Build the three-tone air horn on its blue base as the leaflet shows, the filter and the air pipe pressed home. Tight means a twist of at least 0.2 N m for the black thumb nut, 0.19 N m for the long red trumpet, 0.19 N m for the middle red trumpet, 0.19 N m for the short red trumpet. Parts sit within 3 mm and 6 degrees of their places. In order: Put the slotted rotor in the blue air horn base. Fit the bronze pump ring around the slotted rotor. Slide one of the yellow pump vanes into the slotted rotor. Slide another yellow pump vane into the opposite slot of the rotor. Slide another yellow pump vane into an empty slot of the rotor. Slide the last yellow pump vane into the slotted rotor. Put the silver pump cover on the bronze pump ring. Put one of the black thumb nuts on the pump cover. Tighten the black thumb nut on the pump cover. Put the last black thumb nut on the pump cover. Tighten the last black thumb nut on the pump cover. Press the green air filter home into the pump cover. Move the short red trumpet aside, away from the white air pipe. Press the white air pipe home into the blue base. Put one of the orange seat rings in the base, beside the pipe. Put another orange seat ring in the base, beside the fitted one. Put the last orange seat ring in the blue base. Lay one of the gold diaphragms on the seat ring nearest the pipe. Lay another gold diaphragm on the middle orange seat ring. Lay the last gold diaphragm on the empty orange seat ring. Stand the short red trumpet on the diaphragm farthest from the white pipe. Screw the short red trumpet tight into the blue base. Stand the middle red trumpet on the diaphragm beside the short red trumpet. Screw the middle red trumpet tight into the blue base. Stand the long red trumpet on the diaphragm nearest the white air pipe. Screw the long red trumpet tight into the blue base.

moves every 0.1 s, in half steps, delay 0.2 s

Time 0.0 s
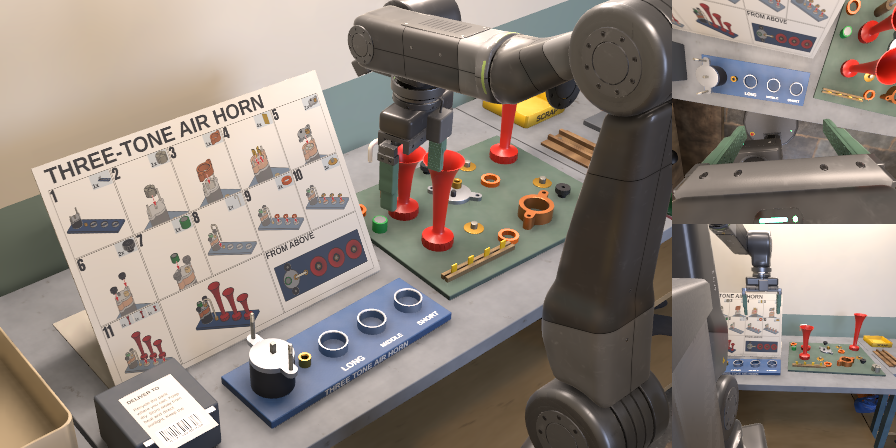C535 R527675529500600500557500582110e569588451

hold
R500500498 B500497499
B499489495
B498478490
B496467484
B495457480
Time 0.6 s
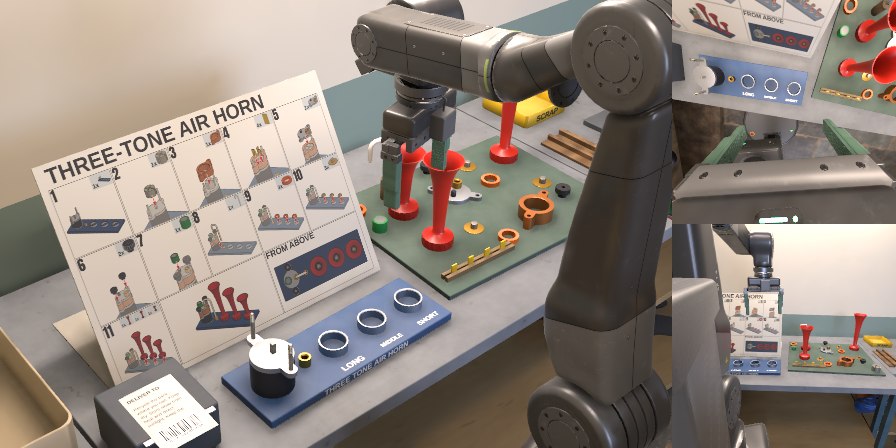C535 R532675534500600500558500581110e572588455

B494449476
B493443473
B492439471
R502498500 B492436470
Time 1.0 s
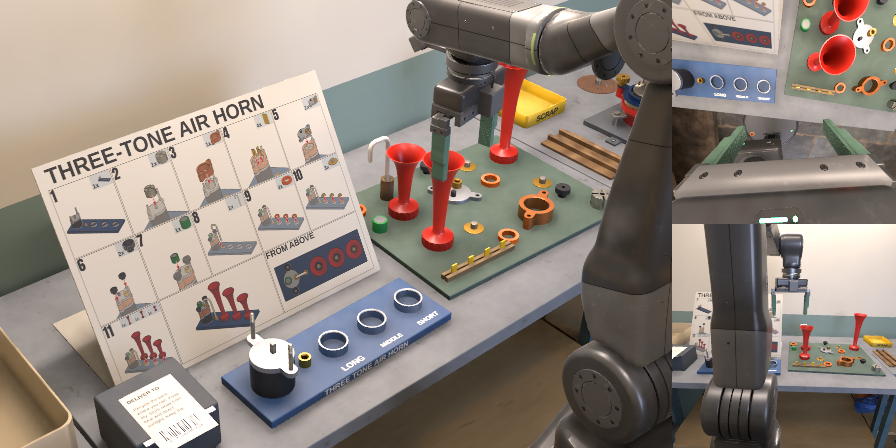C535 R552675553500600500564500577110e588588472

B492434469
B492435469
B492438470
B493442473
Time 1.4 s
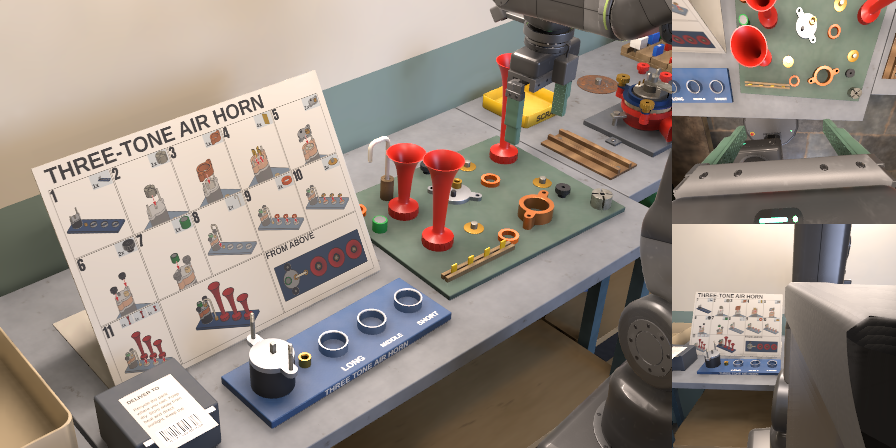C535 R583675577500600500570500571110e611588493

B494448476
B495456479
B496465483
B497475488
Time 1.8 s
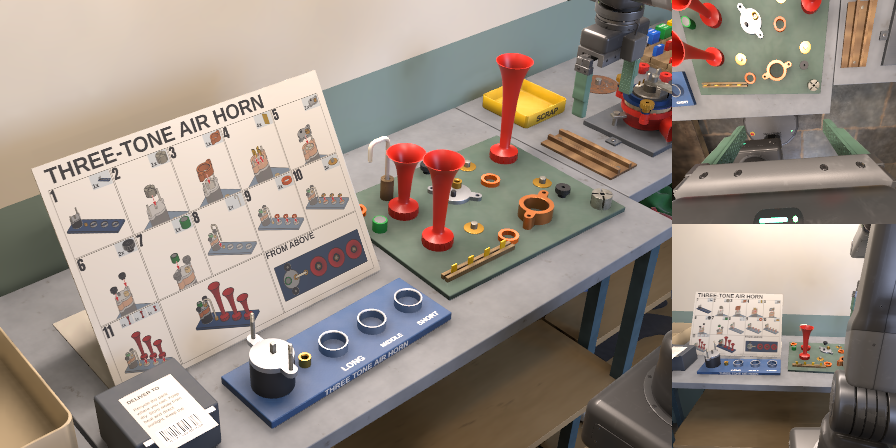C535 R611675595500600500576500565110e631588508

B498485493
hold
hold
hold
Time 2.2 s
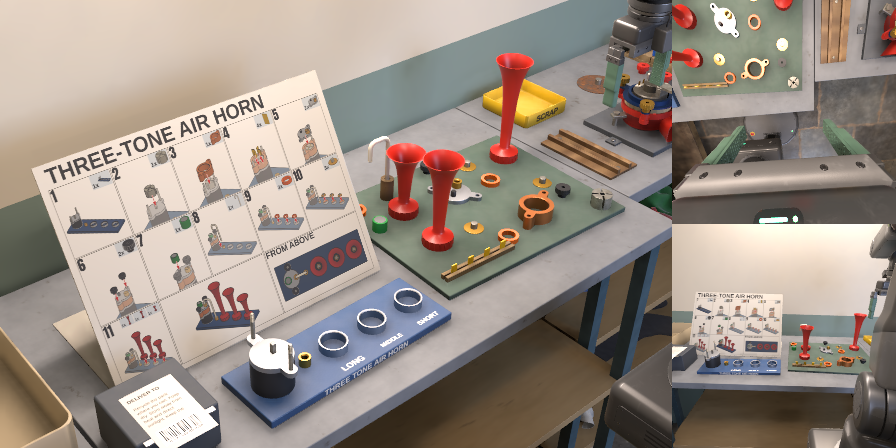C535 R618675599500600500577500564110e637588513

hold
hold
hold
hold
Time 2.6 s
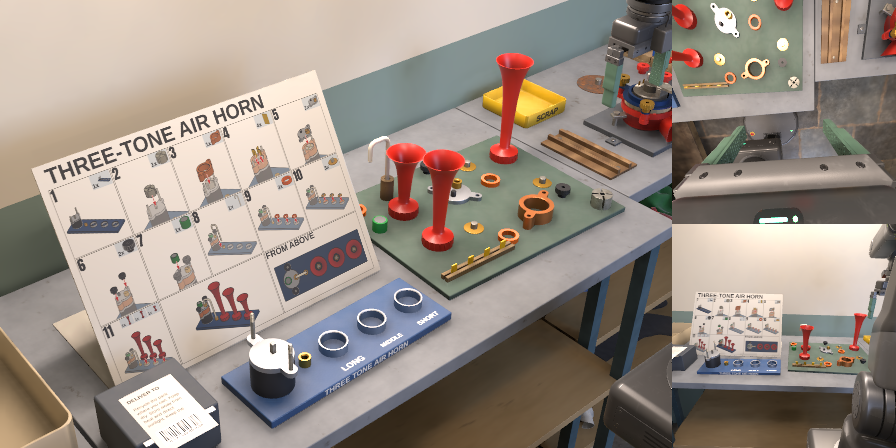C535 R617675599500600500577500564110e637588513

R500534508500500500460
R499570518500500500460
R499594526500498500460
R501602528500498500460
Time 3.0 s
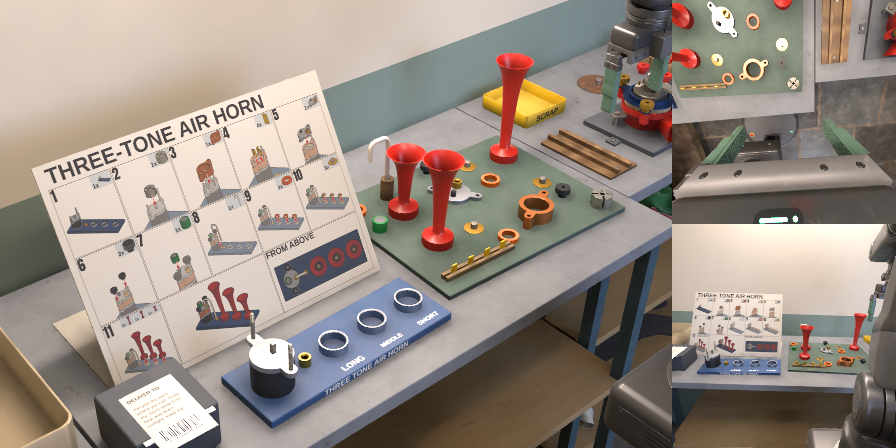C535 R618682601500600500577500564106e635589517

R501608528500500500466
R501610530502500500500
R501606528502498500500
R501600526
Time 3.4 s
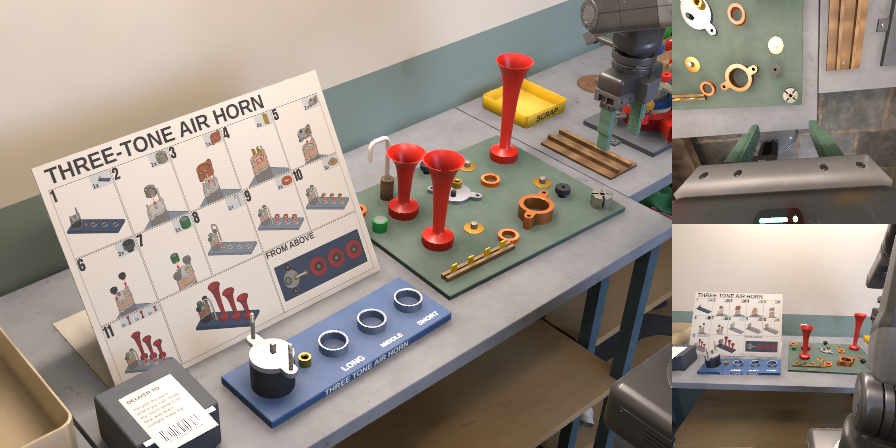C535 R618706607500600500577500564055e629592534

R499588520
R499572514
R500540506
R500512500
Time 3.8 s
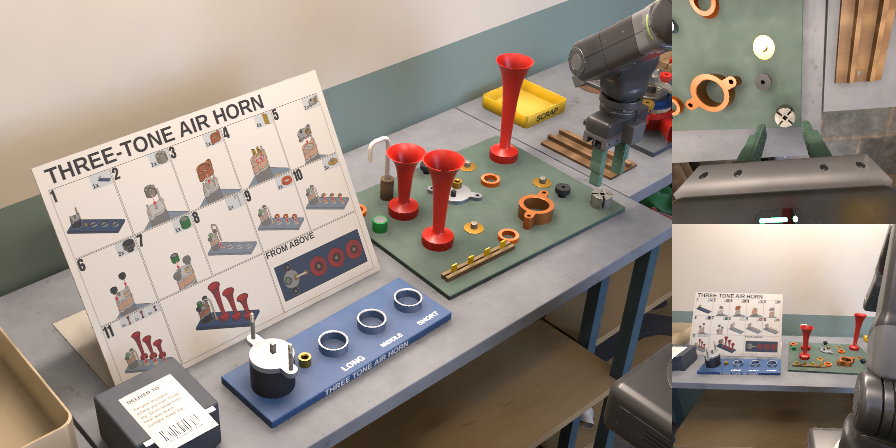C535 R617726612500600500576500565050e624599550

hold
hold
hold
hold
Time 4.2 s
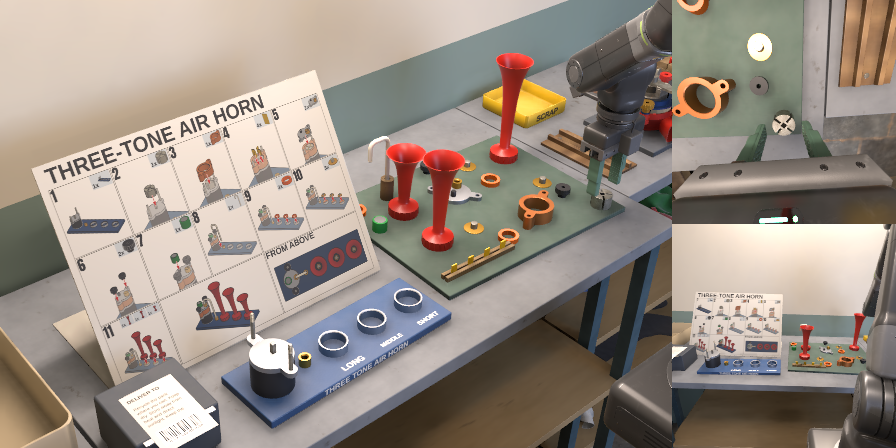C535 R617727612500600500576500565050e623600551

hold
R500496496
hold
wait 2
R500520498
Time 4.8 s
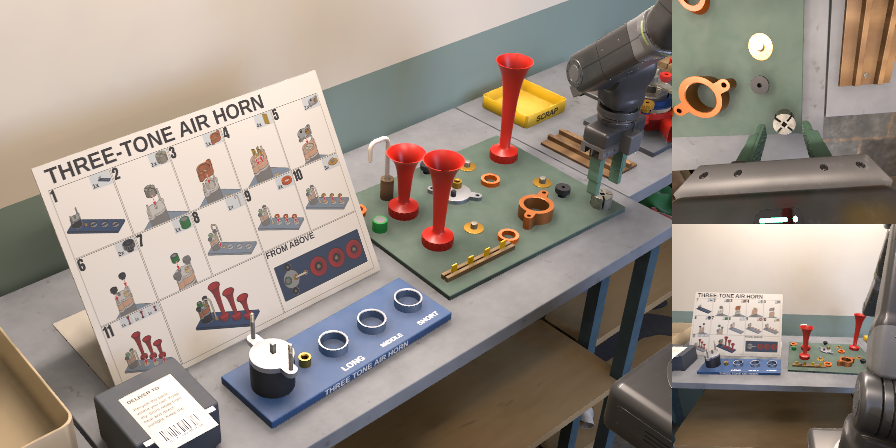C535 R617727612500600500576500565050e623599550

R500538498
R500538498
R500526498
R500514498
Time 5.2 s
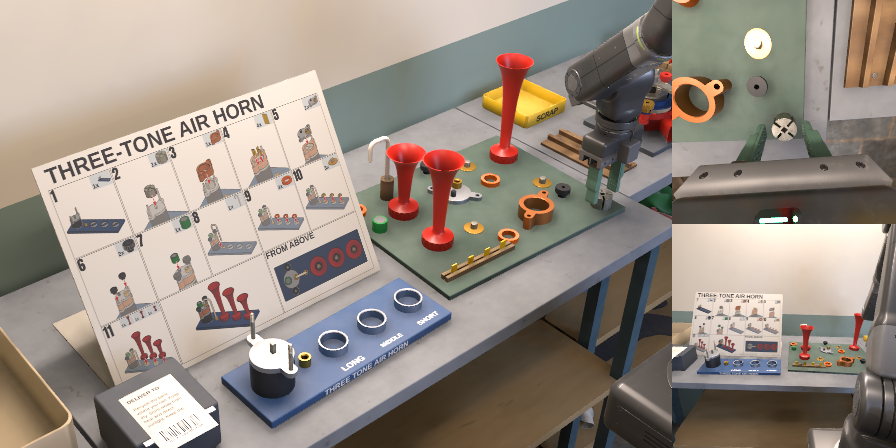C535 R617733612500600500576500565050e622602555

hold
hold
R500498498500500500496
hold
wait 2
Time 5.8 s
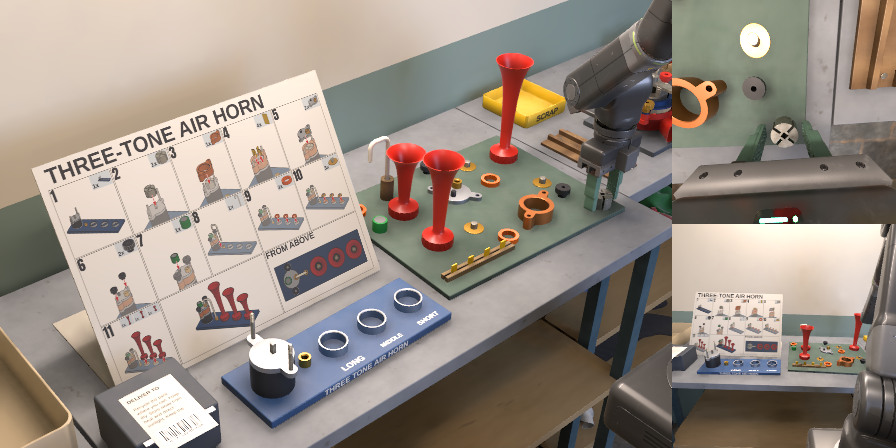C535 R617735612500600500576500565050e621603556

hold
R502498498500500500496
hold
R500498498500500500496
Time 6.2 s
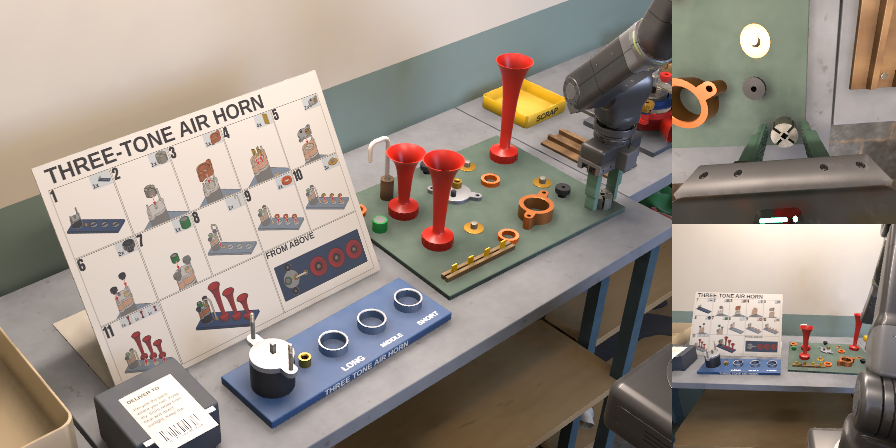C535 R618735612500600500576500565042e621603556

hold
R500500498502500500496
hold
R500500498500500500496
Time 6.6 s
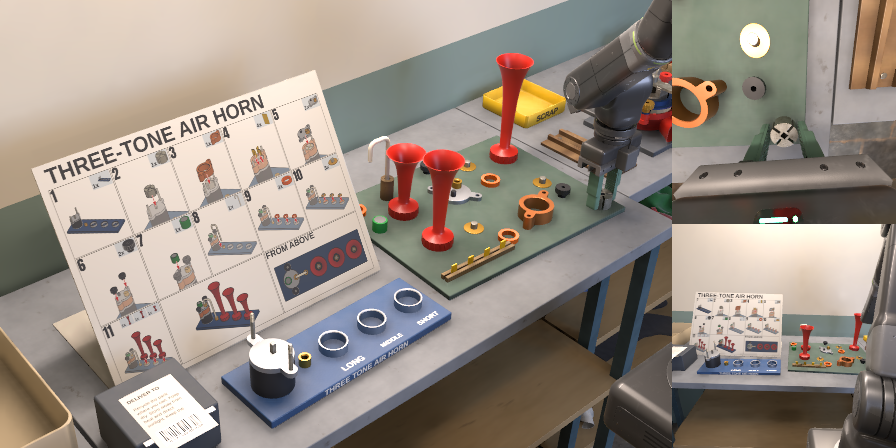C535 R617735612500600500576500565035e621603556

hold
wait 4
R500482498
R496464494500498500500
R469448473500494500500
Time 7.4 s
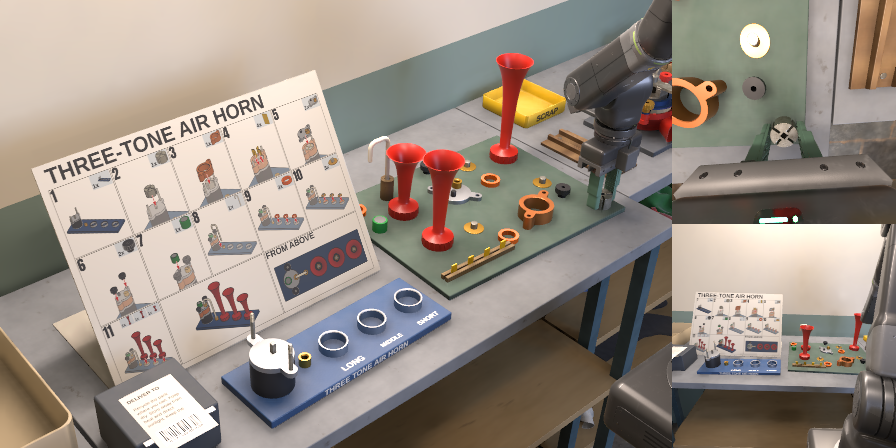C535 R617735612500600500576500565035e622602555

R440442449500490500500
R421444432500488500500
R413448426500486500500
R409452424500486502500
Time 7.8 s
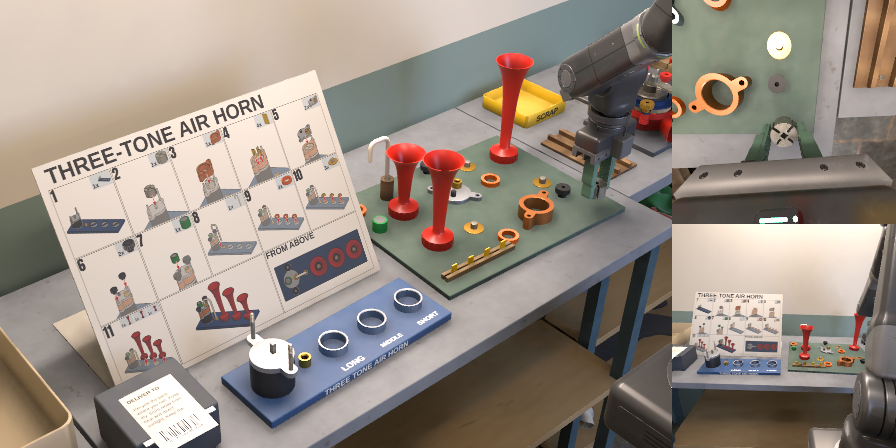C535 R609724605500600500573500569035e621596541

R409452422500486502500
R409454422498484500500
R407456422498484500500
R403464422500486502500
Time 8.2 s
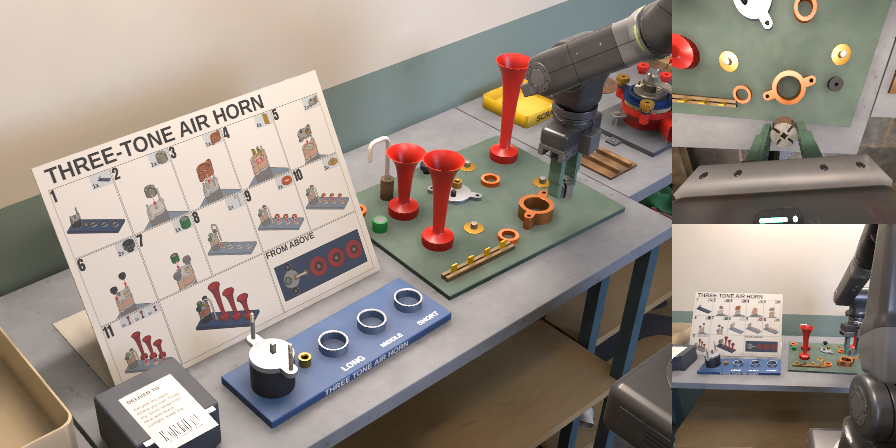C535 R589713588500600501565499576035e621592526

R402474419500484502500
R402486417498484502500
R402494417498484502500
R400498417498484500500
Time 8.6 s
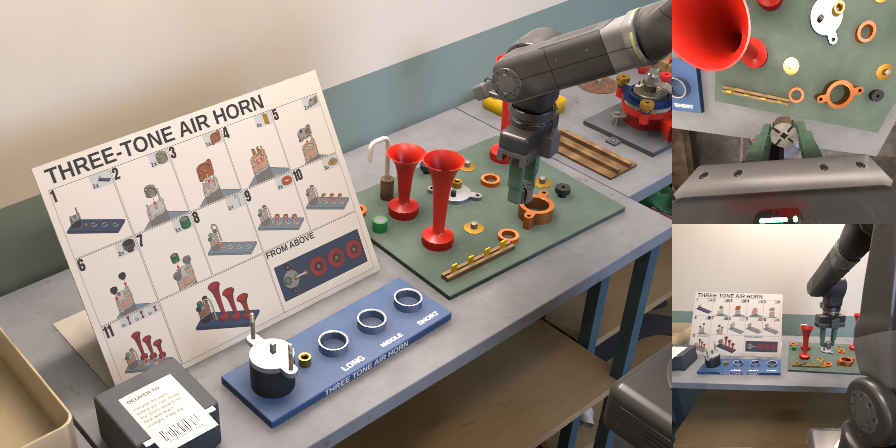C535 R566707569500600501554499584035e619591518

R400498417500484500500
R400500419500484502500
R402500417498484502500
R402500417498484502500
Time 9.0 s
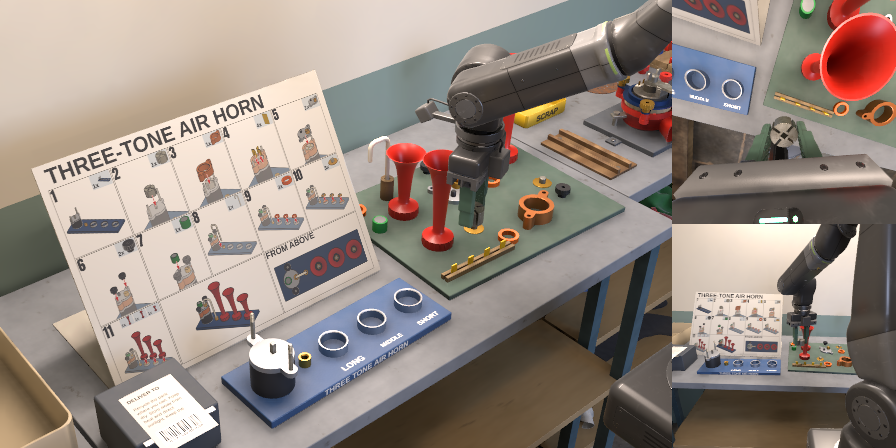C535 R547706553501600501545499589035e609593515

R400498417500484502500
R400498419500484502500
R402500419498484500500
R402500419498484500500
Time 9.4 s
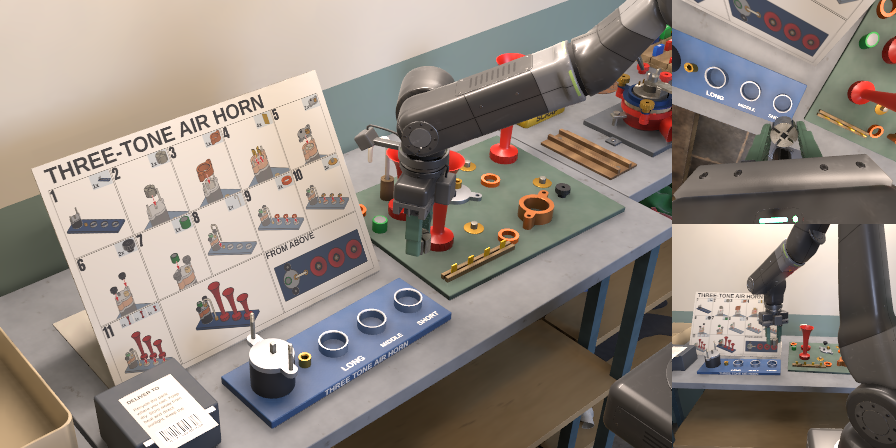C535 R525706535500600501534499594035e597597509

R402500419500484502500
R406498420500484502500
R407498422500486502500
R413498428498486502500
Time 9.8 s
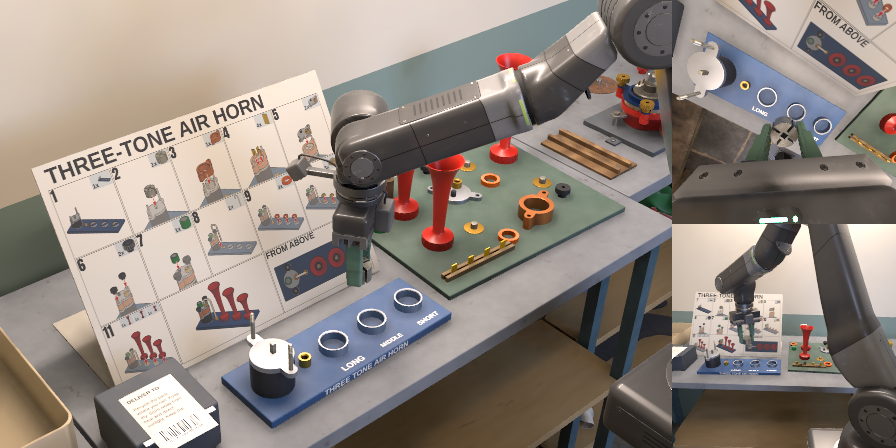C535 R501706515500600501521499598035e582605503

R419500434498486500500
R429498441500488500500
R442498449500490502500
R469498473
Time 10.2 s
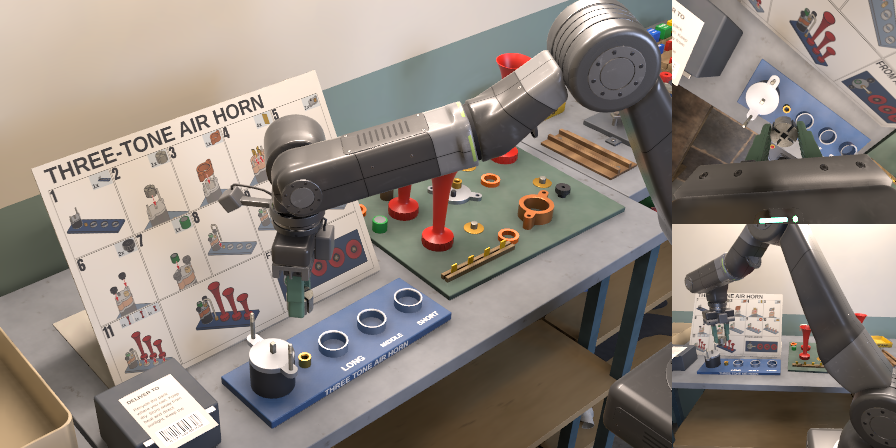C535 R485707502501600500512500599035e569615496

R492498492
hold
hold
hold
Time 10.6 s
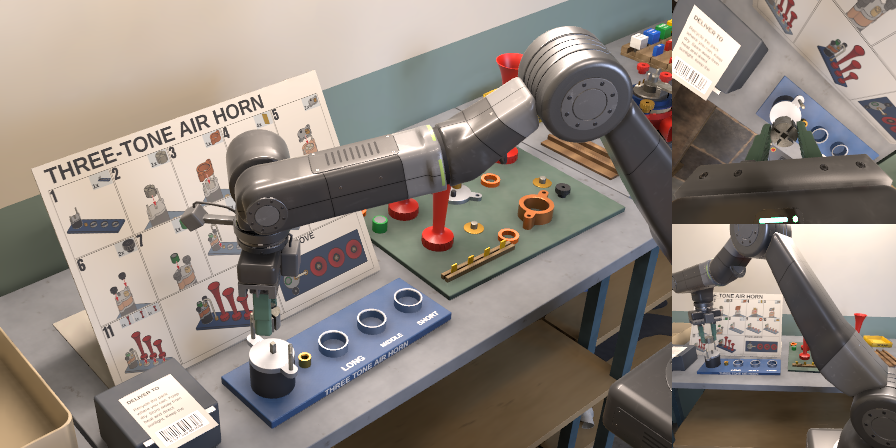C535 R479707497500600500509500600035e567618494

hold
R504496502
hold
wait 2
R506510502
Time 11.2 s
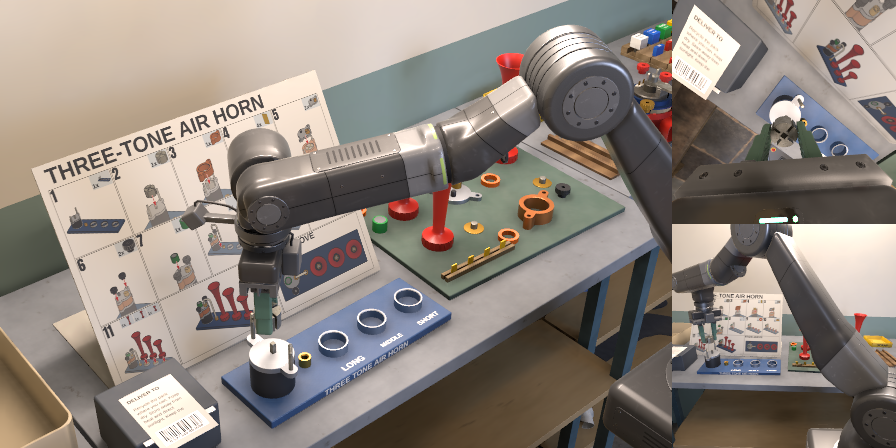C535 R479707497500600500509500600035e567618494

R508524502
R508532502
R508534502
R506526502
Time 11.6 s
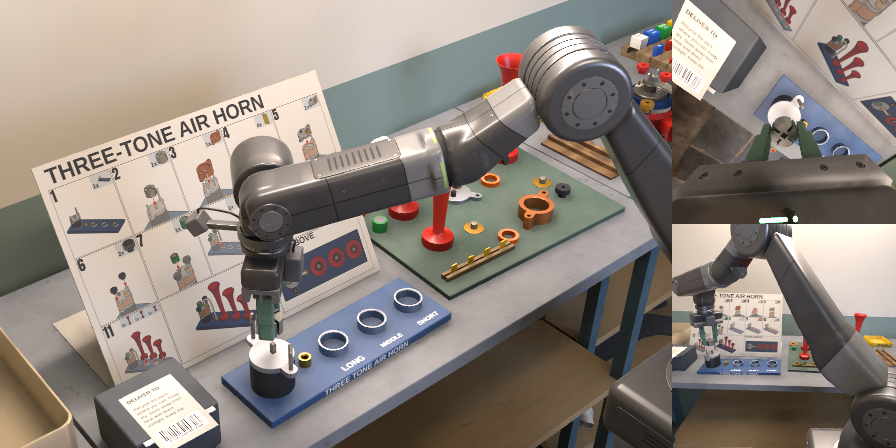C535 R480712497500600500509500600035e566618494

R504516500
R504516500
R502520500
R502518500
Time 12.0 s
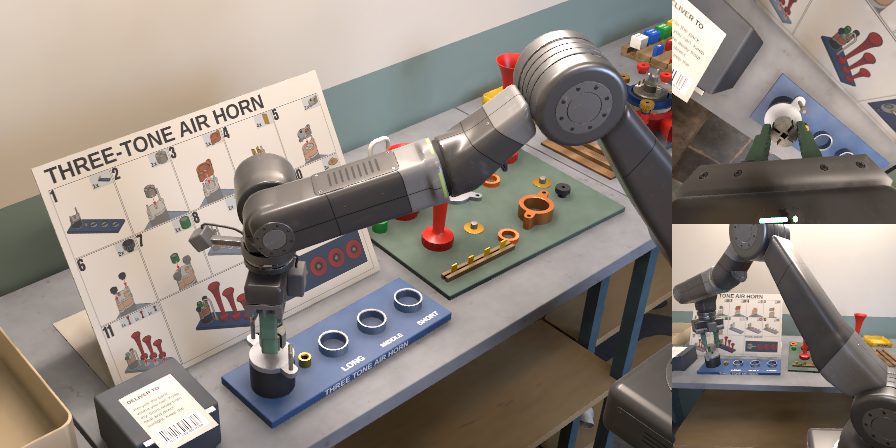C535 R480717497500600500509500600035e565619494

R502512498
R504504500
R504500500
hold
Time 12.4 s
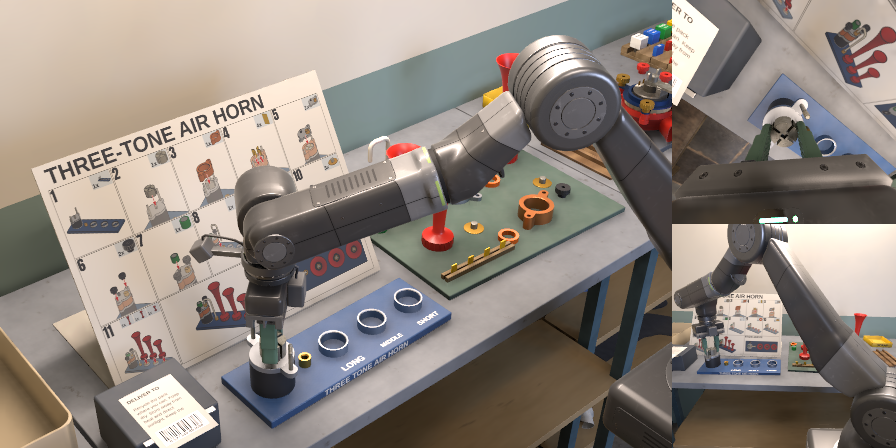C535 R480720497500600500509500600035e564621494

hold
R502500500500500500510
R502500500500500500508
hold
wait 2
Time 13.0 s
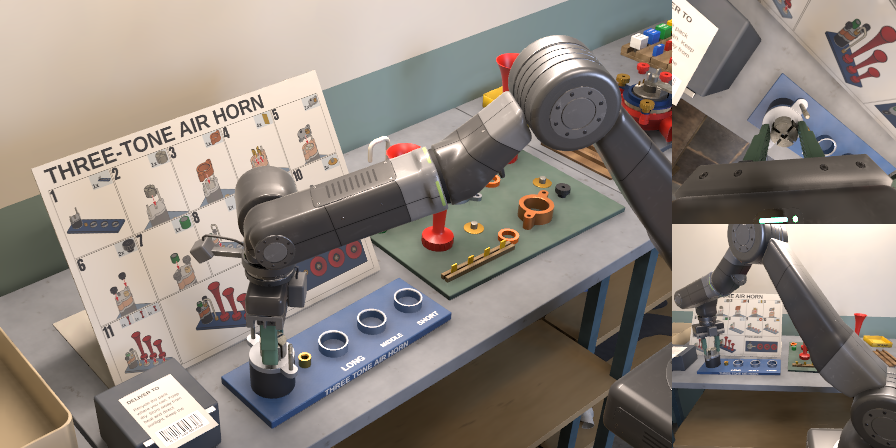C535 R480720497500600500509500600044e564621494

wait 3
R502478500
R506458500500498500531
R524438509500494500500
R545432522500490500500
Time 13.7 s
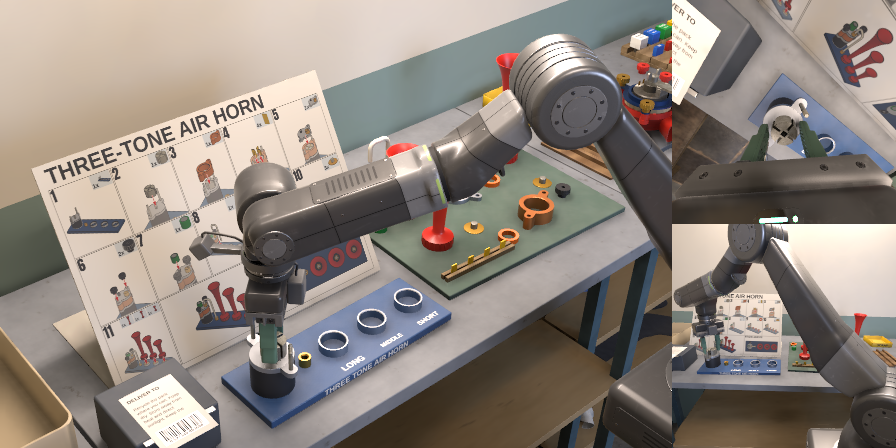C535 R481714498500600500507500600043e565619494

R576448538500484500500
R600476549500478500500
R610494553500474500500
R612498555500474500500
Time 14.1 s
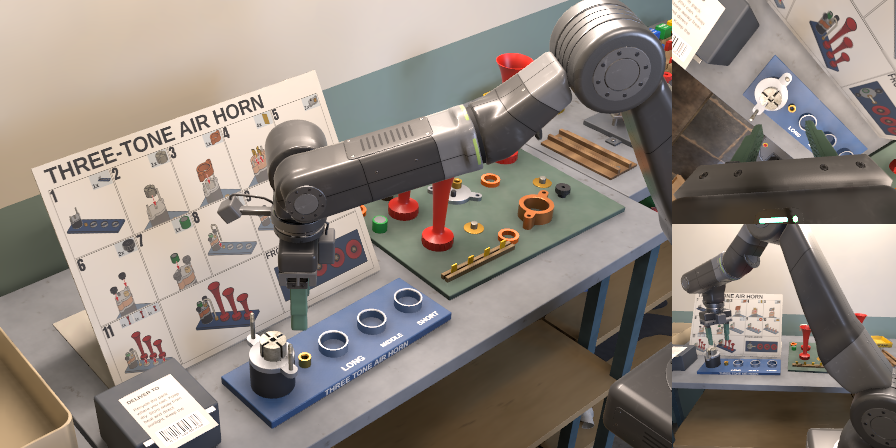C535 R495706505500600500496500600074e579607498

R611498559500474498500
R611498563500472498500
R605500569502472500500
R599498577502474500500
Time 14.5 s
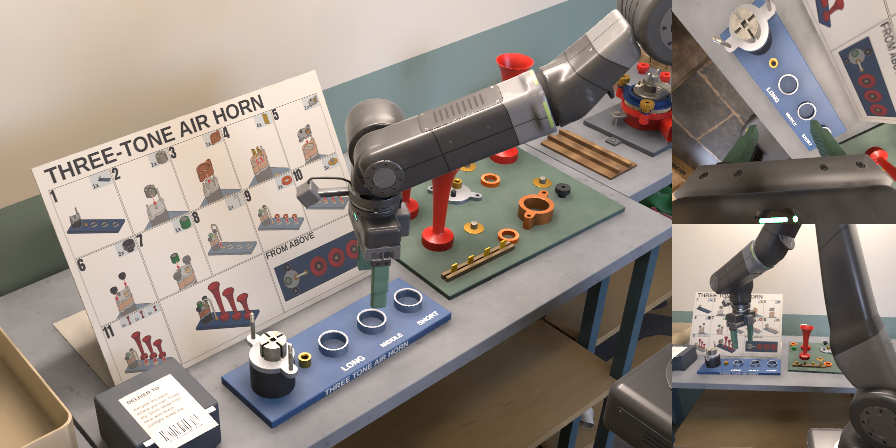C535 R519706518500600499476501597074e597597504

R594498582500474498500
R592498586500472498500
R590498588500472500500
R590500588502472500500
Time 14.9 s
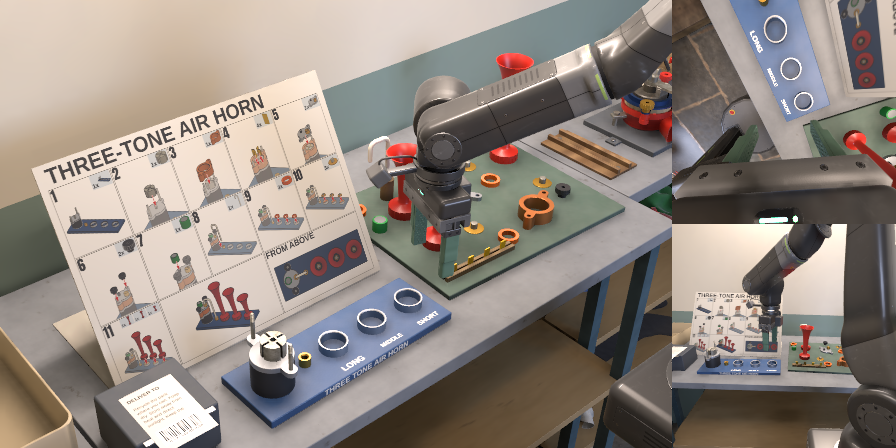C535 R540706535500600499456500590074e610592510

R588500590502472498500
R586502592502472498500
R580508596500474500500
R574516599500474500500
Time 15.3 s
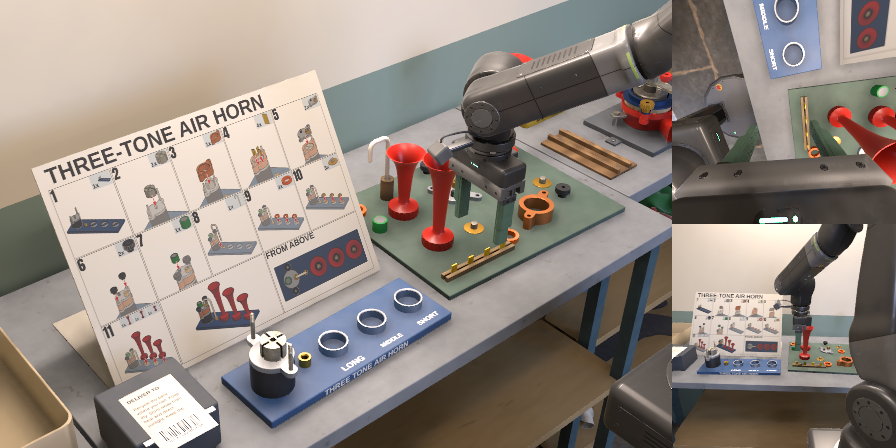C535 R559706555500600500438500578074e620590514

R565524603502474498500
R559530605502474498500
R553532607502476498500
R551534604502476500500
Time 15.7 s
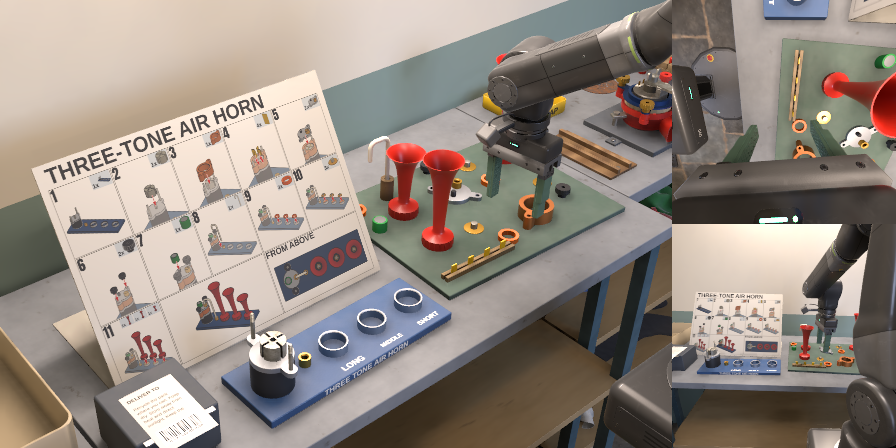C535 R574711576500600499424500565074e618592523

R548536596502478500500
R542538588502480500500
R531546567502484498500
R522550545502490498500
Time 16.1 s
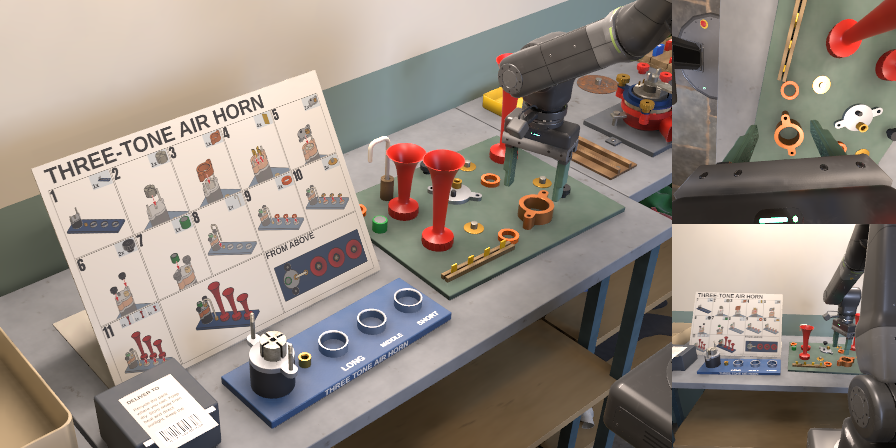C535 R584719597499600499414500551074e614596537

R511532523
hold
hold
hold
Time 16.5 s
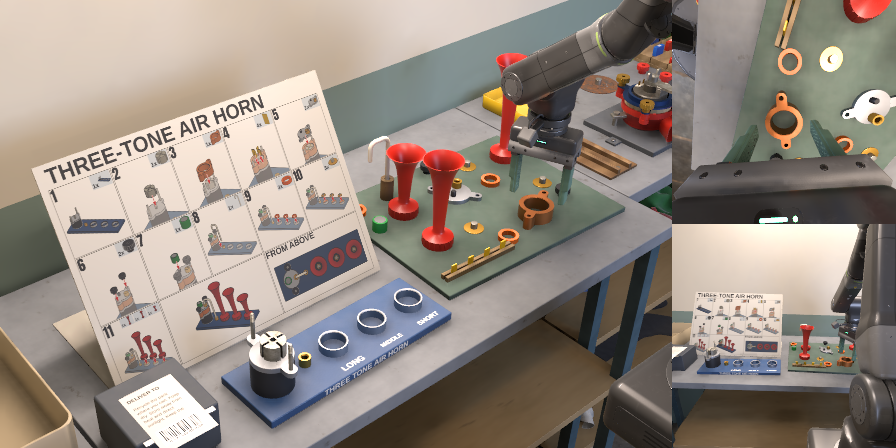C535 R587726603500600500412500547074e611600544

R500500500
hold
R500500498
R498500498
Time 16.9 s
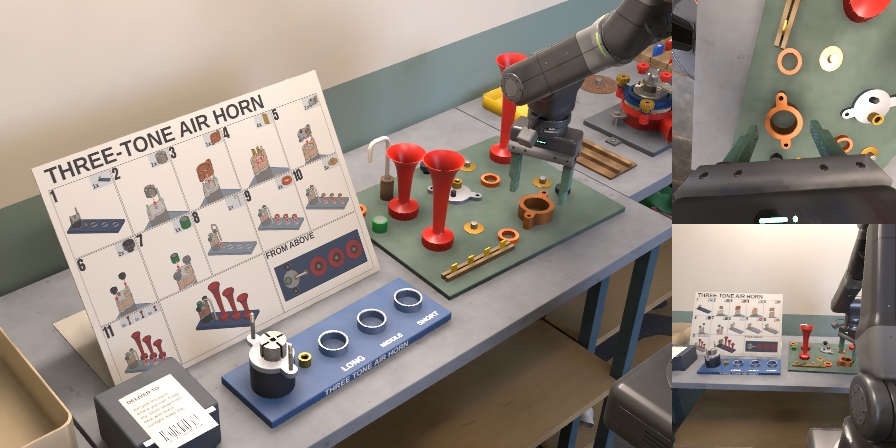C535 R587726603500600500412500547074e611600545

hold
hold
hold
R502520498
R504540498500498500500
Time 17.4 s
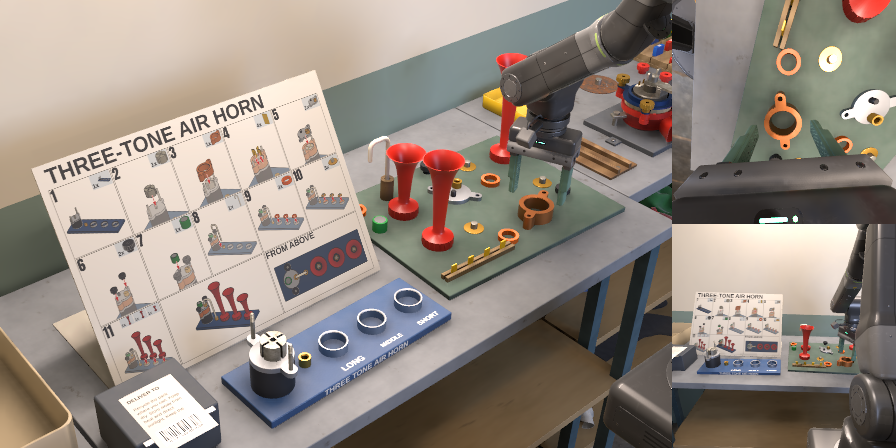C535 R587727603500600500412500547074e611600545

R502542498
R502530498
R502514498
hold
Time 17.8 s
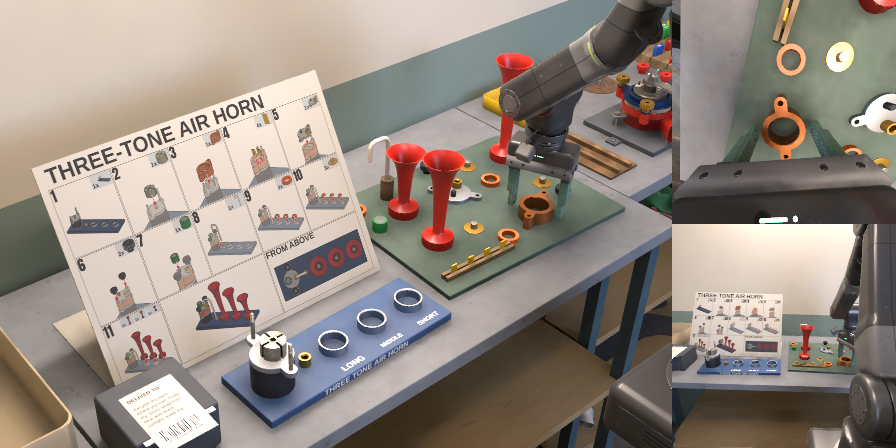C535 R587735603500600500411500546074e607603549

hold
R500498498500500500496
hold
hold
hold
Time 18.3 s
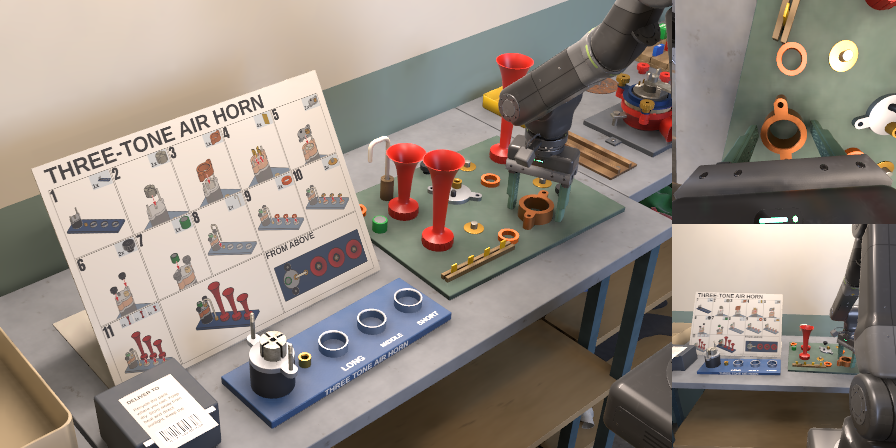C535 R587735603500600500411500546074e607603550

R502500498500500500496
hold
R502498498500500500496
hold
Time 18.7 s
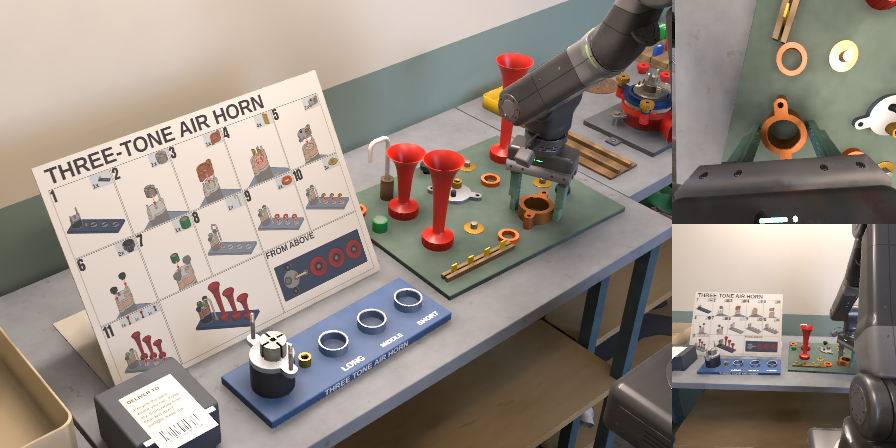C535 R587735603500600500411500546066e607603550

R500498498500500502496
hold
R500500498500500500496
hold
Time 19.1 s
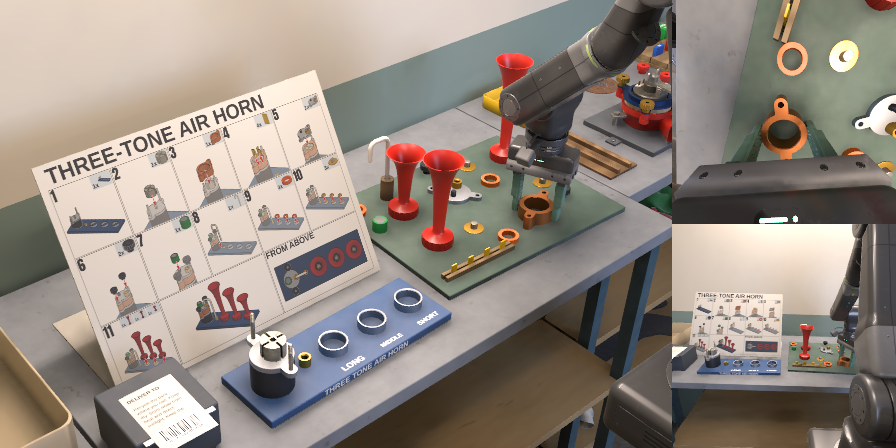C535 R587735603500600500411500546060e607603550

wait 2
R500480498
R498460492
R484440465502492500500
R467430432502484500500
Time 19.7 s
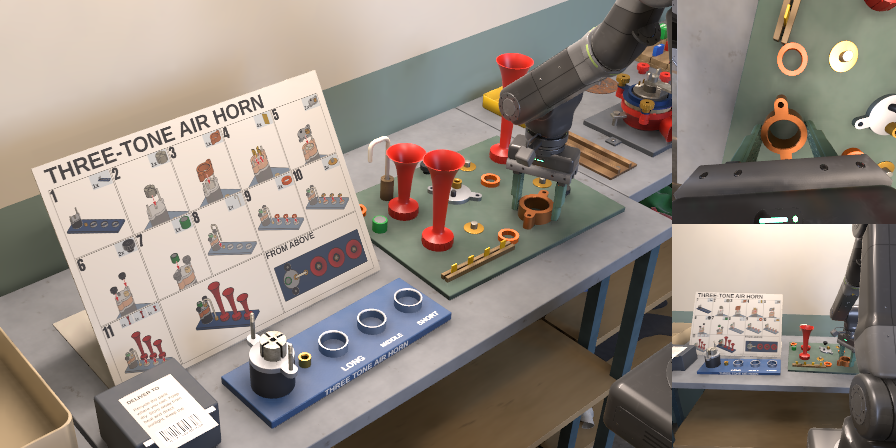C535 R587732603500600499411500546060e609602547

R454430408500478500500
R449434400498476500500
R447436397498474500500
R447438395500474500500
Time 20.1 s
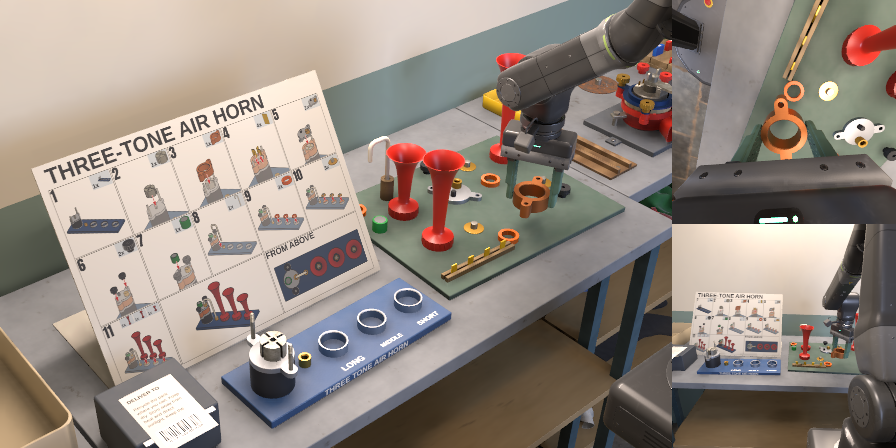C535 R579718588500600500406500535060e615594529

R441444393500474502500
R435452395498472502500
R425466398498470500500
R414480402498470500500
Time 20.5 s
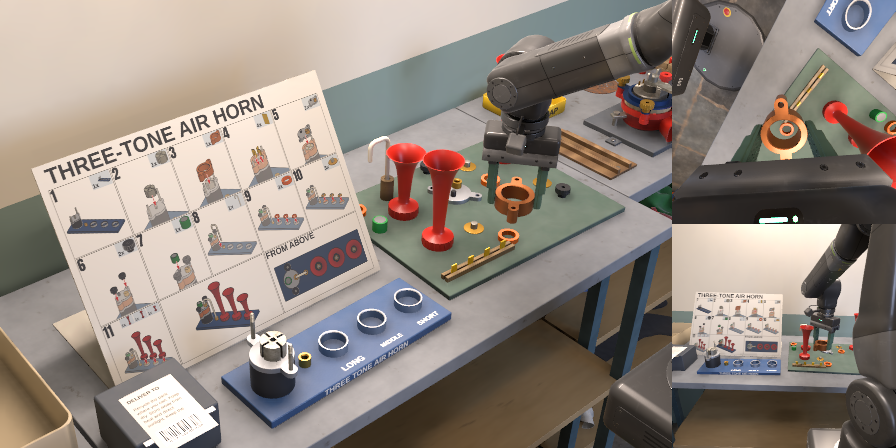C535 R567706565500600501401500516060e622590515

R408490404498470500500
R406496406498470502500
R406498406498470502500
R404498408500470500500
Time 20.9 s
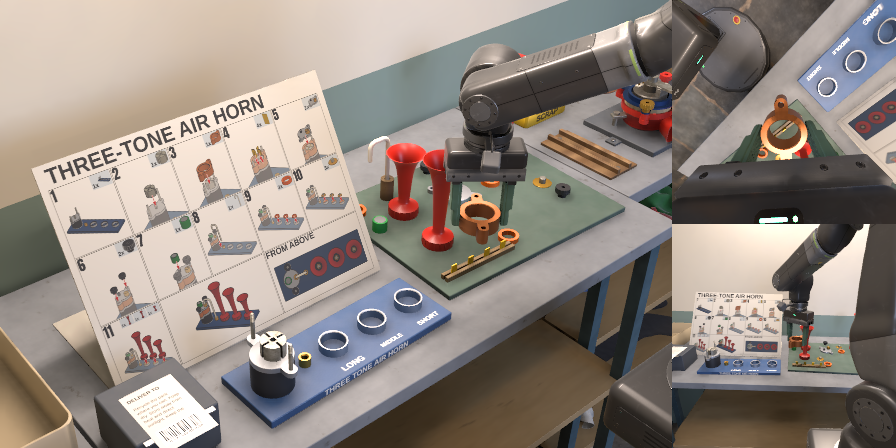C535 R549702544501600500400501493060e616591511

R402500409500470500500
R398502413498470502500
R393502421498470502500
R389504429498470500500
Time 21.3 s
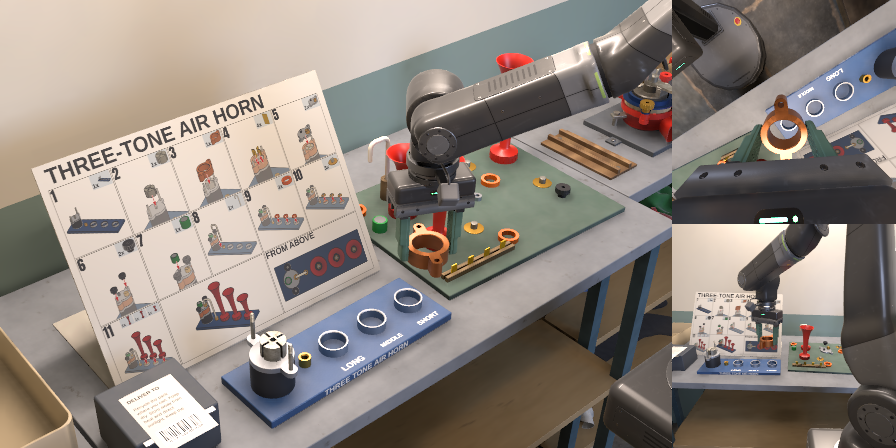C535 R528703524501600500404501471060e602595505

R387506437500470500500
R388508443500472502500
R394506447498474502500
R400506451498476502500
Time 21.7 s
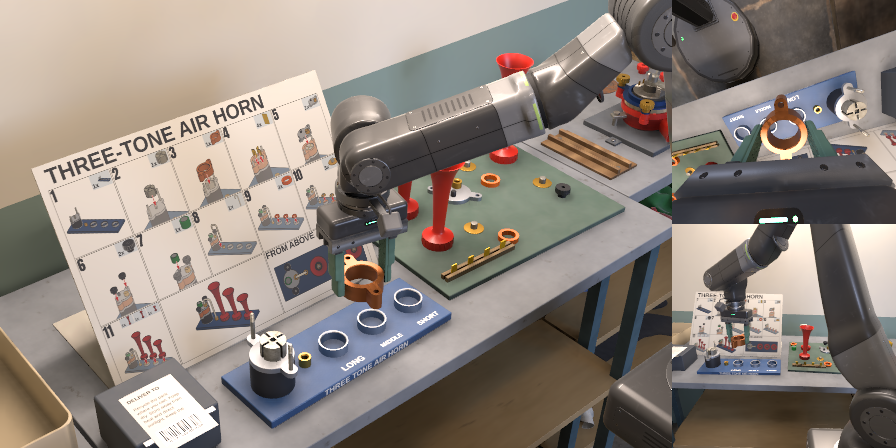C535 R504704509501600500413501450060e583605499

R412508458500478502500
R430508465500482500500
R461504480500490500500
R488498493
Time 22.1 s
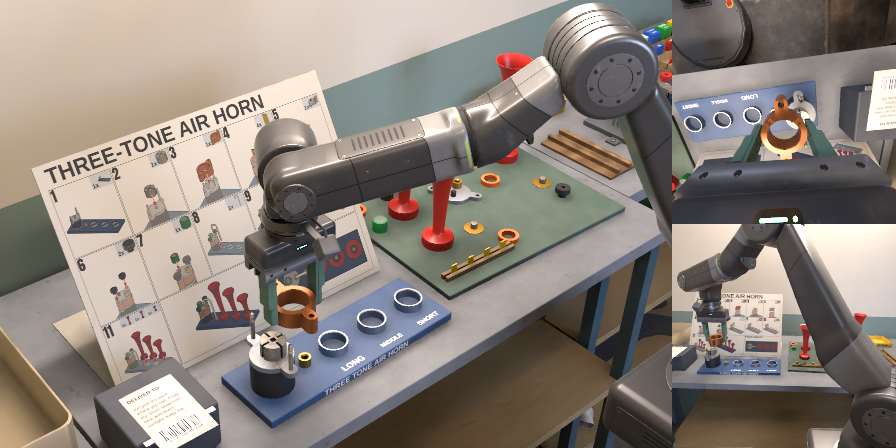C535 R481706498501600500424501435060e568616495

hold
hold
R502498500
hold
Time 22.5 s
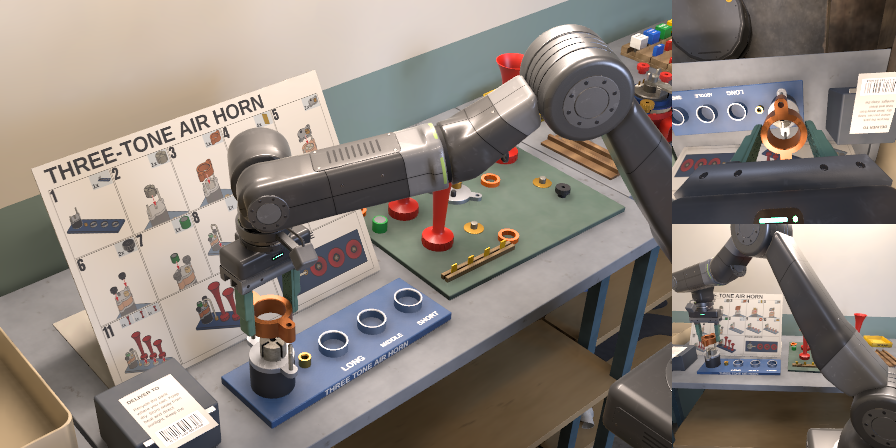C535 R480706497501600500425501434060e567617494

R502502502
R502508502
R502512502
R502510500
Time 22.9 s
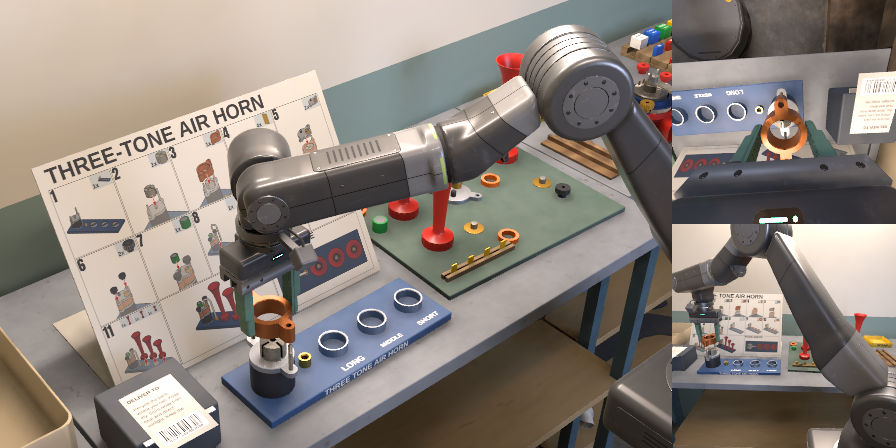C535 R480707497501600500425501434060e567618494

R504510500
R502514500
R502514500
R502508500
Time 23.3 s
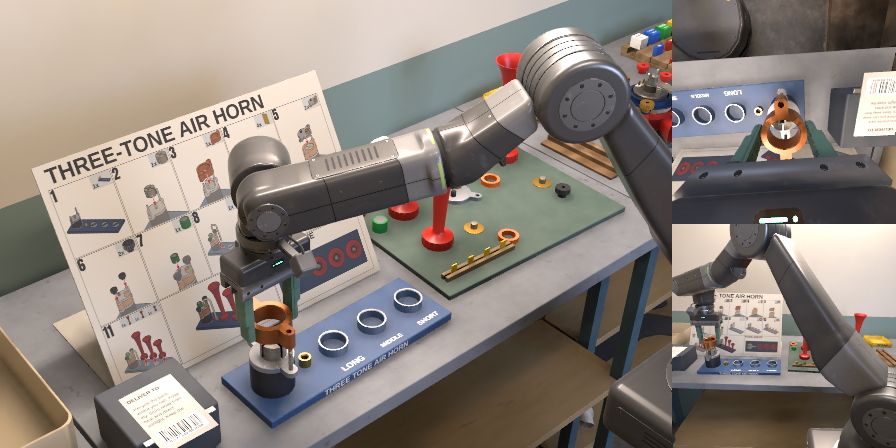C535 R480711497501600500425501434060e566619494

R502504500500500502500
R502504500
R502506500
hold
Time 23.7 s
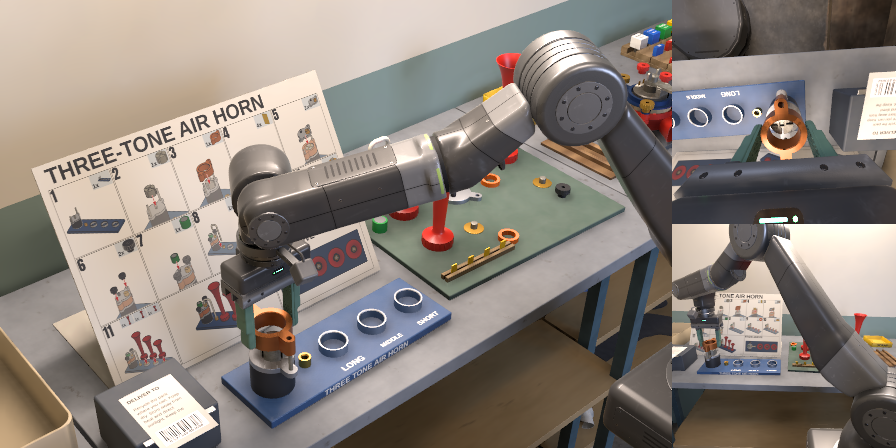C535 R480712497501600500425500434060e565619494

hold
R502502500
R502500500
hold
R500500502
R500500500
R500500498
hold
R502500496
R504500498
hold
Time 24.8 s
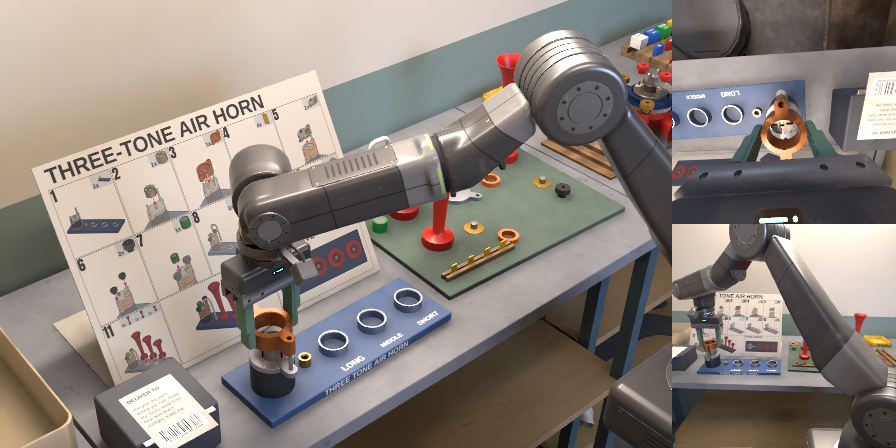C535 R480712497501600500425501434060e565619494

R506500500
R506500502
R502500504
hold
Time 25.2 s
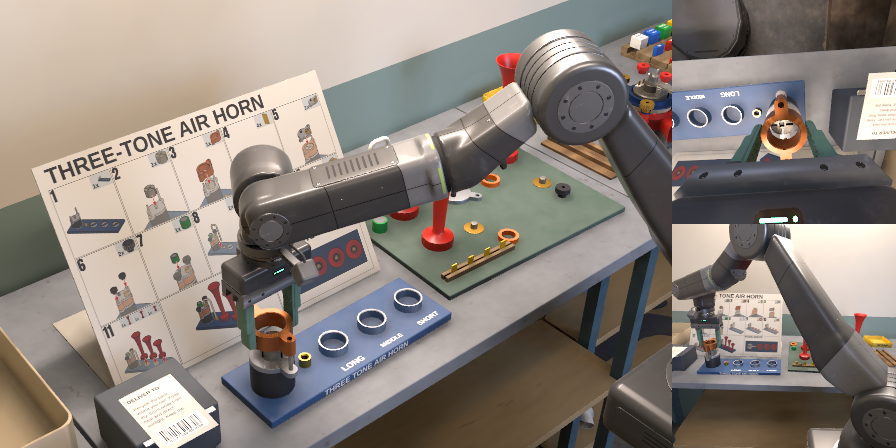C535 R480713497501600500425500434060e566619494

R500494502
R498496500
R500496500
R502498498
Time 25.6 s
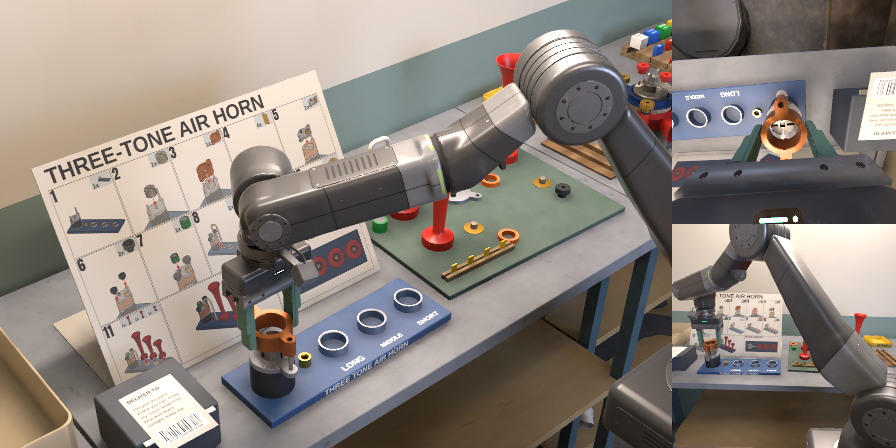C535 R480713497501600500425501434060e565619494

hold
R502500500
hold
hold
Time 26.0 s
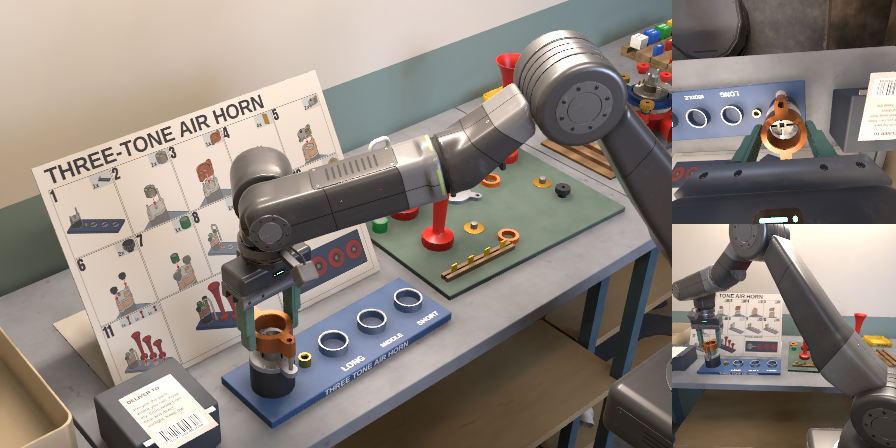C535 R480713497501600500425500434060e565619494

hold
R502502500
R502508500
R502516500
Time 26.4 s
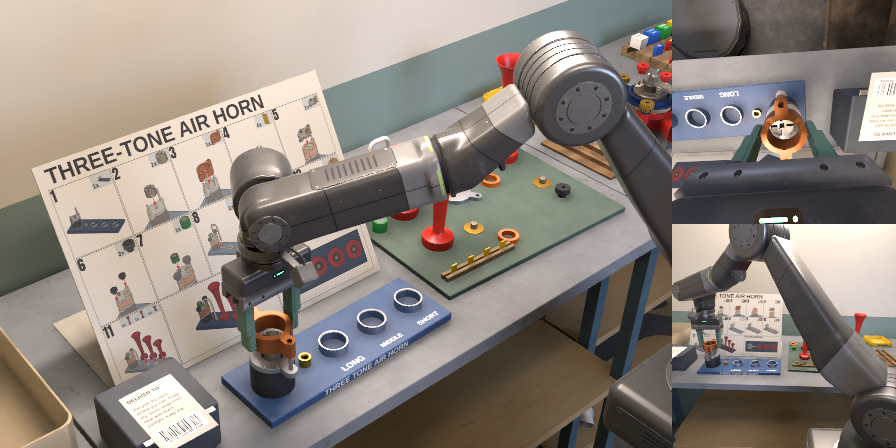C535 R480714497501600500425500434060e565619494

R502520500
R502522500
R502518500
R502508500
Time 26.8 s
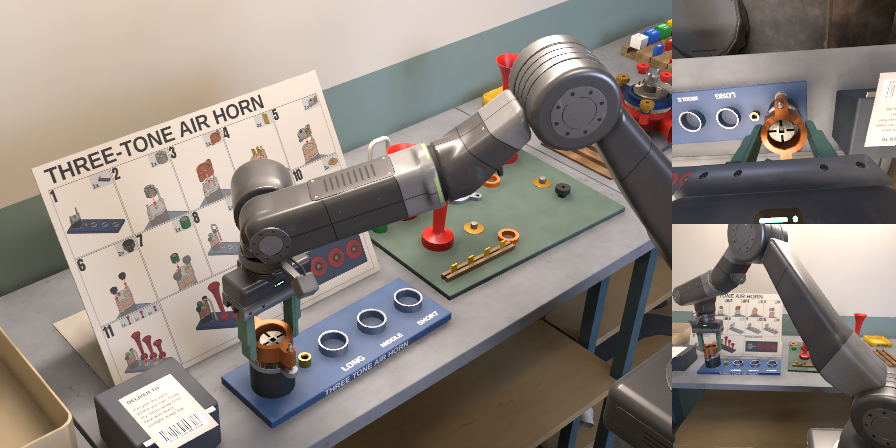C535 R480719497501600500425500434060e564621494

R502500500
hold
hold
R502500500500500500510
R502500500500500500508
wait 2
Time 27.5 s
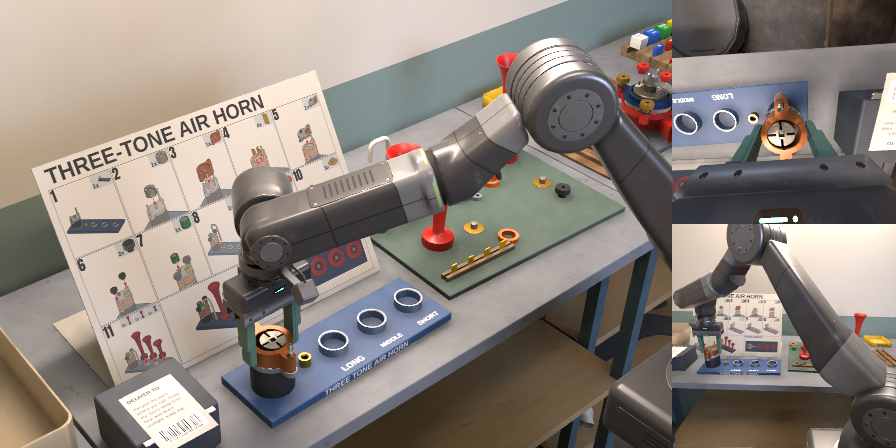C535 R480720497501600500425500434063e563621494

hold
R504498500
hold
hold
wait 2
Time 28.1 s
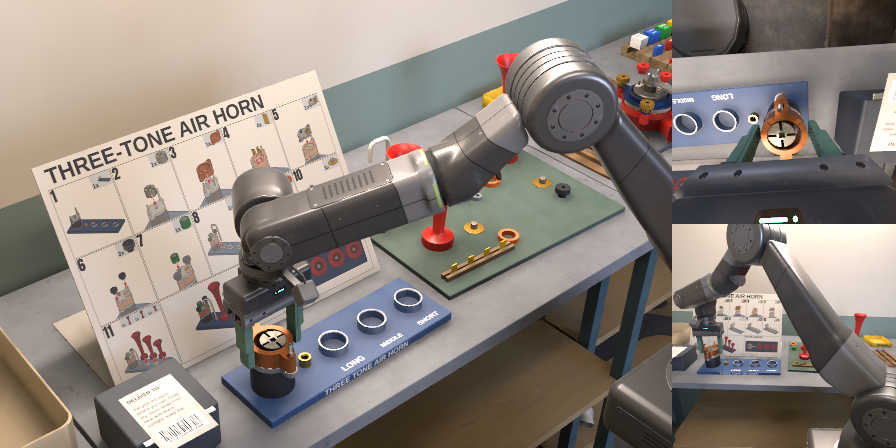C535 R480720497501600500425501434068e563621494

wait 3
R504498500
R504496500
hold
R502498500
hold
R502494500
R502476500
R510458502500502500496
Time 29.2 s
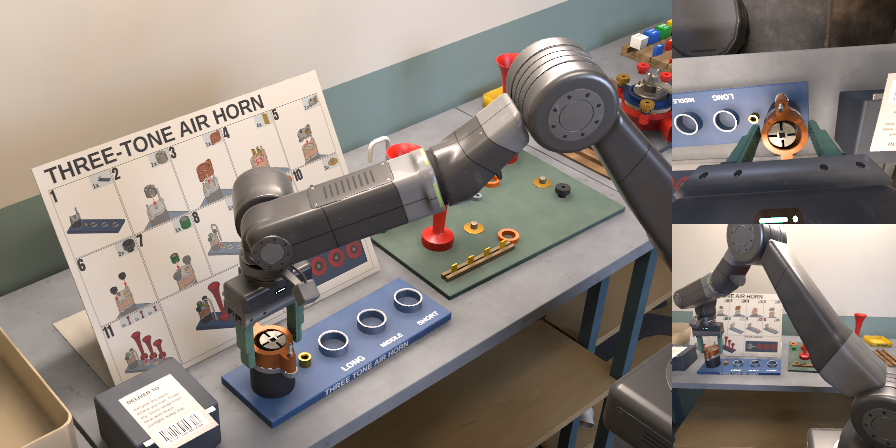C535 R480720497501600500425501434068e563621494

R545452514500516500500
R585454528500530500500
R610462537500540500500
R620474542500546500496
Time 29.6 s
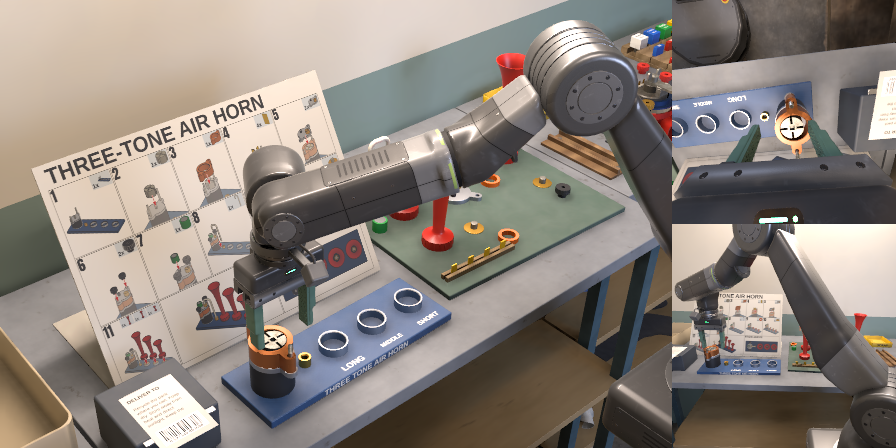C535 R489711500500600500418500443064e573612496

R622484548500548500500
R620486554500550500496
R615490565500552498500
R611492575500552498496
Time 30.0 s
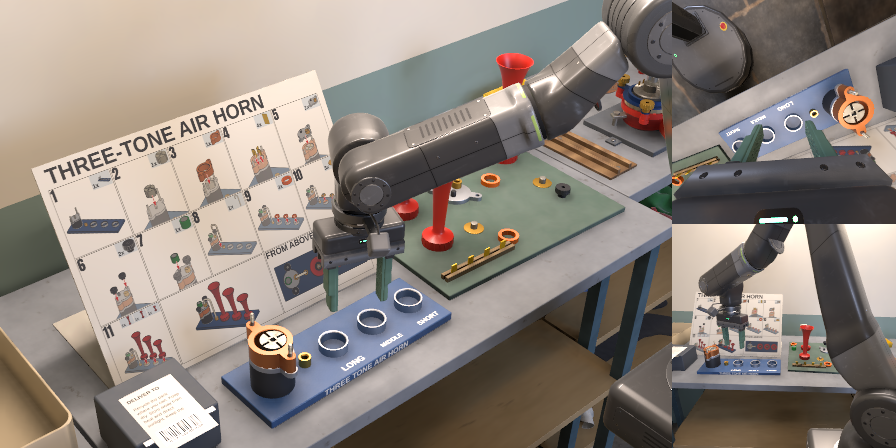C535 R515706511499600500403499476056e593599501

R606496583502552498500
R602498587502552498496
R598502591500552500500
R594506596500552500496
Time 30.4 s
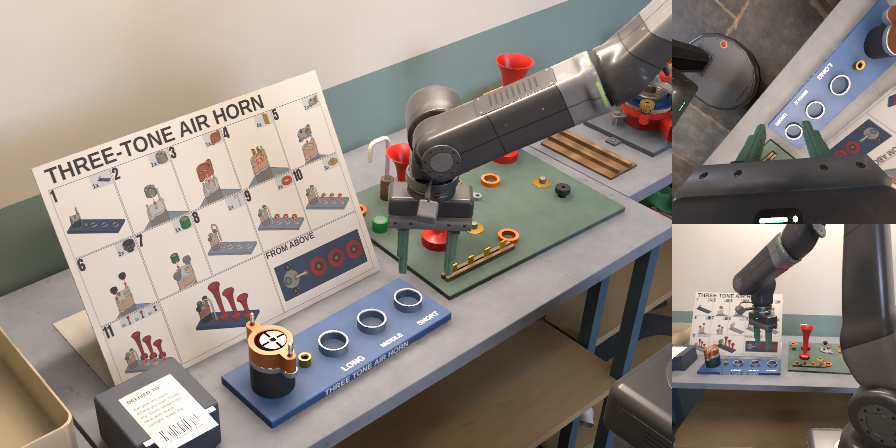C535 R538706528500600500401500515048e610592507

R585514602500552498500
R573520607502550498496
R563526611502548498500
R557532611502544500496
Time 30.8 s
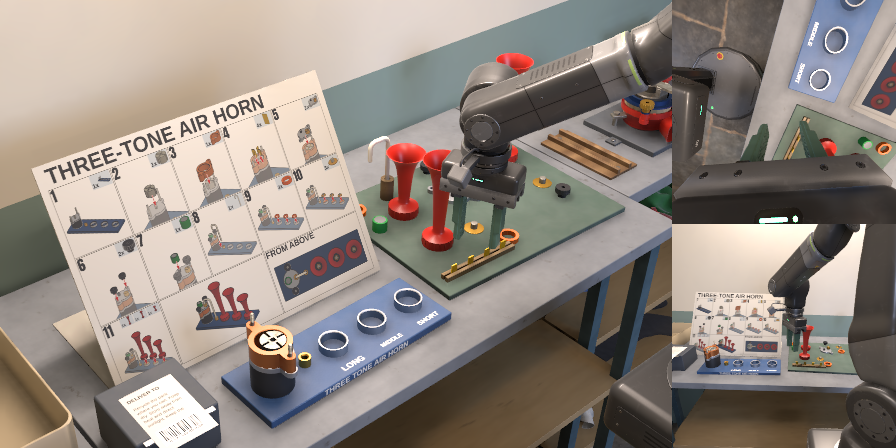C535 R558709552500600500417500556040e617591513

R551540604502540500500
R544548590502536498496
R527560563502524498500
R514566537502512500496
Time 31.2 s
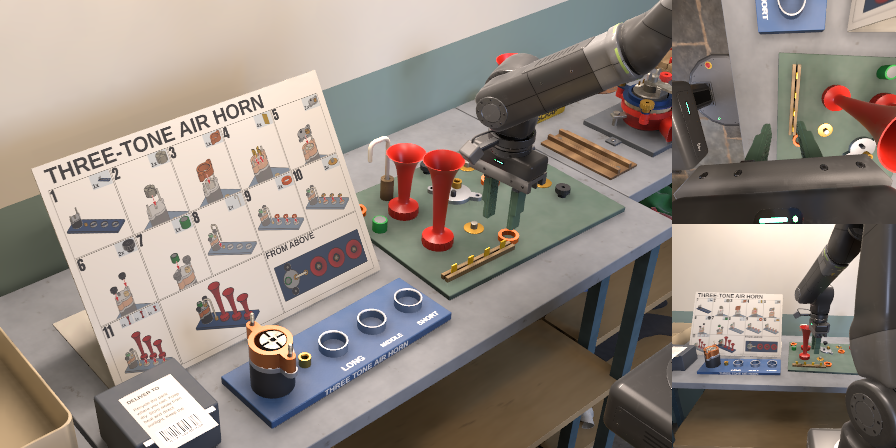C535 R568719573500600500437500577032e613593523

R505544514500506500500
R502514504500502500496
hold
R502498500502500500496
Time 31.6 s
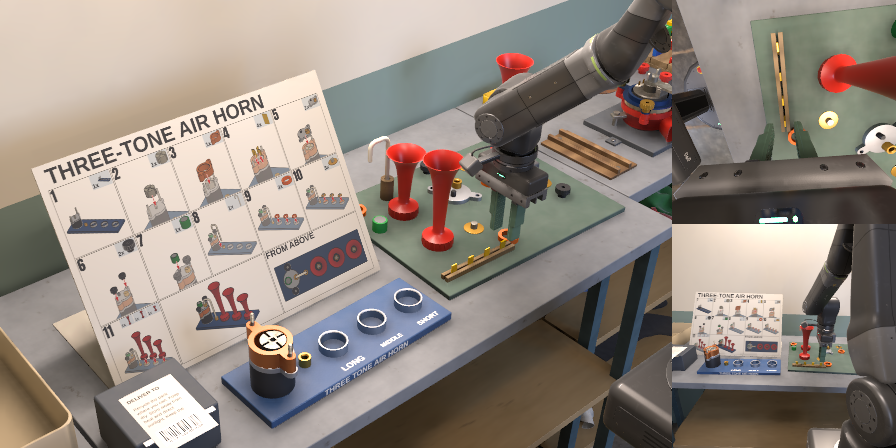C535 R569726576500600499440500580024e606596530

hold
R500500498500500500496
R500502498
R502514500
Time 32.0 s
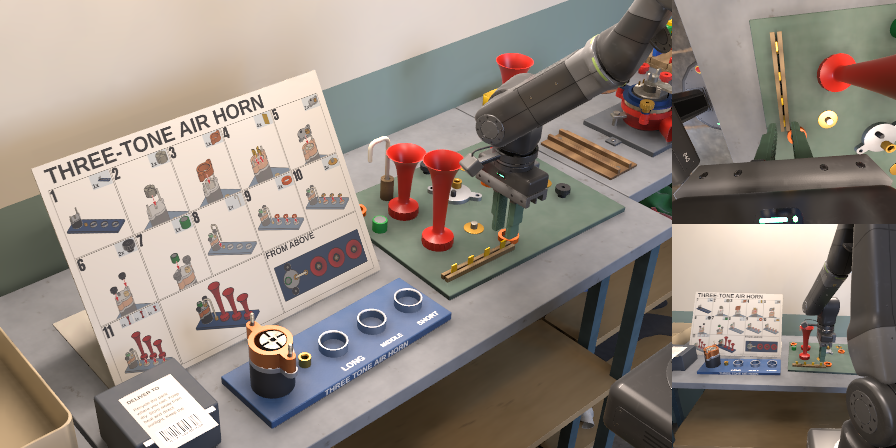C535 R569726576500600500440500580016e606596530

R502528502
R502528500
R502518498
R502508498500500500497
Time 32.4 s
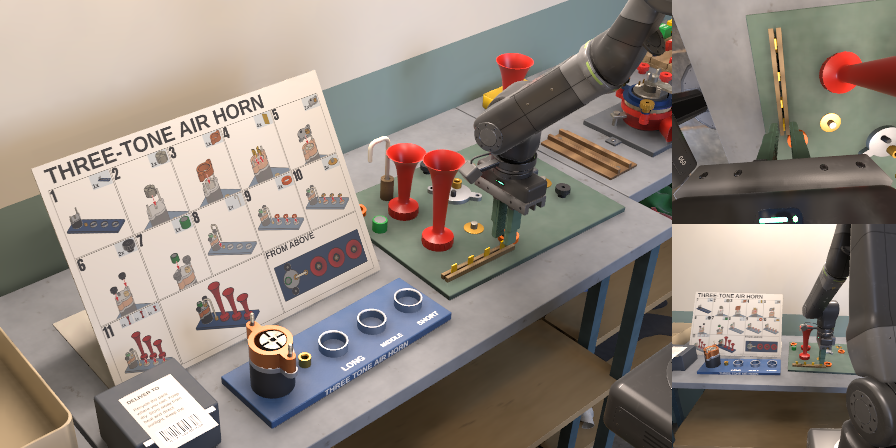C535 R569731576500600500440500580016e603598532

hold
hold
hold
hold
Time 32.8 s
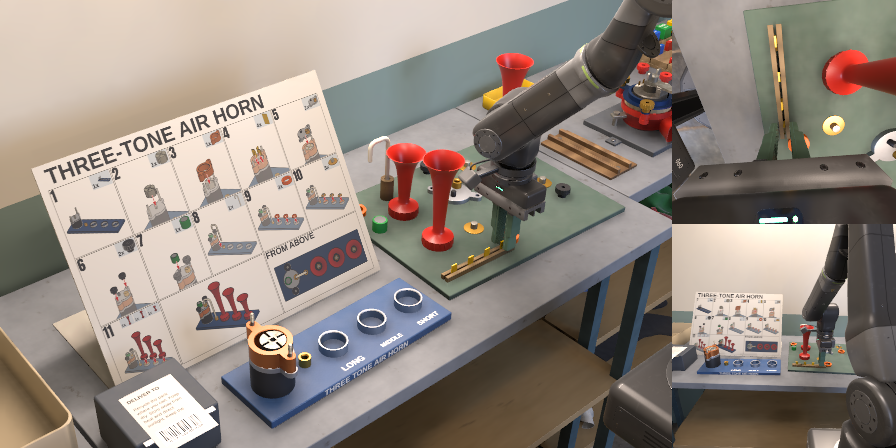C535 R569732576500600500440500580016e602599533

R502498500500500500497
hold
R500498500500500500497
hold
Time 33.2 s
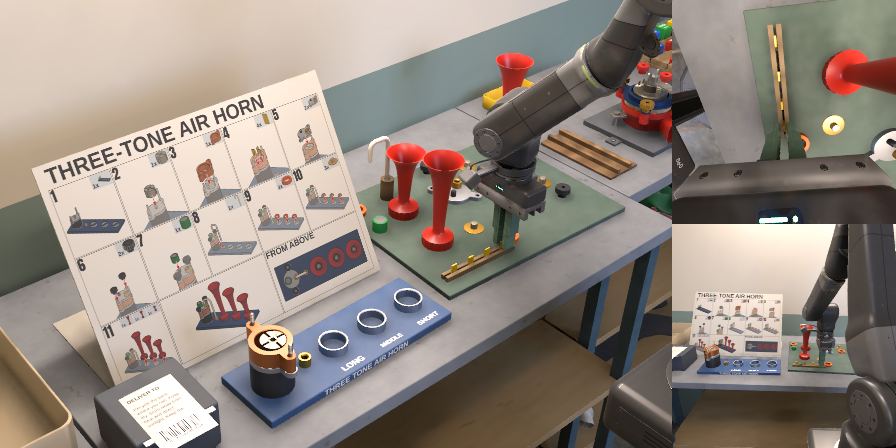C535 R569732576500600500440500580009e603599533

R502500498500500500497
hold
hold
hold
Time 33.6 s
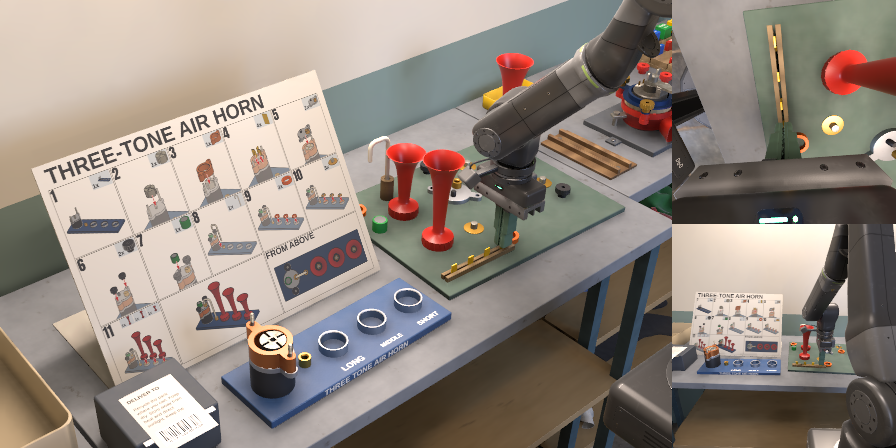C535 R569732576500600500440500580001e602599533

R502486498
R500466498500500500507
R494432494
R483406483
R458408460500498500500
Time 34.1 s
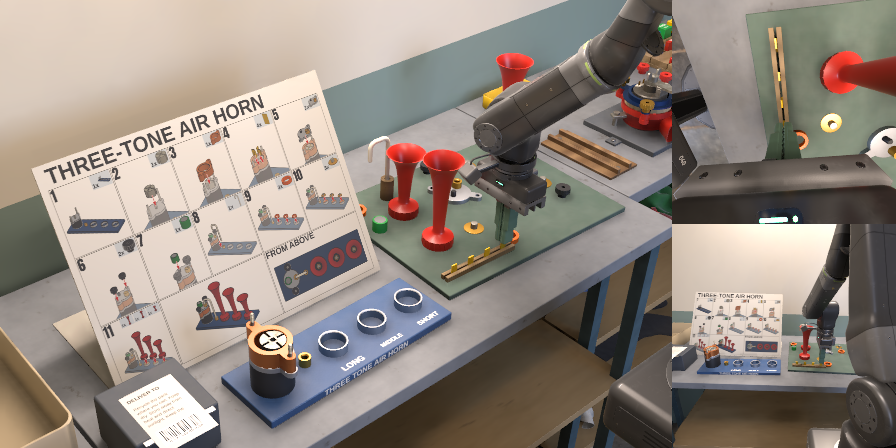C535 R569727576500600500440500580001e607596529

R433428437
R415444426500498500500
R409452422500498500500
R408464418
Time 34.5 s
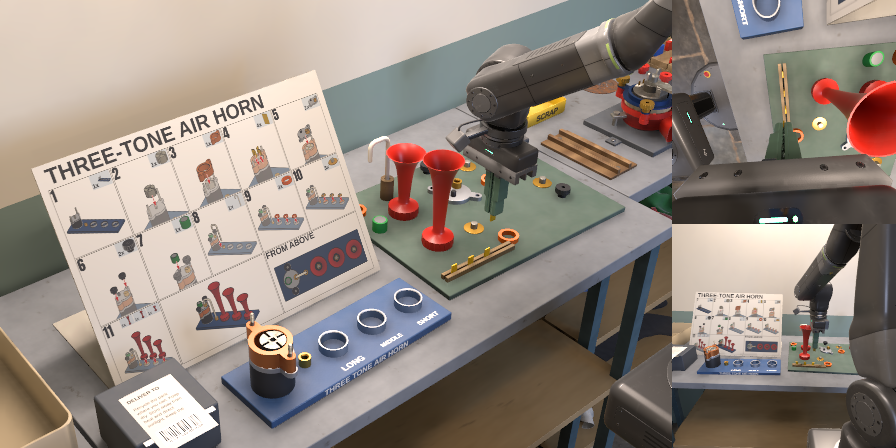C535 R558709566500600500439500579001e613592518

R406474416498498502500
R404484416498496502500
R404494414
R404500414500498500500
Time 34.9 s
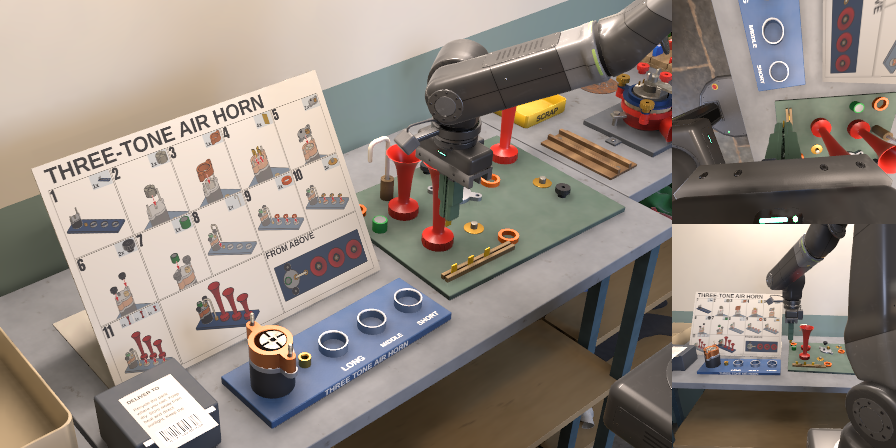C535 R538701548500600500438500578001e607594513

R404500414500498500500
R404502416498498502500
R404506416498498502500
R408510418
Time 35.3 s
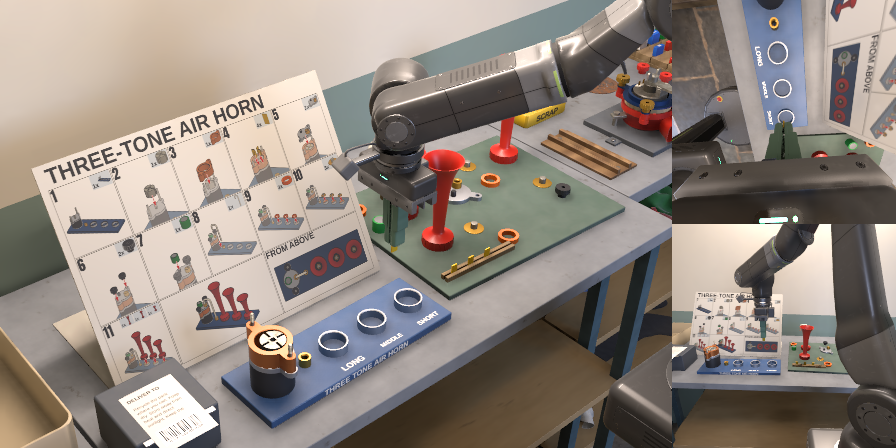C535 R516701529501600501436500577001e593599507

R410510420500496502500
R415512424
R423516430
R437524443
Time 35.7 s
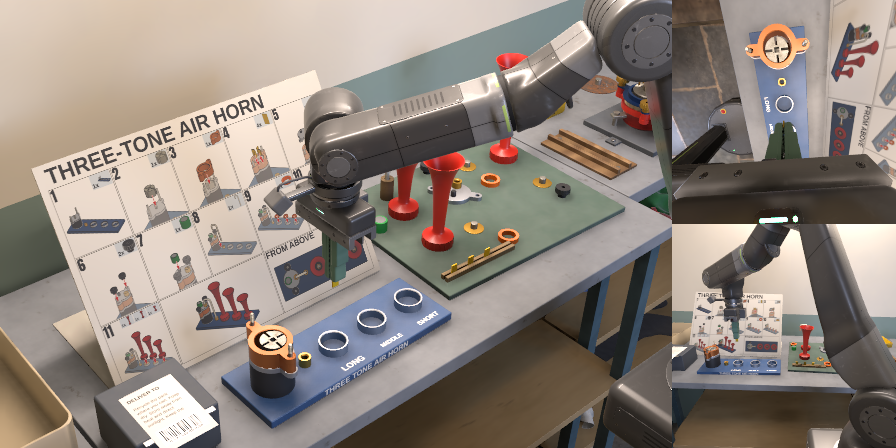C535 R496703511500600501434500576001e578608500

R452530458498498500500
R475520477
hold
hold
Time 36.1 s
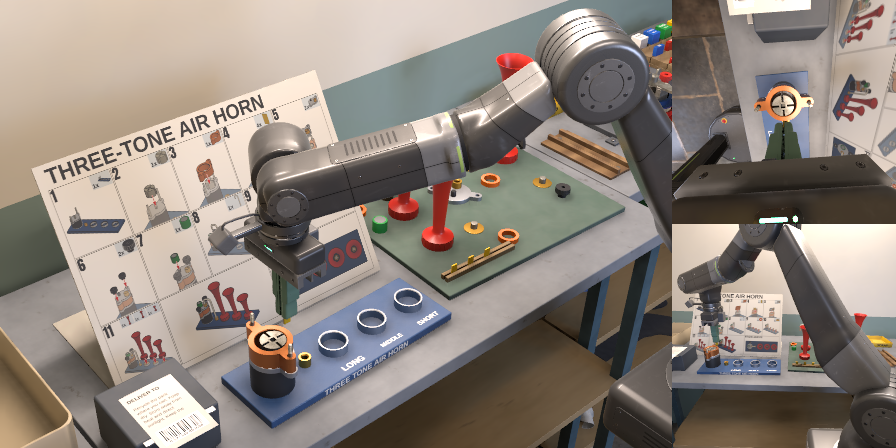C535 R483709499501600500434501575001e569616495

hold
R502506500
R500512500
R502512500500502502500
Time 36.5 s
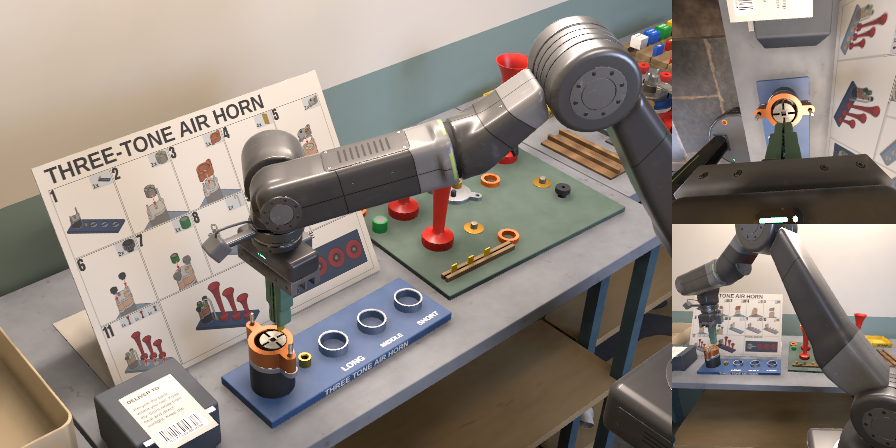C535 R483709499500600500434501575001e569616495

R502508500
R504504500
R502504500
hold
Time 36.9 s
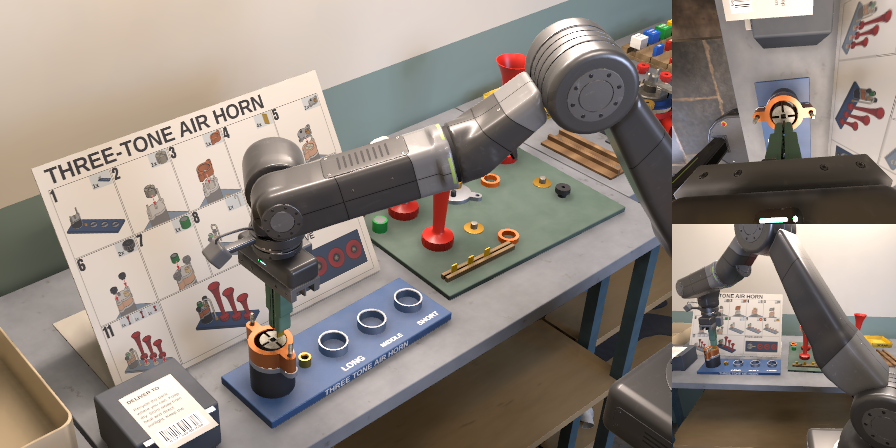C535 R483711499500600500434500575001e568616495

hold
hold
R504510500
R504518500
R502514500
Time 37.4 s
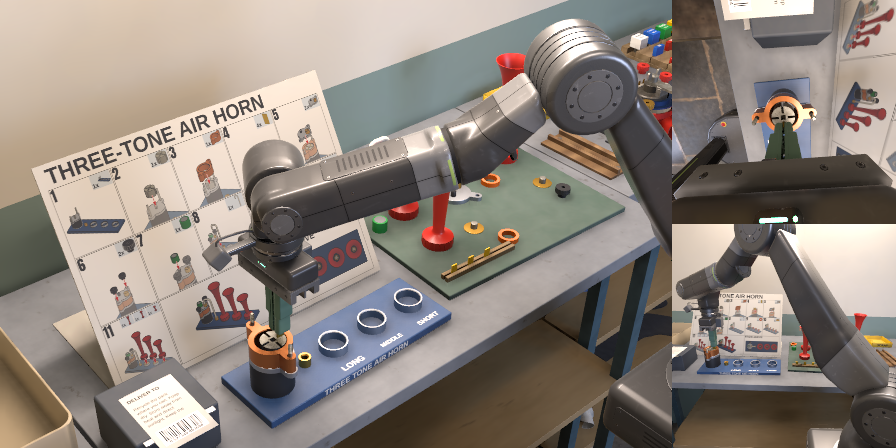C535 R483712499500600500434500575001e568617495

hold
hold
hold
R502498500500500500511
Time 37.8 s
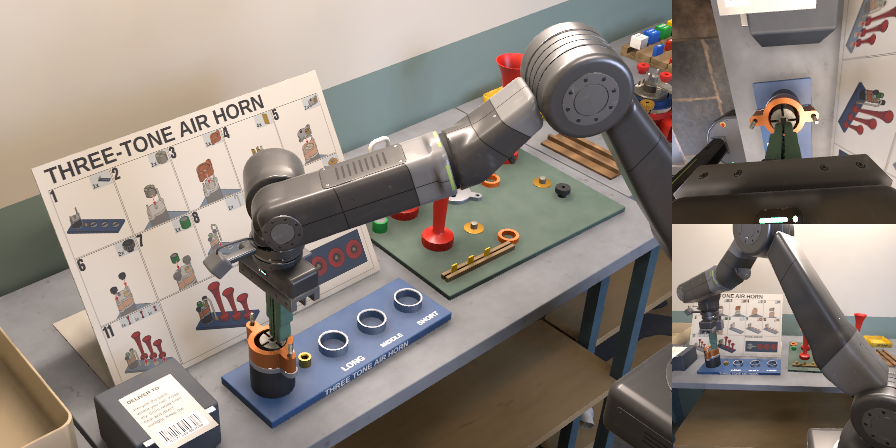C535 R483715499500600500434500575001e567617495

hold
hold
hold
hold
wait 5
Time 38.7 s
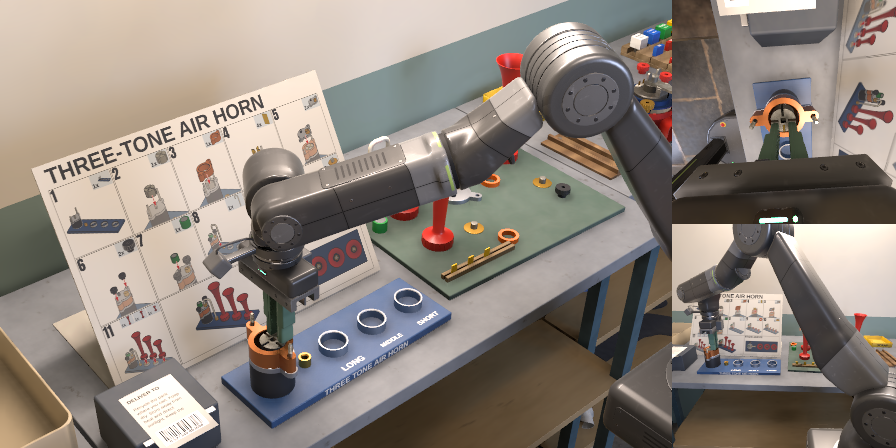C535 R483715499500600500434500575012e567617495

R506480504
R516466511502500498500
R544472538504500496500
R573486567504502494500
R592494584506502492500
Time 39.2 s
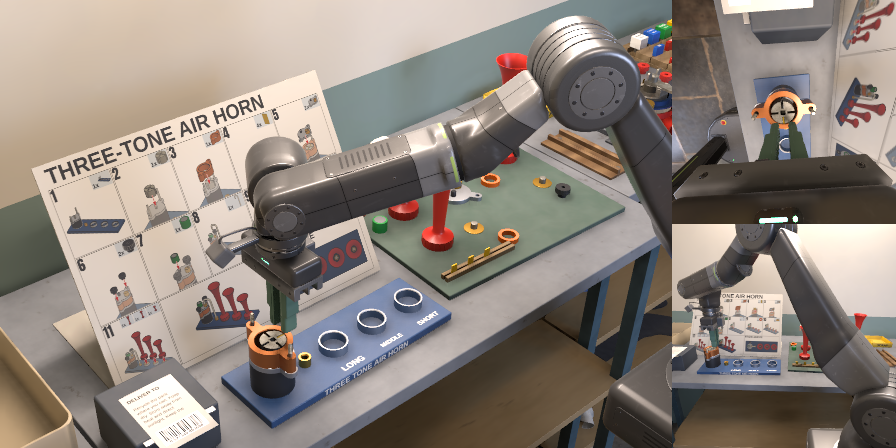C535 R487710503501600501434500575012e571614497

R598500589508502490500
R598504589508504490500
R598504589506504490500
R598508589506502490500
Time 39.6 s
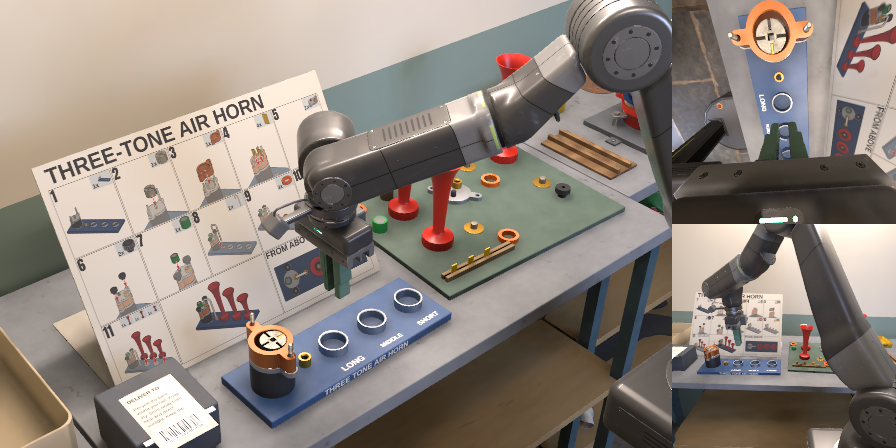C535 R507710522507600506436500577012e581605504

R598512589508502490500
R596522584508502490500
R590532582508502492500
R583540576508502492500
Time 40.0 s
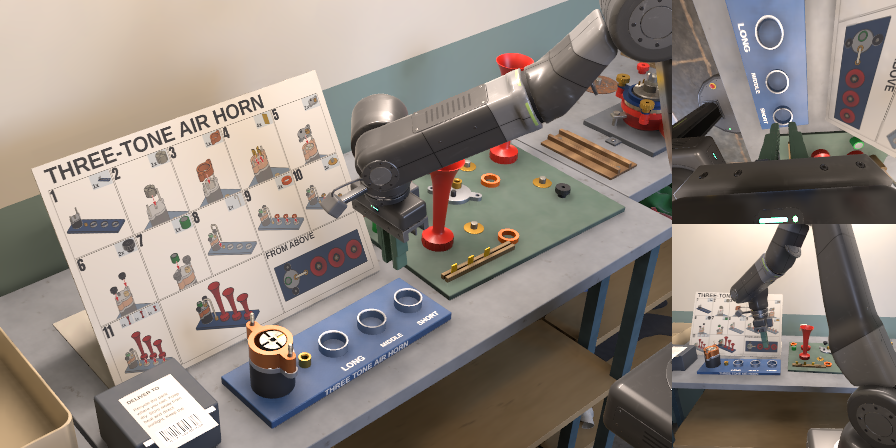C535 R528714541514598511438501578012e590601511

R575544567506504492500
R563546557504502494500
R550542544504500496500
R529526523
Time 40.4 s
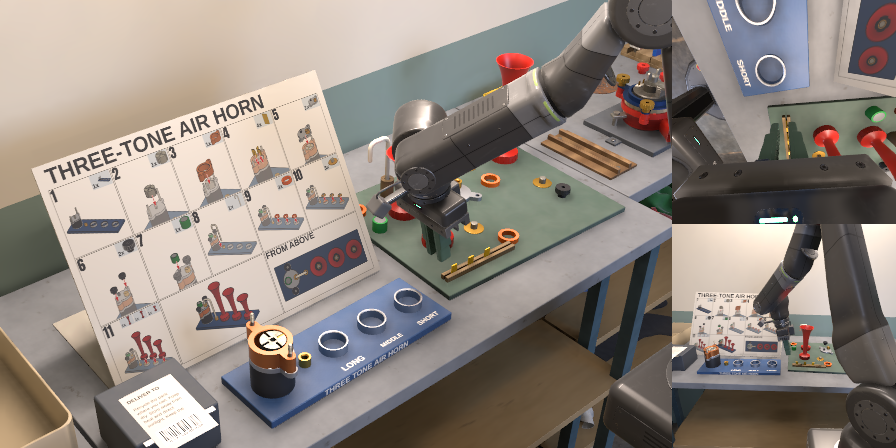C535 R544723556519597514439501579012e590601518

hold
R502498500
hold
R502500500
R506514502
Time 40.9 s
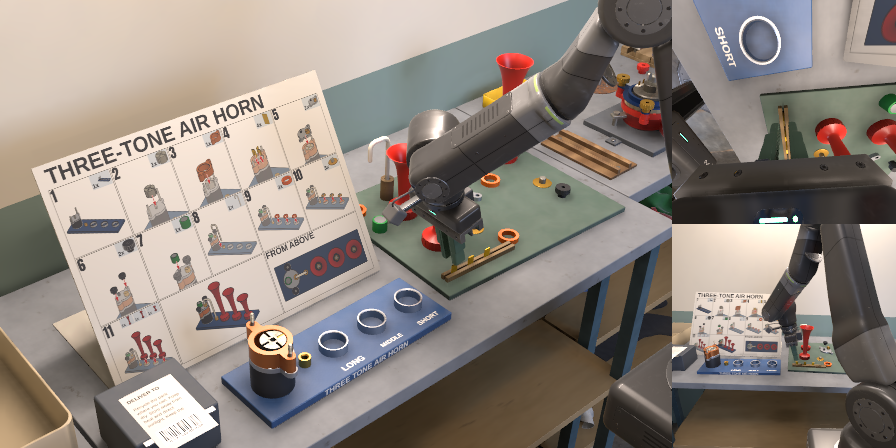C535 R547727559520597516439500579012e589602519

R510526504
R510526504
R506518502500502500500
hold
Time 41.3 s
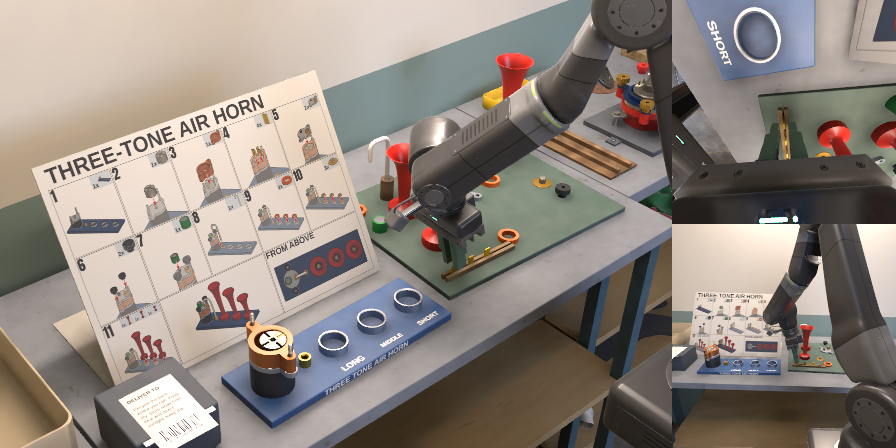C535 R548731560520597516439500579012e587603521

R502500500
R502498500500500500497
hold
hold
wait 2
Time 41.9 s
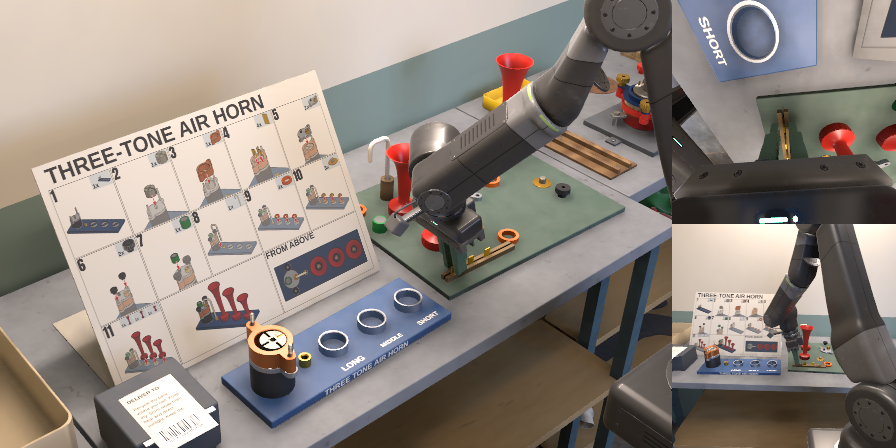C535 R549732560521597515440500580012e586604521

hold
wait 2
R502498500500500500497
hold
R502500500500500500497
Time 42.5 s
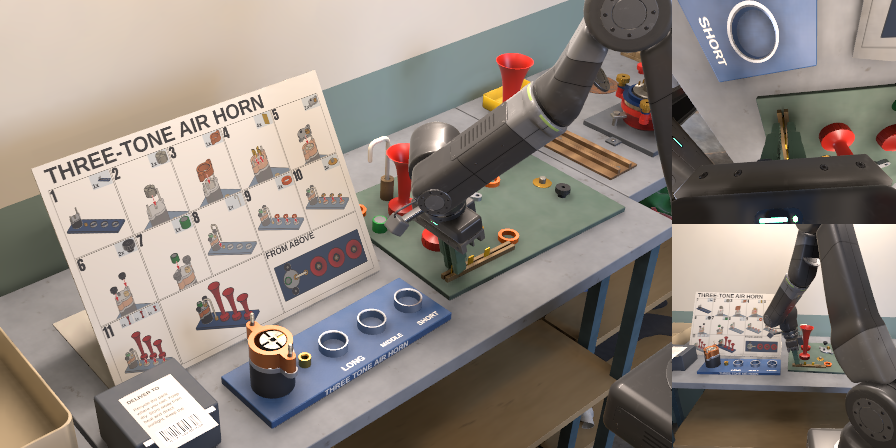C535 R549732560521597515440500580002e586604521

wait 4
R502500500500500500507
hold
hold
hold
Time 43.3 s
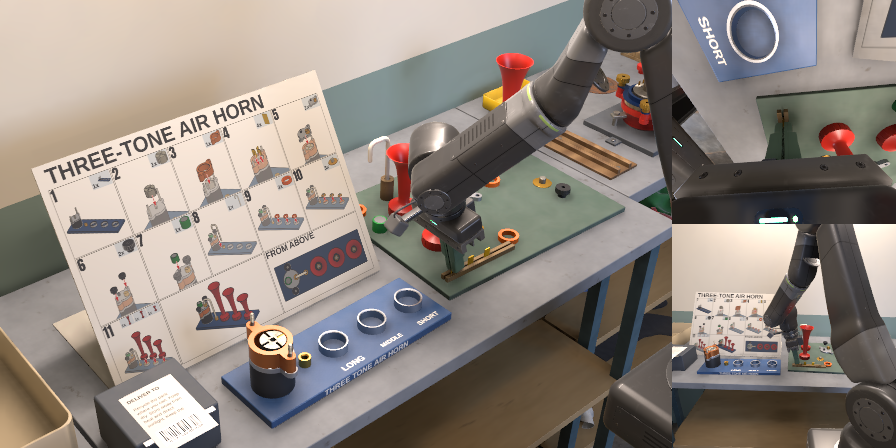C535 R549732560521597515440500580001e586604521

hold
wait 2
R502486500
R498468496
R479444477
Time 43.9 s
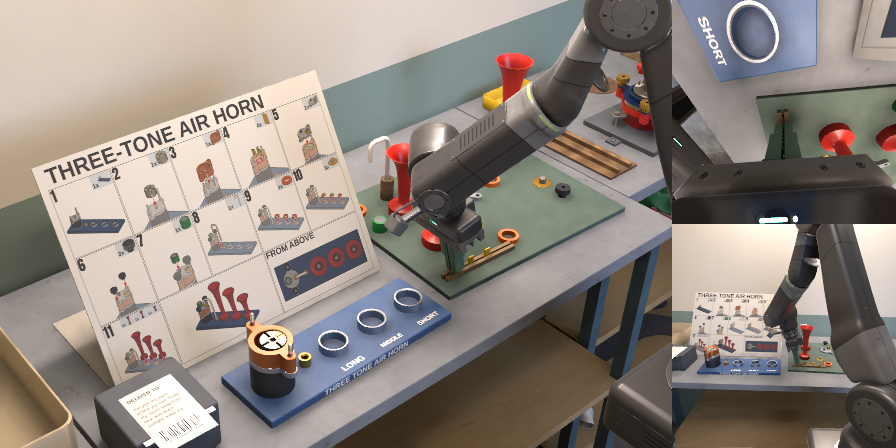C535 R548730560521597515440501580001e587604521

R456426456500498500500
R437420439
R427426431500498500500
R419438424500498500500
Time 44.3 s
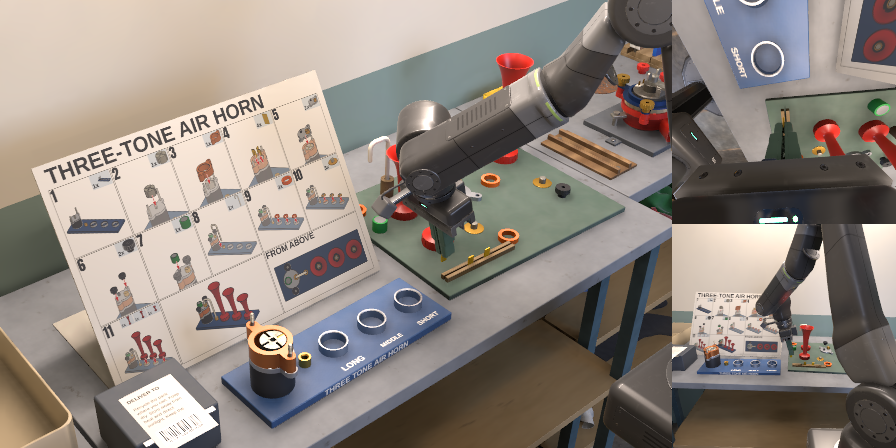C535 R540717552521597516439500579001e591600515

R416450420
R412468418498498500500
R408484414498496500500
R406496414
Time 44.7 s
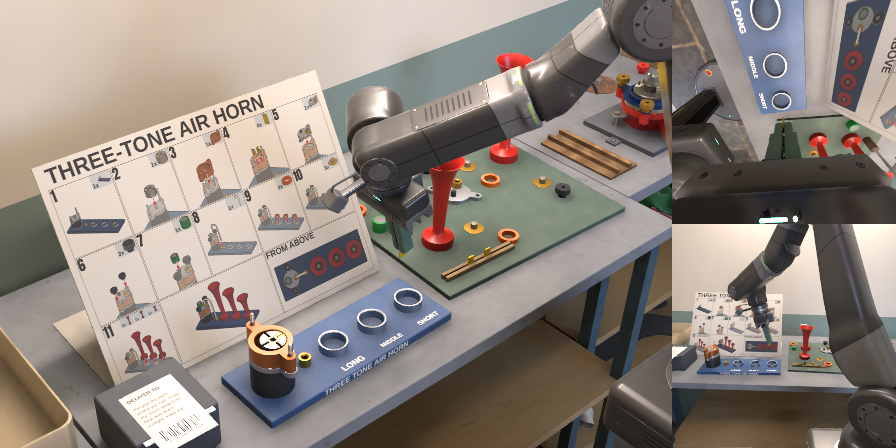C535 R518705532521596516437501578001e586603507

R408500414500498502500
R410504416500498502500
R412506418
R415510422498498502500
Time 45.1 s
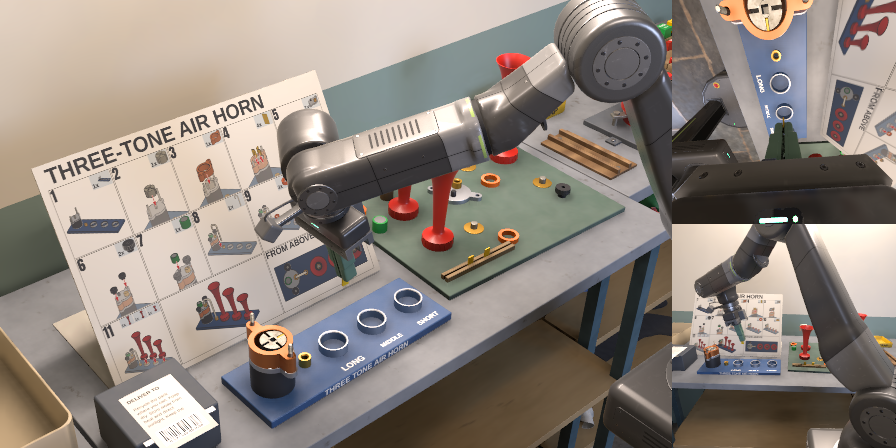C535 R500706516521596517436500577001e573612498

R421510426498496502500
R433510437
R446512449500498500500
R471508471
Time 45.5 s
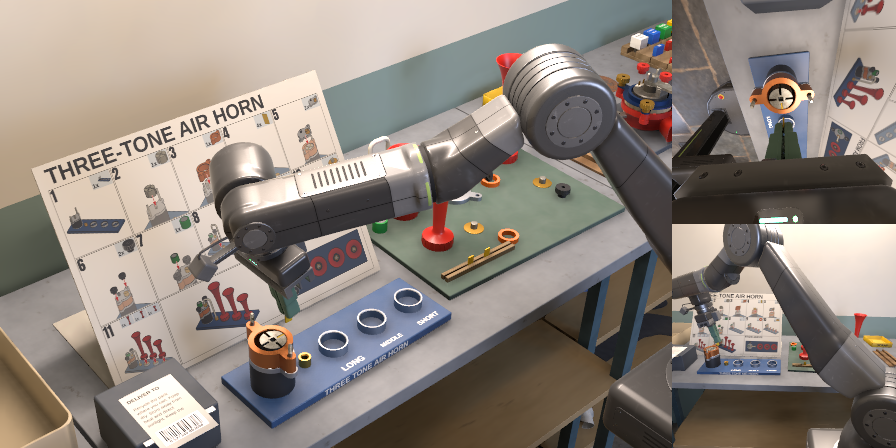C535 R482708499520597517435501576001e560626490

hold
R502496500
hold
hold
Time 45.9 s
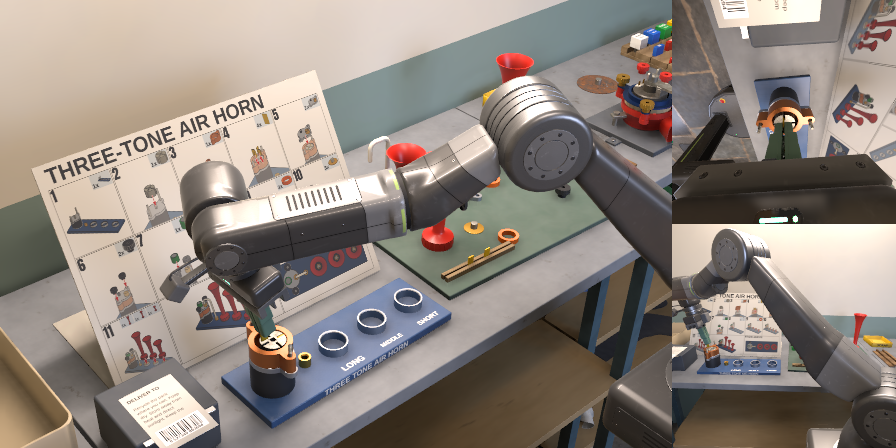C535 R478709496520597517434501575001e557630488

R502506500
R504512502
R504512502
R502506500
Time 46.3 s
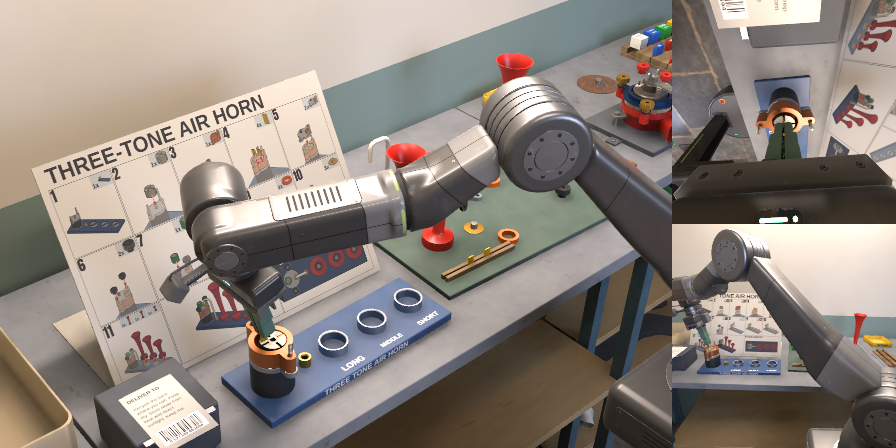C535 R478711496520596517434501575001e556630488

R502504500
R502504500
hold
hold
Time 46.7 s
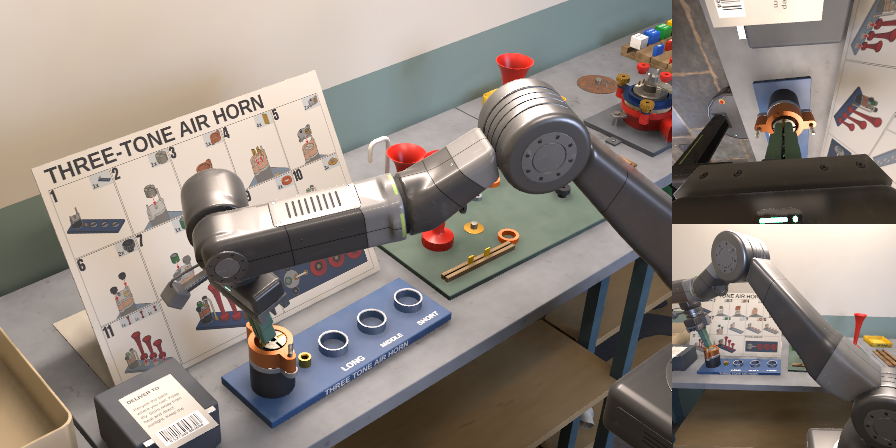C535 R478712496520596517434501575001e556631488

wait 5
R504504500
R504510500
R502508500
hold
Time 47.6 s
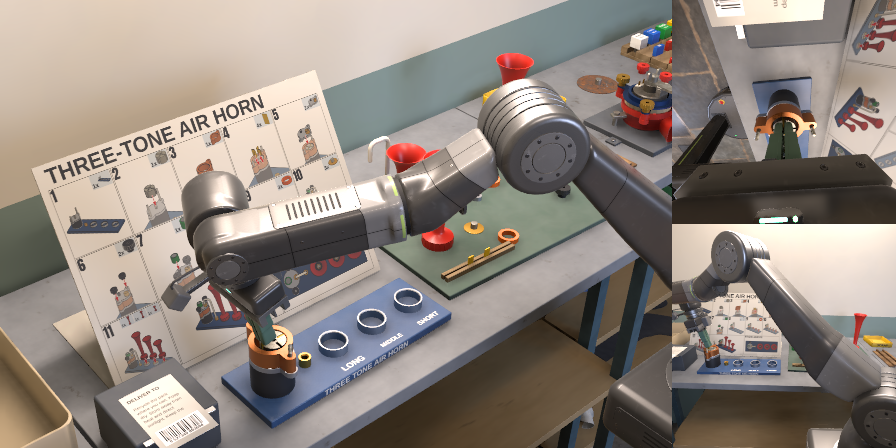C535 R478714496520597517434501575001e556631488

hold
hold
R504498500500500500511
hold
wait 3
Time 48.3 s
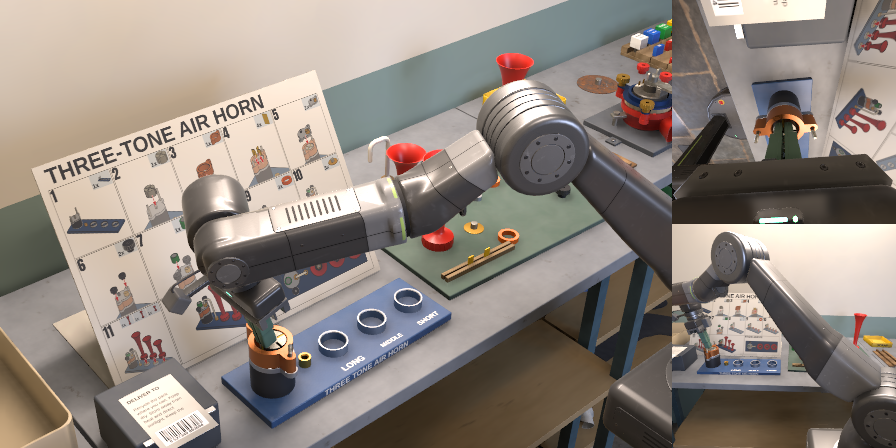C535 R478714496520596517434501575002e556631488

hold
hold
hold
hold
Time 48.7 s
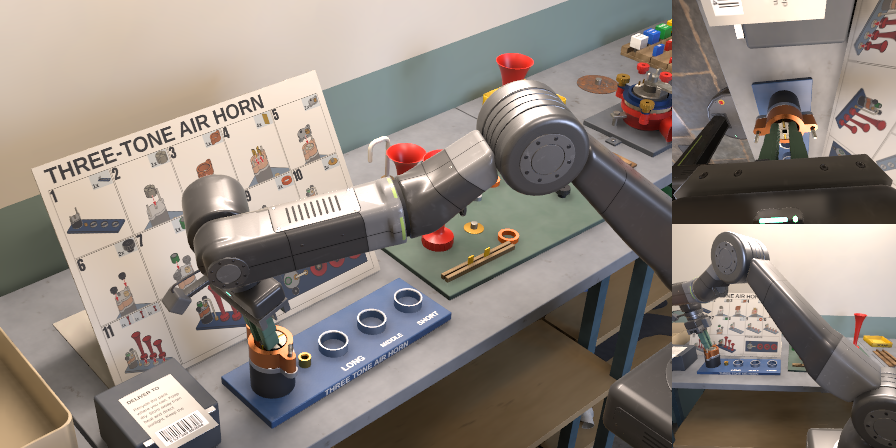C535 R478714496520596517434501575012e556631488

hold
hold
hold
R504482502500504502500
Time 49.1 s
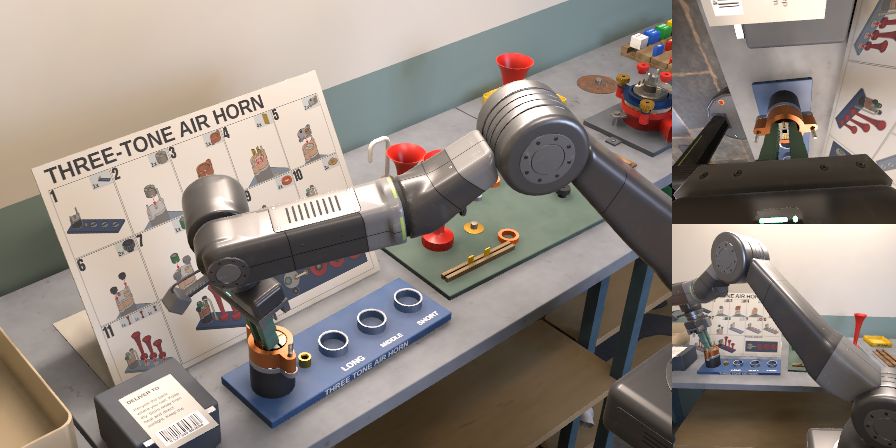C535 R478714496520596517434501575012e556631488

R514468511502512504500
R542472536503540512500
R571488561505570520500
R589496576505586522500
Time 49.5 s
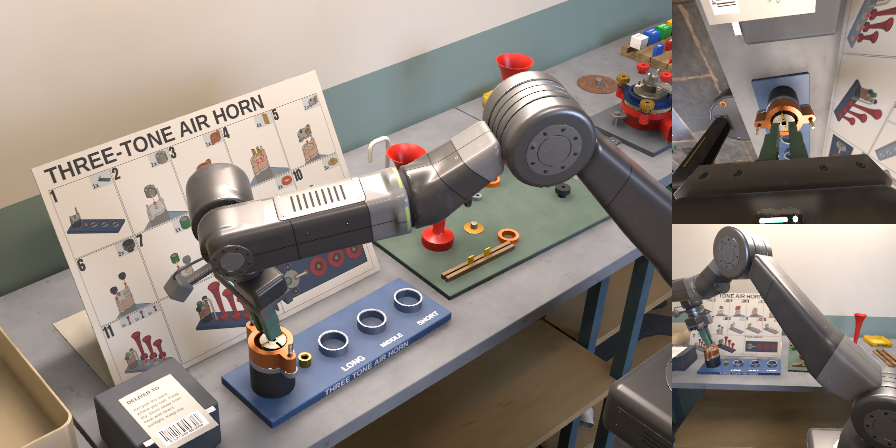C535 R482710499518597515446497584012e560625490

R593500578503592522500
R593500578501594522500
R592500580499596520500
R594500582497598518500
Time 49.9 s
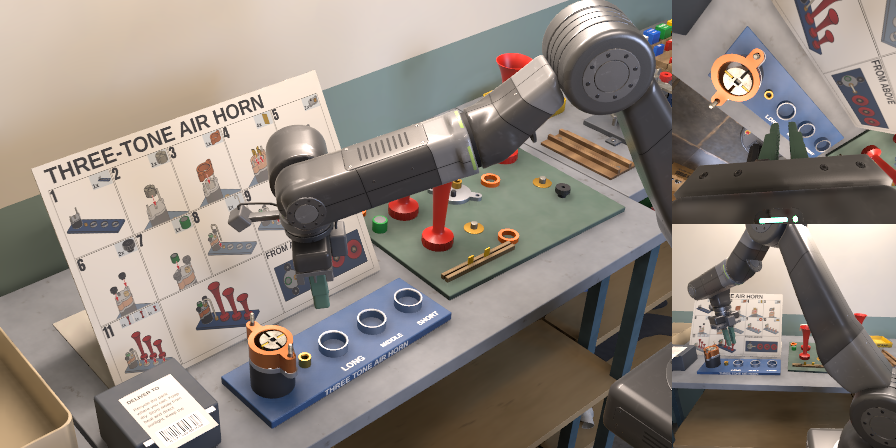C535 R501710516509599508512491599012e577608501

R594500580495598516500
R594500580493596514500
R594500580489596512500
R594500582488596509500
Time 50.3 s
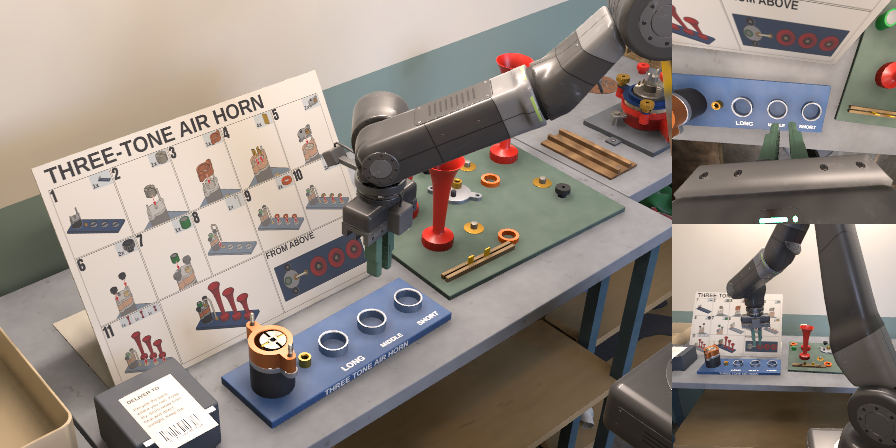C535 R522710534500600501576500565012e594599510

R594500582486596507500
R594500580484596505500
R592500580482596505500
R591502578480594503500
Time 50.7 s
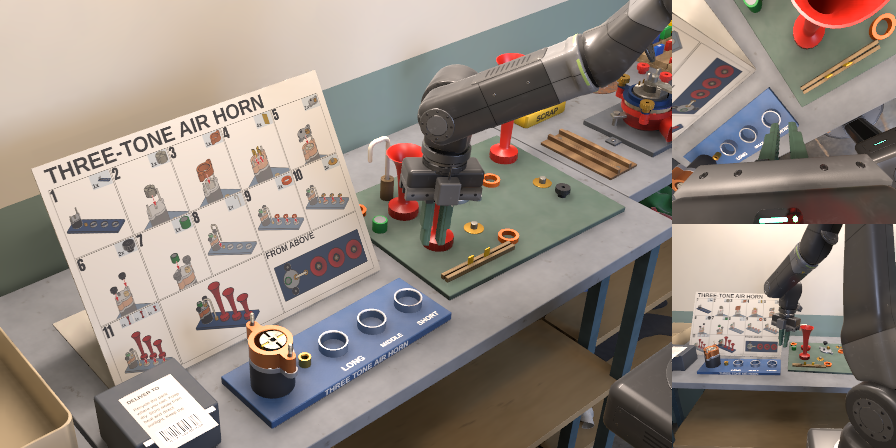C535 R542711552491599492600509497012e608594517

R587506576478590501500
R573528565480580499500
R556550551482566497500
R527568523488540497500
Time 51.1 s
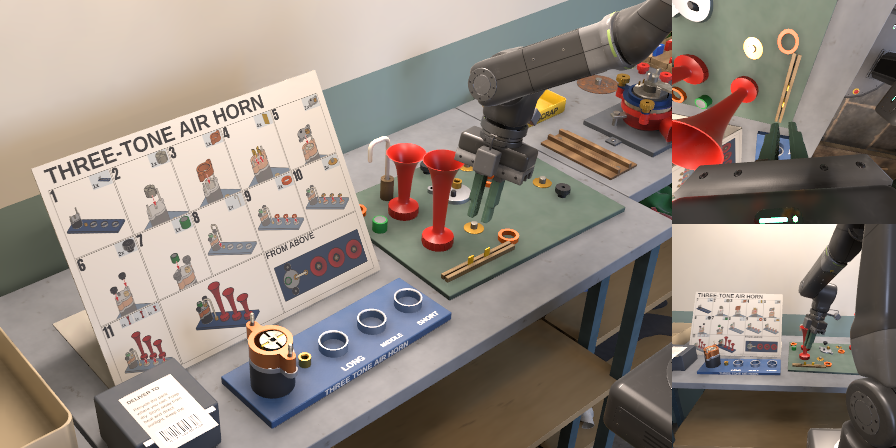C535 R560713568481597486575505434012e615593524

R502570502496518498500
R494544496
hold
hold
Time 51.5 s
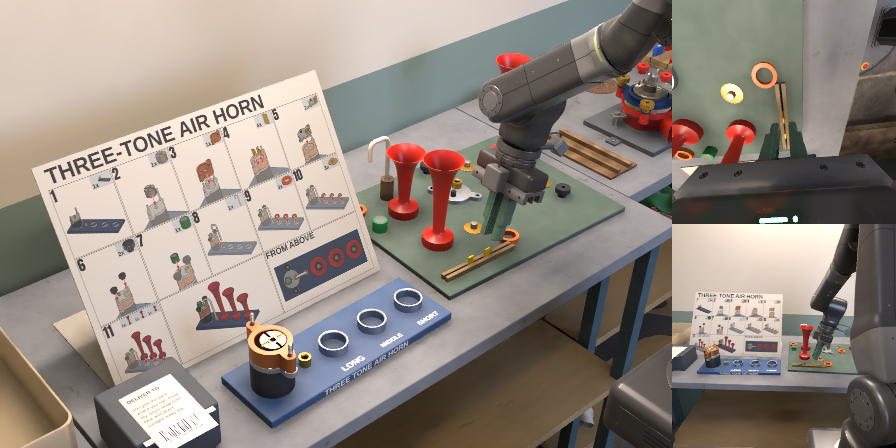C535 R563727571480597484560499420012e608597533

R502498498
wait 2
R500500498
R498500498
hold
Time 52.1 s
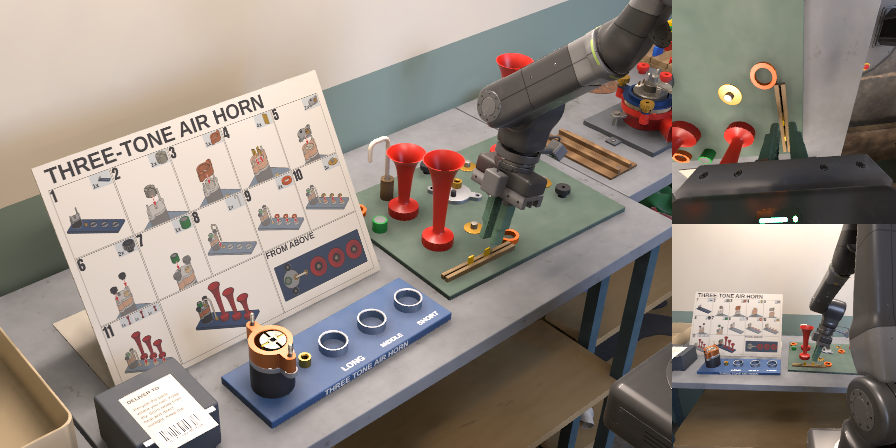C535 R563727571480597485561500420012e608597533

hold
hold
R500514498
R496528496
R496528496
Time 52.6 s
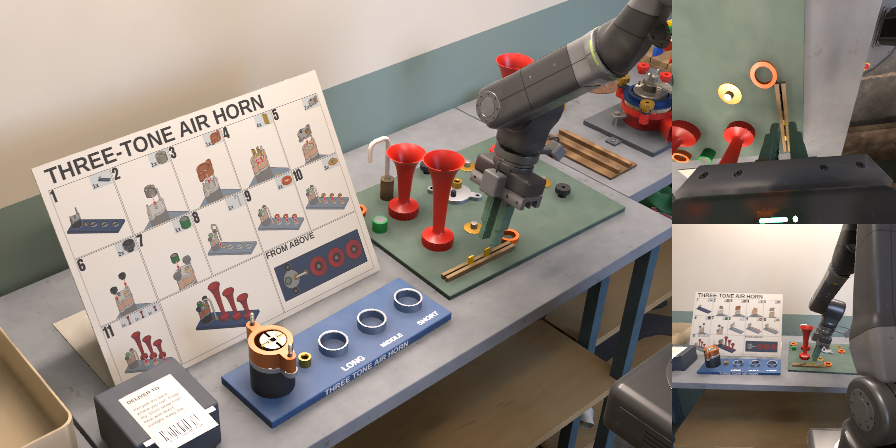C535 R562729571480597484561500420012e607597533

R498516496500500502500
R500506498
hold
hold
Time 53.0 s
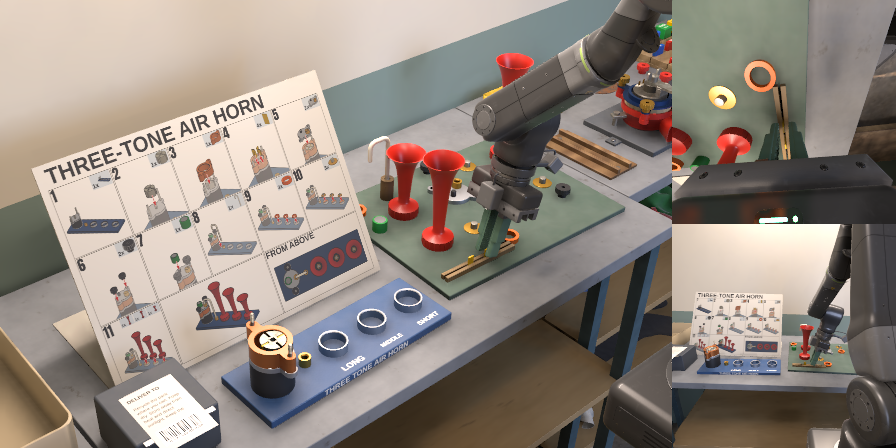C535 R562732570479597484561500420012e604599535

R500498498500500500497
hold
hold
R502500500500500500497
hold
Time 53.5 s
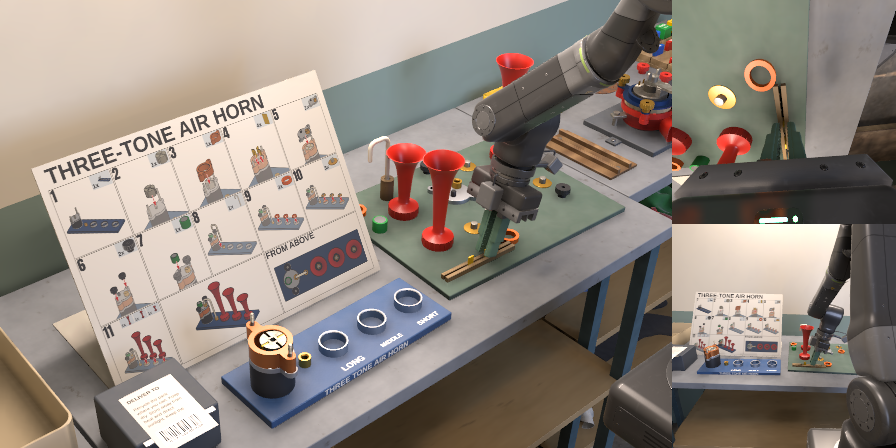C535 R561732570479597484561500420009e604599535

R502500498500500500497
hold
hold
hold
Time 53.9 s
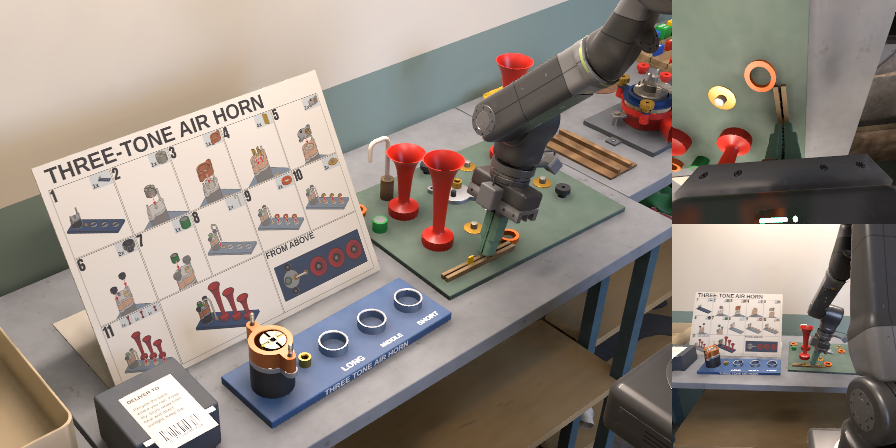C535 R562732570479597484561500420001e604599535

R500484500
R500464500500500500507
R502430498
R498402494500498500500
R479396477502486500500
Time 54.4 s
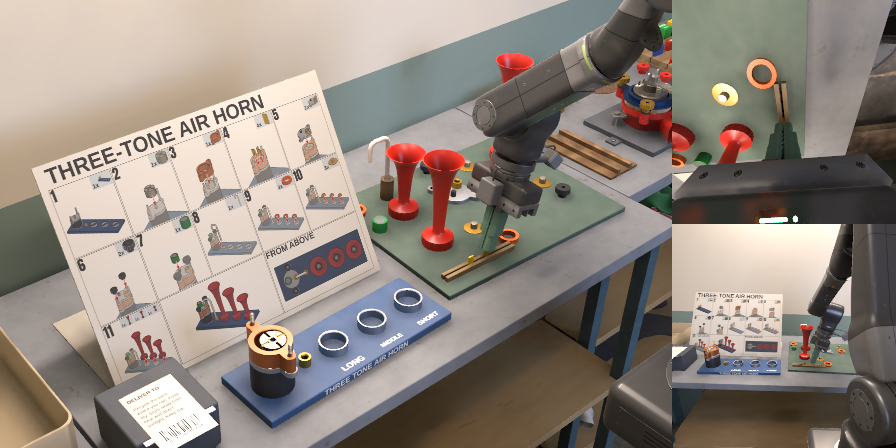C535 R561727570480597484561500420001e609596531

R454410460504474498500
R429446439506460496500
R413478424506450496500
R406496418506446496500
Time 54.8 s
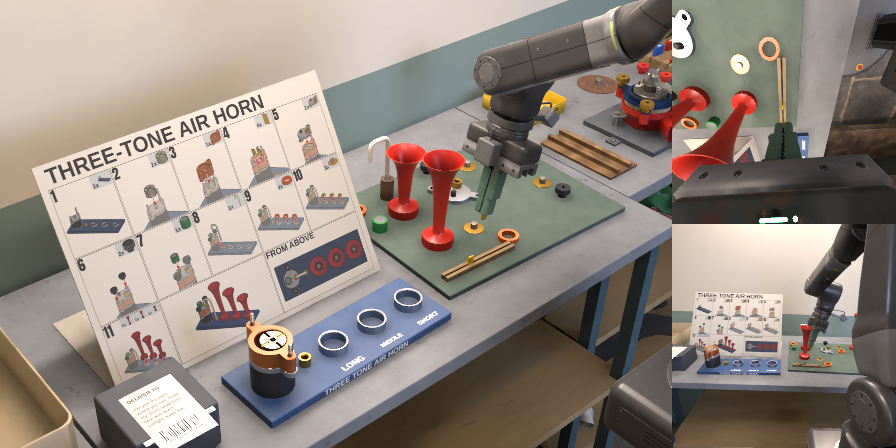C535 R554706564482597484571501429001e615592521

R404500418504446496500
R404502418502446498500
R406502418500446498500
R408500418500446498500
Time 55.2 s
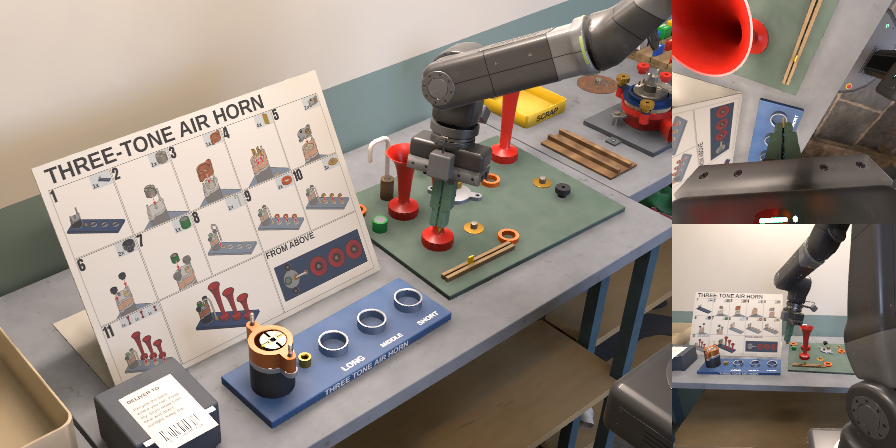C535 R534705546493598483593501463001e602596517

R406500418498446498500
R406500420496446498500
R408502420496446500500
R409504422496448500500
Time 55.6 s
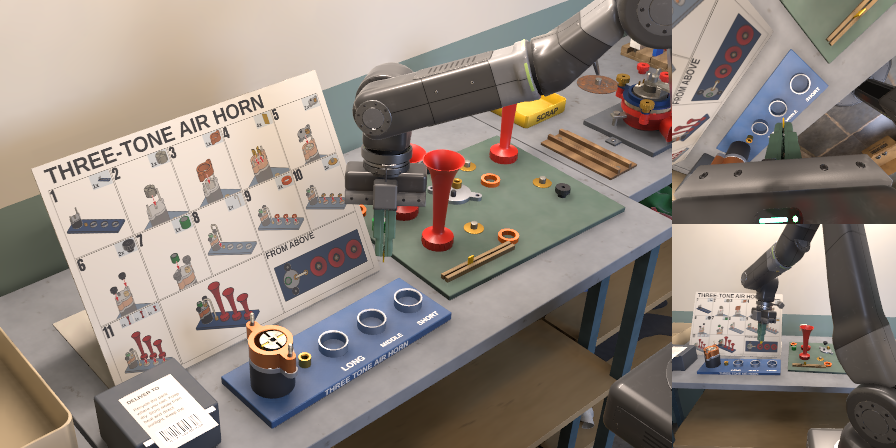C535 R510706526504598482600498509001e586603512

R413504424494450500500
R417506428492452498500
R423508432492454500500
R435510441492462500500
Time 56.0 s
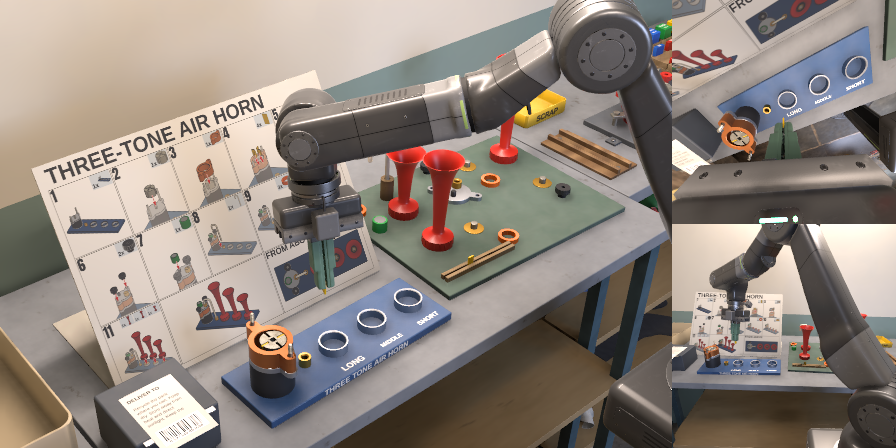C535 R490707509513597481589498546001e569615505

R448510452494470500500
R471508473496482500500
hold
hold
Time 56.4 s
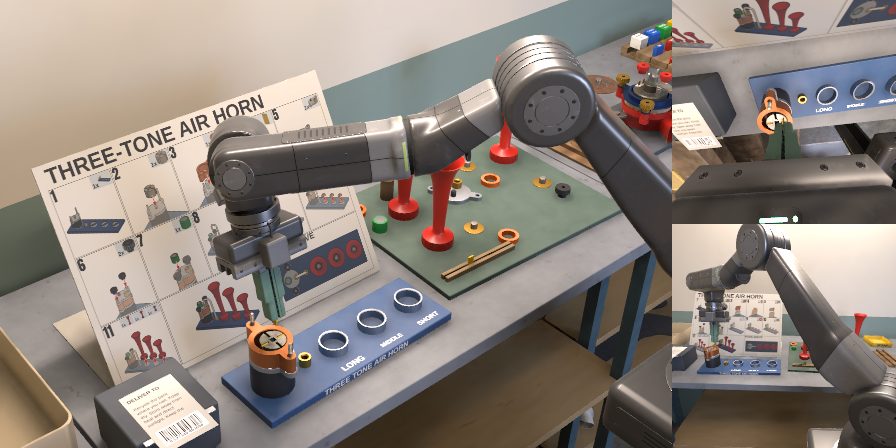C535 R479709499518596481575499566001e557627500

hold
hold
hold
hold
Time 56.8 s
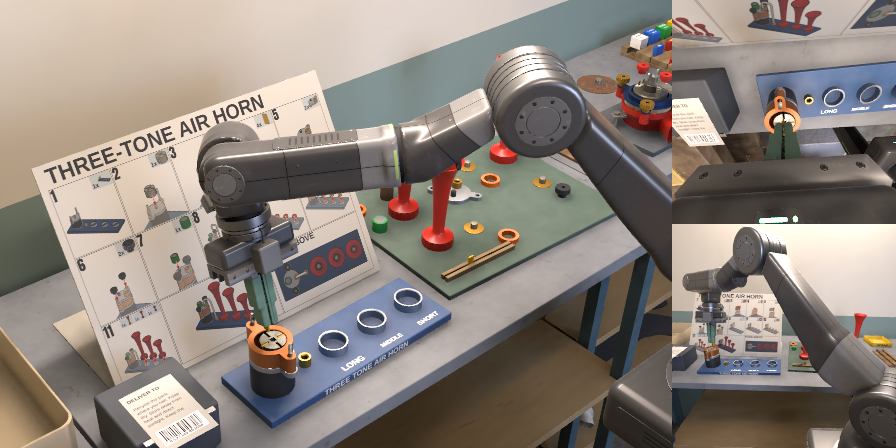C535 R479709499518596480575500566001e558627500

R504496500
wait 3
R502506500
R502512500
R502512500
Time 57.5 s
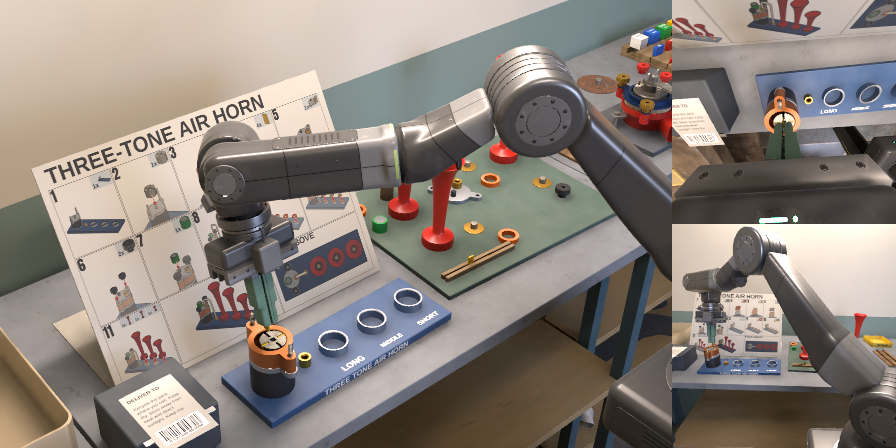C535 R479709499518596480575500566001e557627500

R504508500
R504504500
R502502500
R502502500
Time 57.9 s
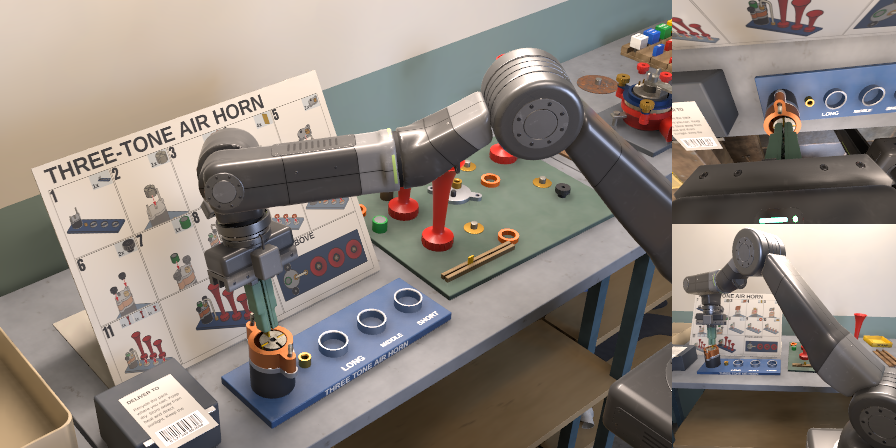C535 R479712499518596480575500566001e557627500

hold
hold
hold
hold
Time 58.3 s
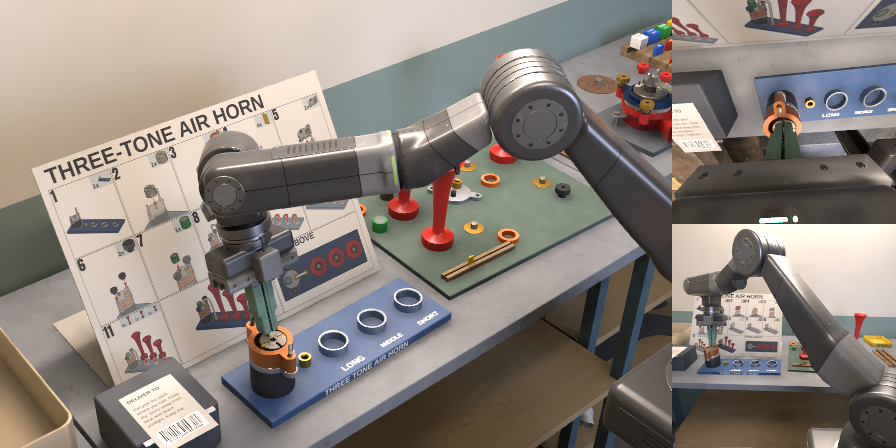C535 R479713499518596480575500566001e557628500

R502504500
R502510500
hold
hold
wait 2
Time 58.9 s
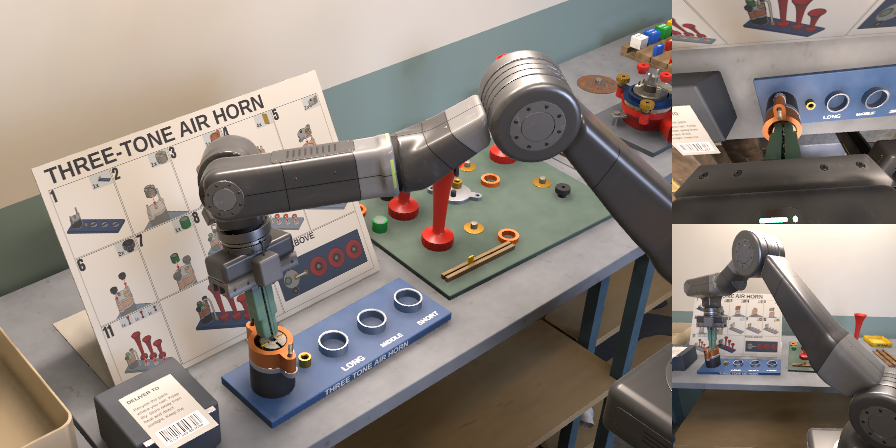C535 R479714499518596480575500566001e556628500

R504498500500500502511
hold
hold
hold
hold
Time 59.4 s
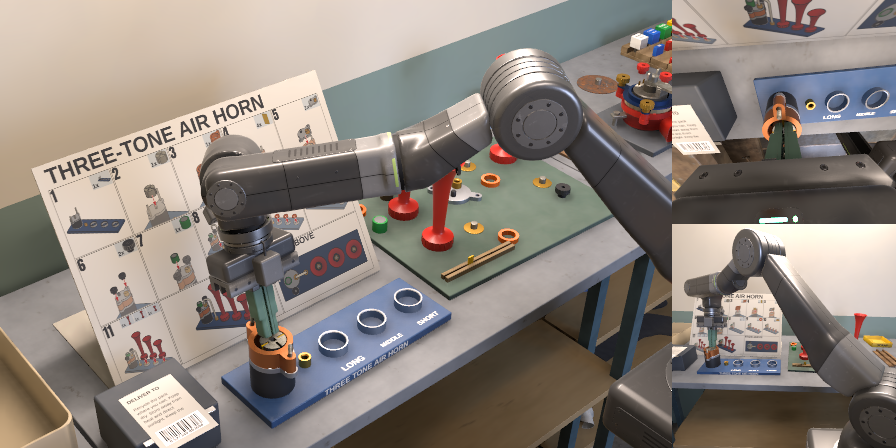C535 R479714499517597480575500566012e557628501

R502498498
hold
hold
hold
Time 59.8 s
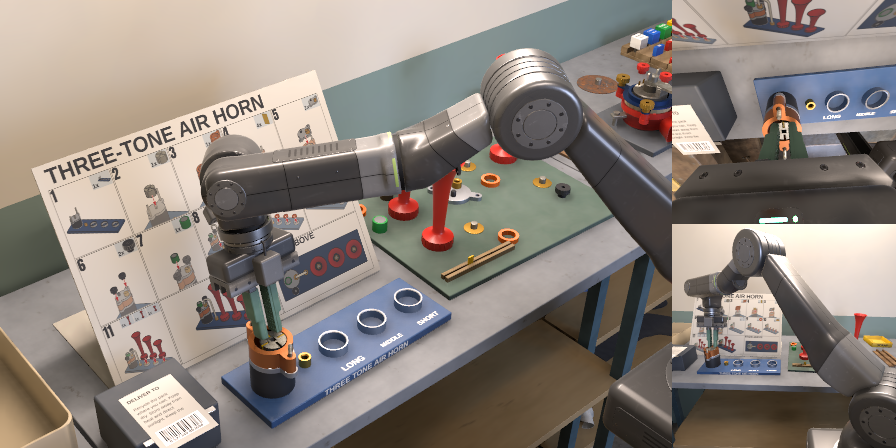C535 R479714499517597480575500566012e557628500

R504482502502498500500
R512468509502494498500
R542470534504476498500
R575486562508456496500
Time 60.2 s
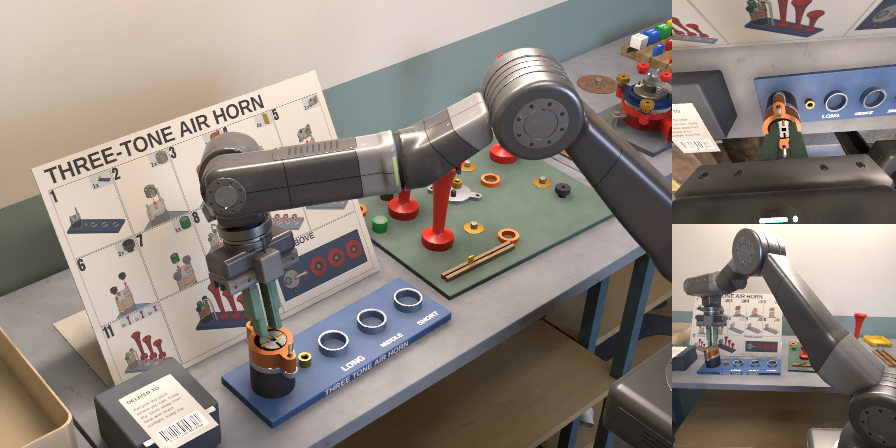C535 R481710501519597482572499569012e558627500

R593494578510446492500
R598498583510442490500
R600500585509442486500
R602500585507442484500
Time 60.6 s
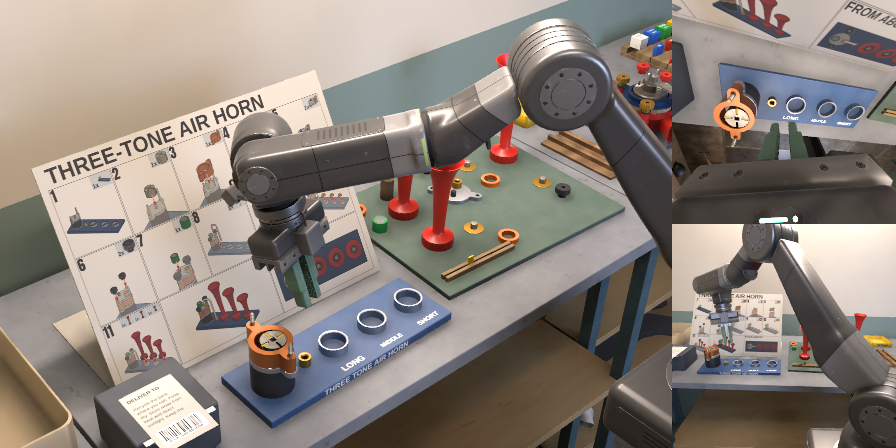C535 R497709516527596496544492589012e567617504

R600502587505440480500
R602504587503440478500
R600512585503444476500
R598520583501446474500
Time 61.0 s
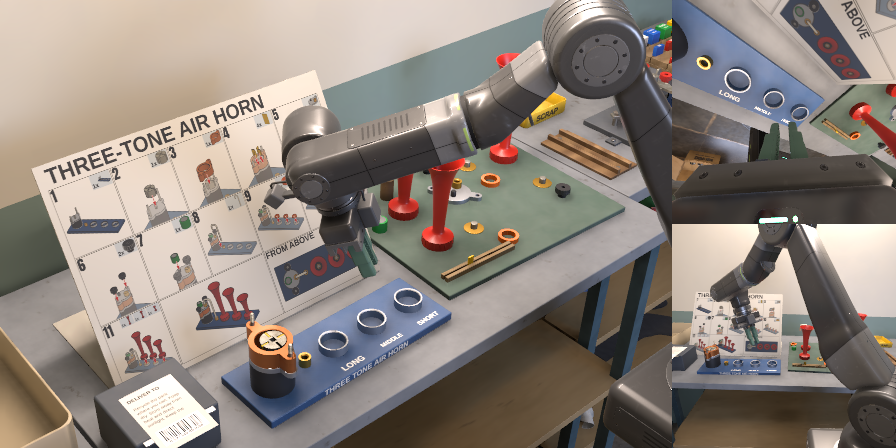C535 R519710534537592513500486599012e575610508

R593530578499448474500
R589538576499452472500
R583544570499458474500
R573546561497464476500
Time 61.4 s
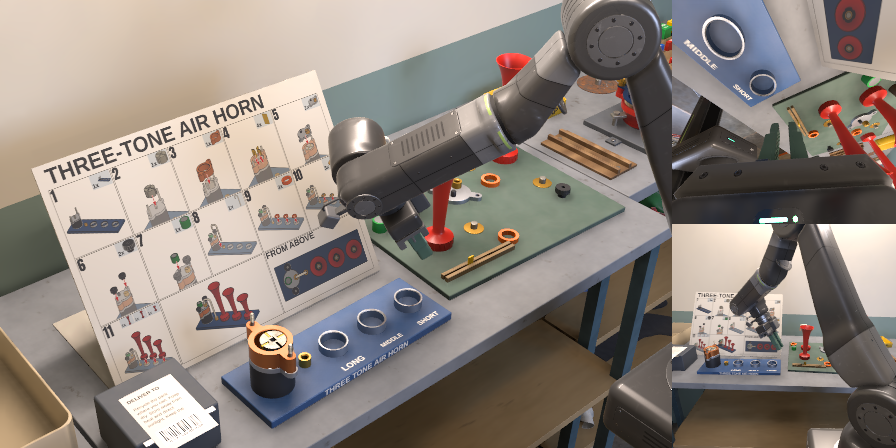C535 R539716552546584529460490591012e578608512

R564544553497472480500
R552540540499480486500
R531524521500488492500
R512508507
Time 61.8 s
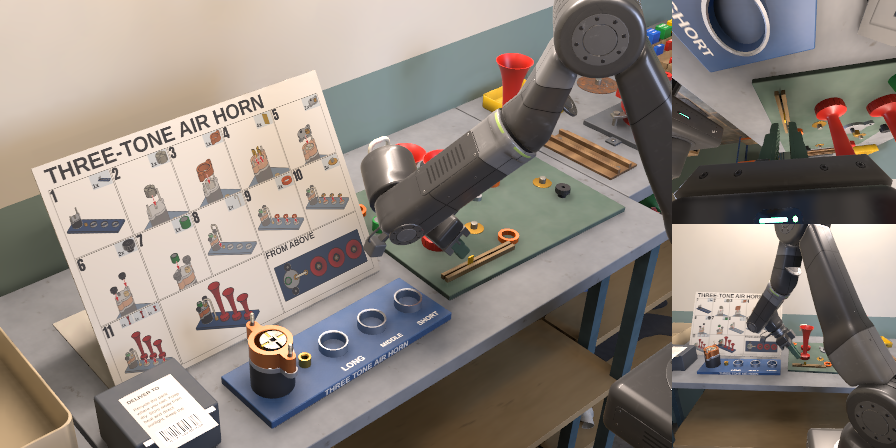C535 R552726563551577538441500581012e576610517

hold
R502498500
R504500500
R512510507
R517520513
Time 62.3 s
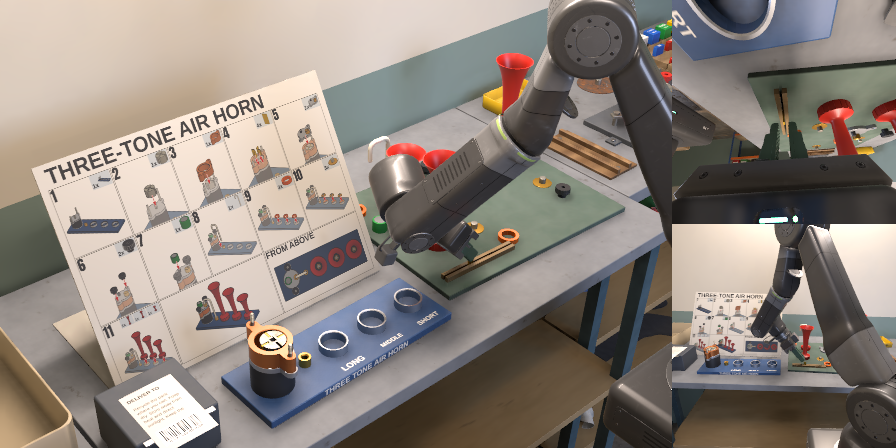C535 R553728564551576539439500579012e575611517

R518518511
R512512507
hold
hold
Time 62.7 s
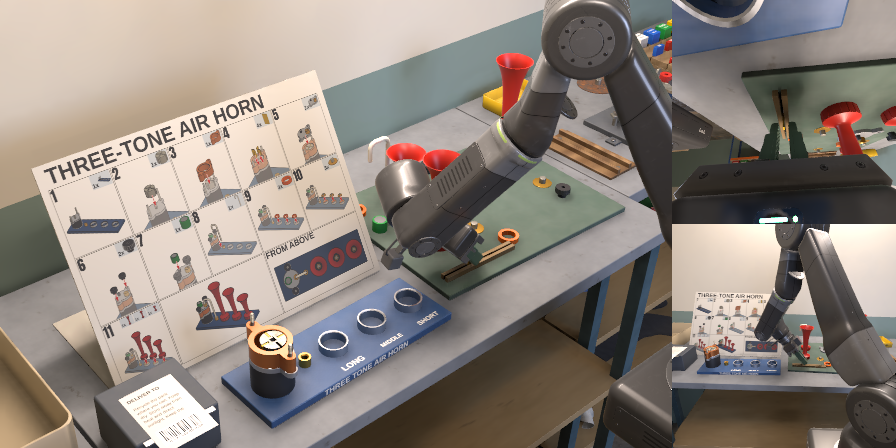C535 R556732566551576539439500579012e574612519

R502500500500500500497
hold
hold
hold
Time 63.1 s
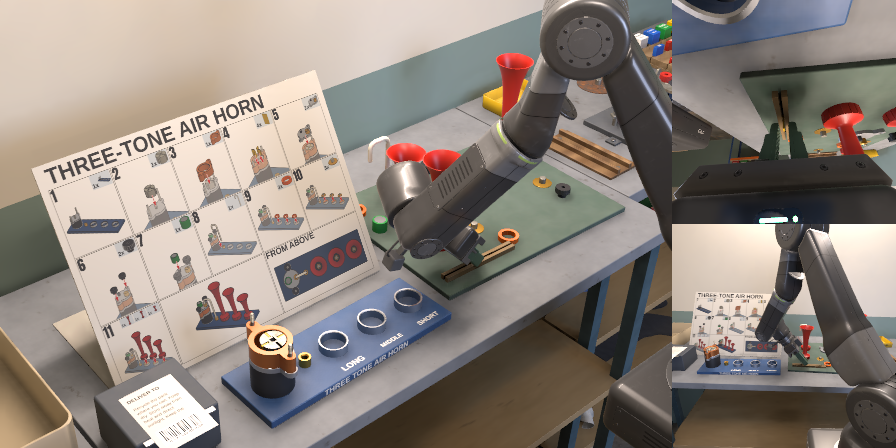C535 R556732566551576539439500579012e574612519

R502498500500500502497
hold
R504498500500500500497
hold
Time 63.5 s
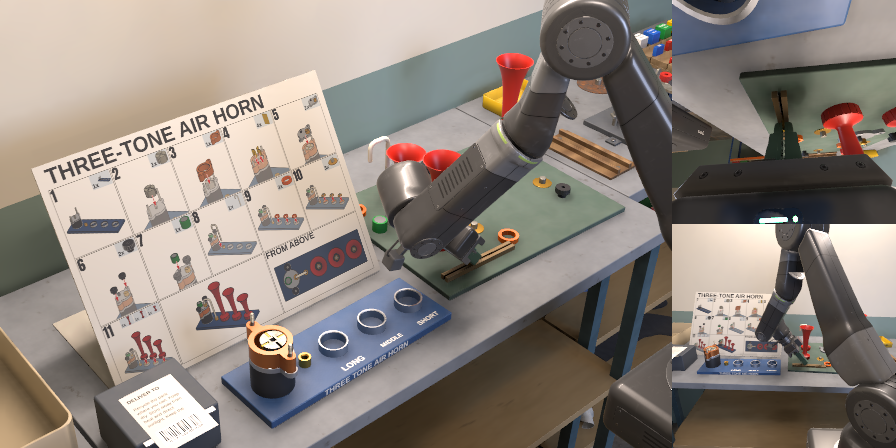C535 R556732566551577539439500579002e574612519

hold
R502486500
R498468496
R483444479494490504507
R462426462488476505500
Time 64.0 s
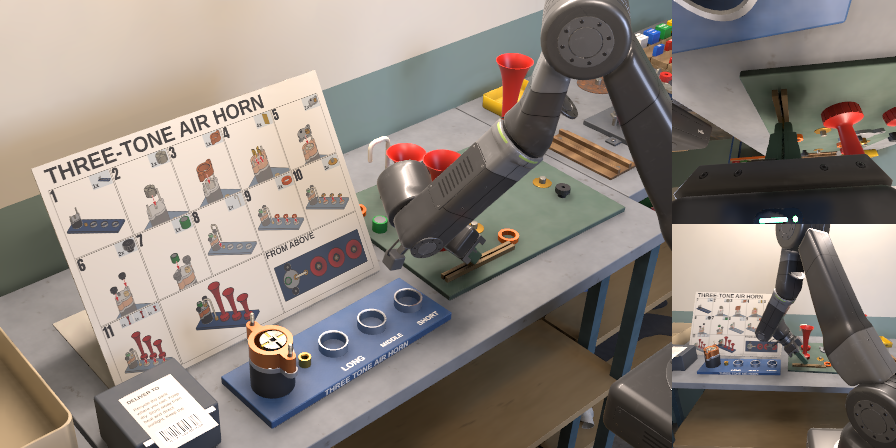C535 R556730566551577539439500579001e576610519

R444418445486466507500
R433424435486458507500
R425432429486452509500
R421440424486448509500
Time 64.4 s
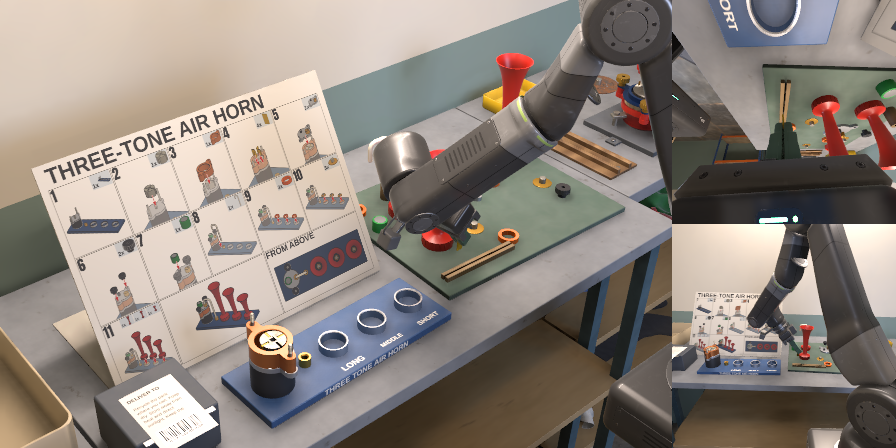C535 R544712555537583542422504562001e587602510

R418454420488446507500
R414472418492444508500
R412486418496444508500
R412496418500442510500
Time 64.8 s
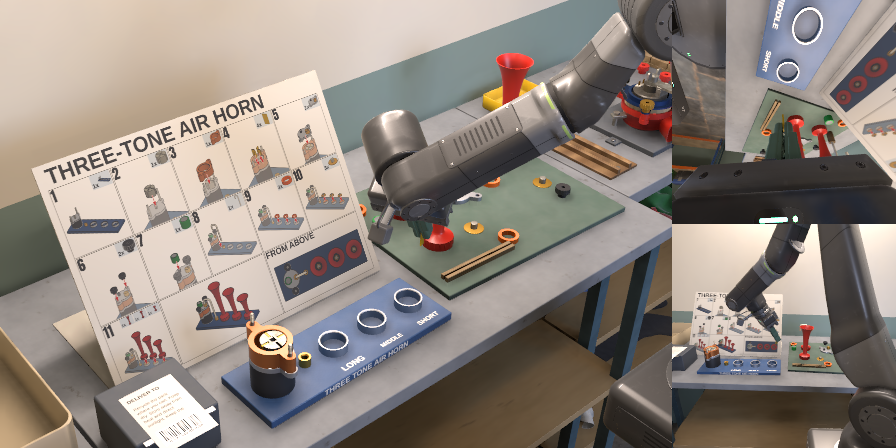C535 R526702538514588545403503525001e593599502

R412502418504442508500
R414506420506444508500
R414510420510444508500
R415514422514446507500
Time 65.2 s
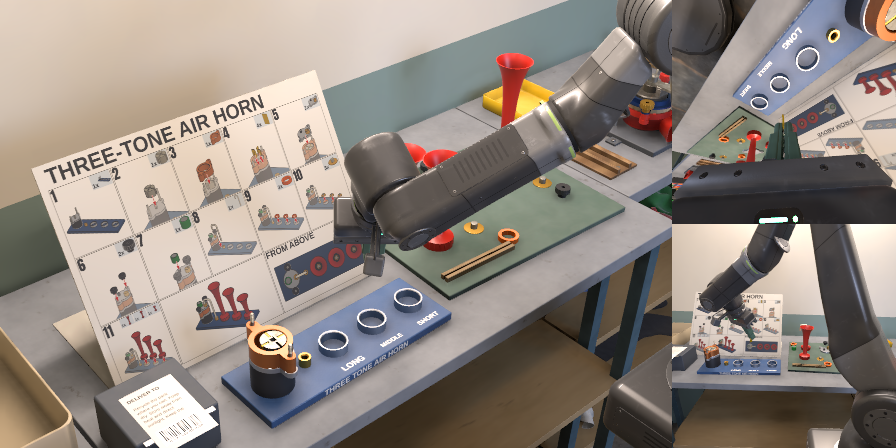C535 R509702522492588548401498488001e590601494

R421516426516450507500
R427518433516454507500
R437520441516460505500
R448522452514468505500
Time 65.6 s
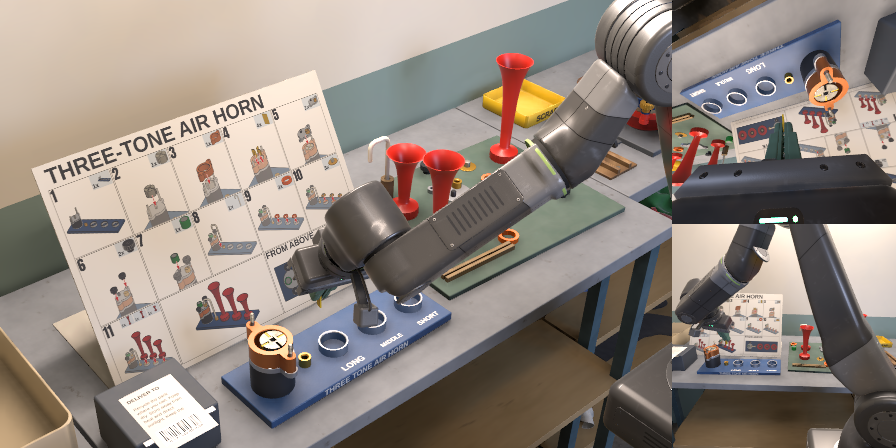C535 R491705504469582549413497450001e583607487

R471514473508482504500
hold
R502500502
hold
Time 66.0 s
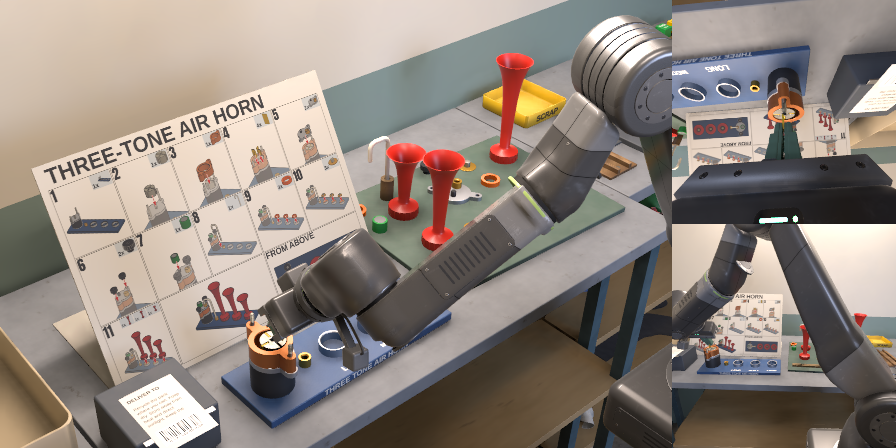C535 R482708496458577549424500435001e579610483

hold
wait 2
R502498504
hold
hold
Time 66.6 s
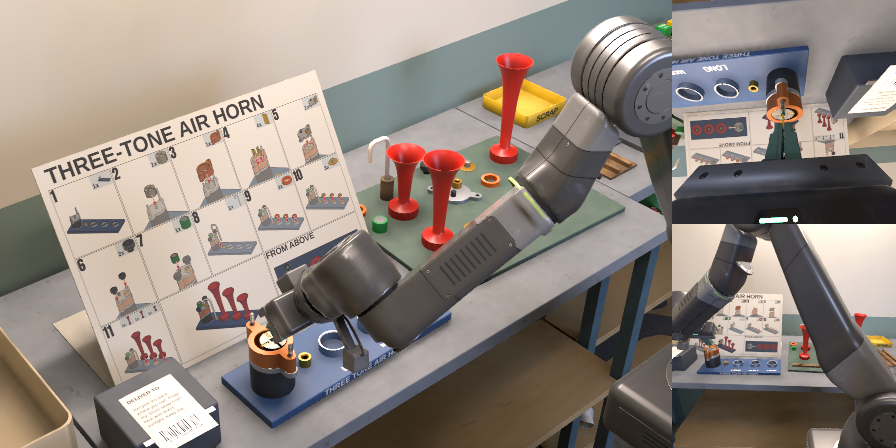C535 R482708496458577548424500435001e579610483

hold
R502508500
R502514500
R500512502
R502506502
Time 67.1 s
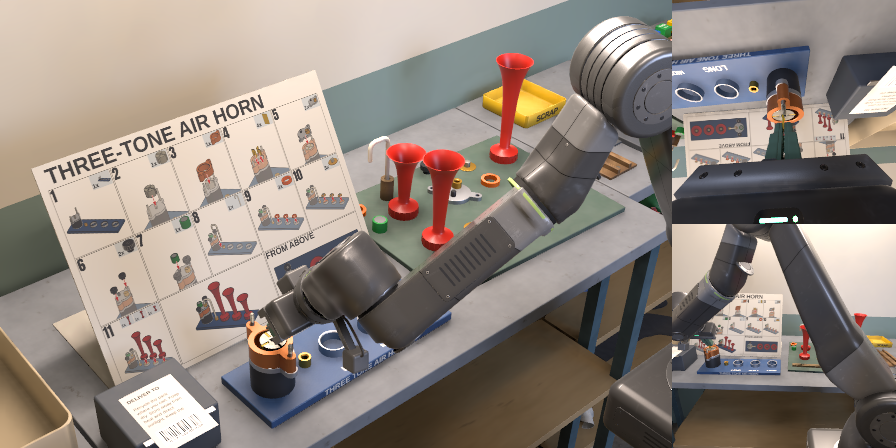C535 R482710496458577549424500435001e578611483

R502504500
R502504500
hold
hold
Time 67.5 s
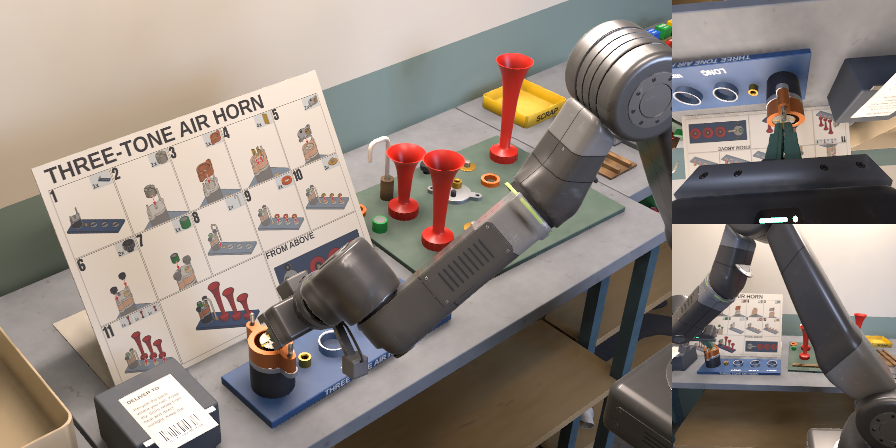C535 R481712496458577549424500435001e577611483

hold
R502506500
R502510500
hold
hold
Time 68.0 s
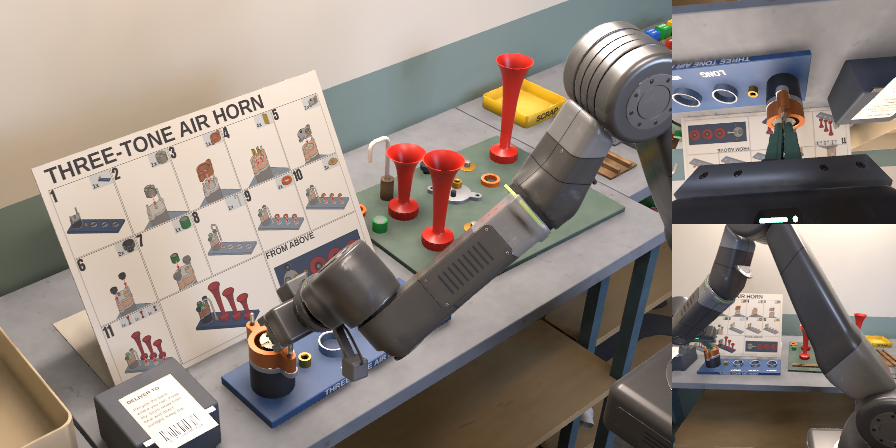C535 R481713496458577548424500435001e577612483

R502500502
hold
R502500500500498500511
R502498500
hold
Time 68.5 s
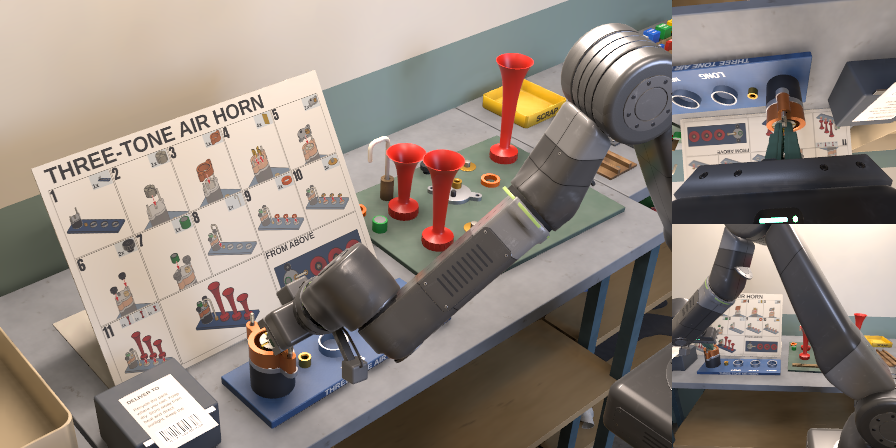C535 R481713496458577548425500434001e576612483

hold
hold
hold
hold
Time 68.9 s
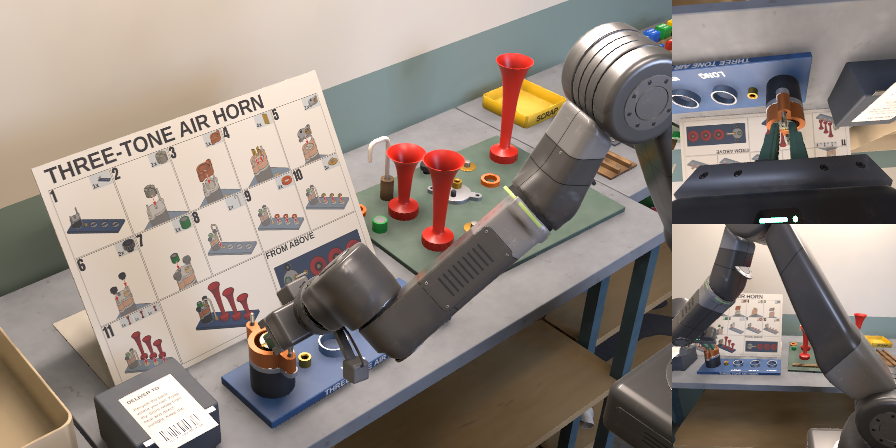C535 R481713496458577548425500434012e577612483

hold
hold
hold
R506480496
R518460495498504500540
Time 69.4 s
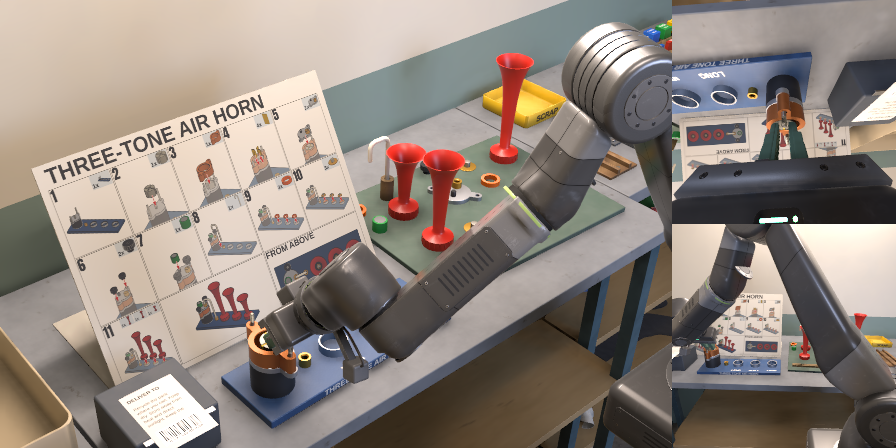C535 R481713496458577548425500434012e577612483

R552450510490516506540
R587450532479528511540
R606452547471536513540
R612456553469540513540
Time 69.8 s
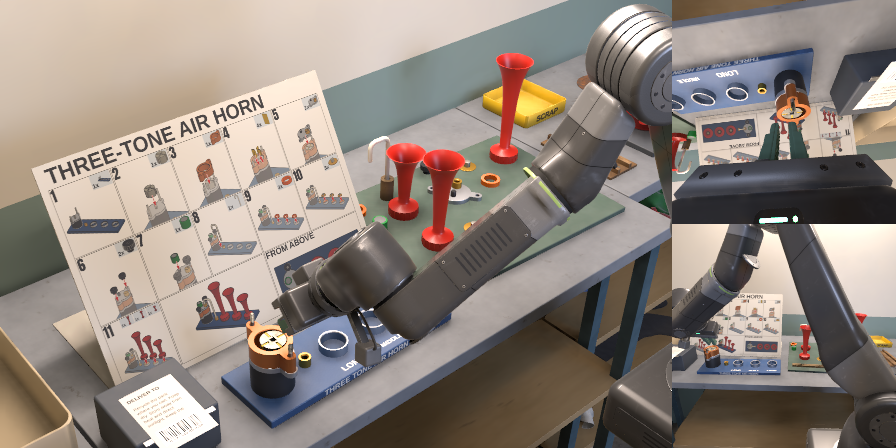C535 R495702500460580546416489446023e588604486

R612458555469544513540
R614456557471546513500
R611460563471548511500
R607466573469552511500
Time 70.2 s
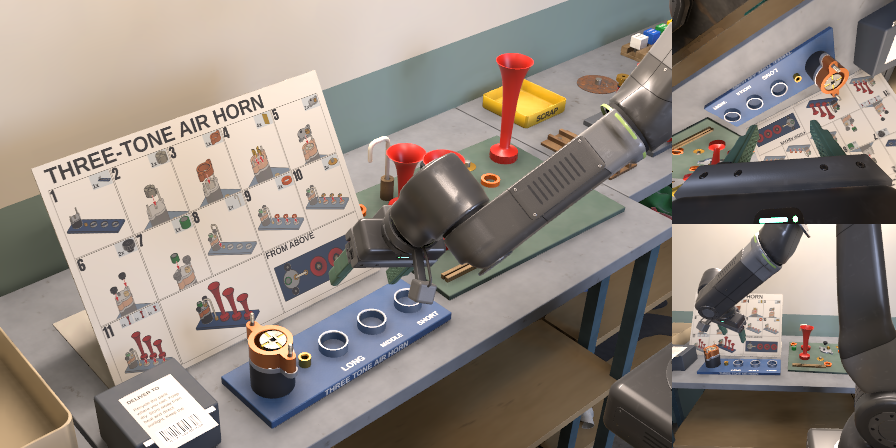C535 R516694510465585540407473475074e611593497

R596476586467556511500
R586486600468558509500
R575494610468562509500
R569500615470564507500
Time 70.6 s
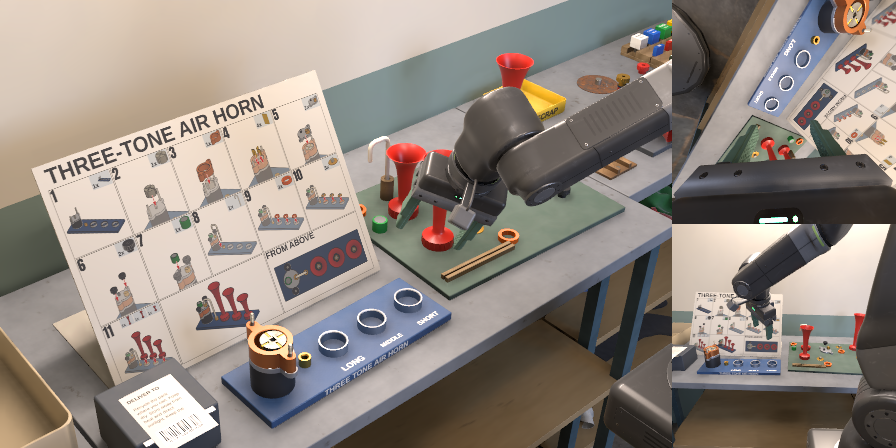C535 R537689529472591531409465521074e631588504

R565502617472566505500
R563502617474566503500
R557508619476566501500
R546520622476564499500
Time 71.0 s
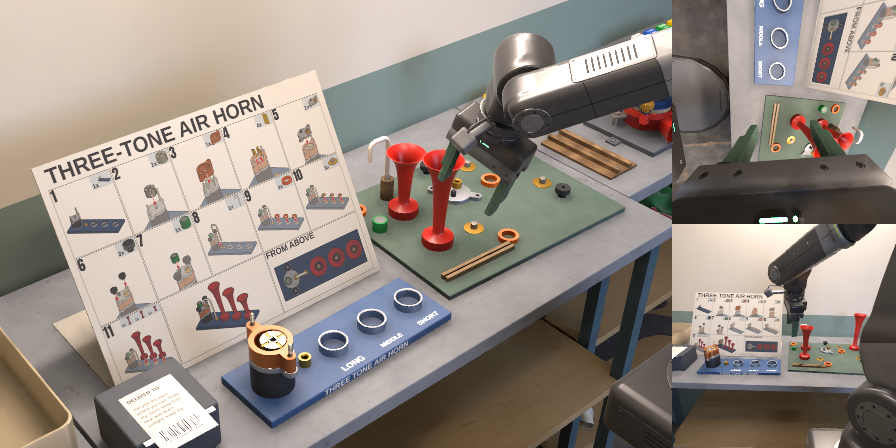C535 R551689553481596521432471568074e635588507

R526538621480560499500
R511554621482556497500
R499564618484552495500
R493568616486550495500
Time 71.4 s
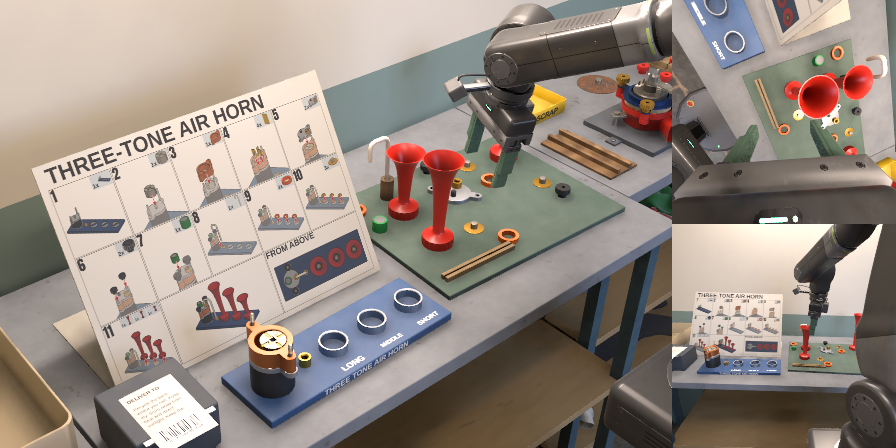C535 R558698582490599510475487596074e621590517

R489568610488548495500
R489566608490546494500
R491564600492542494500
R494564588492538496500
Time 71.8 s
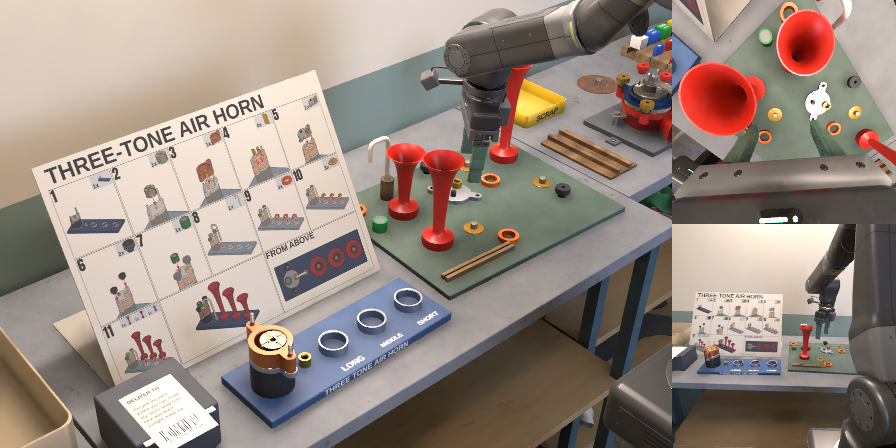C535 R555711603496600504505496600074e603600539

R495564568494530496500
R496560544498520498500
R497536520
R502510506502502500500
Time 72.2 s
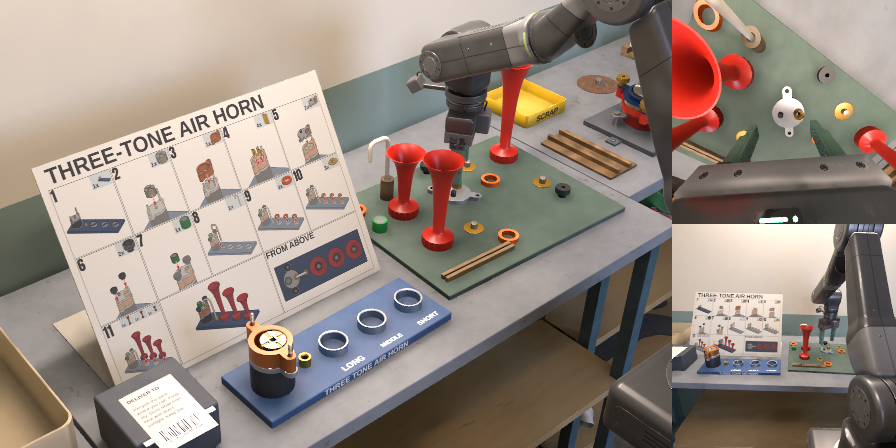C535 R554726618500600500528500596074e593612554

hold
R500498498500500500500
R500498498
R500502498
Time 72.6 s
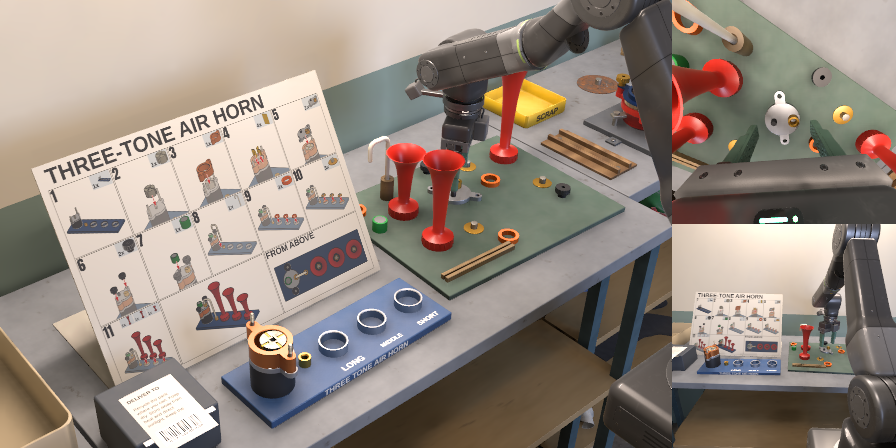C535 R554727619500600500529500596074e593613555

R500520498500498500500
R500538496
R500540498500498500500
R500530498
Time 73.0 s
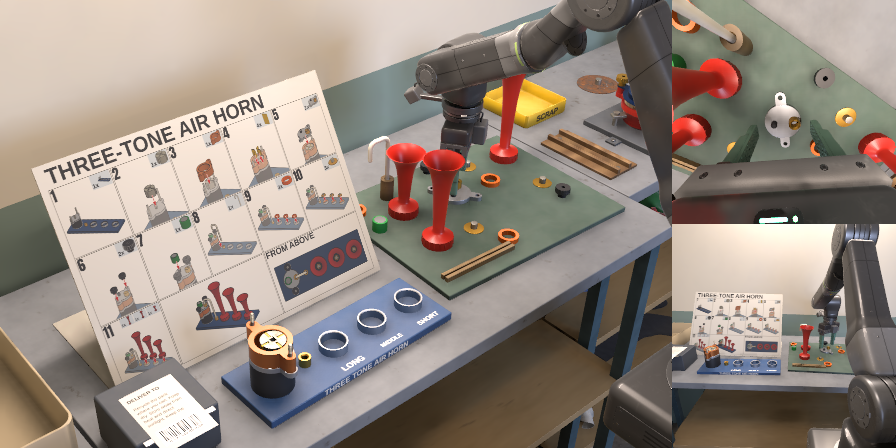C535 R554731619500600500528500596074e591615557

R502514498
hold
hold
R500500498500500500496
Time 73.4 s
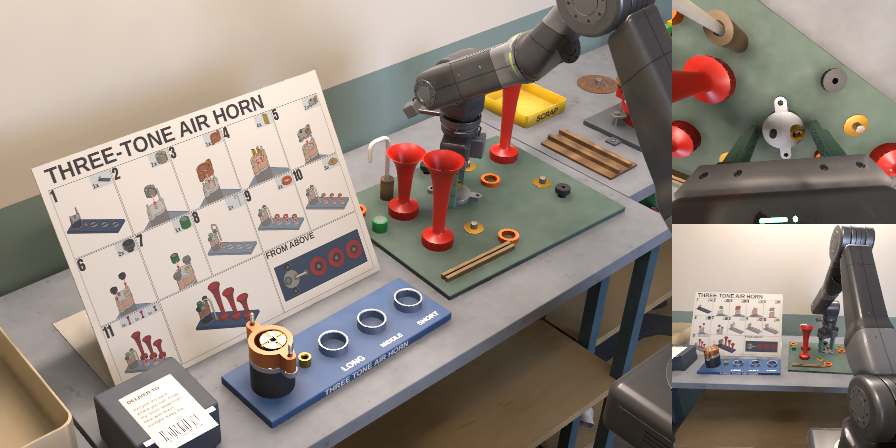C535 R554736619500600500528500596074e590617558

hold
hold
R502498500
hold
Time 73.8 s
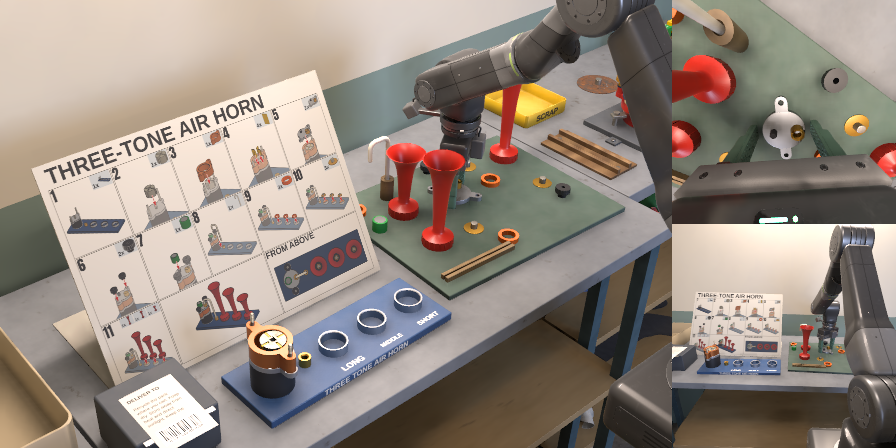C535 R553736619500600500528500596074e589617558

R502498498500500500496
hold
R500498498500500500496
hold
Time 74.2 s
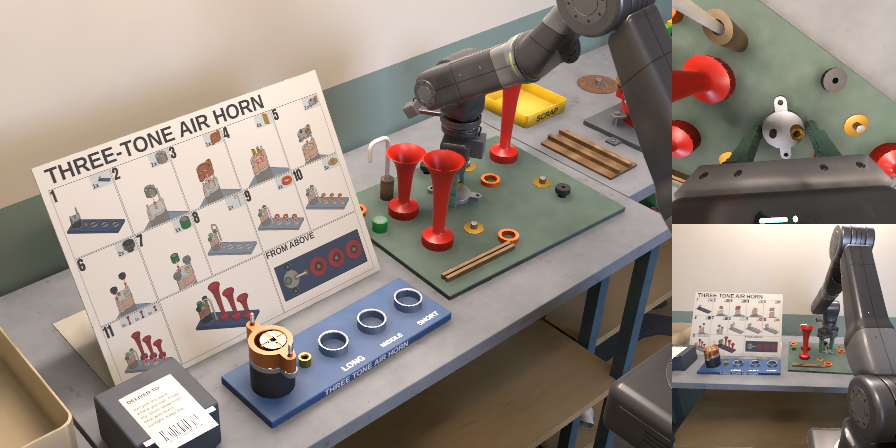C535 R554736619500600500528500596066e589617558

R502498500500500500496
hold
R502498498500500500496
R500498498
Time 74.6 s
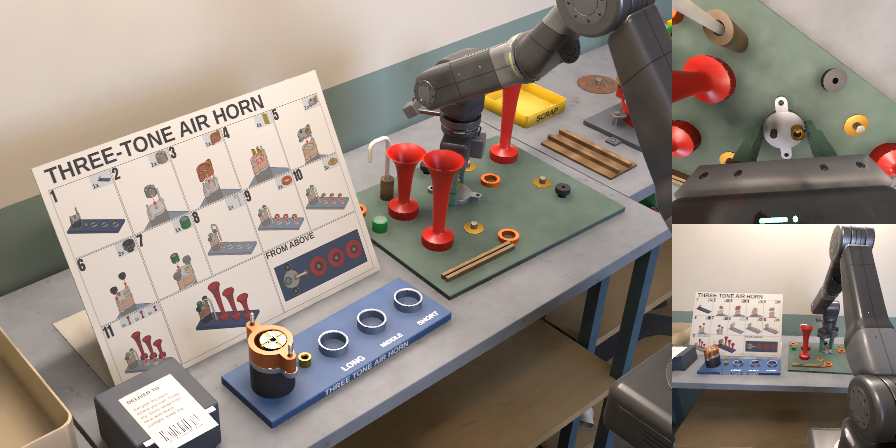C535 R554736619500600500528500596059e589617558

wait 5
R502498496
hold
hold
R500498498
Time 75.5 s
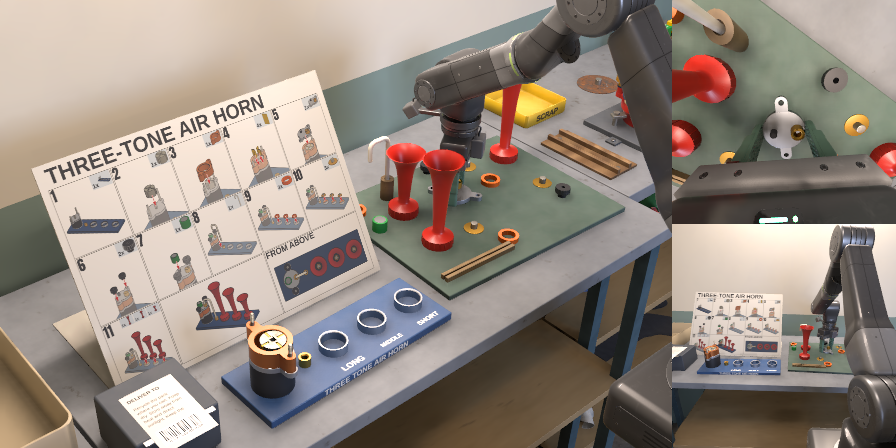C535 R554736619500600500528500596059e589617558

hold
R500496498
R502482498
R502460498
R502426498
R500396500
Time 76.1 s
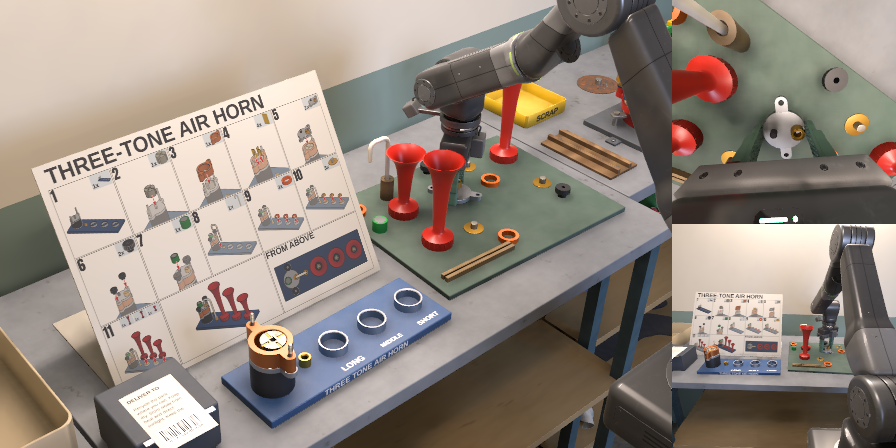C535 R554733618500600499528500596059e591615557

R500380500
R500376496
R495376486500502500500
R483384471500504500500
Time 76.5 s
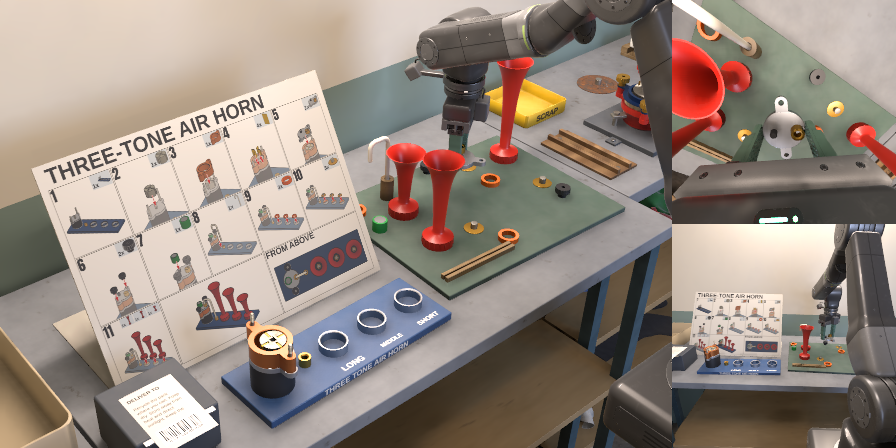C535 R553711619500600500528500596059e598607549

R465416440500508500500
R446452409500512500500
R437480393500514500500
R435494391500514500500
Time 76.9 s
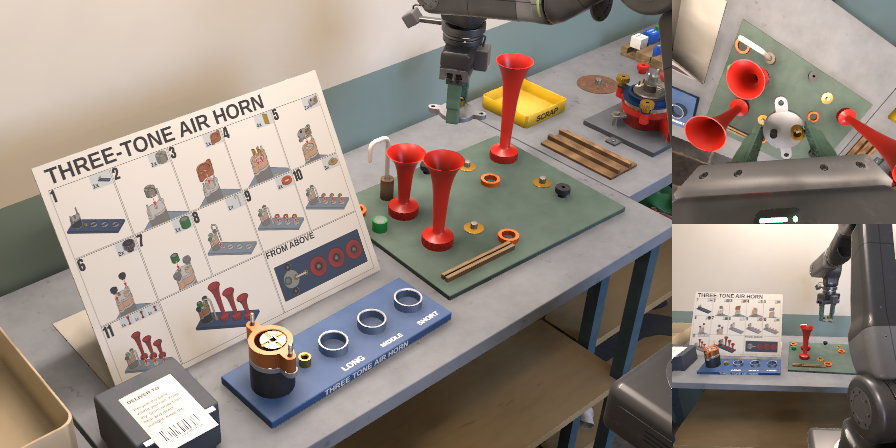C535 R548690609500600500532500595059e602601538

R435498391498514500500
R435500391498514502500
R435500391500514502500
R435498389500514502500
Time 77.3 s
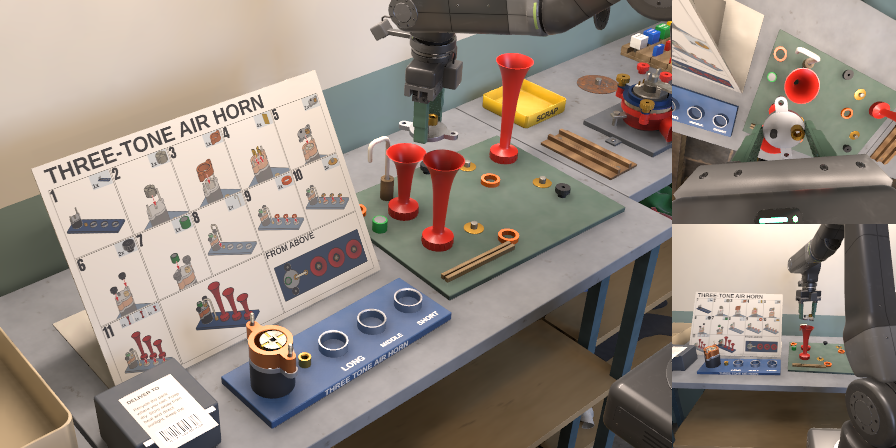C535 R533688585501600500542500591059e599599528

R435498391498516500500
R437498391498516500500
R435498391500514502500
R437498391500514502500
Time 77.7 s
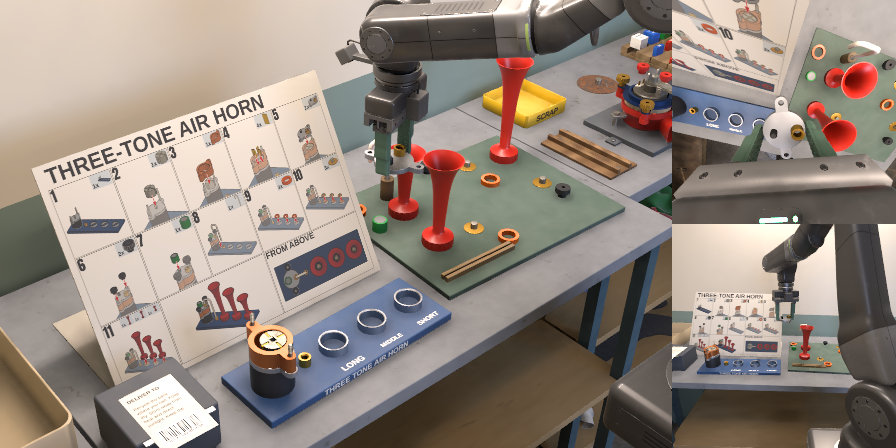C535 R519688561501600500552500585059e595599519

R437504393498514500500
R437510393498514500500
R437518393498514502500
R439524395500514502500
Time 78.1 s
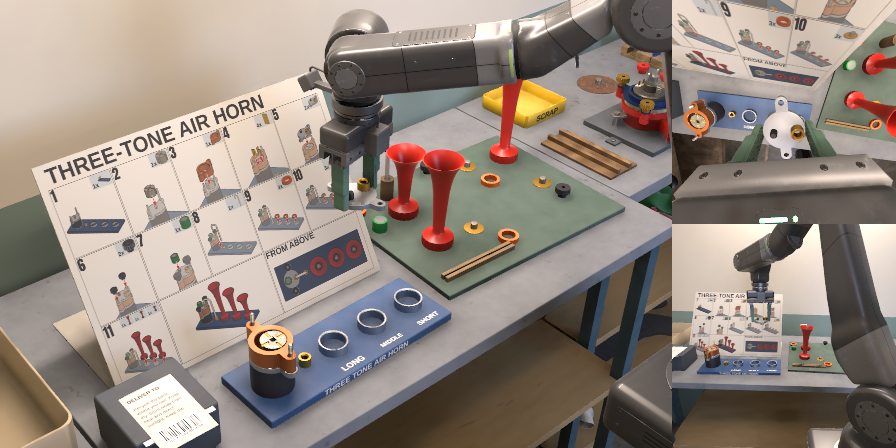C535 R504689538501600500561500579059e587602510

R441528399500514502500
R442532403498512500500
R446534407498512500500
R452538418500512502500
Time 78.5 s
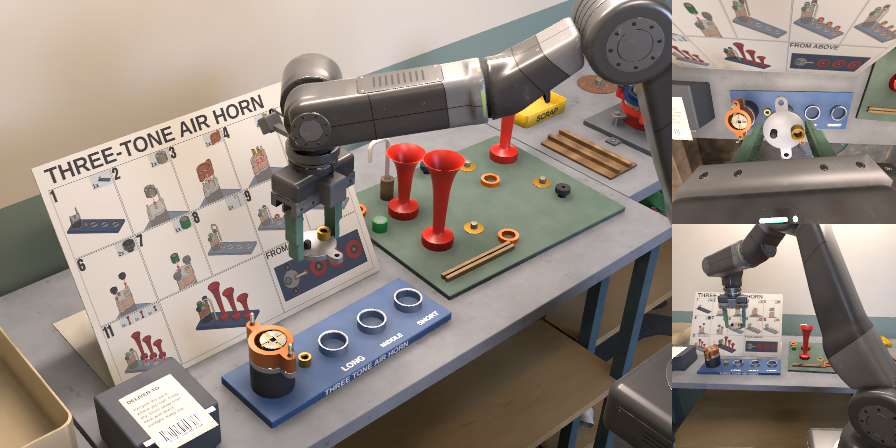C535 R489696512501600500570500571059e576609501

R465544436500508502500
R478546457498506502500
R489530479
R498508494500500500500
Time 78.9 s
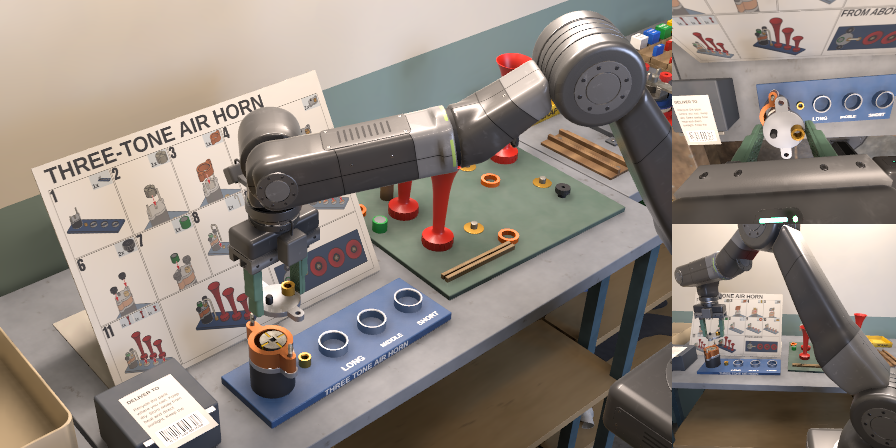C535 R481704498500600500575500567059e568617495

hold
hold
hold
hold
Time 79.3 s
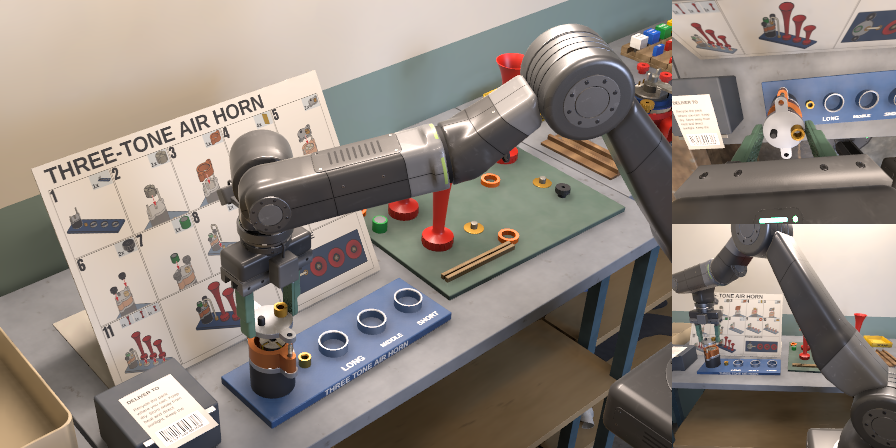C535 R480707497500600499575500566059e567617494

R504498502
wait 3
R502506502
R502514502
R502516502
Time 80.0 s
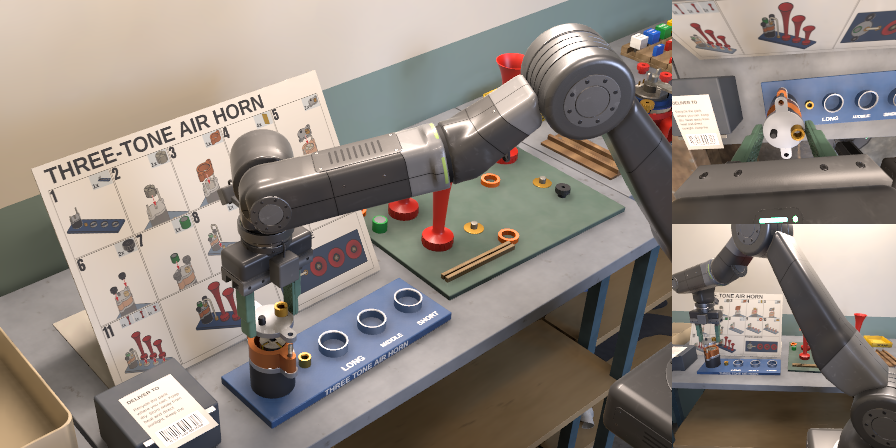C535 R480707497500600499575500566059e567617494

R502512500
R504512500
R504514500
R502512500
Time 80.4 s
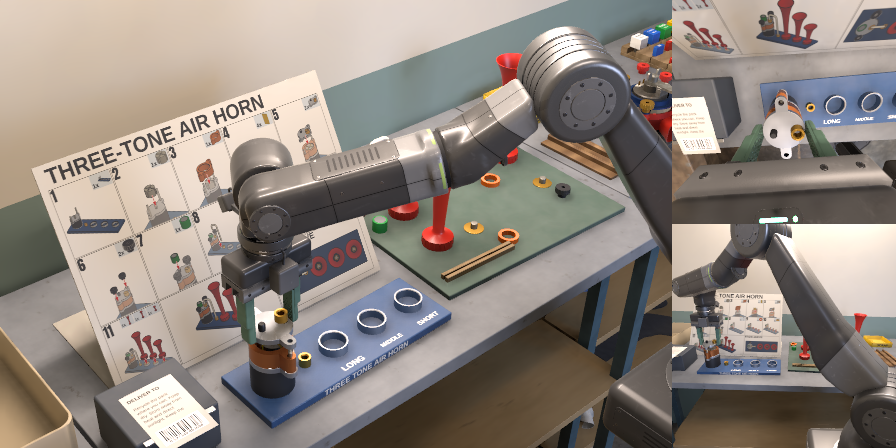C535 R480711497500600499575500566059e566618494

R502508500
R502506500
R502506500
hold
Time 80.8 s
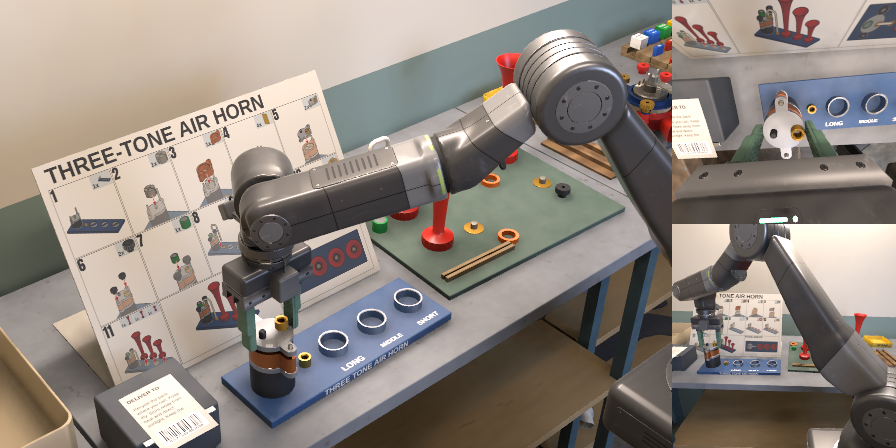C535 R480714497500600499575500566059e565619494

hold
hold
R502498500500500500510
R502498500500500500509
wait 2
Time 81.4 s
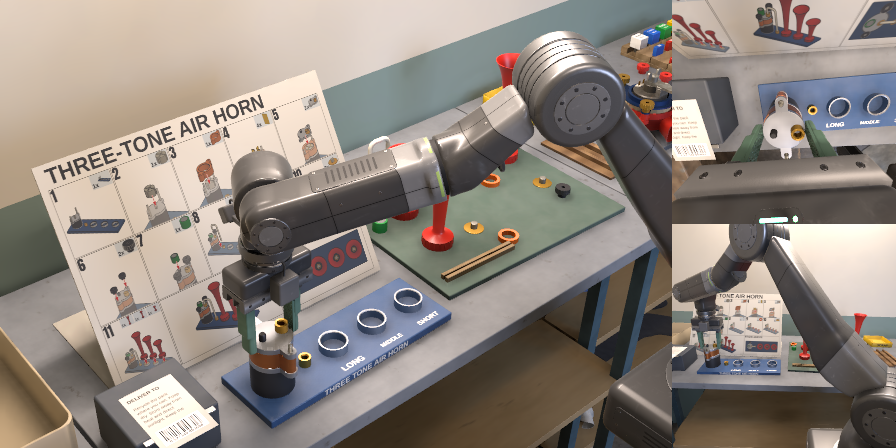C535 R480715497500600499575500566059e565620494

hold
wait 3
R504480500
R506462506500500502496
R520452537500496502500
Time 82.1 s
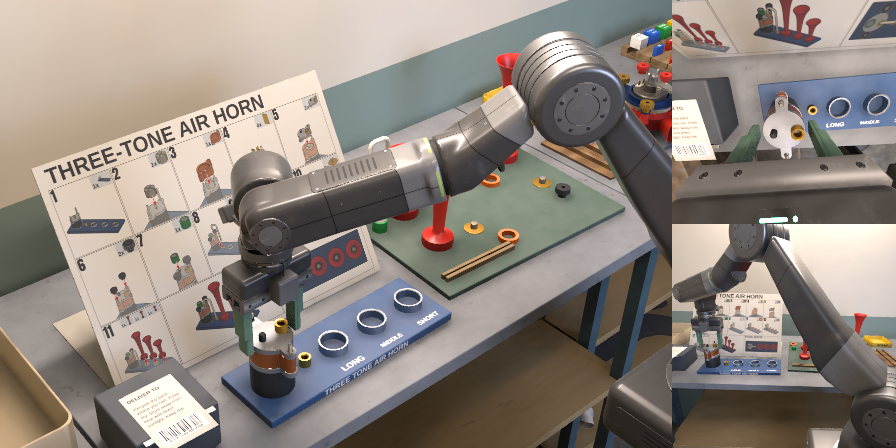C535 R480713497501600499575500566068e565619494

R535452572500490500500
R546460596500486500500
R549468606500484500496
R551470610500484500500
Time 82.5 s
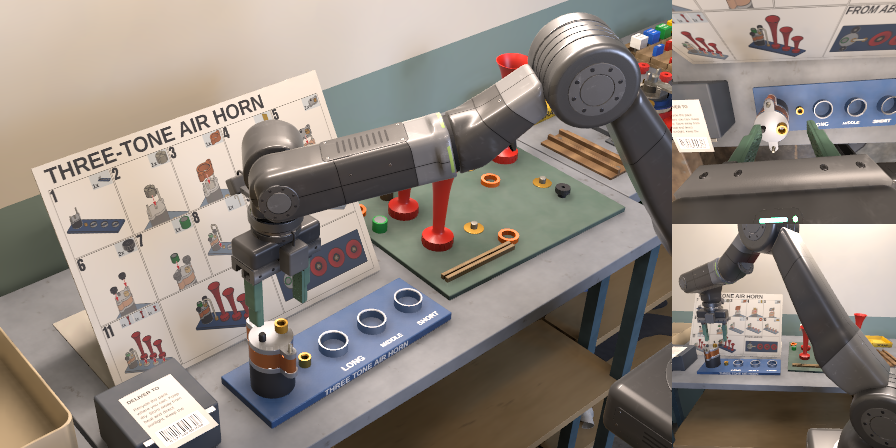C535 R484705508500600499572501570064e572612501

R551472610500484500496
R553476611502484500500
R555482613502484498496
R555486613502484498500
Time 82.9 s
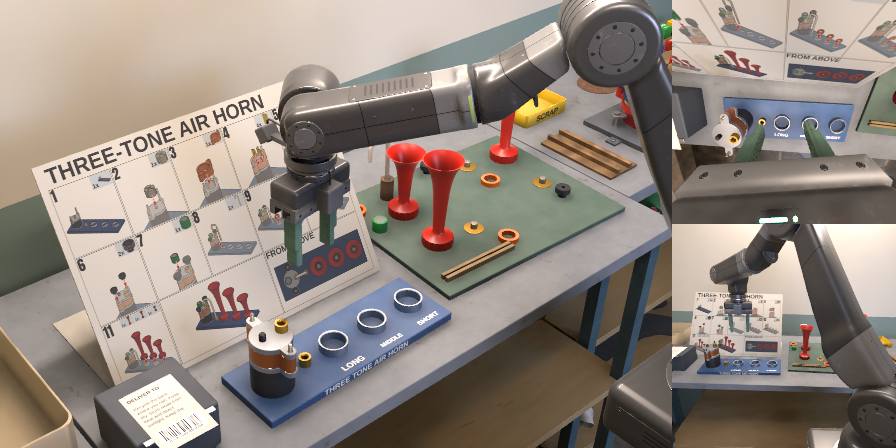C535 R495699532500600499562501578056e580607511

R553492613500484500496
R553496613500484500500
R553498615502484500496
R555498615502484500500
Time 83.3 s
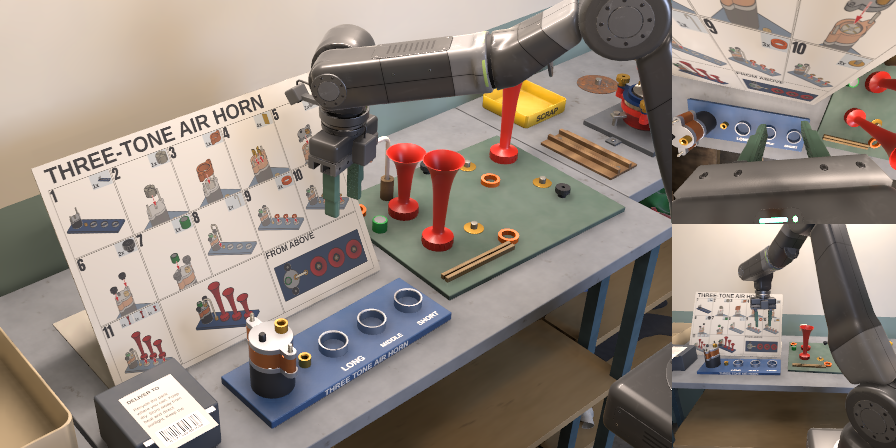C535 R506697557500600499552501585048e585605521

R555498613502484500496
R555498613502484500500
R553498613500484500500
R553498613500484500500
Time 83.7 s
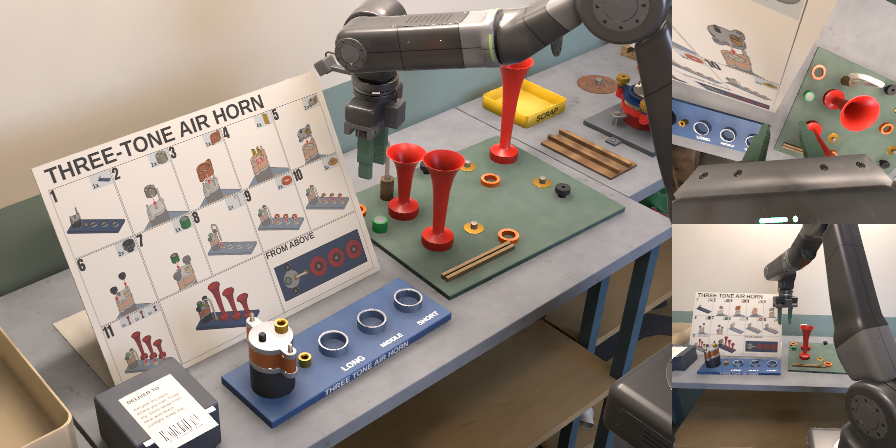C535 R517697582500600500541500591040e588605532

R553500613502484500500
R555498613502484500500
R553498613502484500497
R553504613502484500500
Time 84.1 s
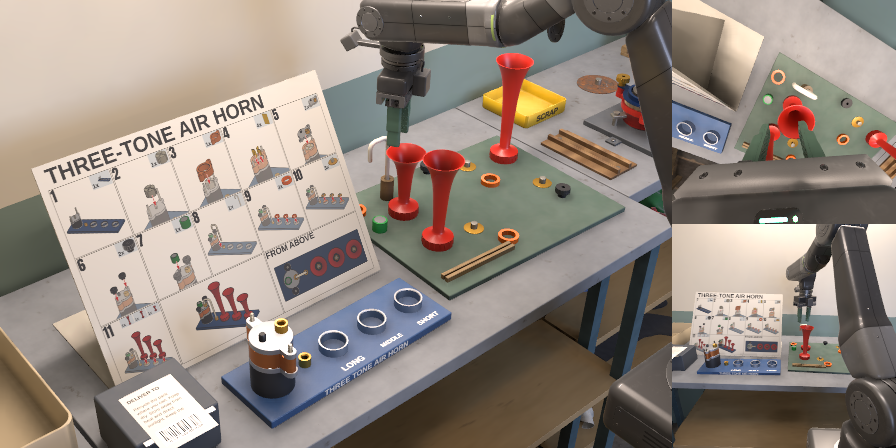C535 R529697607500600499530501596040e589609545

R551514606500484500497
R542540590500486500500
R533572568502490500500
R518592537
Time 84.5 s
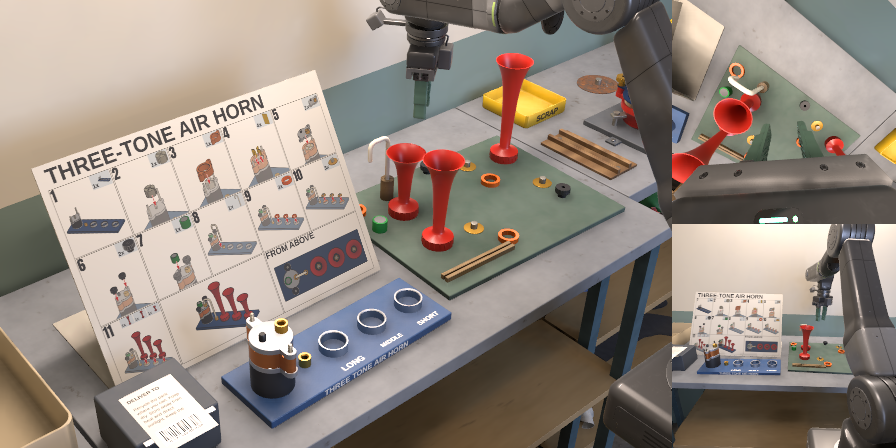C535 R541701633500600499517501599037e590617559

R505596512
R502590500
R502574498
R502542496
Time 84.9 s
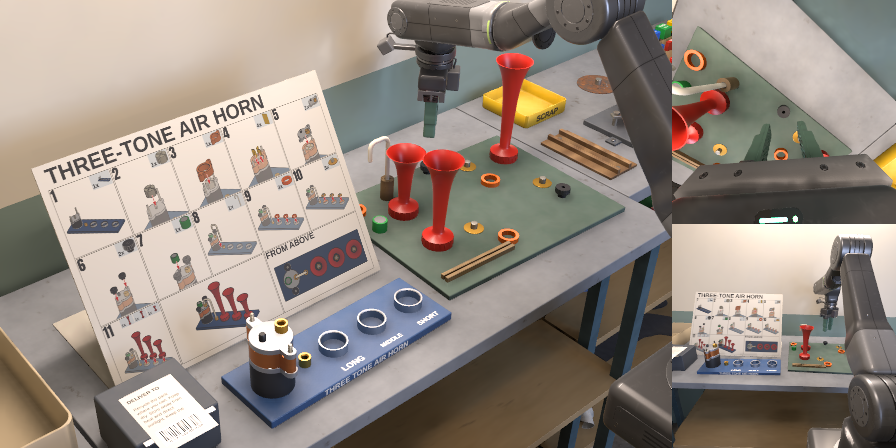C535 R543721639500600500515500599037e586625566

R500512496
hold
hold
hold
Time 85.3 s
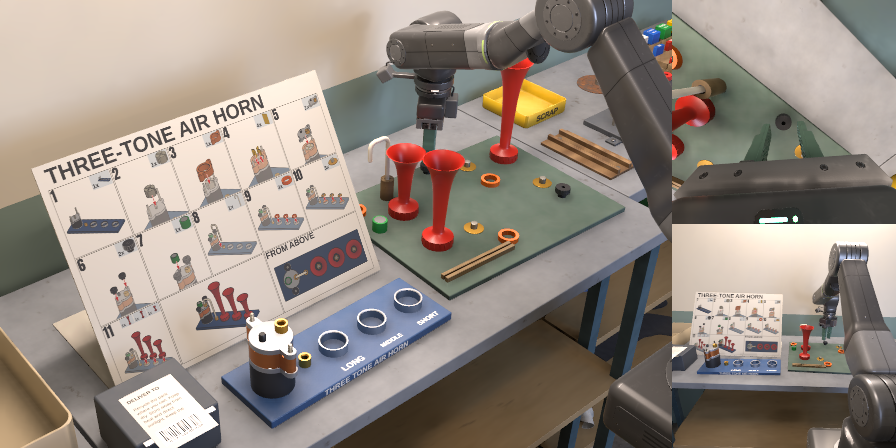C535 R543727638500600500515500599037e585626567

hold
R500498498
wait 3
R500518498
R500534498
R500534498
R500522498
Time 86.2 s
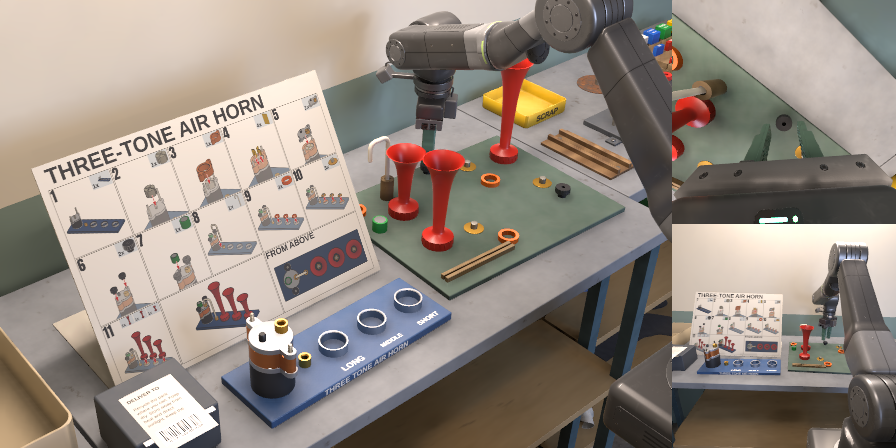C535 R543730638500600500515500599037e584628568

hold
R502502498
R502498498500500500494
hold
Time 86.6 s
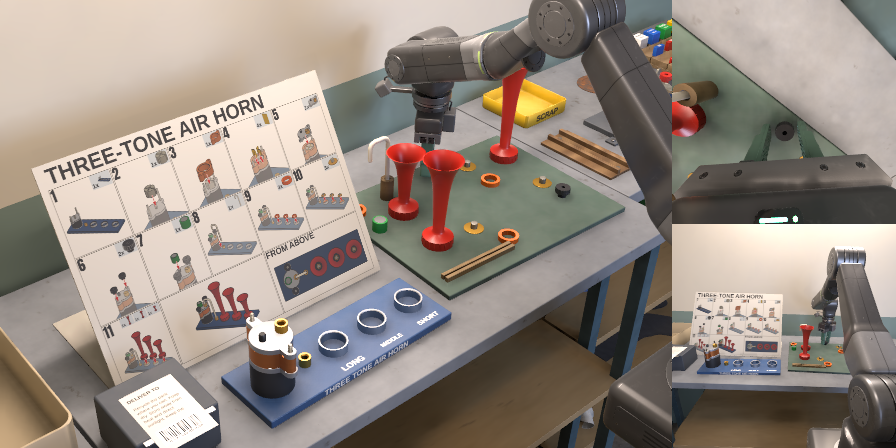C535 R542734638500600500515500599037e584629568

hold
R502498500500500500494
hold
R500500498500500500494
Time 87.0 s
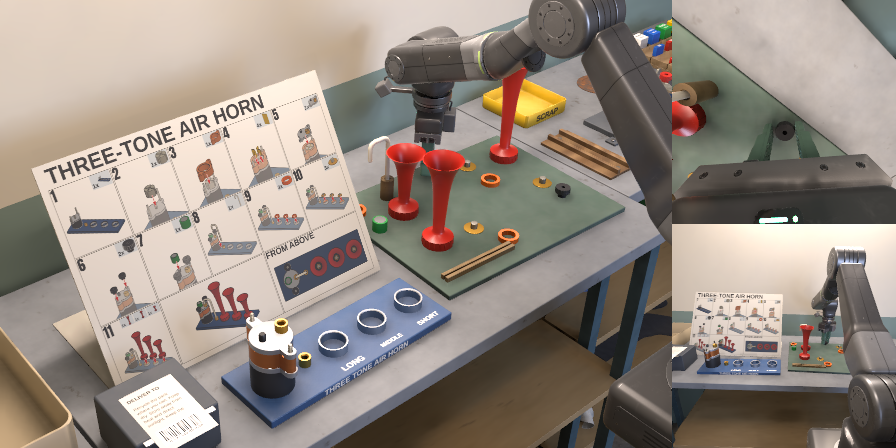C535 R543734638500600500515500599025e584629568

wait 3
R502498498500500500494
hold
hold
R500482498
R500460498
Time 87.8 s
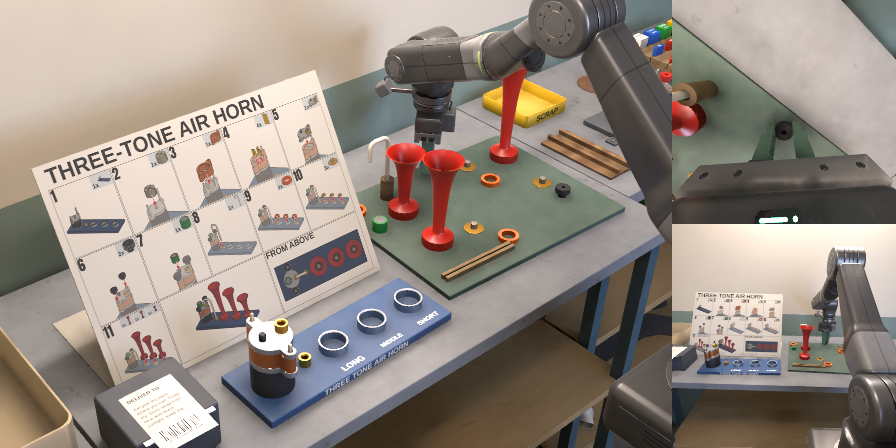C535 R543734638500600500515500599023e584629568

R502424498
R502396498500498500500
R498380492500494500500
R493382480500488500500
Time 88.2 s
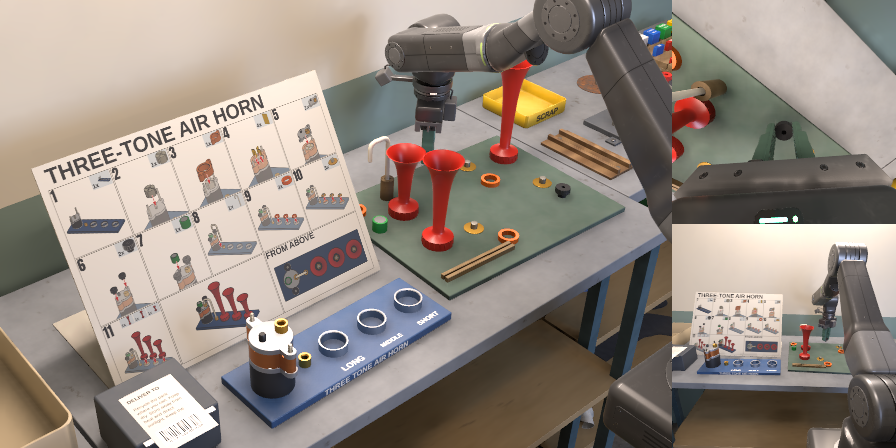C535 R542722638500600500515500599023e587623565

R480404445500468500500
R468434410500448498500
R459466388500434498500
R455490382500428500500
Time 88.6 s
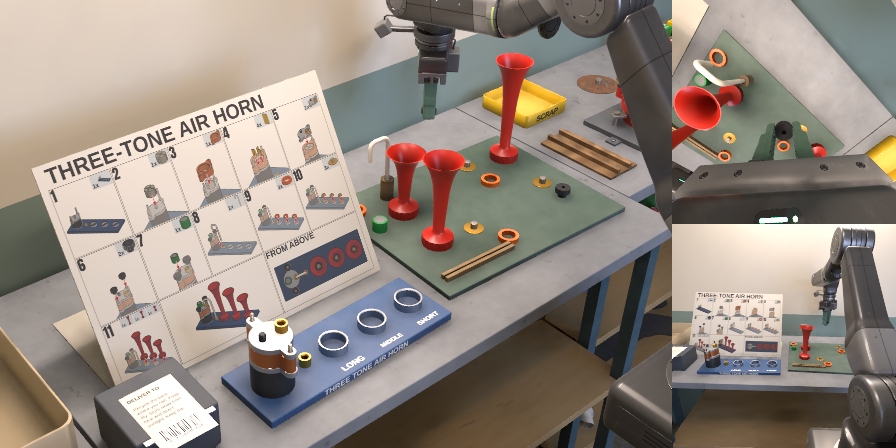C535 R538699627500600500491500600023e590614554

R455500380498428500500
R455500380498428500500
R455498380500426500500
R458498378500426502500
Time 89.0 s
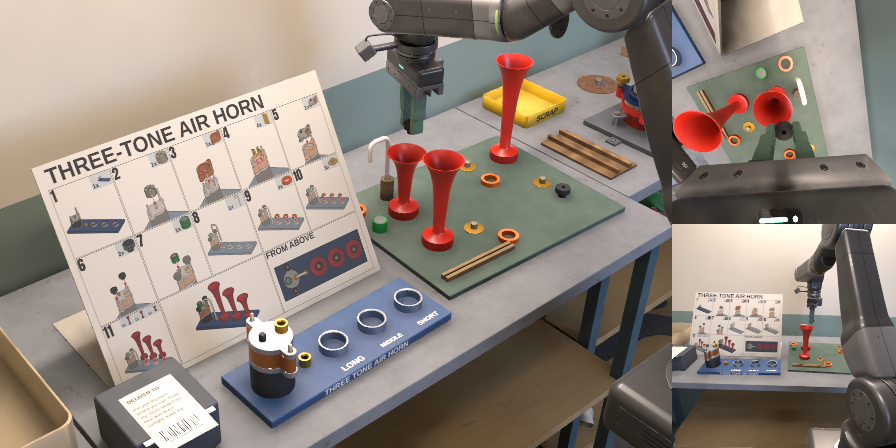C535 R530698604501600500446500584023e590607539

R458498378498428500500
R457498380498428500500
R455500380500426500500
R457498380500426502500
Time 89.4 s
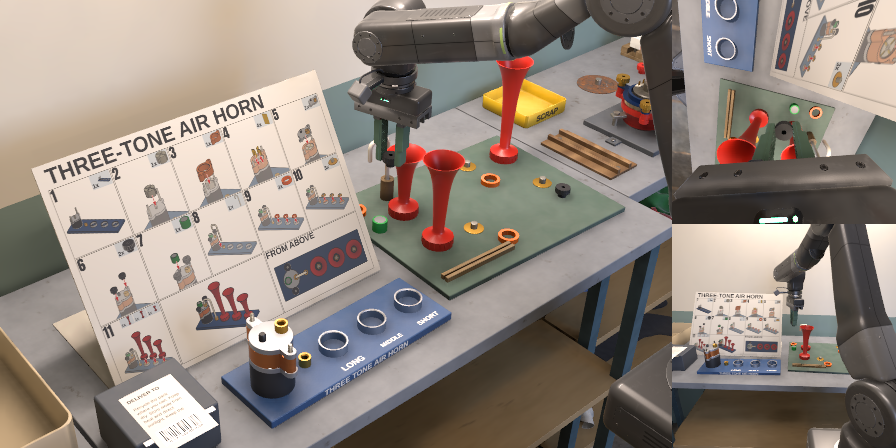C535 R520697577501600500409500542023e590603527

R457498380498428500500
R457498382498428500500
R455500382498428500500
R457502380500428502500
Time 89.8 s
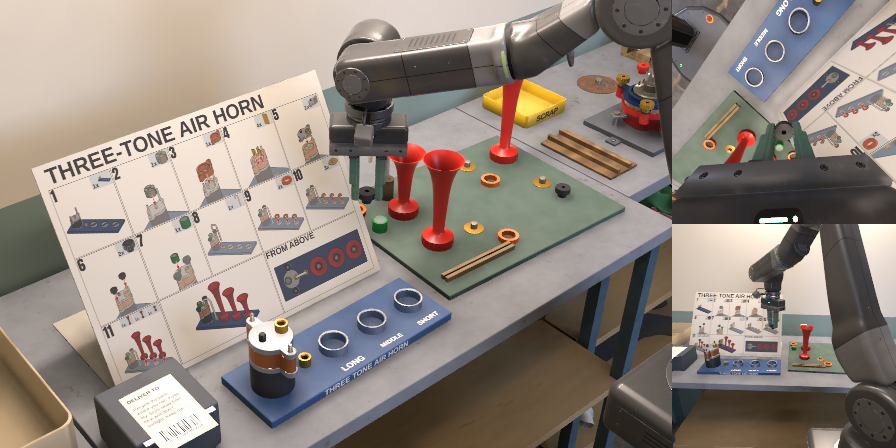C535 R510698551501600500401501488023e587602516

R457506380500428502500
R457508382498428500500
R457510386498428500500
R461512388498430500500
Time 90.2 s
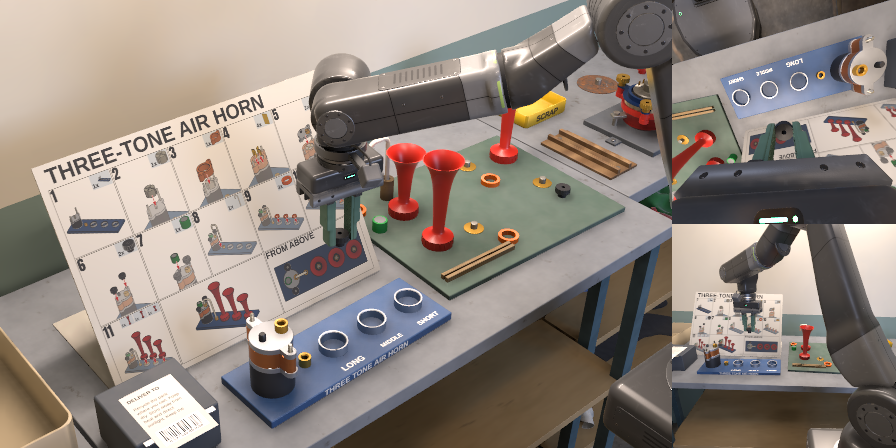C535 R499699522500600501427501432023e583605505

R463510392500436500500
R465512400500440502500
R470518417498448502500
R477520435498460500500
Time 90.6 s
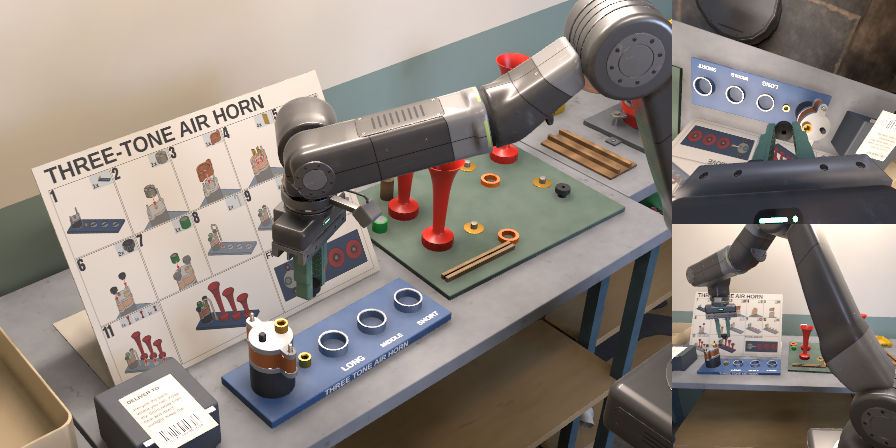C535 R491701500501600501463501407023e576610495

R490514463500478500500
hold
hold
R502498502
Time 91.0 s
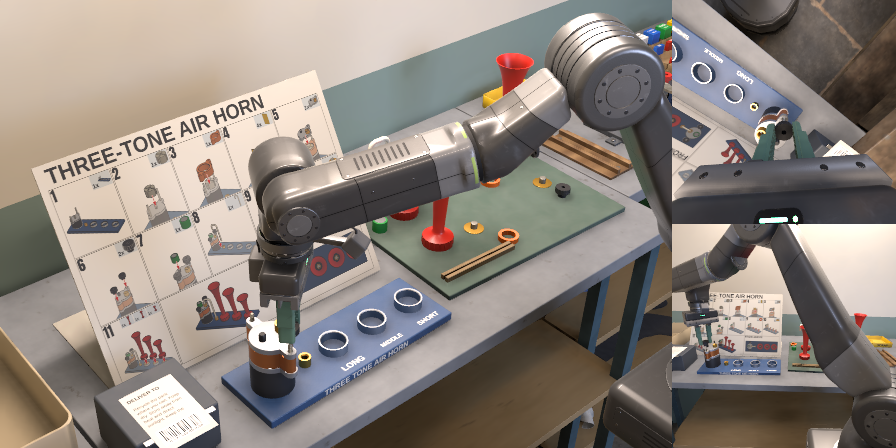C535 R486705489500600501487501401023e573613491

hold
hold
R502498502
hold
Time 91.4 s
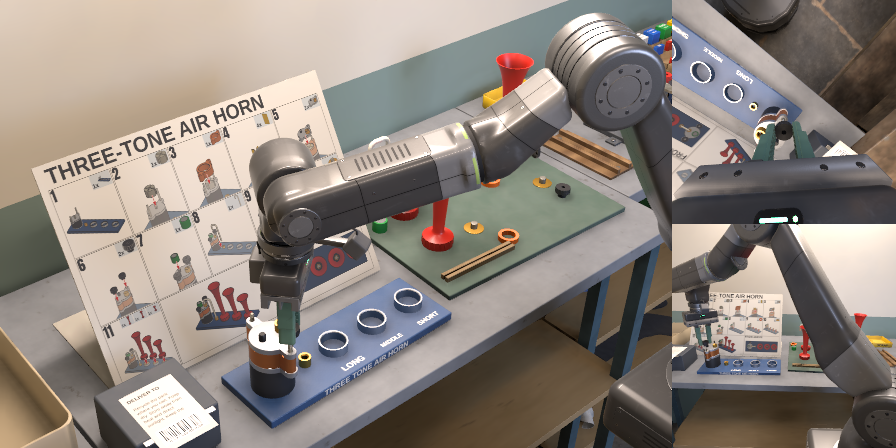C535 R486705489500600501487501401023e573613491

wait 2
R504510502
R504518502498506500500
R502514502498544500500
R502506502500584500500
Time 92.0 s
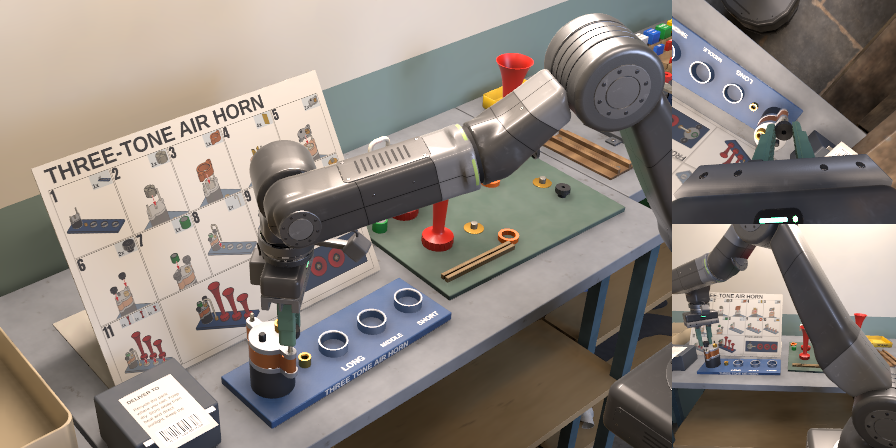C535 R487707489500600500485500401023e572613491

R502502500502602500500
R502500500500606500500
R502500500500606500500
R502500500500606500500
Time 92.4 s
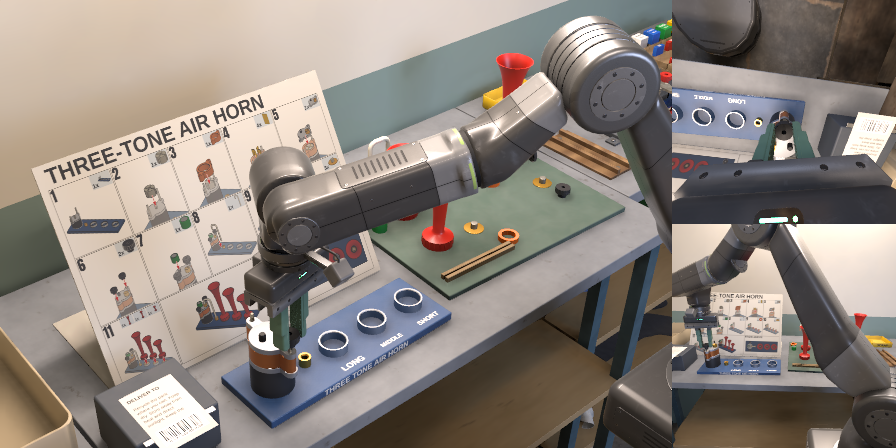C535 R486709489501600500418500442023e572614491

R502502500500606500500
R502504500500606500500
R502506500500608500500
R502504500500608500500
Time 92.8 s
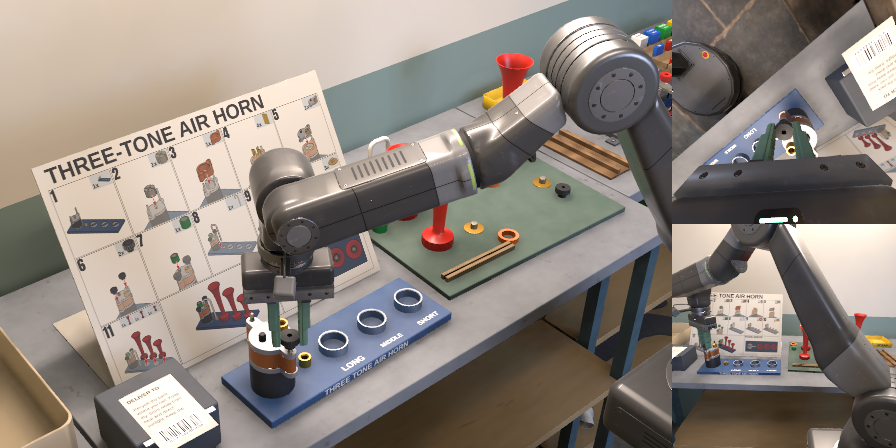C535 R486710489501600500402501519023e572614491

R502502502500606500500
R502500502500606500500
R502500502500606500500
R502500500500606500500
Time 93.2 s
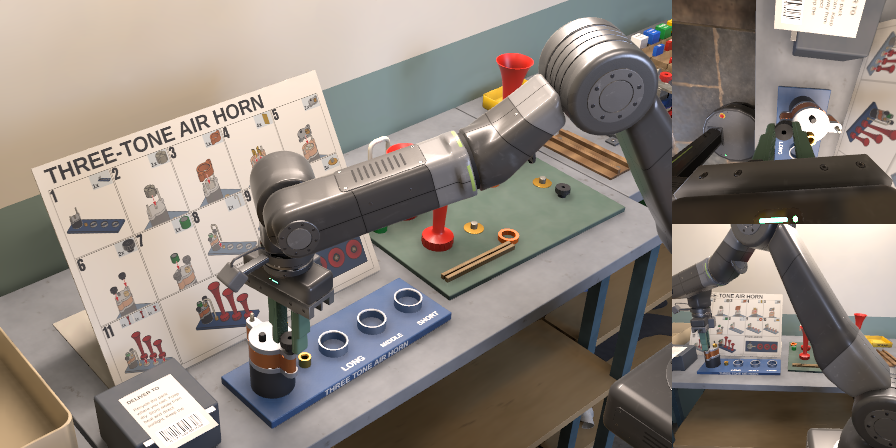C535 R487710489500600499437501578023e571614491

R502500500502608500500
R502500500500608500500
R502500500500606500500
R502500500500606500500
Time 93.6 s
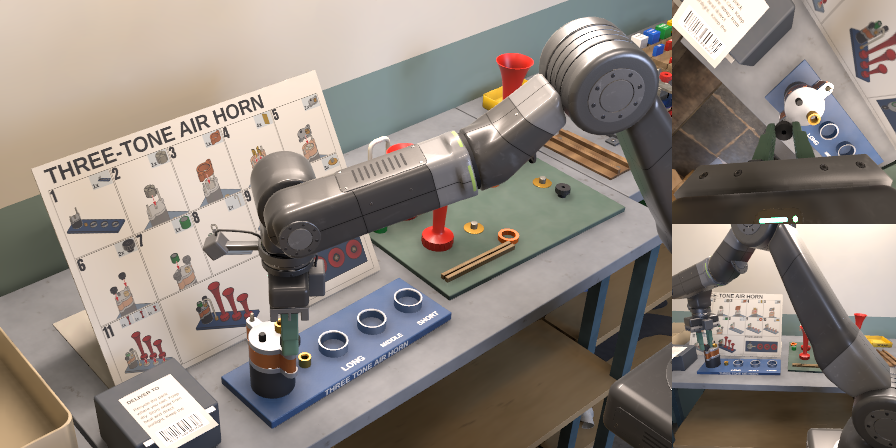C535 R487710489500600499523501597023e572614491

R504500500500606500500
R504500500500606500500
R502500500500606500500
R502500500500608500500
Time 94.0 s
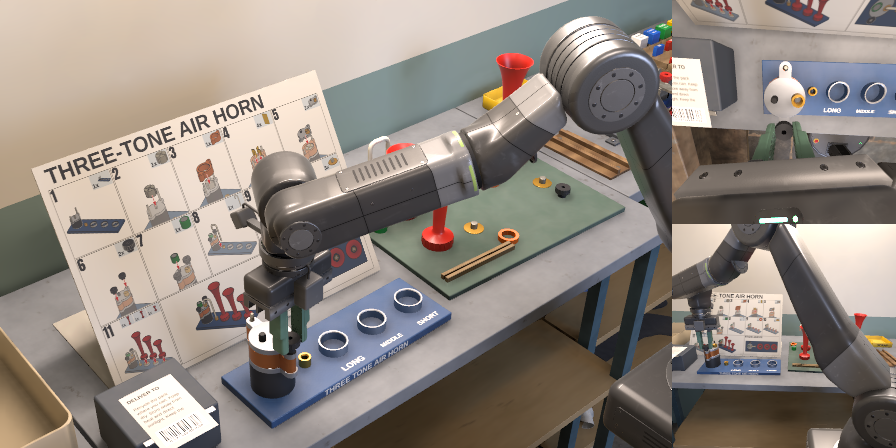C535 R487710489500600500580500560023e572614491

R502500500500608500500
R502500500500606500500
R502500500500606500500
R502500500500606500500
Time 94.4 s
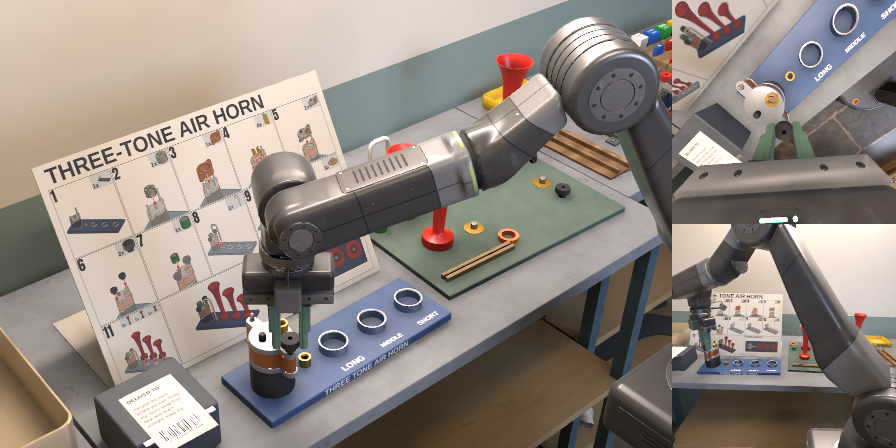C535 R487710489500600500596500474023e572614491

R502500500500606500500
R502500500500600500500
R502500500500564500500
hold
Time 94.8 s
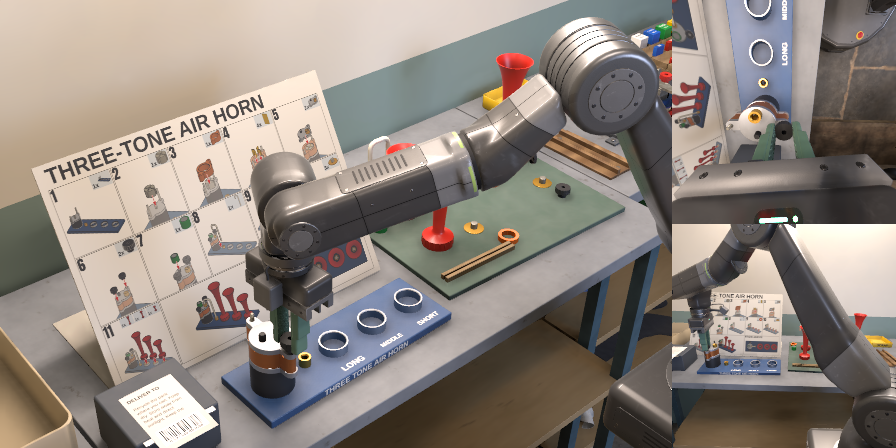C535 R487710489500600500558500419023e572614491

hold
hold
R502500500500500500510
hold
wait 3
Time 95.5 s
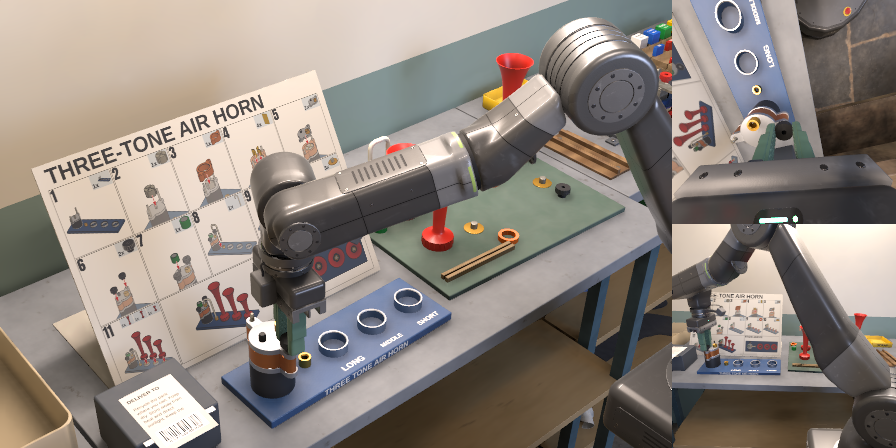C535 R487710489500600500550500413023e571614491

hold
R502498500500474502500
R502498500500428502500
R502498500500396500500
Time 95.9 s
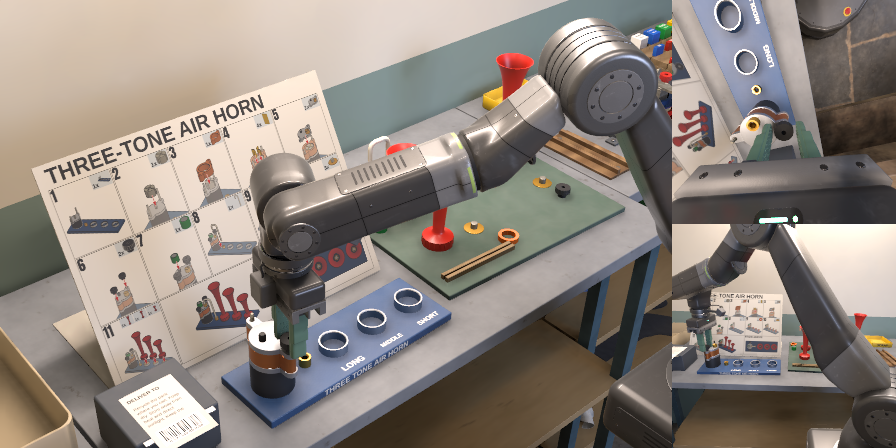C535 R487711489500600500552500414033e572614491

R502498500500386498500
R502498500500384500500
R502498500500384500500
R504498502500384500500
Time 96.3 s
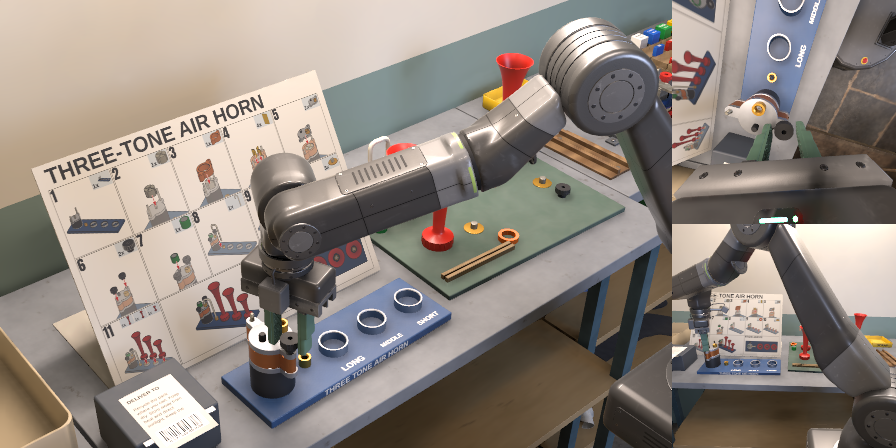C535 R486710489500600500597500474033e571614491

R502500500500384500500
R502498500500386500500
R502498500500386500500
R502498500500384500500
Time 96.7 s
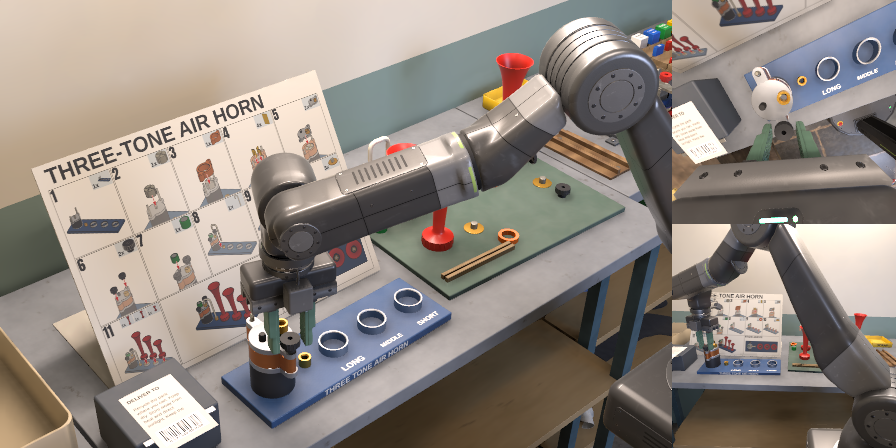C535 R487711489500600500582500557033e572614491

R502498500500384500500
R504498500500384500500
R504498500500384500500
R502498502500384500500
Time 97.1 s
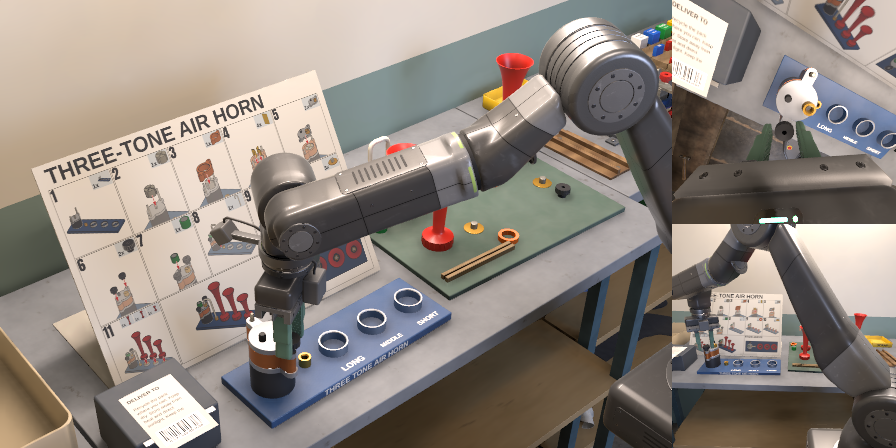C535 R487710489500600500509500600033e572614491

R502500502500386500500
R502500500500386500500
R502498500500384500500
R502498500500384500500
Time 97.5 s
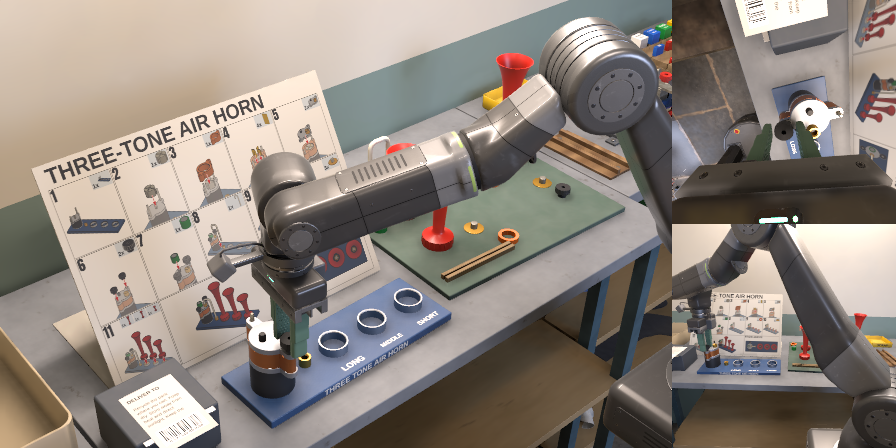C535 R487711489500600500430500571033e571614491

R502498500500384500500
R502498500500384502500
R502498500500384502500
R502498500500384500500
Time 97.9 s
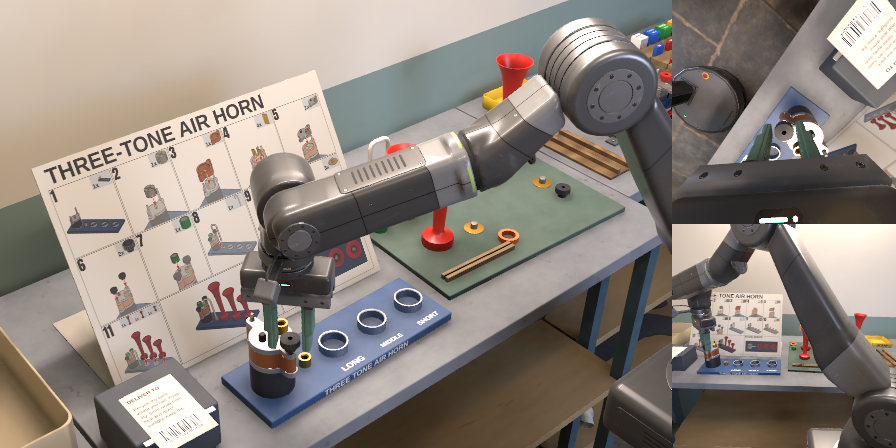C535 R487711489501600500400500491033e571614491

R502498500500386500500
R502498500500386500500
R502498500500384500500
R502498500500410500494
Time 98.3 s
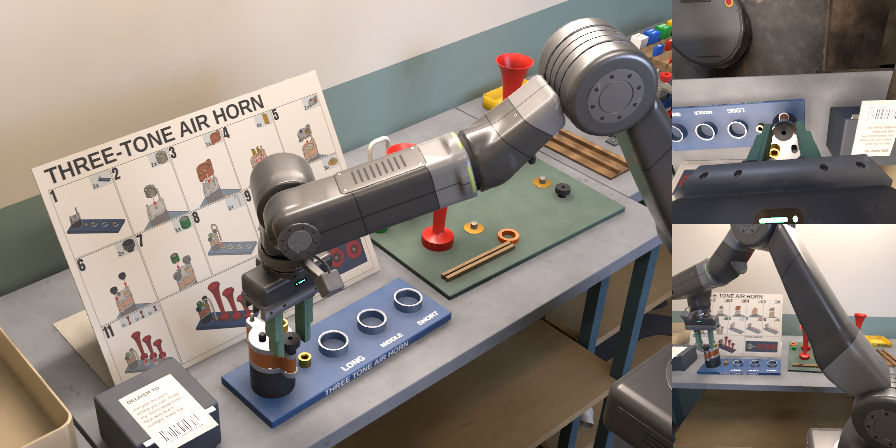C535 R487710489500600500451500413033e571614491

R502500500500456502500
hold
hold
R504498500500502500494
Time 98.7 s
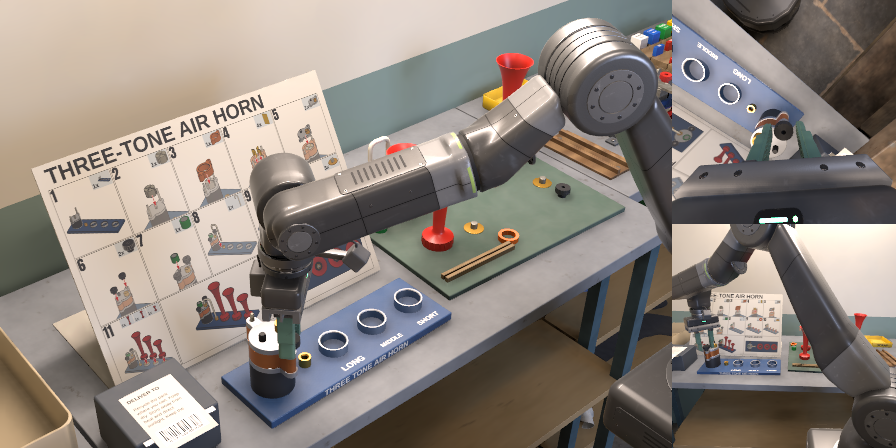C535 R486711489500600500491500400028e572614491

hold
R504498500500500500494
hold
hold
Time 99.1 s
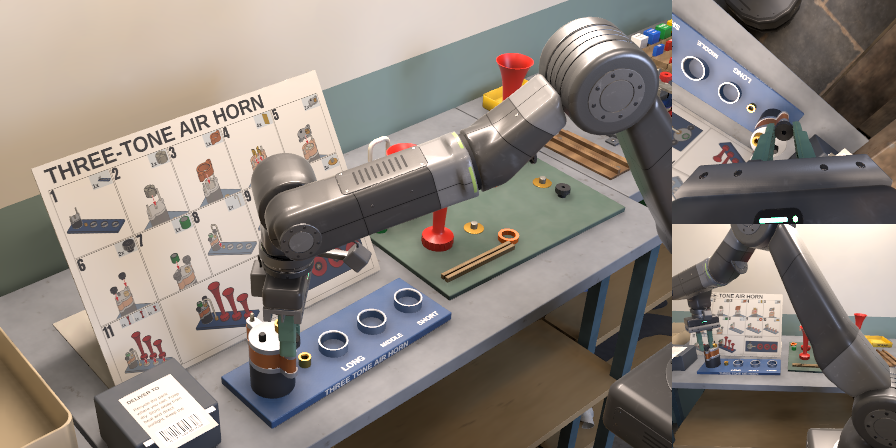C535 R486711489500600500491500400024e572614491

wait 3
R502498500500548500500
R502498500500598500500
R502498500500614500500
R502498500500614500500
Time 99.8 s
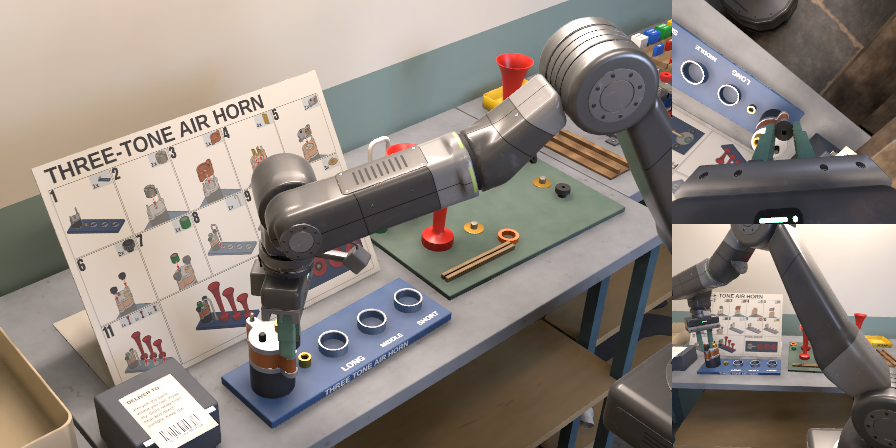C535 R486711489500600500466500406024e572614491

R502498500500616500500
R502498500500616500500
R502498500500616500500
R502498500500616500500
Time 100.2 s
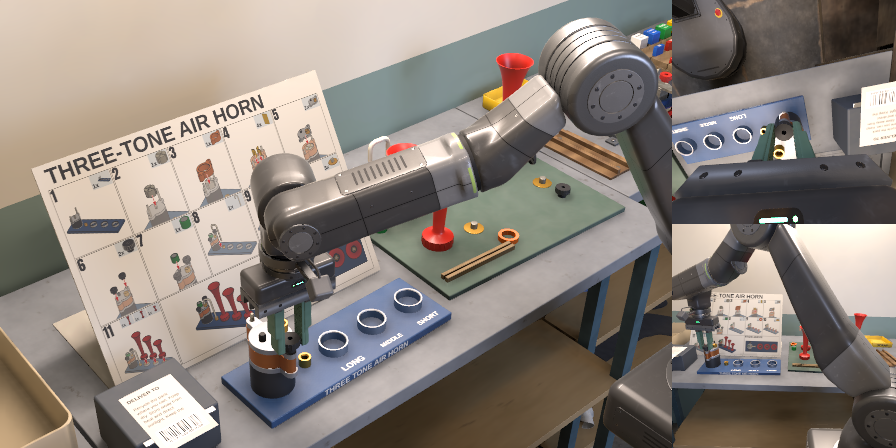C535 R487711490500600500406500465024e571614491

R502498500500616502500
R502498500500616502500
R502498500500616500500
R502498500500616500500
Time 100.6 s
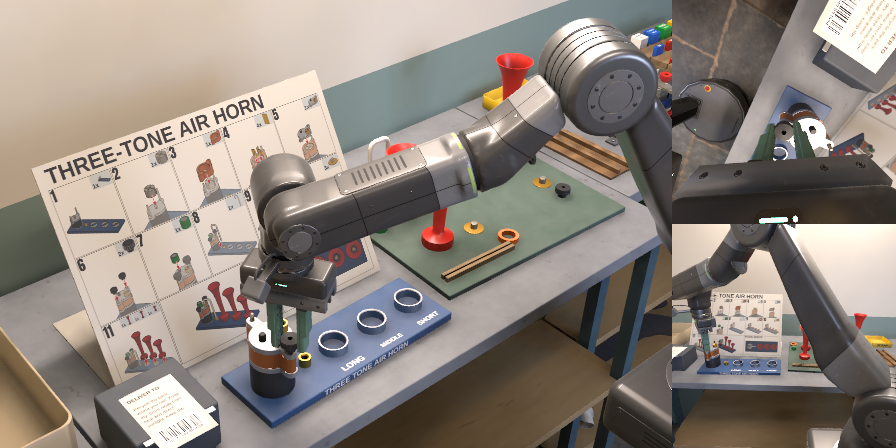C535 R487711489500600500413500549024e571614491

R502498500500616502500
R502498500500616502500
R502498500500616500500
R502498500500616500500
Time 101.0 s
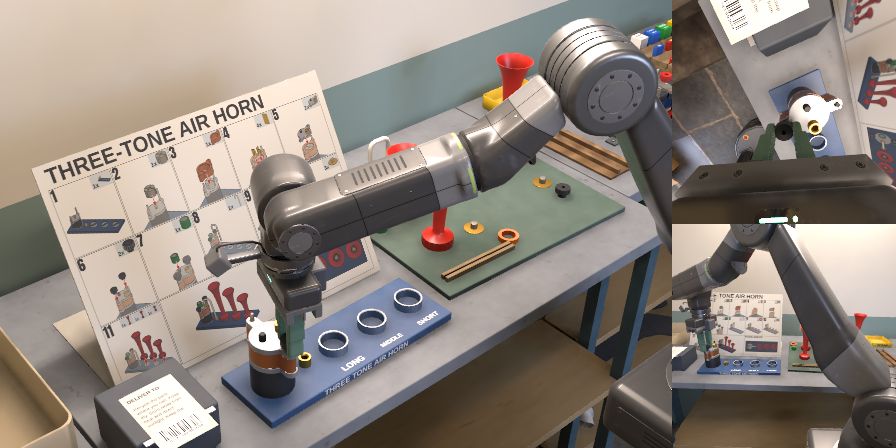C535 R487711489500600500482500598024e571614491

R502498500500616500500
R502498500500616502500
R502498500500616502500
R502498500500616500500
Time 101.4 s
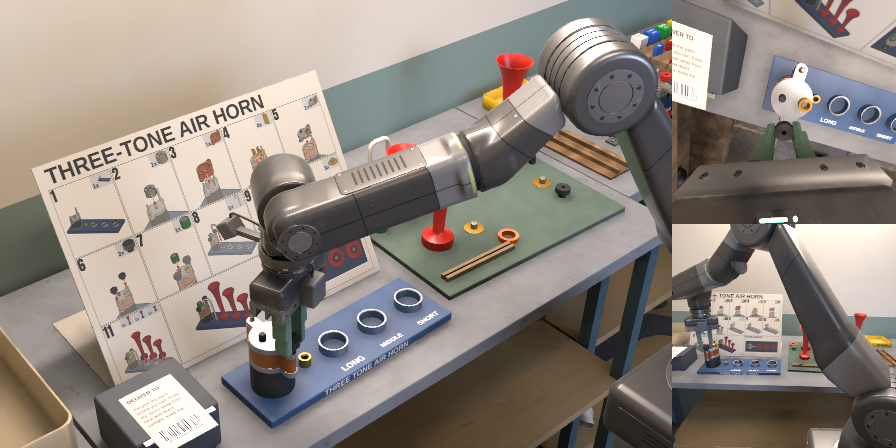C535 R487711489500600500564500577024e571614491

R502498500500616500500
R502498500500616500500
R502498500500616500500
R502498500500616500500
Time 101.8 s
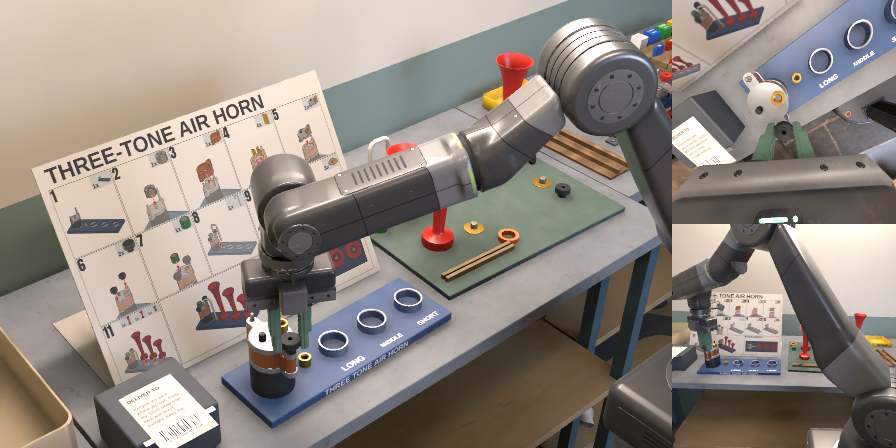C535 R487711489500600500599500489024e571614491

R502498500500616500500
R502498500500608500500
R502498500500566500500
R502498500500524500500
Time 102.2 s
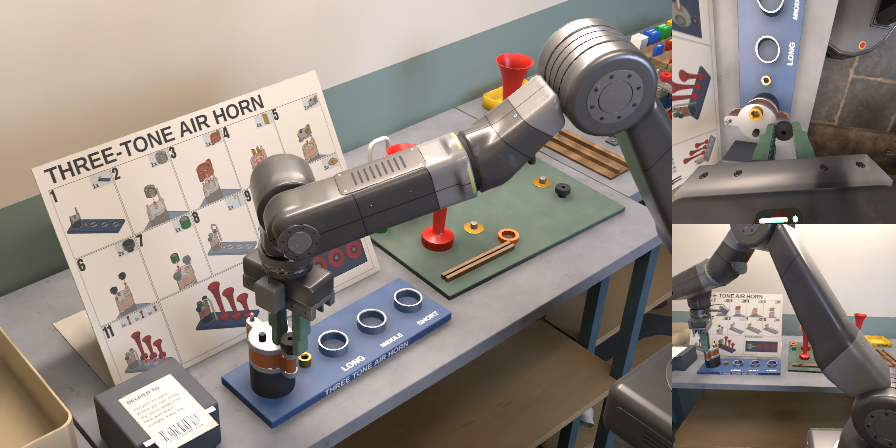C535 R487711489500600500558500418024e571614491

hold
hold
R502498500500500500510
R502498500500500500509
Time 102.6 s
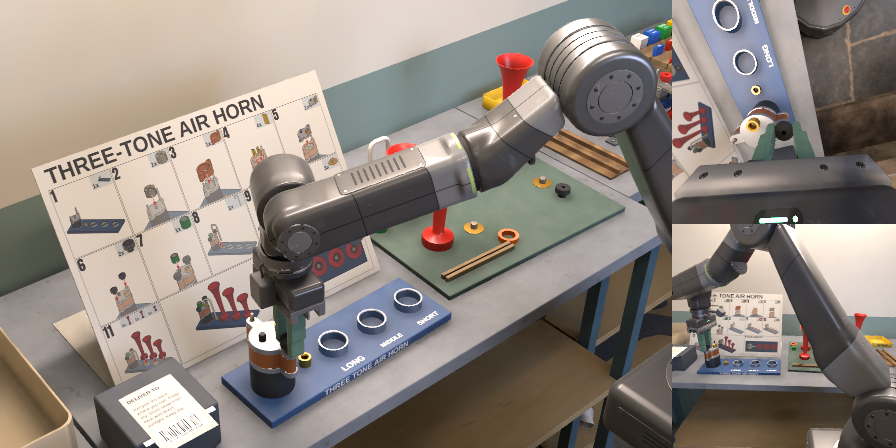C535 R487711489500600500548500413024e571614491

hold
hold
R504498500500492500500
R504498500500450500500
R502498500500408502500
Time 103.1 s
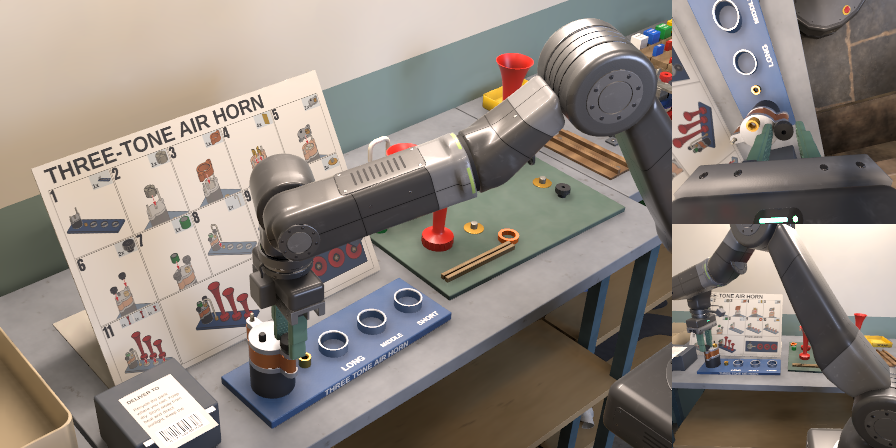C535 R486711489500600500549500413033e571614491

R502500500500388500500
R502498500500384500500
R502498500500384500500
R504498502500384500500
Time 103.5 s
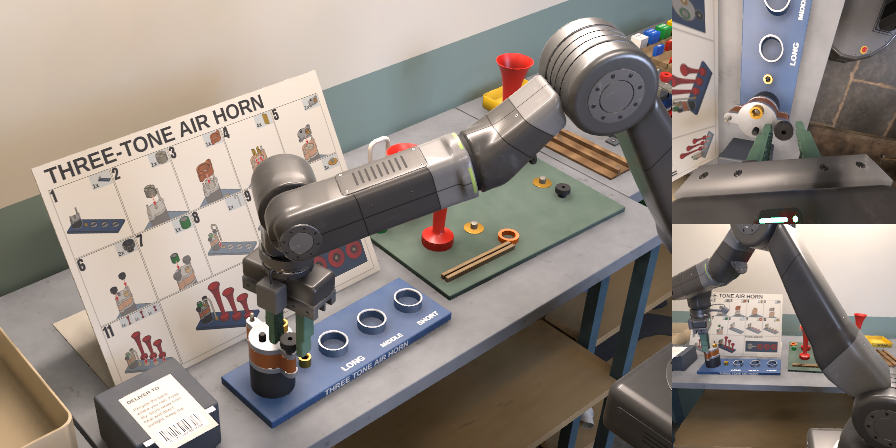C535 R486711489500600500596500474033e571614491

R502498502500384500500
R502498500500386500500
R502498500500386500500
R502498500500384500500
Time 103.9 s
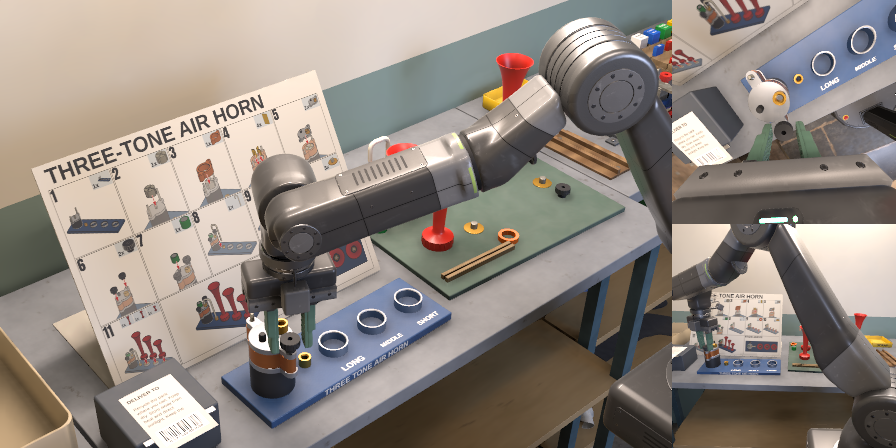C535 R486711489500600500588500548033e571614491

R502498500500384500500
R502500500500384500500
R502500500500384500500
R502498500500384500500
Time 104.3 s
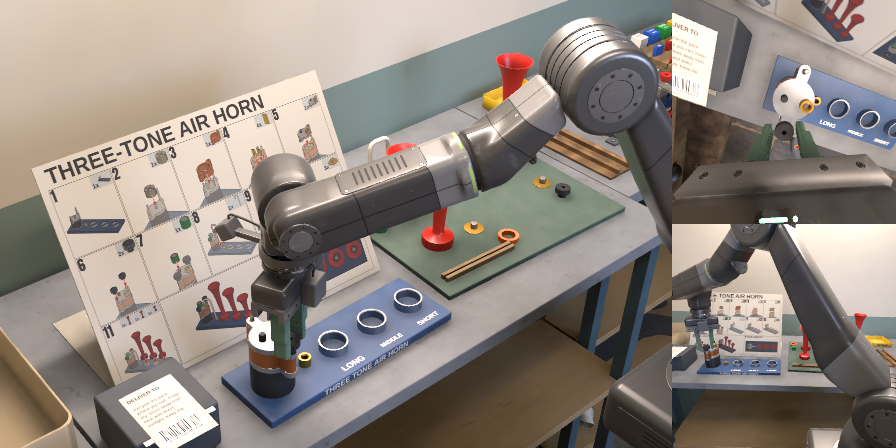C535 R487711489500600500520500598033e571614491

R504498500500384500500
R504498500500384500500
R502498500500384500500
R502498502500384500500
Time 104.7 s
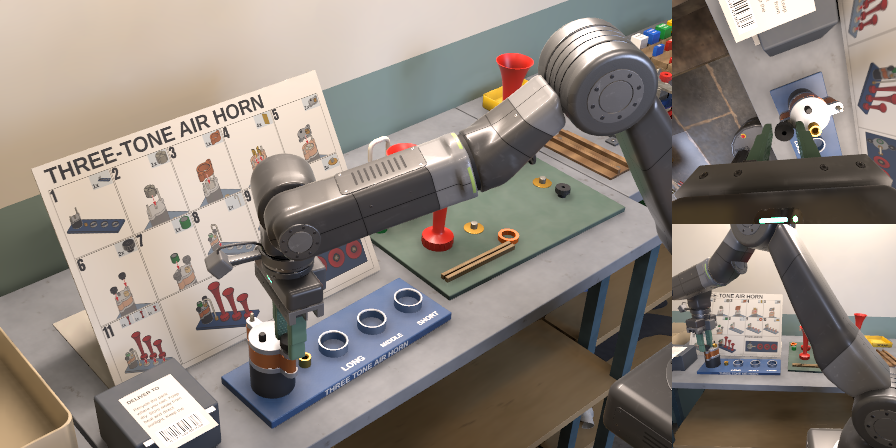C535 R487711489500600500438500578033e571614491

R502498502500384500500
R502498500500384502500
R502498500500384502500
R502498500500384500500
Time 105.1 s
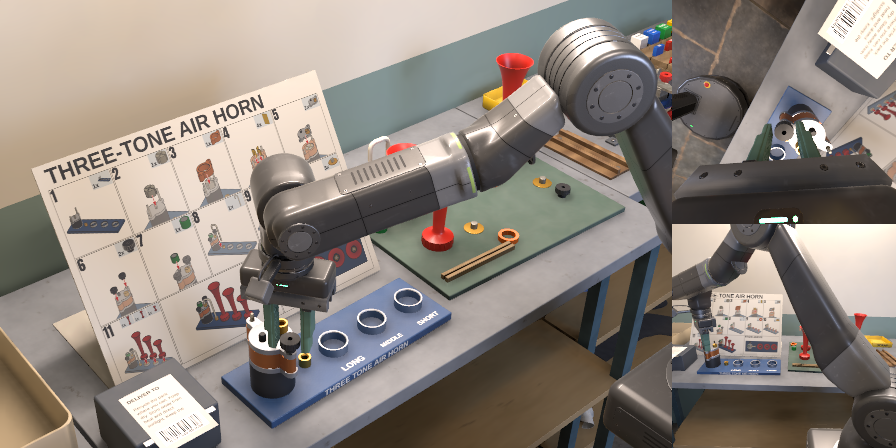C535 R487711489500600500400500502033e571614491

R502498500500386500500
R502500500500386500500
R502498500500384502500
R502498500500392502494
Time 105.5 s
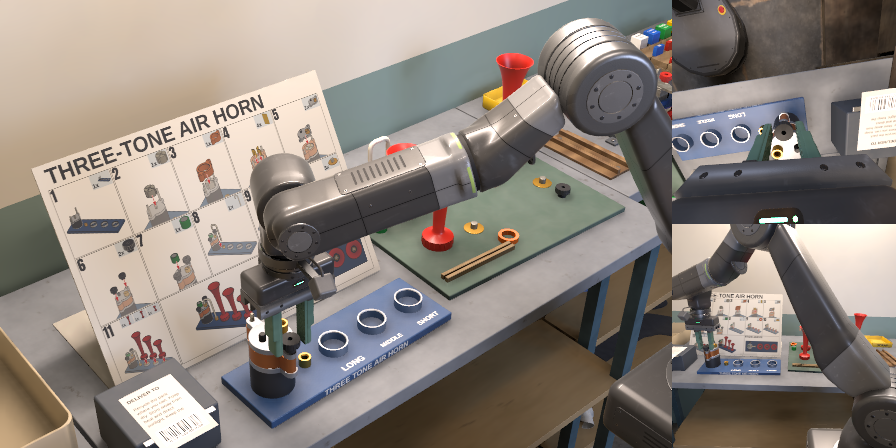C535 R487711489500600500434500425033e571614491

R504498500500432500500
hold
hold
R502498500500500500500
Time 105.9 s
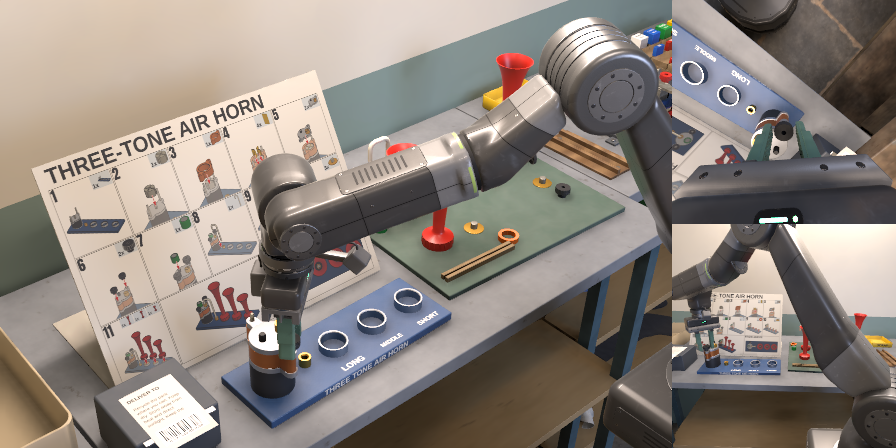C535 R487711489500600500490500400033e571614491

R502498500500500500494
hold
hold
hold
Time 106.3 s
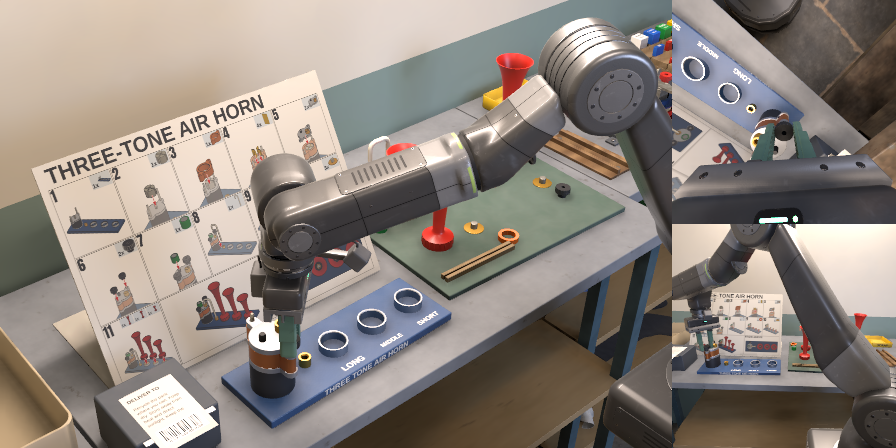C535 R487711489500600500491500400025e571614491

R502498500500500500494
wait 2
R502498500500548500500
R502498500500598500500
R502498500500614500500
R502498500500614500500
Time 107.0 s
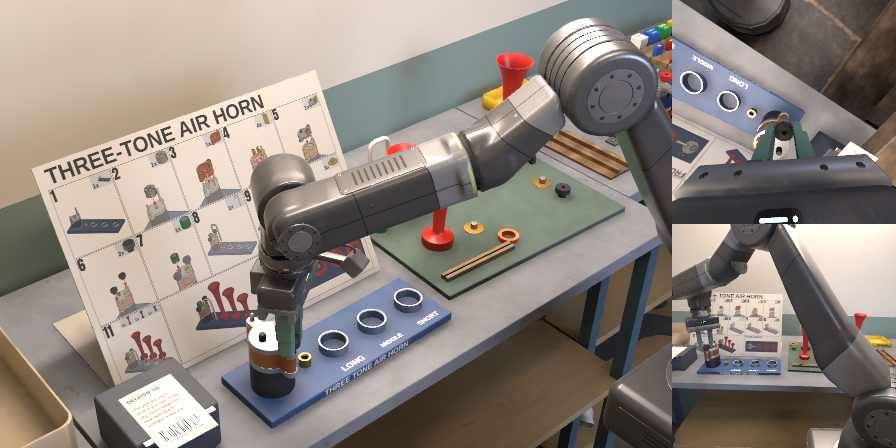C535 R487711489500600500456500410025e571614491

R502498500500616500500
R502498500500616500500
R502498500500616500500
R502498500500616500500
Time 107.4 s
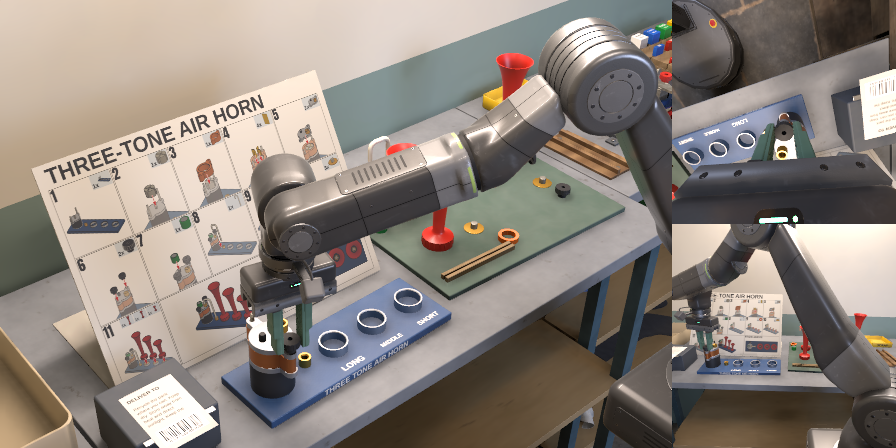C535 R487711489500600500401500486025e571614491

R502498500500616500500
R502498500500616500500
R502498500500616500500
R502498500500616500500
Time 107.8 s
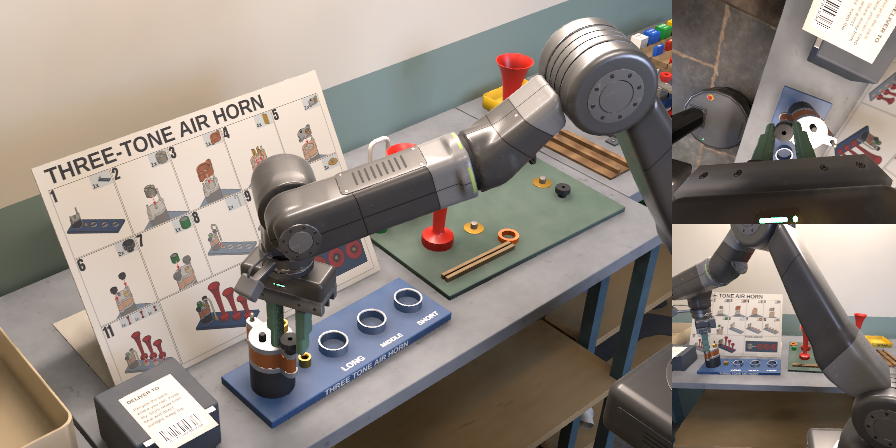C535 R487711489500600500419500559025e571614491

R502498500500616500500
R502498500500616500500
R504500500500616500500
R504500500500616500500
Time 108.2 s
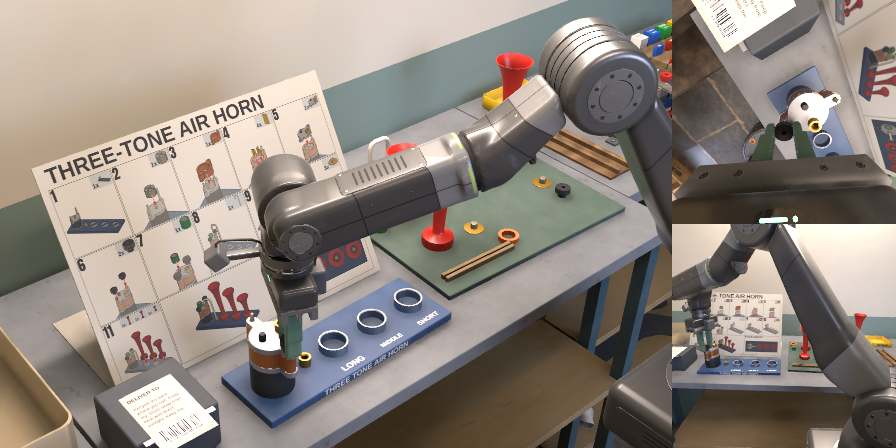C535 R486711489500600500504500600025e571614491

R504500500500616500500
R502500500500616500500
R502500500500616500500
R502500500500616500500
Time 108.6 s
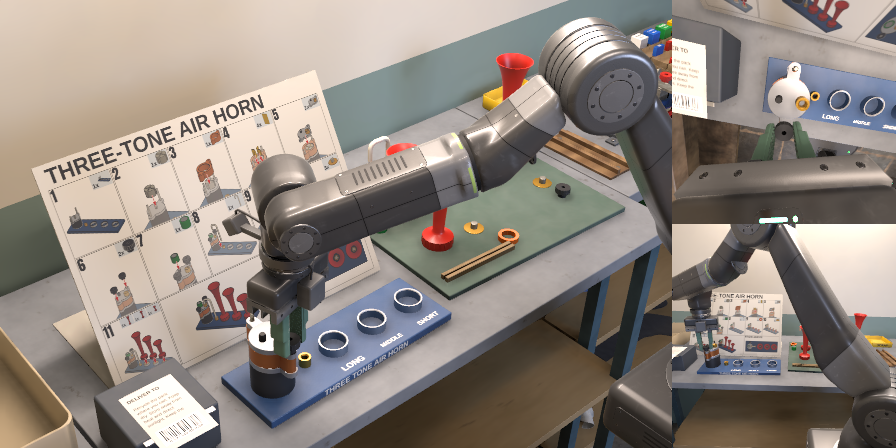C535 R487711489500600500572500569025e571614491

R502500500500616500500
R502500500500616500500
R502500500500616500500
R502500500500616500500
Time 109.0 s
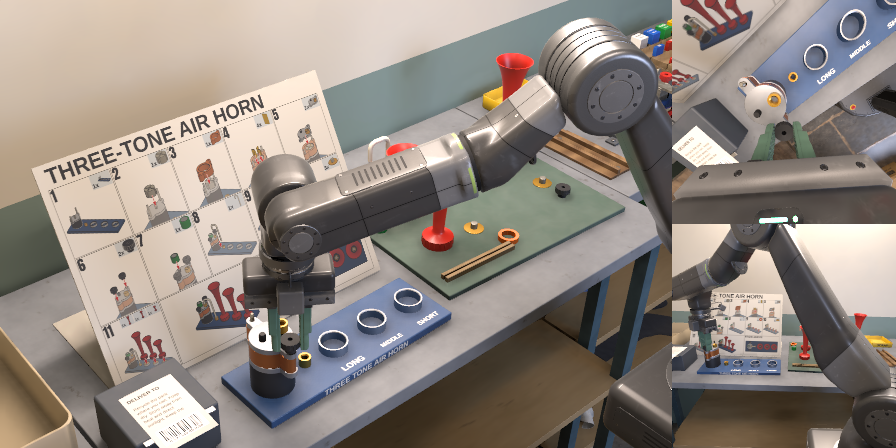C535 R487711489500600500599500489025e571614491

R502500500500616500500
R502500500500608500500
R502500500500566500500
R502500500500524500500
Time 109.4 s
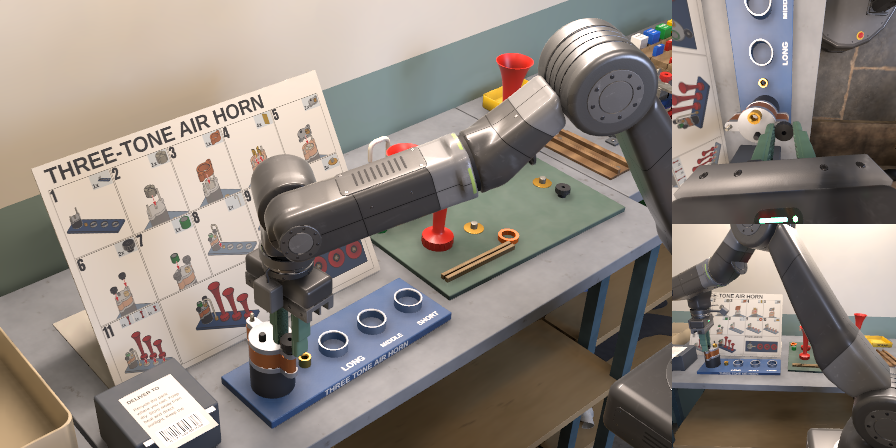C535 R487711489500600500552500415025e571614491

hold
hold
R502500500500498500510
R502500500500498500508
hold
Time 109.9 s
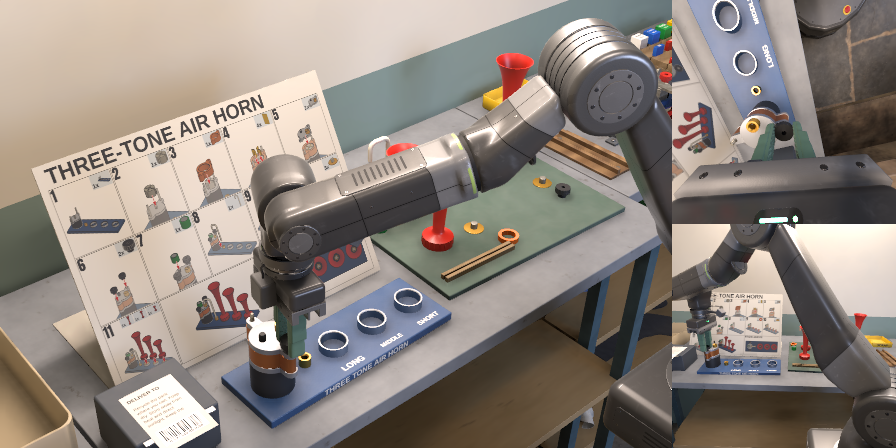C535 R487711489500600500549500413025e571614491

hold
hold
hold
R502496500500492500500
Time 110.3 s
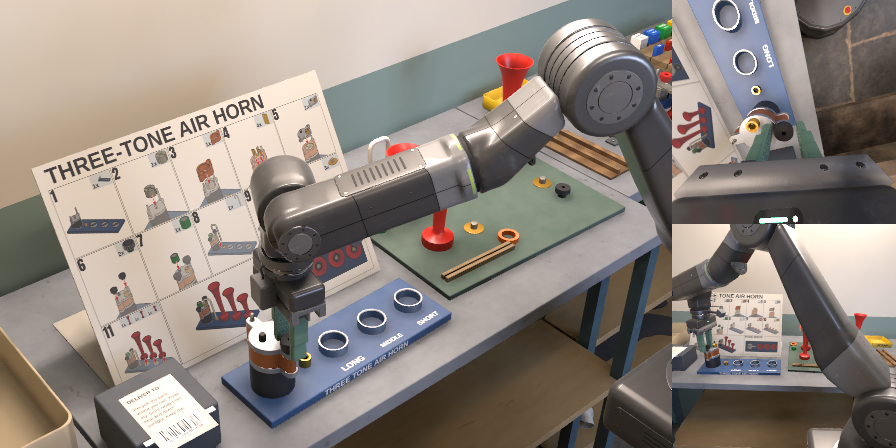C535 R487711489500600500549500413033e571614491

R502496500500452500500
R502498500500408500500
R502500500500388500500
R502498500498386500500
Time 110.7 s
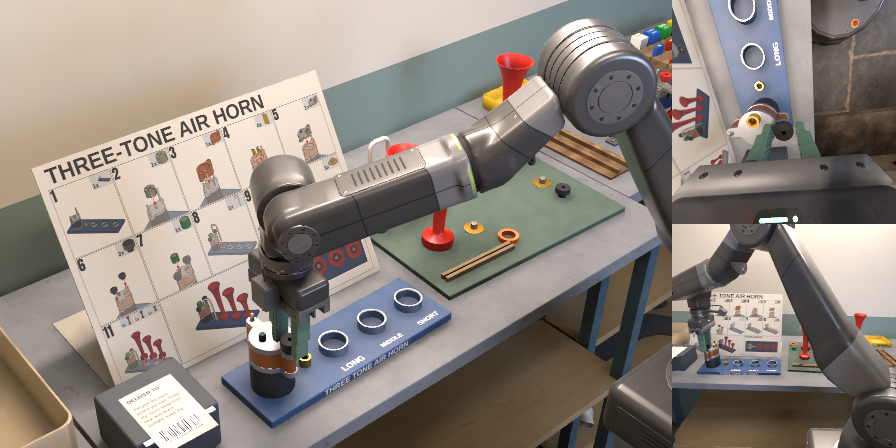C535 R487711489500600500583500444033e571614491

R502498500498386500500
R502498502500384500500
R504498500500384500500
R504498500500384500500
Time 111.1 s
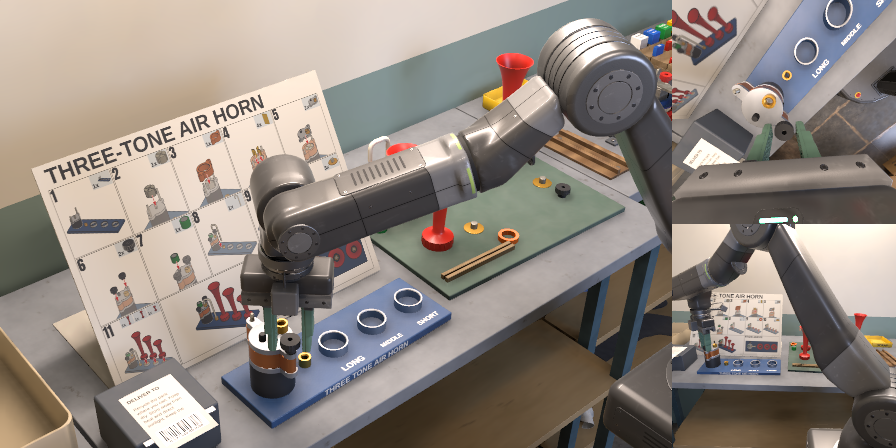C535 R487711489500600500596500527033e571614491

R502498500500384500500
R502498500500384500500
R502500500500384500500
R502498500500384500500
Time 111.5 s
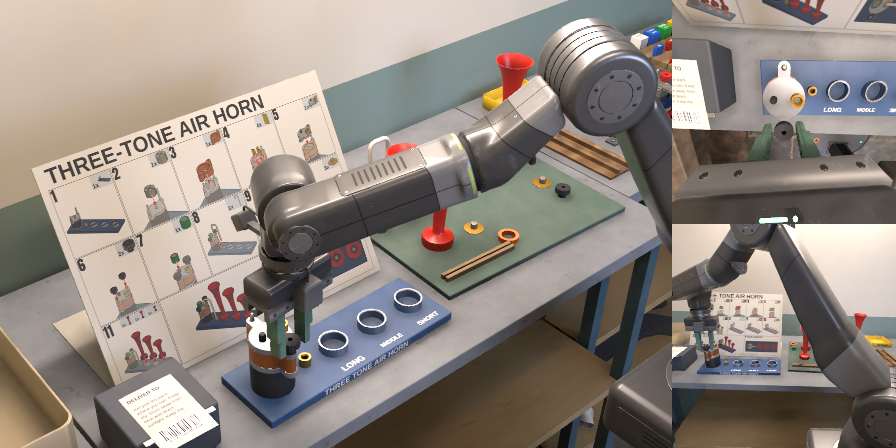C535 R487711489500600500541500591033e571614491

R502498500500384500500
R502498500500384500500
R502498500500384500500
R502498500500384500500
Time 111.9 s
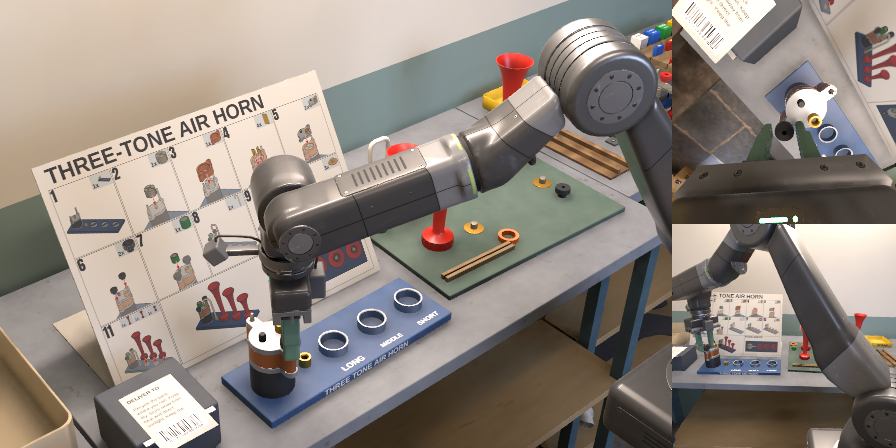C535 R487711489500600500456500590033e571614491

R502498502500386500500
R502500502500386500500
R502500500500384500500
R502498500500384500500
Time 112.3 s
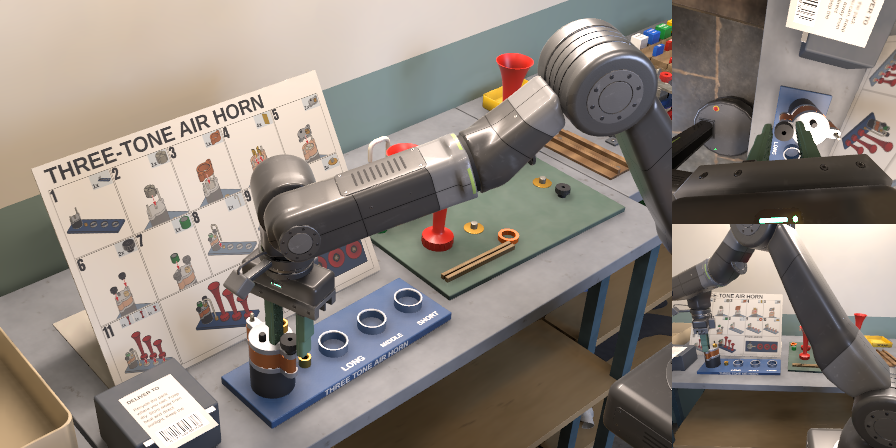C535 R487711489500600500406500535033e571614491

R504498500500384500500
R504498500500384500500
R502498500500384500500
R502498500500384500500
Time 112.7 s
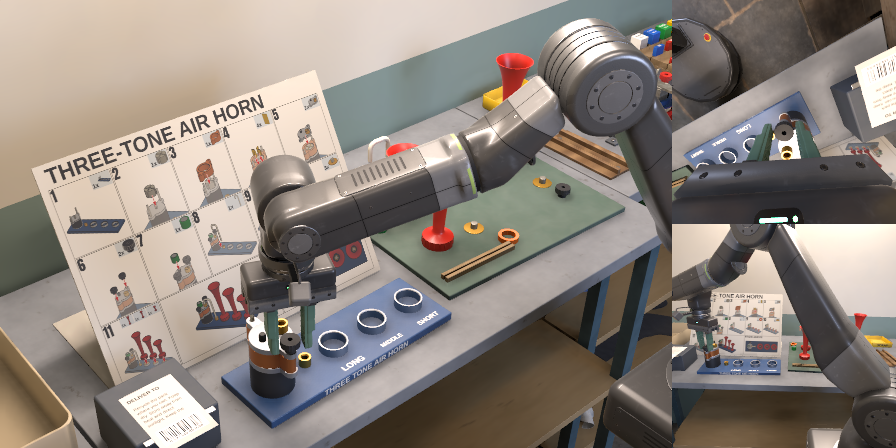C535 R487711489500600500413500450033e571614491

R502498500500384500500
R502498500500392500494
R502498500498434500500
R502498500498476500500
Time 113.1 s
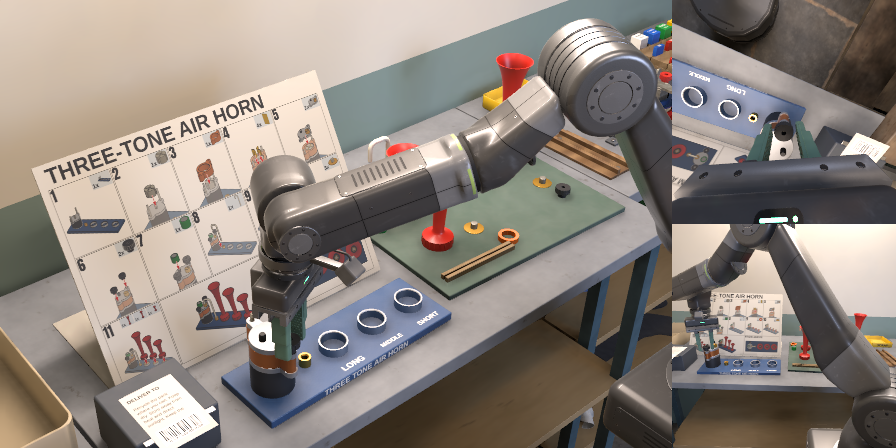C535 R487711489500600500480501402033e571614491

R502498500500496502494
hold
hold
hold
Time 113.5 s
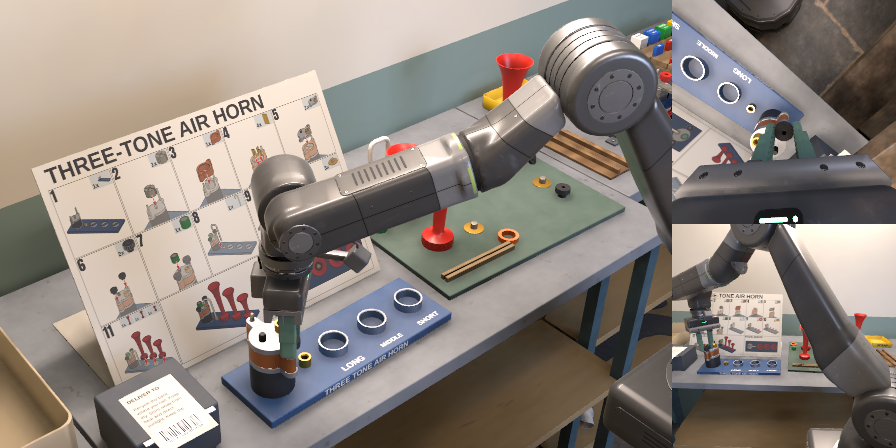C535 R487711489500600500491500400025e571614491

R502498500500500500494
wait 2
R502498500500550500500
R502500500500598500500
R502500500500614500500
R502500500500614500500
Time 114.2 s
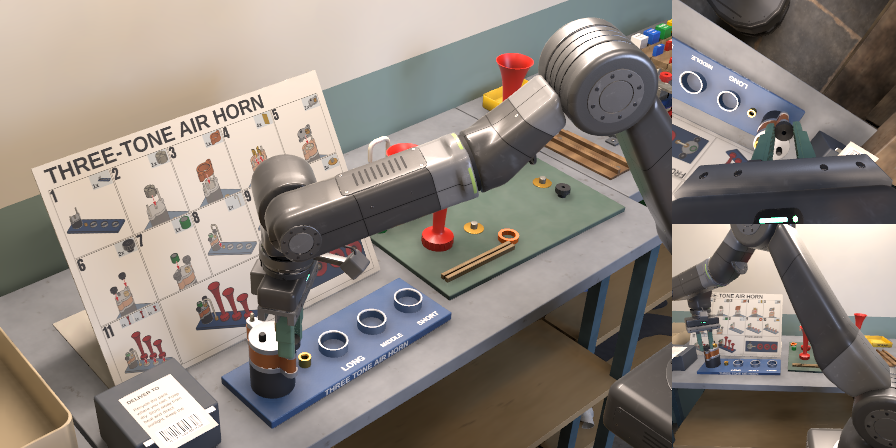C535 R487711489500600500456500410025e571614491

R502500500500616500500
R502500500500616500500
R502500500500616500500
R502500500500616500500
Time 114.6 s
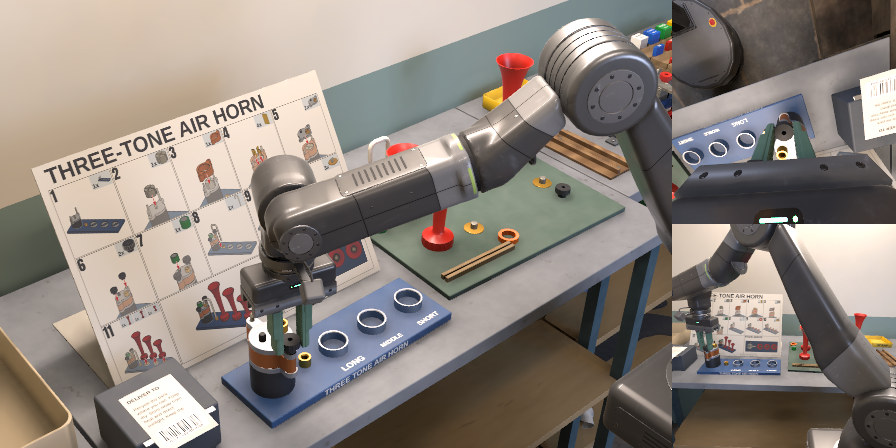C535 R487711489500600500401500486025e571614491

R502500500500616500500
R502500500500616500500
R502500500500616500500
R502500500500616500500
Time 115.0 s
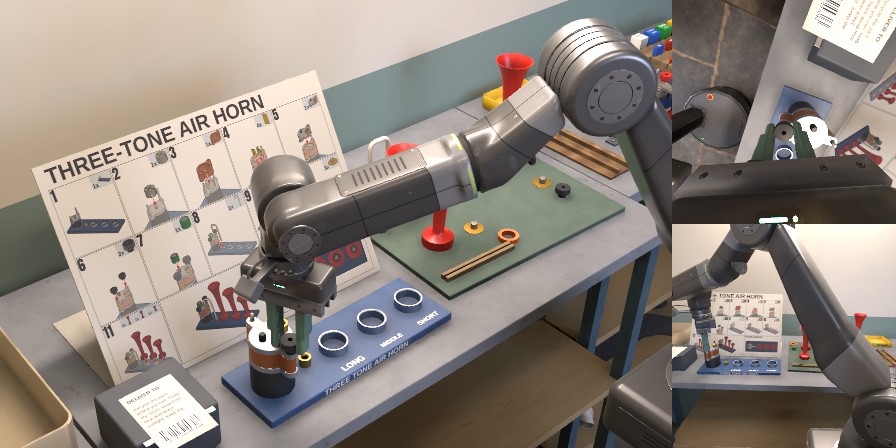C535 R487711489500600500419500559025e571614491

R502500500500616500500
R502500500500616500500
R502500500500616500500
R502500500500616500500
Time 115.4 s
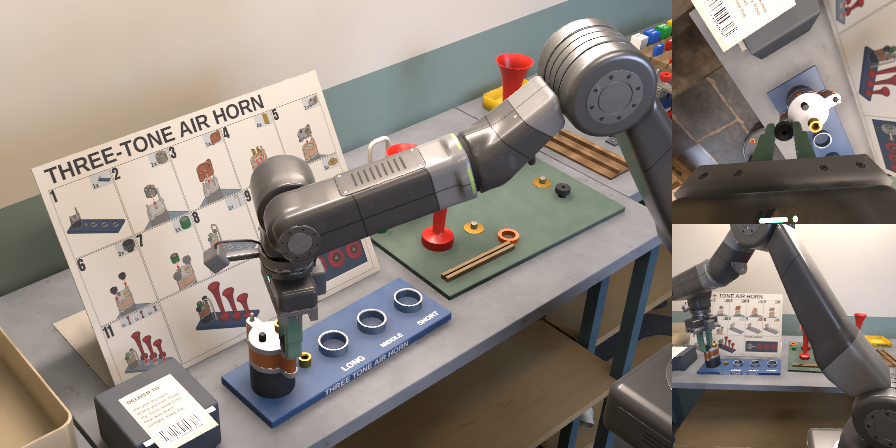C535 R487711489500600500493500600025e571614491

R502500500500616500500
R502500500500616500500
R502500500500616500500
R502500500500616500500
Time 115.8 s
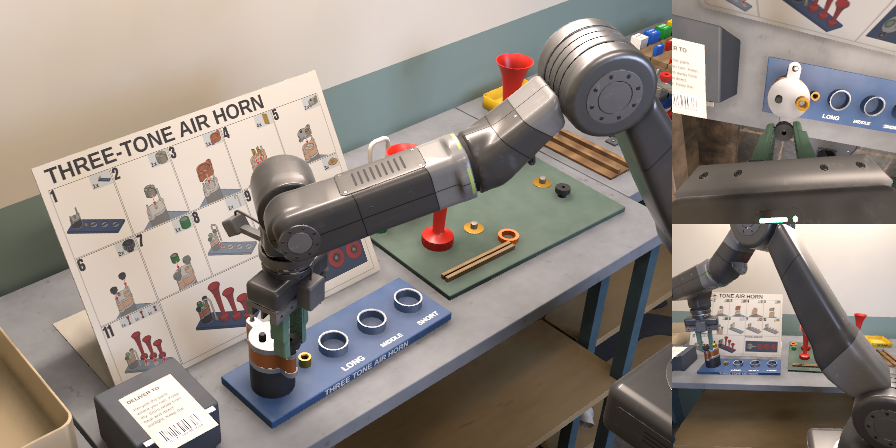C535 R487711489500600500572500569025e571614491

R502500500500616500500
R502500500500616500500
R502500500500616500500
R502500500500616500500
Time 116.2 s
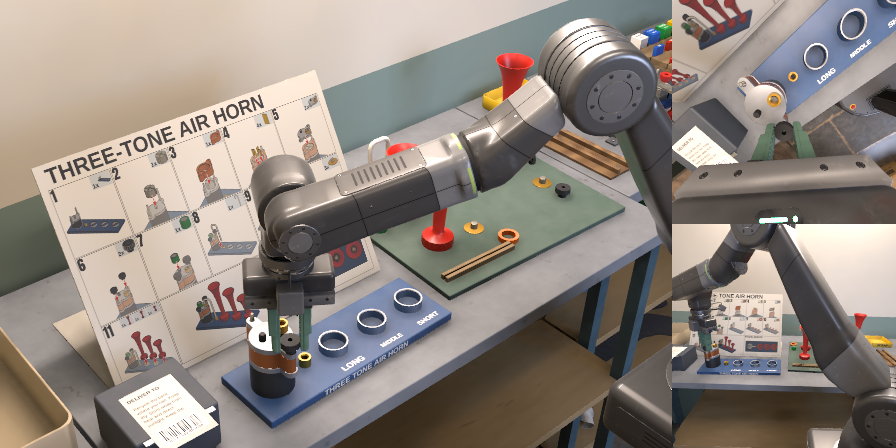C535 R487711489500600500598500478025e571614491

R502500500500614500500
R502500500500606500500
R502500500500568500500
hold
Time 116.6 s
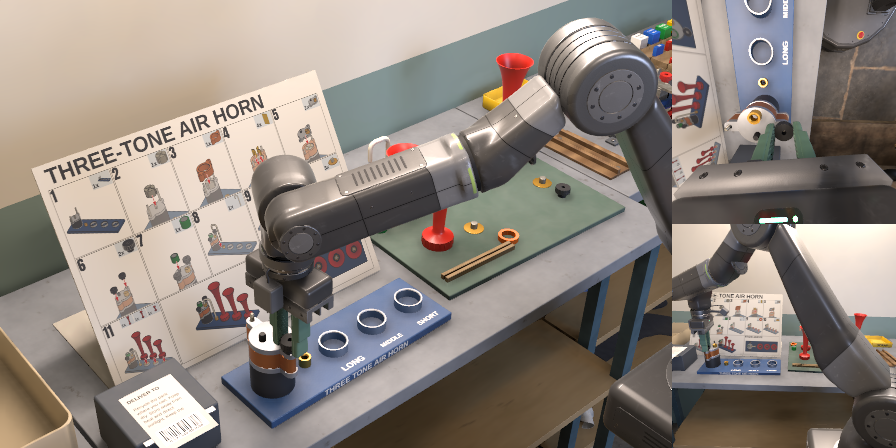C535 R487711489500600500553500415025e571614491

R502500500500504500500
hold
hold
R502500500500500500510
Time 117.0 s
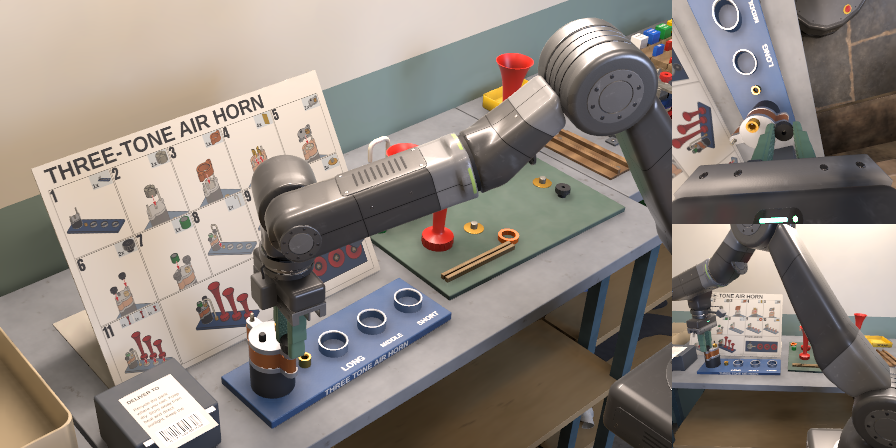C535 R487711489500600500549500413025e571614491

R502500500500500500508
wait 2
R502498500500492500500
R502498500500452500500
R502498500500408500500
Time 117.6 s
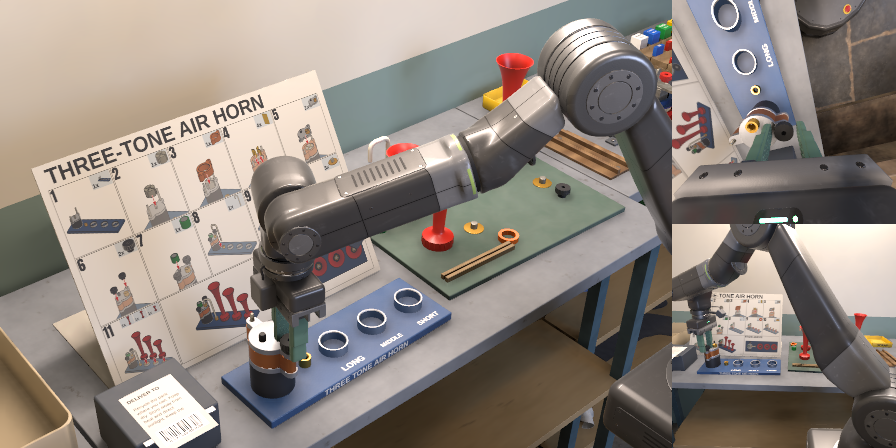C535 R487712489500600500551500414033e571614491

R502498500500388500500
R504498500500384500500
R504498500500384500500
R502498502500384500500
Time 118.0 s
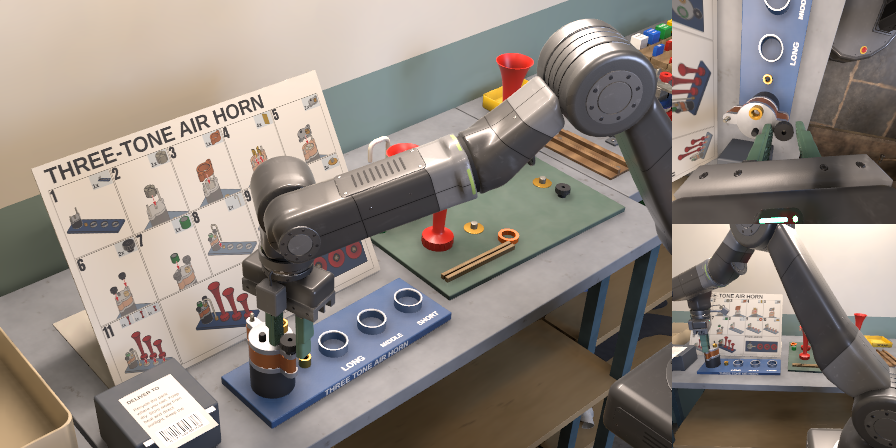C535 R487712489500600500593500463033e571614491

R502498502500384500500
R502498500500384500500
R502498500500384500500
R502498500500386500500
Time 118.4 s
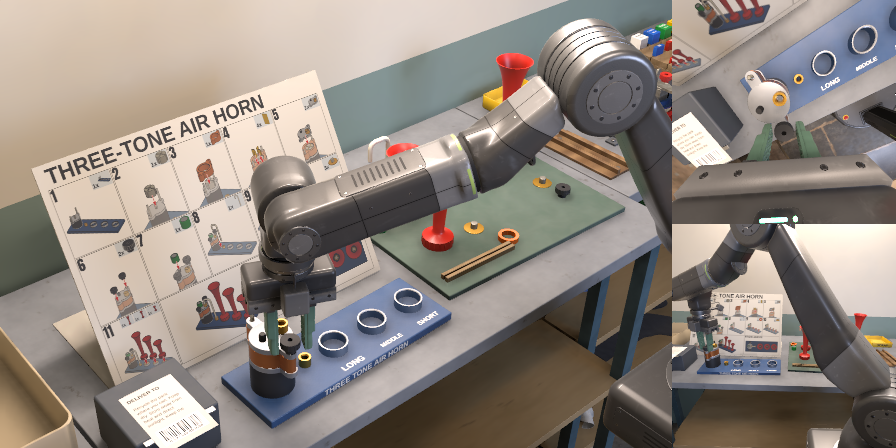C535 R487712489500600500588500548033e571614491

R502498500500386500500
R502498500500384500500
R502498500500384500500
R502498500500384500500
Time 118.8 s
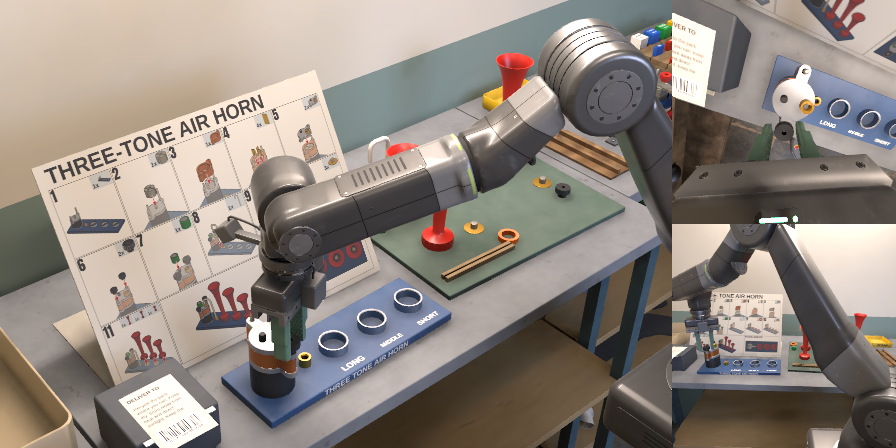C535 R487711489500600500520500598033e571614491

R502500500500384500500
R502500500500384500500
R502498500500384500500
R504498500500384500500
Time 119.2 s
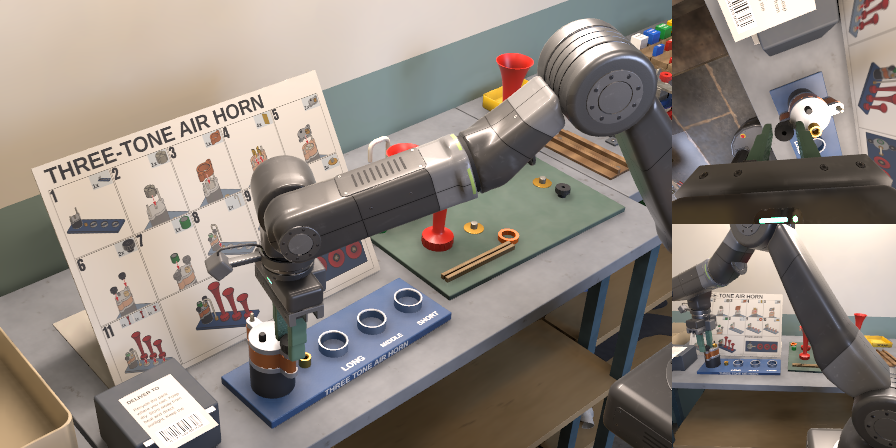C535 R487712489500600500438500578033e571614491

R504498500500384500500
R502498500500384500500
R502498502500384500500
R502498502500384500500
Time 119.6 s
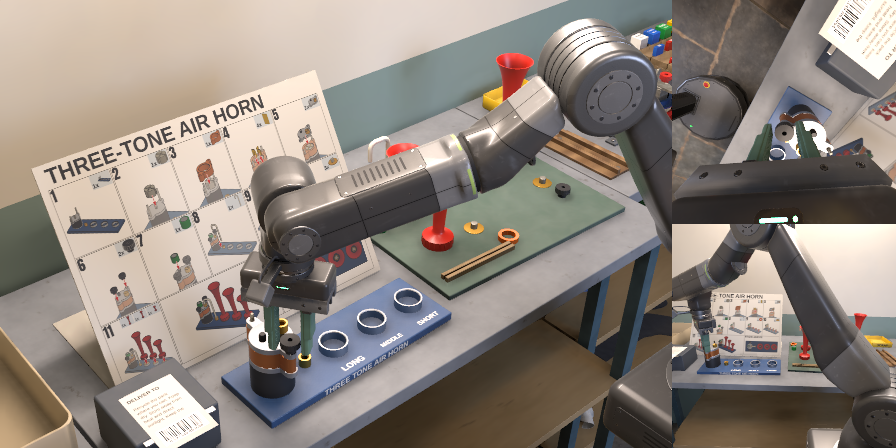C535 R487711489500600500400500491033e571614491

R502498500500386502500
R502498500500386502500
R502498500500384500500
R502498500500392500494
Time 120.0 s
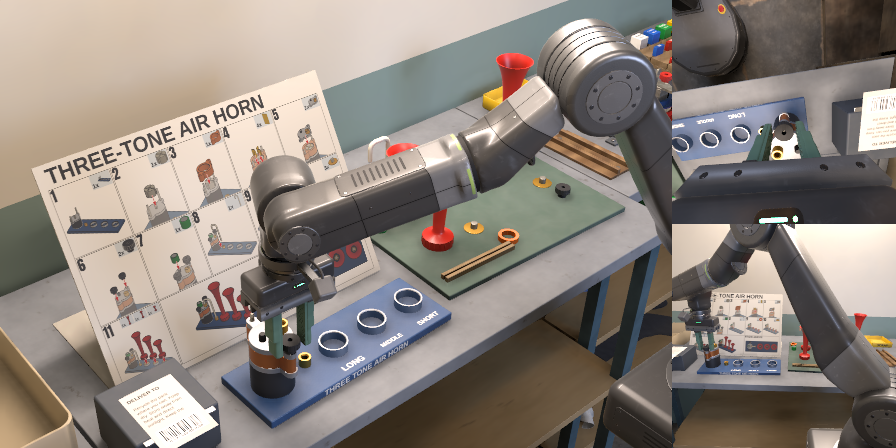C535 R487711489500600500442500418033e571614491

R502500500500432500500
R502498500500476500500
R502498500
hold
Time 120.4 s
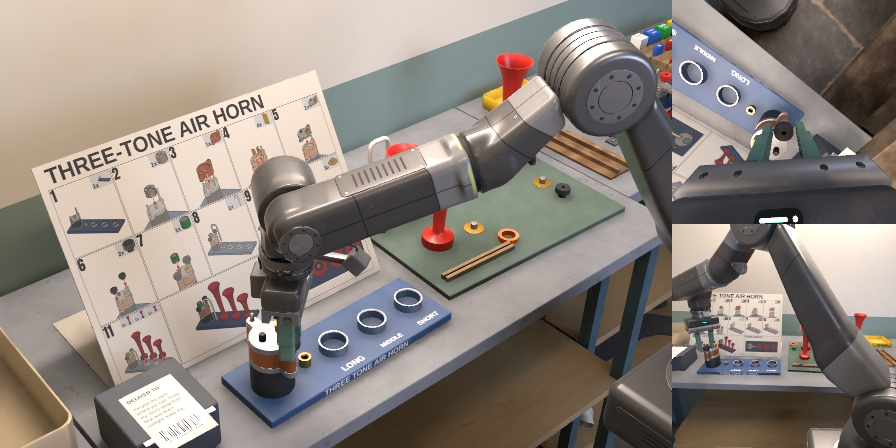C535 R487712489500600500491500400033e571614491

R502498500500500500494
hold
R502498500500500500494
hold
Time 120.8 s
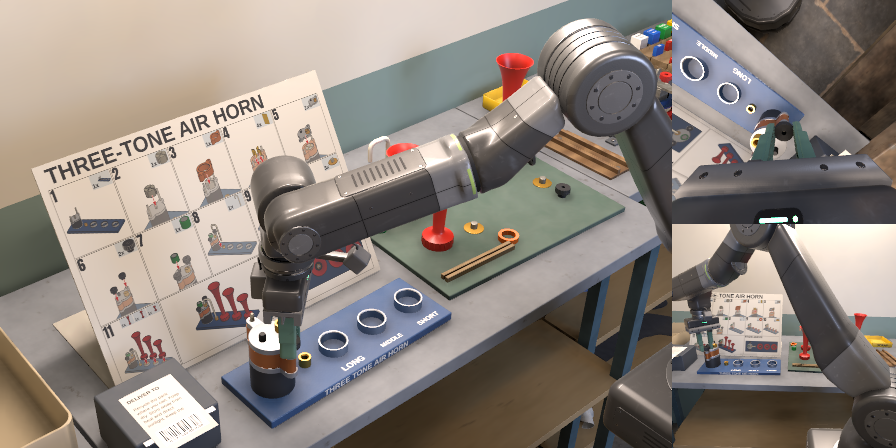C535 R487711489500600500491500400024e571614491

hold
R502498500500546500500
R502498500500590500500
R502498500500606500500
R502498500500606502500
R502498500500606502500
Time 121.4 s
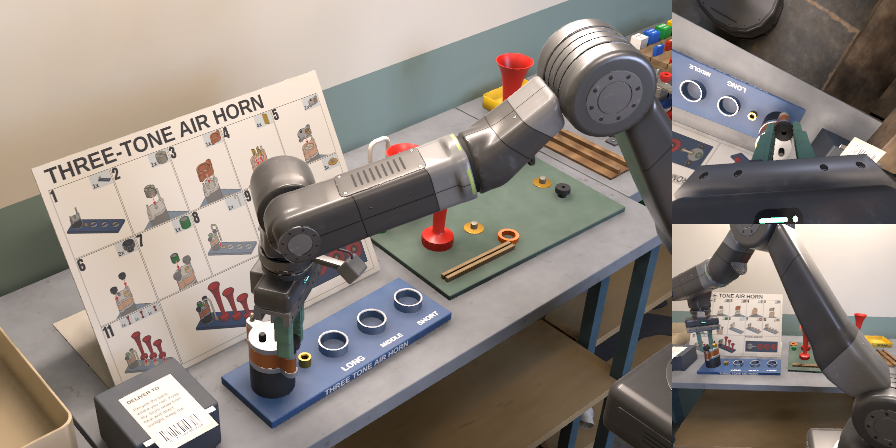C535 R487711489500600500450500413024e571614491

R502498500500608500500
R502498500500608500500
R502500500500606500500
R502500500500606500500
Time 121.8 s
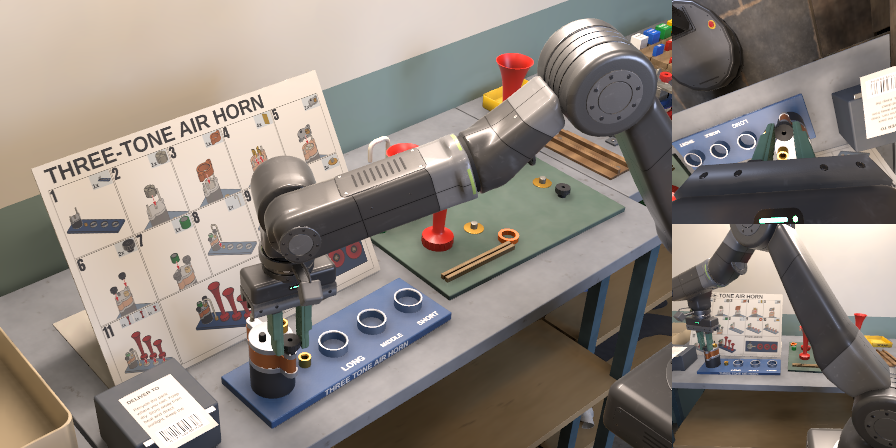C535 R487712489500600500403500477024e571614491

R502500500500608500500
R502500500500608500500
R502500500500606500500
R502500500500606500500
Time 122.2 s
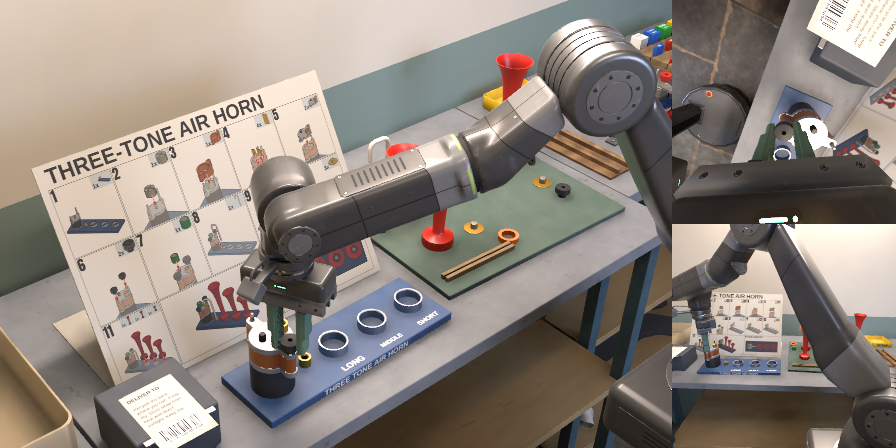C535 R487712489500600500416500554024e571614491

R502500500500608500500
R502500500500608500500
R502500500500608500500
R502500500500606500500
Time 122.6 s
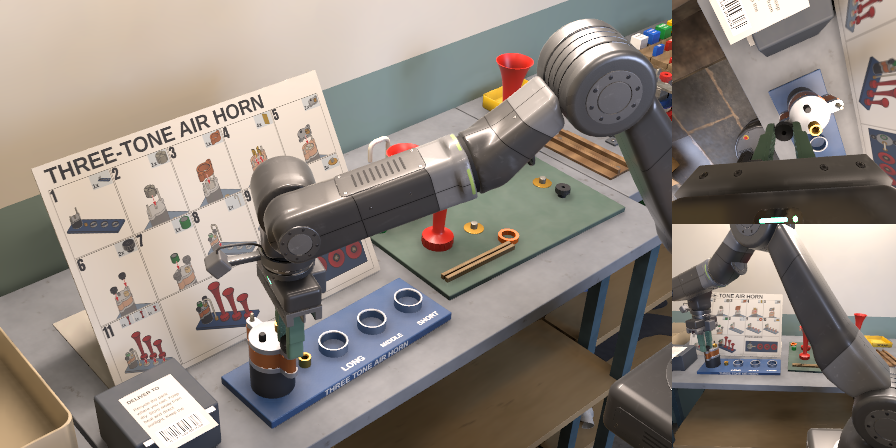C535 R487712489500600500481500598024e571614491

R502500500500606500500
R502500500500608500500
R502500500500608500500
R502500500500606500500
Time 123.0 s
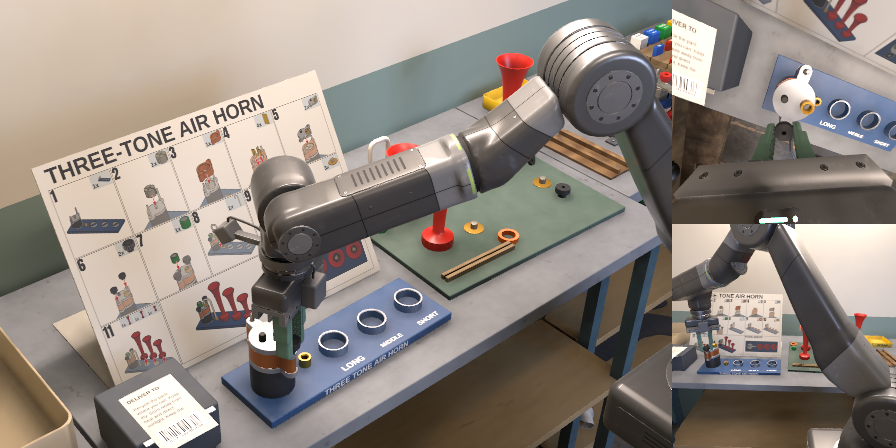C535 R487712489500600500566500575024e571614491

R502500500500600500500
R502500500500564500500
hold
R502500500500504500500
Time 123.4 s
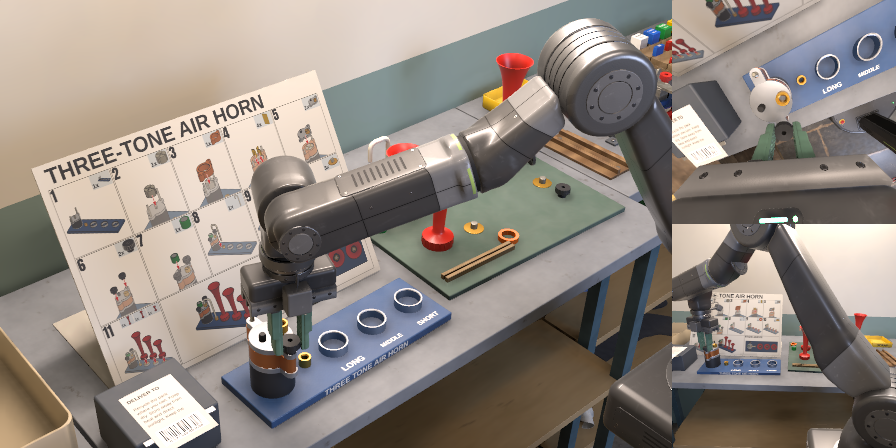C535 R487712489500600500598500521024e571614491

hold
R502500500500502500510
R502500500500502500509
hold
R502500500500500500500
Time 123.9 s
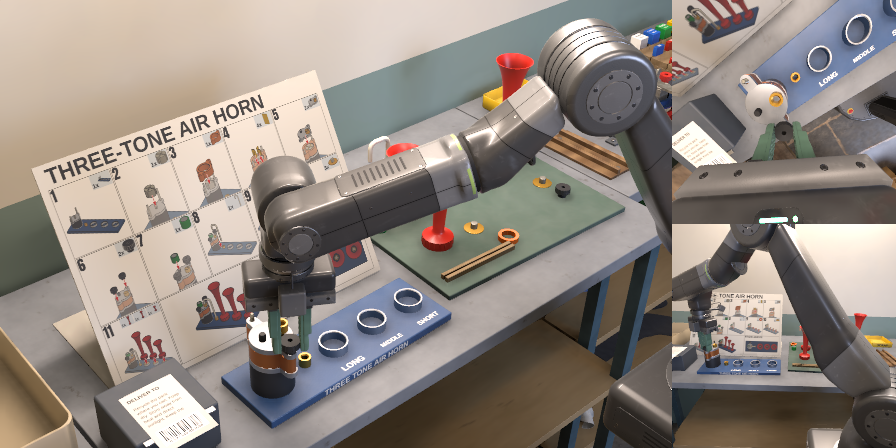C535 R487712489500600500598500517030e571614491

hold
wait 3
R504476502
R510458508500498500505
R538462540500486500500
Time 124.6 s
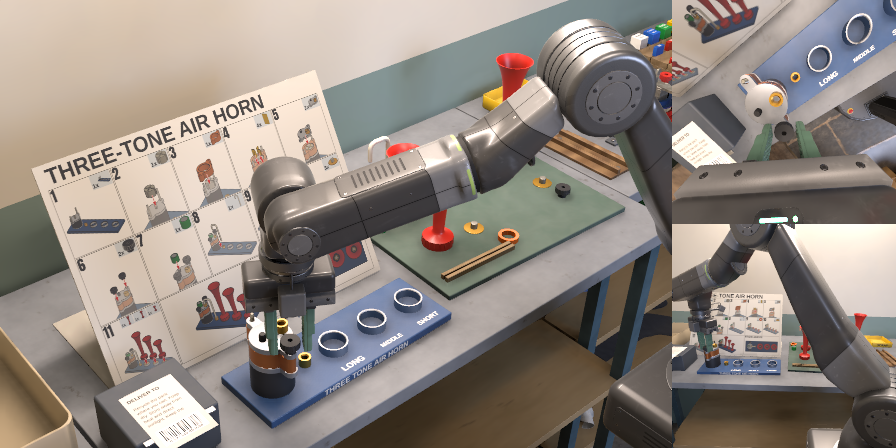C535 R487712489500600500598500517033e572614491

R567480573500476500500
R584490594500470500500
R590496598500468500500
R590498598500468500500
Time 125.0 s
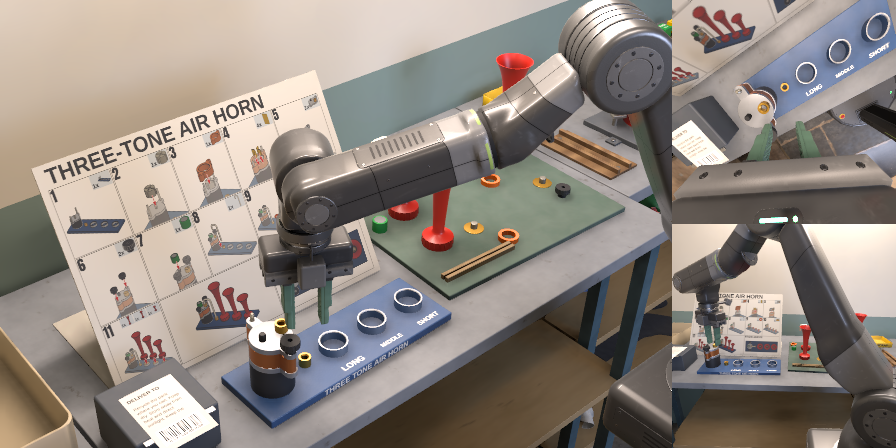C535 R499705503500600500595500532038e582605498

R590498598500468500500
R592498598502466500500
R592498600502466500500
R592500600502466498500
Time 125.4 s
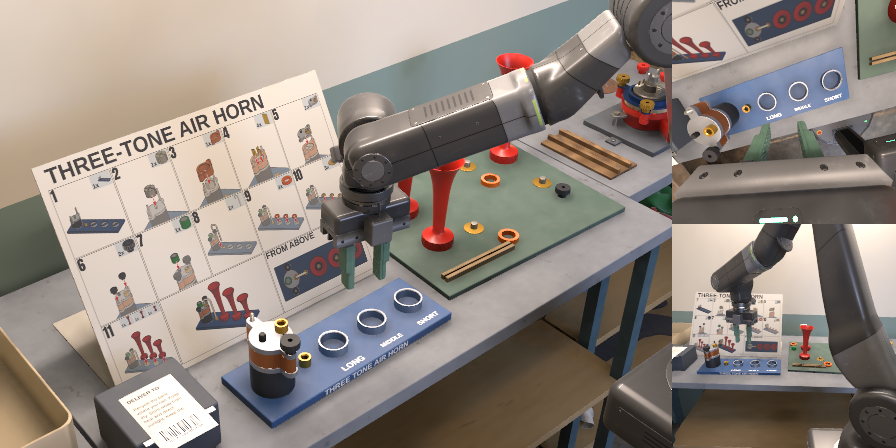C535 R515705522500600499585501552038e595598507

R590500600500466498500
R590498600500468500500
R592498600502468500500
R592498600502466498500
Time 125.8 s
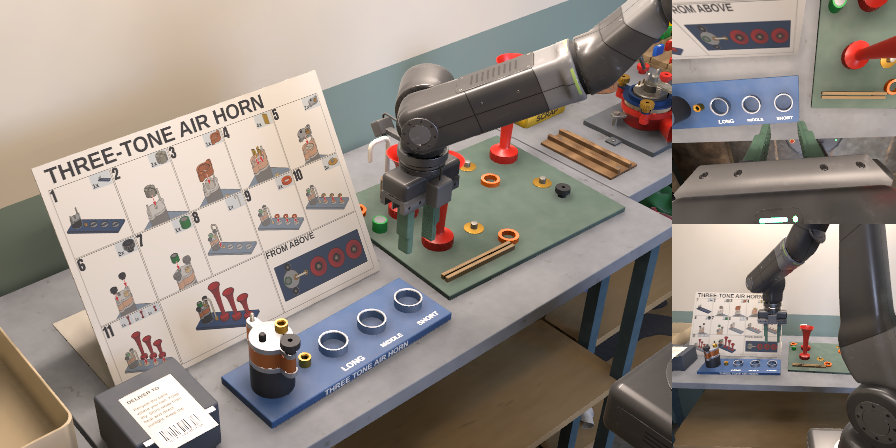C535 R535705544500600499569501572038e607594514

R590498600502466498500
R590500600502468500500
R590504600502468500500
R590512600502466498500
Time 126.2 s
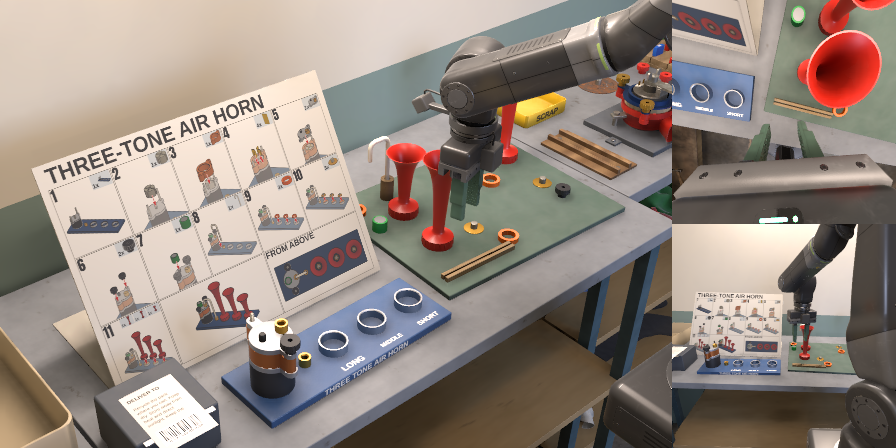C535 R555705566500600500549501587038e614592519

R588518600502466498500
R588526598500468498500
R586532598500468498500
R584538596502468498500
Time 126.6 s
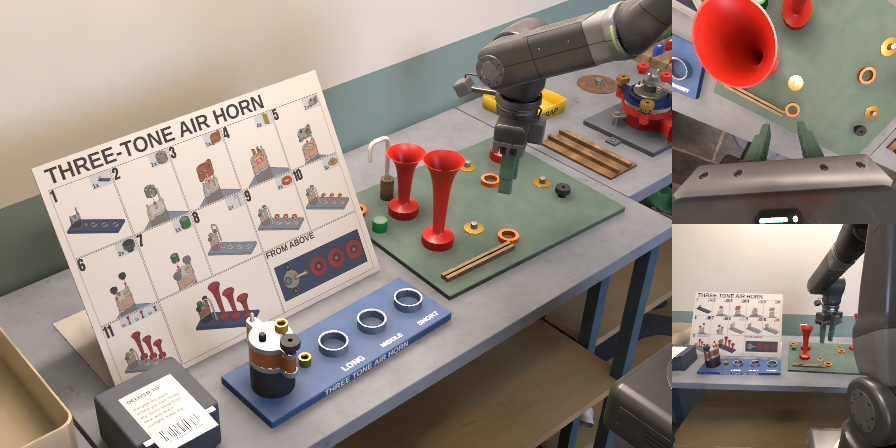C535 R574708587500600500526501597038e616593529

R582538594502470500500
R576538588502472500500
R568540579502474498500
R551550560502480498500
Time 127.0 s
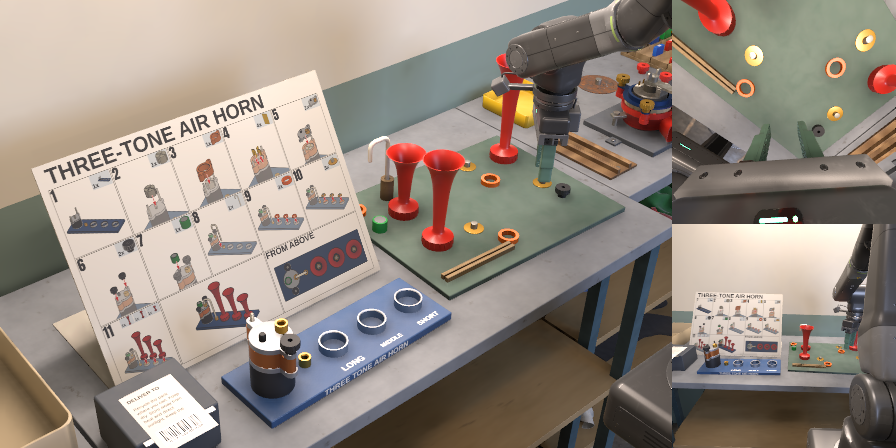C535 R592716608499600499503501600038e617598544

R534556540502488500500
R515536519502494500500
R504510504
R500500498
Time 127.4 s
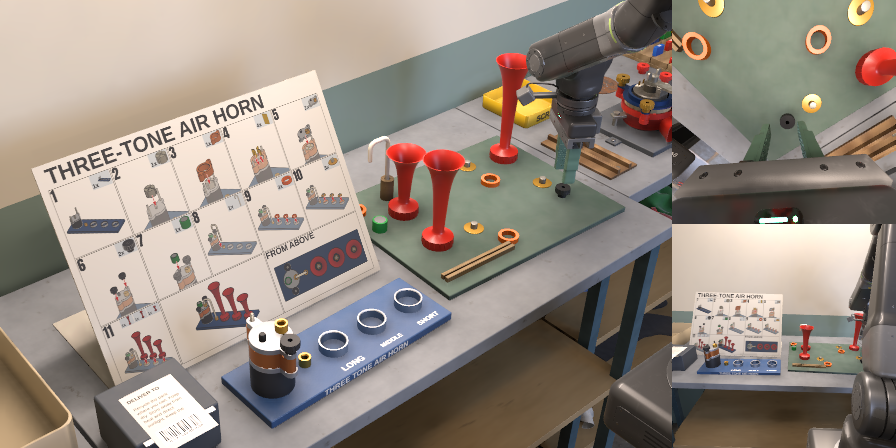C535 R602727619500600500490500599038e616603555

hold
hold
hold
hold
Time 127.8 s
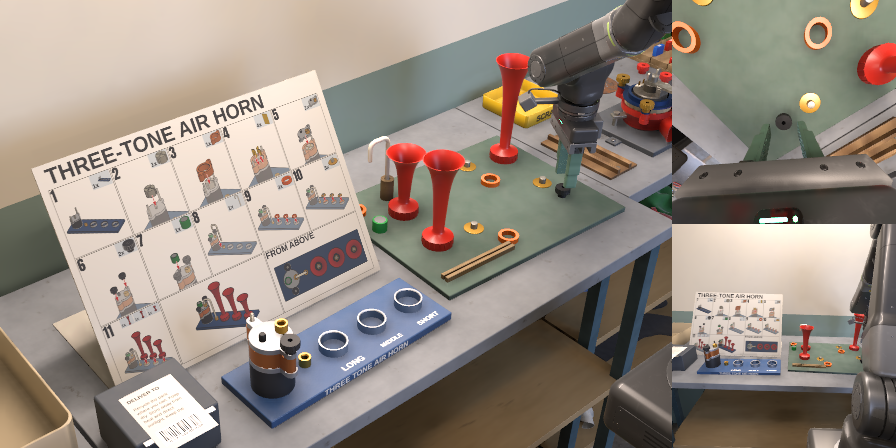C535 R602728619500600500489500599038e616603555

R498496496
hold
hold
hold
R500518498
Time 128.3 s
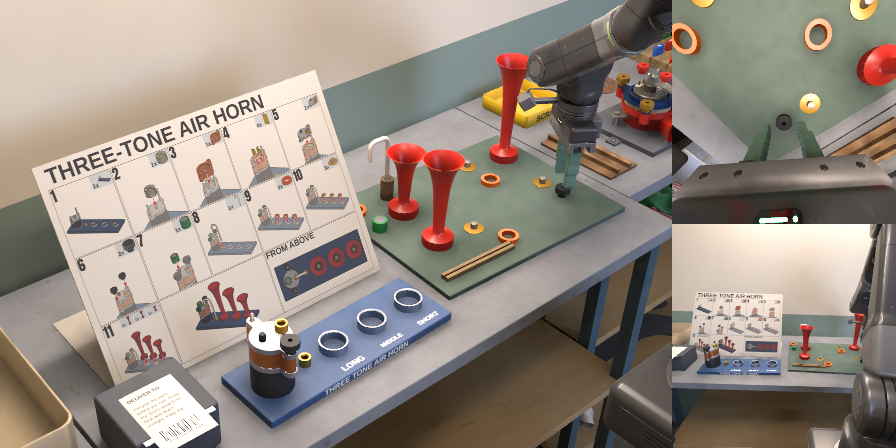C535 R602727619500600500489500599038e616603555

R500534498
R500534498
R500522498
R500510498
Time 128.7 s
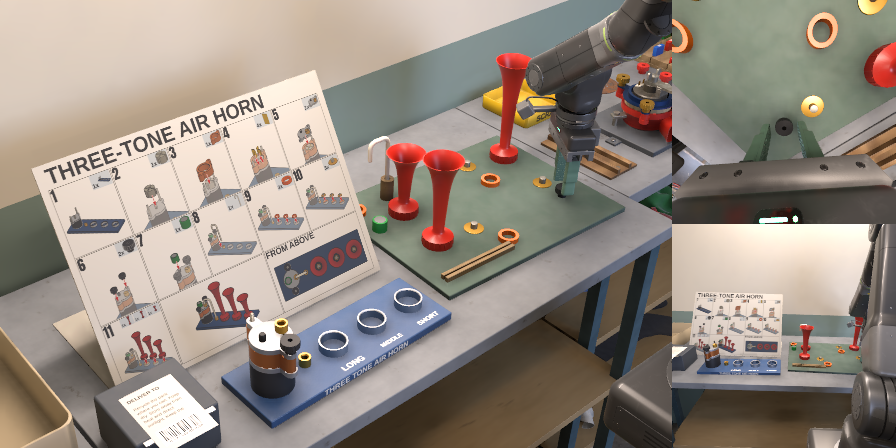C535 R602733619500600500489500599038e614605558

R500502498
hold
R500498498500500500494
hold
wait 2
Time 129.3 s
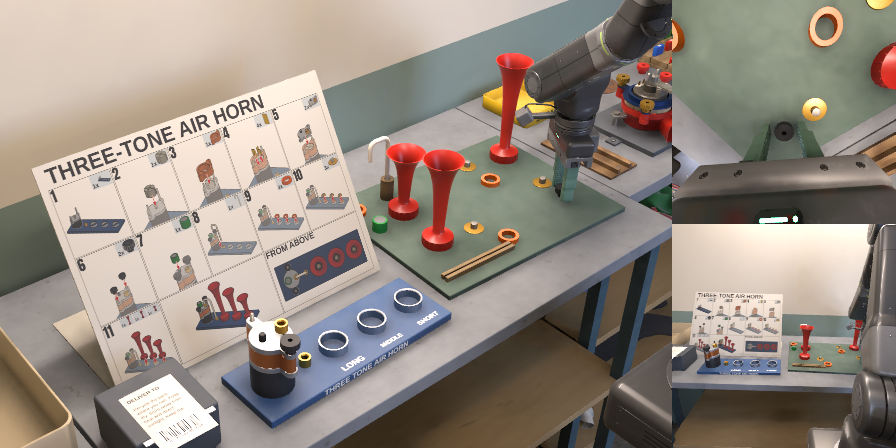C535 R602734619500600500489500599038e614606559

R500498498500500500494
hold
R500498498500500500494
hold
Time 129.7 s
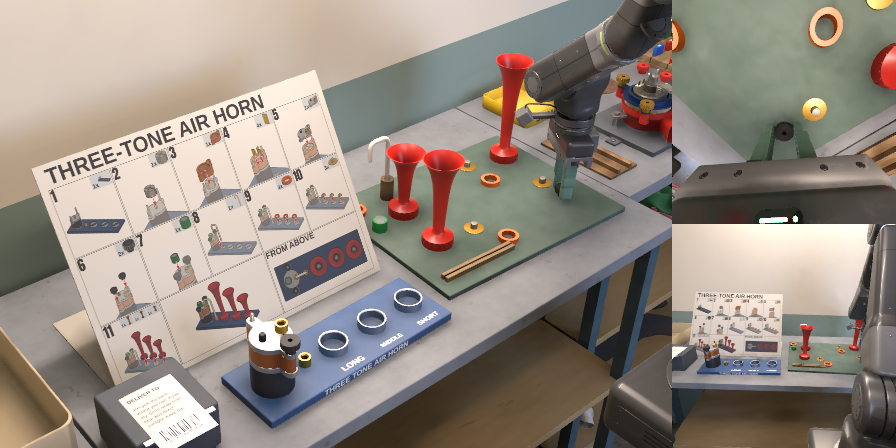C535 R602734619500600500489500599026e614606559

R502500498500500500494
hold
hold
R500482498
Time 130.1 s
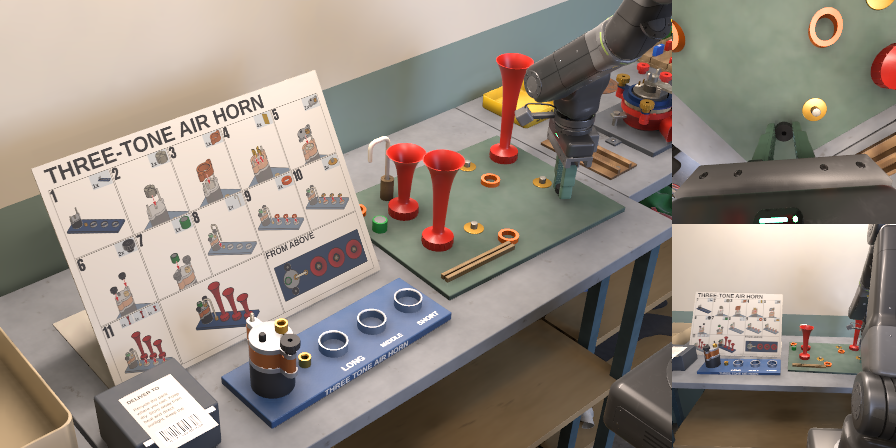C535 R602734619500600500489500599023e614606559

R498464494500498500500
R481446469500484500500
R463438438500468500500
R450436418500458500500
R442442407500454500500
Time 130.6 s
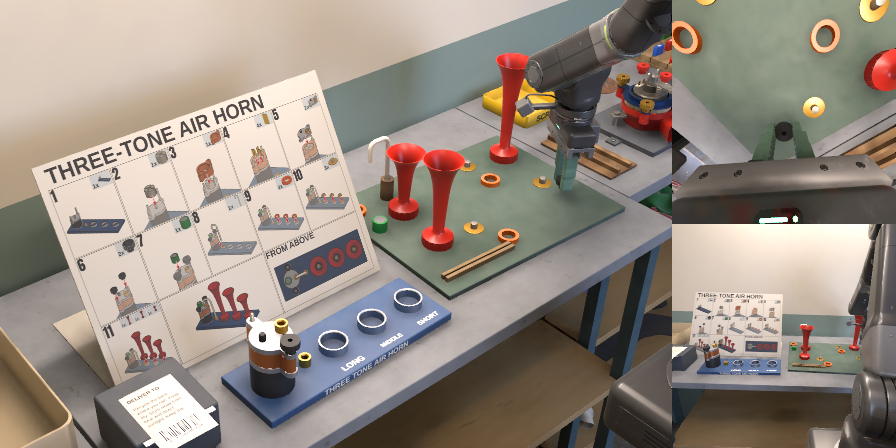C535 R599726615500600500481500598023e615600549

R440446403500450500500
R440446401500448500500
R438448401498448500500
R436450403498448502500
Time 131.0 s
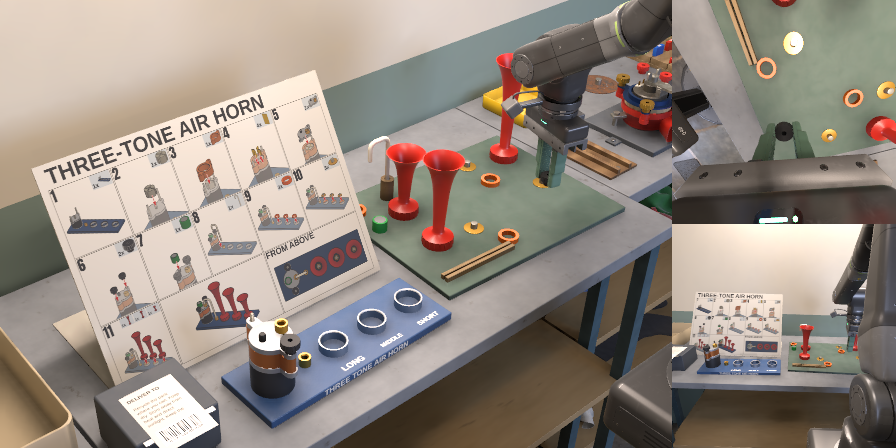C535 R585712592501600501444500583023e618593530

R430458405498446502500
R422468404498444500500
R414482408498442500500
R408490414498440502500
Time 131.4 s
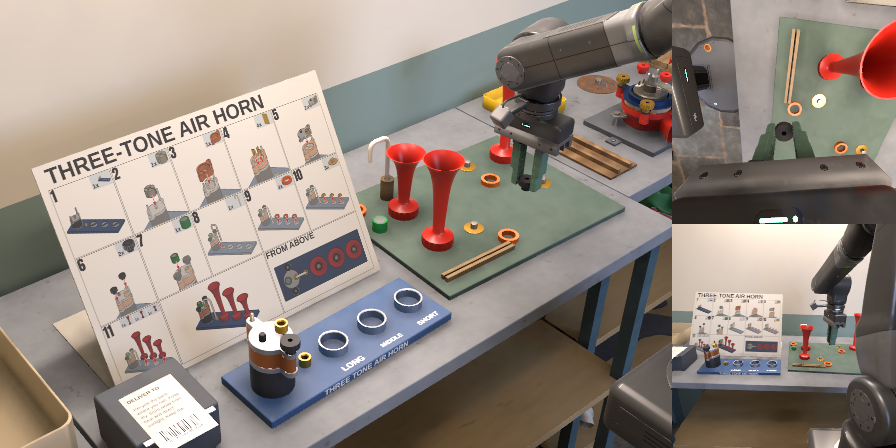C535 R572703574500600501418500558023e622590517

R404496416500440502500
R404500416500440500500
R404502416498440500500
R404500416498440502500
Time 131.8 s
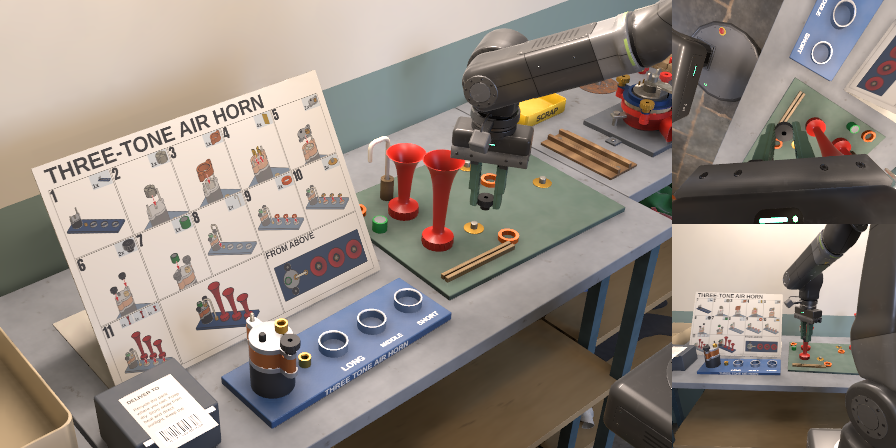C535 R552701555500600501401500517023e616591513

R404500416498442502500
R402500417498442500500
R397502423500440500500
R395506429500440502500
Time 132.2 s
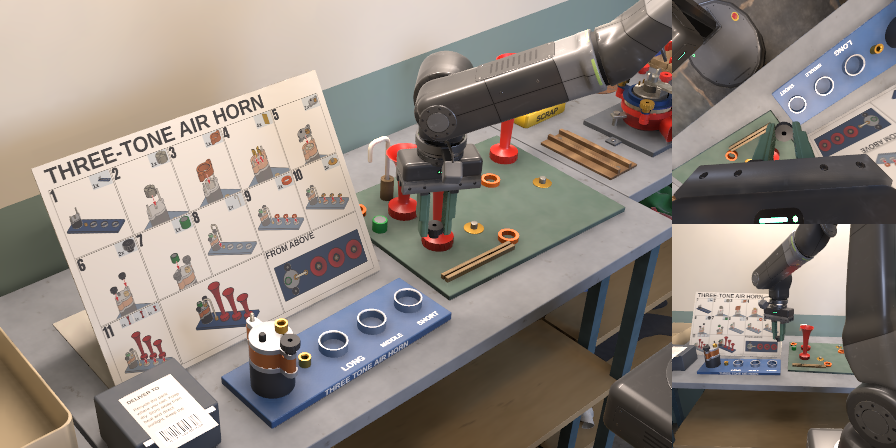C535 R531702536501600500404501472023e603595509

R391506437498442502500
R388506443498444500500
R388508447500446502500
R392508451500446502500
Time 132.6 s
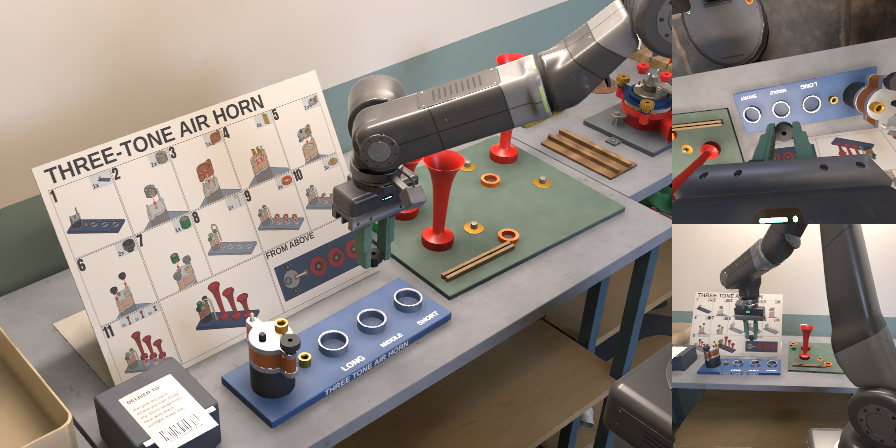C535 R508702521501600500425501434023e586603505

R400506453498448502500
R406506456498454502500
R418506460500460502500
R433508469500466500500
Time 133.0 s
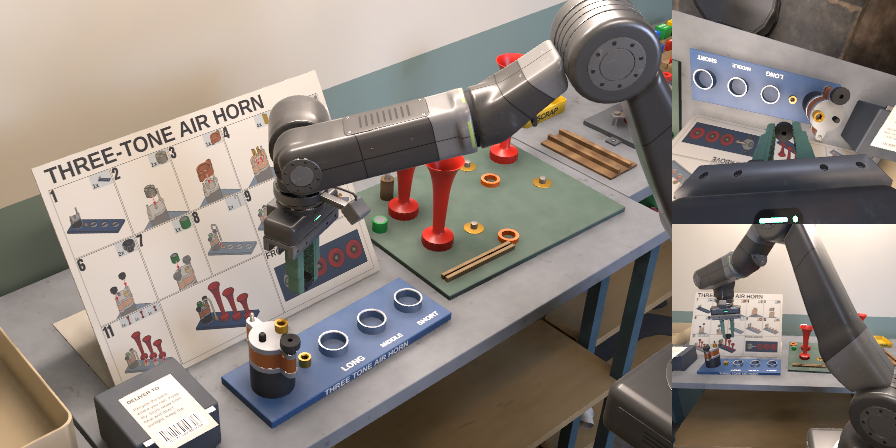C535 R485704510500600500457500410023e569615500

R465504482500480500500
R490500496500494502500
hold
R504498500
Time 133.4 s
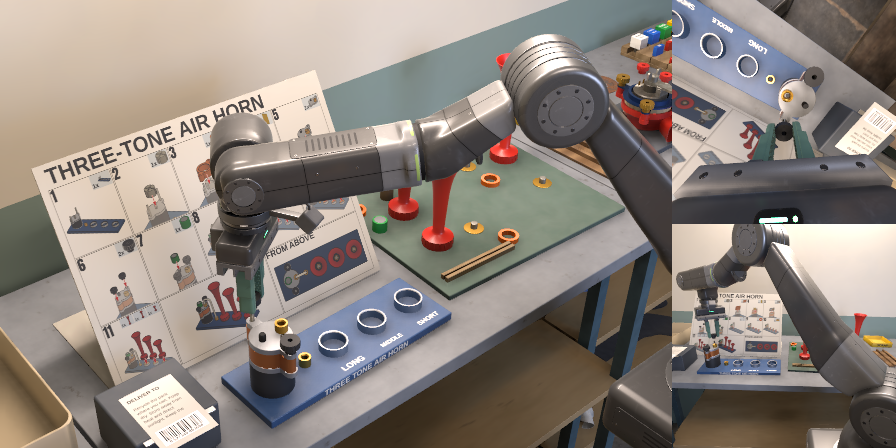C535 R473706504501600500476501403023e562622497

hold
hold
R504498500
hold
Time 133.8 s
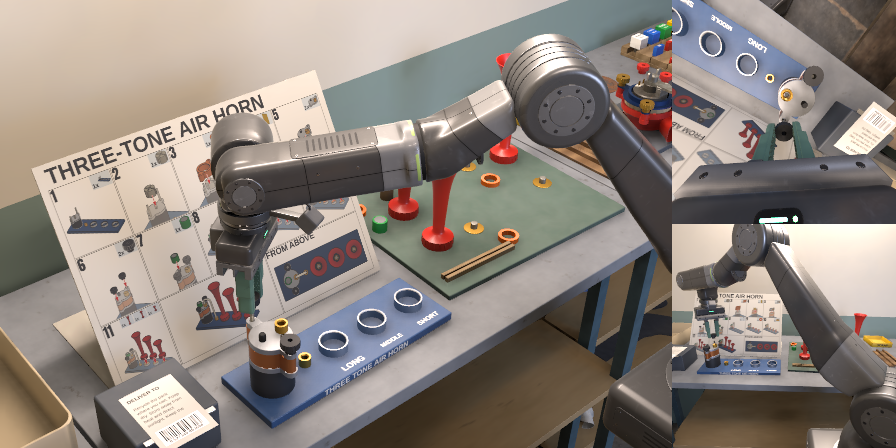C535 R473706505500600500476500403023e562622497

R504498502
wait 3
R504508498
R504516498500508500500
R502514498500544500500
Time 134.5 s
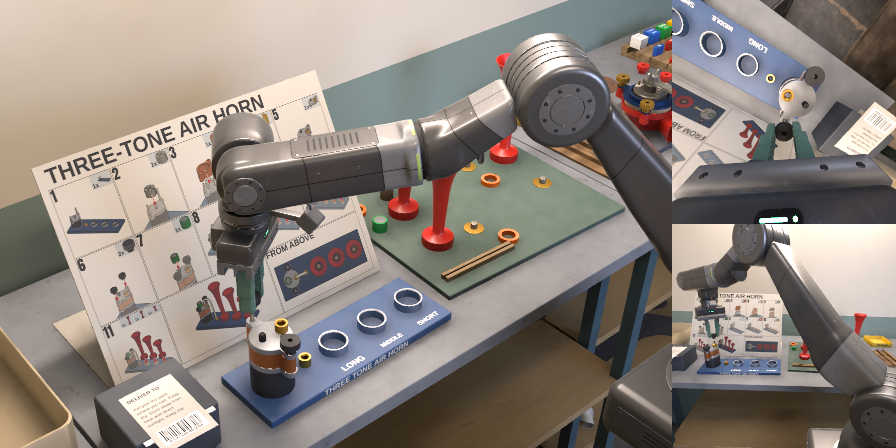C535 R473706505500600500476500403023e562622497

R502506500500584500500
R502502500500602500500
R502500500500606500500
R502500500500606500500
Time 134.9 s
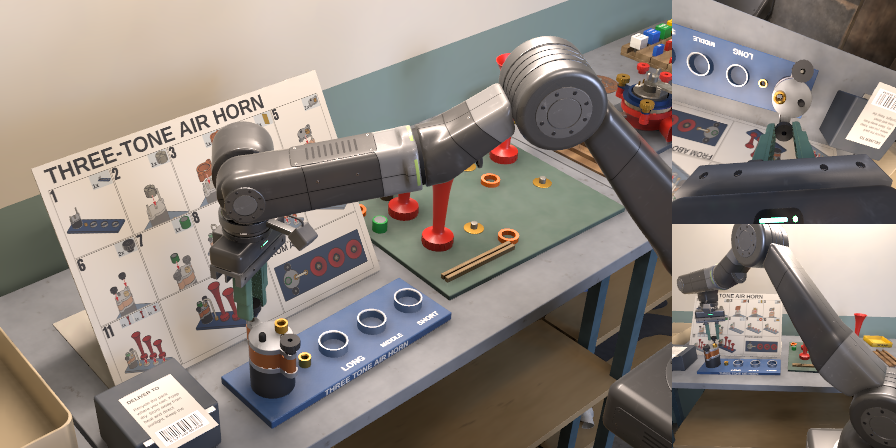C535 R473709505500600500438500422023e561623497

R502500500500606500500
R502502500500606500500
R502502498500606500500
R504504500500606500500
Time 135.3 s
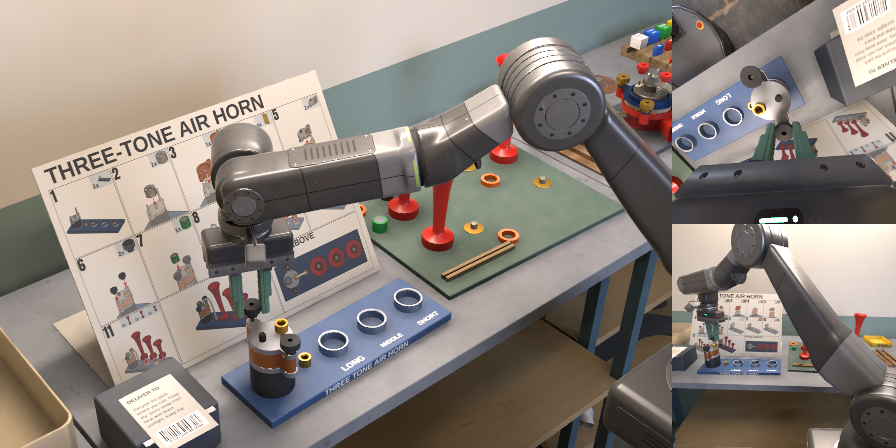C535 R473709505501600500401501490023e561623497

R504504500500606500500
R502502500500608500500
R504500500500608500500
R504500500500606500500
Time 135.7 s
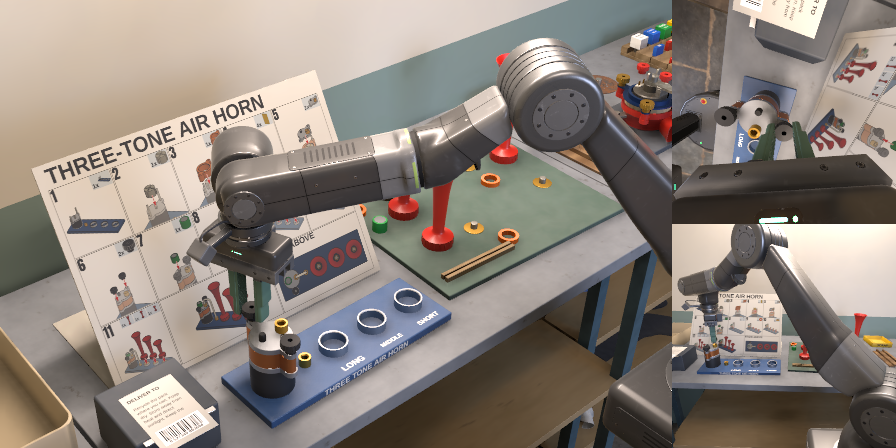C535 R473710505500600500424500565023e561623497

R504500500500606500500
R504502500500606500500
R504502500500608500500
R504502500500608500500
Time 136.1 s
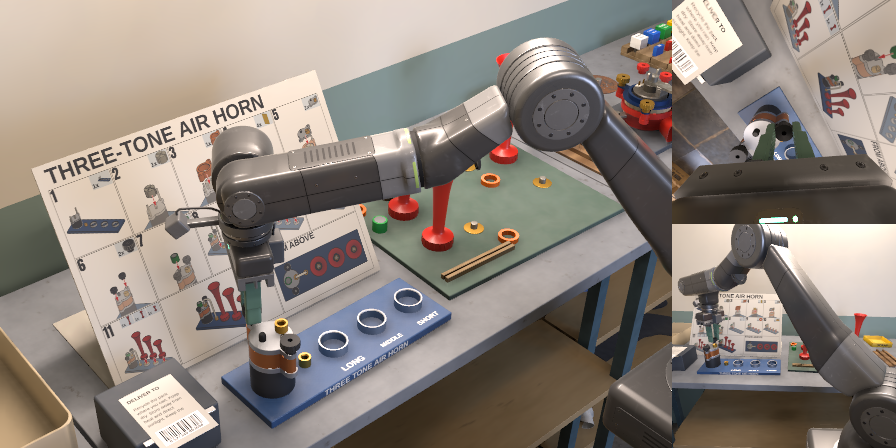C535 R473710505500600500494500600023e561623498

R504502498500606500500
R504502498500606500500
R504502498500606500500
R504502498500606500500
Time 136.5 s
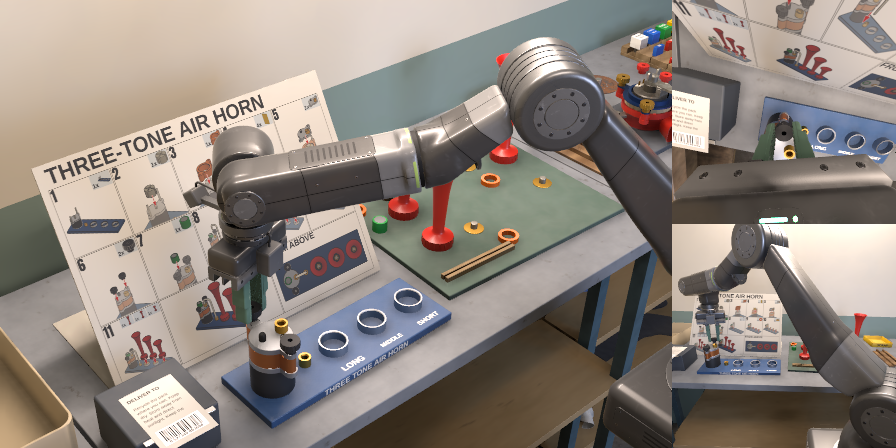C535 R473710505500600500568500574023e561623498

R504502498500606500500
R504502498500608500500
R504502498500608500500
R504502498498606500500
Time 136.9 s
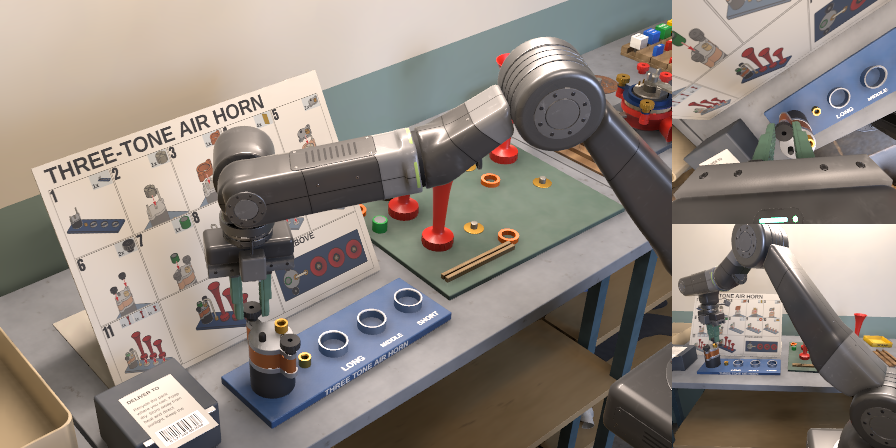C535 R473710505500600500600500502023e561623497

R504502496498606500500
R504502496500606500500
R504502496500600500500
R504502498500562500500
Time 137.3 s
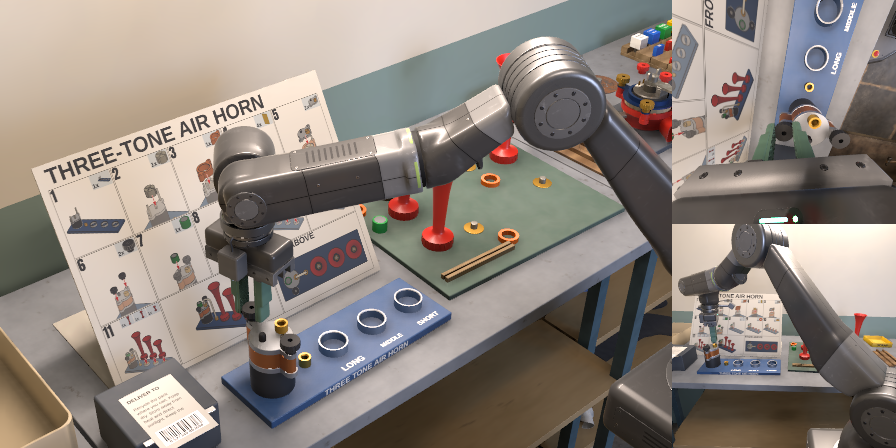C535 R473711505500600500571500429023e561623497

R502502498500522500500
hold
hold
R502502498500500500510
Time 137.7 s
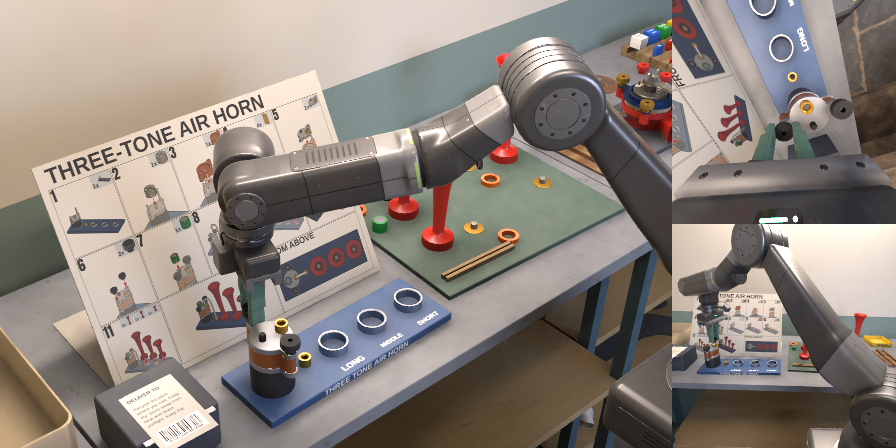C535 R473711505500600501539500408023e561623497

hold
hold
hold
hold
hold
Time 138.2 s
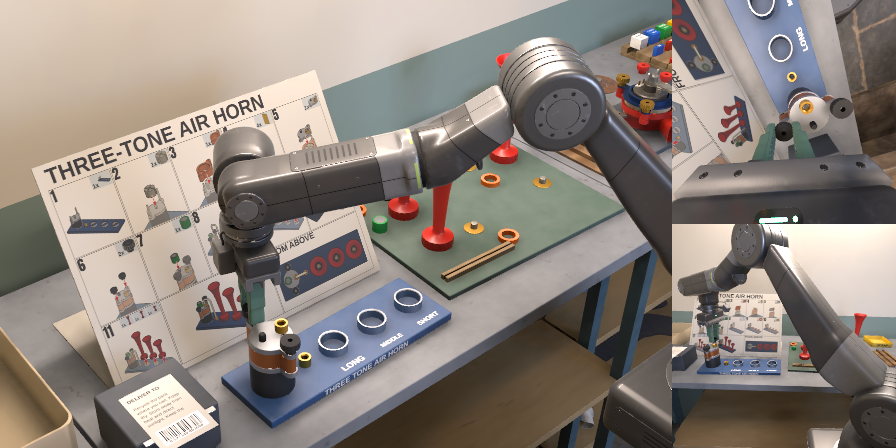C535 R473711505500600500539500408031e561623497

R504496500500490500500
R504496500500450500500
R502498500500408500500
R502498500500388500500
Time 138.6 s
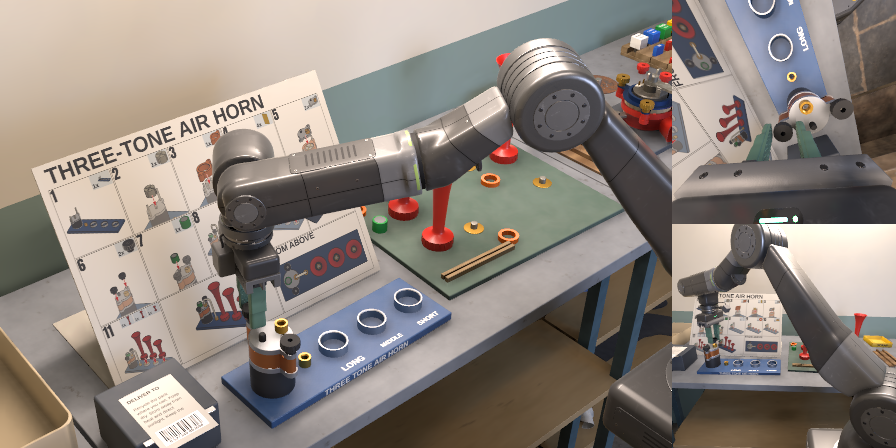C535 R473711505500600501546500411033e561623497

R502498500500384500500
R504496500500384500500
R504498500500384500500
R502498500500384500500
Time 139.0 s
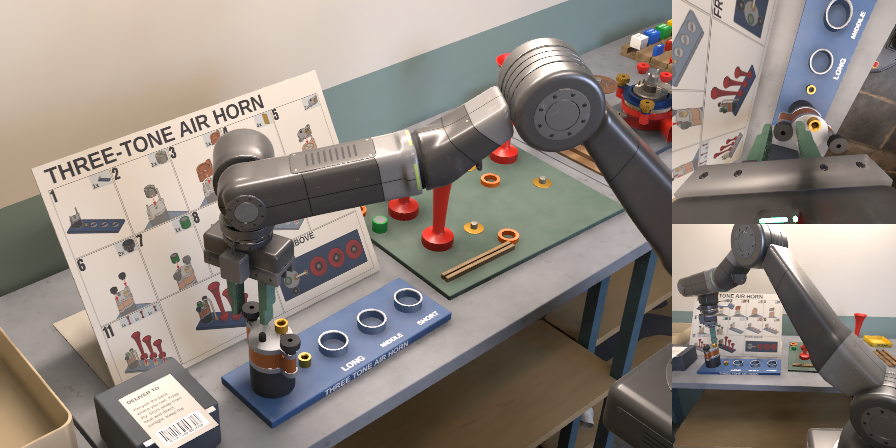C535 R473711505500600501597500474033e561623497

R502498500500386498500
R504498500500386498500
R502498500500384500500
R502498500500384500500
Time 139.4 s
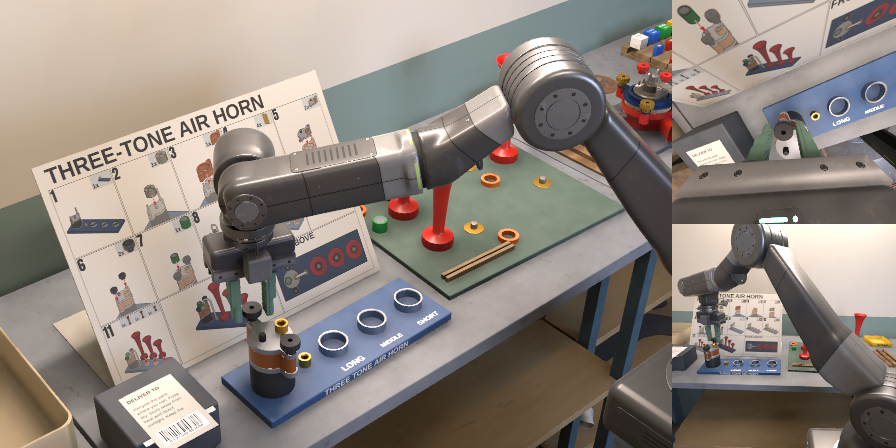C535 R473711505500600500582499557033e561623497

R502498500500384500500
R502498498500384500500
R504496500500384500500
R504496500500384500500
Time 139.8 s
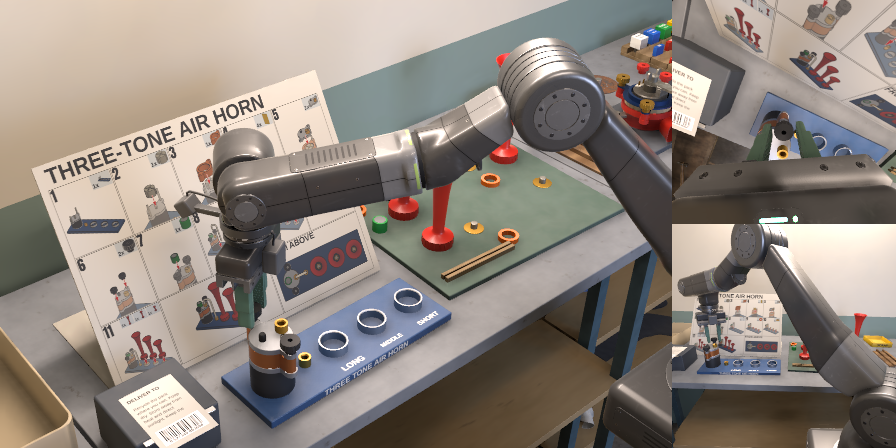C535 R473711505500600500509500600033e561623497

R502498500500384500500
R502498500500384500500
R502498500500384500500
R504498500500384500500
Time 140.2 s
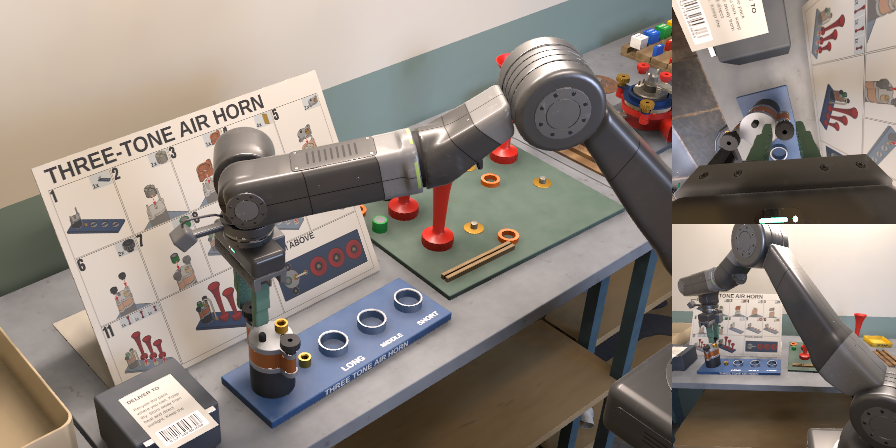C535 R473711505500600500429500570033e561623497

R504498498500384500500
R502498498500384500500
R502498500500384500500
R502498500500384500500
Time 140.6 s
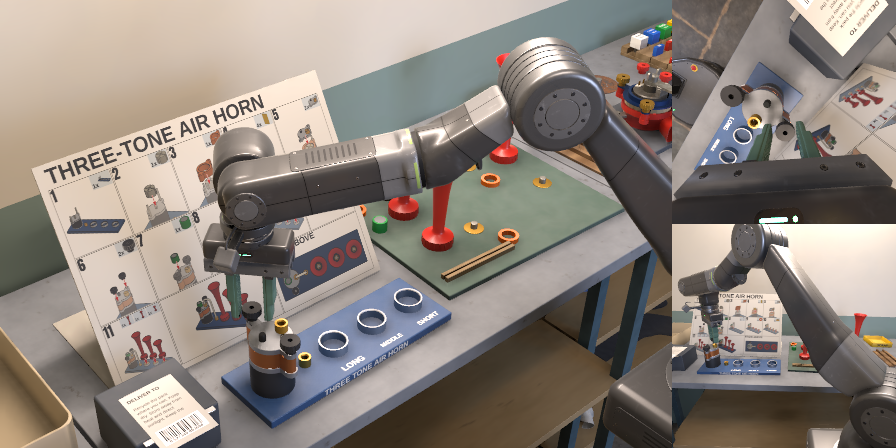C535 R473711504500600500400500491033e561623497

R502496500500384502500
R502498500500384502500
R504498500500392500494
R504498500500434500500
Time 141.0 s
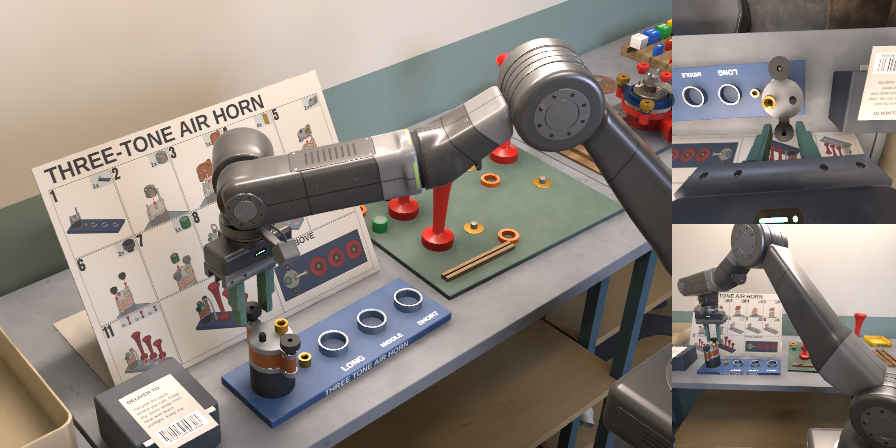C535 R473711505500600500443500418033e561623497

R502498500500476500500
R502498500500496500494
hold
R502498498500502500494
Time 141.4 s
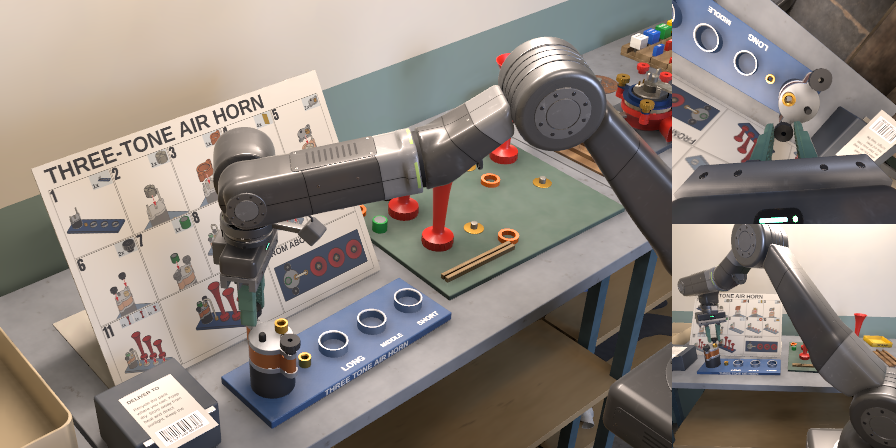C535 R473711505500600500481500402025e561623497

hold
hold
R502498500500548502500
R502498500500596502500
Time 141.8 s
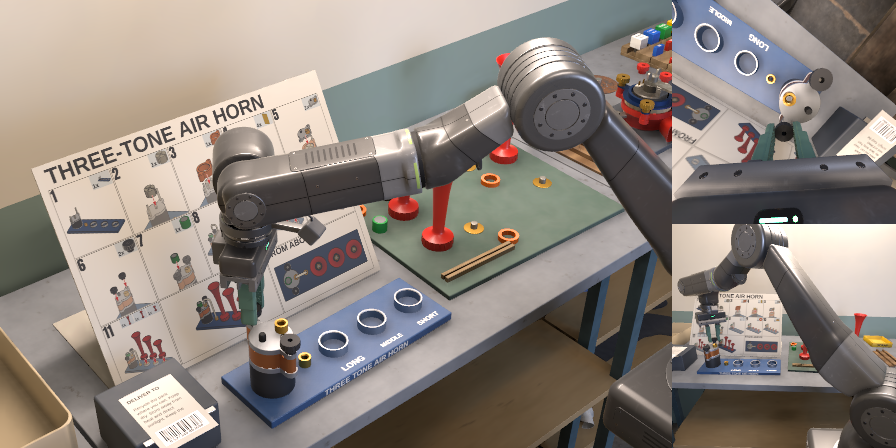C535 R473711505500600500481500402024e561623497

R502498500500614500500
R502498500500616500500
R504498500500616500500
R504498500500616500500
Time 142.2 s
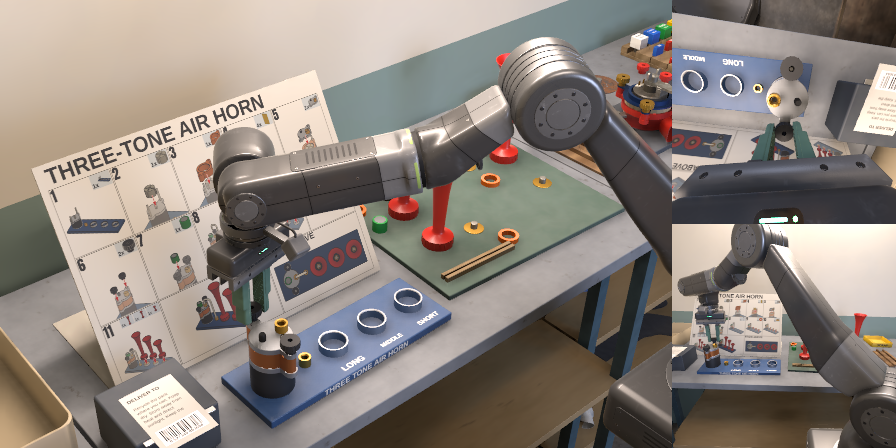C535 R473711505500600500423500436024e561623497

R504498500500616500500
R504498500500616500500
R504498500500616500500
R506498500500616500500
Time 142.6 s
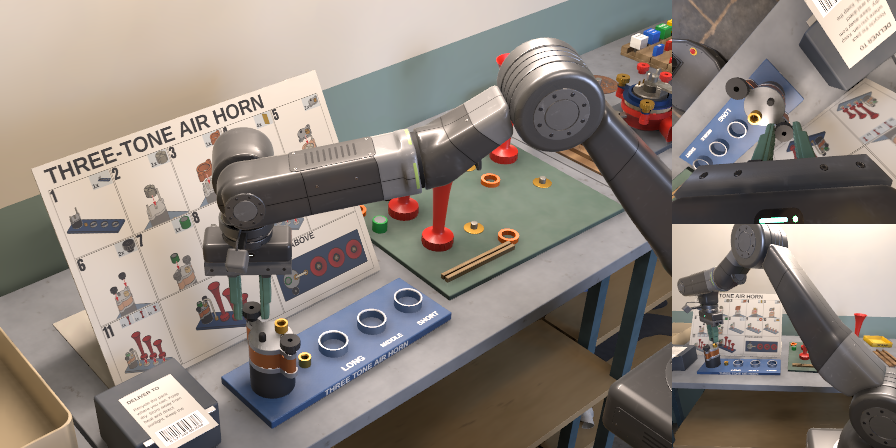C535 R473711504500600500402500518024e561623497

R506498500500616500500
R506498500500616500500
R506498500500616500500
R508498500500616500500
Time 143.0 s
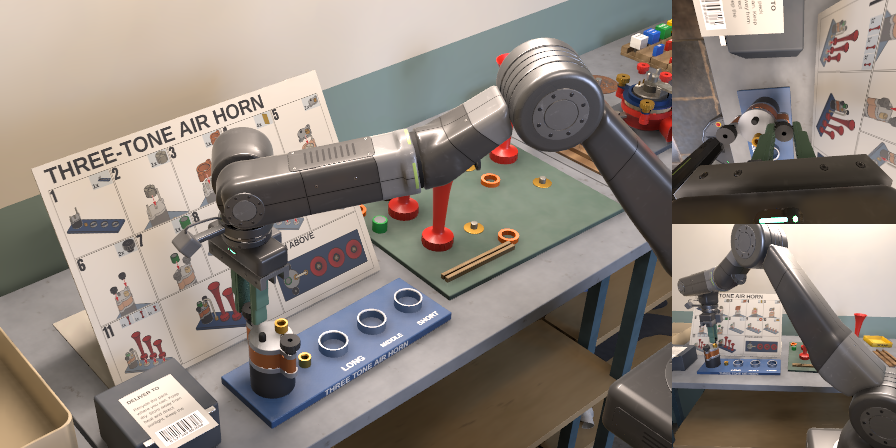C535 R473711505500600500460500592024e561623497

R508498498500616500500
R508498498500616498500
R506500498498616498500
R504500498500616500500
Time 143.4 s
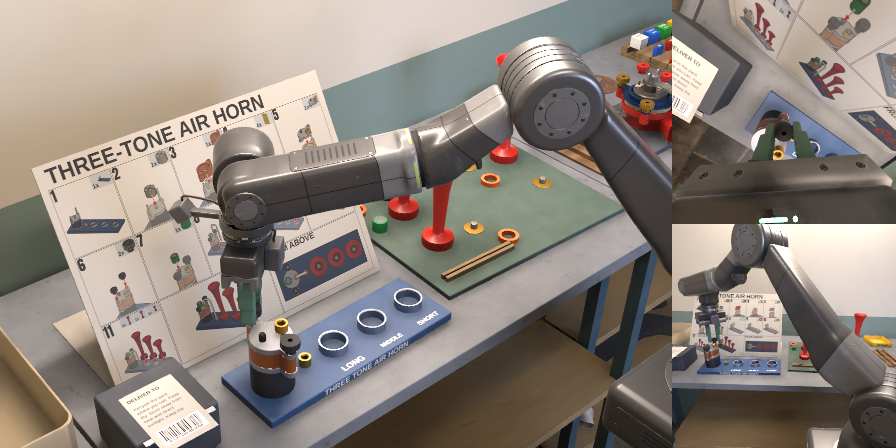C535 R473711505499600500535500594024e561623497

R504500500500616500504
R504500500500616500500
R504500500500616500500
R504500500500616500500
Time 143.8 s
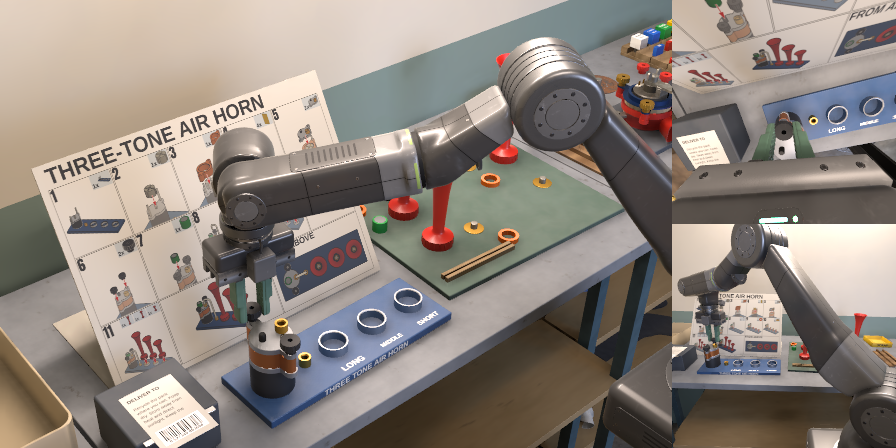C535 R473711505500600500594500533023e561623497

R504500500500616500500
R506500500500616500500
R506500500500616500500
R506500500500608500500
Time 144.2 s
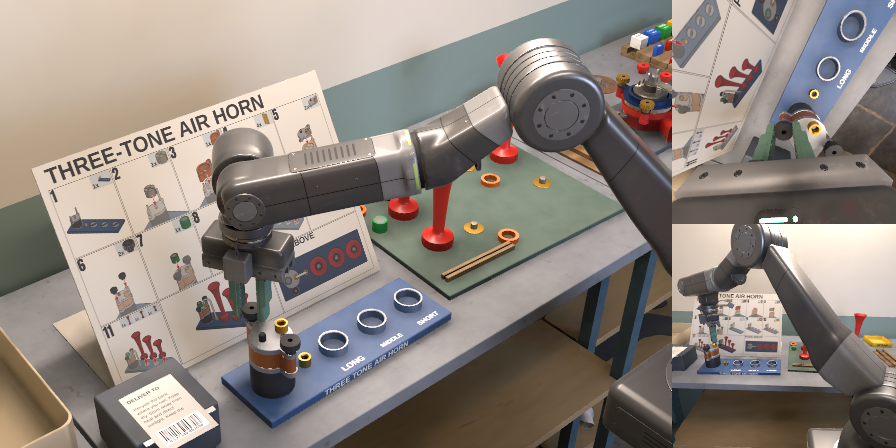C535 R473711505500600500586500449023e561623497

R506500498500568500500
hold
hold
hold
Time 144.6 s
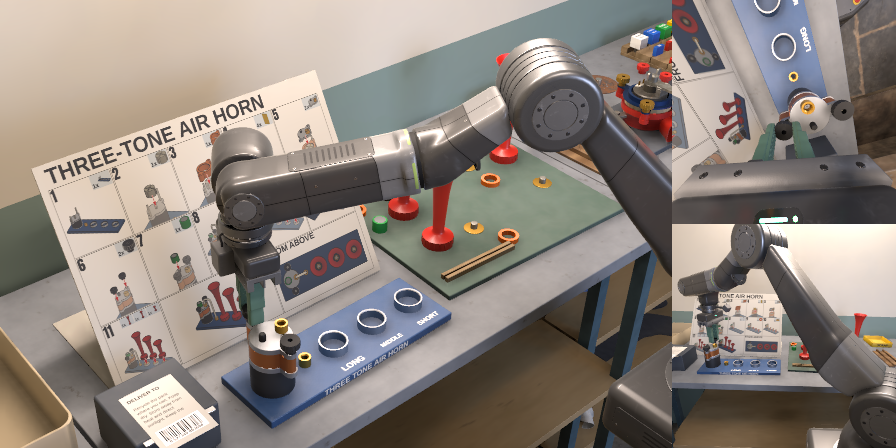C535 R473711505500600500540500408023e561623497

R506500500500500500510
hold
hold
hold
hold
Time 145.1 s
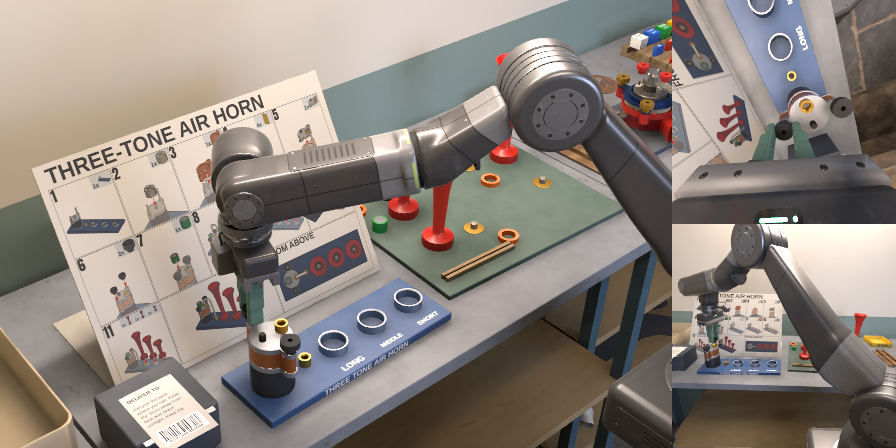C535 R473711505500600500539500408023e561623498

hold
R502498498500472502500
R502498498500426502500
R502496500500396500500
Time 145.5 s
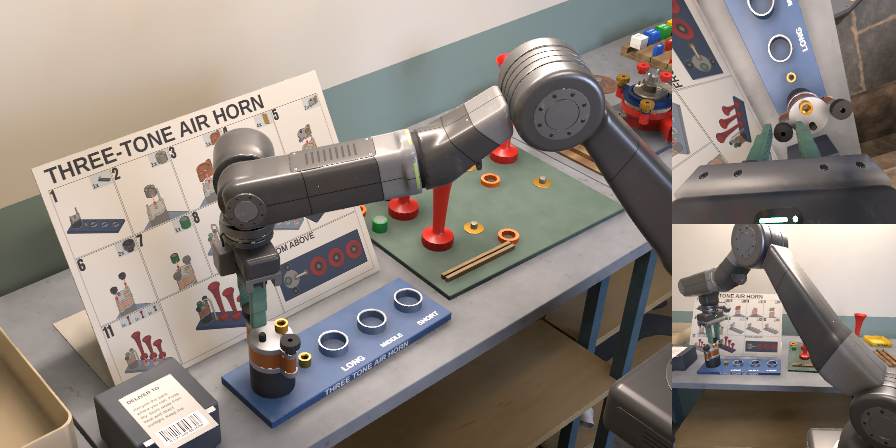C535 R473711505500600500547500412033e561623497

R502498500500386500500
R502498500500384500500
R504498500500384500500
R504498500500384500500
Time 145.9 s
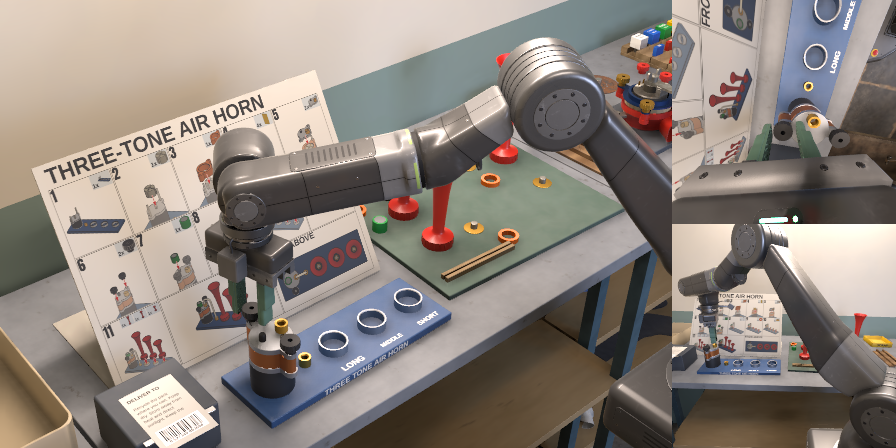C535 R473711504500600500593500464033e561623497

R502498500500384500500
R502498500500384500500
R502498500500384500500
R502498500500384500500
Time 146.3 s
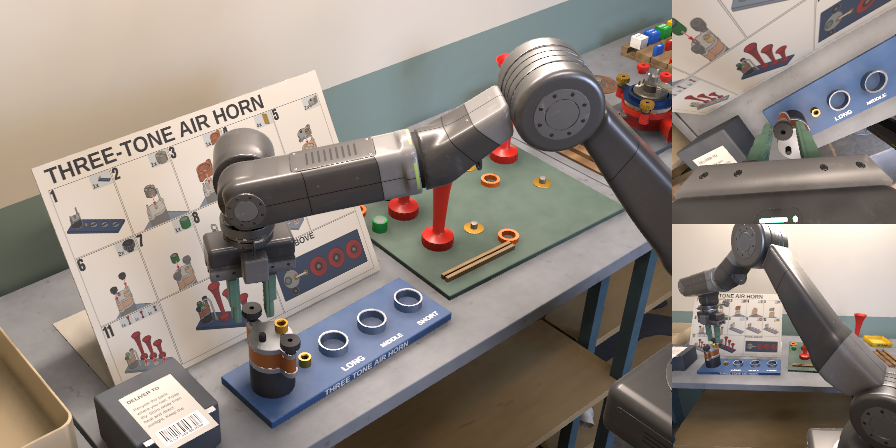C535 R473711505500600500588500548033e561623497

R504498500500384500500
R504498500500384500500
R502496500500386502500
R502498500500386500500
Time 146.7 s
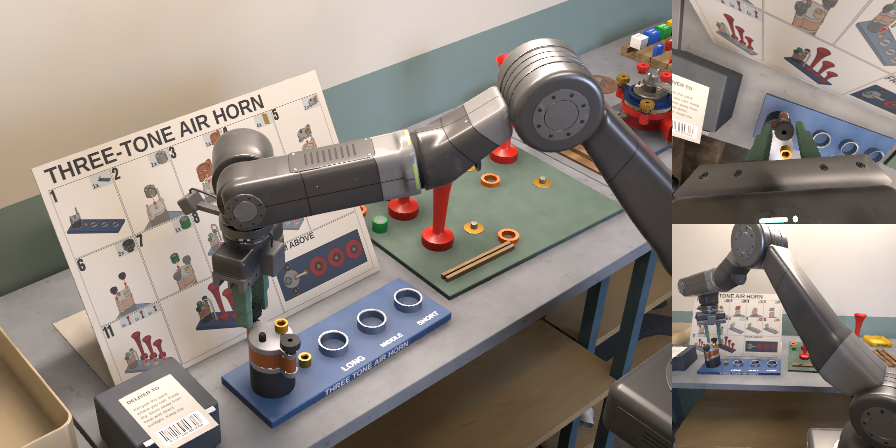C535 R473711505500600500508500600033e561623497

R504498500500384500500
R502498500500384500500
R502498500500384500500
R502498500500384500500
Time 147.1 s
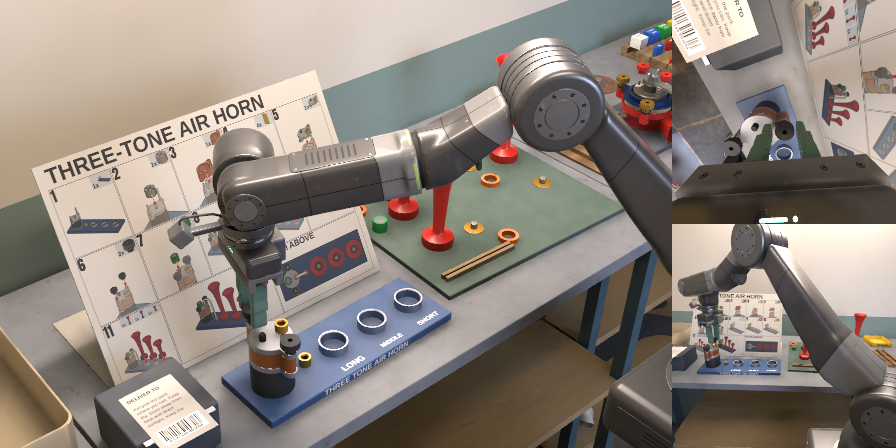C535 R473711505500600500437500578033e561623497

R502498500500384500500
R504498500500384500500
R504498498500384502500
R502498498500384502500
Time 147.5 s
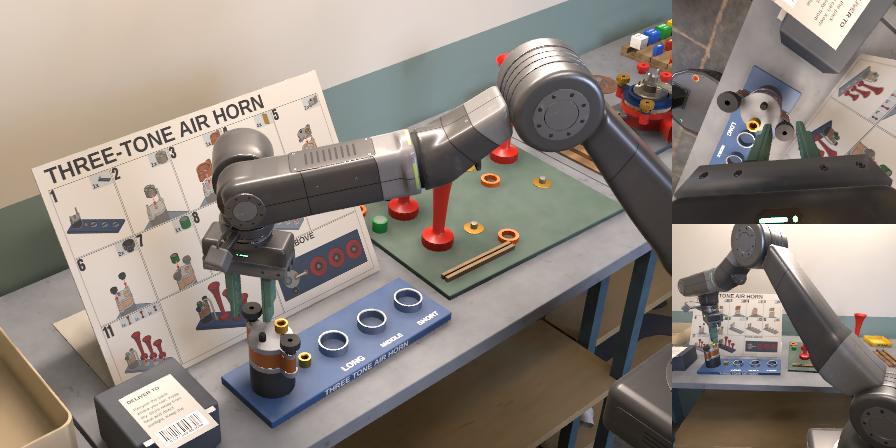C535 R473711505501600500400501491033e561623497

R502498500500384500500
R502498500500386500500
R502498500500386500500
R504498500500410500494
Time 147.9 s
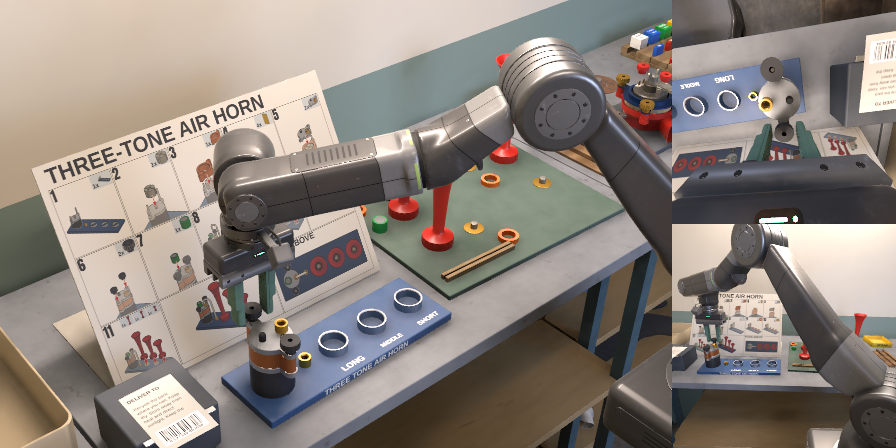C535 R473711505500600500435500424033e561623497

R504498500500456500500
hold
hold
R502498500
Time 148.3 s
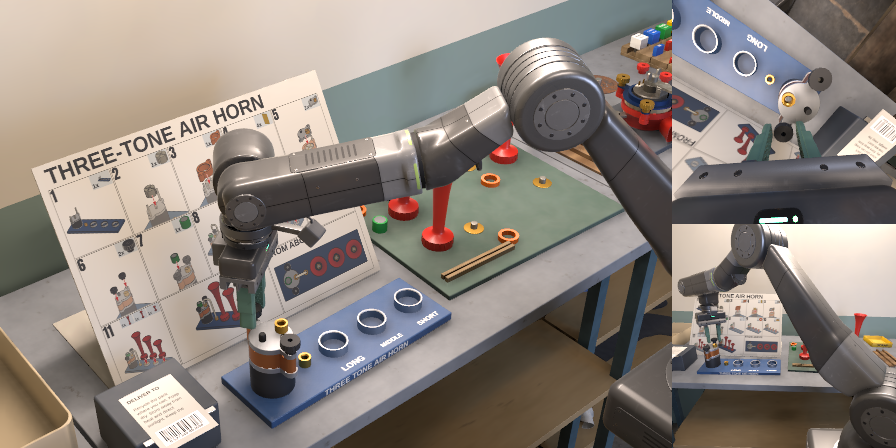C535 R473711505500600500481500402033e561623497

R502498500500500500494
hold
R502498498500500500494
hold
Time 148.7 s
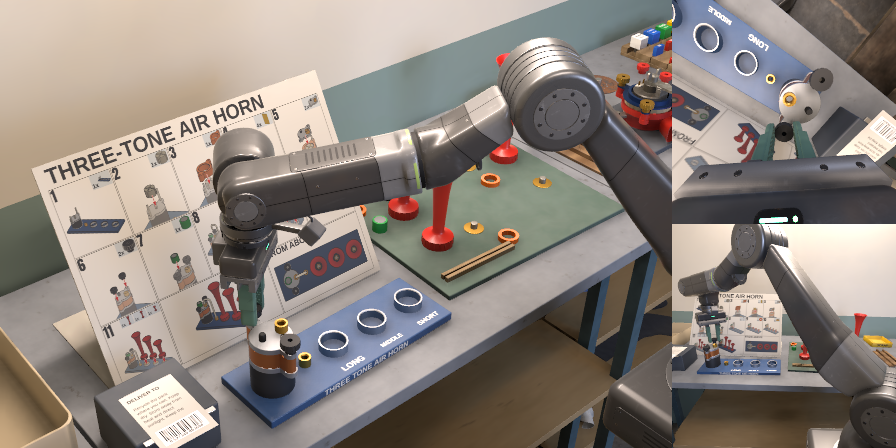C535 R473711505500600500481500402025e561623497

hold
hold
hold
R502498500500548502500
R502498500500596502500
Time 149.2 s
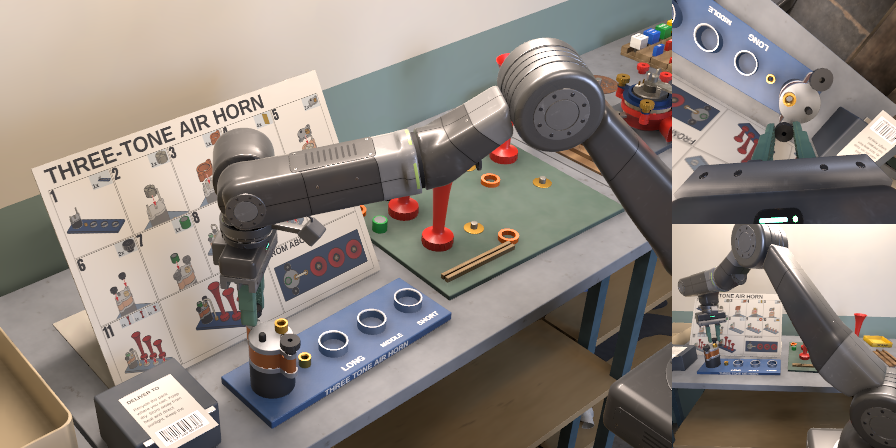C535 R473711505500600500481500402024e561623497

R502498500500614500500
R502498500500616500500
R504498500500616500500
R504498500500616500500
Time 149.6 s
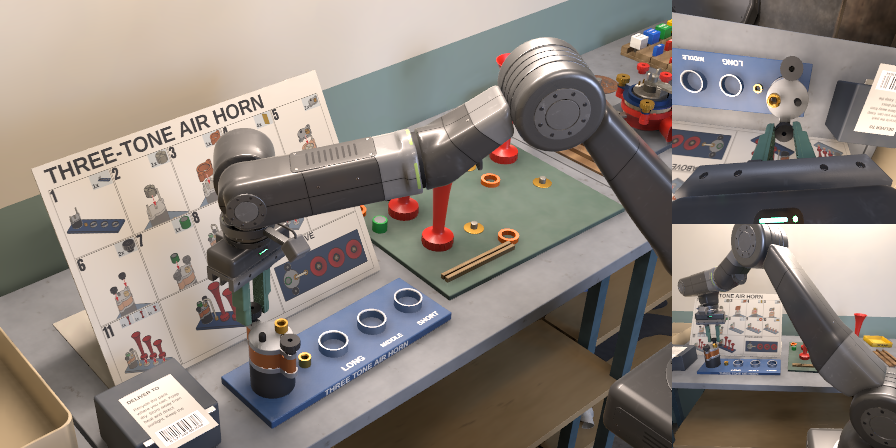C535 R473711505500600500423500436024e561623497

R504498500500616500500
R504498500500616500500
R504498500500616500500
R506498500500616500500
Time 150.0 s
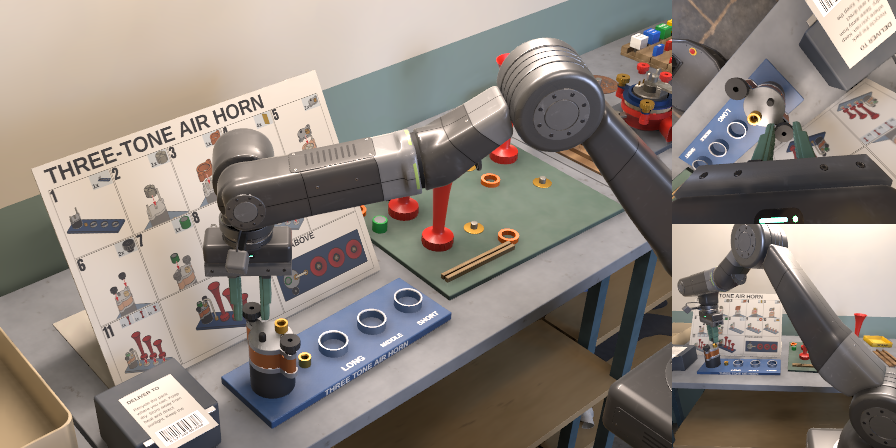C535 R473711504500600500402500518024e561623497

R506498500500616500500
R506498500500616500500
R506498500500616500500
R508498500500616500500
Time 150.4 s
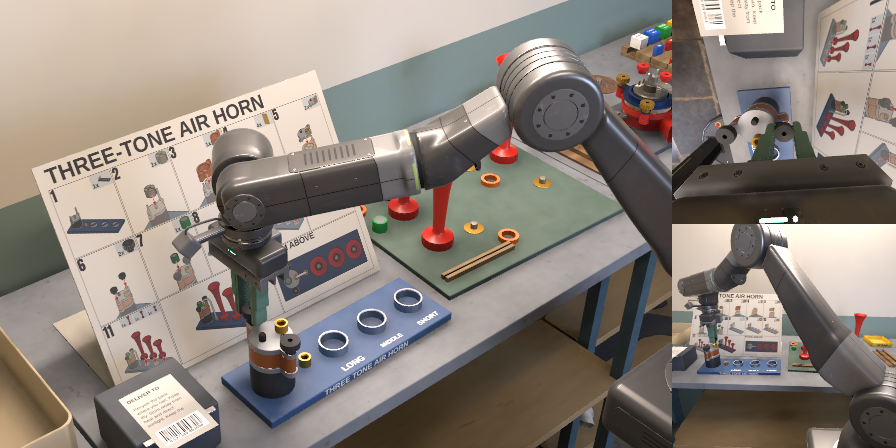C535 R473711505500600500450500587024e561623497

R508498498500616500500
R508498498500616498500
R506498498498616498500
R504498498500616500504
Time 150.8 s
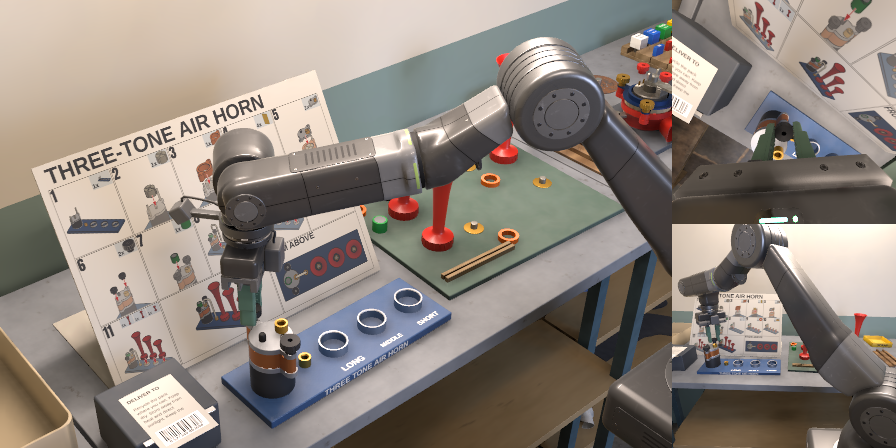C535 R473711505500600500545500589024e561623497

R504498500500616500500
R504498500500616500500
R504498500500616500500
R504498500500616500500
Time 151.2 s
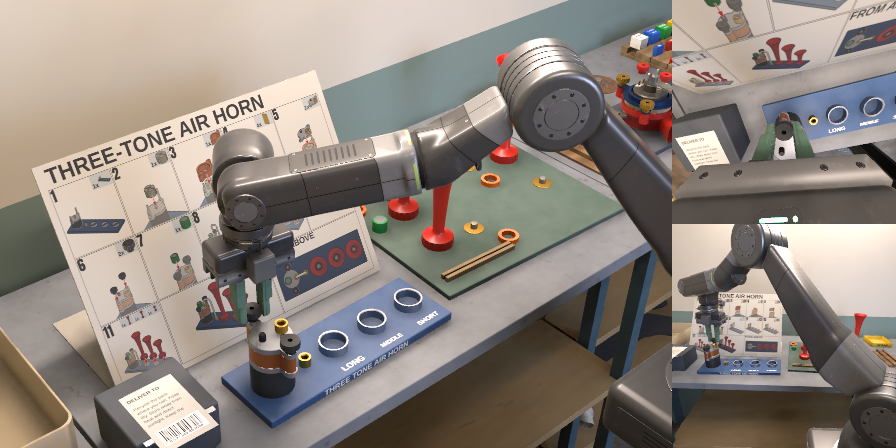C535 R473711505500600500594500533023e561623497

R504500500500616500500
R506500500500616500500
R506500500500616500500
R506500500500608500500
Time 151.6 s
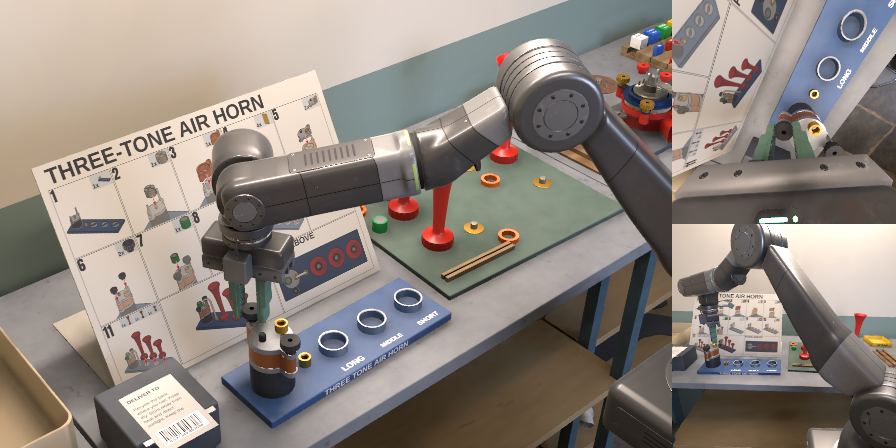C535 R473711505500600500586500449023e561623497

R506500498500568500500
hold
hold
hold
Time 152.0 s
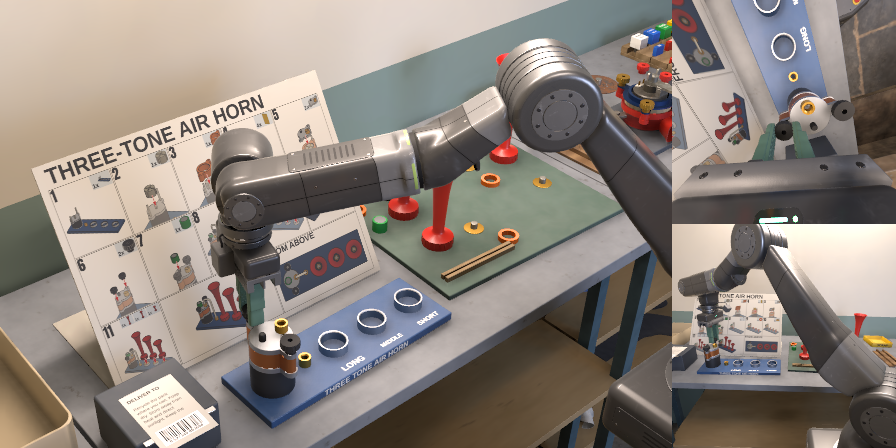C535 R473711505500600500540500408023e561623497

R506498500500500500510
hold
hold
hold
R502500498500472502500
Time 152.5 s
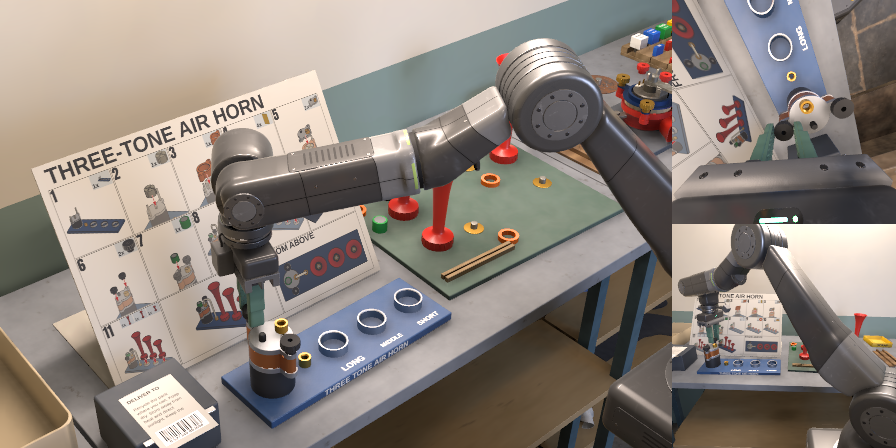C535 R473711505501600500539499408033e561623498

R502500498500426502500
R502498500500396500500
R502498500502386500500
R502498500500384500500
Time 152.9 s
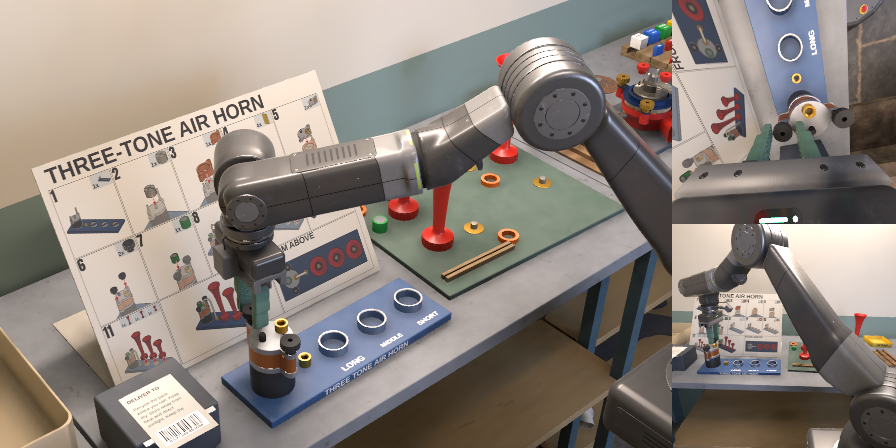C535 R473711504500600500569500428033e561623497

R504496500500384500500
R504498502500384500500
R502498500500384500500
R502498500500384500500
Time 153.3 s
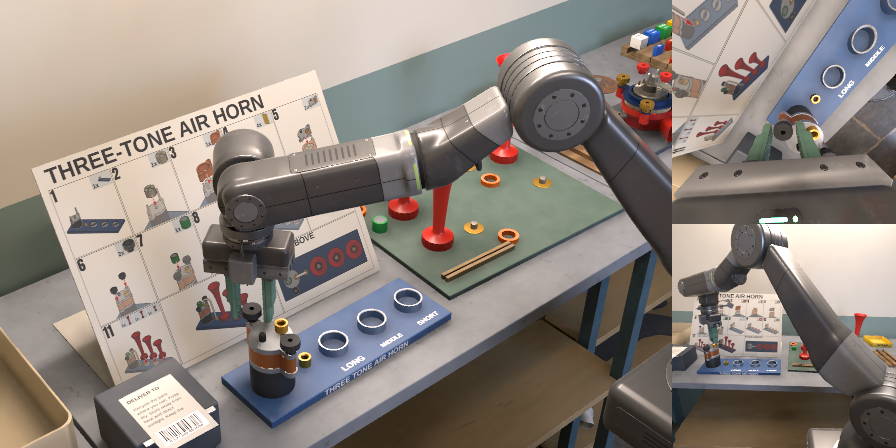C535 R473711505500600500600500507033e561623497

R502498500500384500500
R504498500500384500500
R504498500500384500500
R502498498500386500500
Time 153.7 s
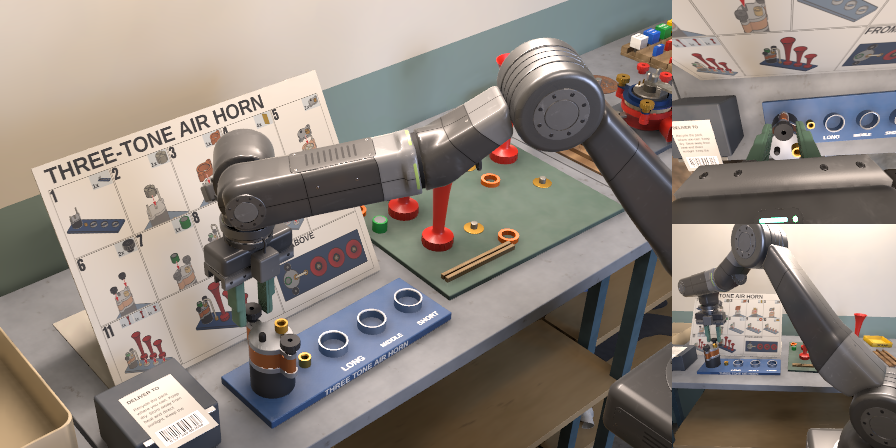C535 R473711505500600500559500581033e561623497

R502498498500386500500
R502498500500384500500
R504498500500384500500
R504498500500384500500
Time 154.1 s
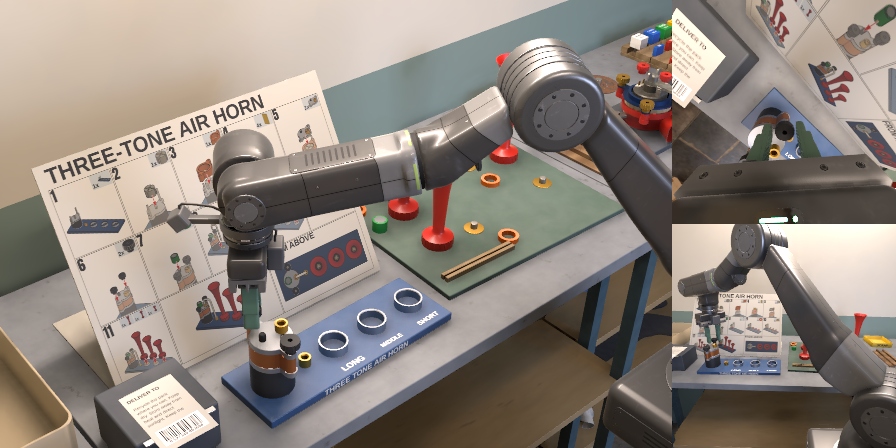C535 R473711504500600500476500597033e561623497

R502498500500384500500
R502498500500384500500
R502498500500384502500
R502498500500384502500
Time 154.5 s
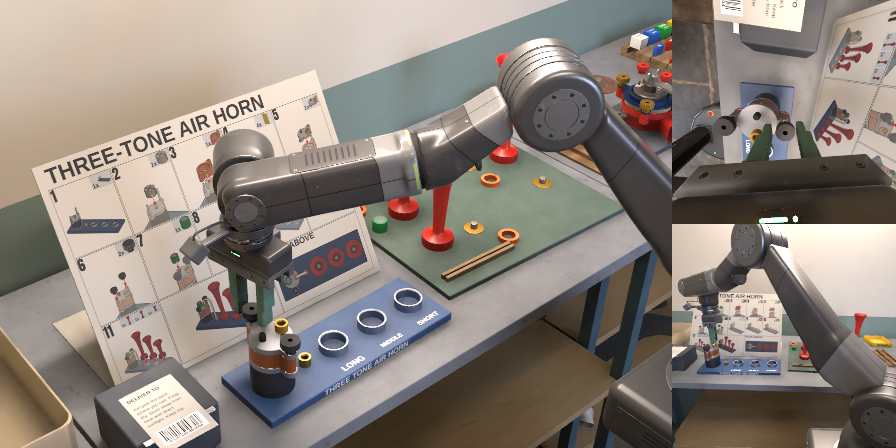C535 R473711505501600500406501534033e561623497

R504498500500384500500
R504498500500384500500
R502498500500384500500
R502498500500386500500
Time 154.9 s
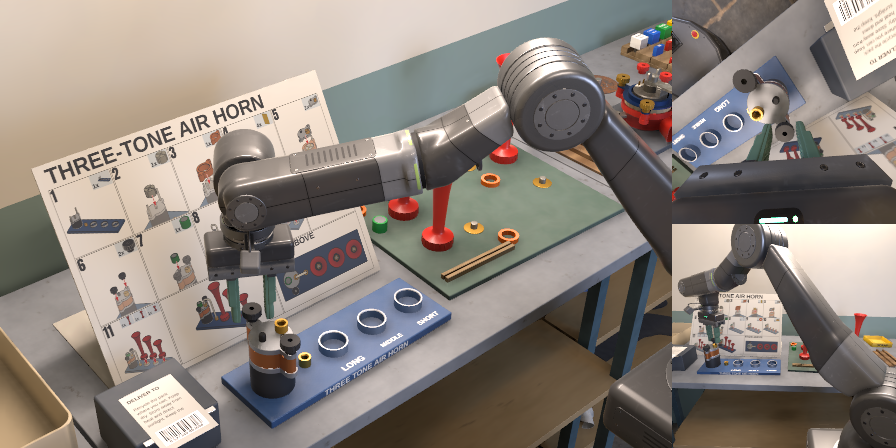C535 R473711505500600500409500459033e561623497

R502498500500386500500
R502496500500410502494
R502498500500456502500
hold
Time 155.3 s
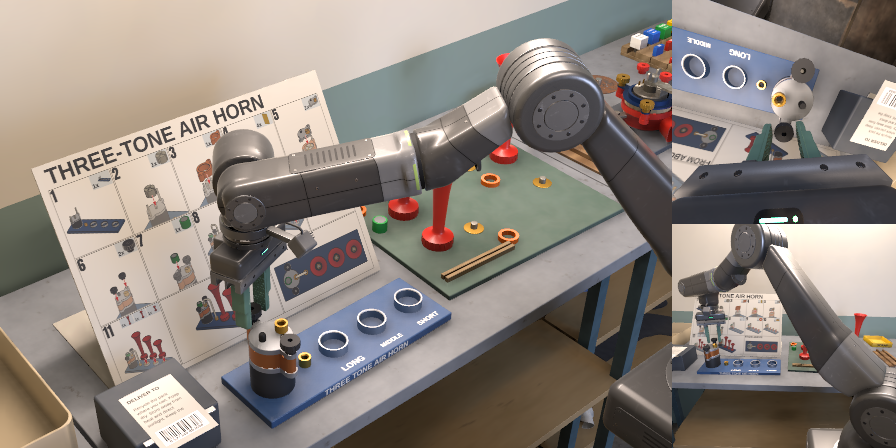C535 R473711505500600500476500403033e561623497

hold
R504498500500500500494
hold
R504498498500500500494
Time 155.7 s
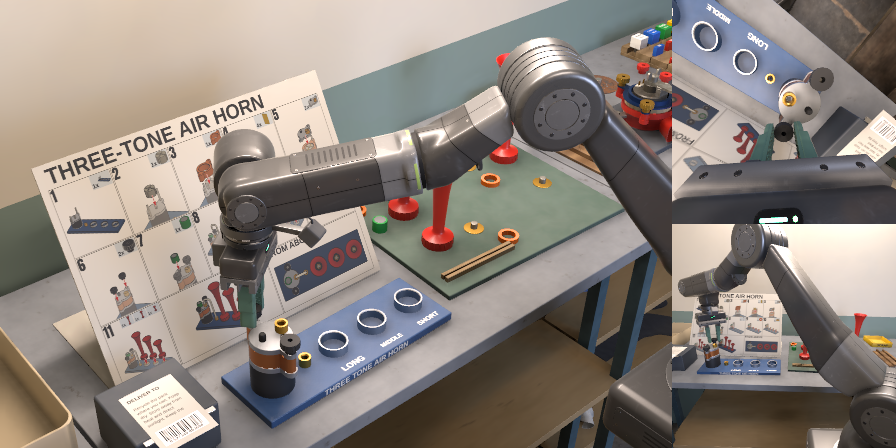C535 R473711505500600500481500402025e561623497

hold
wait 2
R504498498500548500500
R504498498500598500500
R504498498500616500500
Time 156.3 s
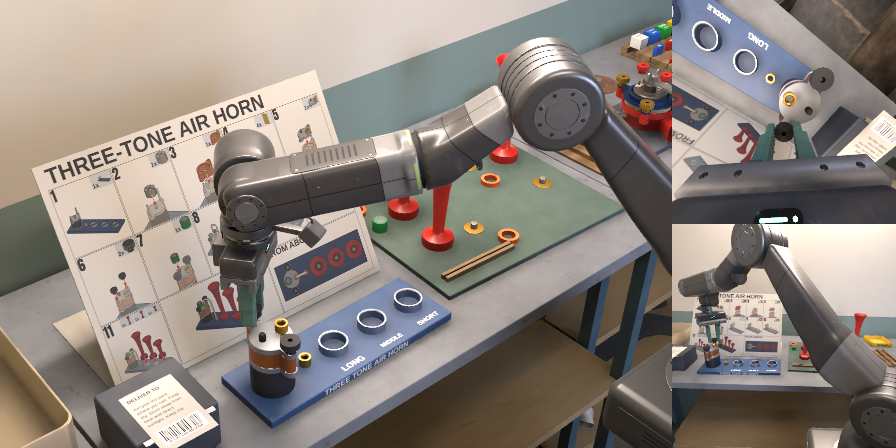C535 R473711505500600500467500405024e561623497

R504498500500616500500
R504498500500616500500
R504498500500618500500
R504498500500618500500
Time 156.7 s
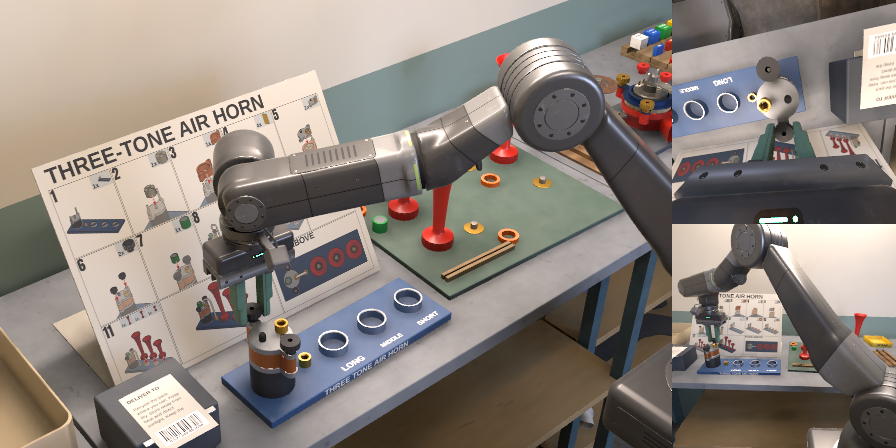C535 R473711505500600500407500463024e561623497

R504498500500618500500
R504498500500618500500
R506498500500618500500
R506498500500618502500
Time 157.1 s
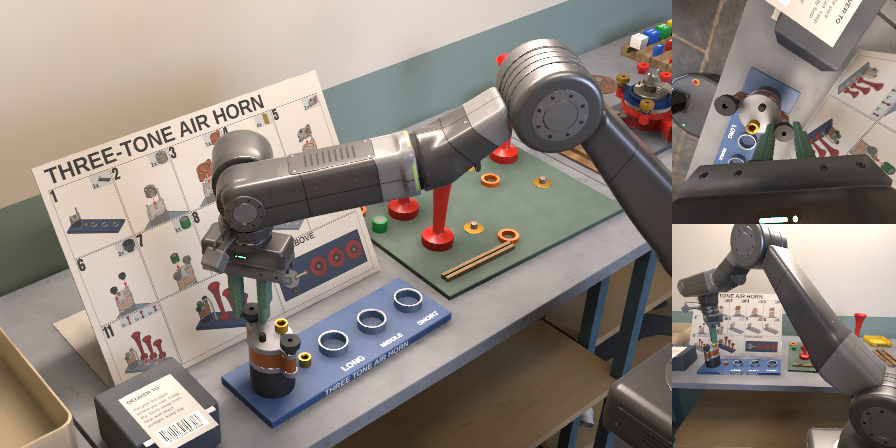C535 R473711505500600500412500548024e561623497

R506498498500618500500
R506498498500616500500
R506498498500616500500
R506498498500618500500
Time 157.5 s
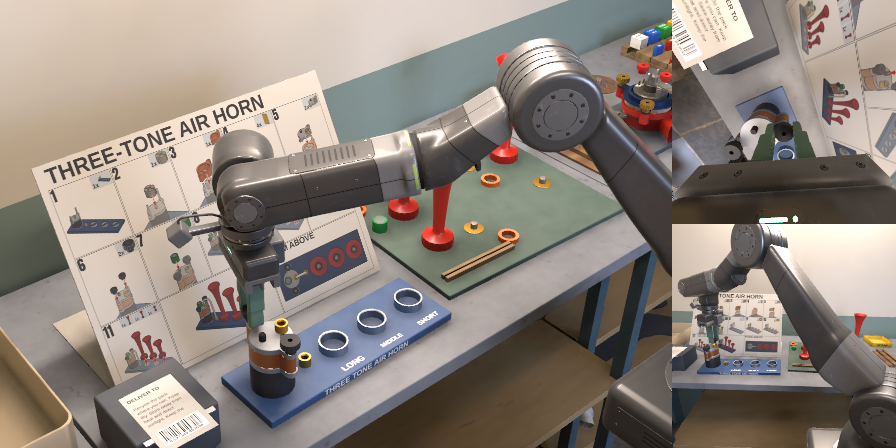C535 R473711505500600500480500598024e561623497

R506498498500618500500
R506498498500618500500
R506498498498618500500
R506498498498616500500
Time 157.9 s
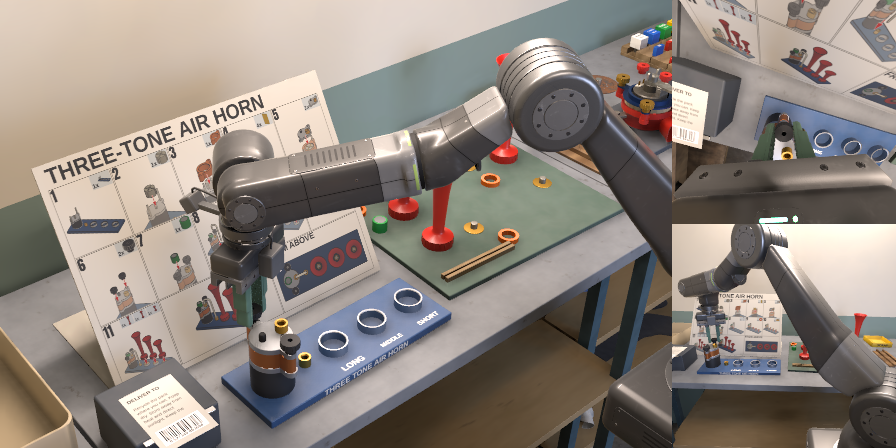C535 R473712505500600500563500578024e561623497

R506498498498616500500
R506498498500618500500
R504498498500618500500
R504498498498618500500
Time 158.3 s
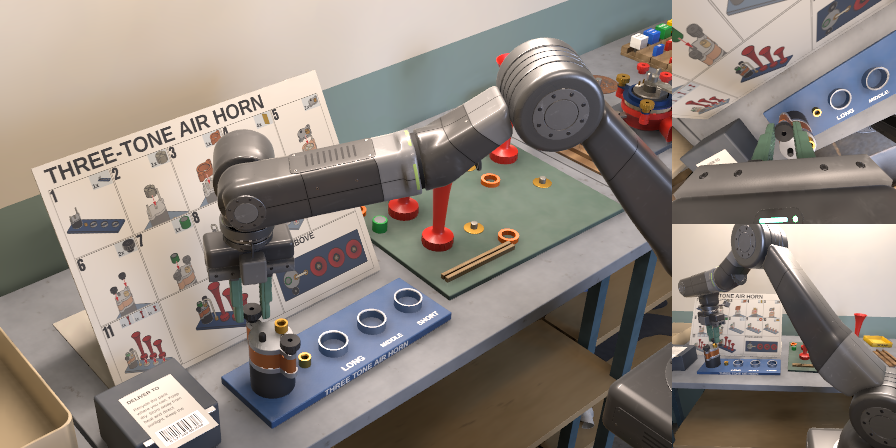C535 R473712505500600500600500502024e561623497

R504498498498618500500
R504498498500618500500
R504498498500610500500
R504498498500568500500
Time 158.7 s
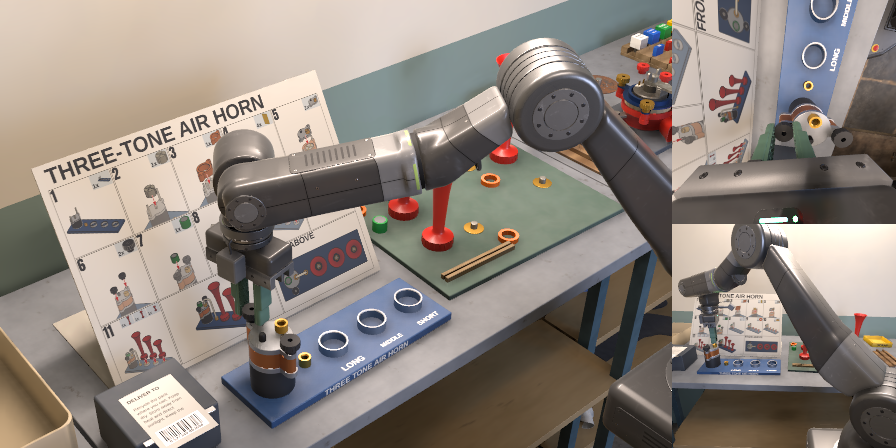C535 R473712505500600500566500424024e561623497

R504498498500524500500
hold
R504498498500502500500
hold
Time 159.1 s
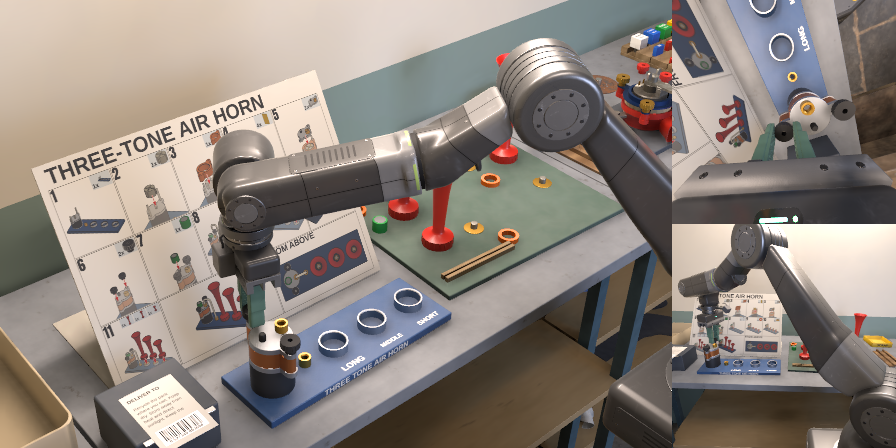C535 R473712505500600500540500409024e561623497

hold
R504498498500500500510
R504498498500500500509
hold
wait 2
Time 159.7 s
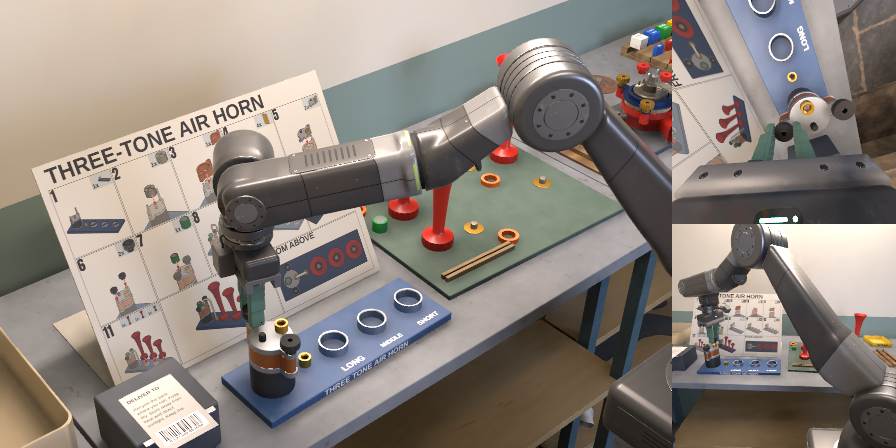C535 R473712505500600500540500408032e561623497

hold
R502498500500492500500
R502498500500452500500
R502498500500408500500
R502498500500388500500
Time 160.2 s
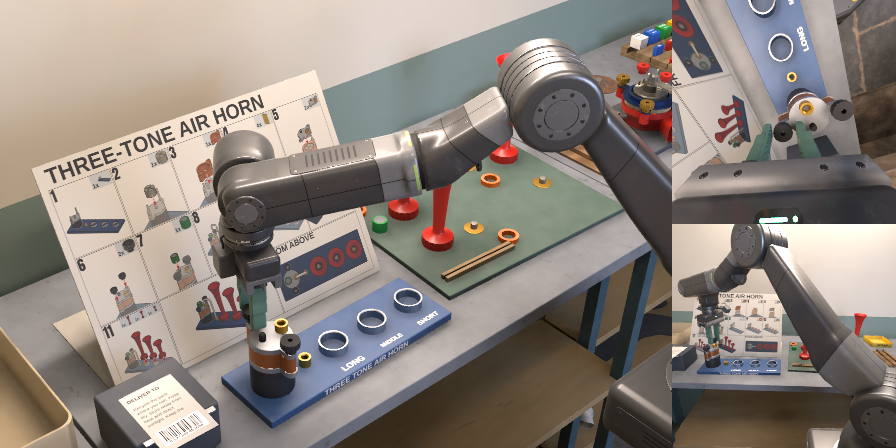C535 R473712505500600500546500411033e561623497

R504498500500384500500
R504496500500384500500
R502496500500384500500
R502498500500386500500
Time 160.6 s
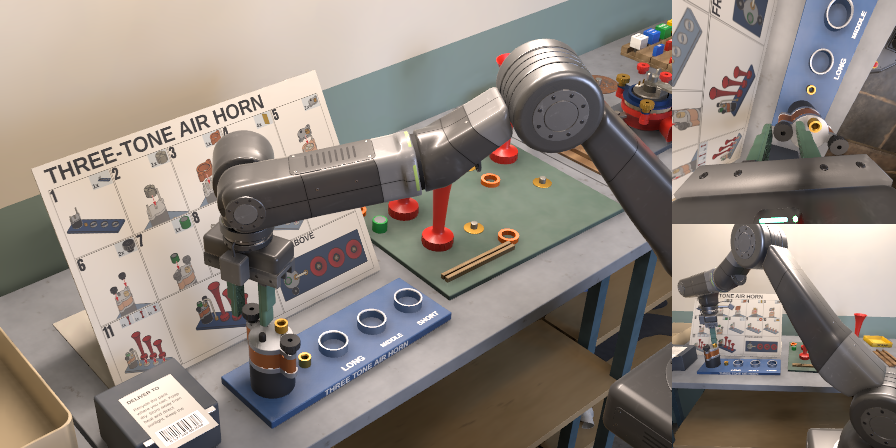C535 R473712505500600500599500485033e561623497

R502498500500386500500
R504498500500384500500
R504498500500384500500
R502498500500384500500
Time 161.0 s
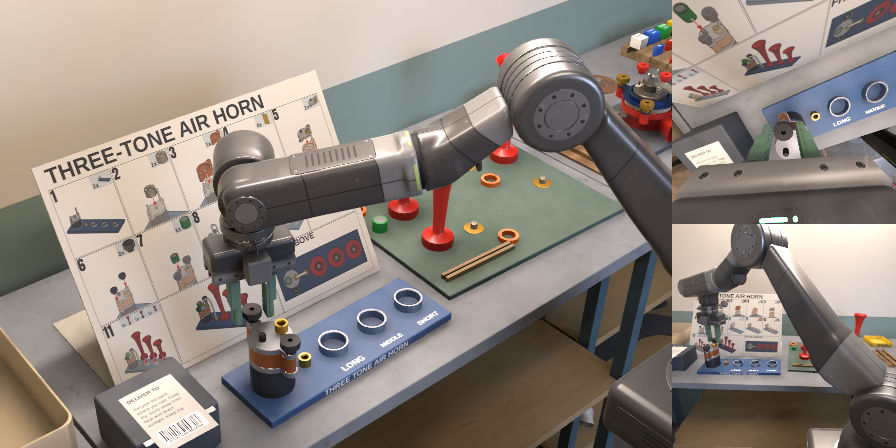C535 R473711505500600500582500557033e561623497

R502498500500384500500
R502498500500384500500
R504498500500384500500
R504498500500384500500
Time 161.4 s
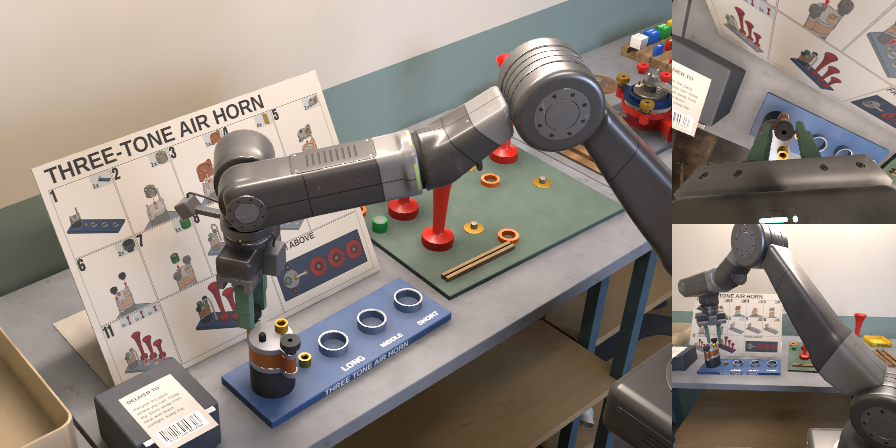C535 R473712505500600500508500600033e561623497

R502496500500384500500
R502496500500384500500
R502498498500384500500
R502498498500386500500
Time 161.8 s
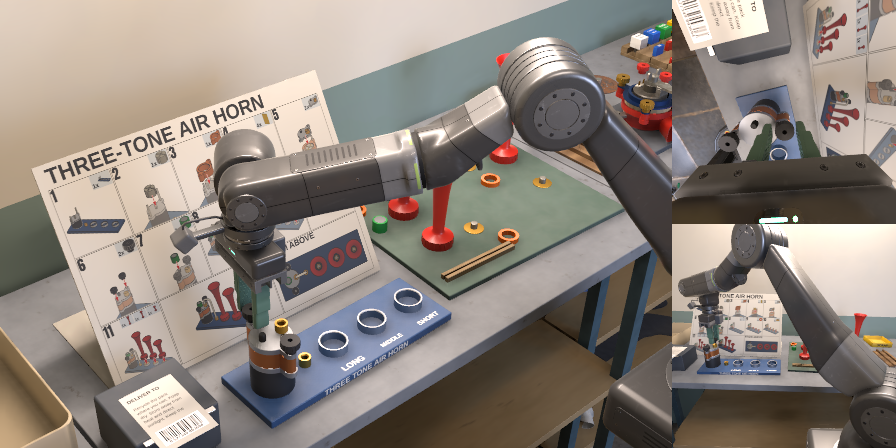C535 R473711505500600500429500570033e561623498

R502498500500386500500
R502498500500384502500
R502498500500384502500
R504496500500384500500
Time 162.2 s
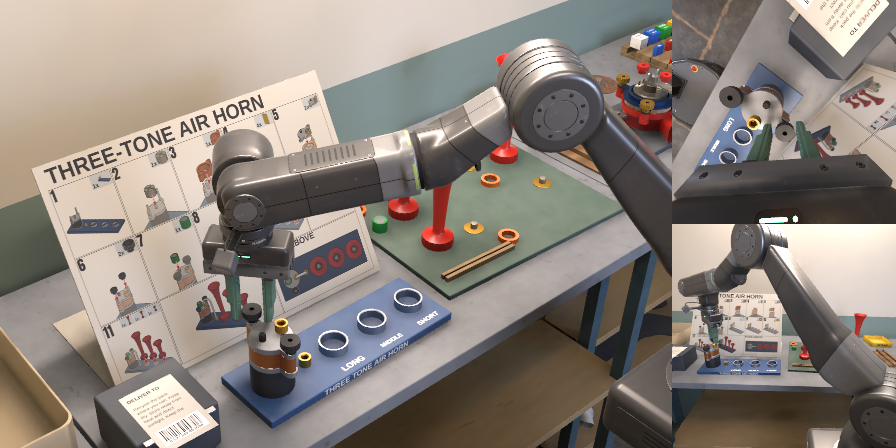C535 R473711505501600500400501491033e561623497

R504498500500384500500
R502498500500384502500
R502498500500392502494
R504498500500432500500
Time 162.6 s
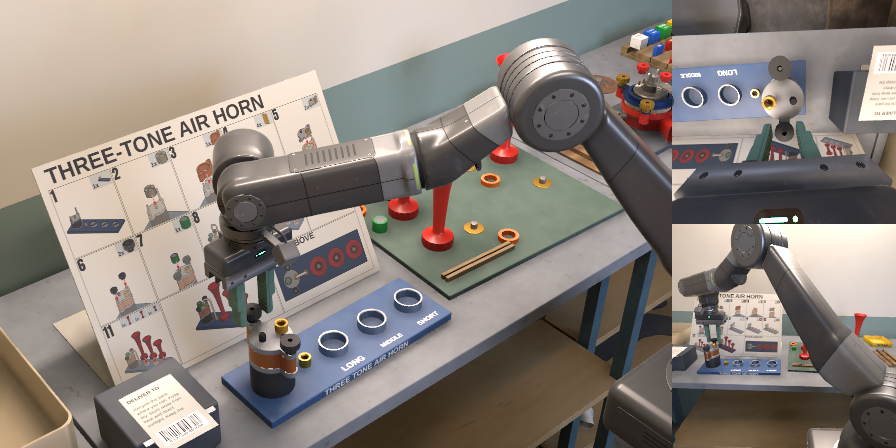C535 R473711505500600500443500418033e561623497

hold
R502498500500498500494
hold
R502498500500500500494
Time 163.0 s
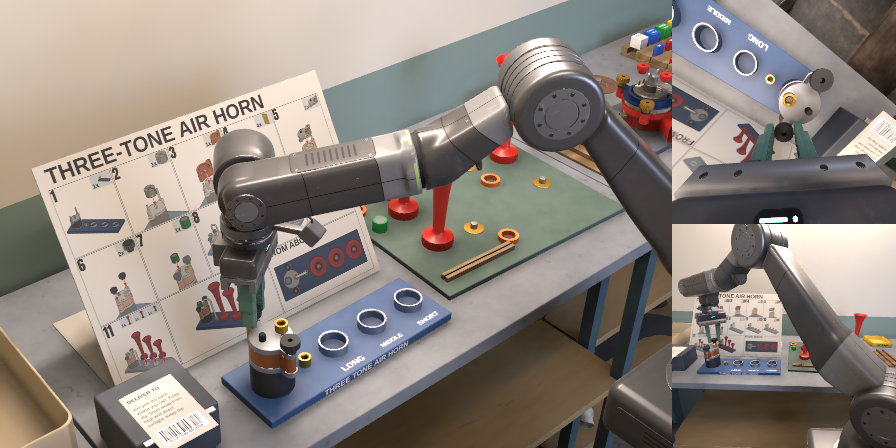C535 R473711505500600500481500402025e561623497

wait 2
R502498500500544500500
R502498500500590500500
R502498500500606500500
R502498500500606500500
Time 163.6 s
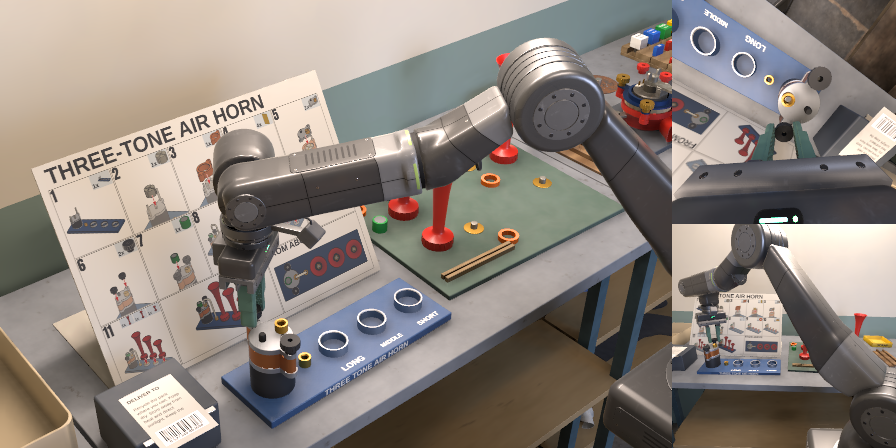C535 R473711505500600500459500409025e561623497

R502498500502608500500
R504498500502608500500
R504498500500606500500
R504498502500606500500
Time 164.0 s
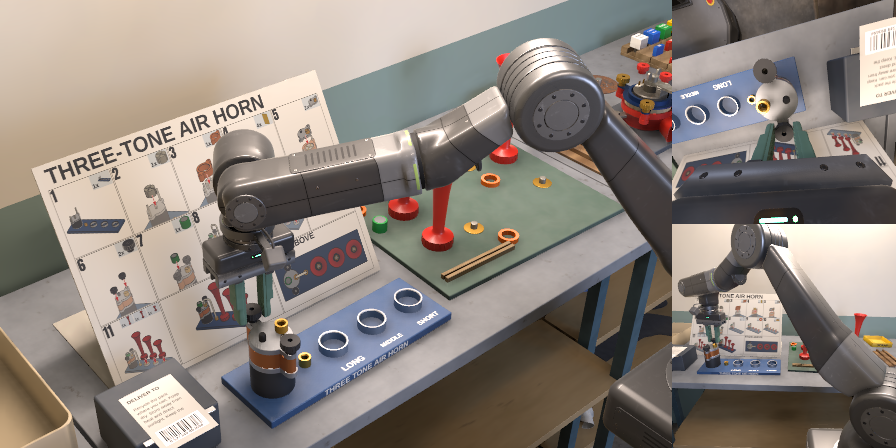C535 R473711504500600500406500467025e561623497

R504498502500608500500
R506498502500608500500
R506498500500606500500
R506498500500606500500
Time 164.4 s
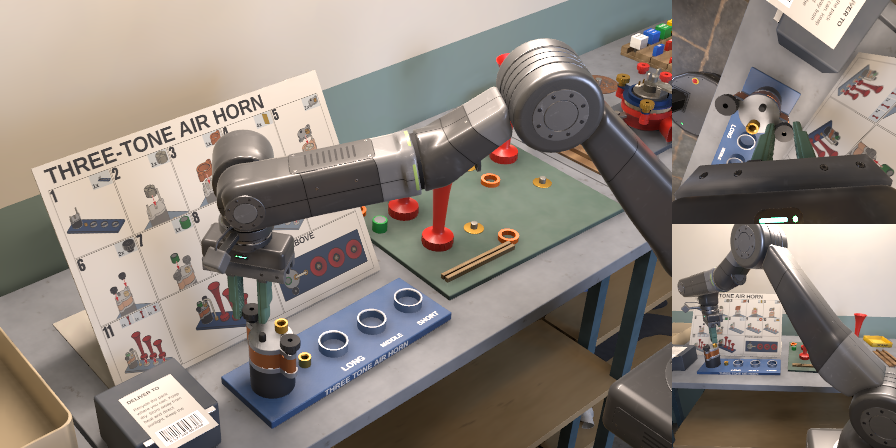C535 R473711504500600500411500545025e561623497

R506498500500608500500
R508498500500608500500
R508498500500606500500
R508498500500606498500
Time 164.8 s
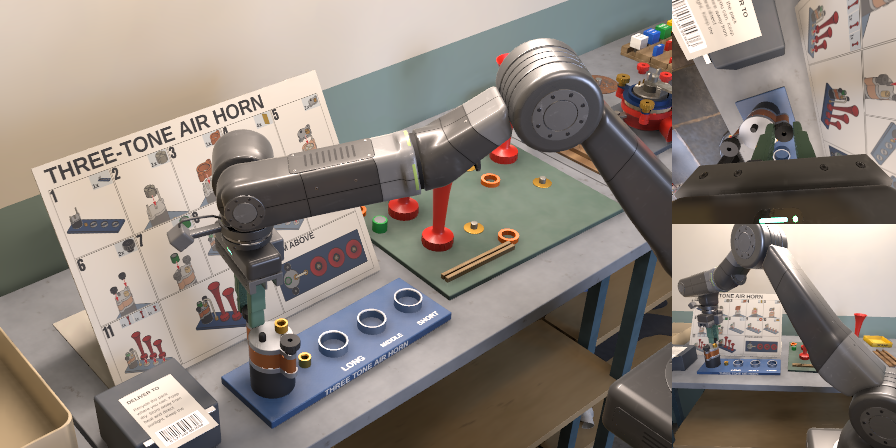C535 R473711505500600500471500596025e561623497

R508498498500608498500
R508498498500608498500
R508498498498606498500
R508498496498606500500
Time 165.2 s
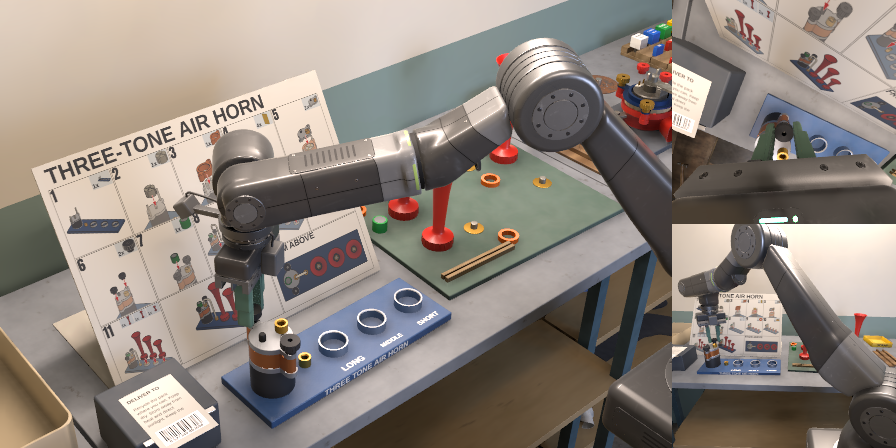C535 R473712505500600500549500587025e561623497

R506498496500608500500
R506498496498600500500
R506498496498562500500
hold
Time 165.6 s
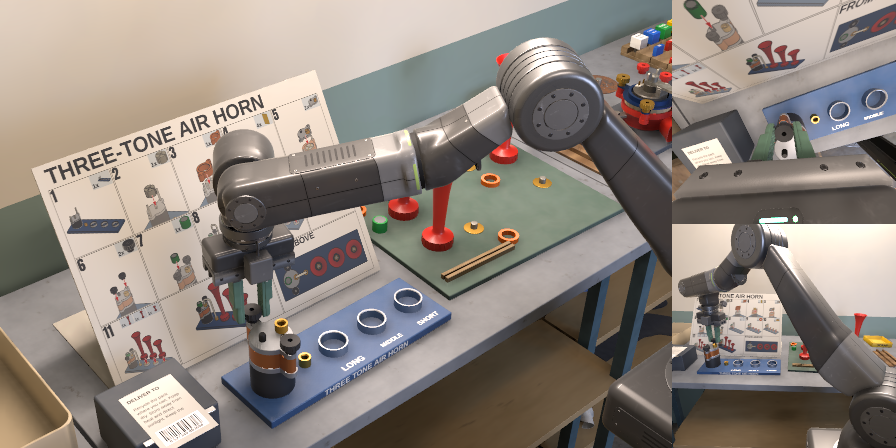C535 R473712505500600500599500517025e561623497

hold
hold
R506498496500534500500
R506498496500562500500
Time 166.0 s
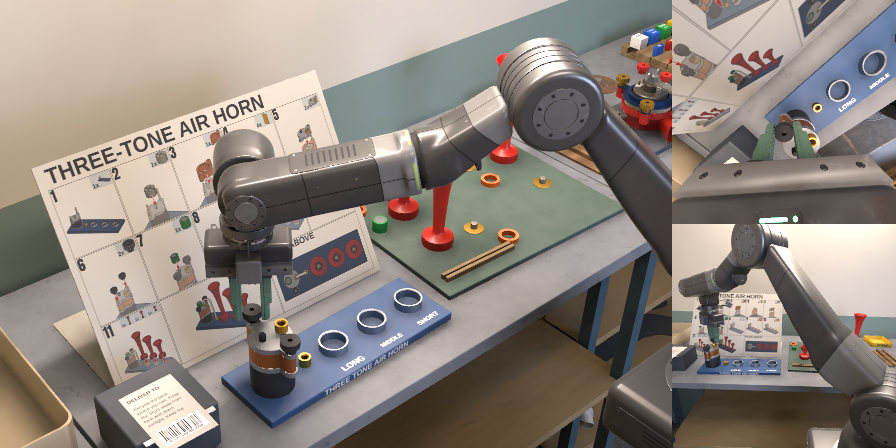C535 R473712505500600500600500508025e561623498

R504498496498546500500
hold
hold
hold
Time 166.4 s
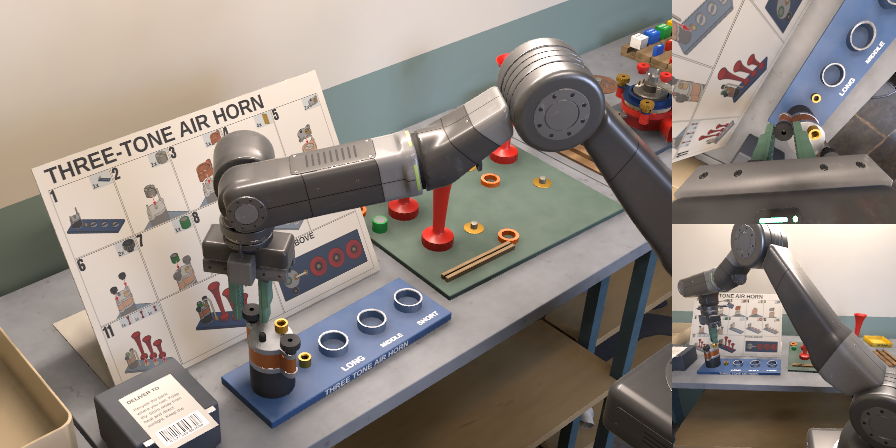C535 R473712505500600500598500478024e561623497

R506498500500532500504
R506498500500560500500
R506498500500546498500
hold
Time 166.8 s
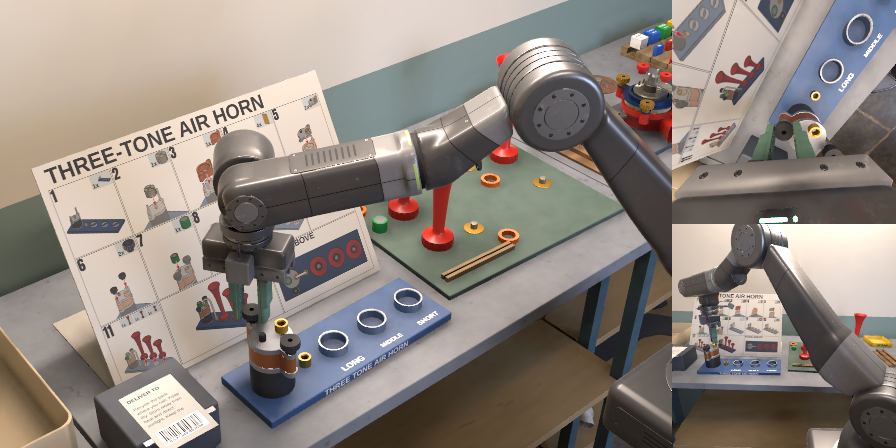C535 R473712505499600500593501462024e561623497

R506498498500504498504
hold
hold
hold
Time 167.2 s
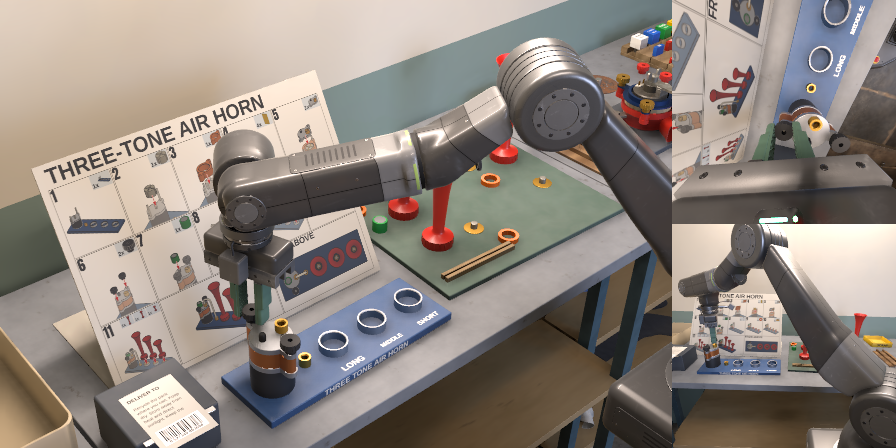C535 R473712505500600500587500450023e561623497

R506498500500524500500
R506498500500542500500
R506498500500532500500
hold
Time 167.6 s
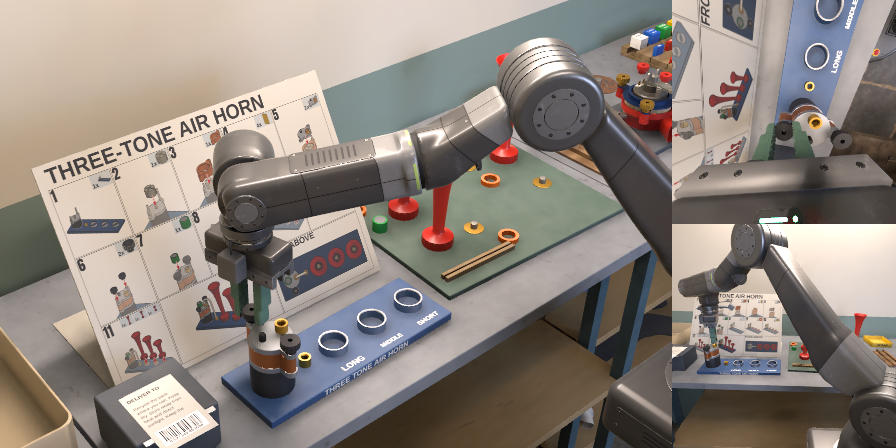C535 R473712505499600500578500438023e561623497

hold
R506498498500502498510
hold
hold
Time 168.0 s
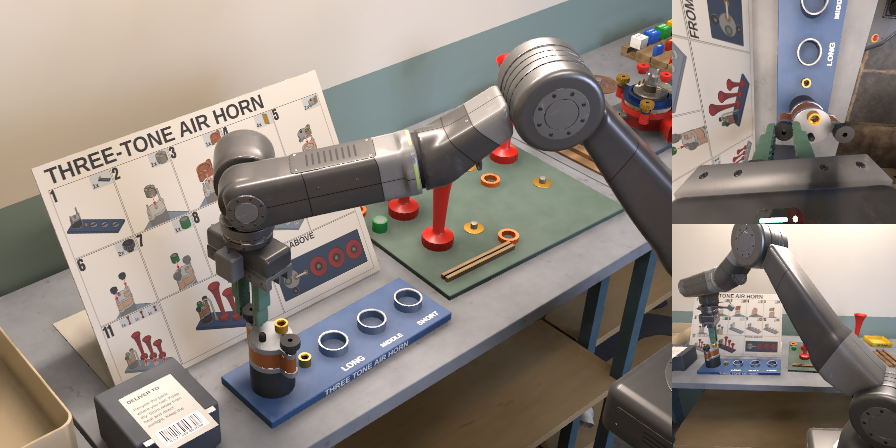C535 R473712505500600500575500434023e561623497

hold
hold
R502498500
hold
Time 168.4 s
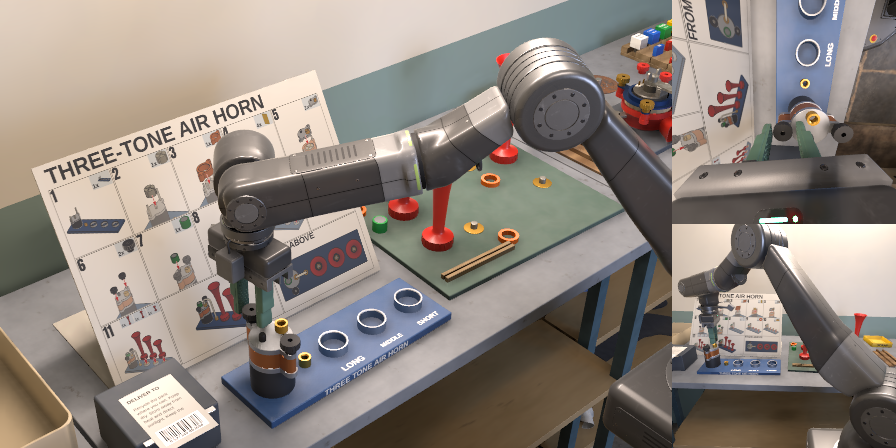C535 R473711504500600500574500433033e561623497

hold
hold
R502480500
R510462504500494500505
R539462526500468500500
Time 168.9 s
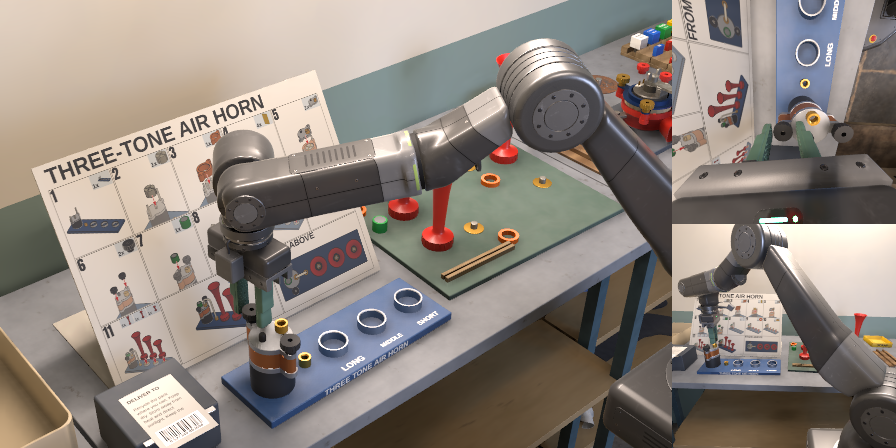C535 R473711505501600500574500433033e561623497

R574476549500436498500
R593486566500418498500
R597494572500412496500
R591498578500408496500
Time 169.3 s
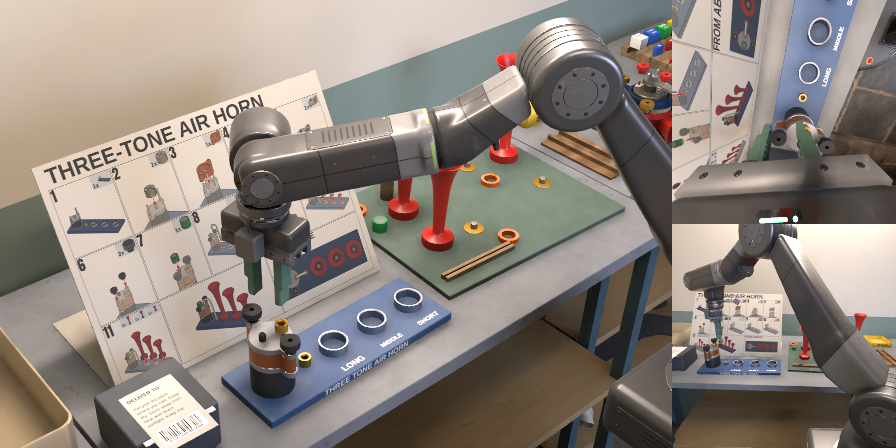C535 R484705512501600500592499461038e572613502

R582500584500406496500
R572498589500406496500
R564498595500406494500
R558498599498404494500
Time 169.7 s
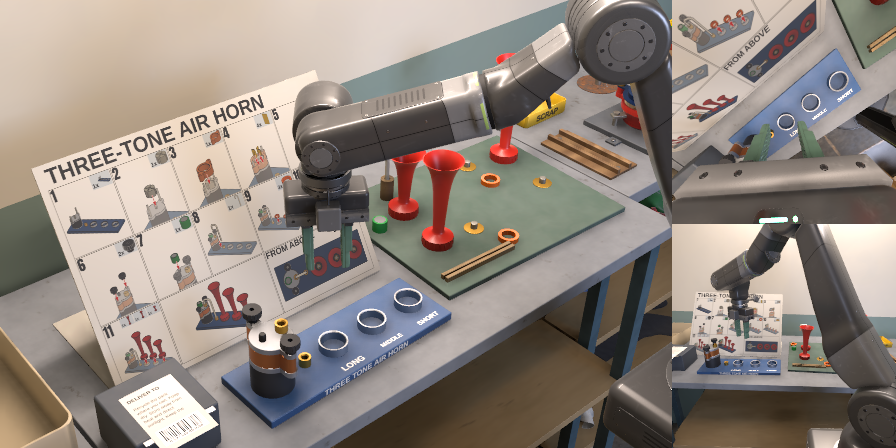C535 R502705530503600501596497528038e582605510

R551500600498404494500
R545498604498406494500
R537498608498406492500
R525498613496406492500
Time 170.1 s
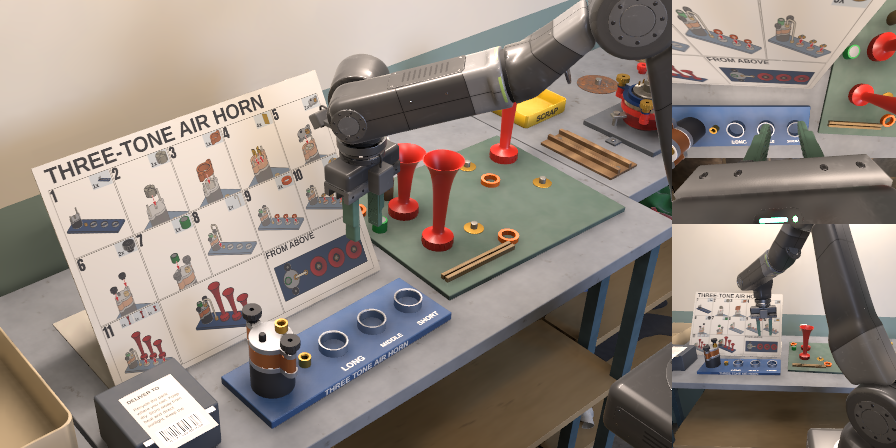C535 R514705552505600503554495584038e586603518

R515500617496408494500
R509512615496412494500
R505528606496418494500
R504558578496440496500
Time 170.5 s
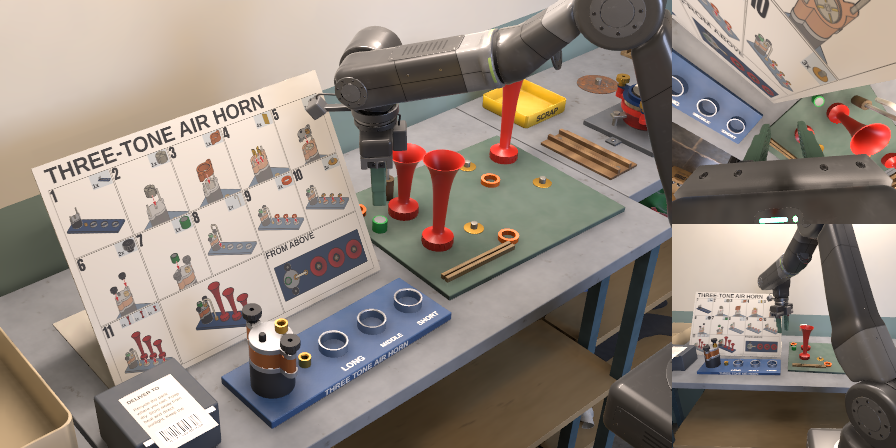C535 R518706580508600504479498598038e583608530

R504578546498464498500
R501582520500482498500
R502572504502494500500
R502542498
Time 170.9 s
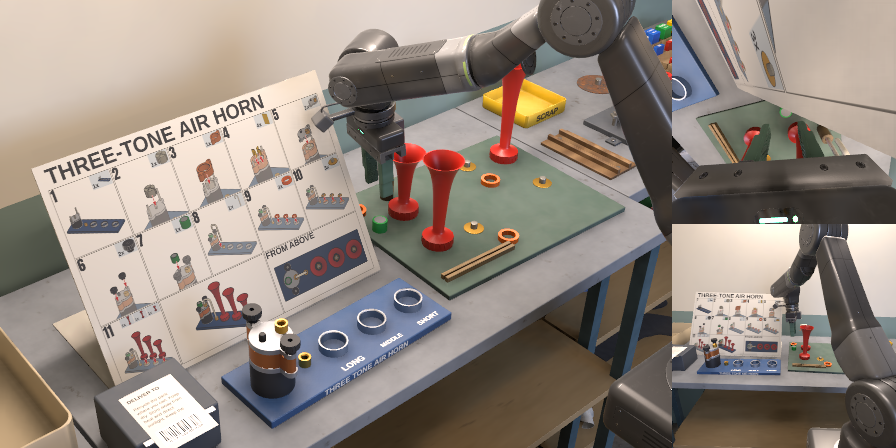C535 R519719592509599504450501587038e575616539

R502512498
hold
hold
hold
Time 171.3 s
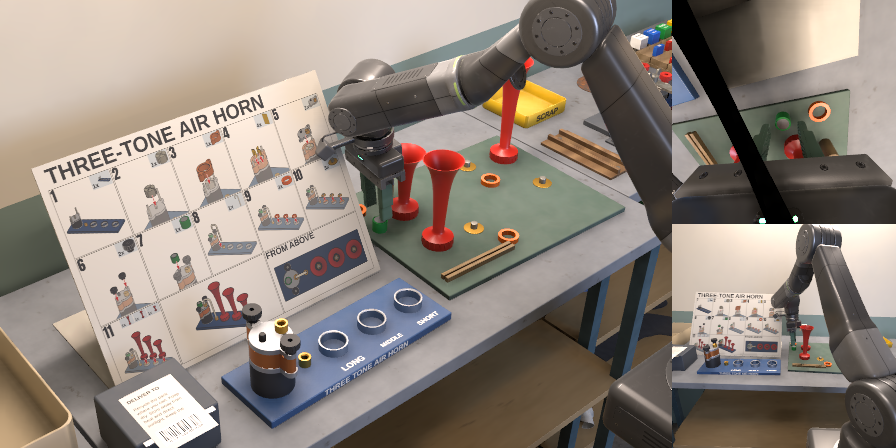C535 R518727592509599505449500586038e574618540

R506516498
R512534499
R510536500
R506526500
R504514500
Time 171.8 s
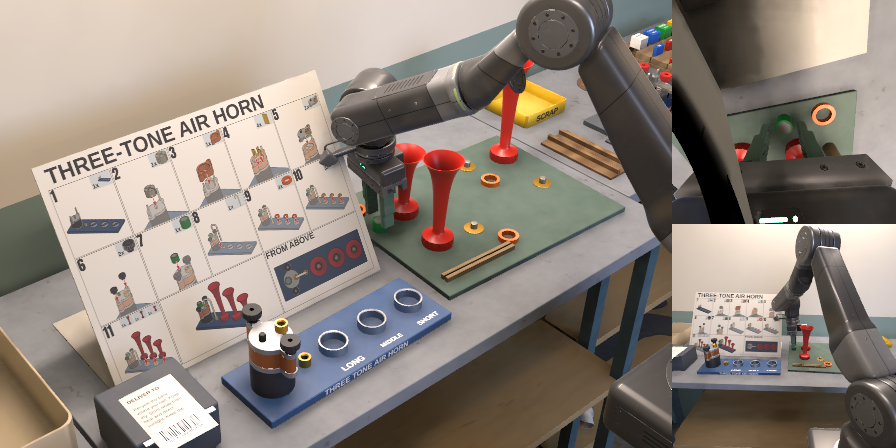C535 R520733592509599505449500586038e572620541

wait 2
R502498498500500500462
hold
R502498500
hold
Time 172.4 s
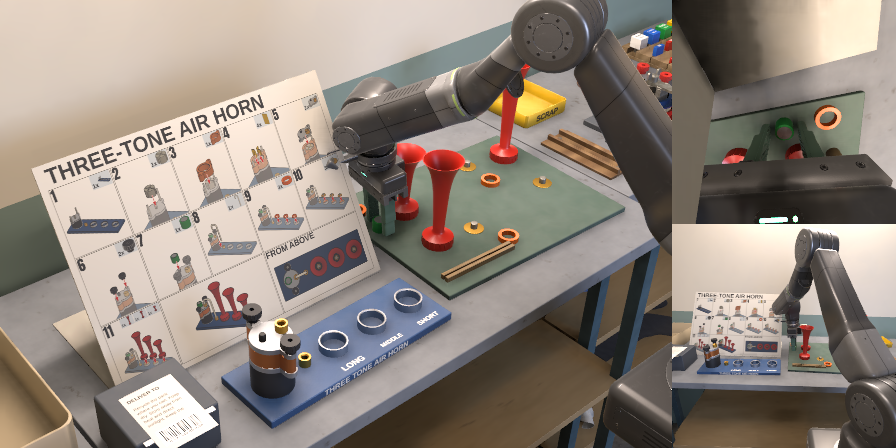C535 R520735592509599505449500586038e572621541

hold
hold
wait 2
R502480498
R502458498
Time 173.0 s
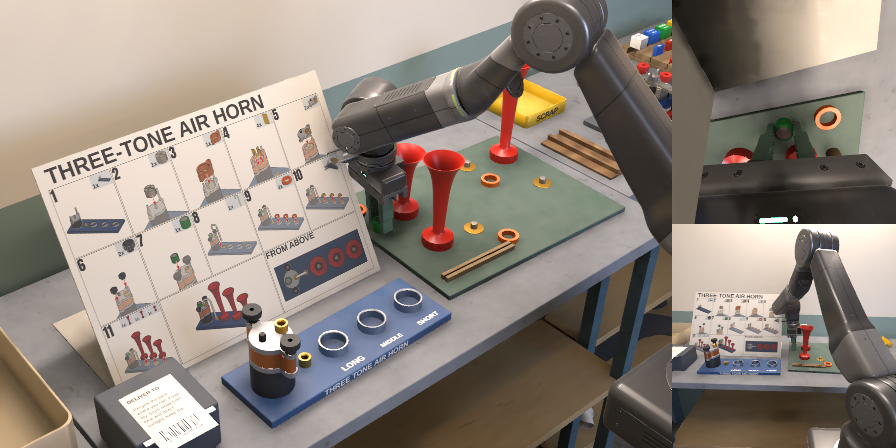C535 R520735592509599505449500586025e572621541

R502426494
R503404482500496500500
R504400450500492500500
R504414418500486500500
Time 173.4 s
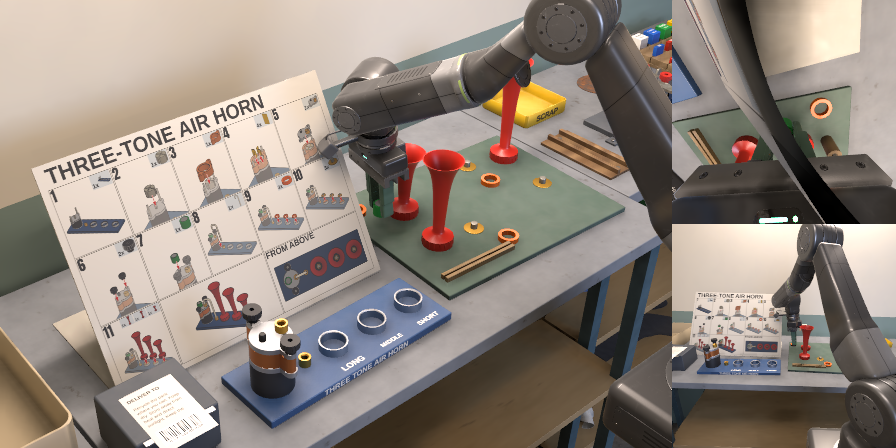C535 R520720590509599506448500585025e577614537

R505430396500482500500
R503442386498482500500
R495454382498480500500
R485462381498478500500
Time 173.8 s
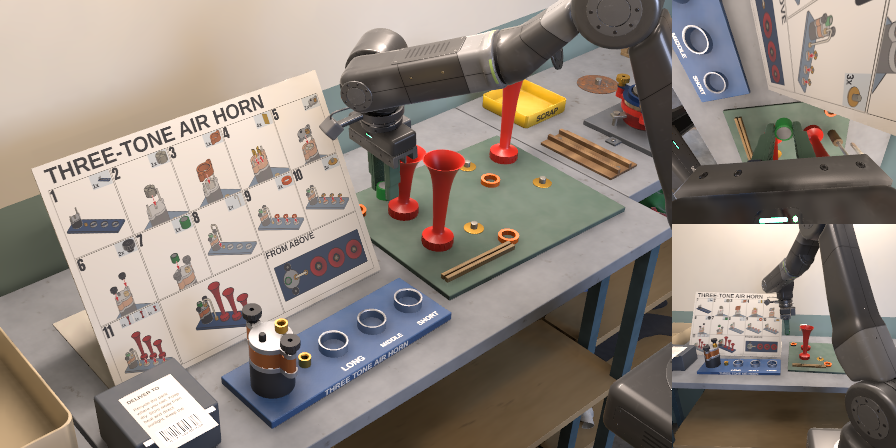C535 R520704569508599507438499579025e587604524

R473474381498478500500
R463486380498478500500
R453494382500478500500
R449498384500476500500
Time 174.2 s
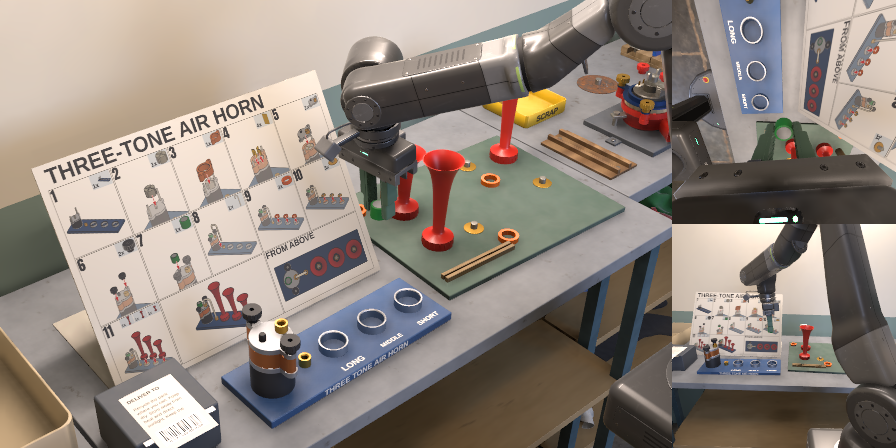C535 R515698543507599508426500567025e590601512

R443502389498476500500
R435504395498478500500
R426506405500478500500
R420510412500480502500
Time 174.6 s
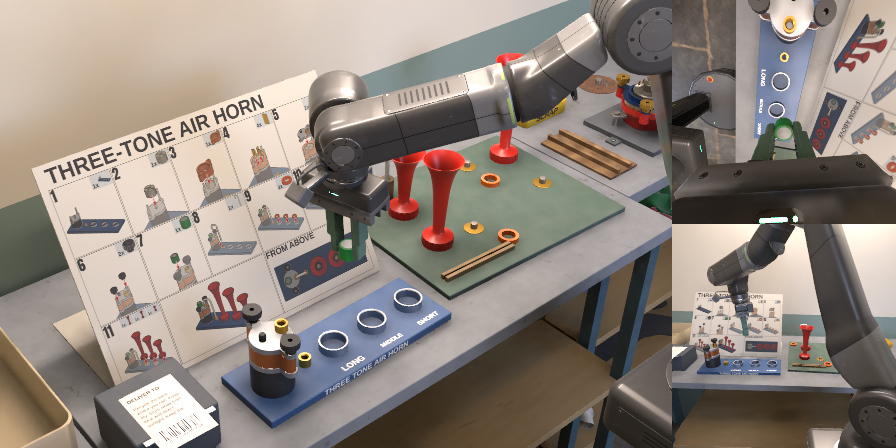C535 R502699518506599509415501553025e583605502

R419512422498482502500
R423514432498482502500
R436522445500484500500
R454530458500490500500
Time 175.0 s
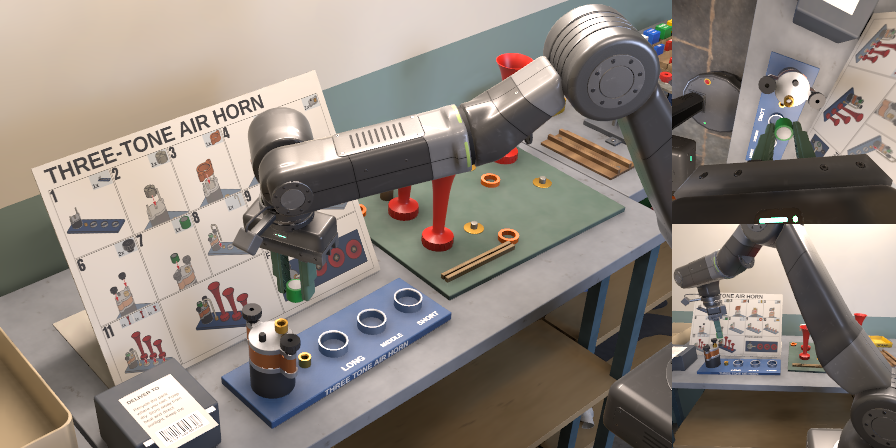C535 R484701501505599509408500540025e570615494

R477520477500494502500
R494504494
hold
hold
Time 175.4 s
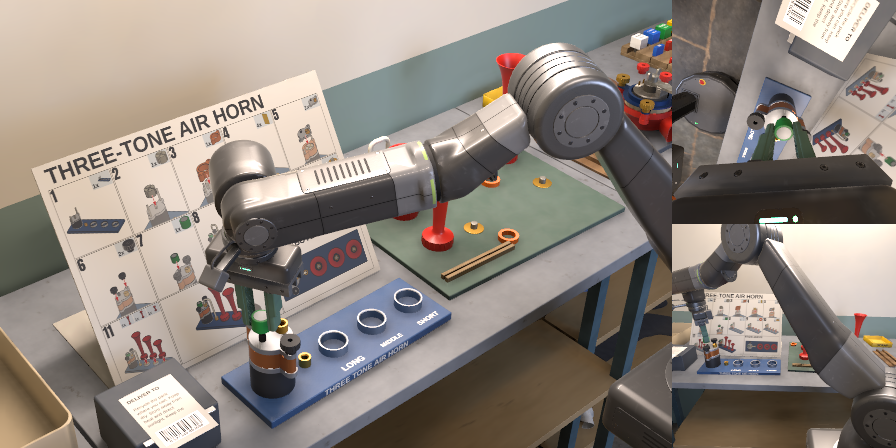C535 R477706495504599510406500535025e564621490

R502508502
R502516502
R502514500
R504508500
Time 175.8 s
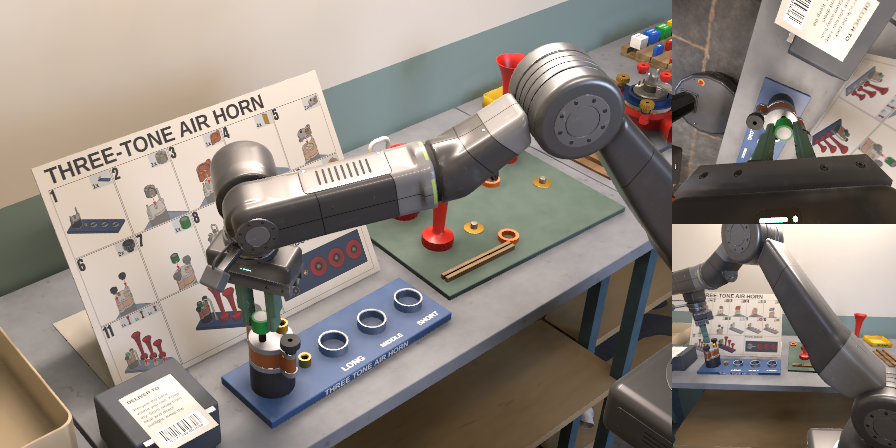C535 R477708495504599510406500535025e564622490

R504506500
R502506500
hold
R502500500
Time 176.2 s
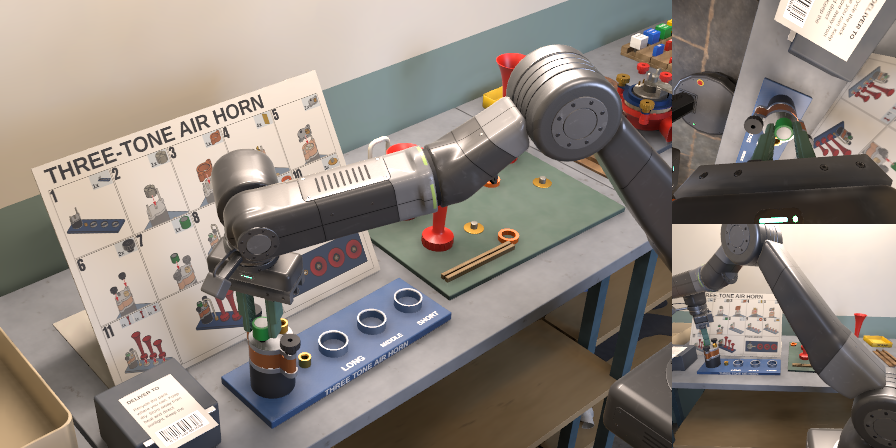C535 R477710495504599510406500535025e563622490

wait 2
R502504500
R502510500
R502514500
R502516500
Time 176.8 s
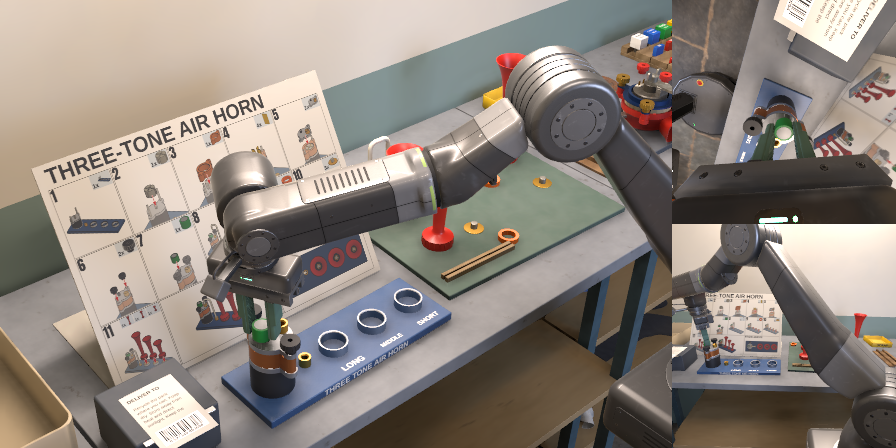C535 R477711495504599510406500535025e563622490

R502524500
R502530500
R502530502
hold
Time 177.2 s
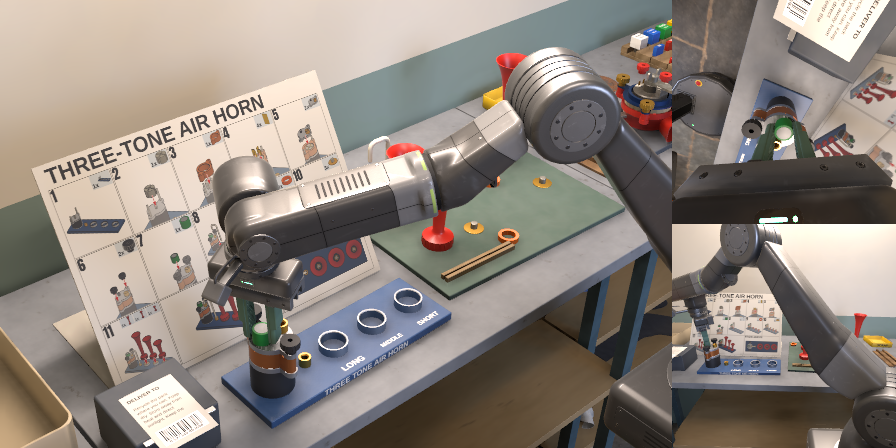C535 R477712495503599510406500535025e562623490

hold
R502522500
R502512500
R502504500
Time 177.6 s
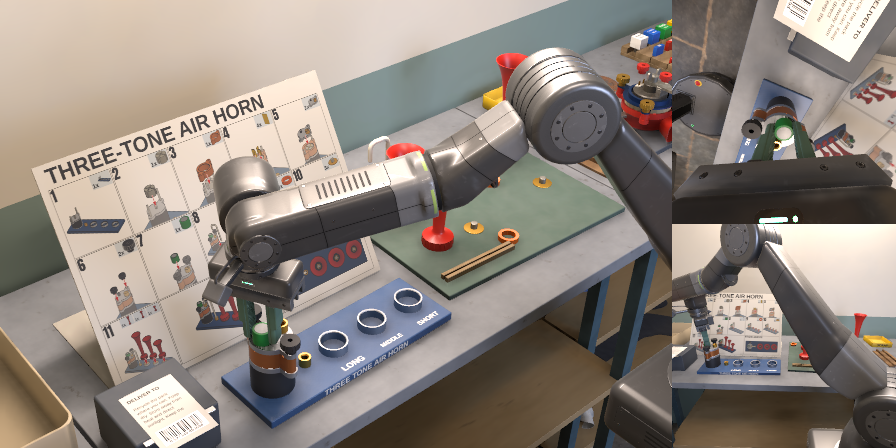C535 R477712495503599510406499535025e562623490

R502498502
R502496502
hold
hold
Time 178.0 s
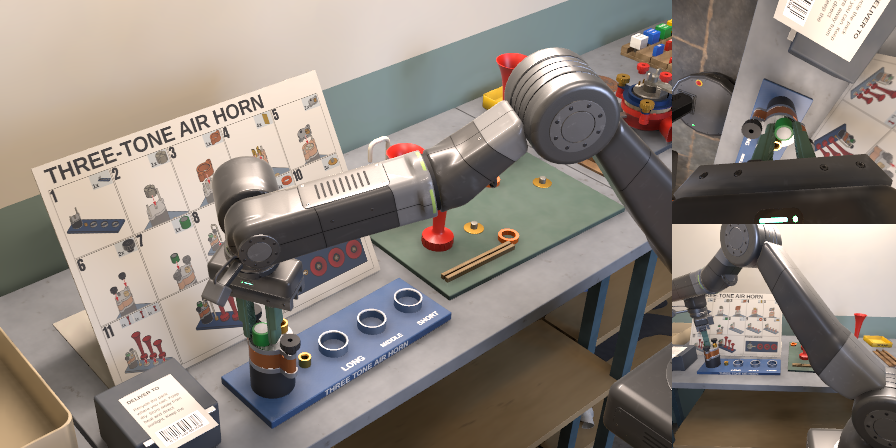C535 R477712495504599510406500535025e563623490

R502496500500502500510
R502496500500502500507
hold
hold
hold
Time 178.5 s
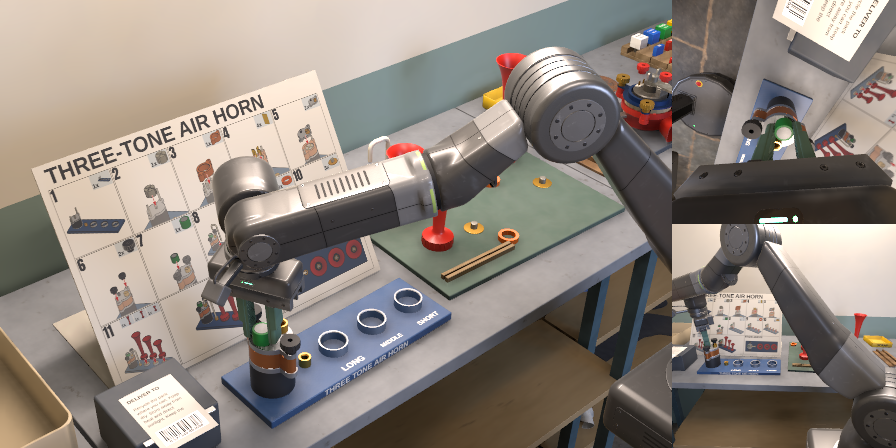C535 R477711495503599510407500536033e563622490

hold
hold
hold
R504478502
R506458508500502500540
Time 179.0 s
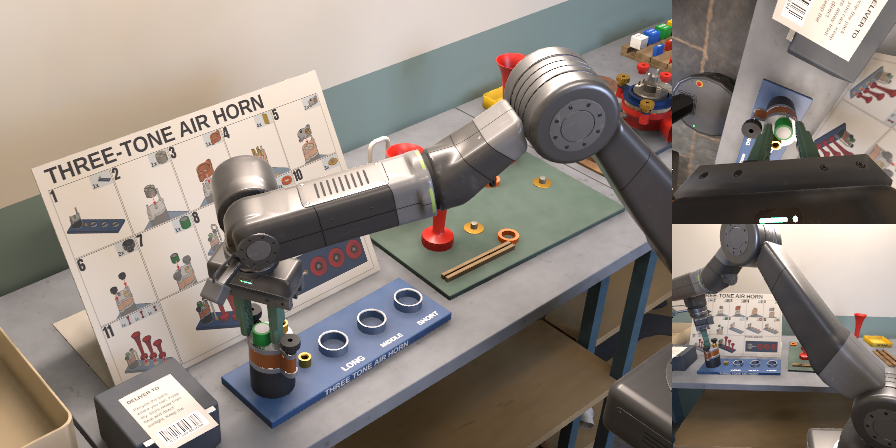C535 R477711495504599510407500536032e563622490

R520446537500512502540
R537442572498522502540
R546440594498528504540
R547444600500532504540
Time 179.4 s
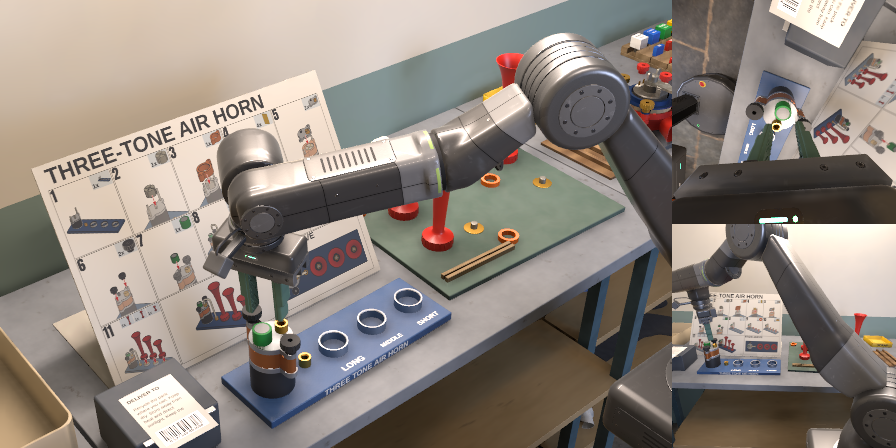C535 R481701503504600509410499544033e568616495

R551448602500534504527
R553454605498534502500
R555466609498534502500
R555478613498536504500
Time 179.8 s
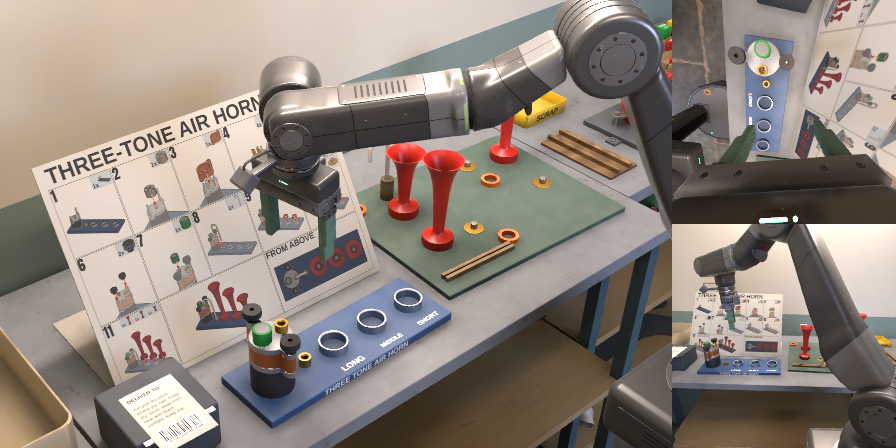C535 R493689529503600506426498567082e578608506

R557488613500536504500
R557496615500536502500
R555500615498536502500
R555502615498536502500
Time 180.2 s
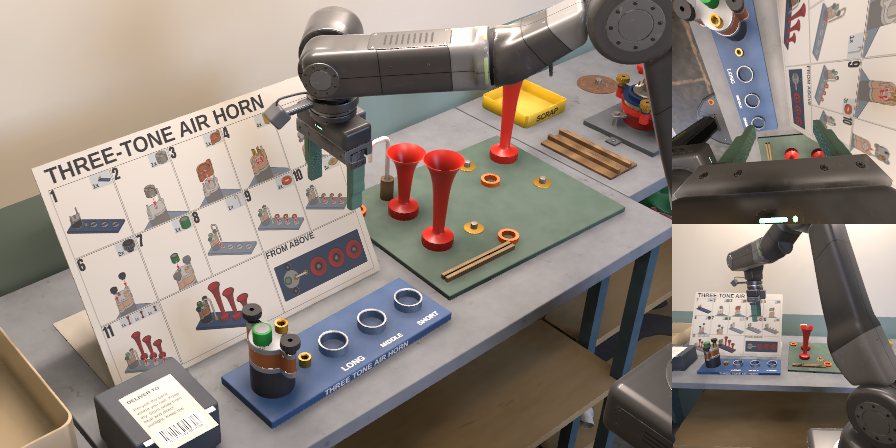C535 R503687551502600505444497583082e585604516

R557508613498536502500
R557518609498536502500
R553526607500534502500
R551532604500534502500
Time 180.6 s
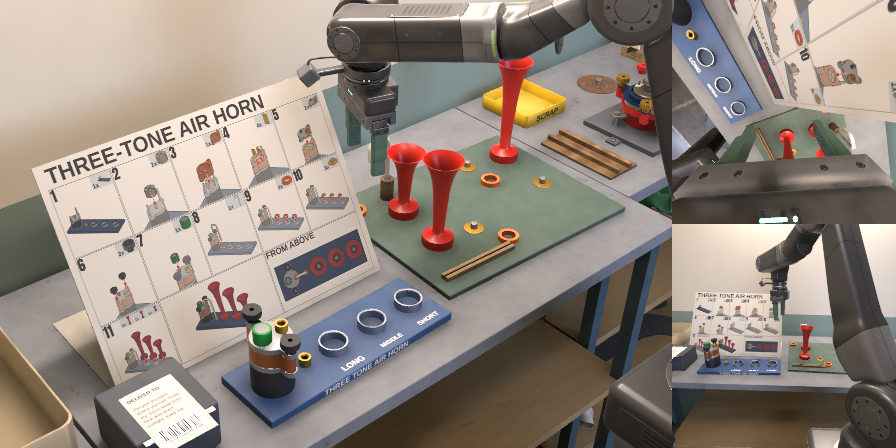C535 R515689576501600502469499595082e589604527

R550534596498532502500
R546534588498528502500
R537536574500524500500
R529536557500518500500
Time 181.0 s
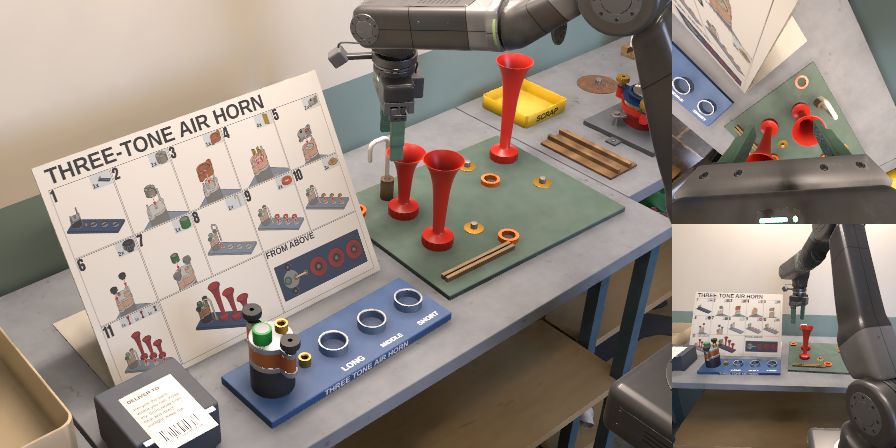C535 R525697597500600500493500600082e589607538

R517522531500510500500
hold
hold
hold
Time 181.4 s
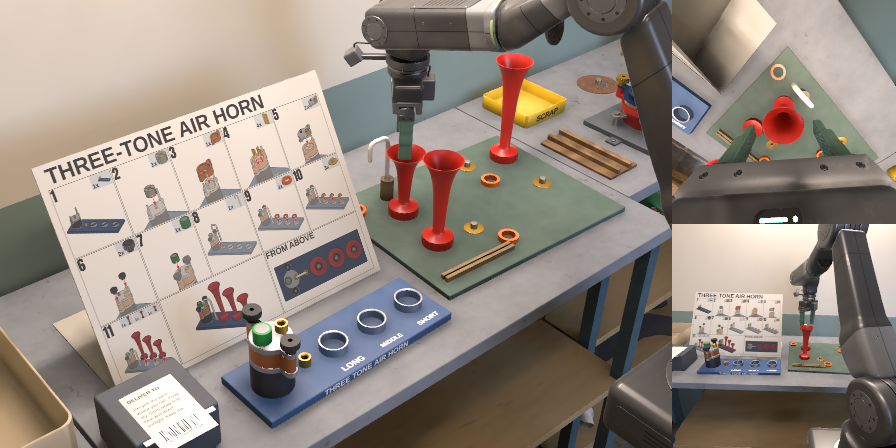C535 R529702605500600499502501600082e588609543

R502498500
hold
R506506498
R510522496
R510534496
R506538498
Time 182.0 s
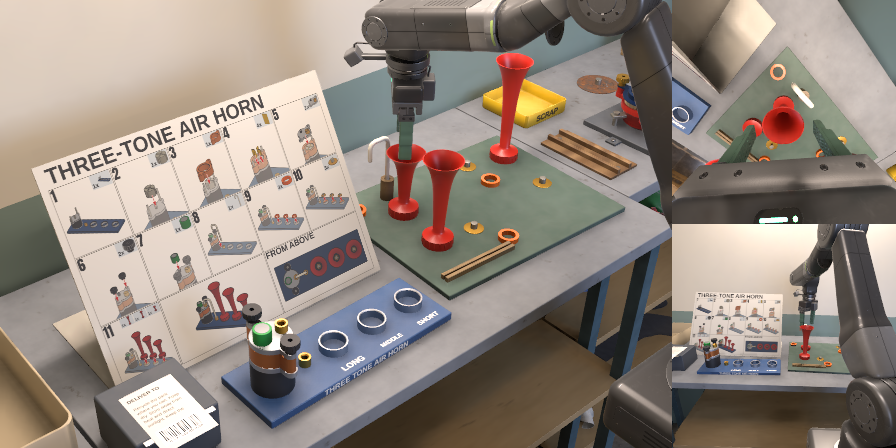C535 R529703605500600500501500600082e588609543

R504536498
R502528500
R502516500
R502506498
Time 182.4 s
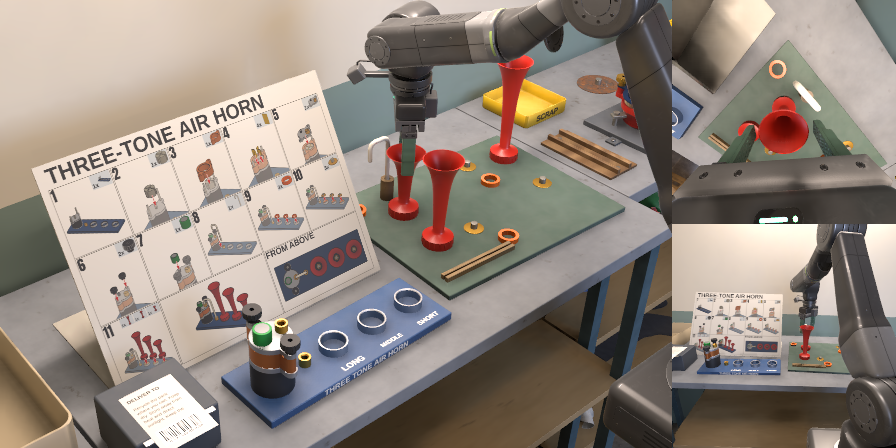C535 R530711605500600500501500600082e586611545

hold
hold
R502498500500500500495
hold
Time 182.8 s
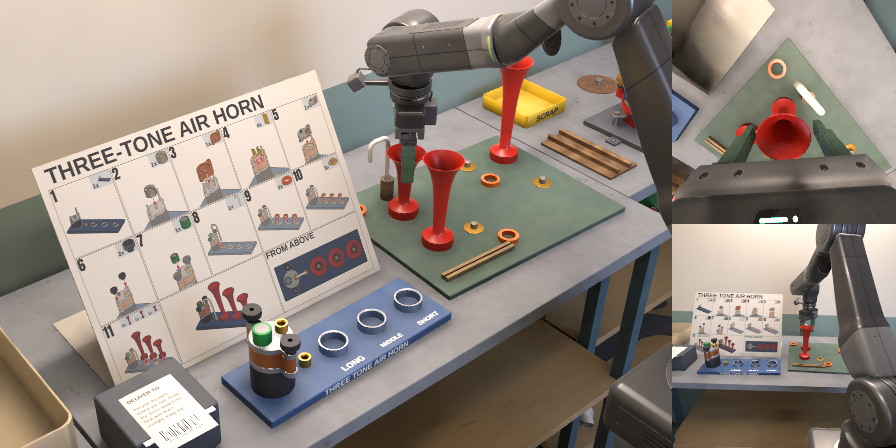C535 R530713605500600500501500600082e586611545

hold
R502498498500500500495
hold
R502498498500500502495
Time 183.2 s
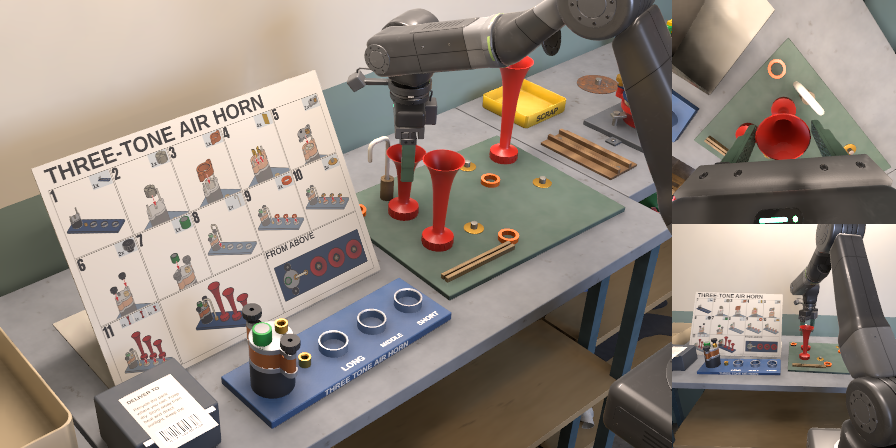C535 R530713605500600500501500600072e586611545

hold
R502498500500500500495
hold
hold
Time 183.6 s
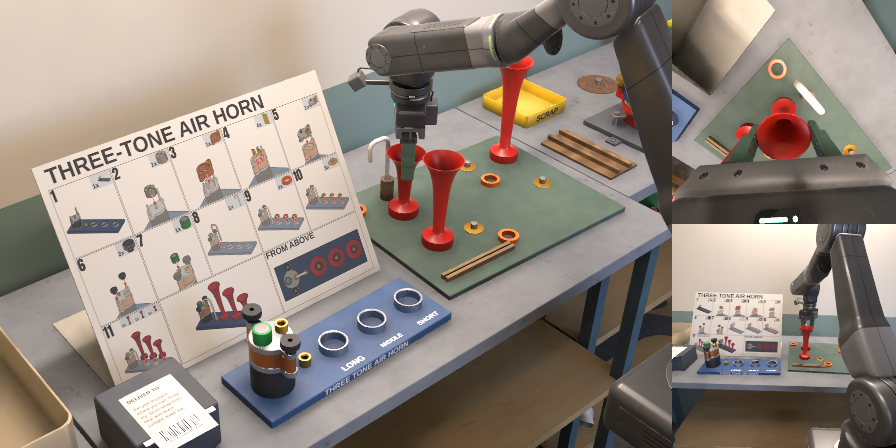C535 R530713605500600500501500600065e586611545

hold
R502498498502500500495
hold
R502498498500500500500
hold
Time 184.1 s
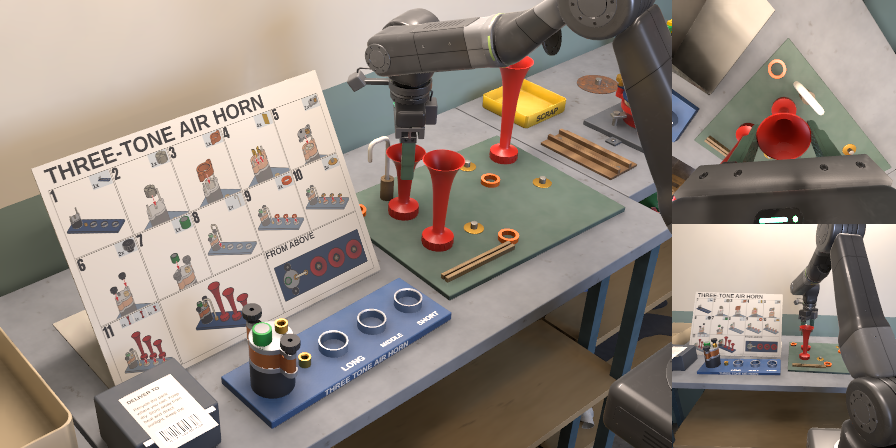C535 R530713605500600500501500600065e586611544

hold
R502472500
R504446502
R517434521
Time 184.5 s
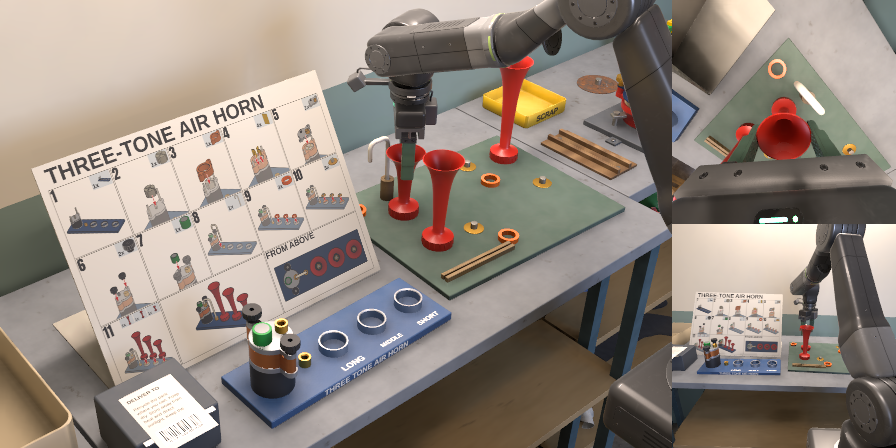C535 R530713605500600500501500600065e587611544

R534438542500498500500
R549466562500496500500
R557504573500496500500
R545548558
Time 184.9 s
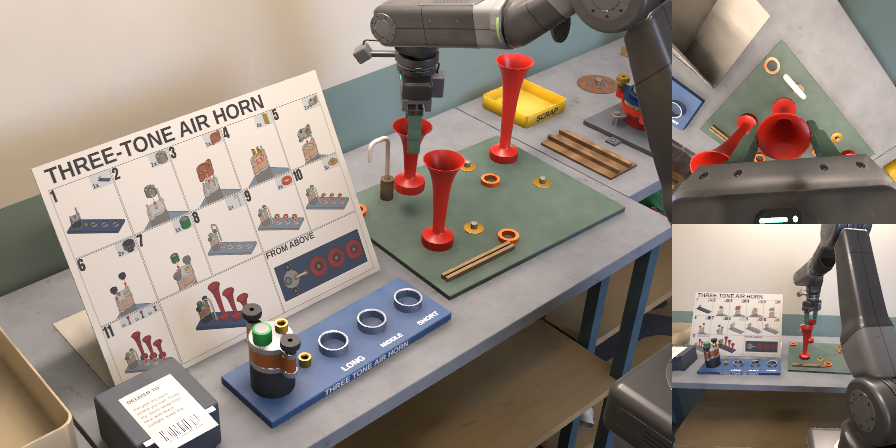C535 R535699611500600500500500600065e592609546

R528572535
R513552513
R504516502502498500500
hold
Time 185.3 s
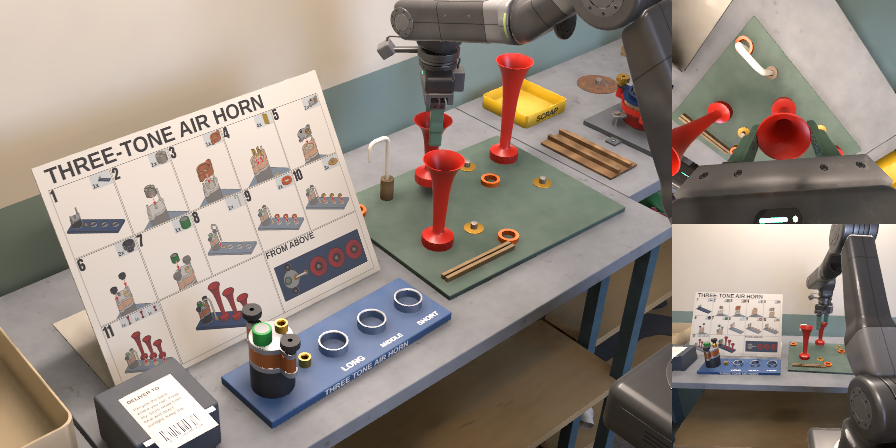C535 R543711623500600500499500600065e591613553

hold
hold
hold
R502502498
R502506498
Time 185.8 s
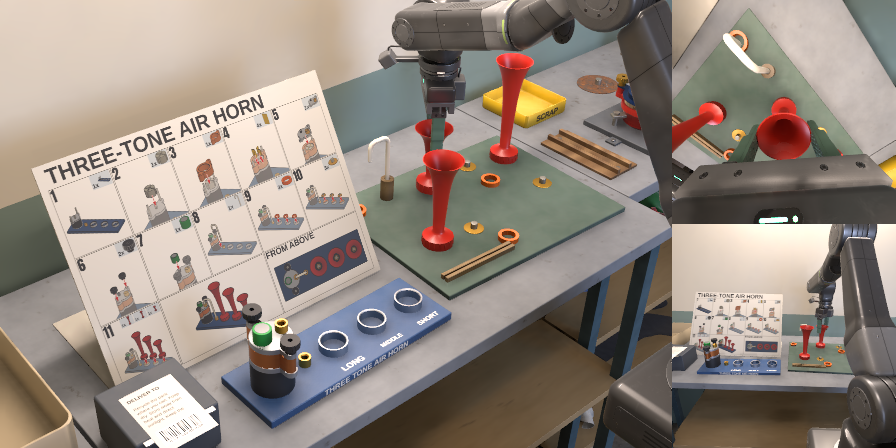C535 R543711622500600500498500600065e591613553

R500510498
R500508498
hold
R502500500
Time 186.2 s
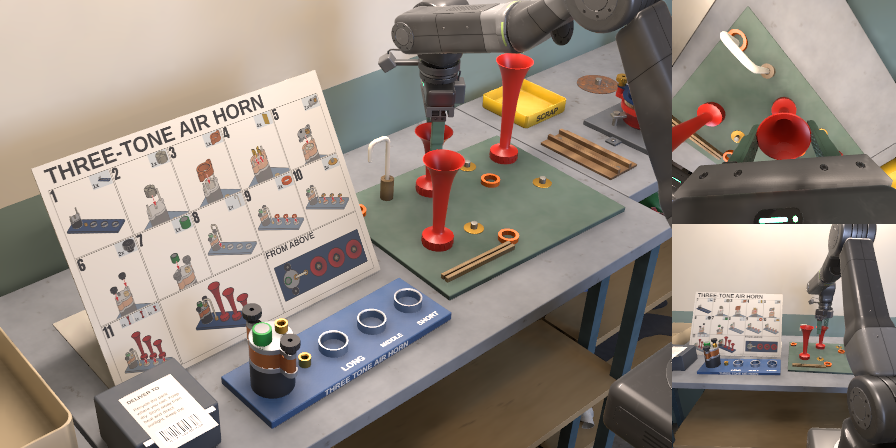C535 R543713622500600500498500600065e590613554

hold
hold
R502500498500500500515
hold
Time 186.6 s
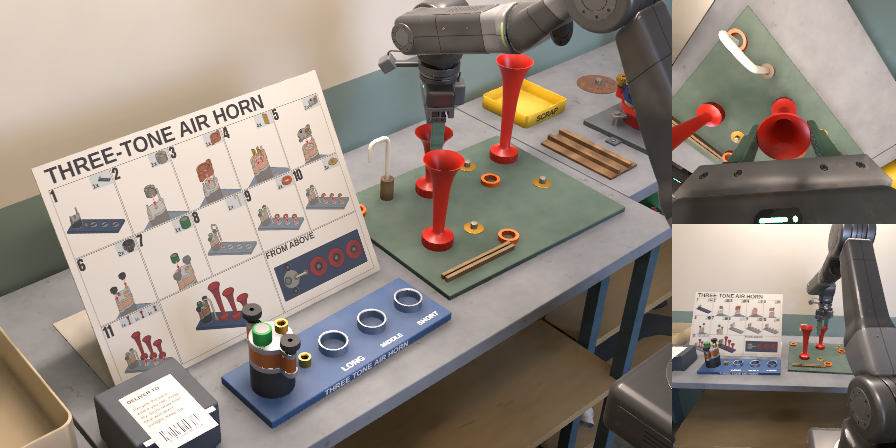C535 R543713622500600500498500600065e590613554

hold
hold
R500498500
hold
hold
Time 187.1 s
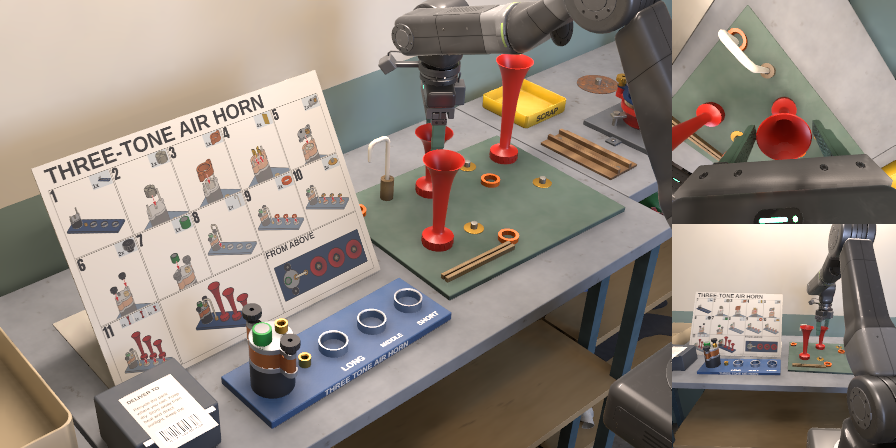C535 R543713622500600500498500600080e590613554

hold
R500468498
R492440496500494500495
R463432486500468500500
R429446477500442500500
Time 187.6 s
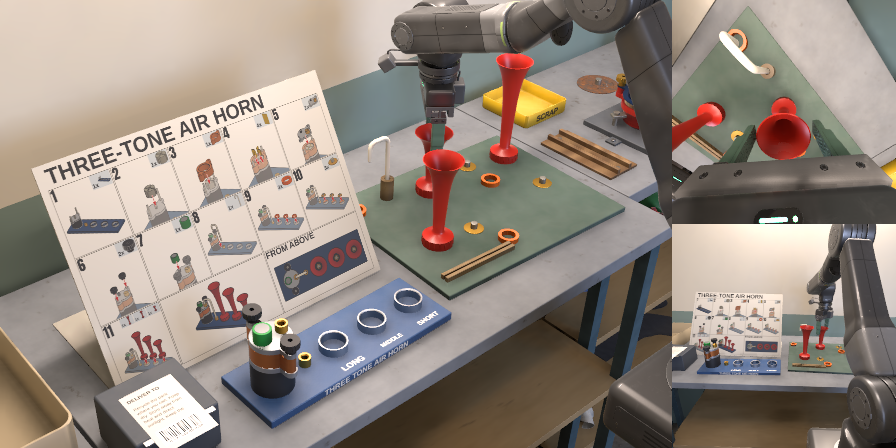C535 R543709623500600500498500600080e592612552

R405468470500428500495
R405490470500426500500
R441498479500452500495
R482498491
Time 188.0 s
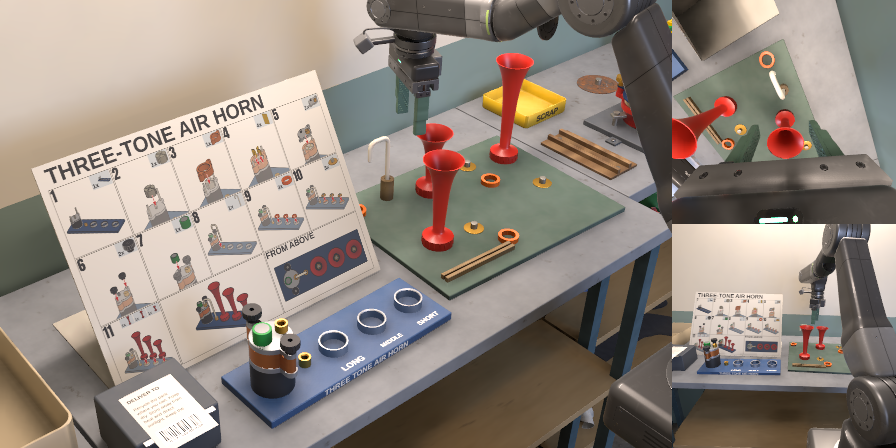C535 R527699617501600500455500589070e583616550

R502498500500498502495
hold
R502500500500500502495
hold
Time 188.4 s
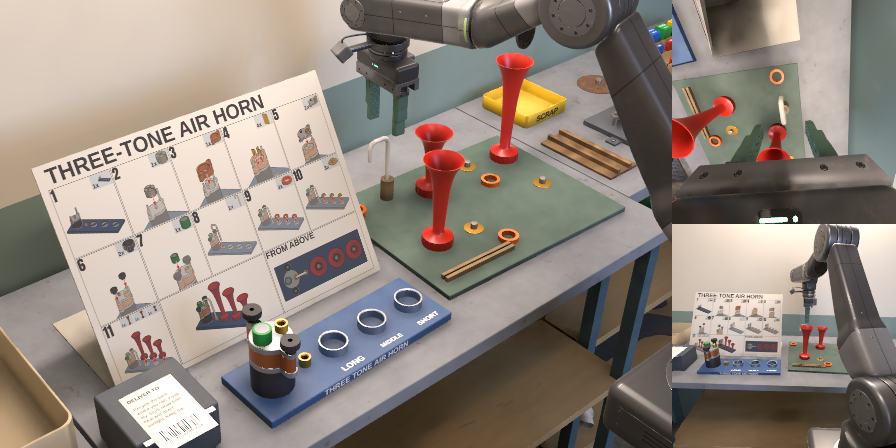C535 R521699616500600500443500582060e582617550

R502498498500502500495
R502498498
R502498498500500500495
hold
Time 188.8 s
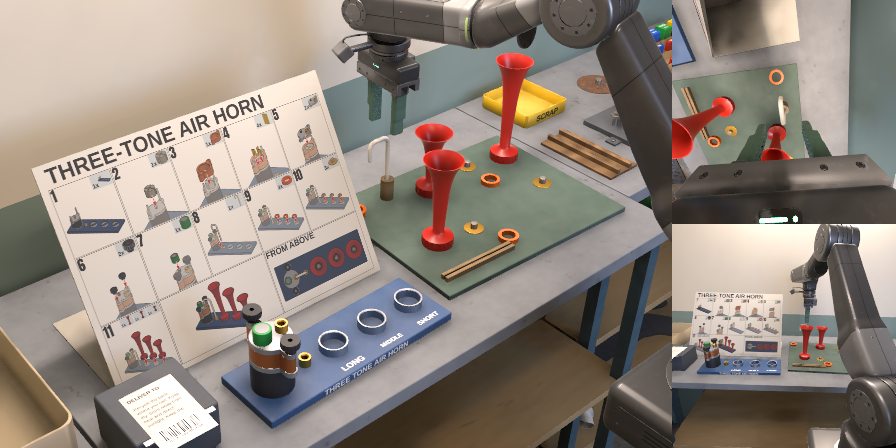C535 R521699616500600500443500582050e582617550

R502498500500500500495
hold
R502498500500500500495
hold
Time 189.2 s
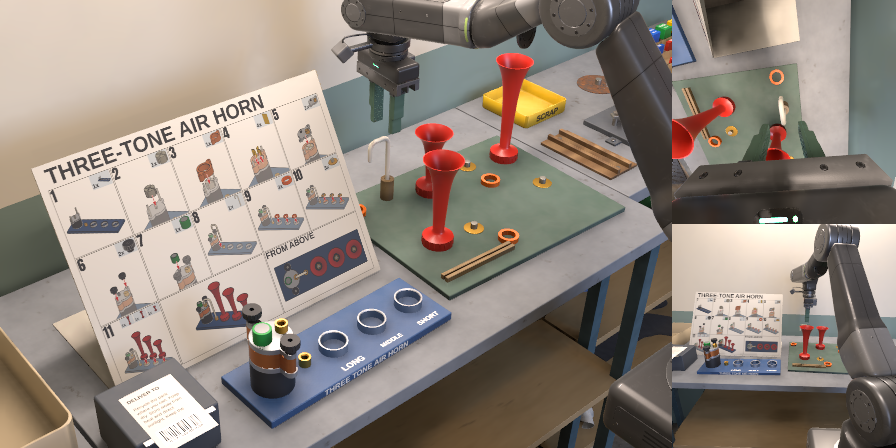C535 R521699616500600500443500582040e582617550

R502502498500500500495
R502522496500496500500
R500544496500494500500
R500548496
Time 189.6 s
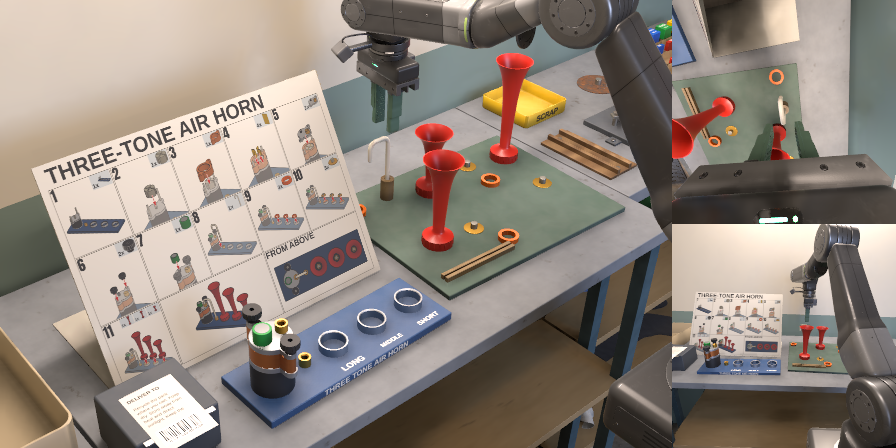C535 R521700616500600500443500582030e582617550

R502538498
R502520498
hold
hold
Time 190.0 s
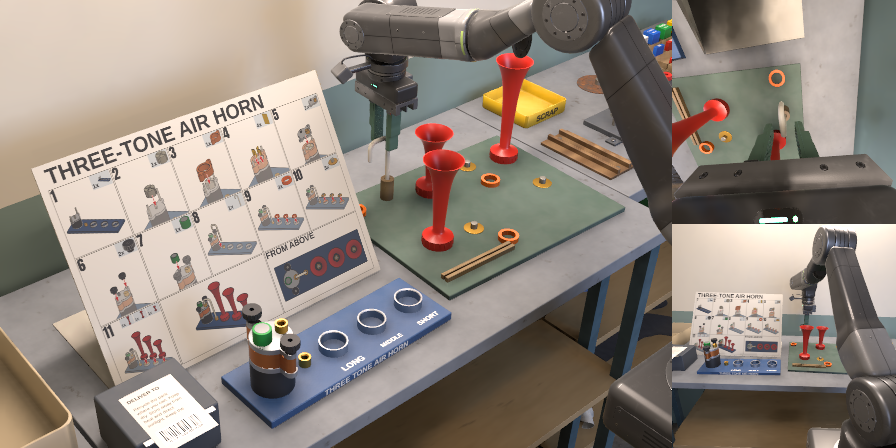C535 R521710615500600500441501581030e580619551

R502498498502498500470
hold
R502498500500500500500
R502498500
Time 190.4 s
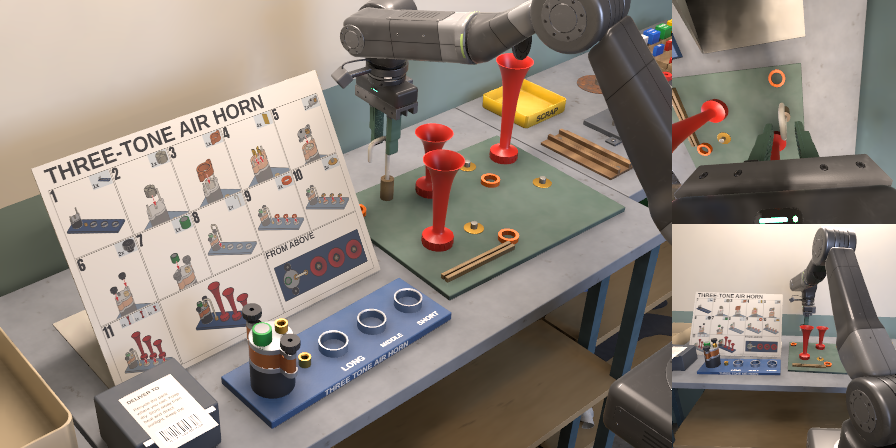C535 R521710615500600500440500580030e580619551

hold
hold
hold
hold
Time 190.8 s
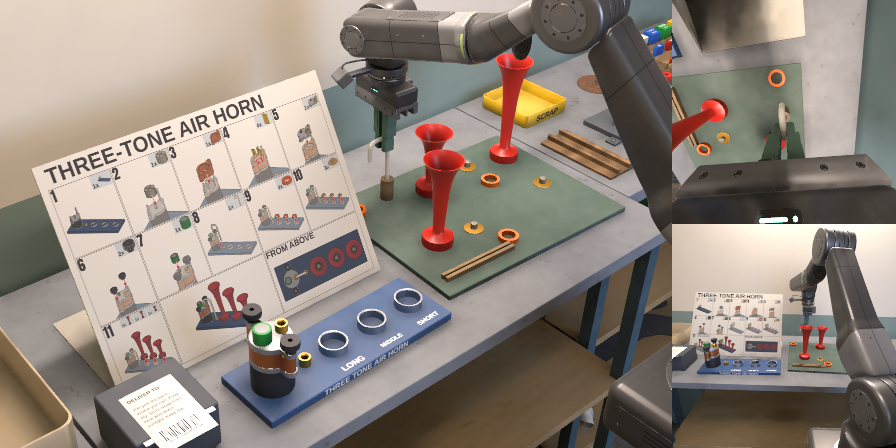C535 R521710615500600500441500580007e580619551

R502484498
R502470498
R502460498
R502458496
R503452486
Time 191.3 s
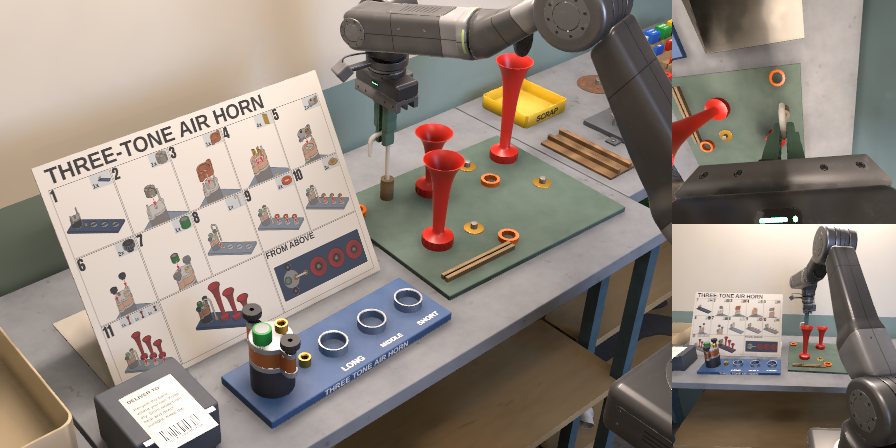C535 R521704615500600500441500580007e581617550

R506452466
R511468424498498502500
R515488391
R516496375
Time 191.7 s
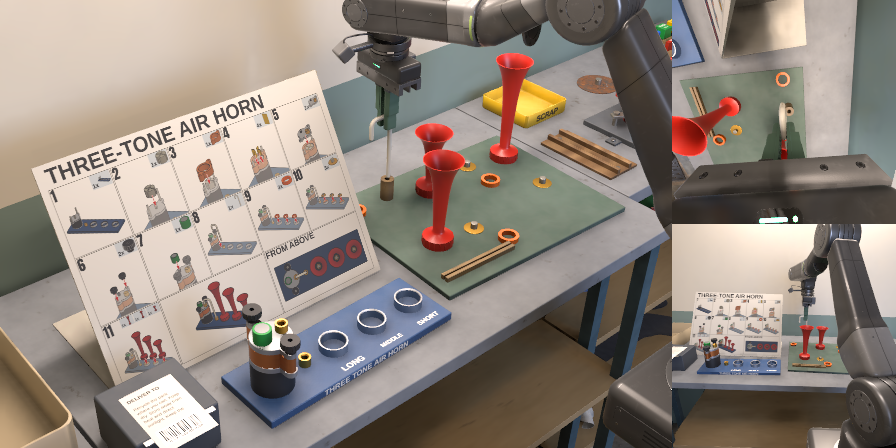C535 R522696607500600500440500580007e585611544

R512498372500498500500
R502500374
R492502373498498500500
R480504375498498500500
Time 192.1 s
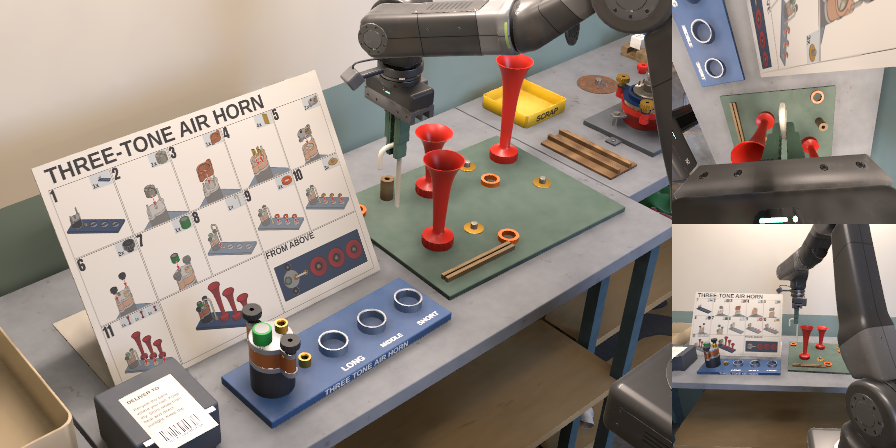C535 R524696579500600500439499579007e593602528

R472504377498498502500
R468504378498498502500
R466504378
R457504382498498500500
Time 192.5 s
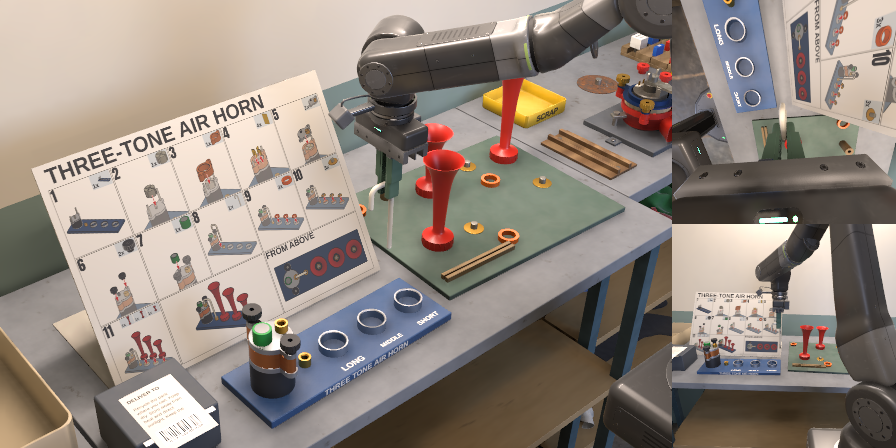C535 R518697552499600500438500578007e595599517

R449504388498496502500
R439508395
R434508403
R432508413500498500500
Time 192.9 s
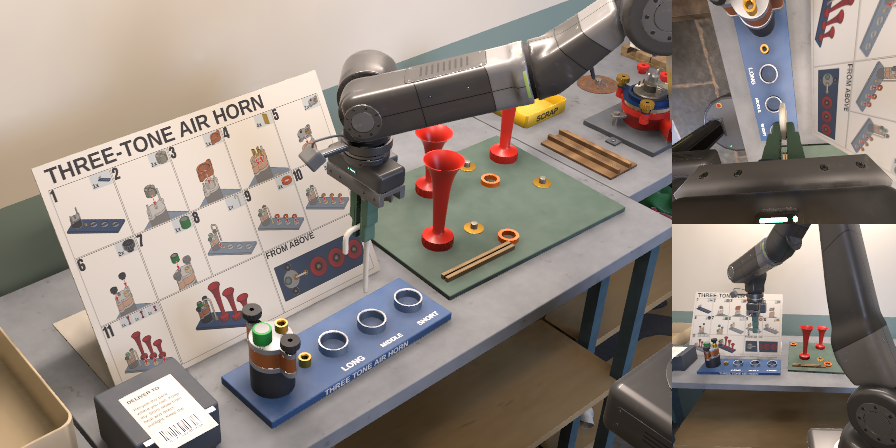C535 R505699525499600499437500577007e589601508

R436508421
R443510429498498502500
R453508442
R475504469
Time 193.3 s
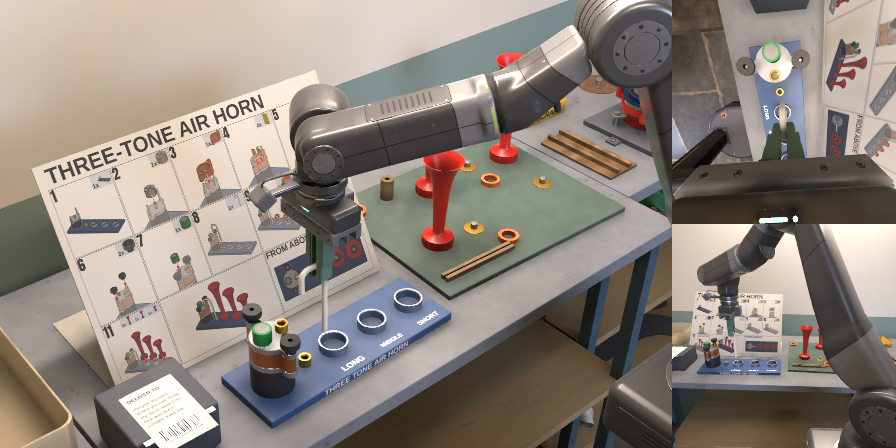C535 R493701509499600499436500576007e579607501

R494500490
hold
hold
hold
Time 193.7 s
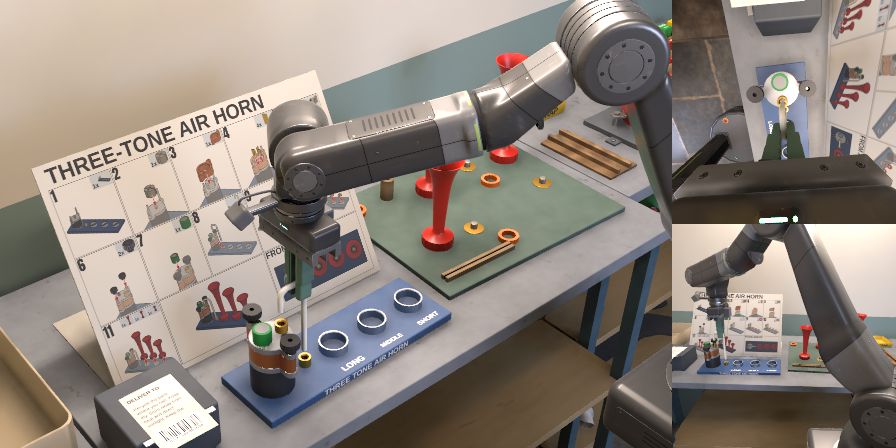C535 R489702505498600499435500576007e576609499

hold
R502508502
R502518502500500498500
R502516502
R502508500
R504506500
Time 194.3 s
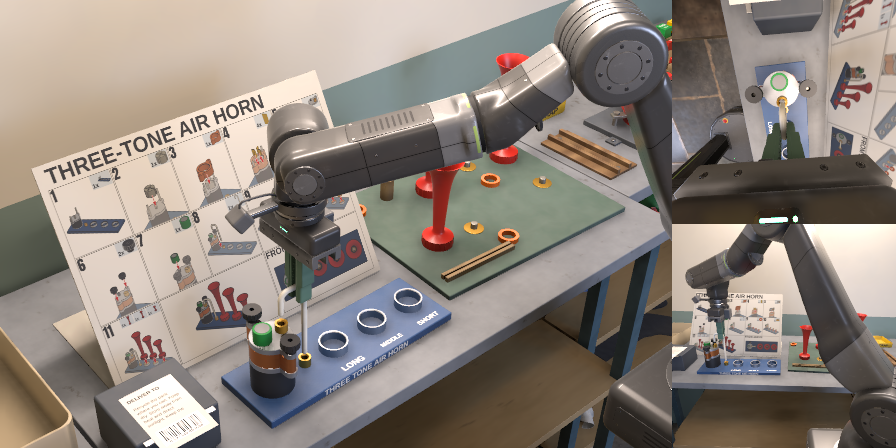C535 R489705505499600499435501576007e575610499

R502506500
R502504500
hold
hold
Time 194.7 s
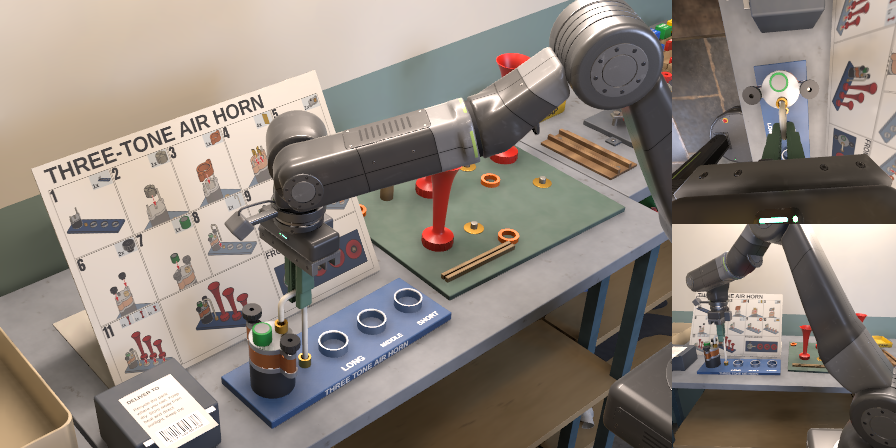C535 R489706505499600499435501576007e574611499

hold
R502502500
R502508500
R502512500
R504512500
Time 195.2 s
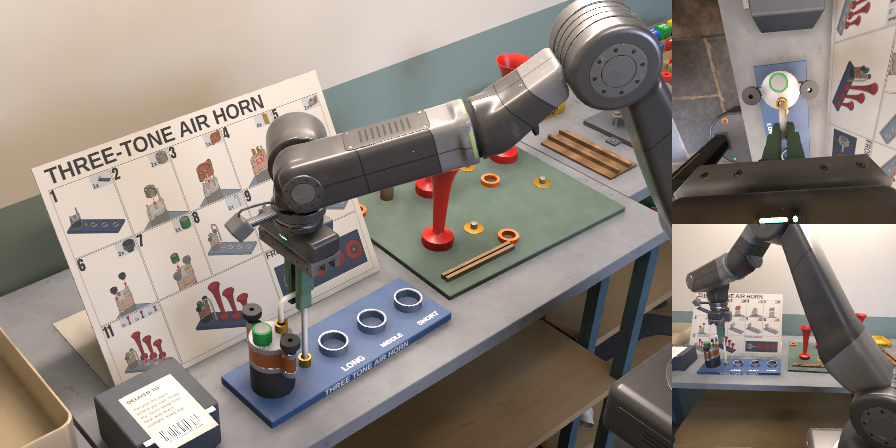C535 R489707505499600499435501576007e574611499

R504512500
R502518500
R502524500
R502530500
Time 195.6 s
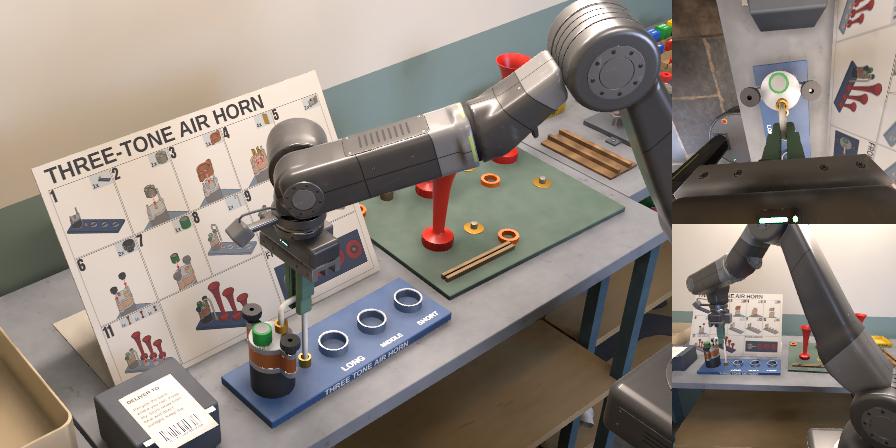C535 R489708505499600499435500576007e574611499

hold
hold
R502522500
R502512500
R502504500
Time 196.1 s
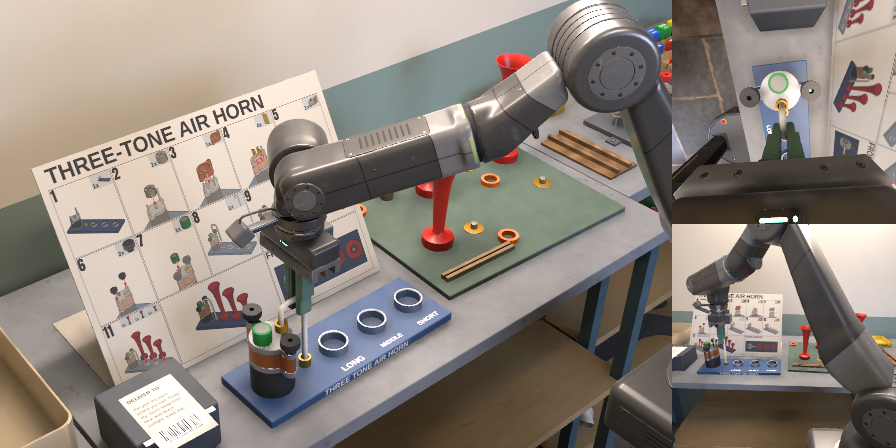C535 R489708505499600499435500576007e573611498

R502498500
R502496500
hold
hold
R502496500498500498515
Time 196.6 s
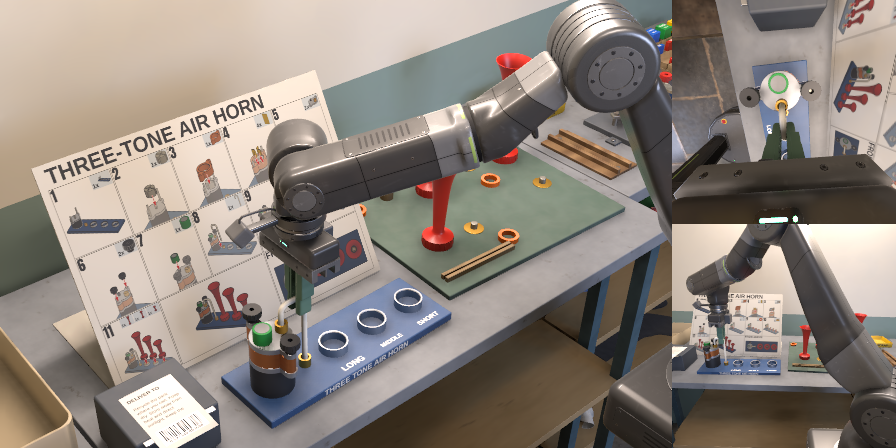C535 R489708505499600499435500576007e574611499

hold
hold
hold
R502496500500500500500
hold
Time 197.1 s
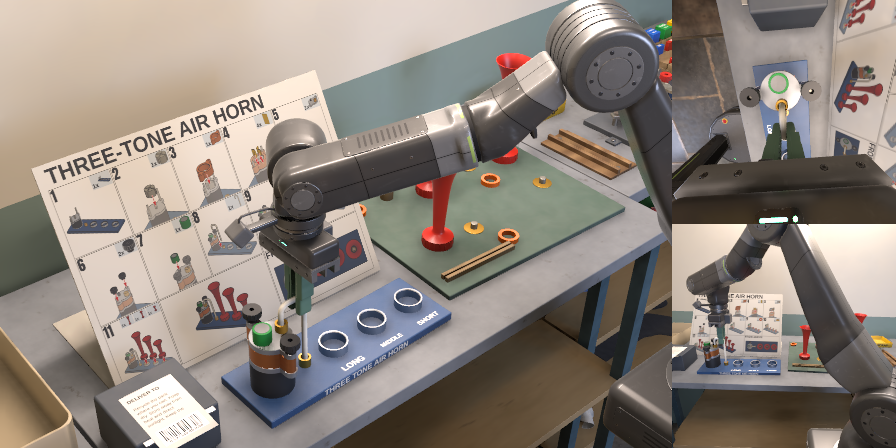C535 R489708505499600498435501576019e574611499

R504498500
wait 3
R502482500
R508462502500500500525
R536450512
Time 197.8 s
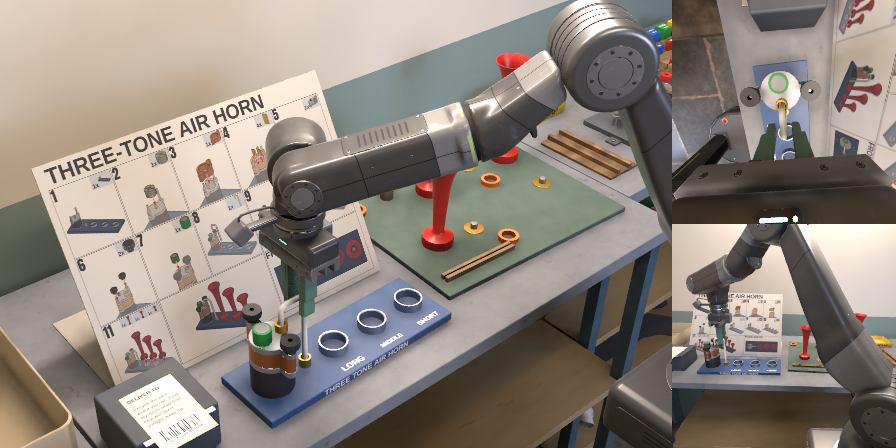C535 R489708505500600498435501576022e574611499

R565452523500498500500
R593468534500496500500
R608488539500496500500
R614496545500496500500
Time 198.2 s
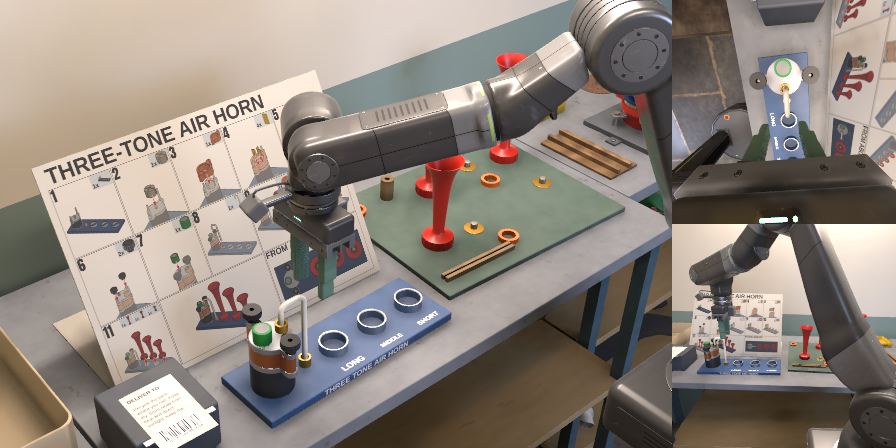C535 R498698509499600498435501576047e587602501

R614498551502496500500
R609498559502496498500
R603498569500496498500
R597500576500496500500
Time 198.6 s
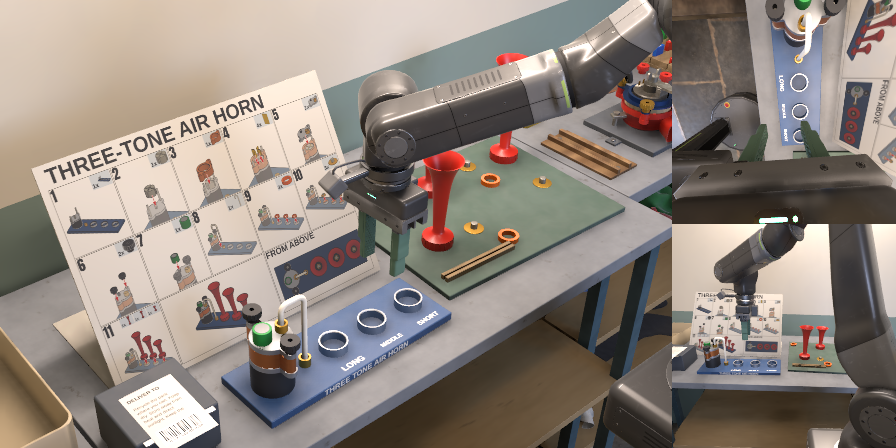C535 R526697521499600499432500573047e605594506

R594500582502496500500
R592500586502494498500
R588504588
R580514592502496498500
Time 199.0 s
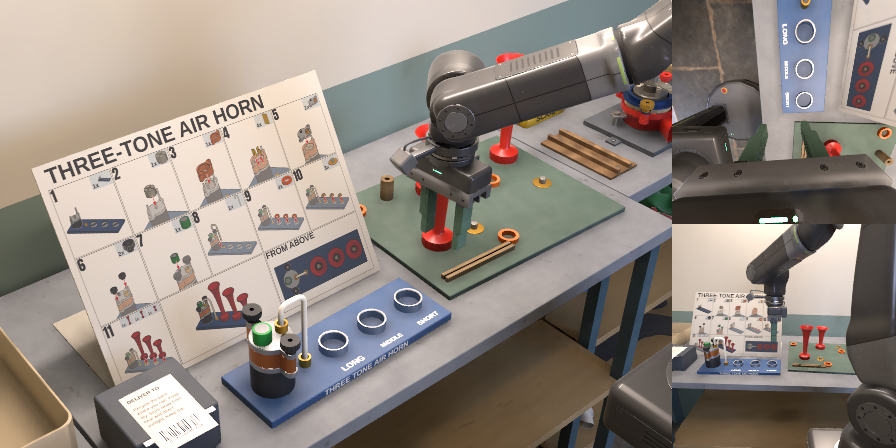C535 R544697536499600499430500571047e619590509

R572528595502496498500
R562542597502496500500
R550552598502496500500
R544558598502496498500
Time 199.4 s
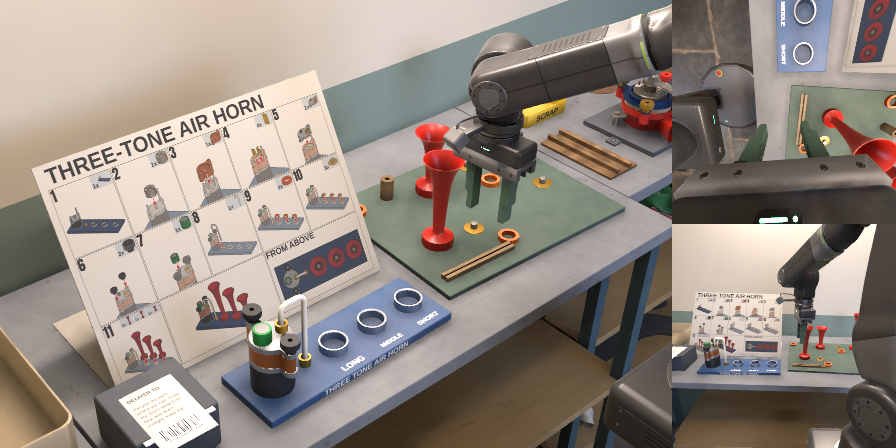C535 R560702556500600499428500569047e622590514

R540562594
R534566584502498500500
R529568571502496500500
R518570547
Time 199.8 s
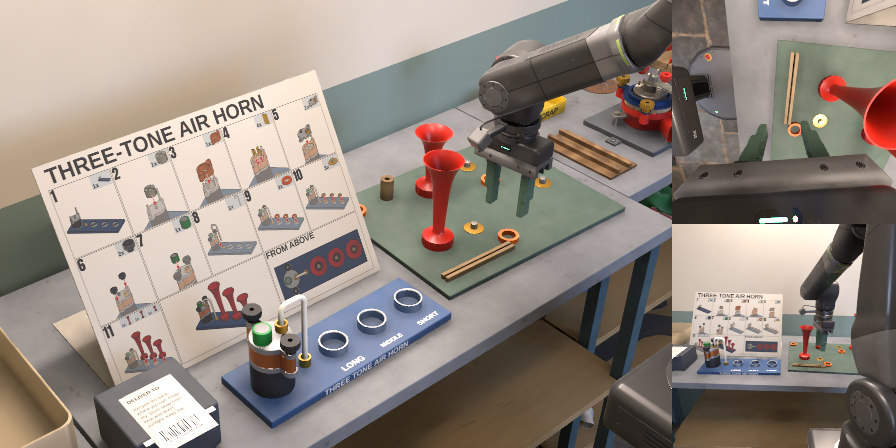C535 R570715577500600499426500567047e613594527

R509566526
R504540510
R502514502
hold
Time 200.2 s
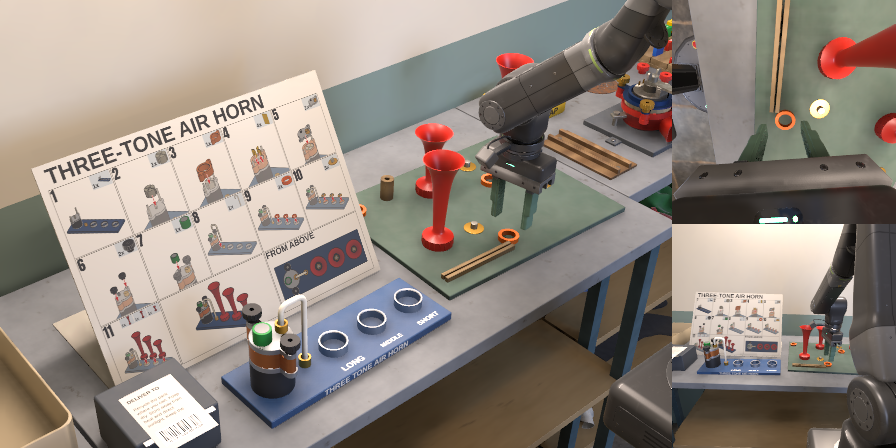C535 R573730586500600500425500566047e605599537

hold
hold
hold
R500498500
hold
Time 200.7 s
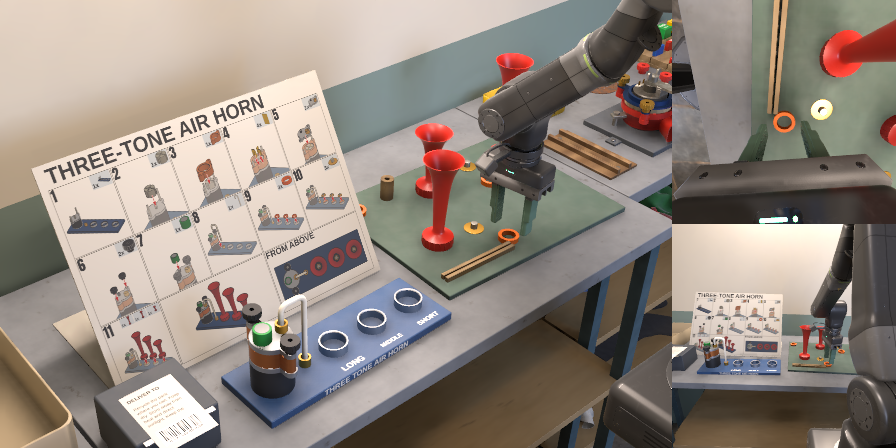C535 R573730586500600500425500566047e605599537

R500498498
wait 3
R500514498
R500528498
R500526498
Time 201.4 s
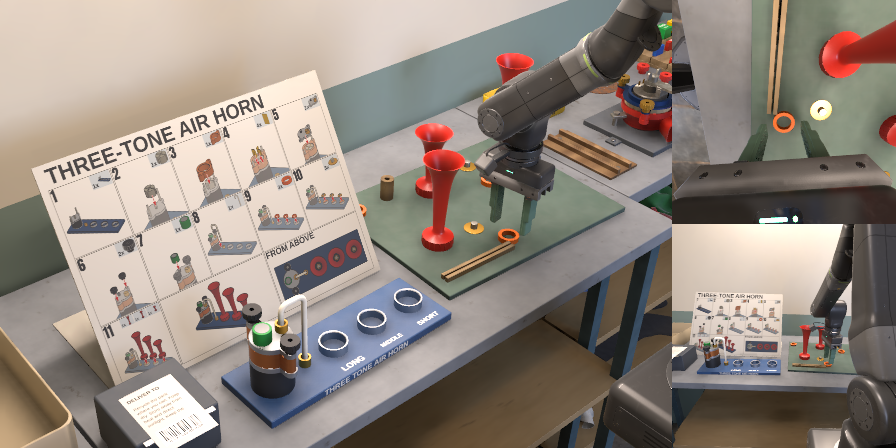C535 R573731586500600500425500566047e604599537

R500514500
R502506498
hold
hold
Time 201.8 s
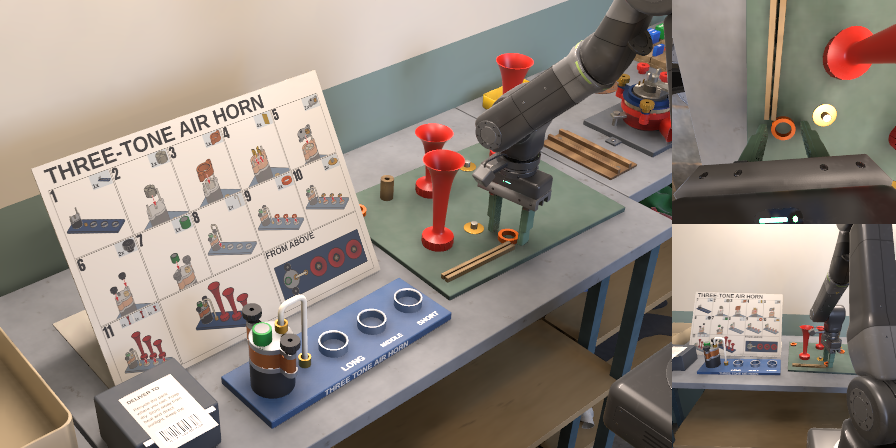C535 R573735586500600500425500566047e602601539

R500498500500500500497
hold
hold
R502500498500500500497
hold
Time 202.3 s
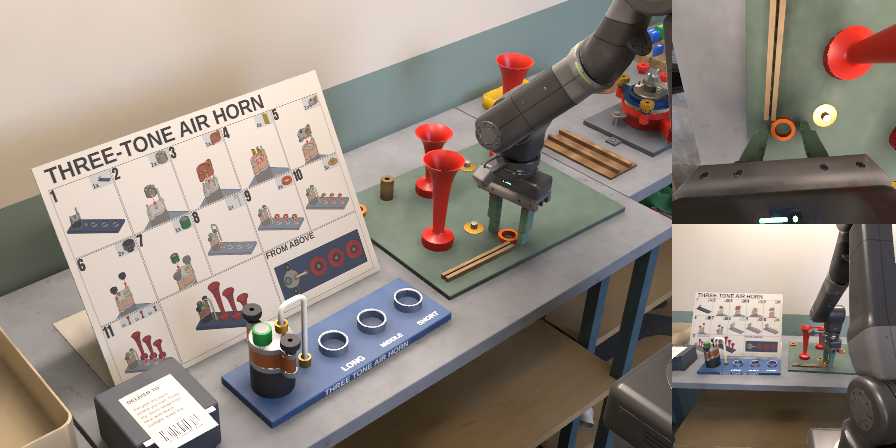C535 R573735586500600500425500566044e601601539

R502498498500500500497
hold
R502498498500500500497
hold
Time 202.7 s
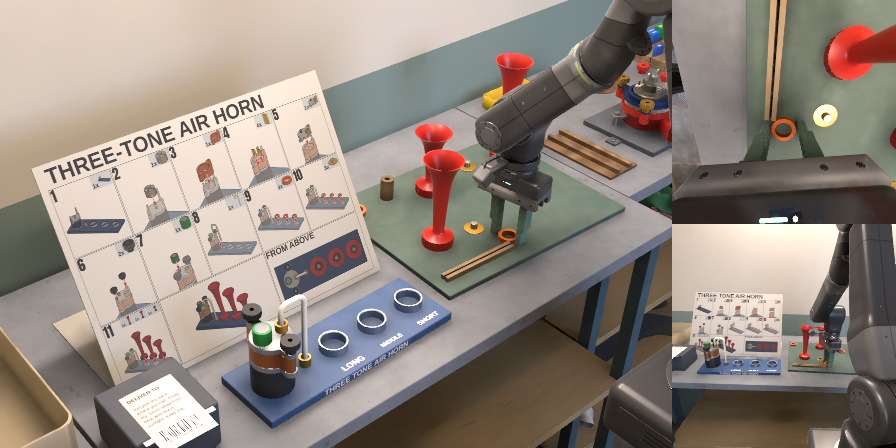C535 R573735586500600500425500566038e601601539

R500500500500500500497
hold
hold
hold
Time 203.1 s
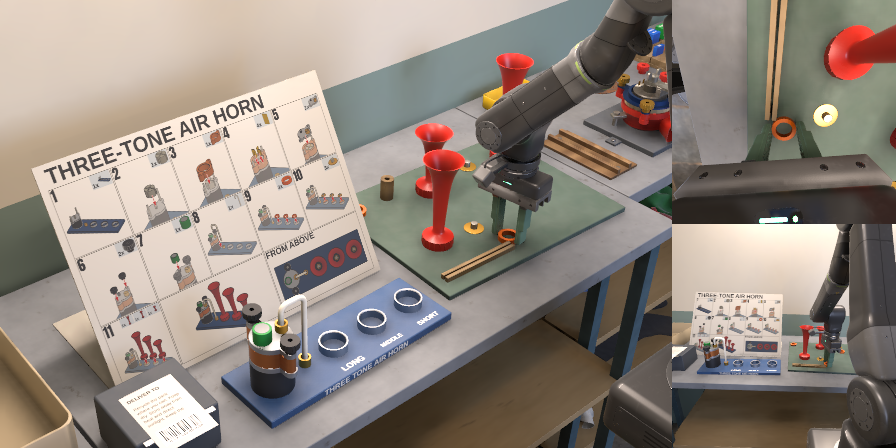C535 R573735586500600500425500566034e601601539

hold
R502484498
R498470492500506500500
R486464457500530500500
R472468421500558500500
R465472398500574500500
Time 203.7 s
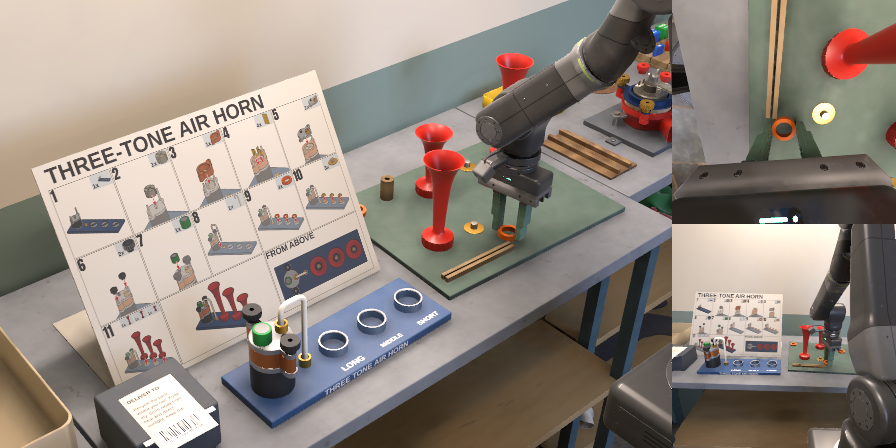C535 R572731584500600500428500570034e604599535

R461476392500582502500
R453480392500586502500
R443484395500590500500
R432488403498592500500
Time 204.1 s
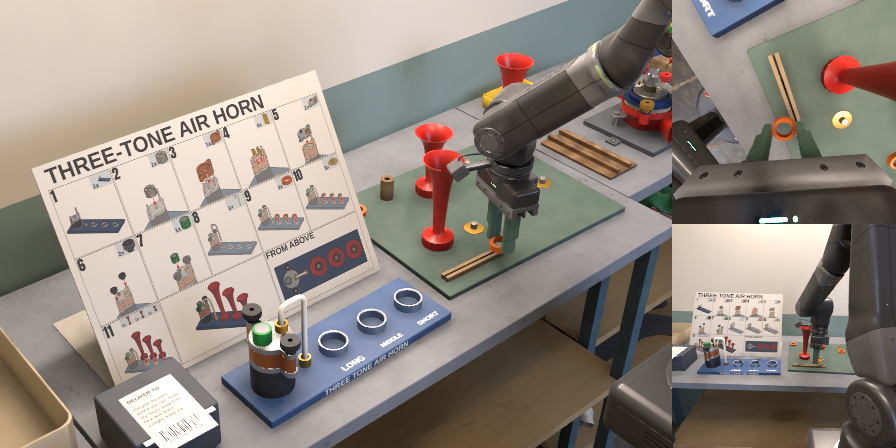C535 R564725562500600501477499597034e607594521

R424494408498592502500
R418498414498594502500
R416500418498594502500
R409502426498592502500
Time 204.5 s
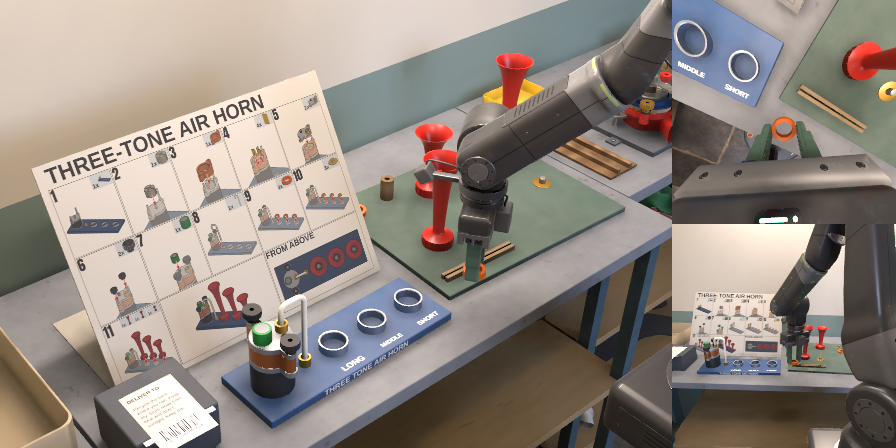C535 R549723541500600501544499590034e602595512

R405504432498590500500
R399506441498588500500
R396508451500586502500
R400508461500580502500
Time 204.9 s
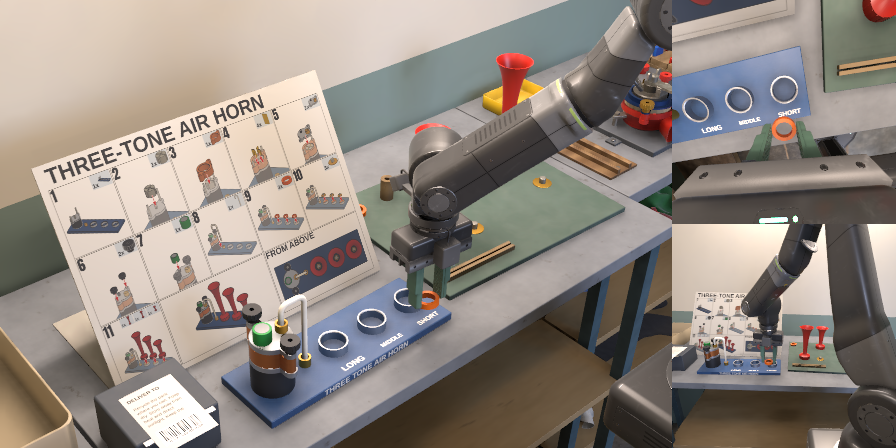C535 R529724526501600500591499541034e590601507

R405508470498572502500
R417510476498564502500
R433510479500552502500
R463504486500530502500
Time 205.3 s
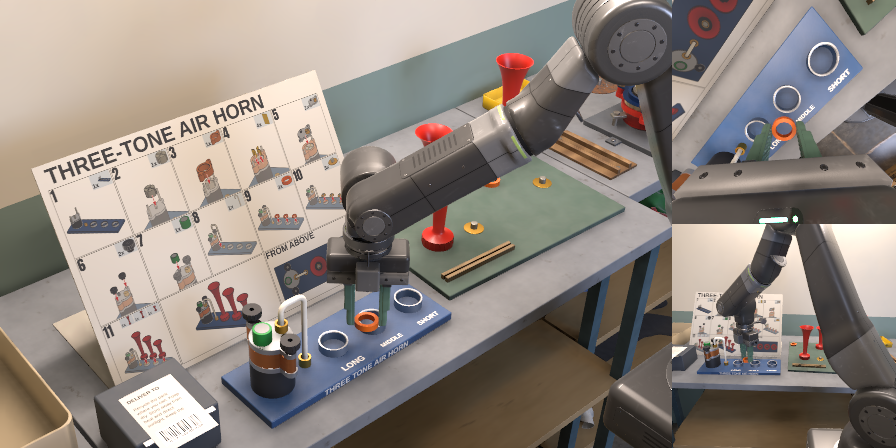C535 R505726517500600500598500479034e576609503

R490500496
hold
hold
hold
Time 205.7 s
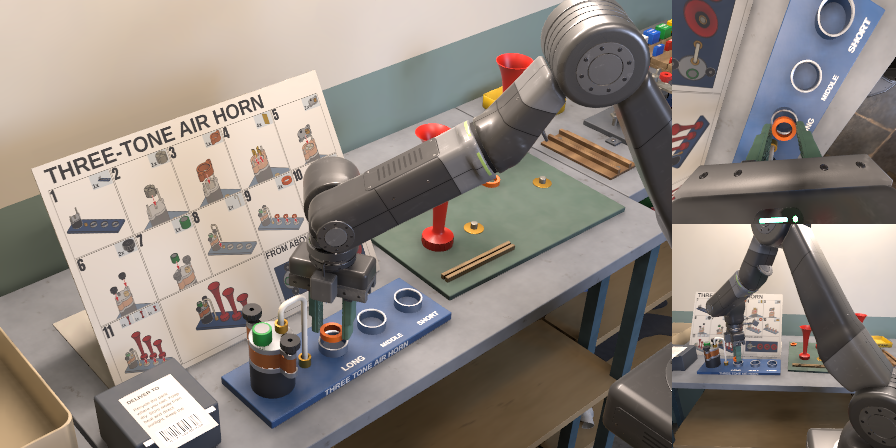C535 R500727515500600500594500466034e573612502

hold
hold
R504498502
hold
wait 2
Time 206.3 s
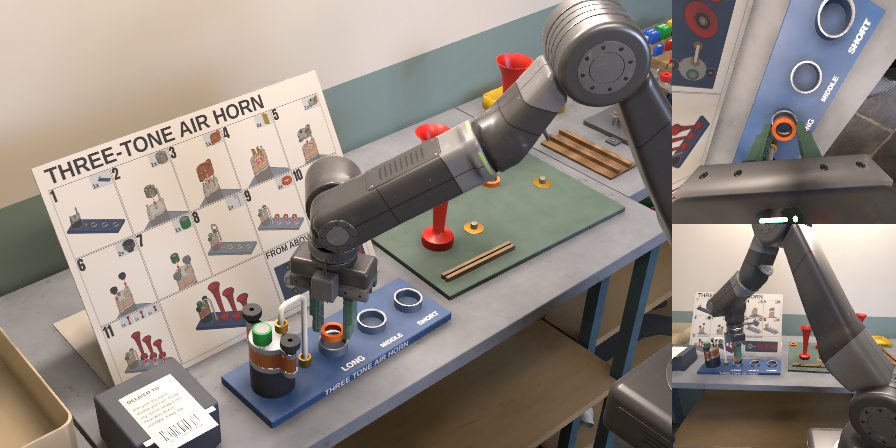C535 R500727515500600500594500466034e573612503

R502508500
R502516500
R502514500
R504508500
R504508500
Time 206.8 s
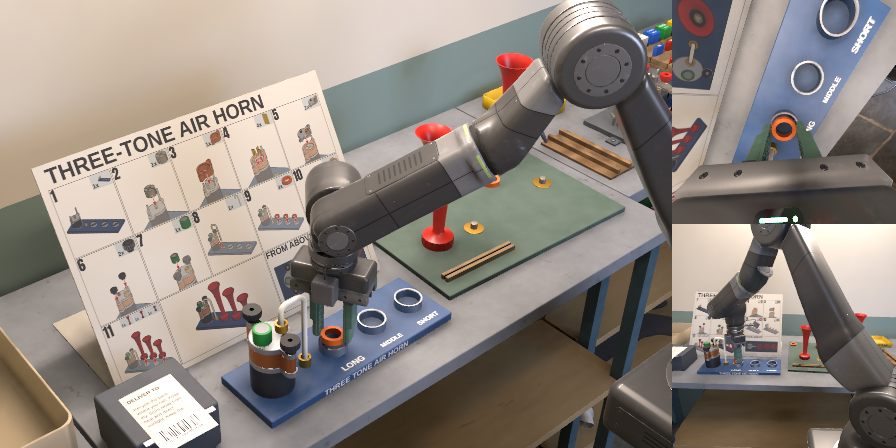C535 R500729515500600500594500466034e572613502

R502506500
R502504500
hold
hold
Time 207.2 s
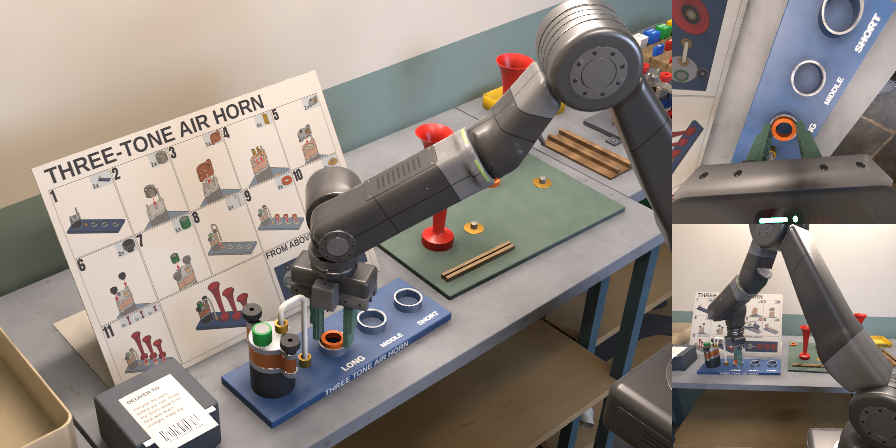C535 R500731515500600500594500466034e571613502

R502498500500500500509
hold
hold
hold
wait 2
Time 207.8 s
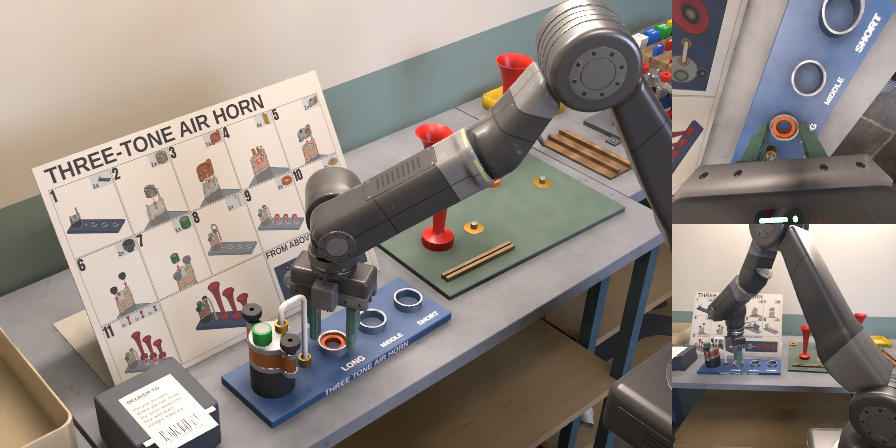C535 R500731515500600500594500466043e571613502

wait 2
R508482502
R520466507500500500504
R559470521
R596486536
R618496545
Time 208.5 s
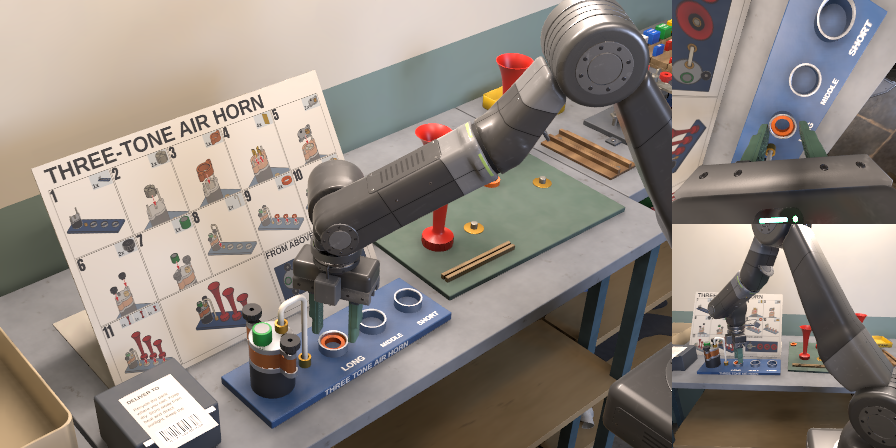C535 R503727517500600500594500466043e577609504

R622498548
R624498550
R622500556
R615500569
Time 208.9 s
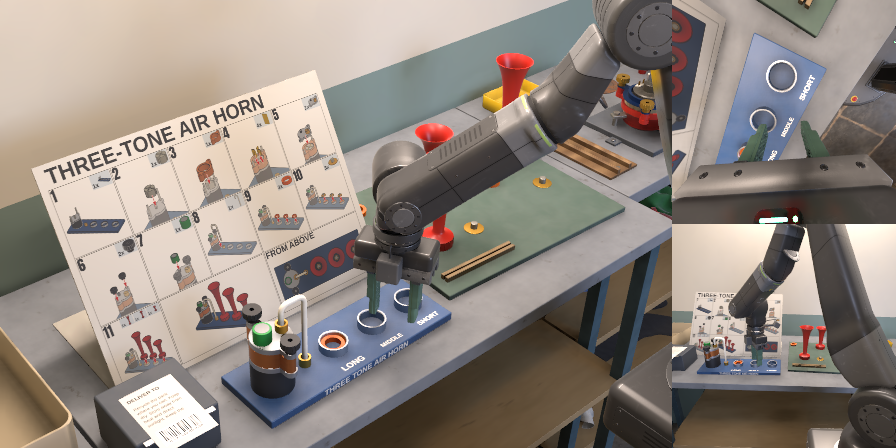C535 R529726527499600500594500466047e592599508

R604502585
R590502598
R577504610
R573504615
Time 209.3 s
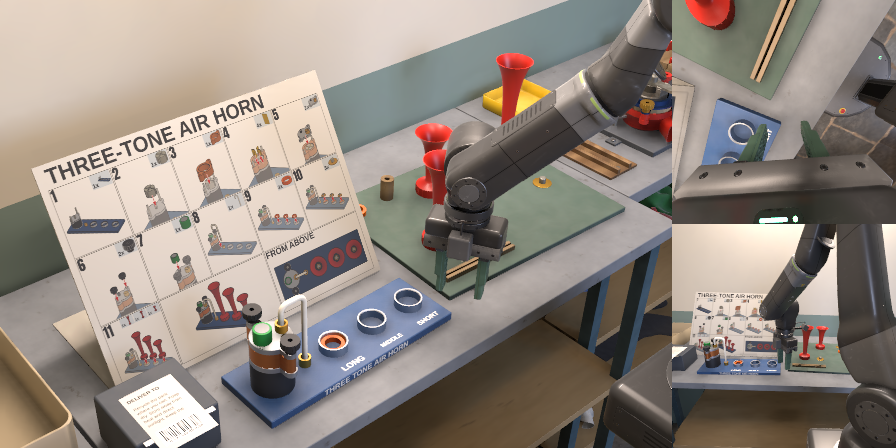C535 R552726543499600499594501466047e604595516

R571504615
R565504619
R554504625
R534504630
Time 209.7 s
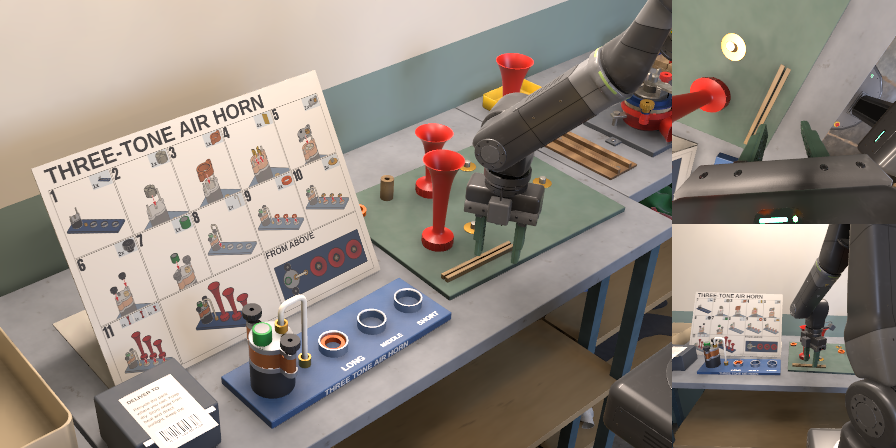C535 R568727567499600499594500466047e607596527

R516504633
R502504634
R492502632
R488502624
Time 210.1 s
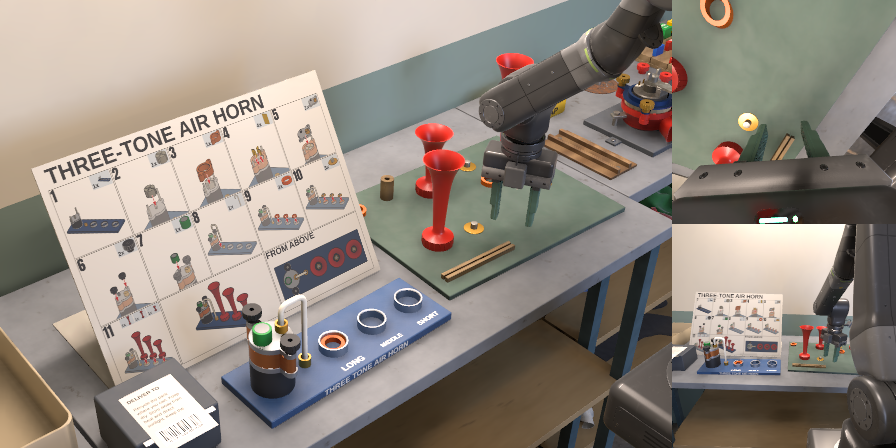C535 R574728595499600499594500466047e604602544

R491502614
R493504600
R494504582
R496502546
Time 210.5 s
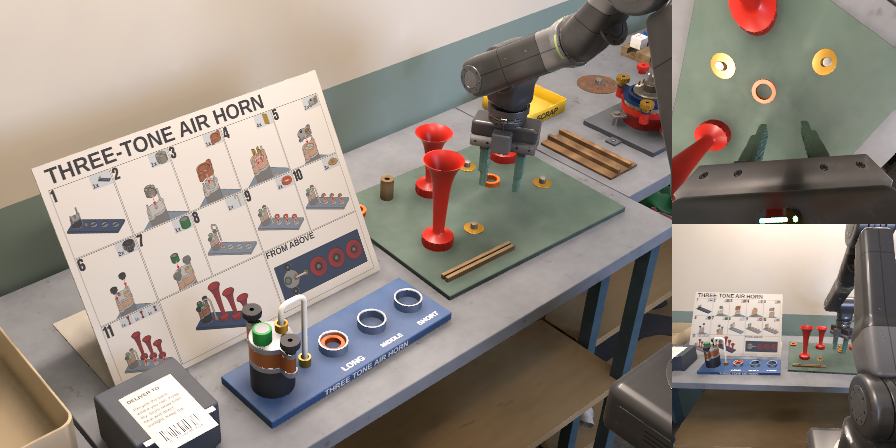C535 R572729621500600499594500466047e601611559

R499498514
hold
R500498498
hold
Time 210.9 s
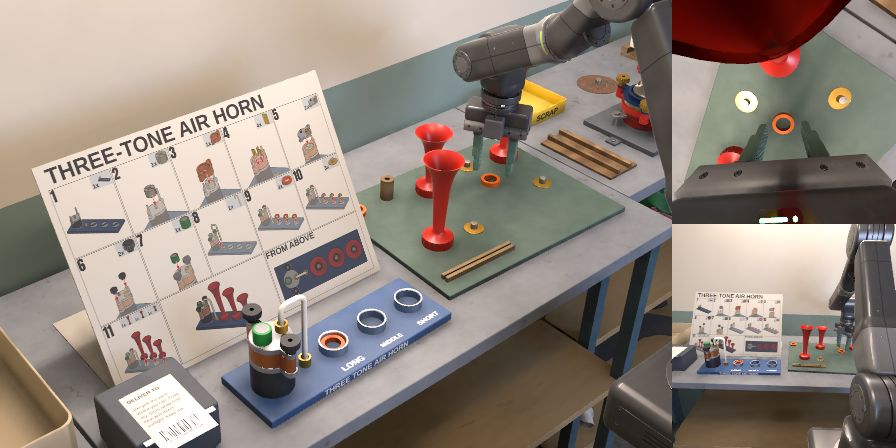C535 R572730630500600499594500466047e600614563

hold
R498498496
hold
hold
R500500498
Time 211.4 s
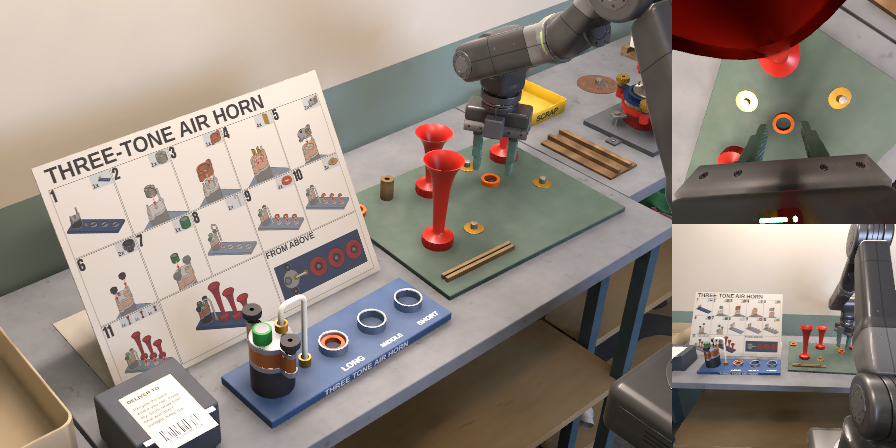C535 R571730630500600500594500466047e600614562

hold
hold
R500512498
R500526498
R500526498
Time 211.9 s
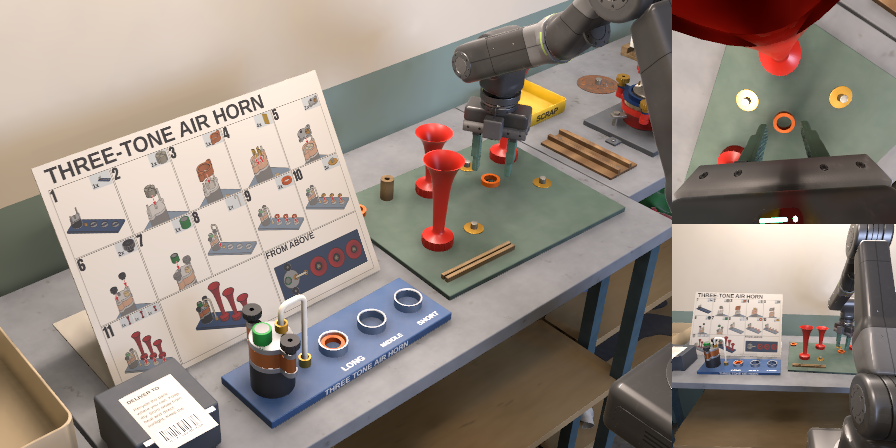C535 R571731630500600500594500466047e599614563

R500516498
hold
hold
R502498500502500500497
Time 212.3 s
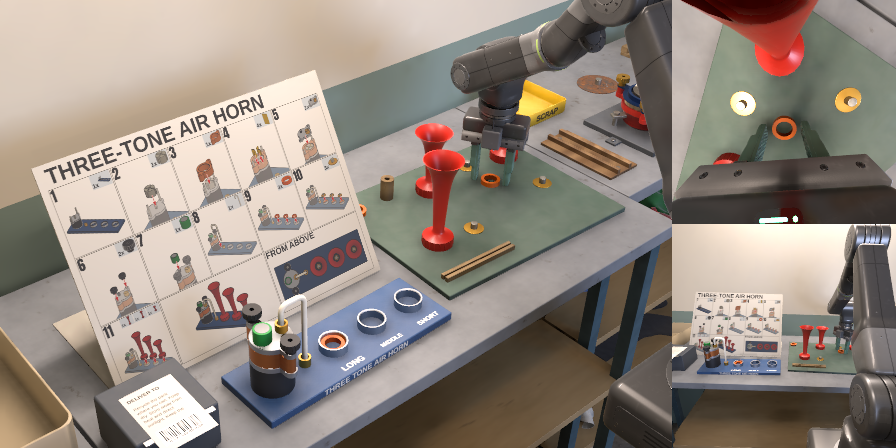C535 R571735630500600500594500466047e598616564

hold
R500498498
R500498498500500500497
hold
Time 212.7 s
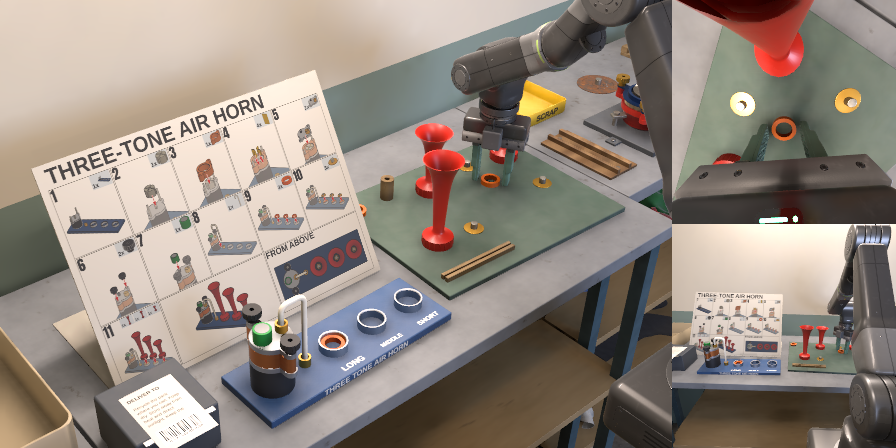C535 R571735630500600500594500466041e598616564

R500498498500500500497
hold
R500498498500500500497
hold
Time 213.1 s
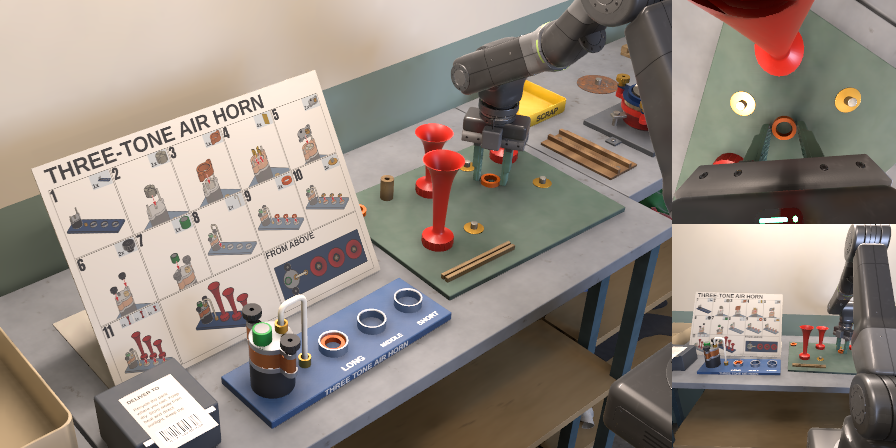C535 R571735630500600500594500466038e598616564

R502500500500500500497
hold
hold
hold
hold
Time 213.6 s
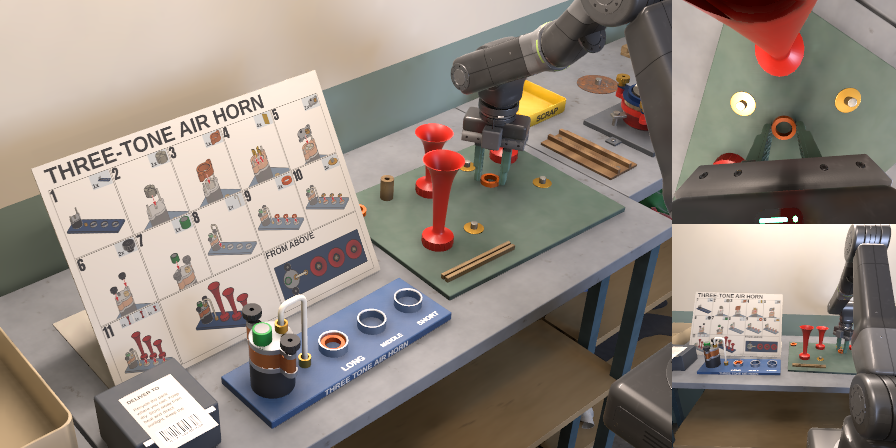C535 R571735630500600500594500466034e598616564

R500482496
R503466484
R513464445
R521472401500498500500
R526476377
R524478371
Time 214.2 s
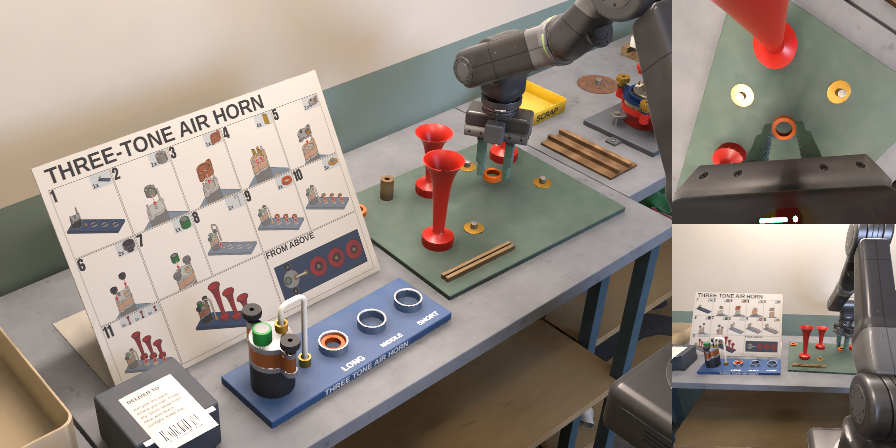C535 R573729622500600500594500466034e602608555

R520480371
R512482368
R494488370
R472492371498498500500
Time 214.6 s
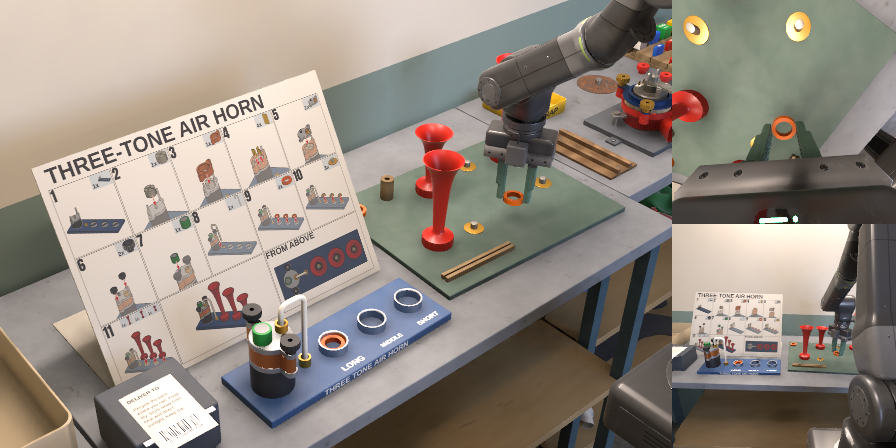C535 R577725594500600501594500467034e609597536

R454494374
R439498379
R431500385
R423500390498498500500
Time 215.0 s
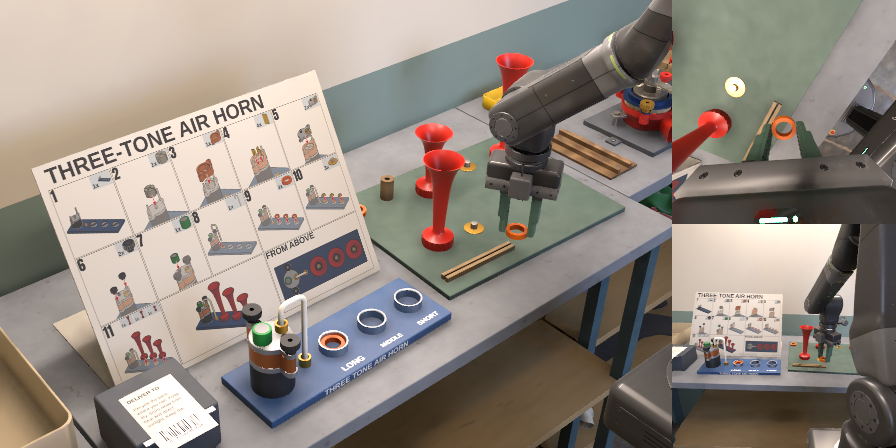C535 R570723566500600500595500468034e611593521

R410502402
R396506417
R385508435
R380508448500498502500
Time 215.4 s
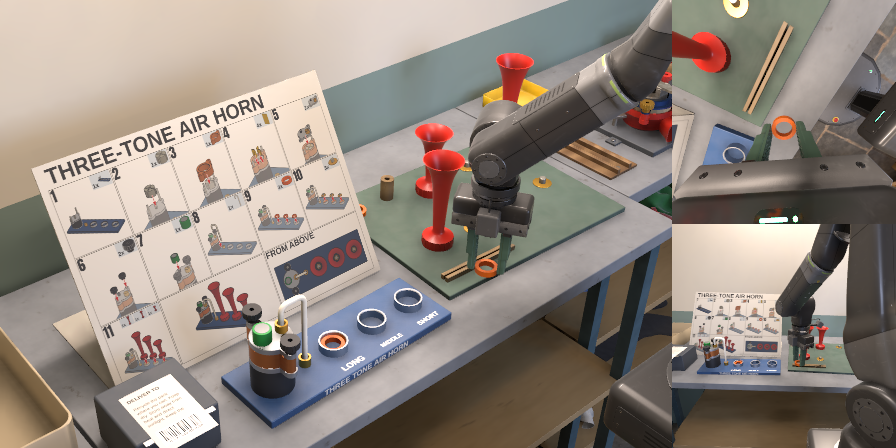C535 R553724544501600500595499469034e603595513

R384508457
R390508461
R403508466
R423508472
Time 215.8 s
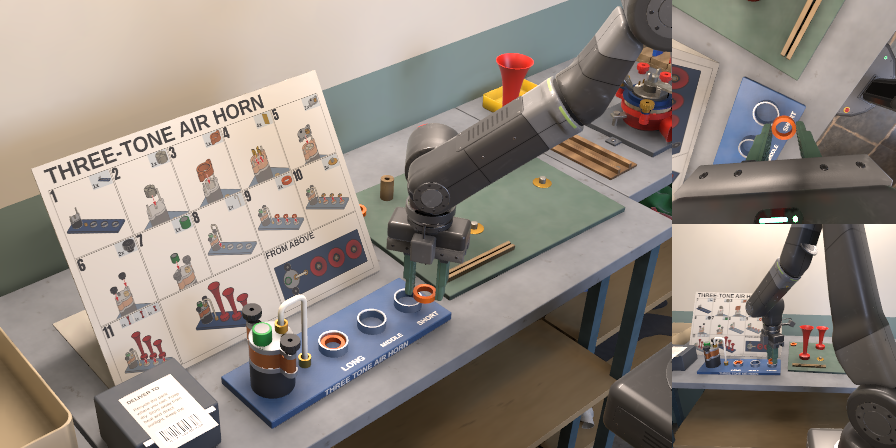C535 R528725532500600501595500469034e588602510

R457504484
hold
R502498500
hold
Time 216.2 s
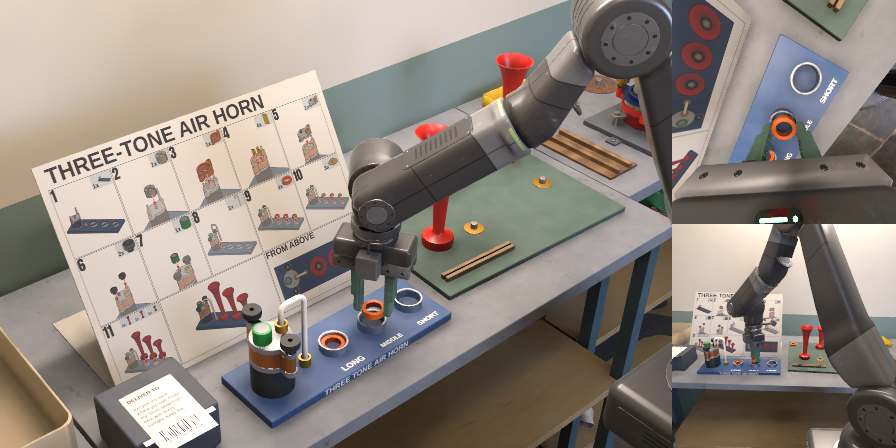C535 R514727527500600500595500470034e581606508

hold
hold
R504498502
hold
R504498502
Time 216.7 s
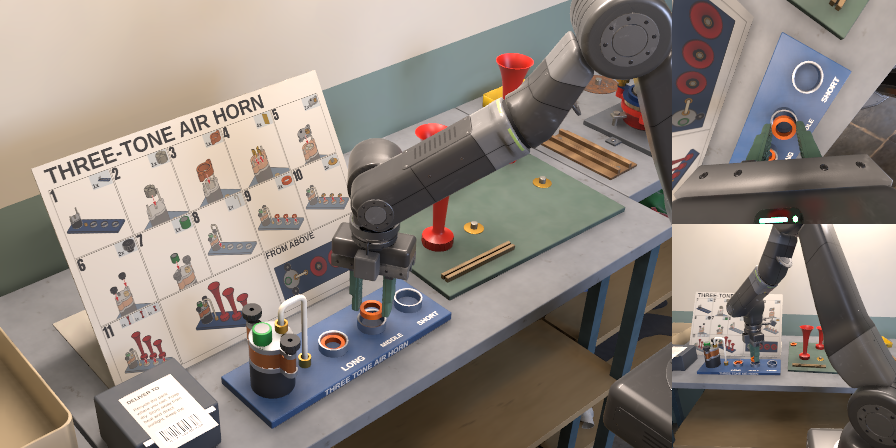C535 R514727527500600500595500470034e581606508

hold
hold
hold
R502508498
R502516498
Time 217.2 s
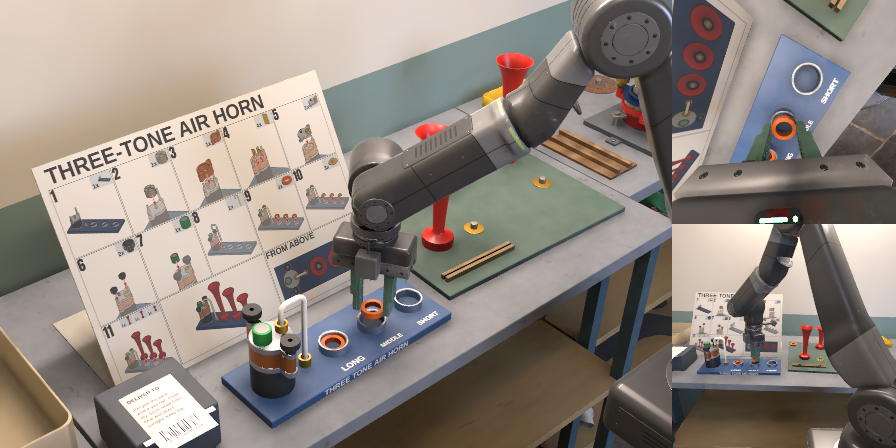C535 R515727528500600500595500470034e581606508

R500516500
R502510500
R502506500
R502504500
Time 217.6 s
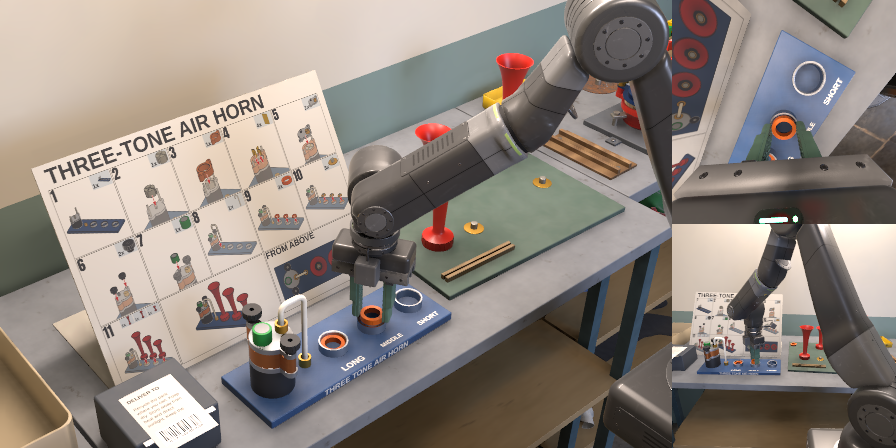C535 R514730528500600500595500470034e579607508

R502502500
hold
hold
R502500500500500500509
hold
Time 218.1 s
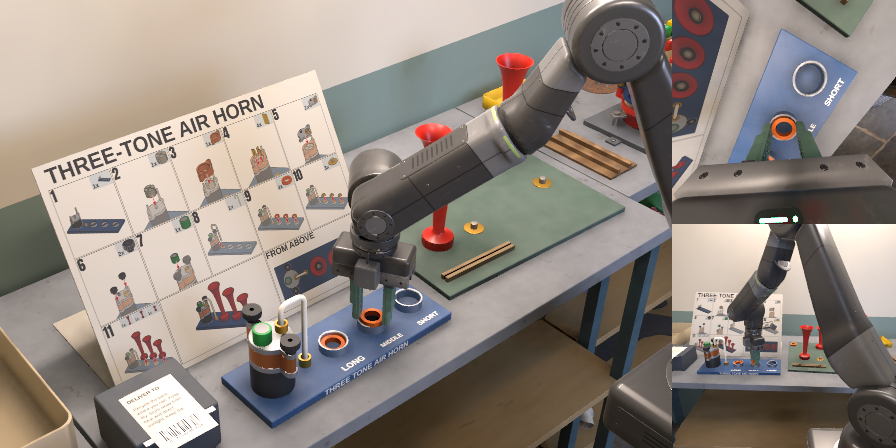C535 R515731528500600500595500470034e578608508

hold
hold
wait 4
R502480500
R502460504500498500504
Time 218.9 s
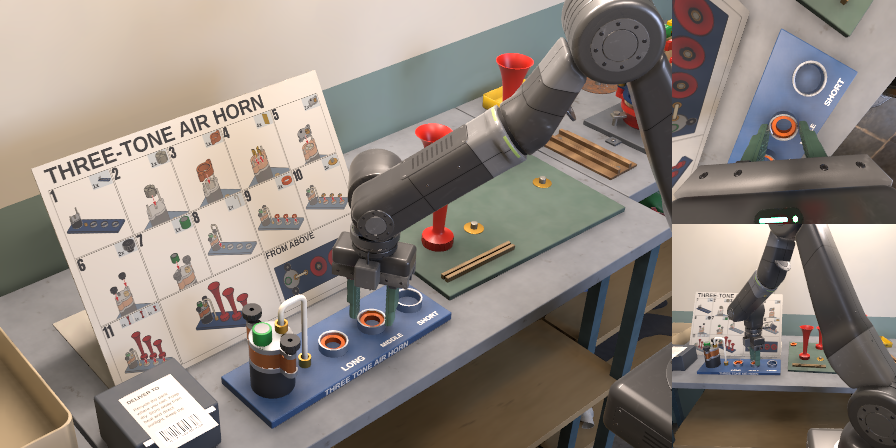C535 R515731527500600500595500470043e578608508

R503434520500484502500
R504418542500468504500
R505414568500452506500
R506422586502438508500
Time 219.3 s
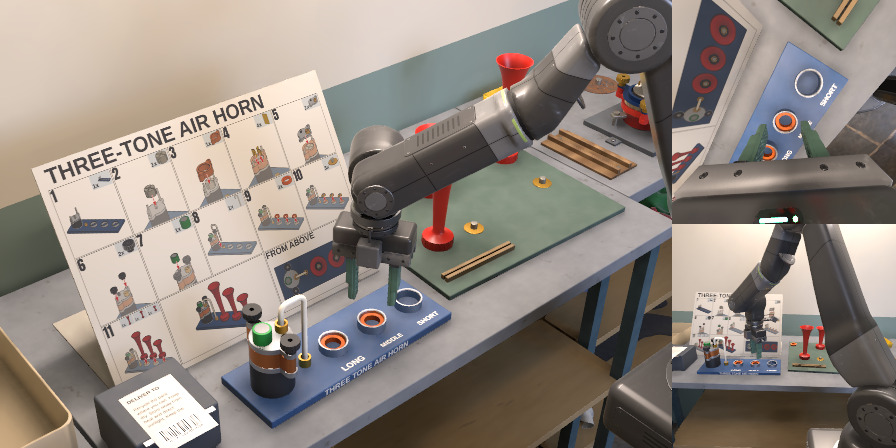C535 R515716534498600500599502486047e586603510

R505436600504428510500
R507450608506422510500
R507466616507416512500
R507482620509412512500
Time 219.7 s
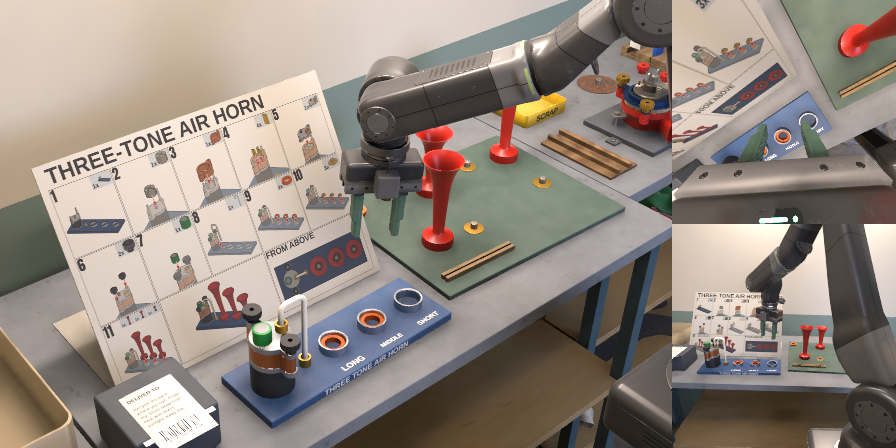C535 R515704553491600499594508533047e593600518

R506492622513412513500
R507498620515412513500
R507502620517412513500
R505508616517414513500
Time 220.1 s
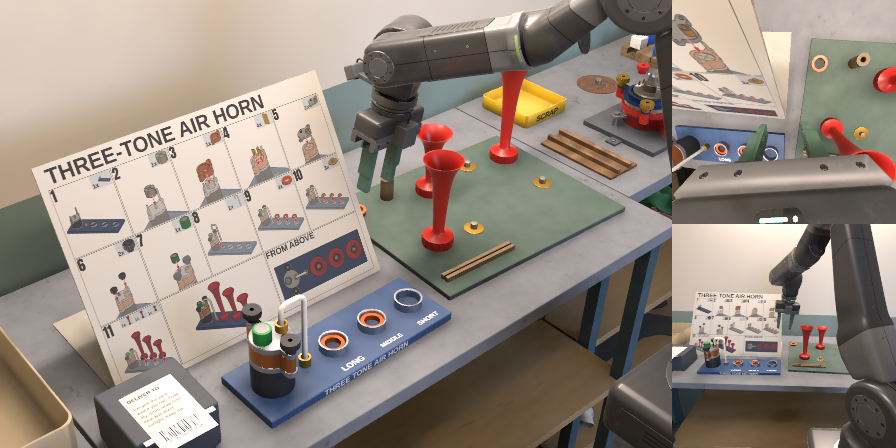C535 R516702580482598499553511584047e592602530

R497534602516426511500
R488562580516442509500
R480584545510464504500
R477590515506486502500
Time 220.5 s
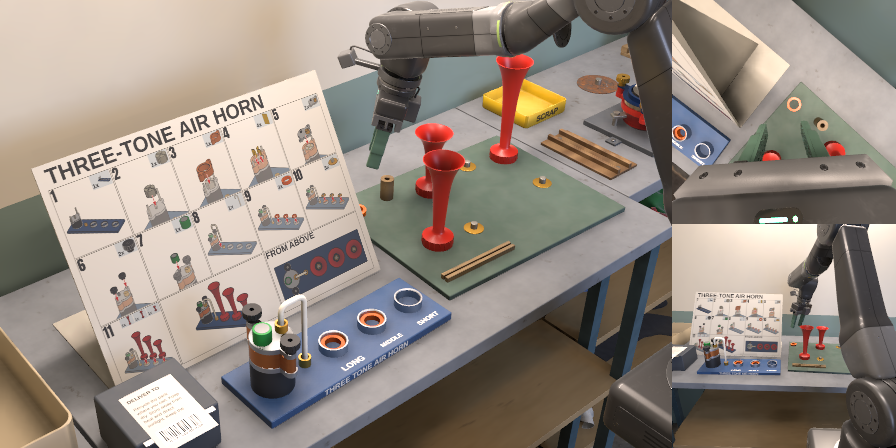C535 R515709602475597498500502600047e587610543

R478584499
R482570495
R492540498
hold
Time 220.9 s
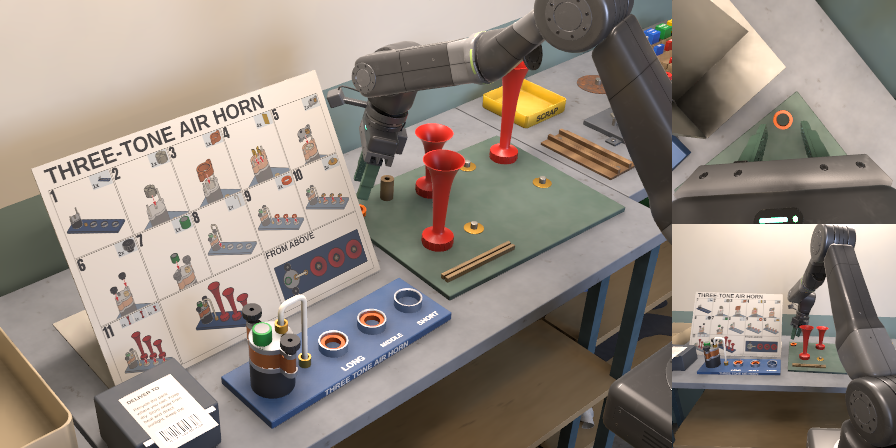C535 R510728604474597498494500600047e578619549

R502498498
hold
hold
hold
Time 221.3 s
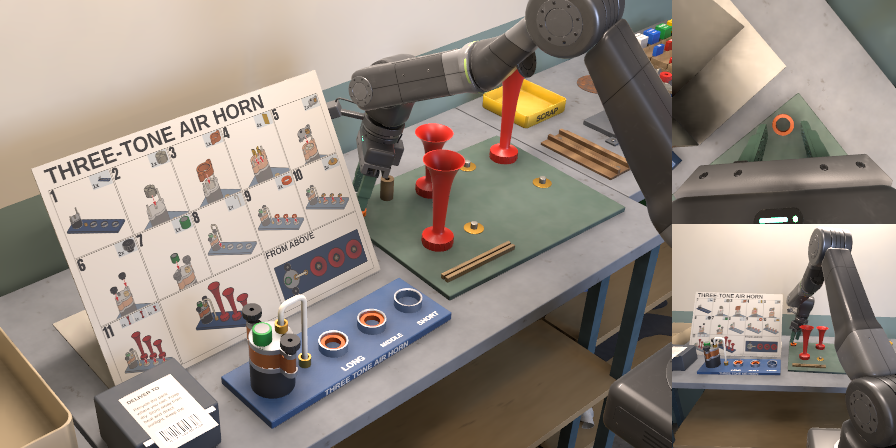C535 R510729604474597499494500600047e578620549

R498512498
R496524496500498500500
R496524496
R498512498
R500504500
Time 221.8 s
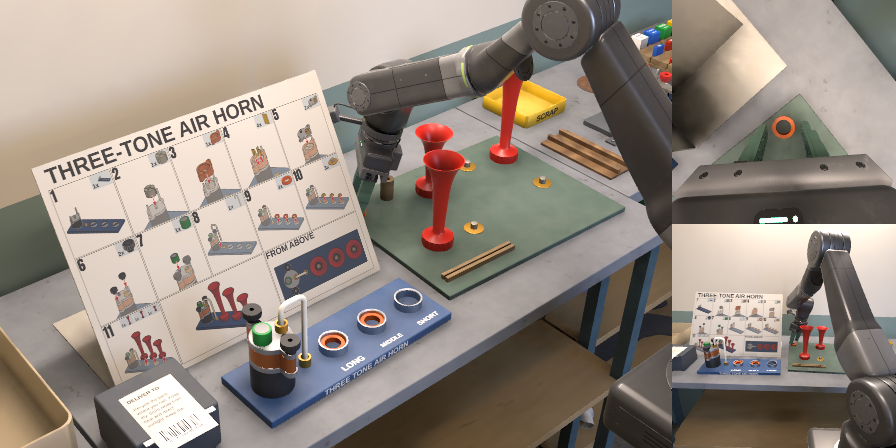C535 R509733604474597498493500600047e576622550

R500500500
hold
R502498498500500500497
hold
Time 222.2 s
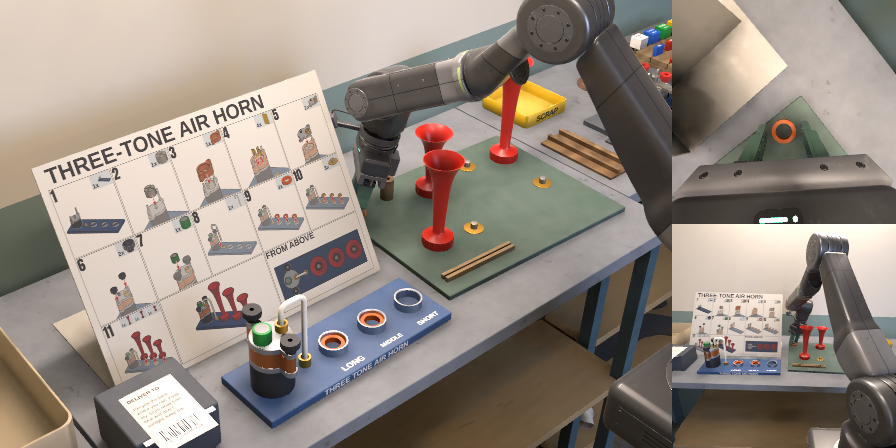C535 R509734604474597498493500600047e575622550

hold
hold
R502498500500500500497
hold
R502498500500500500497
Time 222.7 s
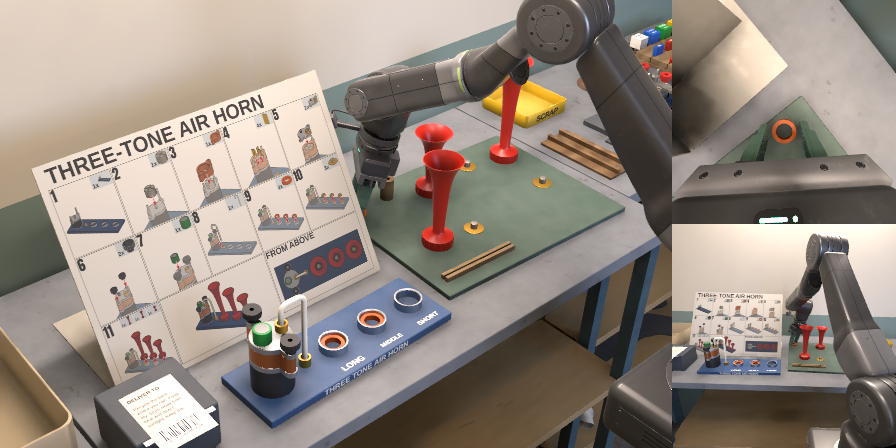C535 R509734604475597498493500600041e575622550

hold
R502500498500500502497
hold
R502498500500500500497
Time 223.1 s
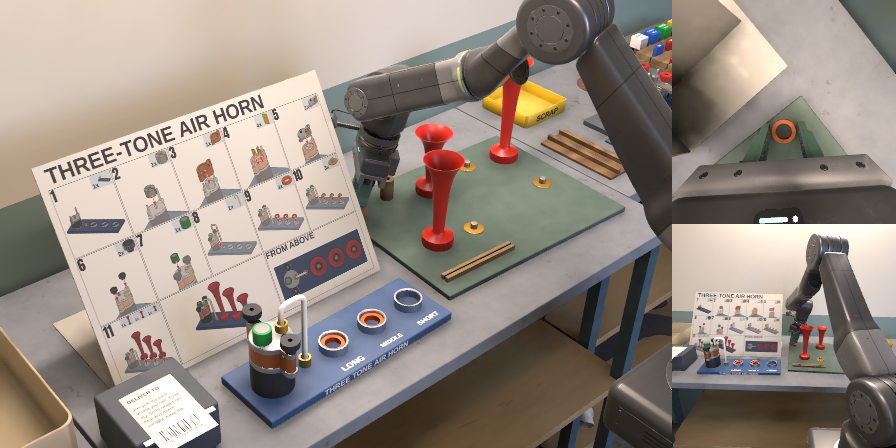C535 R509734604474597498493500600035e575622550

hold
hold
R502498498
hold
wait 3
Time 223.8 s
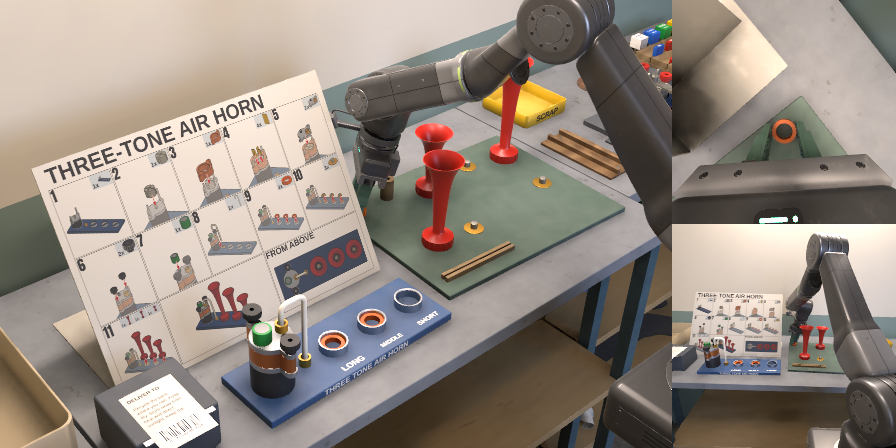C535 R509734604474597498493500600034e575622550

R504484500
R506464498
R515436487
R525418469
R531422437
R530438409
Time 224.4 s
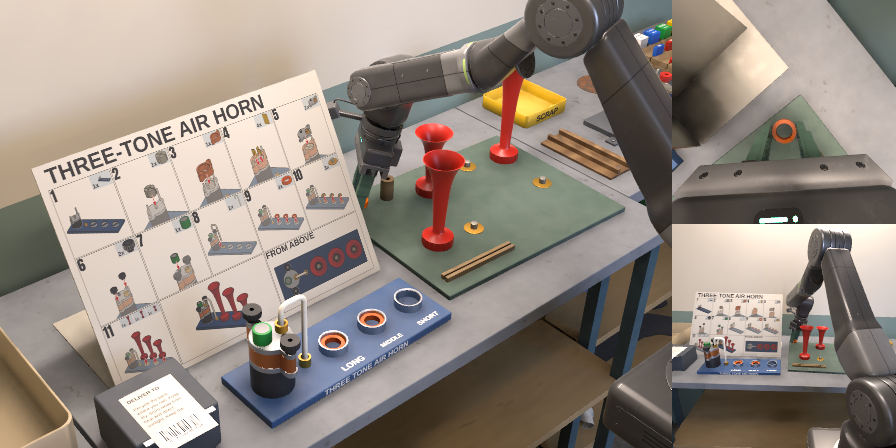C535 R511725602474597498493500600034e581615545

R529456393
R529472387500498500500
R529486385
R531498385
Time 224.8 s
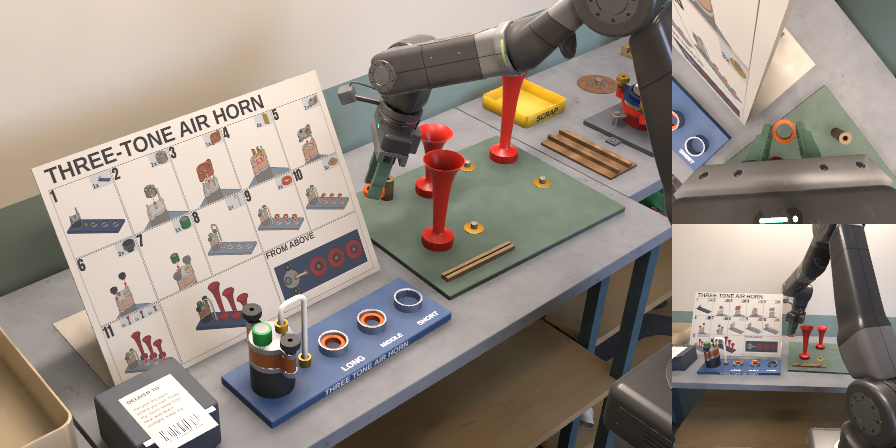C535 R518712579474597499493500600034e592603531

R531510387
R529520391498498500500
R527530401
R524540415
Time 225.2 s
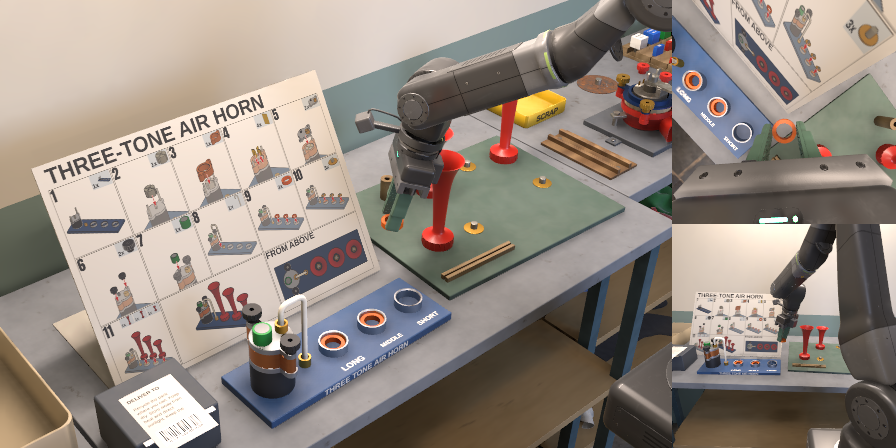C535 R523713557474597499492499600034e600597519

R517552441
R510556466
R505536486
R504510496
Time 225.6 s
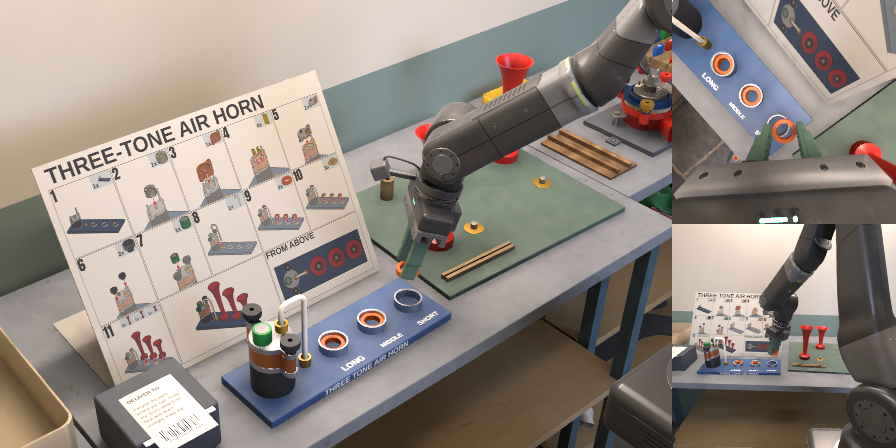C535 R528725541474597498492500600034e597598514

R504500498
hold
hold
hold
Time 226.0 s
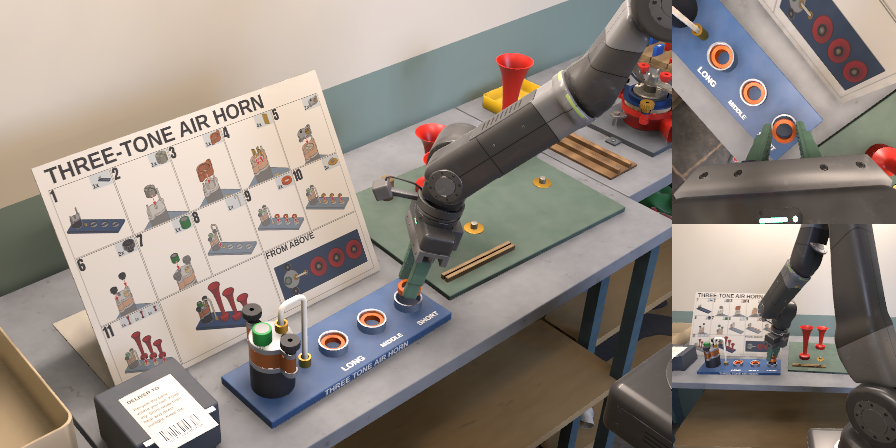C535 R528726540474597498492500600034e596598514

R502508502
R502516502500502500500
R502514500
R502508498500502500500
R502506500
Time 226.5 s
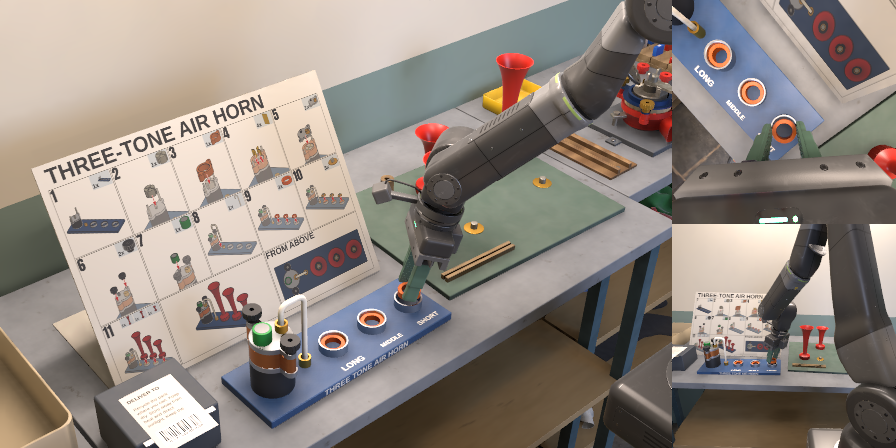C535 R528729540474597498493500600034e594599515

R502506500
hold
hold
hold
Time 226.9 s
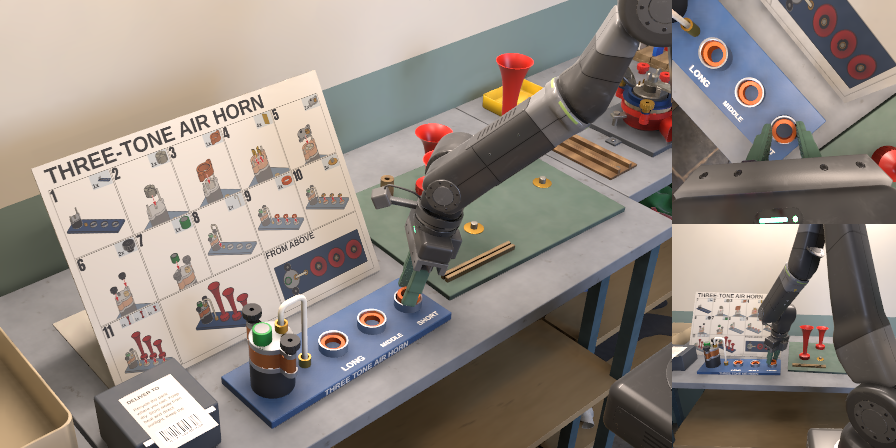C535 R528730540474597498493500600034e593600515

R502498500500500500509
hold
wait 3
R502500500
hold
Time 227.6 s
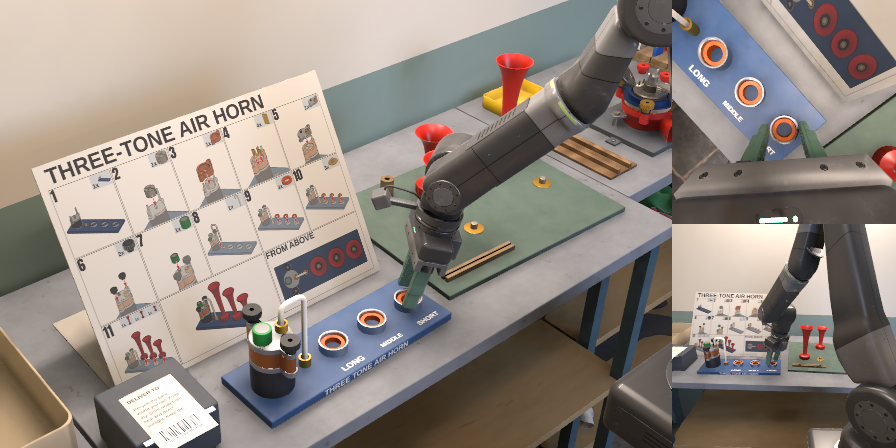C535 R528730540474597498493500600043e593600515

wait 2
R504480500
R512460503500498500497
R541446514502496498500
R573442527502492496500
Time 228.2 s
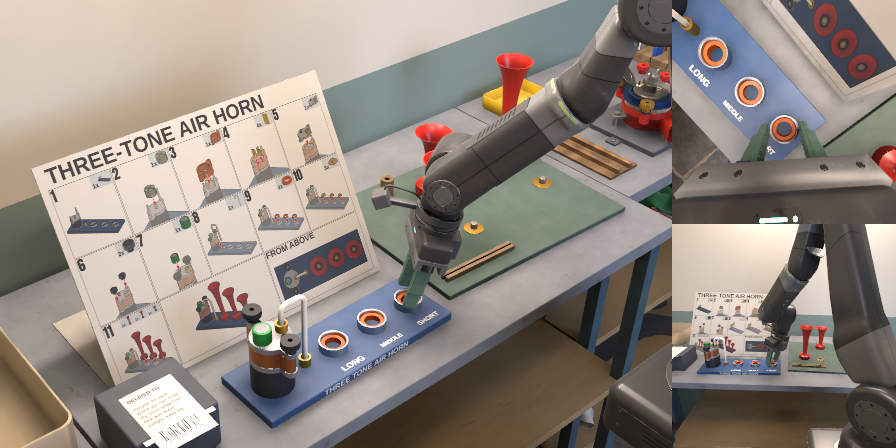C535 R529726540474597498493500600043e596598514

R592444540502486494500
R600454551502484492497
R595468570502482492500
R584482588502480490497
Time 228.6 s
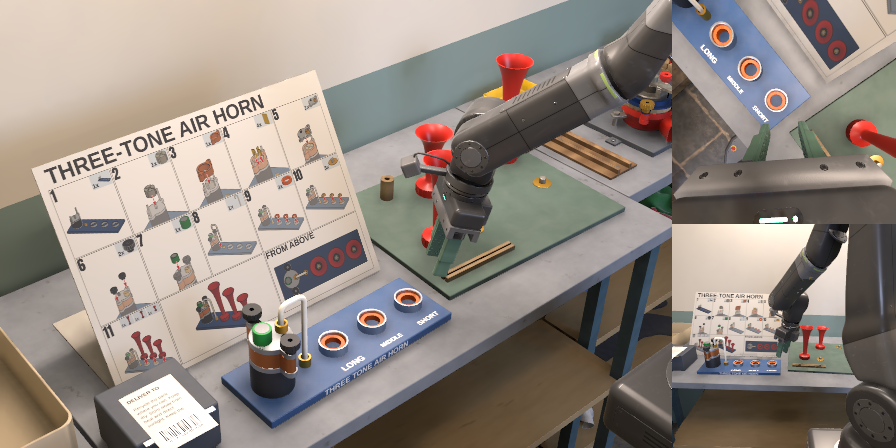C535 R544716547477597498485499599037e614592514

R565492603502478490500
R547498614502478490497
R523502619502480490500
R501508616502482492497
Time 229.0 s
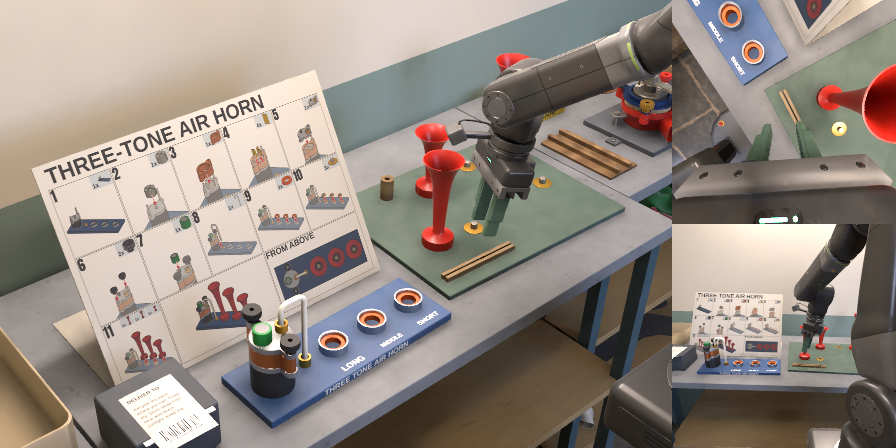C535 R560712566484599496470499595031e617592522

R491532600502486494500
R491558576502490494497
R494572542
R497570516502498500500
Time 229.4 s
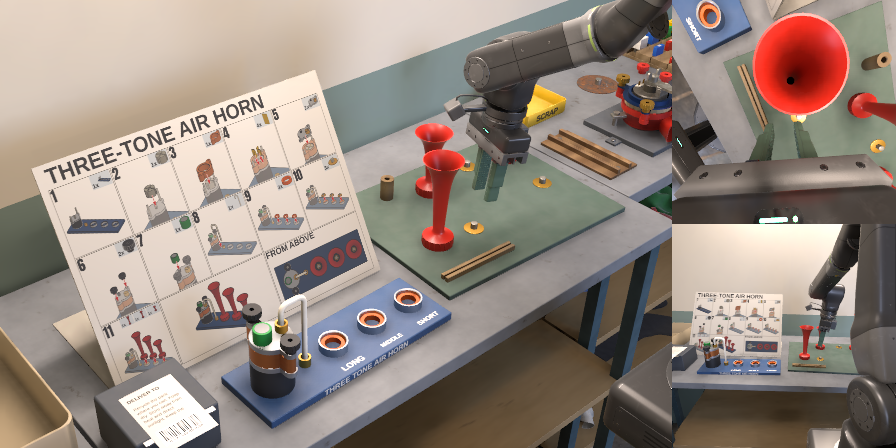C535 R560717589489599495459500591025e605599537

R502542502
hold
R502500498
hold
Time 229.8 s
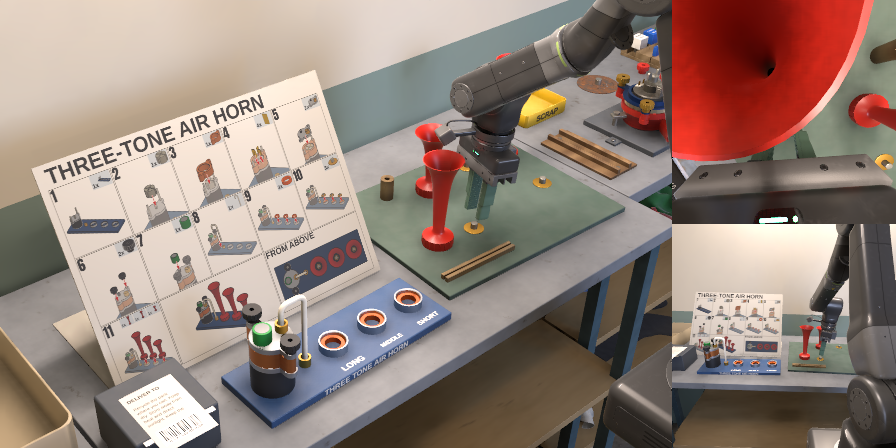C535 R560729593490599495457500590025e600603542

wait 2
R500498498
hold
R500498498
hold
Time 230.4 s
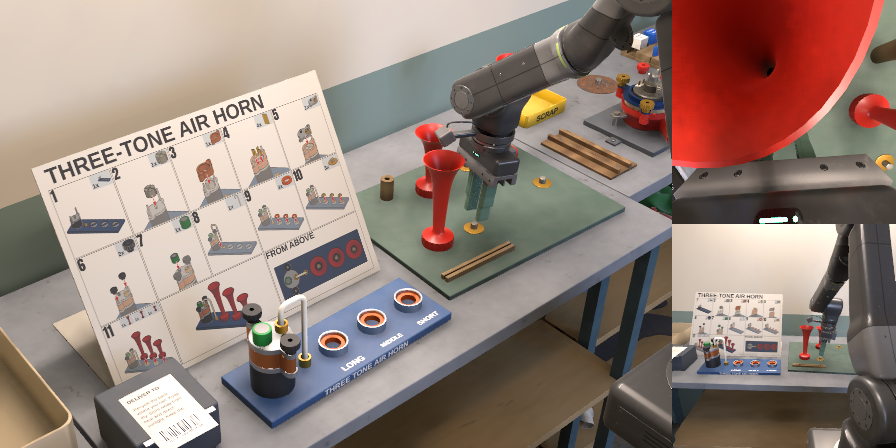C535 R560729593490599496457500590025e600603542

hold
R500514498
R498528496
R498528496
R500518498
hold
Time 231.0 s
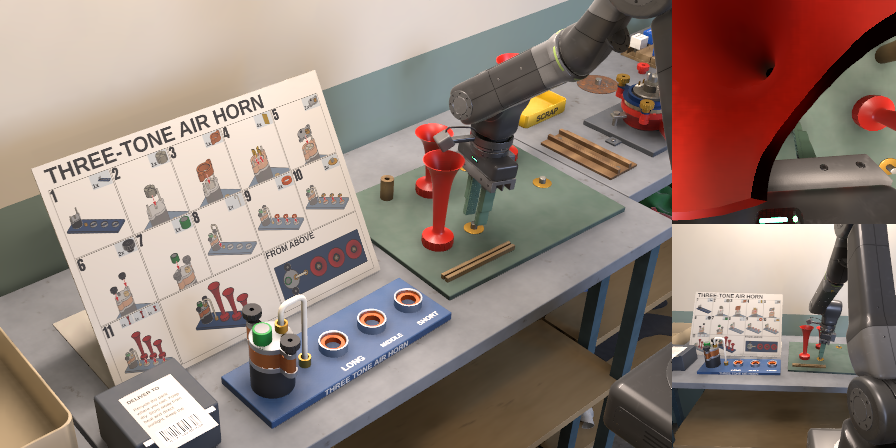C535 R559733593490599495457500590025e598605544

hold
R502498498500500500497
hold
hold
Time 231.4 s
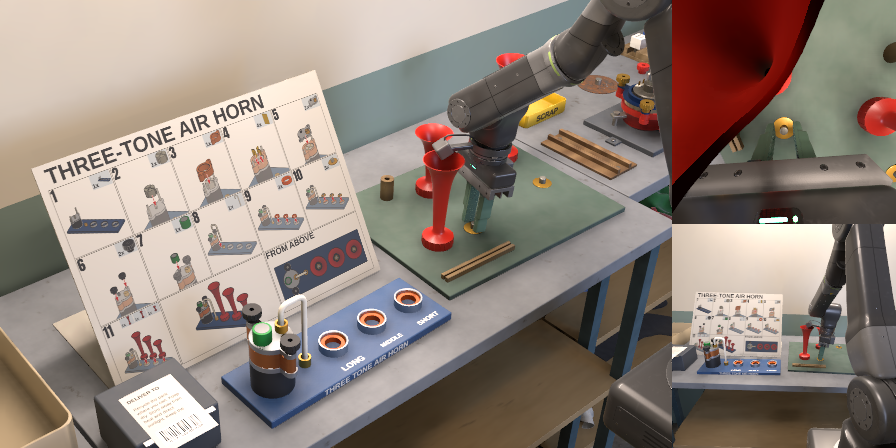C535 R559734593490599495457500590025e597605545

hold
R500498500500500500497
hold
R502500498500500500497
hold
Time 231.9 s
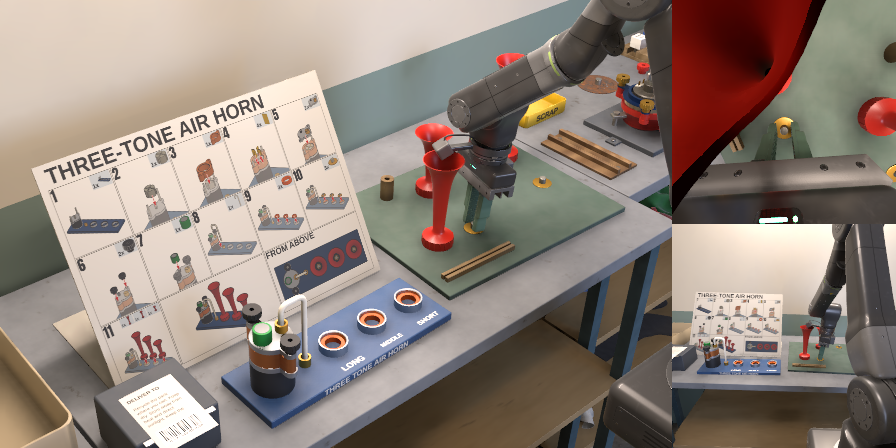C535 R559734593490599495457500590019e597605545

R502498498500500500497
hold
R500498500500500500497
hold
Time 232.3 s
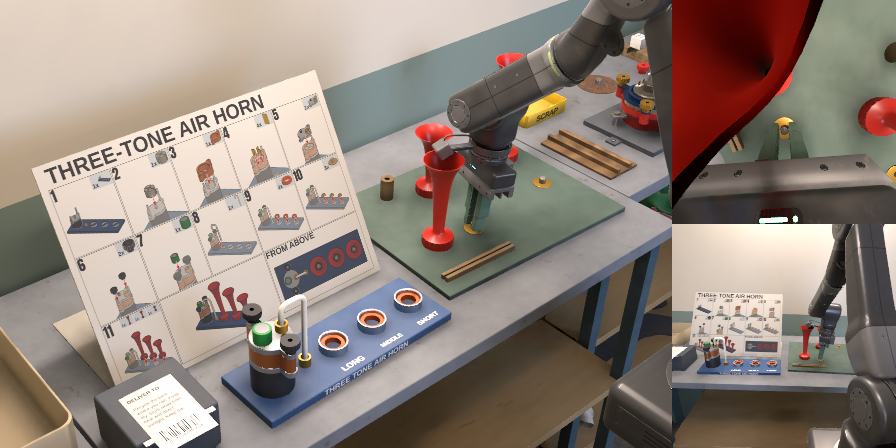C535 R559734593491599495457500590013e597605545

R502500498500500500497
hold
hold
hold
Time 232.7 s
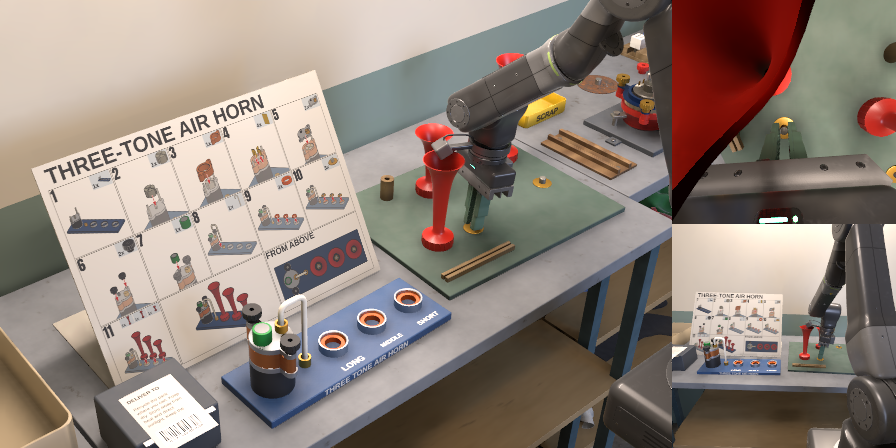C535 R559734593491599495457500590011e597605545

hold
R502482498
R502460500
R506426502
R508402496
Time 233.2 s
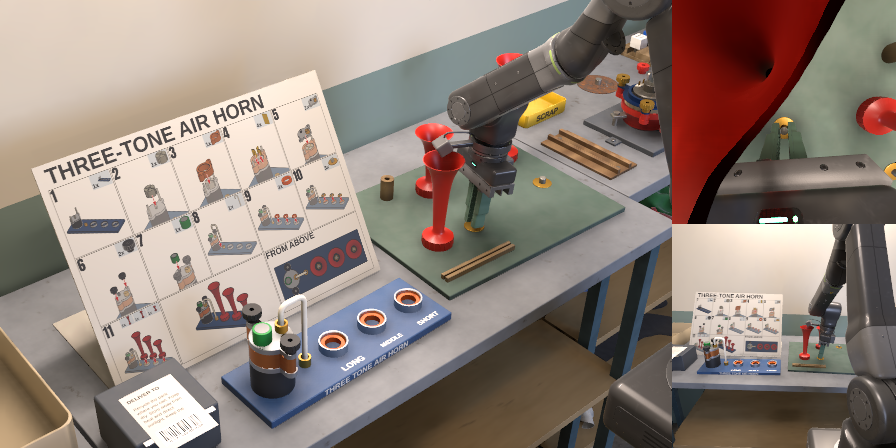C535 R559730593491599495457500590010e599604543

R503398468500504500500
R497414434500510500500
R486448403500514500500
R475478385500516500500
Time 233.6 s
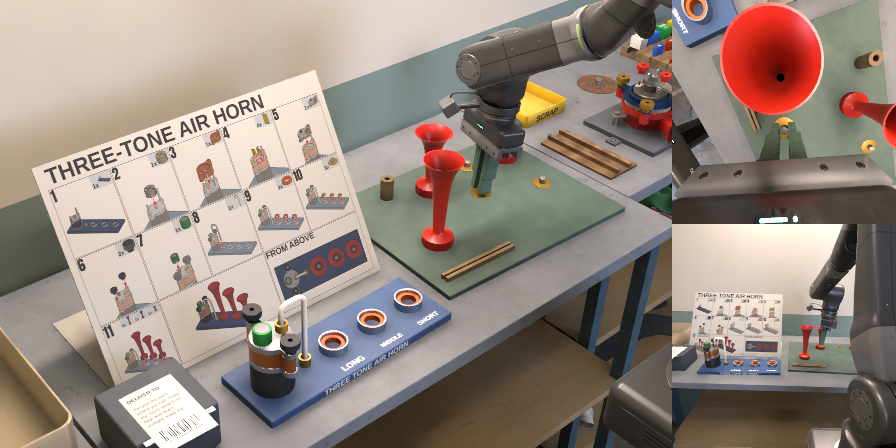C535 R560710586490599496460500592010e610595530

R465496380500518500500
R457500382500518500500
R443500387498518500500
R433500391498520500500
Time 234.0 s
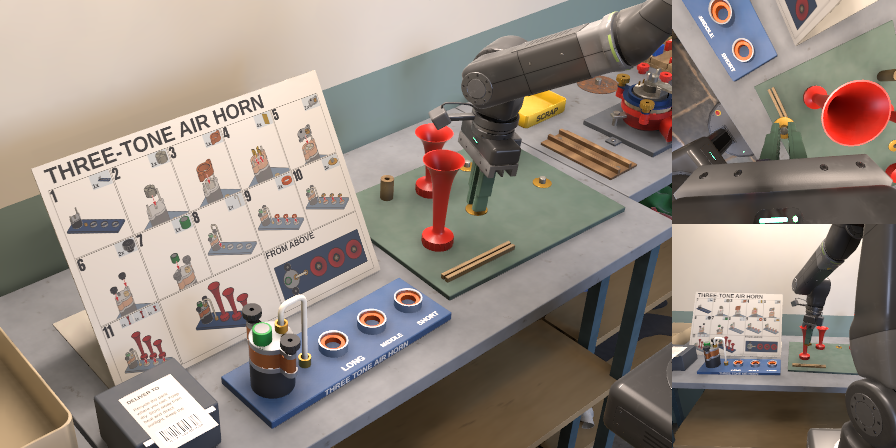C535 R553708561490600498473499596010e615592517

R425502396498520500500
R418504402498520502500
R412512410498518502500
R406522418498518502500
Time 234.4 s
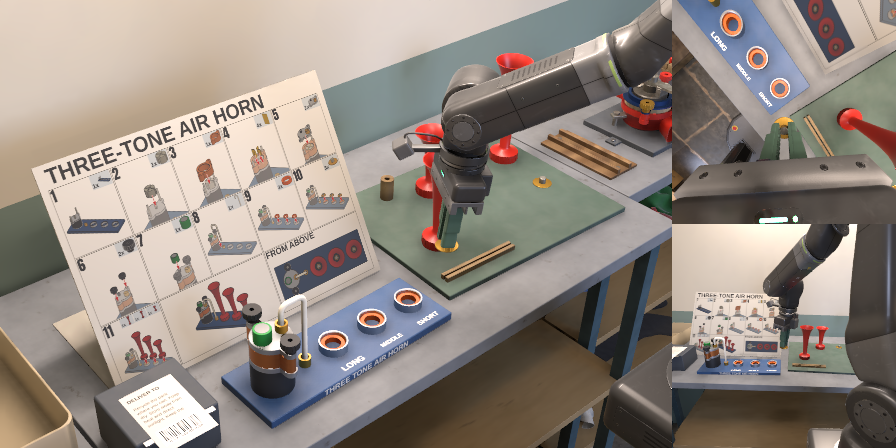C535 R537708538490600499487500599010e610593511

R401532431500518502500
R400538443500516502500
R404542454498514502500
R412546460498514502500
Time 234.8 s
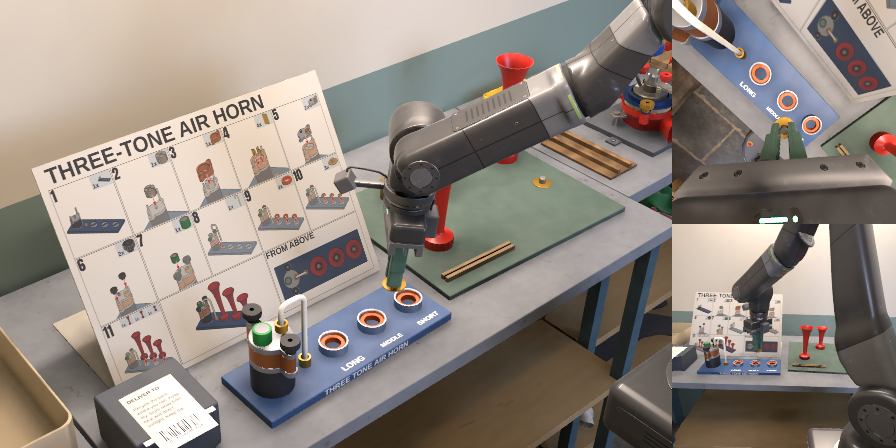C535 R516714523490599501500499600010e593599506

R431552471500510500500
R455554482500506500500
R478534493
R494510498
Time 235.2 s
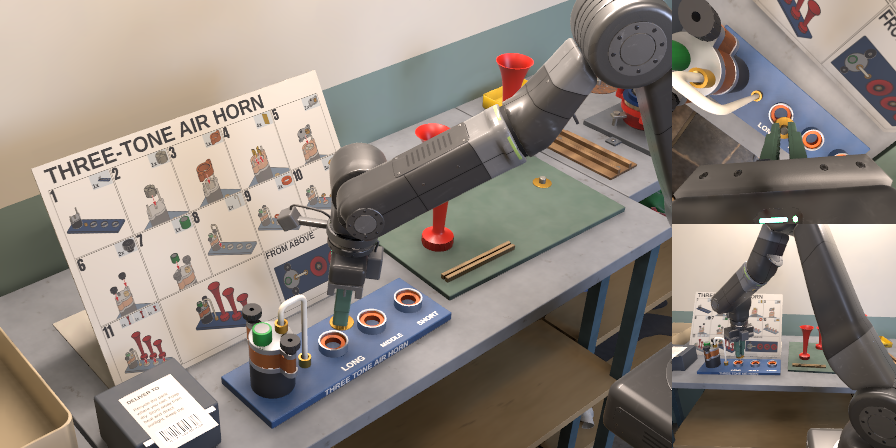C535 R501725516491600501508500600010e577608502

hold
R502498500500500502500
hold
hold
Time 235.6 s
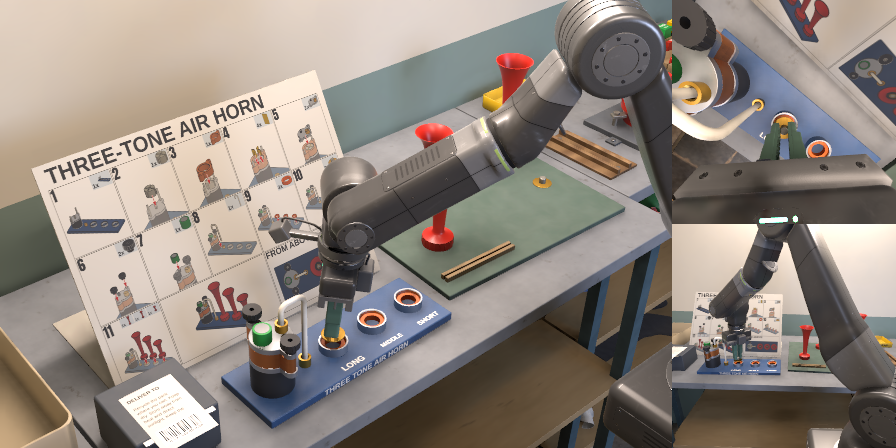C535 R500727515489599501508500600010e576609502

hold
hold
hold
R504498502
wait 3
R502494500
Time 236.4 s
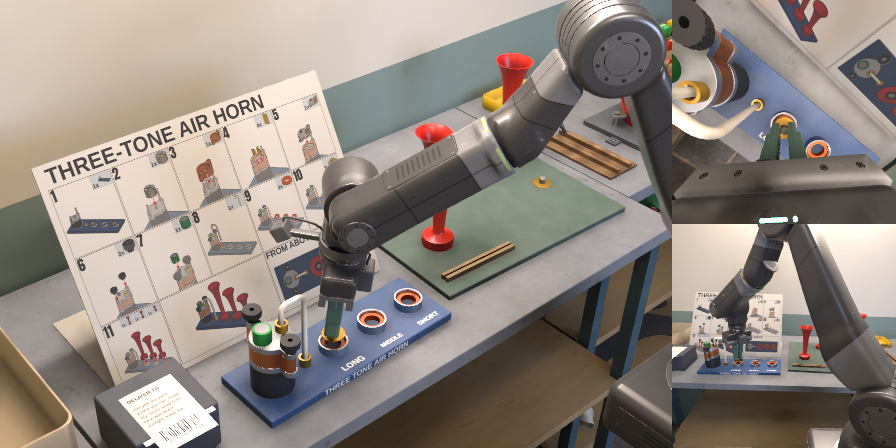C535 R500726515489599501508500600011e577609502

R502490500
R502494500
R504502500
R504506500
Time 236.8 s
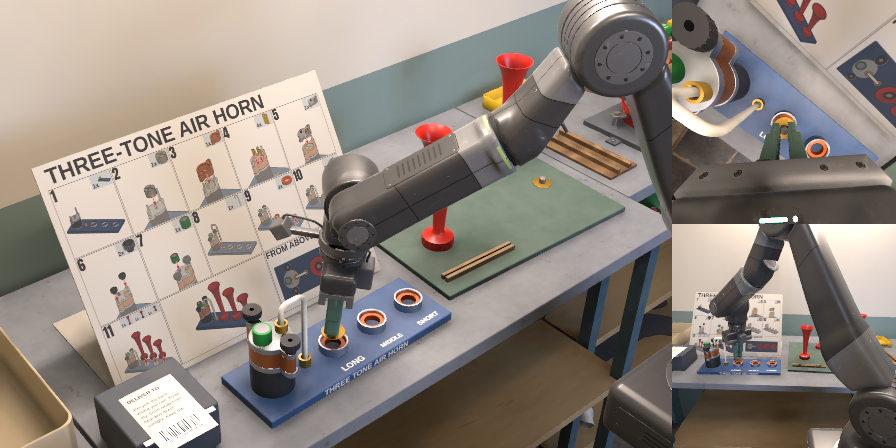C535 R500725515489599501508500600011e577609502

R502506500
hold
hold
hold
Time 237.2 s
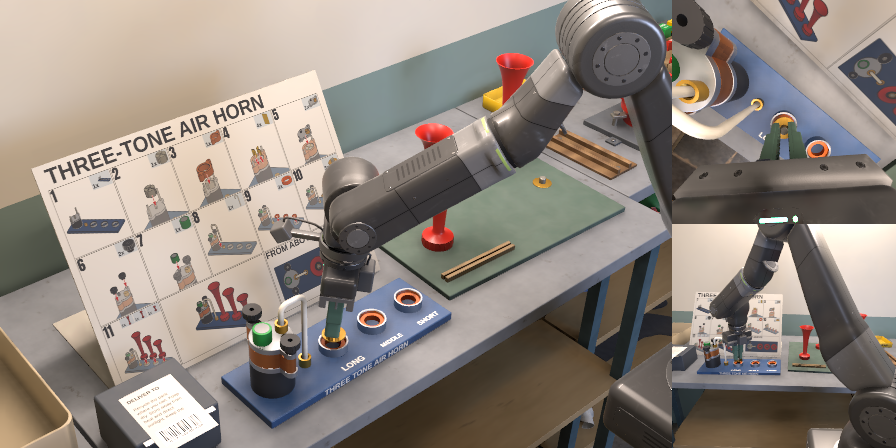C535 R500727515489599501508500600011e576609502

R502498500500500500508
hold
hold
hold
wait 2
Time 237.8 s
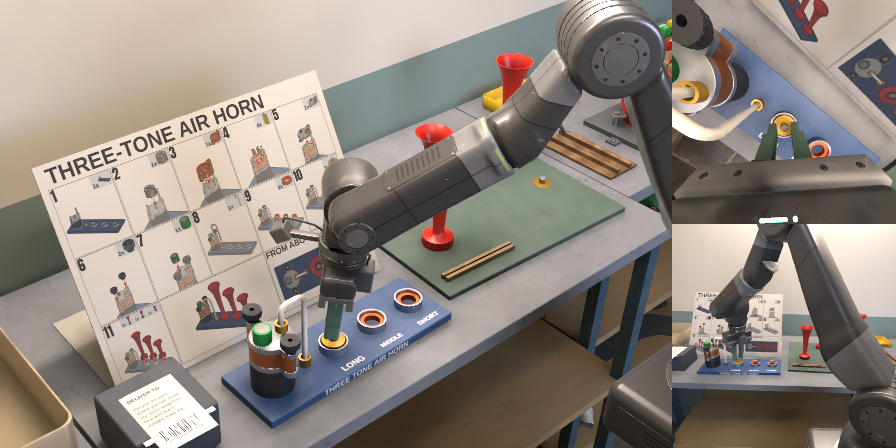C535 R500727515490599501508500600019e576609502

hold
R506482502
R514466507500500500505
R545472526
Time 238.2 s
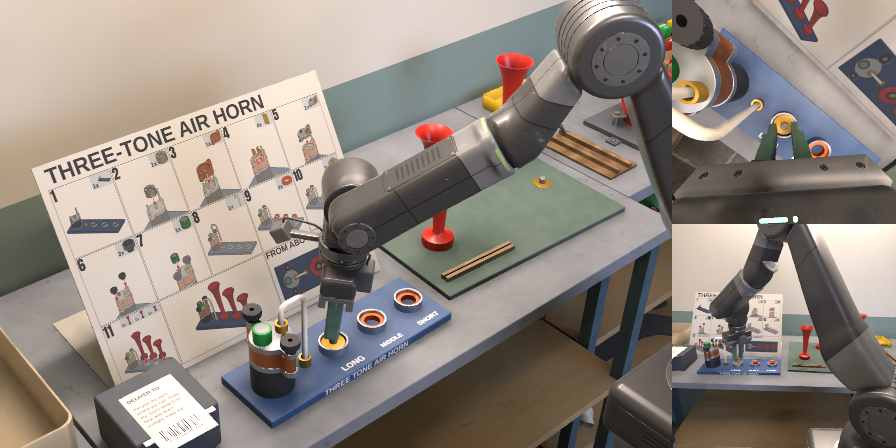C535 R500726516490599501508500600019e577609502

R580486548500500498500
R599494561
R603498563500500498500
R605500563
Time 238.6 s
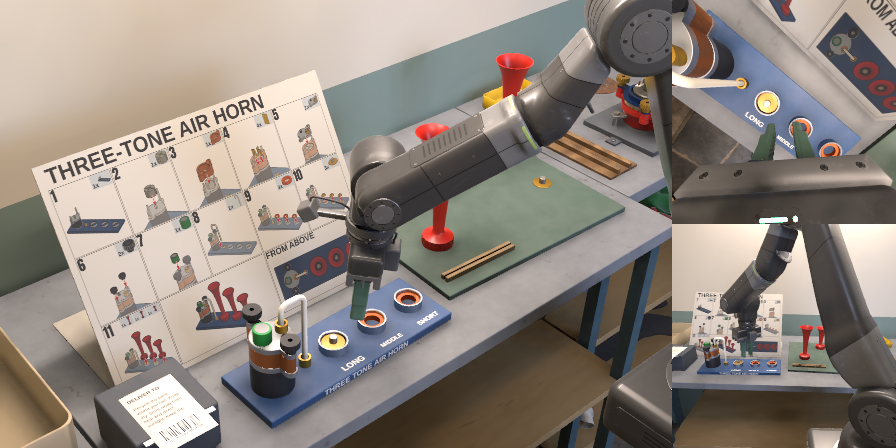C535 R517722526490600501508500600024e588602507

R605500567500498496500
R603500573
R599500579500500496500
R590502586500500496500
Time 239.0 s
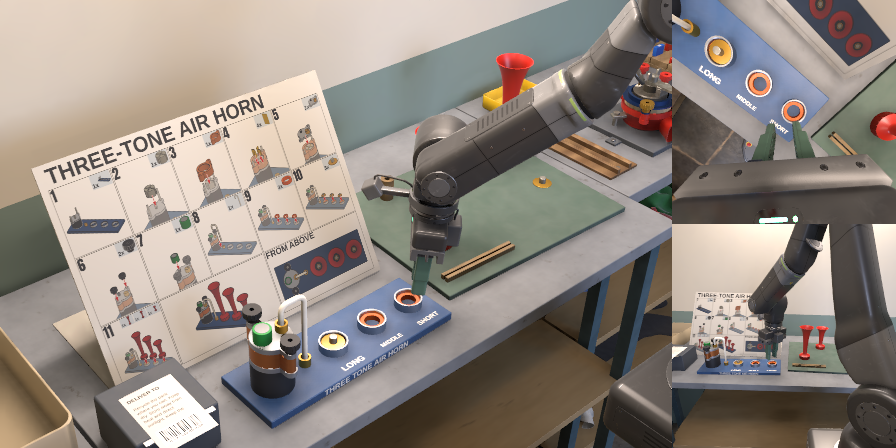C535 R537722539492600500508500600024e600596513

R584502592
R582504594500498496500
R582504596
R580504596502500496500
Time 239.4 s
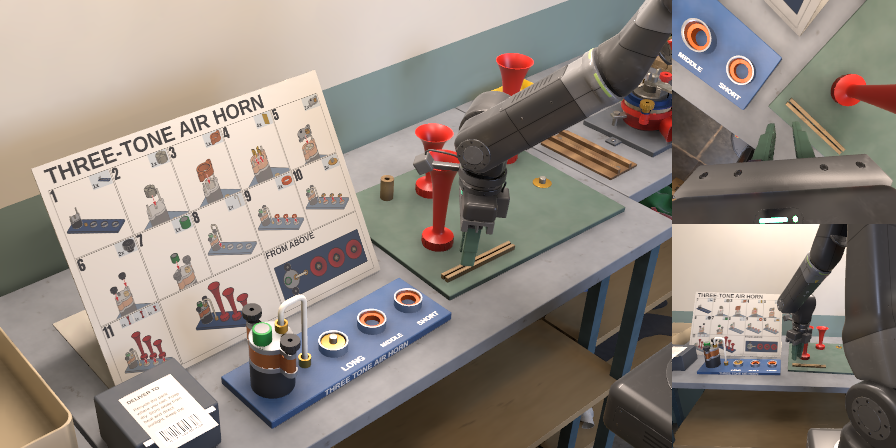C535 R558723561494600500507501600024e607594520

R580504598502500496500
R576504600
R569506603500498496500
R561506609
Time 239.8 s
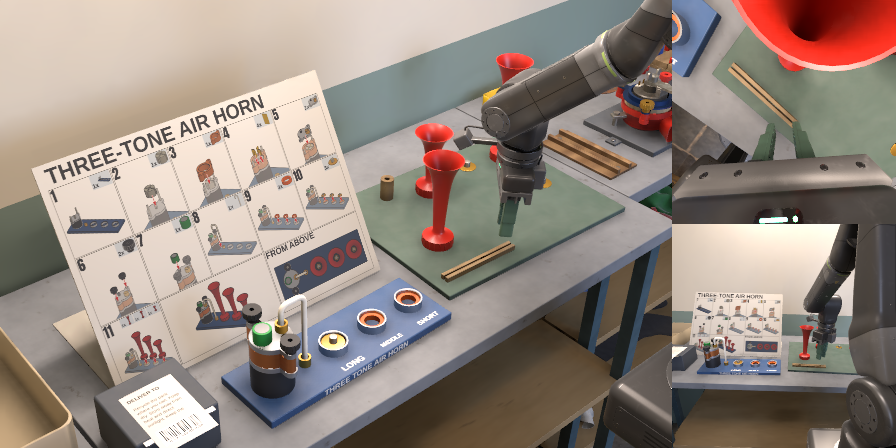C535 R573724580495600500507501600024e611595530

R555508613502500496500
R549510610502500496500
R543510610
R539510606500500496500
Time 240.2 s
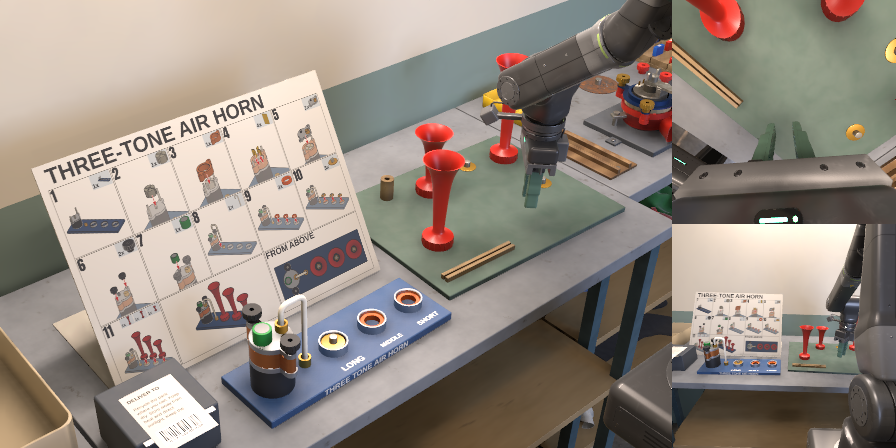C535 R585726603498600500506501600024e611600544

R538510598
R532510584502498498500
R527510567502498498500
R516506537
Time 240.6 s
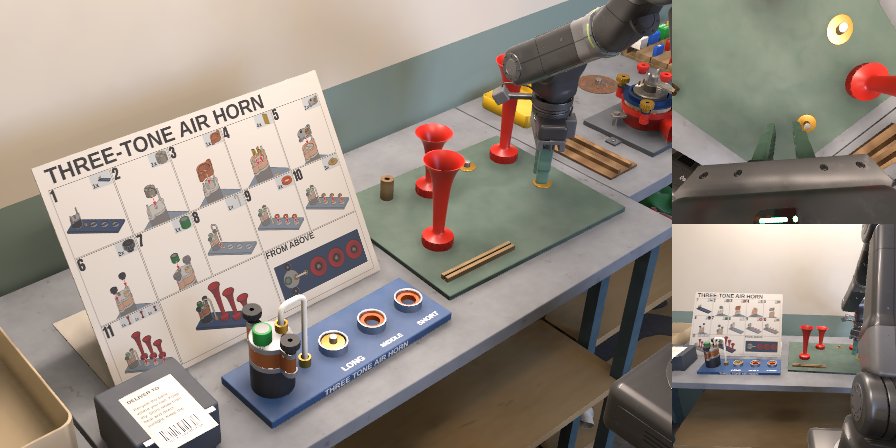C535 R593728625499600499505501600024e611607559

hold
R500498498
hold
hold
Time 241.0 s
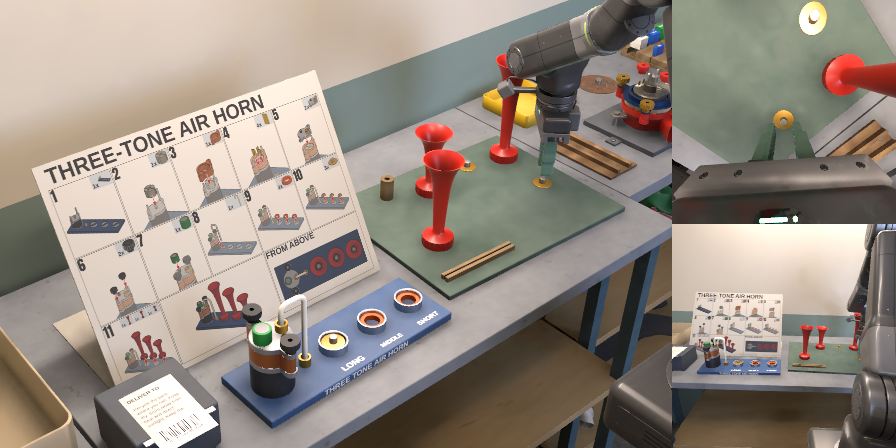C535 R595729630500600500505500600024e611609562

hold
R498498496
hold
R498498496
hold
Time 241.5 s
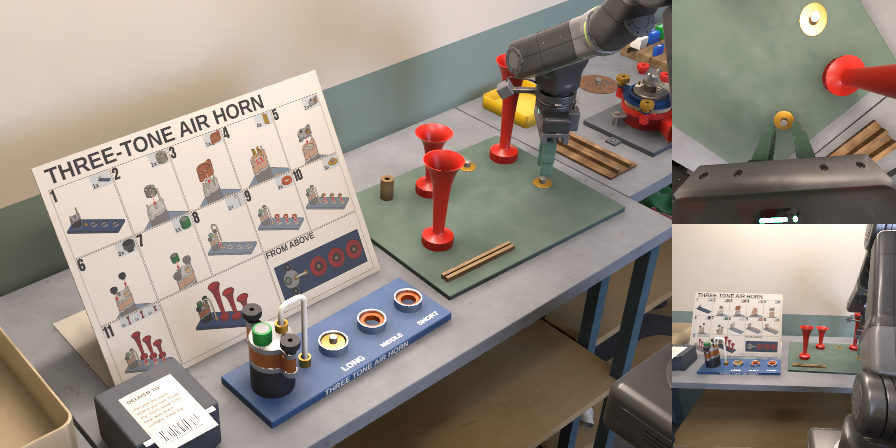C535 R595729630500600500505500600024e611609562

hold
hold
R502516498
R502530500
R500528500
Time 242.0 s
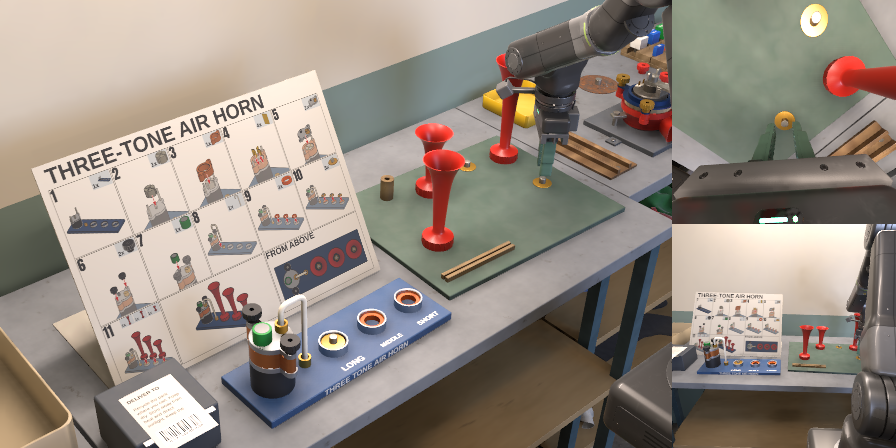C535 R595730629500600500505500600024e611609563

R500516498
hold
R500500498
R500498500500500500497
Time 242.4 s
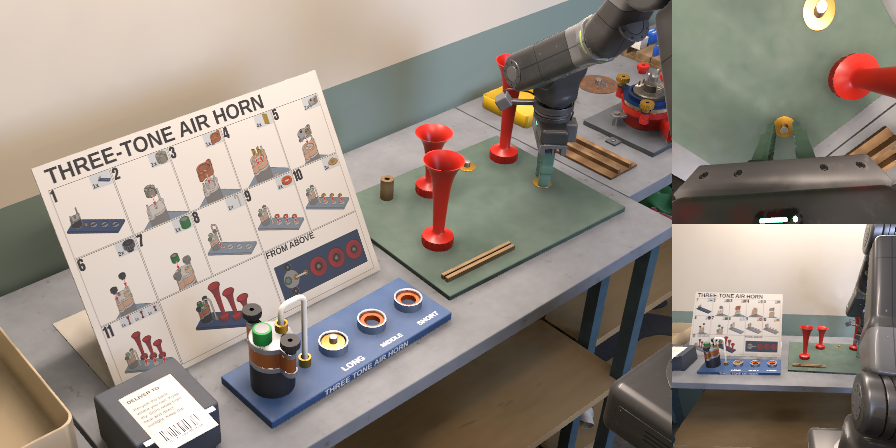C535 R595735629500600500505500600024e610611565

hold
hold
hold
R500498498500500500497
hold
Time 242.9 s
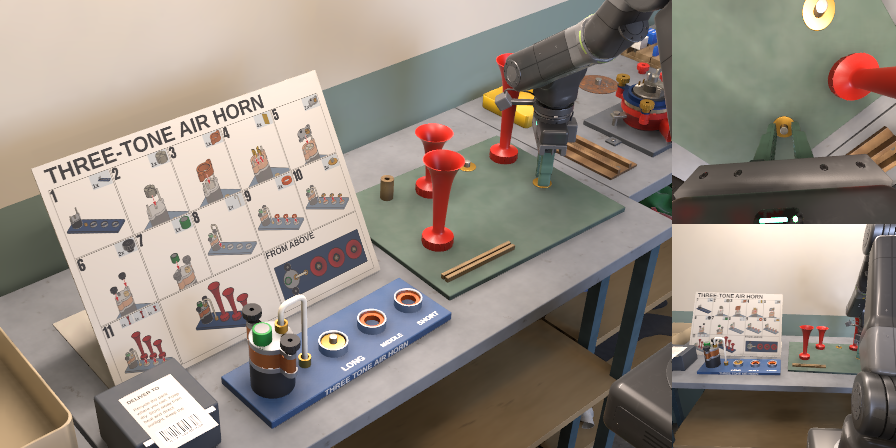C535 R595735630500600500505500600021e610611565

R500500498502500500497
hold
R500498498500500500497
hold
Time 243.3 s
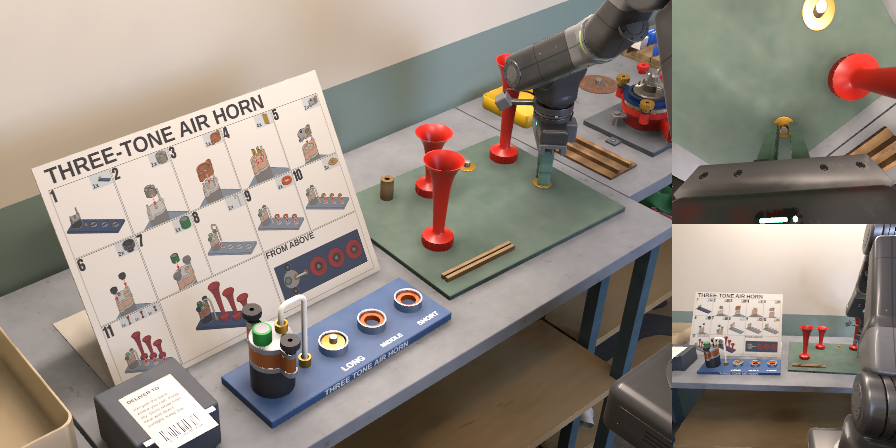C535 R595735630500600500505500600015e610611565

R502498498500500500497
hold
R500498498
hold
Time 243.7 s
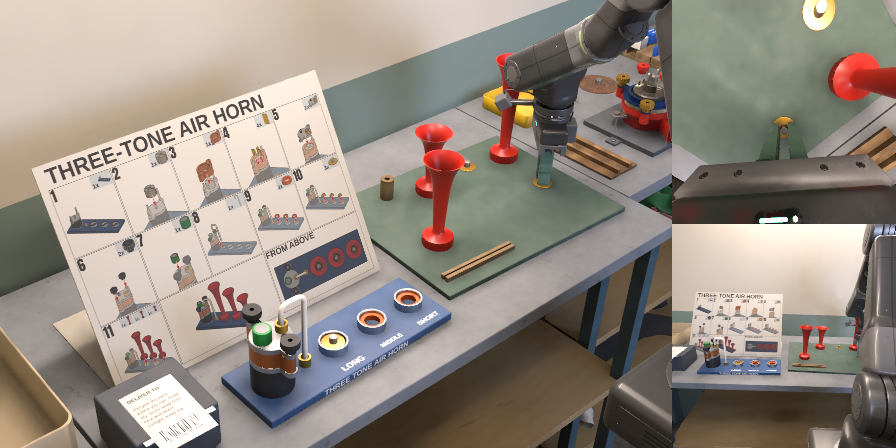C535 R595735630500600500505500600011e610611565

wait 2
R500482496
R497464486
R484462447
R472472405
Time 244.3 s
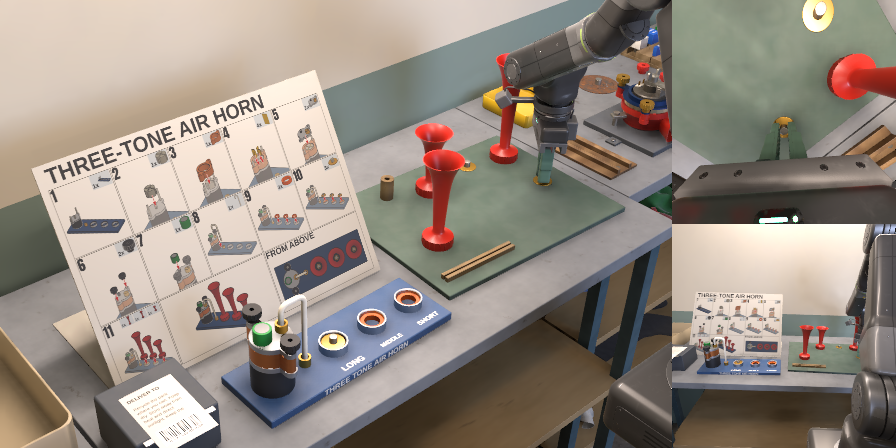C535 R594731629500600500505500600011e611609562

R463476382
R460478378
R456480376
R452484378
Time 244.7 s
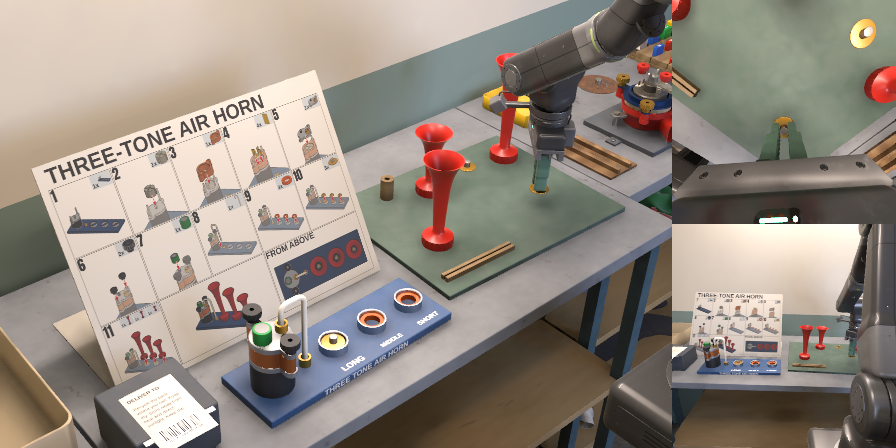C535 R586725602500600500505500600011e611600546

R441488381
R431492387
R423496390
R419498394
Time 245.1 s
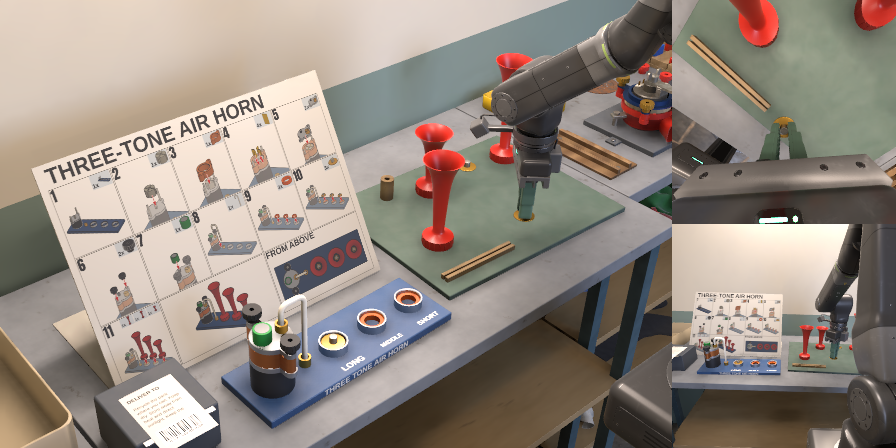C535 R574723580500600501505499600011e610595530

R417500396
R413500398
R408502404
R402504409
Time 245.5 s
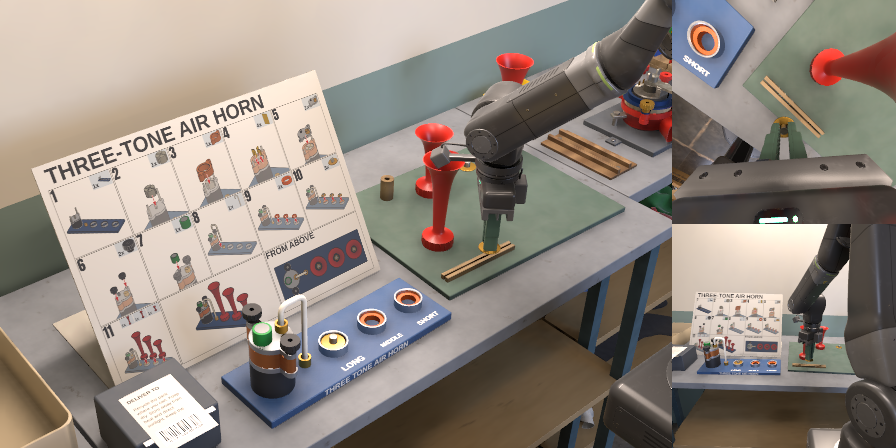C535 R556723557501600501505499600011e605595520

R395506421
R393508429
R397510437
R402508443
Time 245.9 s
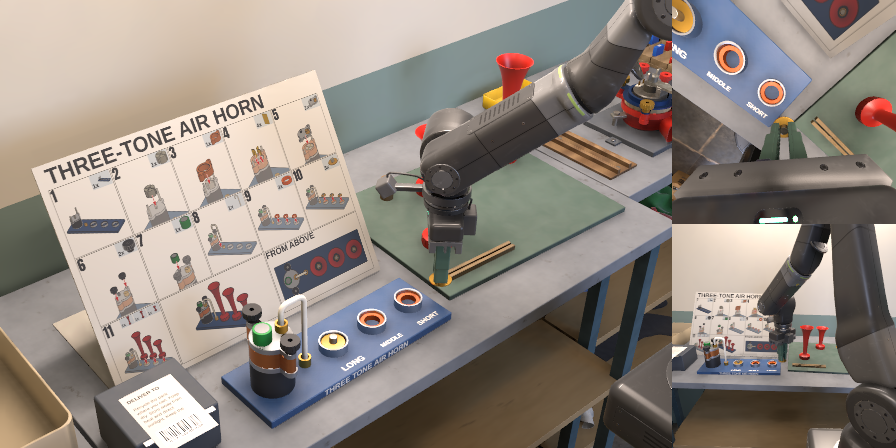C535 R535724539501600501505499600011e593599513

R414508450
R430510459
R461506476
R488500493
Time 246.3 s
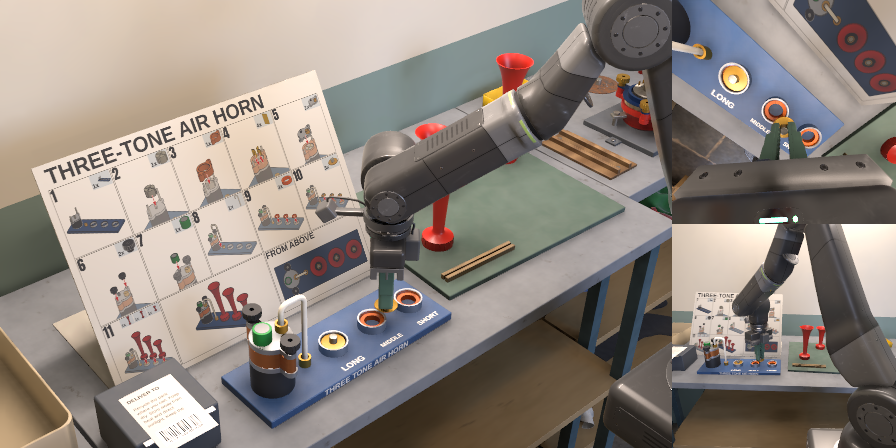C535 R516727528501600500505500600011e581606509

hold
hold
hold
hold
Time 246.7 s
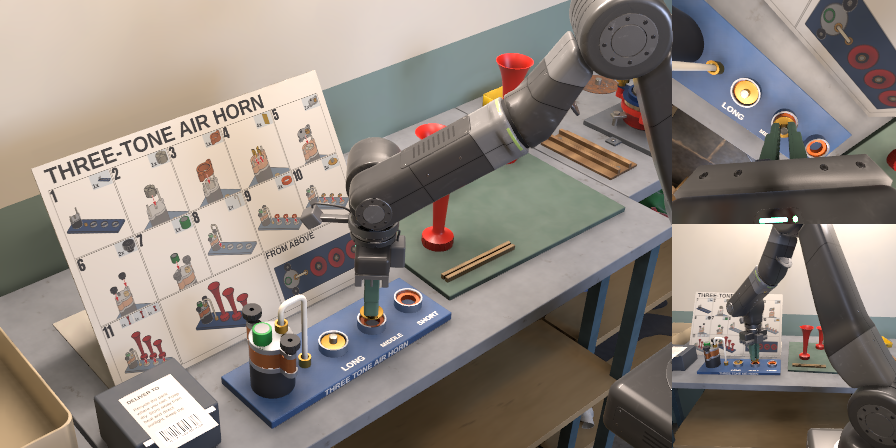C535 R514727527500600500505500600011e580606508

R504498502
hold
R504498502
hold
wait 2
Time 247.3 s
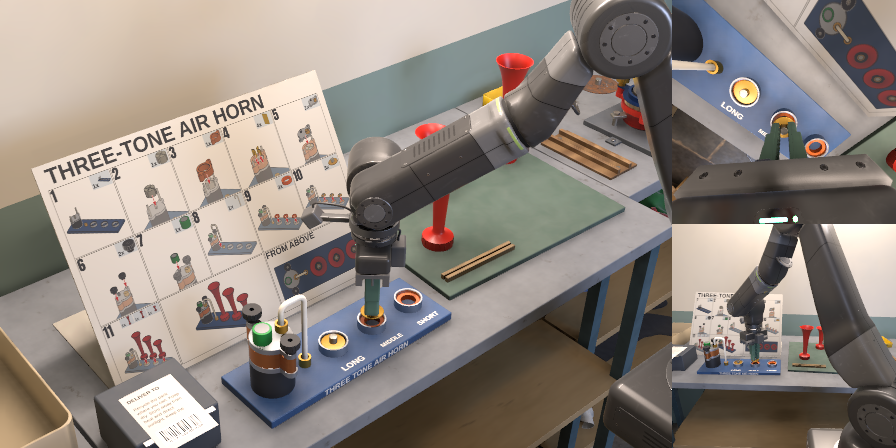C535 R514727528500600500505500600011e581606508

R502508500
R502518500
R502516500
R502510500
R504506500
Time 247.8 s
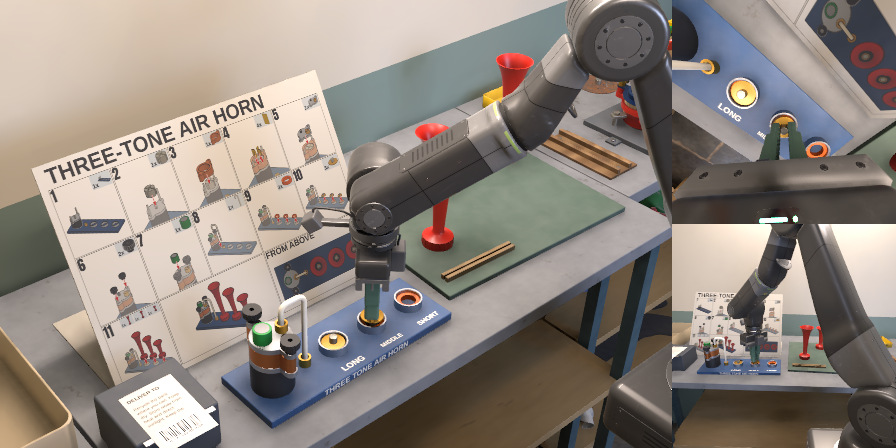C535 R514730528500600500505500600011e579607508

R504504500
R502502500
hold
hold
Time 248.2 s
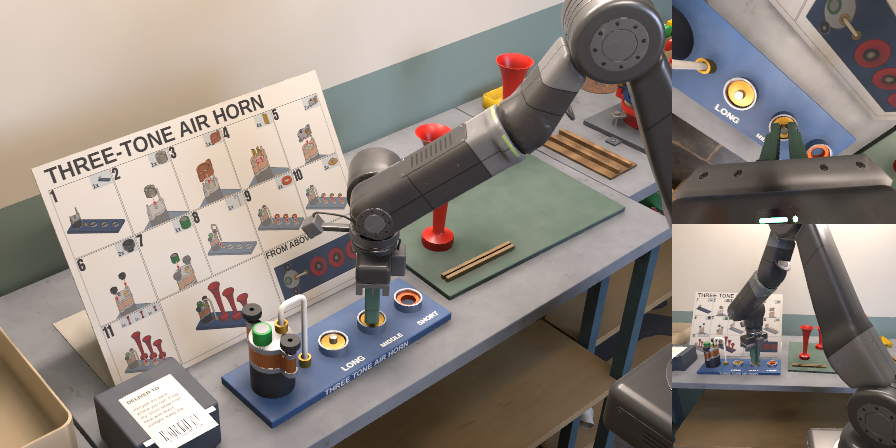C535 R514731528500600500505500600011e578608509

hold
R502498500500500500508
hold
hold
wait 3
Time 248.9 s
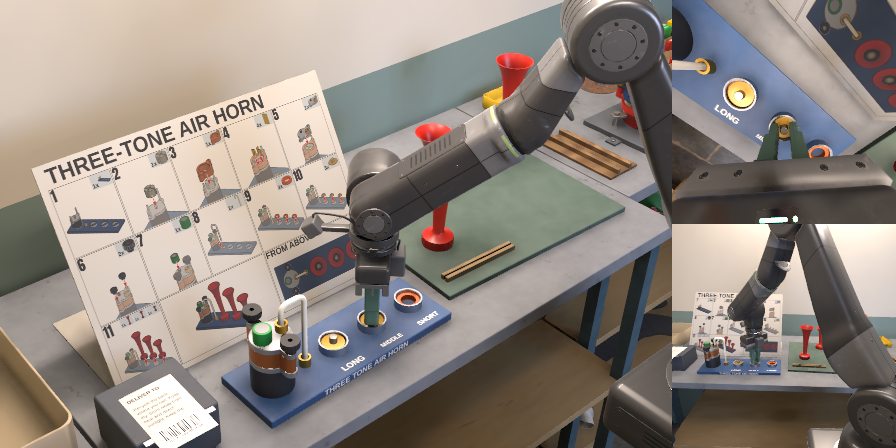C535 R514731528500600500505500600019e578608509

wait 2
R502478500
R504456504500500500505
R505436528
R503426560500504500500
R502428588498506498500
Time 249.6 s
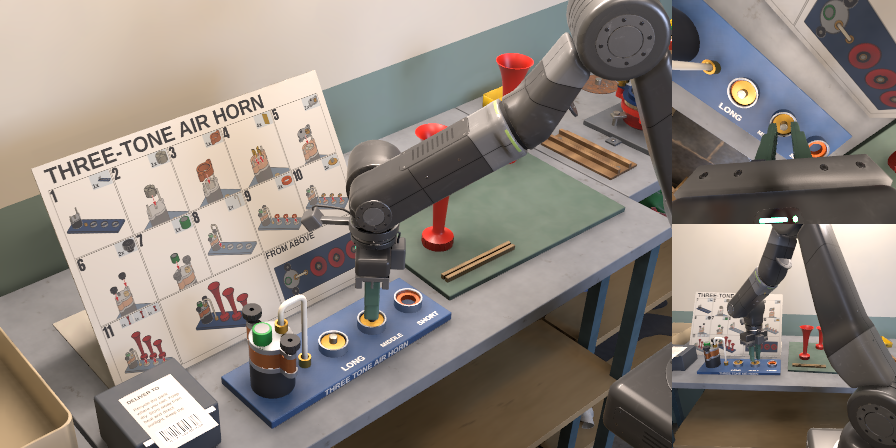C535 R515725529501600500505500600019e583605509

R503440606498506498500
R503446616500508498500
R507450618500508498500
R517458619500508496500
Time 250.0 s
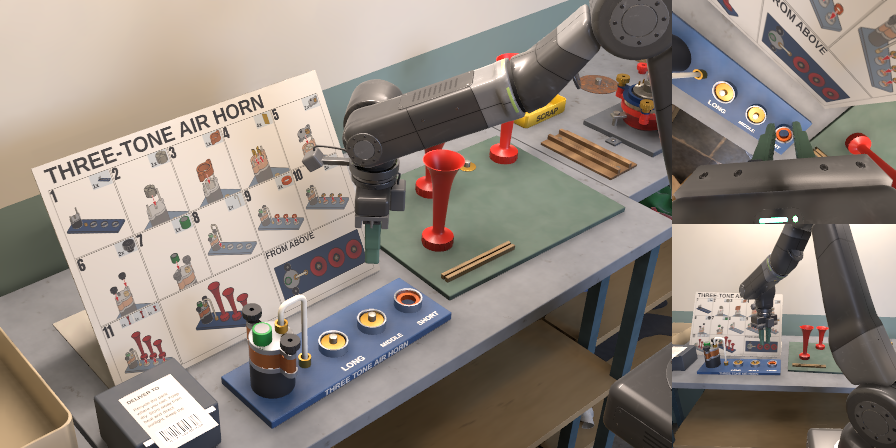C535 R515710549501600499509501600024e586604519

R526468621500508496500
R536480622500508498500
R545490620500510498500
R549496618500510496500
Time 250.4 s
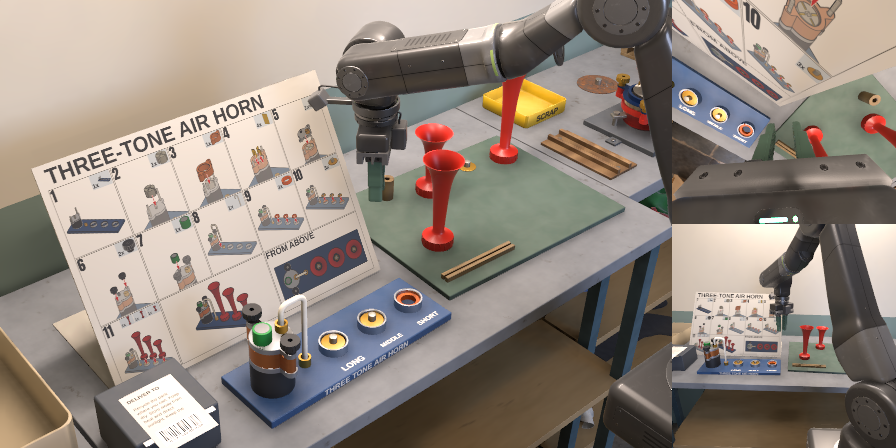C535 R519702579504600498516501599024e586606530

R553500617500508496500
R557500615502508498500
R561498613502508498500
R569498607500508496500
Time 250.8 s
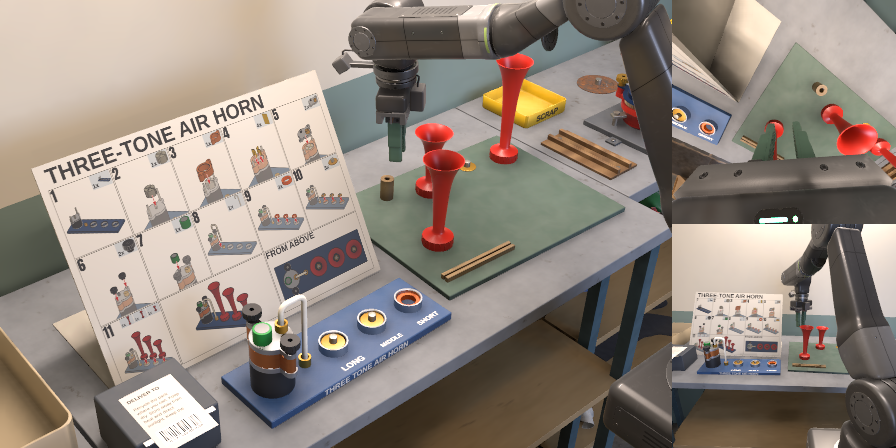C535 R530702605506600497523501597024e587610544

R577498602500510496500
R586498596500510496500
R588502590502508498500
R582526582502506498500
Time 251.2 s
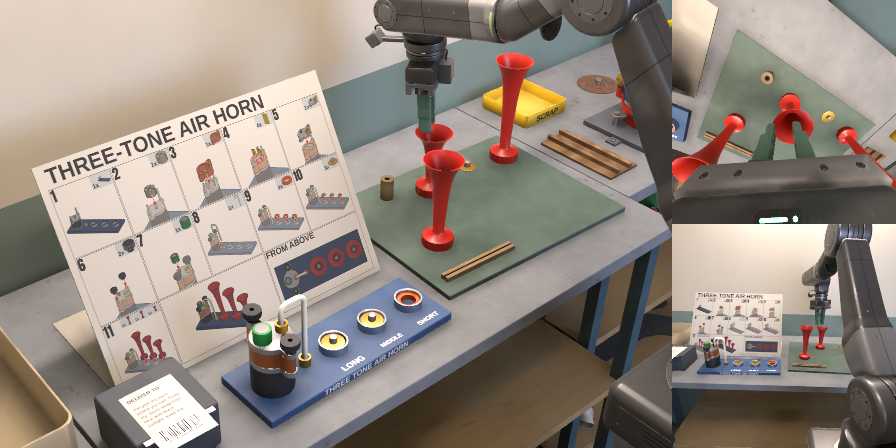C535 R546702628508600496529501596024e591615556

R571552569500506496500
R546578546
R521594521
R506592502502500500500
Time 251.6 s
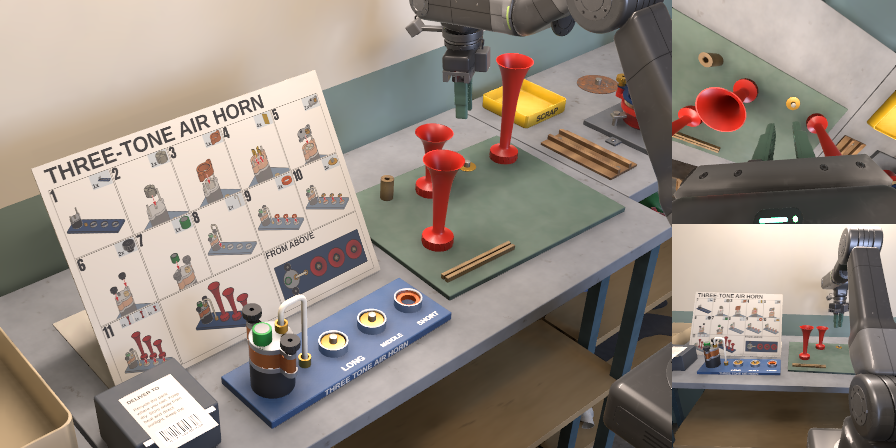C535 R561710642510599496533501594024e594621568

R502576498
R500542496
R500512498
hold
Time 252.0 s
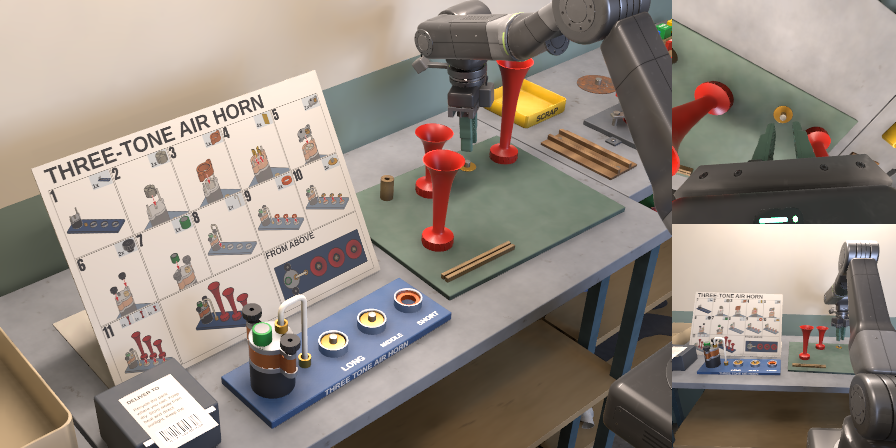C535 R562728644510599496533500594024e591626572

hold
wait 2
R500498496
R498498496
hold
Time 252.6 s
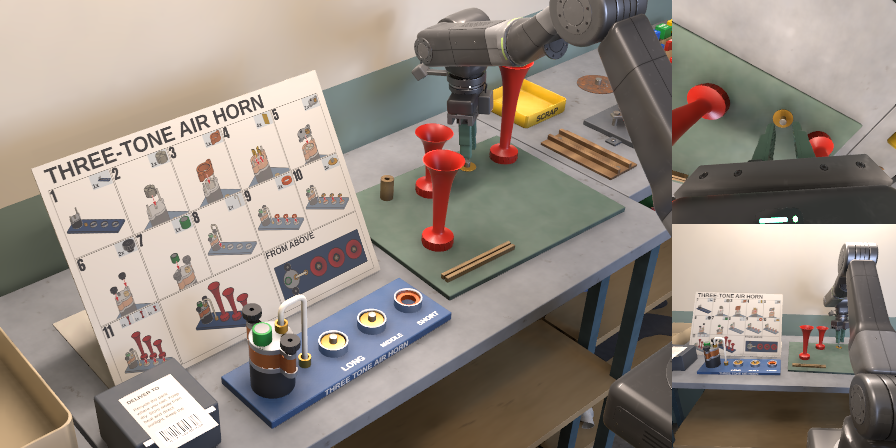C535 R562729644510599496533500594024e591626572

hold
hold
R502514498
R504528496
R504528496
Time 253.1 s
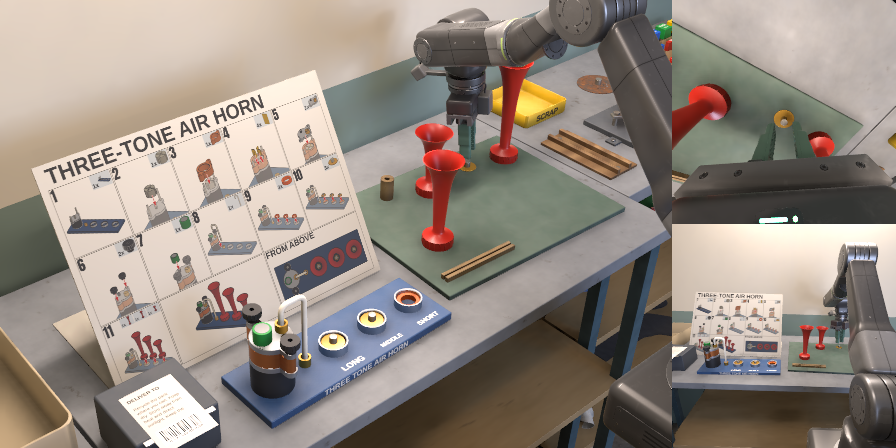C535 R562730643510599497533500594024e591627572

R502518498
hold
R502500498
R502498498500500500497
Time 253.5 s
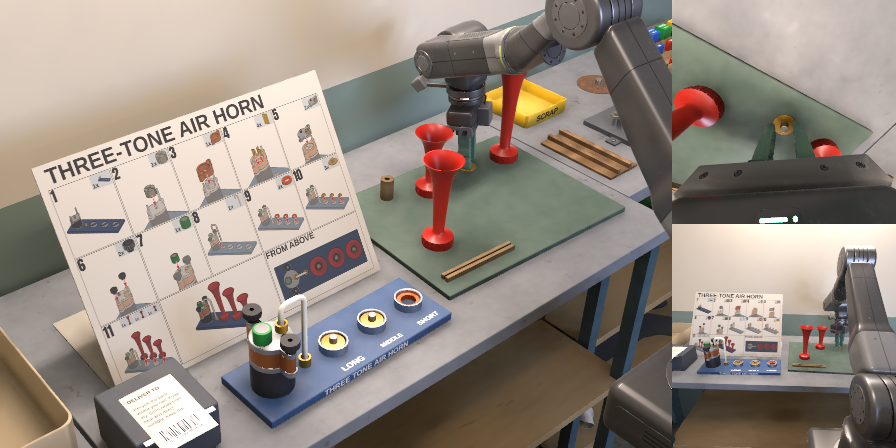C535 R562734643510599496533500594024e590628573

hold
hold
R500498498500500500497
hold
R500498498500500500497
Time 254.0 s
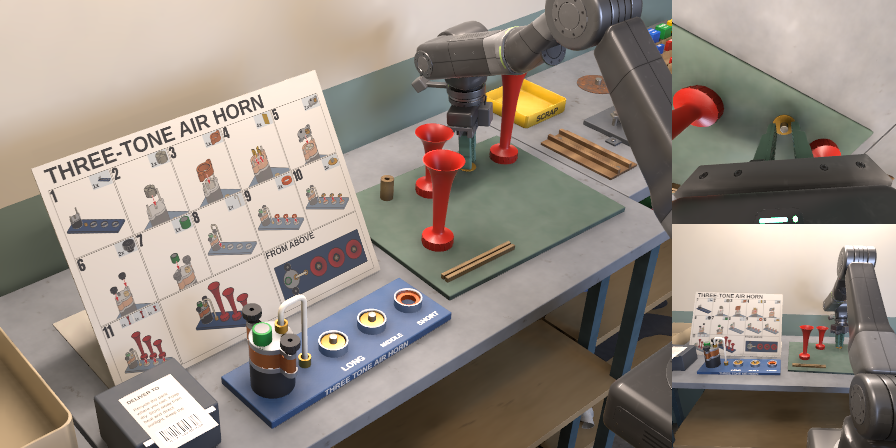C535 R562734643510599496533500594018e590628573

hold
R502498500500500500497
hold
R500498498502500500497
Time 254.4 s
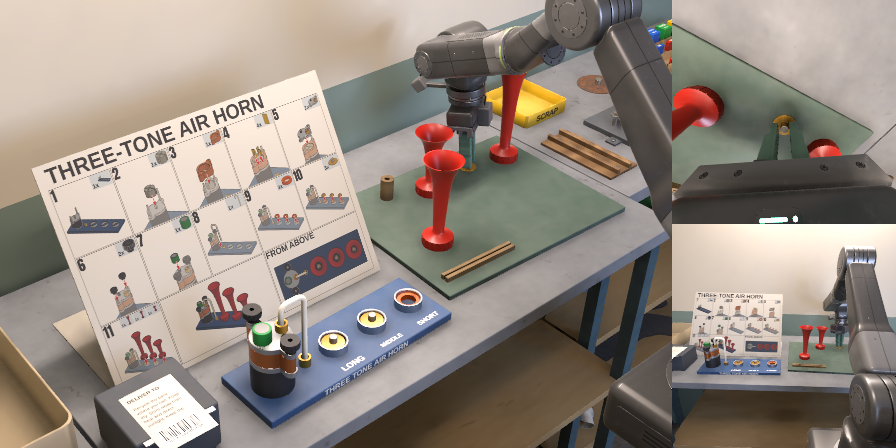C535 R562734643510599496533500594012e590629573

hold
hold
hold
hold
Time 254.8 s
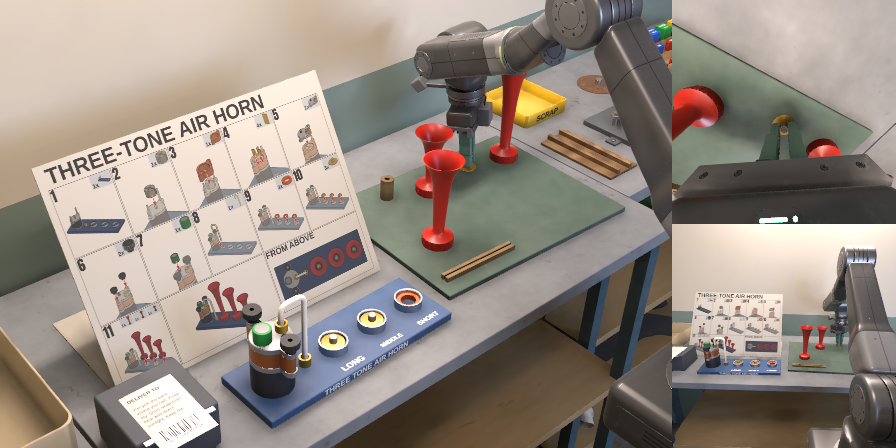C535 R562734643510599497533500594011e590628573

R502482498
R500462500
R496428500
R492400502
R486382499
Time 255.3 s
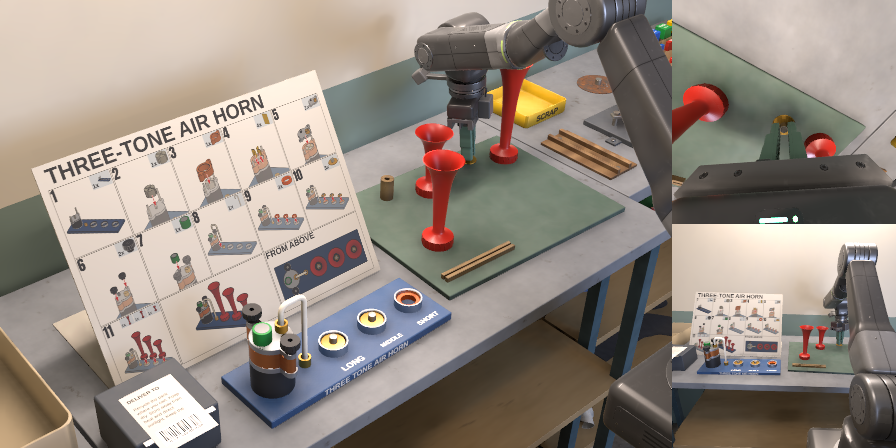C535 R562726644510599497533500594011e591625571

R480382491
R461398468
R441422441
R428456421
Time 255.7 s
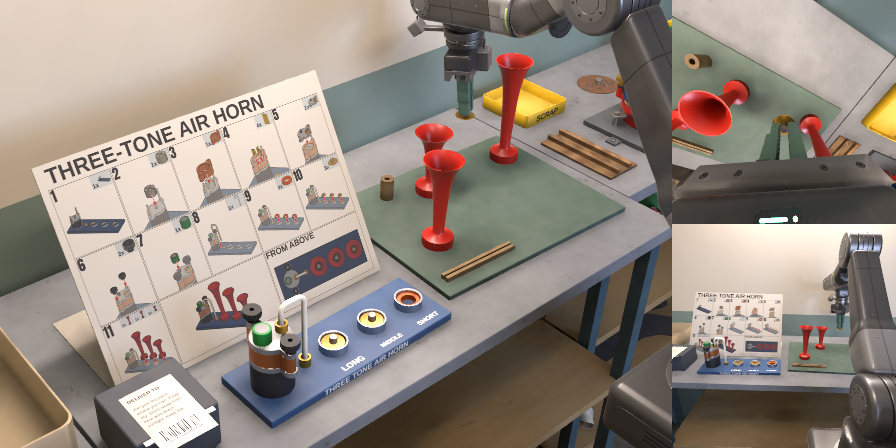C535 R555700639510599497533499594011e593618564

R422484406498498500500
R427498399
R435500393500498500500
R445498387
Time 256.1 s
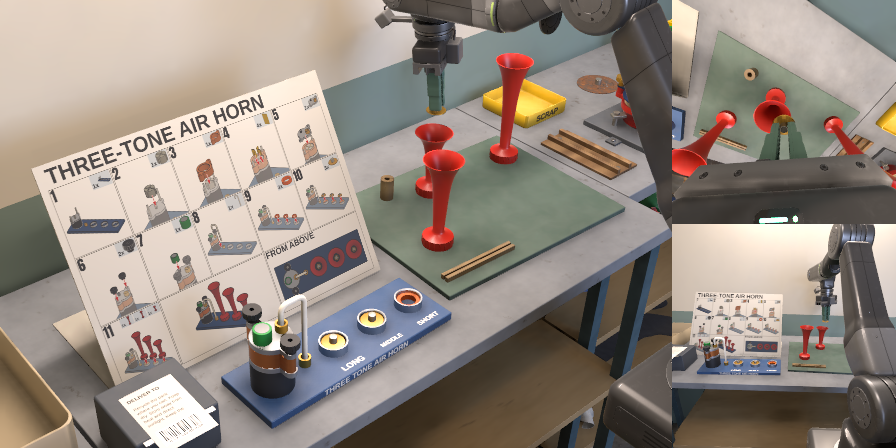C535 R538696619510599497532500595011e588614552

R453498382
R461498380500498502500
R467500380
R476508379498498500500
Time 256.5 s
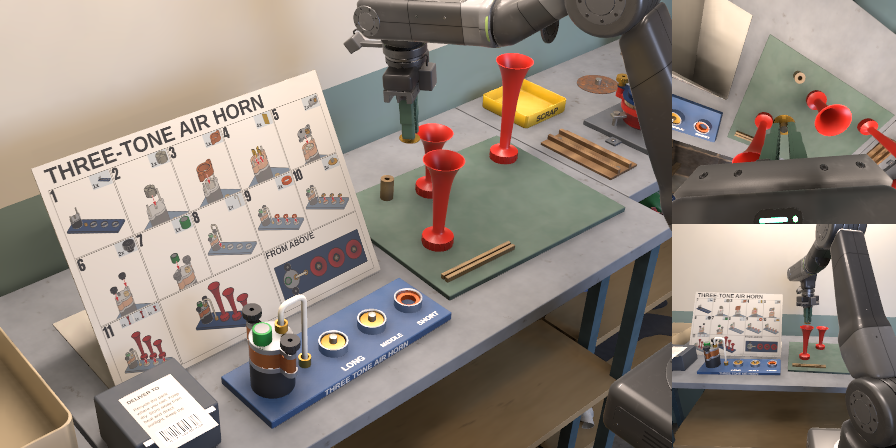C535 R529696596510599498531499595011e588608538

R482518379
R491532381500498500500
R503544386
R513552392
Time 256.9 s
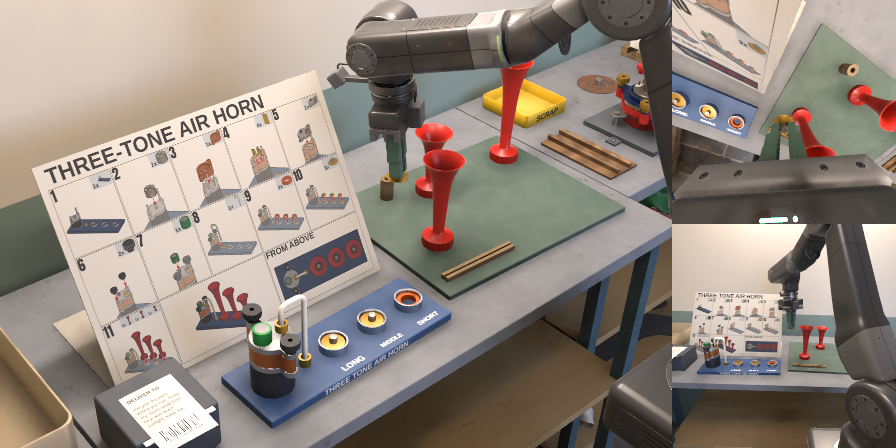C535 R525701570510599498530499595011e589603526

R517558399
R516562409498498500500
R514564421
R510568446
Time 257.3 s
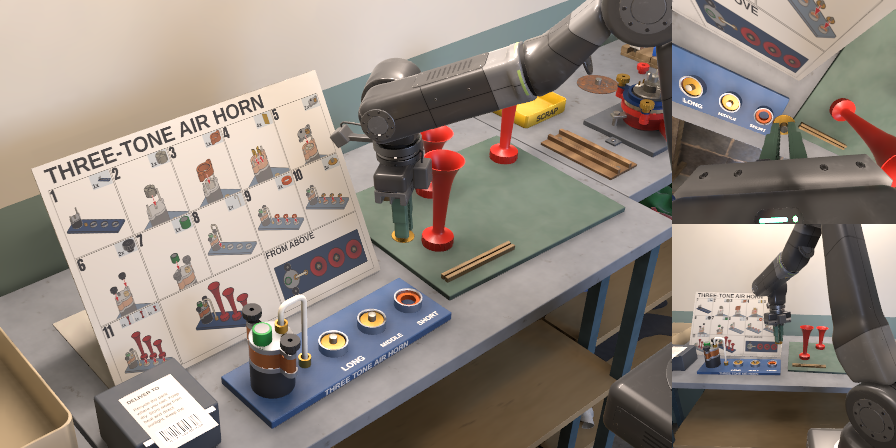C535 R528715546511599498529499596011e590601517

R507564470
R505540488500500502500
hold
hold
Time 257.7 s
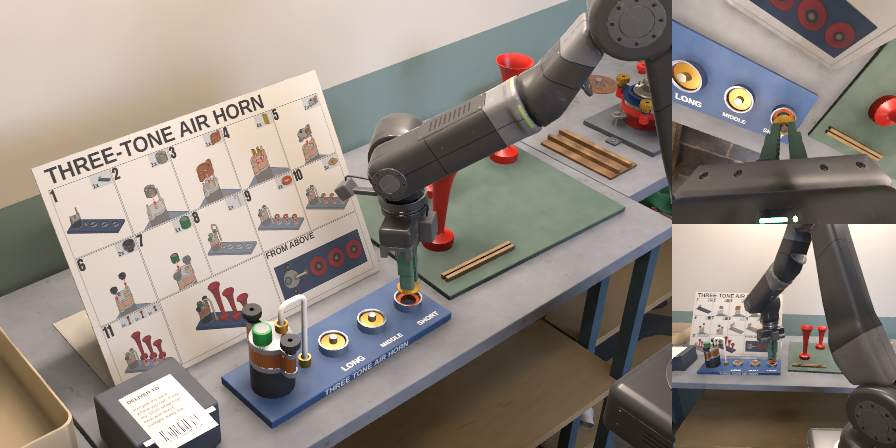C535 R529726540511599498529499596011e584604515

hold
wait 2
R504498502
hold
hold
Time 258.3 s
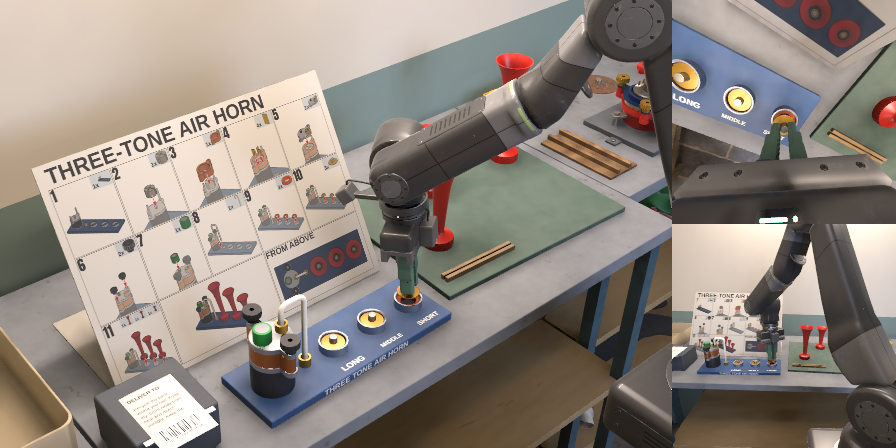C535 R529726540510599498529499596011e585604515

hold
R502508500
R502518500
R504516500
R502510500
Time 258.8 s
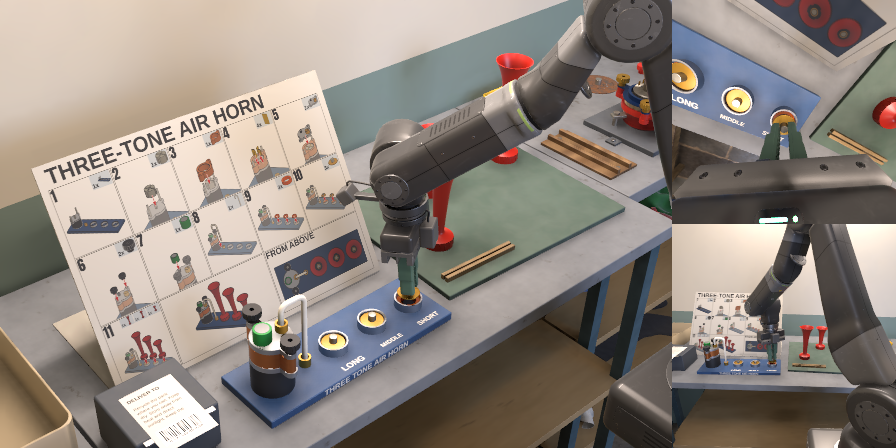C535 R529729540510599498529499596011e583605515

R502506500
R502506500
hold
hold
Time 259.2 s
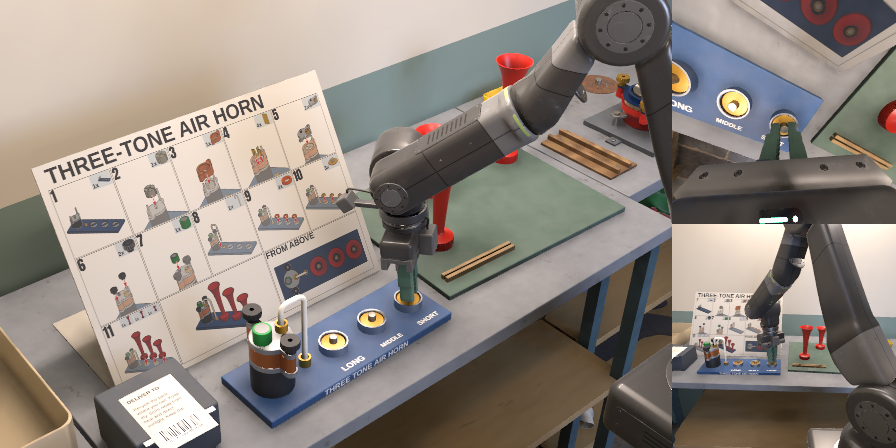C535 R529731540510599498529499596011e582606515

R502500500500500500508
hold
hold
hold
hold
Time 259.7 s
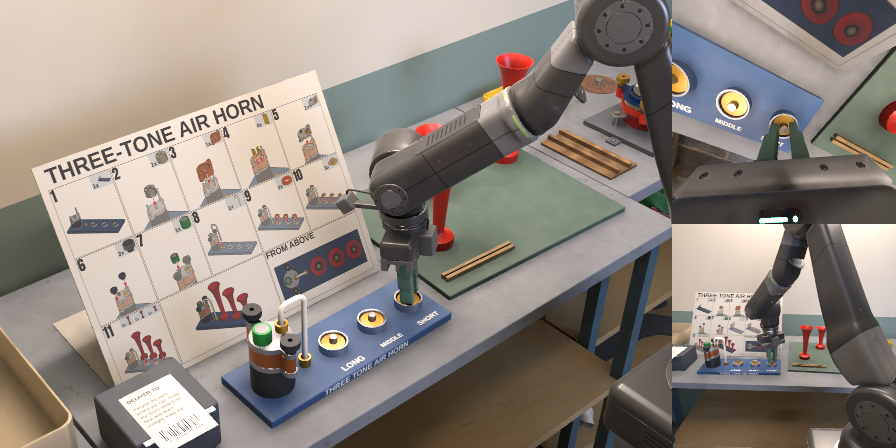C535 R529731540510599498529499596019e582606515

hold
R502480500
R502458506500500500540
R493440532500500502540
R481430559500500502540
R472424579500498502540
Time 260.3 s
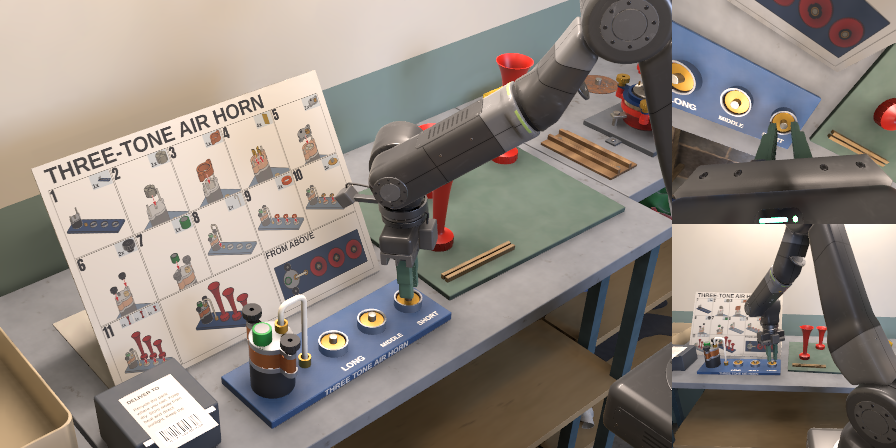C535 R529725541510599498529499596019e586603516

R470426589500498502538
R473436599502498504500
R483446607
R497460614502500504500
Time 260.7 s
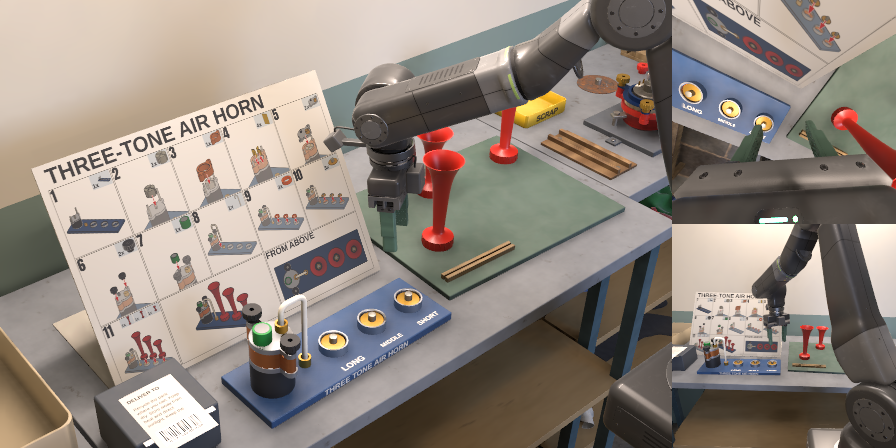C535 R522709559508600497528500596081e587604523

R509476619502498506500
R521490619
R533496618502498504500
R543498612502498504500
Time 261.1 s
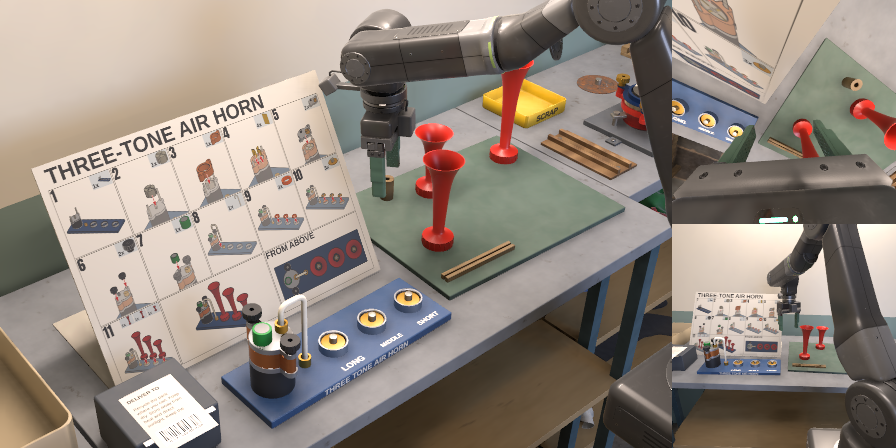C535 R522702587505600498526500596082e586607535

R553498603502498504500
R562500591502498504500
R564498579502500504500
R561498567502500504500
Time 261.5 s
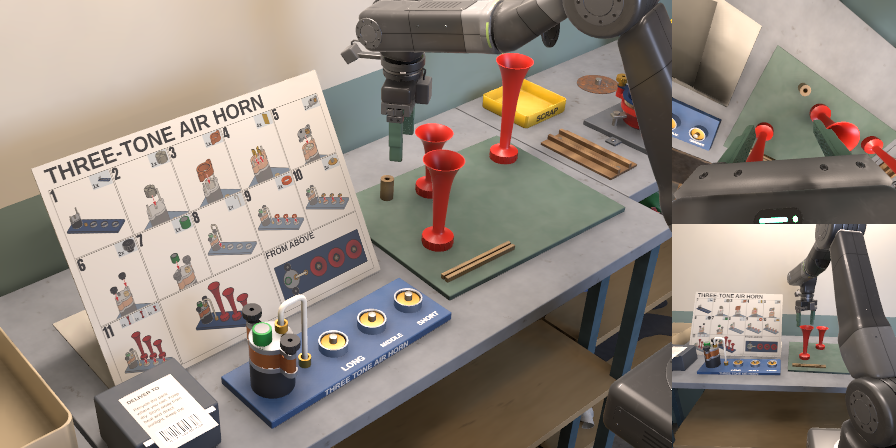C535 R531702608502600499525501597082e589610546

R550500554
R531500531
R510498508502500500500
hold
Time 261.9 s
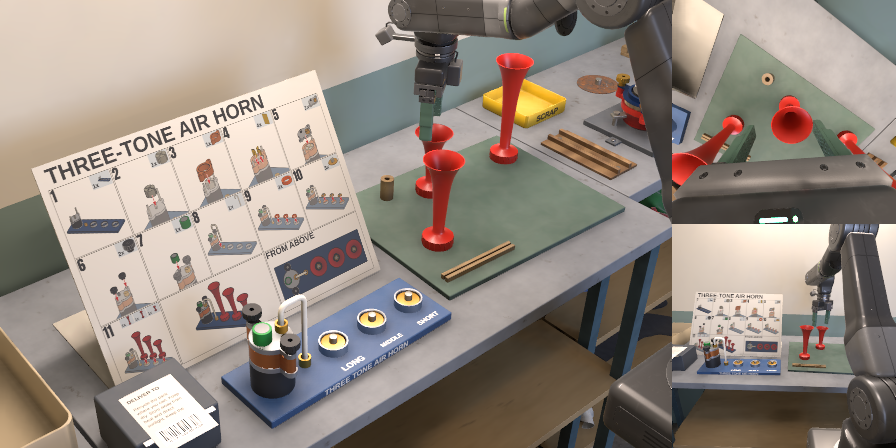C535 R543702622500600499525501597082e593611552

R500498498
hold
hold
hold
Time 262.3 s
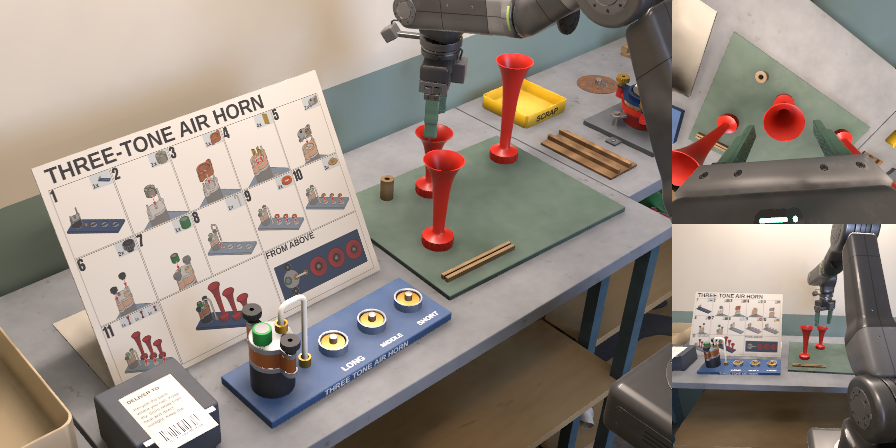C535 R543702623500600500525500597082e593610551

hold
R500500496
hold
R502498498
hold
R502508500
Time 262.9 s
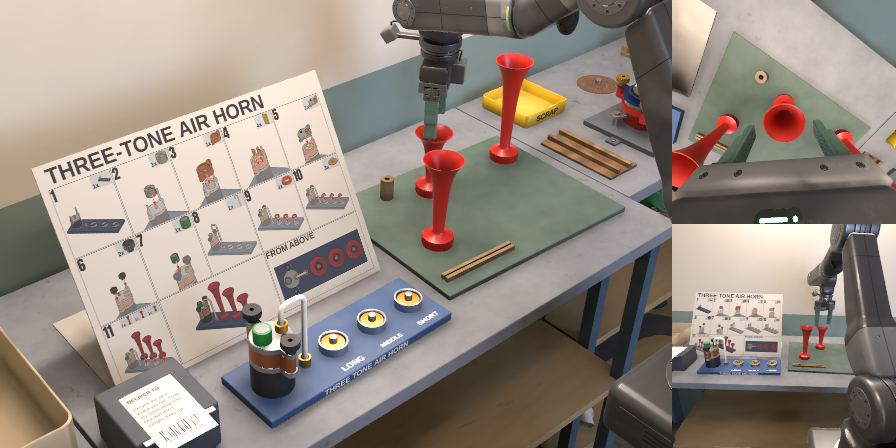C535 R543702622500600500525500597082e593610551

R502524498
R502536498
R502540498
R502534500
R502524498
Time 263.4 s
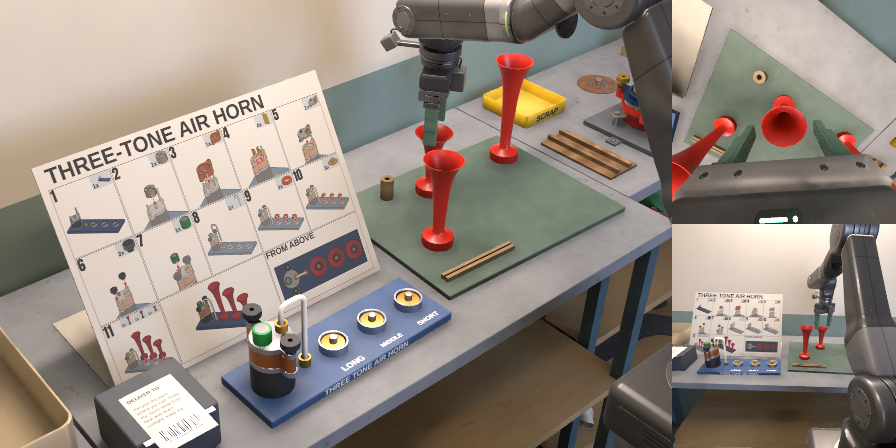C535 R543709622500600500525500597082e592612553

R502514498
hold
hold
R500498500500500500495
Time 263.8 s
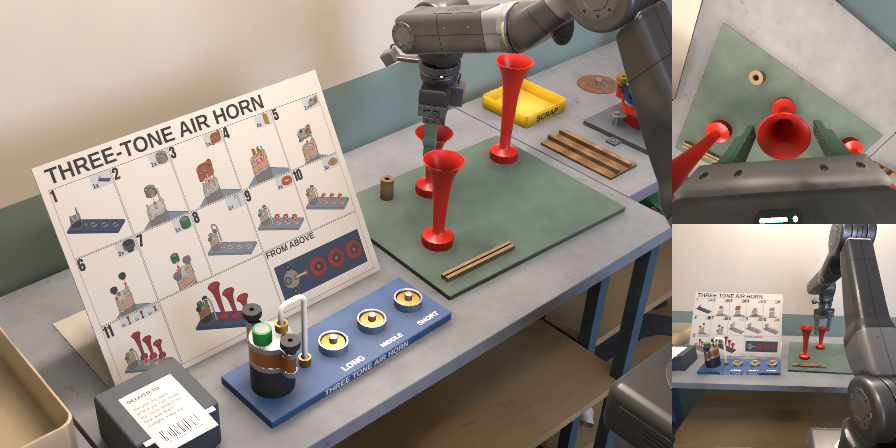C535 R543713622500600500525500597082e591613554

hold
hold
hold
R502498498500500500495
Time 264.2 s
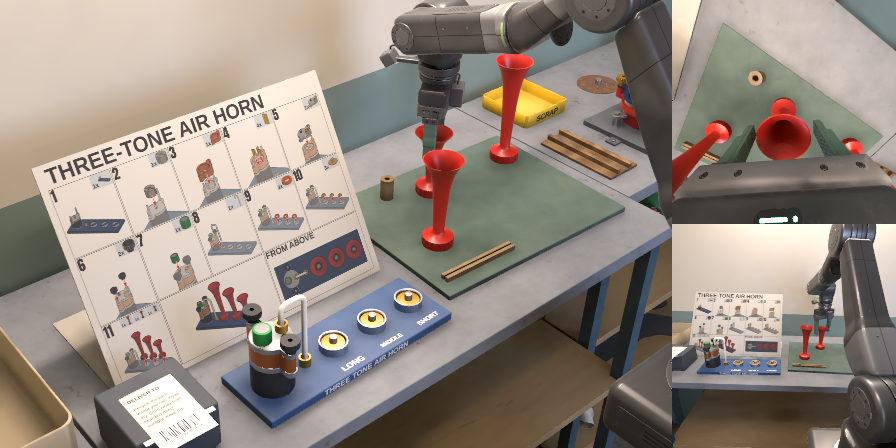C535 R543713622500600500525500597077e590613554

hold
R502498498500500500495
hold
R502498498500500500495
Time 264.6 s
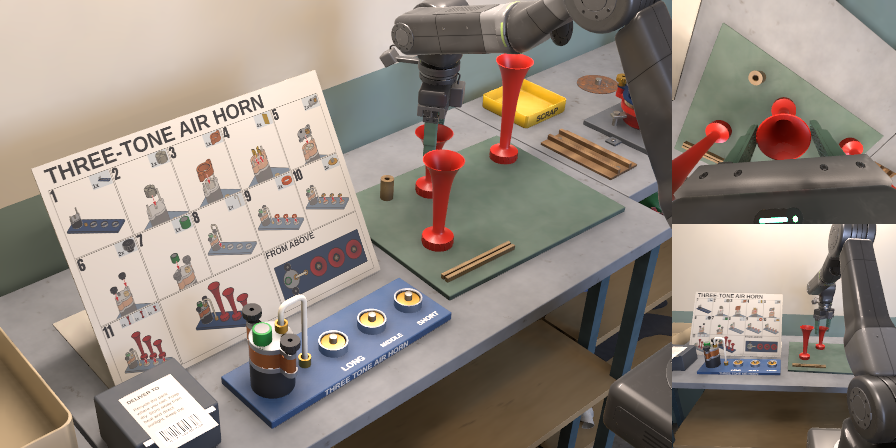C535 R543713622500600500525500597067e590613554

hold
R500498498500500500495
hold
hold
hold
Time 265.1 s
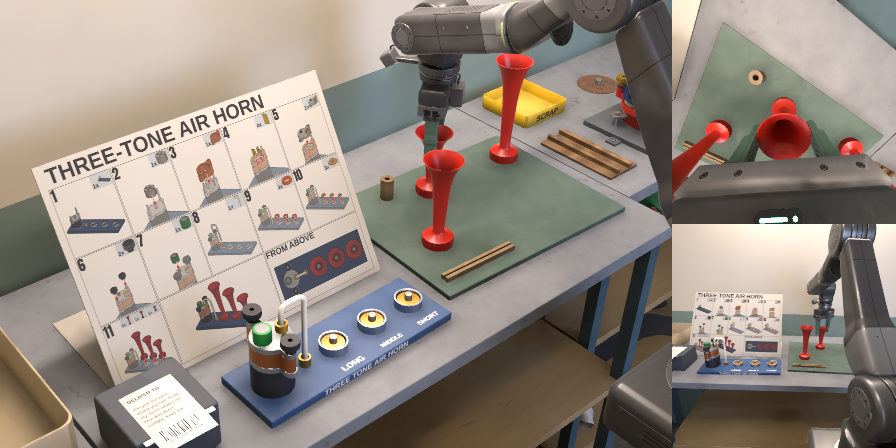C535 R543713622500600500525500597064e590613554

R502482500
R498460496500494500500
R481436473502470500500
R458422448500444500500
R443416431500426500500
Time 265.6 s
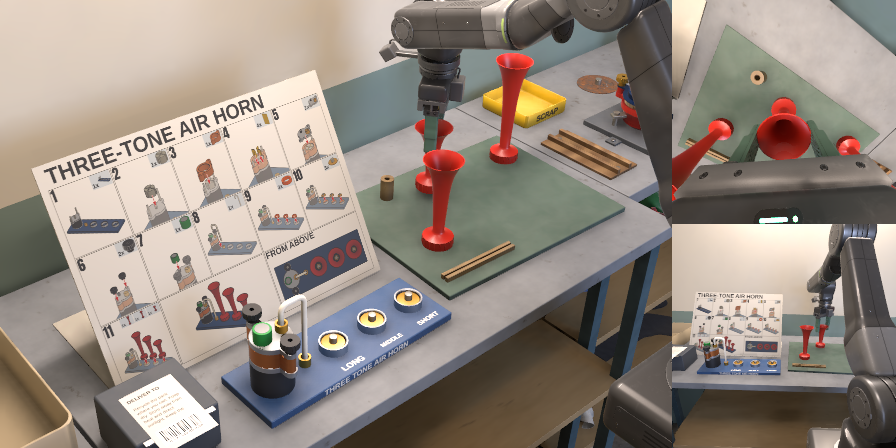C535 R542707622500600500520500598064e592611551

R437422423500418500500
R442432415500410500500
R450444410500404500500
R460462406500402500500
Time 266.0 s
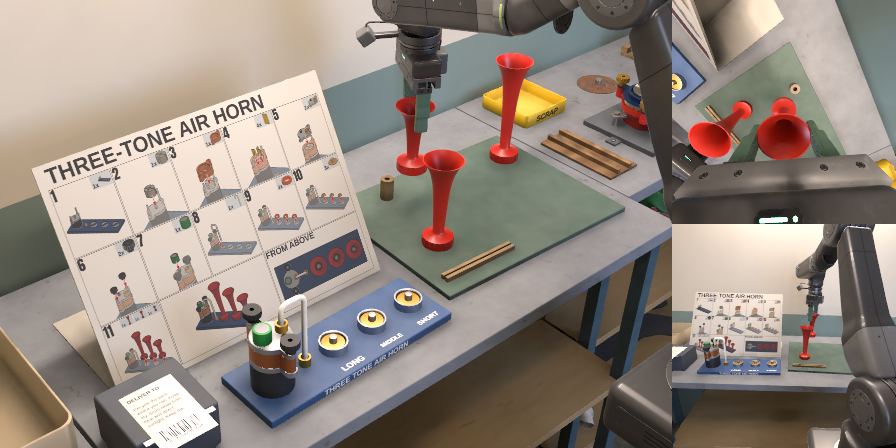C535 R530690606500600500464500593064e591606540

R470478405498402500500
R480492403498402500500
R486500403500402500500
R494510402500402500500
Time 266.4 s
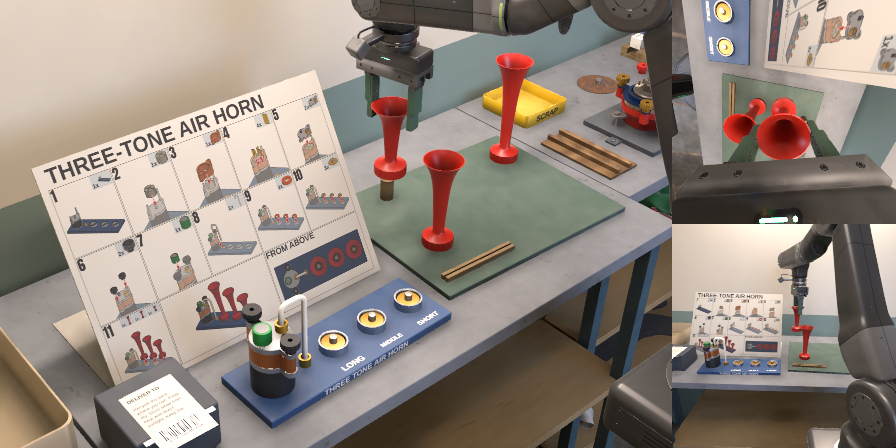C535 R521683586500600500410500544064e593602529

R503520400498402500500
R515536401498404500500
R525548401500406500500
R530556407500414500500
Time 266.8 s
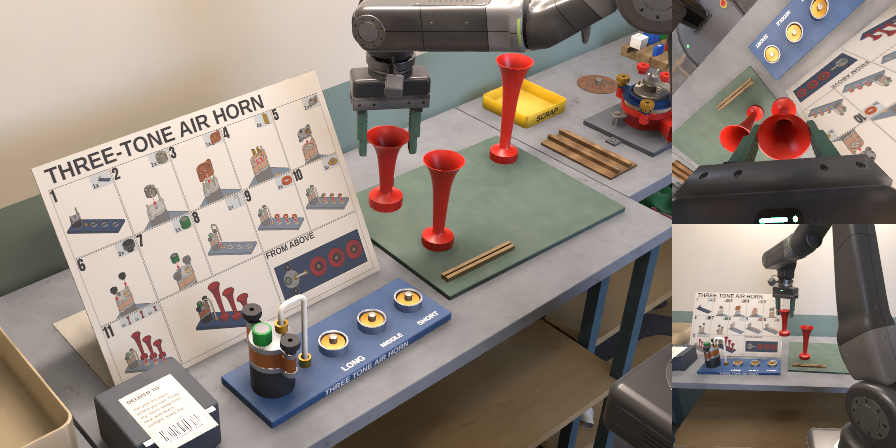C535 R520687564500600500404501472064e597598519

R534558415498422500500
R529558433498438500500
R522552451500456500500
R511532472500476500500
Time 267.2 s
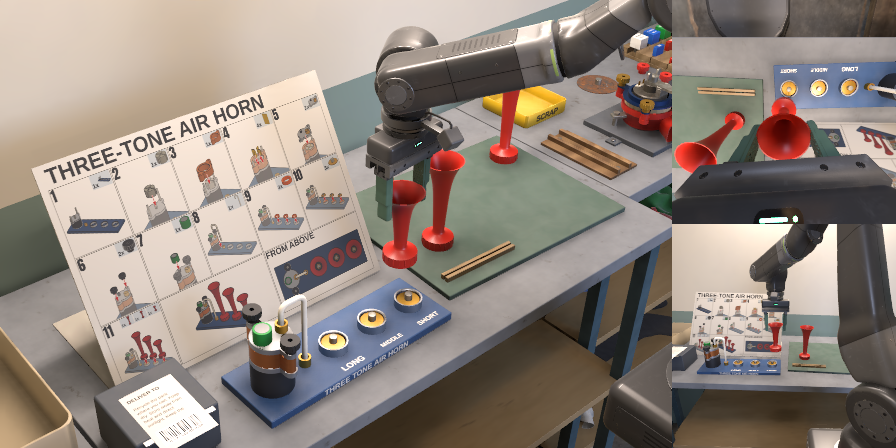C535 R527701543500600501443501418064e601596513

R504510492
hold
hold
R502498500
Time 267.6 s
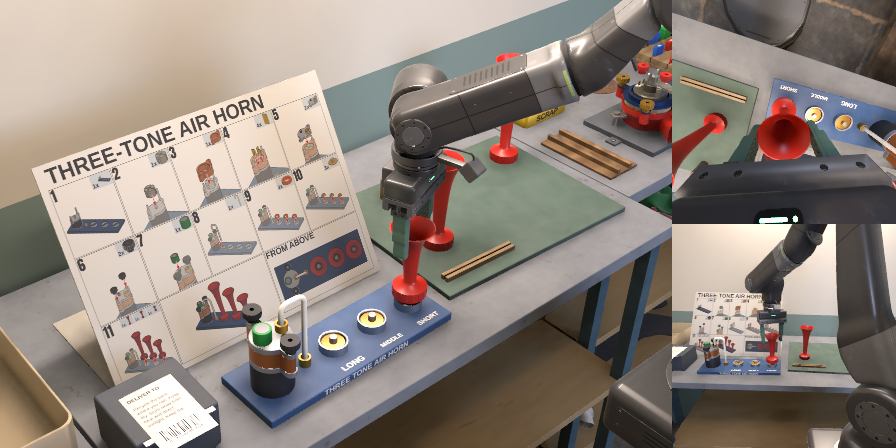C535 R529706540500600501452501412064e601596512

hold
R502502500500500502500
R500510500
R500514500498524502500
R502508500498566502500
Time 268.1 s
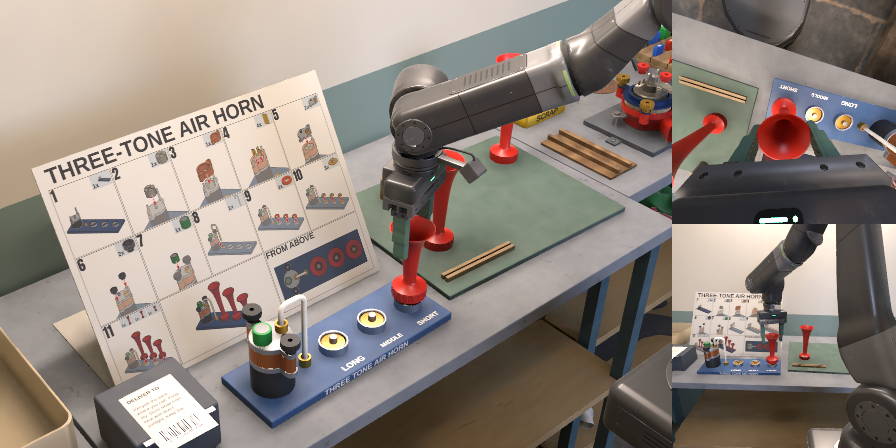C535 R528707540500600501452500412064e600596512

R502502502500596500500
R502500502500604500500
R502502500500606500500
R502502500500606500500
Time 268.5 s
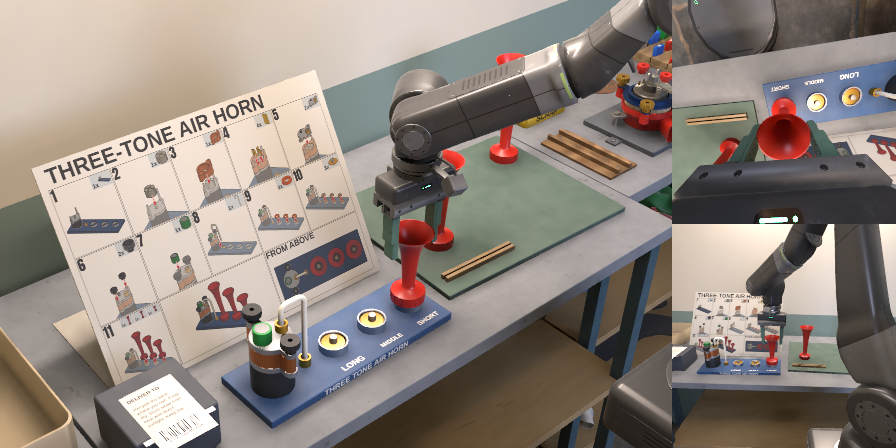C535 R528708540500600500410500457064e599596512

R502502500500606500500
R504500500500606500500
R504500500502606500500
R504500500500606500500
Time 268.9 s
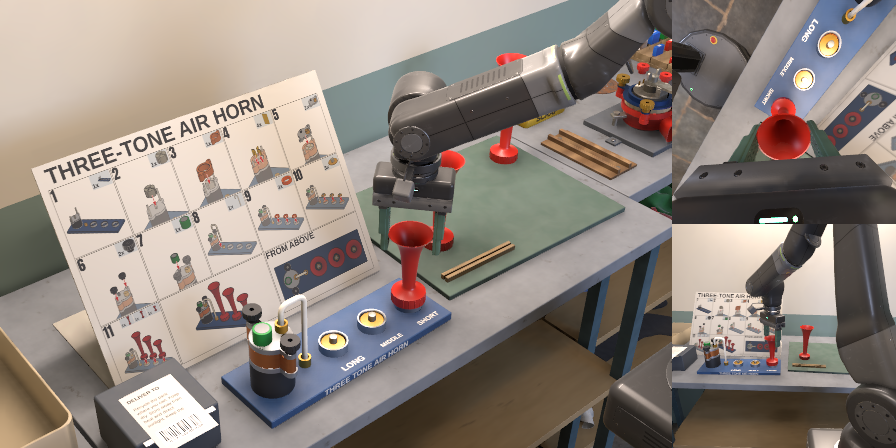C535 R528709540500600500406500535064e599597512

R504502500500606500500
R502500500500606500500
R502500500500606500500
R502500500500608500500
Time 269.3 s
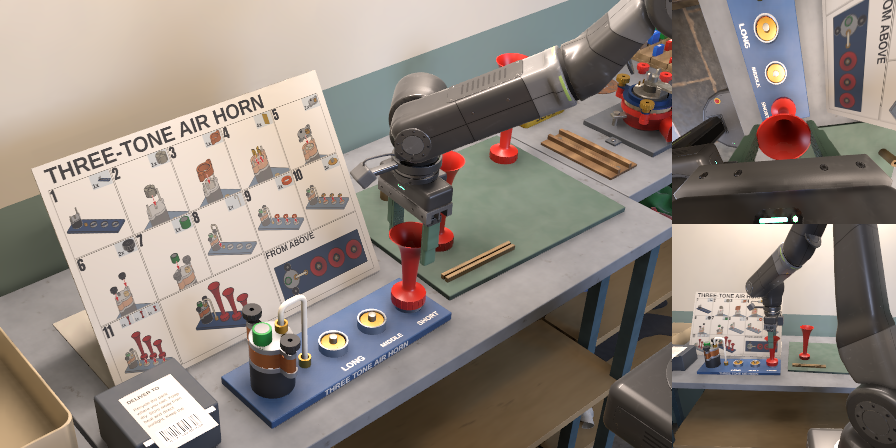C535 R529709540501600501460499592064e599597512

R502500498500608500500
R502500498500606500500
R502500498500606500500
R502500498500606500500
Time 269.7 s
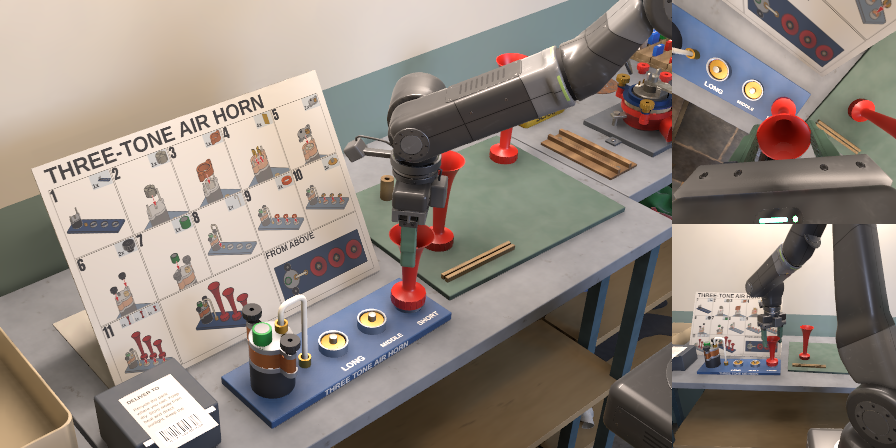C535 R529709540501600500539499592064e598597512

R502500498500606500500
R502500498500606500500
R502500498500608500500
R502500498500608500500
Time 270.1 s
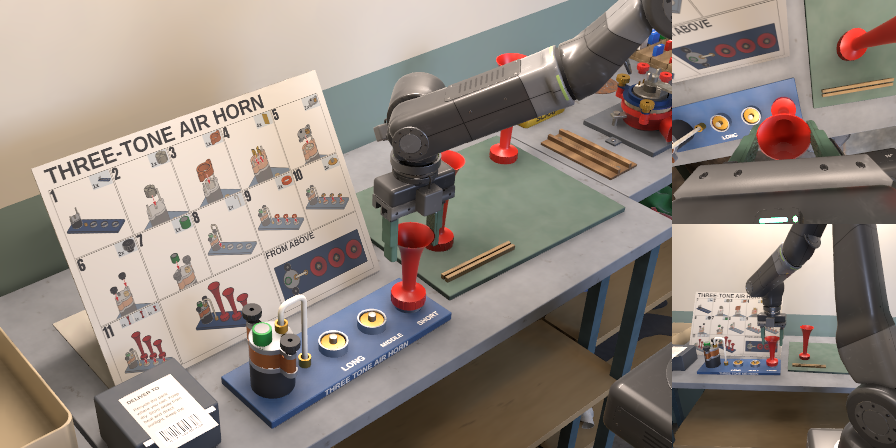C535 R529709540501600499593499536064e598597512

R502500498500606500500
R502500498500606500500
R502500498500606500500
R502500498500606500500
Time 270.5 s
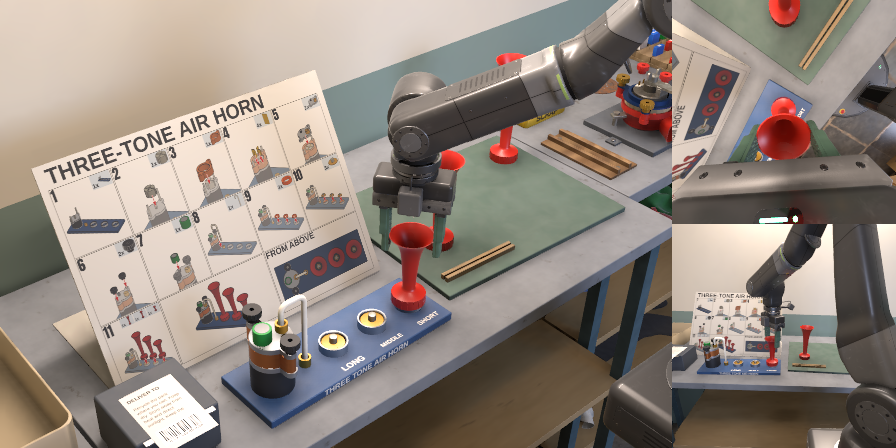C535 R529709540500600499591499458064e599597512

R500500498500606500500
R500500498500606500500
R500500498500582500500
R502500498500540500500
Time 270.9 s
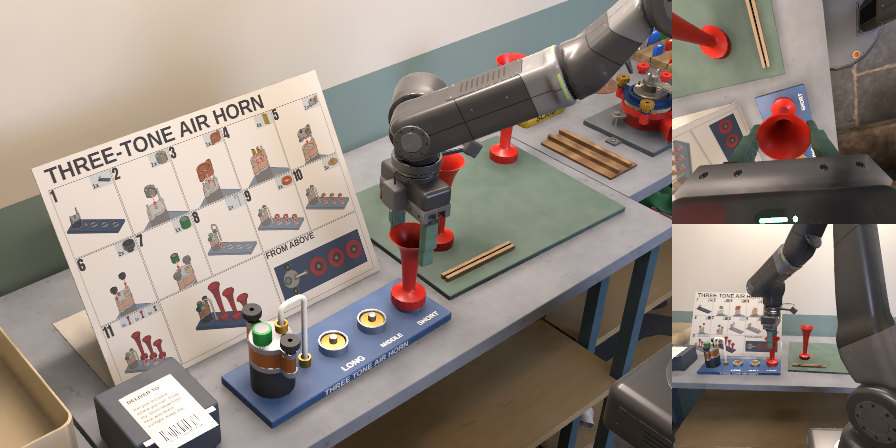C535 R528709540500600499533499405064e599597512

hold
hold
R502500498500500500512
hold
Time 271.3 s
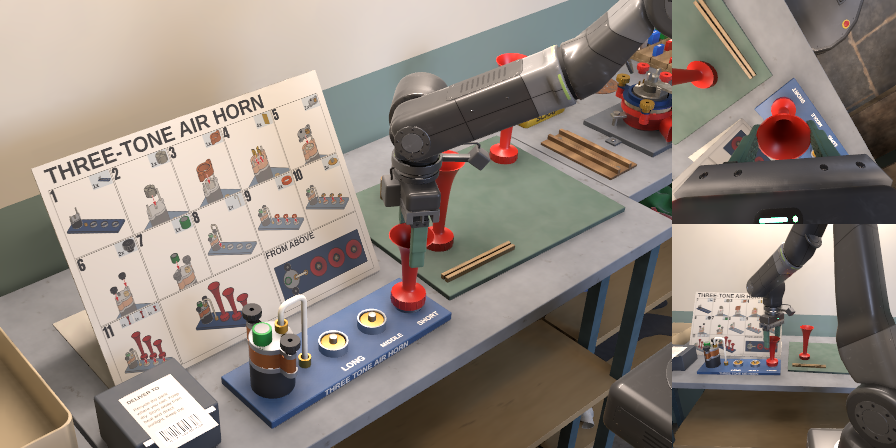C535 R528709540500600499515499401064e599597512

hold
hold
hold
hold
R502498500500492500500
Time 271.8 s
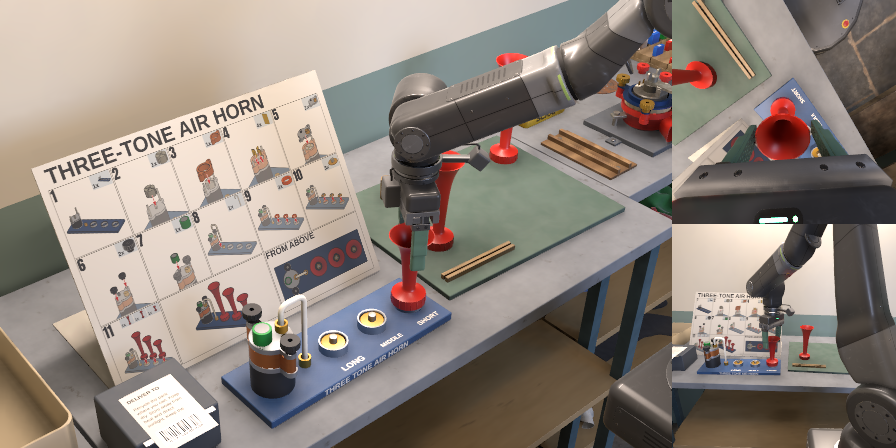C535 R528709540500600499515499401076e599597512

R502498500502452502500
R502500500502408502500
R502500500500388500500
R502498502500386500500
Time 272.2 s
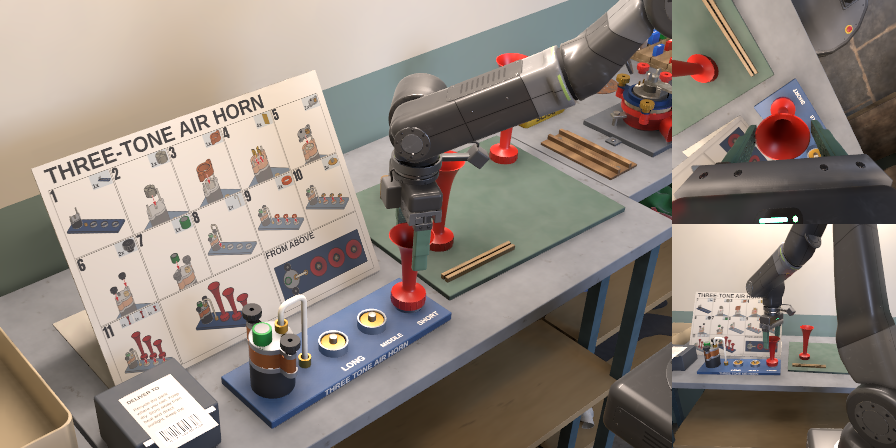C535 R528709540499600500539500408076e599597512

R502498502500386500500
R502498500502384500500
R502500500502384500500
R502500500500386500500
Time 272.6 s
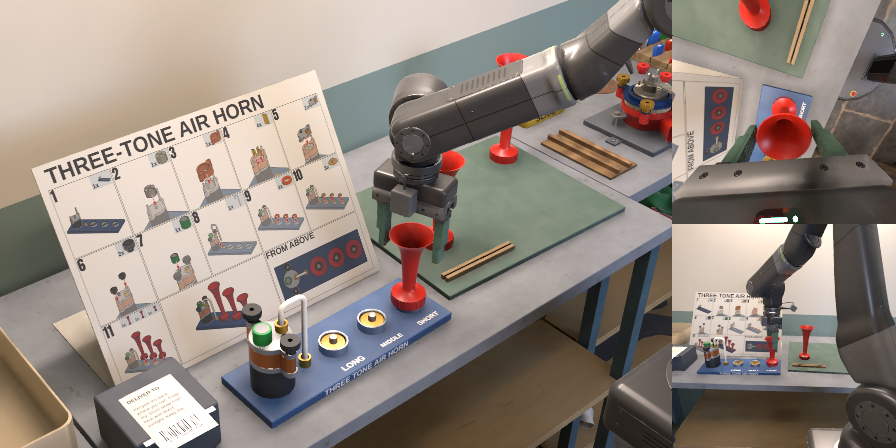C535 R528709540500600500598500481076e599597512

R502498500500386500500
R502498500500384500500
R504498500500384500500
R504500500500384500500
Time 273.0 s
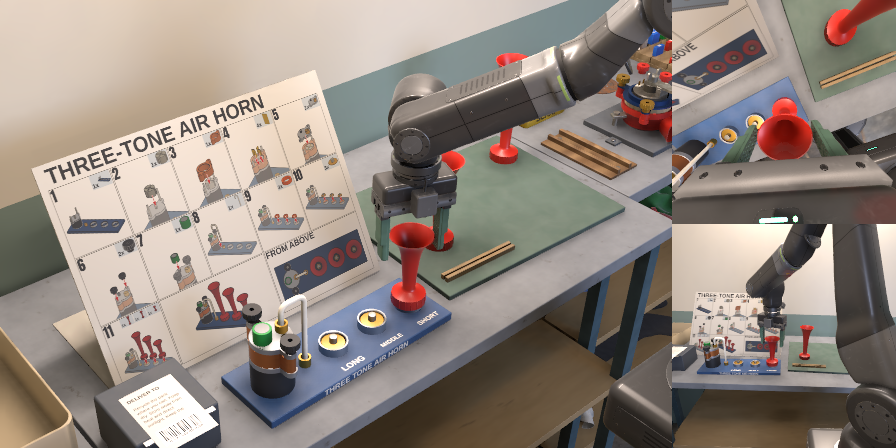C535 R528709540500600500585500553076e599597512

R502498500500386500500
R502498500500386500500
R502500500500384500500
R502500500502384502500
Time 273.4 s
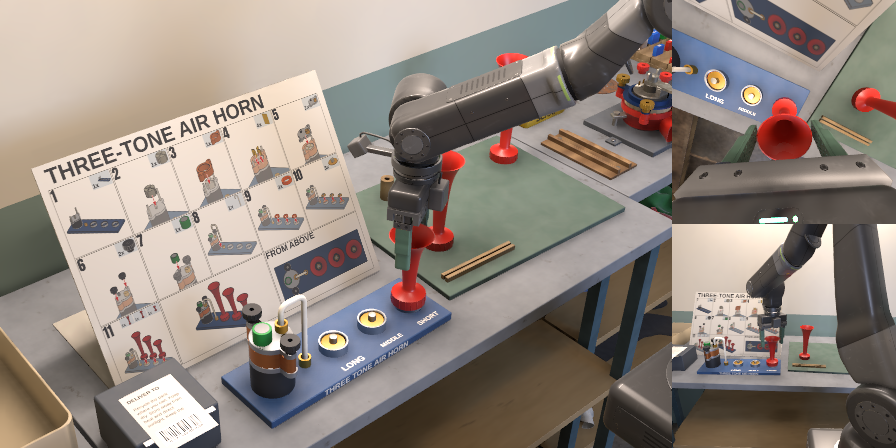C535 R528709540500600500514500599076e599597512

R502498500502384502500
R504498500500386500500
R502498500500386498500
R502498500500384500500
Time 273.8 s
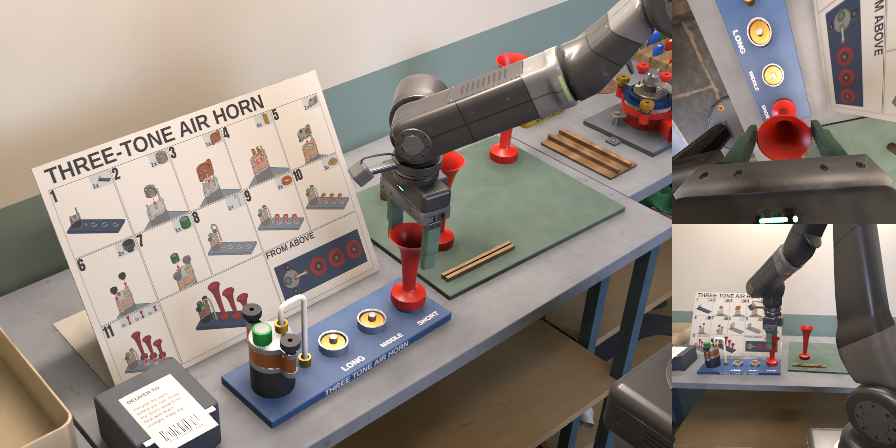C535 R528709540499600500433500574076e599597512

R502498500500384500500
R502500502500386500500
R502500500500386500500
R502498500500384502500
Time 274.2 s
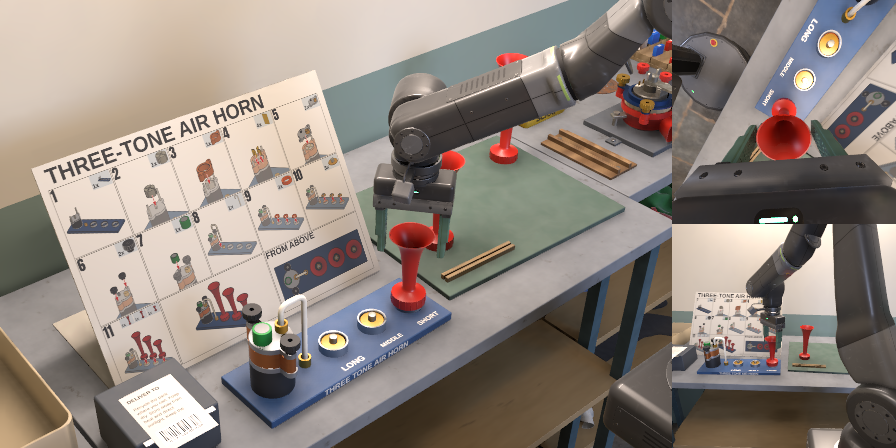C535 R528709540500600500400500496076e598597512

R504498500500384502500
R504498500500392500497
R502498500500434500496
R502500500500476500500
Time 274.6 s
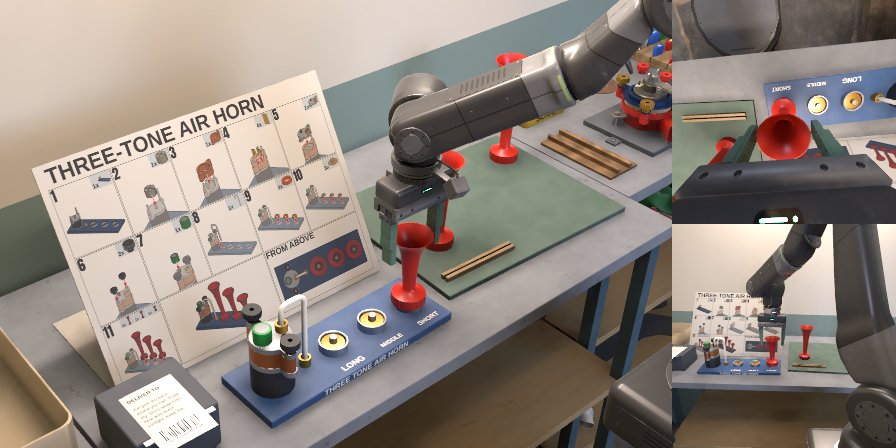C535 R529709540500600500438500422076e599597512

R502500500500496500497
hold
R502498500500502500497
hold
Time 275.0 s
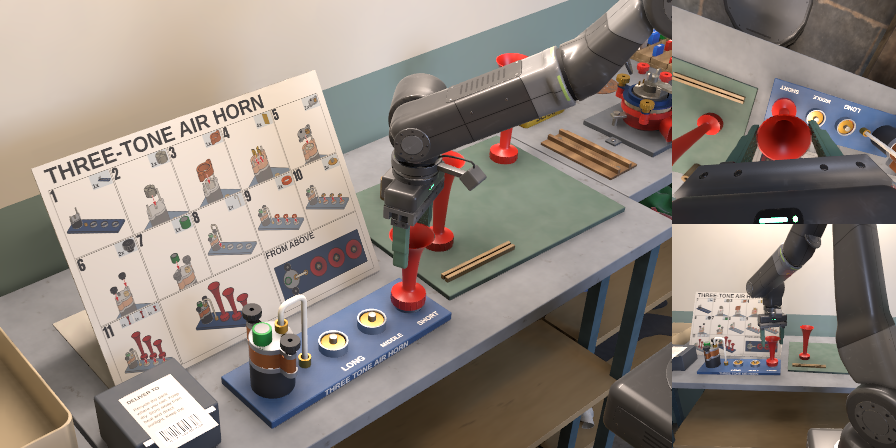C535 R529709540500600500455500411068e598597512

R502498500500500500497
hold
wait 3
R502498500500548502500
R502500500500596502500
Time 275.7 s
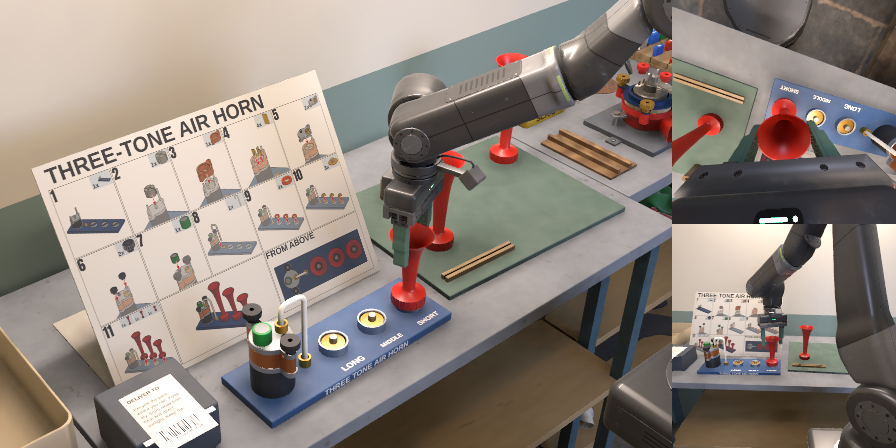C535 R529709540500600500454500411064e598597512

R502500500500614500500
R502500500500616500500
R502500500500616500500
R502498500500616500500
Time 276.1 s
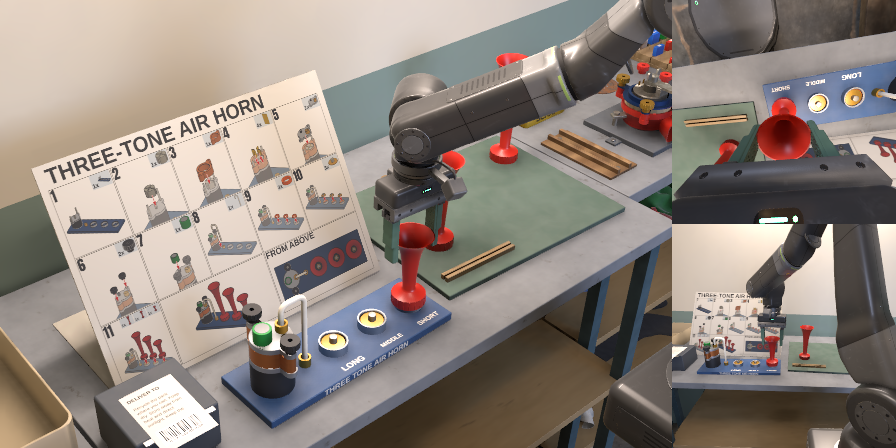C535 R529709540500600500405500470064e599597512

R502498500500616500500
R502498500500616500500
R502498500500616500500
R502498500500616500500
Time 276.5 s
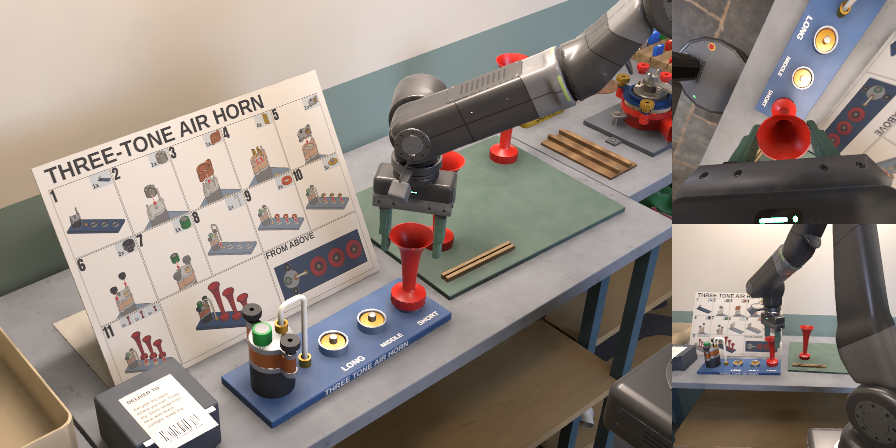C535 R529710540500600500410500544064e598597512

R502498500500616500500
R502498500500616500500
R502498500500616500500
R502498500500616500500
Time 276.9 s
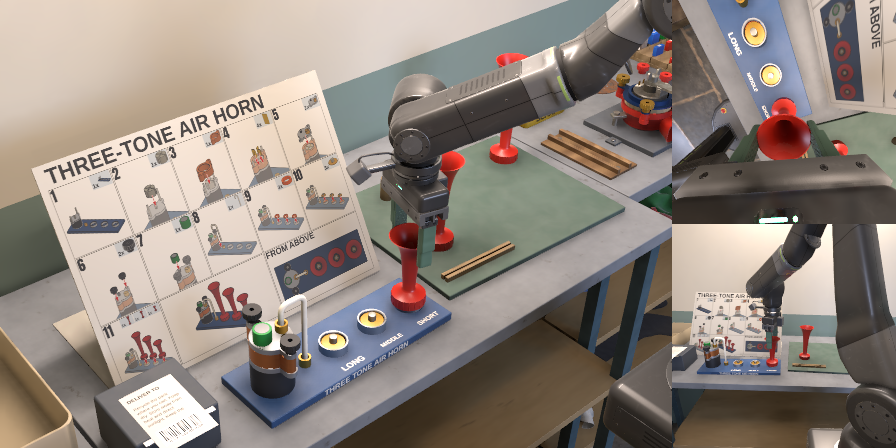C535 R529710540500600500476500597064e598597512

R502498500500616500500
R502498500500616500500
R502498500500616500500
R502498500500616500500
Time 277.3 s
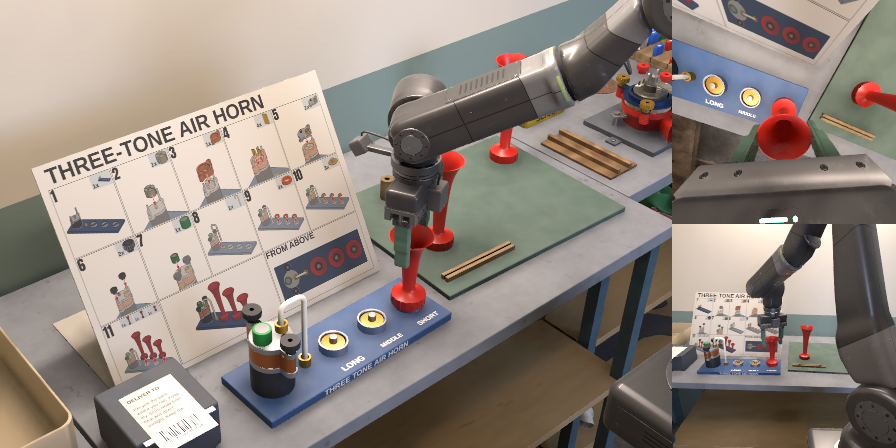C535 R529710540500600500559500580064e598597512

R502498500502616500500
R502498500502616500500
R502498500500616500500
R502498500500616500500
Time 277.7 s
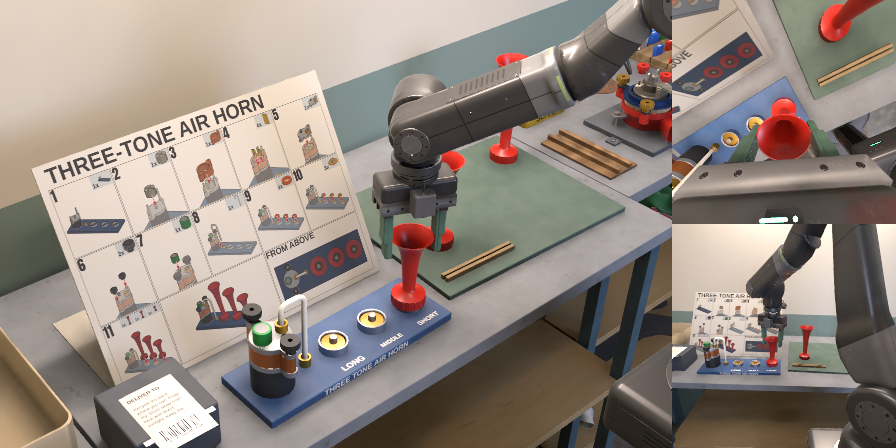C535 R529710540500600500600500506064e598597512

R502498500500614500500
R502498500500614502500
R502498500500616502500
R502498500500608500500
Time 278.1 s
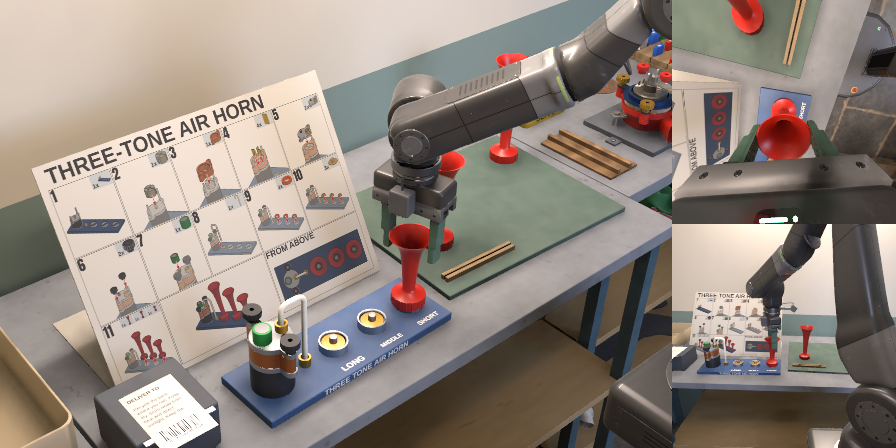C535 R529710540500600500569500428064e598597512

R502498500500568500500
R502498500500524500500
hold
R502498500500500500500
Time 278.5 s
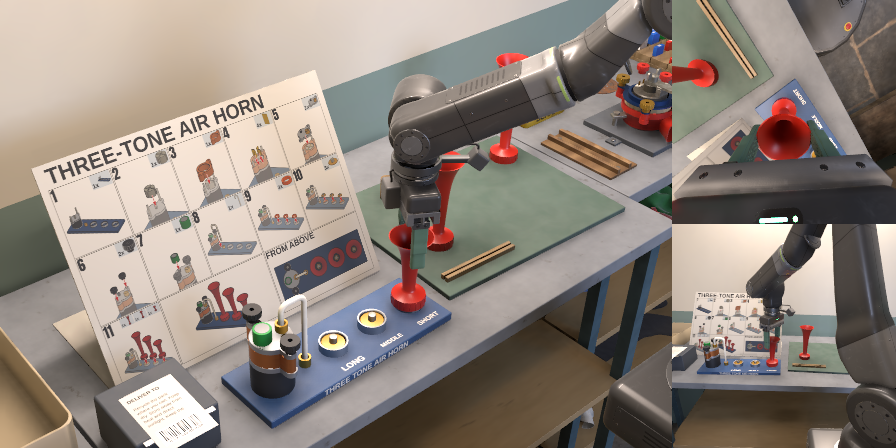C535 R529710540500600500513500401064e598597512

R502498500500500500512
hold
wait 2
R502498500500492500500
R502498500500452500500
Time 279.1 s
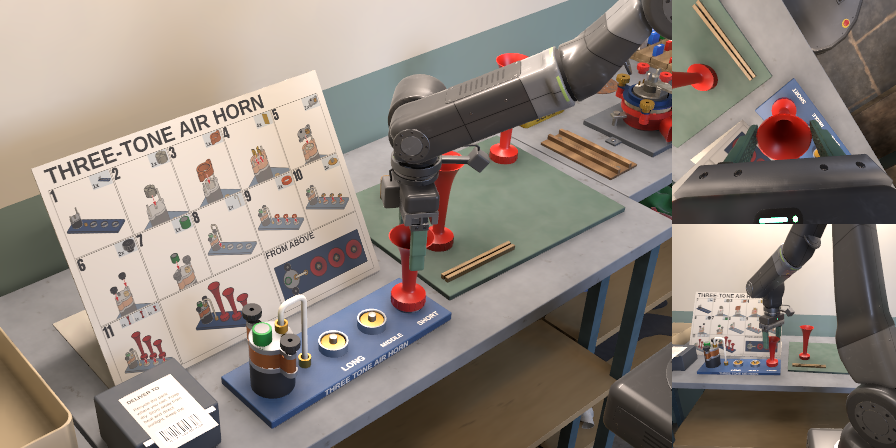C535 R528710540500600500513500401076e598597512

R502500500500408500500
R504500500500388500500
R504498500500384500500
R502498500500384500500
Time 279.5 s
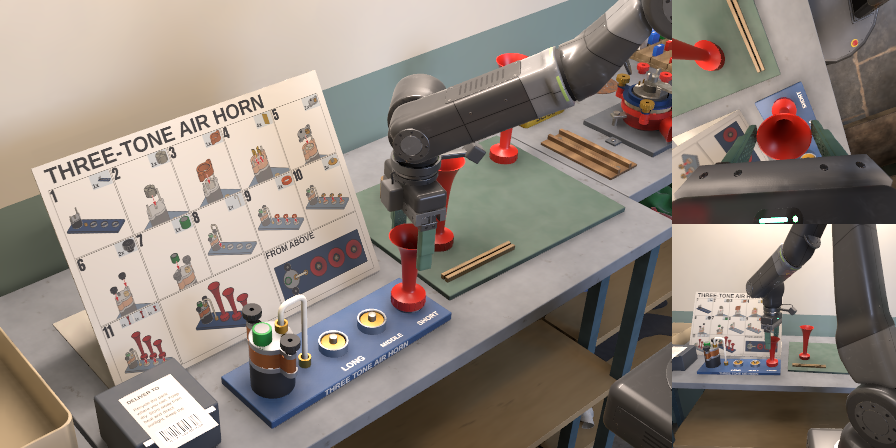C535 R528710540500600500556500417076e598597512

R502500500500384500500
R502500500498384500500
R502498500498384500500
R502498500500386500500
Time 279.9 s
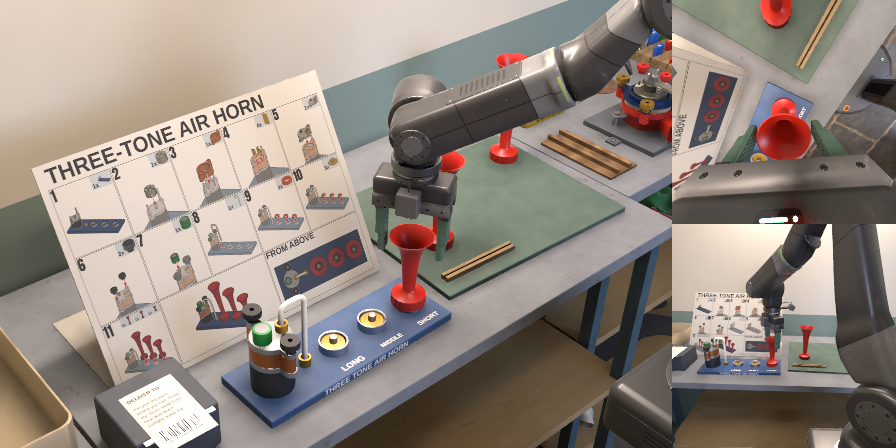C535 R529710540500600500599500490076e598597512

R502498500500386500500
R502498500500384500500
R502498500500384500500
R502500500500384500500
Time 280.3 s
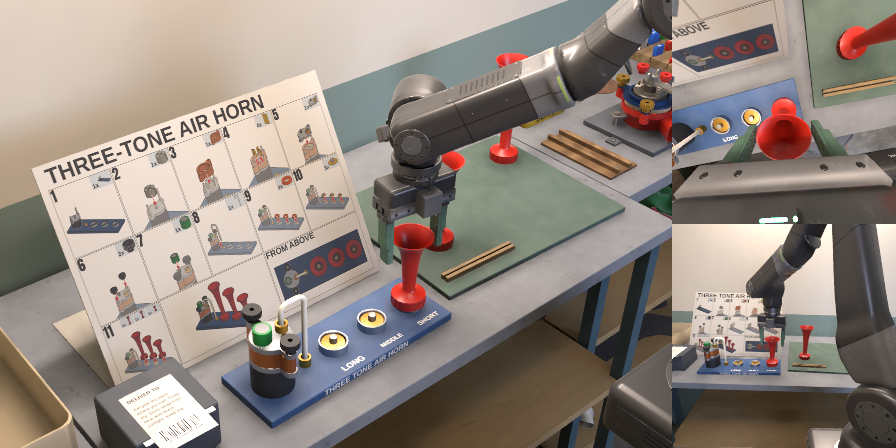C535 R528710540500600500572500569076e598597512

R502500500500384500500
R502498500500384500500
R504498500500384500500
R502498500500384500500
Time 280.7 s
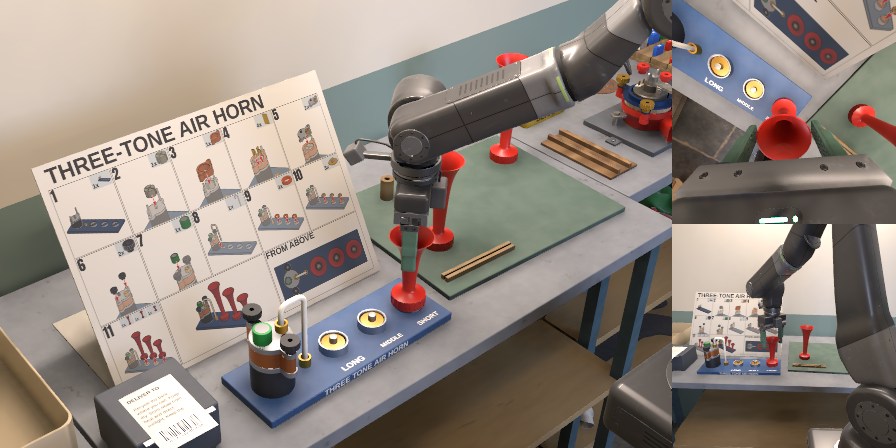C535 R528710540500600500482500598076e598597512

R502498500500386500500
R502500500500386500500
R502500500500384500500
R502498500500384500500
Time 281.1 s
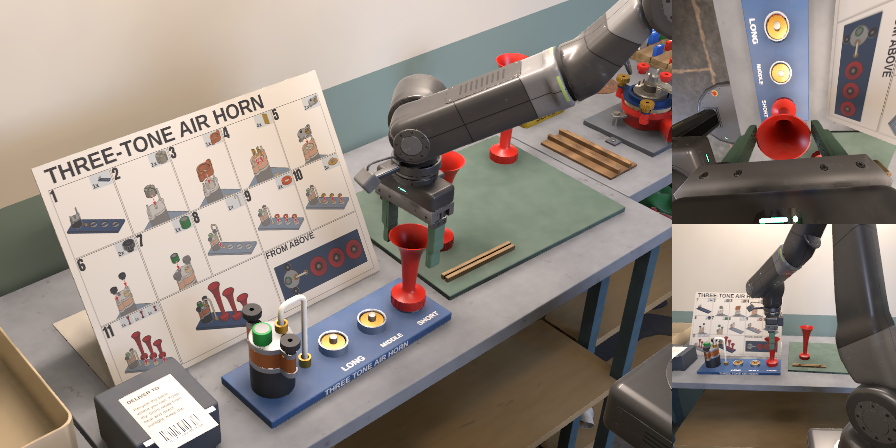C535 R528710540500600500419500559076e598597512

R502498500500384500500
R502498500500384500500
R502498500500384500500
R502498500500384500500
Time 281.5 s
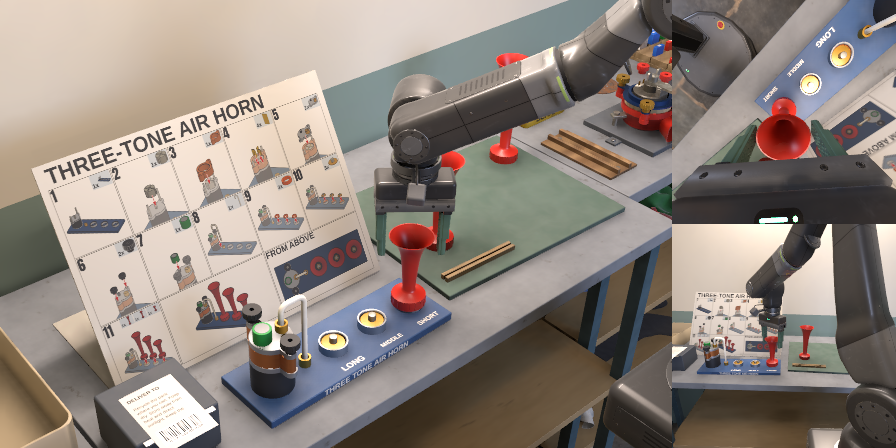C535 R528710540500600500403500475076e598597512

R504500500500392500497
R504500500498434500496
R502498500498476500500
R502498500500496502497
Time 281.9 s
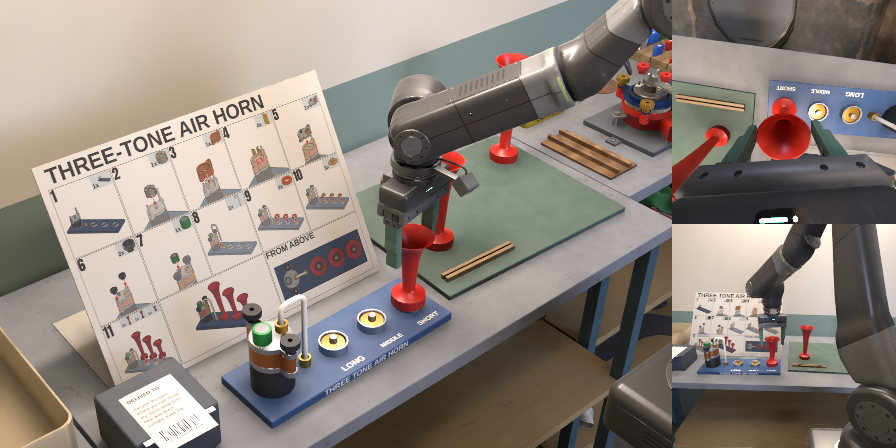C535 R529710540500600500451501413075e598597512

hold
R502498500500502500497
hold
R502500500500500500497
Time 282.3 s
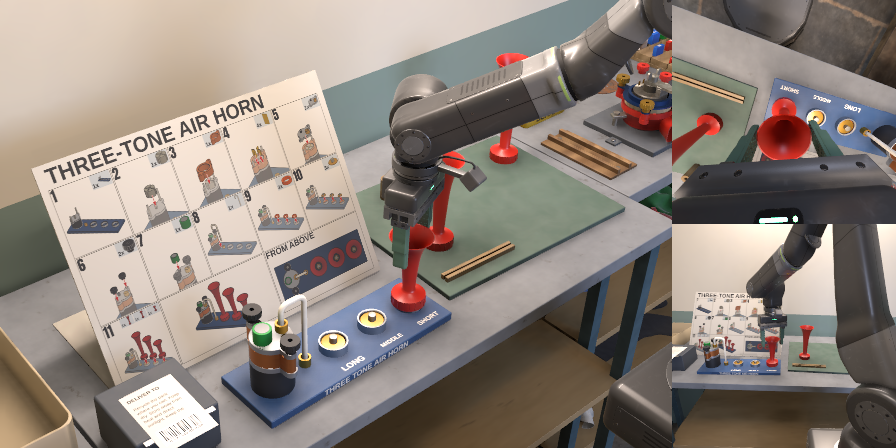C535 R529710540500600500455500411066e598597512

hold
R502500500500500500497
hold
hold
hold
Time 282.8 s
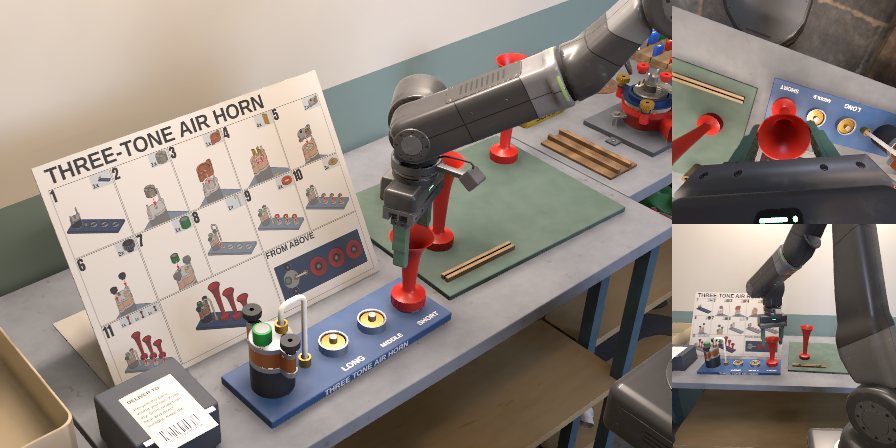C535 R528710540500600500454500411063e598597512

hold
R502500500500548500500
R502500500500596500500
R502500500500614500500
R502500500500616500500
R502500500500616500500
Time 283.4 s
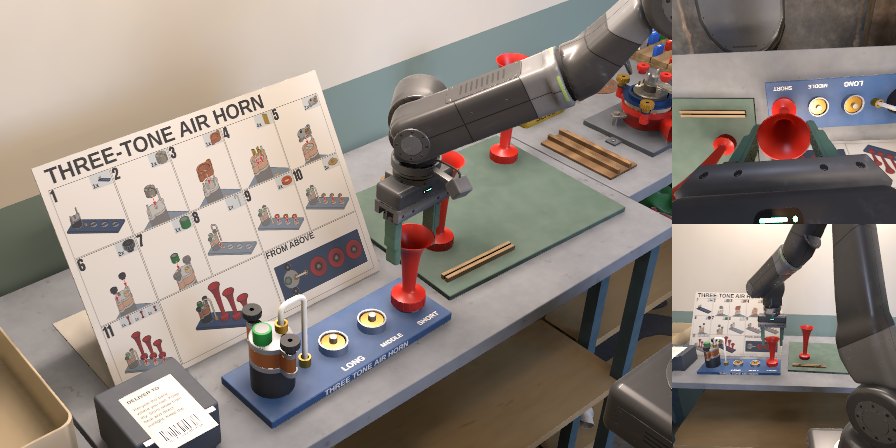C535 R528710540500600500414500450063e598597512

R502500500500616500500
R502500500500616500500
R502500500500616500500
R502500500500616500500
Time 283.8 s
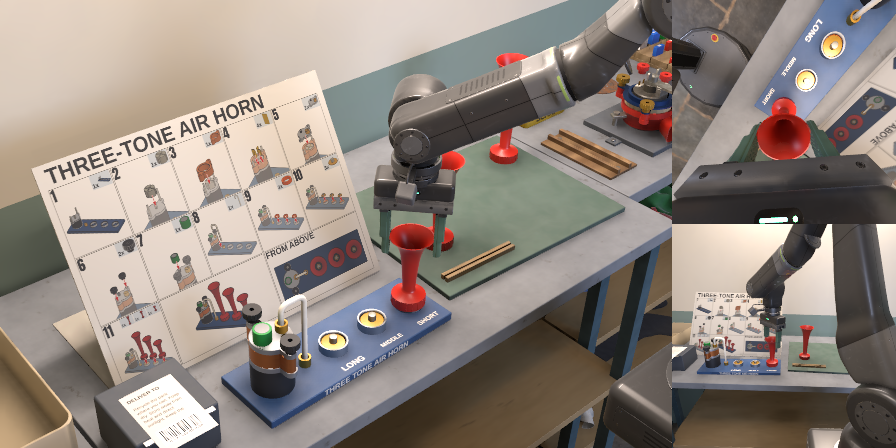C535 R529710540500600500406500534063e598597512

R502500500500616500500
R502500500500616500500
R502500500500616500500
R502500500500616500500
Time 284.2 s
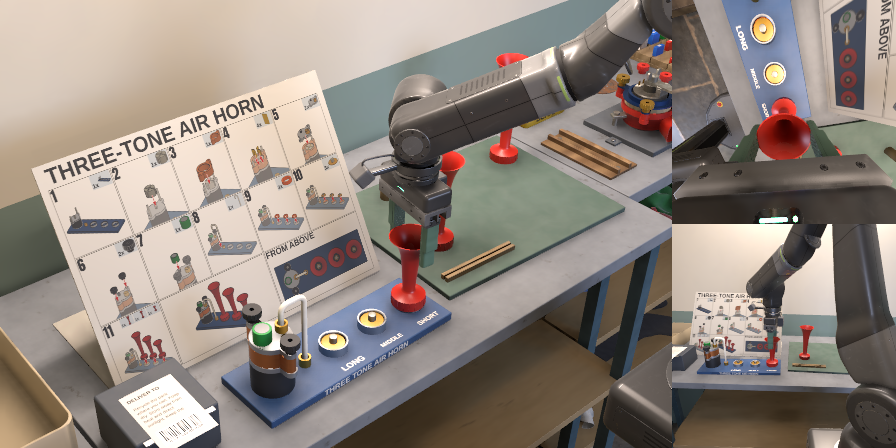C535 R529710540500600500476500597063e598597512

R502500500500616500500
R502498500500616500500
R502498500500616500500
R502498500500616500500
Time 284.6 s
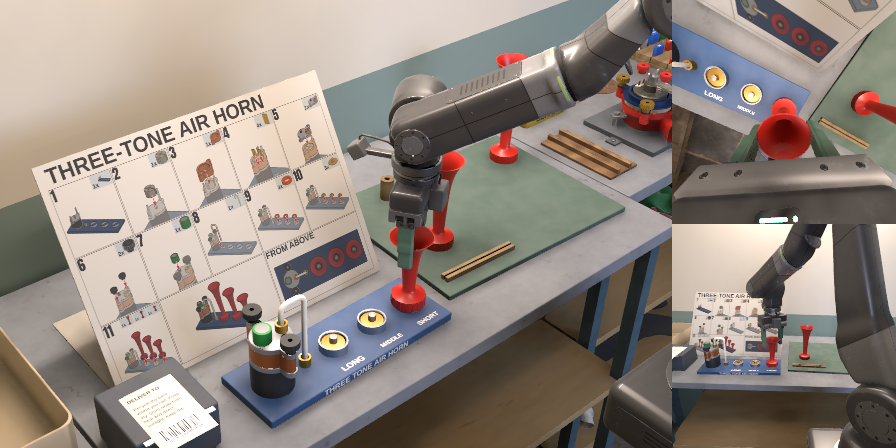C535 R529710540500600500550500586063e598597512

R502498500500616500500
R502498500500616500500
R502498500500616500500
R502498500500616500500
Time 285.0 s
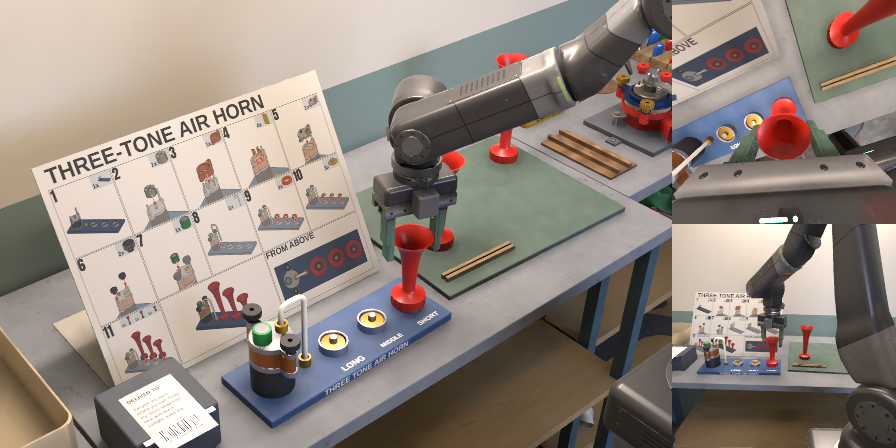C535 R529710540500600500599500517063e598597512

R502498500500614500500
R502498500500614500500
R502498500500616500500
R502498500500616500500
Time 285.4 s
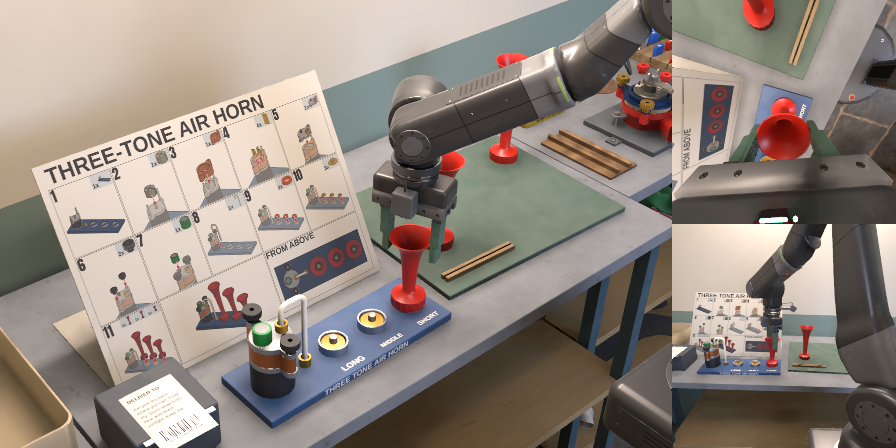C535 R528710540500600500569500428063e598597512

R504498500500608500500
R504498500500568500500
R502498500500524500500
R502498500500504500500
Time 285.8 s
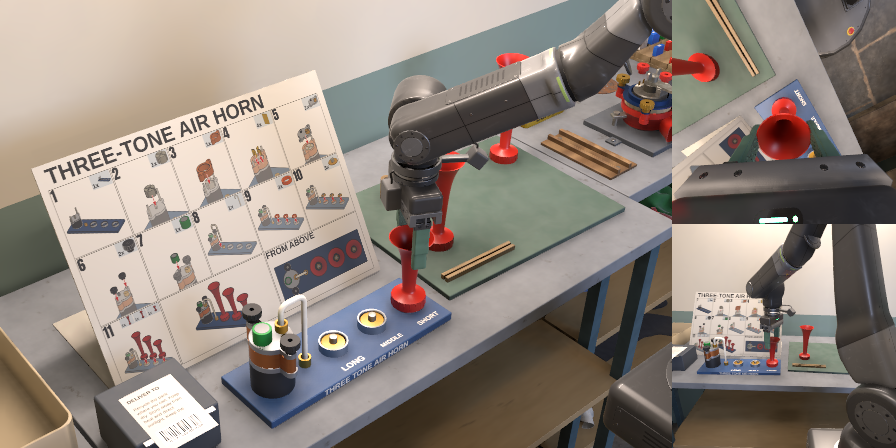C535 R528710540500600500515500401063e598597512

hold
R504498500500500500513
hold
hold
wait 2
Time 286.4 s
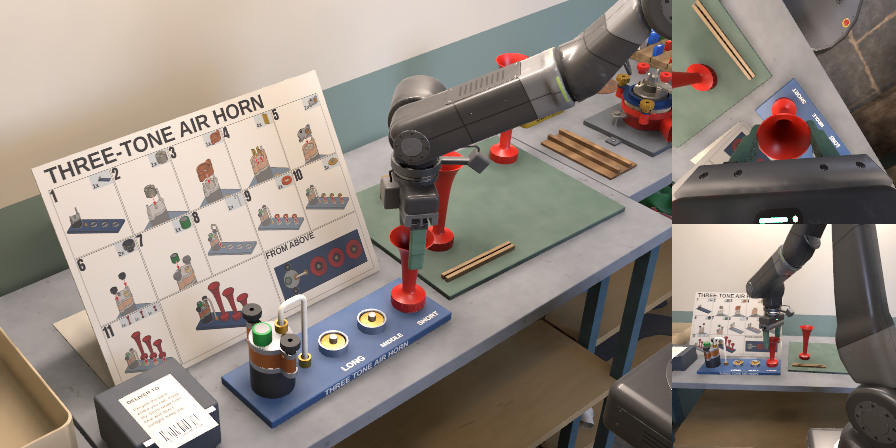C535 R528710540500600500513500401063e598597512

hold
R502500500500492500500
R500500500500454500500
R500498500500414500500
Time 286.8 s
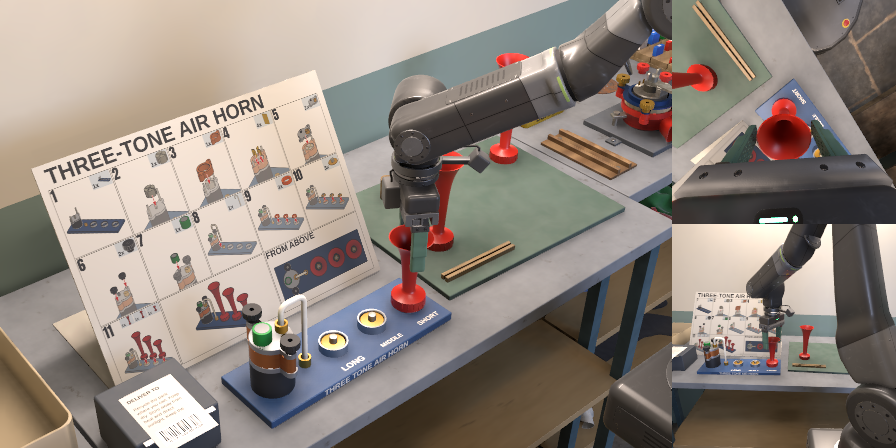C535 R529710540500600500515500401076e598597512

R502498500500398500500
R504498500500394500500
R504498500500392500500
R502498500500394500500
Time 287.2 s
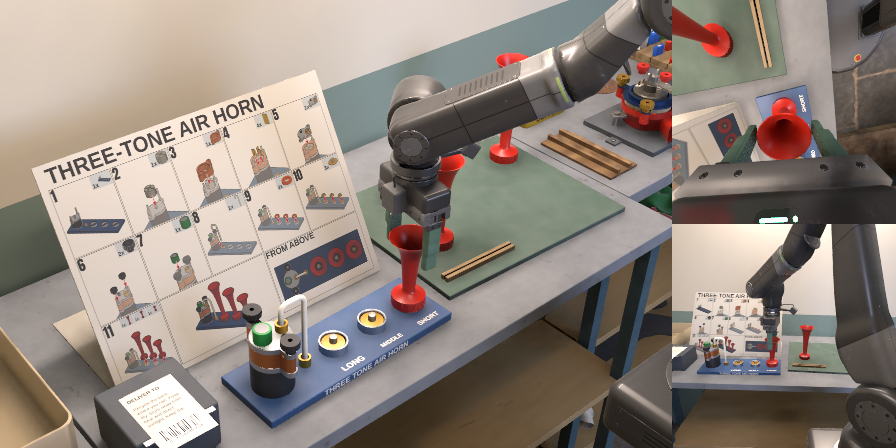C535 R529710540500600500569500427076e598597512

R502500500498394500500
R502500500498392500500
R502498500500392500500
R502498500500394500500
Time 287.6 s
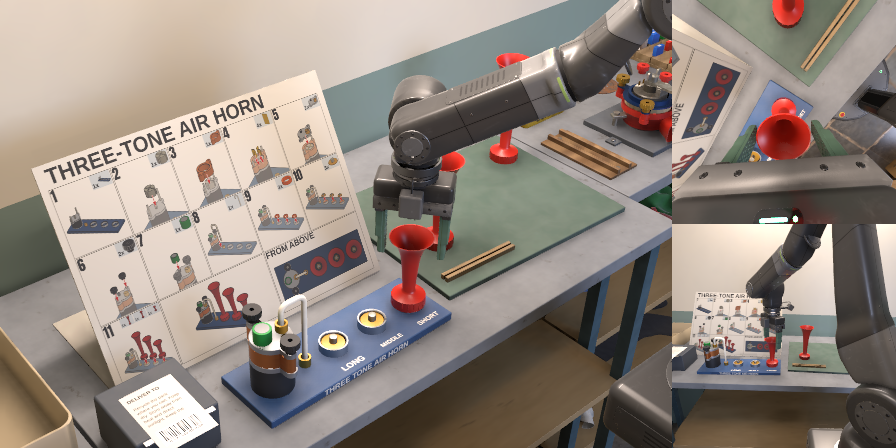C535 R529710540500600500599500510076e598597512

R502498500500394500500
R502500500500394500500
R502498500500394500500
R502498500500392500500
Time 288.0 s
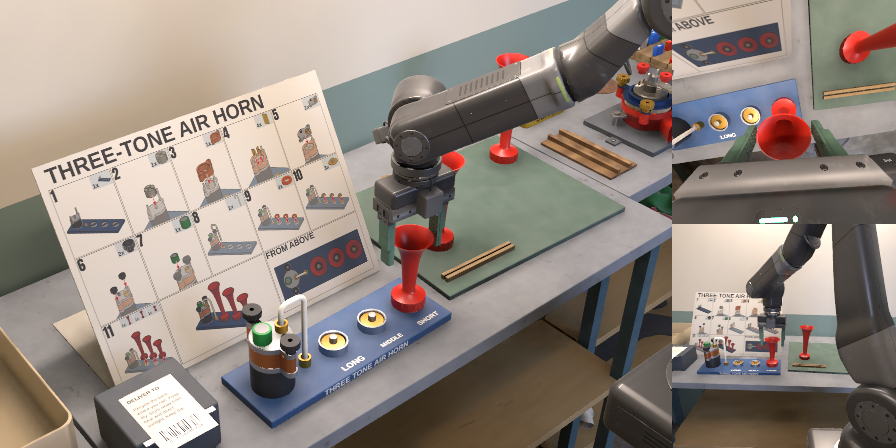C535 R529710540500600500569500572076e598597512

R502498500500392500500
R502500500500394500500
R502500500500394500500
R502498500500394500500
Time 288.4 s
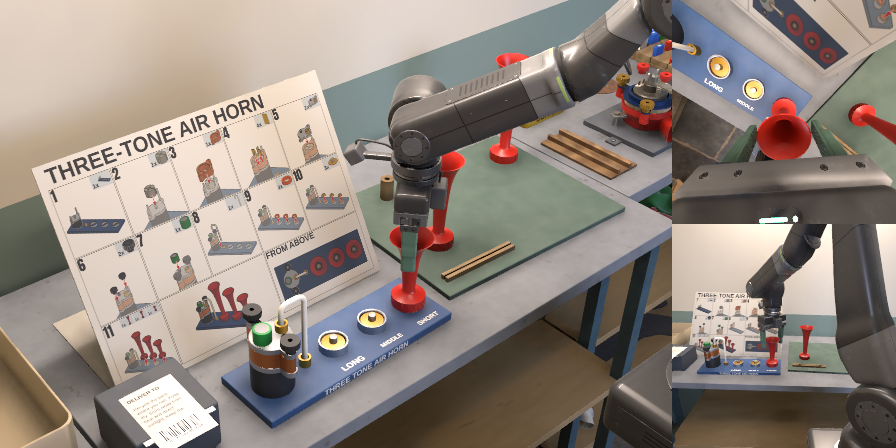C535 R528710540500600500495500600076e598597512

R504498500500392500500
R502498500500392500500
R502498500500394500500
R502500500500394500500
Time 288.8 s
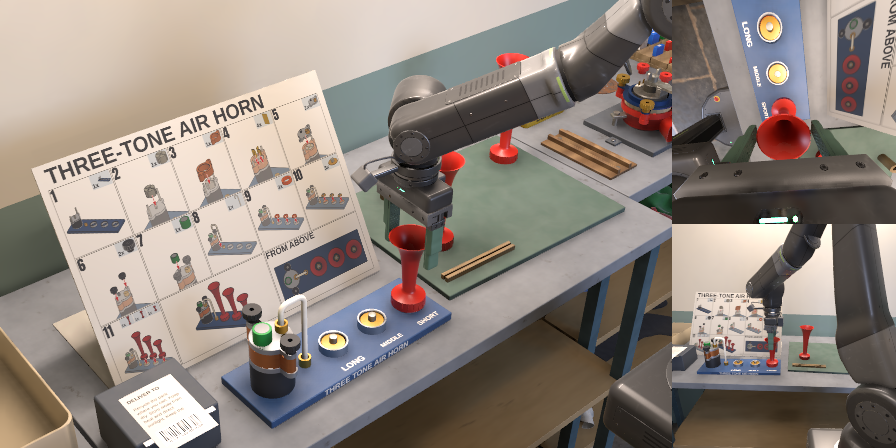C535 R529710540500600500425500566076e598597512

R502500500500394500500
R502498500500400500497
R502498500500438500496
R502498500500478500500
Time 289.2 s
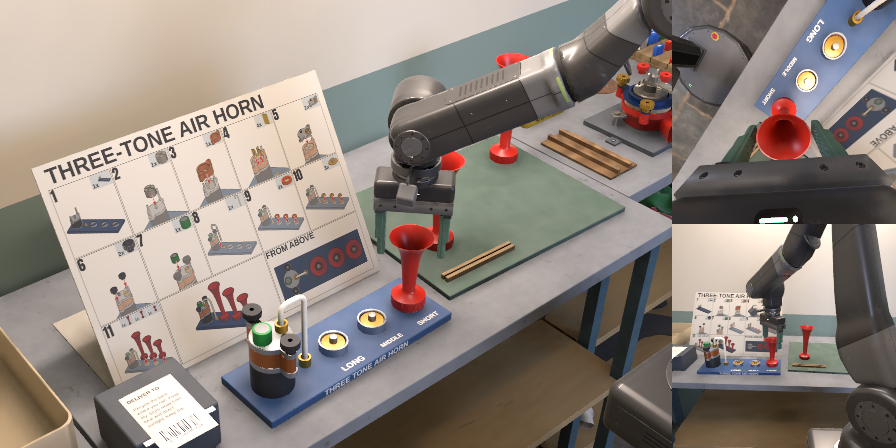C535 R528710540500600500401500483076e598597512

hold
R502498500500500502497
hold
R504500500500500500497
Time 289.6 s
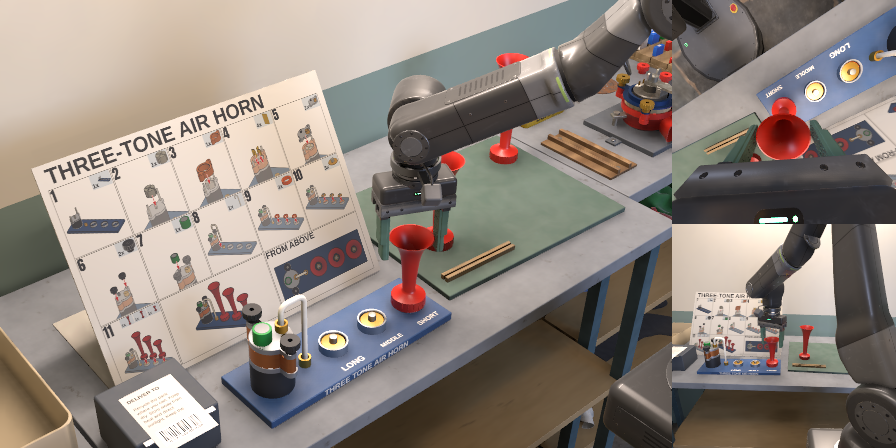C535 R528710540500600500404500473069e598597512

hold
R502500500500500500497
hold
hold
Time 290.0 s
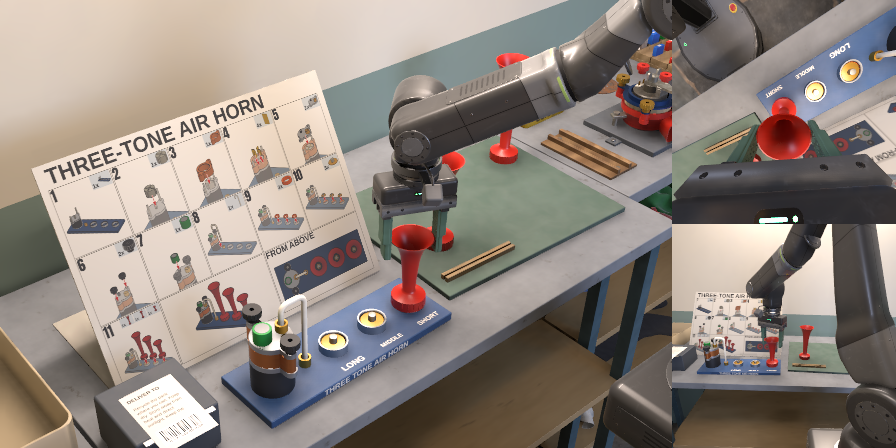C535 R529710540500600500404500473066e598597512

hold
R502498500500544500500
R502498500500588500500
R502498500500604500500
R502498500500604500500
R502498500500604500500
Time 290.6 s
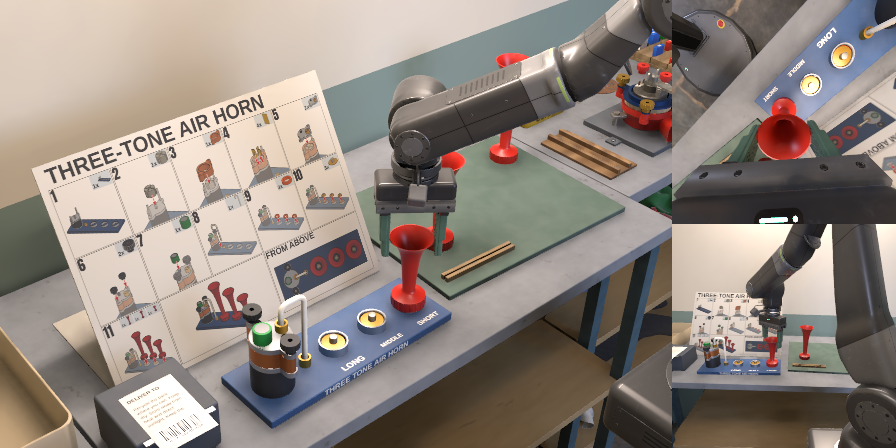C535 R529710540500600500401500515066e598597512

R502498500500604500500
R502498500500606500500
R502498500500606502500
R502498500500604502500
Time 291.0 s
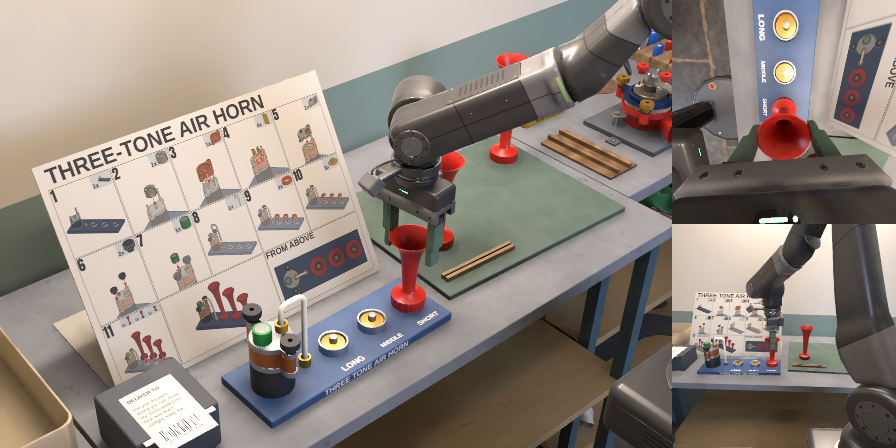C535 R529710540500600500441500581066e598597512

R502498500500604500500
R502498500500604500500
R502498500500604500500
R502498500500604500500
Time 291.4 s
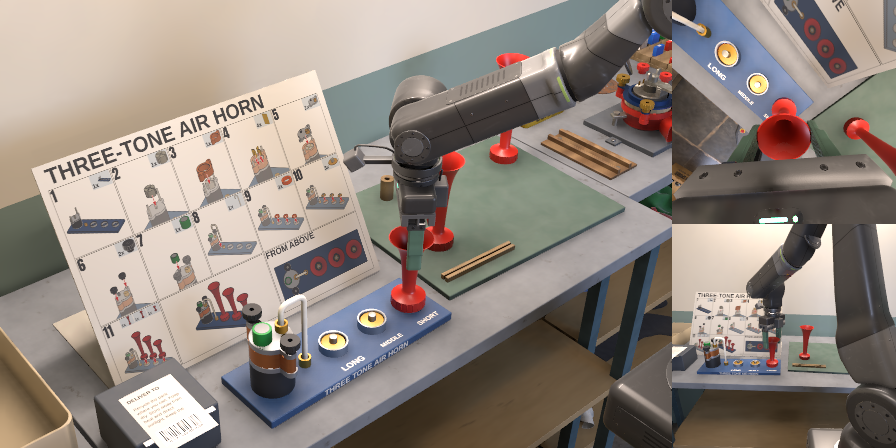C535 R529710540500600500525500597066e598597512

R502498500500604500500
R502498500500604500500
R502498500500604500500
R502498500500606500500
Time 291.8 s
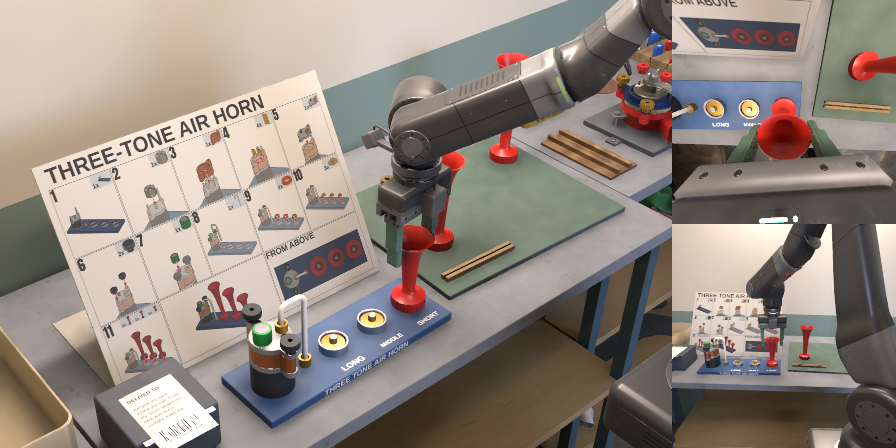C535 R529710540500600500581500559066e598597512

R502498500500598500500
R502498500500560500500
R502498500500522500500
hold
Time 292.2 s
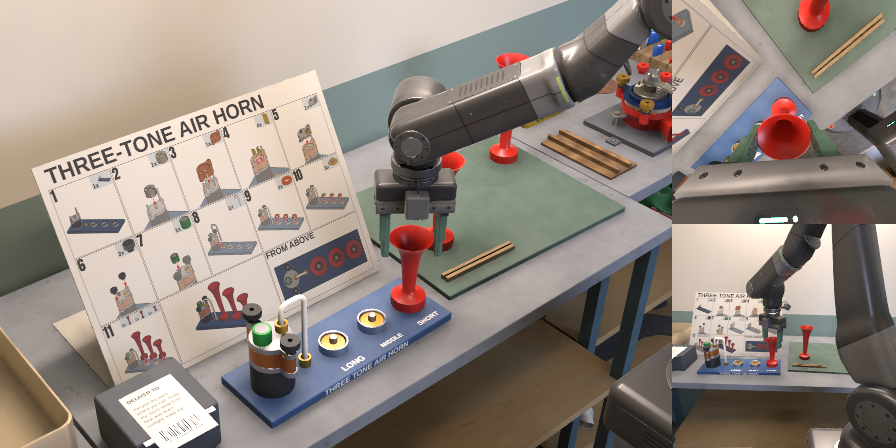C535 R529710540500600500600500490066e598597512

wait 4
R504498500
hold
hold
R504496500500534500500
R504496500500562500500
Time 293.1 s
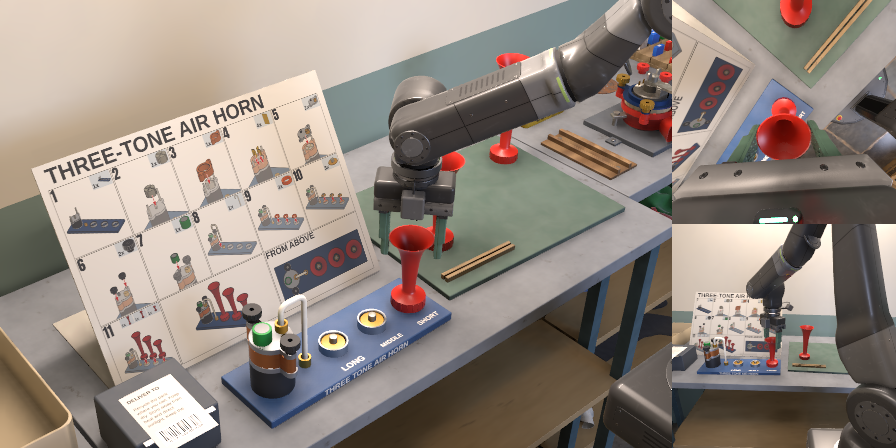C535 R529710540500600500599500484066e598597512

R504498500500548500500
hold
hold
hold
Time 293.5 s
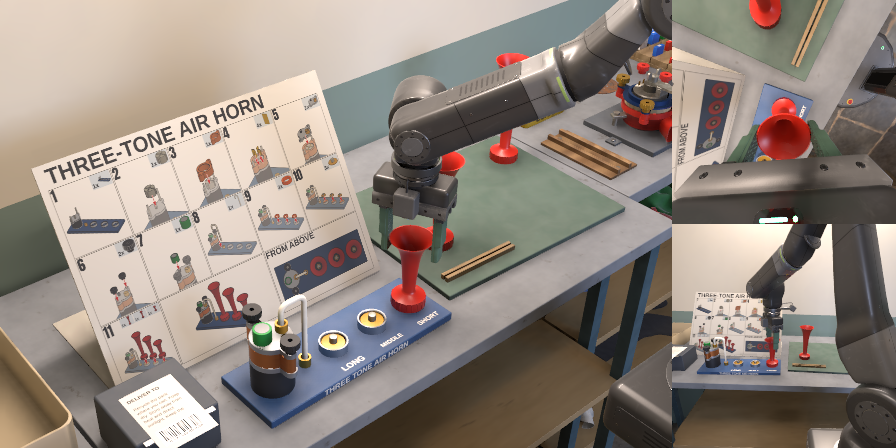C535 R529710540500600500591500458066e598597512

R502498500500502500510
hold
hold
hold
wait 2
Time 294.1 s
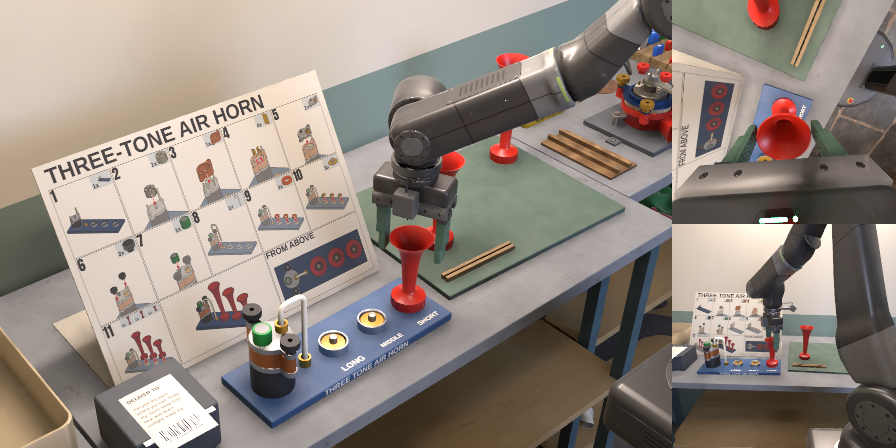C535 R529710540500600500590500457075e598597512

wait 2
R504480500
R504456504500496500507
R511432525500476500500
R520422551500450500500
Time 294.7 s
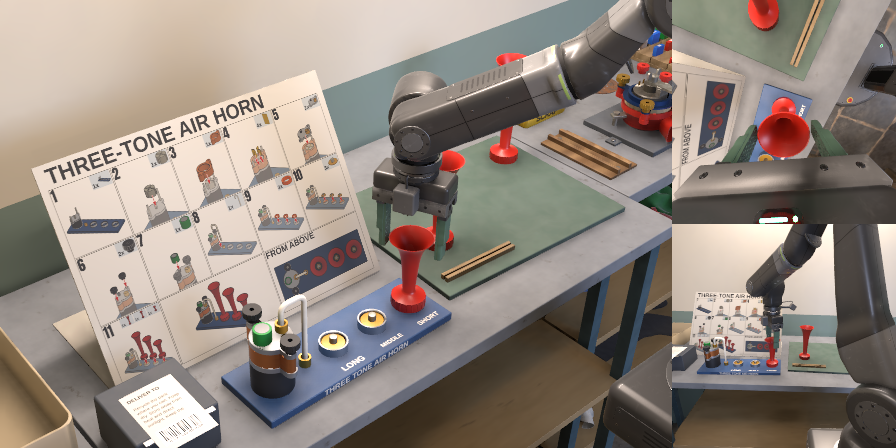C535 R529704541500600500592500461079e601596512

R529436573500428500500
R532458588500412500500
R532480594500406500500
R534492592500408500500
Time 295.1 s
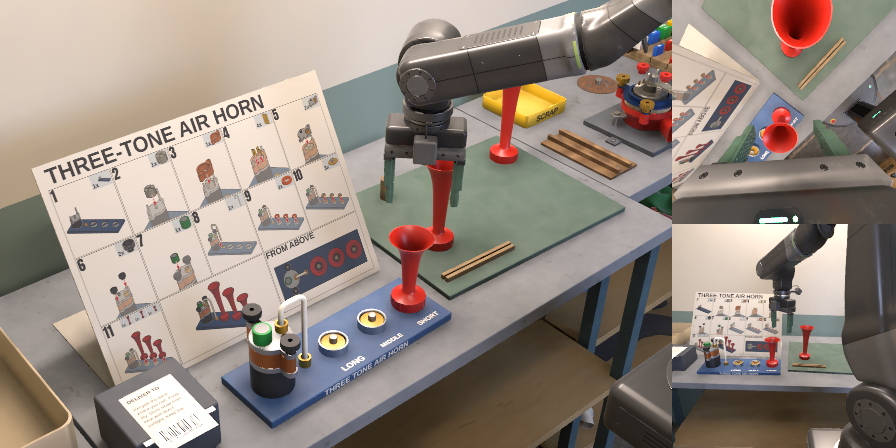C535 R535692558500600500599500517082e607594516

R532498588500412500500
R530500581502416500500
R527500571502426500500
R521498557502440500500
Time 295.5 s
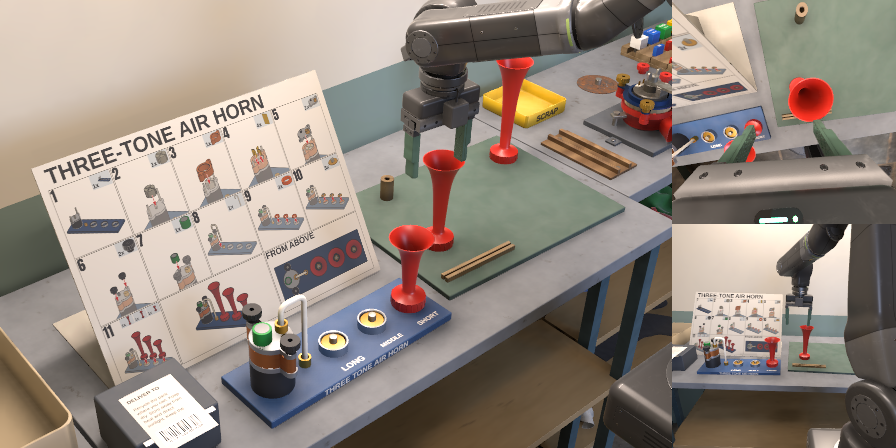C535 R540692574500600499574501568082e607595523

R513498533502464500500
R506498510
hold
hold
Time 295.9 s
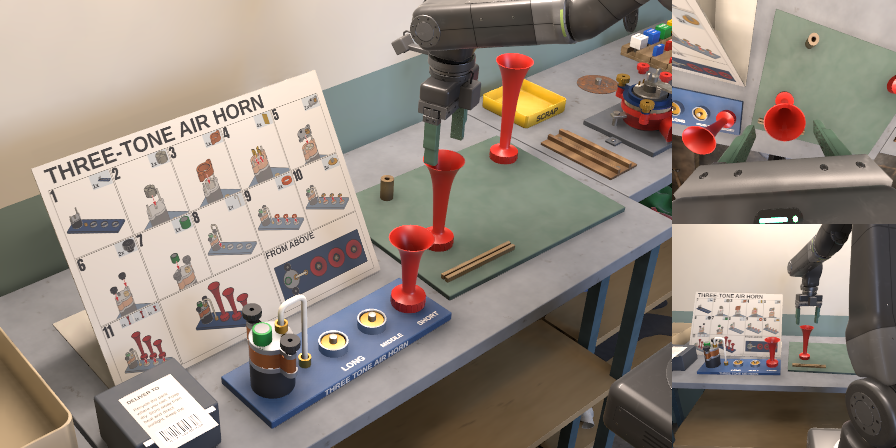C535 R543692583500600500551500586082e606596526

hold
R502500498
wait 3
R502516498
R504534500
R504540500
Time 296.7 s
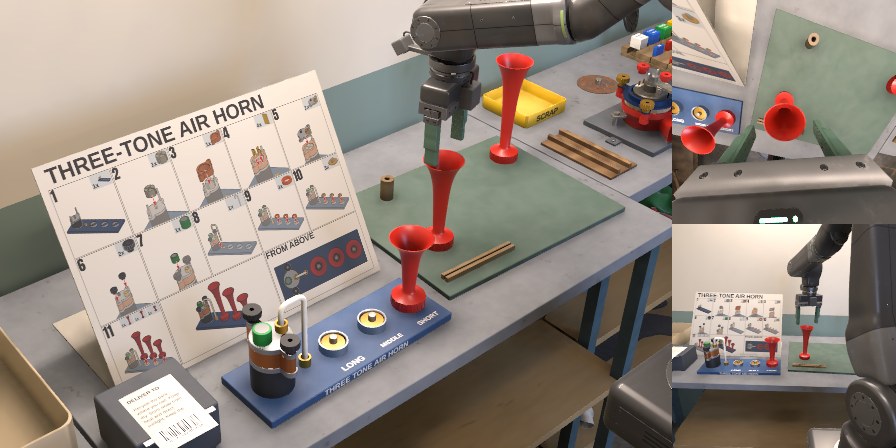C535 R543692582500600500551500586082e606596526

R504538500
R502530500
R502520498
R502508498
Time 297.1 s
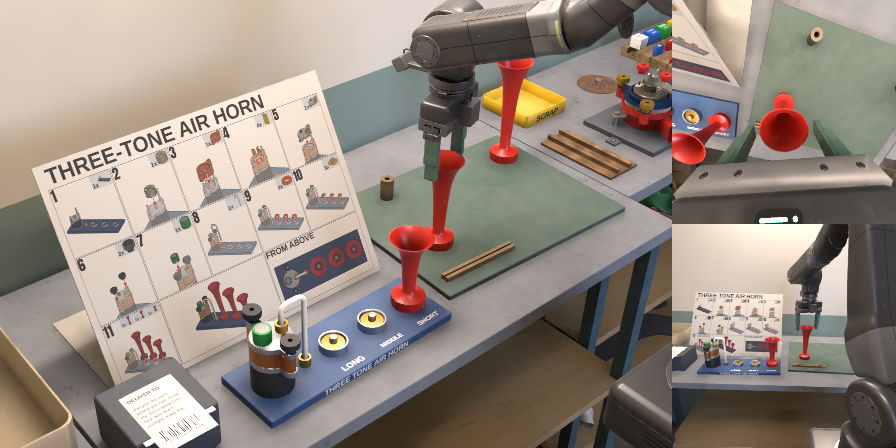C535 R543701583500600500551500586082e603597528

R502502498500500500500
hold
R502498500500500500495
hold
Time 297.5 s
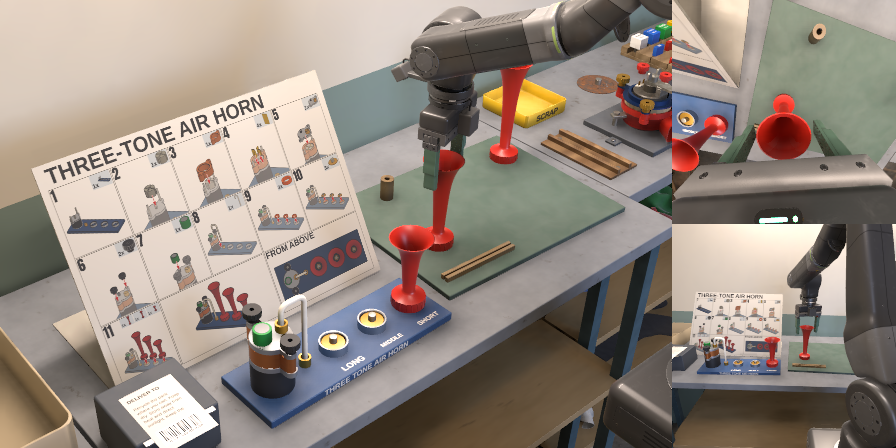C535 R543703582500600500551500586082e602597528

hold
hold
R500498498500500500495
hold
R502498498500500500495
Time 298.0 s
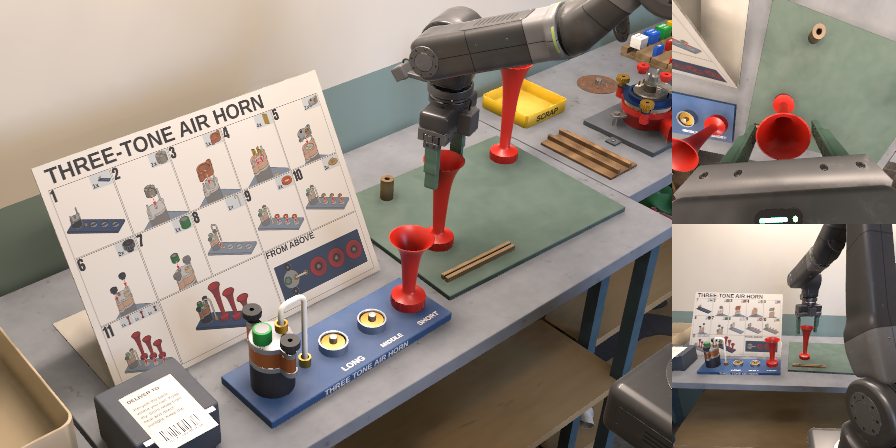C535 R543703583500600500551500586072e602598528

hold
R502498500500500500495
hold
R502500498500500500495
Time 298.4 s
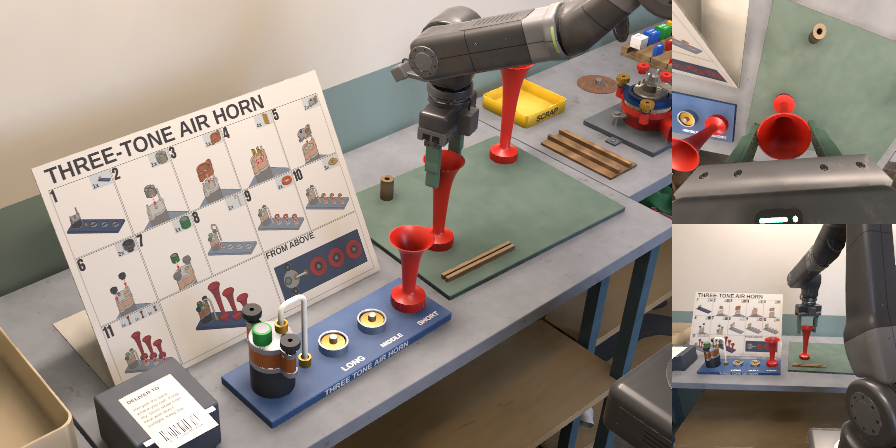C535 R543703582500600500551500586064e602598528

hold
hold
hold
R502482500
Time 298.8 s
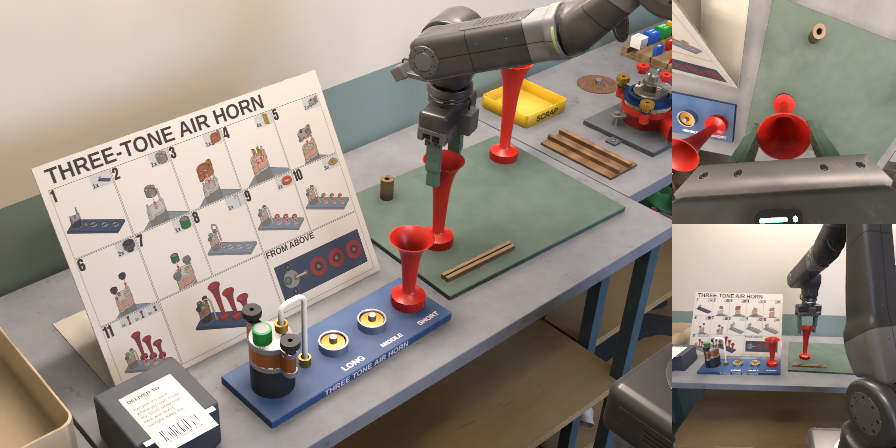C535 R543703582500600500551500586064e602598528

R502460498500498500500
R498428492500486500500
R493402482500470500500
R484392465500442500500
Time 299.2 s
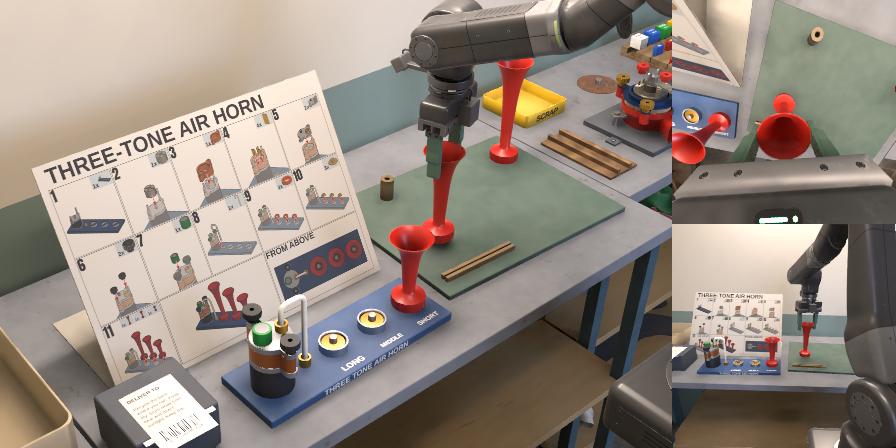C535 R543692581500600500545500589064e605596526

R476398451500418500500
R472412445500408500500
R473424443500406500500
R472442445500404500500
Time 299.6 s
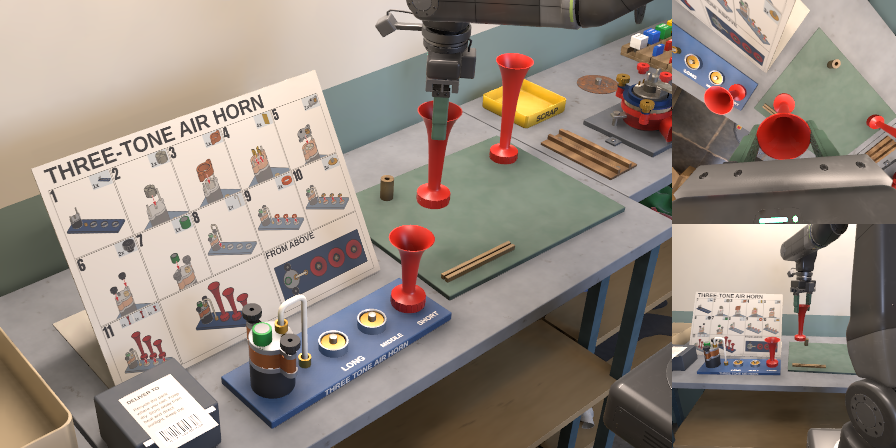C535 R538673572500600500494500600064e611593519

R472458445498402500500
R472472445498404500500
R472482445500404500500
R473490443500404502500
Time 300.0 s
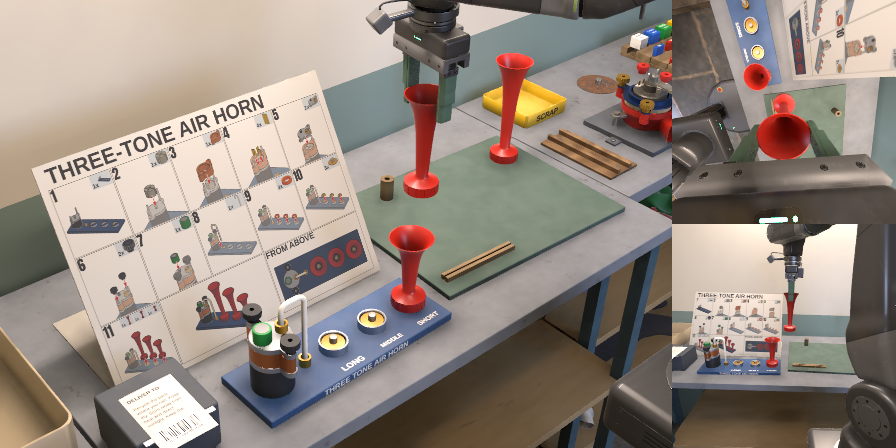C535 R532663560500600500429500570064e612592515

R473494443500404502500
R472496445500404500500
R472500445500402500500
R472500445500402500500
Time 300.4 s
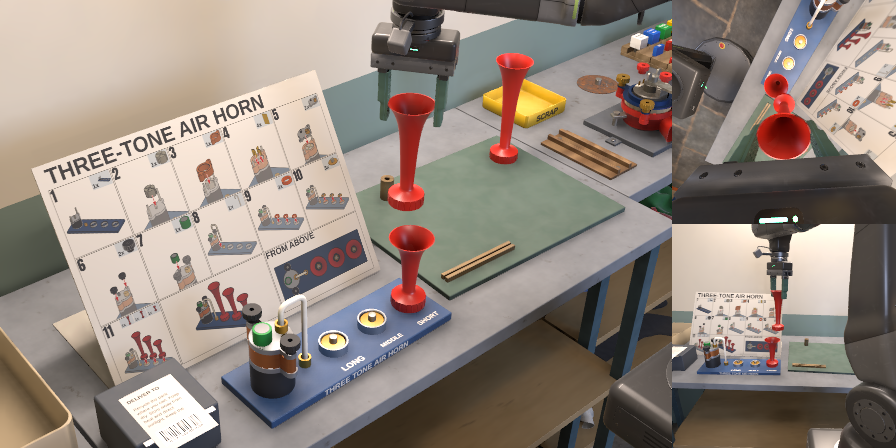C535 R525661548500600500400500505064e610593512

R474502445500404500500
R474510445498404500500
R472524447498406500500
R476554453500418502500
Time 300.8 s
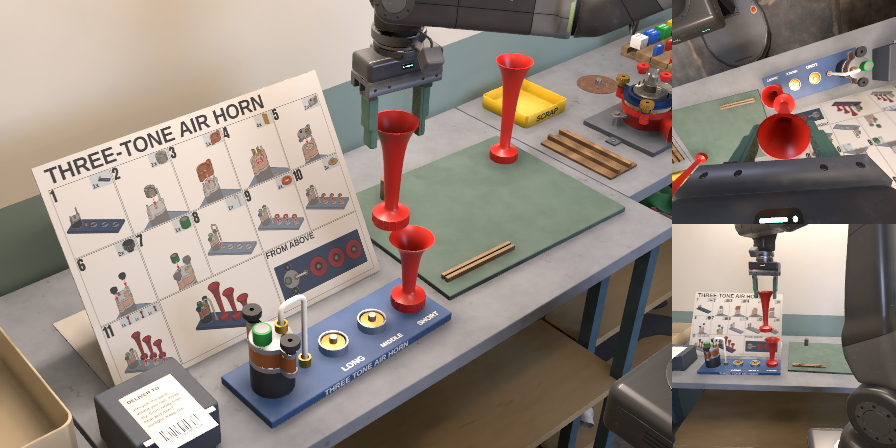C535 R519663536500600500423500436064e607593509

R482582461500434502500
R491598480500462500500
R498602494500486500500
R504592500
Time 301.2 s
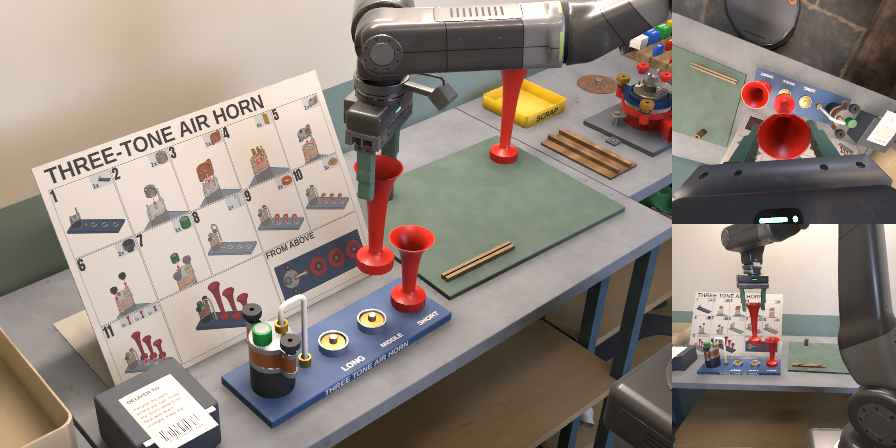C535 R514679527500600500461500408064e601595507

R504574500
R504542502
hold
hold
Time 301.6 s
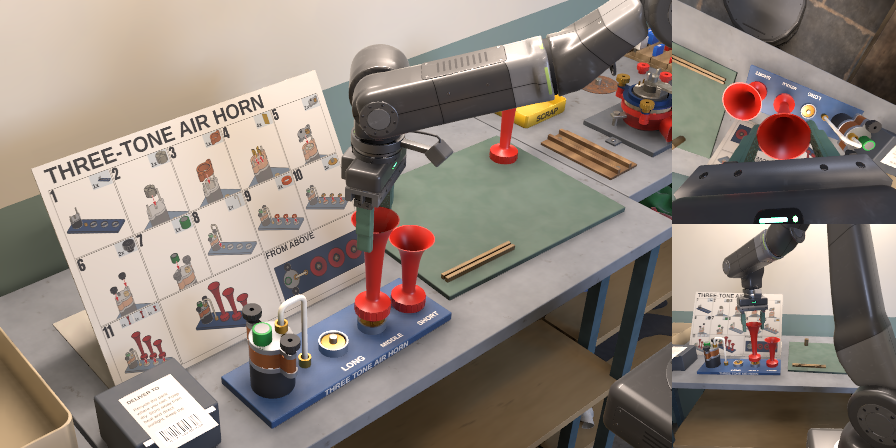C535 R514695528500600500463500407064e596598507

hold
hold
hold
hold
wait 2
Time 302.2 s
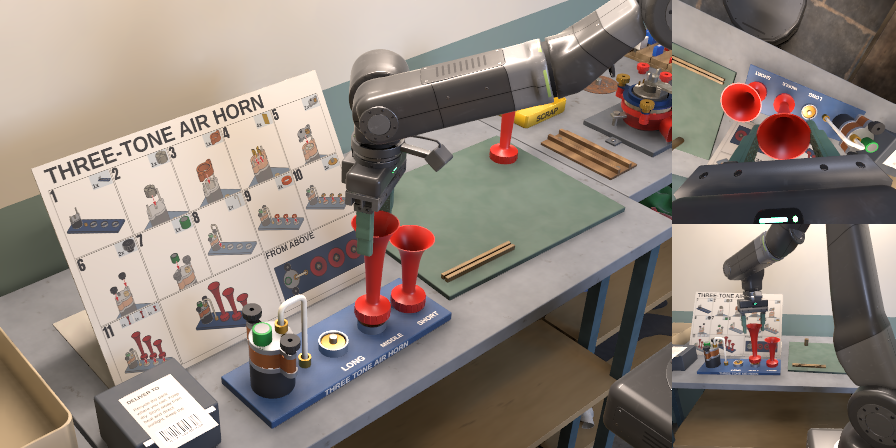C535 R514695528500600500462500407064e596597507

R502506502
R502514502500508502500
R502512502500546502500
R504504500500584500500
R504502500500602500500
R504502500500606500500
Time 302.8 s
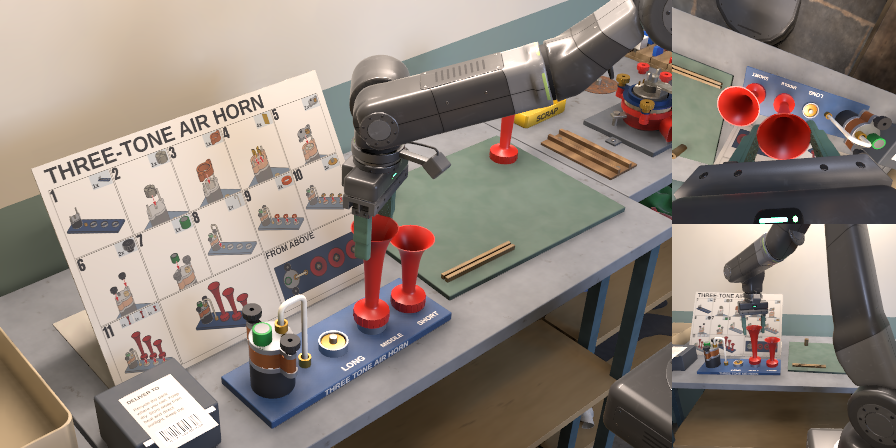C535 R514697528499600500434500425064e595598508

R504500502500606500500
R504502502500606500500
R504500500500606500500
R502500500500606500500
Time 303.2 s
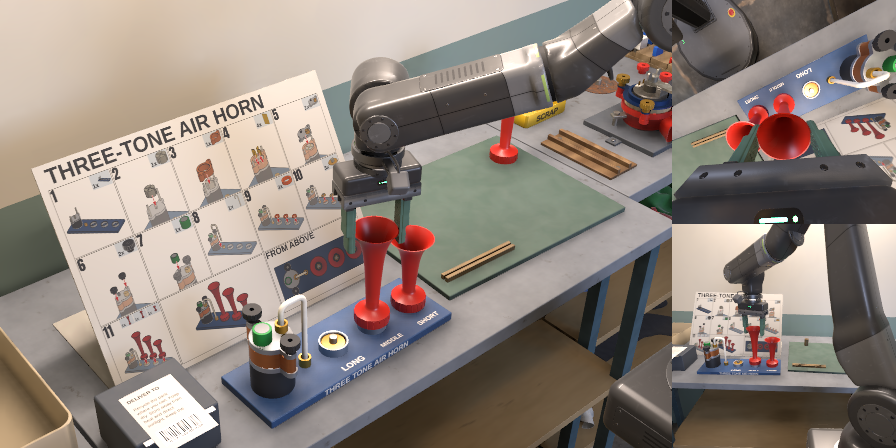C535 R515698528500600501400500495064e595598508

R502500500500606500500
R504502500500606500500
R504500500500608500500
R504500500500608500500
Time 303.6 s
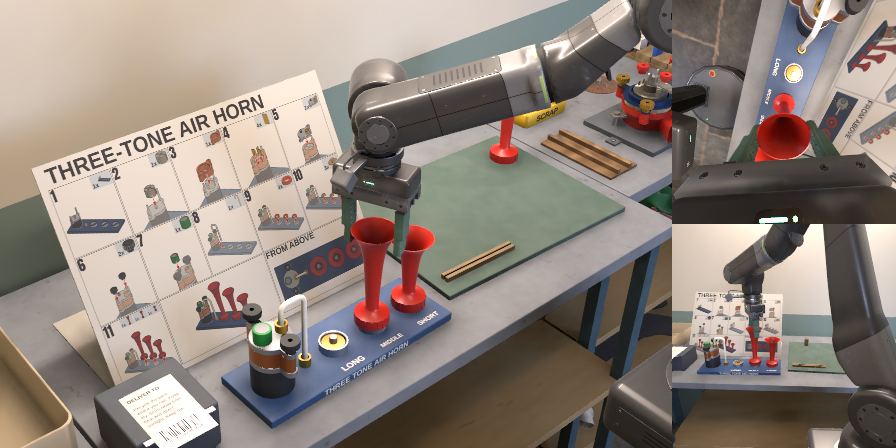C535 R515699528501600501420500561063e595598508

R504500500500606500500
R502500500500606500500
R502500500500606500500
R502500500500608500500
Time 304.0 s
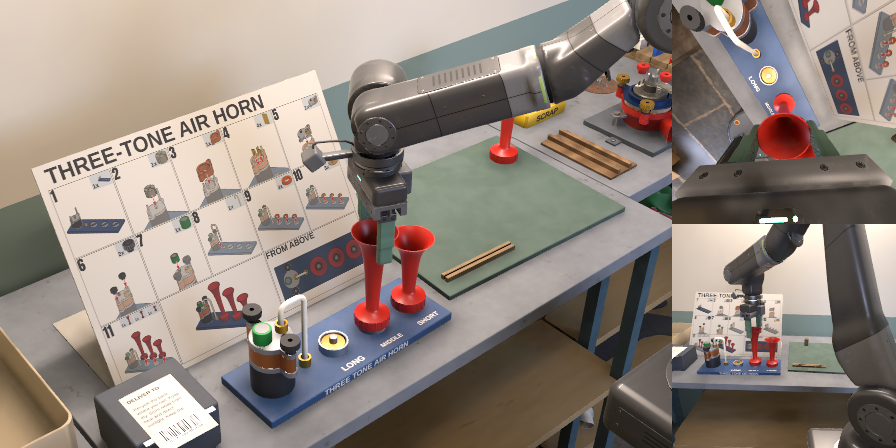C535 R515699528501600500489500599063e594598508

R502500500500608500500
R502500500500606500500
R502500500500606500500
R502500500500606500500
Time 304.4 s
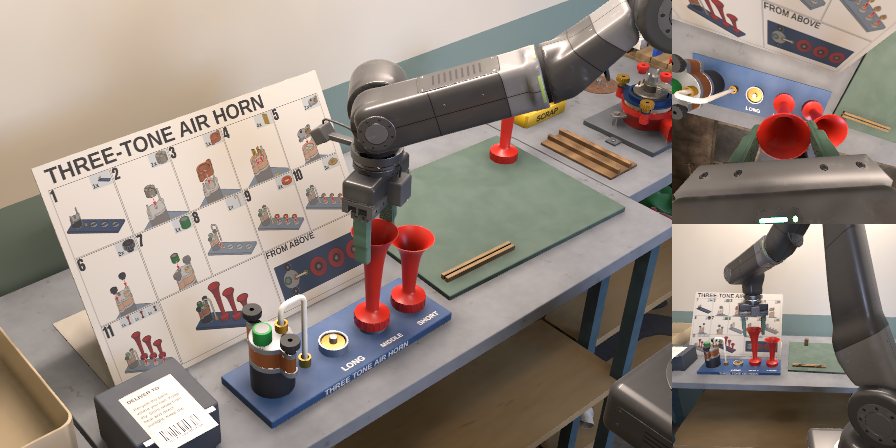C535 R515699528501600499571500570063e594598508

R502500500500608500500
R502500500500608500500
R502500500500606500500
R502500500500606500500
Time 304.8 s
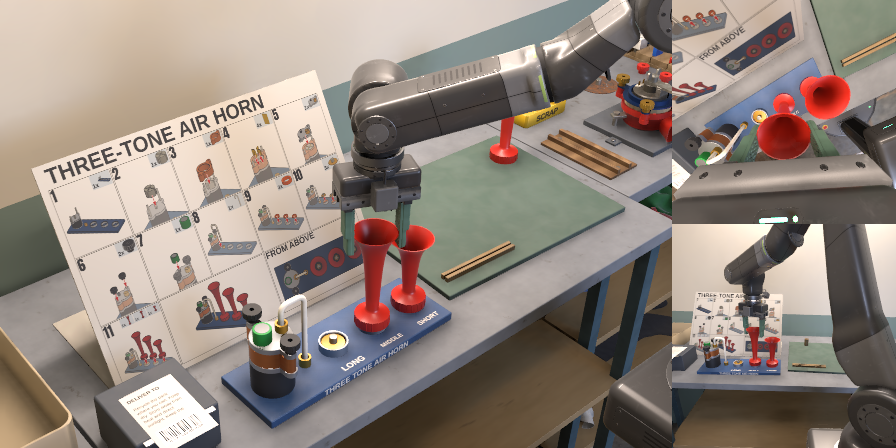C535 R514699527500600499600500497063e595598508

R502500500500606500500
R502500500500606500500
R502500500500608500500
R502498500500600500500
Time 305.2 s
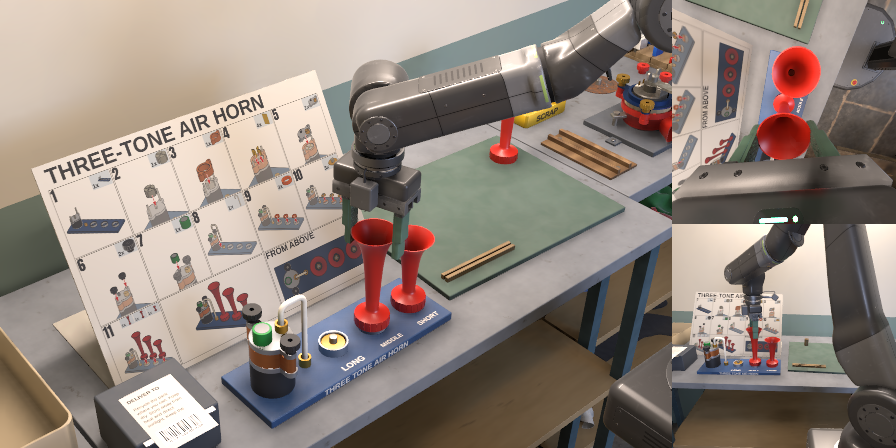C535 R514699528499600499567500426063e595598508

R502498500500562500500
R502498500500522500500
hold
hold
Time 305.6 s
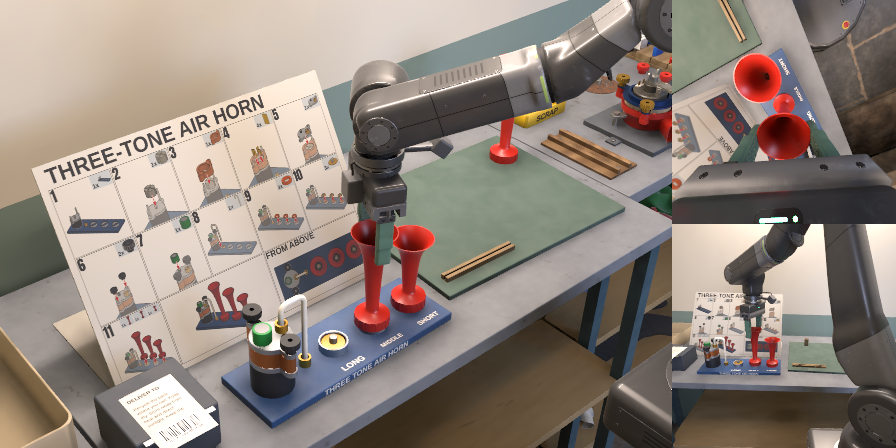C535 R514699528499600500525500403063e595598508

R502498500500500500512
hold
hold
hold
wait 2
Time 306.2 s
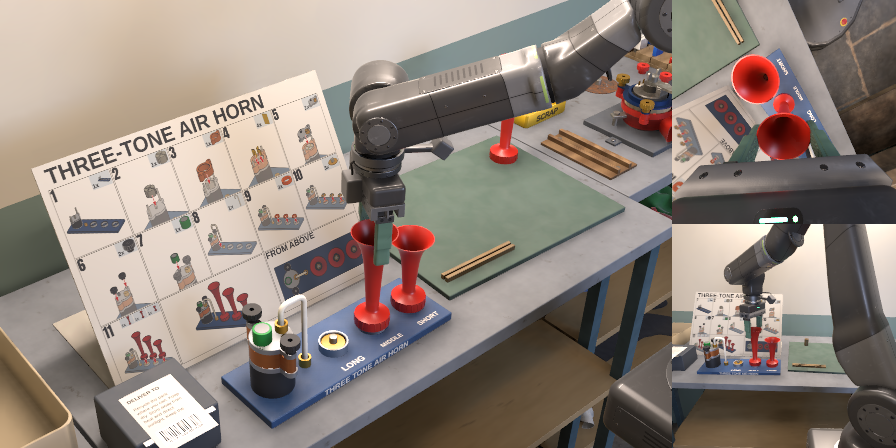C535 R514699528499600500525500403075e595598508

R504500500500492500500
R504500500500452500500
R502498500500408500500
R502498500500388500500
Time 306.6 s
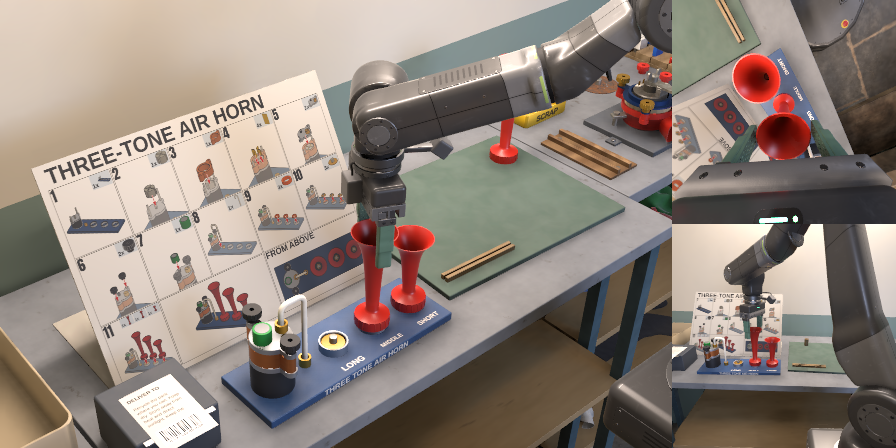C535 R514699527500600500548500413075e595598508

R504498502500386500500
R504498502502386500500
R502498500502384502500
R502500498500384500500
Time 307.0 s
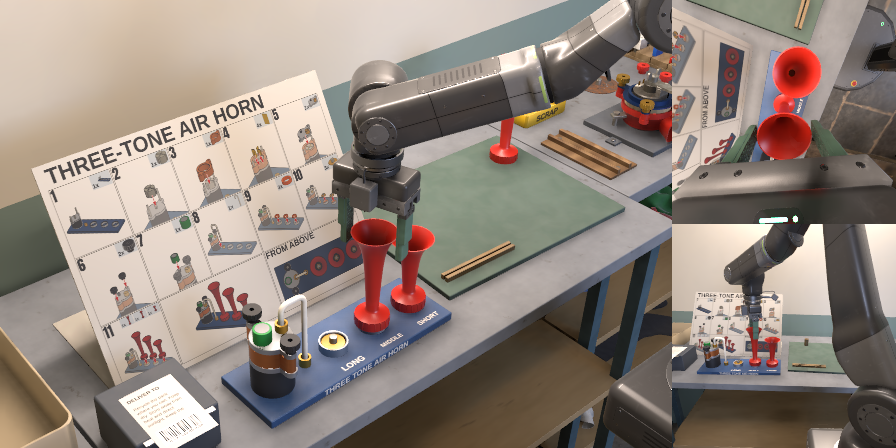C535 R514699528500600500595500469075e595598508

R504498500500384500500
R502498502500384500500
R502498502500384500500
R502500500500384500500
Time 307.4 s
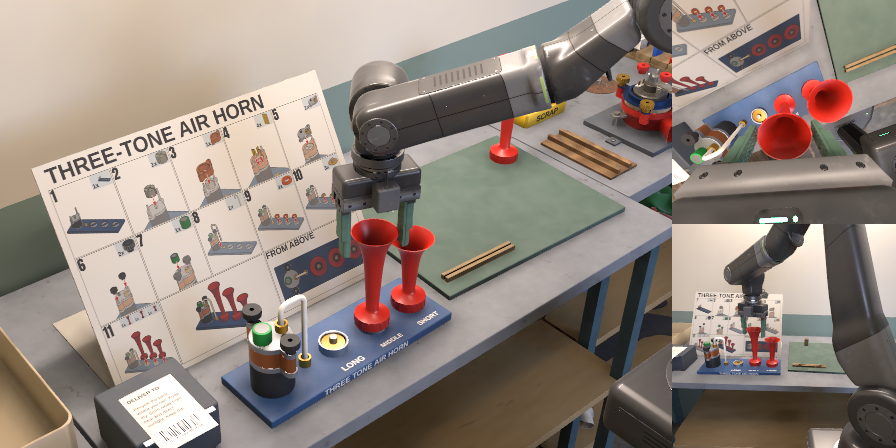C535 R514699528499600500578501563075e595598508

R504498500502386500500
R504498500502386500500
R502498500500384500500
R502500500500384500500
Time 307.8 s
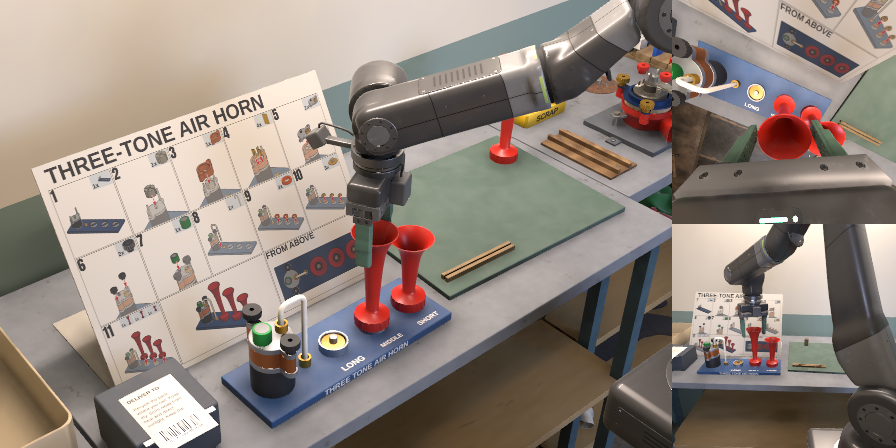C535 R514699528500600500513500599075e595598508

R502498500500384500500
R504498500500384500500
R502498500502384500500
R502498500502384500500
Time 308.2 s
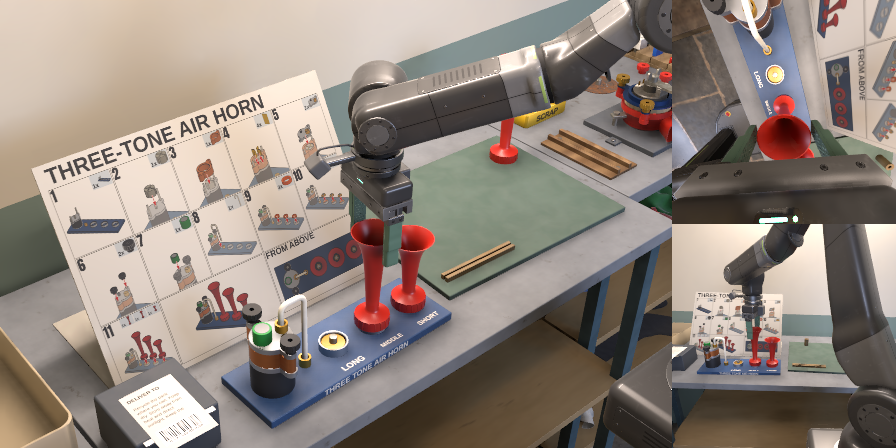C535 R514699528500600500432500574075e595598508

R502498500500384500500
R504500502500386500500
R504500502500386500500
R502498500500384500500
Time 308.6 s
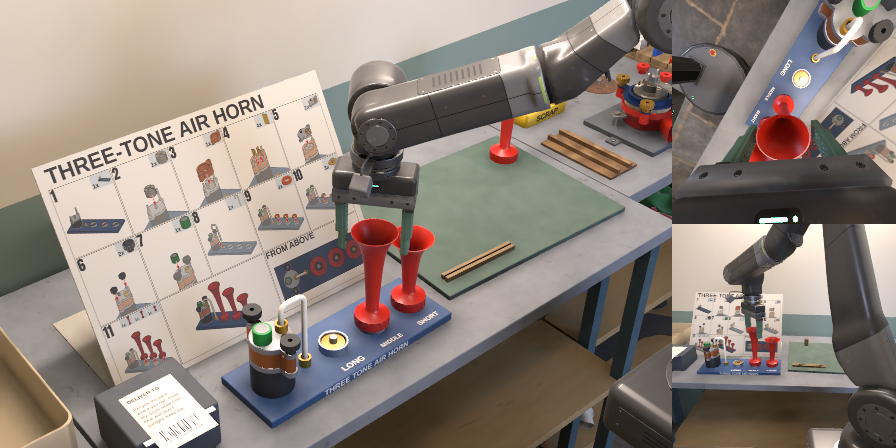C535 R514699528500600500400500496075e595598508

R502498500500384500500
R502498500500384500500
R504498500500392500497
R504498500500432500500
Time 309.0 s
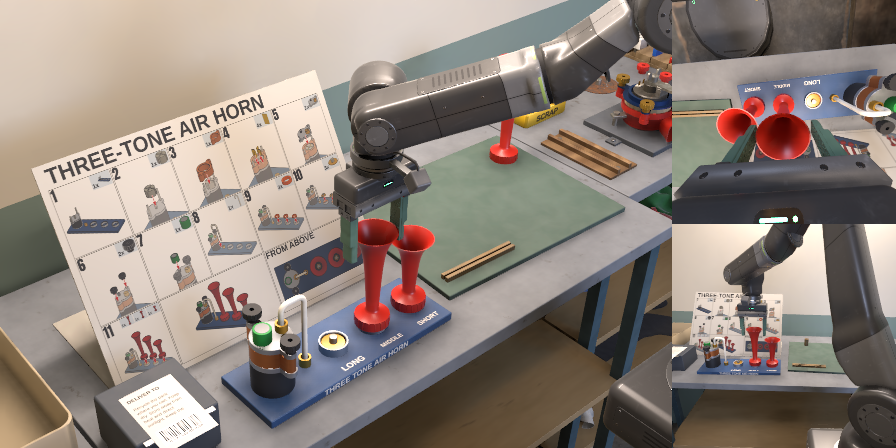C535 R514699528500600500439500421075e594598508

R502498500500476500496
R502498500500498500497
hold
R502498500500500502497
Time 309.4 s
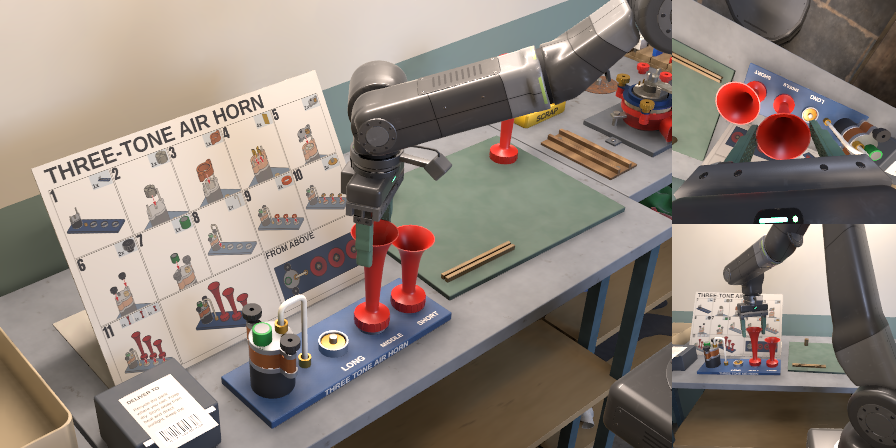C535 R514699528500600500466500406069e594598508

hold
R504498500500500500497
hold
R502500500500500500497
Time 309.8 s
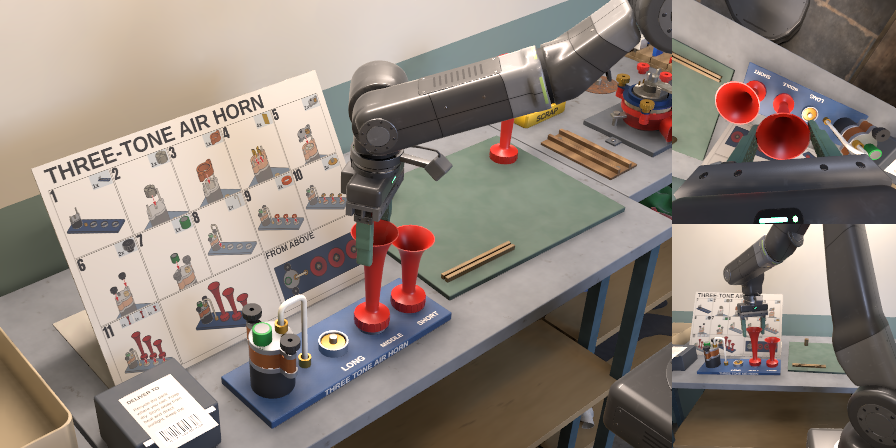C535 R514699528500600500466500406064e595598508

hold
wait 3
R502500500498550500500
R502500500498598500500
R502500498500614500500
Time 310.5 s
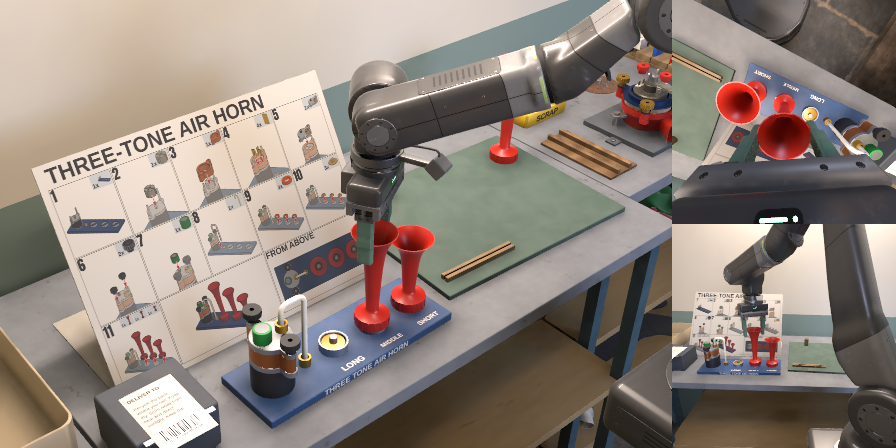C535 R514699528500600500462500408063e594598508

R502500498500616502500
R502500498500616502500
R502500498500616500500
R502500498500616500500
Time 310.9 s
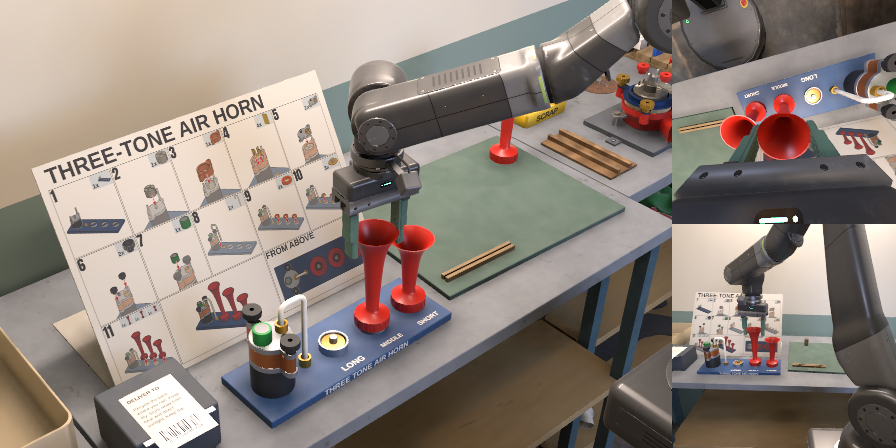C535 R514699528500600500402500479063e595598508

R502500498500616500500
R502500498500616500500
R500498498500616500500
R500498500500616500500
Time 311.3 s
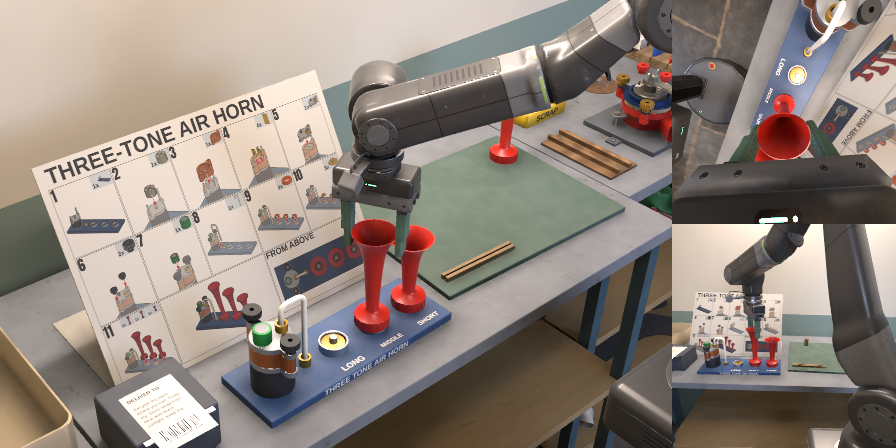C535 R515699528500600500415500553063e594598508

R500498500500616502500
R500498500500614502500
R500498500500614500500
R500498500500616500500
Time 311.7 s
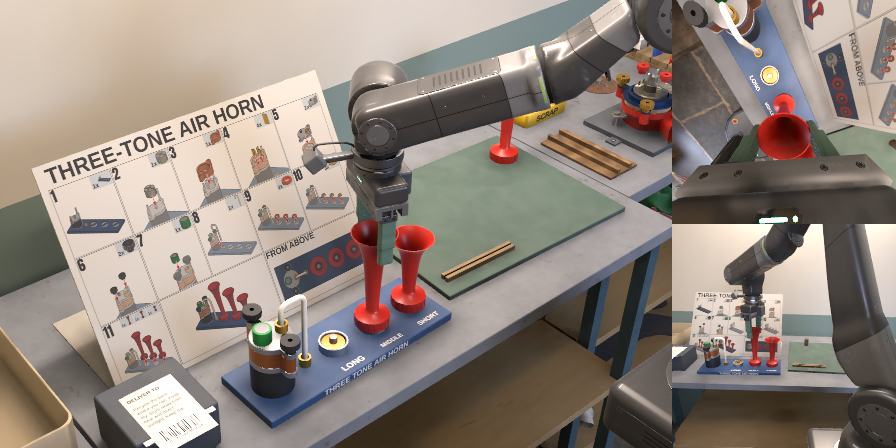C535 R515699528500600500486500599063e595598508

R500498500500616500500
R500498500500616500500
R500498500500616500500
R500498500502616500500
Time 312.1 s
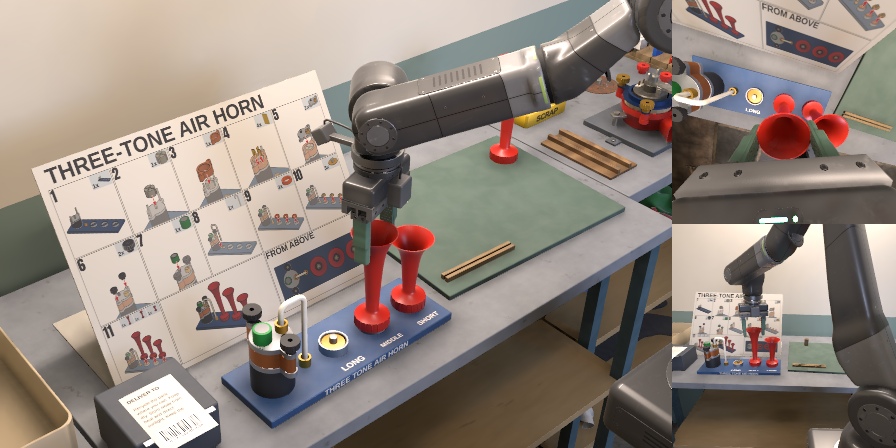C535 R515699528500600500567500575063e594598508

R500498500500616500500
R502498500500616500500
R502498500500616500500
R502498500500616500500
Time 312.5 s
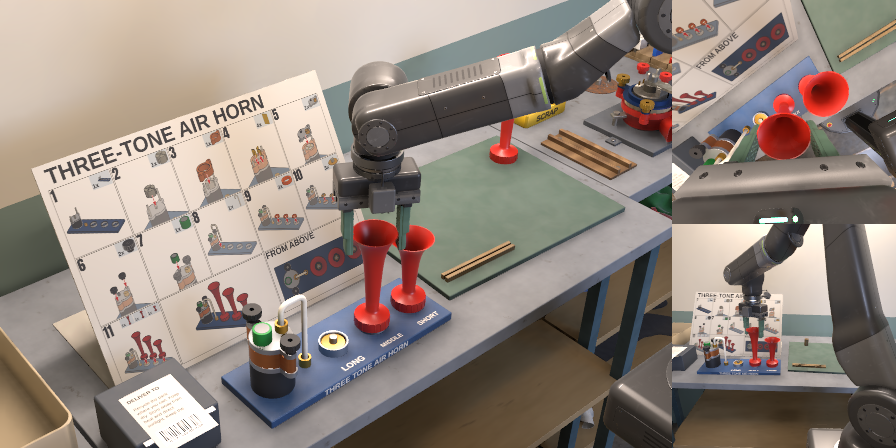C535 R514699528500600500600500497063e594598508

R502498500500616500500
R502498500500616500500
R502498500500608500500
R502498500500568500500
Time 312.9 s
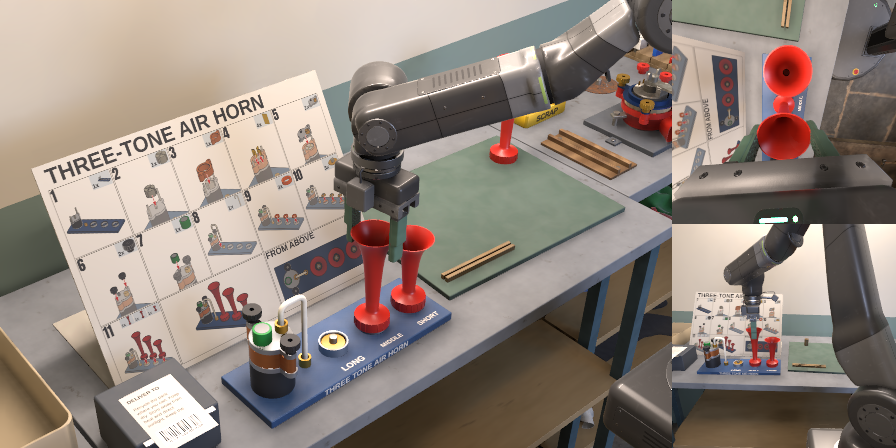C535 R514699528500600500561500421063e594598508

hold
hold
R502498500500500500500
hold
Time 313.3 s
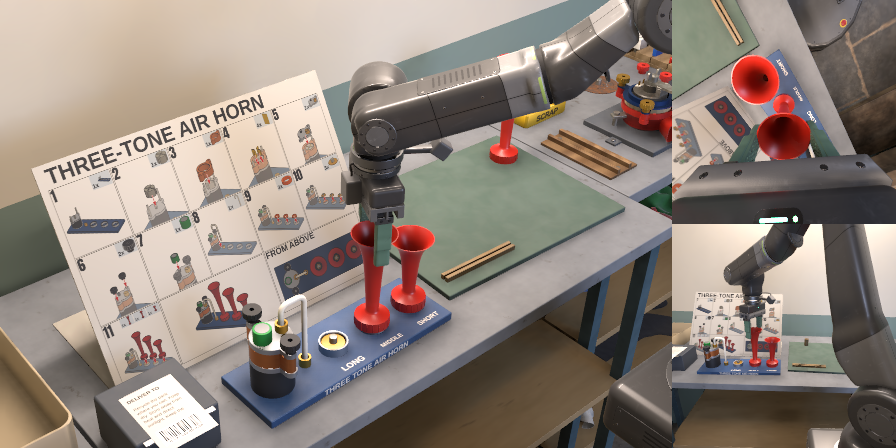C535 R514699528500600500525500403063e594598508

R502498500500500500513
hold
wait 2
R504498500500492500500
R504498500500452500500
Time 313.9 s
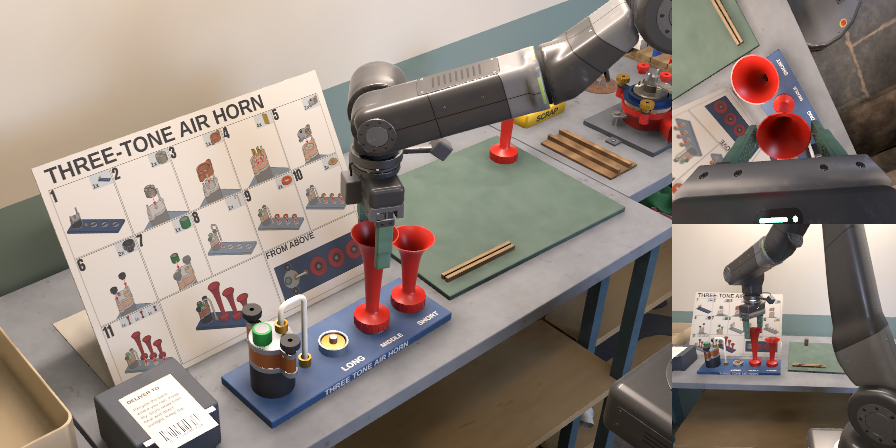C535 R514699528500600500525500403076e594598508

R502498500500408500500
R502500500500388500500
R502500500500384500500
R504498500500384500500
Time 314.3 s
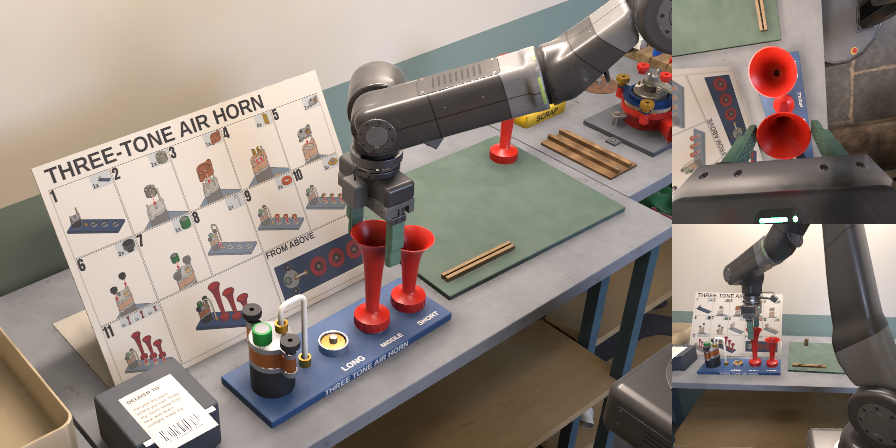C535 R514699527500600500580500441076e594598508

R504498502500384500500
R502498502498384500500
R502500500498384500500
R502500500500386500500
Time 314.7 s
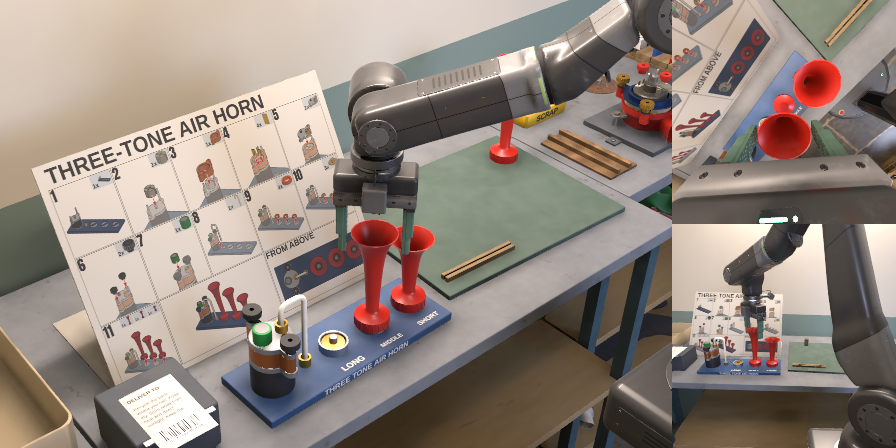C535 R514699528500600500599500513076e594598508

R504498500500386500500
R504498500500384500500
R502498500500384500500
R502498500500384500500
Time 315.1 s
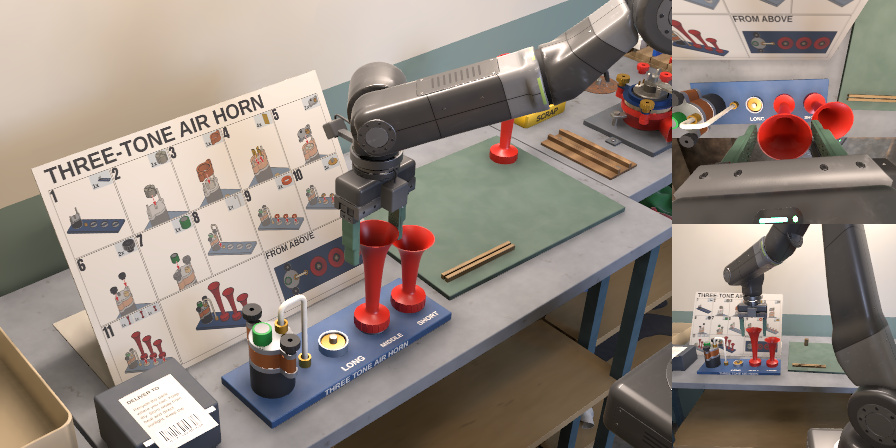C535 R514700528500600500554500584076e594598508

R502498500500384500500
R504500500500384500500
R504500500500384500500
R502498502500384500500
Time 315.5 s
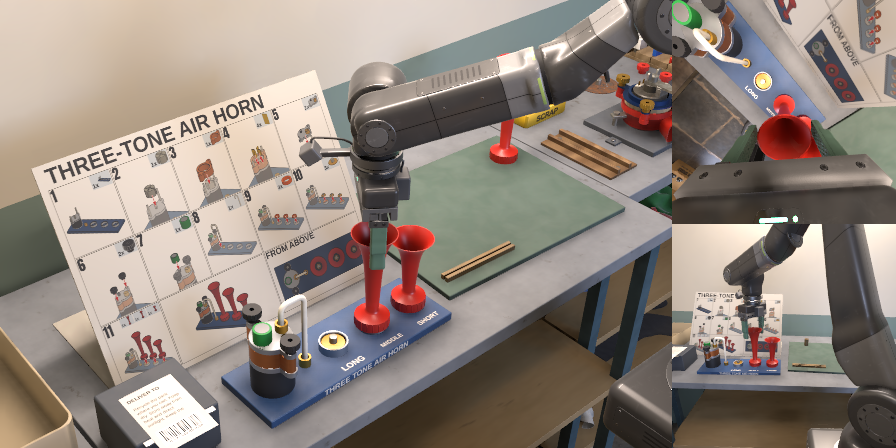C535 R514700527500600500470500595076e594598508

R502498502500384500500
R502498500500386500500
R502498500500386500500
R502498500500384500500
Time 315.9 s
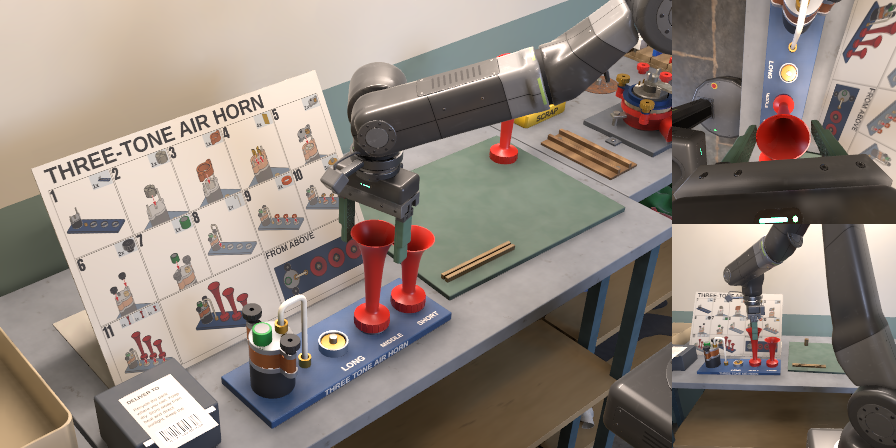C535 R514700528500600500408500538076e594598508

R504500500500384500500
R504500500500384500500
R502498500500384500500
R502498500498384500500
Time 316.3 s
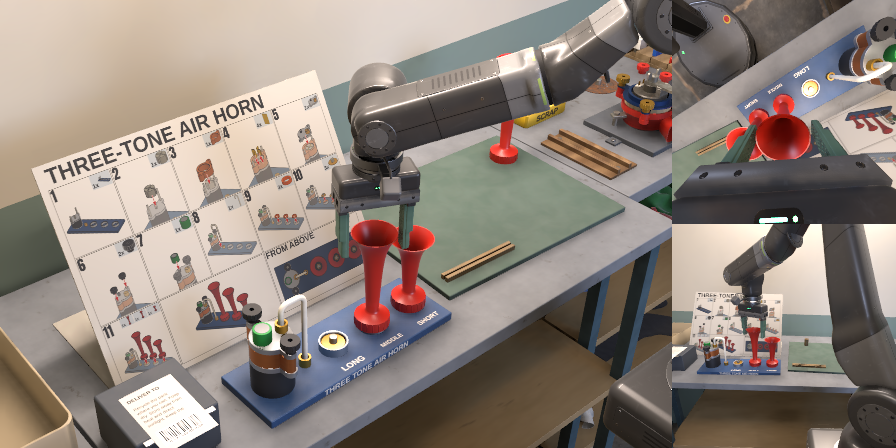C535 R514700528500600500411500454076e594598508

R504498500498392500497
R504498502500434502500
R502498500500476502496
R502498500500496500500
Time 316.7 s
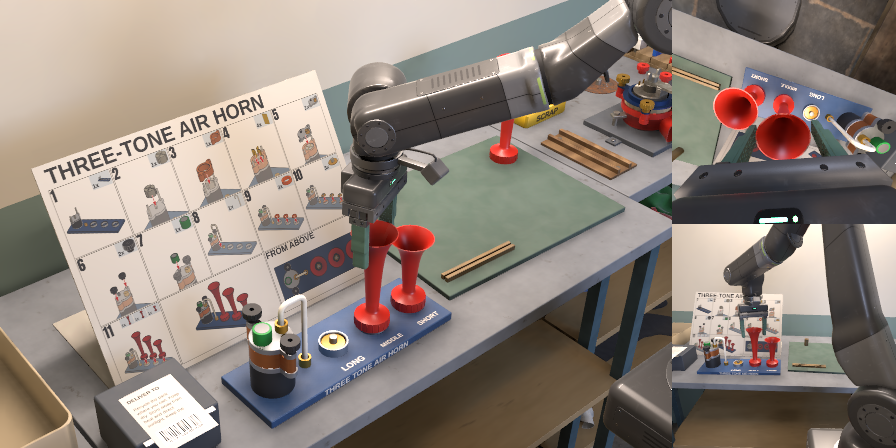C535 R514700528500600500464500407076e594598508

R502500500500500500497
hold
R504498500500502500497
hold
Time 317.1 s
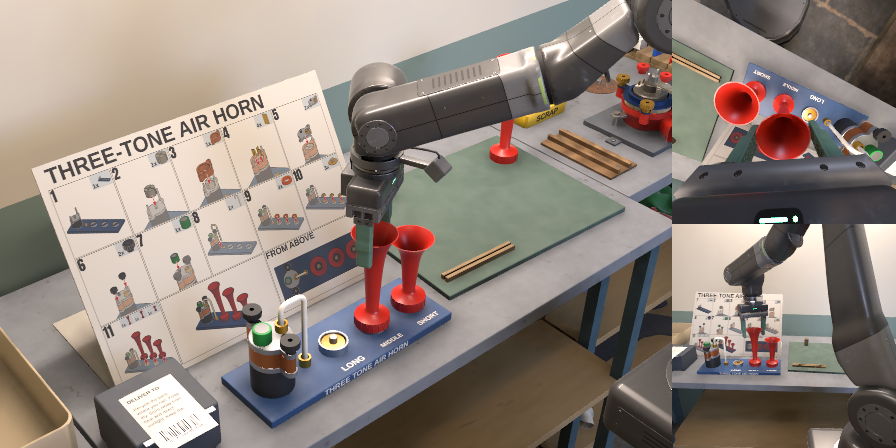C535 R514700528500600500466500406069e594598508

R502498500500500500497
hold
R502498500500500500497
hold
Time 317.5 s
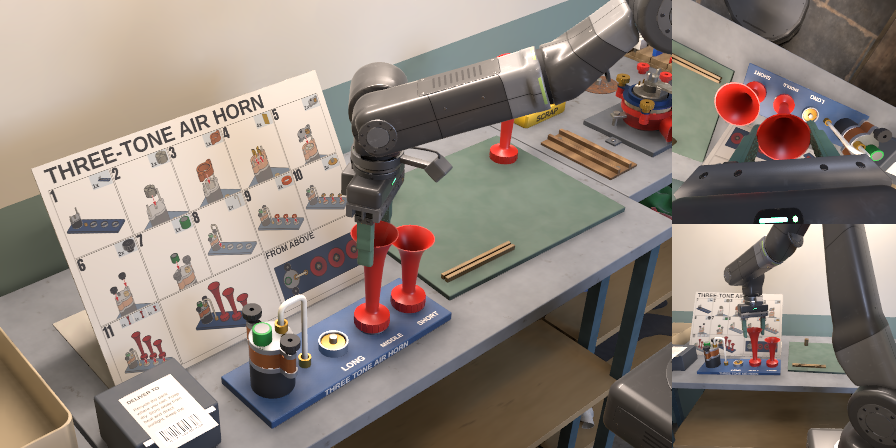C535 R514700528500600500465500406063e594598508

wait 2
R502498500500548500500
R502498500500596500500
R502498500500614500500
R502498500500616500500
R502498500500616500500
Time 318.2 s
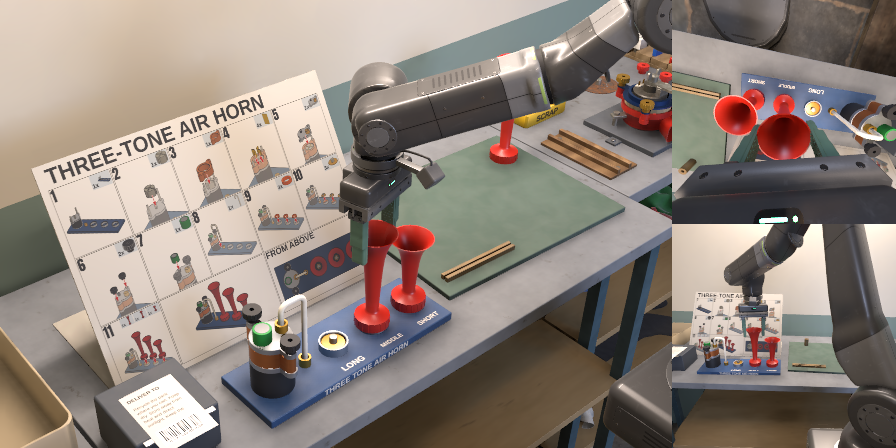C535 R514700528500600500427500431063e594598508

R502498500500616500500
R502498500500616500500
R502498500500616500500
R502498500500616500500
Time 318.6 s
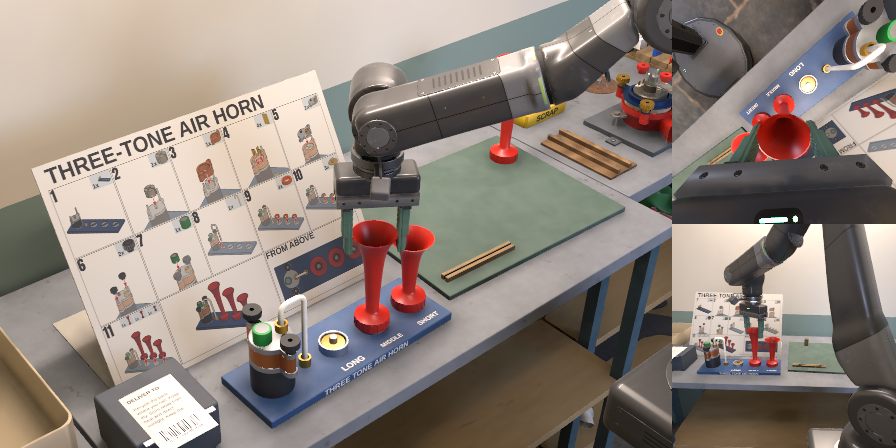C535 R514700528500600500401500512063e594598508

R502498500500616500500
R502498500500616500500
R502498500500616500500
R502498500500616500500
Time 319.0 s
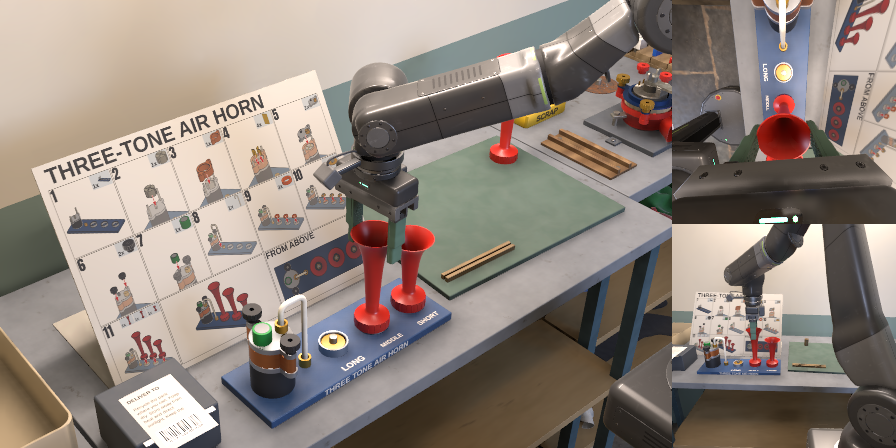C535 R514700528500600500445500584063e594598508

R502498500500616500500
R502498500500616500500
R502498500500616500500
R502498500500616500500
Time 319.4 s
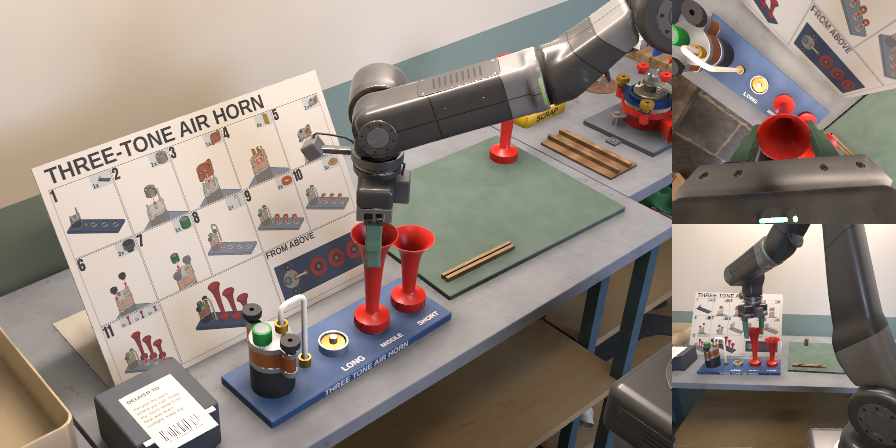C535 R514700528500600500529500596063e594598508

R502498500500616500500
R502498500500616500500
R502498500500616500500
R502498500500616500500
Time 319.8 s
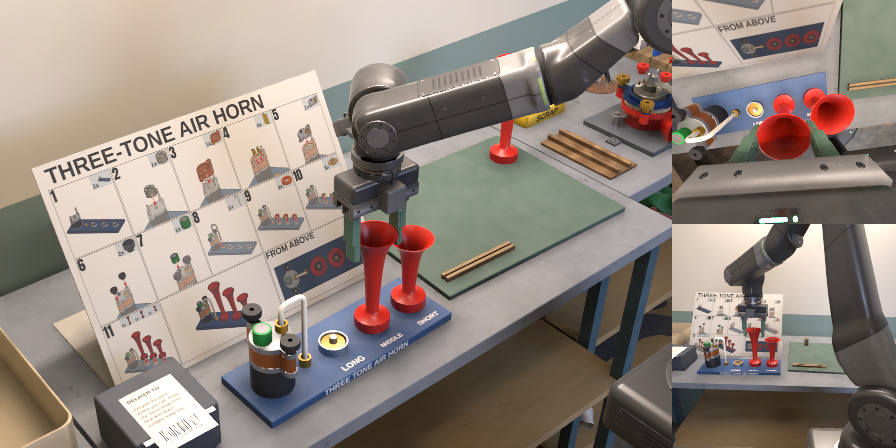C535 R514700528500600500592500539063e594598508

R502498500500616500500
R502498500500616500500
R502498500500616500500
R502498500500614500500
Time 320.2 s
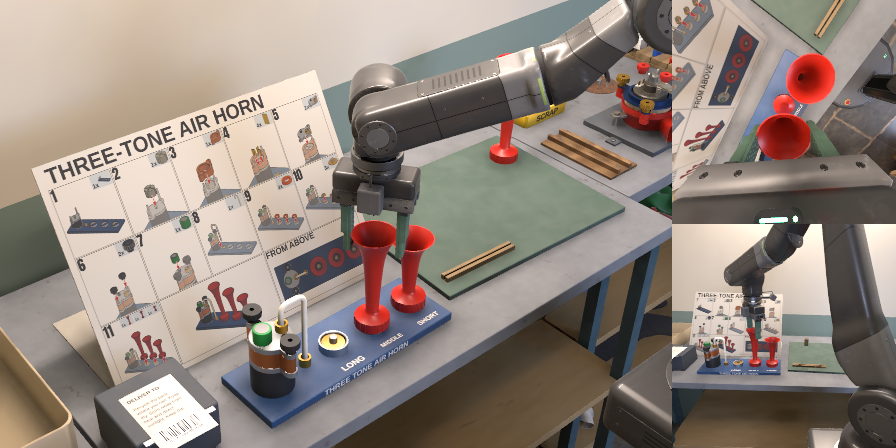C535 R514700528500600500583500445063e594598508

R502498500500606500500
R502498500500568500500
hold
R502498500500504500500
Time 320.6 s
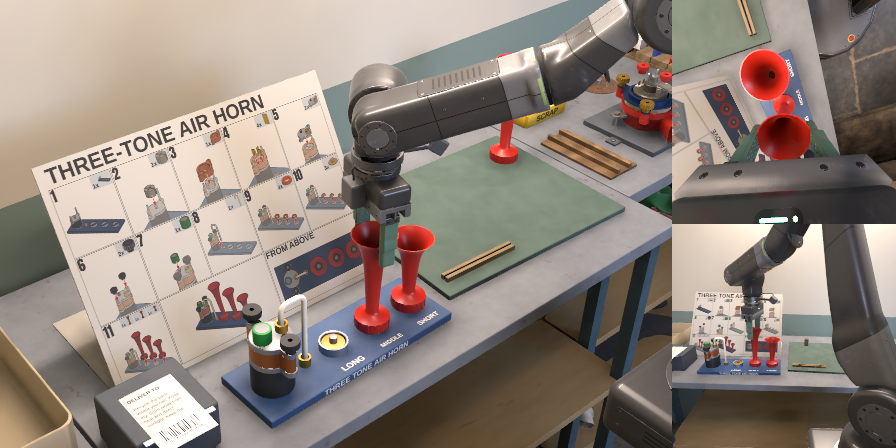C535 R514700528500600500529500404063e594598508

hold
hold
R502498500500500500513
hold
hold
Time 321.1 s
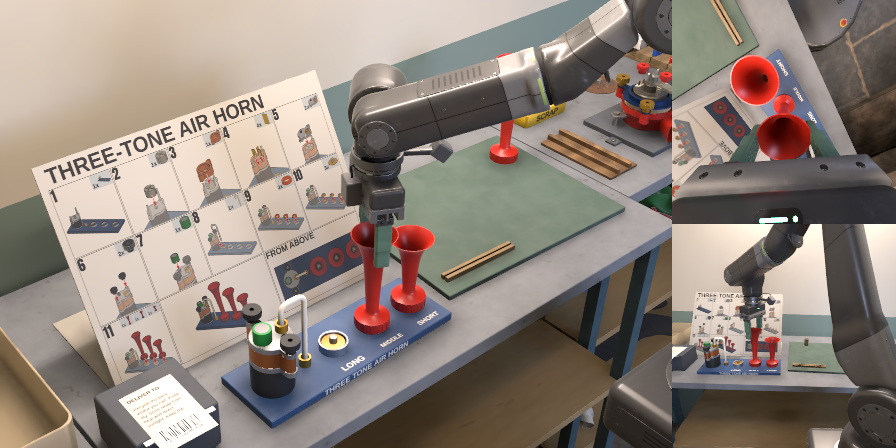C535 R514700528500600500525500403063e594598508

hold
R502498500500492500500
R502498500500450500500
R504498500500408500500
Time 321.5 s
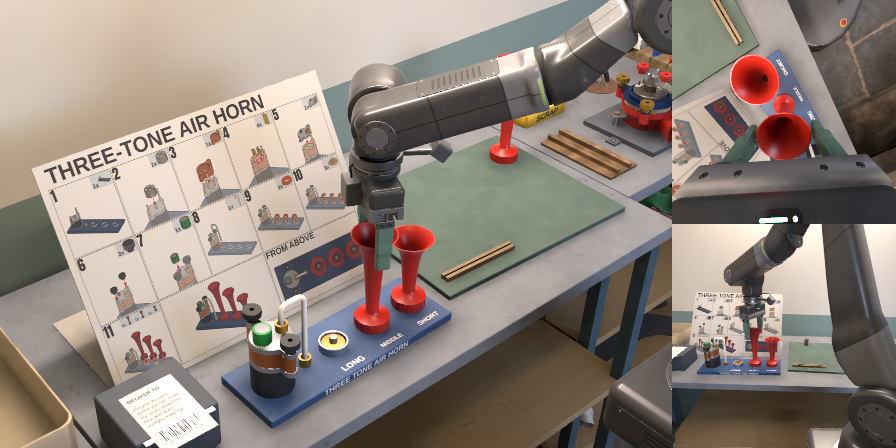C535 R514700528500600500525500403076e594599508

R504498500500388500500
R502498500500384500500
R502500500500384500500
R504500500500384500500
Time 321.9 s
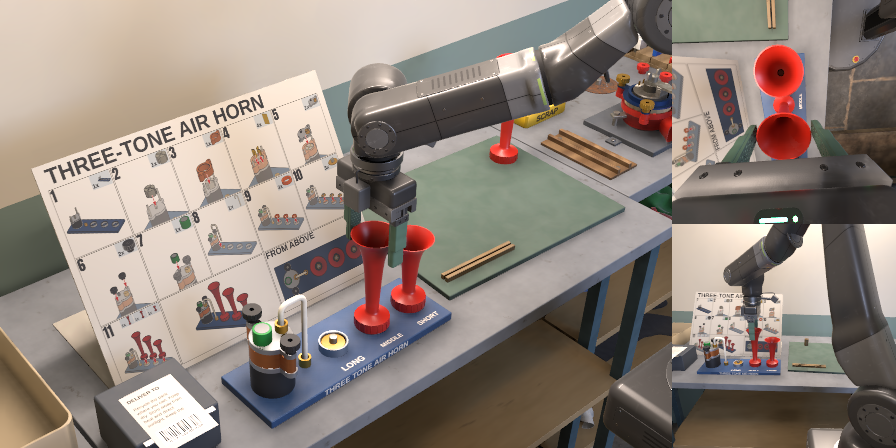C535 R514700528500600500581500441076e594599508

R504498500500382500500
R502498500500382500500
R502498502500384500500
R502498502500384500500
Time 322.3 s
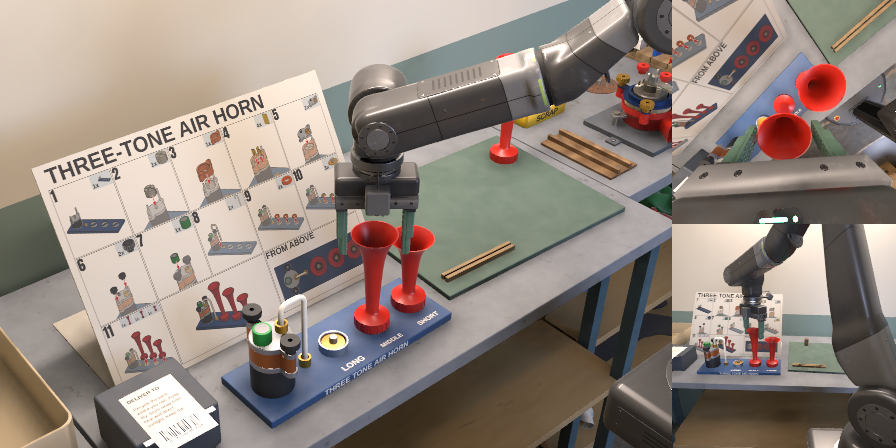C535 R514700527500600500597500525076e594598508

R502498500500384500500
R502498500500384500500
R504498500500384500500
R504498500500384500500
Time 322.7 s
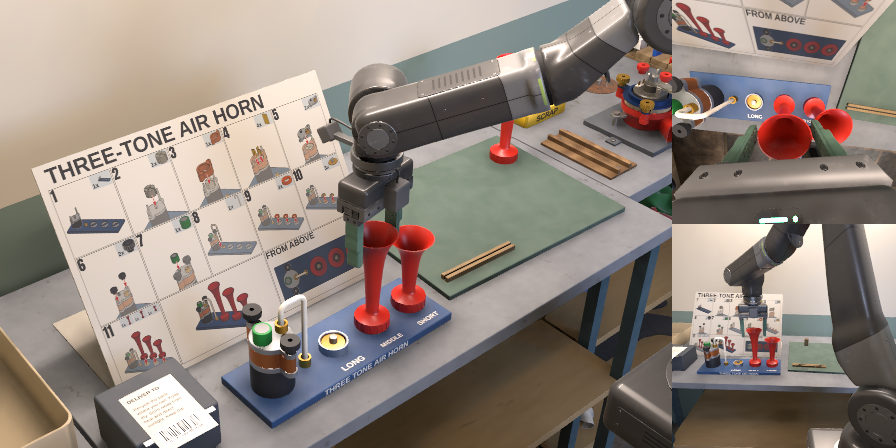C535 R514700528500600500543500590076e594598508

R502498500500384500500
R502498500500384500500
R502500500500384500500
R504500502500384500500
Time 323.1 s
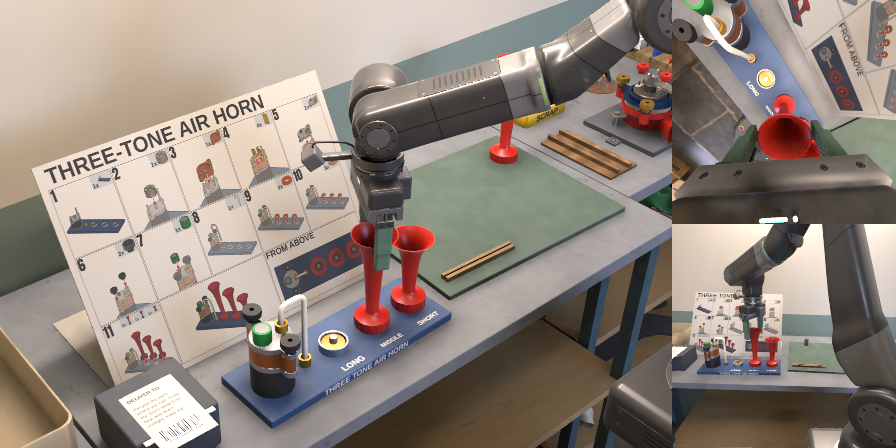C535 R514700528500600500458500591076e594598508

R504498502500384500500
R502498500500384500500
R502498500500382500500
R502498500500390500497
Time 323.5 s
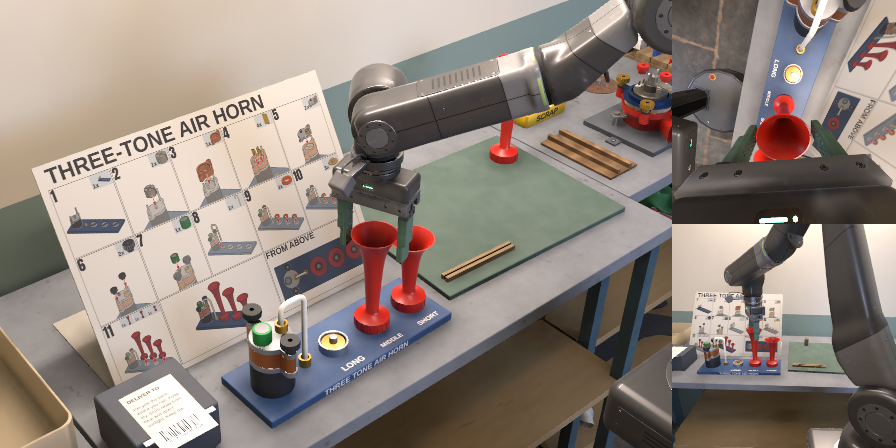C535 R514700528500600500403500526076e594599508

R504498500500432502500
R504498500500476502496
hold
hold
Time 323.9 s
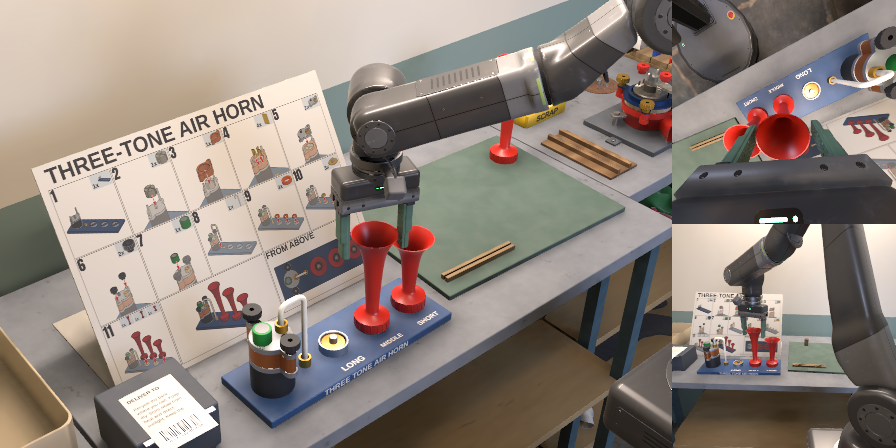C535 R514700528500600500407500463076e594598508

R502500500500502500497
hold
R502498500500500500497
hold
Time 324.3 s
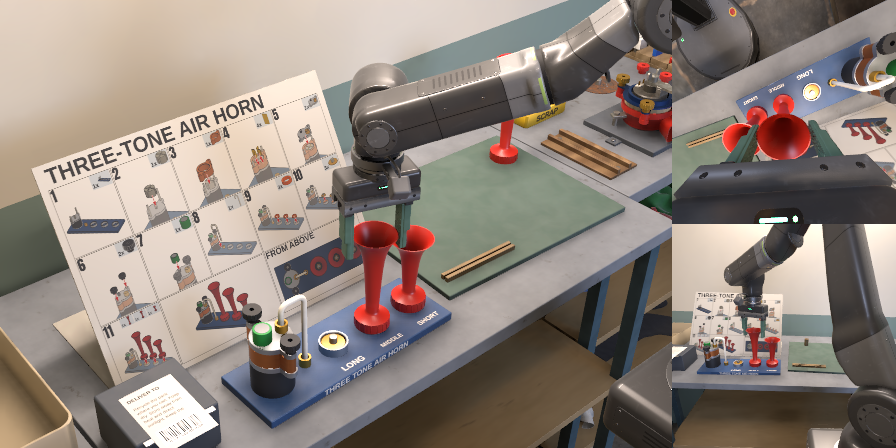C535 R514700528500600500407500463069e594598508

R502498500500500500497
hold
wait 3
R502498500500544500500
R502498500500588500500
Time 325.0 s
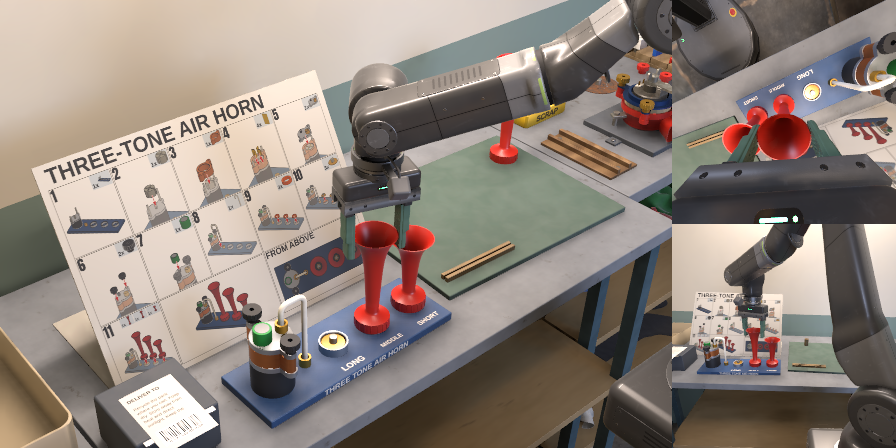C535 R514700528500600500406500467065e594598508

R502498500500602500500
R502498500500602500500
R502498500500604500500
R502498500500604500500
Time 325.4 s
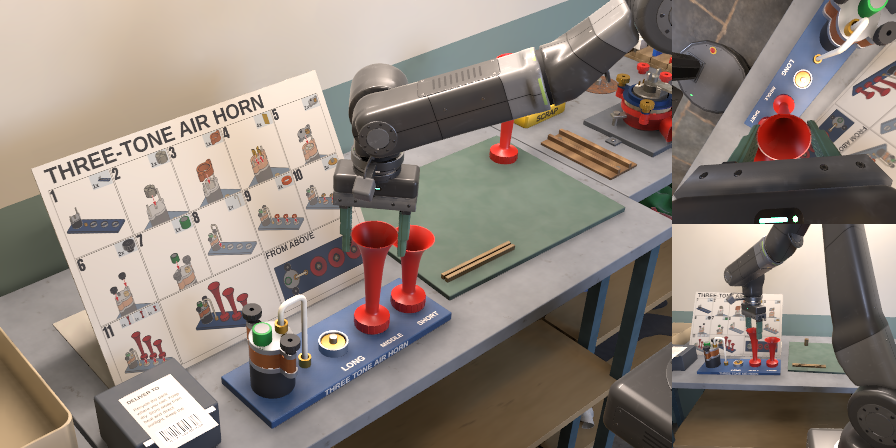C535 R514700528500600500409500542065e594598508

R502498500500604500500
R502498500500604500500
R502498500500604500500
R502498500500604500500
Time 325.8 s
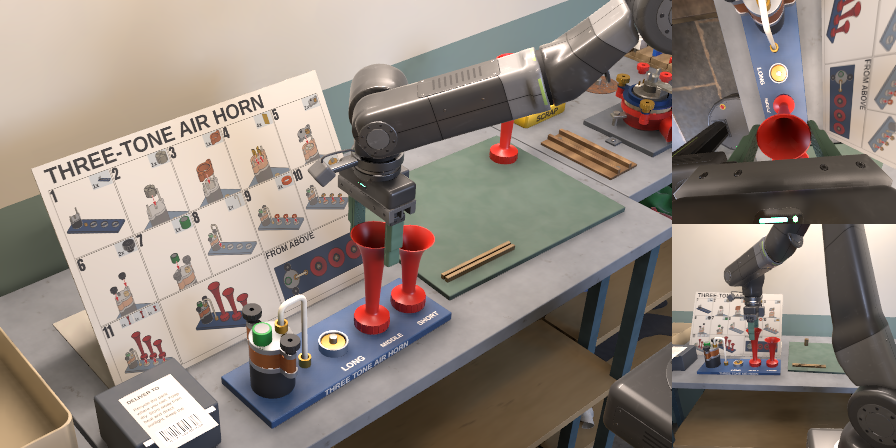C535 R514700528500600500456500590065e594598508

R502498500500604500500
R502498500500604500500
R502498500500604500500
R502498500500604500500
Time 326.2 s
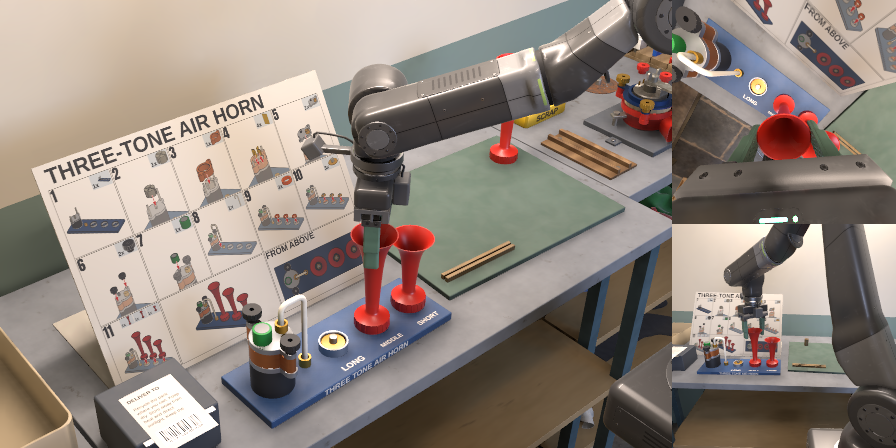C535 R514700528500600500533500595065e594599508

R502498500500606500500
R502498500500606500500
R502498500500604500500
R502498500500596500500
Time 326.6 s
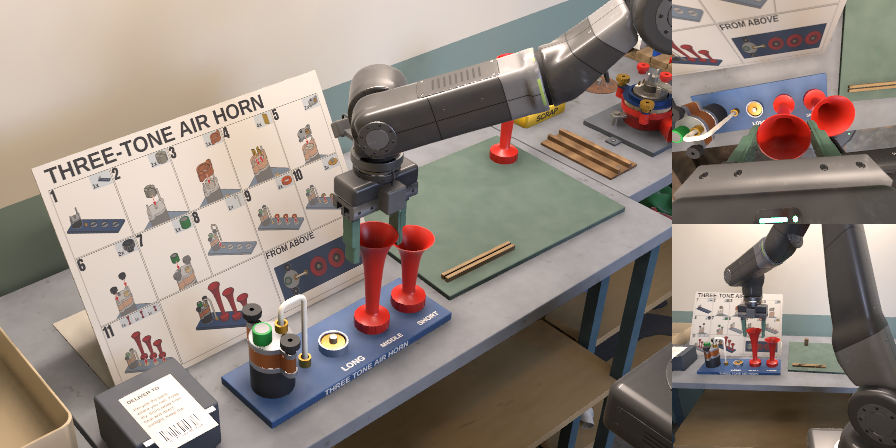C535 R514700528500600500590500543065e594599508

R502498500500560500500
R502498500500522500500
hold
hold
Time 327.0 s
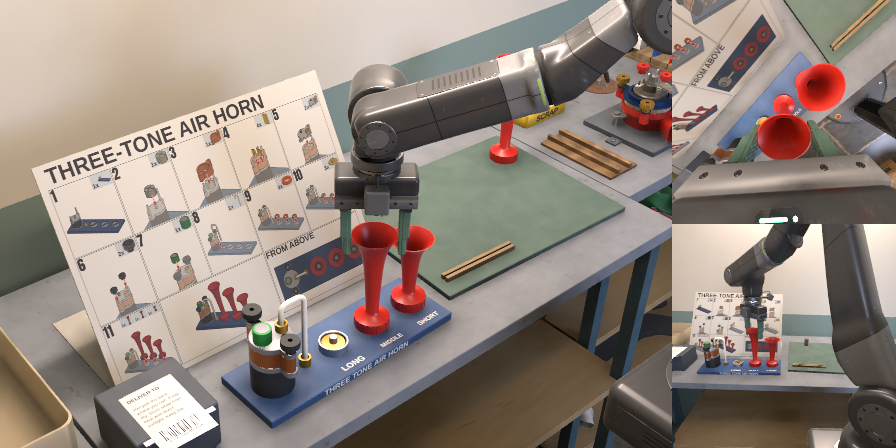C535 R514700528500600500600500499065e594599508

R502498500500526500500
R502498500500546500500
R502498500500536500500
R502498500500514500496
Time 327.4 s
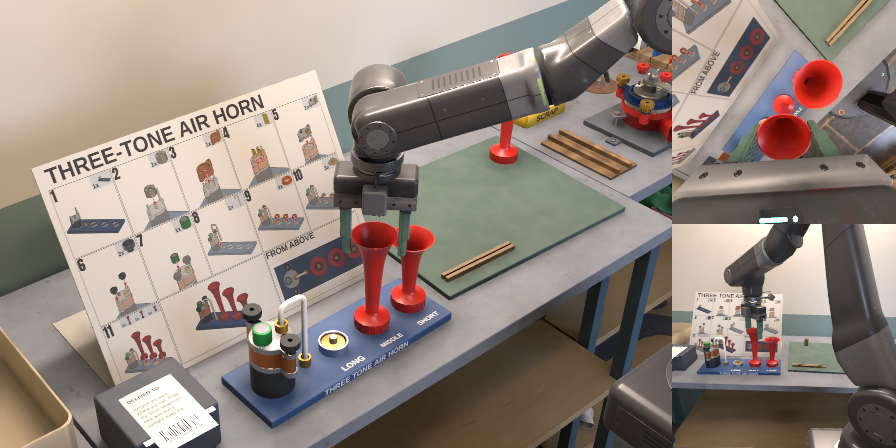C535 R514700528500600500598500482066e594599508

R502498500500504500508
hold
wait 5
R502498500500502500510
hold
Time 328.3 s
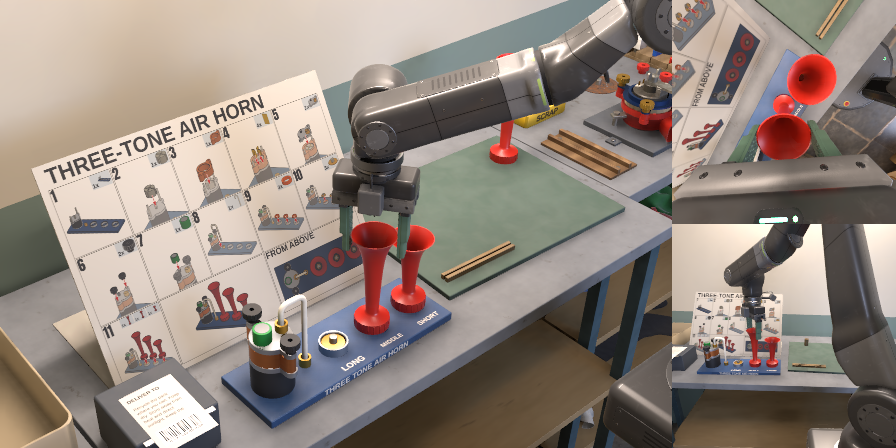C535 R514700528500600500597500477075e594599508

R502498500
hold
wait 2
R504478500
R506458504500498500506
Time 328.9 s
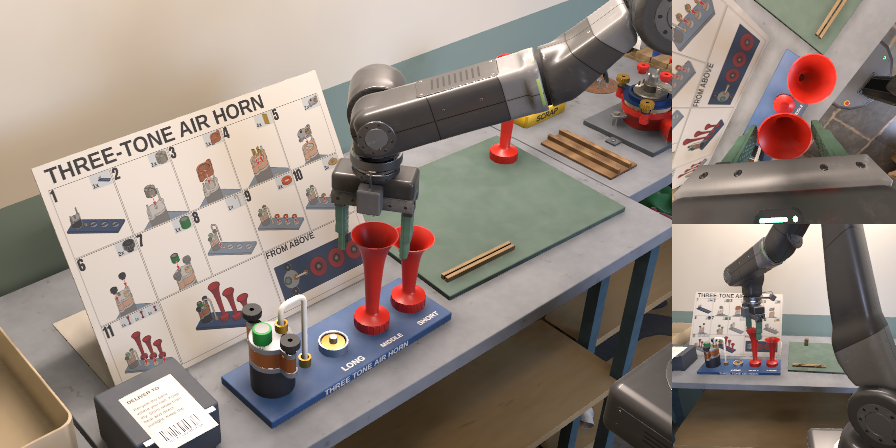C535 R514700528501600500597499476076e594599508

R519444531500490502500
R533440562500480502500
R550450588500472500500
R557466603500466498500
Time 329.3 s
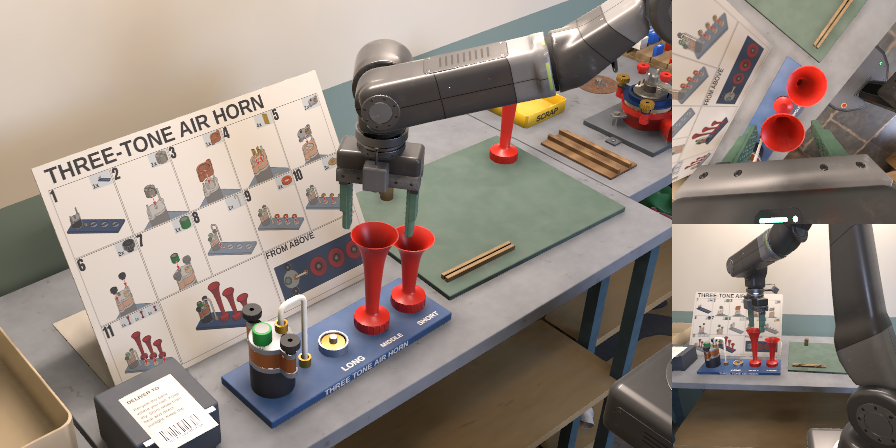C535 R519688537499600500599500486082e600596510

R559476611500464500500
R561478613500464500500
R563484613502464500500
R563488613502462500500
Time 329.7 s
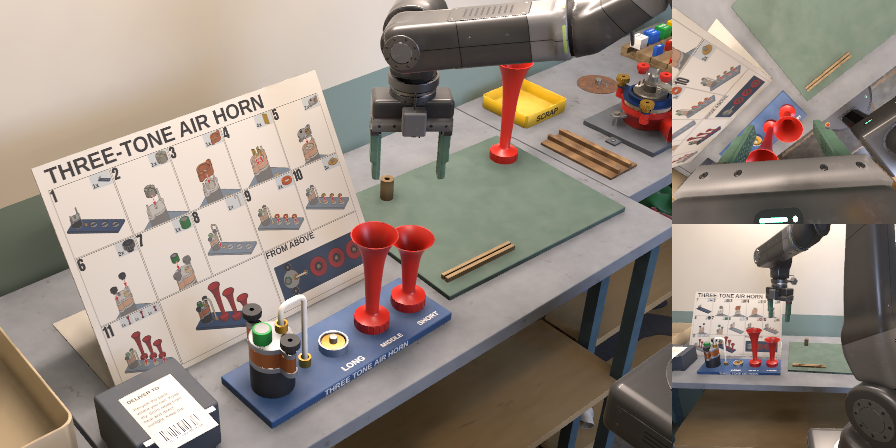C535 R530683558500600499599500510082e607594516

R563492615502462498500
R563496615502462498500
R561500615500462500500
R561500613500462500500
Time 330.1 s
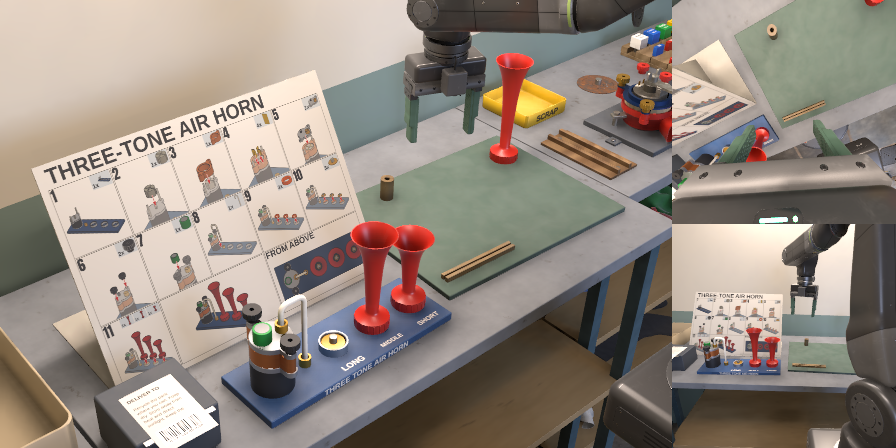C535 R543682583500600500593500538082e609594524

R561500613502462500500
R561500613502462498500
R561498613502462498500
R561498613502462500500
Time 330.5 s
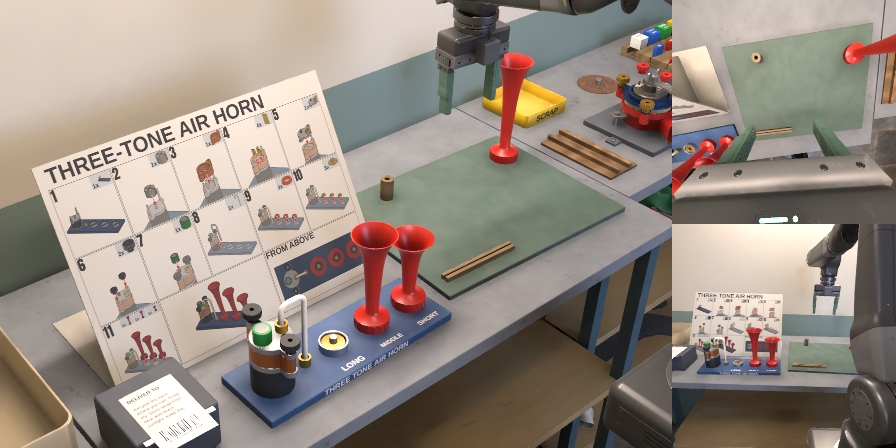C535 R558682611500600499576500565082e608597536

R561500609502464500500
R559500607502464500500
R555498601500466500500
R552498594500468500500
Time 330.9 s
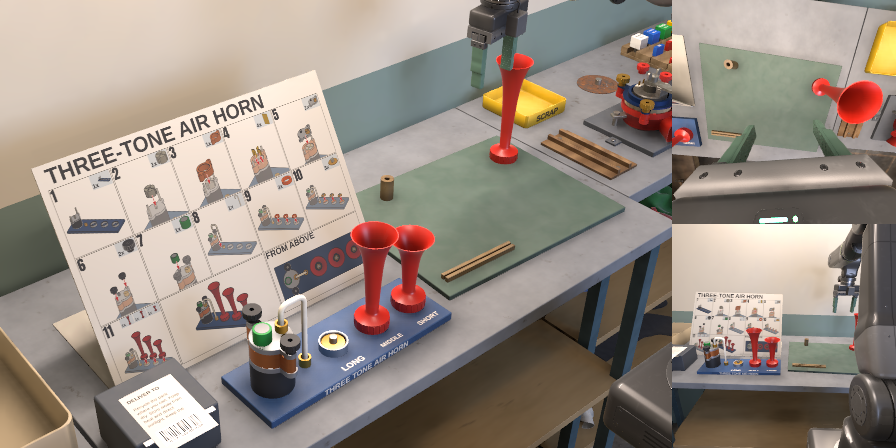C535 R569682633500600500558500582082e608603551

R544500582502472500500
R537500566502478498500
R522498537502488498500
R508498510502496500500
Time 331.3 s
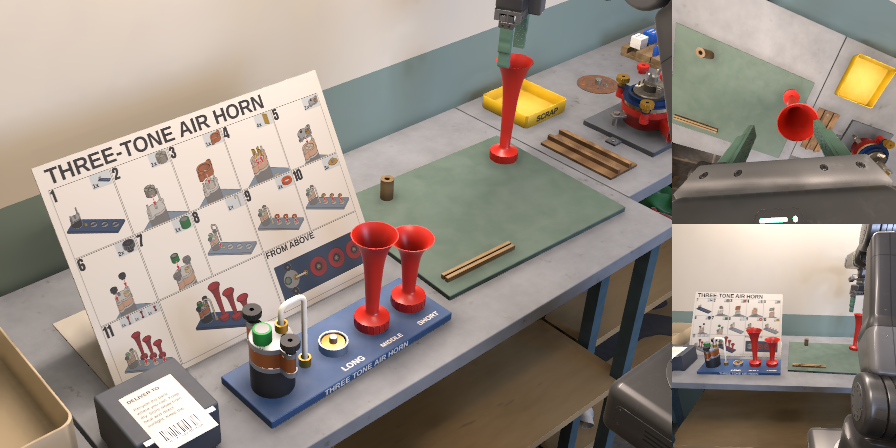C535 R580682652500600499538500592082e608611564

hold
hold
R500500498500500500500
hold
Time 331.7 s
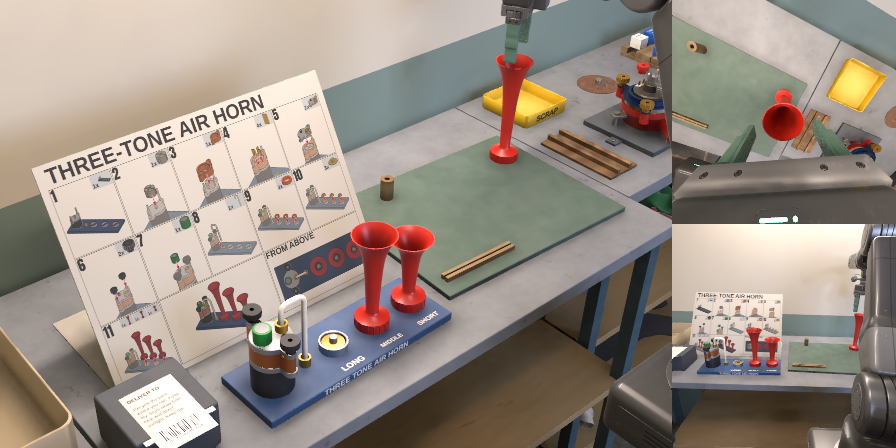C535 R580682653500600500538500593082e609612565

R500508498
R500524496
R500536496
R500538498
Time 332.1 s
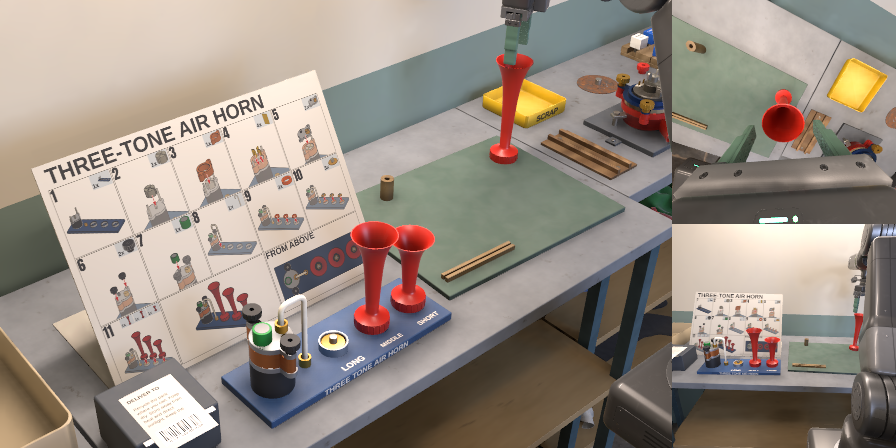C535 R580684653500600500537500593082e608612565

R500534498
R500526498
R502514496
hold
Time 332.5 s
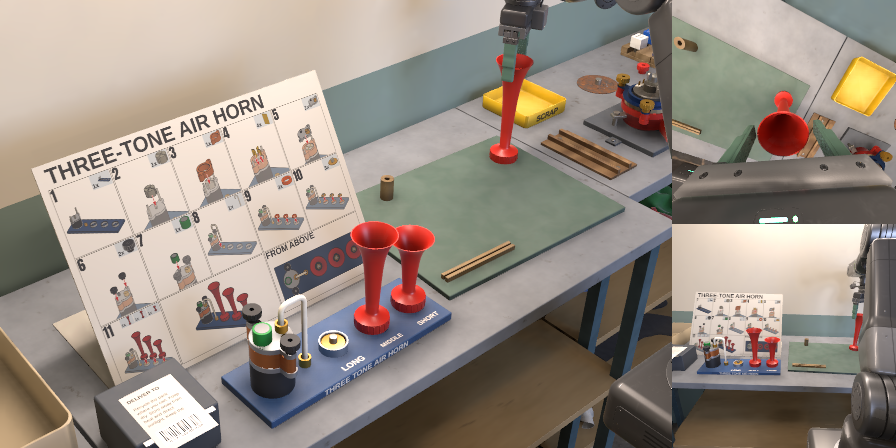C535 R580692653500600500537500593082e608613566

R500498498
R500498498500500500495
R500500498
hold
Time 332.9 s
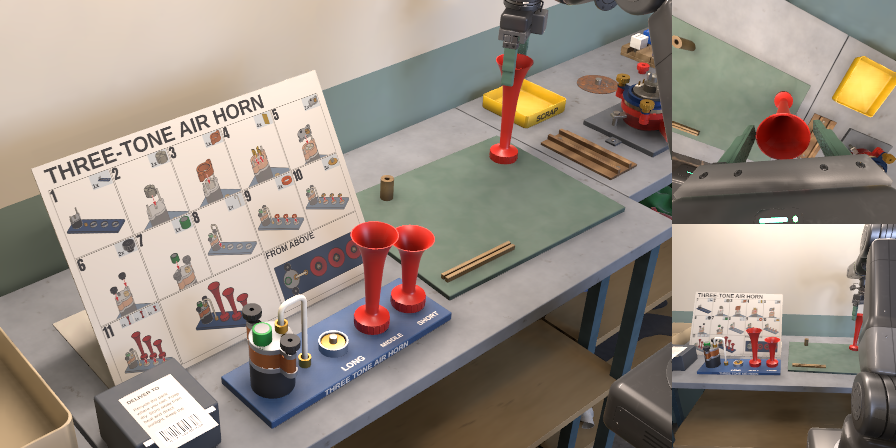C535 R580693653500600500537500593082e608613567

R500498498500500500495
hold
R500498498500500500495
hold
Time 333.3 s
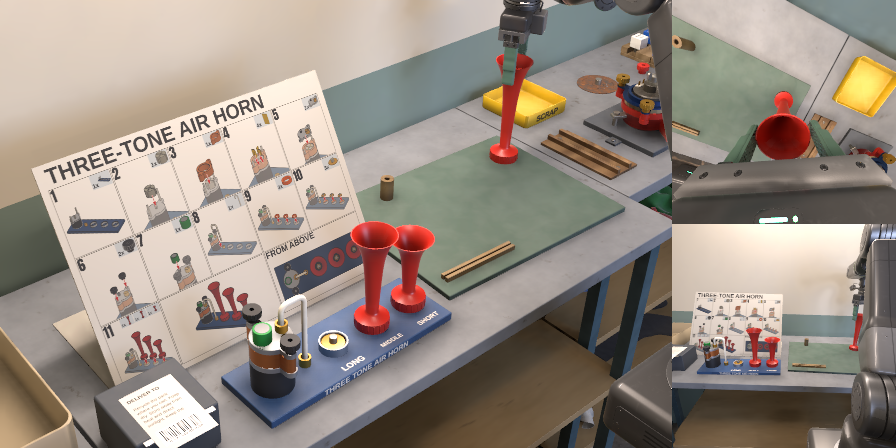C535 R580693653500600500537500593072e608613567

R500498498500500500495
hold
R500498496502500500495
hold
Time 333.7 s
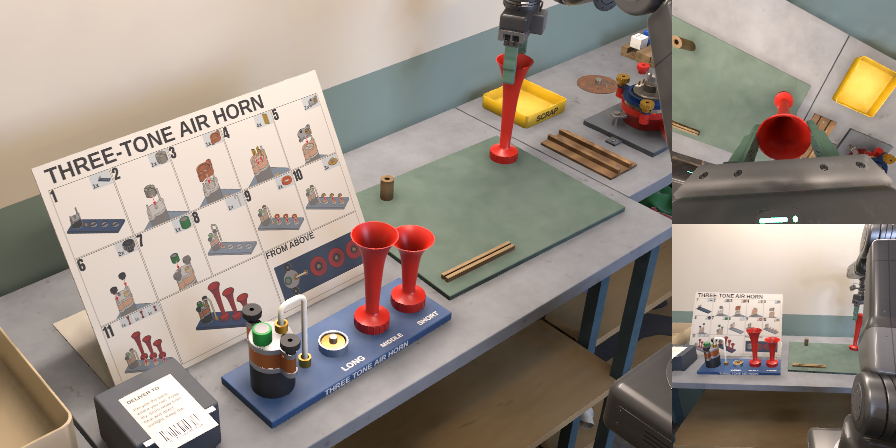C535 R580693653500600500537500593063e608613567

R502498498500500500500
hold
hold
hold
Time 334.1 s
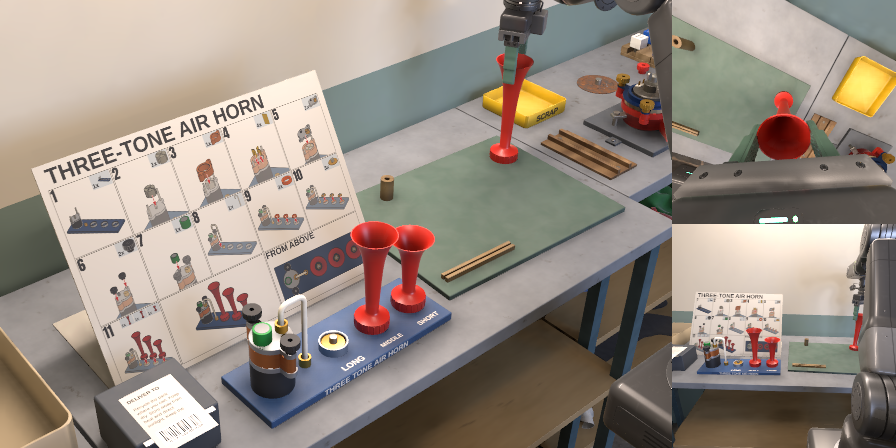C535 R580693653500600500537500593063e608613567

hold
R500498496
R498498494
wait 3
R500480498
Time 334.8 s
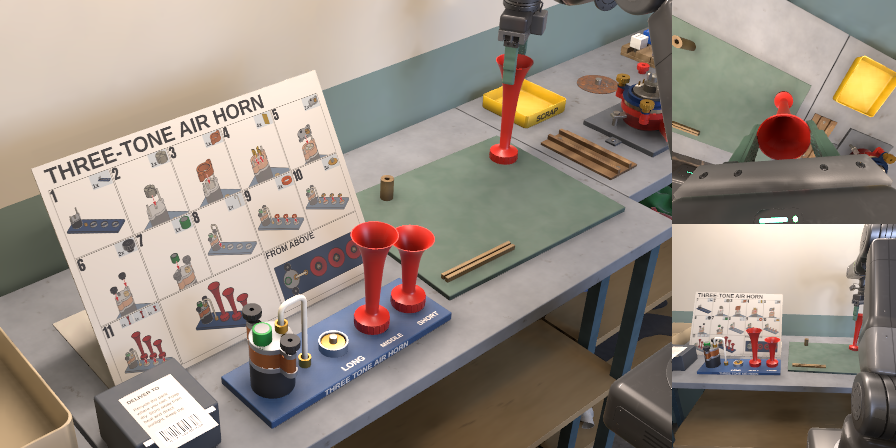C535 R580693652500600500537500593063e608613566

R500456496
R496424490500494500500
R489400479500486500500
R474394453500470500500
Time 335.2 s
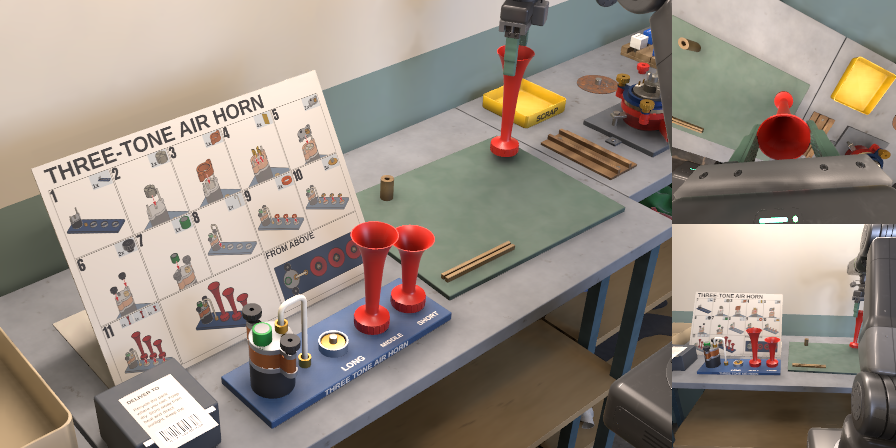C535 R580684652500600500536500593063e608611564

R459404428500454500500
R450414414500444500500
R448420408500440500500
R448422406500438500500
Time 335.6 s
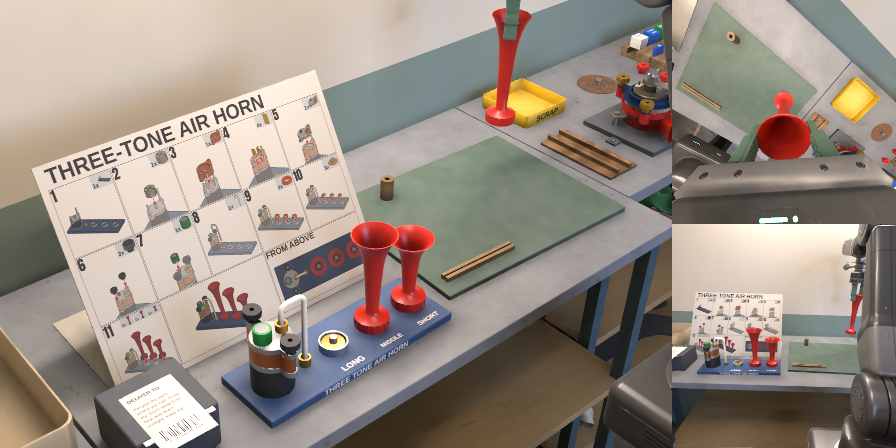C535 R572663638500600500505500600063e609604553

R446424405500438500500
R444430403500436500500
R443438399498432500500
R441456393498428502500
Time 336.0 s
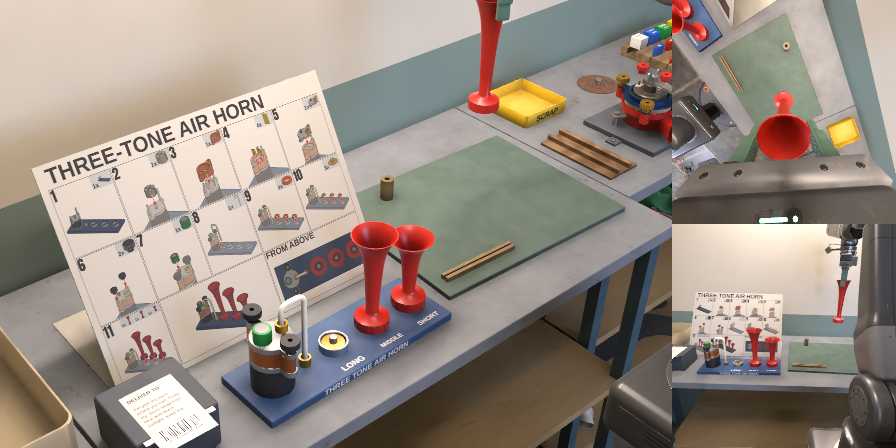C535 R558645615501600501452500588063e609598539

R437474389500426502500
R437488387500426500500
R435494385500424500500
R435498387498424500500
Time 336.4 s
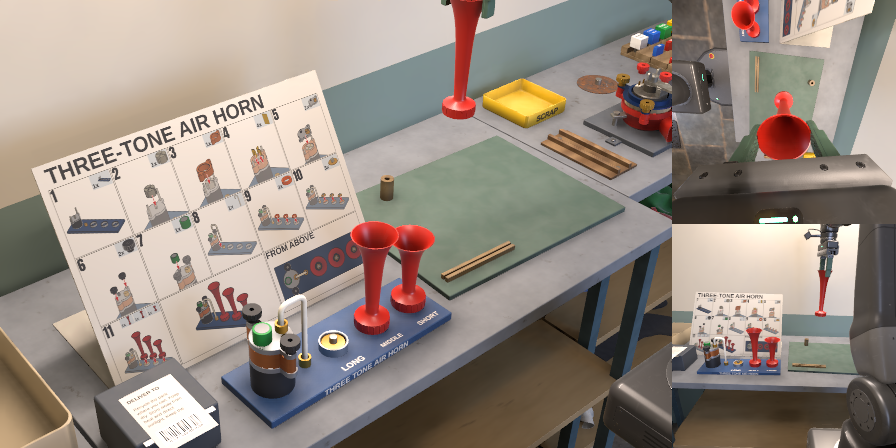C535 R544640591500600501413500549063e610595528

R435498385498424500500
R435500387498424502500
R437500387500424502500
R437498387500424500500
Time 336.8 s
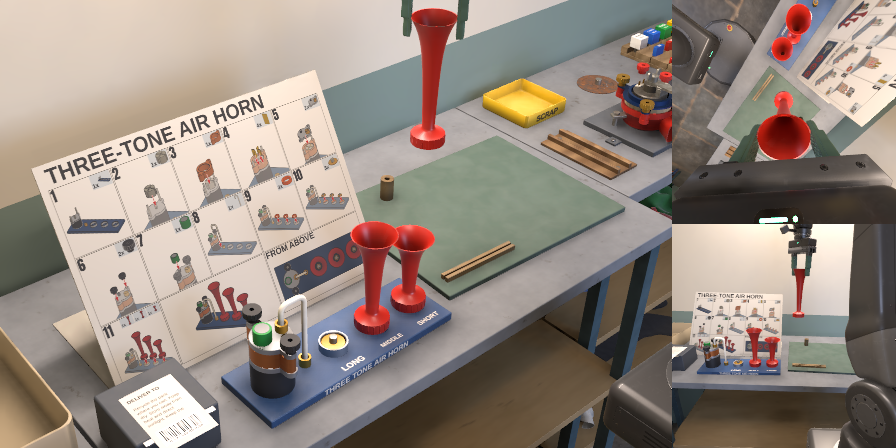C535 R529640566500600500400500492063e608594519

R435498385498422500500
R435500387498422500500
R435500387500424502500
R435500387500424502500
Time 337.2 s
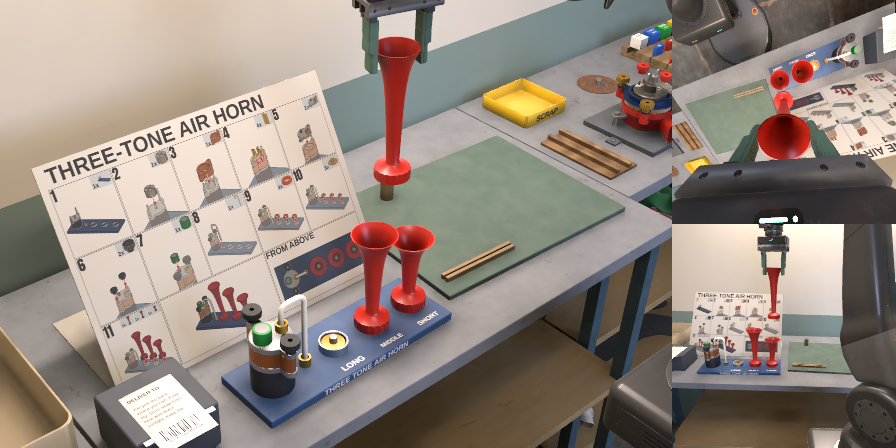C535 R517640544501600500417501444063e603595512

R439508391498426500500
R446540405498436500500
R457576426498450500500
R478602459500470502500
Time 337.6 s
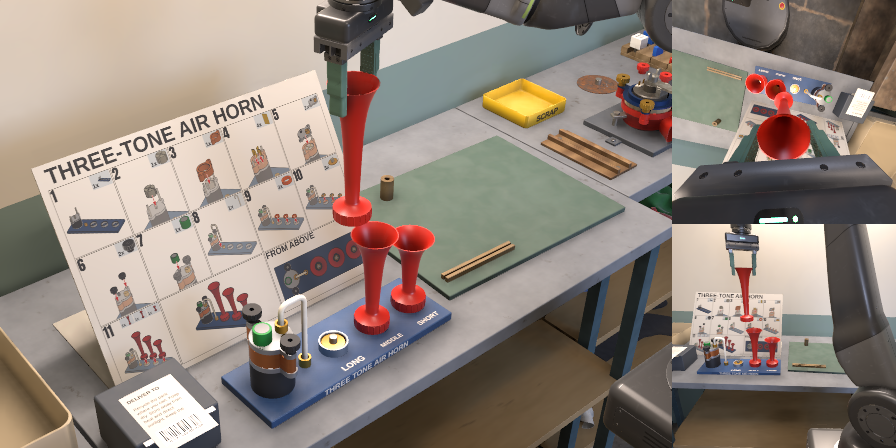C535 R503644520500600500459501409063e594599505

R495616486
R502616500
R502610502
R502596502500500500500
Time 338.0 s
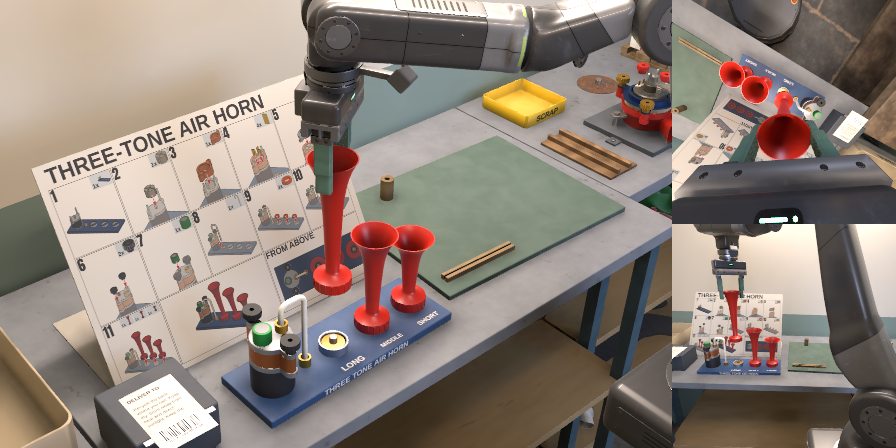C535 R500668514500600500471500404063e592600503

R504578500
R504544500
hold
hold
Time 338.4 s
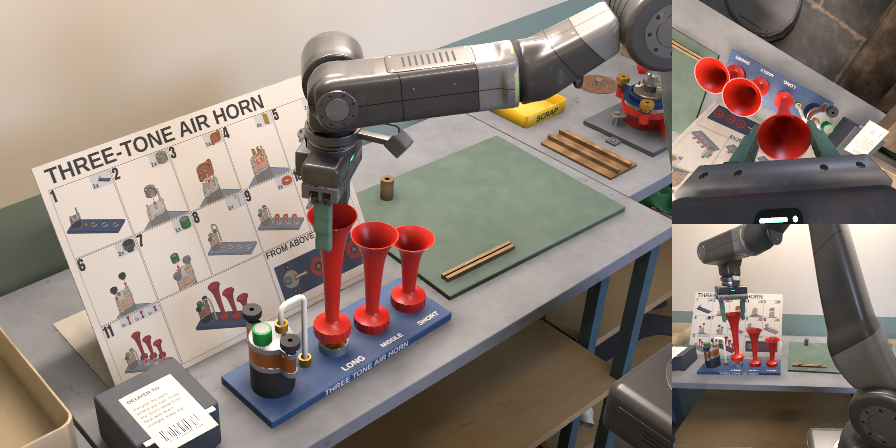C535 R500686515500600500471500404063e589601503

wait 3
R504498502
R504498504
hold
hold
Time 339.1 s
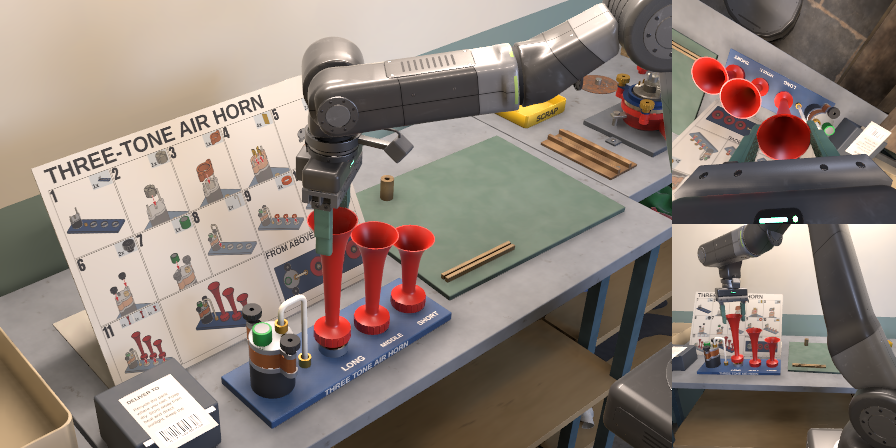C535 R500685515500600500471500404063e589601503

hold
R502506500
R502514500498508502500
R504512500498544502500
R504504500500584502500
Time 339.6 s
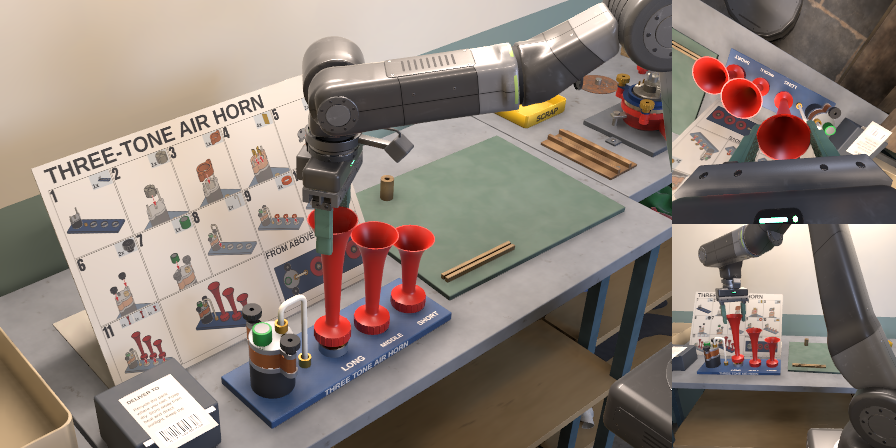C535 R500687515499600500469500405063e588601503

R502500500500602500500
R502500500500606500500
R502500500500606500500
R502502500500606500500
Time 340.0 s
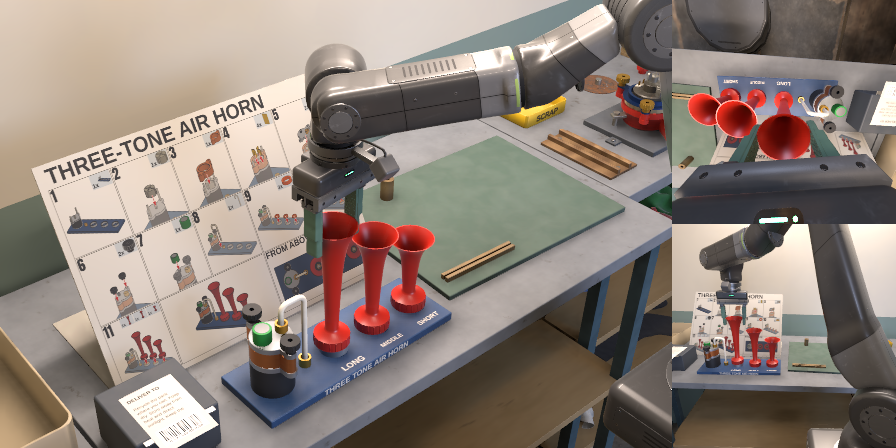C535 R500688515499600501415500448063e588601503

R502502500500606500500
R502502500500606502500
R504500500500606502500
R502498500500608500500
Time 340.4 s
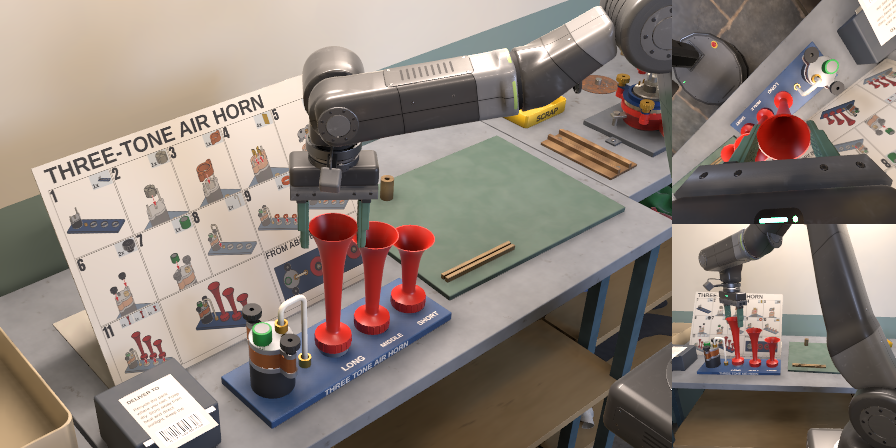C535 R500689515500600501403499525063e588602503

R500498500500608500500
R502500500500606500500
R502500500500606500500
R502500500500606500500
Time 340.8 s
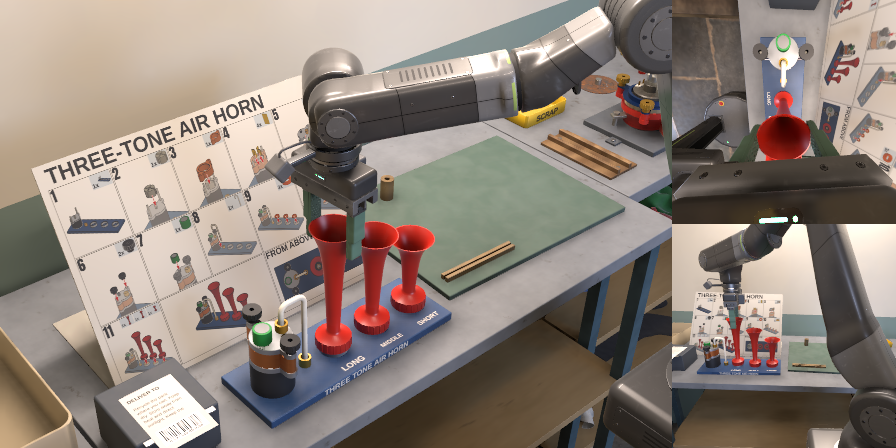C535 R500689515501600501451499587063e587602503

R502500500500606500500
R502500498500608500500
R502500498500608500500
R502500498500606500500
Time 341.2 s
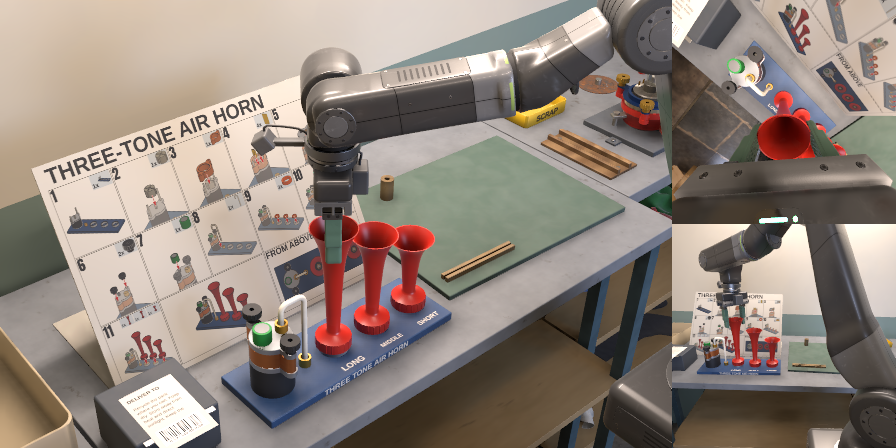C535 R500689515501600501519499598063e587602503

R502500498500606502500
R502500498500606500500
R502500498500608500500
R502500498500608500500
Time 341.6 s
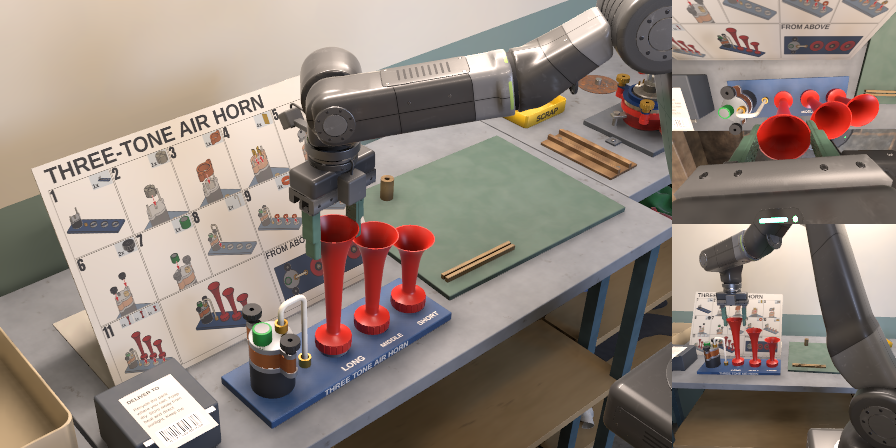C535 R500689515501600500589499546063e587602503

R500500498500606500500
R500500498500606500500
R500500498500606500500
R500500498500606500500
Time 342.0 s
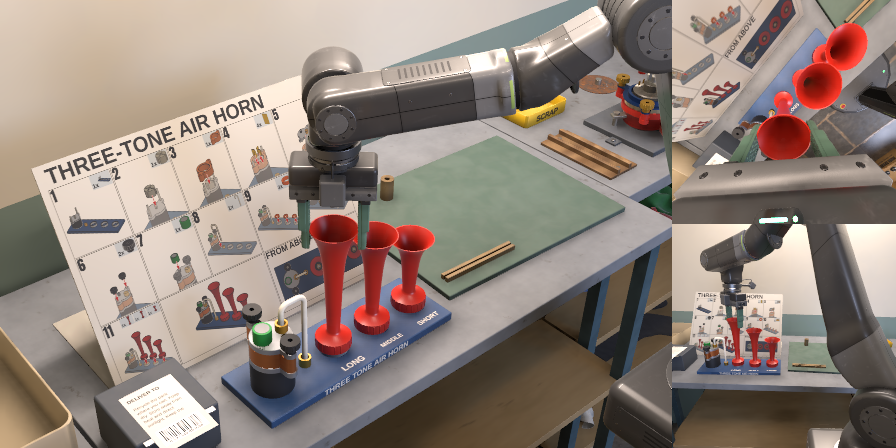C535 R500689515501600499594499467063e587602503

R500500498500608500500
R500498498500600500500
R500498498500562500500
R500498498500522500500
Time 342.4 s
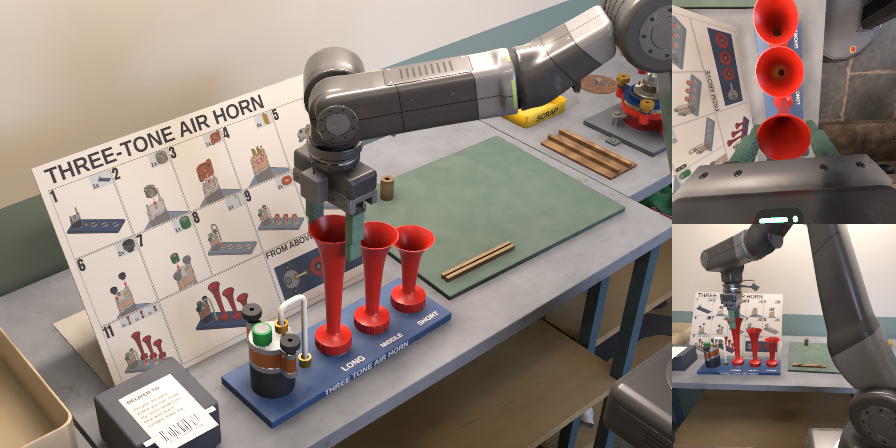C535 R500689515500600499551499414063e588602503

hold
hold
R500498498500500500513
hold
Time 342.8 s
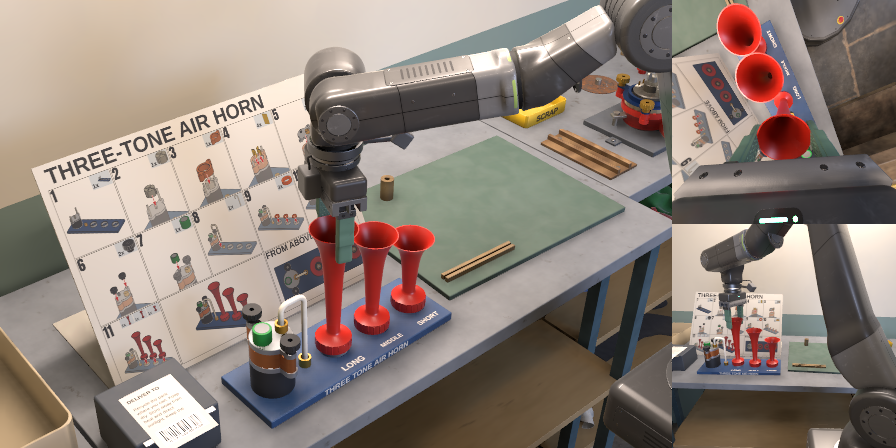C535 R500689515500600499534499406063e588602503

hold
hold
hold
hold
R504498502500492502500
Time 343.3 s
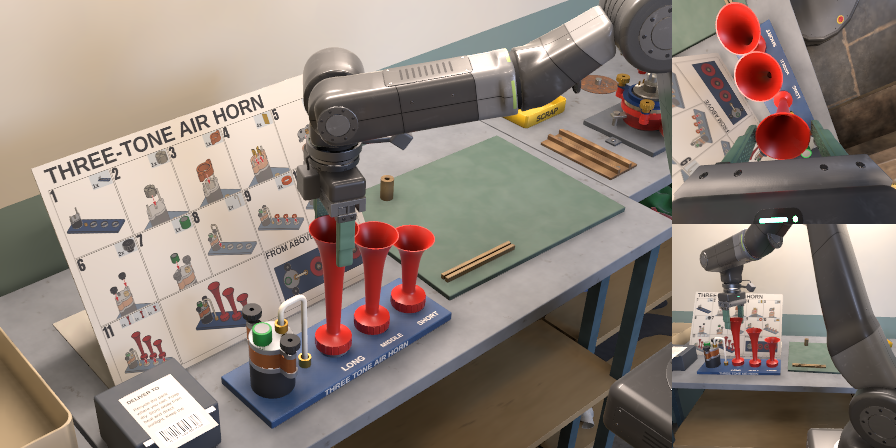C535 R500689515500600499534499406076e588602503

R504498502500450502500
R504498500500408500500
R502500500502388500500
R502500500502384500500
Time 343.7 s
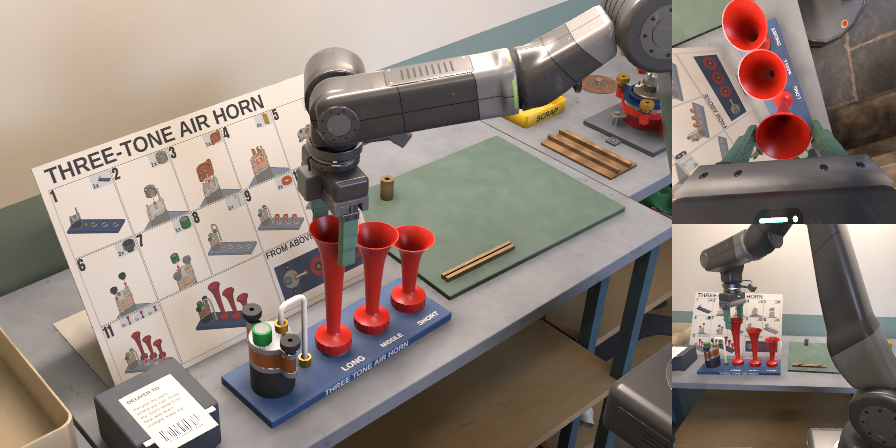C535 R500689515500600499565499424076e588602503

R502498500500384500500
R502498500500386500500
R502498500500386502500
R504498500500384502500
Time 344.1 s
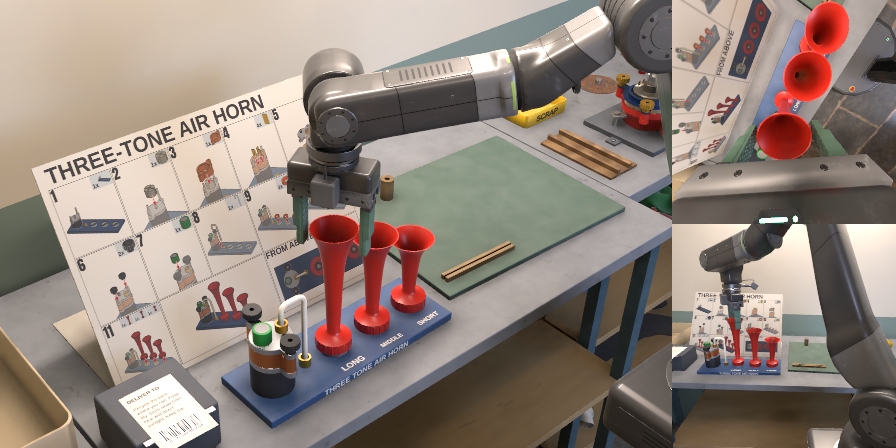C535 R500689515500600500600500501076e588602503

R504498500500384500500
R502498500500384500500
R502500500500384500500
R502498502502386500500
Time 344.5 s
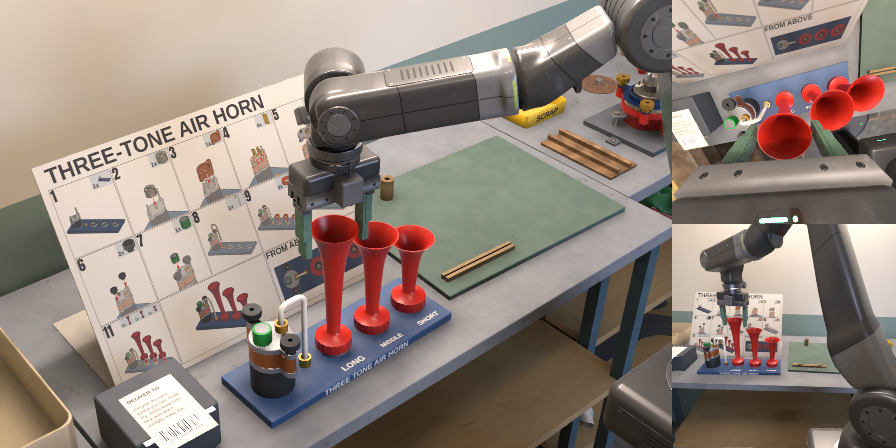C535 R500689515500600499572501570076e588602503

R502498502502386502500
R502498500500384502500
R504498500500384500500
R504498500500384500500
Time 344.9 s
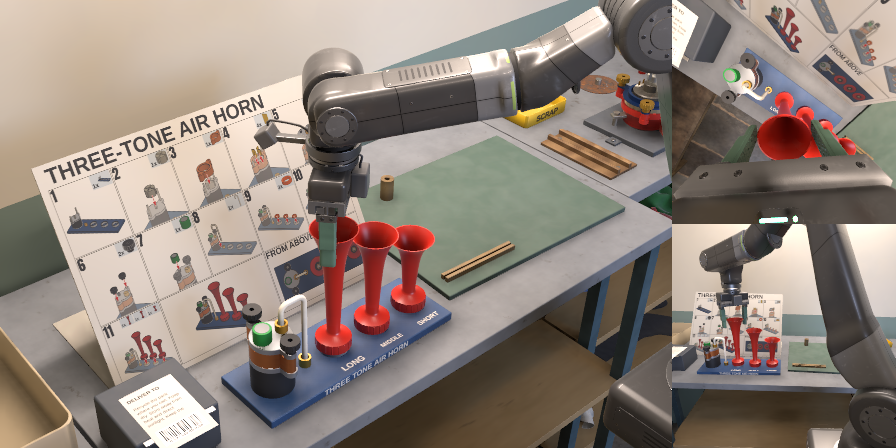C535 R500689515499600500482500598076e588602503

R502500500500384500500
R502498500502384500500
R502498500502386500500
R502498500500386500500
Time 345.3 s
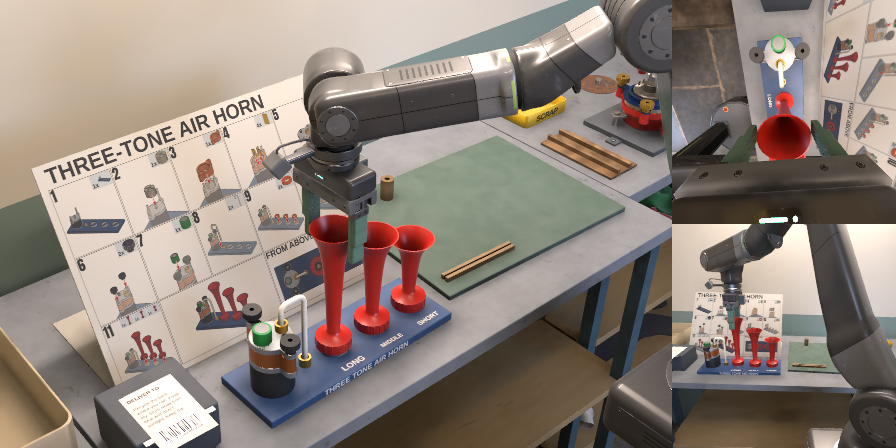C535 R500689515500600500419500558076e588602503

R502498500500384500500
R502498500500384502500
R504498500500384502500
R504498500500384500500
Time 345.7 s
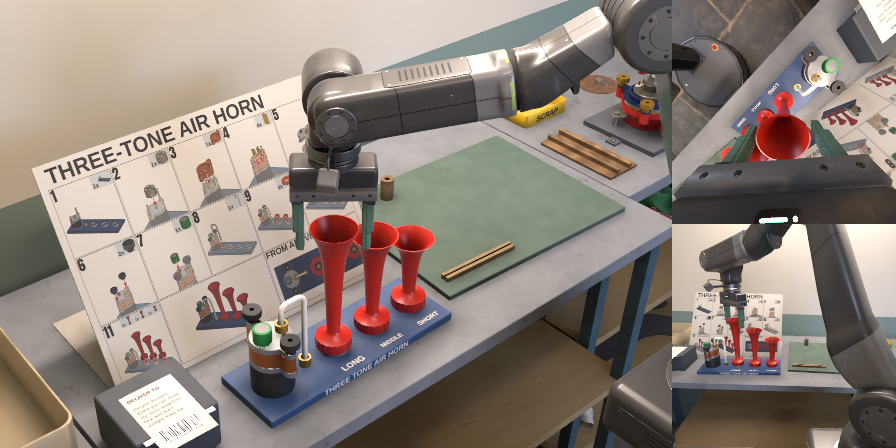C535 R500689515500600500403500475076e588602503

R502500500500384500500
R502500500500394500497
R502498500500434500500
R502498500500476500496
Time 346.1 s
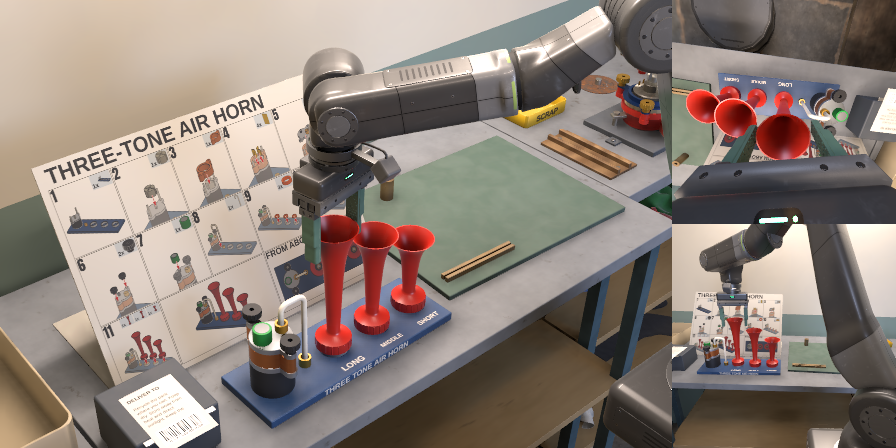C535 R500689515500600500456500410076e588602503

hold
R504498500500500500497
hold
R502498500500500500497
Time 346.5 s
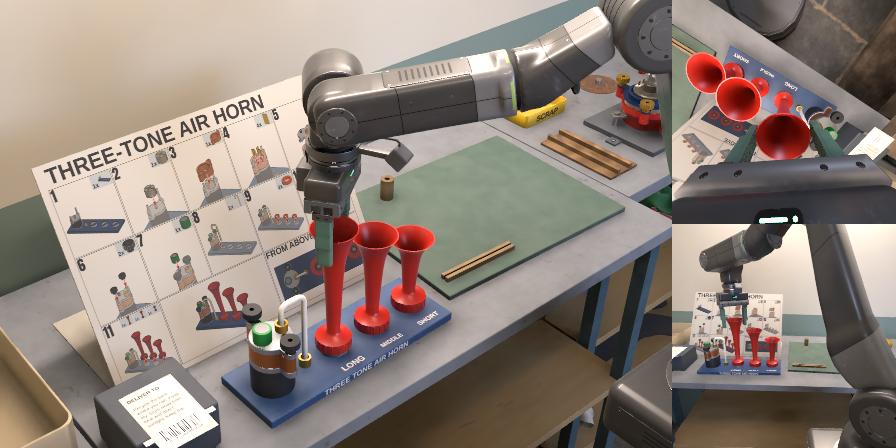C535 R500689515500600500475500403069e588602503

hold
R502498500500500500497
hold
R502498498500500502497
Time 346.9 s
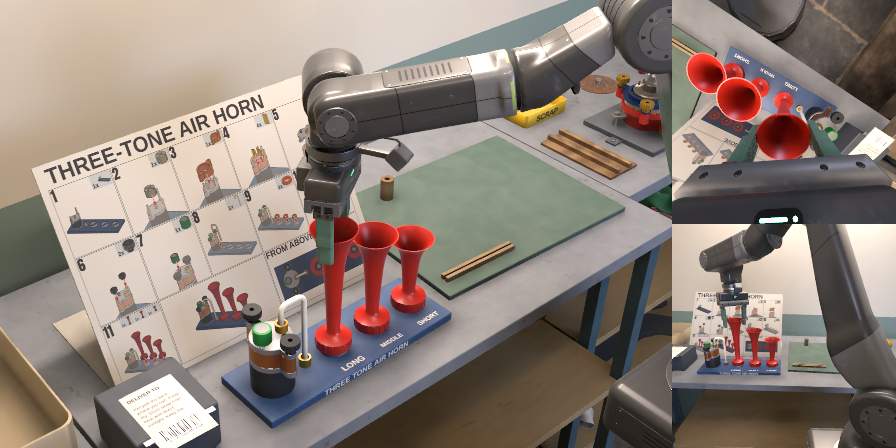C535 R500689515500600500475500403064e587602503

hold
hold
hold
hold
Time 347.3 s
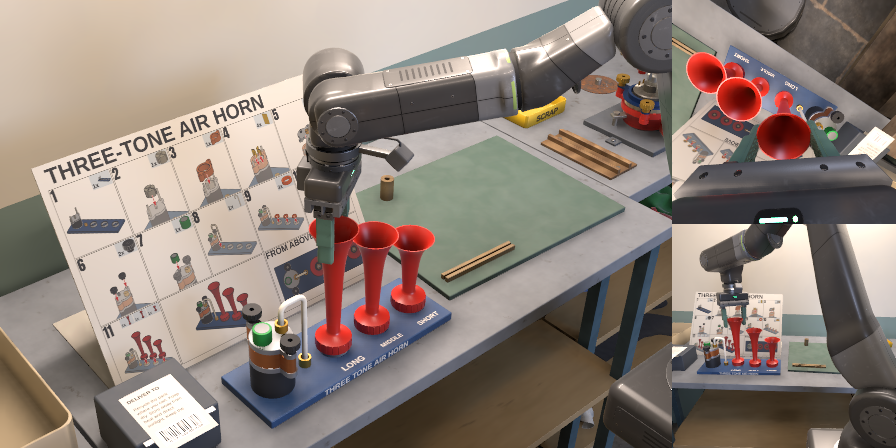C535 R500689515500600500475500403063e588602503

R502498498500548500500
R502498498500598500500
R502498498500616500500
R502498498500616500500
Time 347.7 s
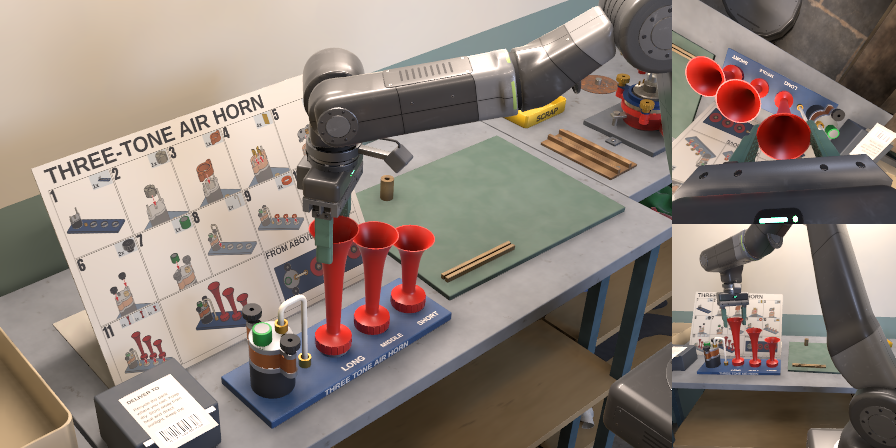C535 R500689515500600500443500418063e588602503

R502498498500616500500
R502498498500618500500
R502498498500618500500
R502498498500618500500
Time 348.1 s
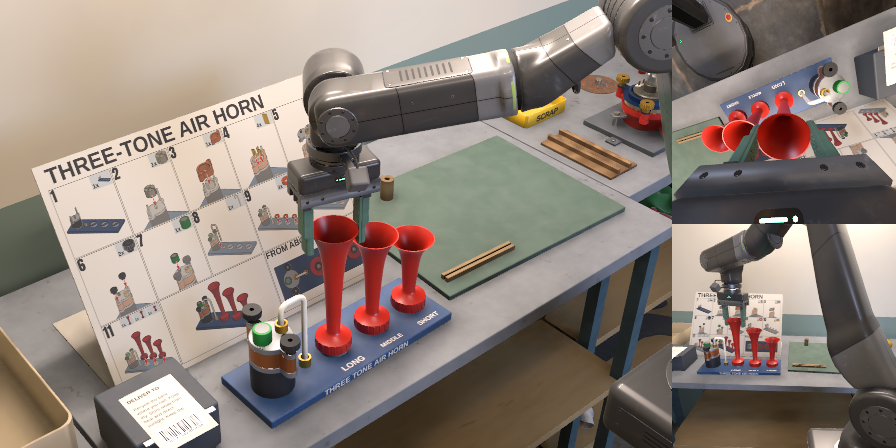C535 R500689515500600500402500480063e588602503

R502498498500616500500
R500498498500616500500
R500498498500618500500
R500498498500618500500
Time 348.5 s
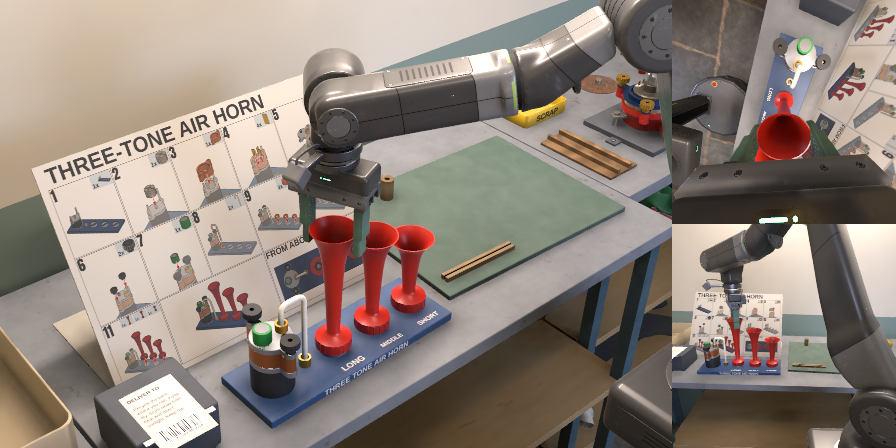C535 R500689515500600500422500562063e588602503

R500498498500616500500
R500498498500616500500
R500498498500618502500
R500498500500618502500
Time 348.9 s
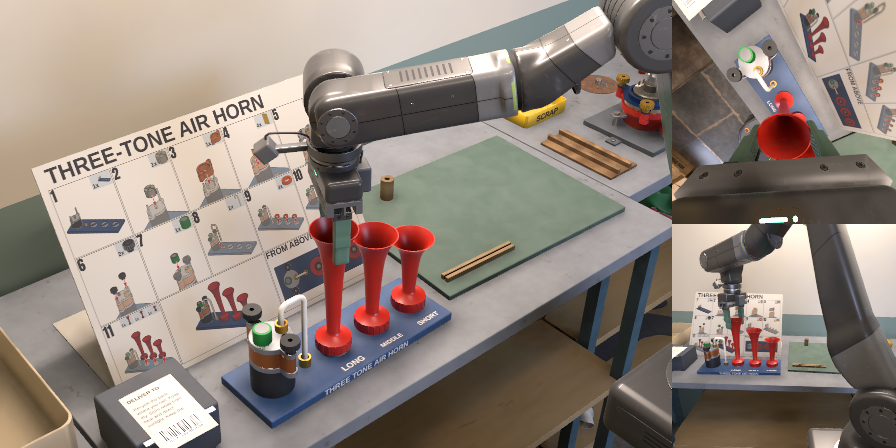C535 R501689515500600500497500600063e587602503

R500498500500618500500
R500498500500618500500
R500498500500616500500
R502498500500616500500
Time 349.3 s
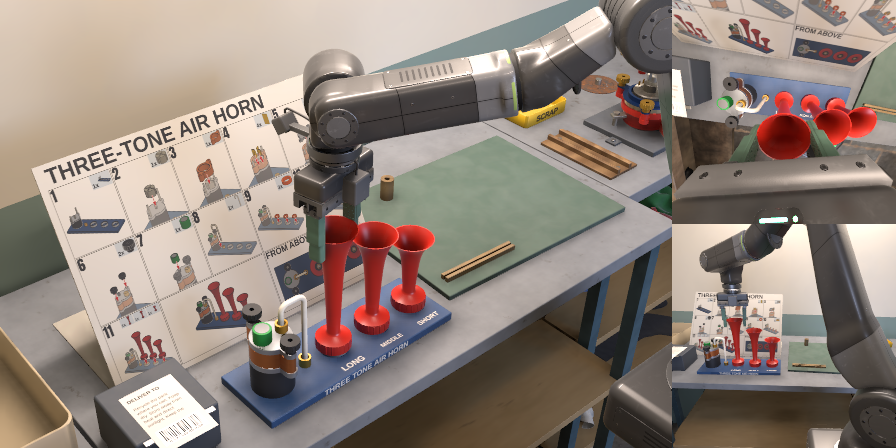C535 R500690515500600500582500557063e587602503

R502498500500618500500
R502498500500618500500
R502498500500616500500
R502498500500616500500
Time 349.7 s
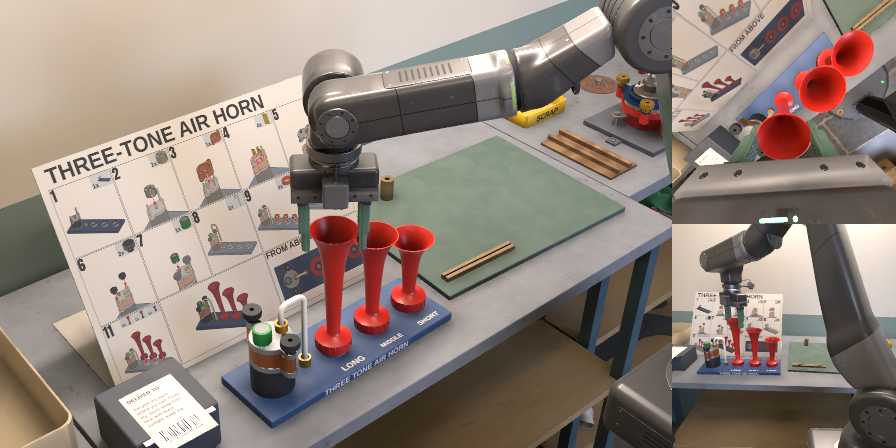C535 R500690515500600500599500484063e587602503

R502498500500616500500
R502498500500608500500
R502498500500566500500
R502498500500524500500
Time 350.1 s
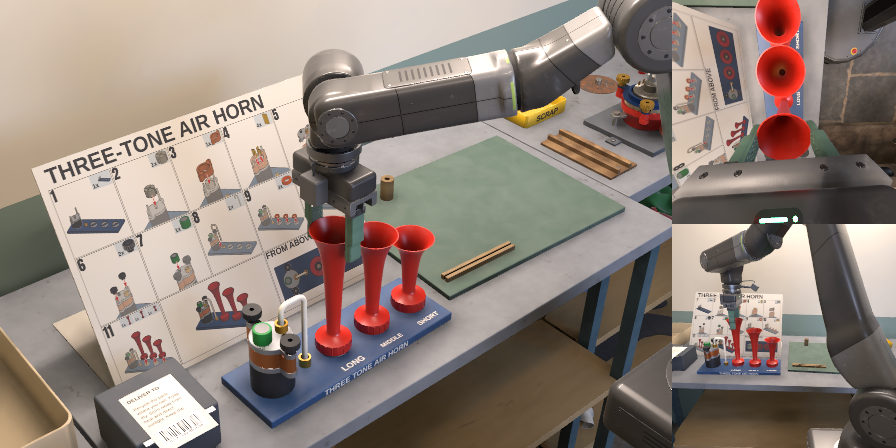C535 R500690515500600500551500414063e588602503

hold
hold
R502498500500498500513
hold
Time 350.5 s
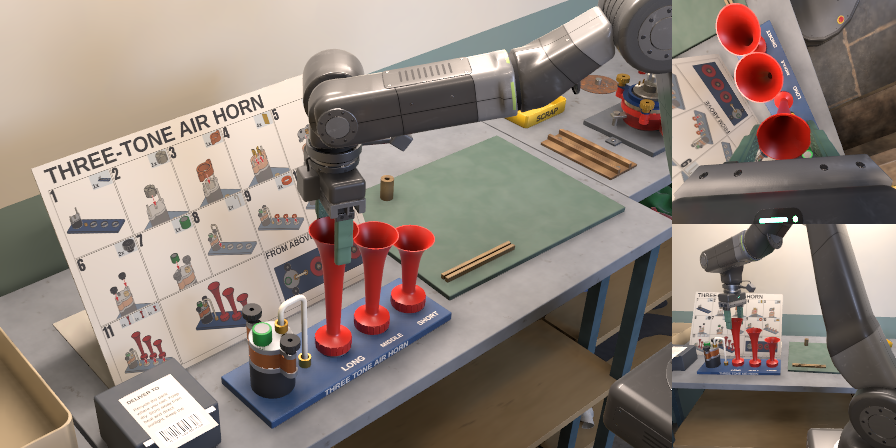C535 R500690515500600500533500406063e588602503

R502498500500500500500
hold
hold
hold
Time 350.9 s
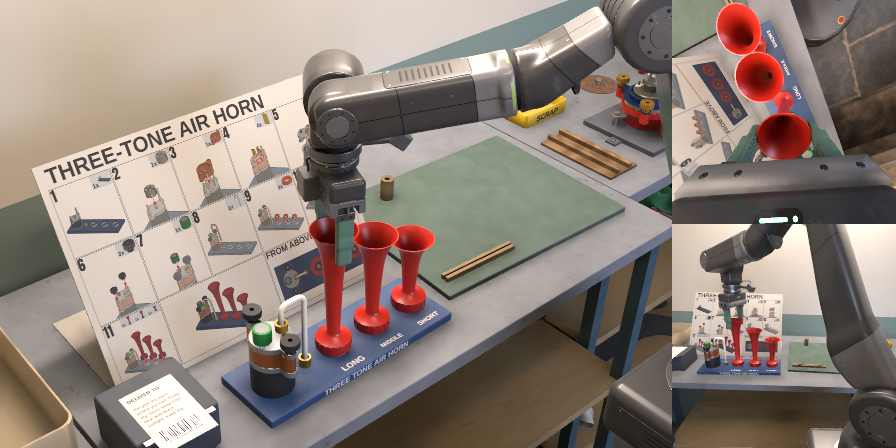C535 R500690515500600500534500406076e587602503

R504498500500492500500
R504498500500452500500
R502498500500408500500
R502498500500388500500
R502498500500384500500
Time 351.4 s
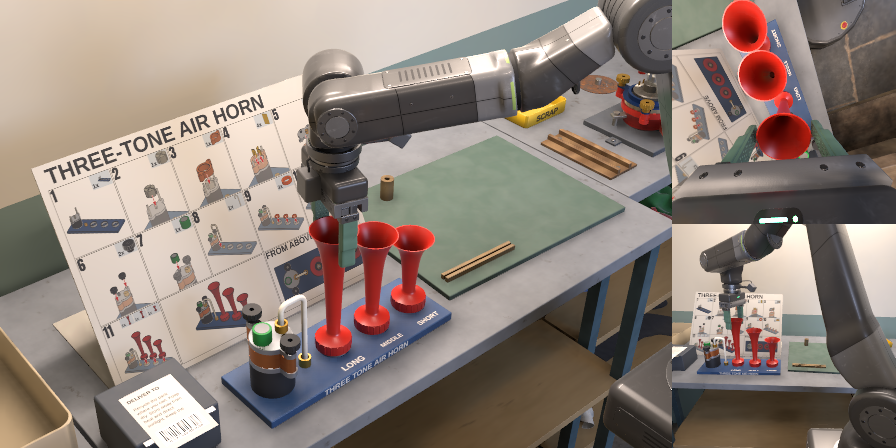C535 R500690515500600500556500417076e587602503

R502498500500384500500
R502498500500384500500
R502498500500384500500
R504498500500386500500
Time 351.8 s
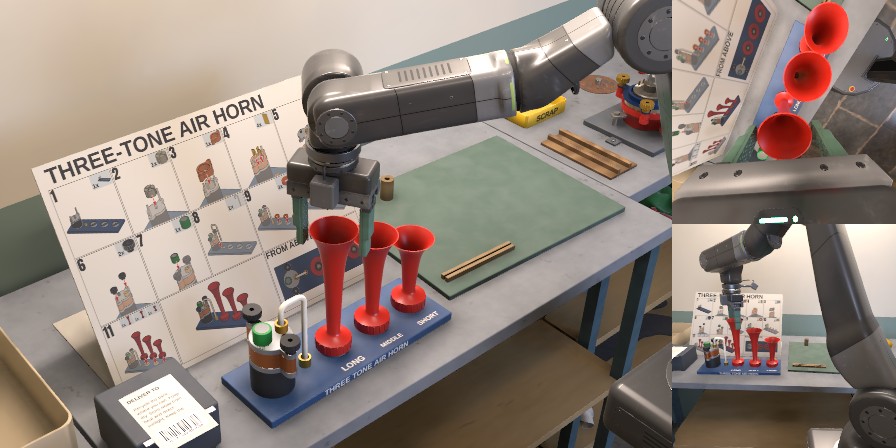C535 R500690515501600500599499489076e587602503

R504498500500386500500
R502498500500384500500
R502500500500384500500
R502500500500384500500
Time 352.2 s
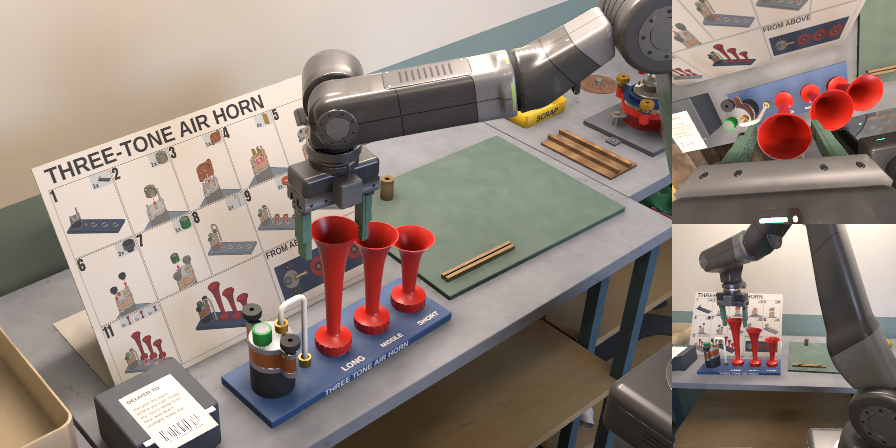C535 R500689515500600500572500569076e588602503

R502498500500384500500
R502498500500384500500
R504498500500384500500
R504498500500384500500
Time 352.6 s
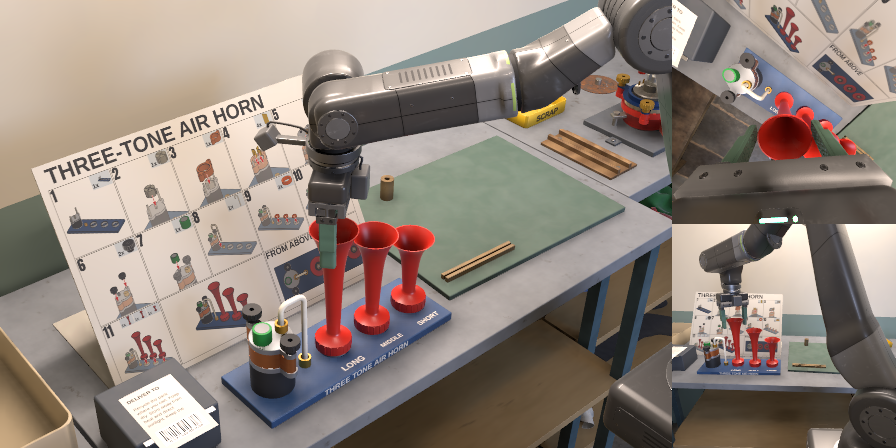C535 R500690515500600500493500600076e588602503

R502498500500386500500
R502498500500386500500
R502498500500384500500
R504498500500384500500
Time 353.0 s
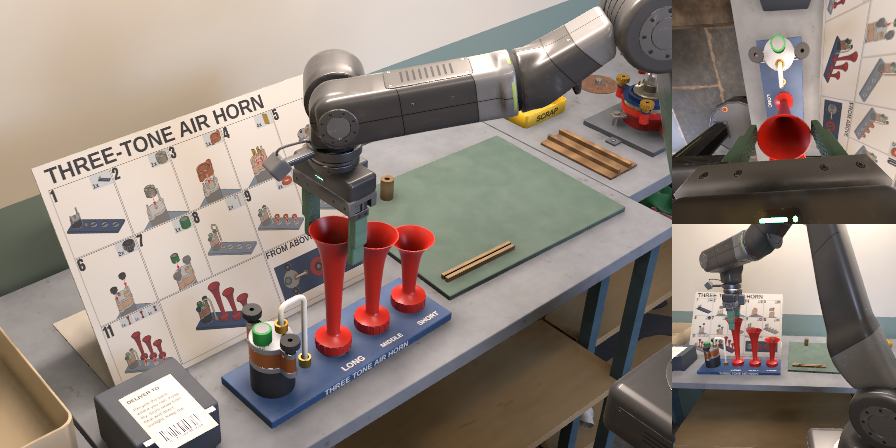C535 R500690515500600500419500559076e588602503

R502500500500384500500
R502498500500384500500
R502498500500384500500
R502498500500384500500
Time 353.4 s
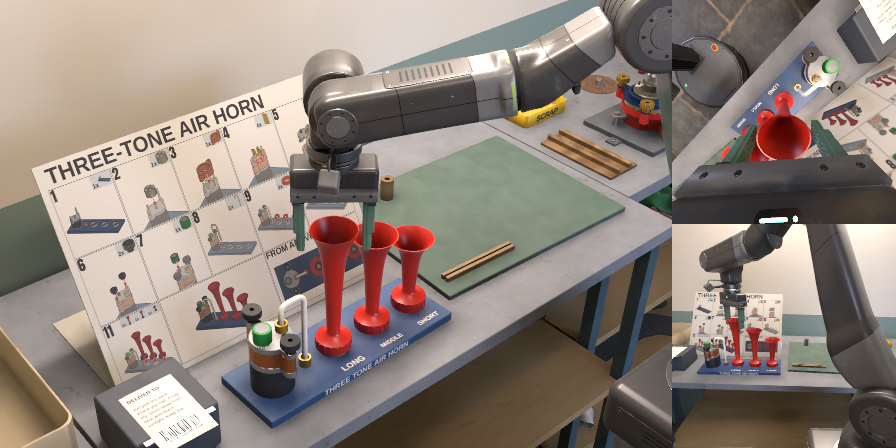C535 R500690515500600500403500476076e587602503

R502498500500384502500
R502498500500392502497
R504498502500434500500
R504500500500478500496
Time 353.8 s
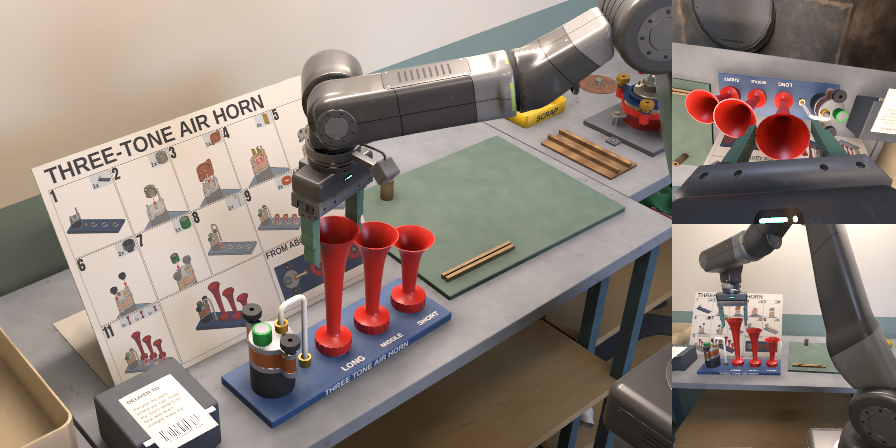C535 R500690515500600500456500410076e588602503

R502500500500496500497
R502498500
R502498500500502500497
hold
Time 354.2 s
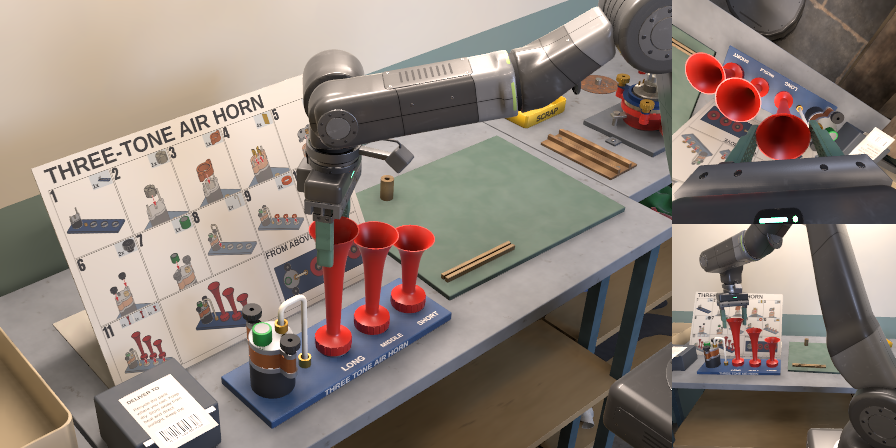C535 R500690515500600500475500403070e587602503

R504498500500500500497
hold
R502498498500500500497
hold
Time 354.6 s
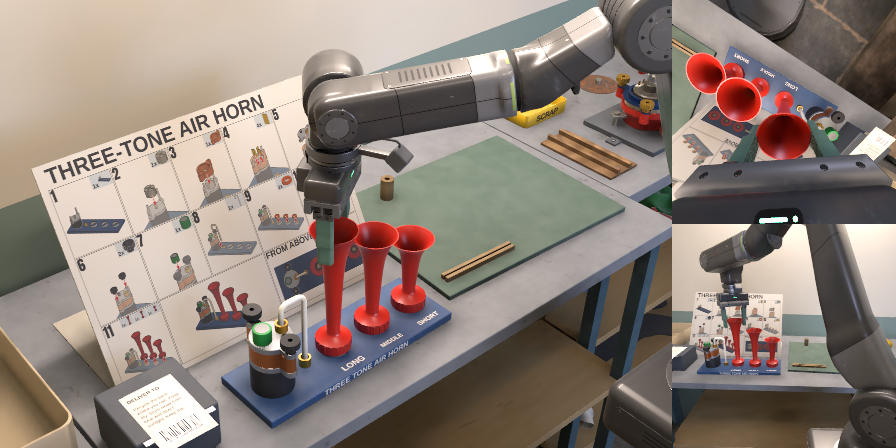C535 R500690515500600500474500403064e588602503

hold
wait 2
R502498498500548502500
R502498498500598502500
R502498498500616500500
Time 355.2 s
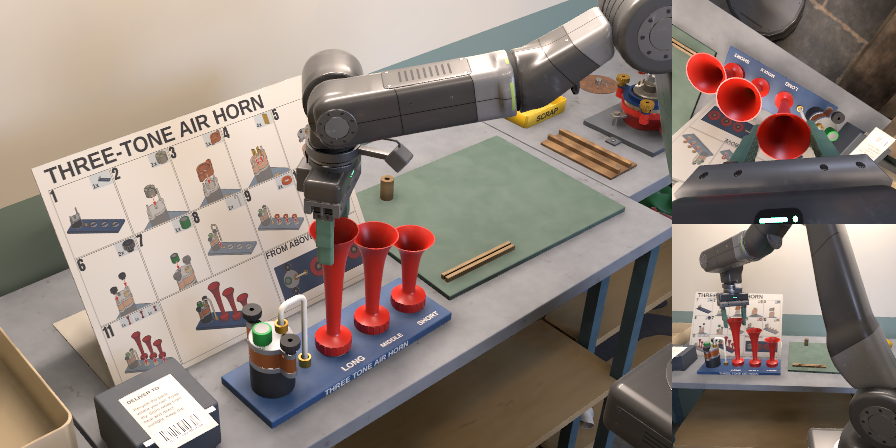C535 R500690515500600500452500412063e588602503

R502498498500616500500
R502498498500616500500
R502498498500618500500
R502498498500618500500
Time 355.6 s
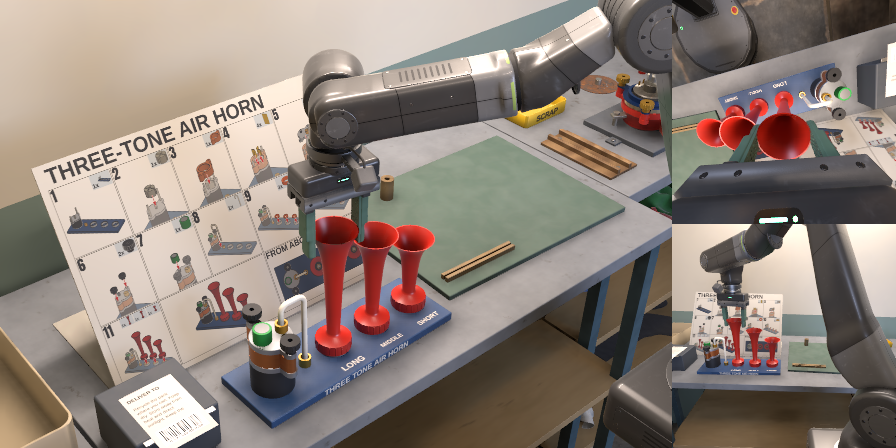C535 R500690515500600500402500480063e587602503

R502498498500616500500
R500498498500616500500
R500498498500618500500
R500498498500618500500
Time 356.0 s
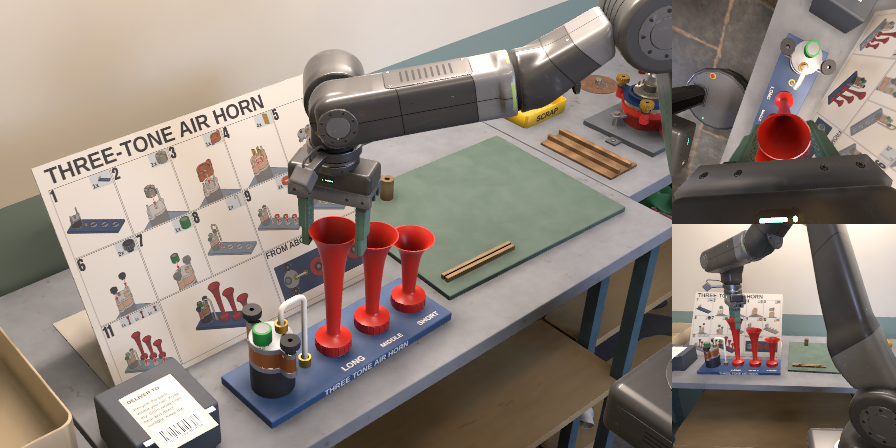C535 R500690515500600500415500553063e587602503

R500498498500618500500
R500498498500616500500
R500498498500616500500
R500498500500618502500
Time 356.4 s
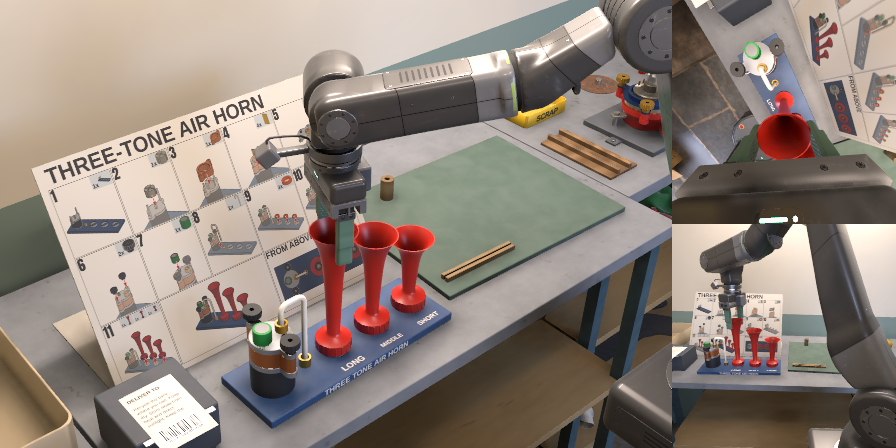C535 R501690515500600500487500599063e587602503

R500498500500618502500
R500498500500618500500
R502498500500616500500
R502498500500616500500
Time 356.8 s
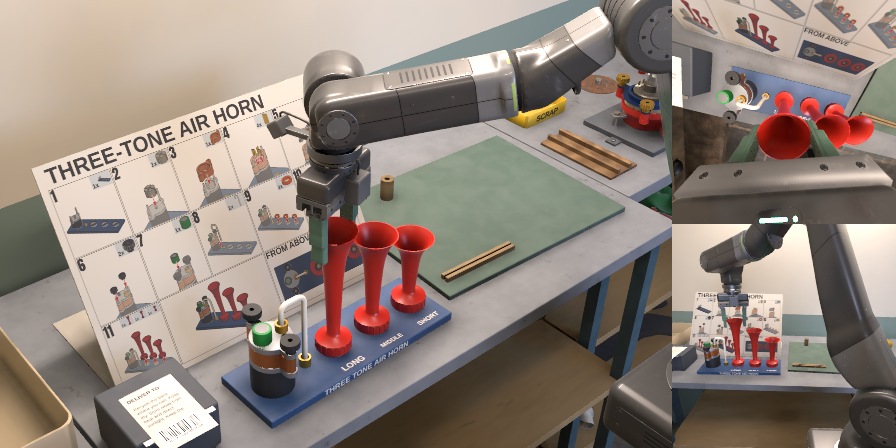C535 R500690515500600500568500574063e587602503

R502498500500618500500
R502498500500616500500
R502498500500616500500
R502498500500616500500
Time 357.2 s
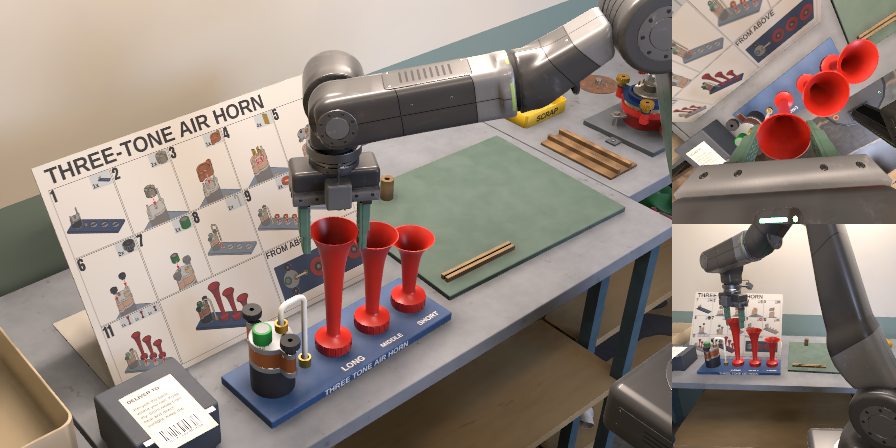C535 R500690515500600500599500484063e587602503

R502498500500616500500
R502498500500616500500
R502498500500608500500
R502498500500568500500
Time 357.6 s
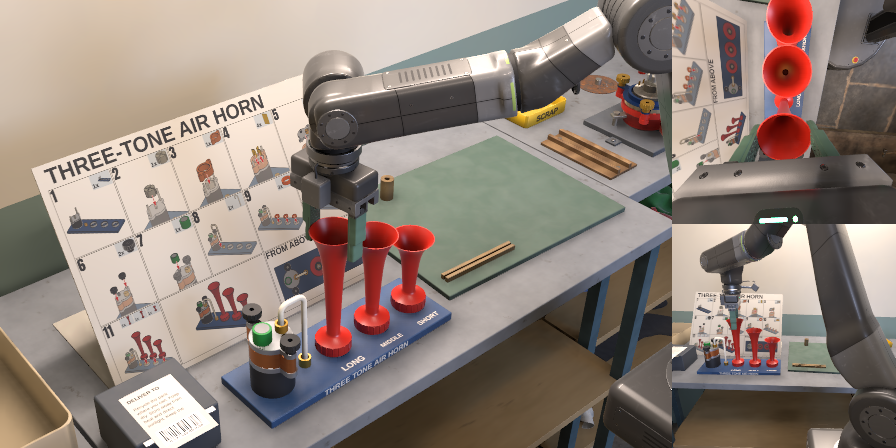C535 R500690515500600500560500420063e587602503

hold
hold
R502496500500500500500
hold
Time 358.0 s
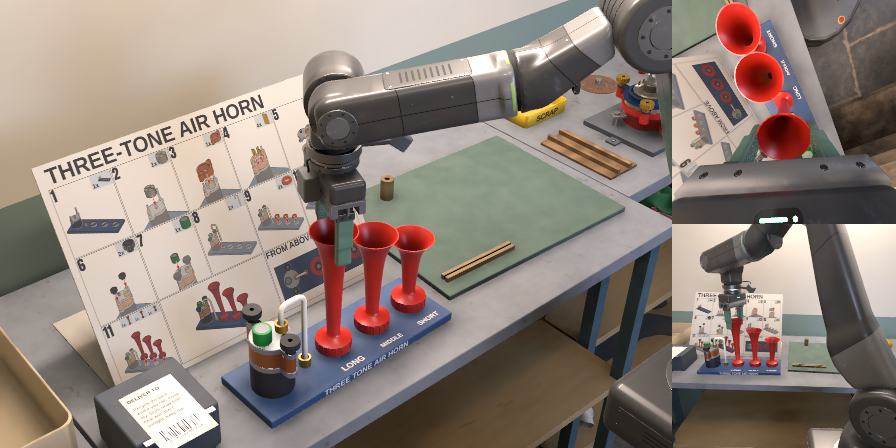C535 R500690515500600500534500406063e587602503

R502496500500500500513
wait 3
R502500500500492500500
R502500500500450500500
R504500500500408500500
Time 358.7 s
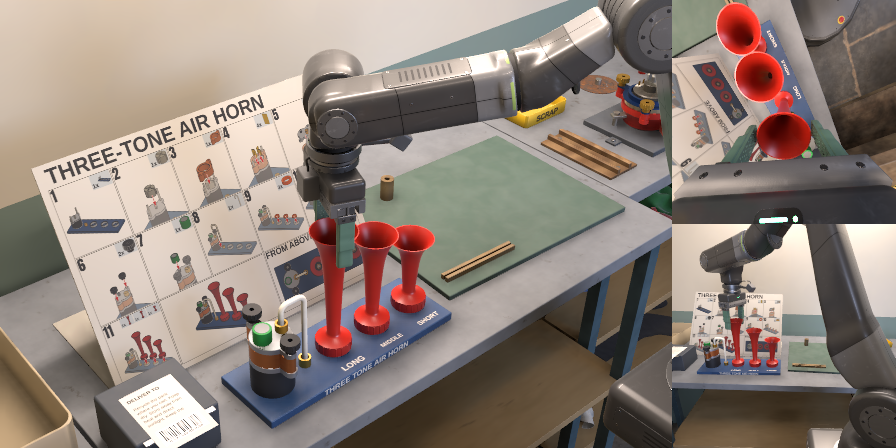C535 R500690515500600500534500406076e587602503

R504498500500388500500
R502498500500384500500
R502498500500384500500
R502500500500384500500
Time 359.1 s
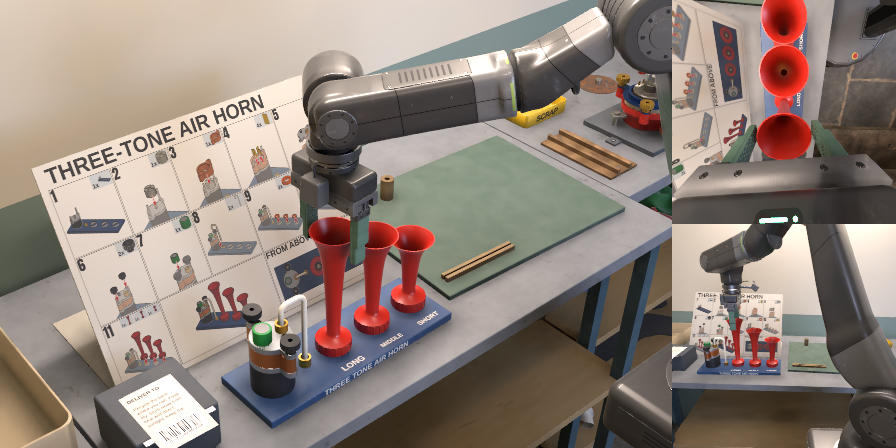C535 R500690515500600500586500449076e587602503

R504498500500384500500
R504498500500384500500
R502498500500382500500
R502500500500382500500
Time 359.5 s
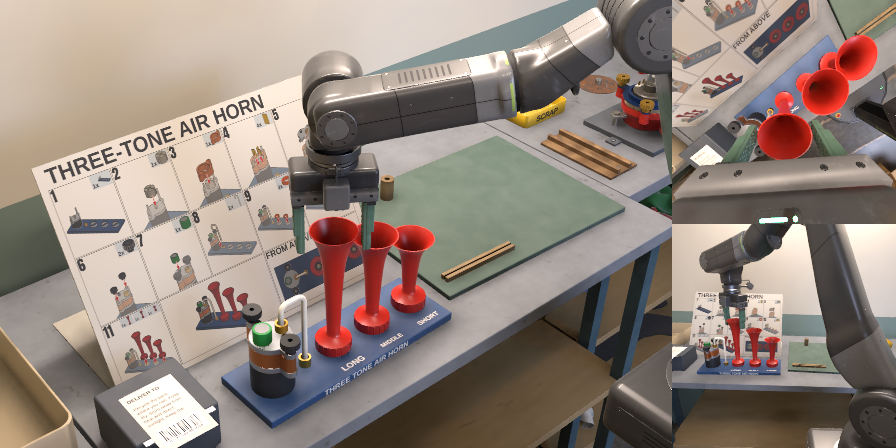C535 R500690515500600500594500533076e587602503

R502500500500384500500
R502498500500384500500
R502498500500384500500
R504498500500384500500
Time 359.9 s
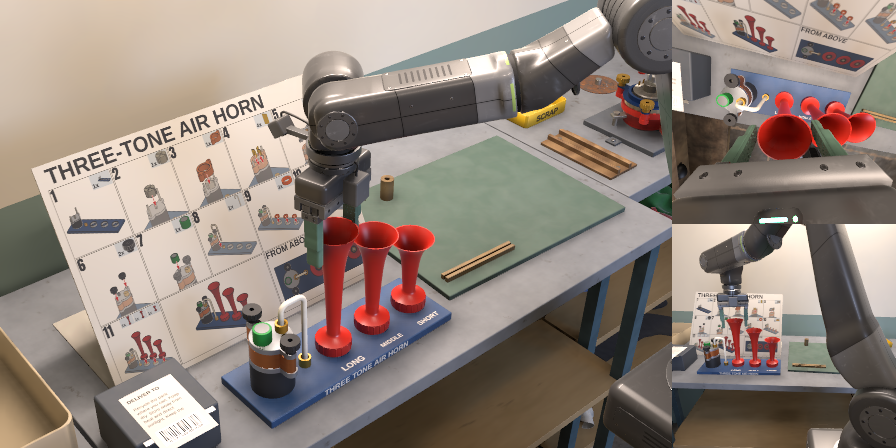C535 R500690515500600500534500594076e587602503

R504498500500384500500
R502498500500384500500
R502500500500384500500
R502500500500384500500
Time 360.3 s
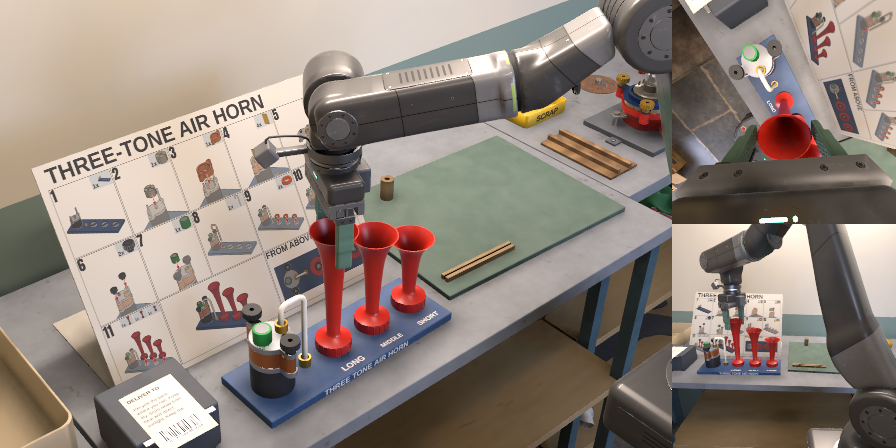C535 R500690515500600500450500586076e587602503

R502498500500384500500
R502498500500384500500
R504498500500382500500
R504498500500390500497
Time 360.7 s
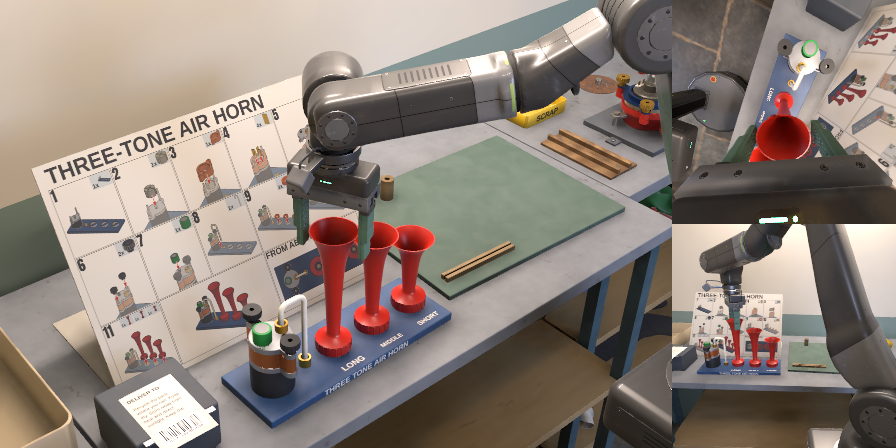C535 R500690515500600500401500516076e587602503

R502498500500432502500
R502498500500476502496
hold
R502498500500502500497
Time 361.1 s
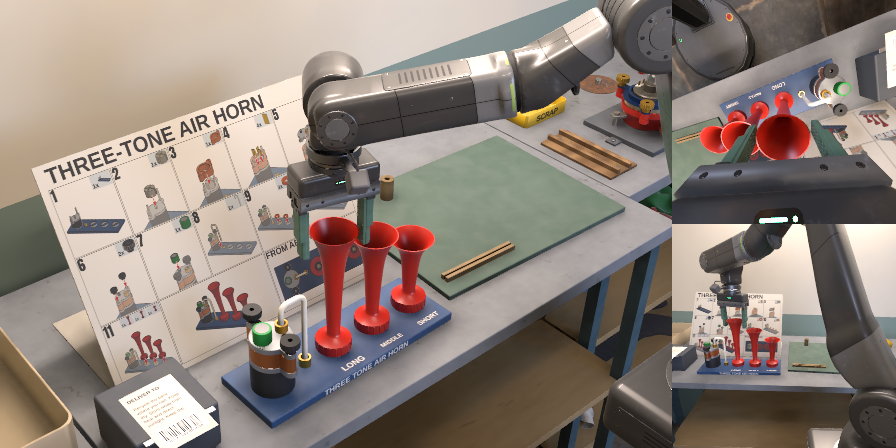C535 R500690515500600500411500455076e588602503

hold
R502500500500500500497
hold
R502500500500500500497
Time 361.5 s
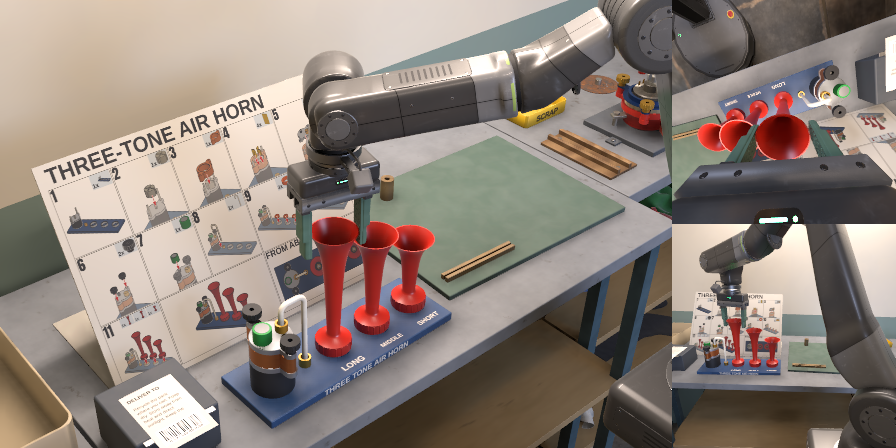C535 R500690515500600500411500455066e588602503

hold
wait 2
R502500500500544500500
R502500500500588500500
R502500500500602500500
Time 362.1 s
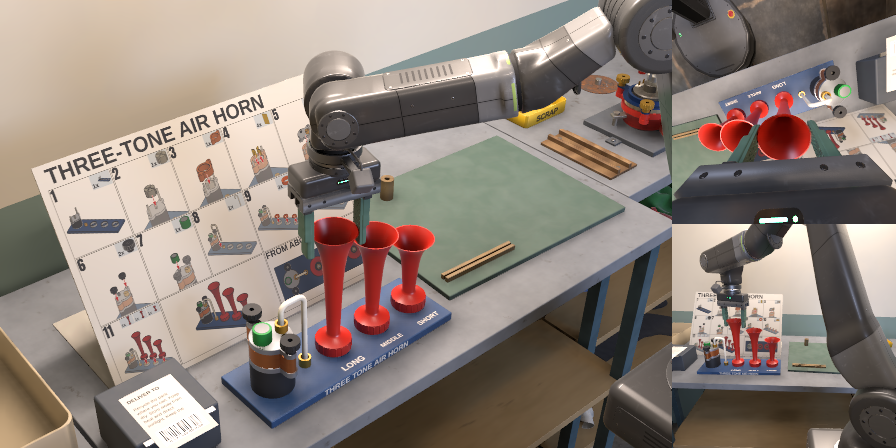C535 R500690515500600500406500466065e588602503

R502500500500604500500
R502500500500604500500
R502500500500604500500
R502500500500604500500
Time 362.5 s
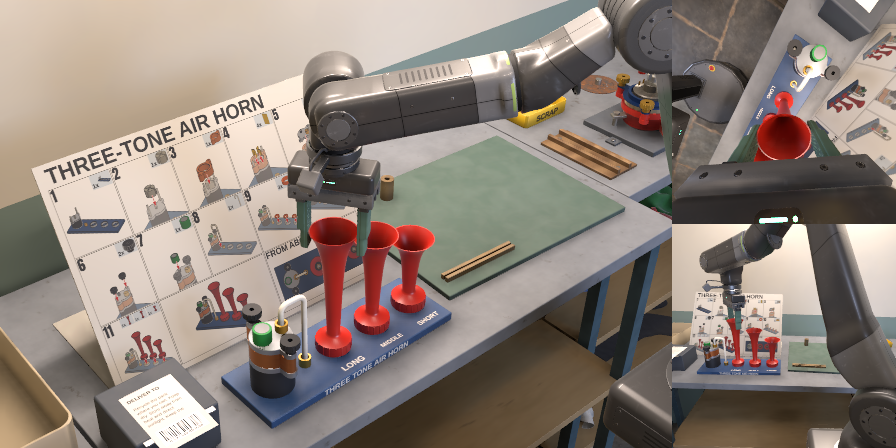C535 R500690515500600500409500542065e587602503

R502500500500604500500
R502500500500604500500
R502500500500604500500
R502500500500604500500
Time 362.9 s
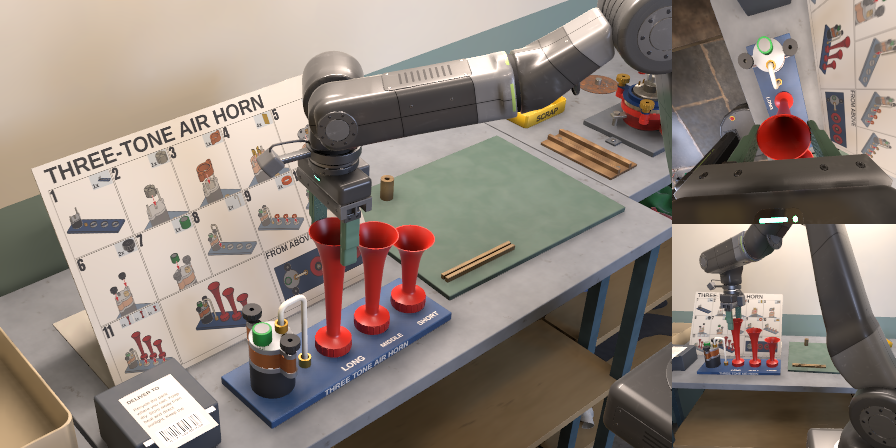C535 R500690515500600500466500594065e587602503

R502500500500604500500
R502500500500604502500
R502500500500604502500
R502500498500604500500
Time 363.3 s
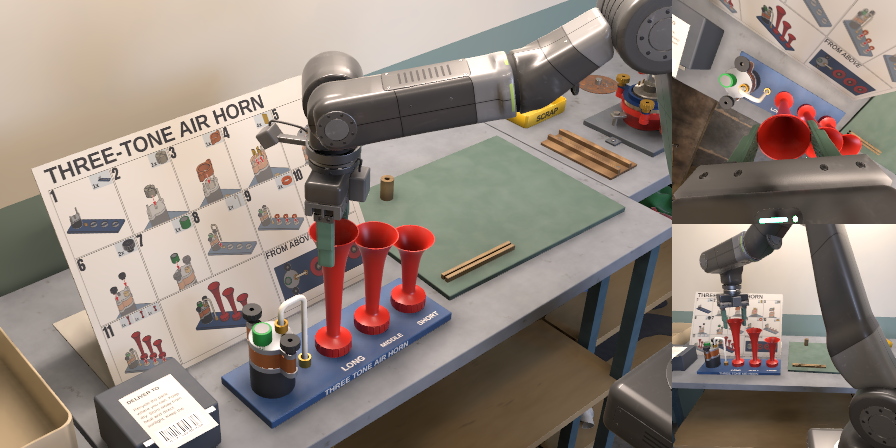C535 R500690515500600500542500591065e587602503

R502500498500606500500
R502498498500606500500
R502498498500596500500
R502498498500560500500
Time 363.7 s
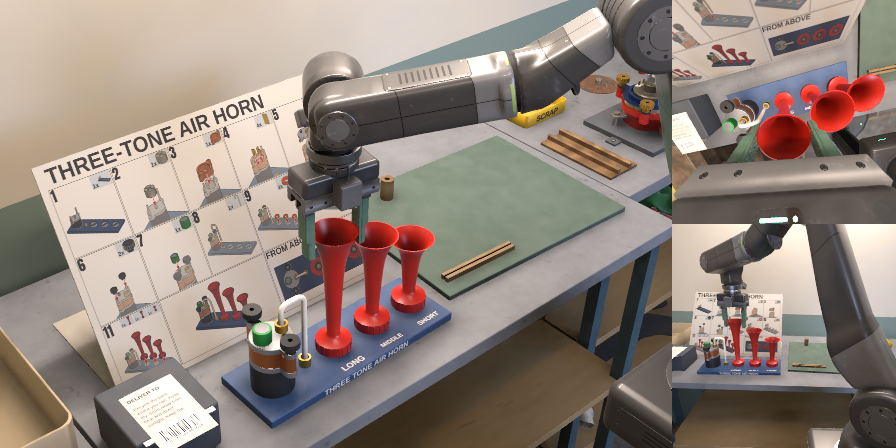C535 R500690515500600500594500533065e587602503

hold
R500498500500506500500
hold
hold
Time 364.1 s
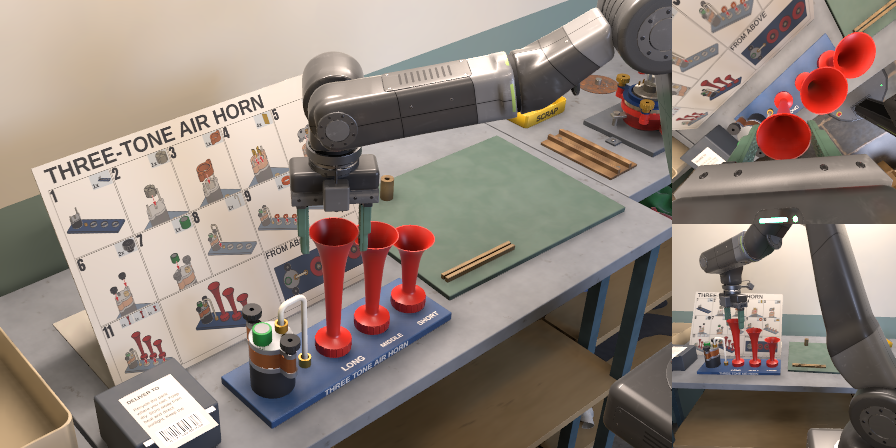C535 R500690515501600500600499508066e587602503

R502498500500502502510
hold
hold
hold
hold
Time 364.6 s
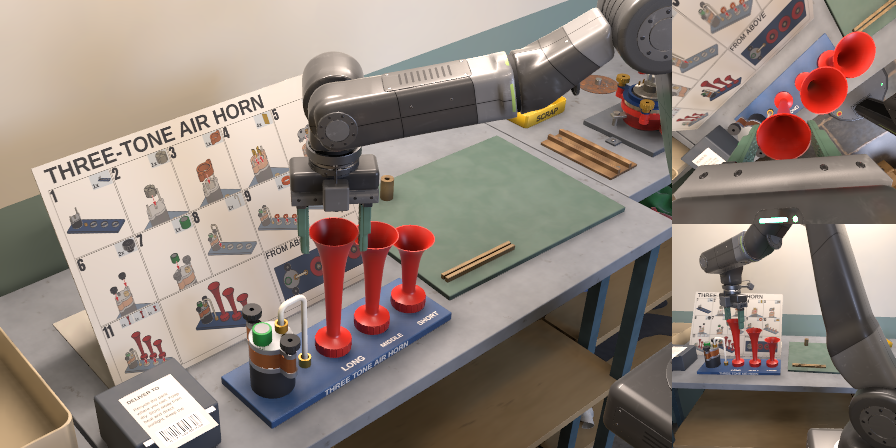C535 R500690515500600500600500508076e587602503

hold
hold
R502466500
R504434500
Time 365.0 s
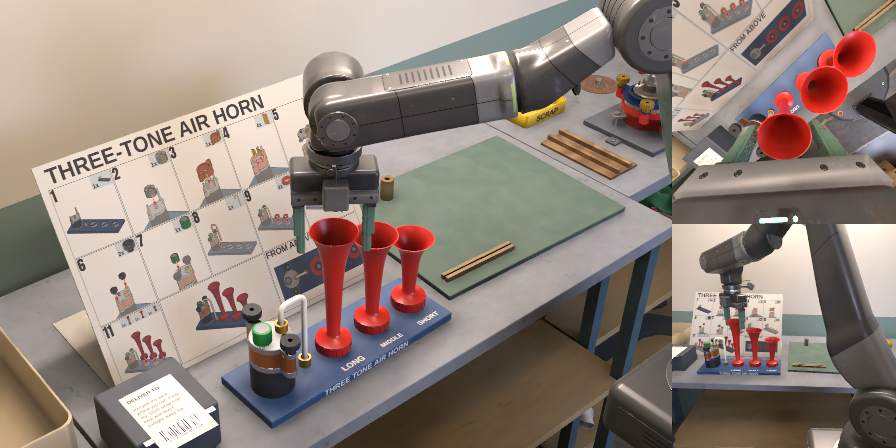C535 R500690515500600500600500507076e587602503

R508422500
R518426501500500500534
R538436502
R560448503
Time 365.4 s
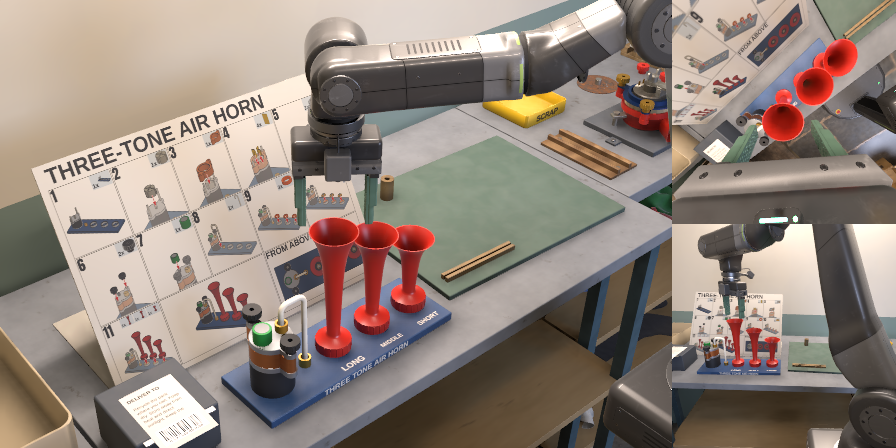C535 R502675515500600500600500507076e592599503

R576458503
R574468503
R546482502
R516494501
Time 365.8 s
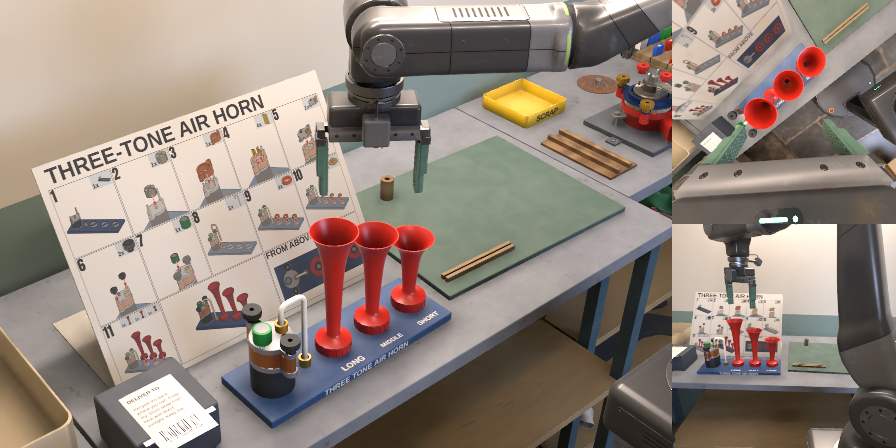C535 R516666516499600500600501507110e607593504

R502500500
hold
hold
hold
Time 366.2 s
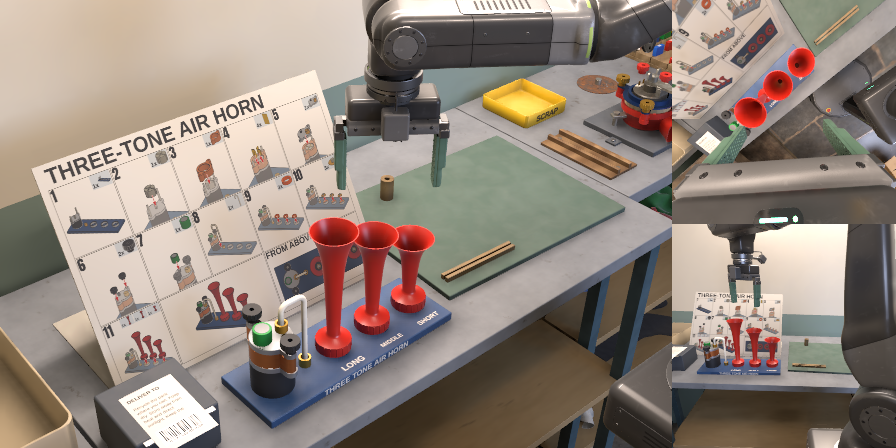C535 R518665516500600500600500507110e609593504

hold
hold
hold
hold
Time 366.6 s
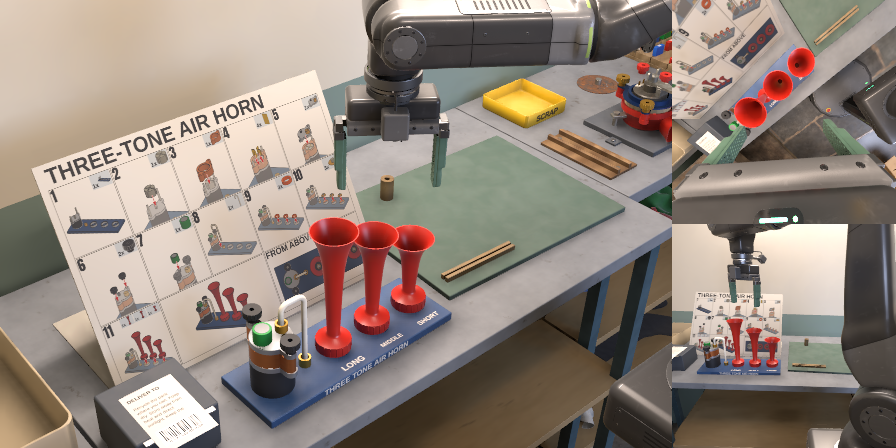C535 R518665516500600500600500507110e609593504

hold
hold
hold
hold
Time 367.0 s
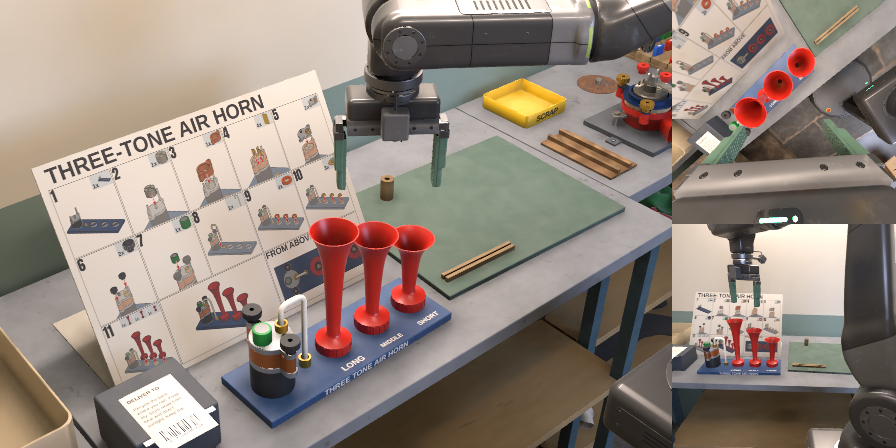C535 R518665516500600500600500507110e609593504

done
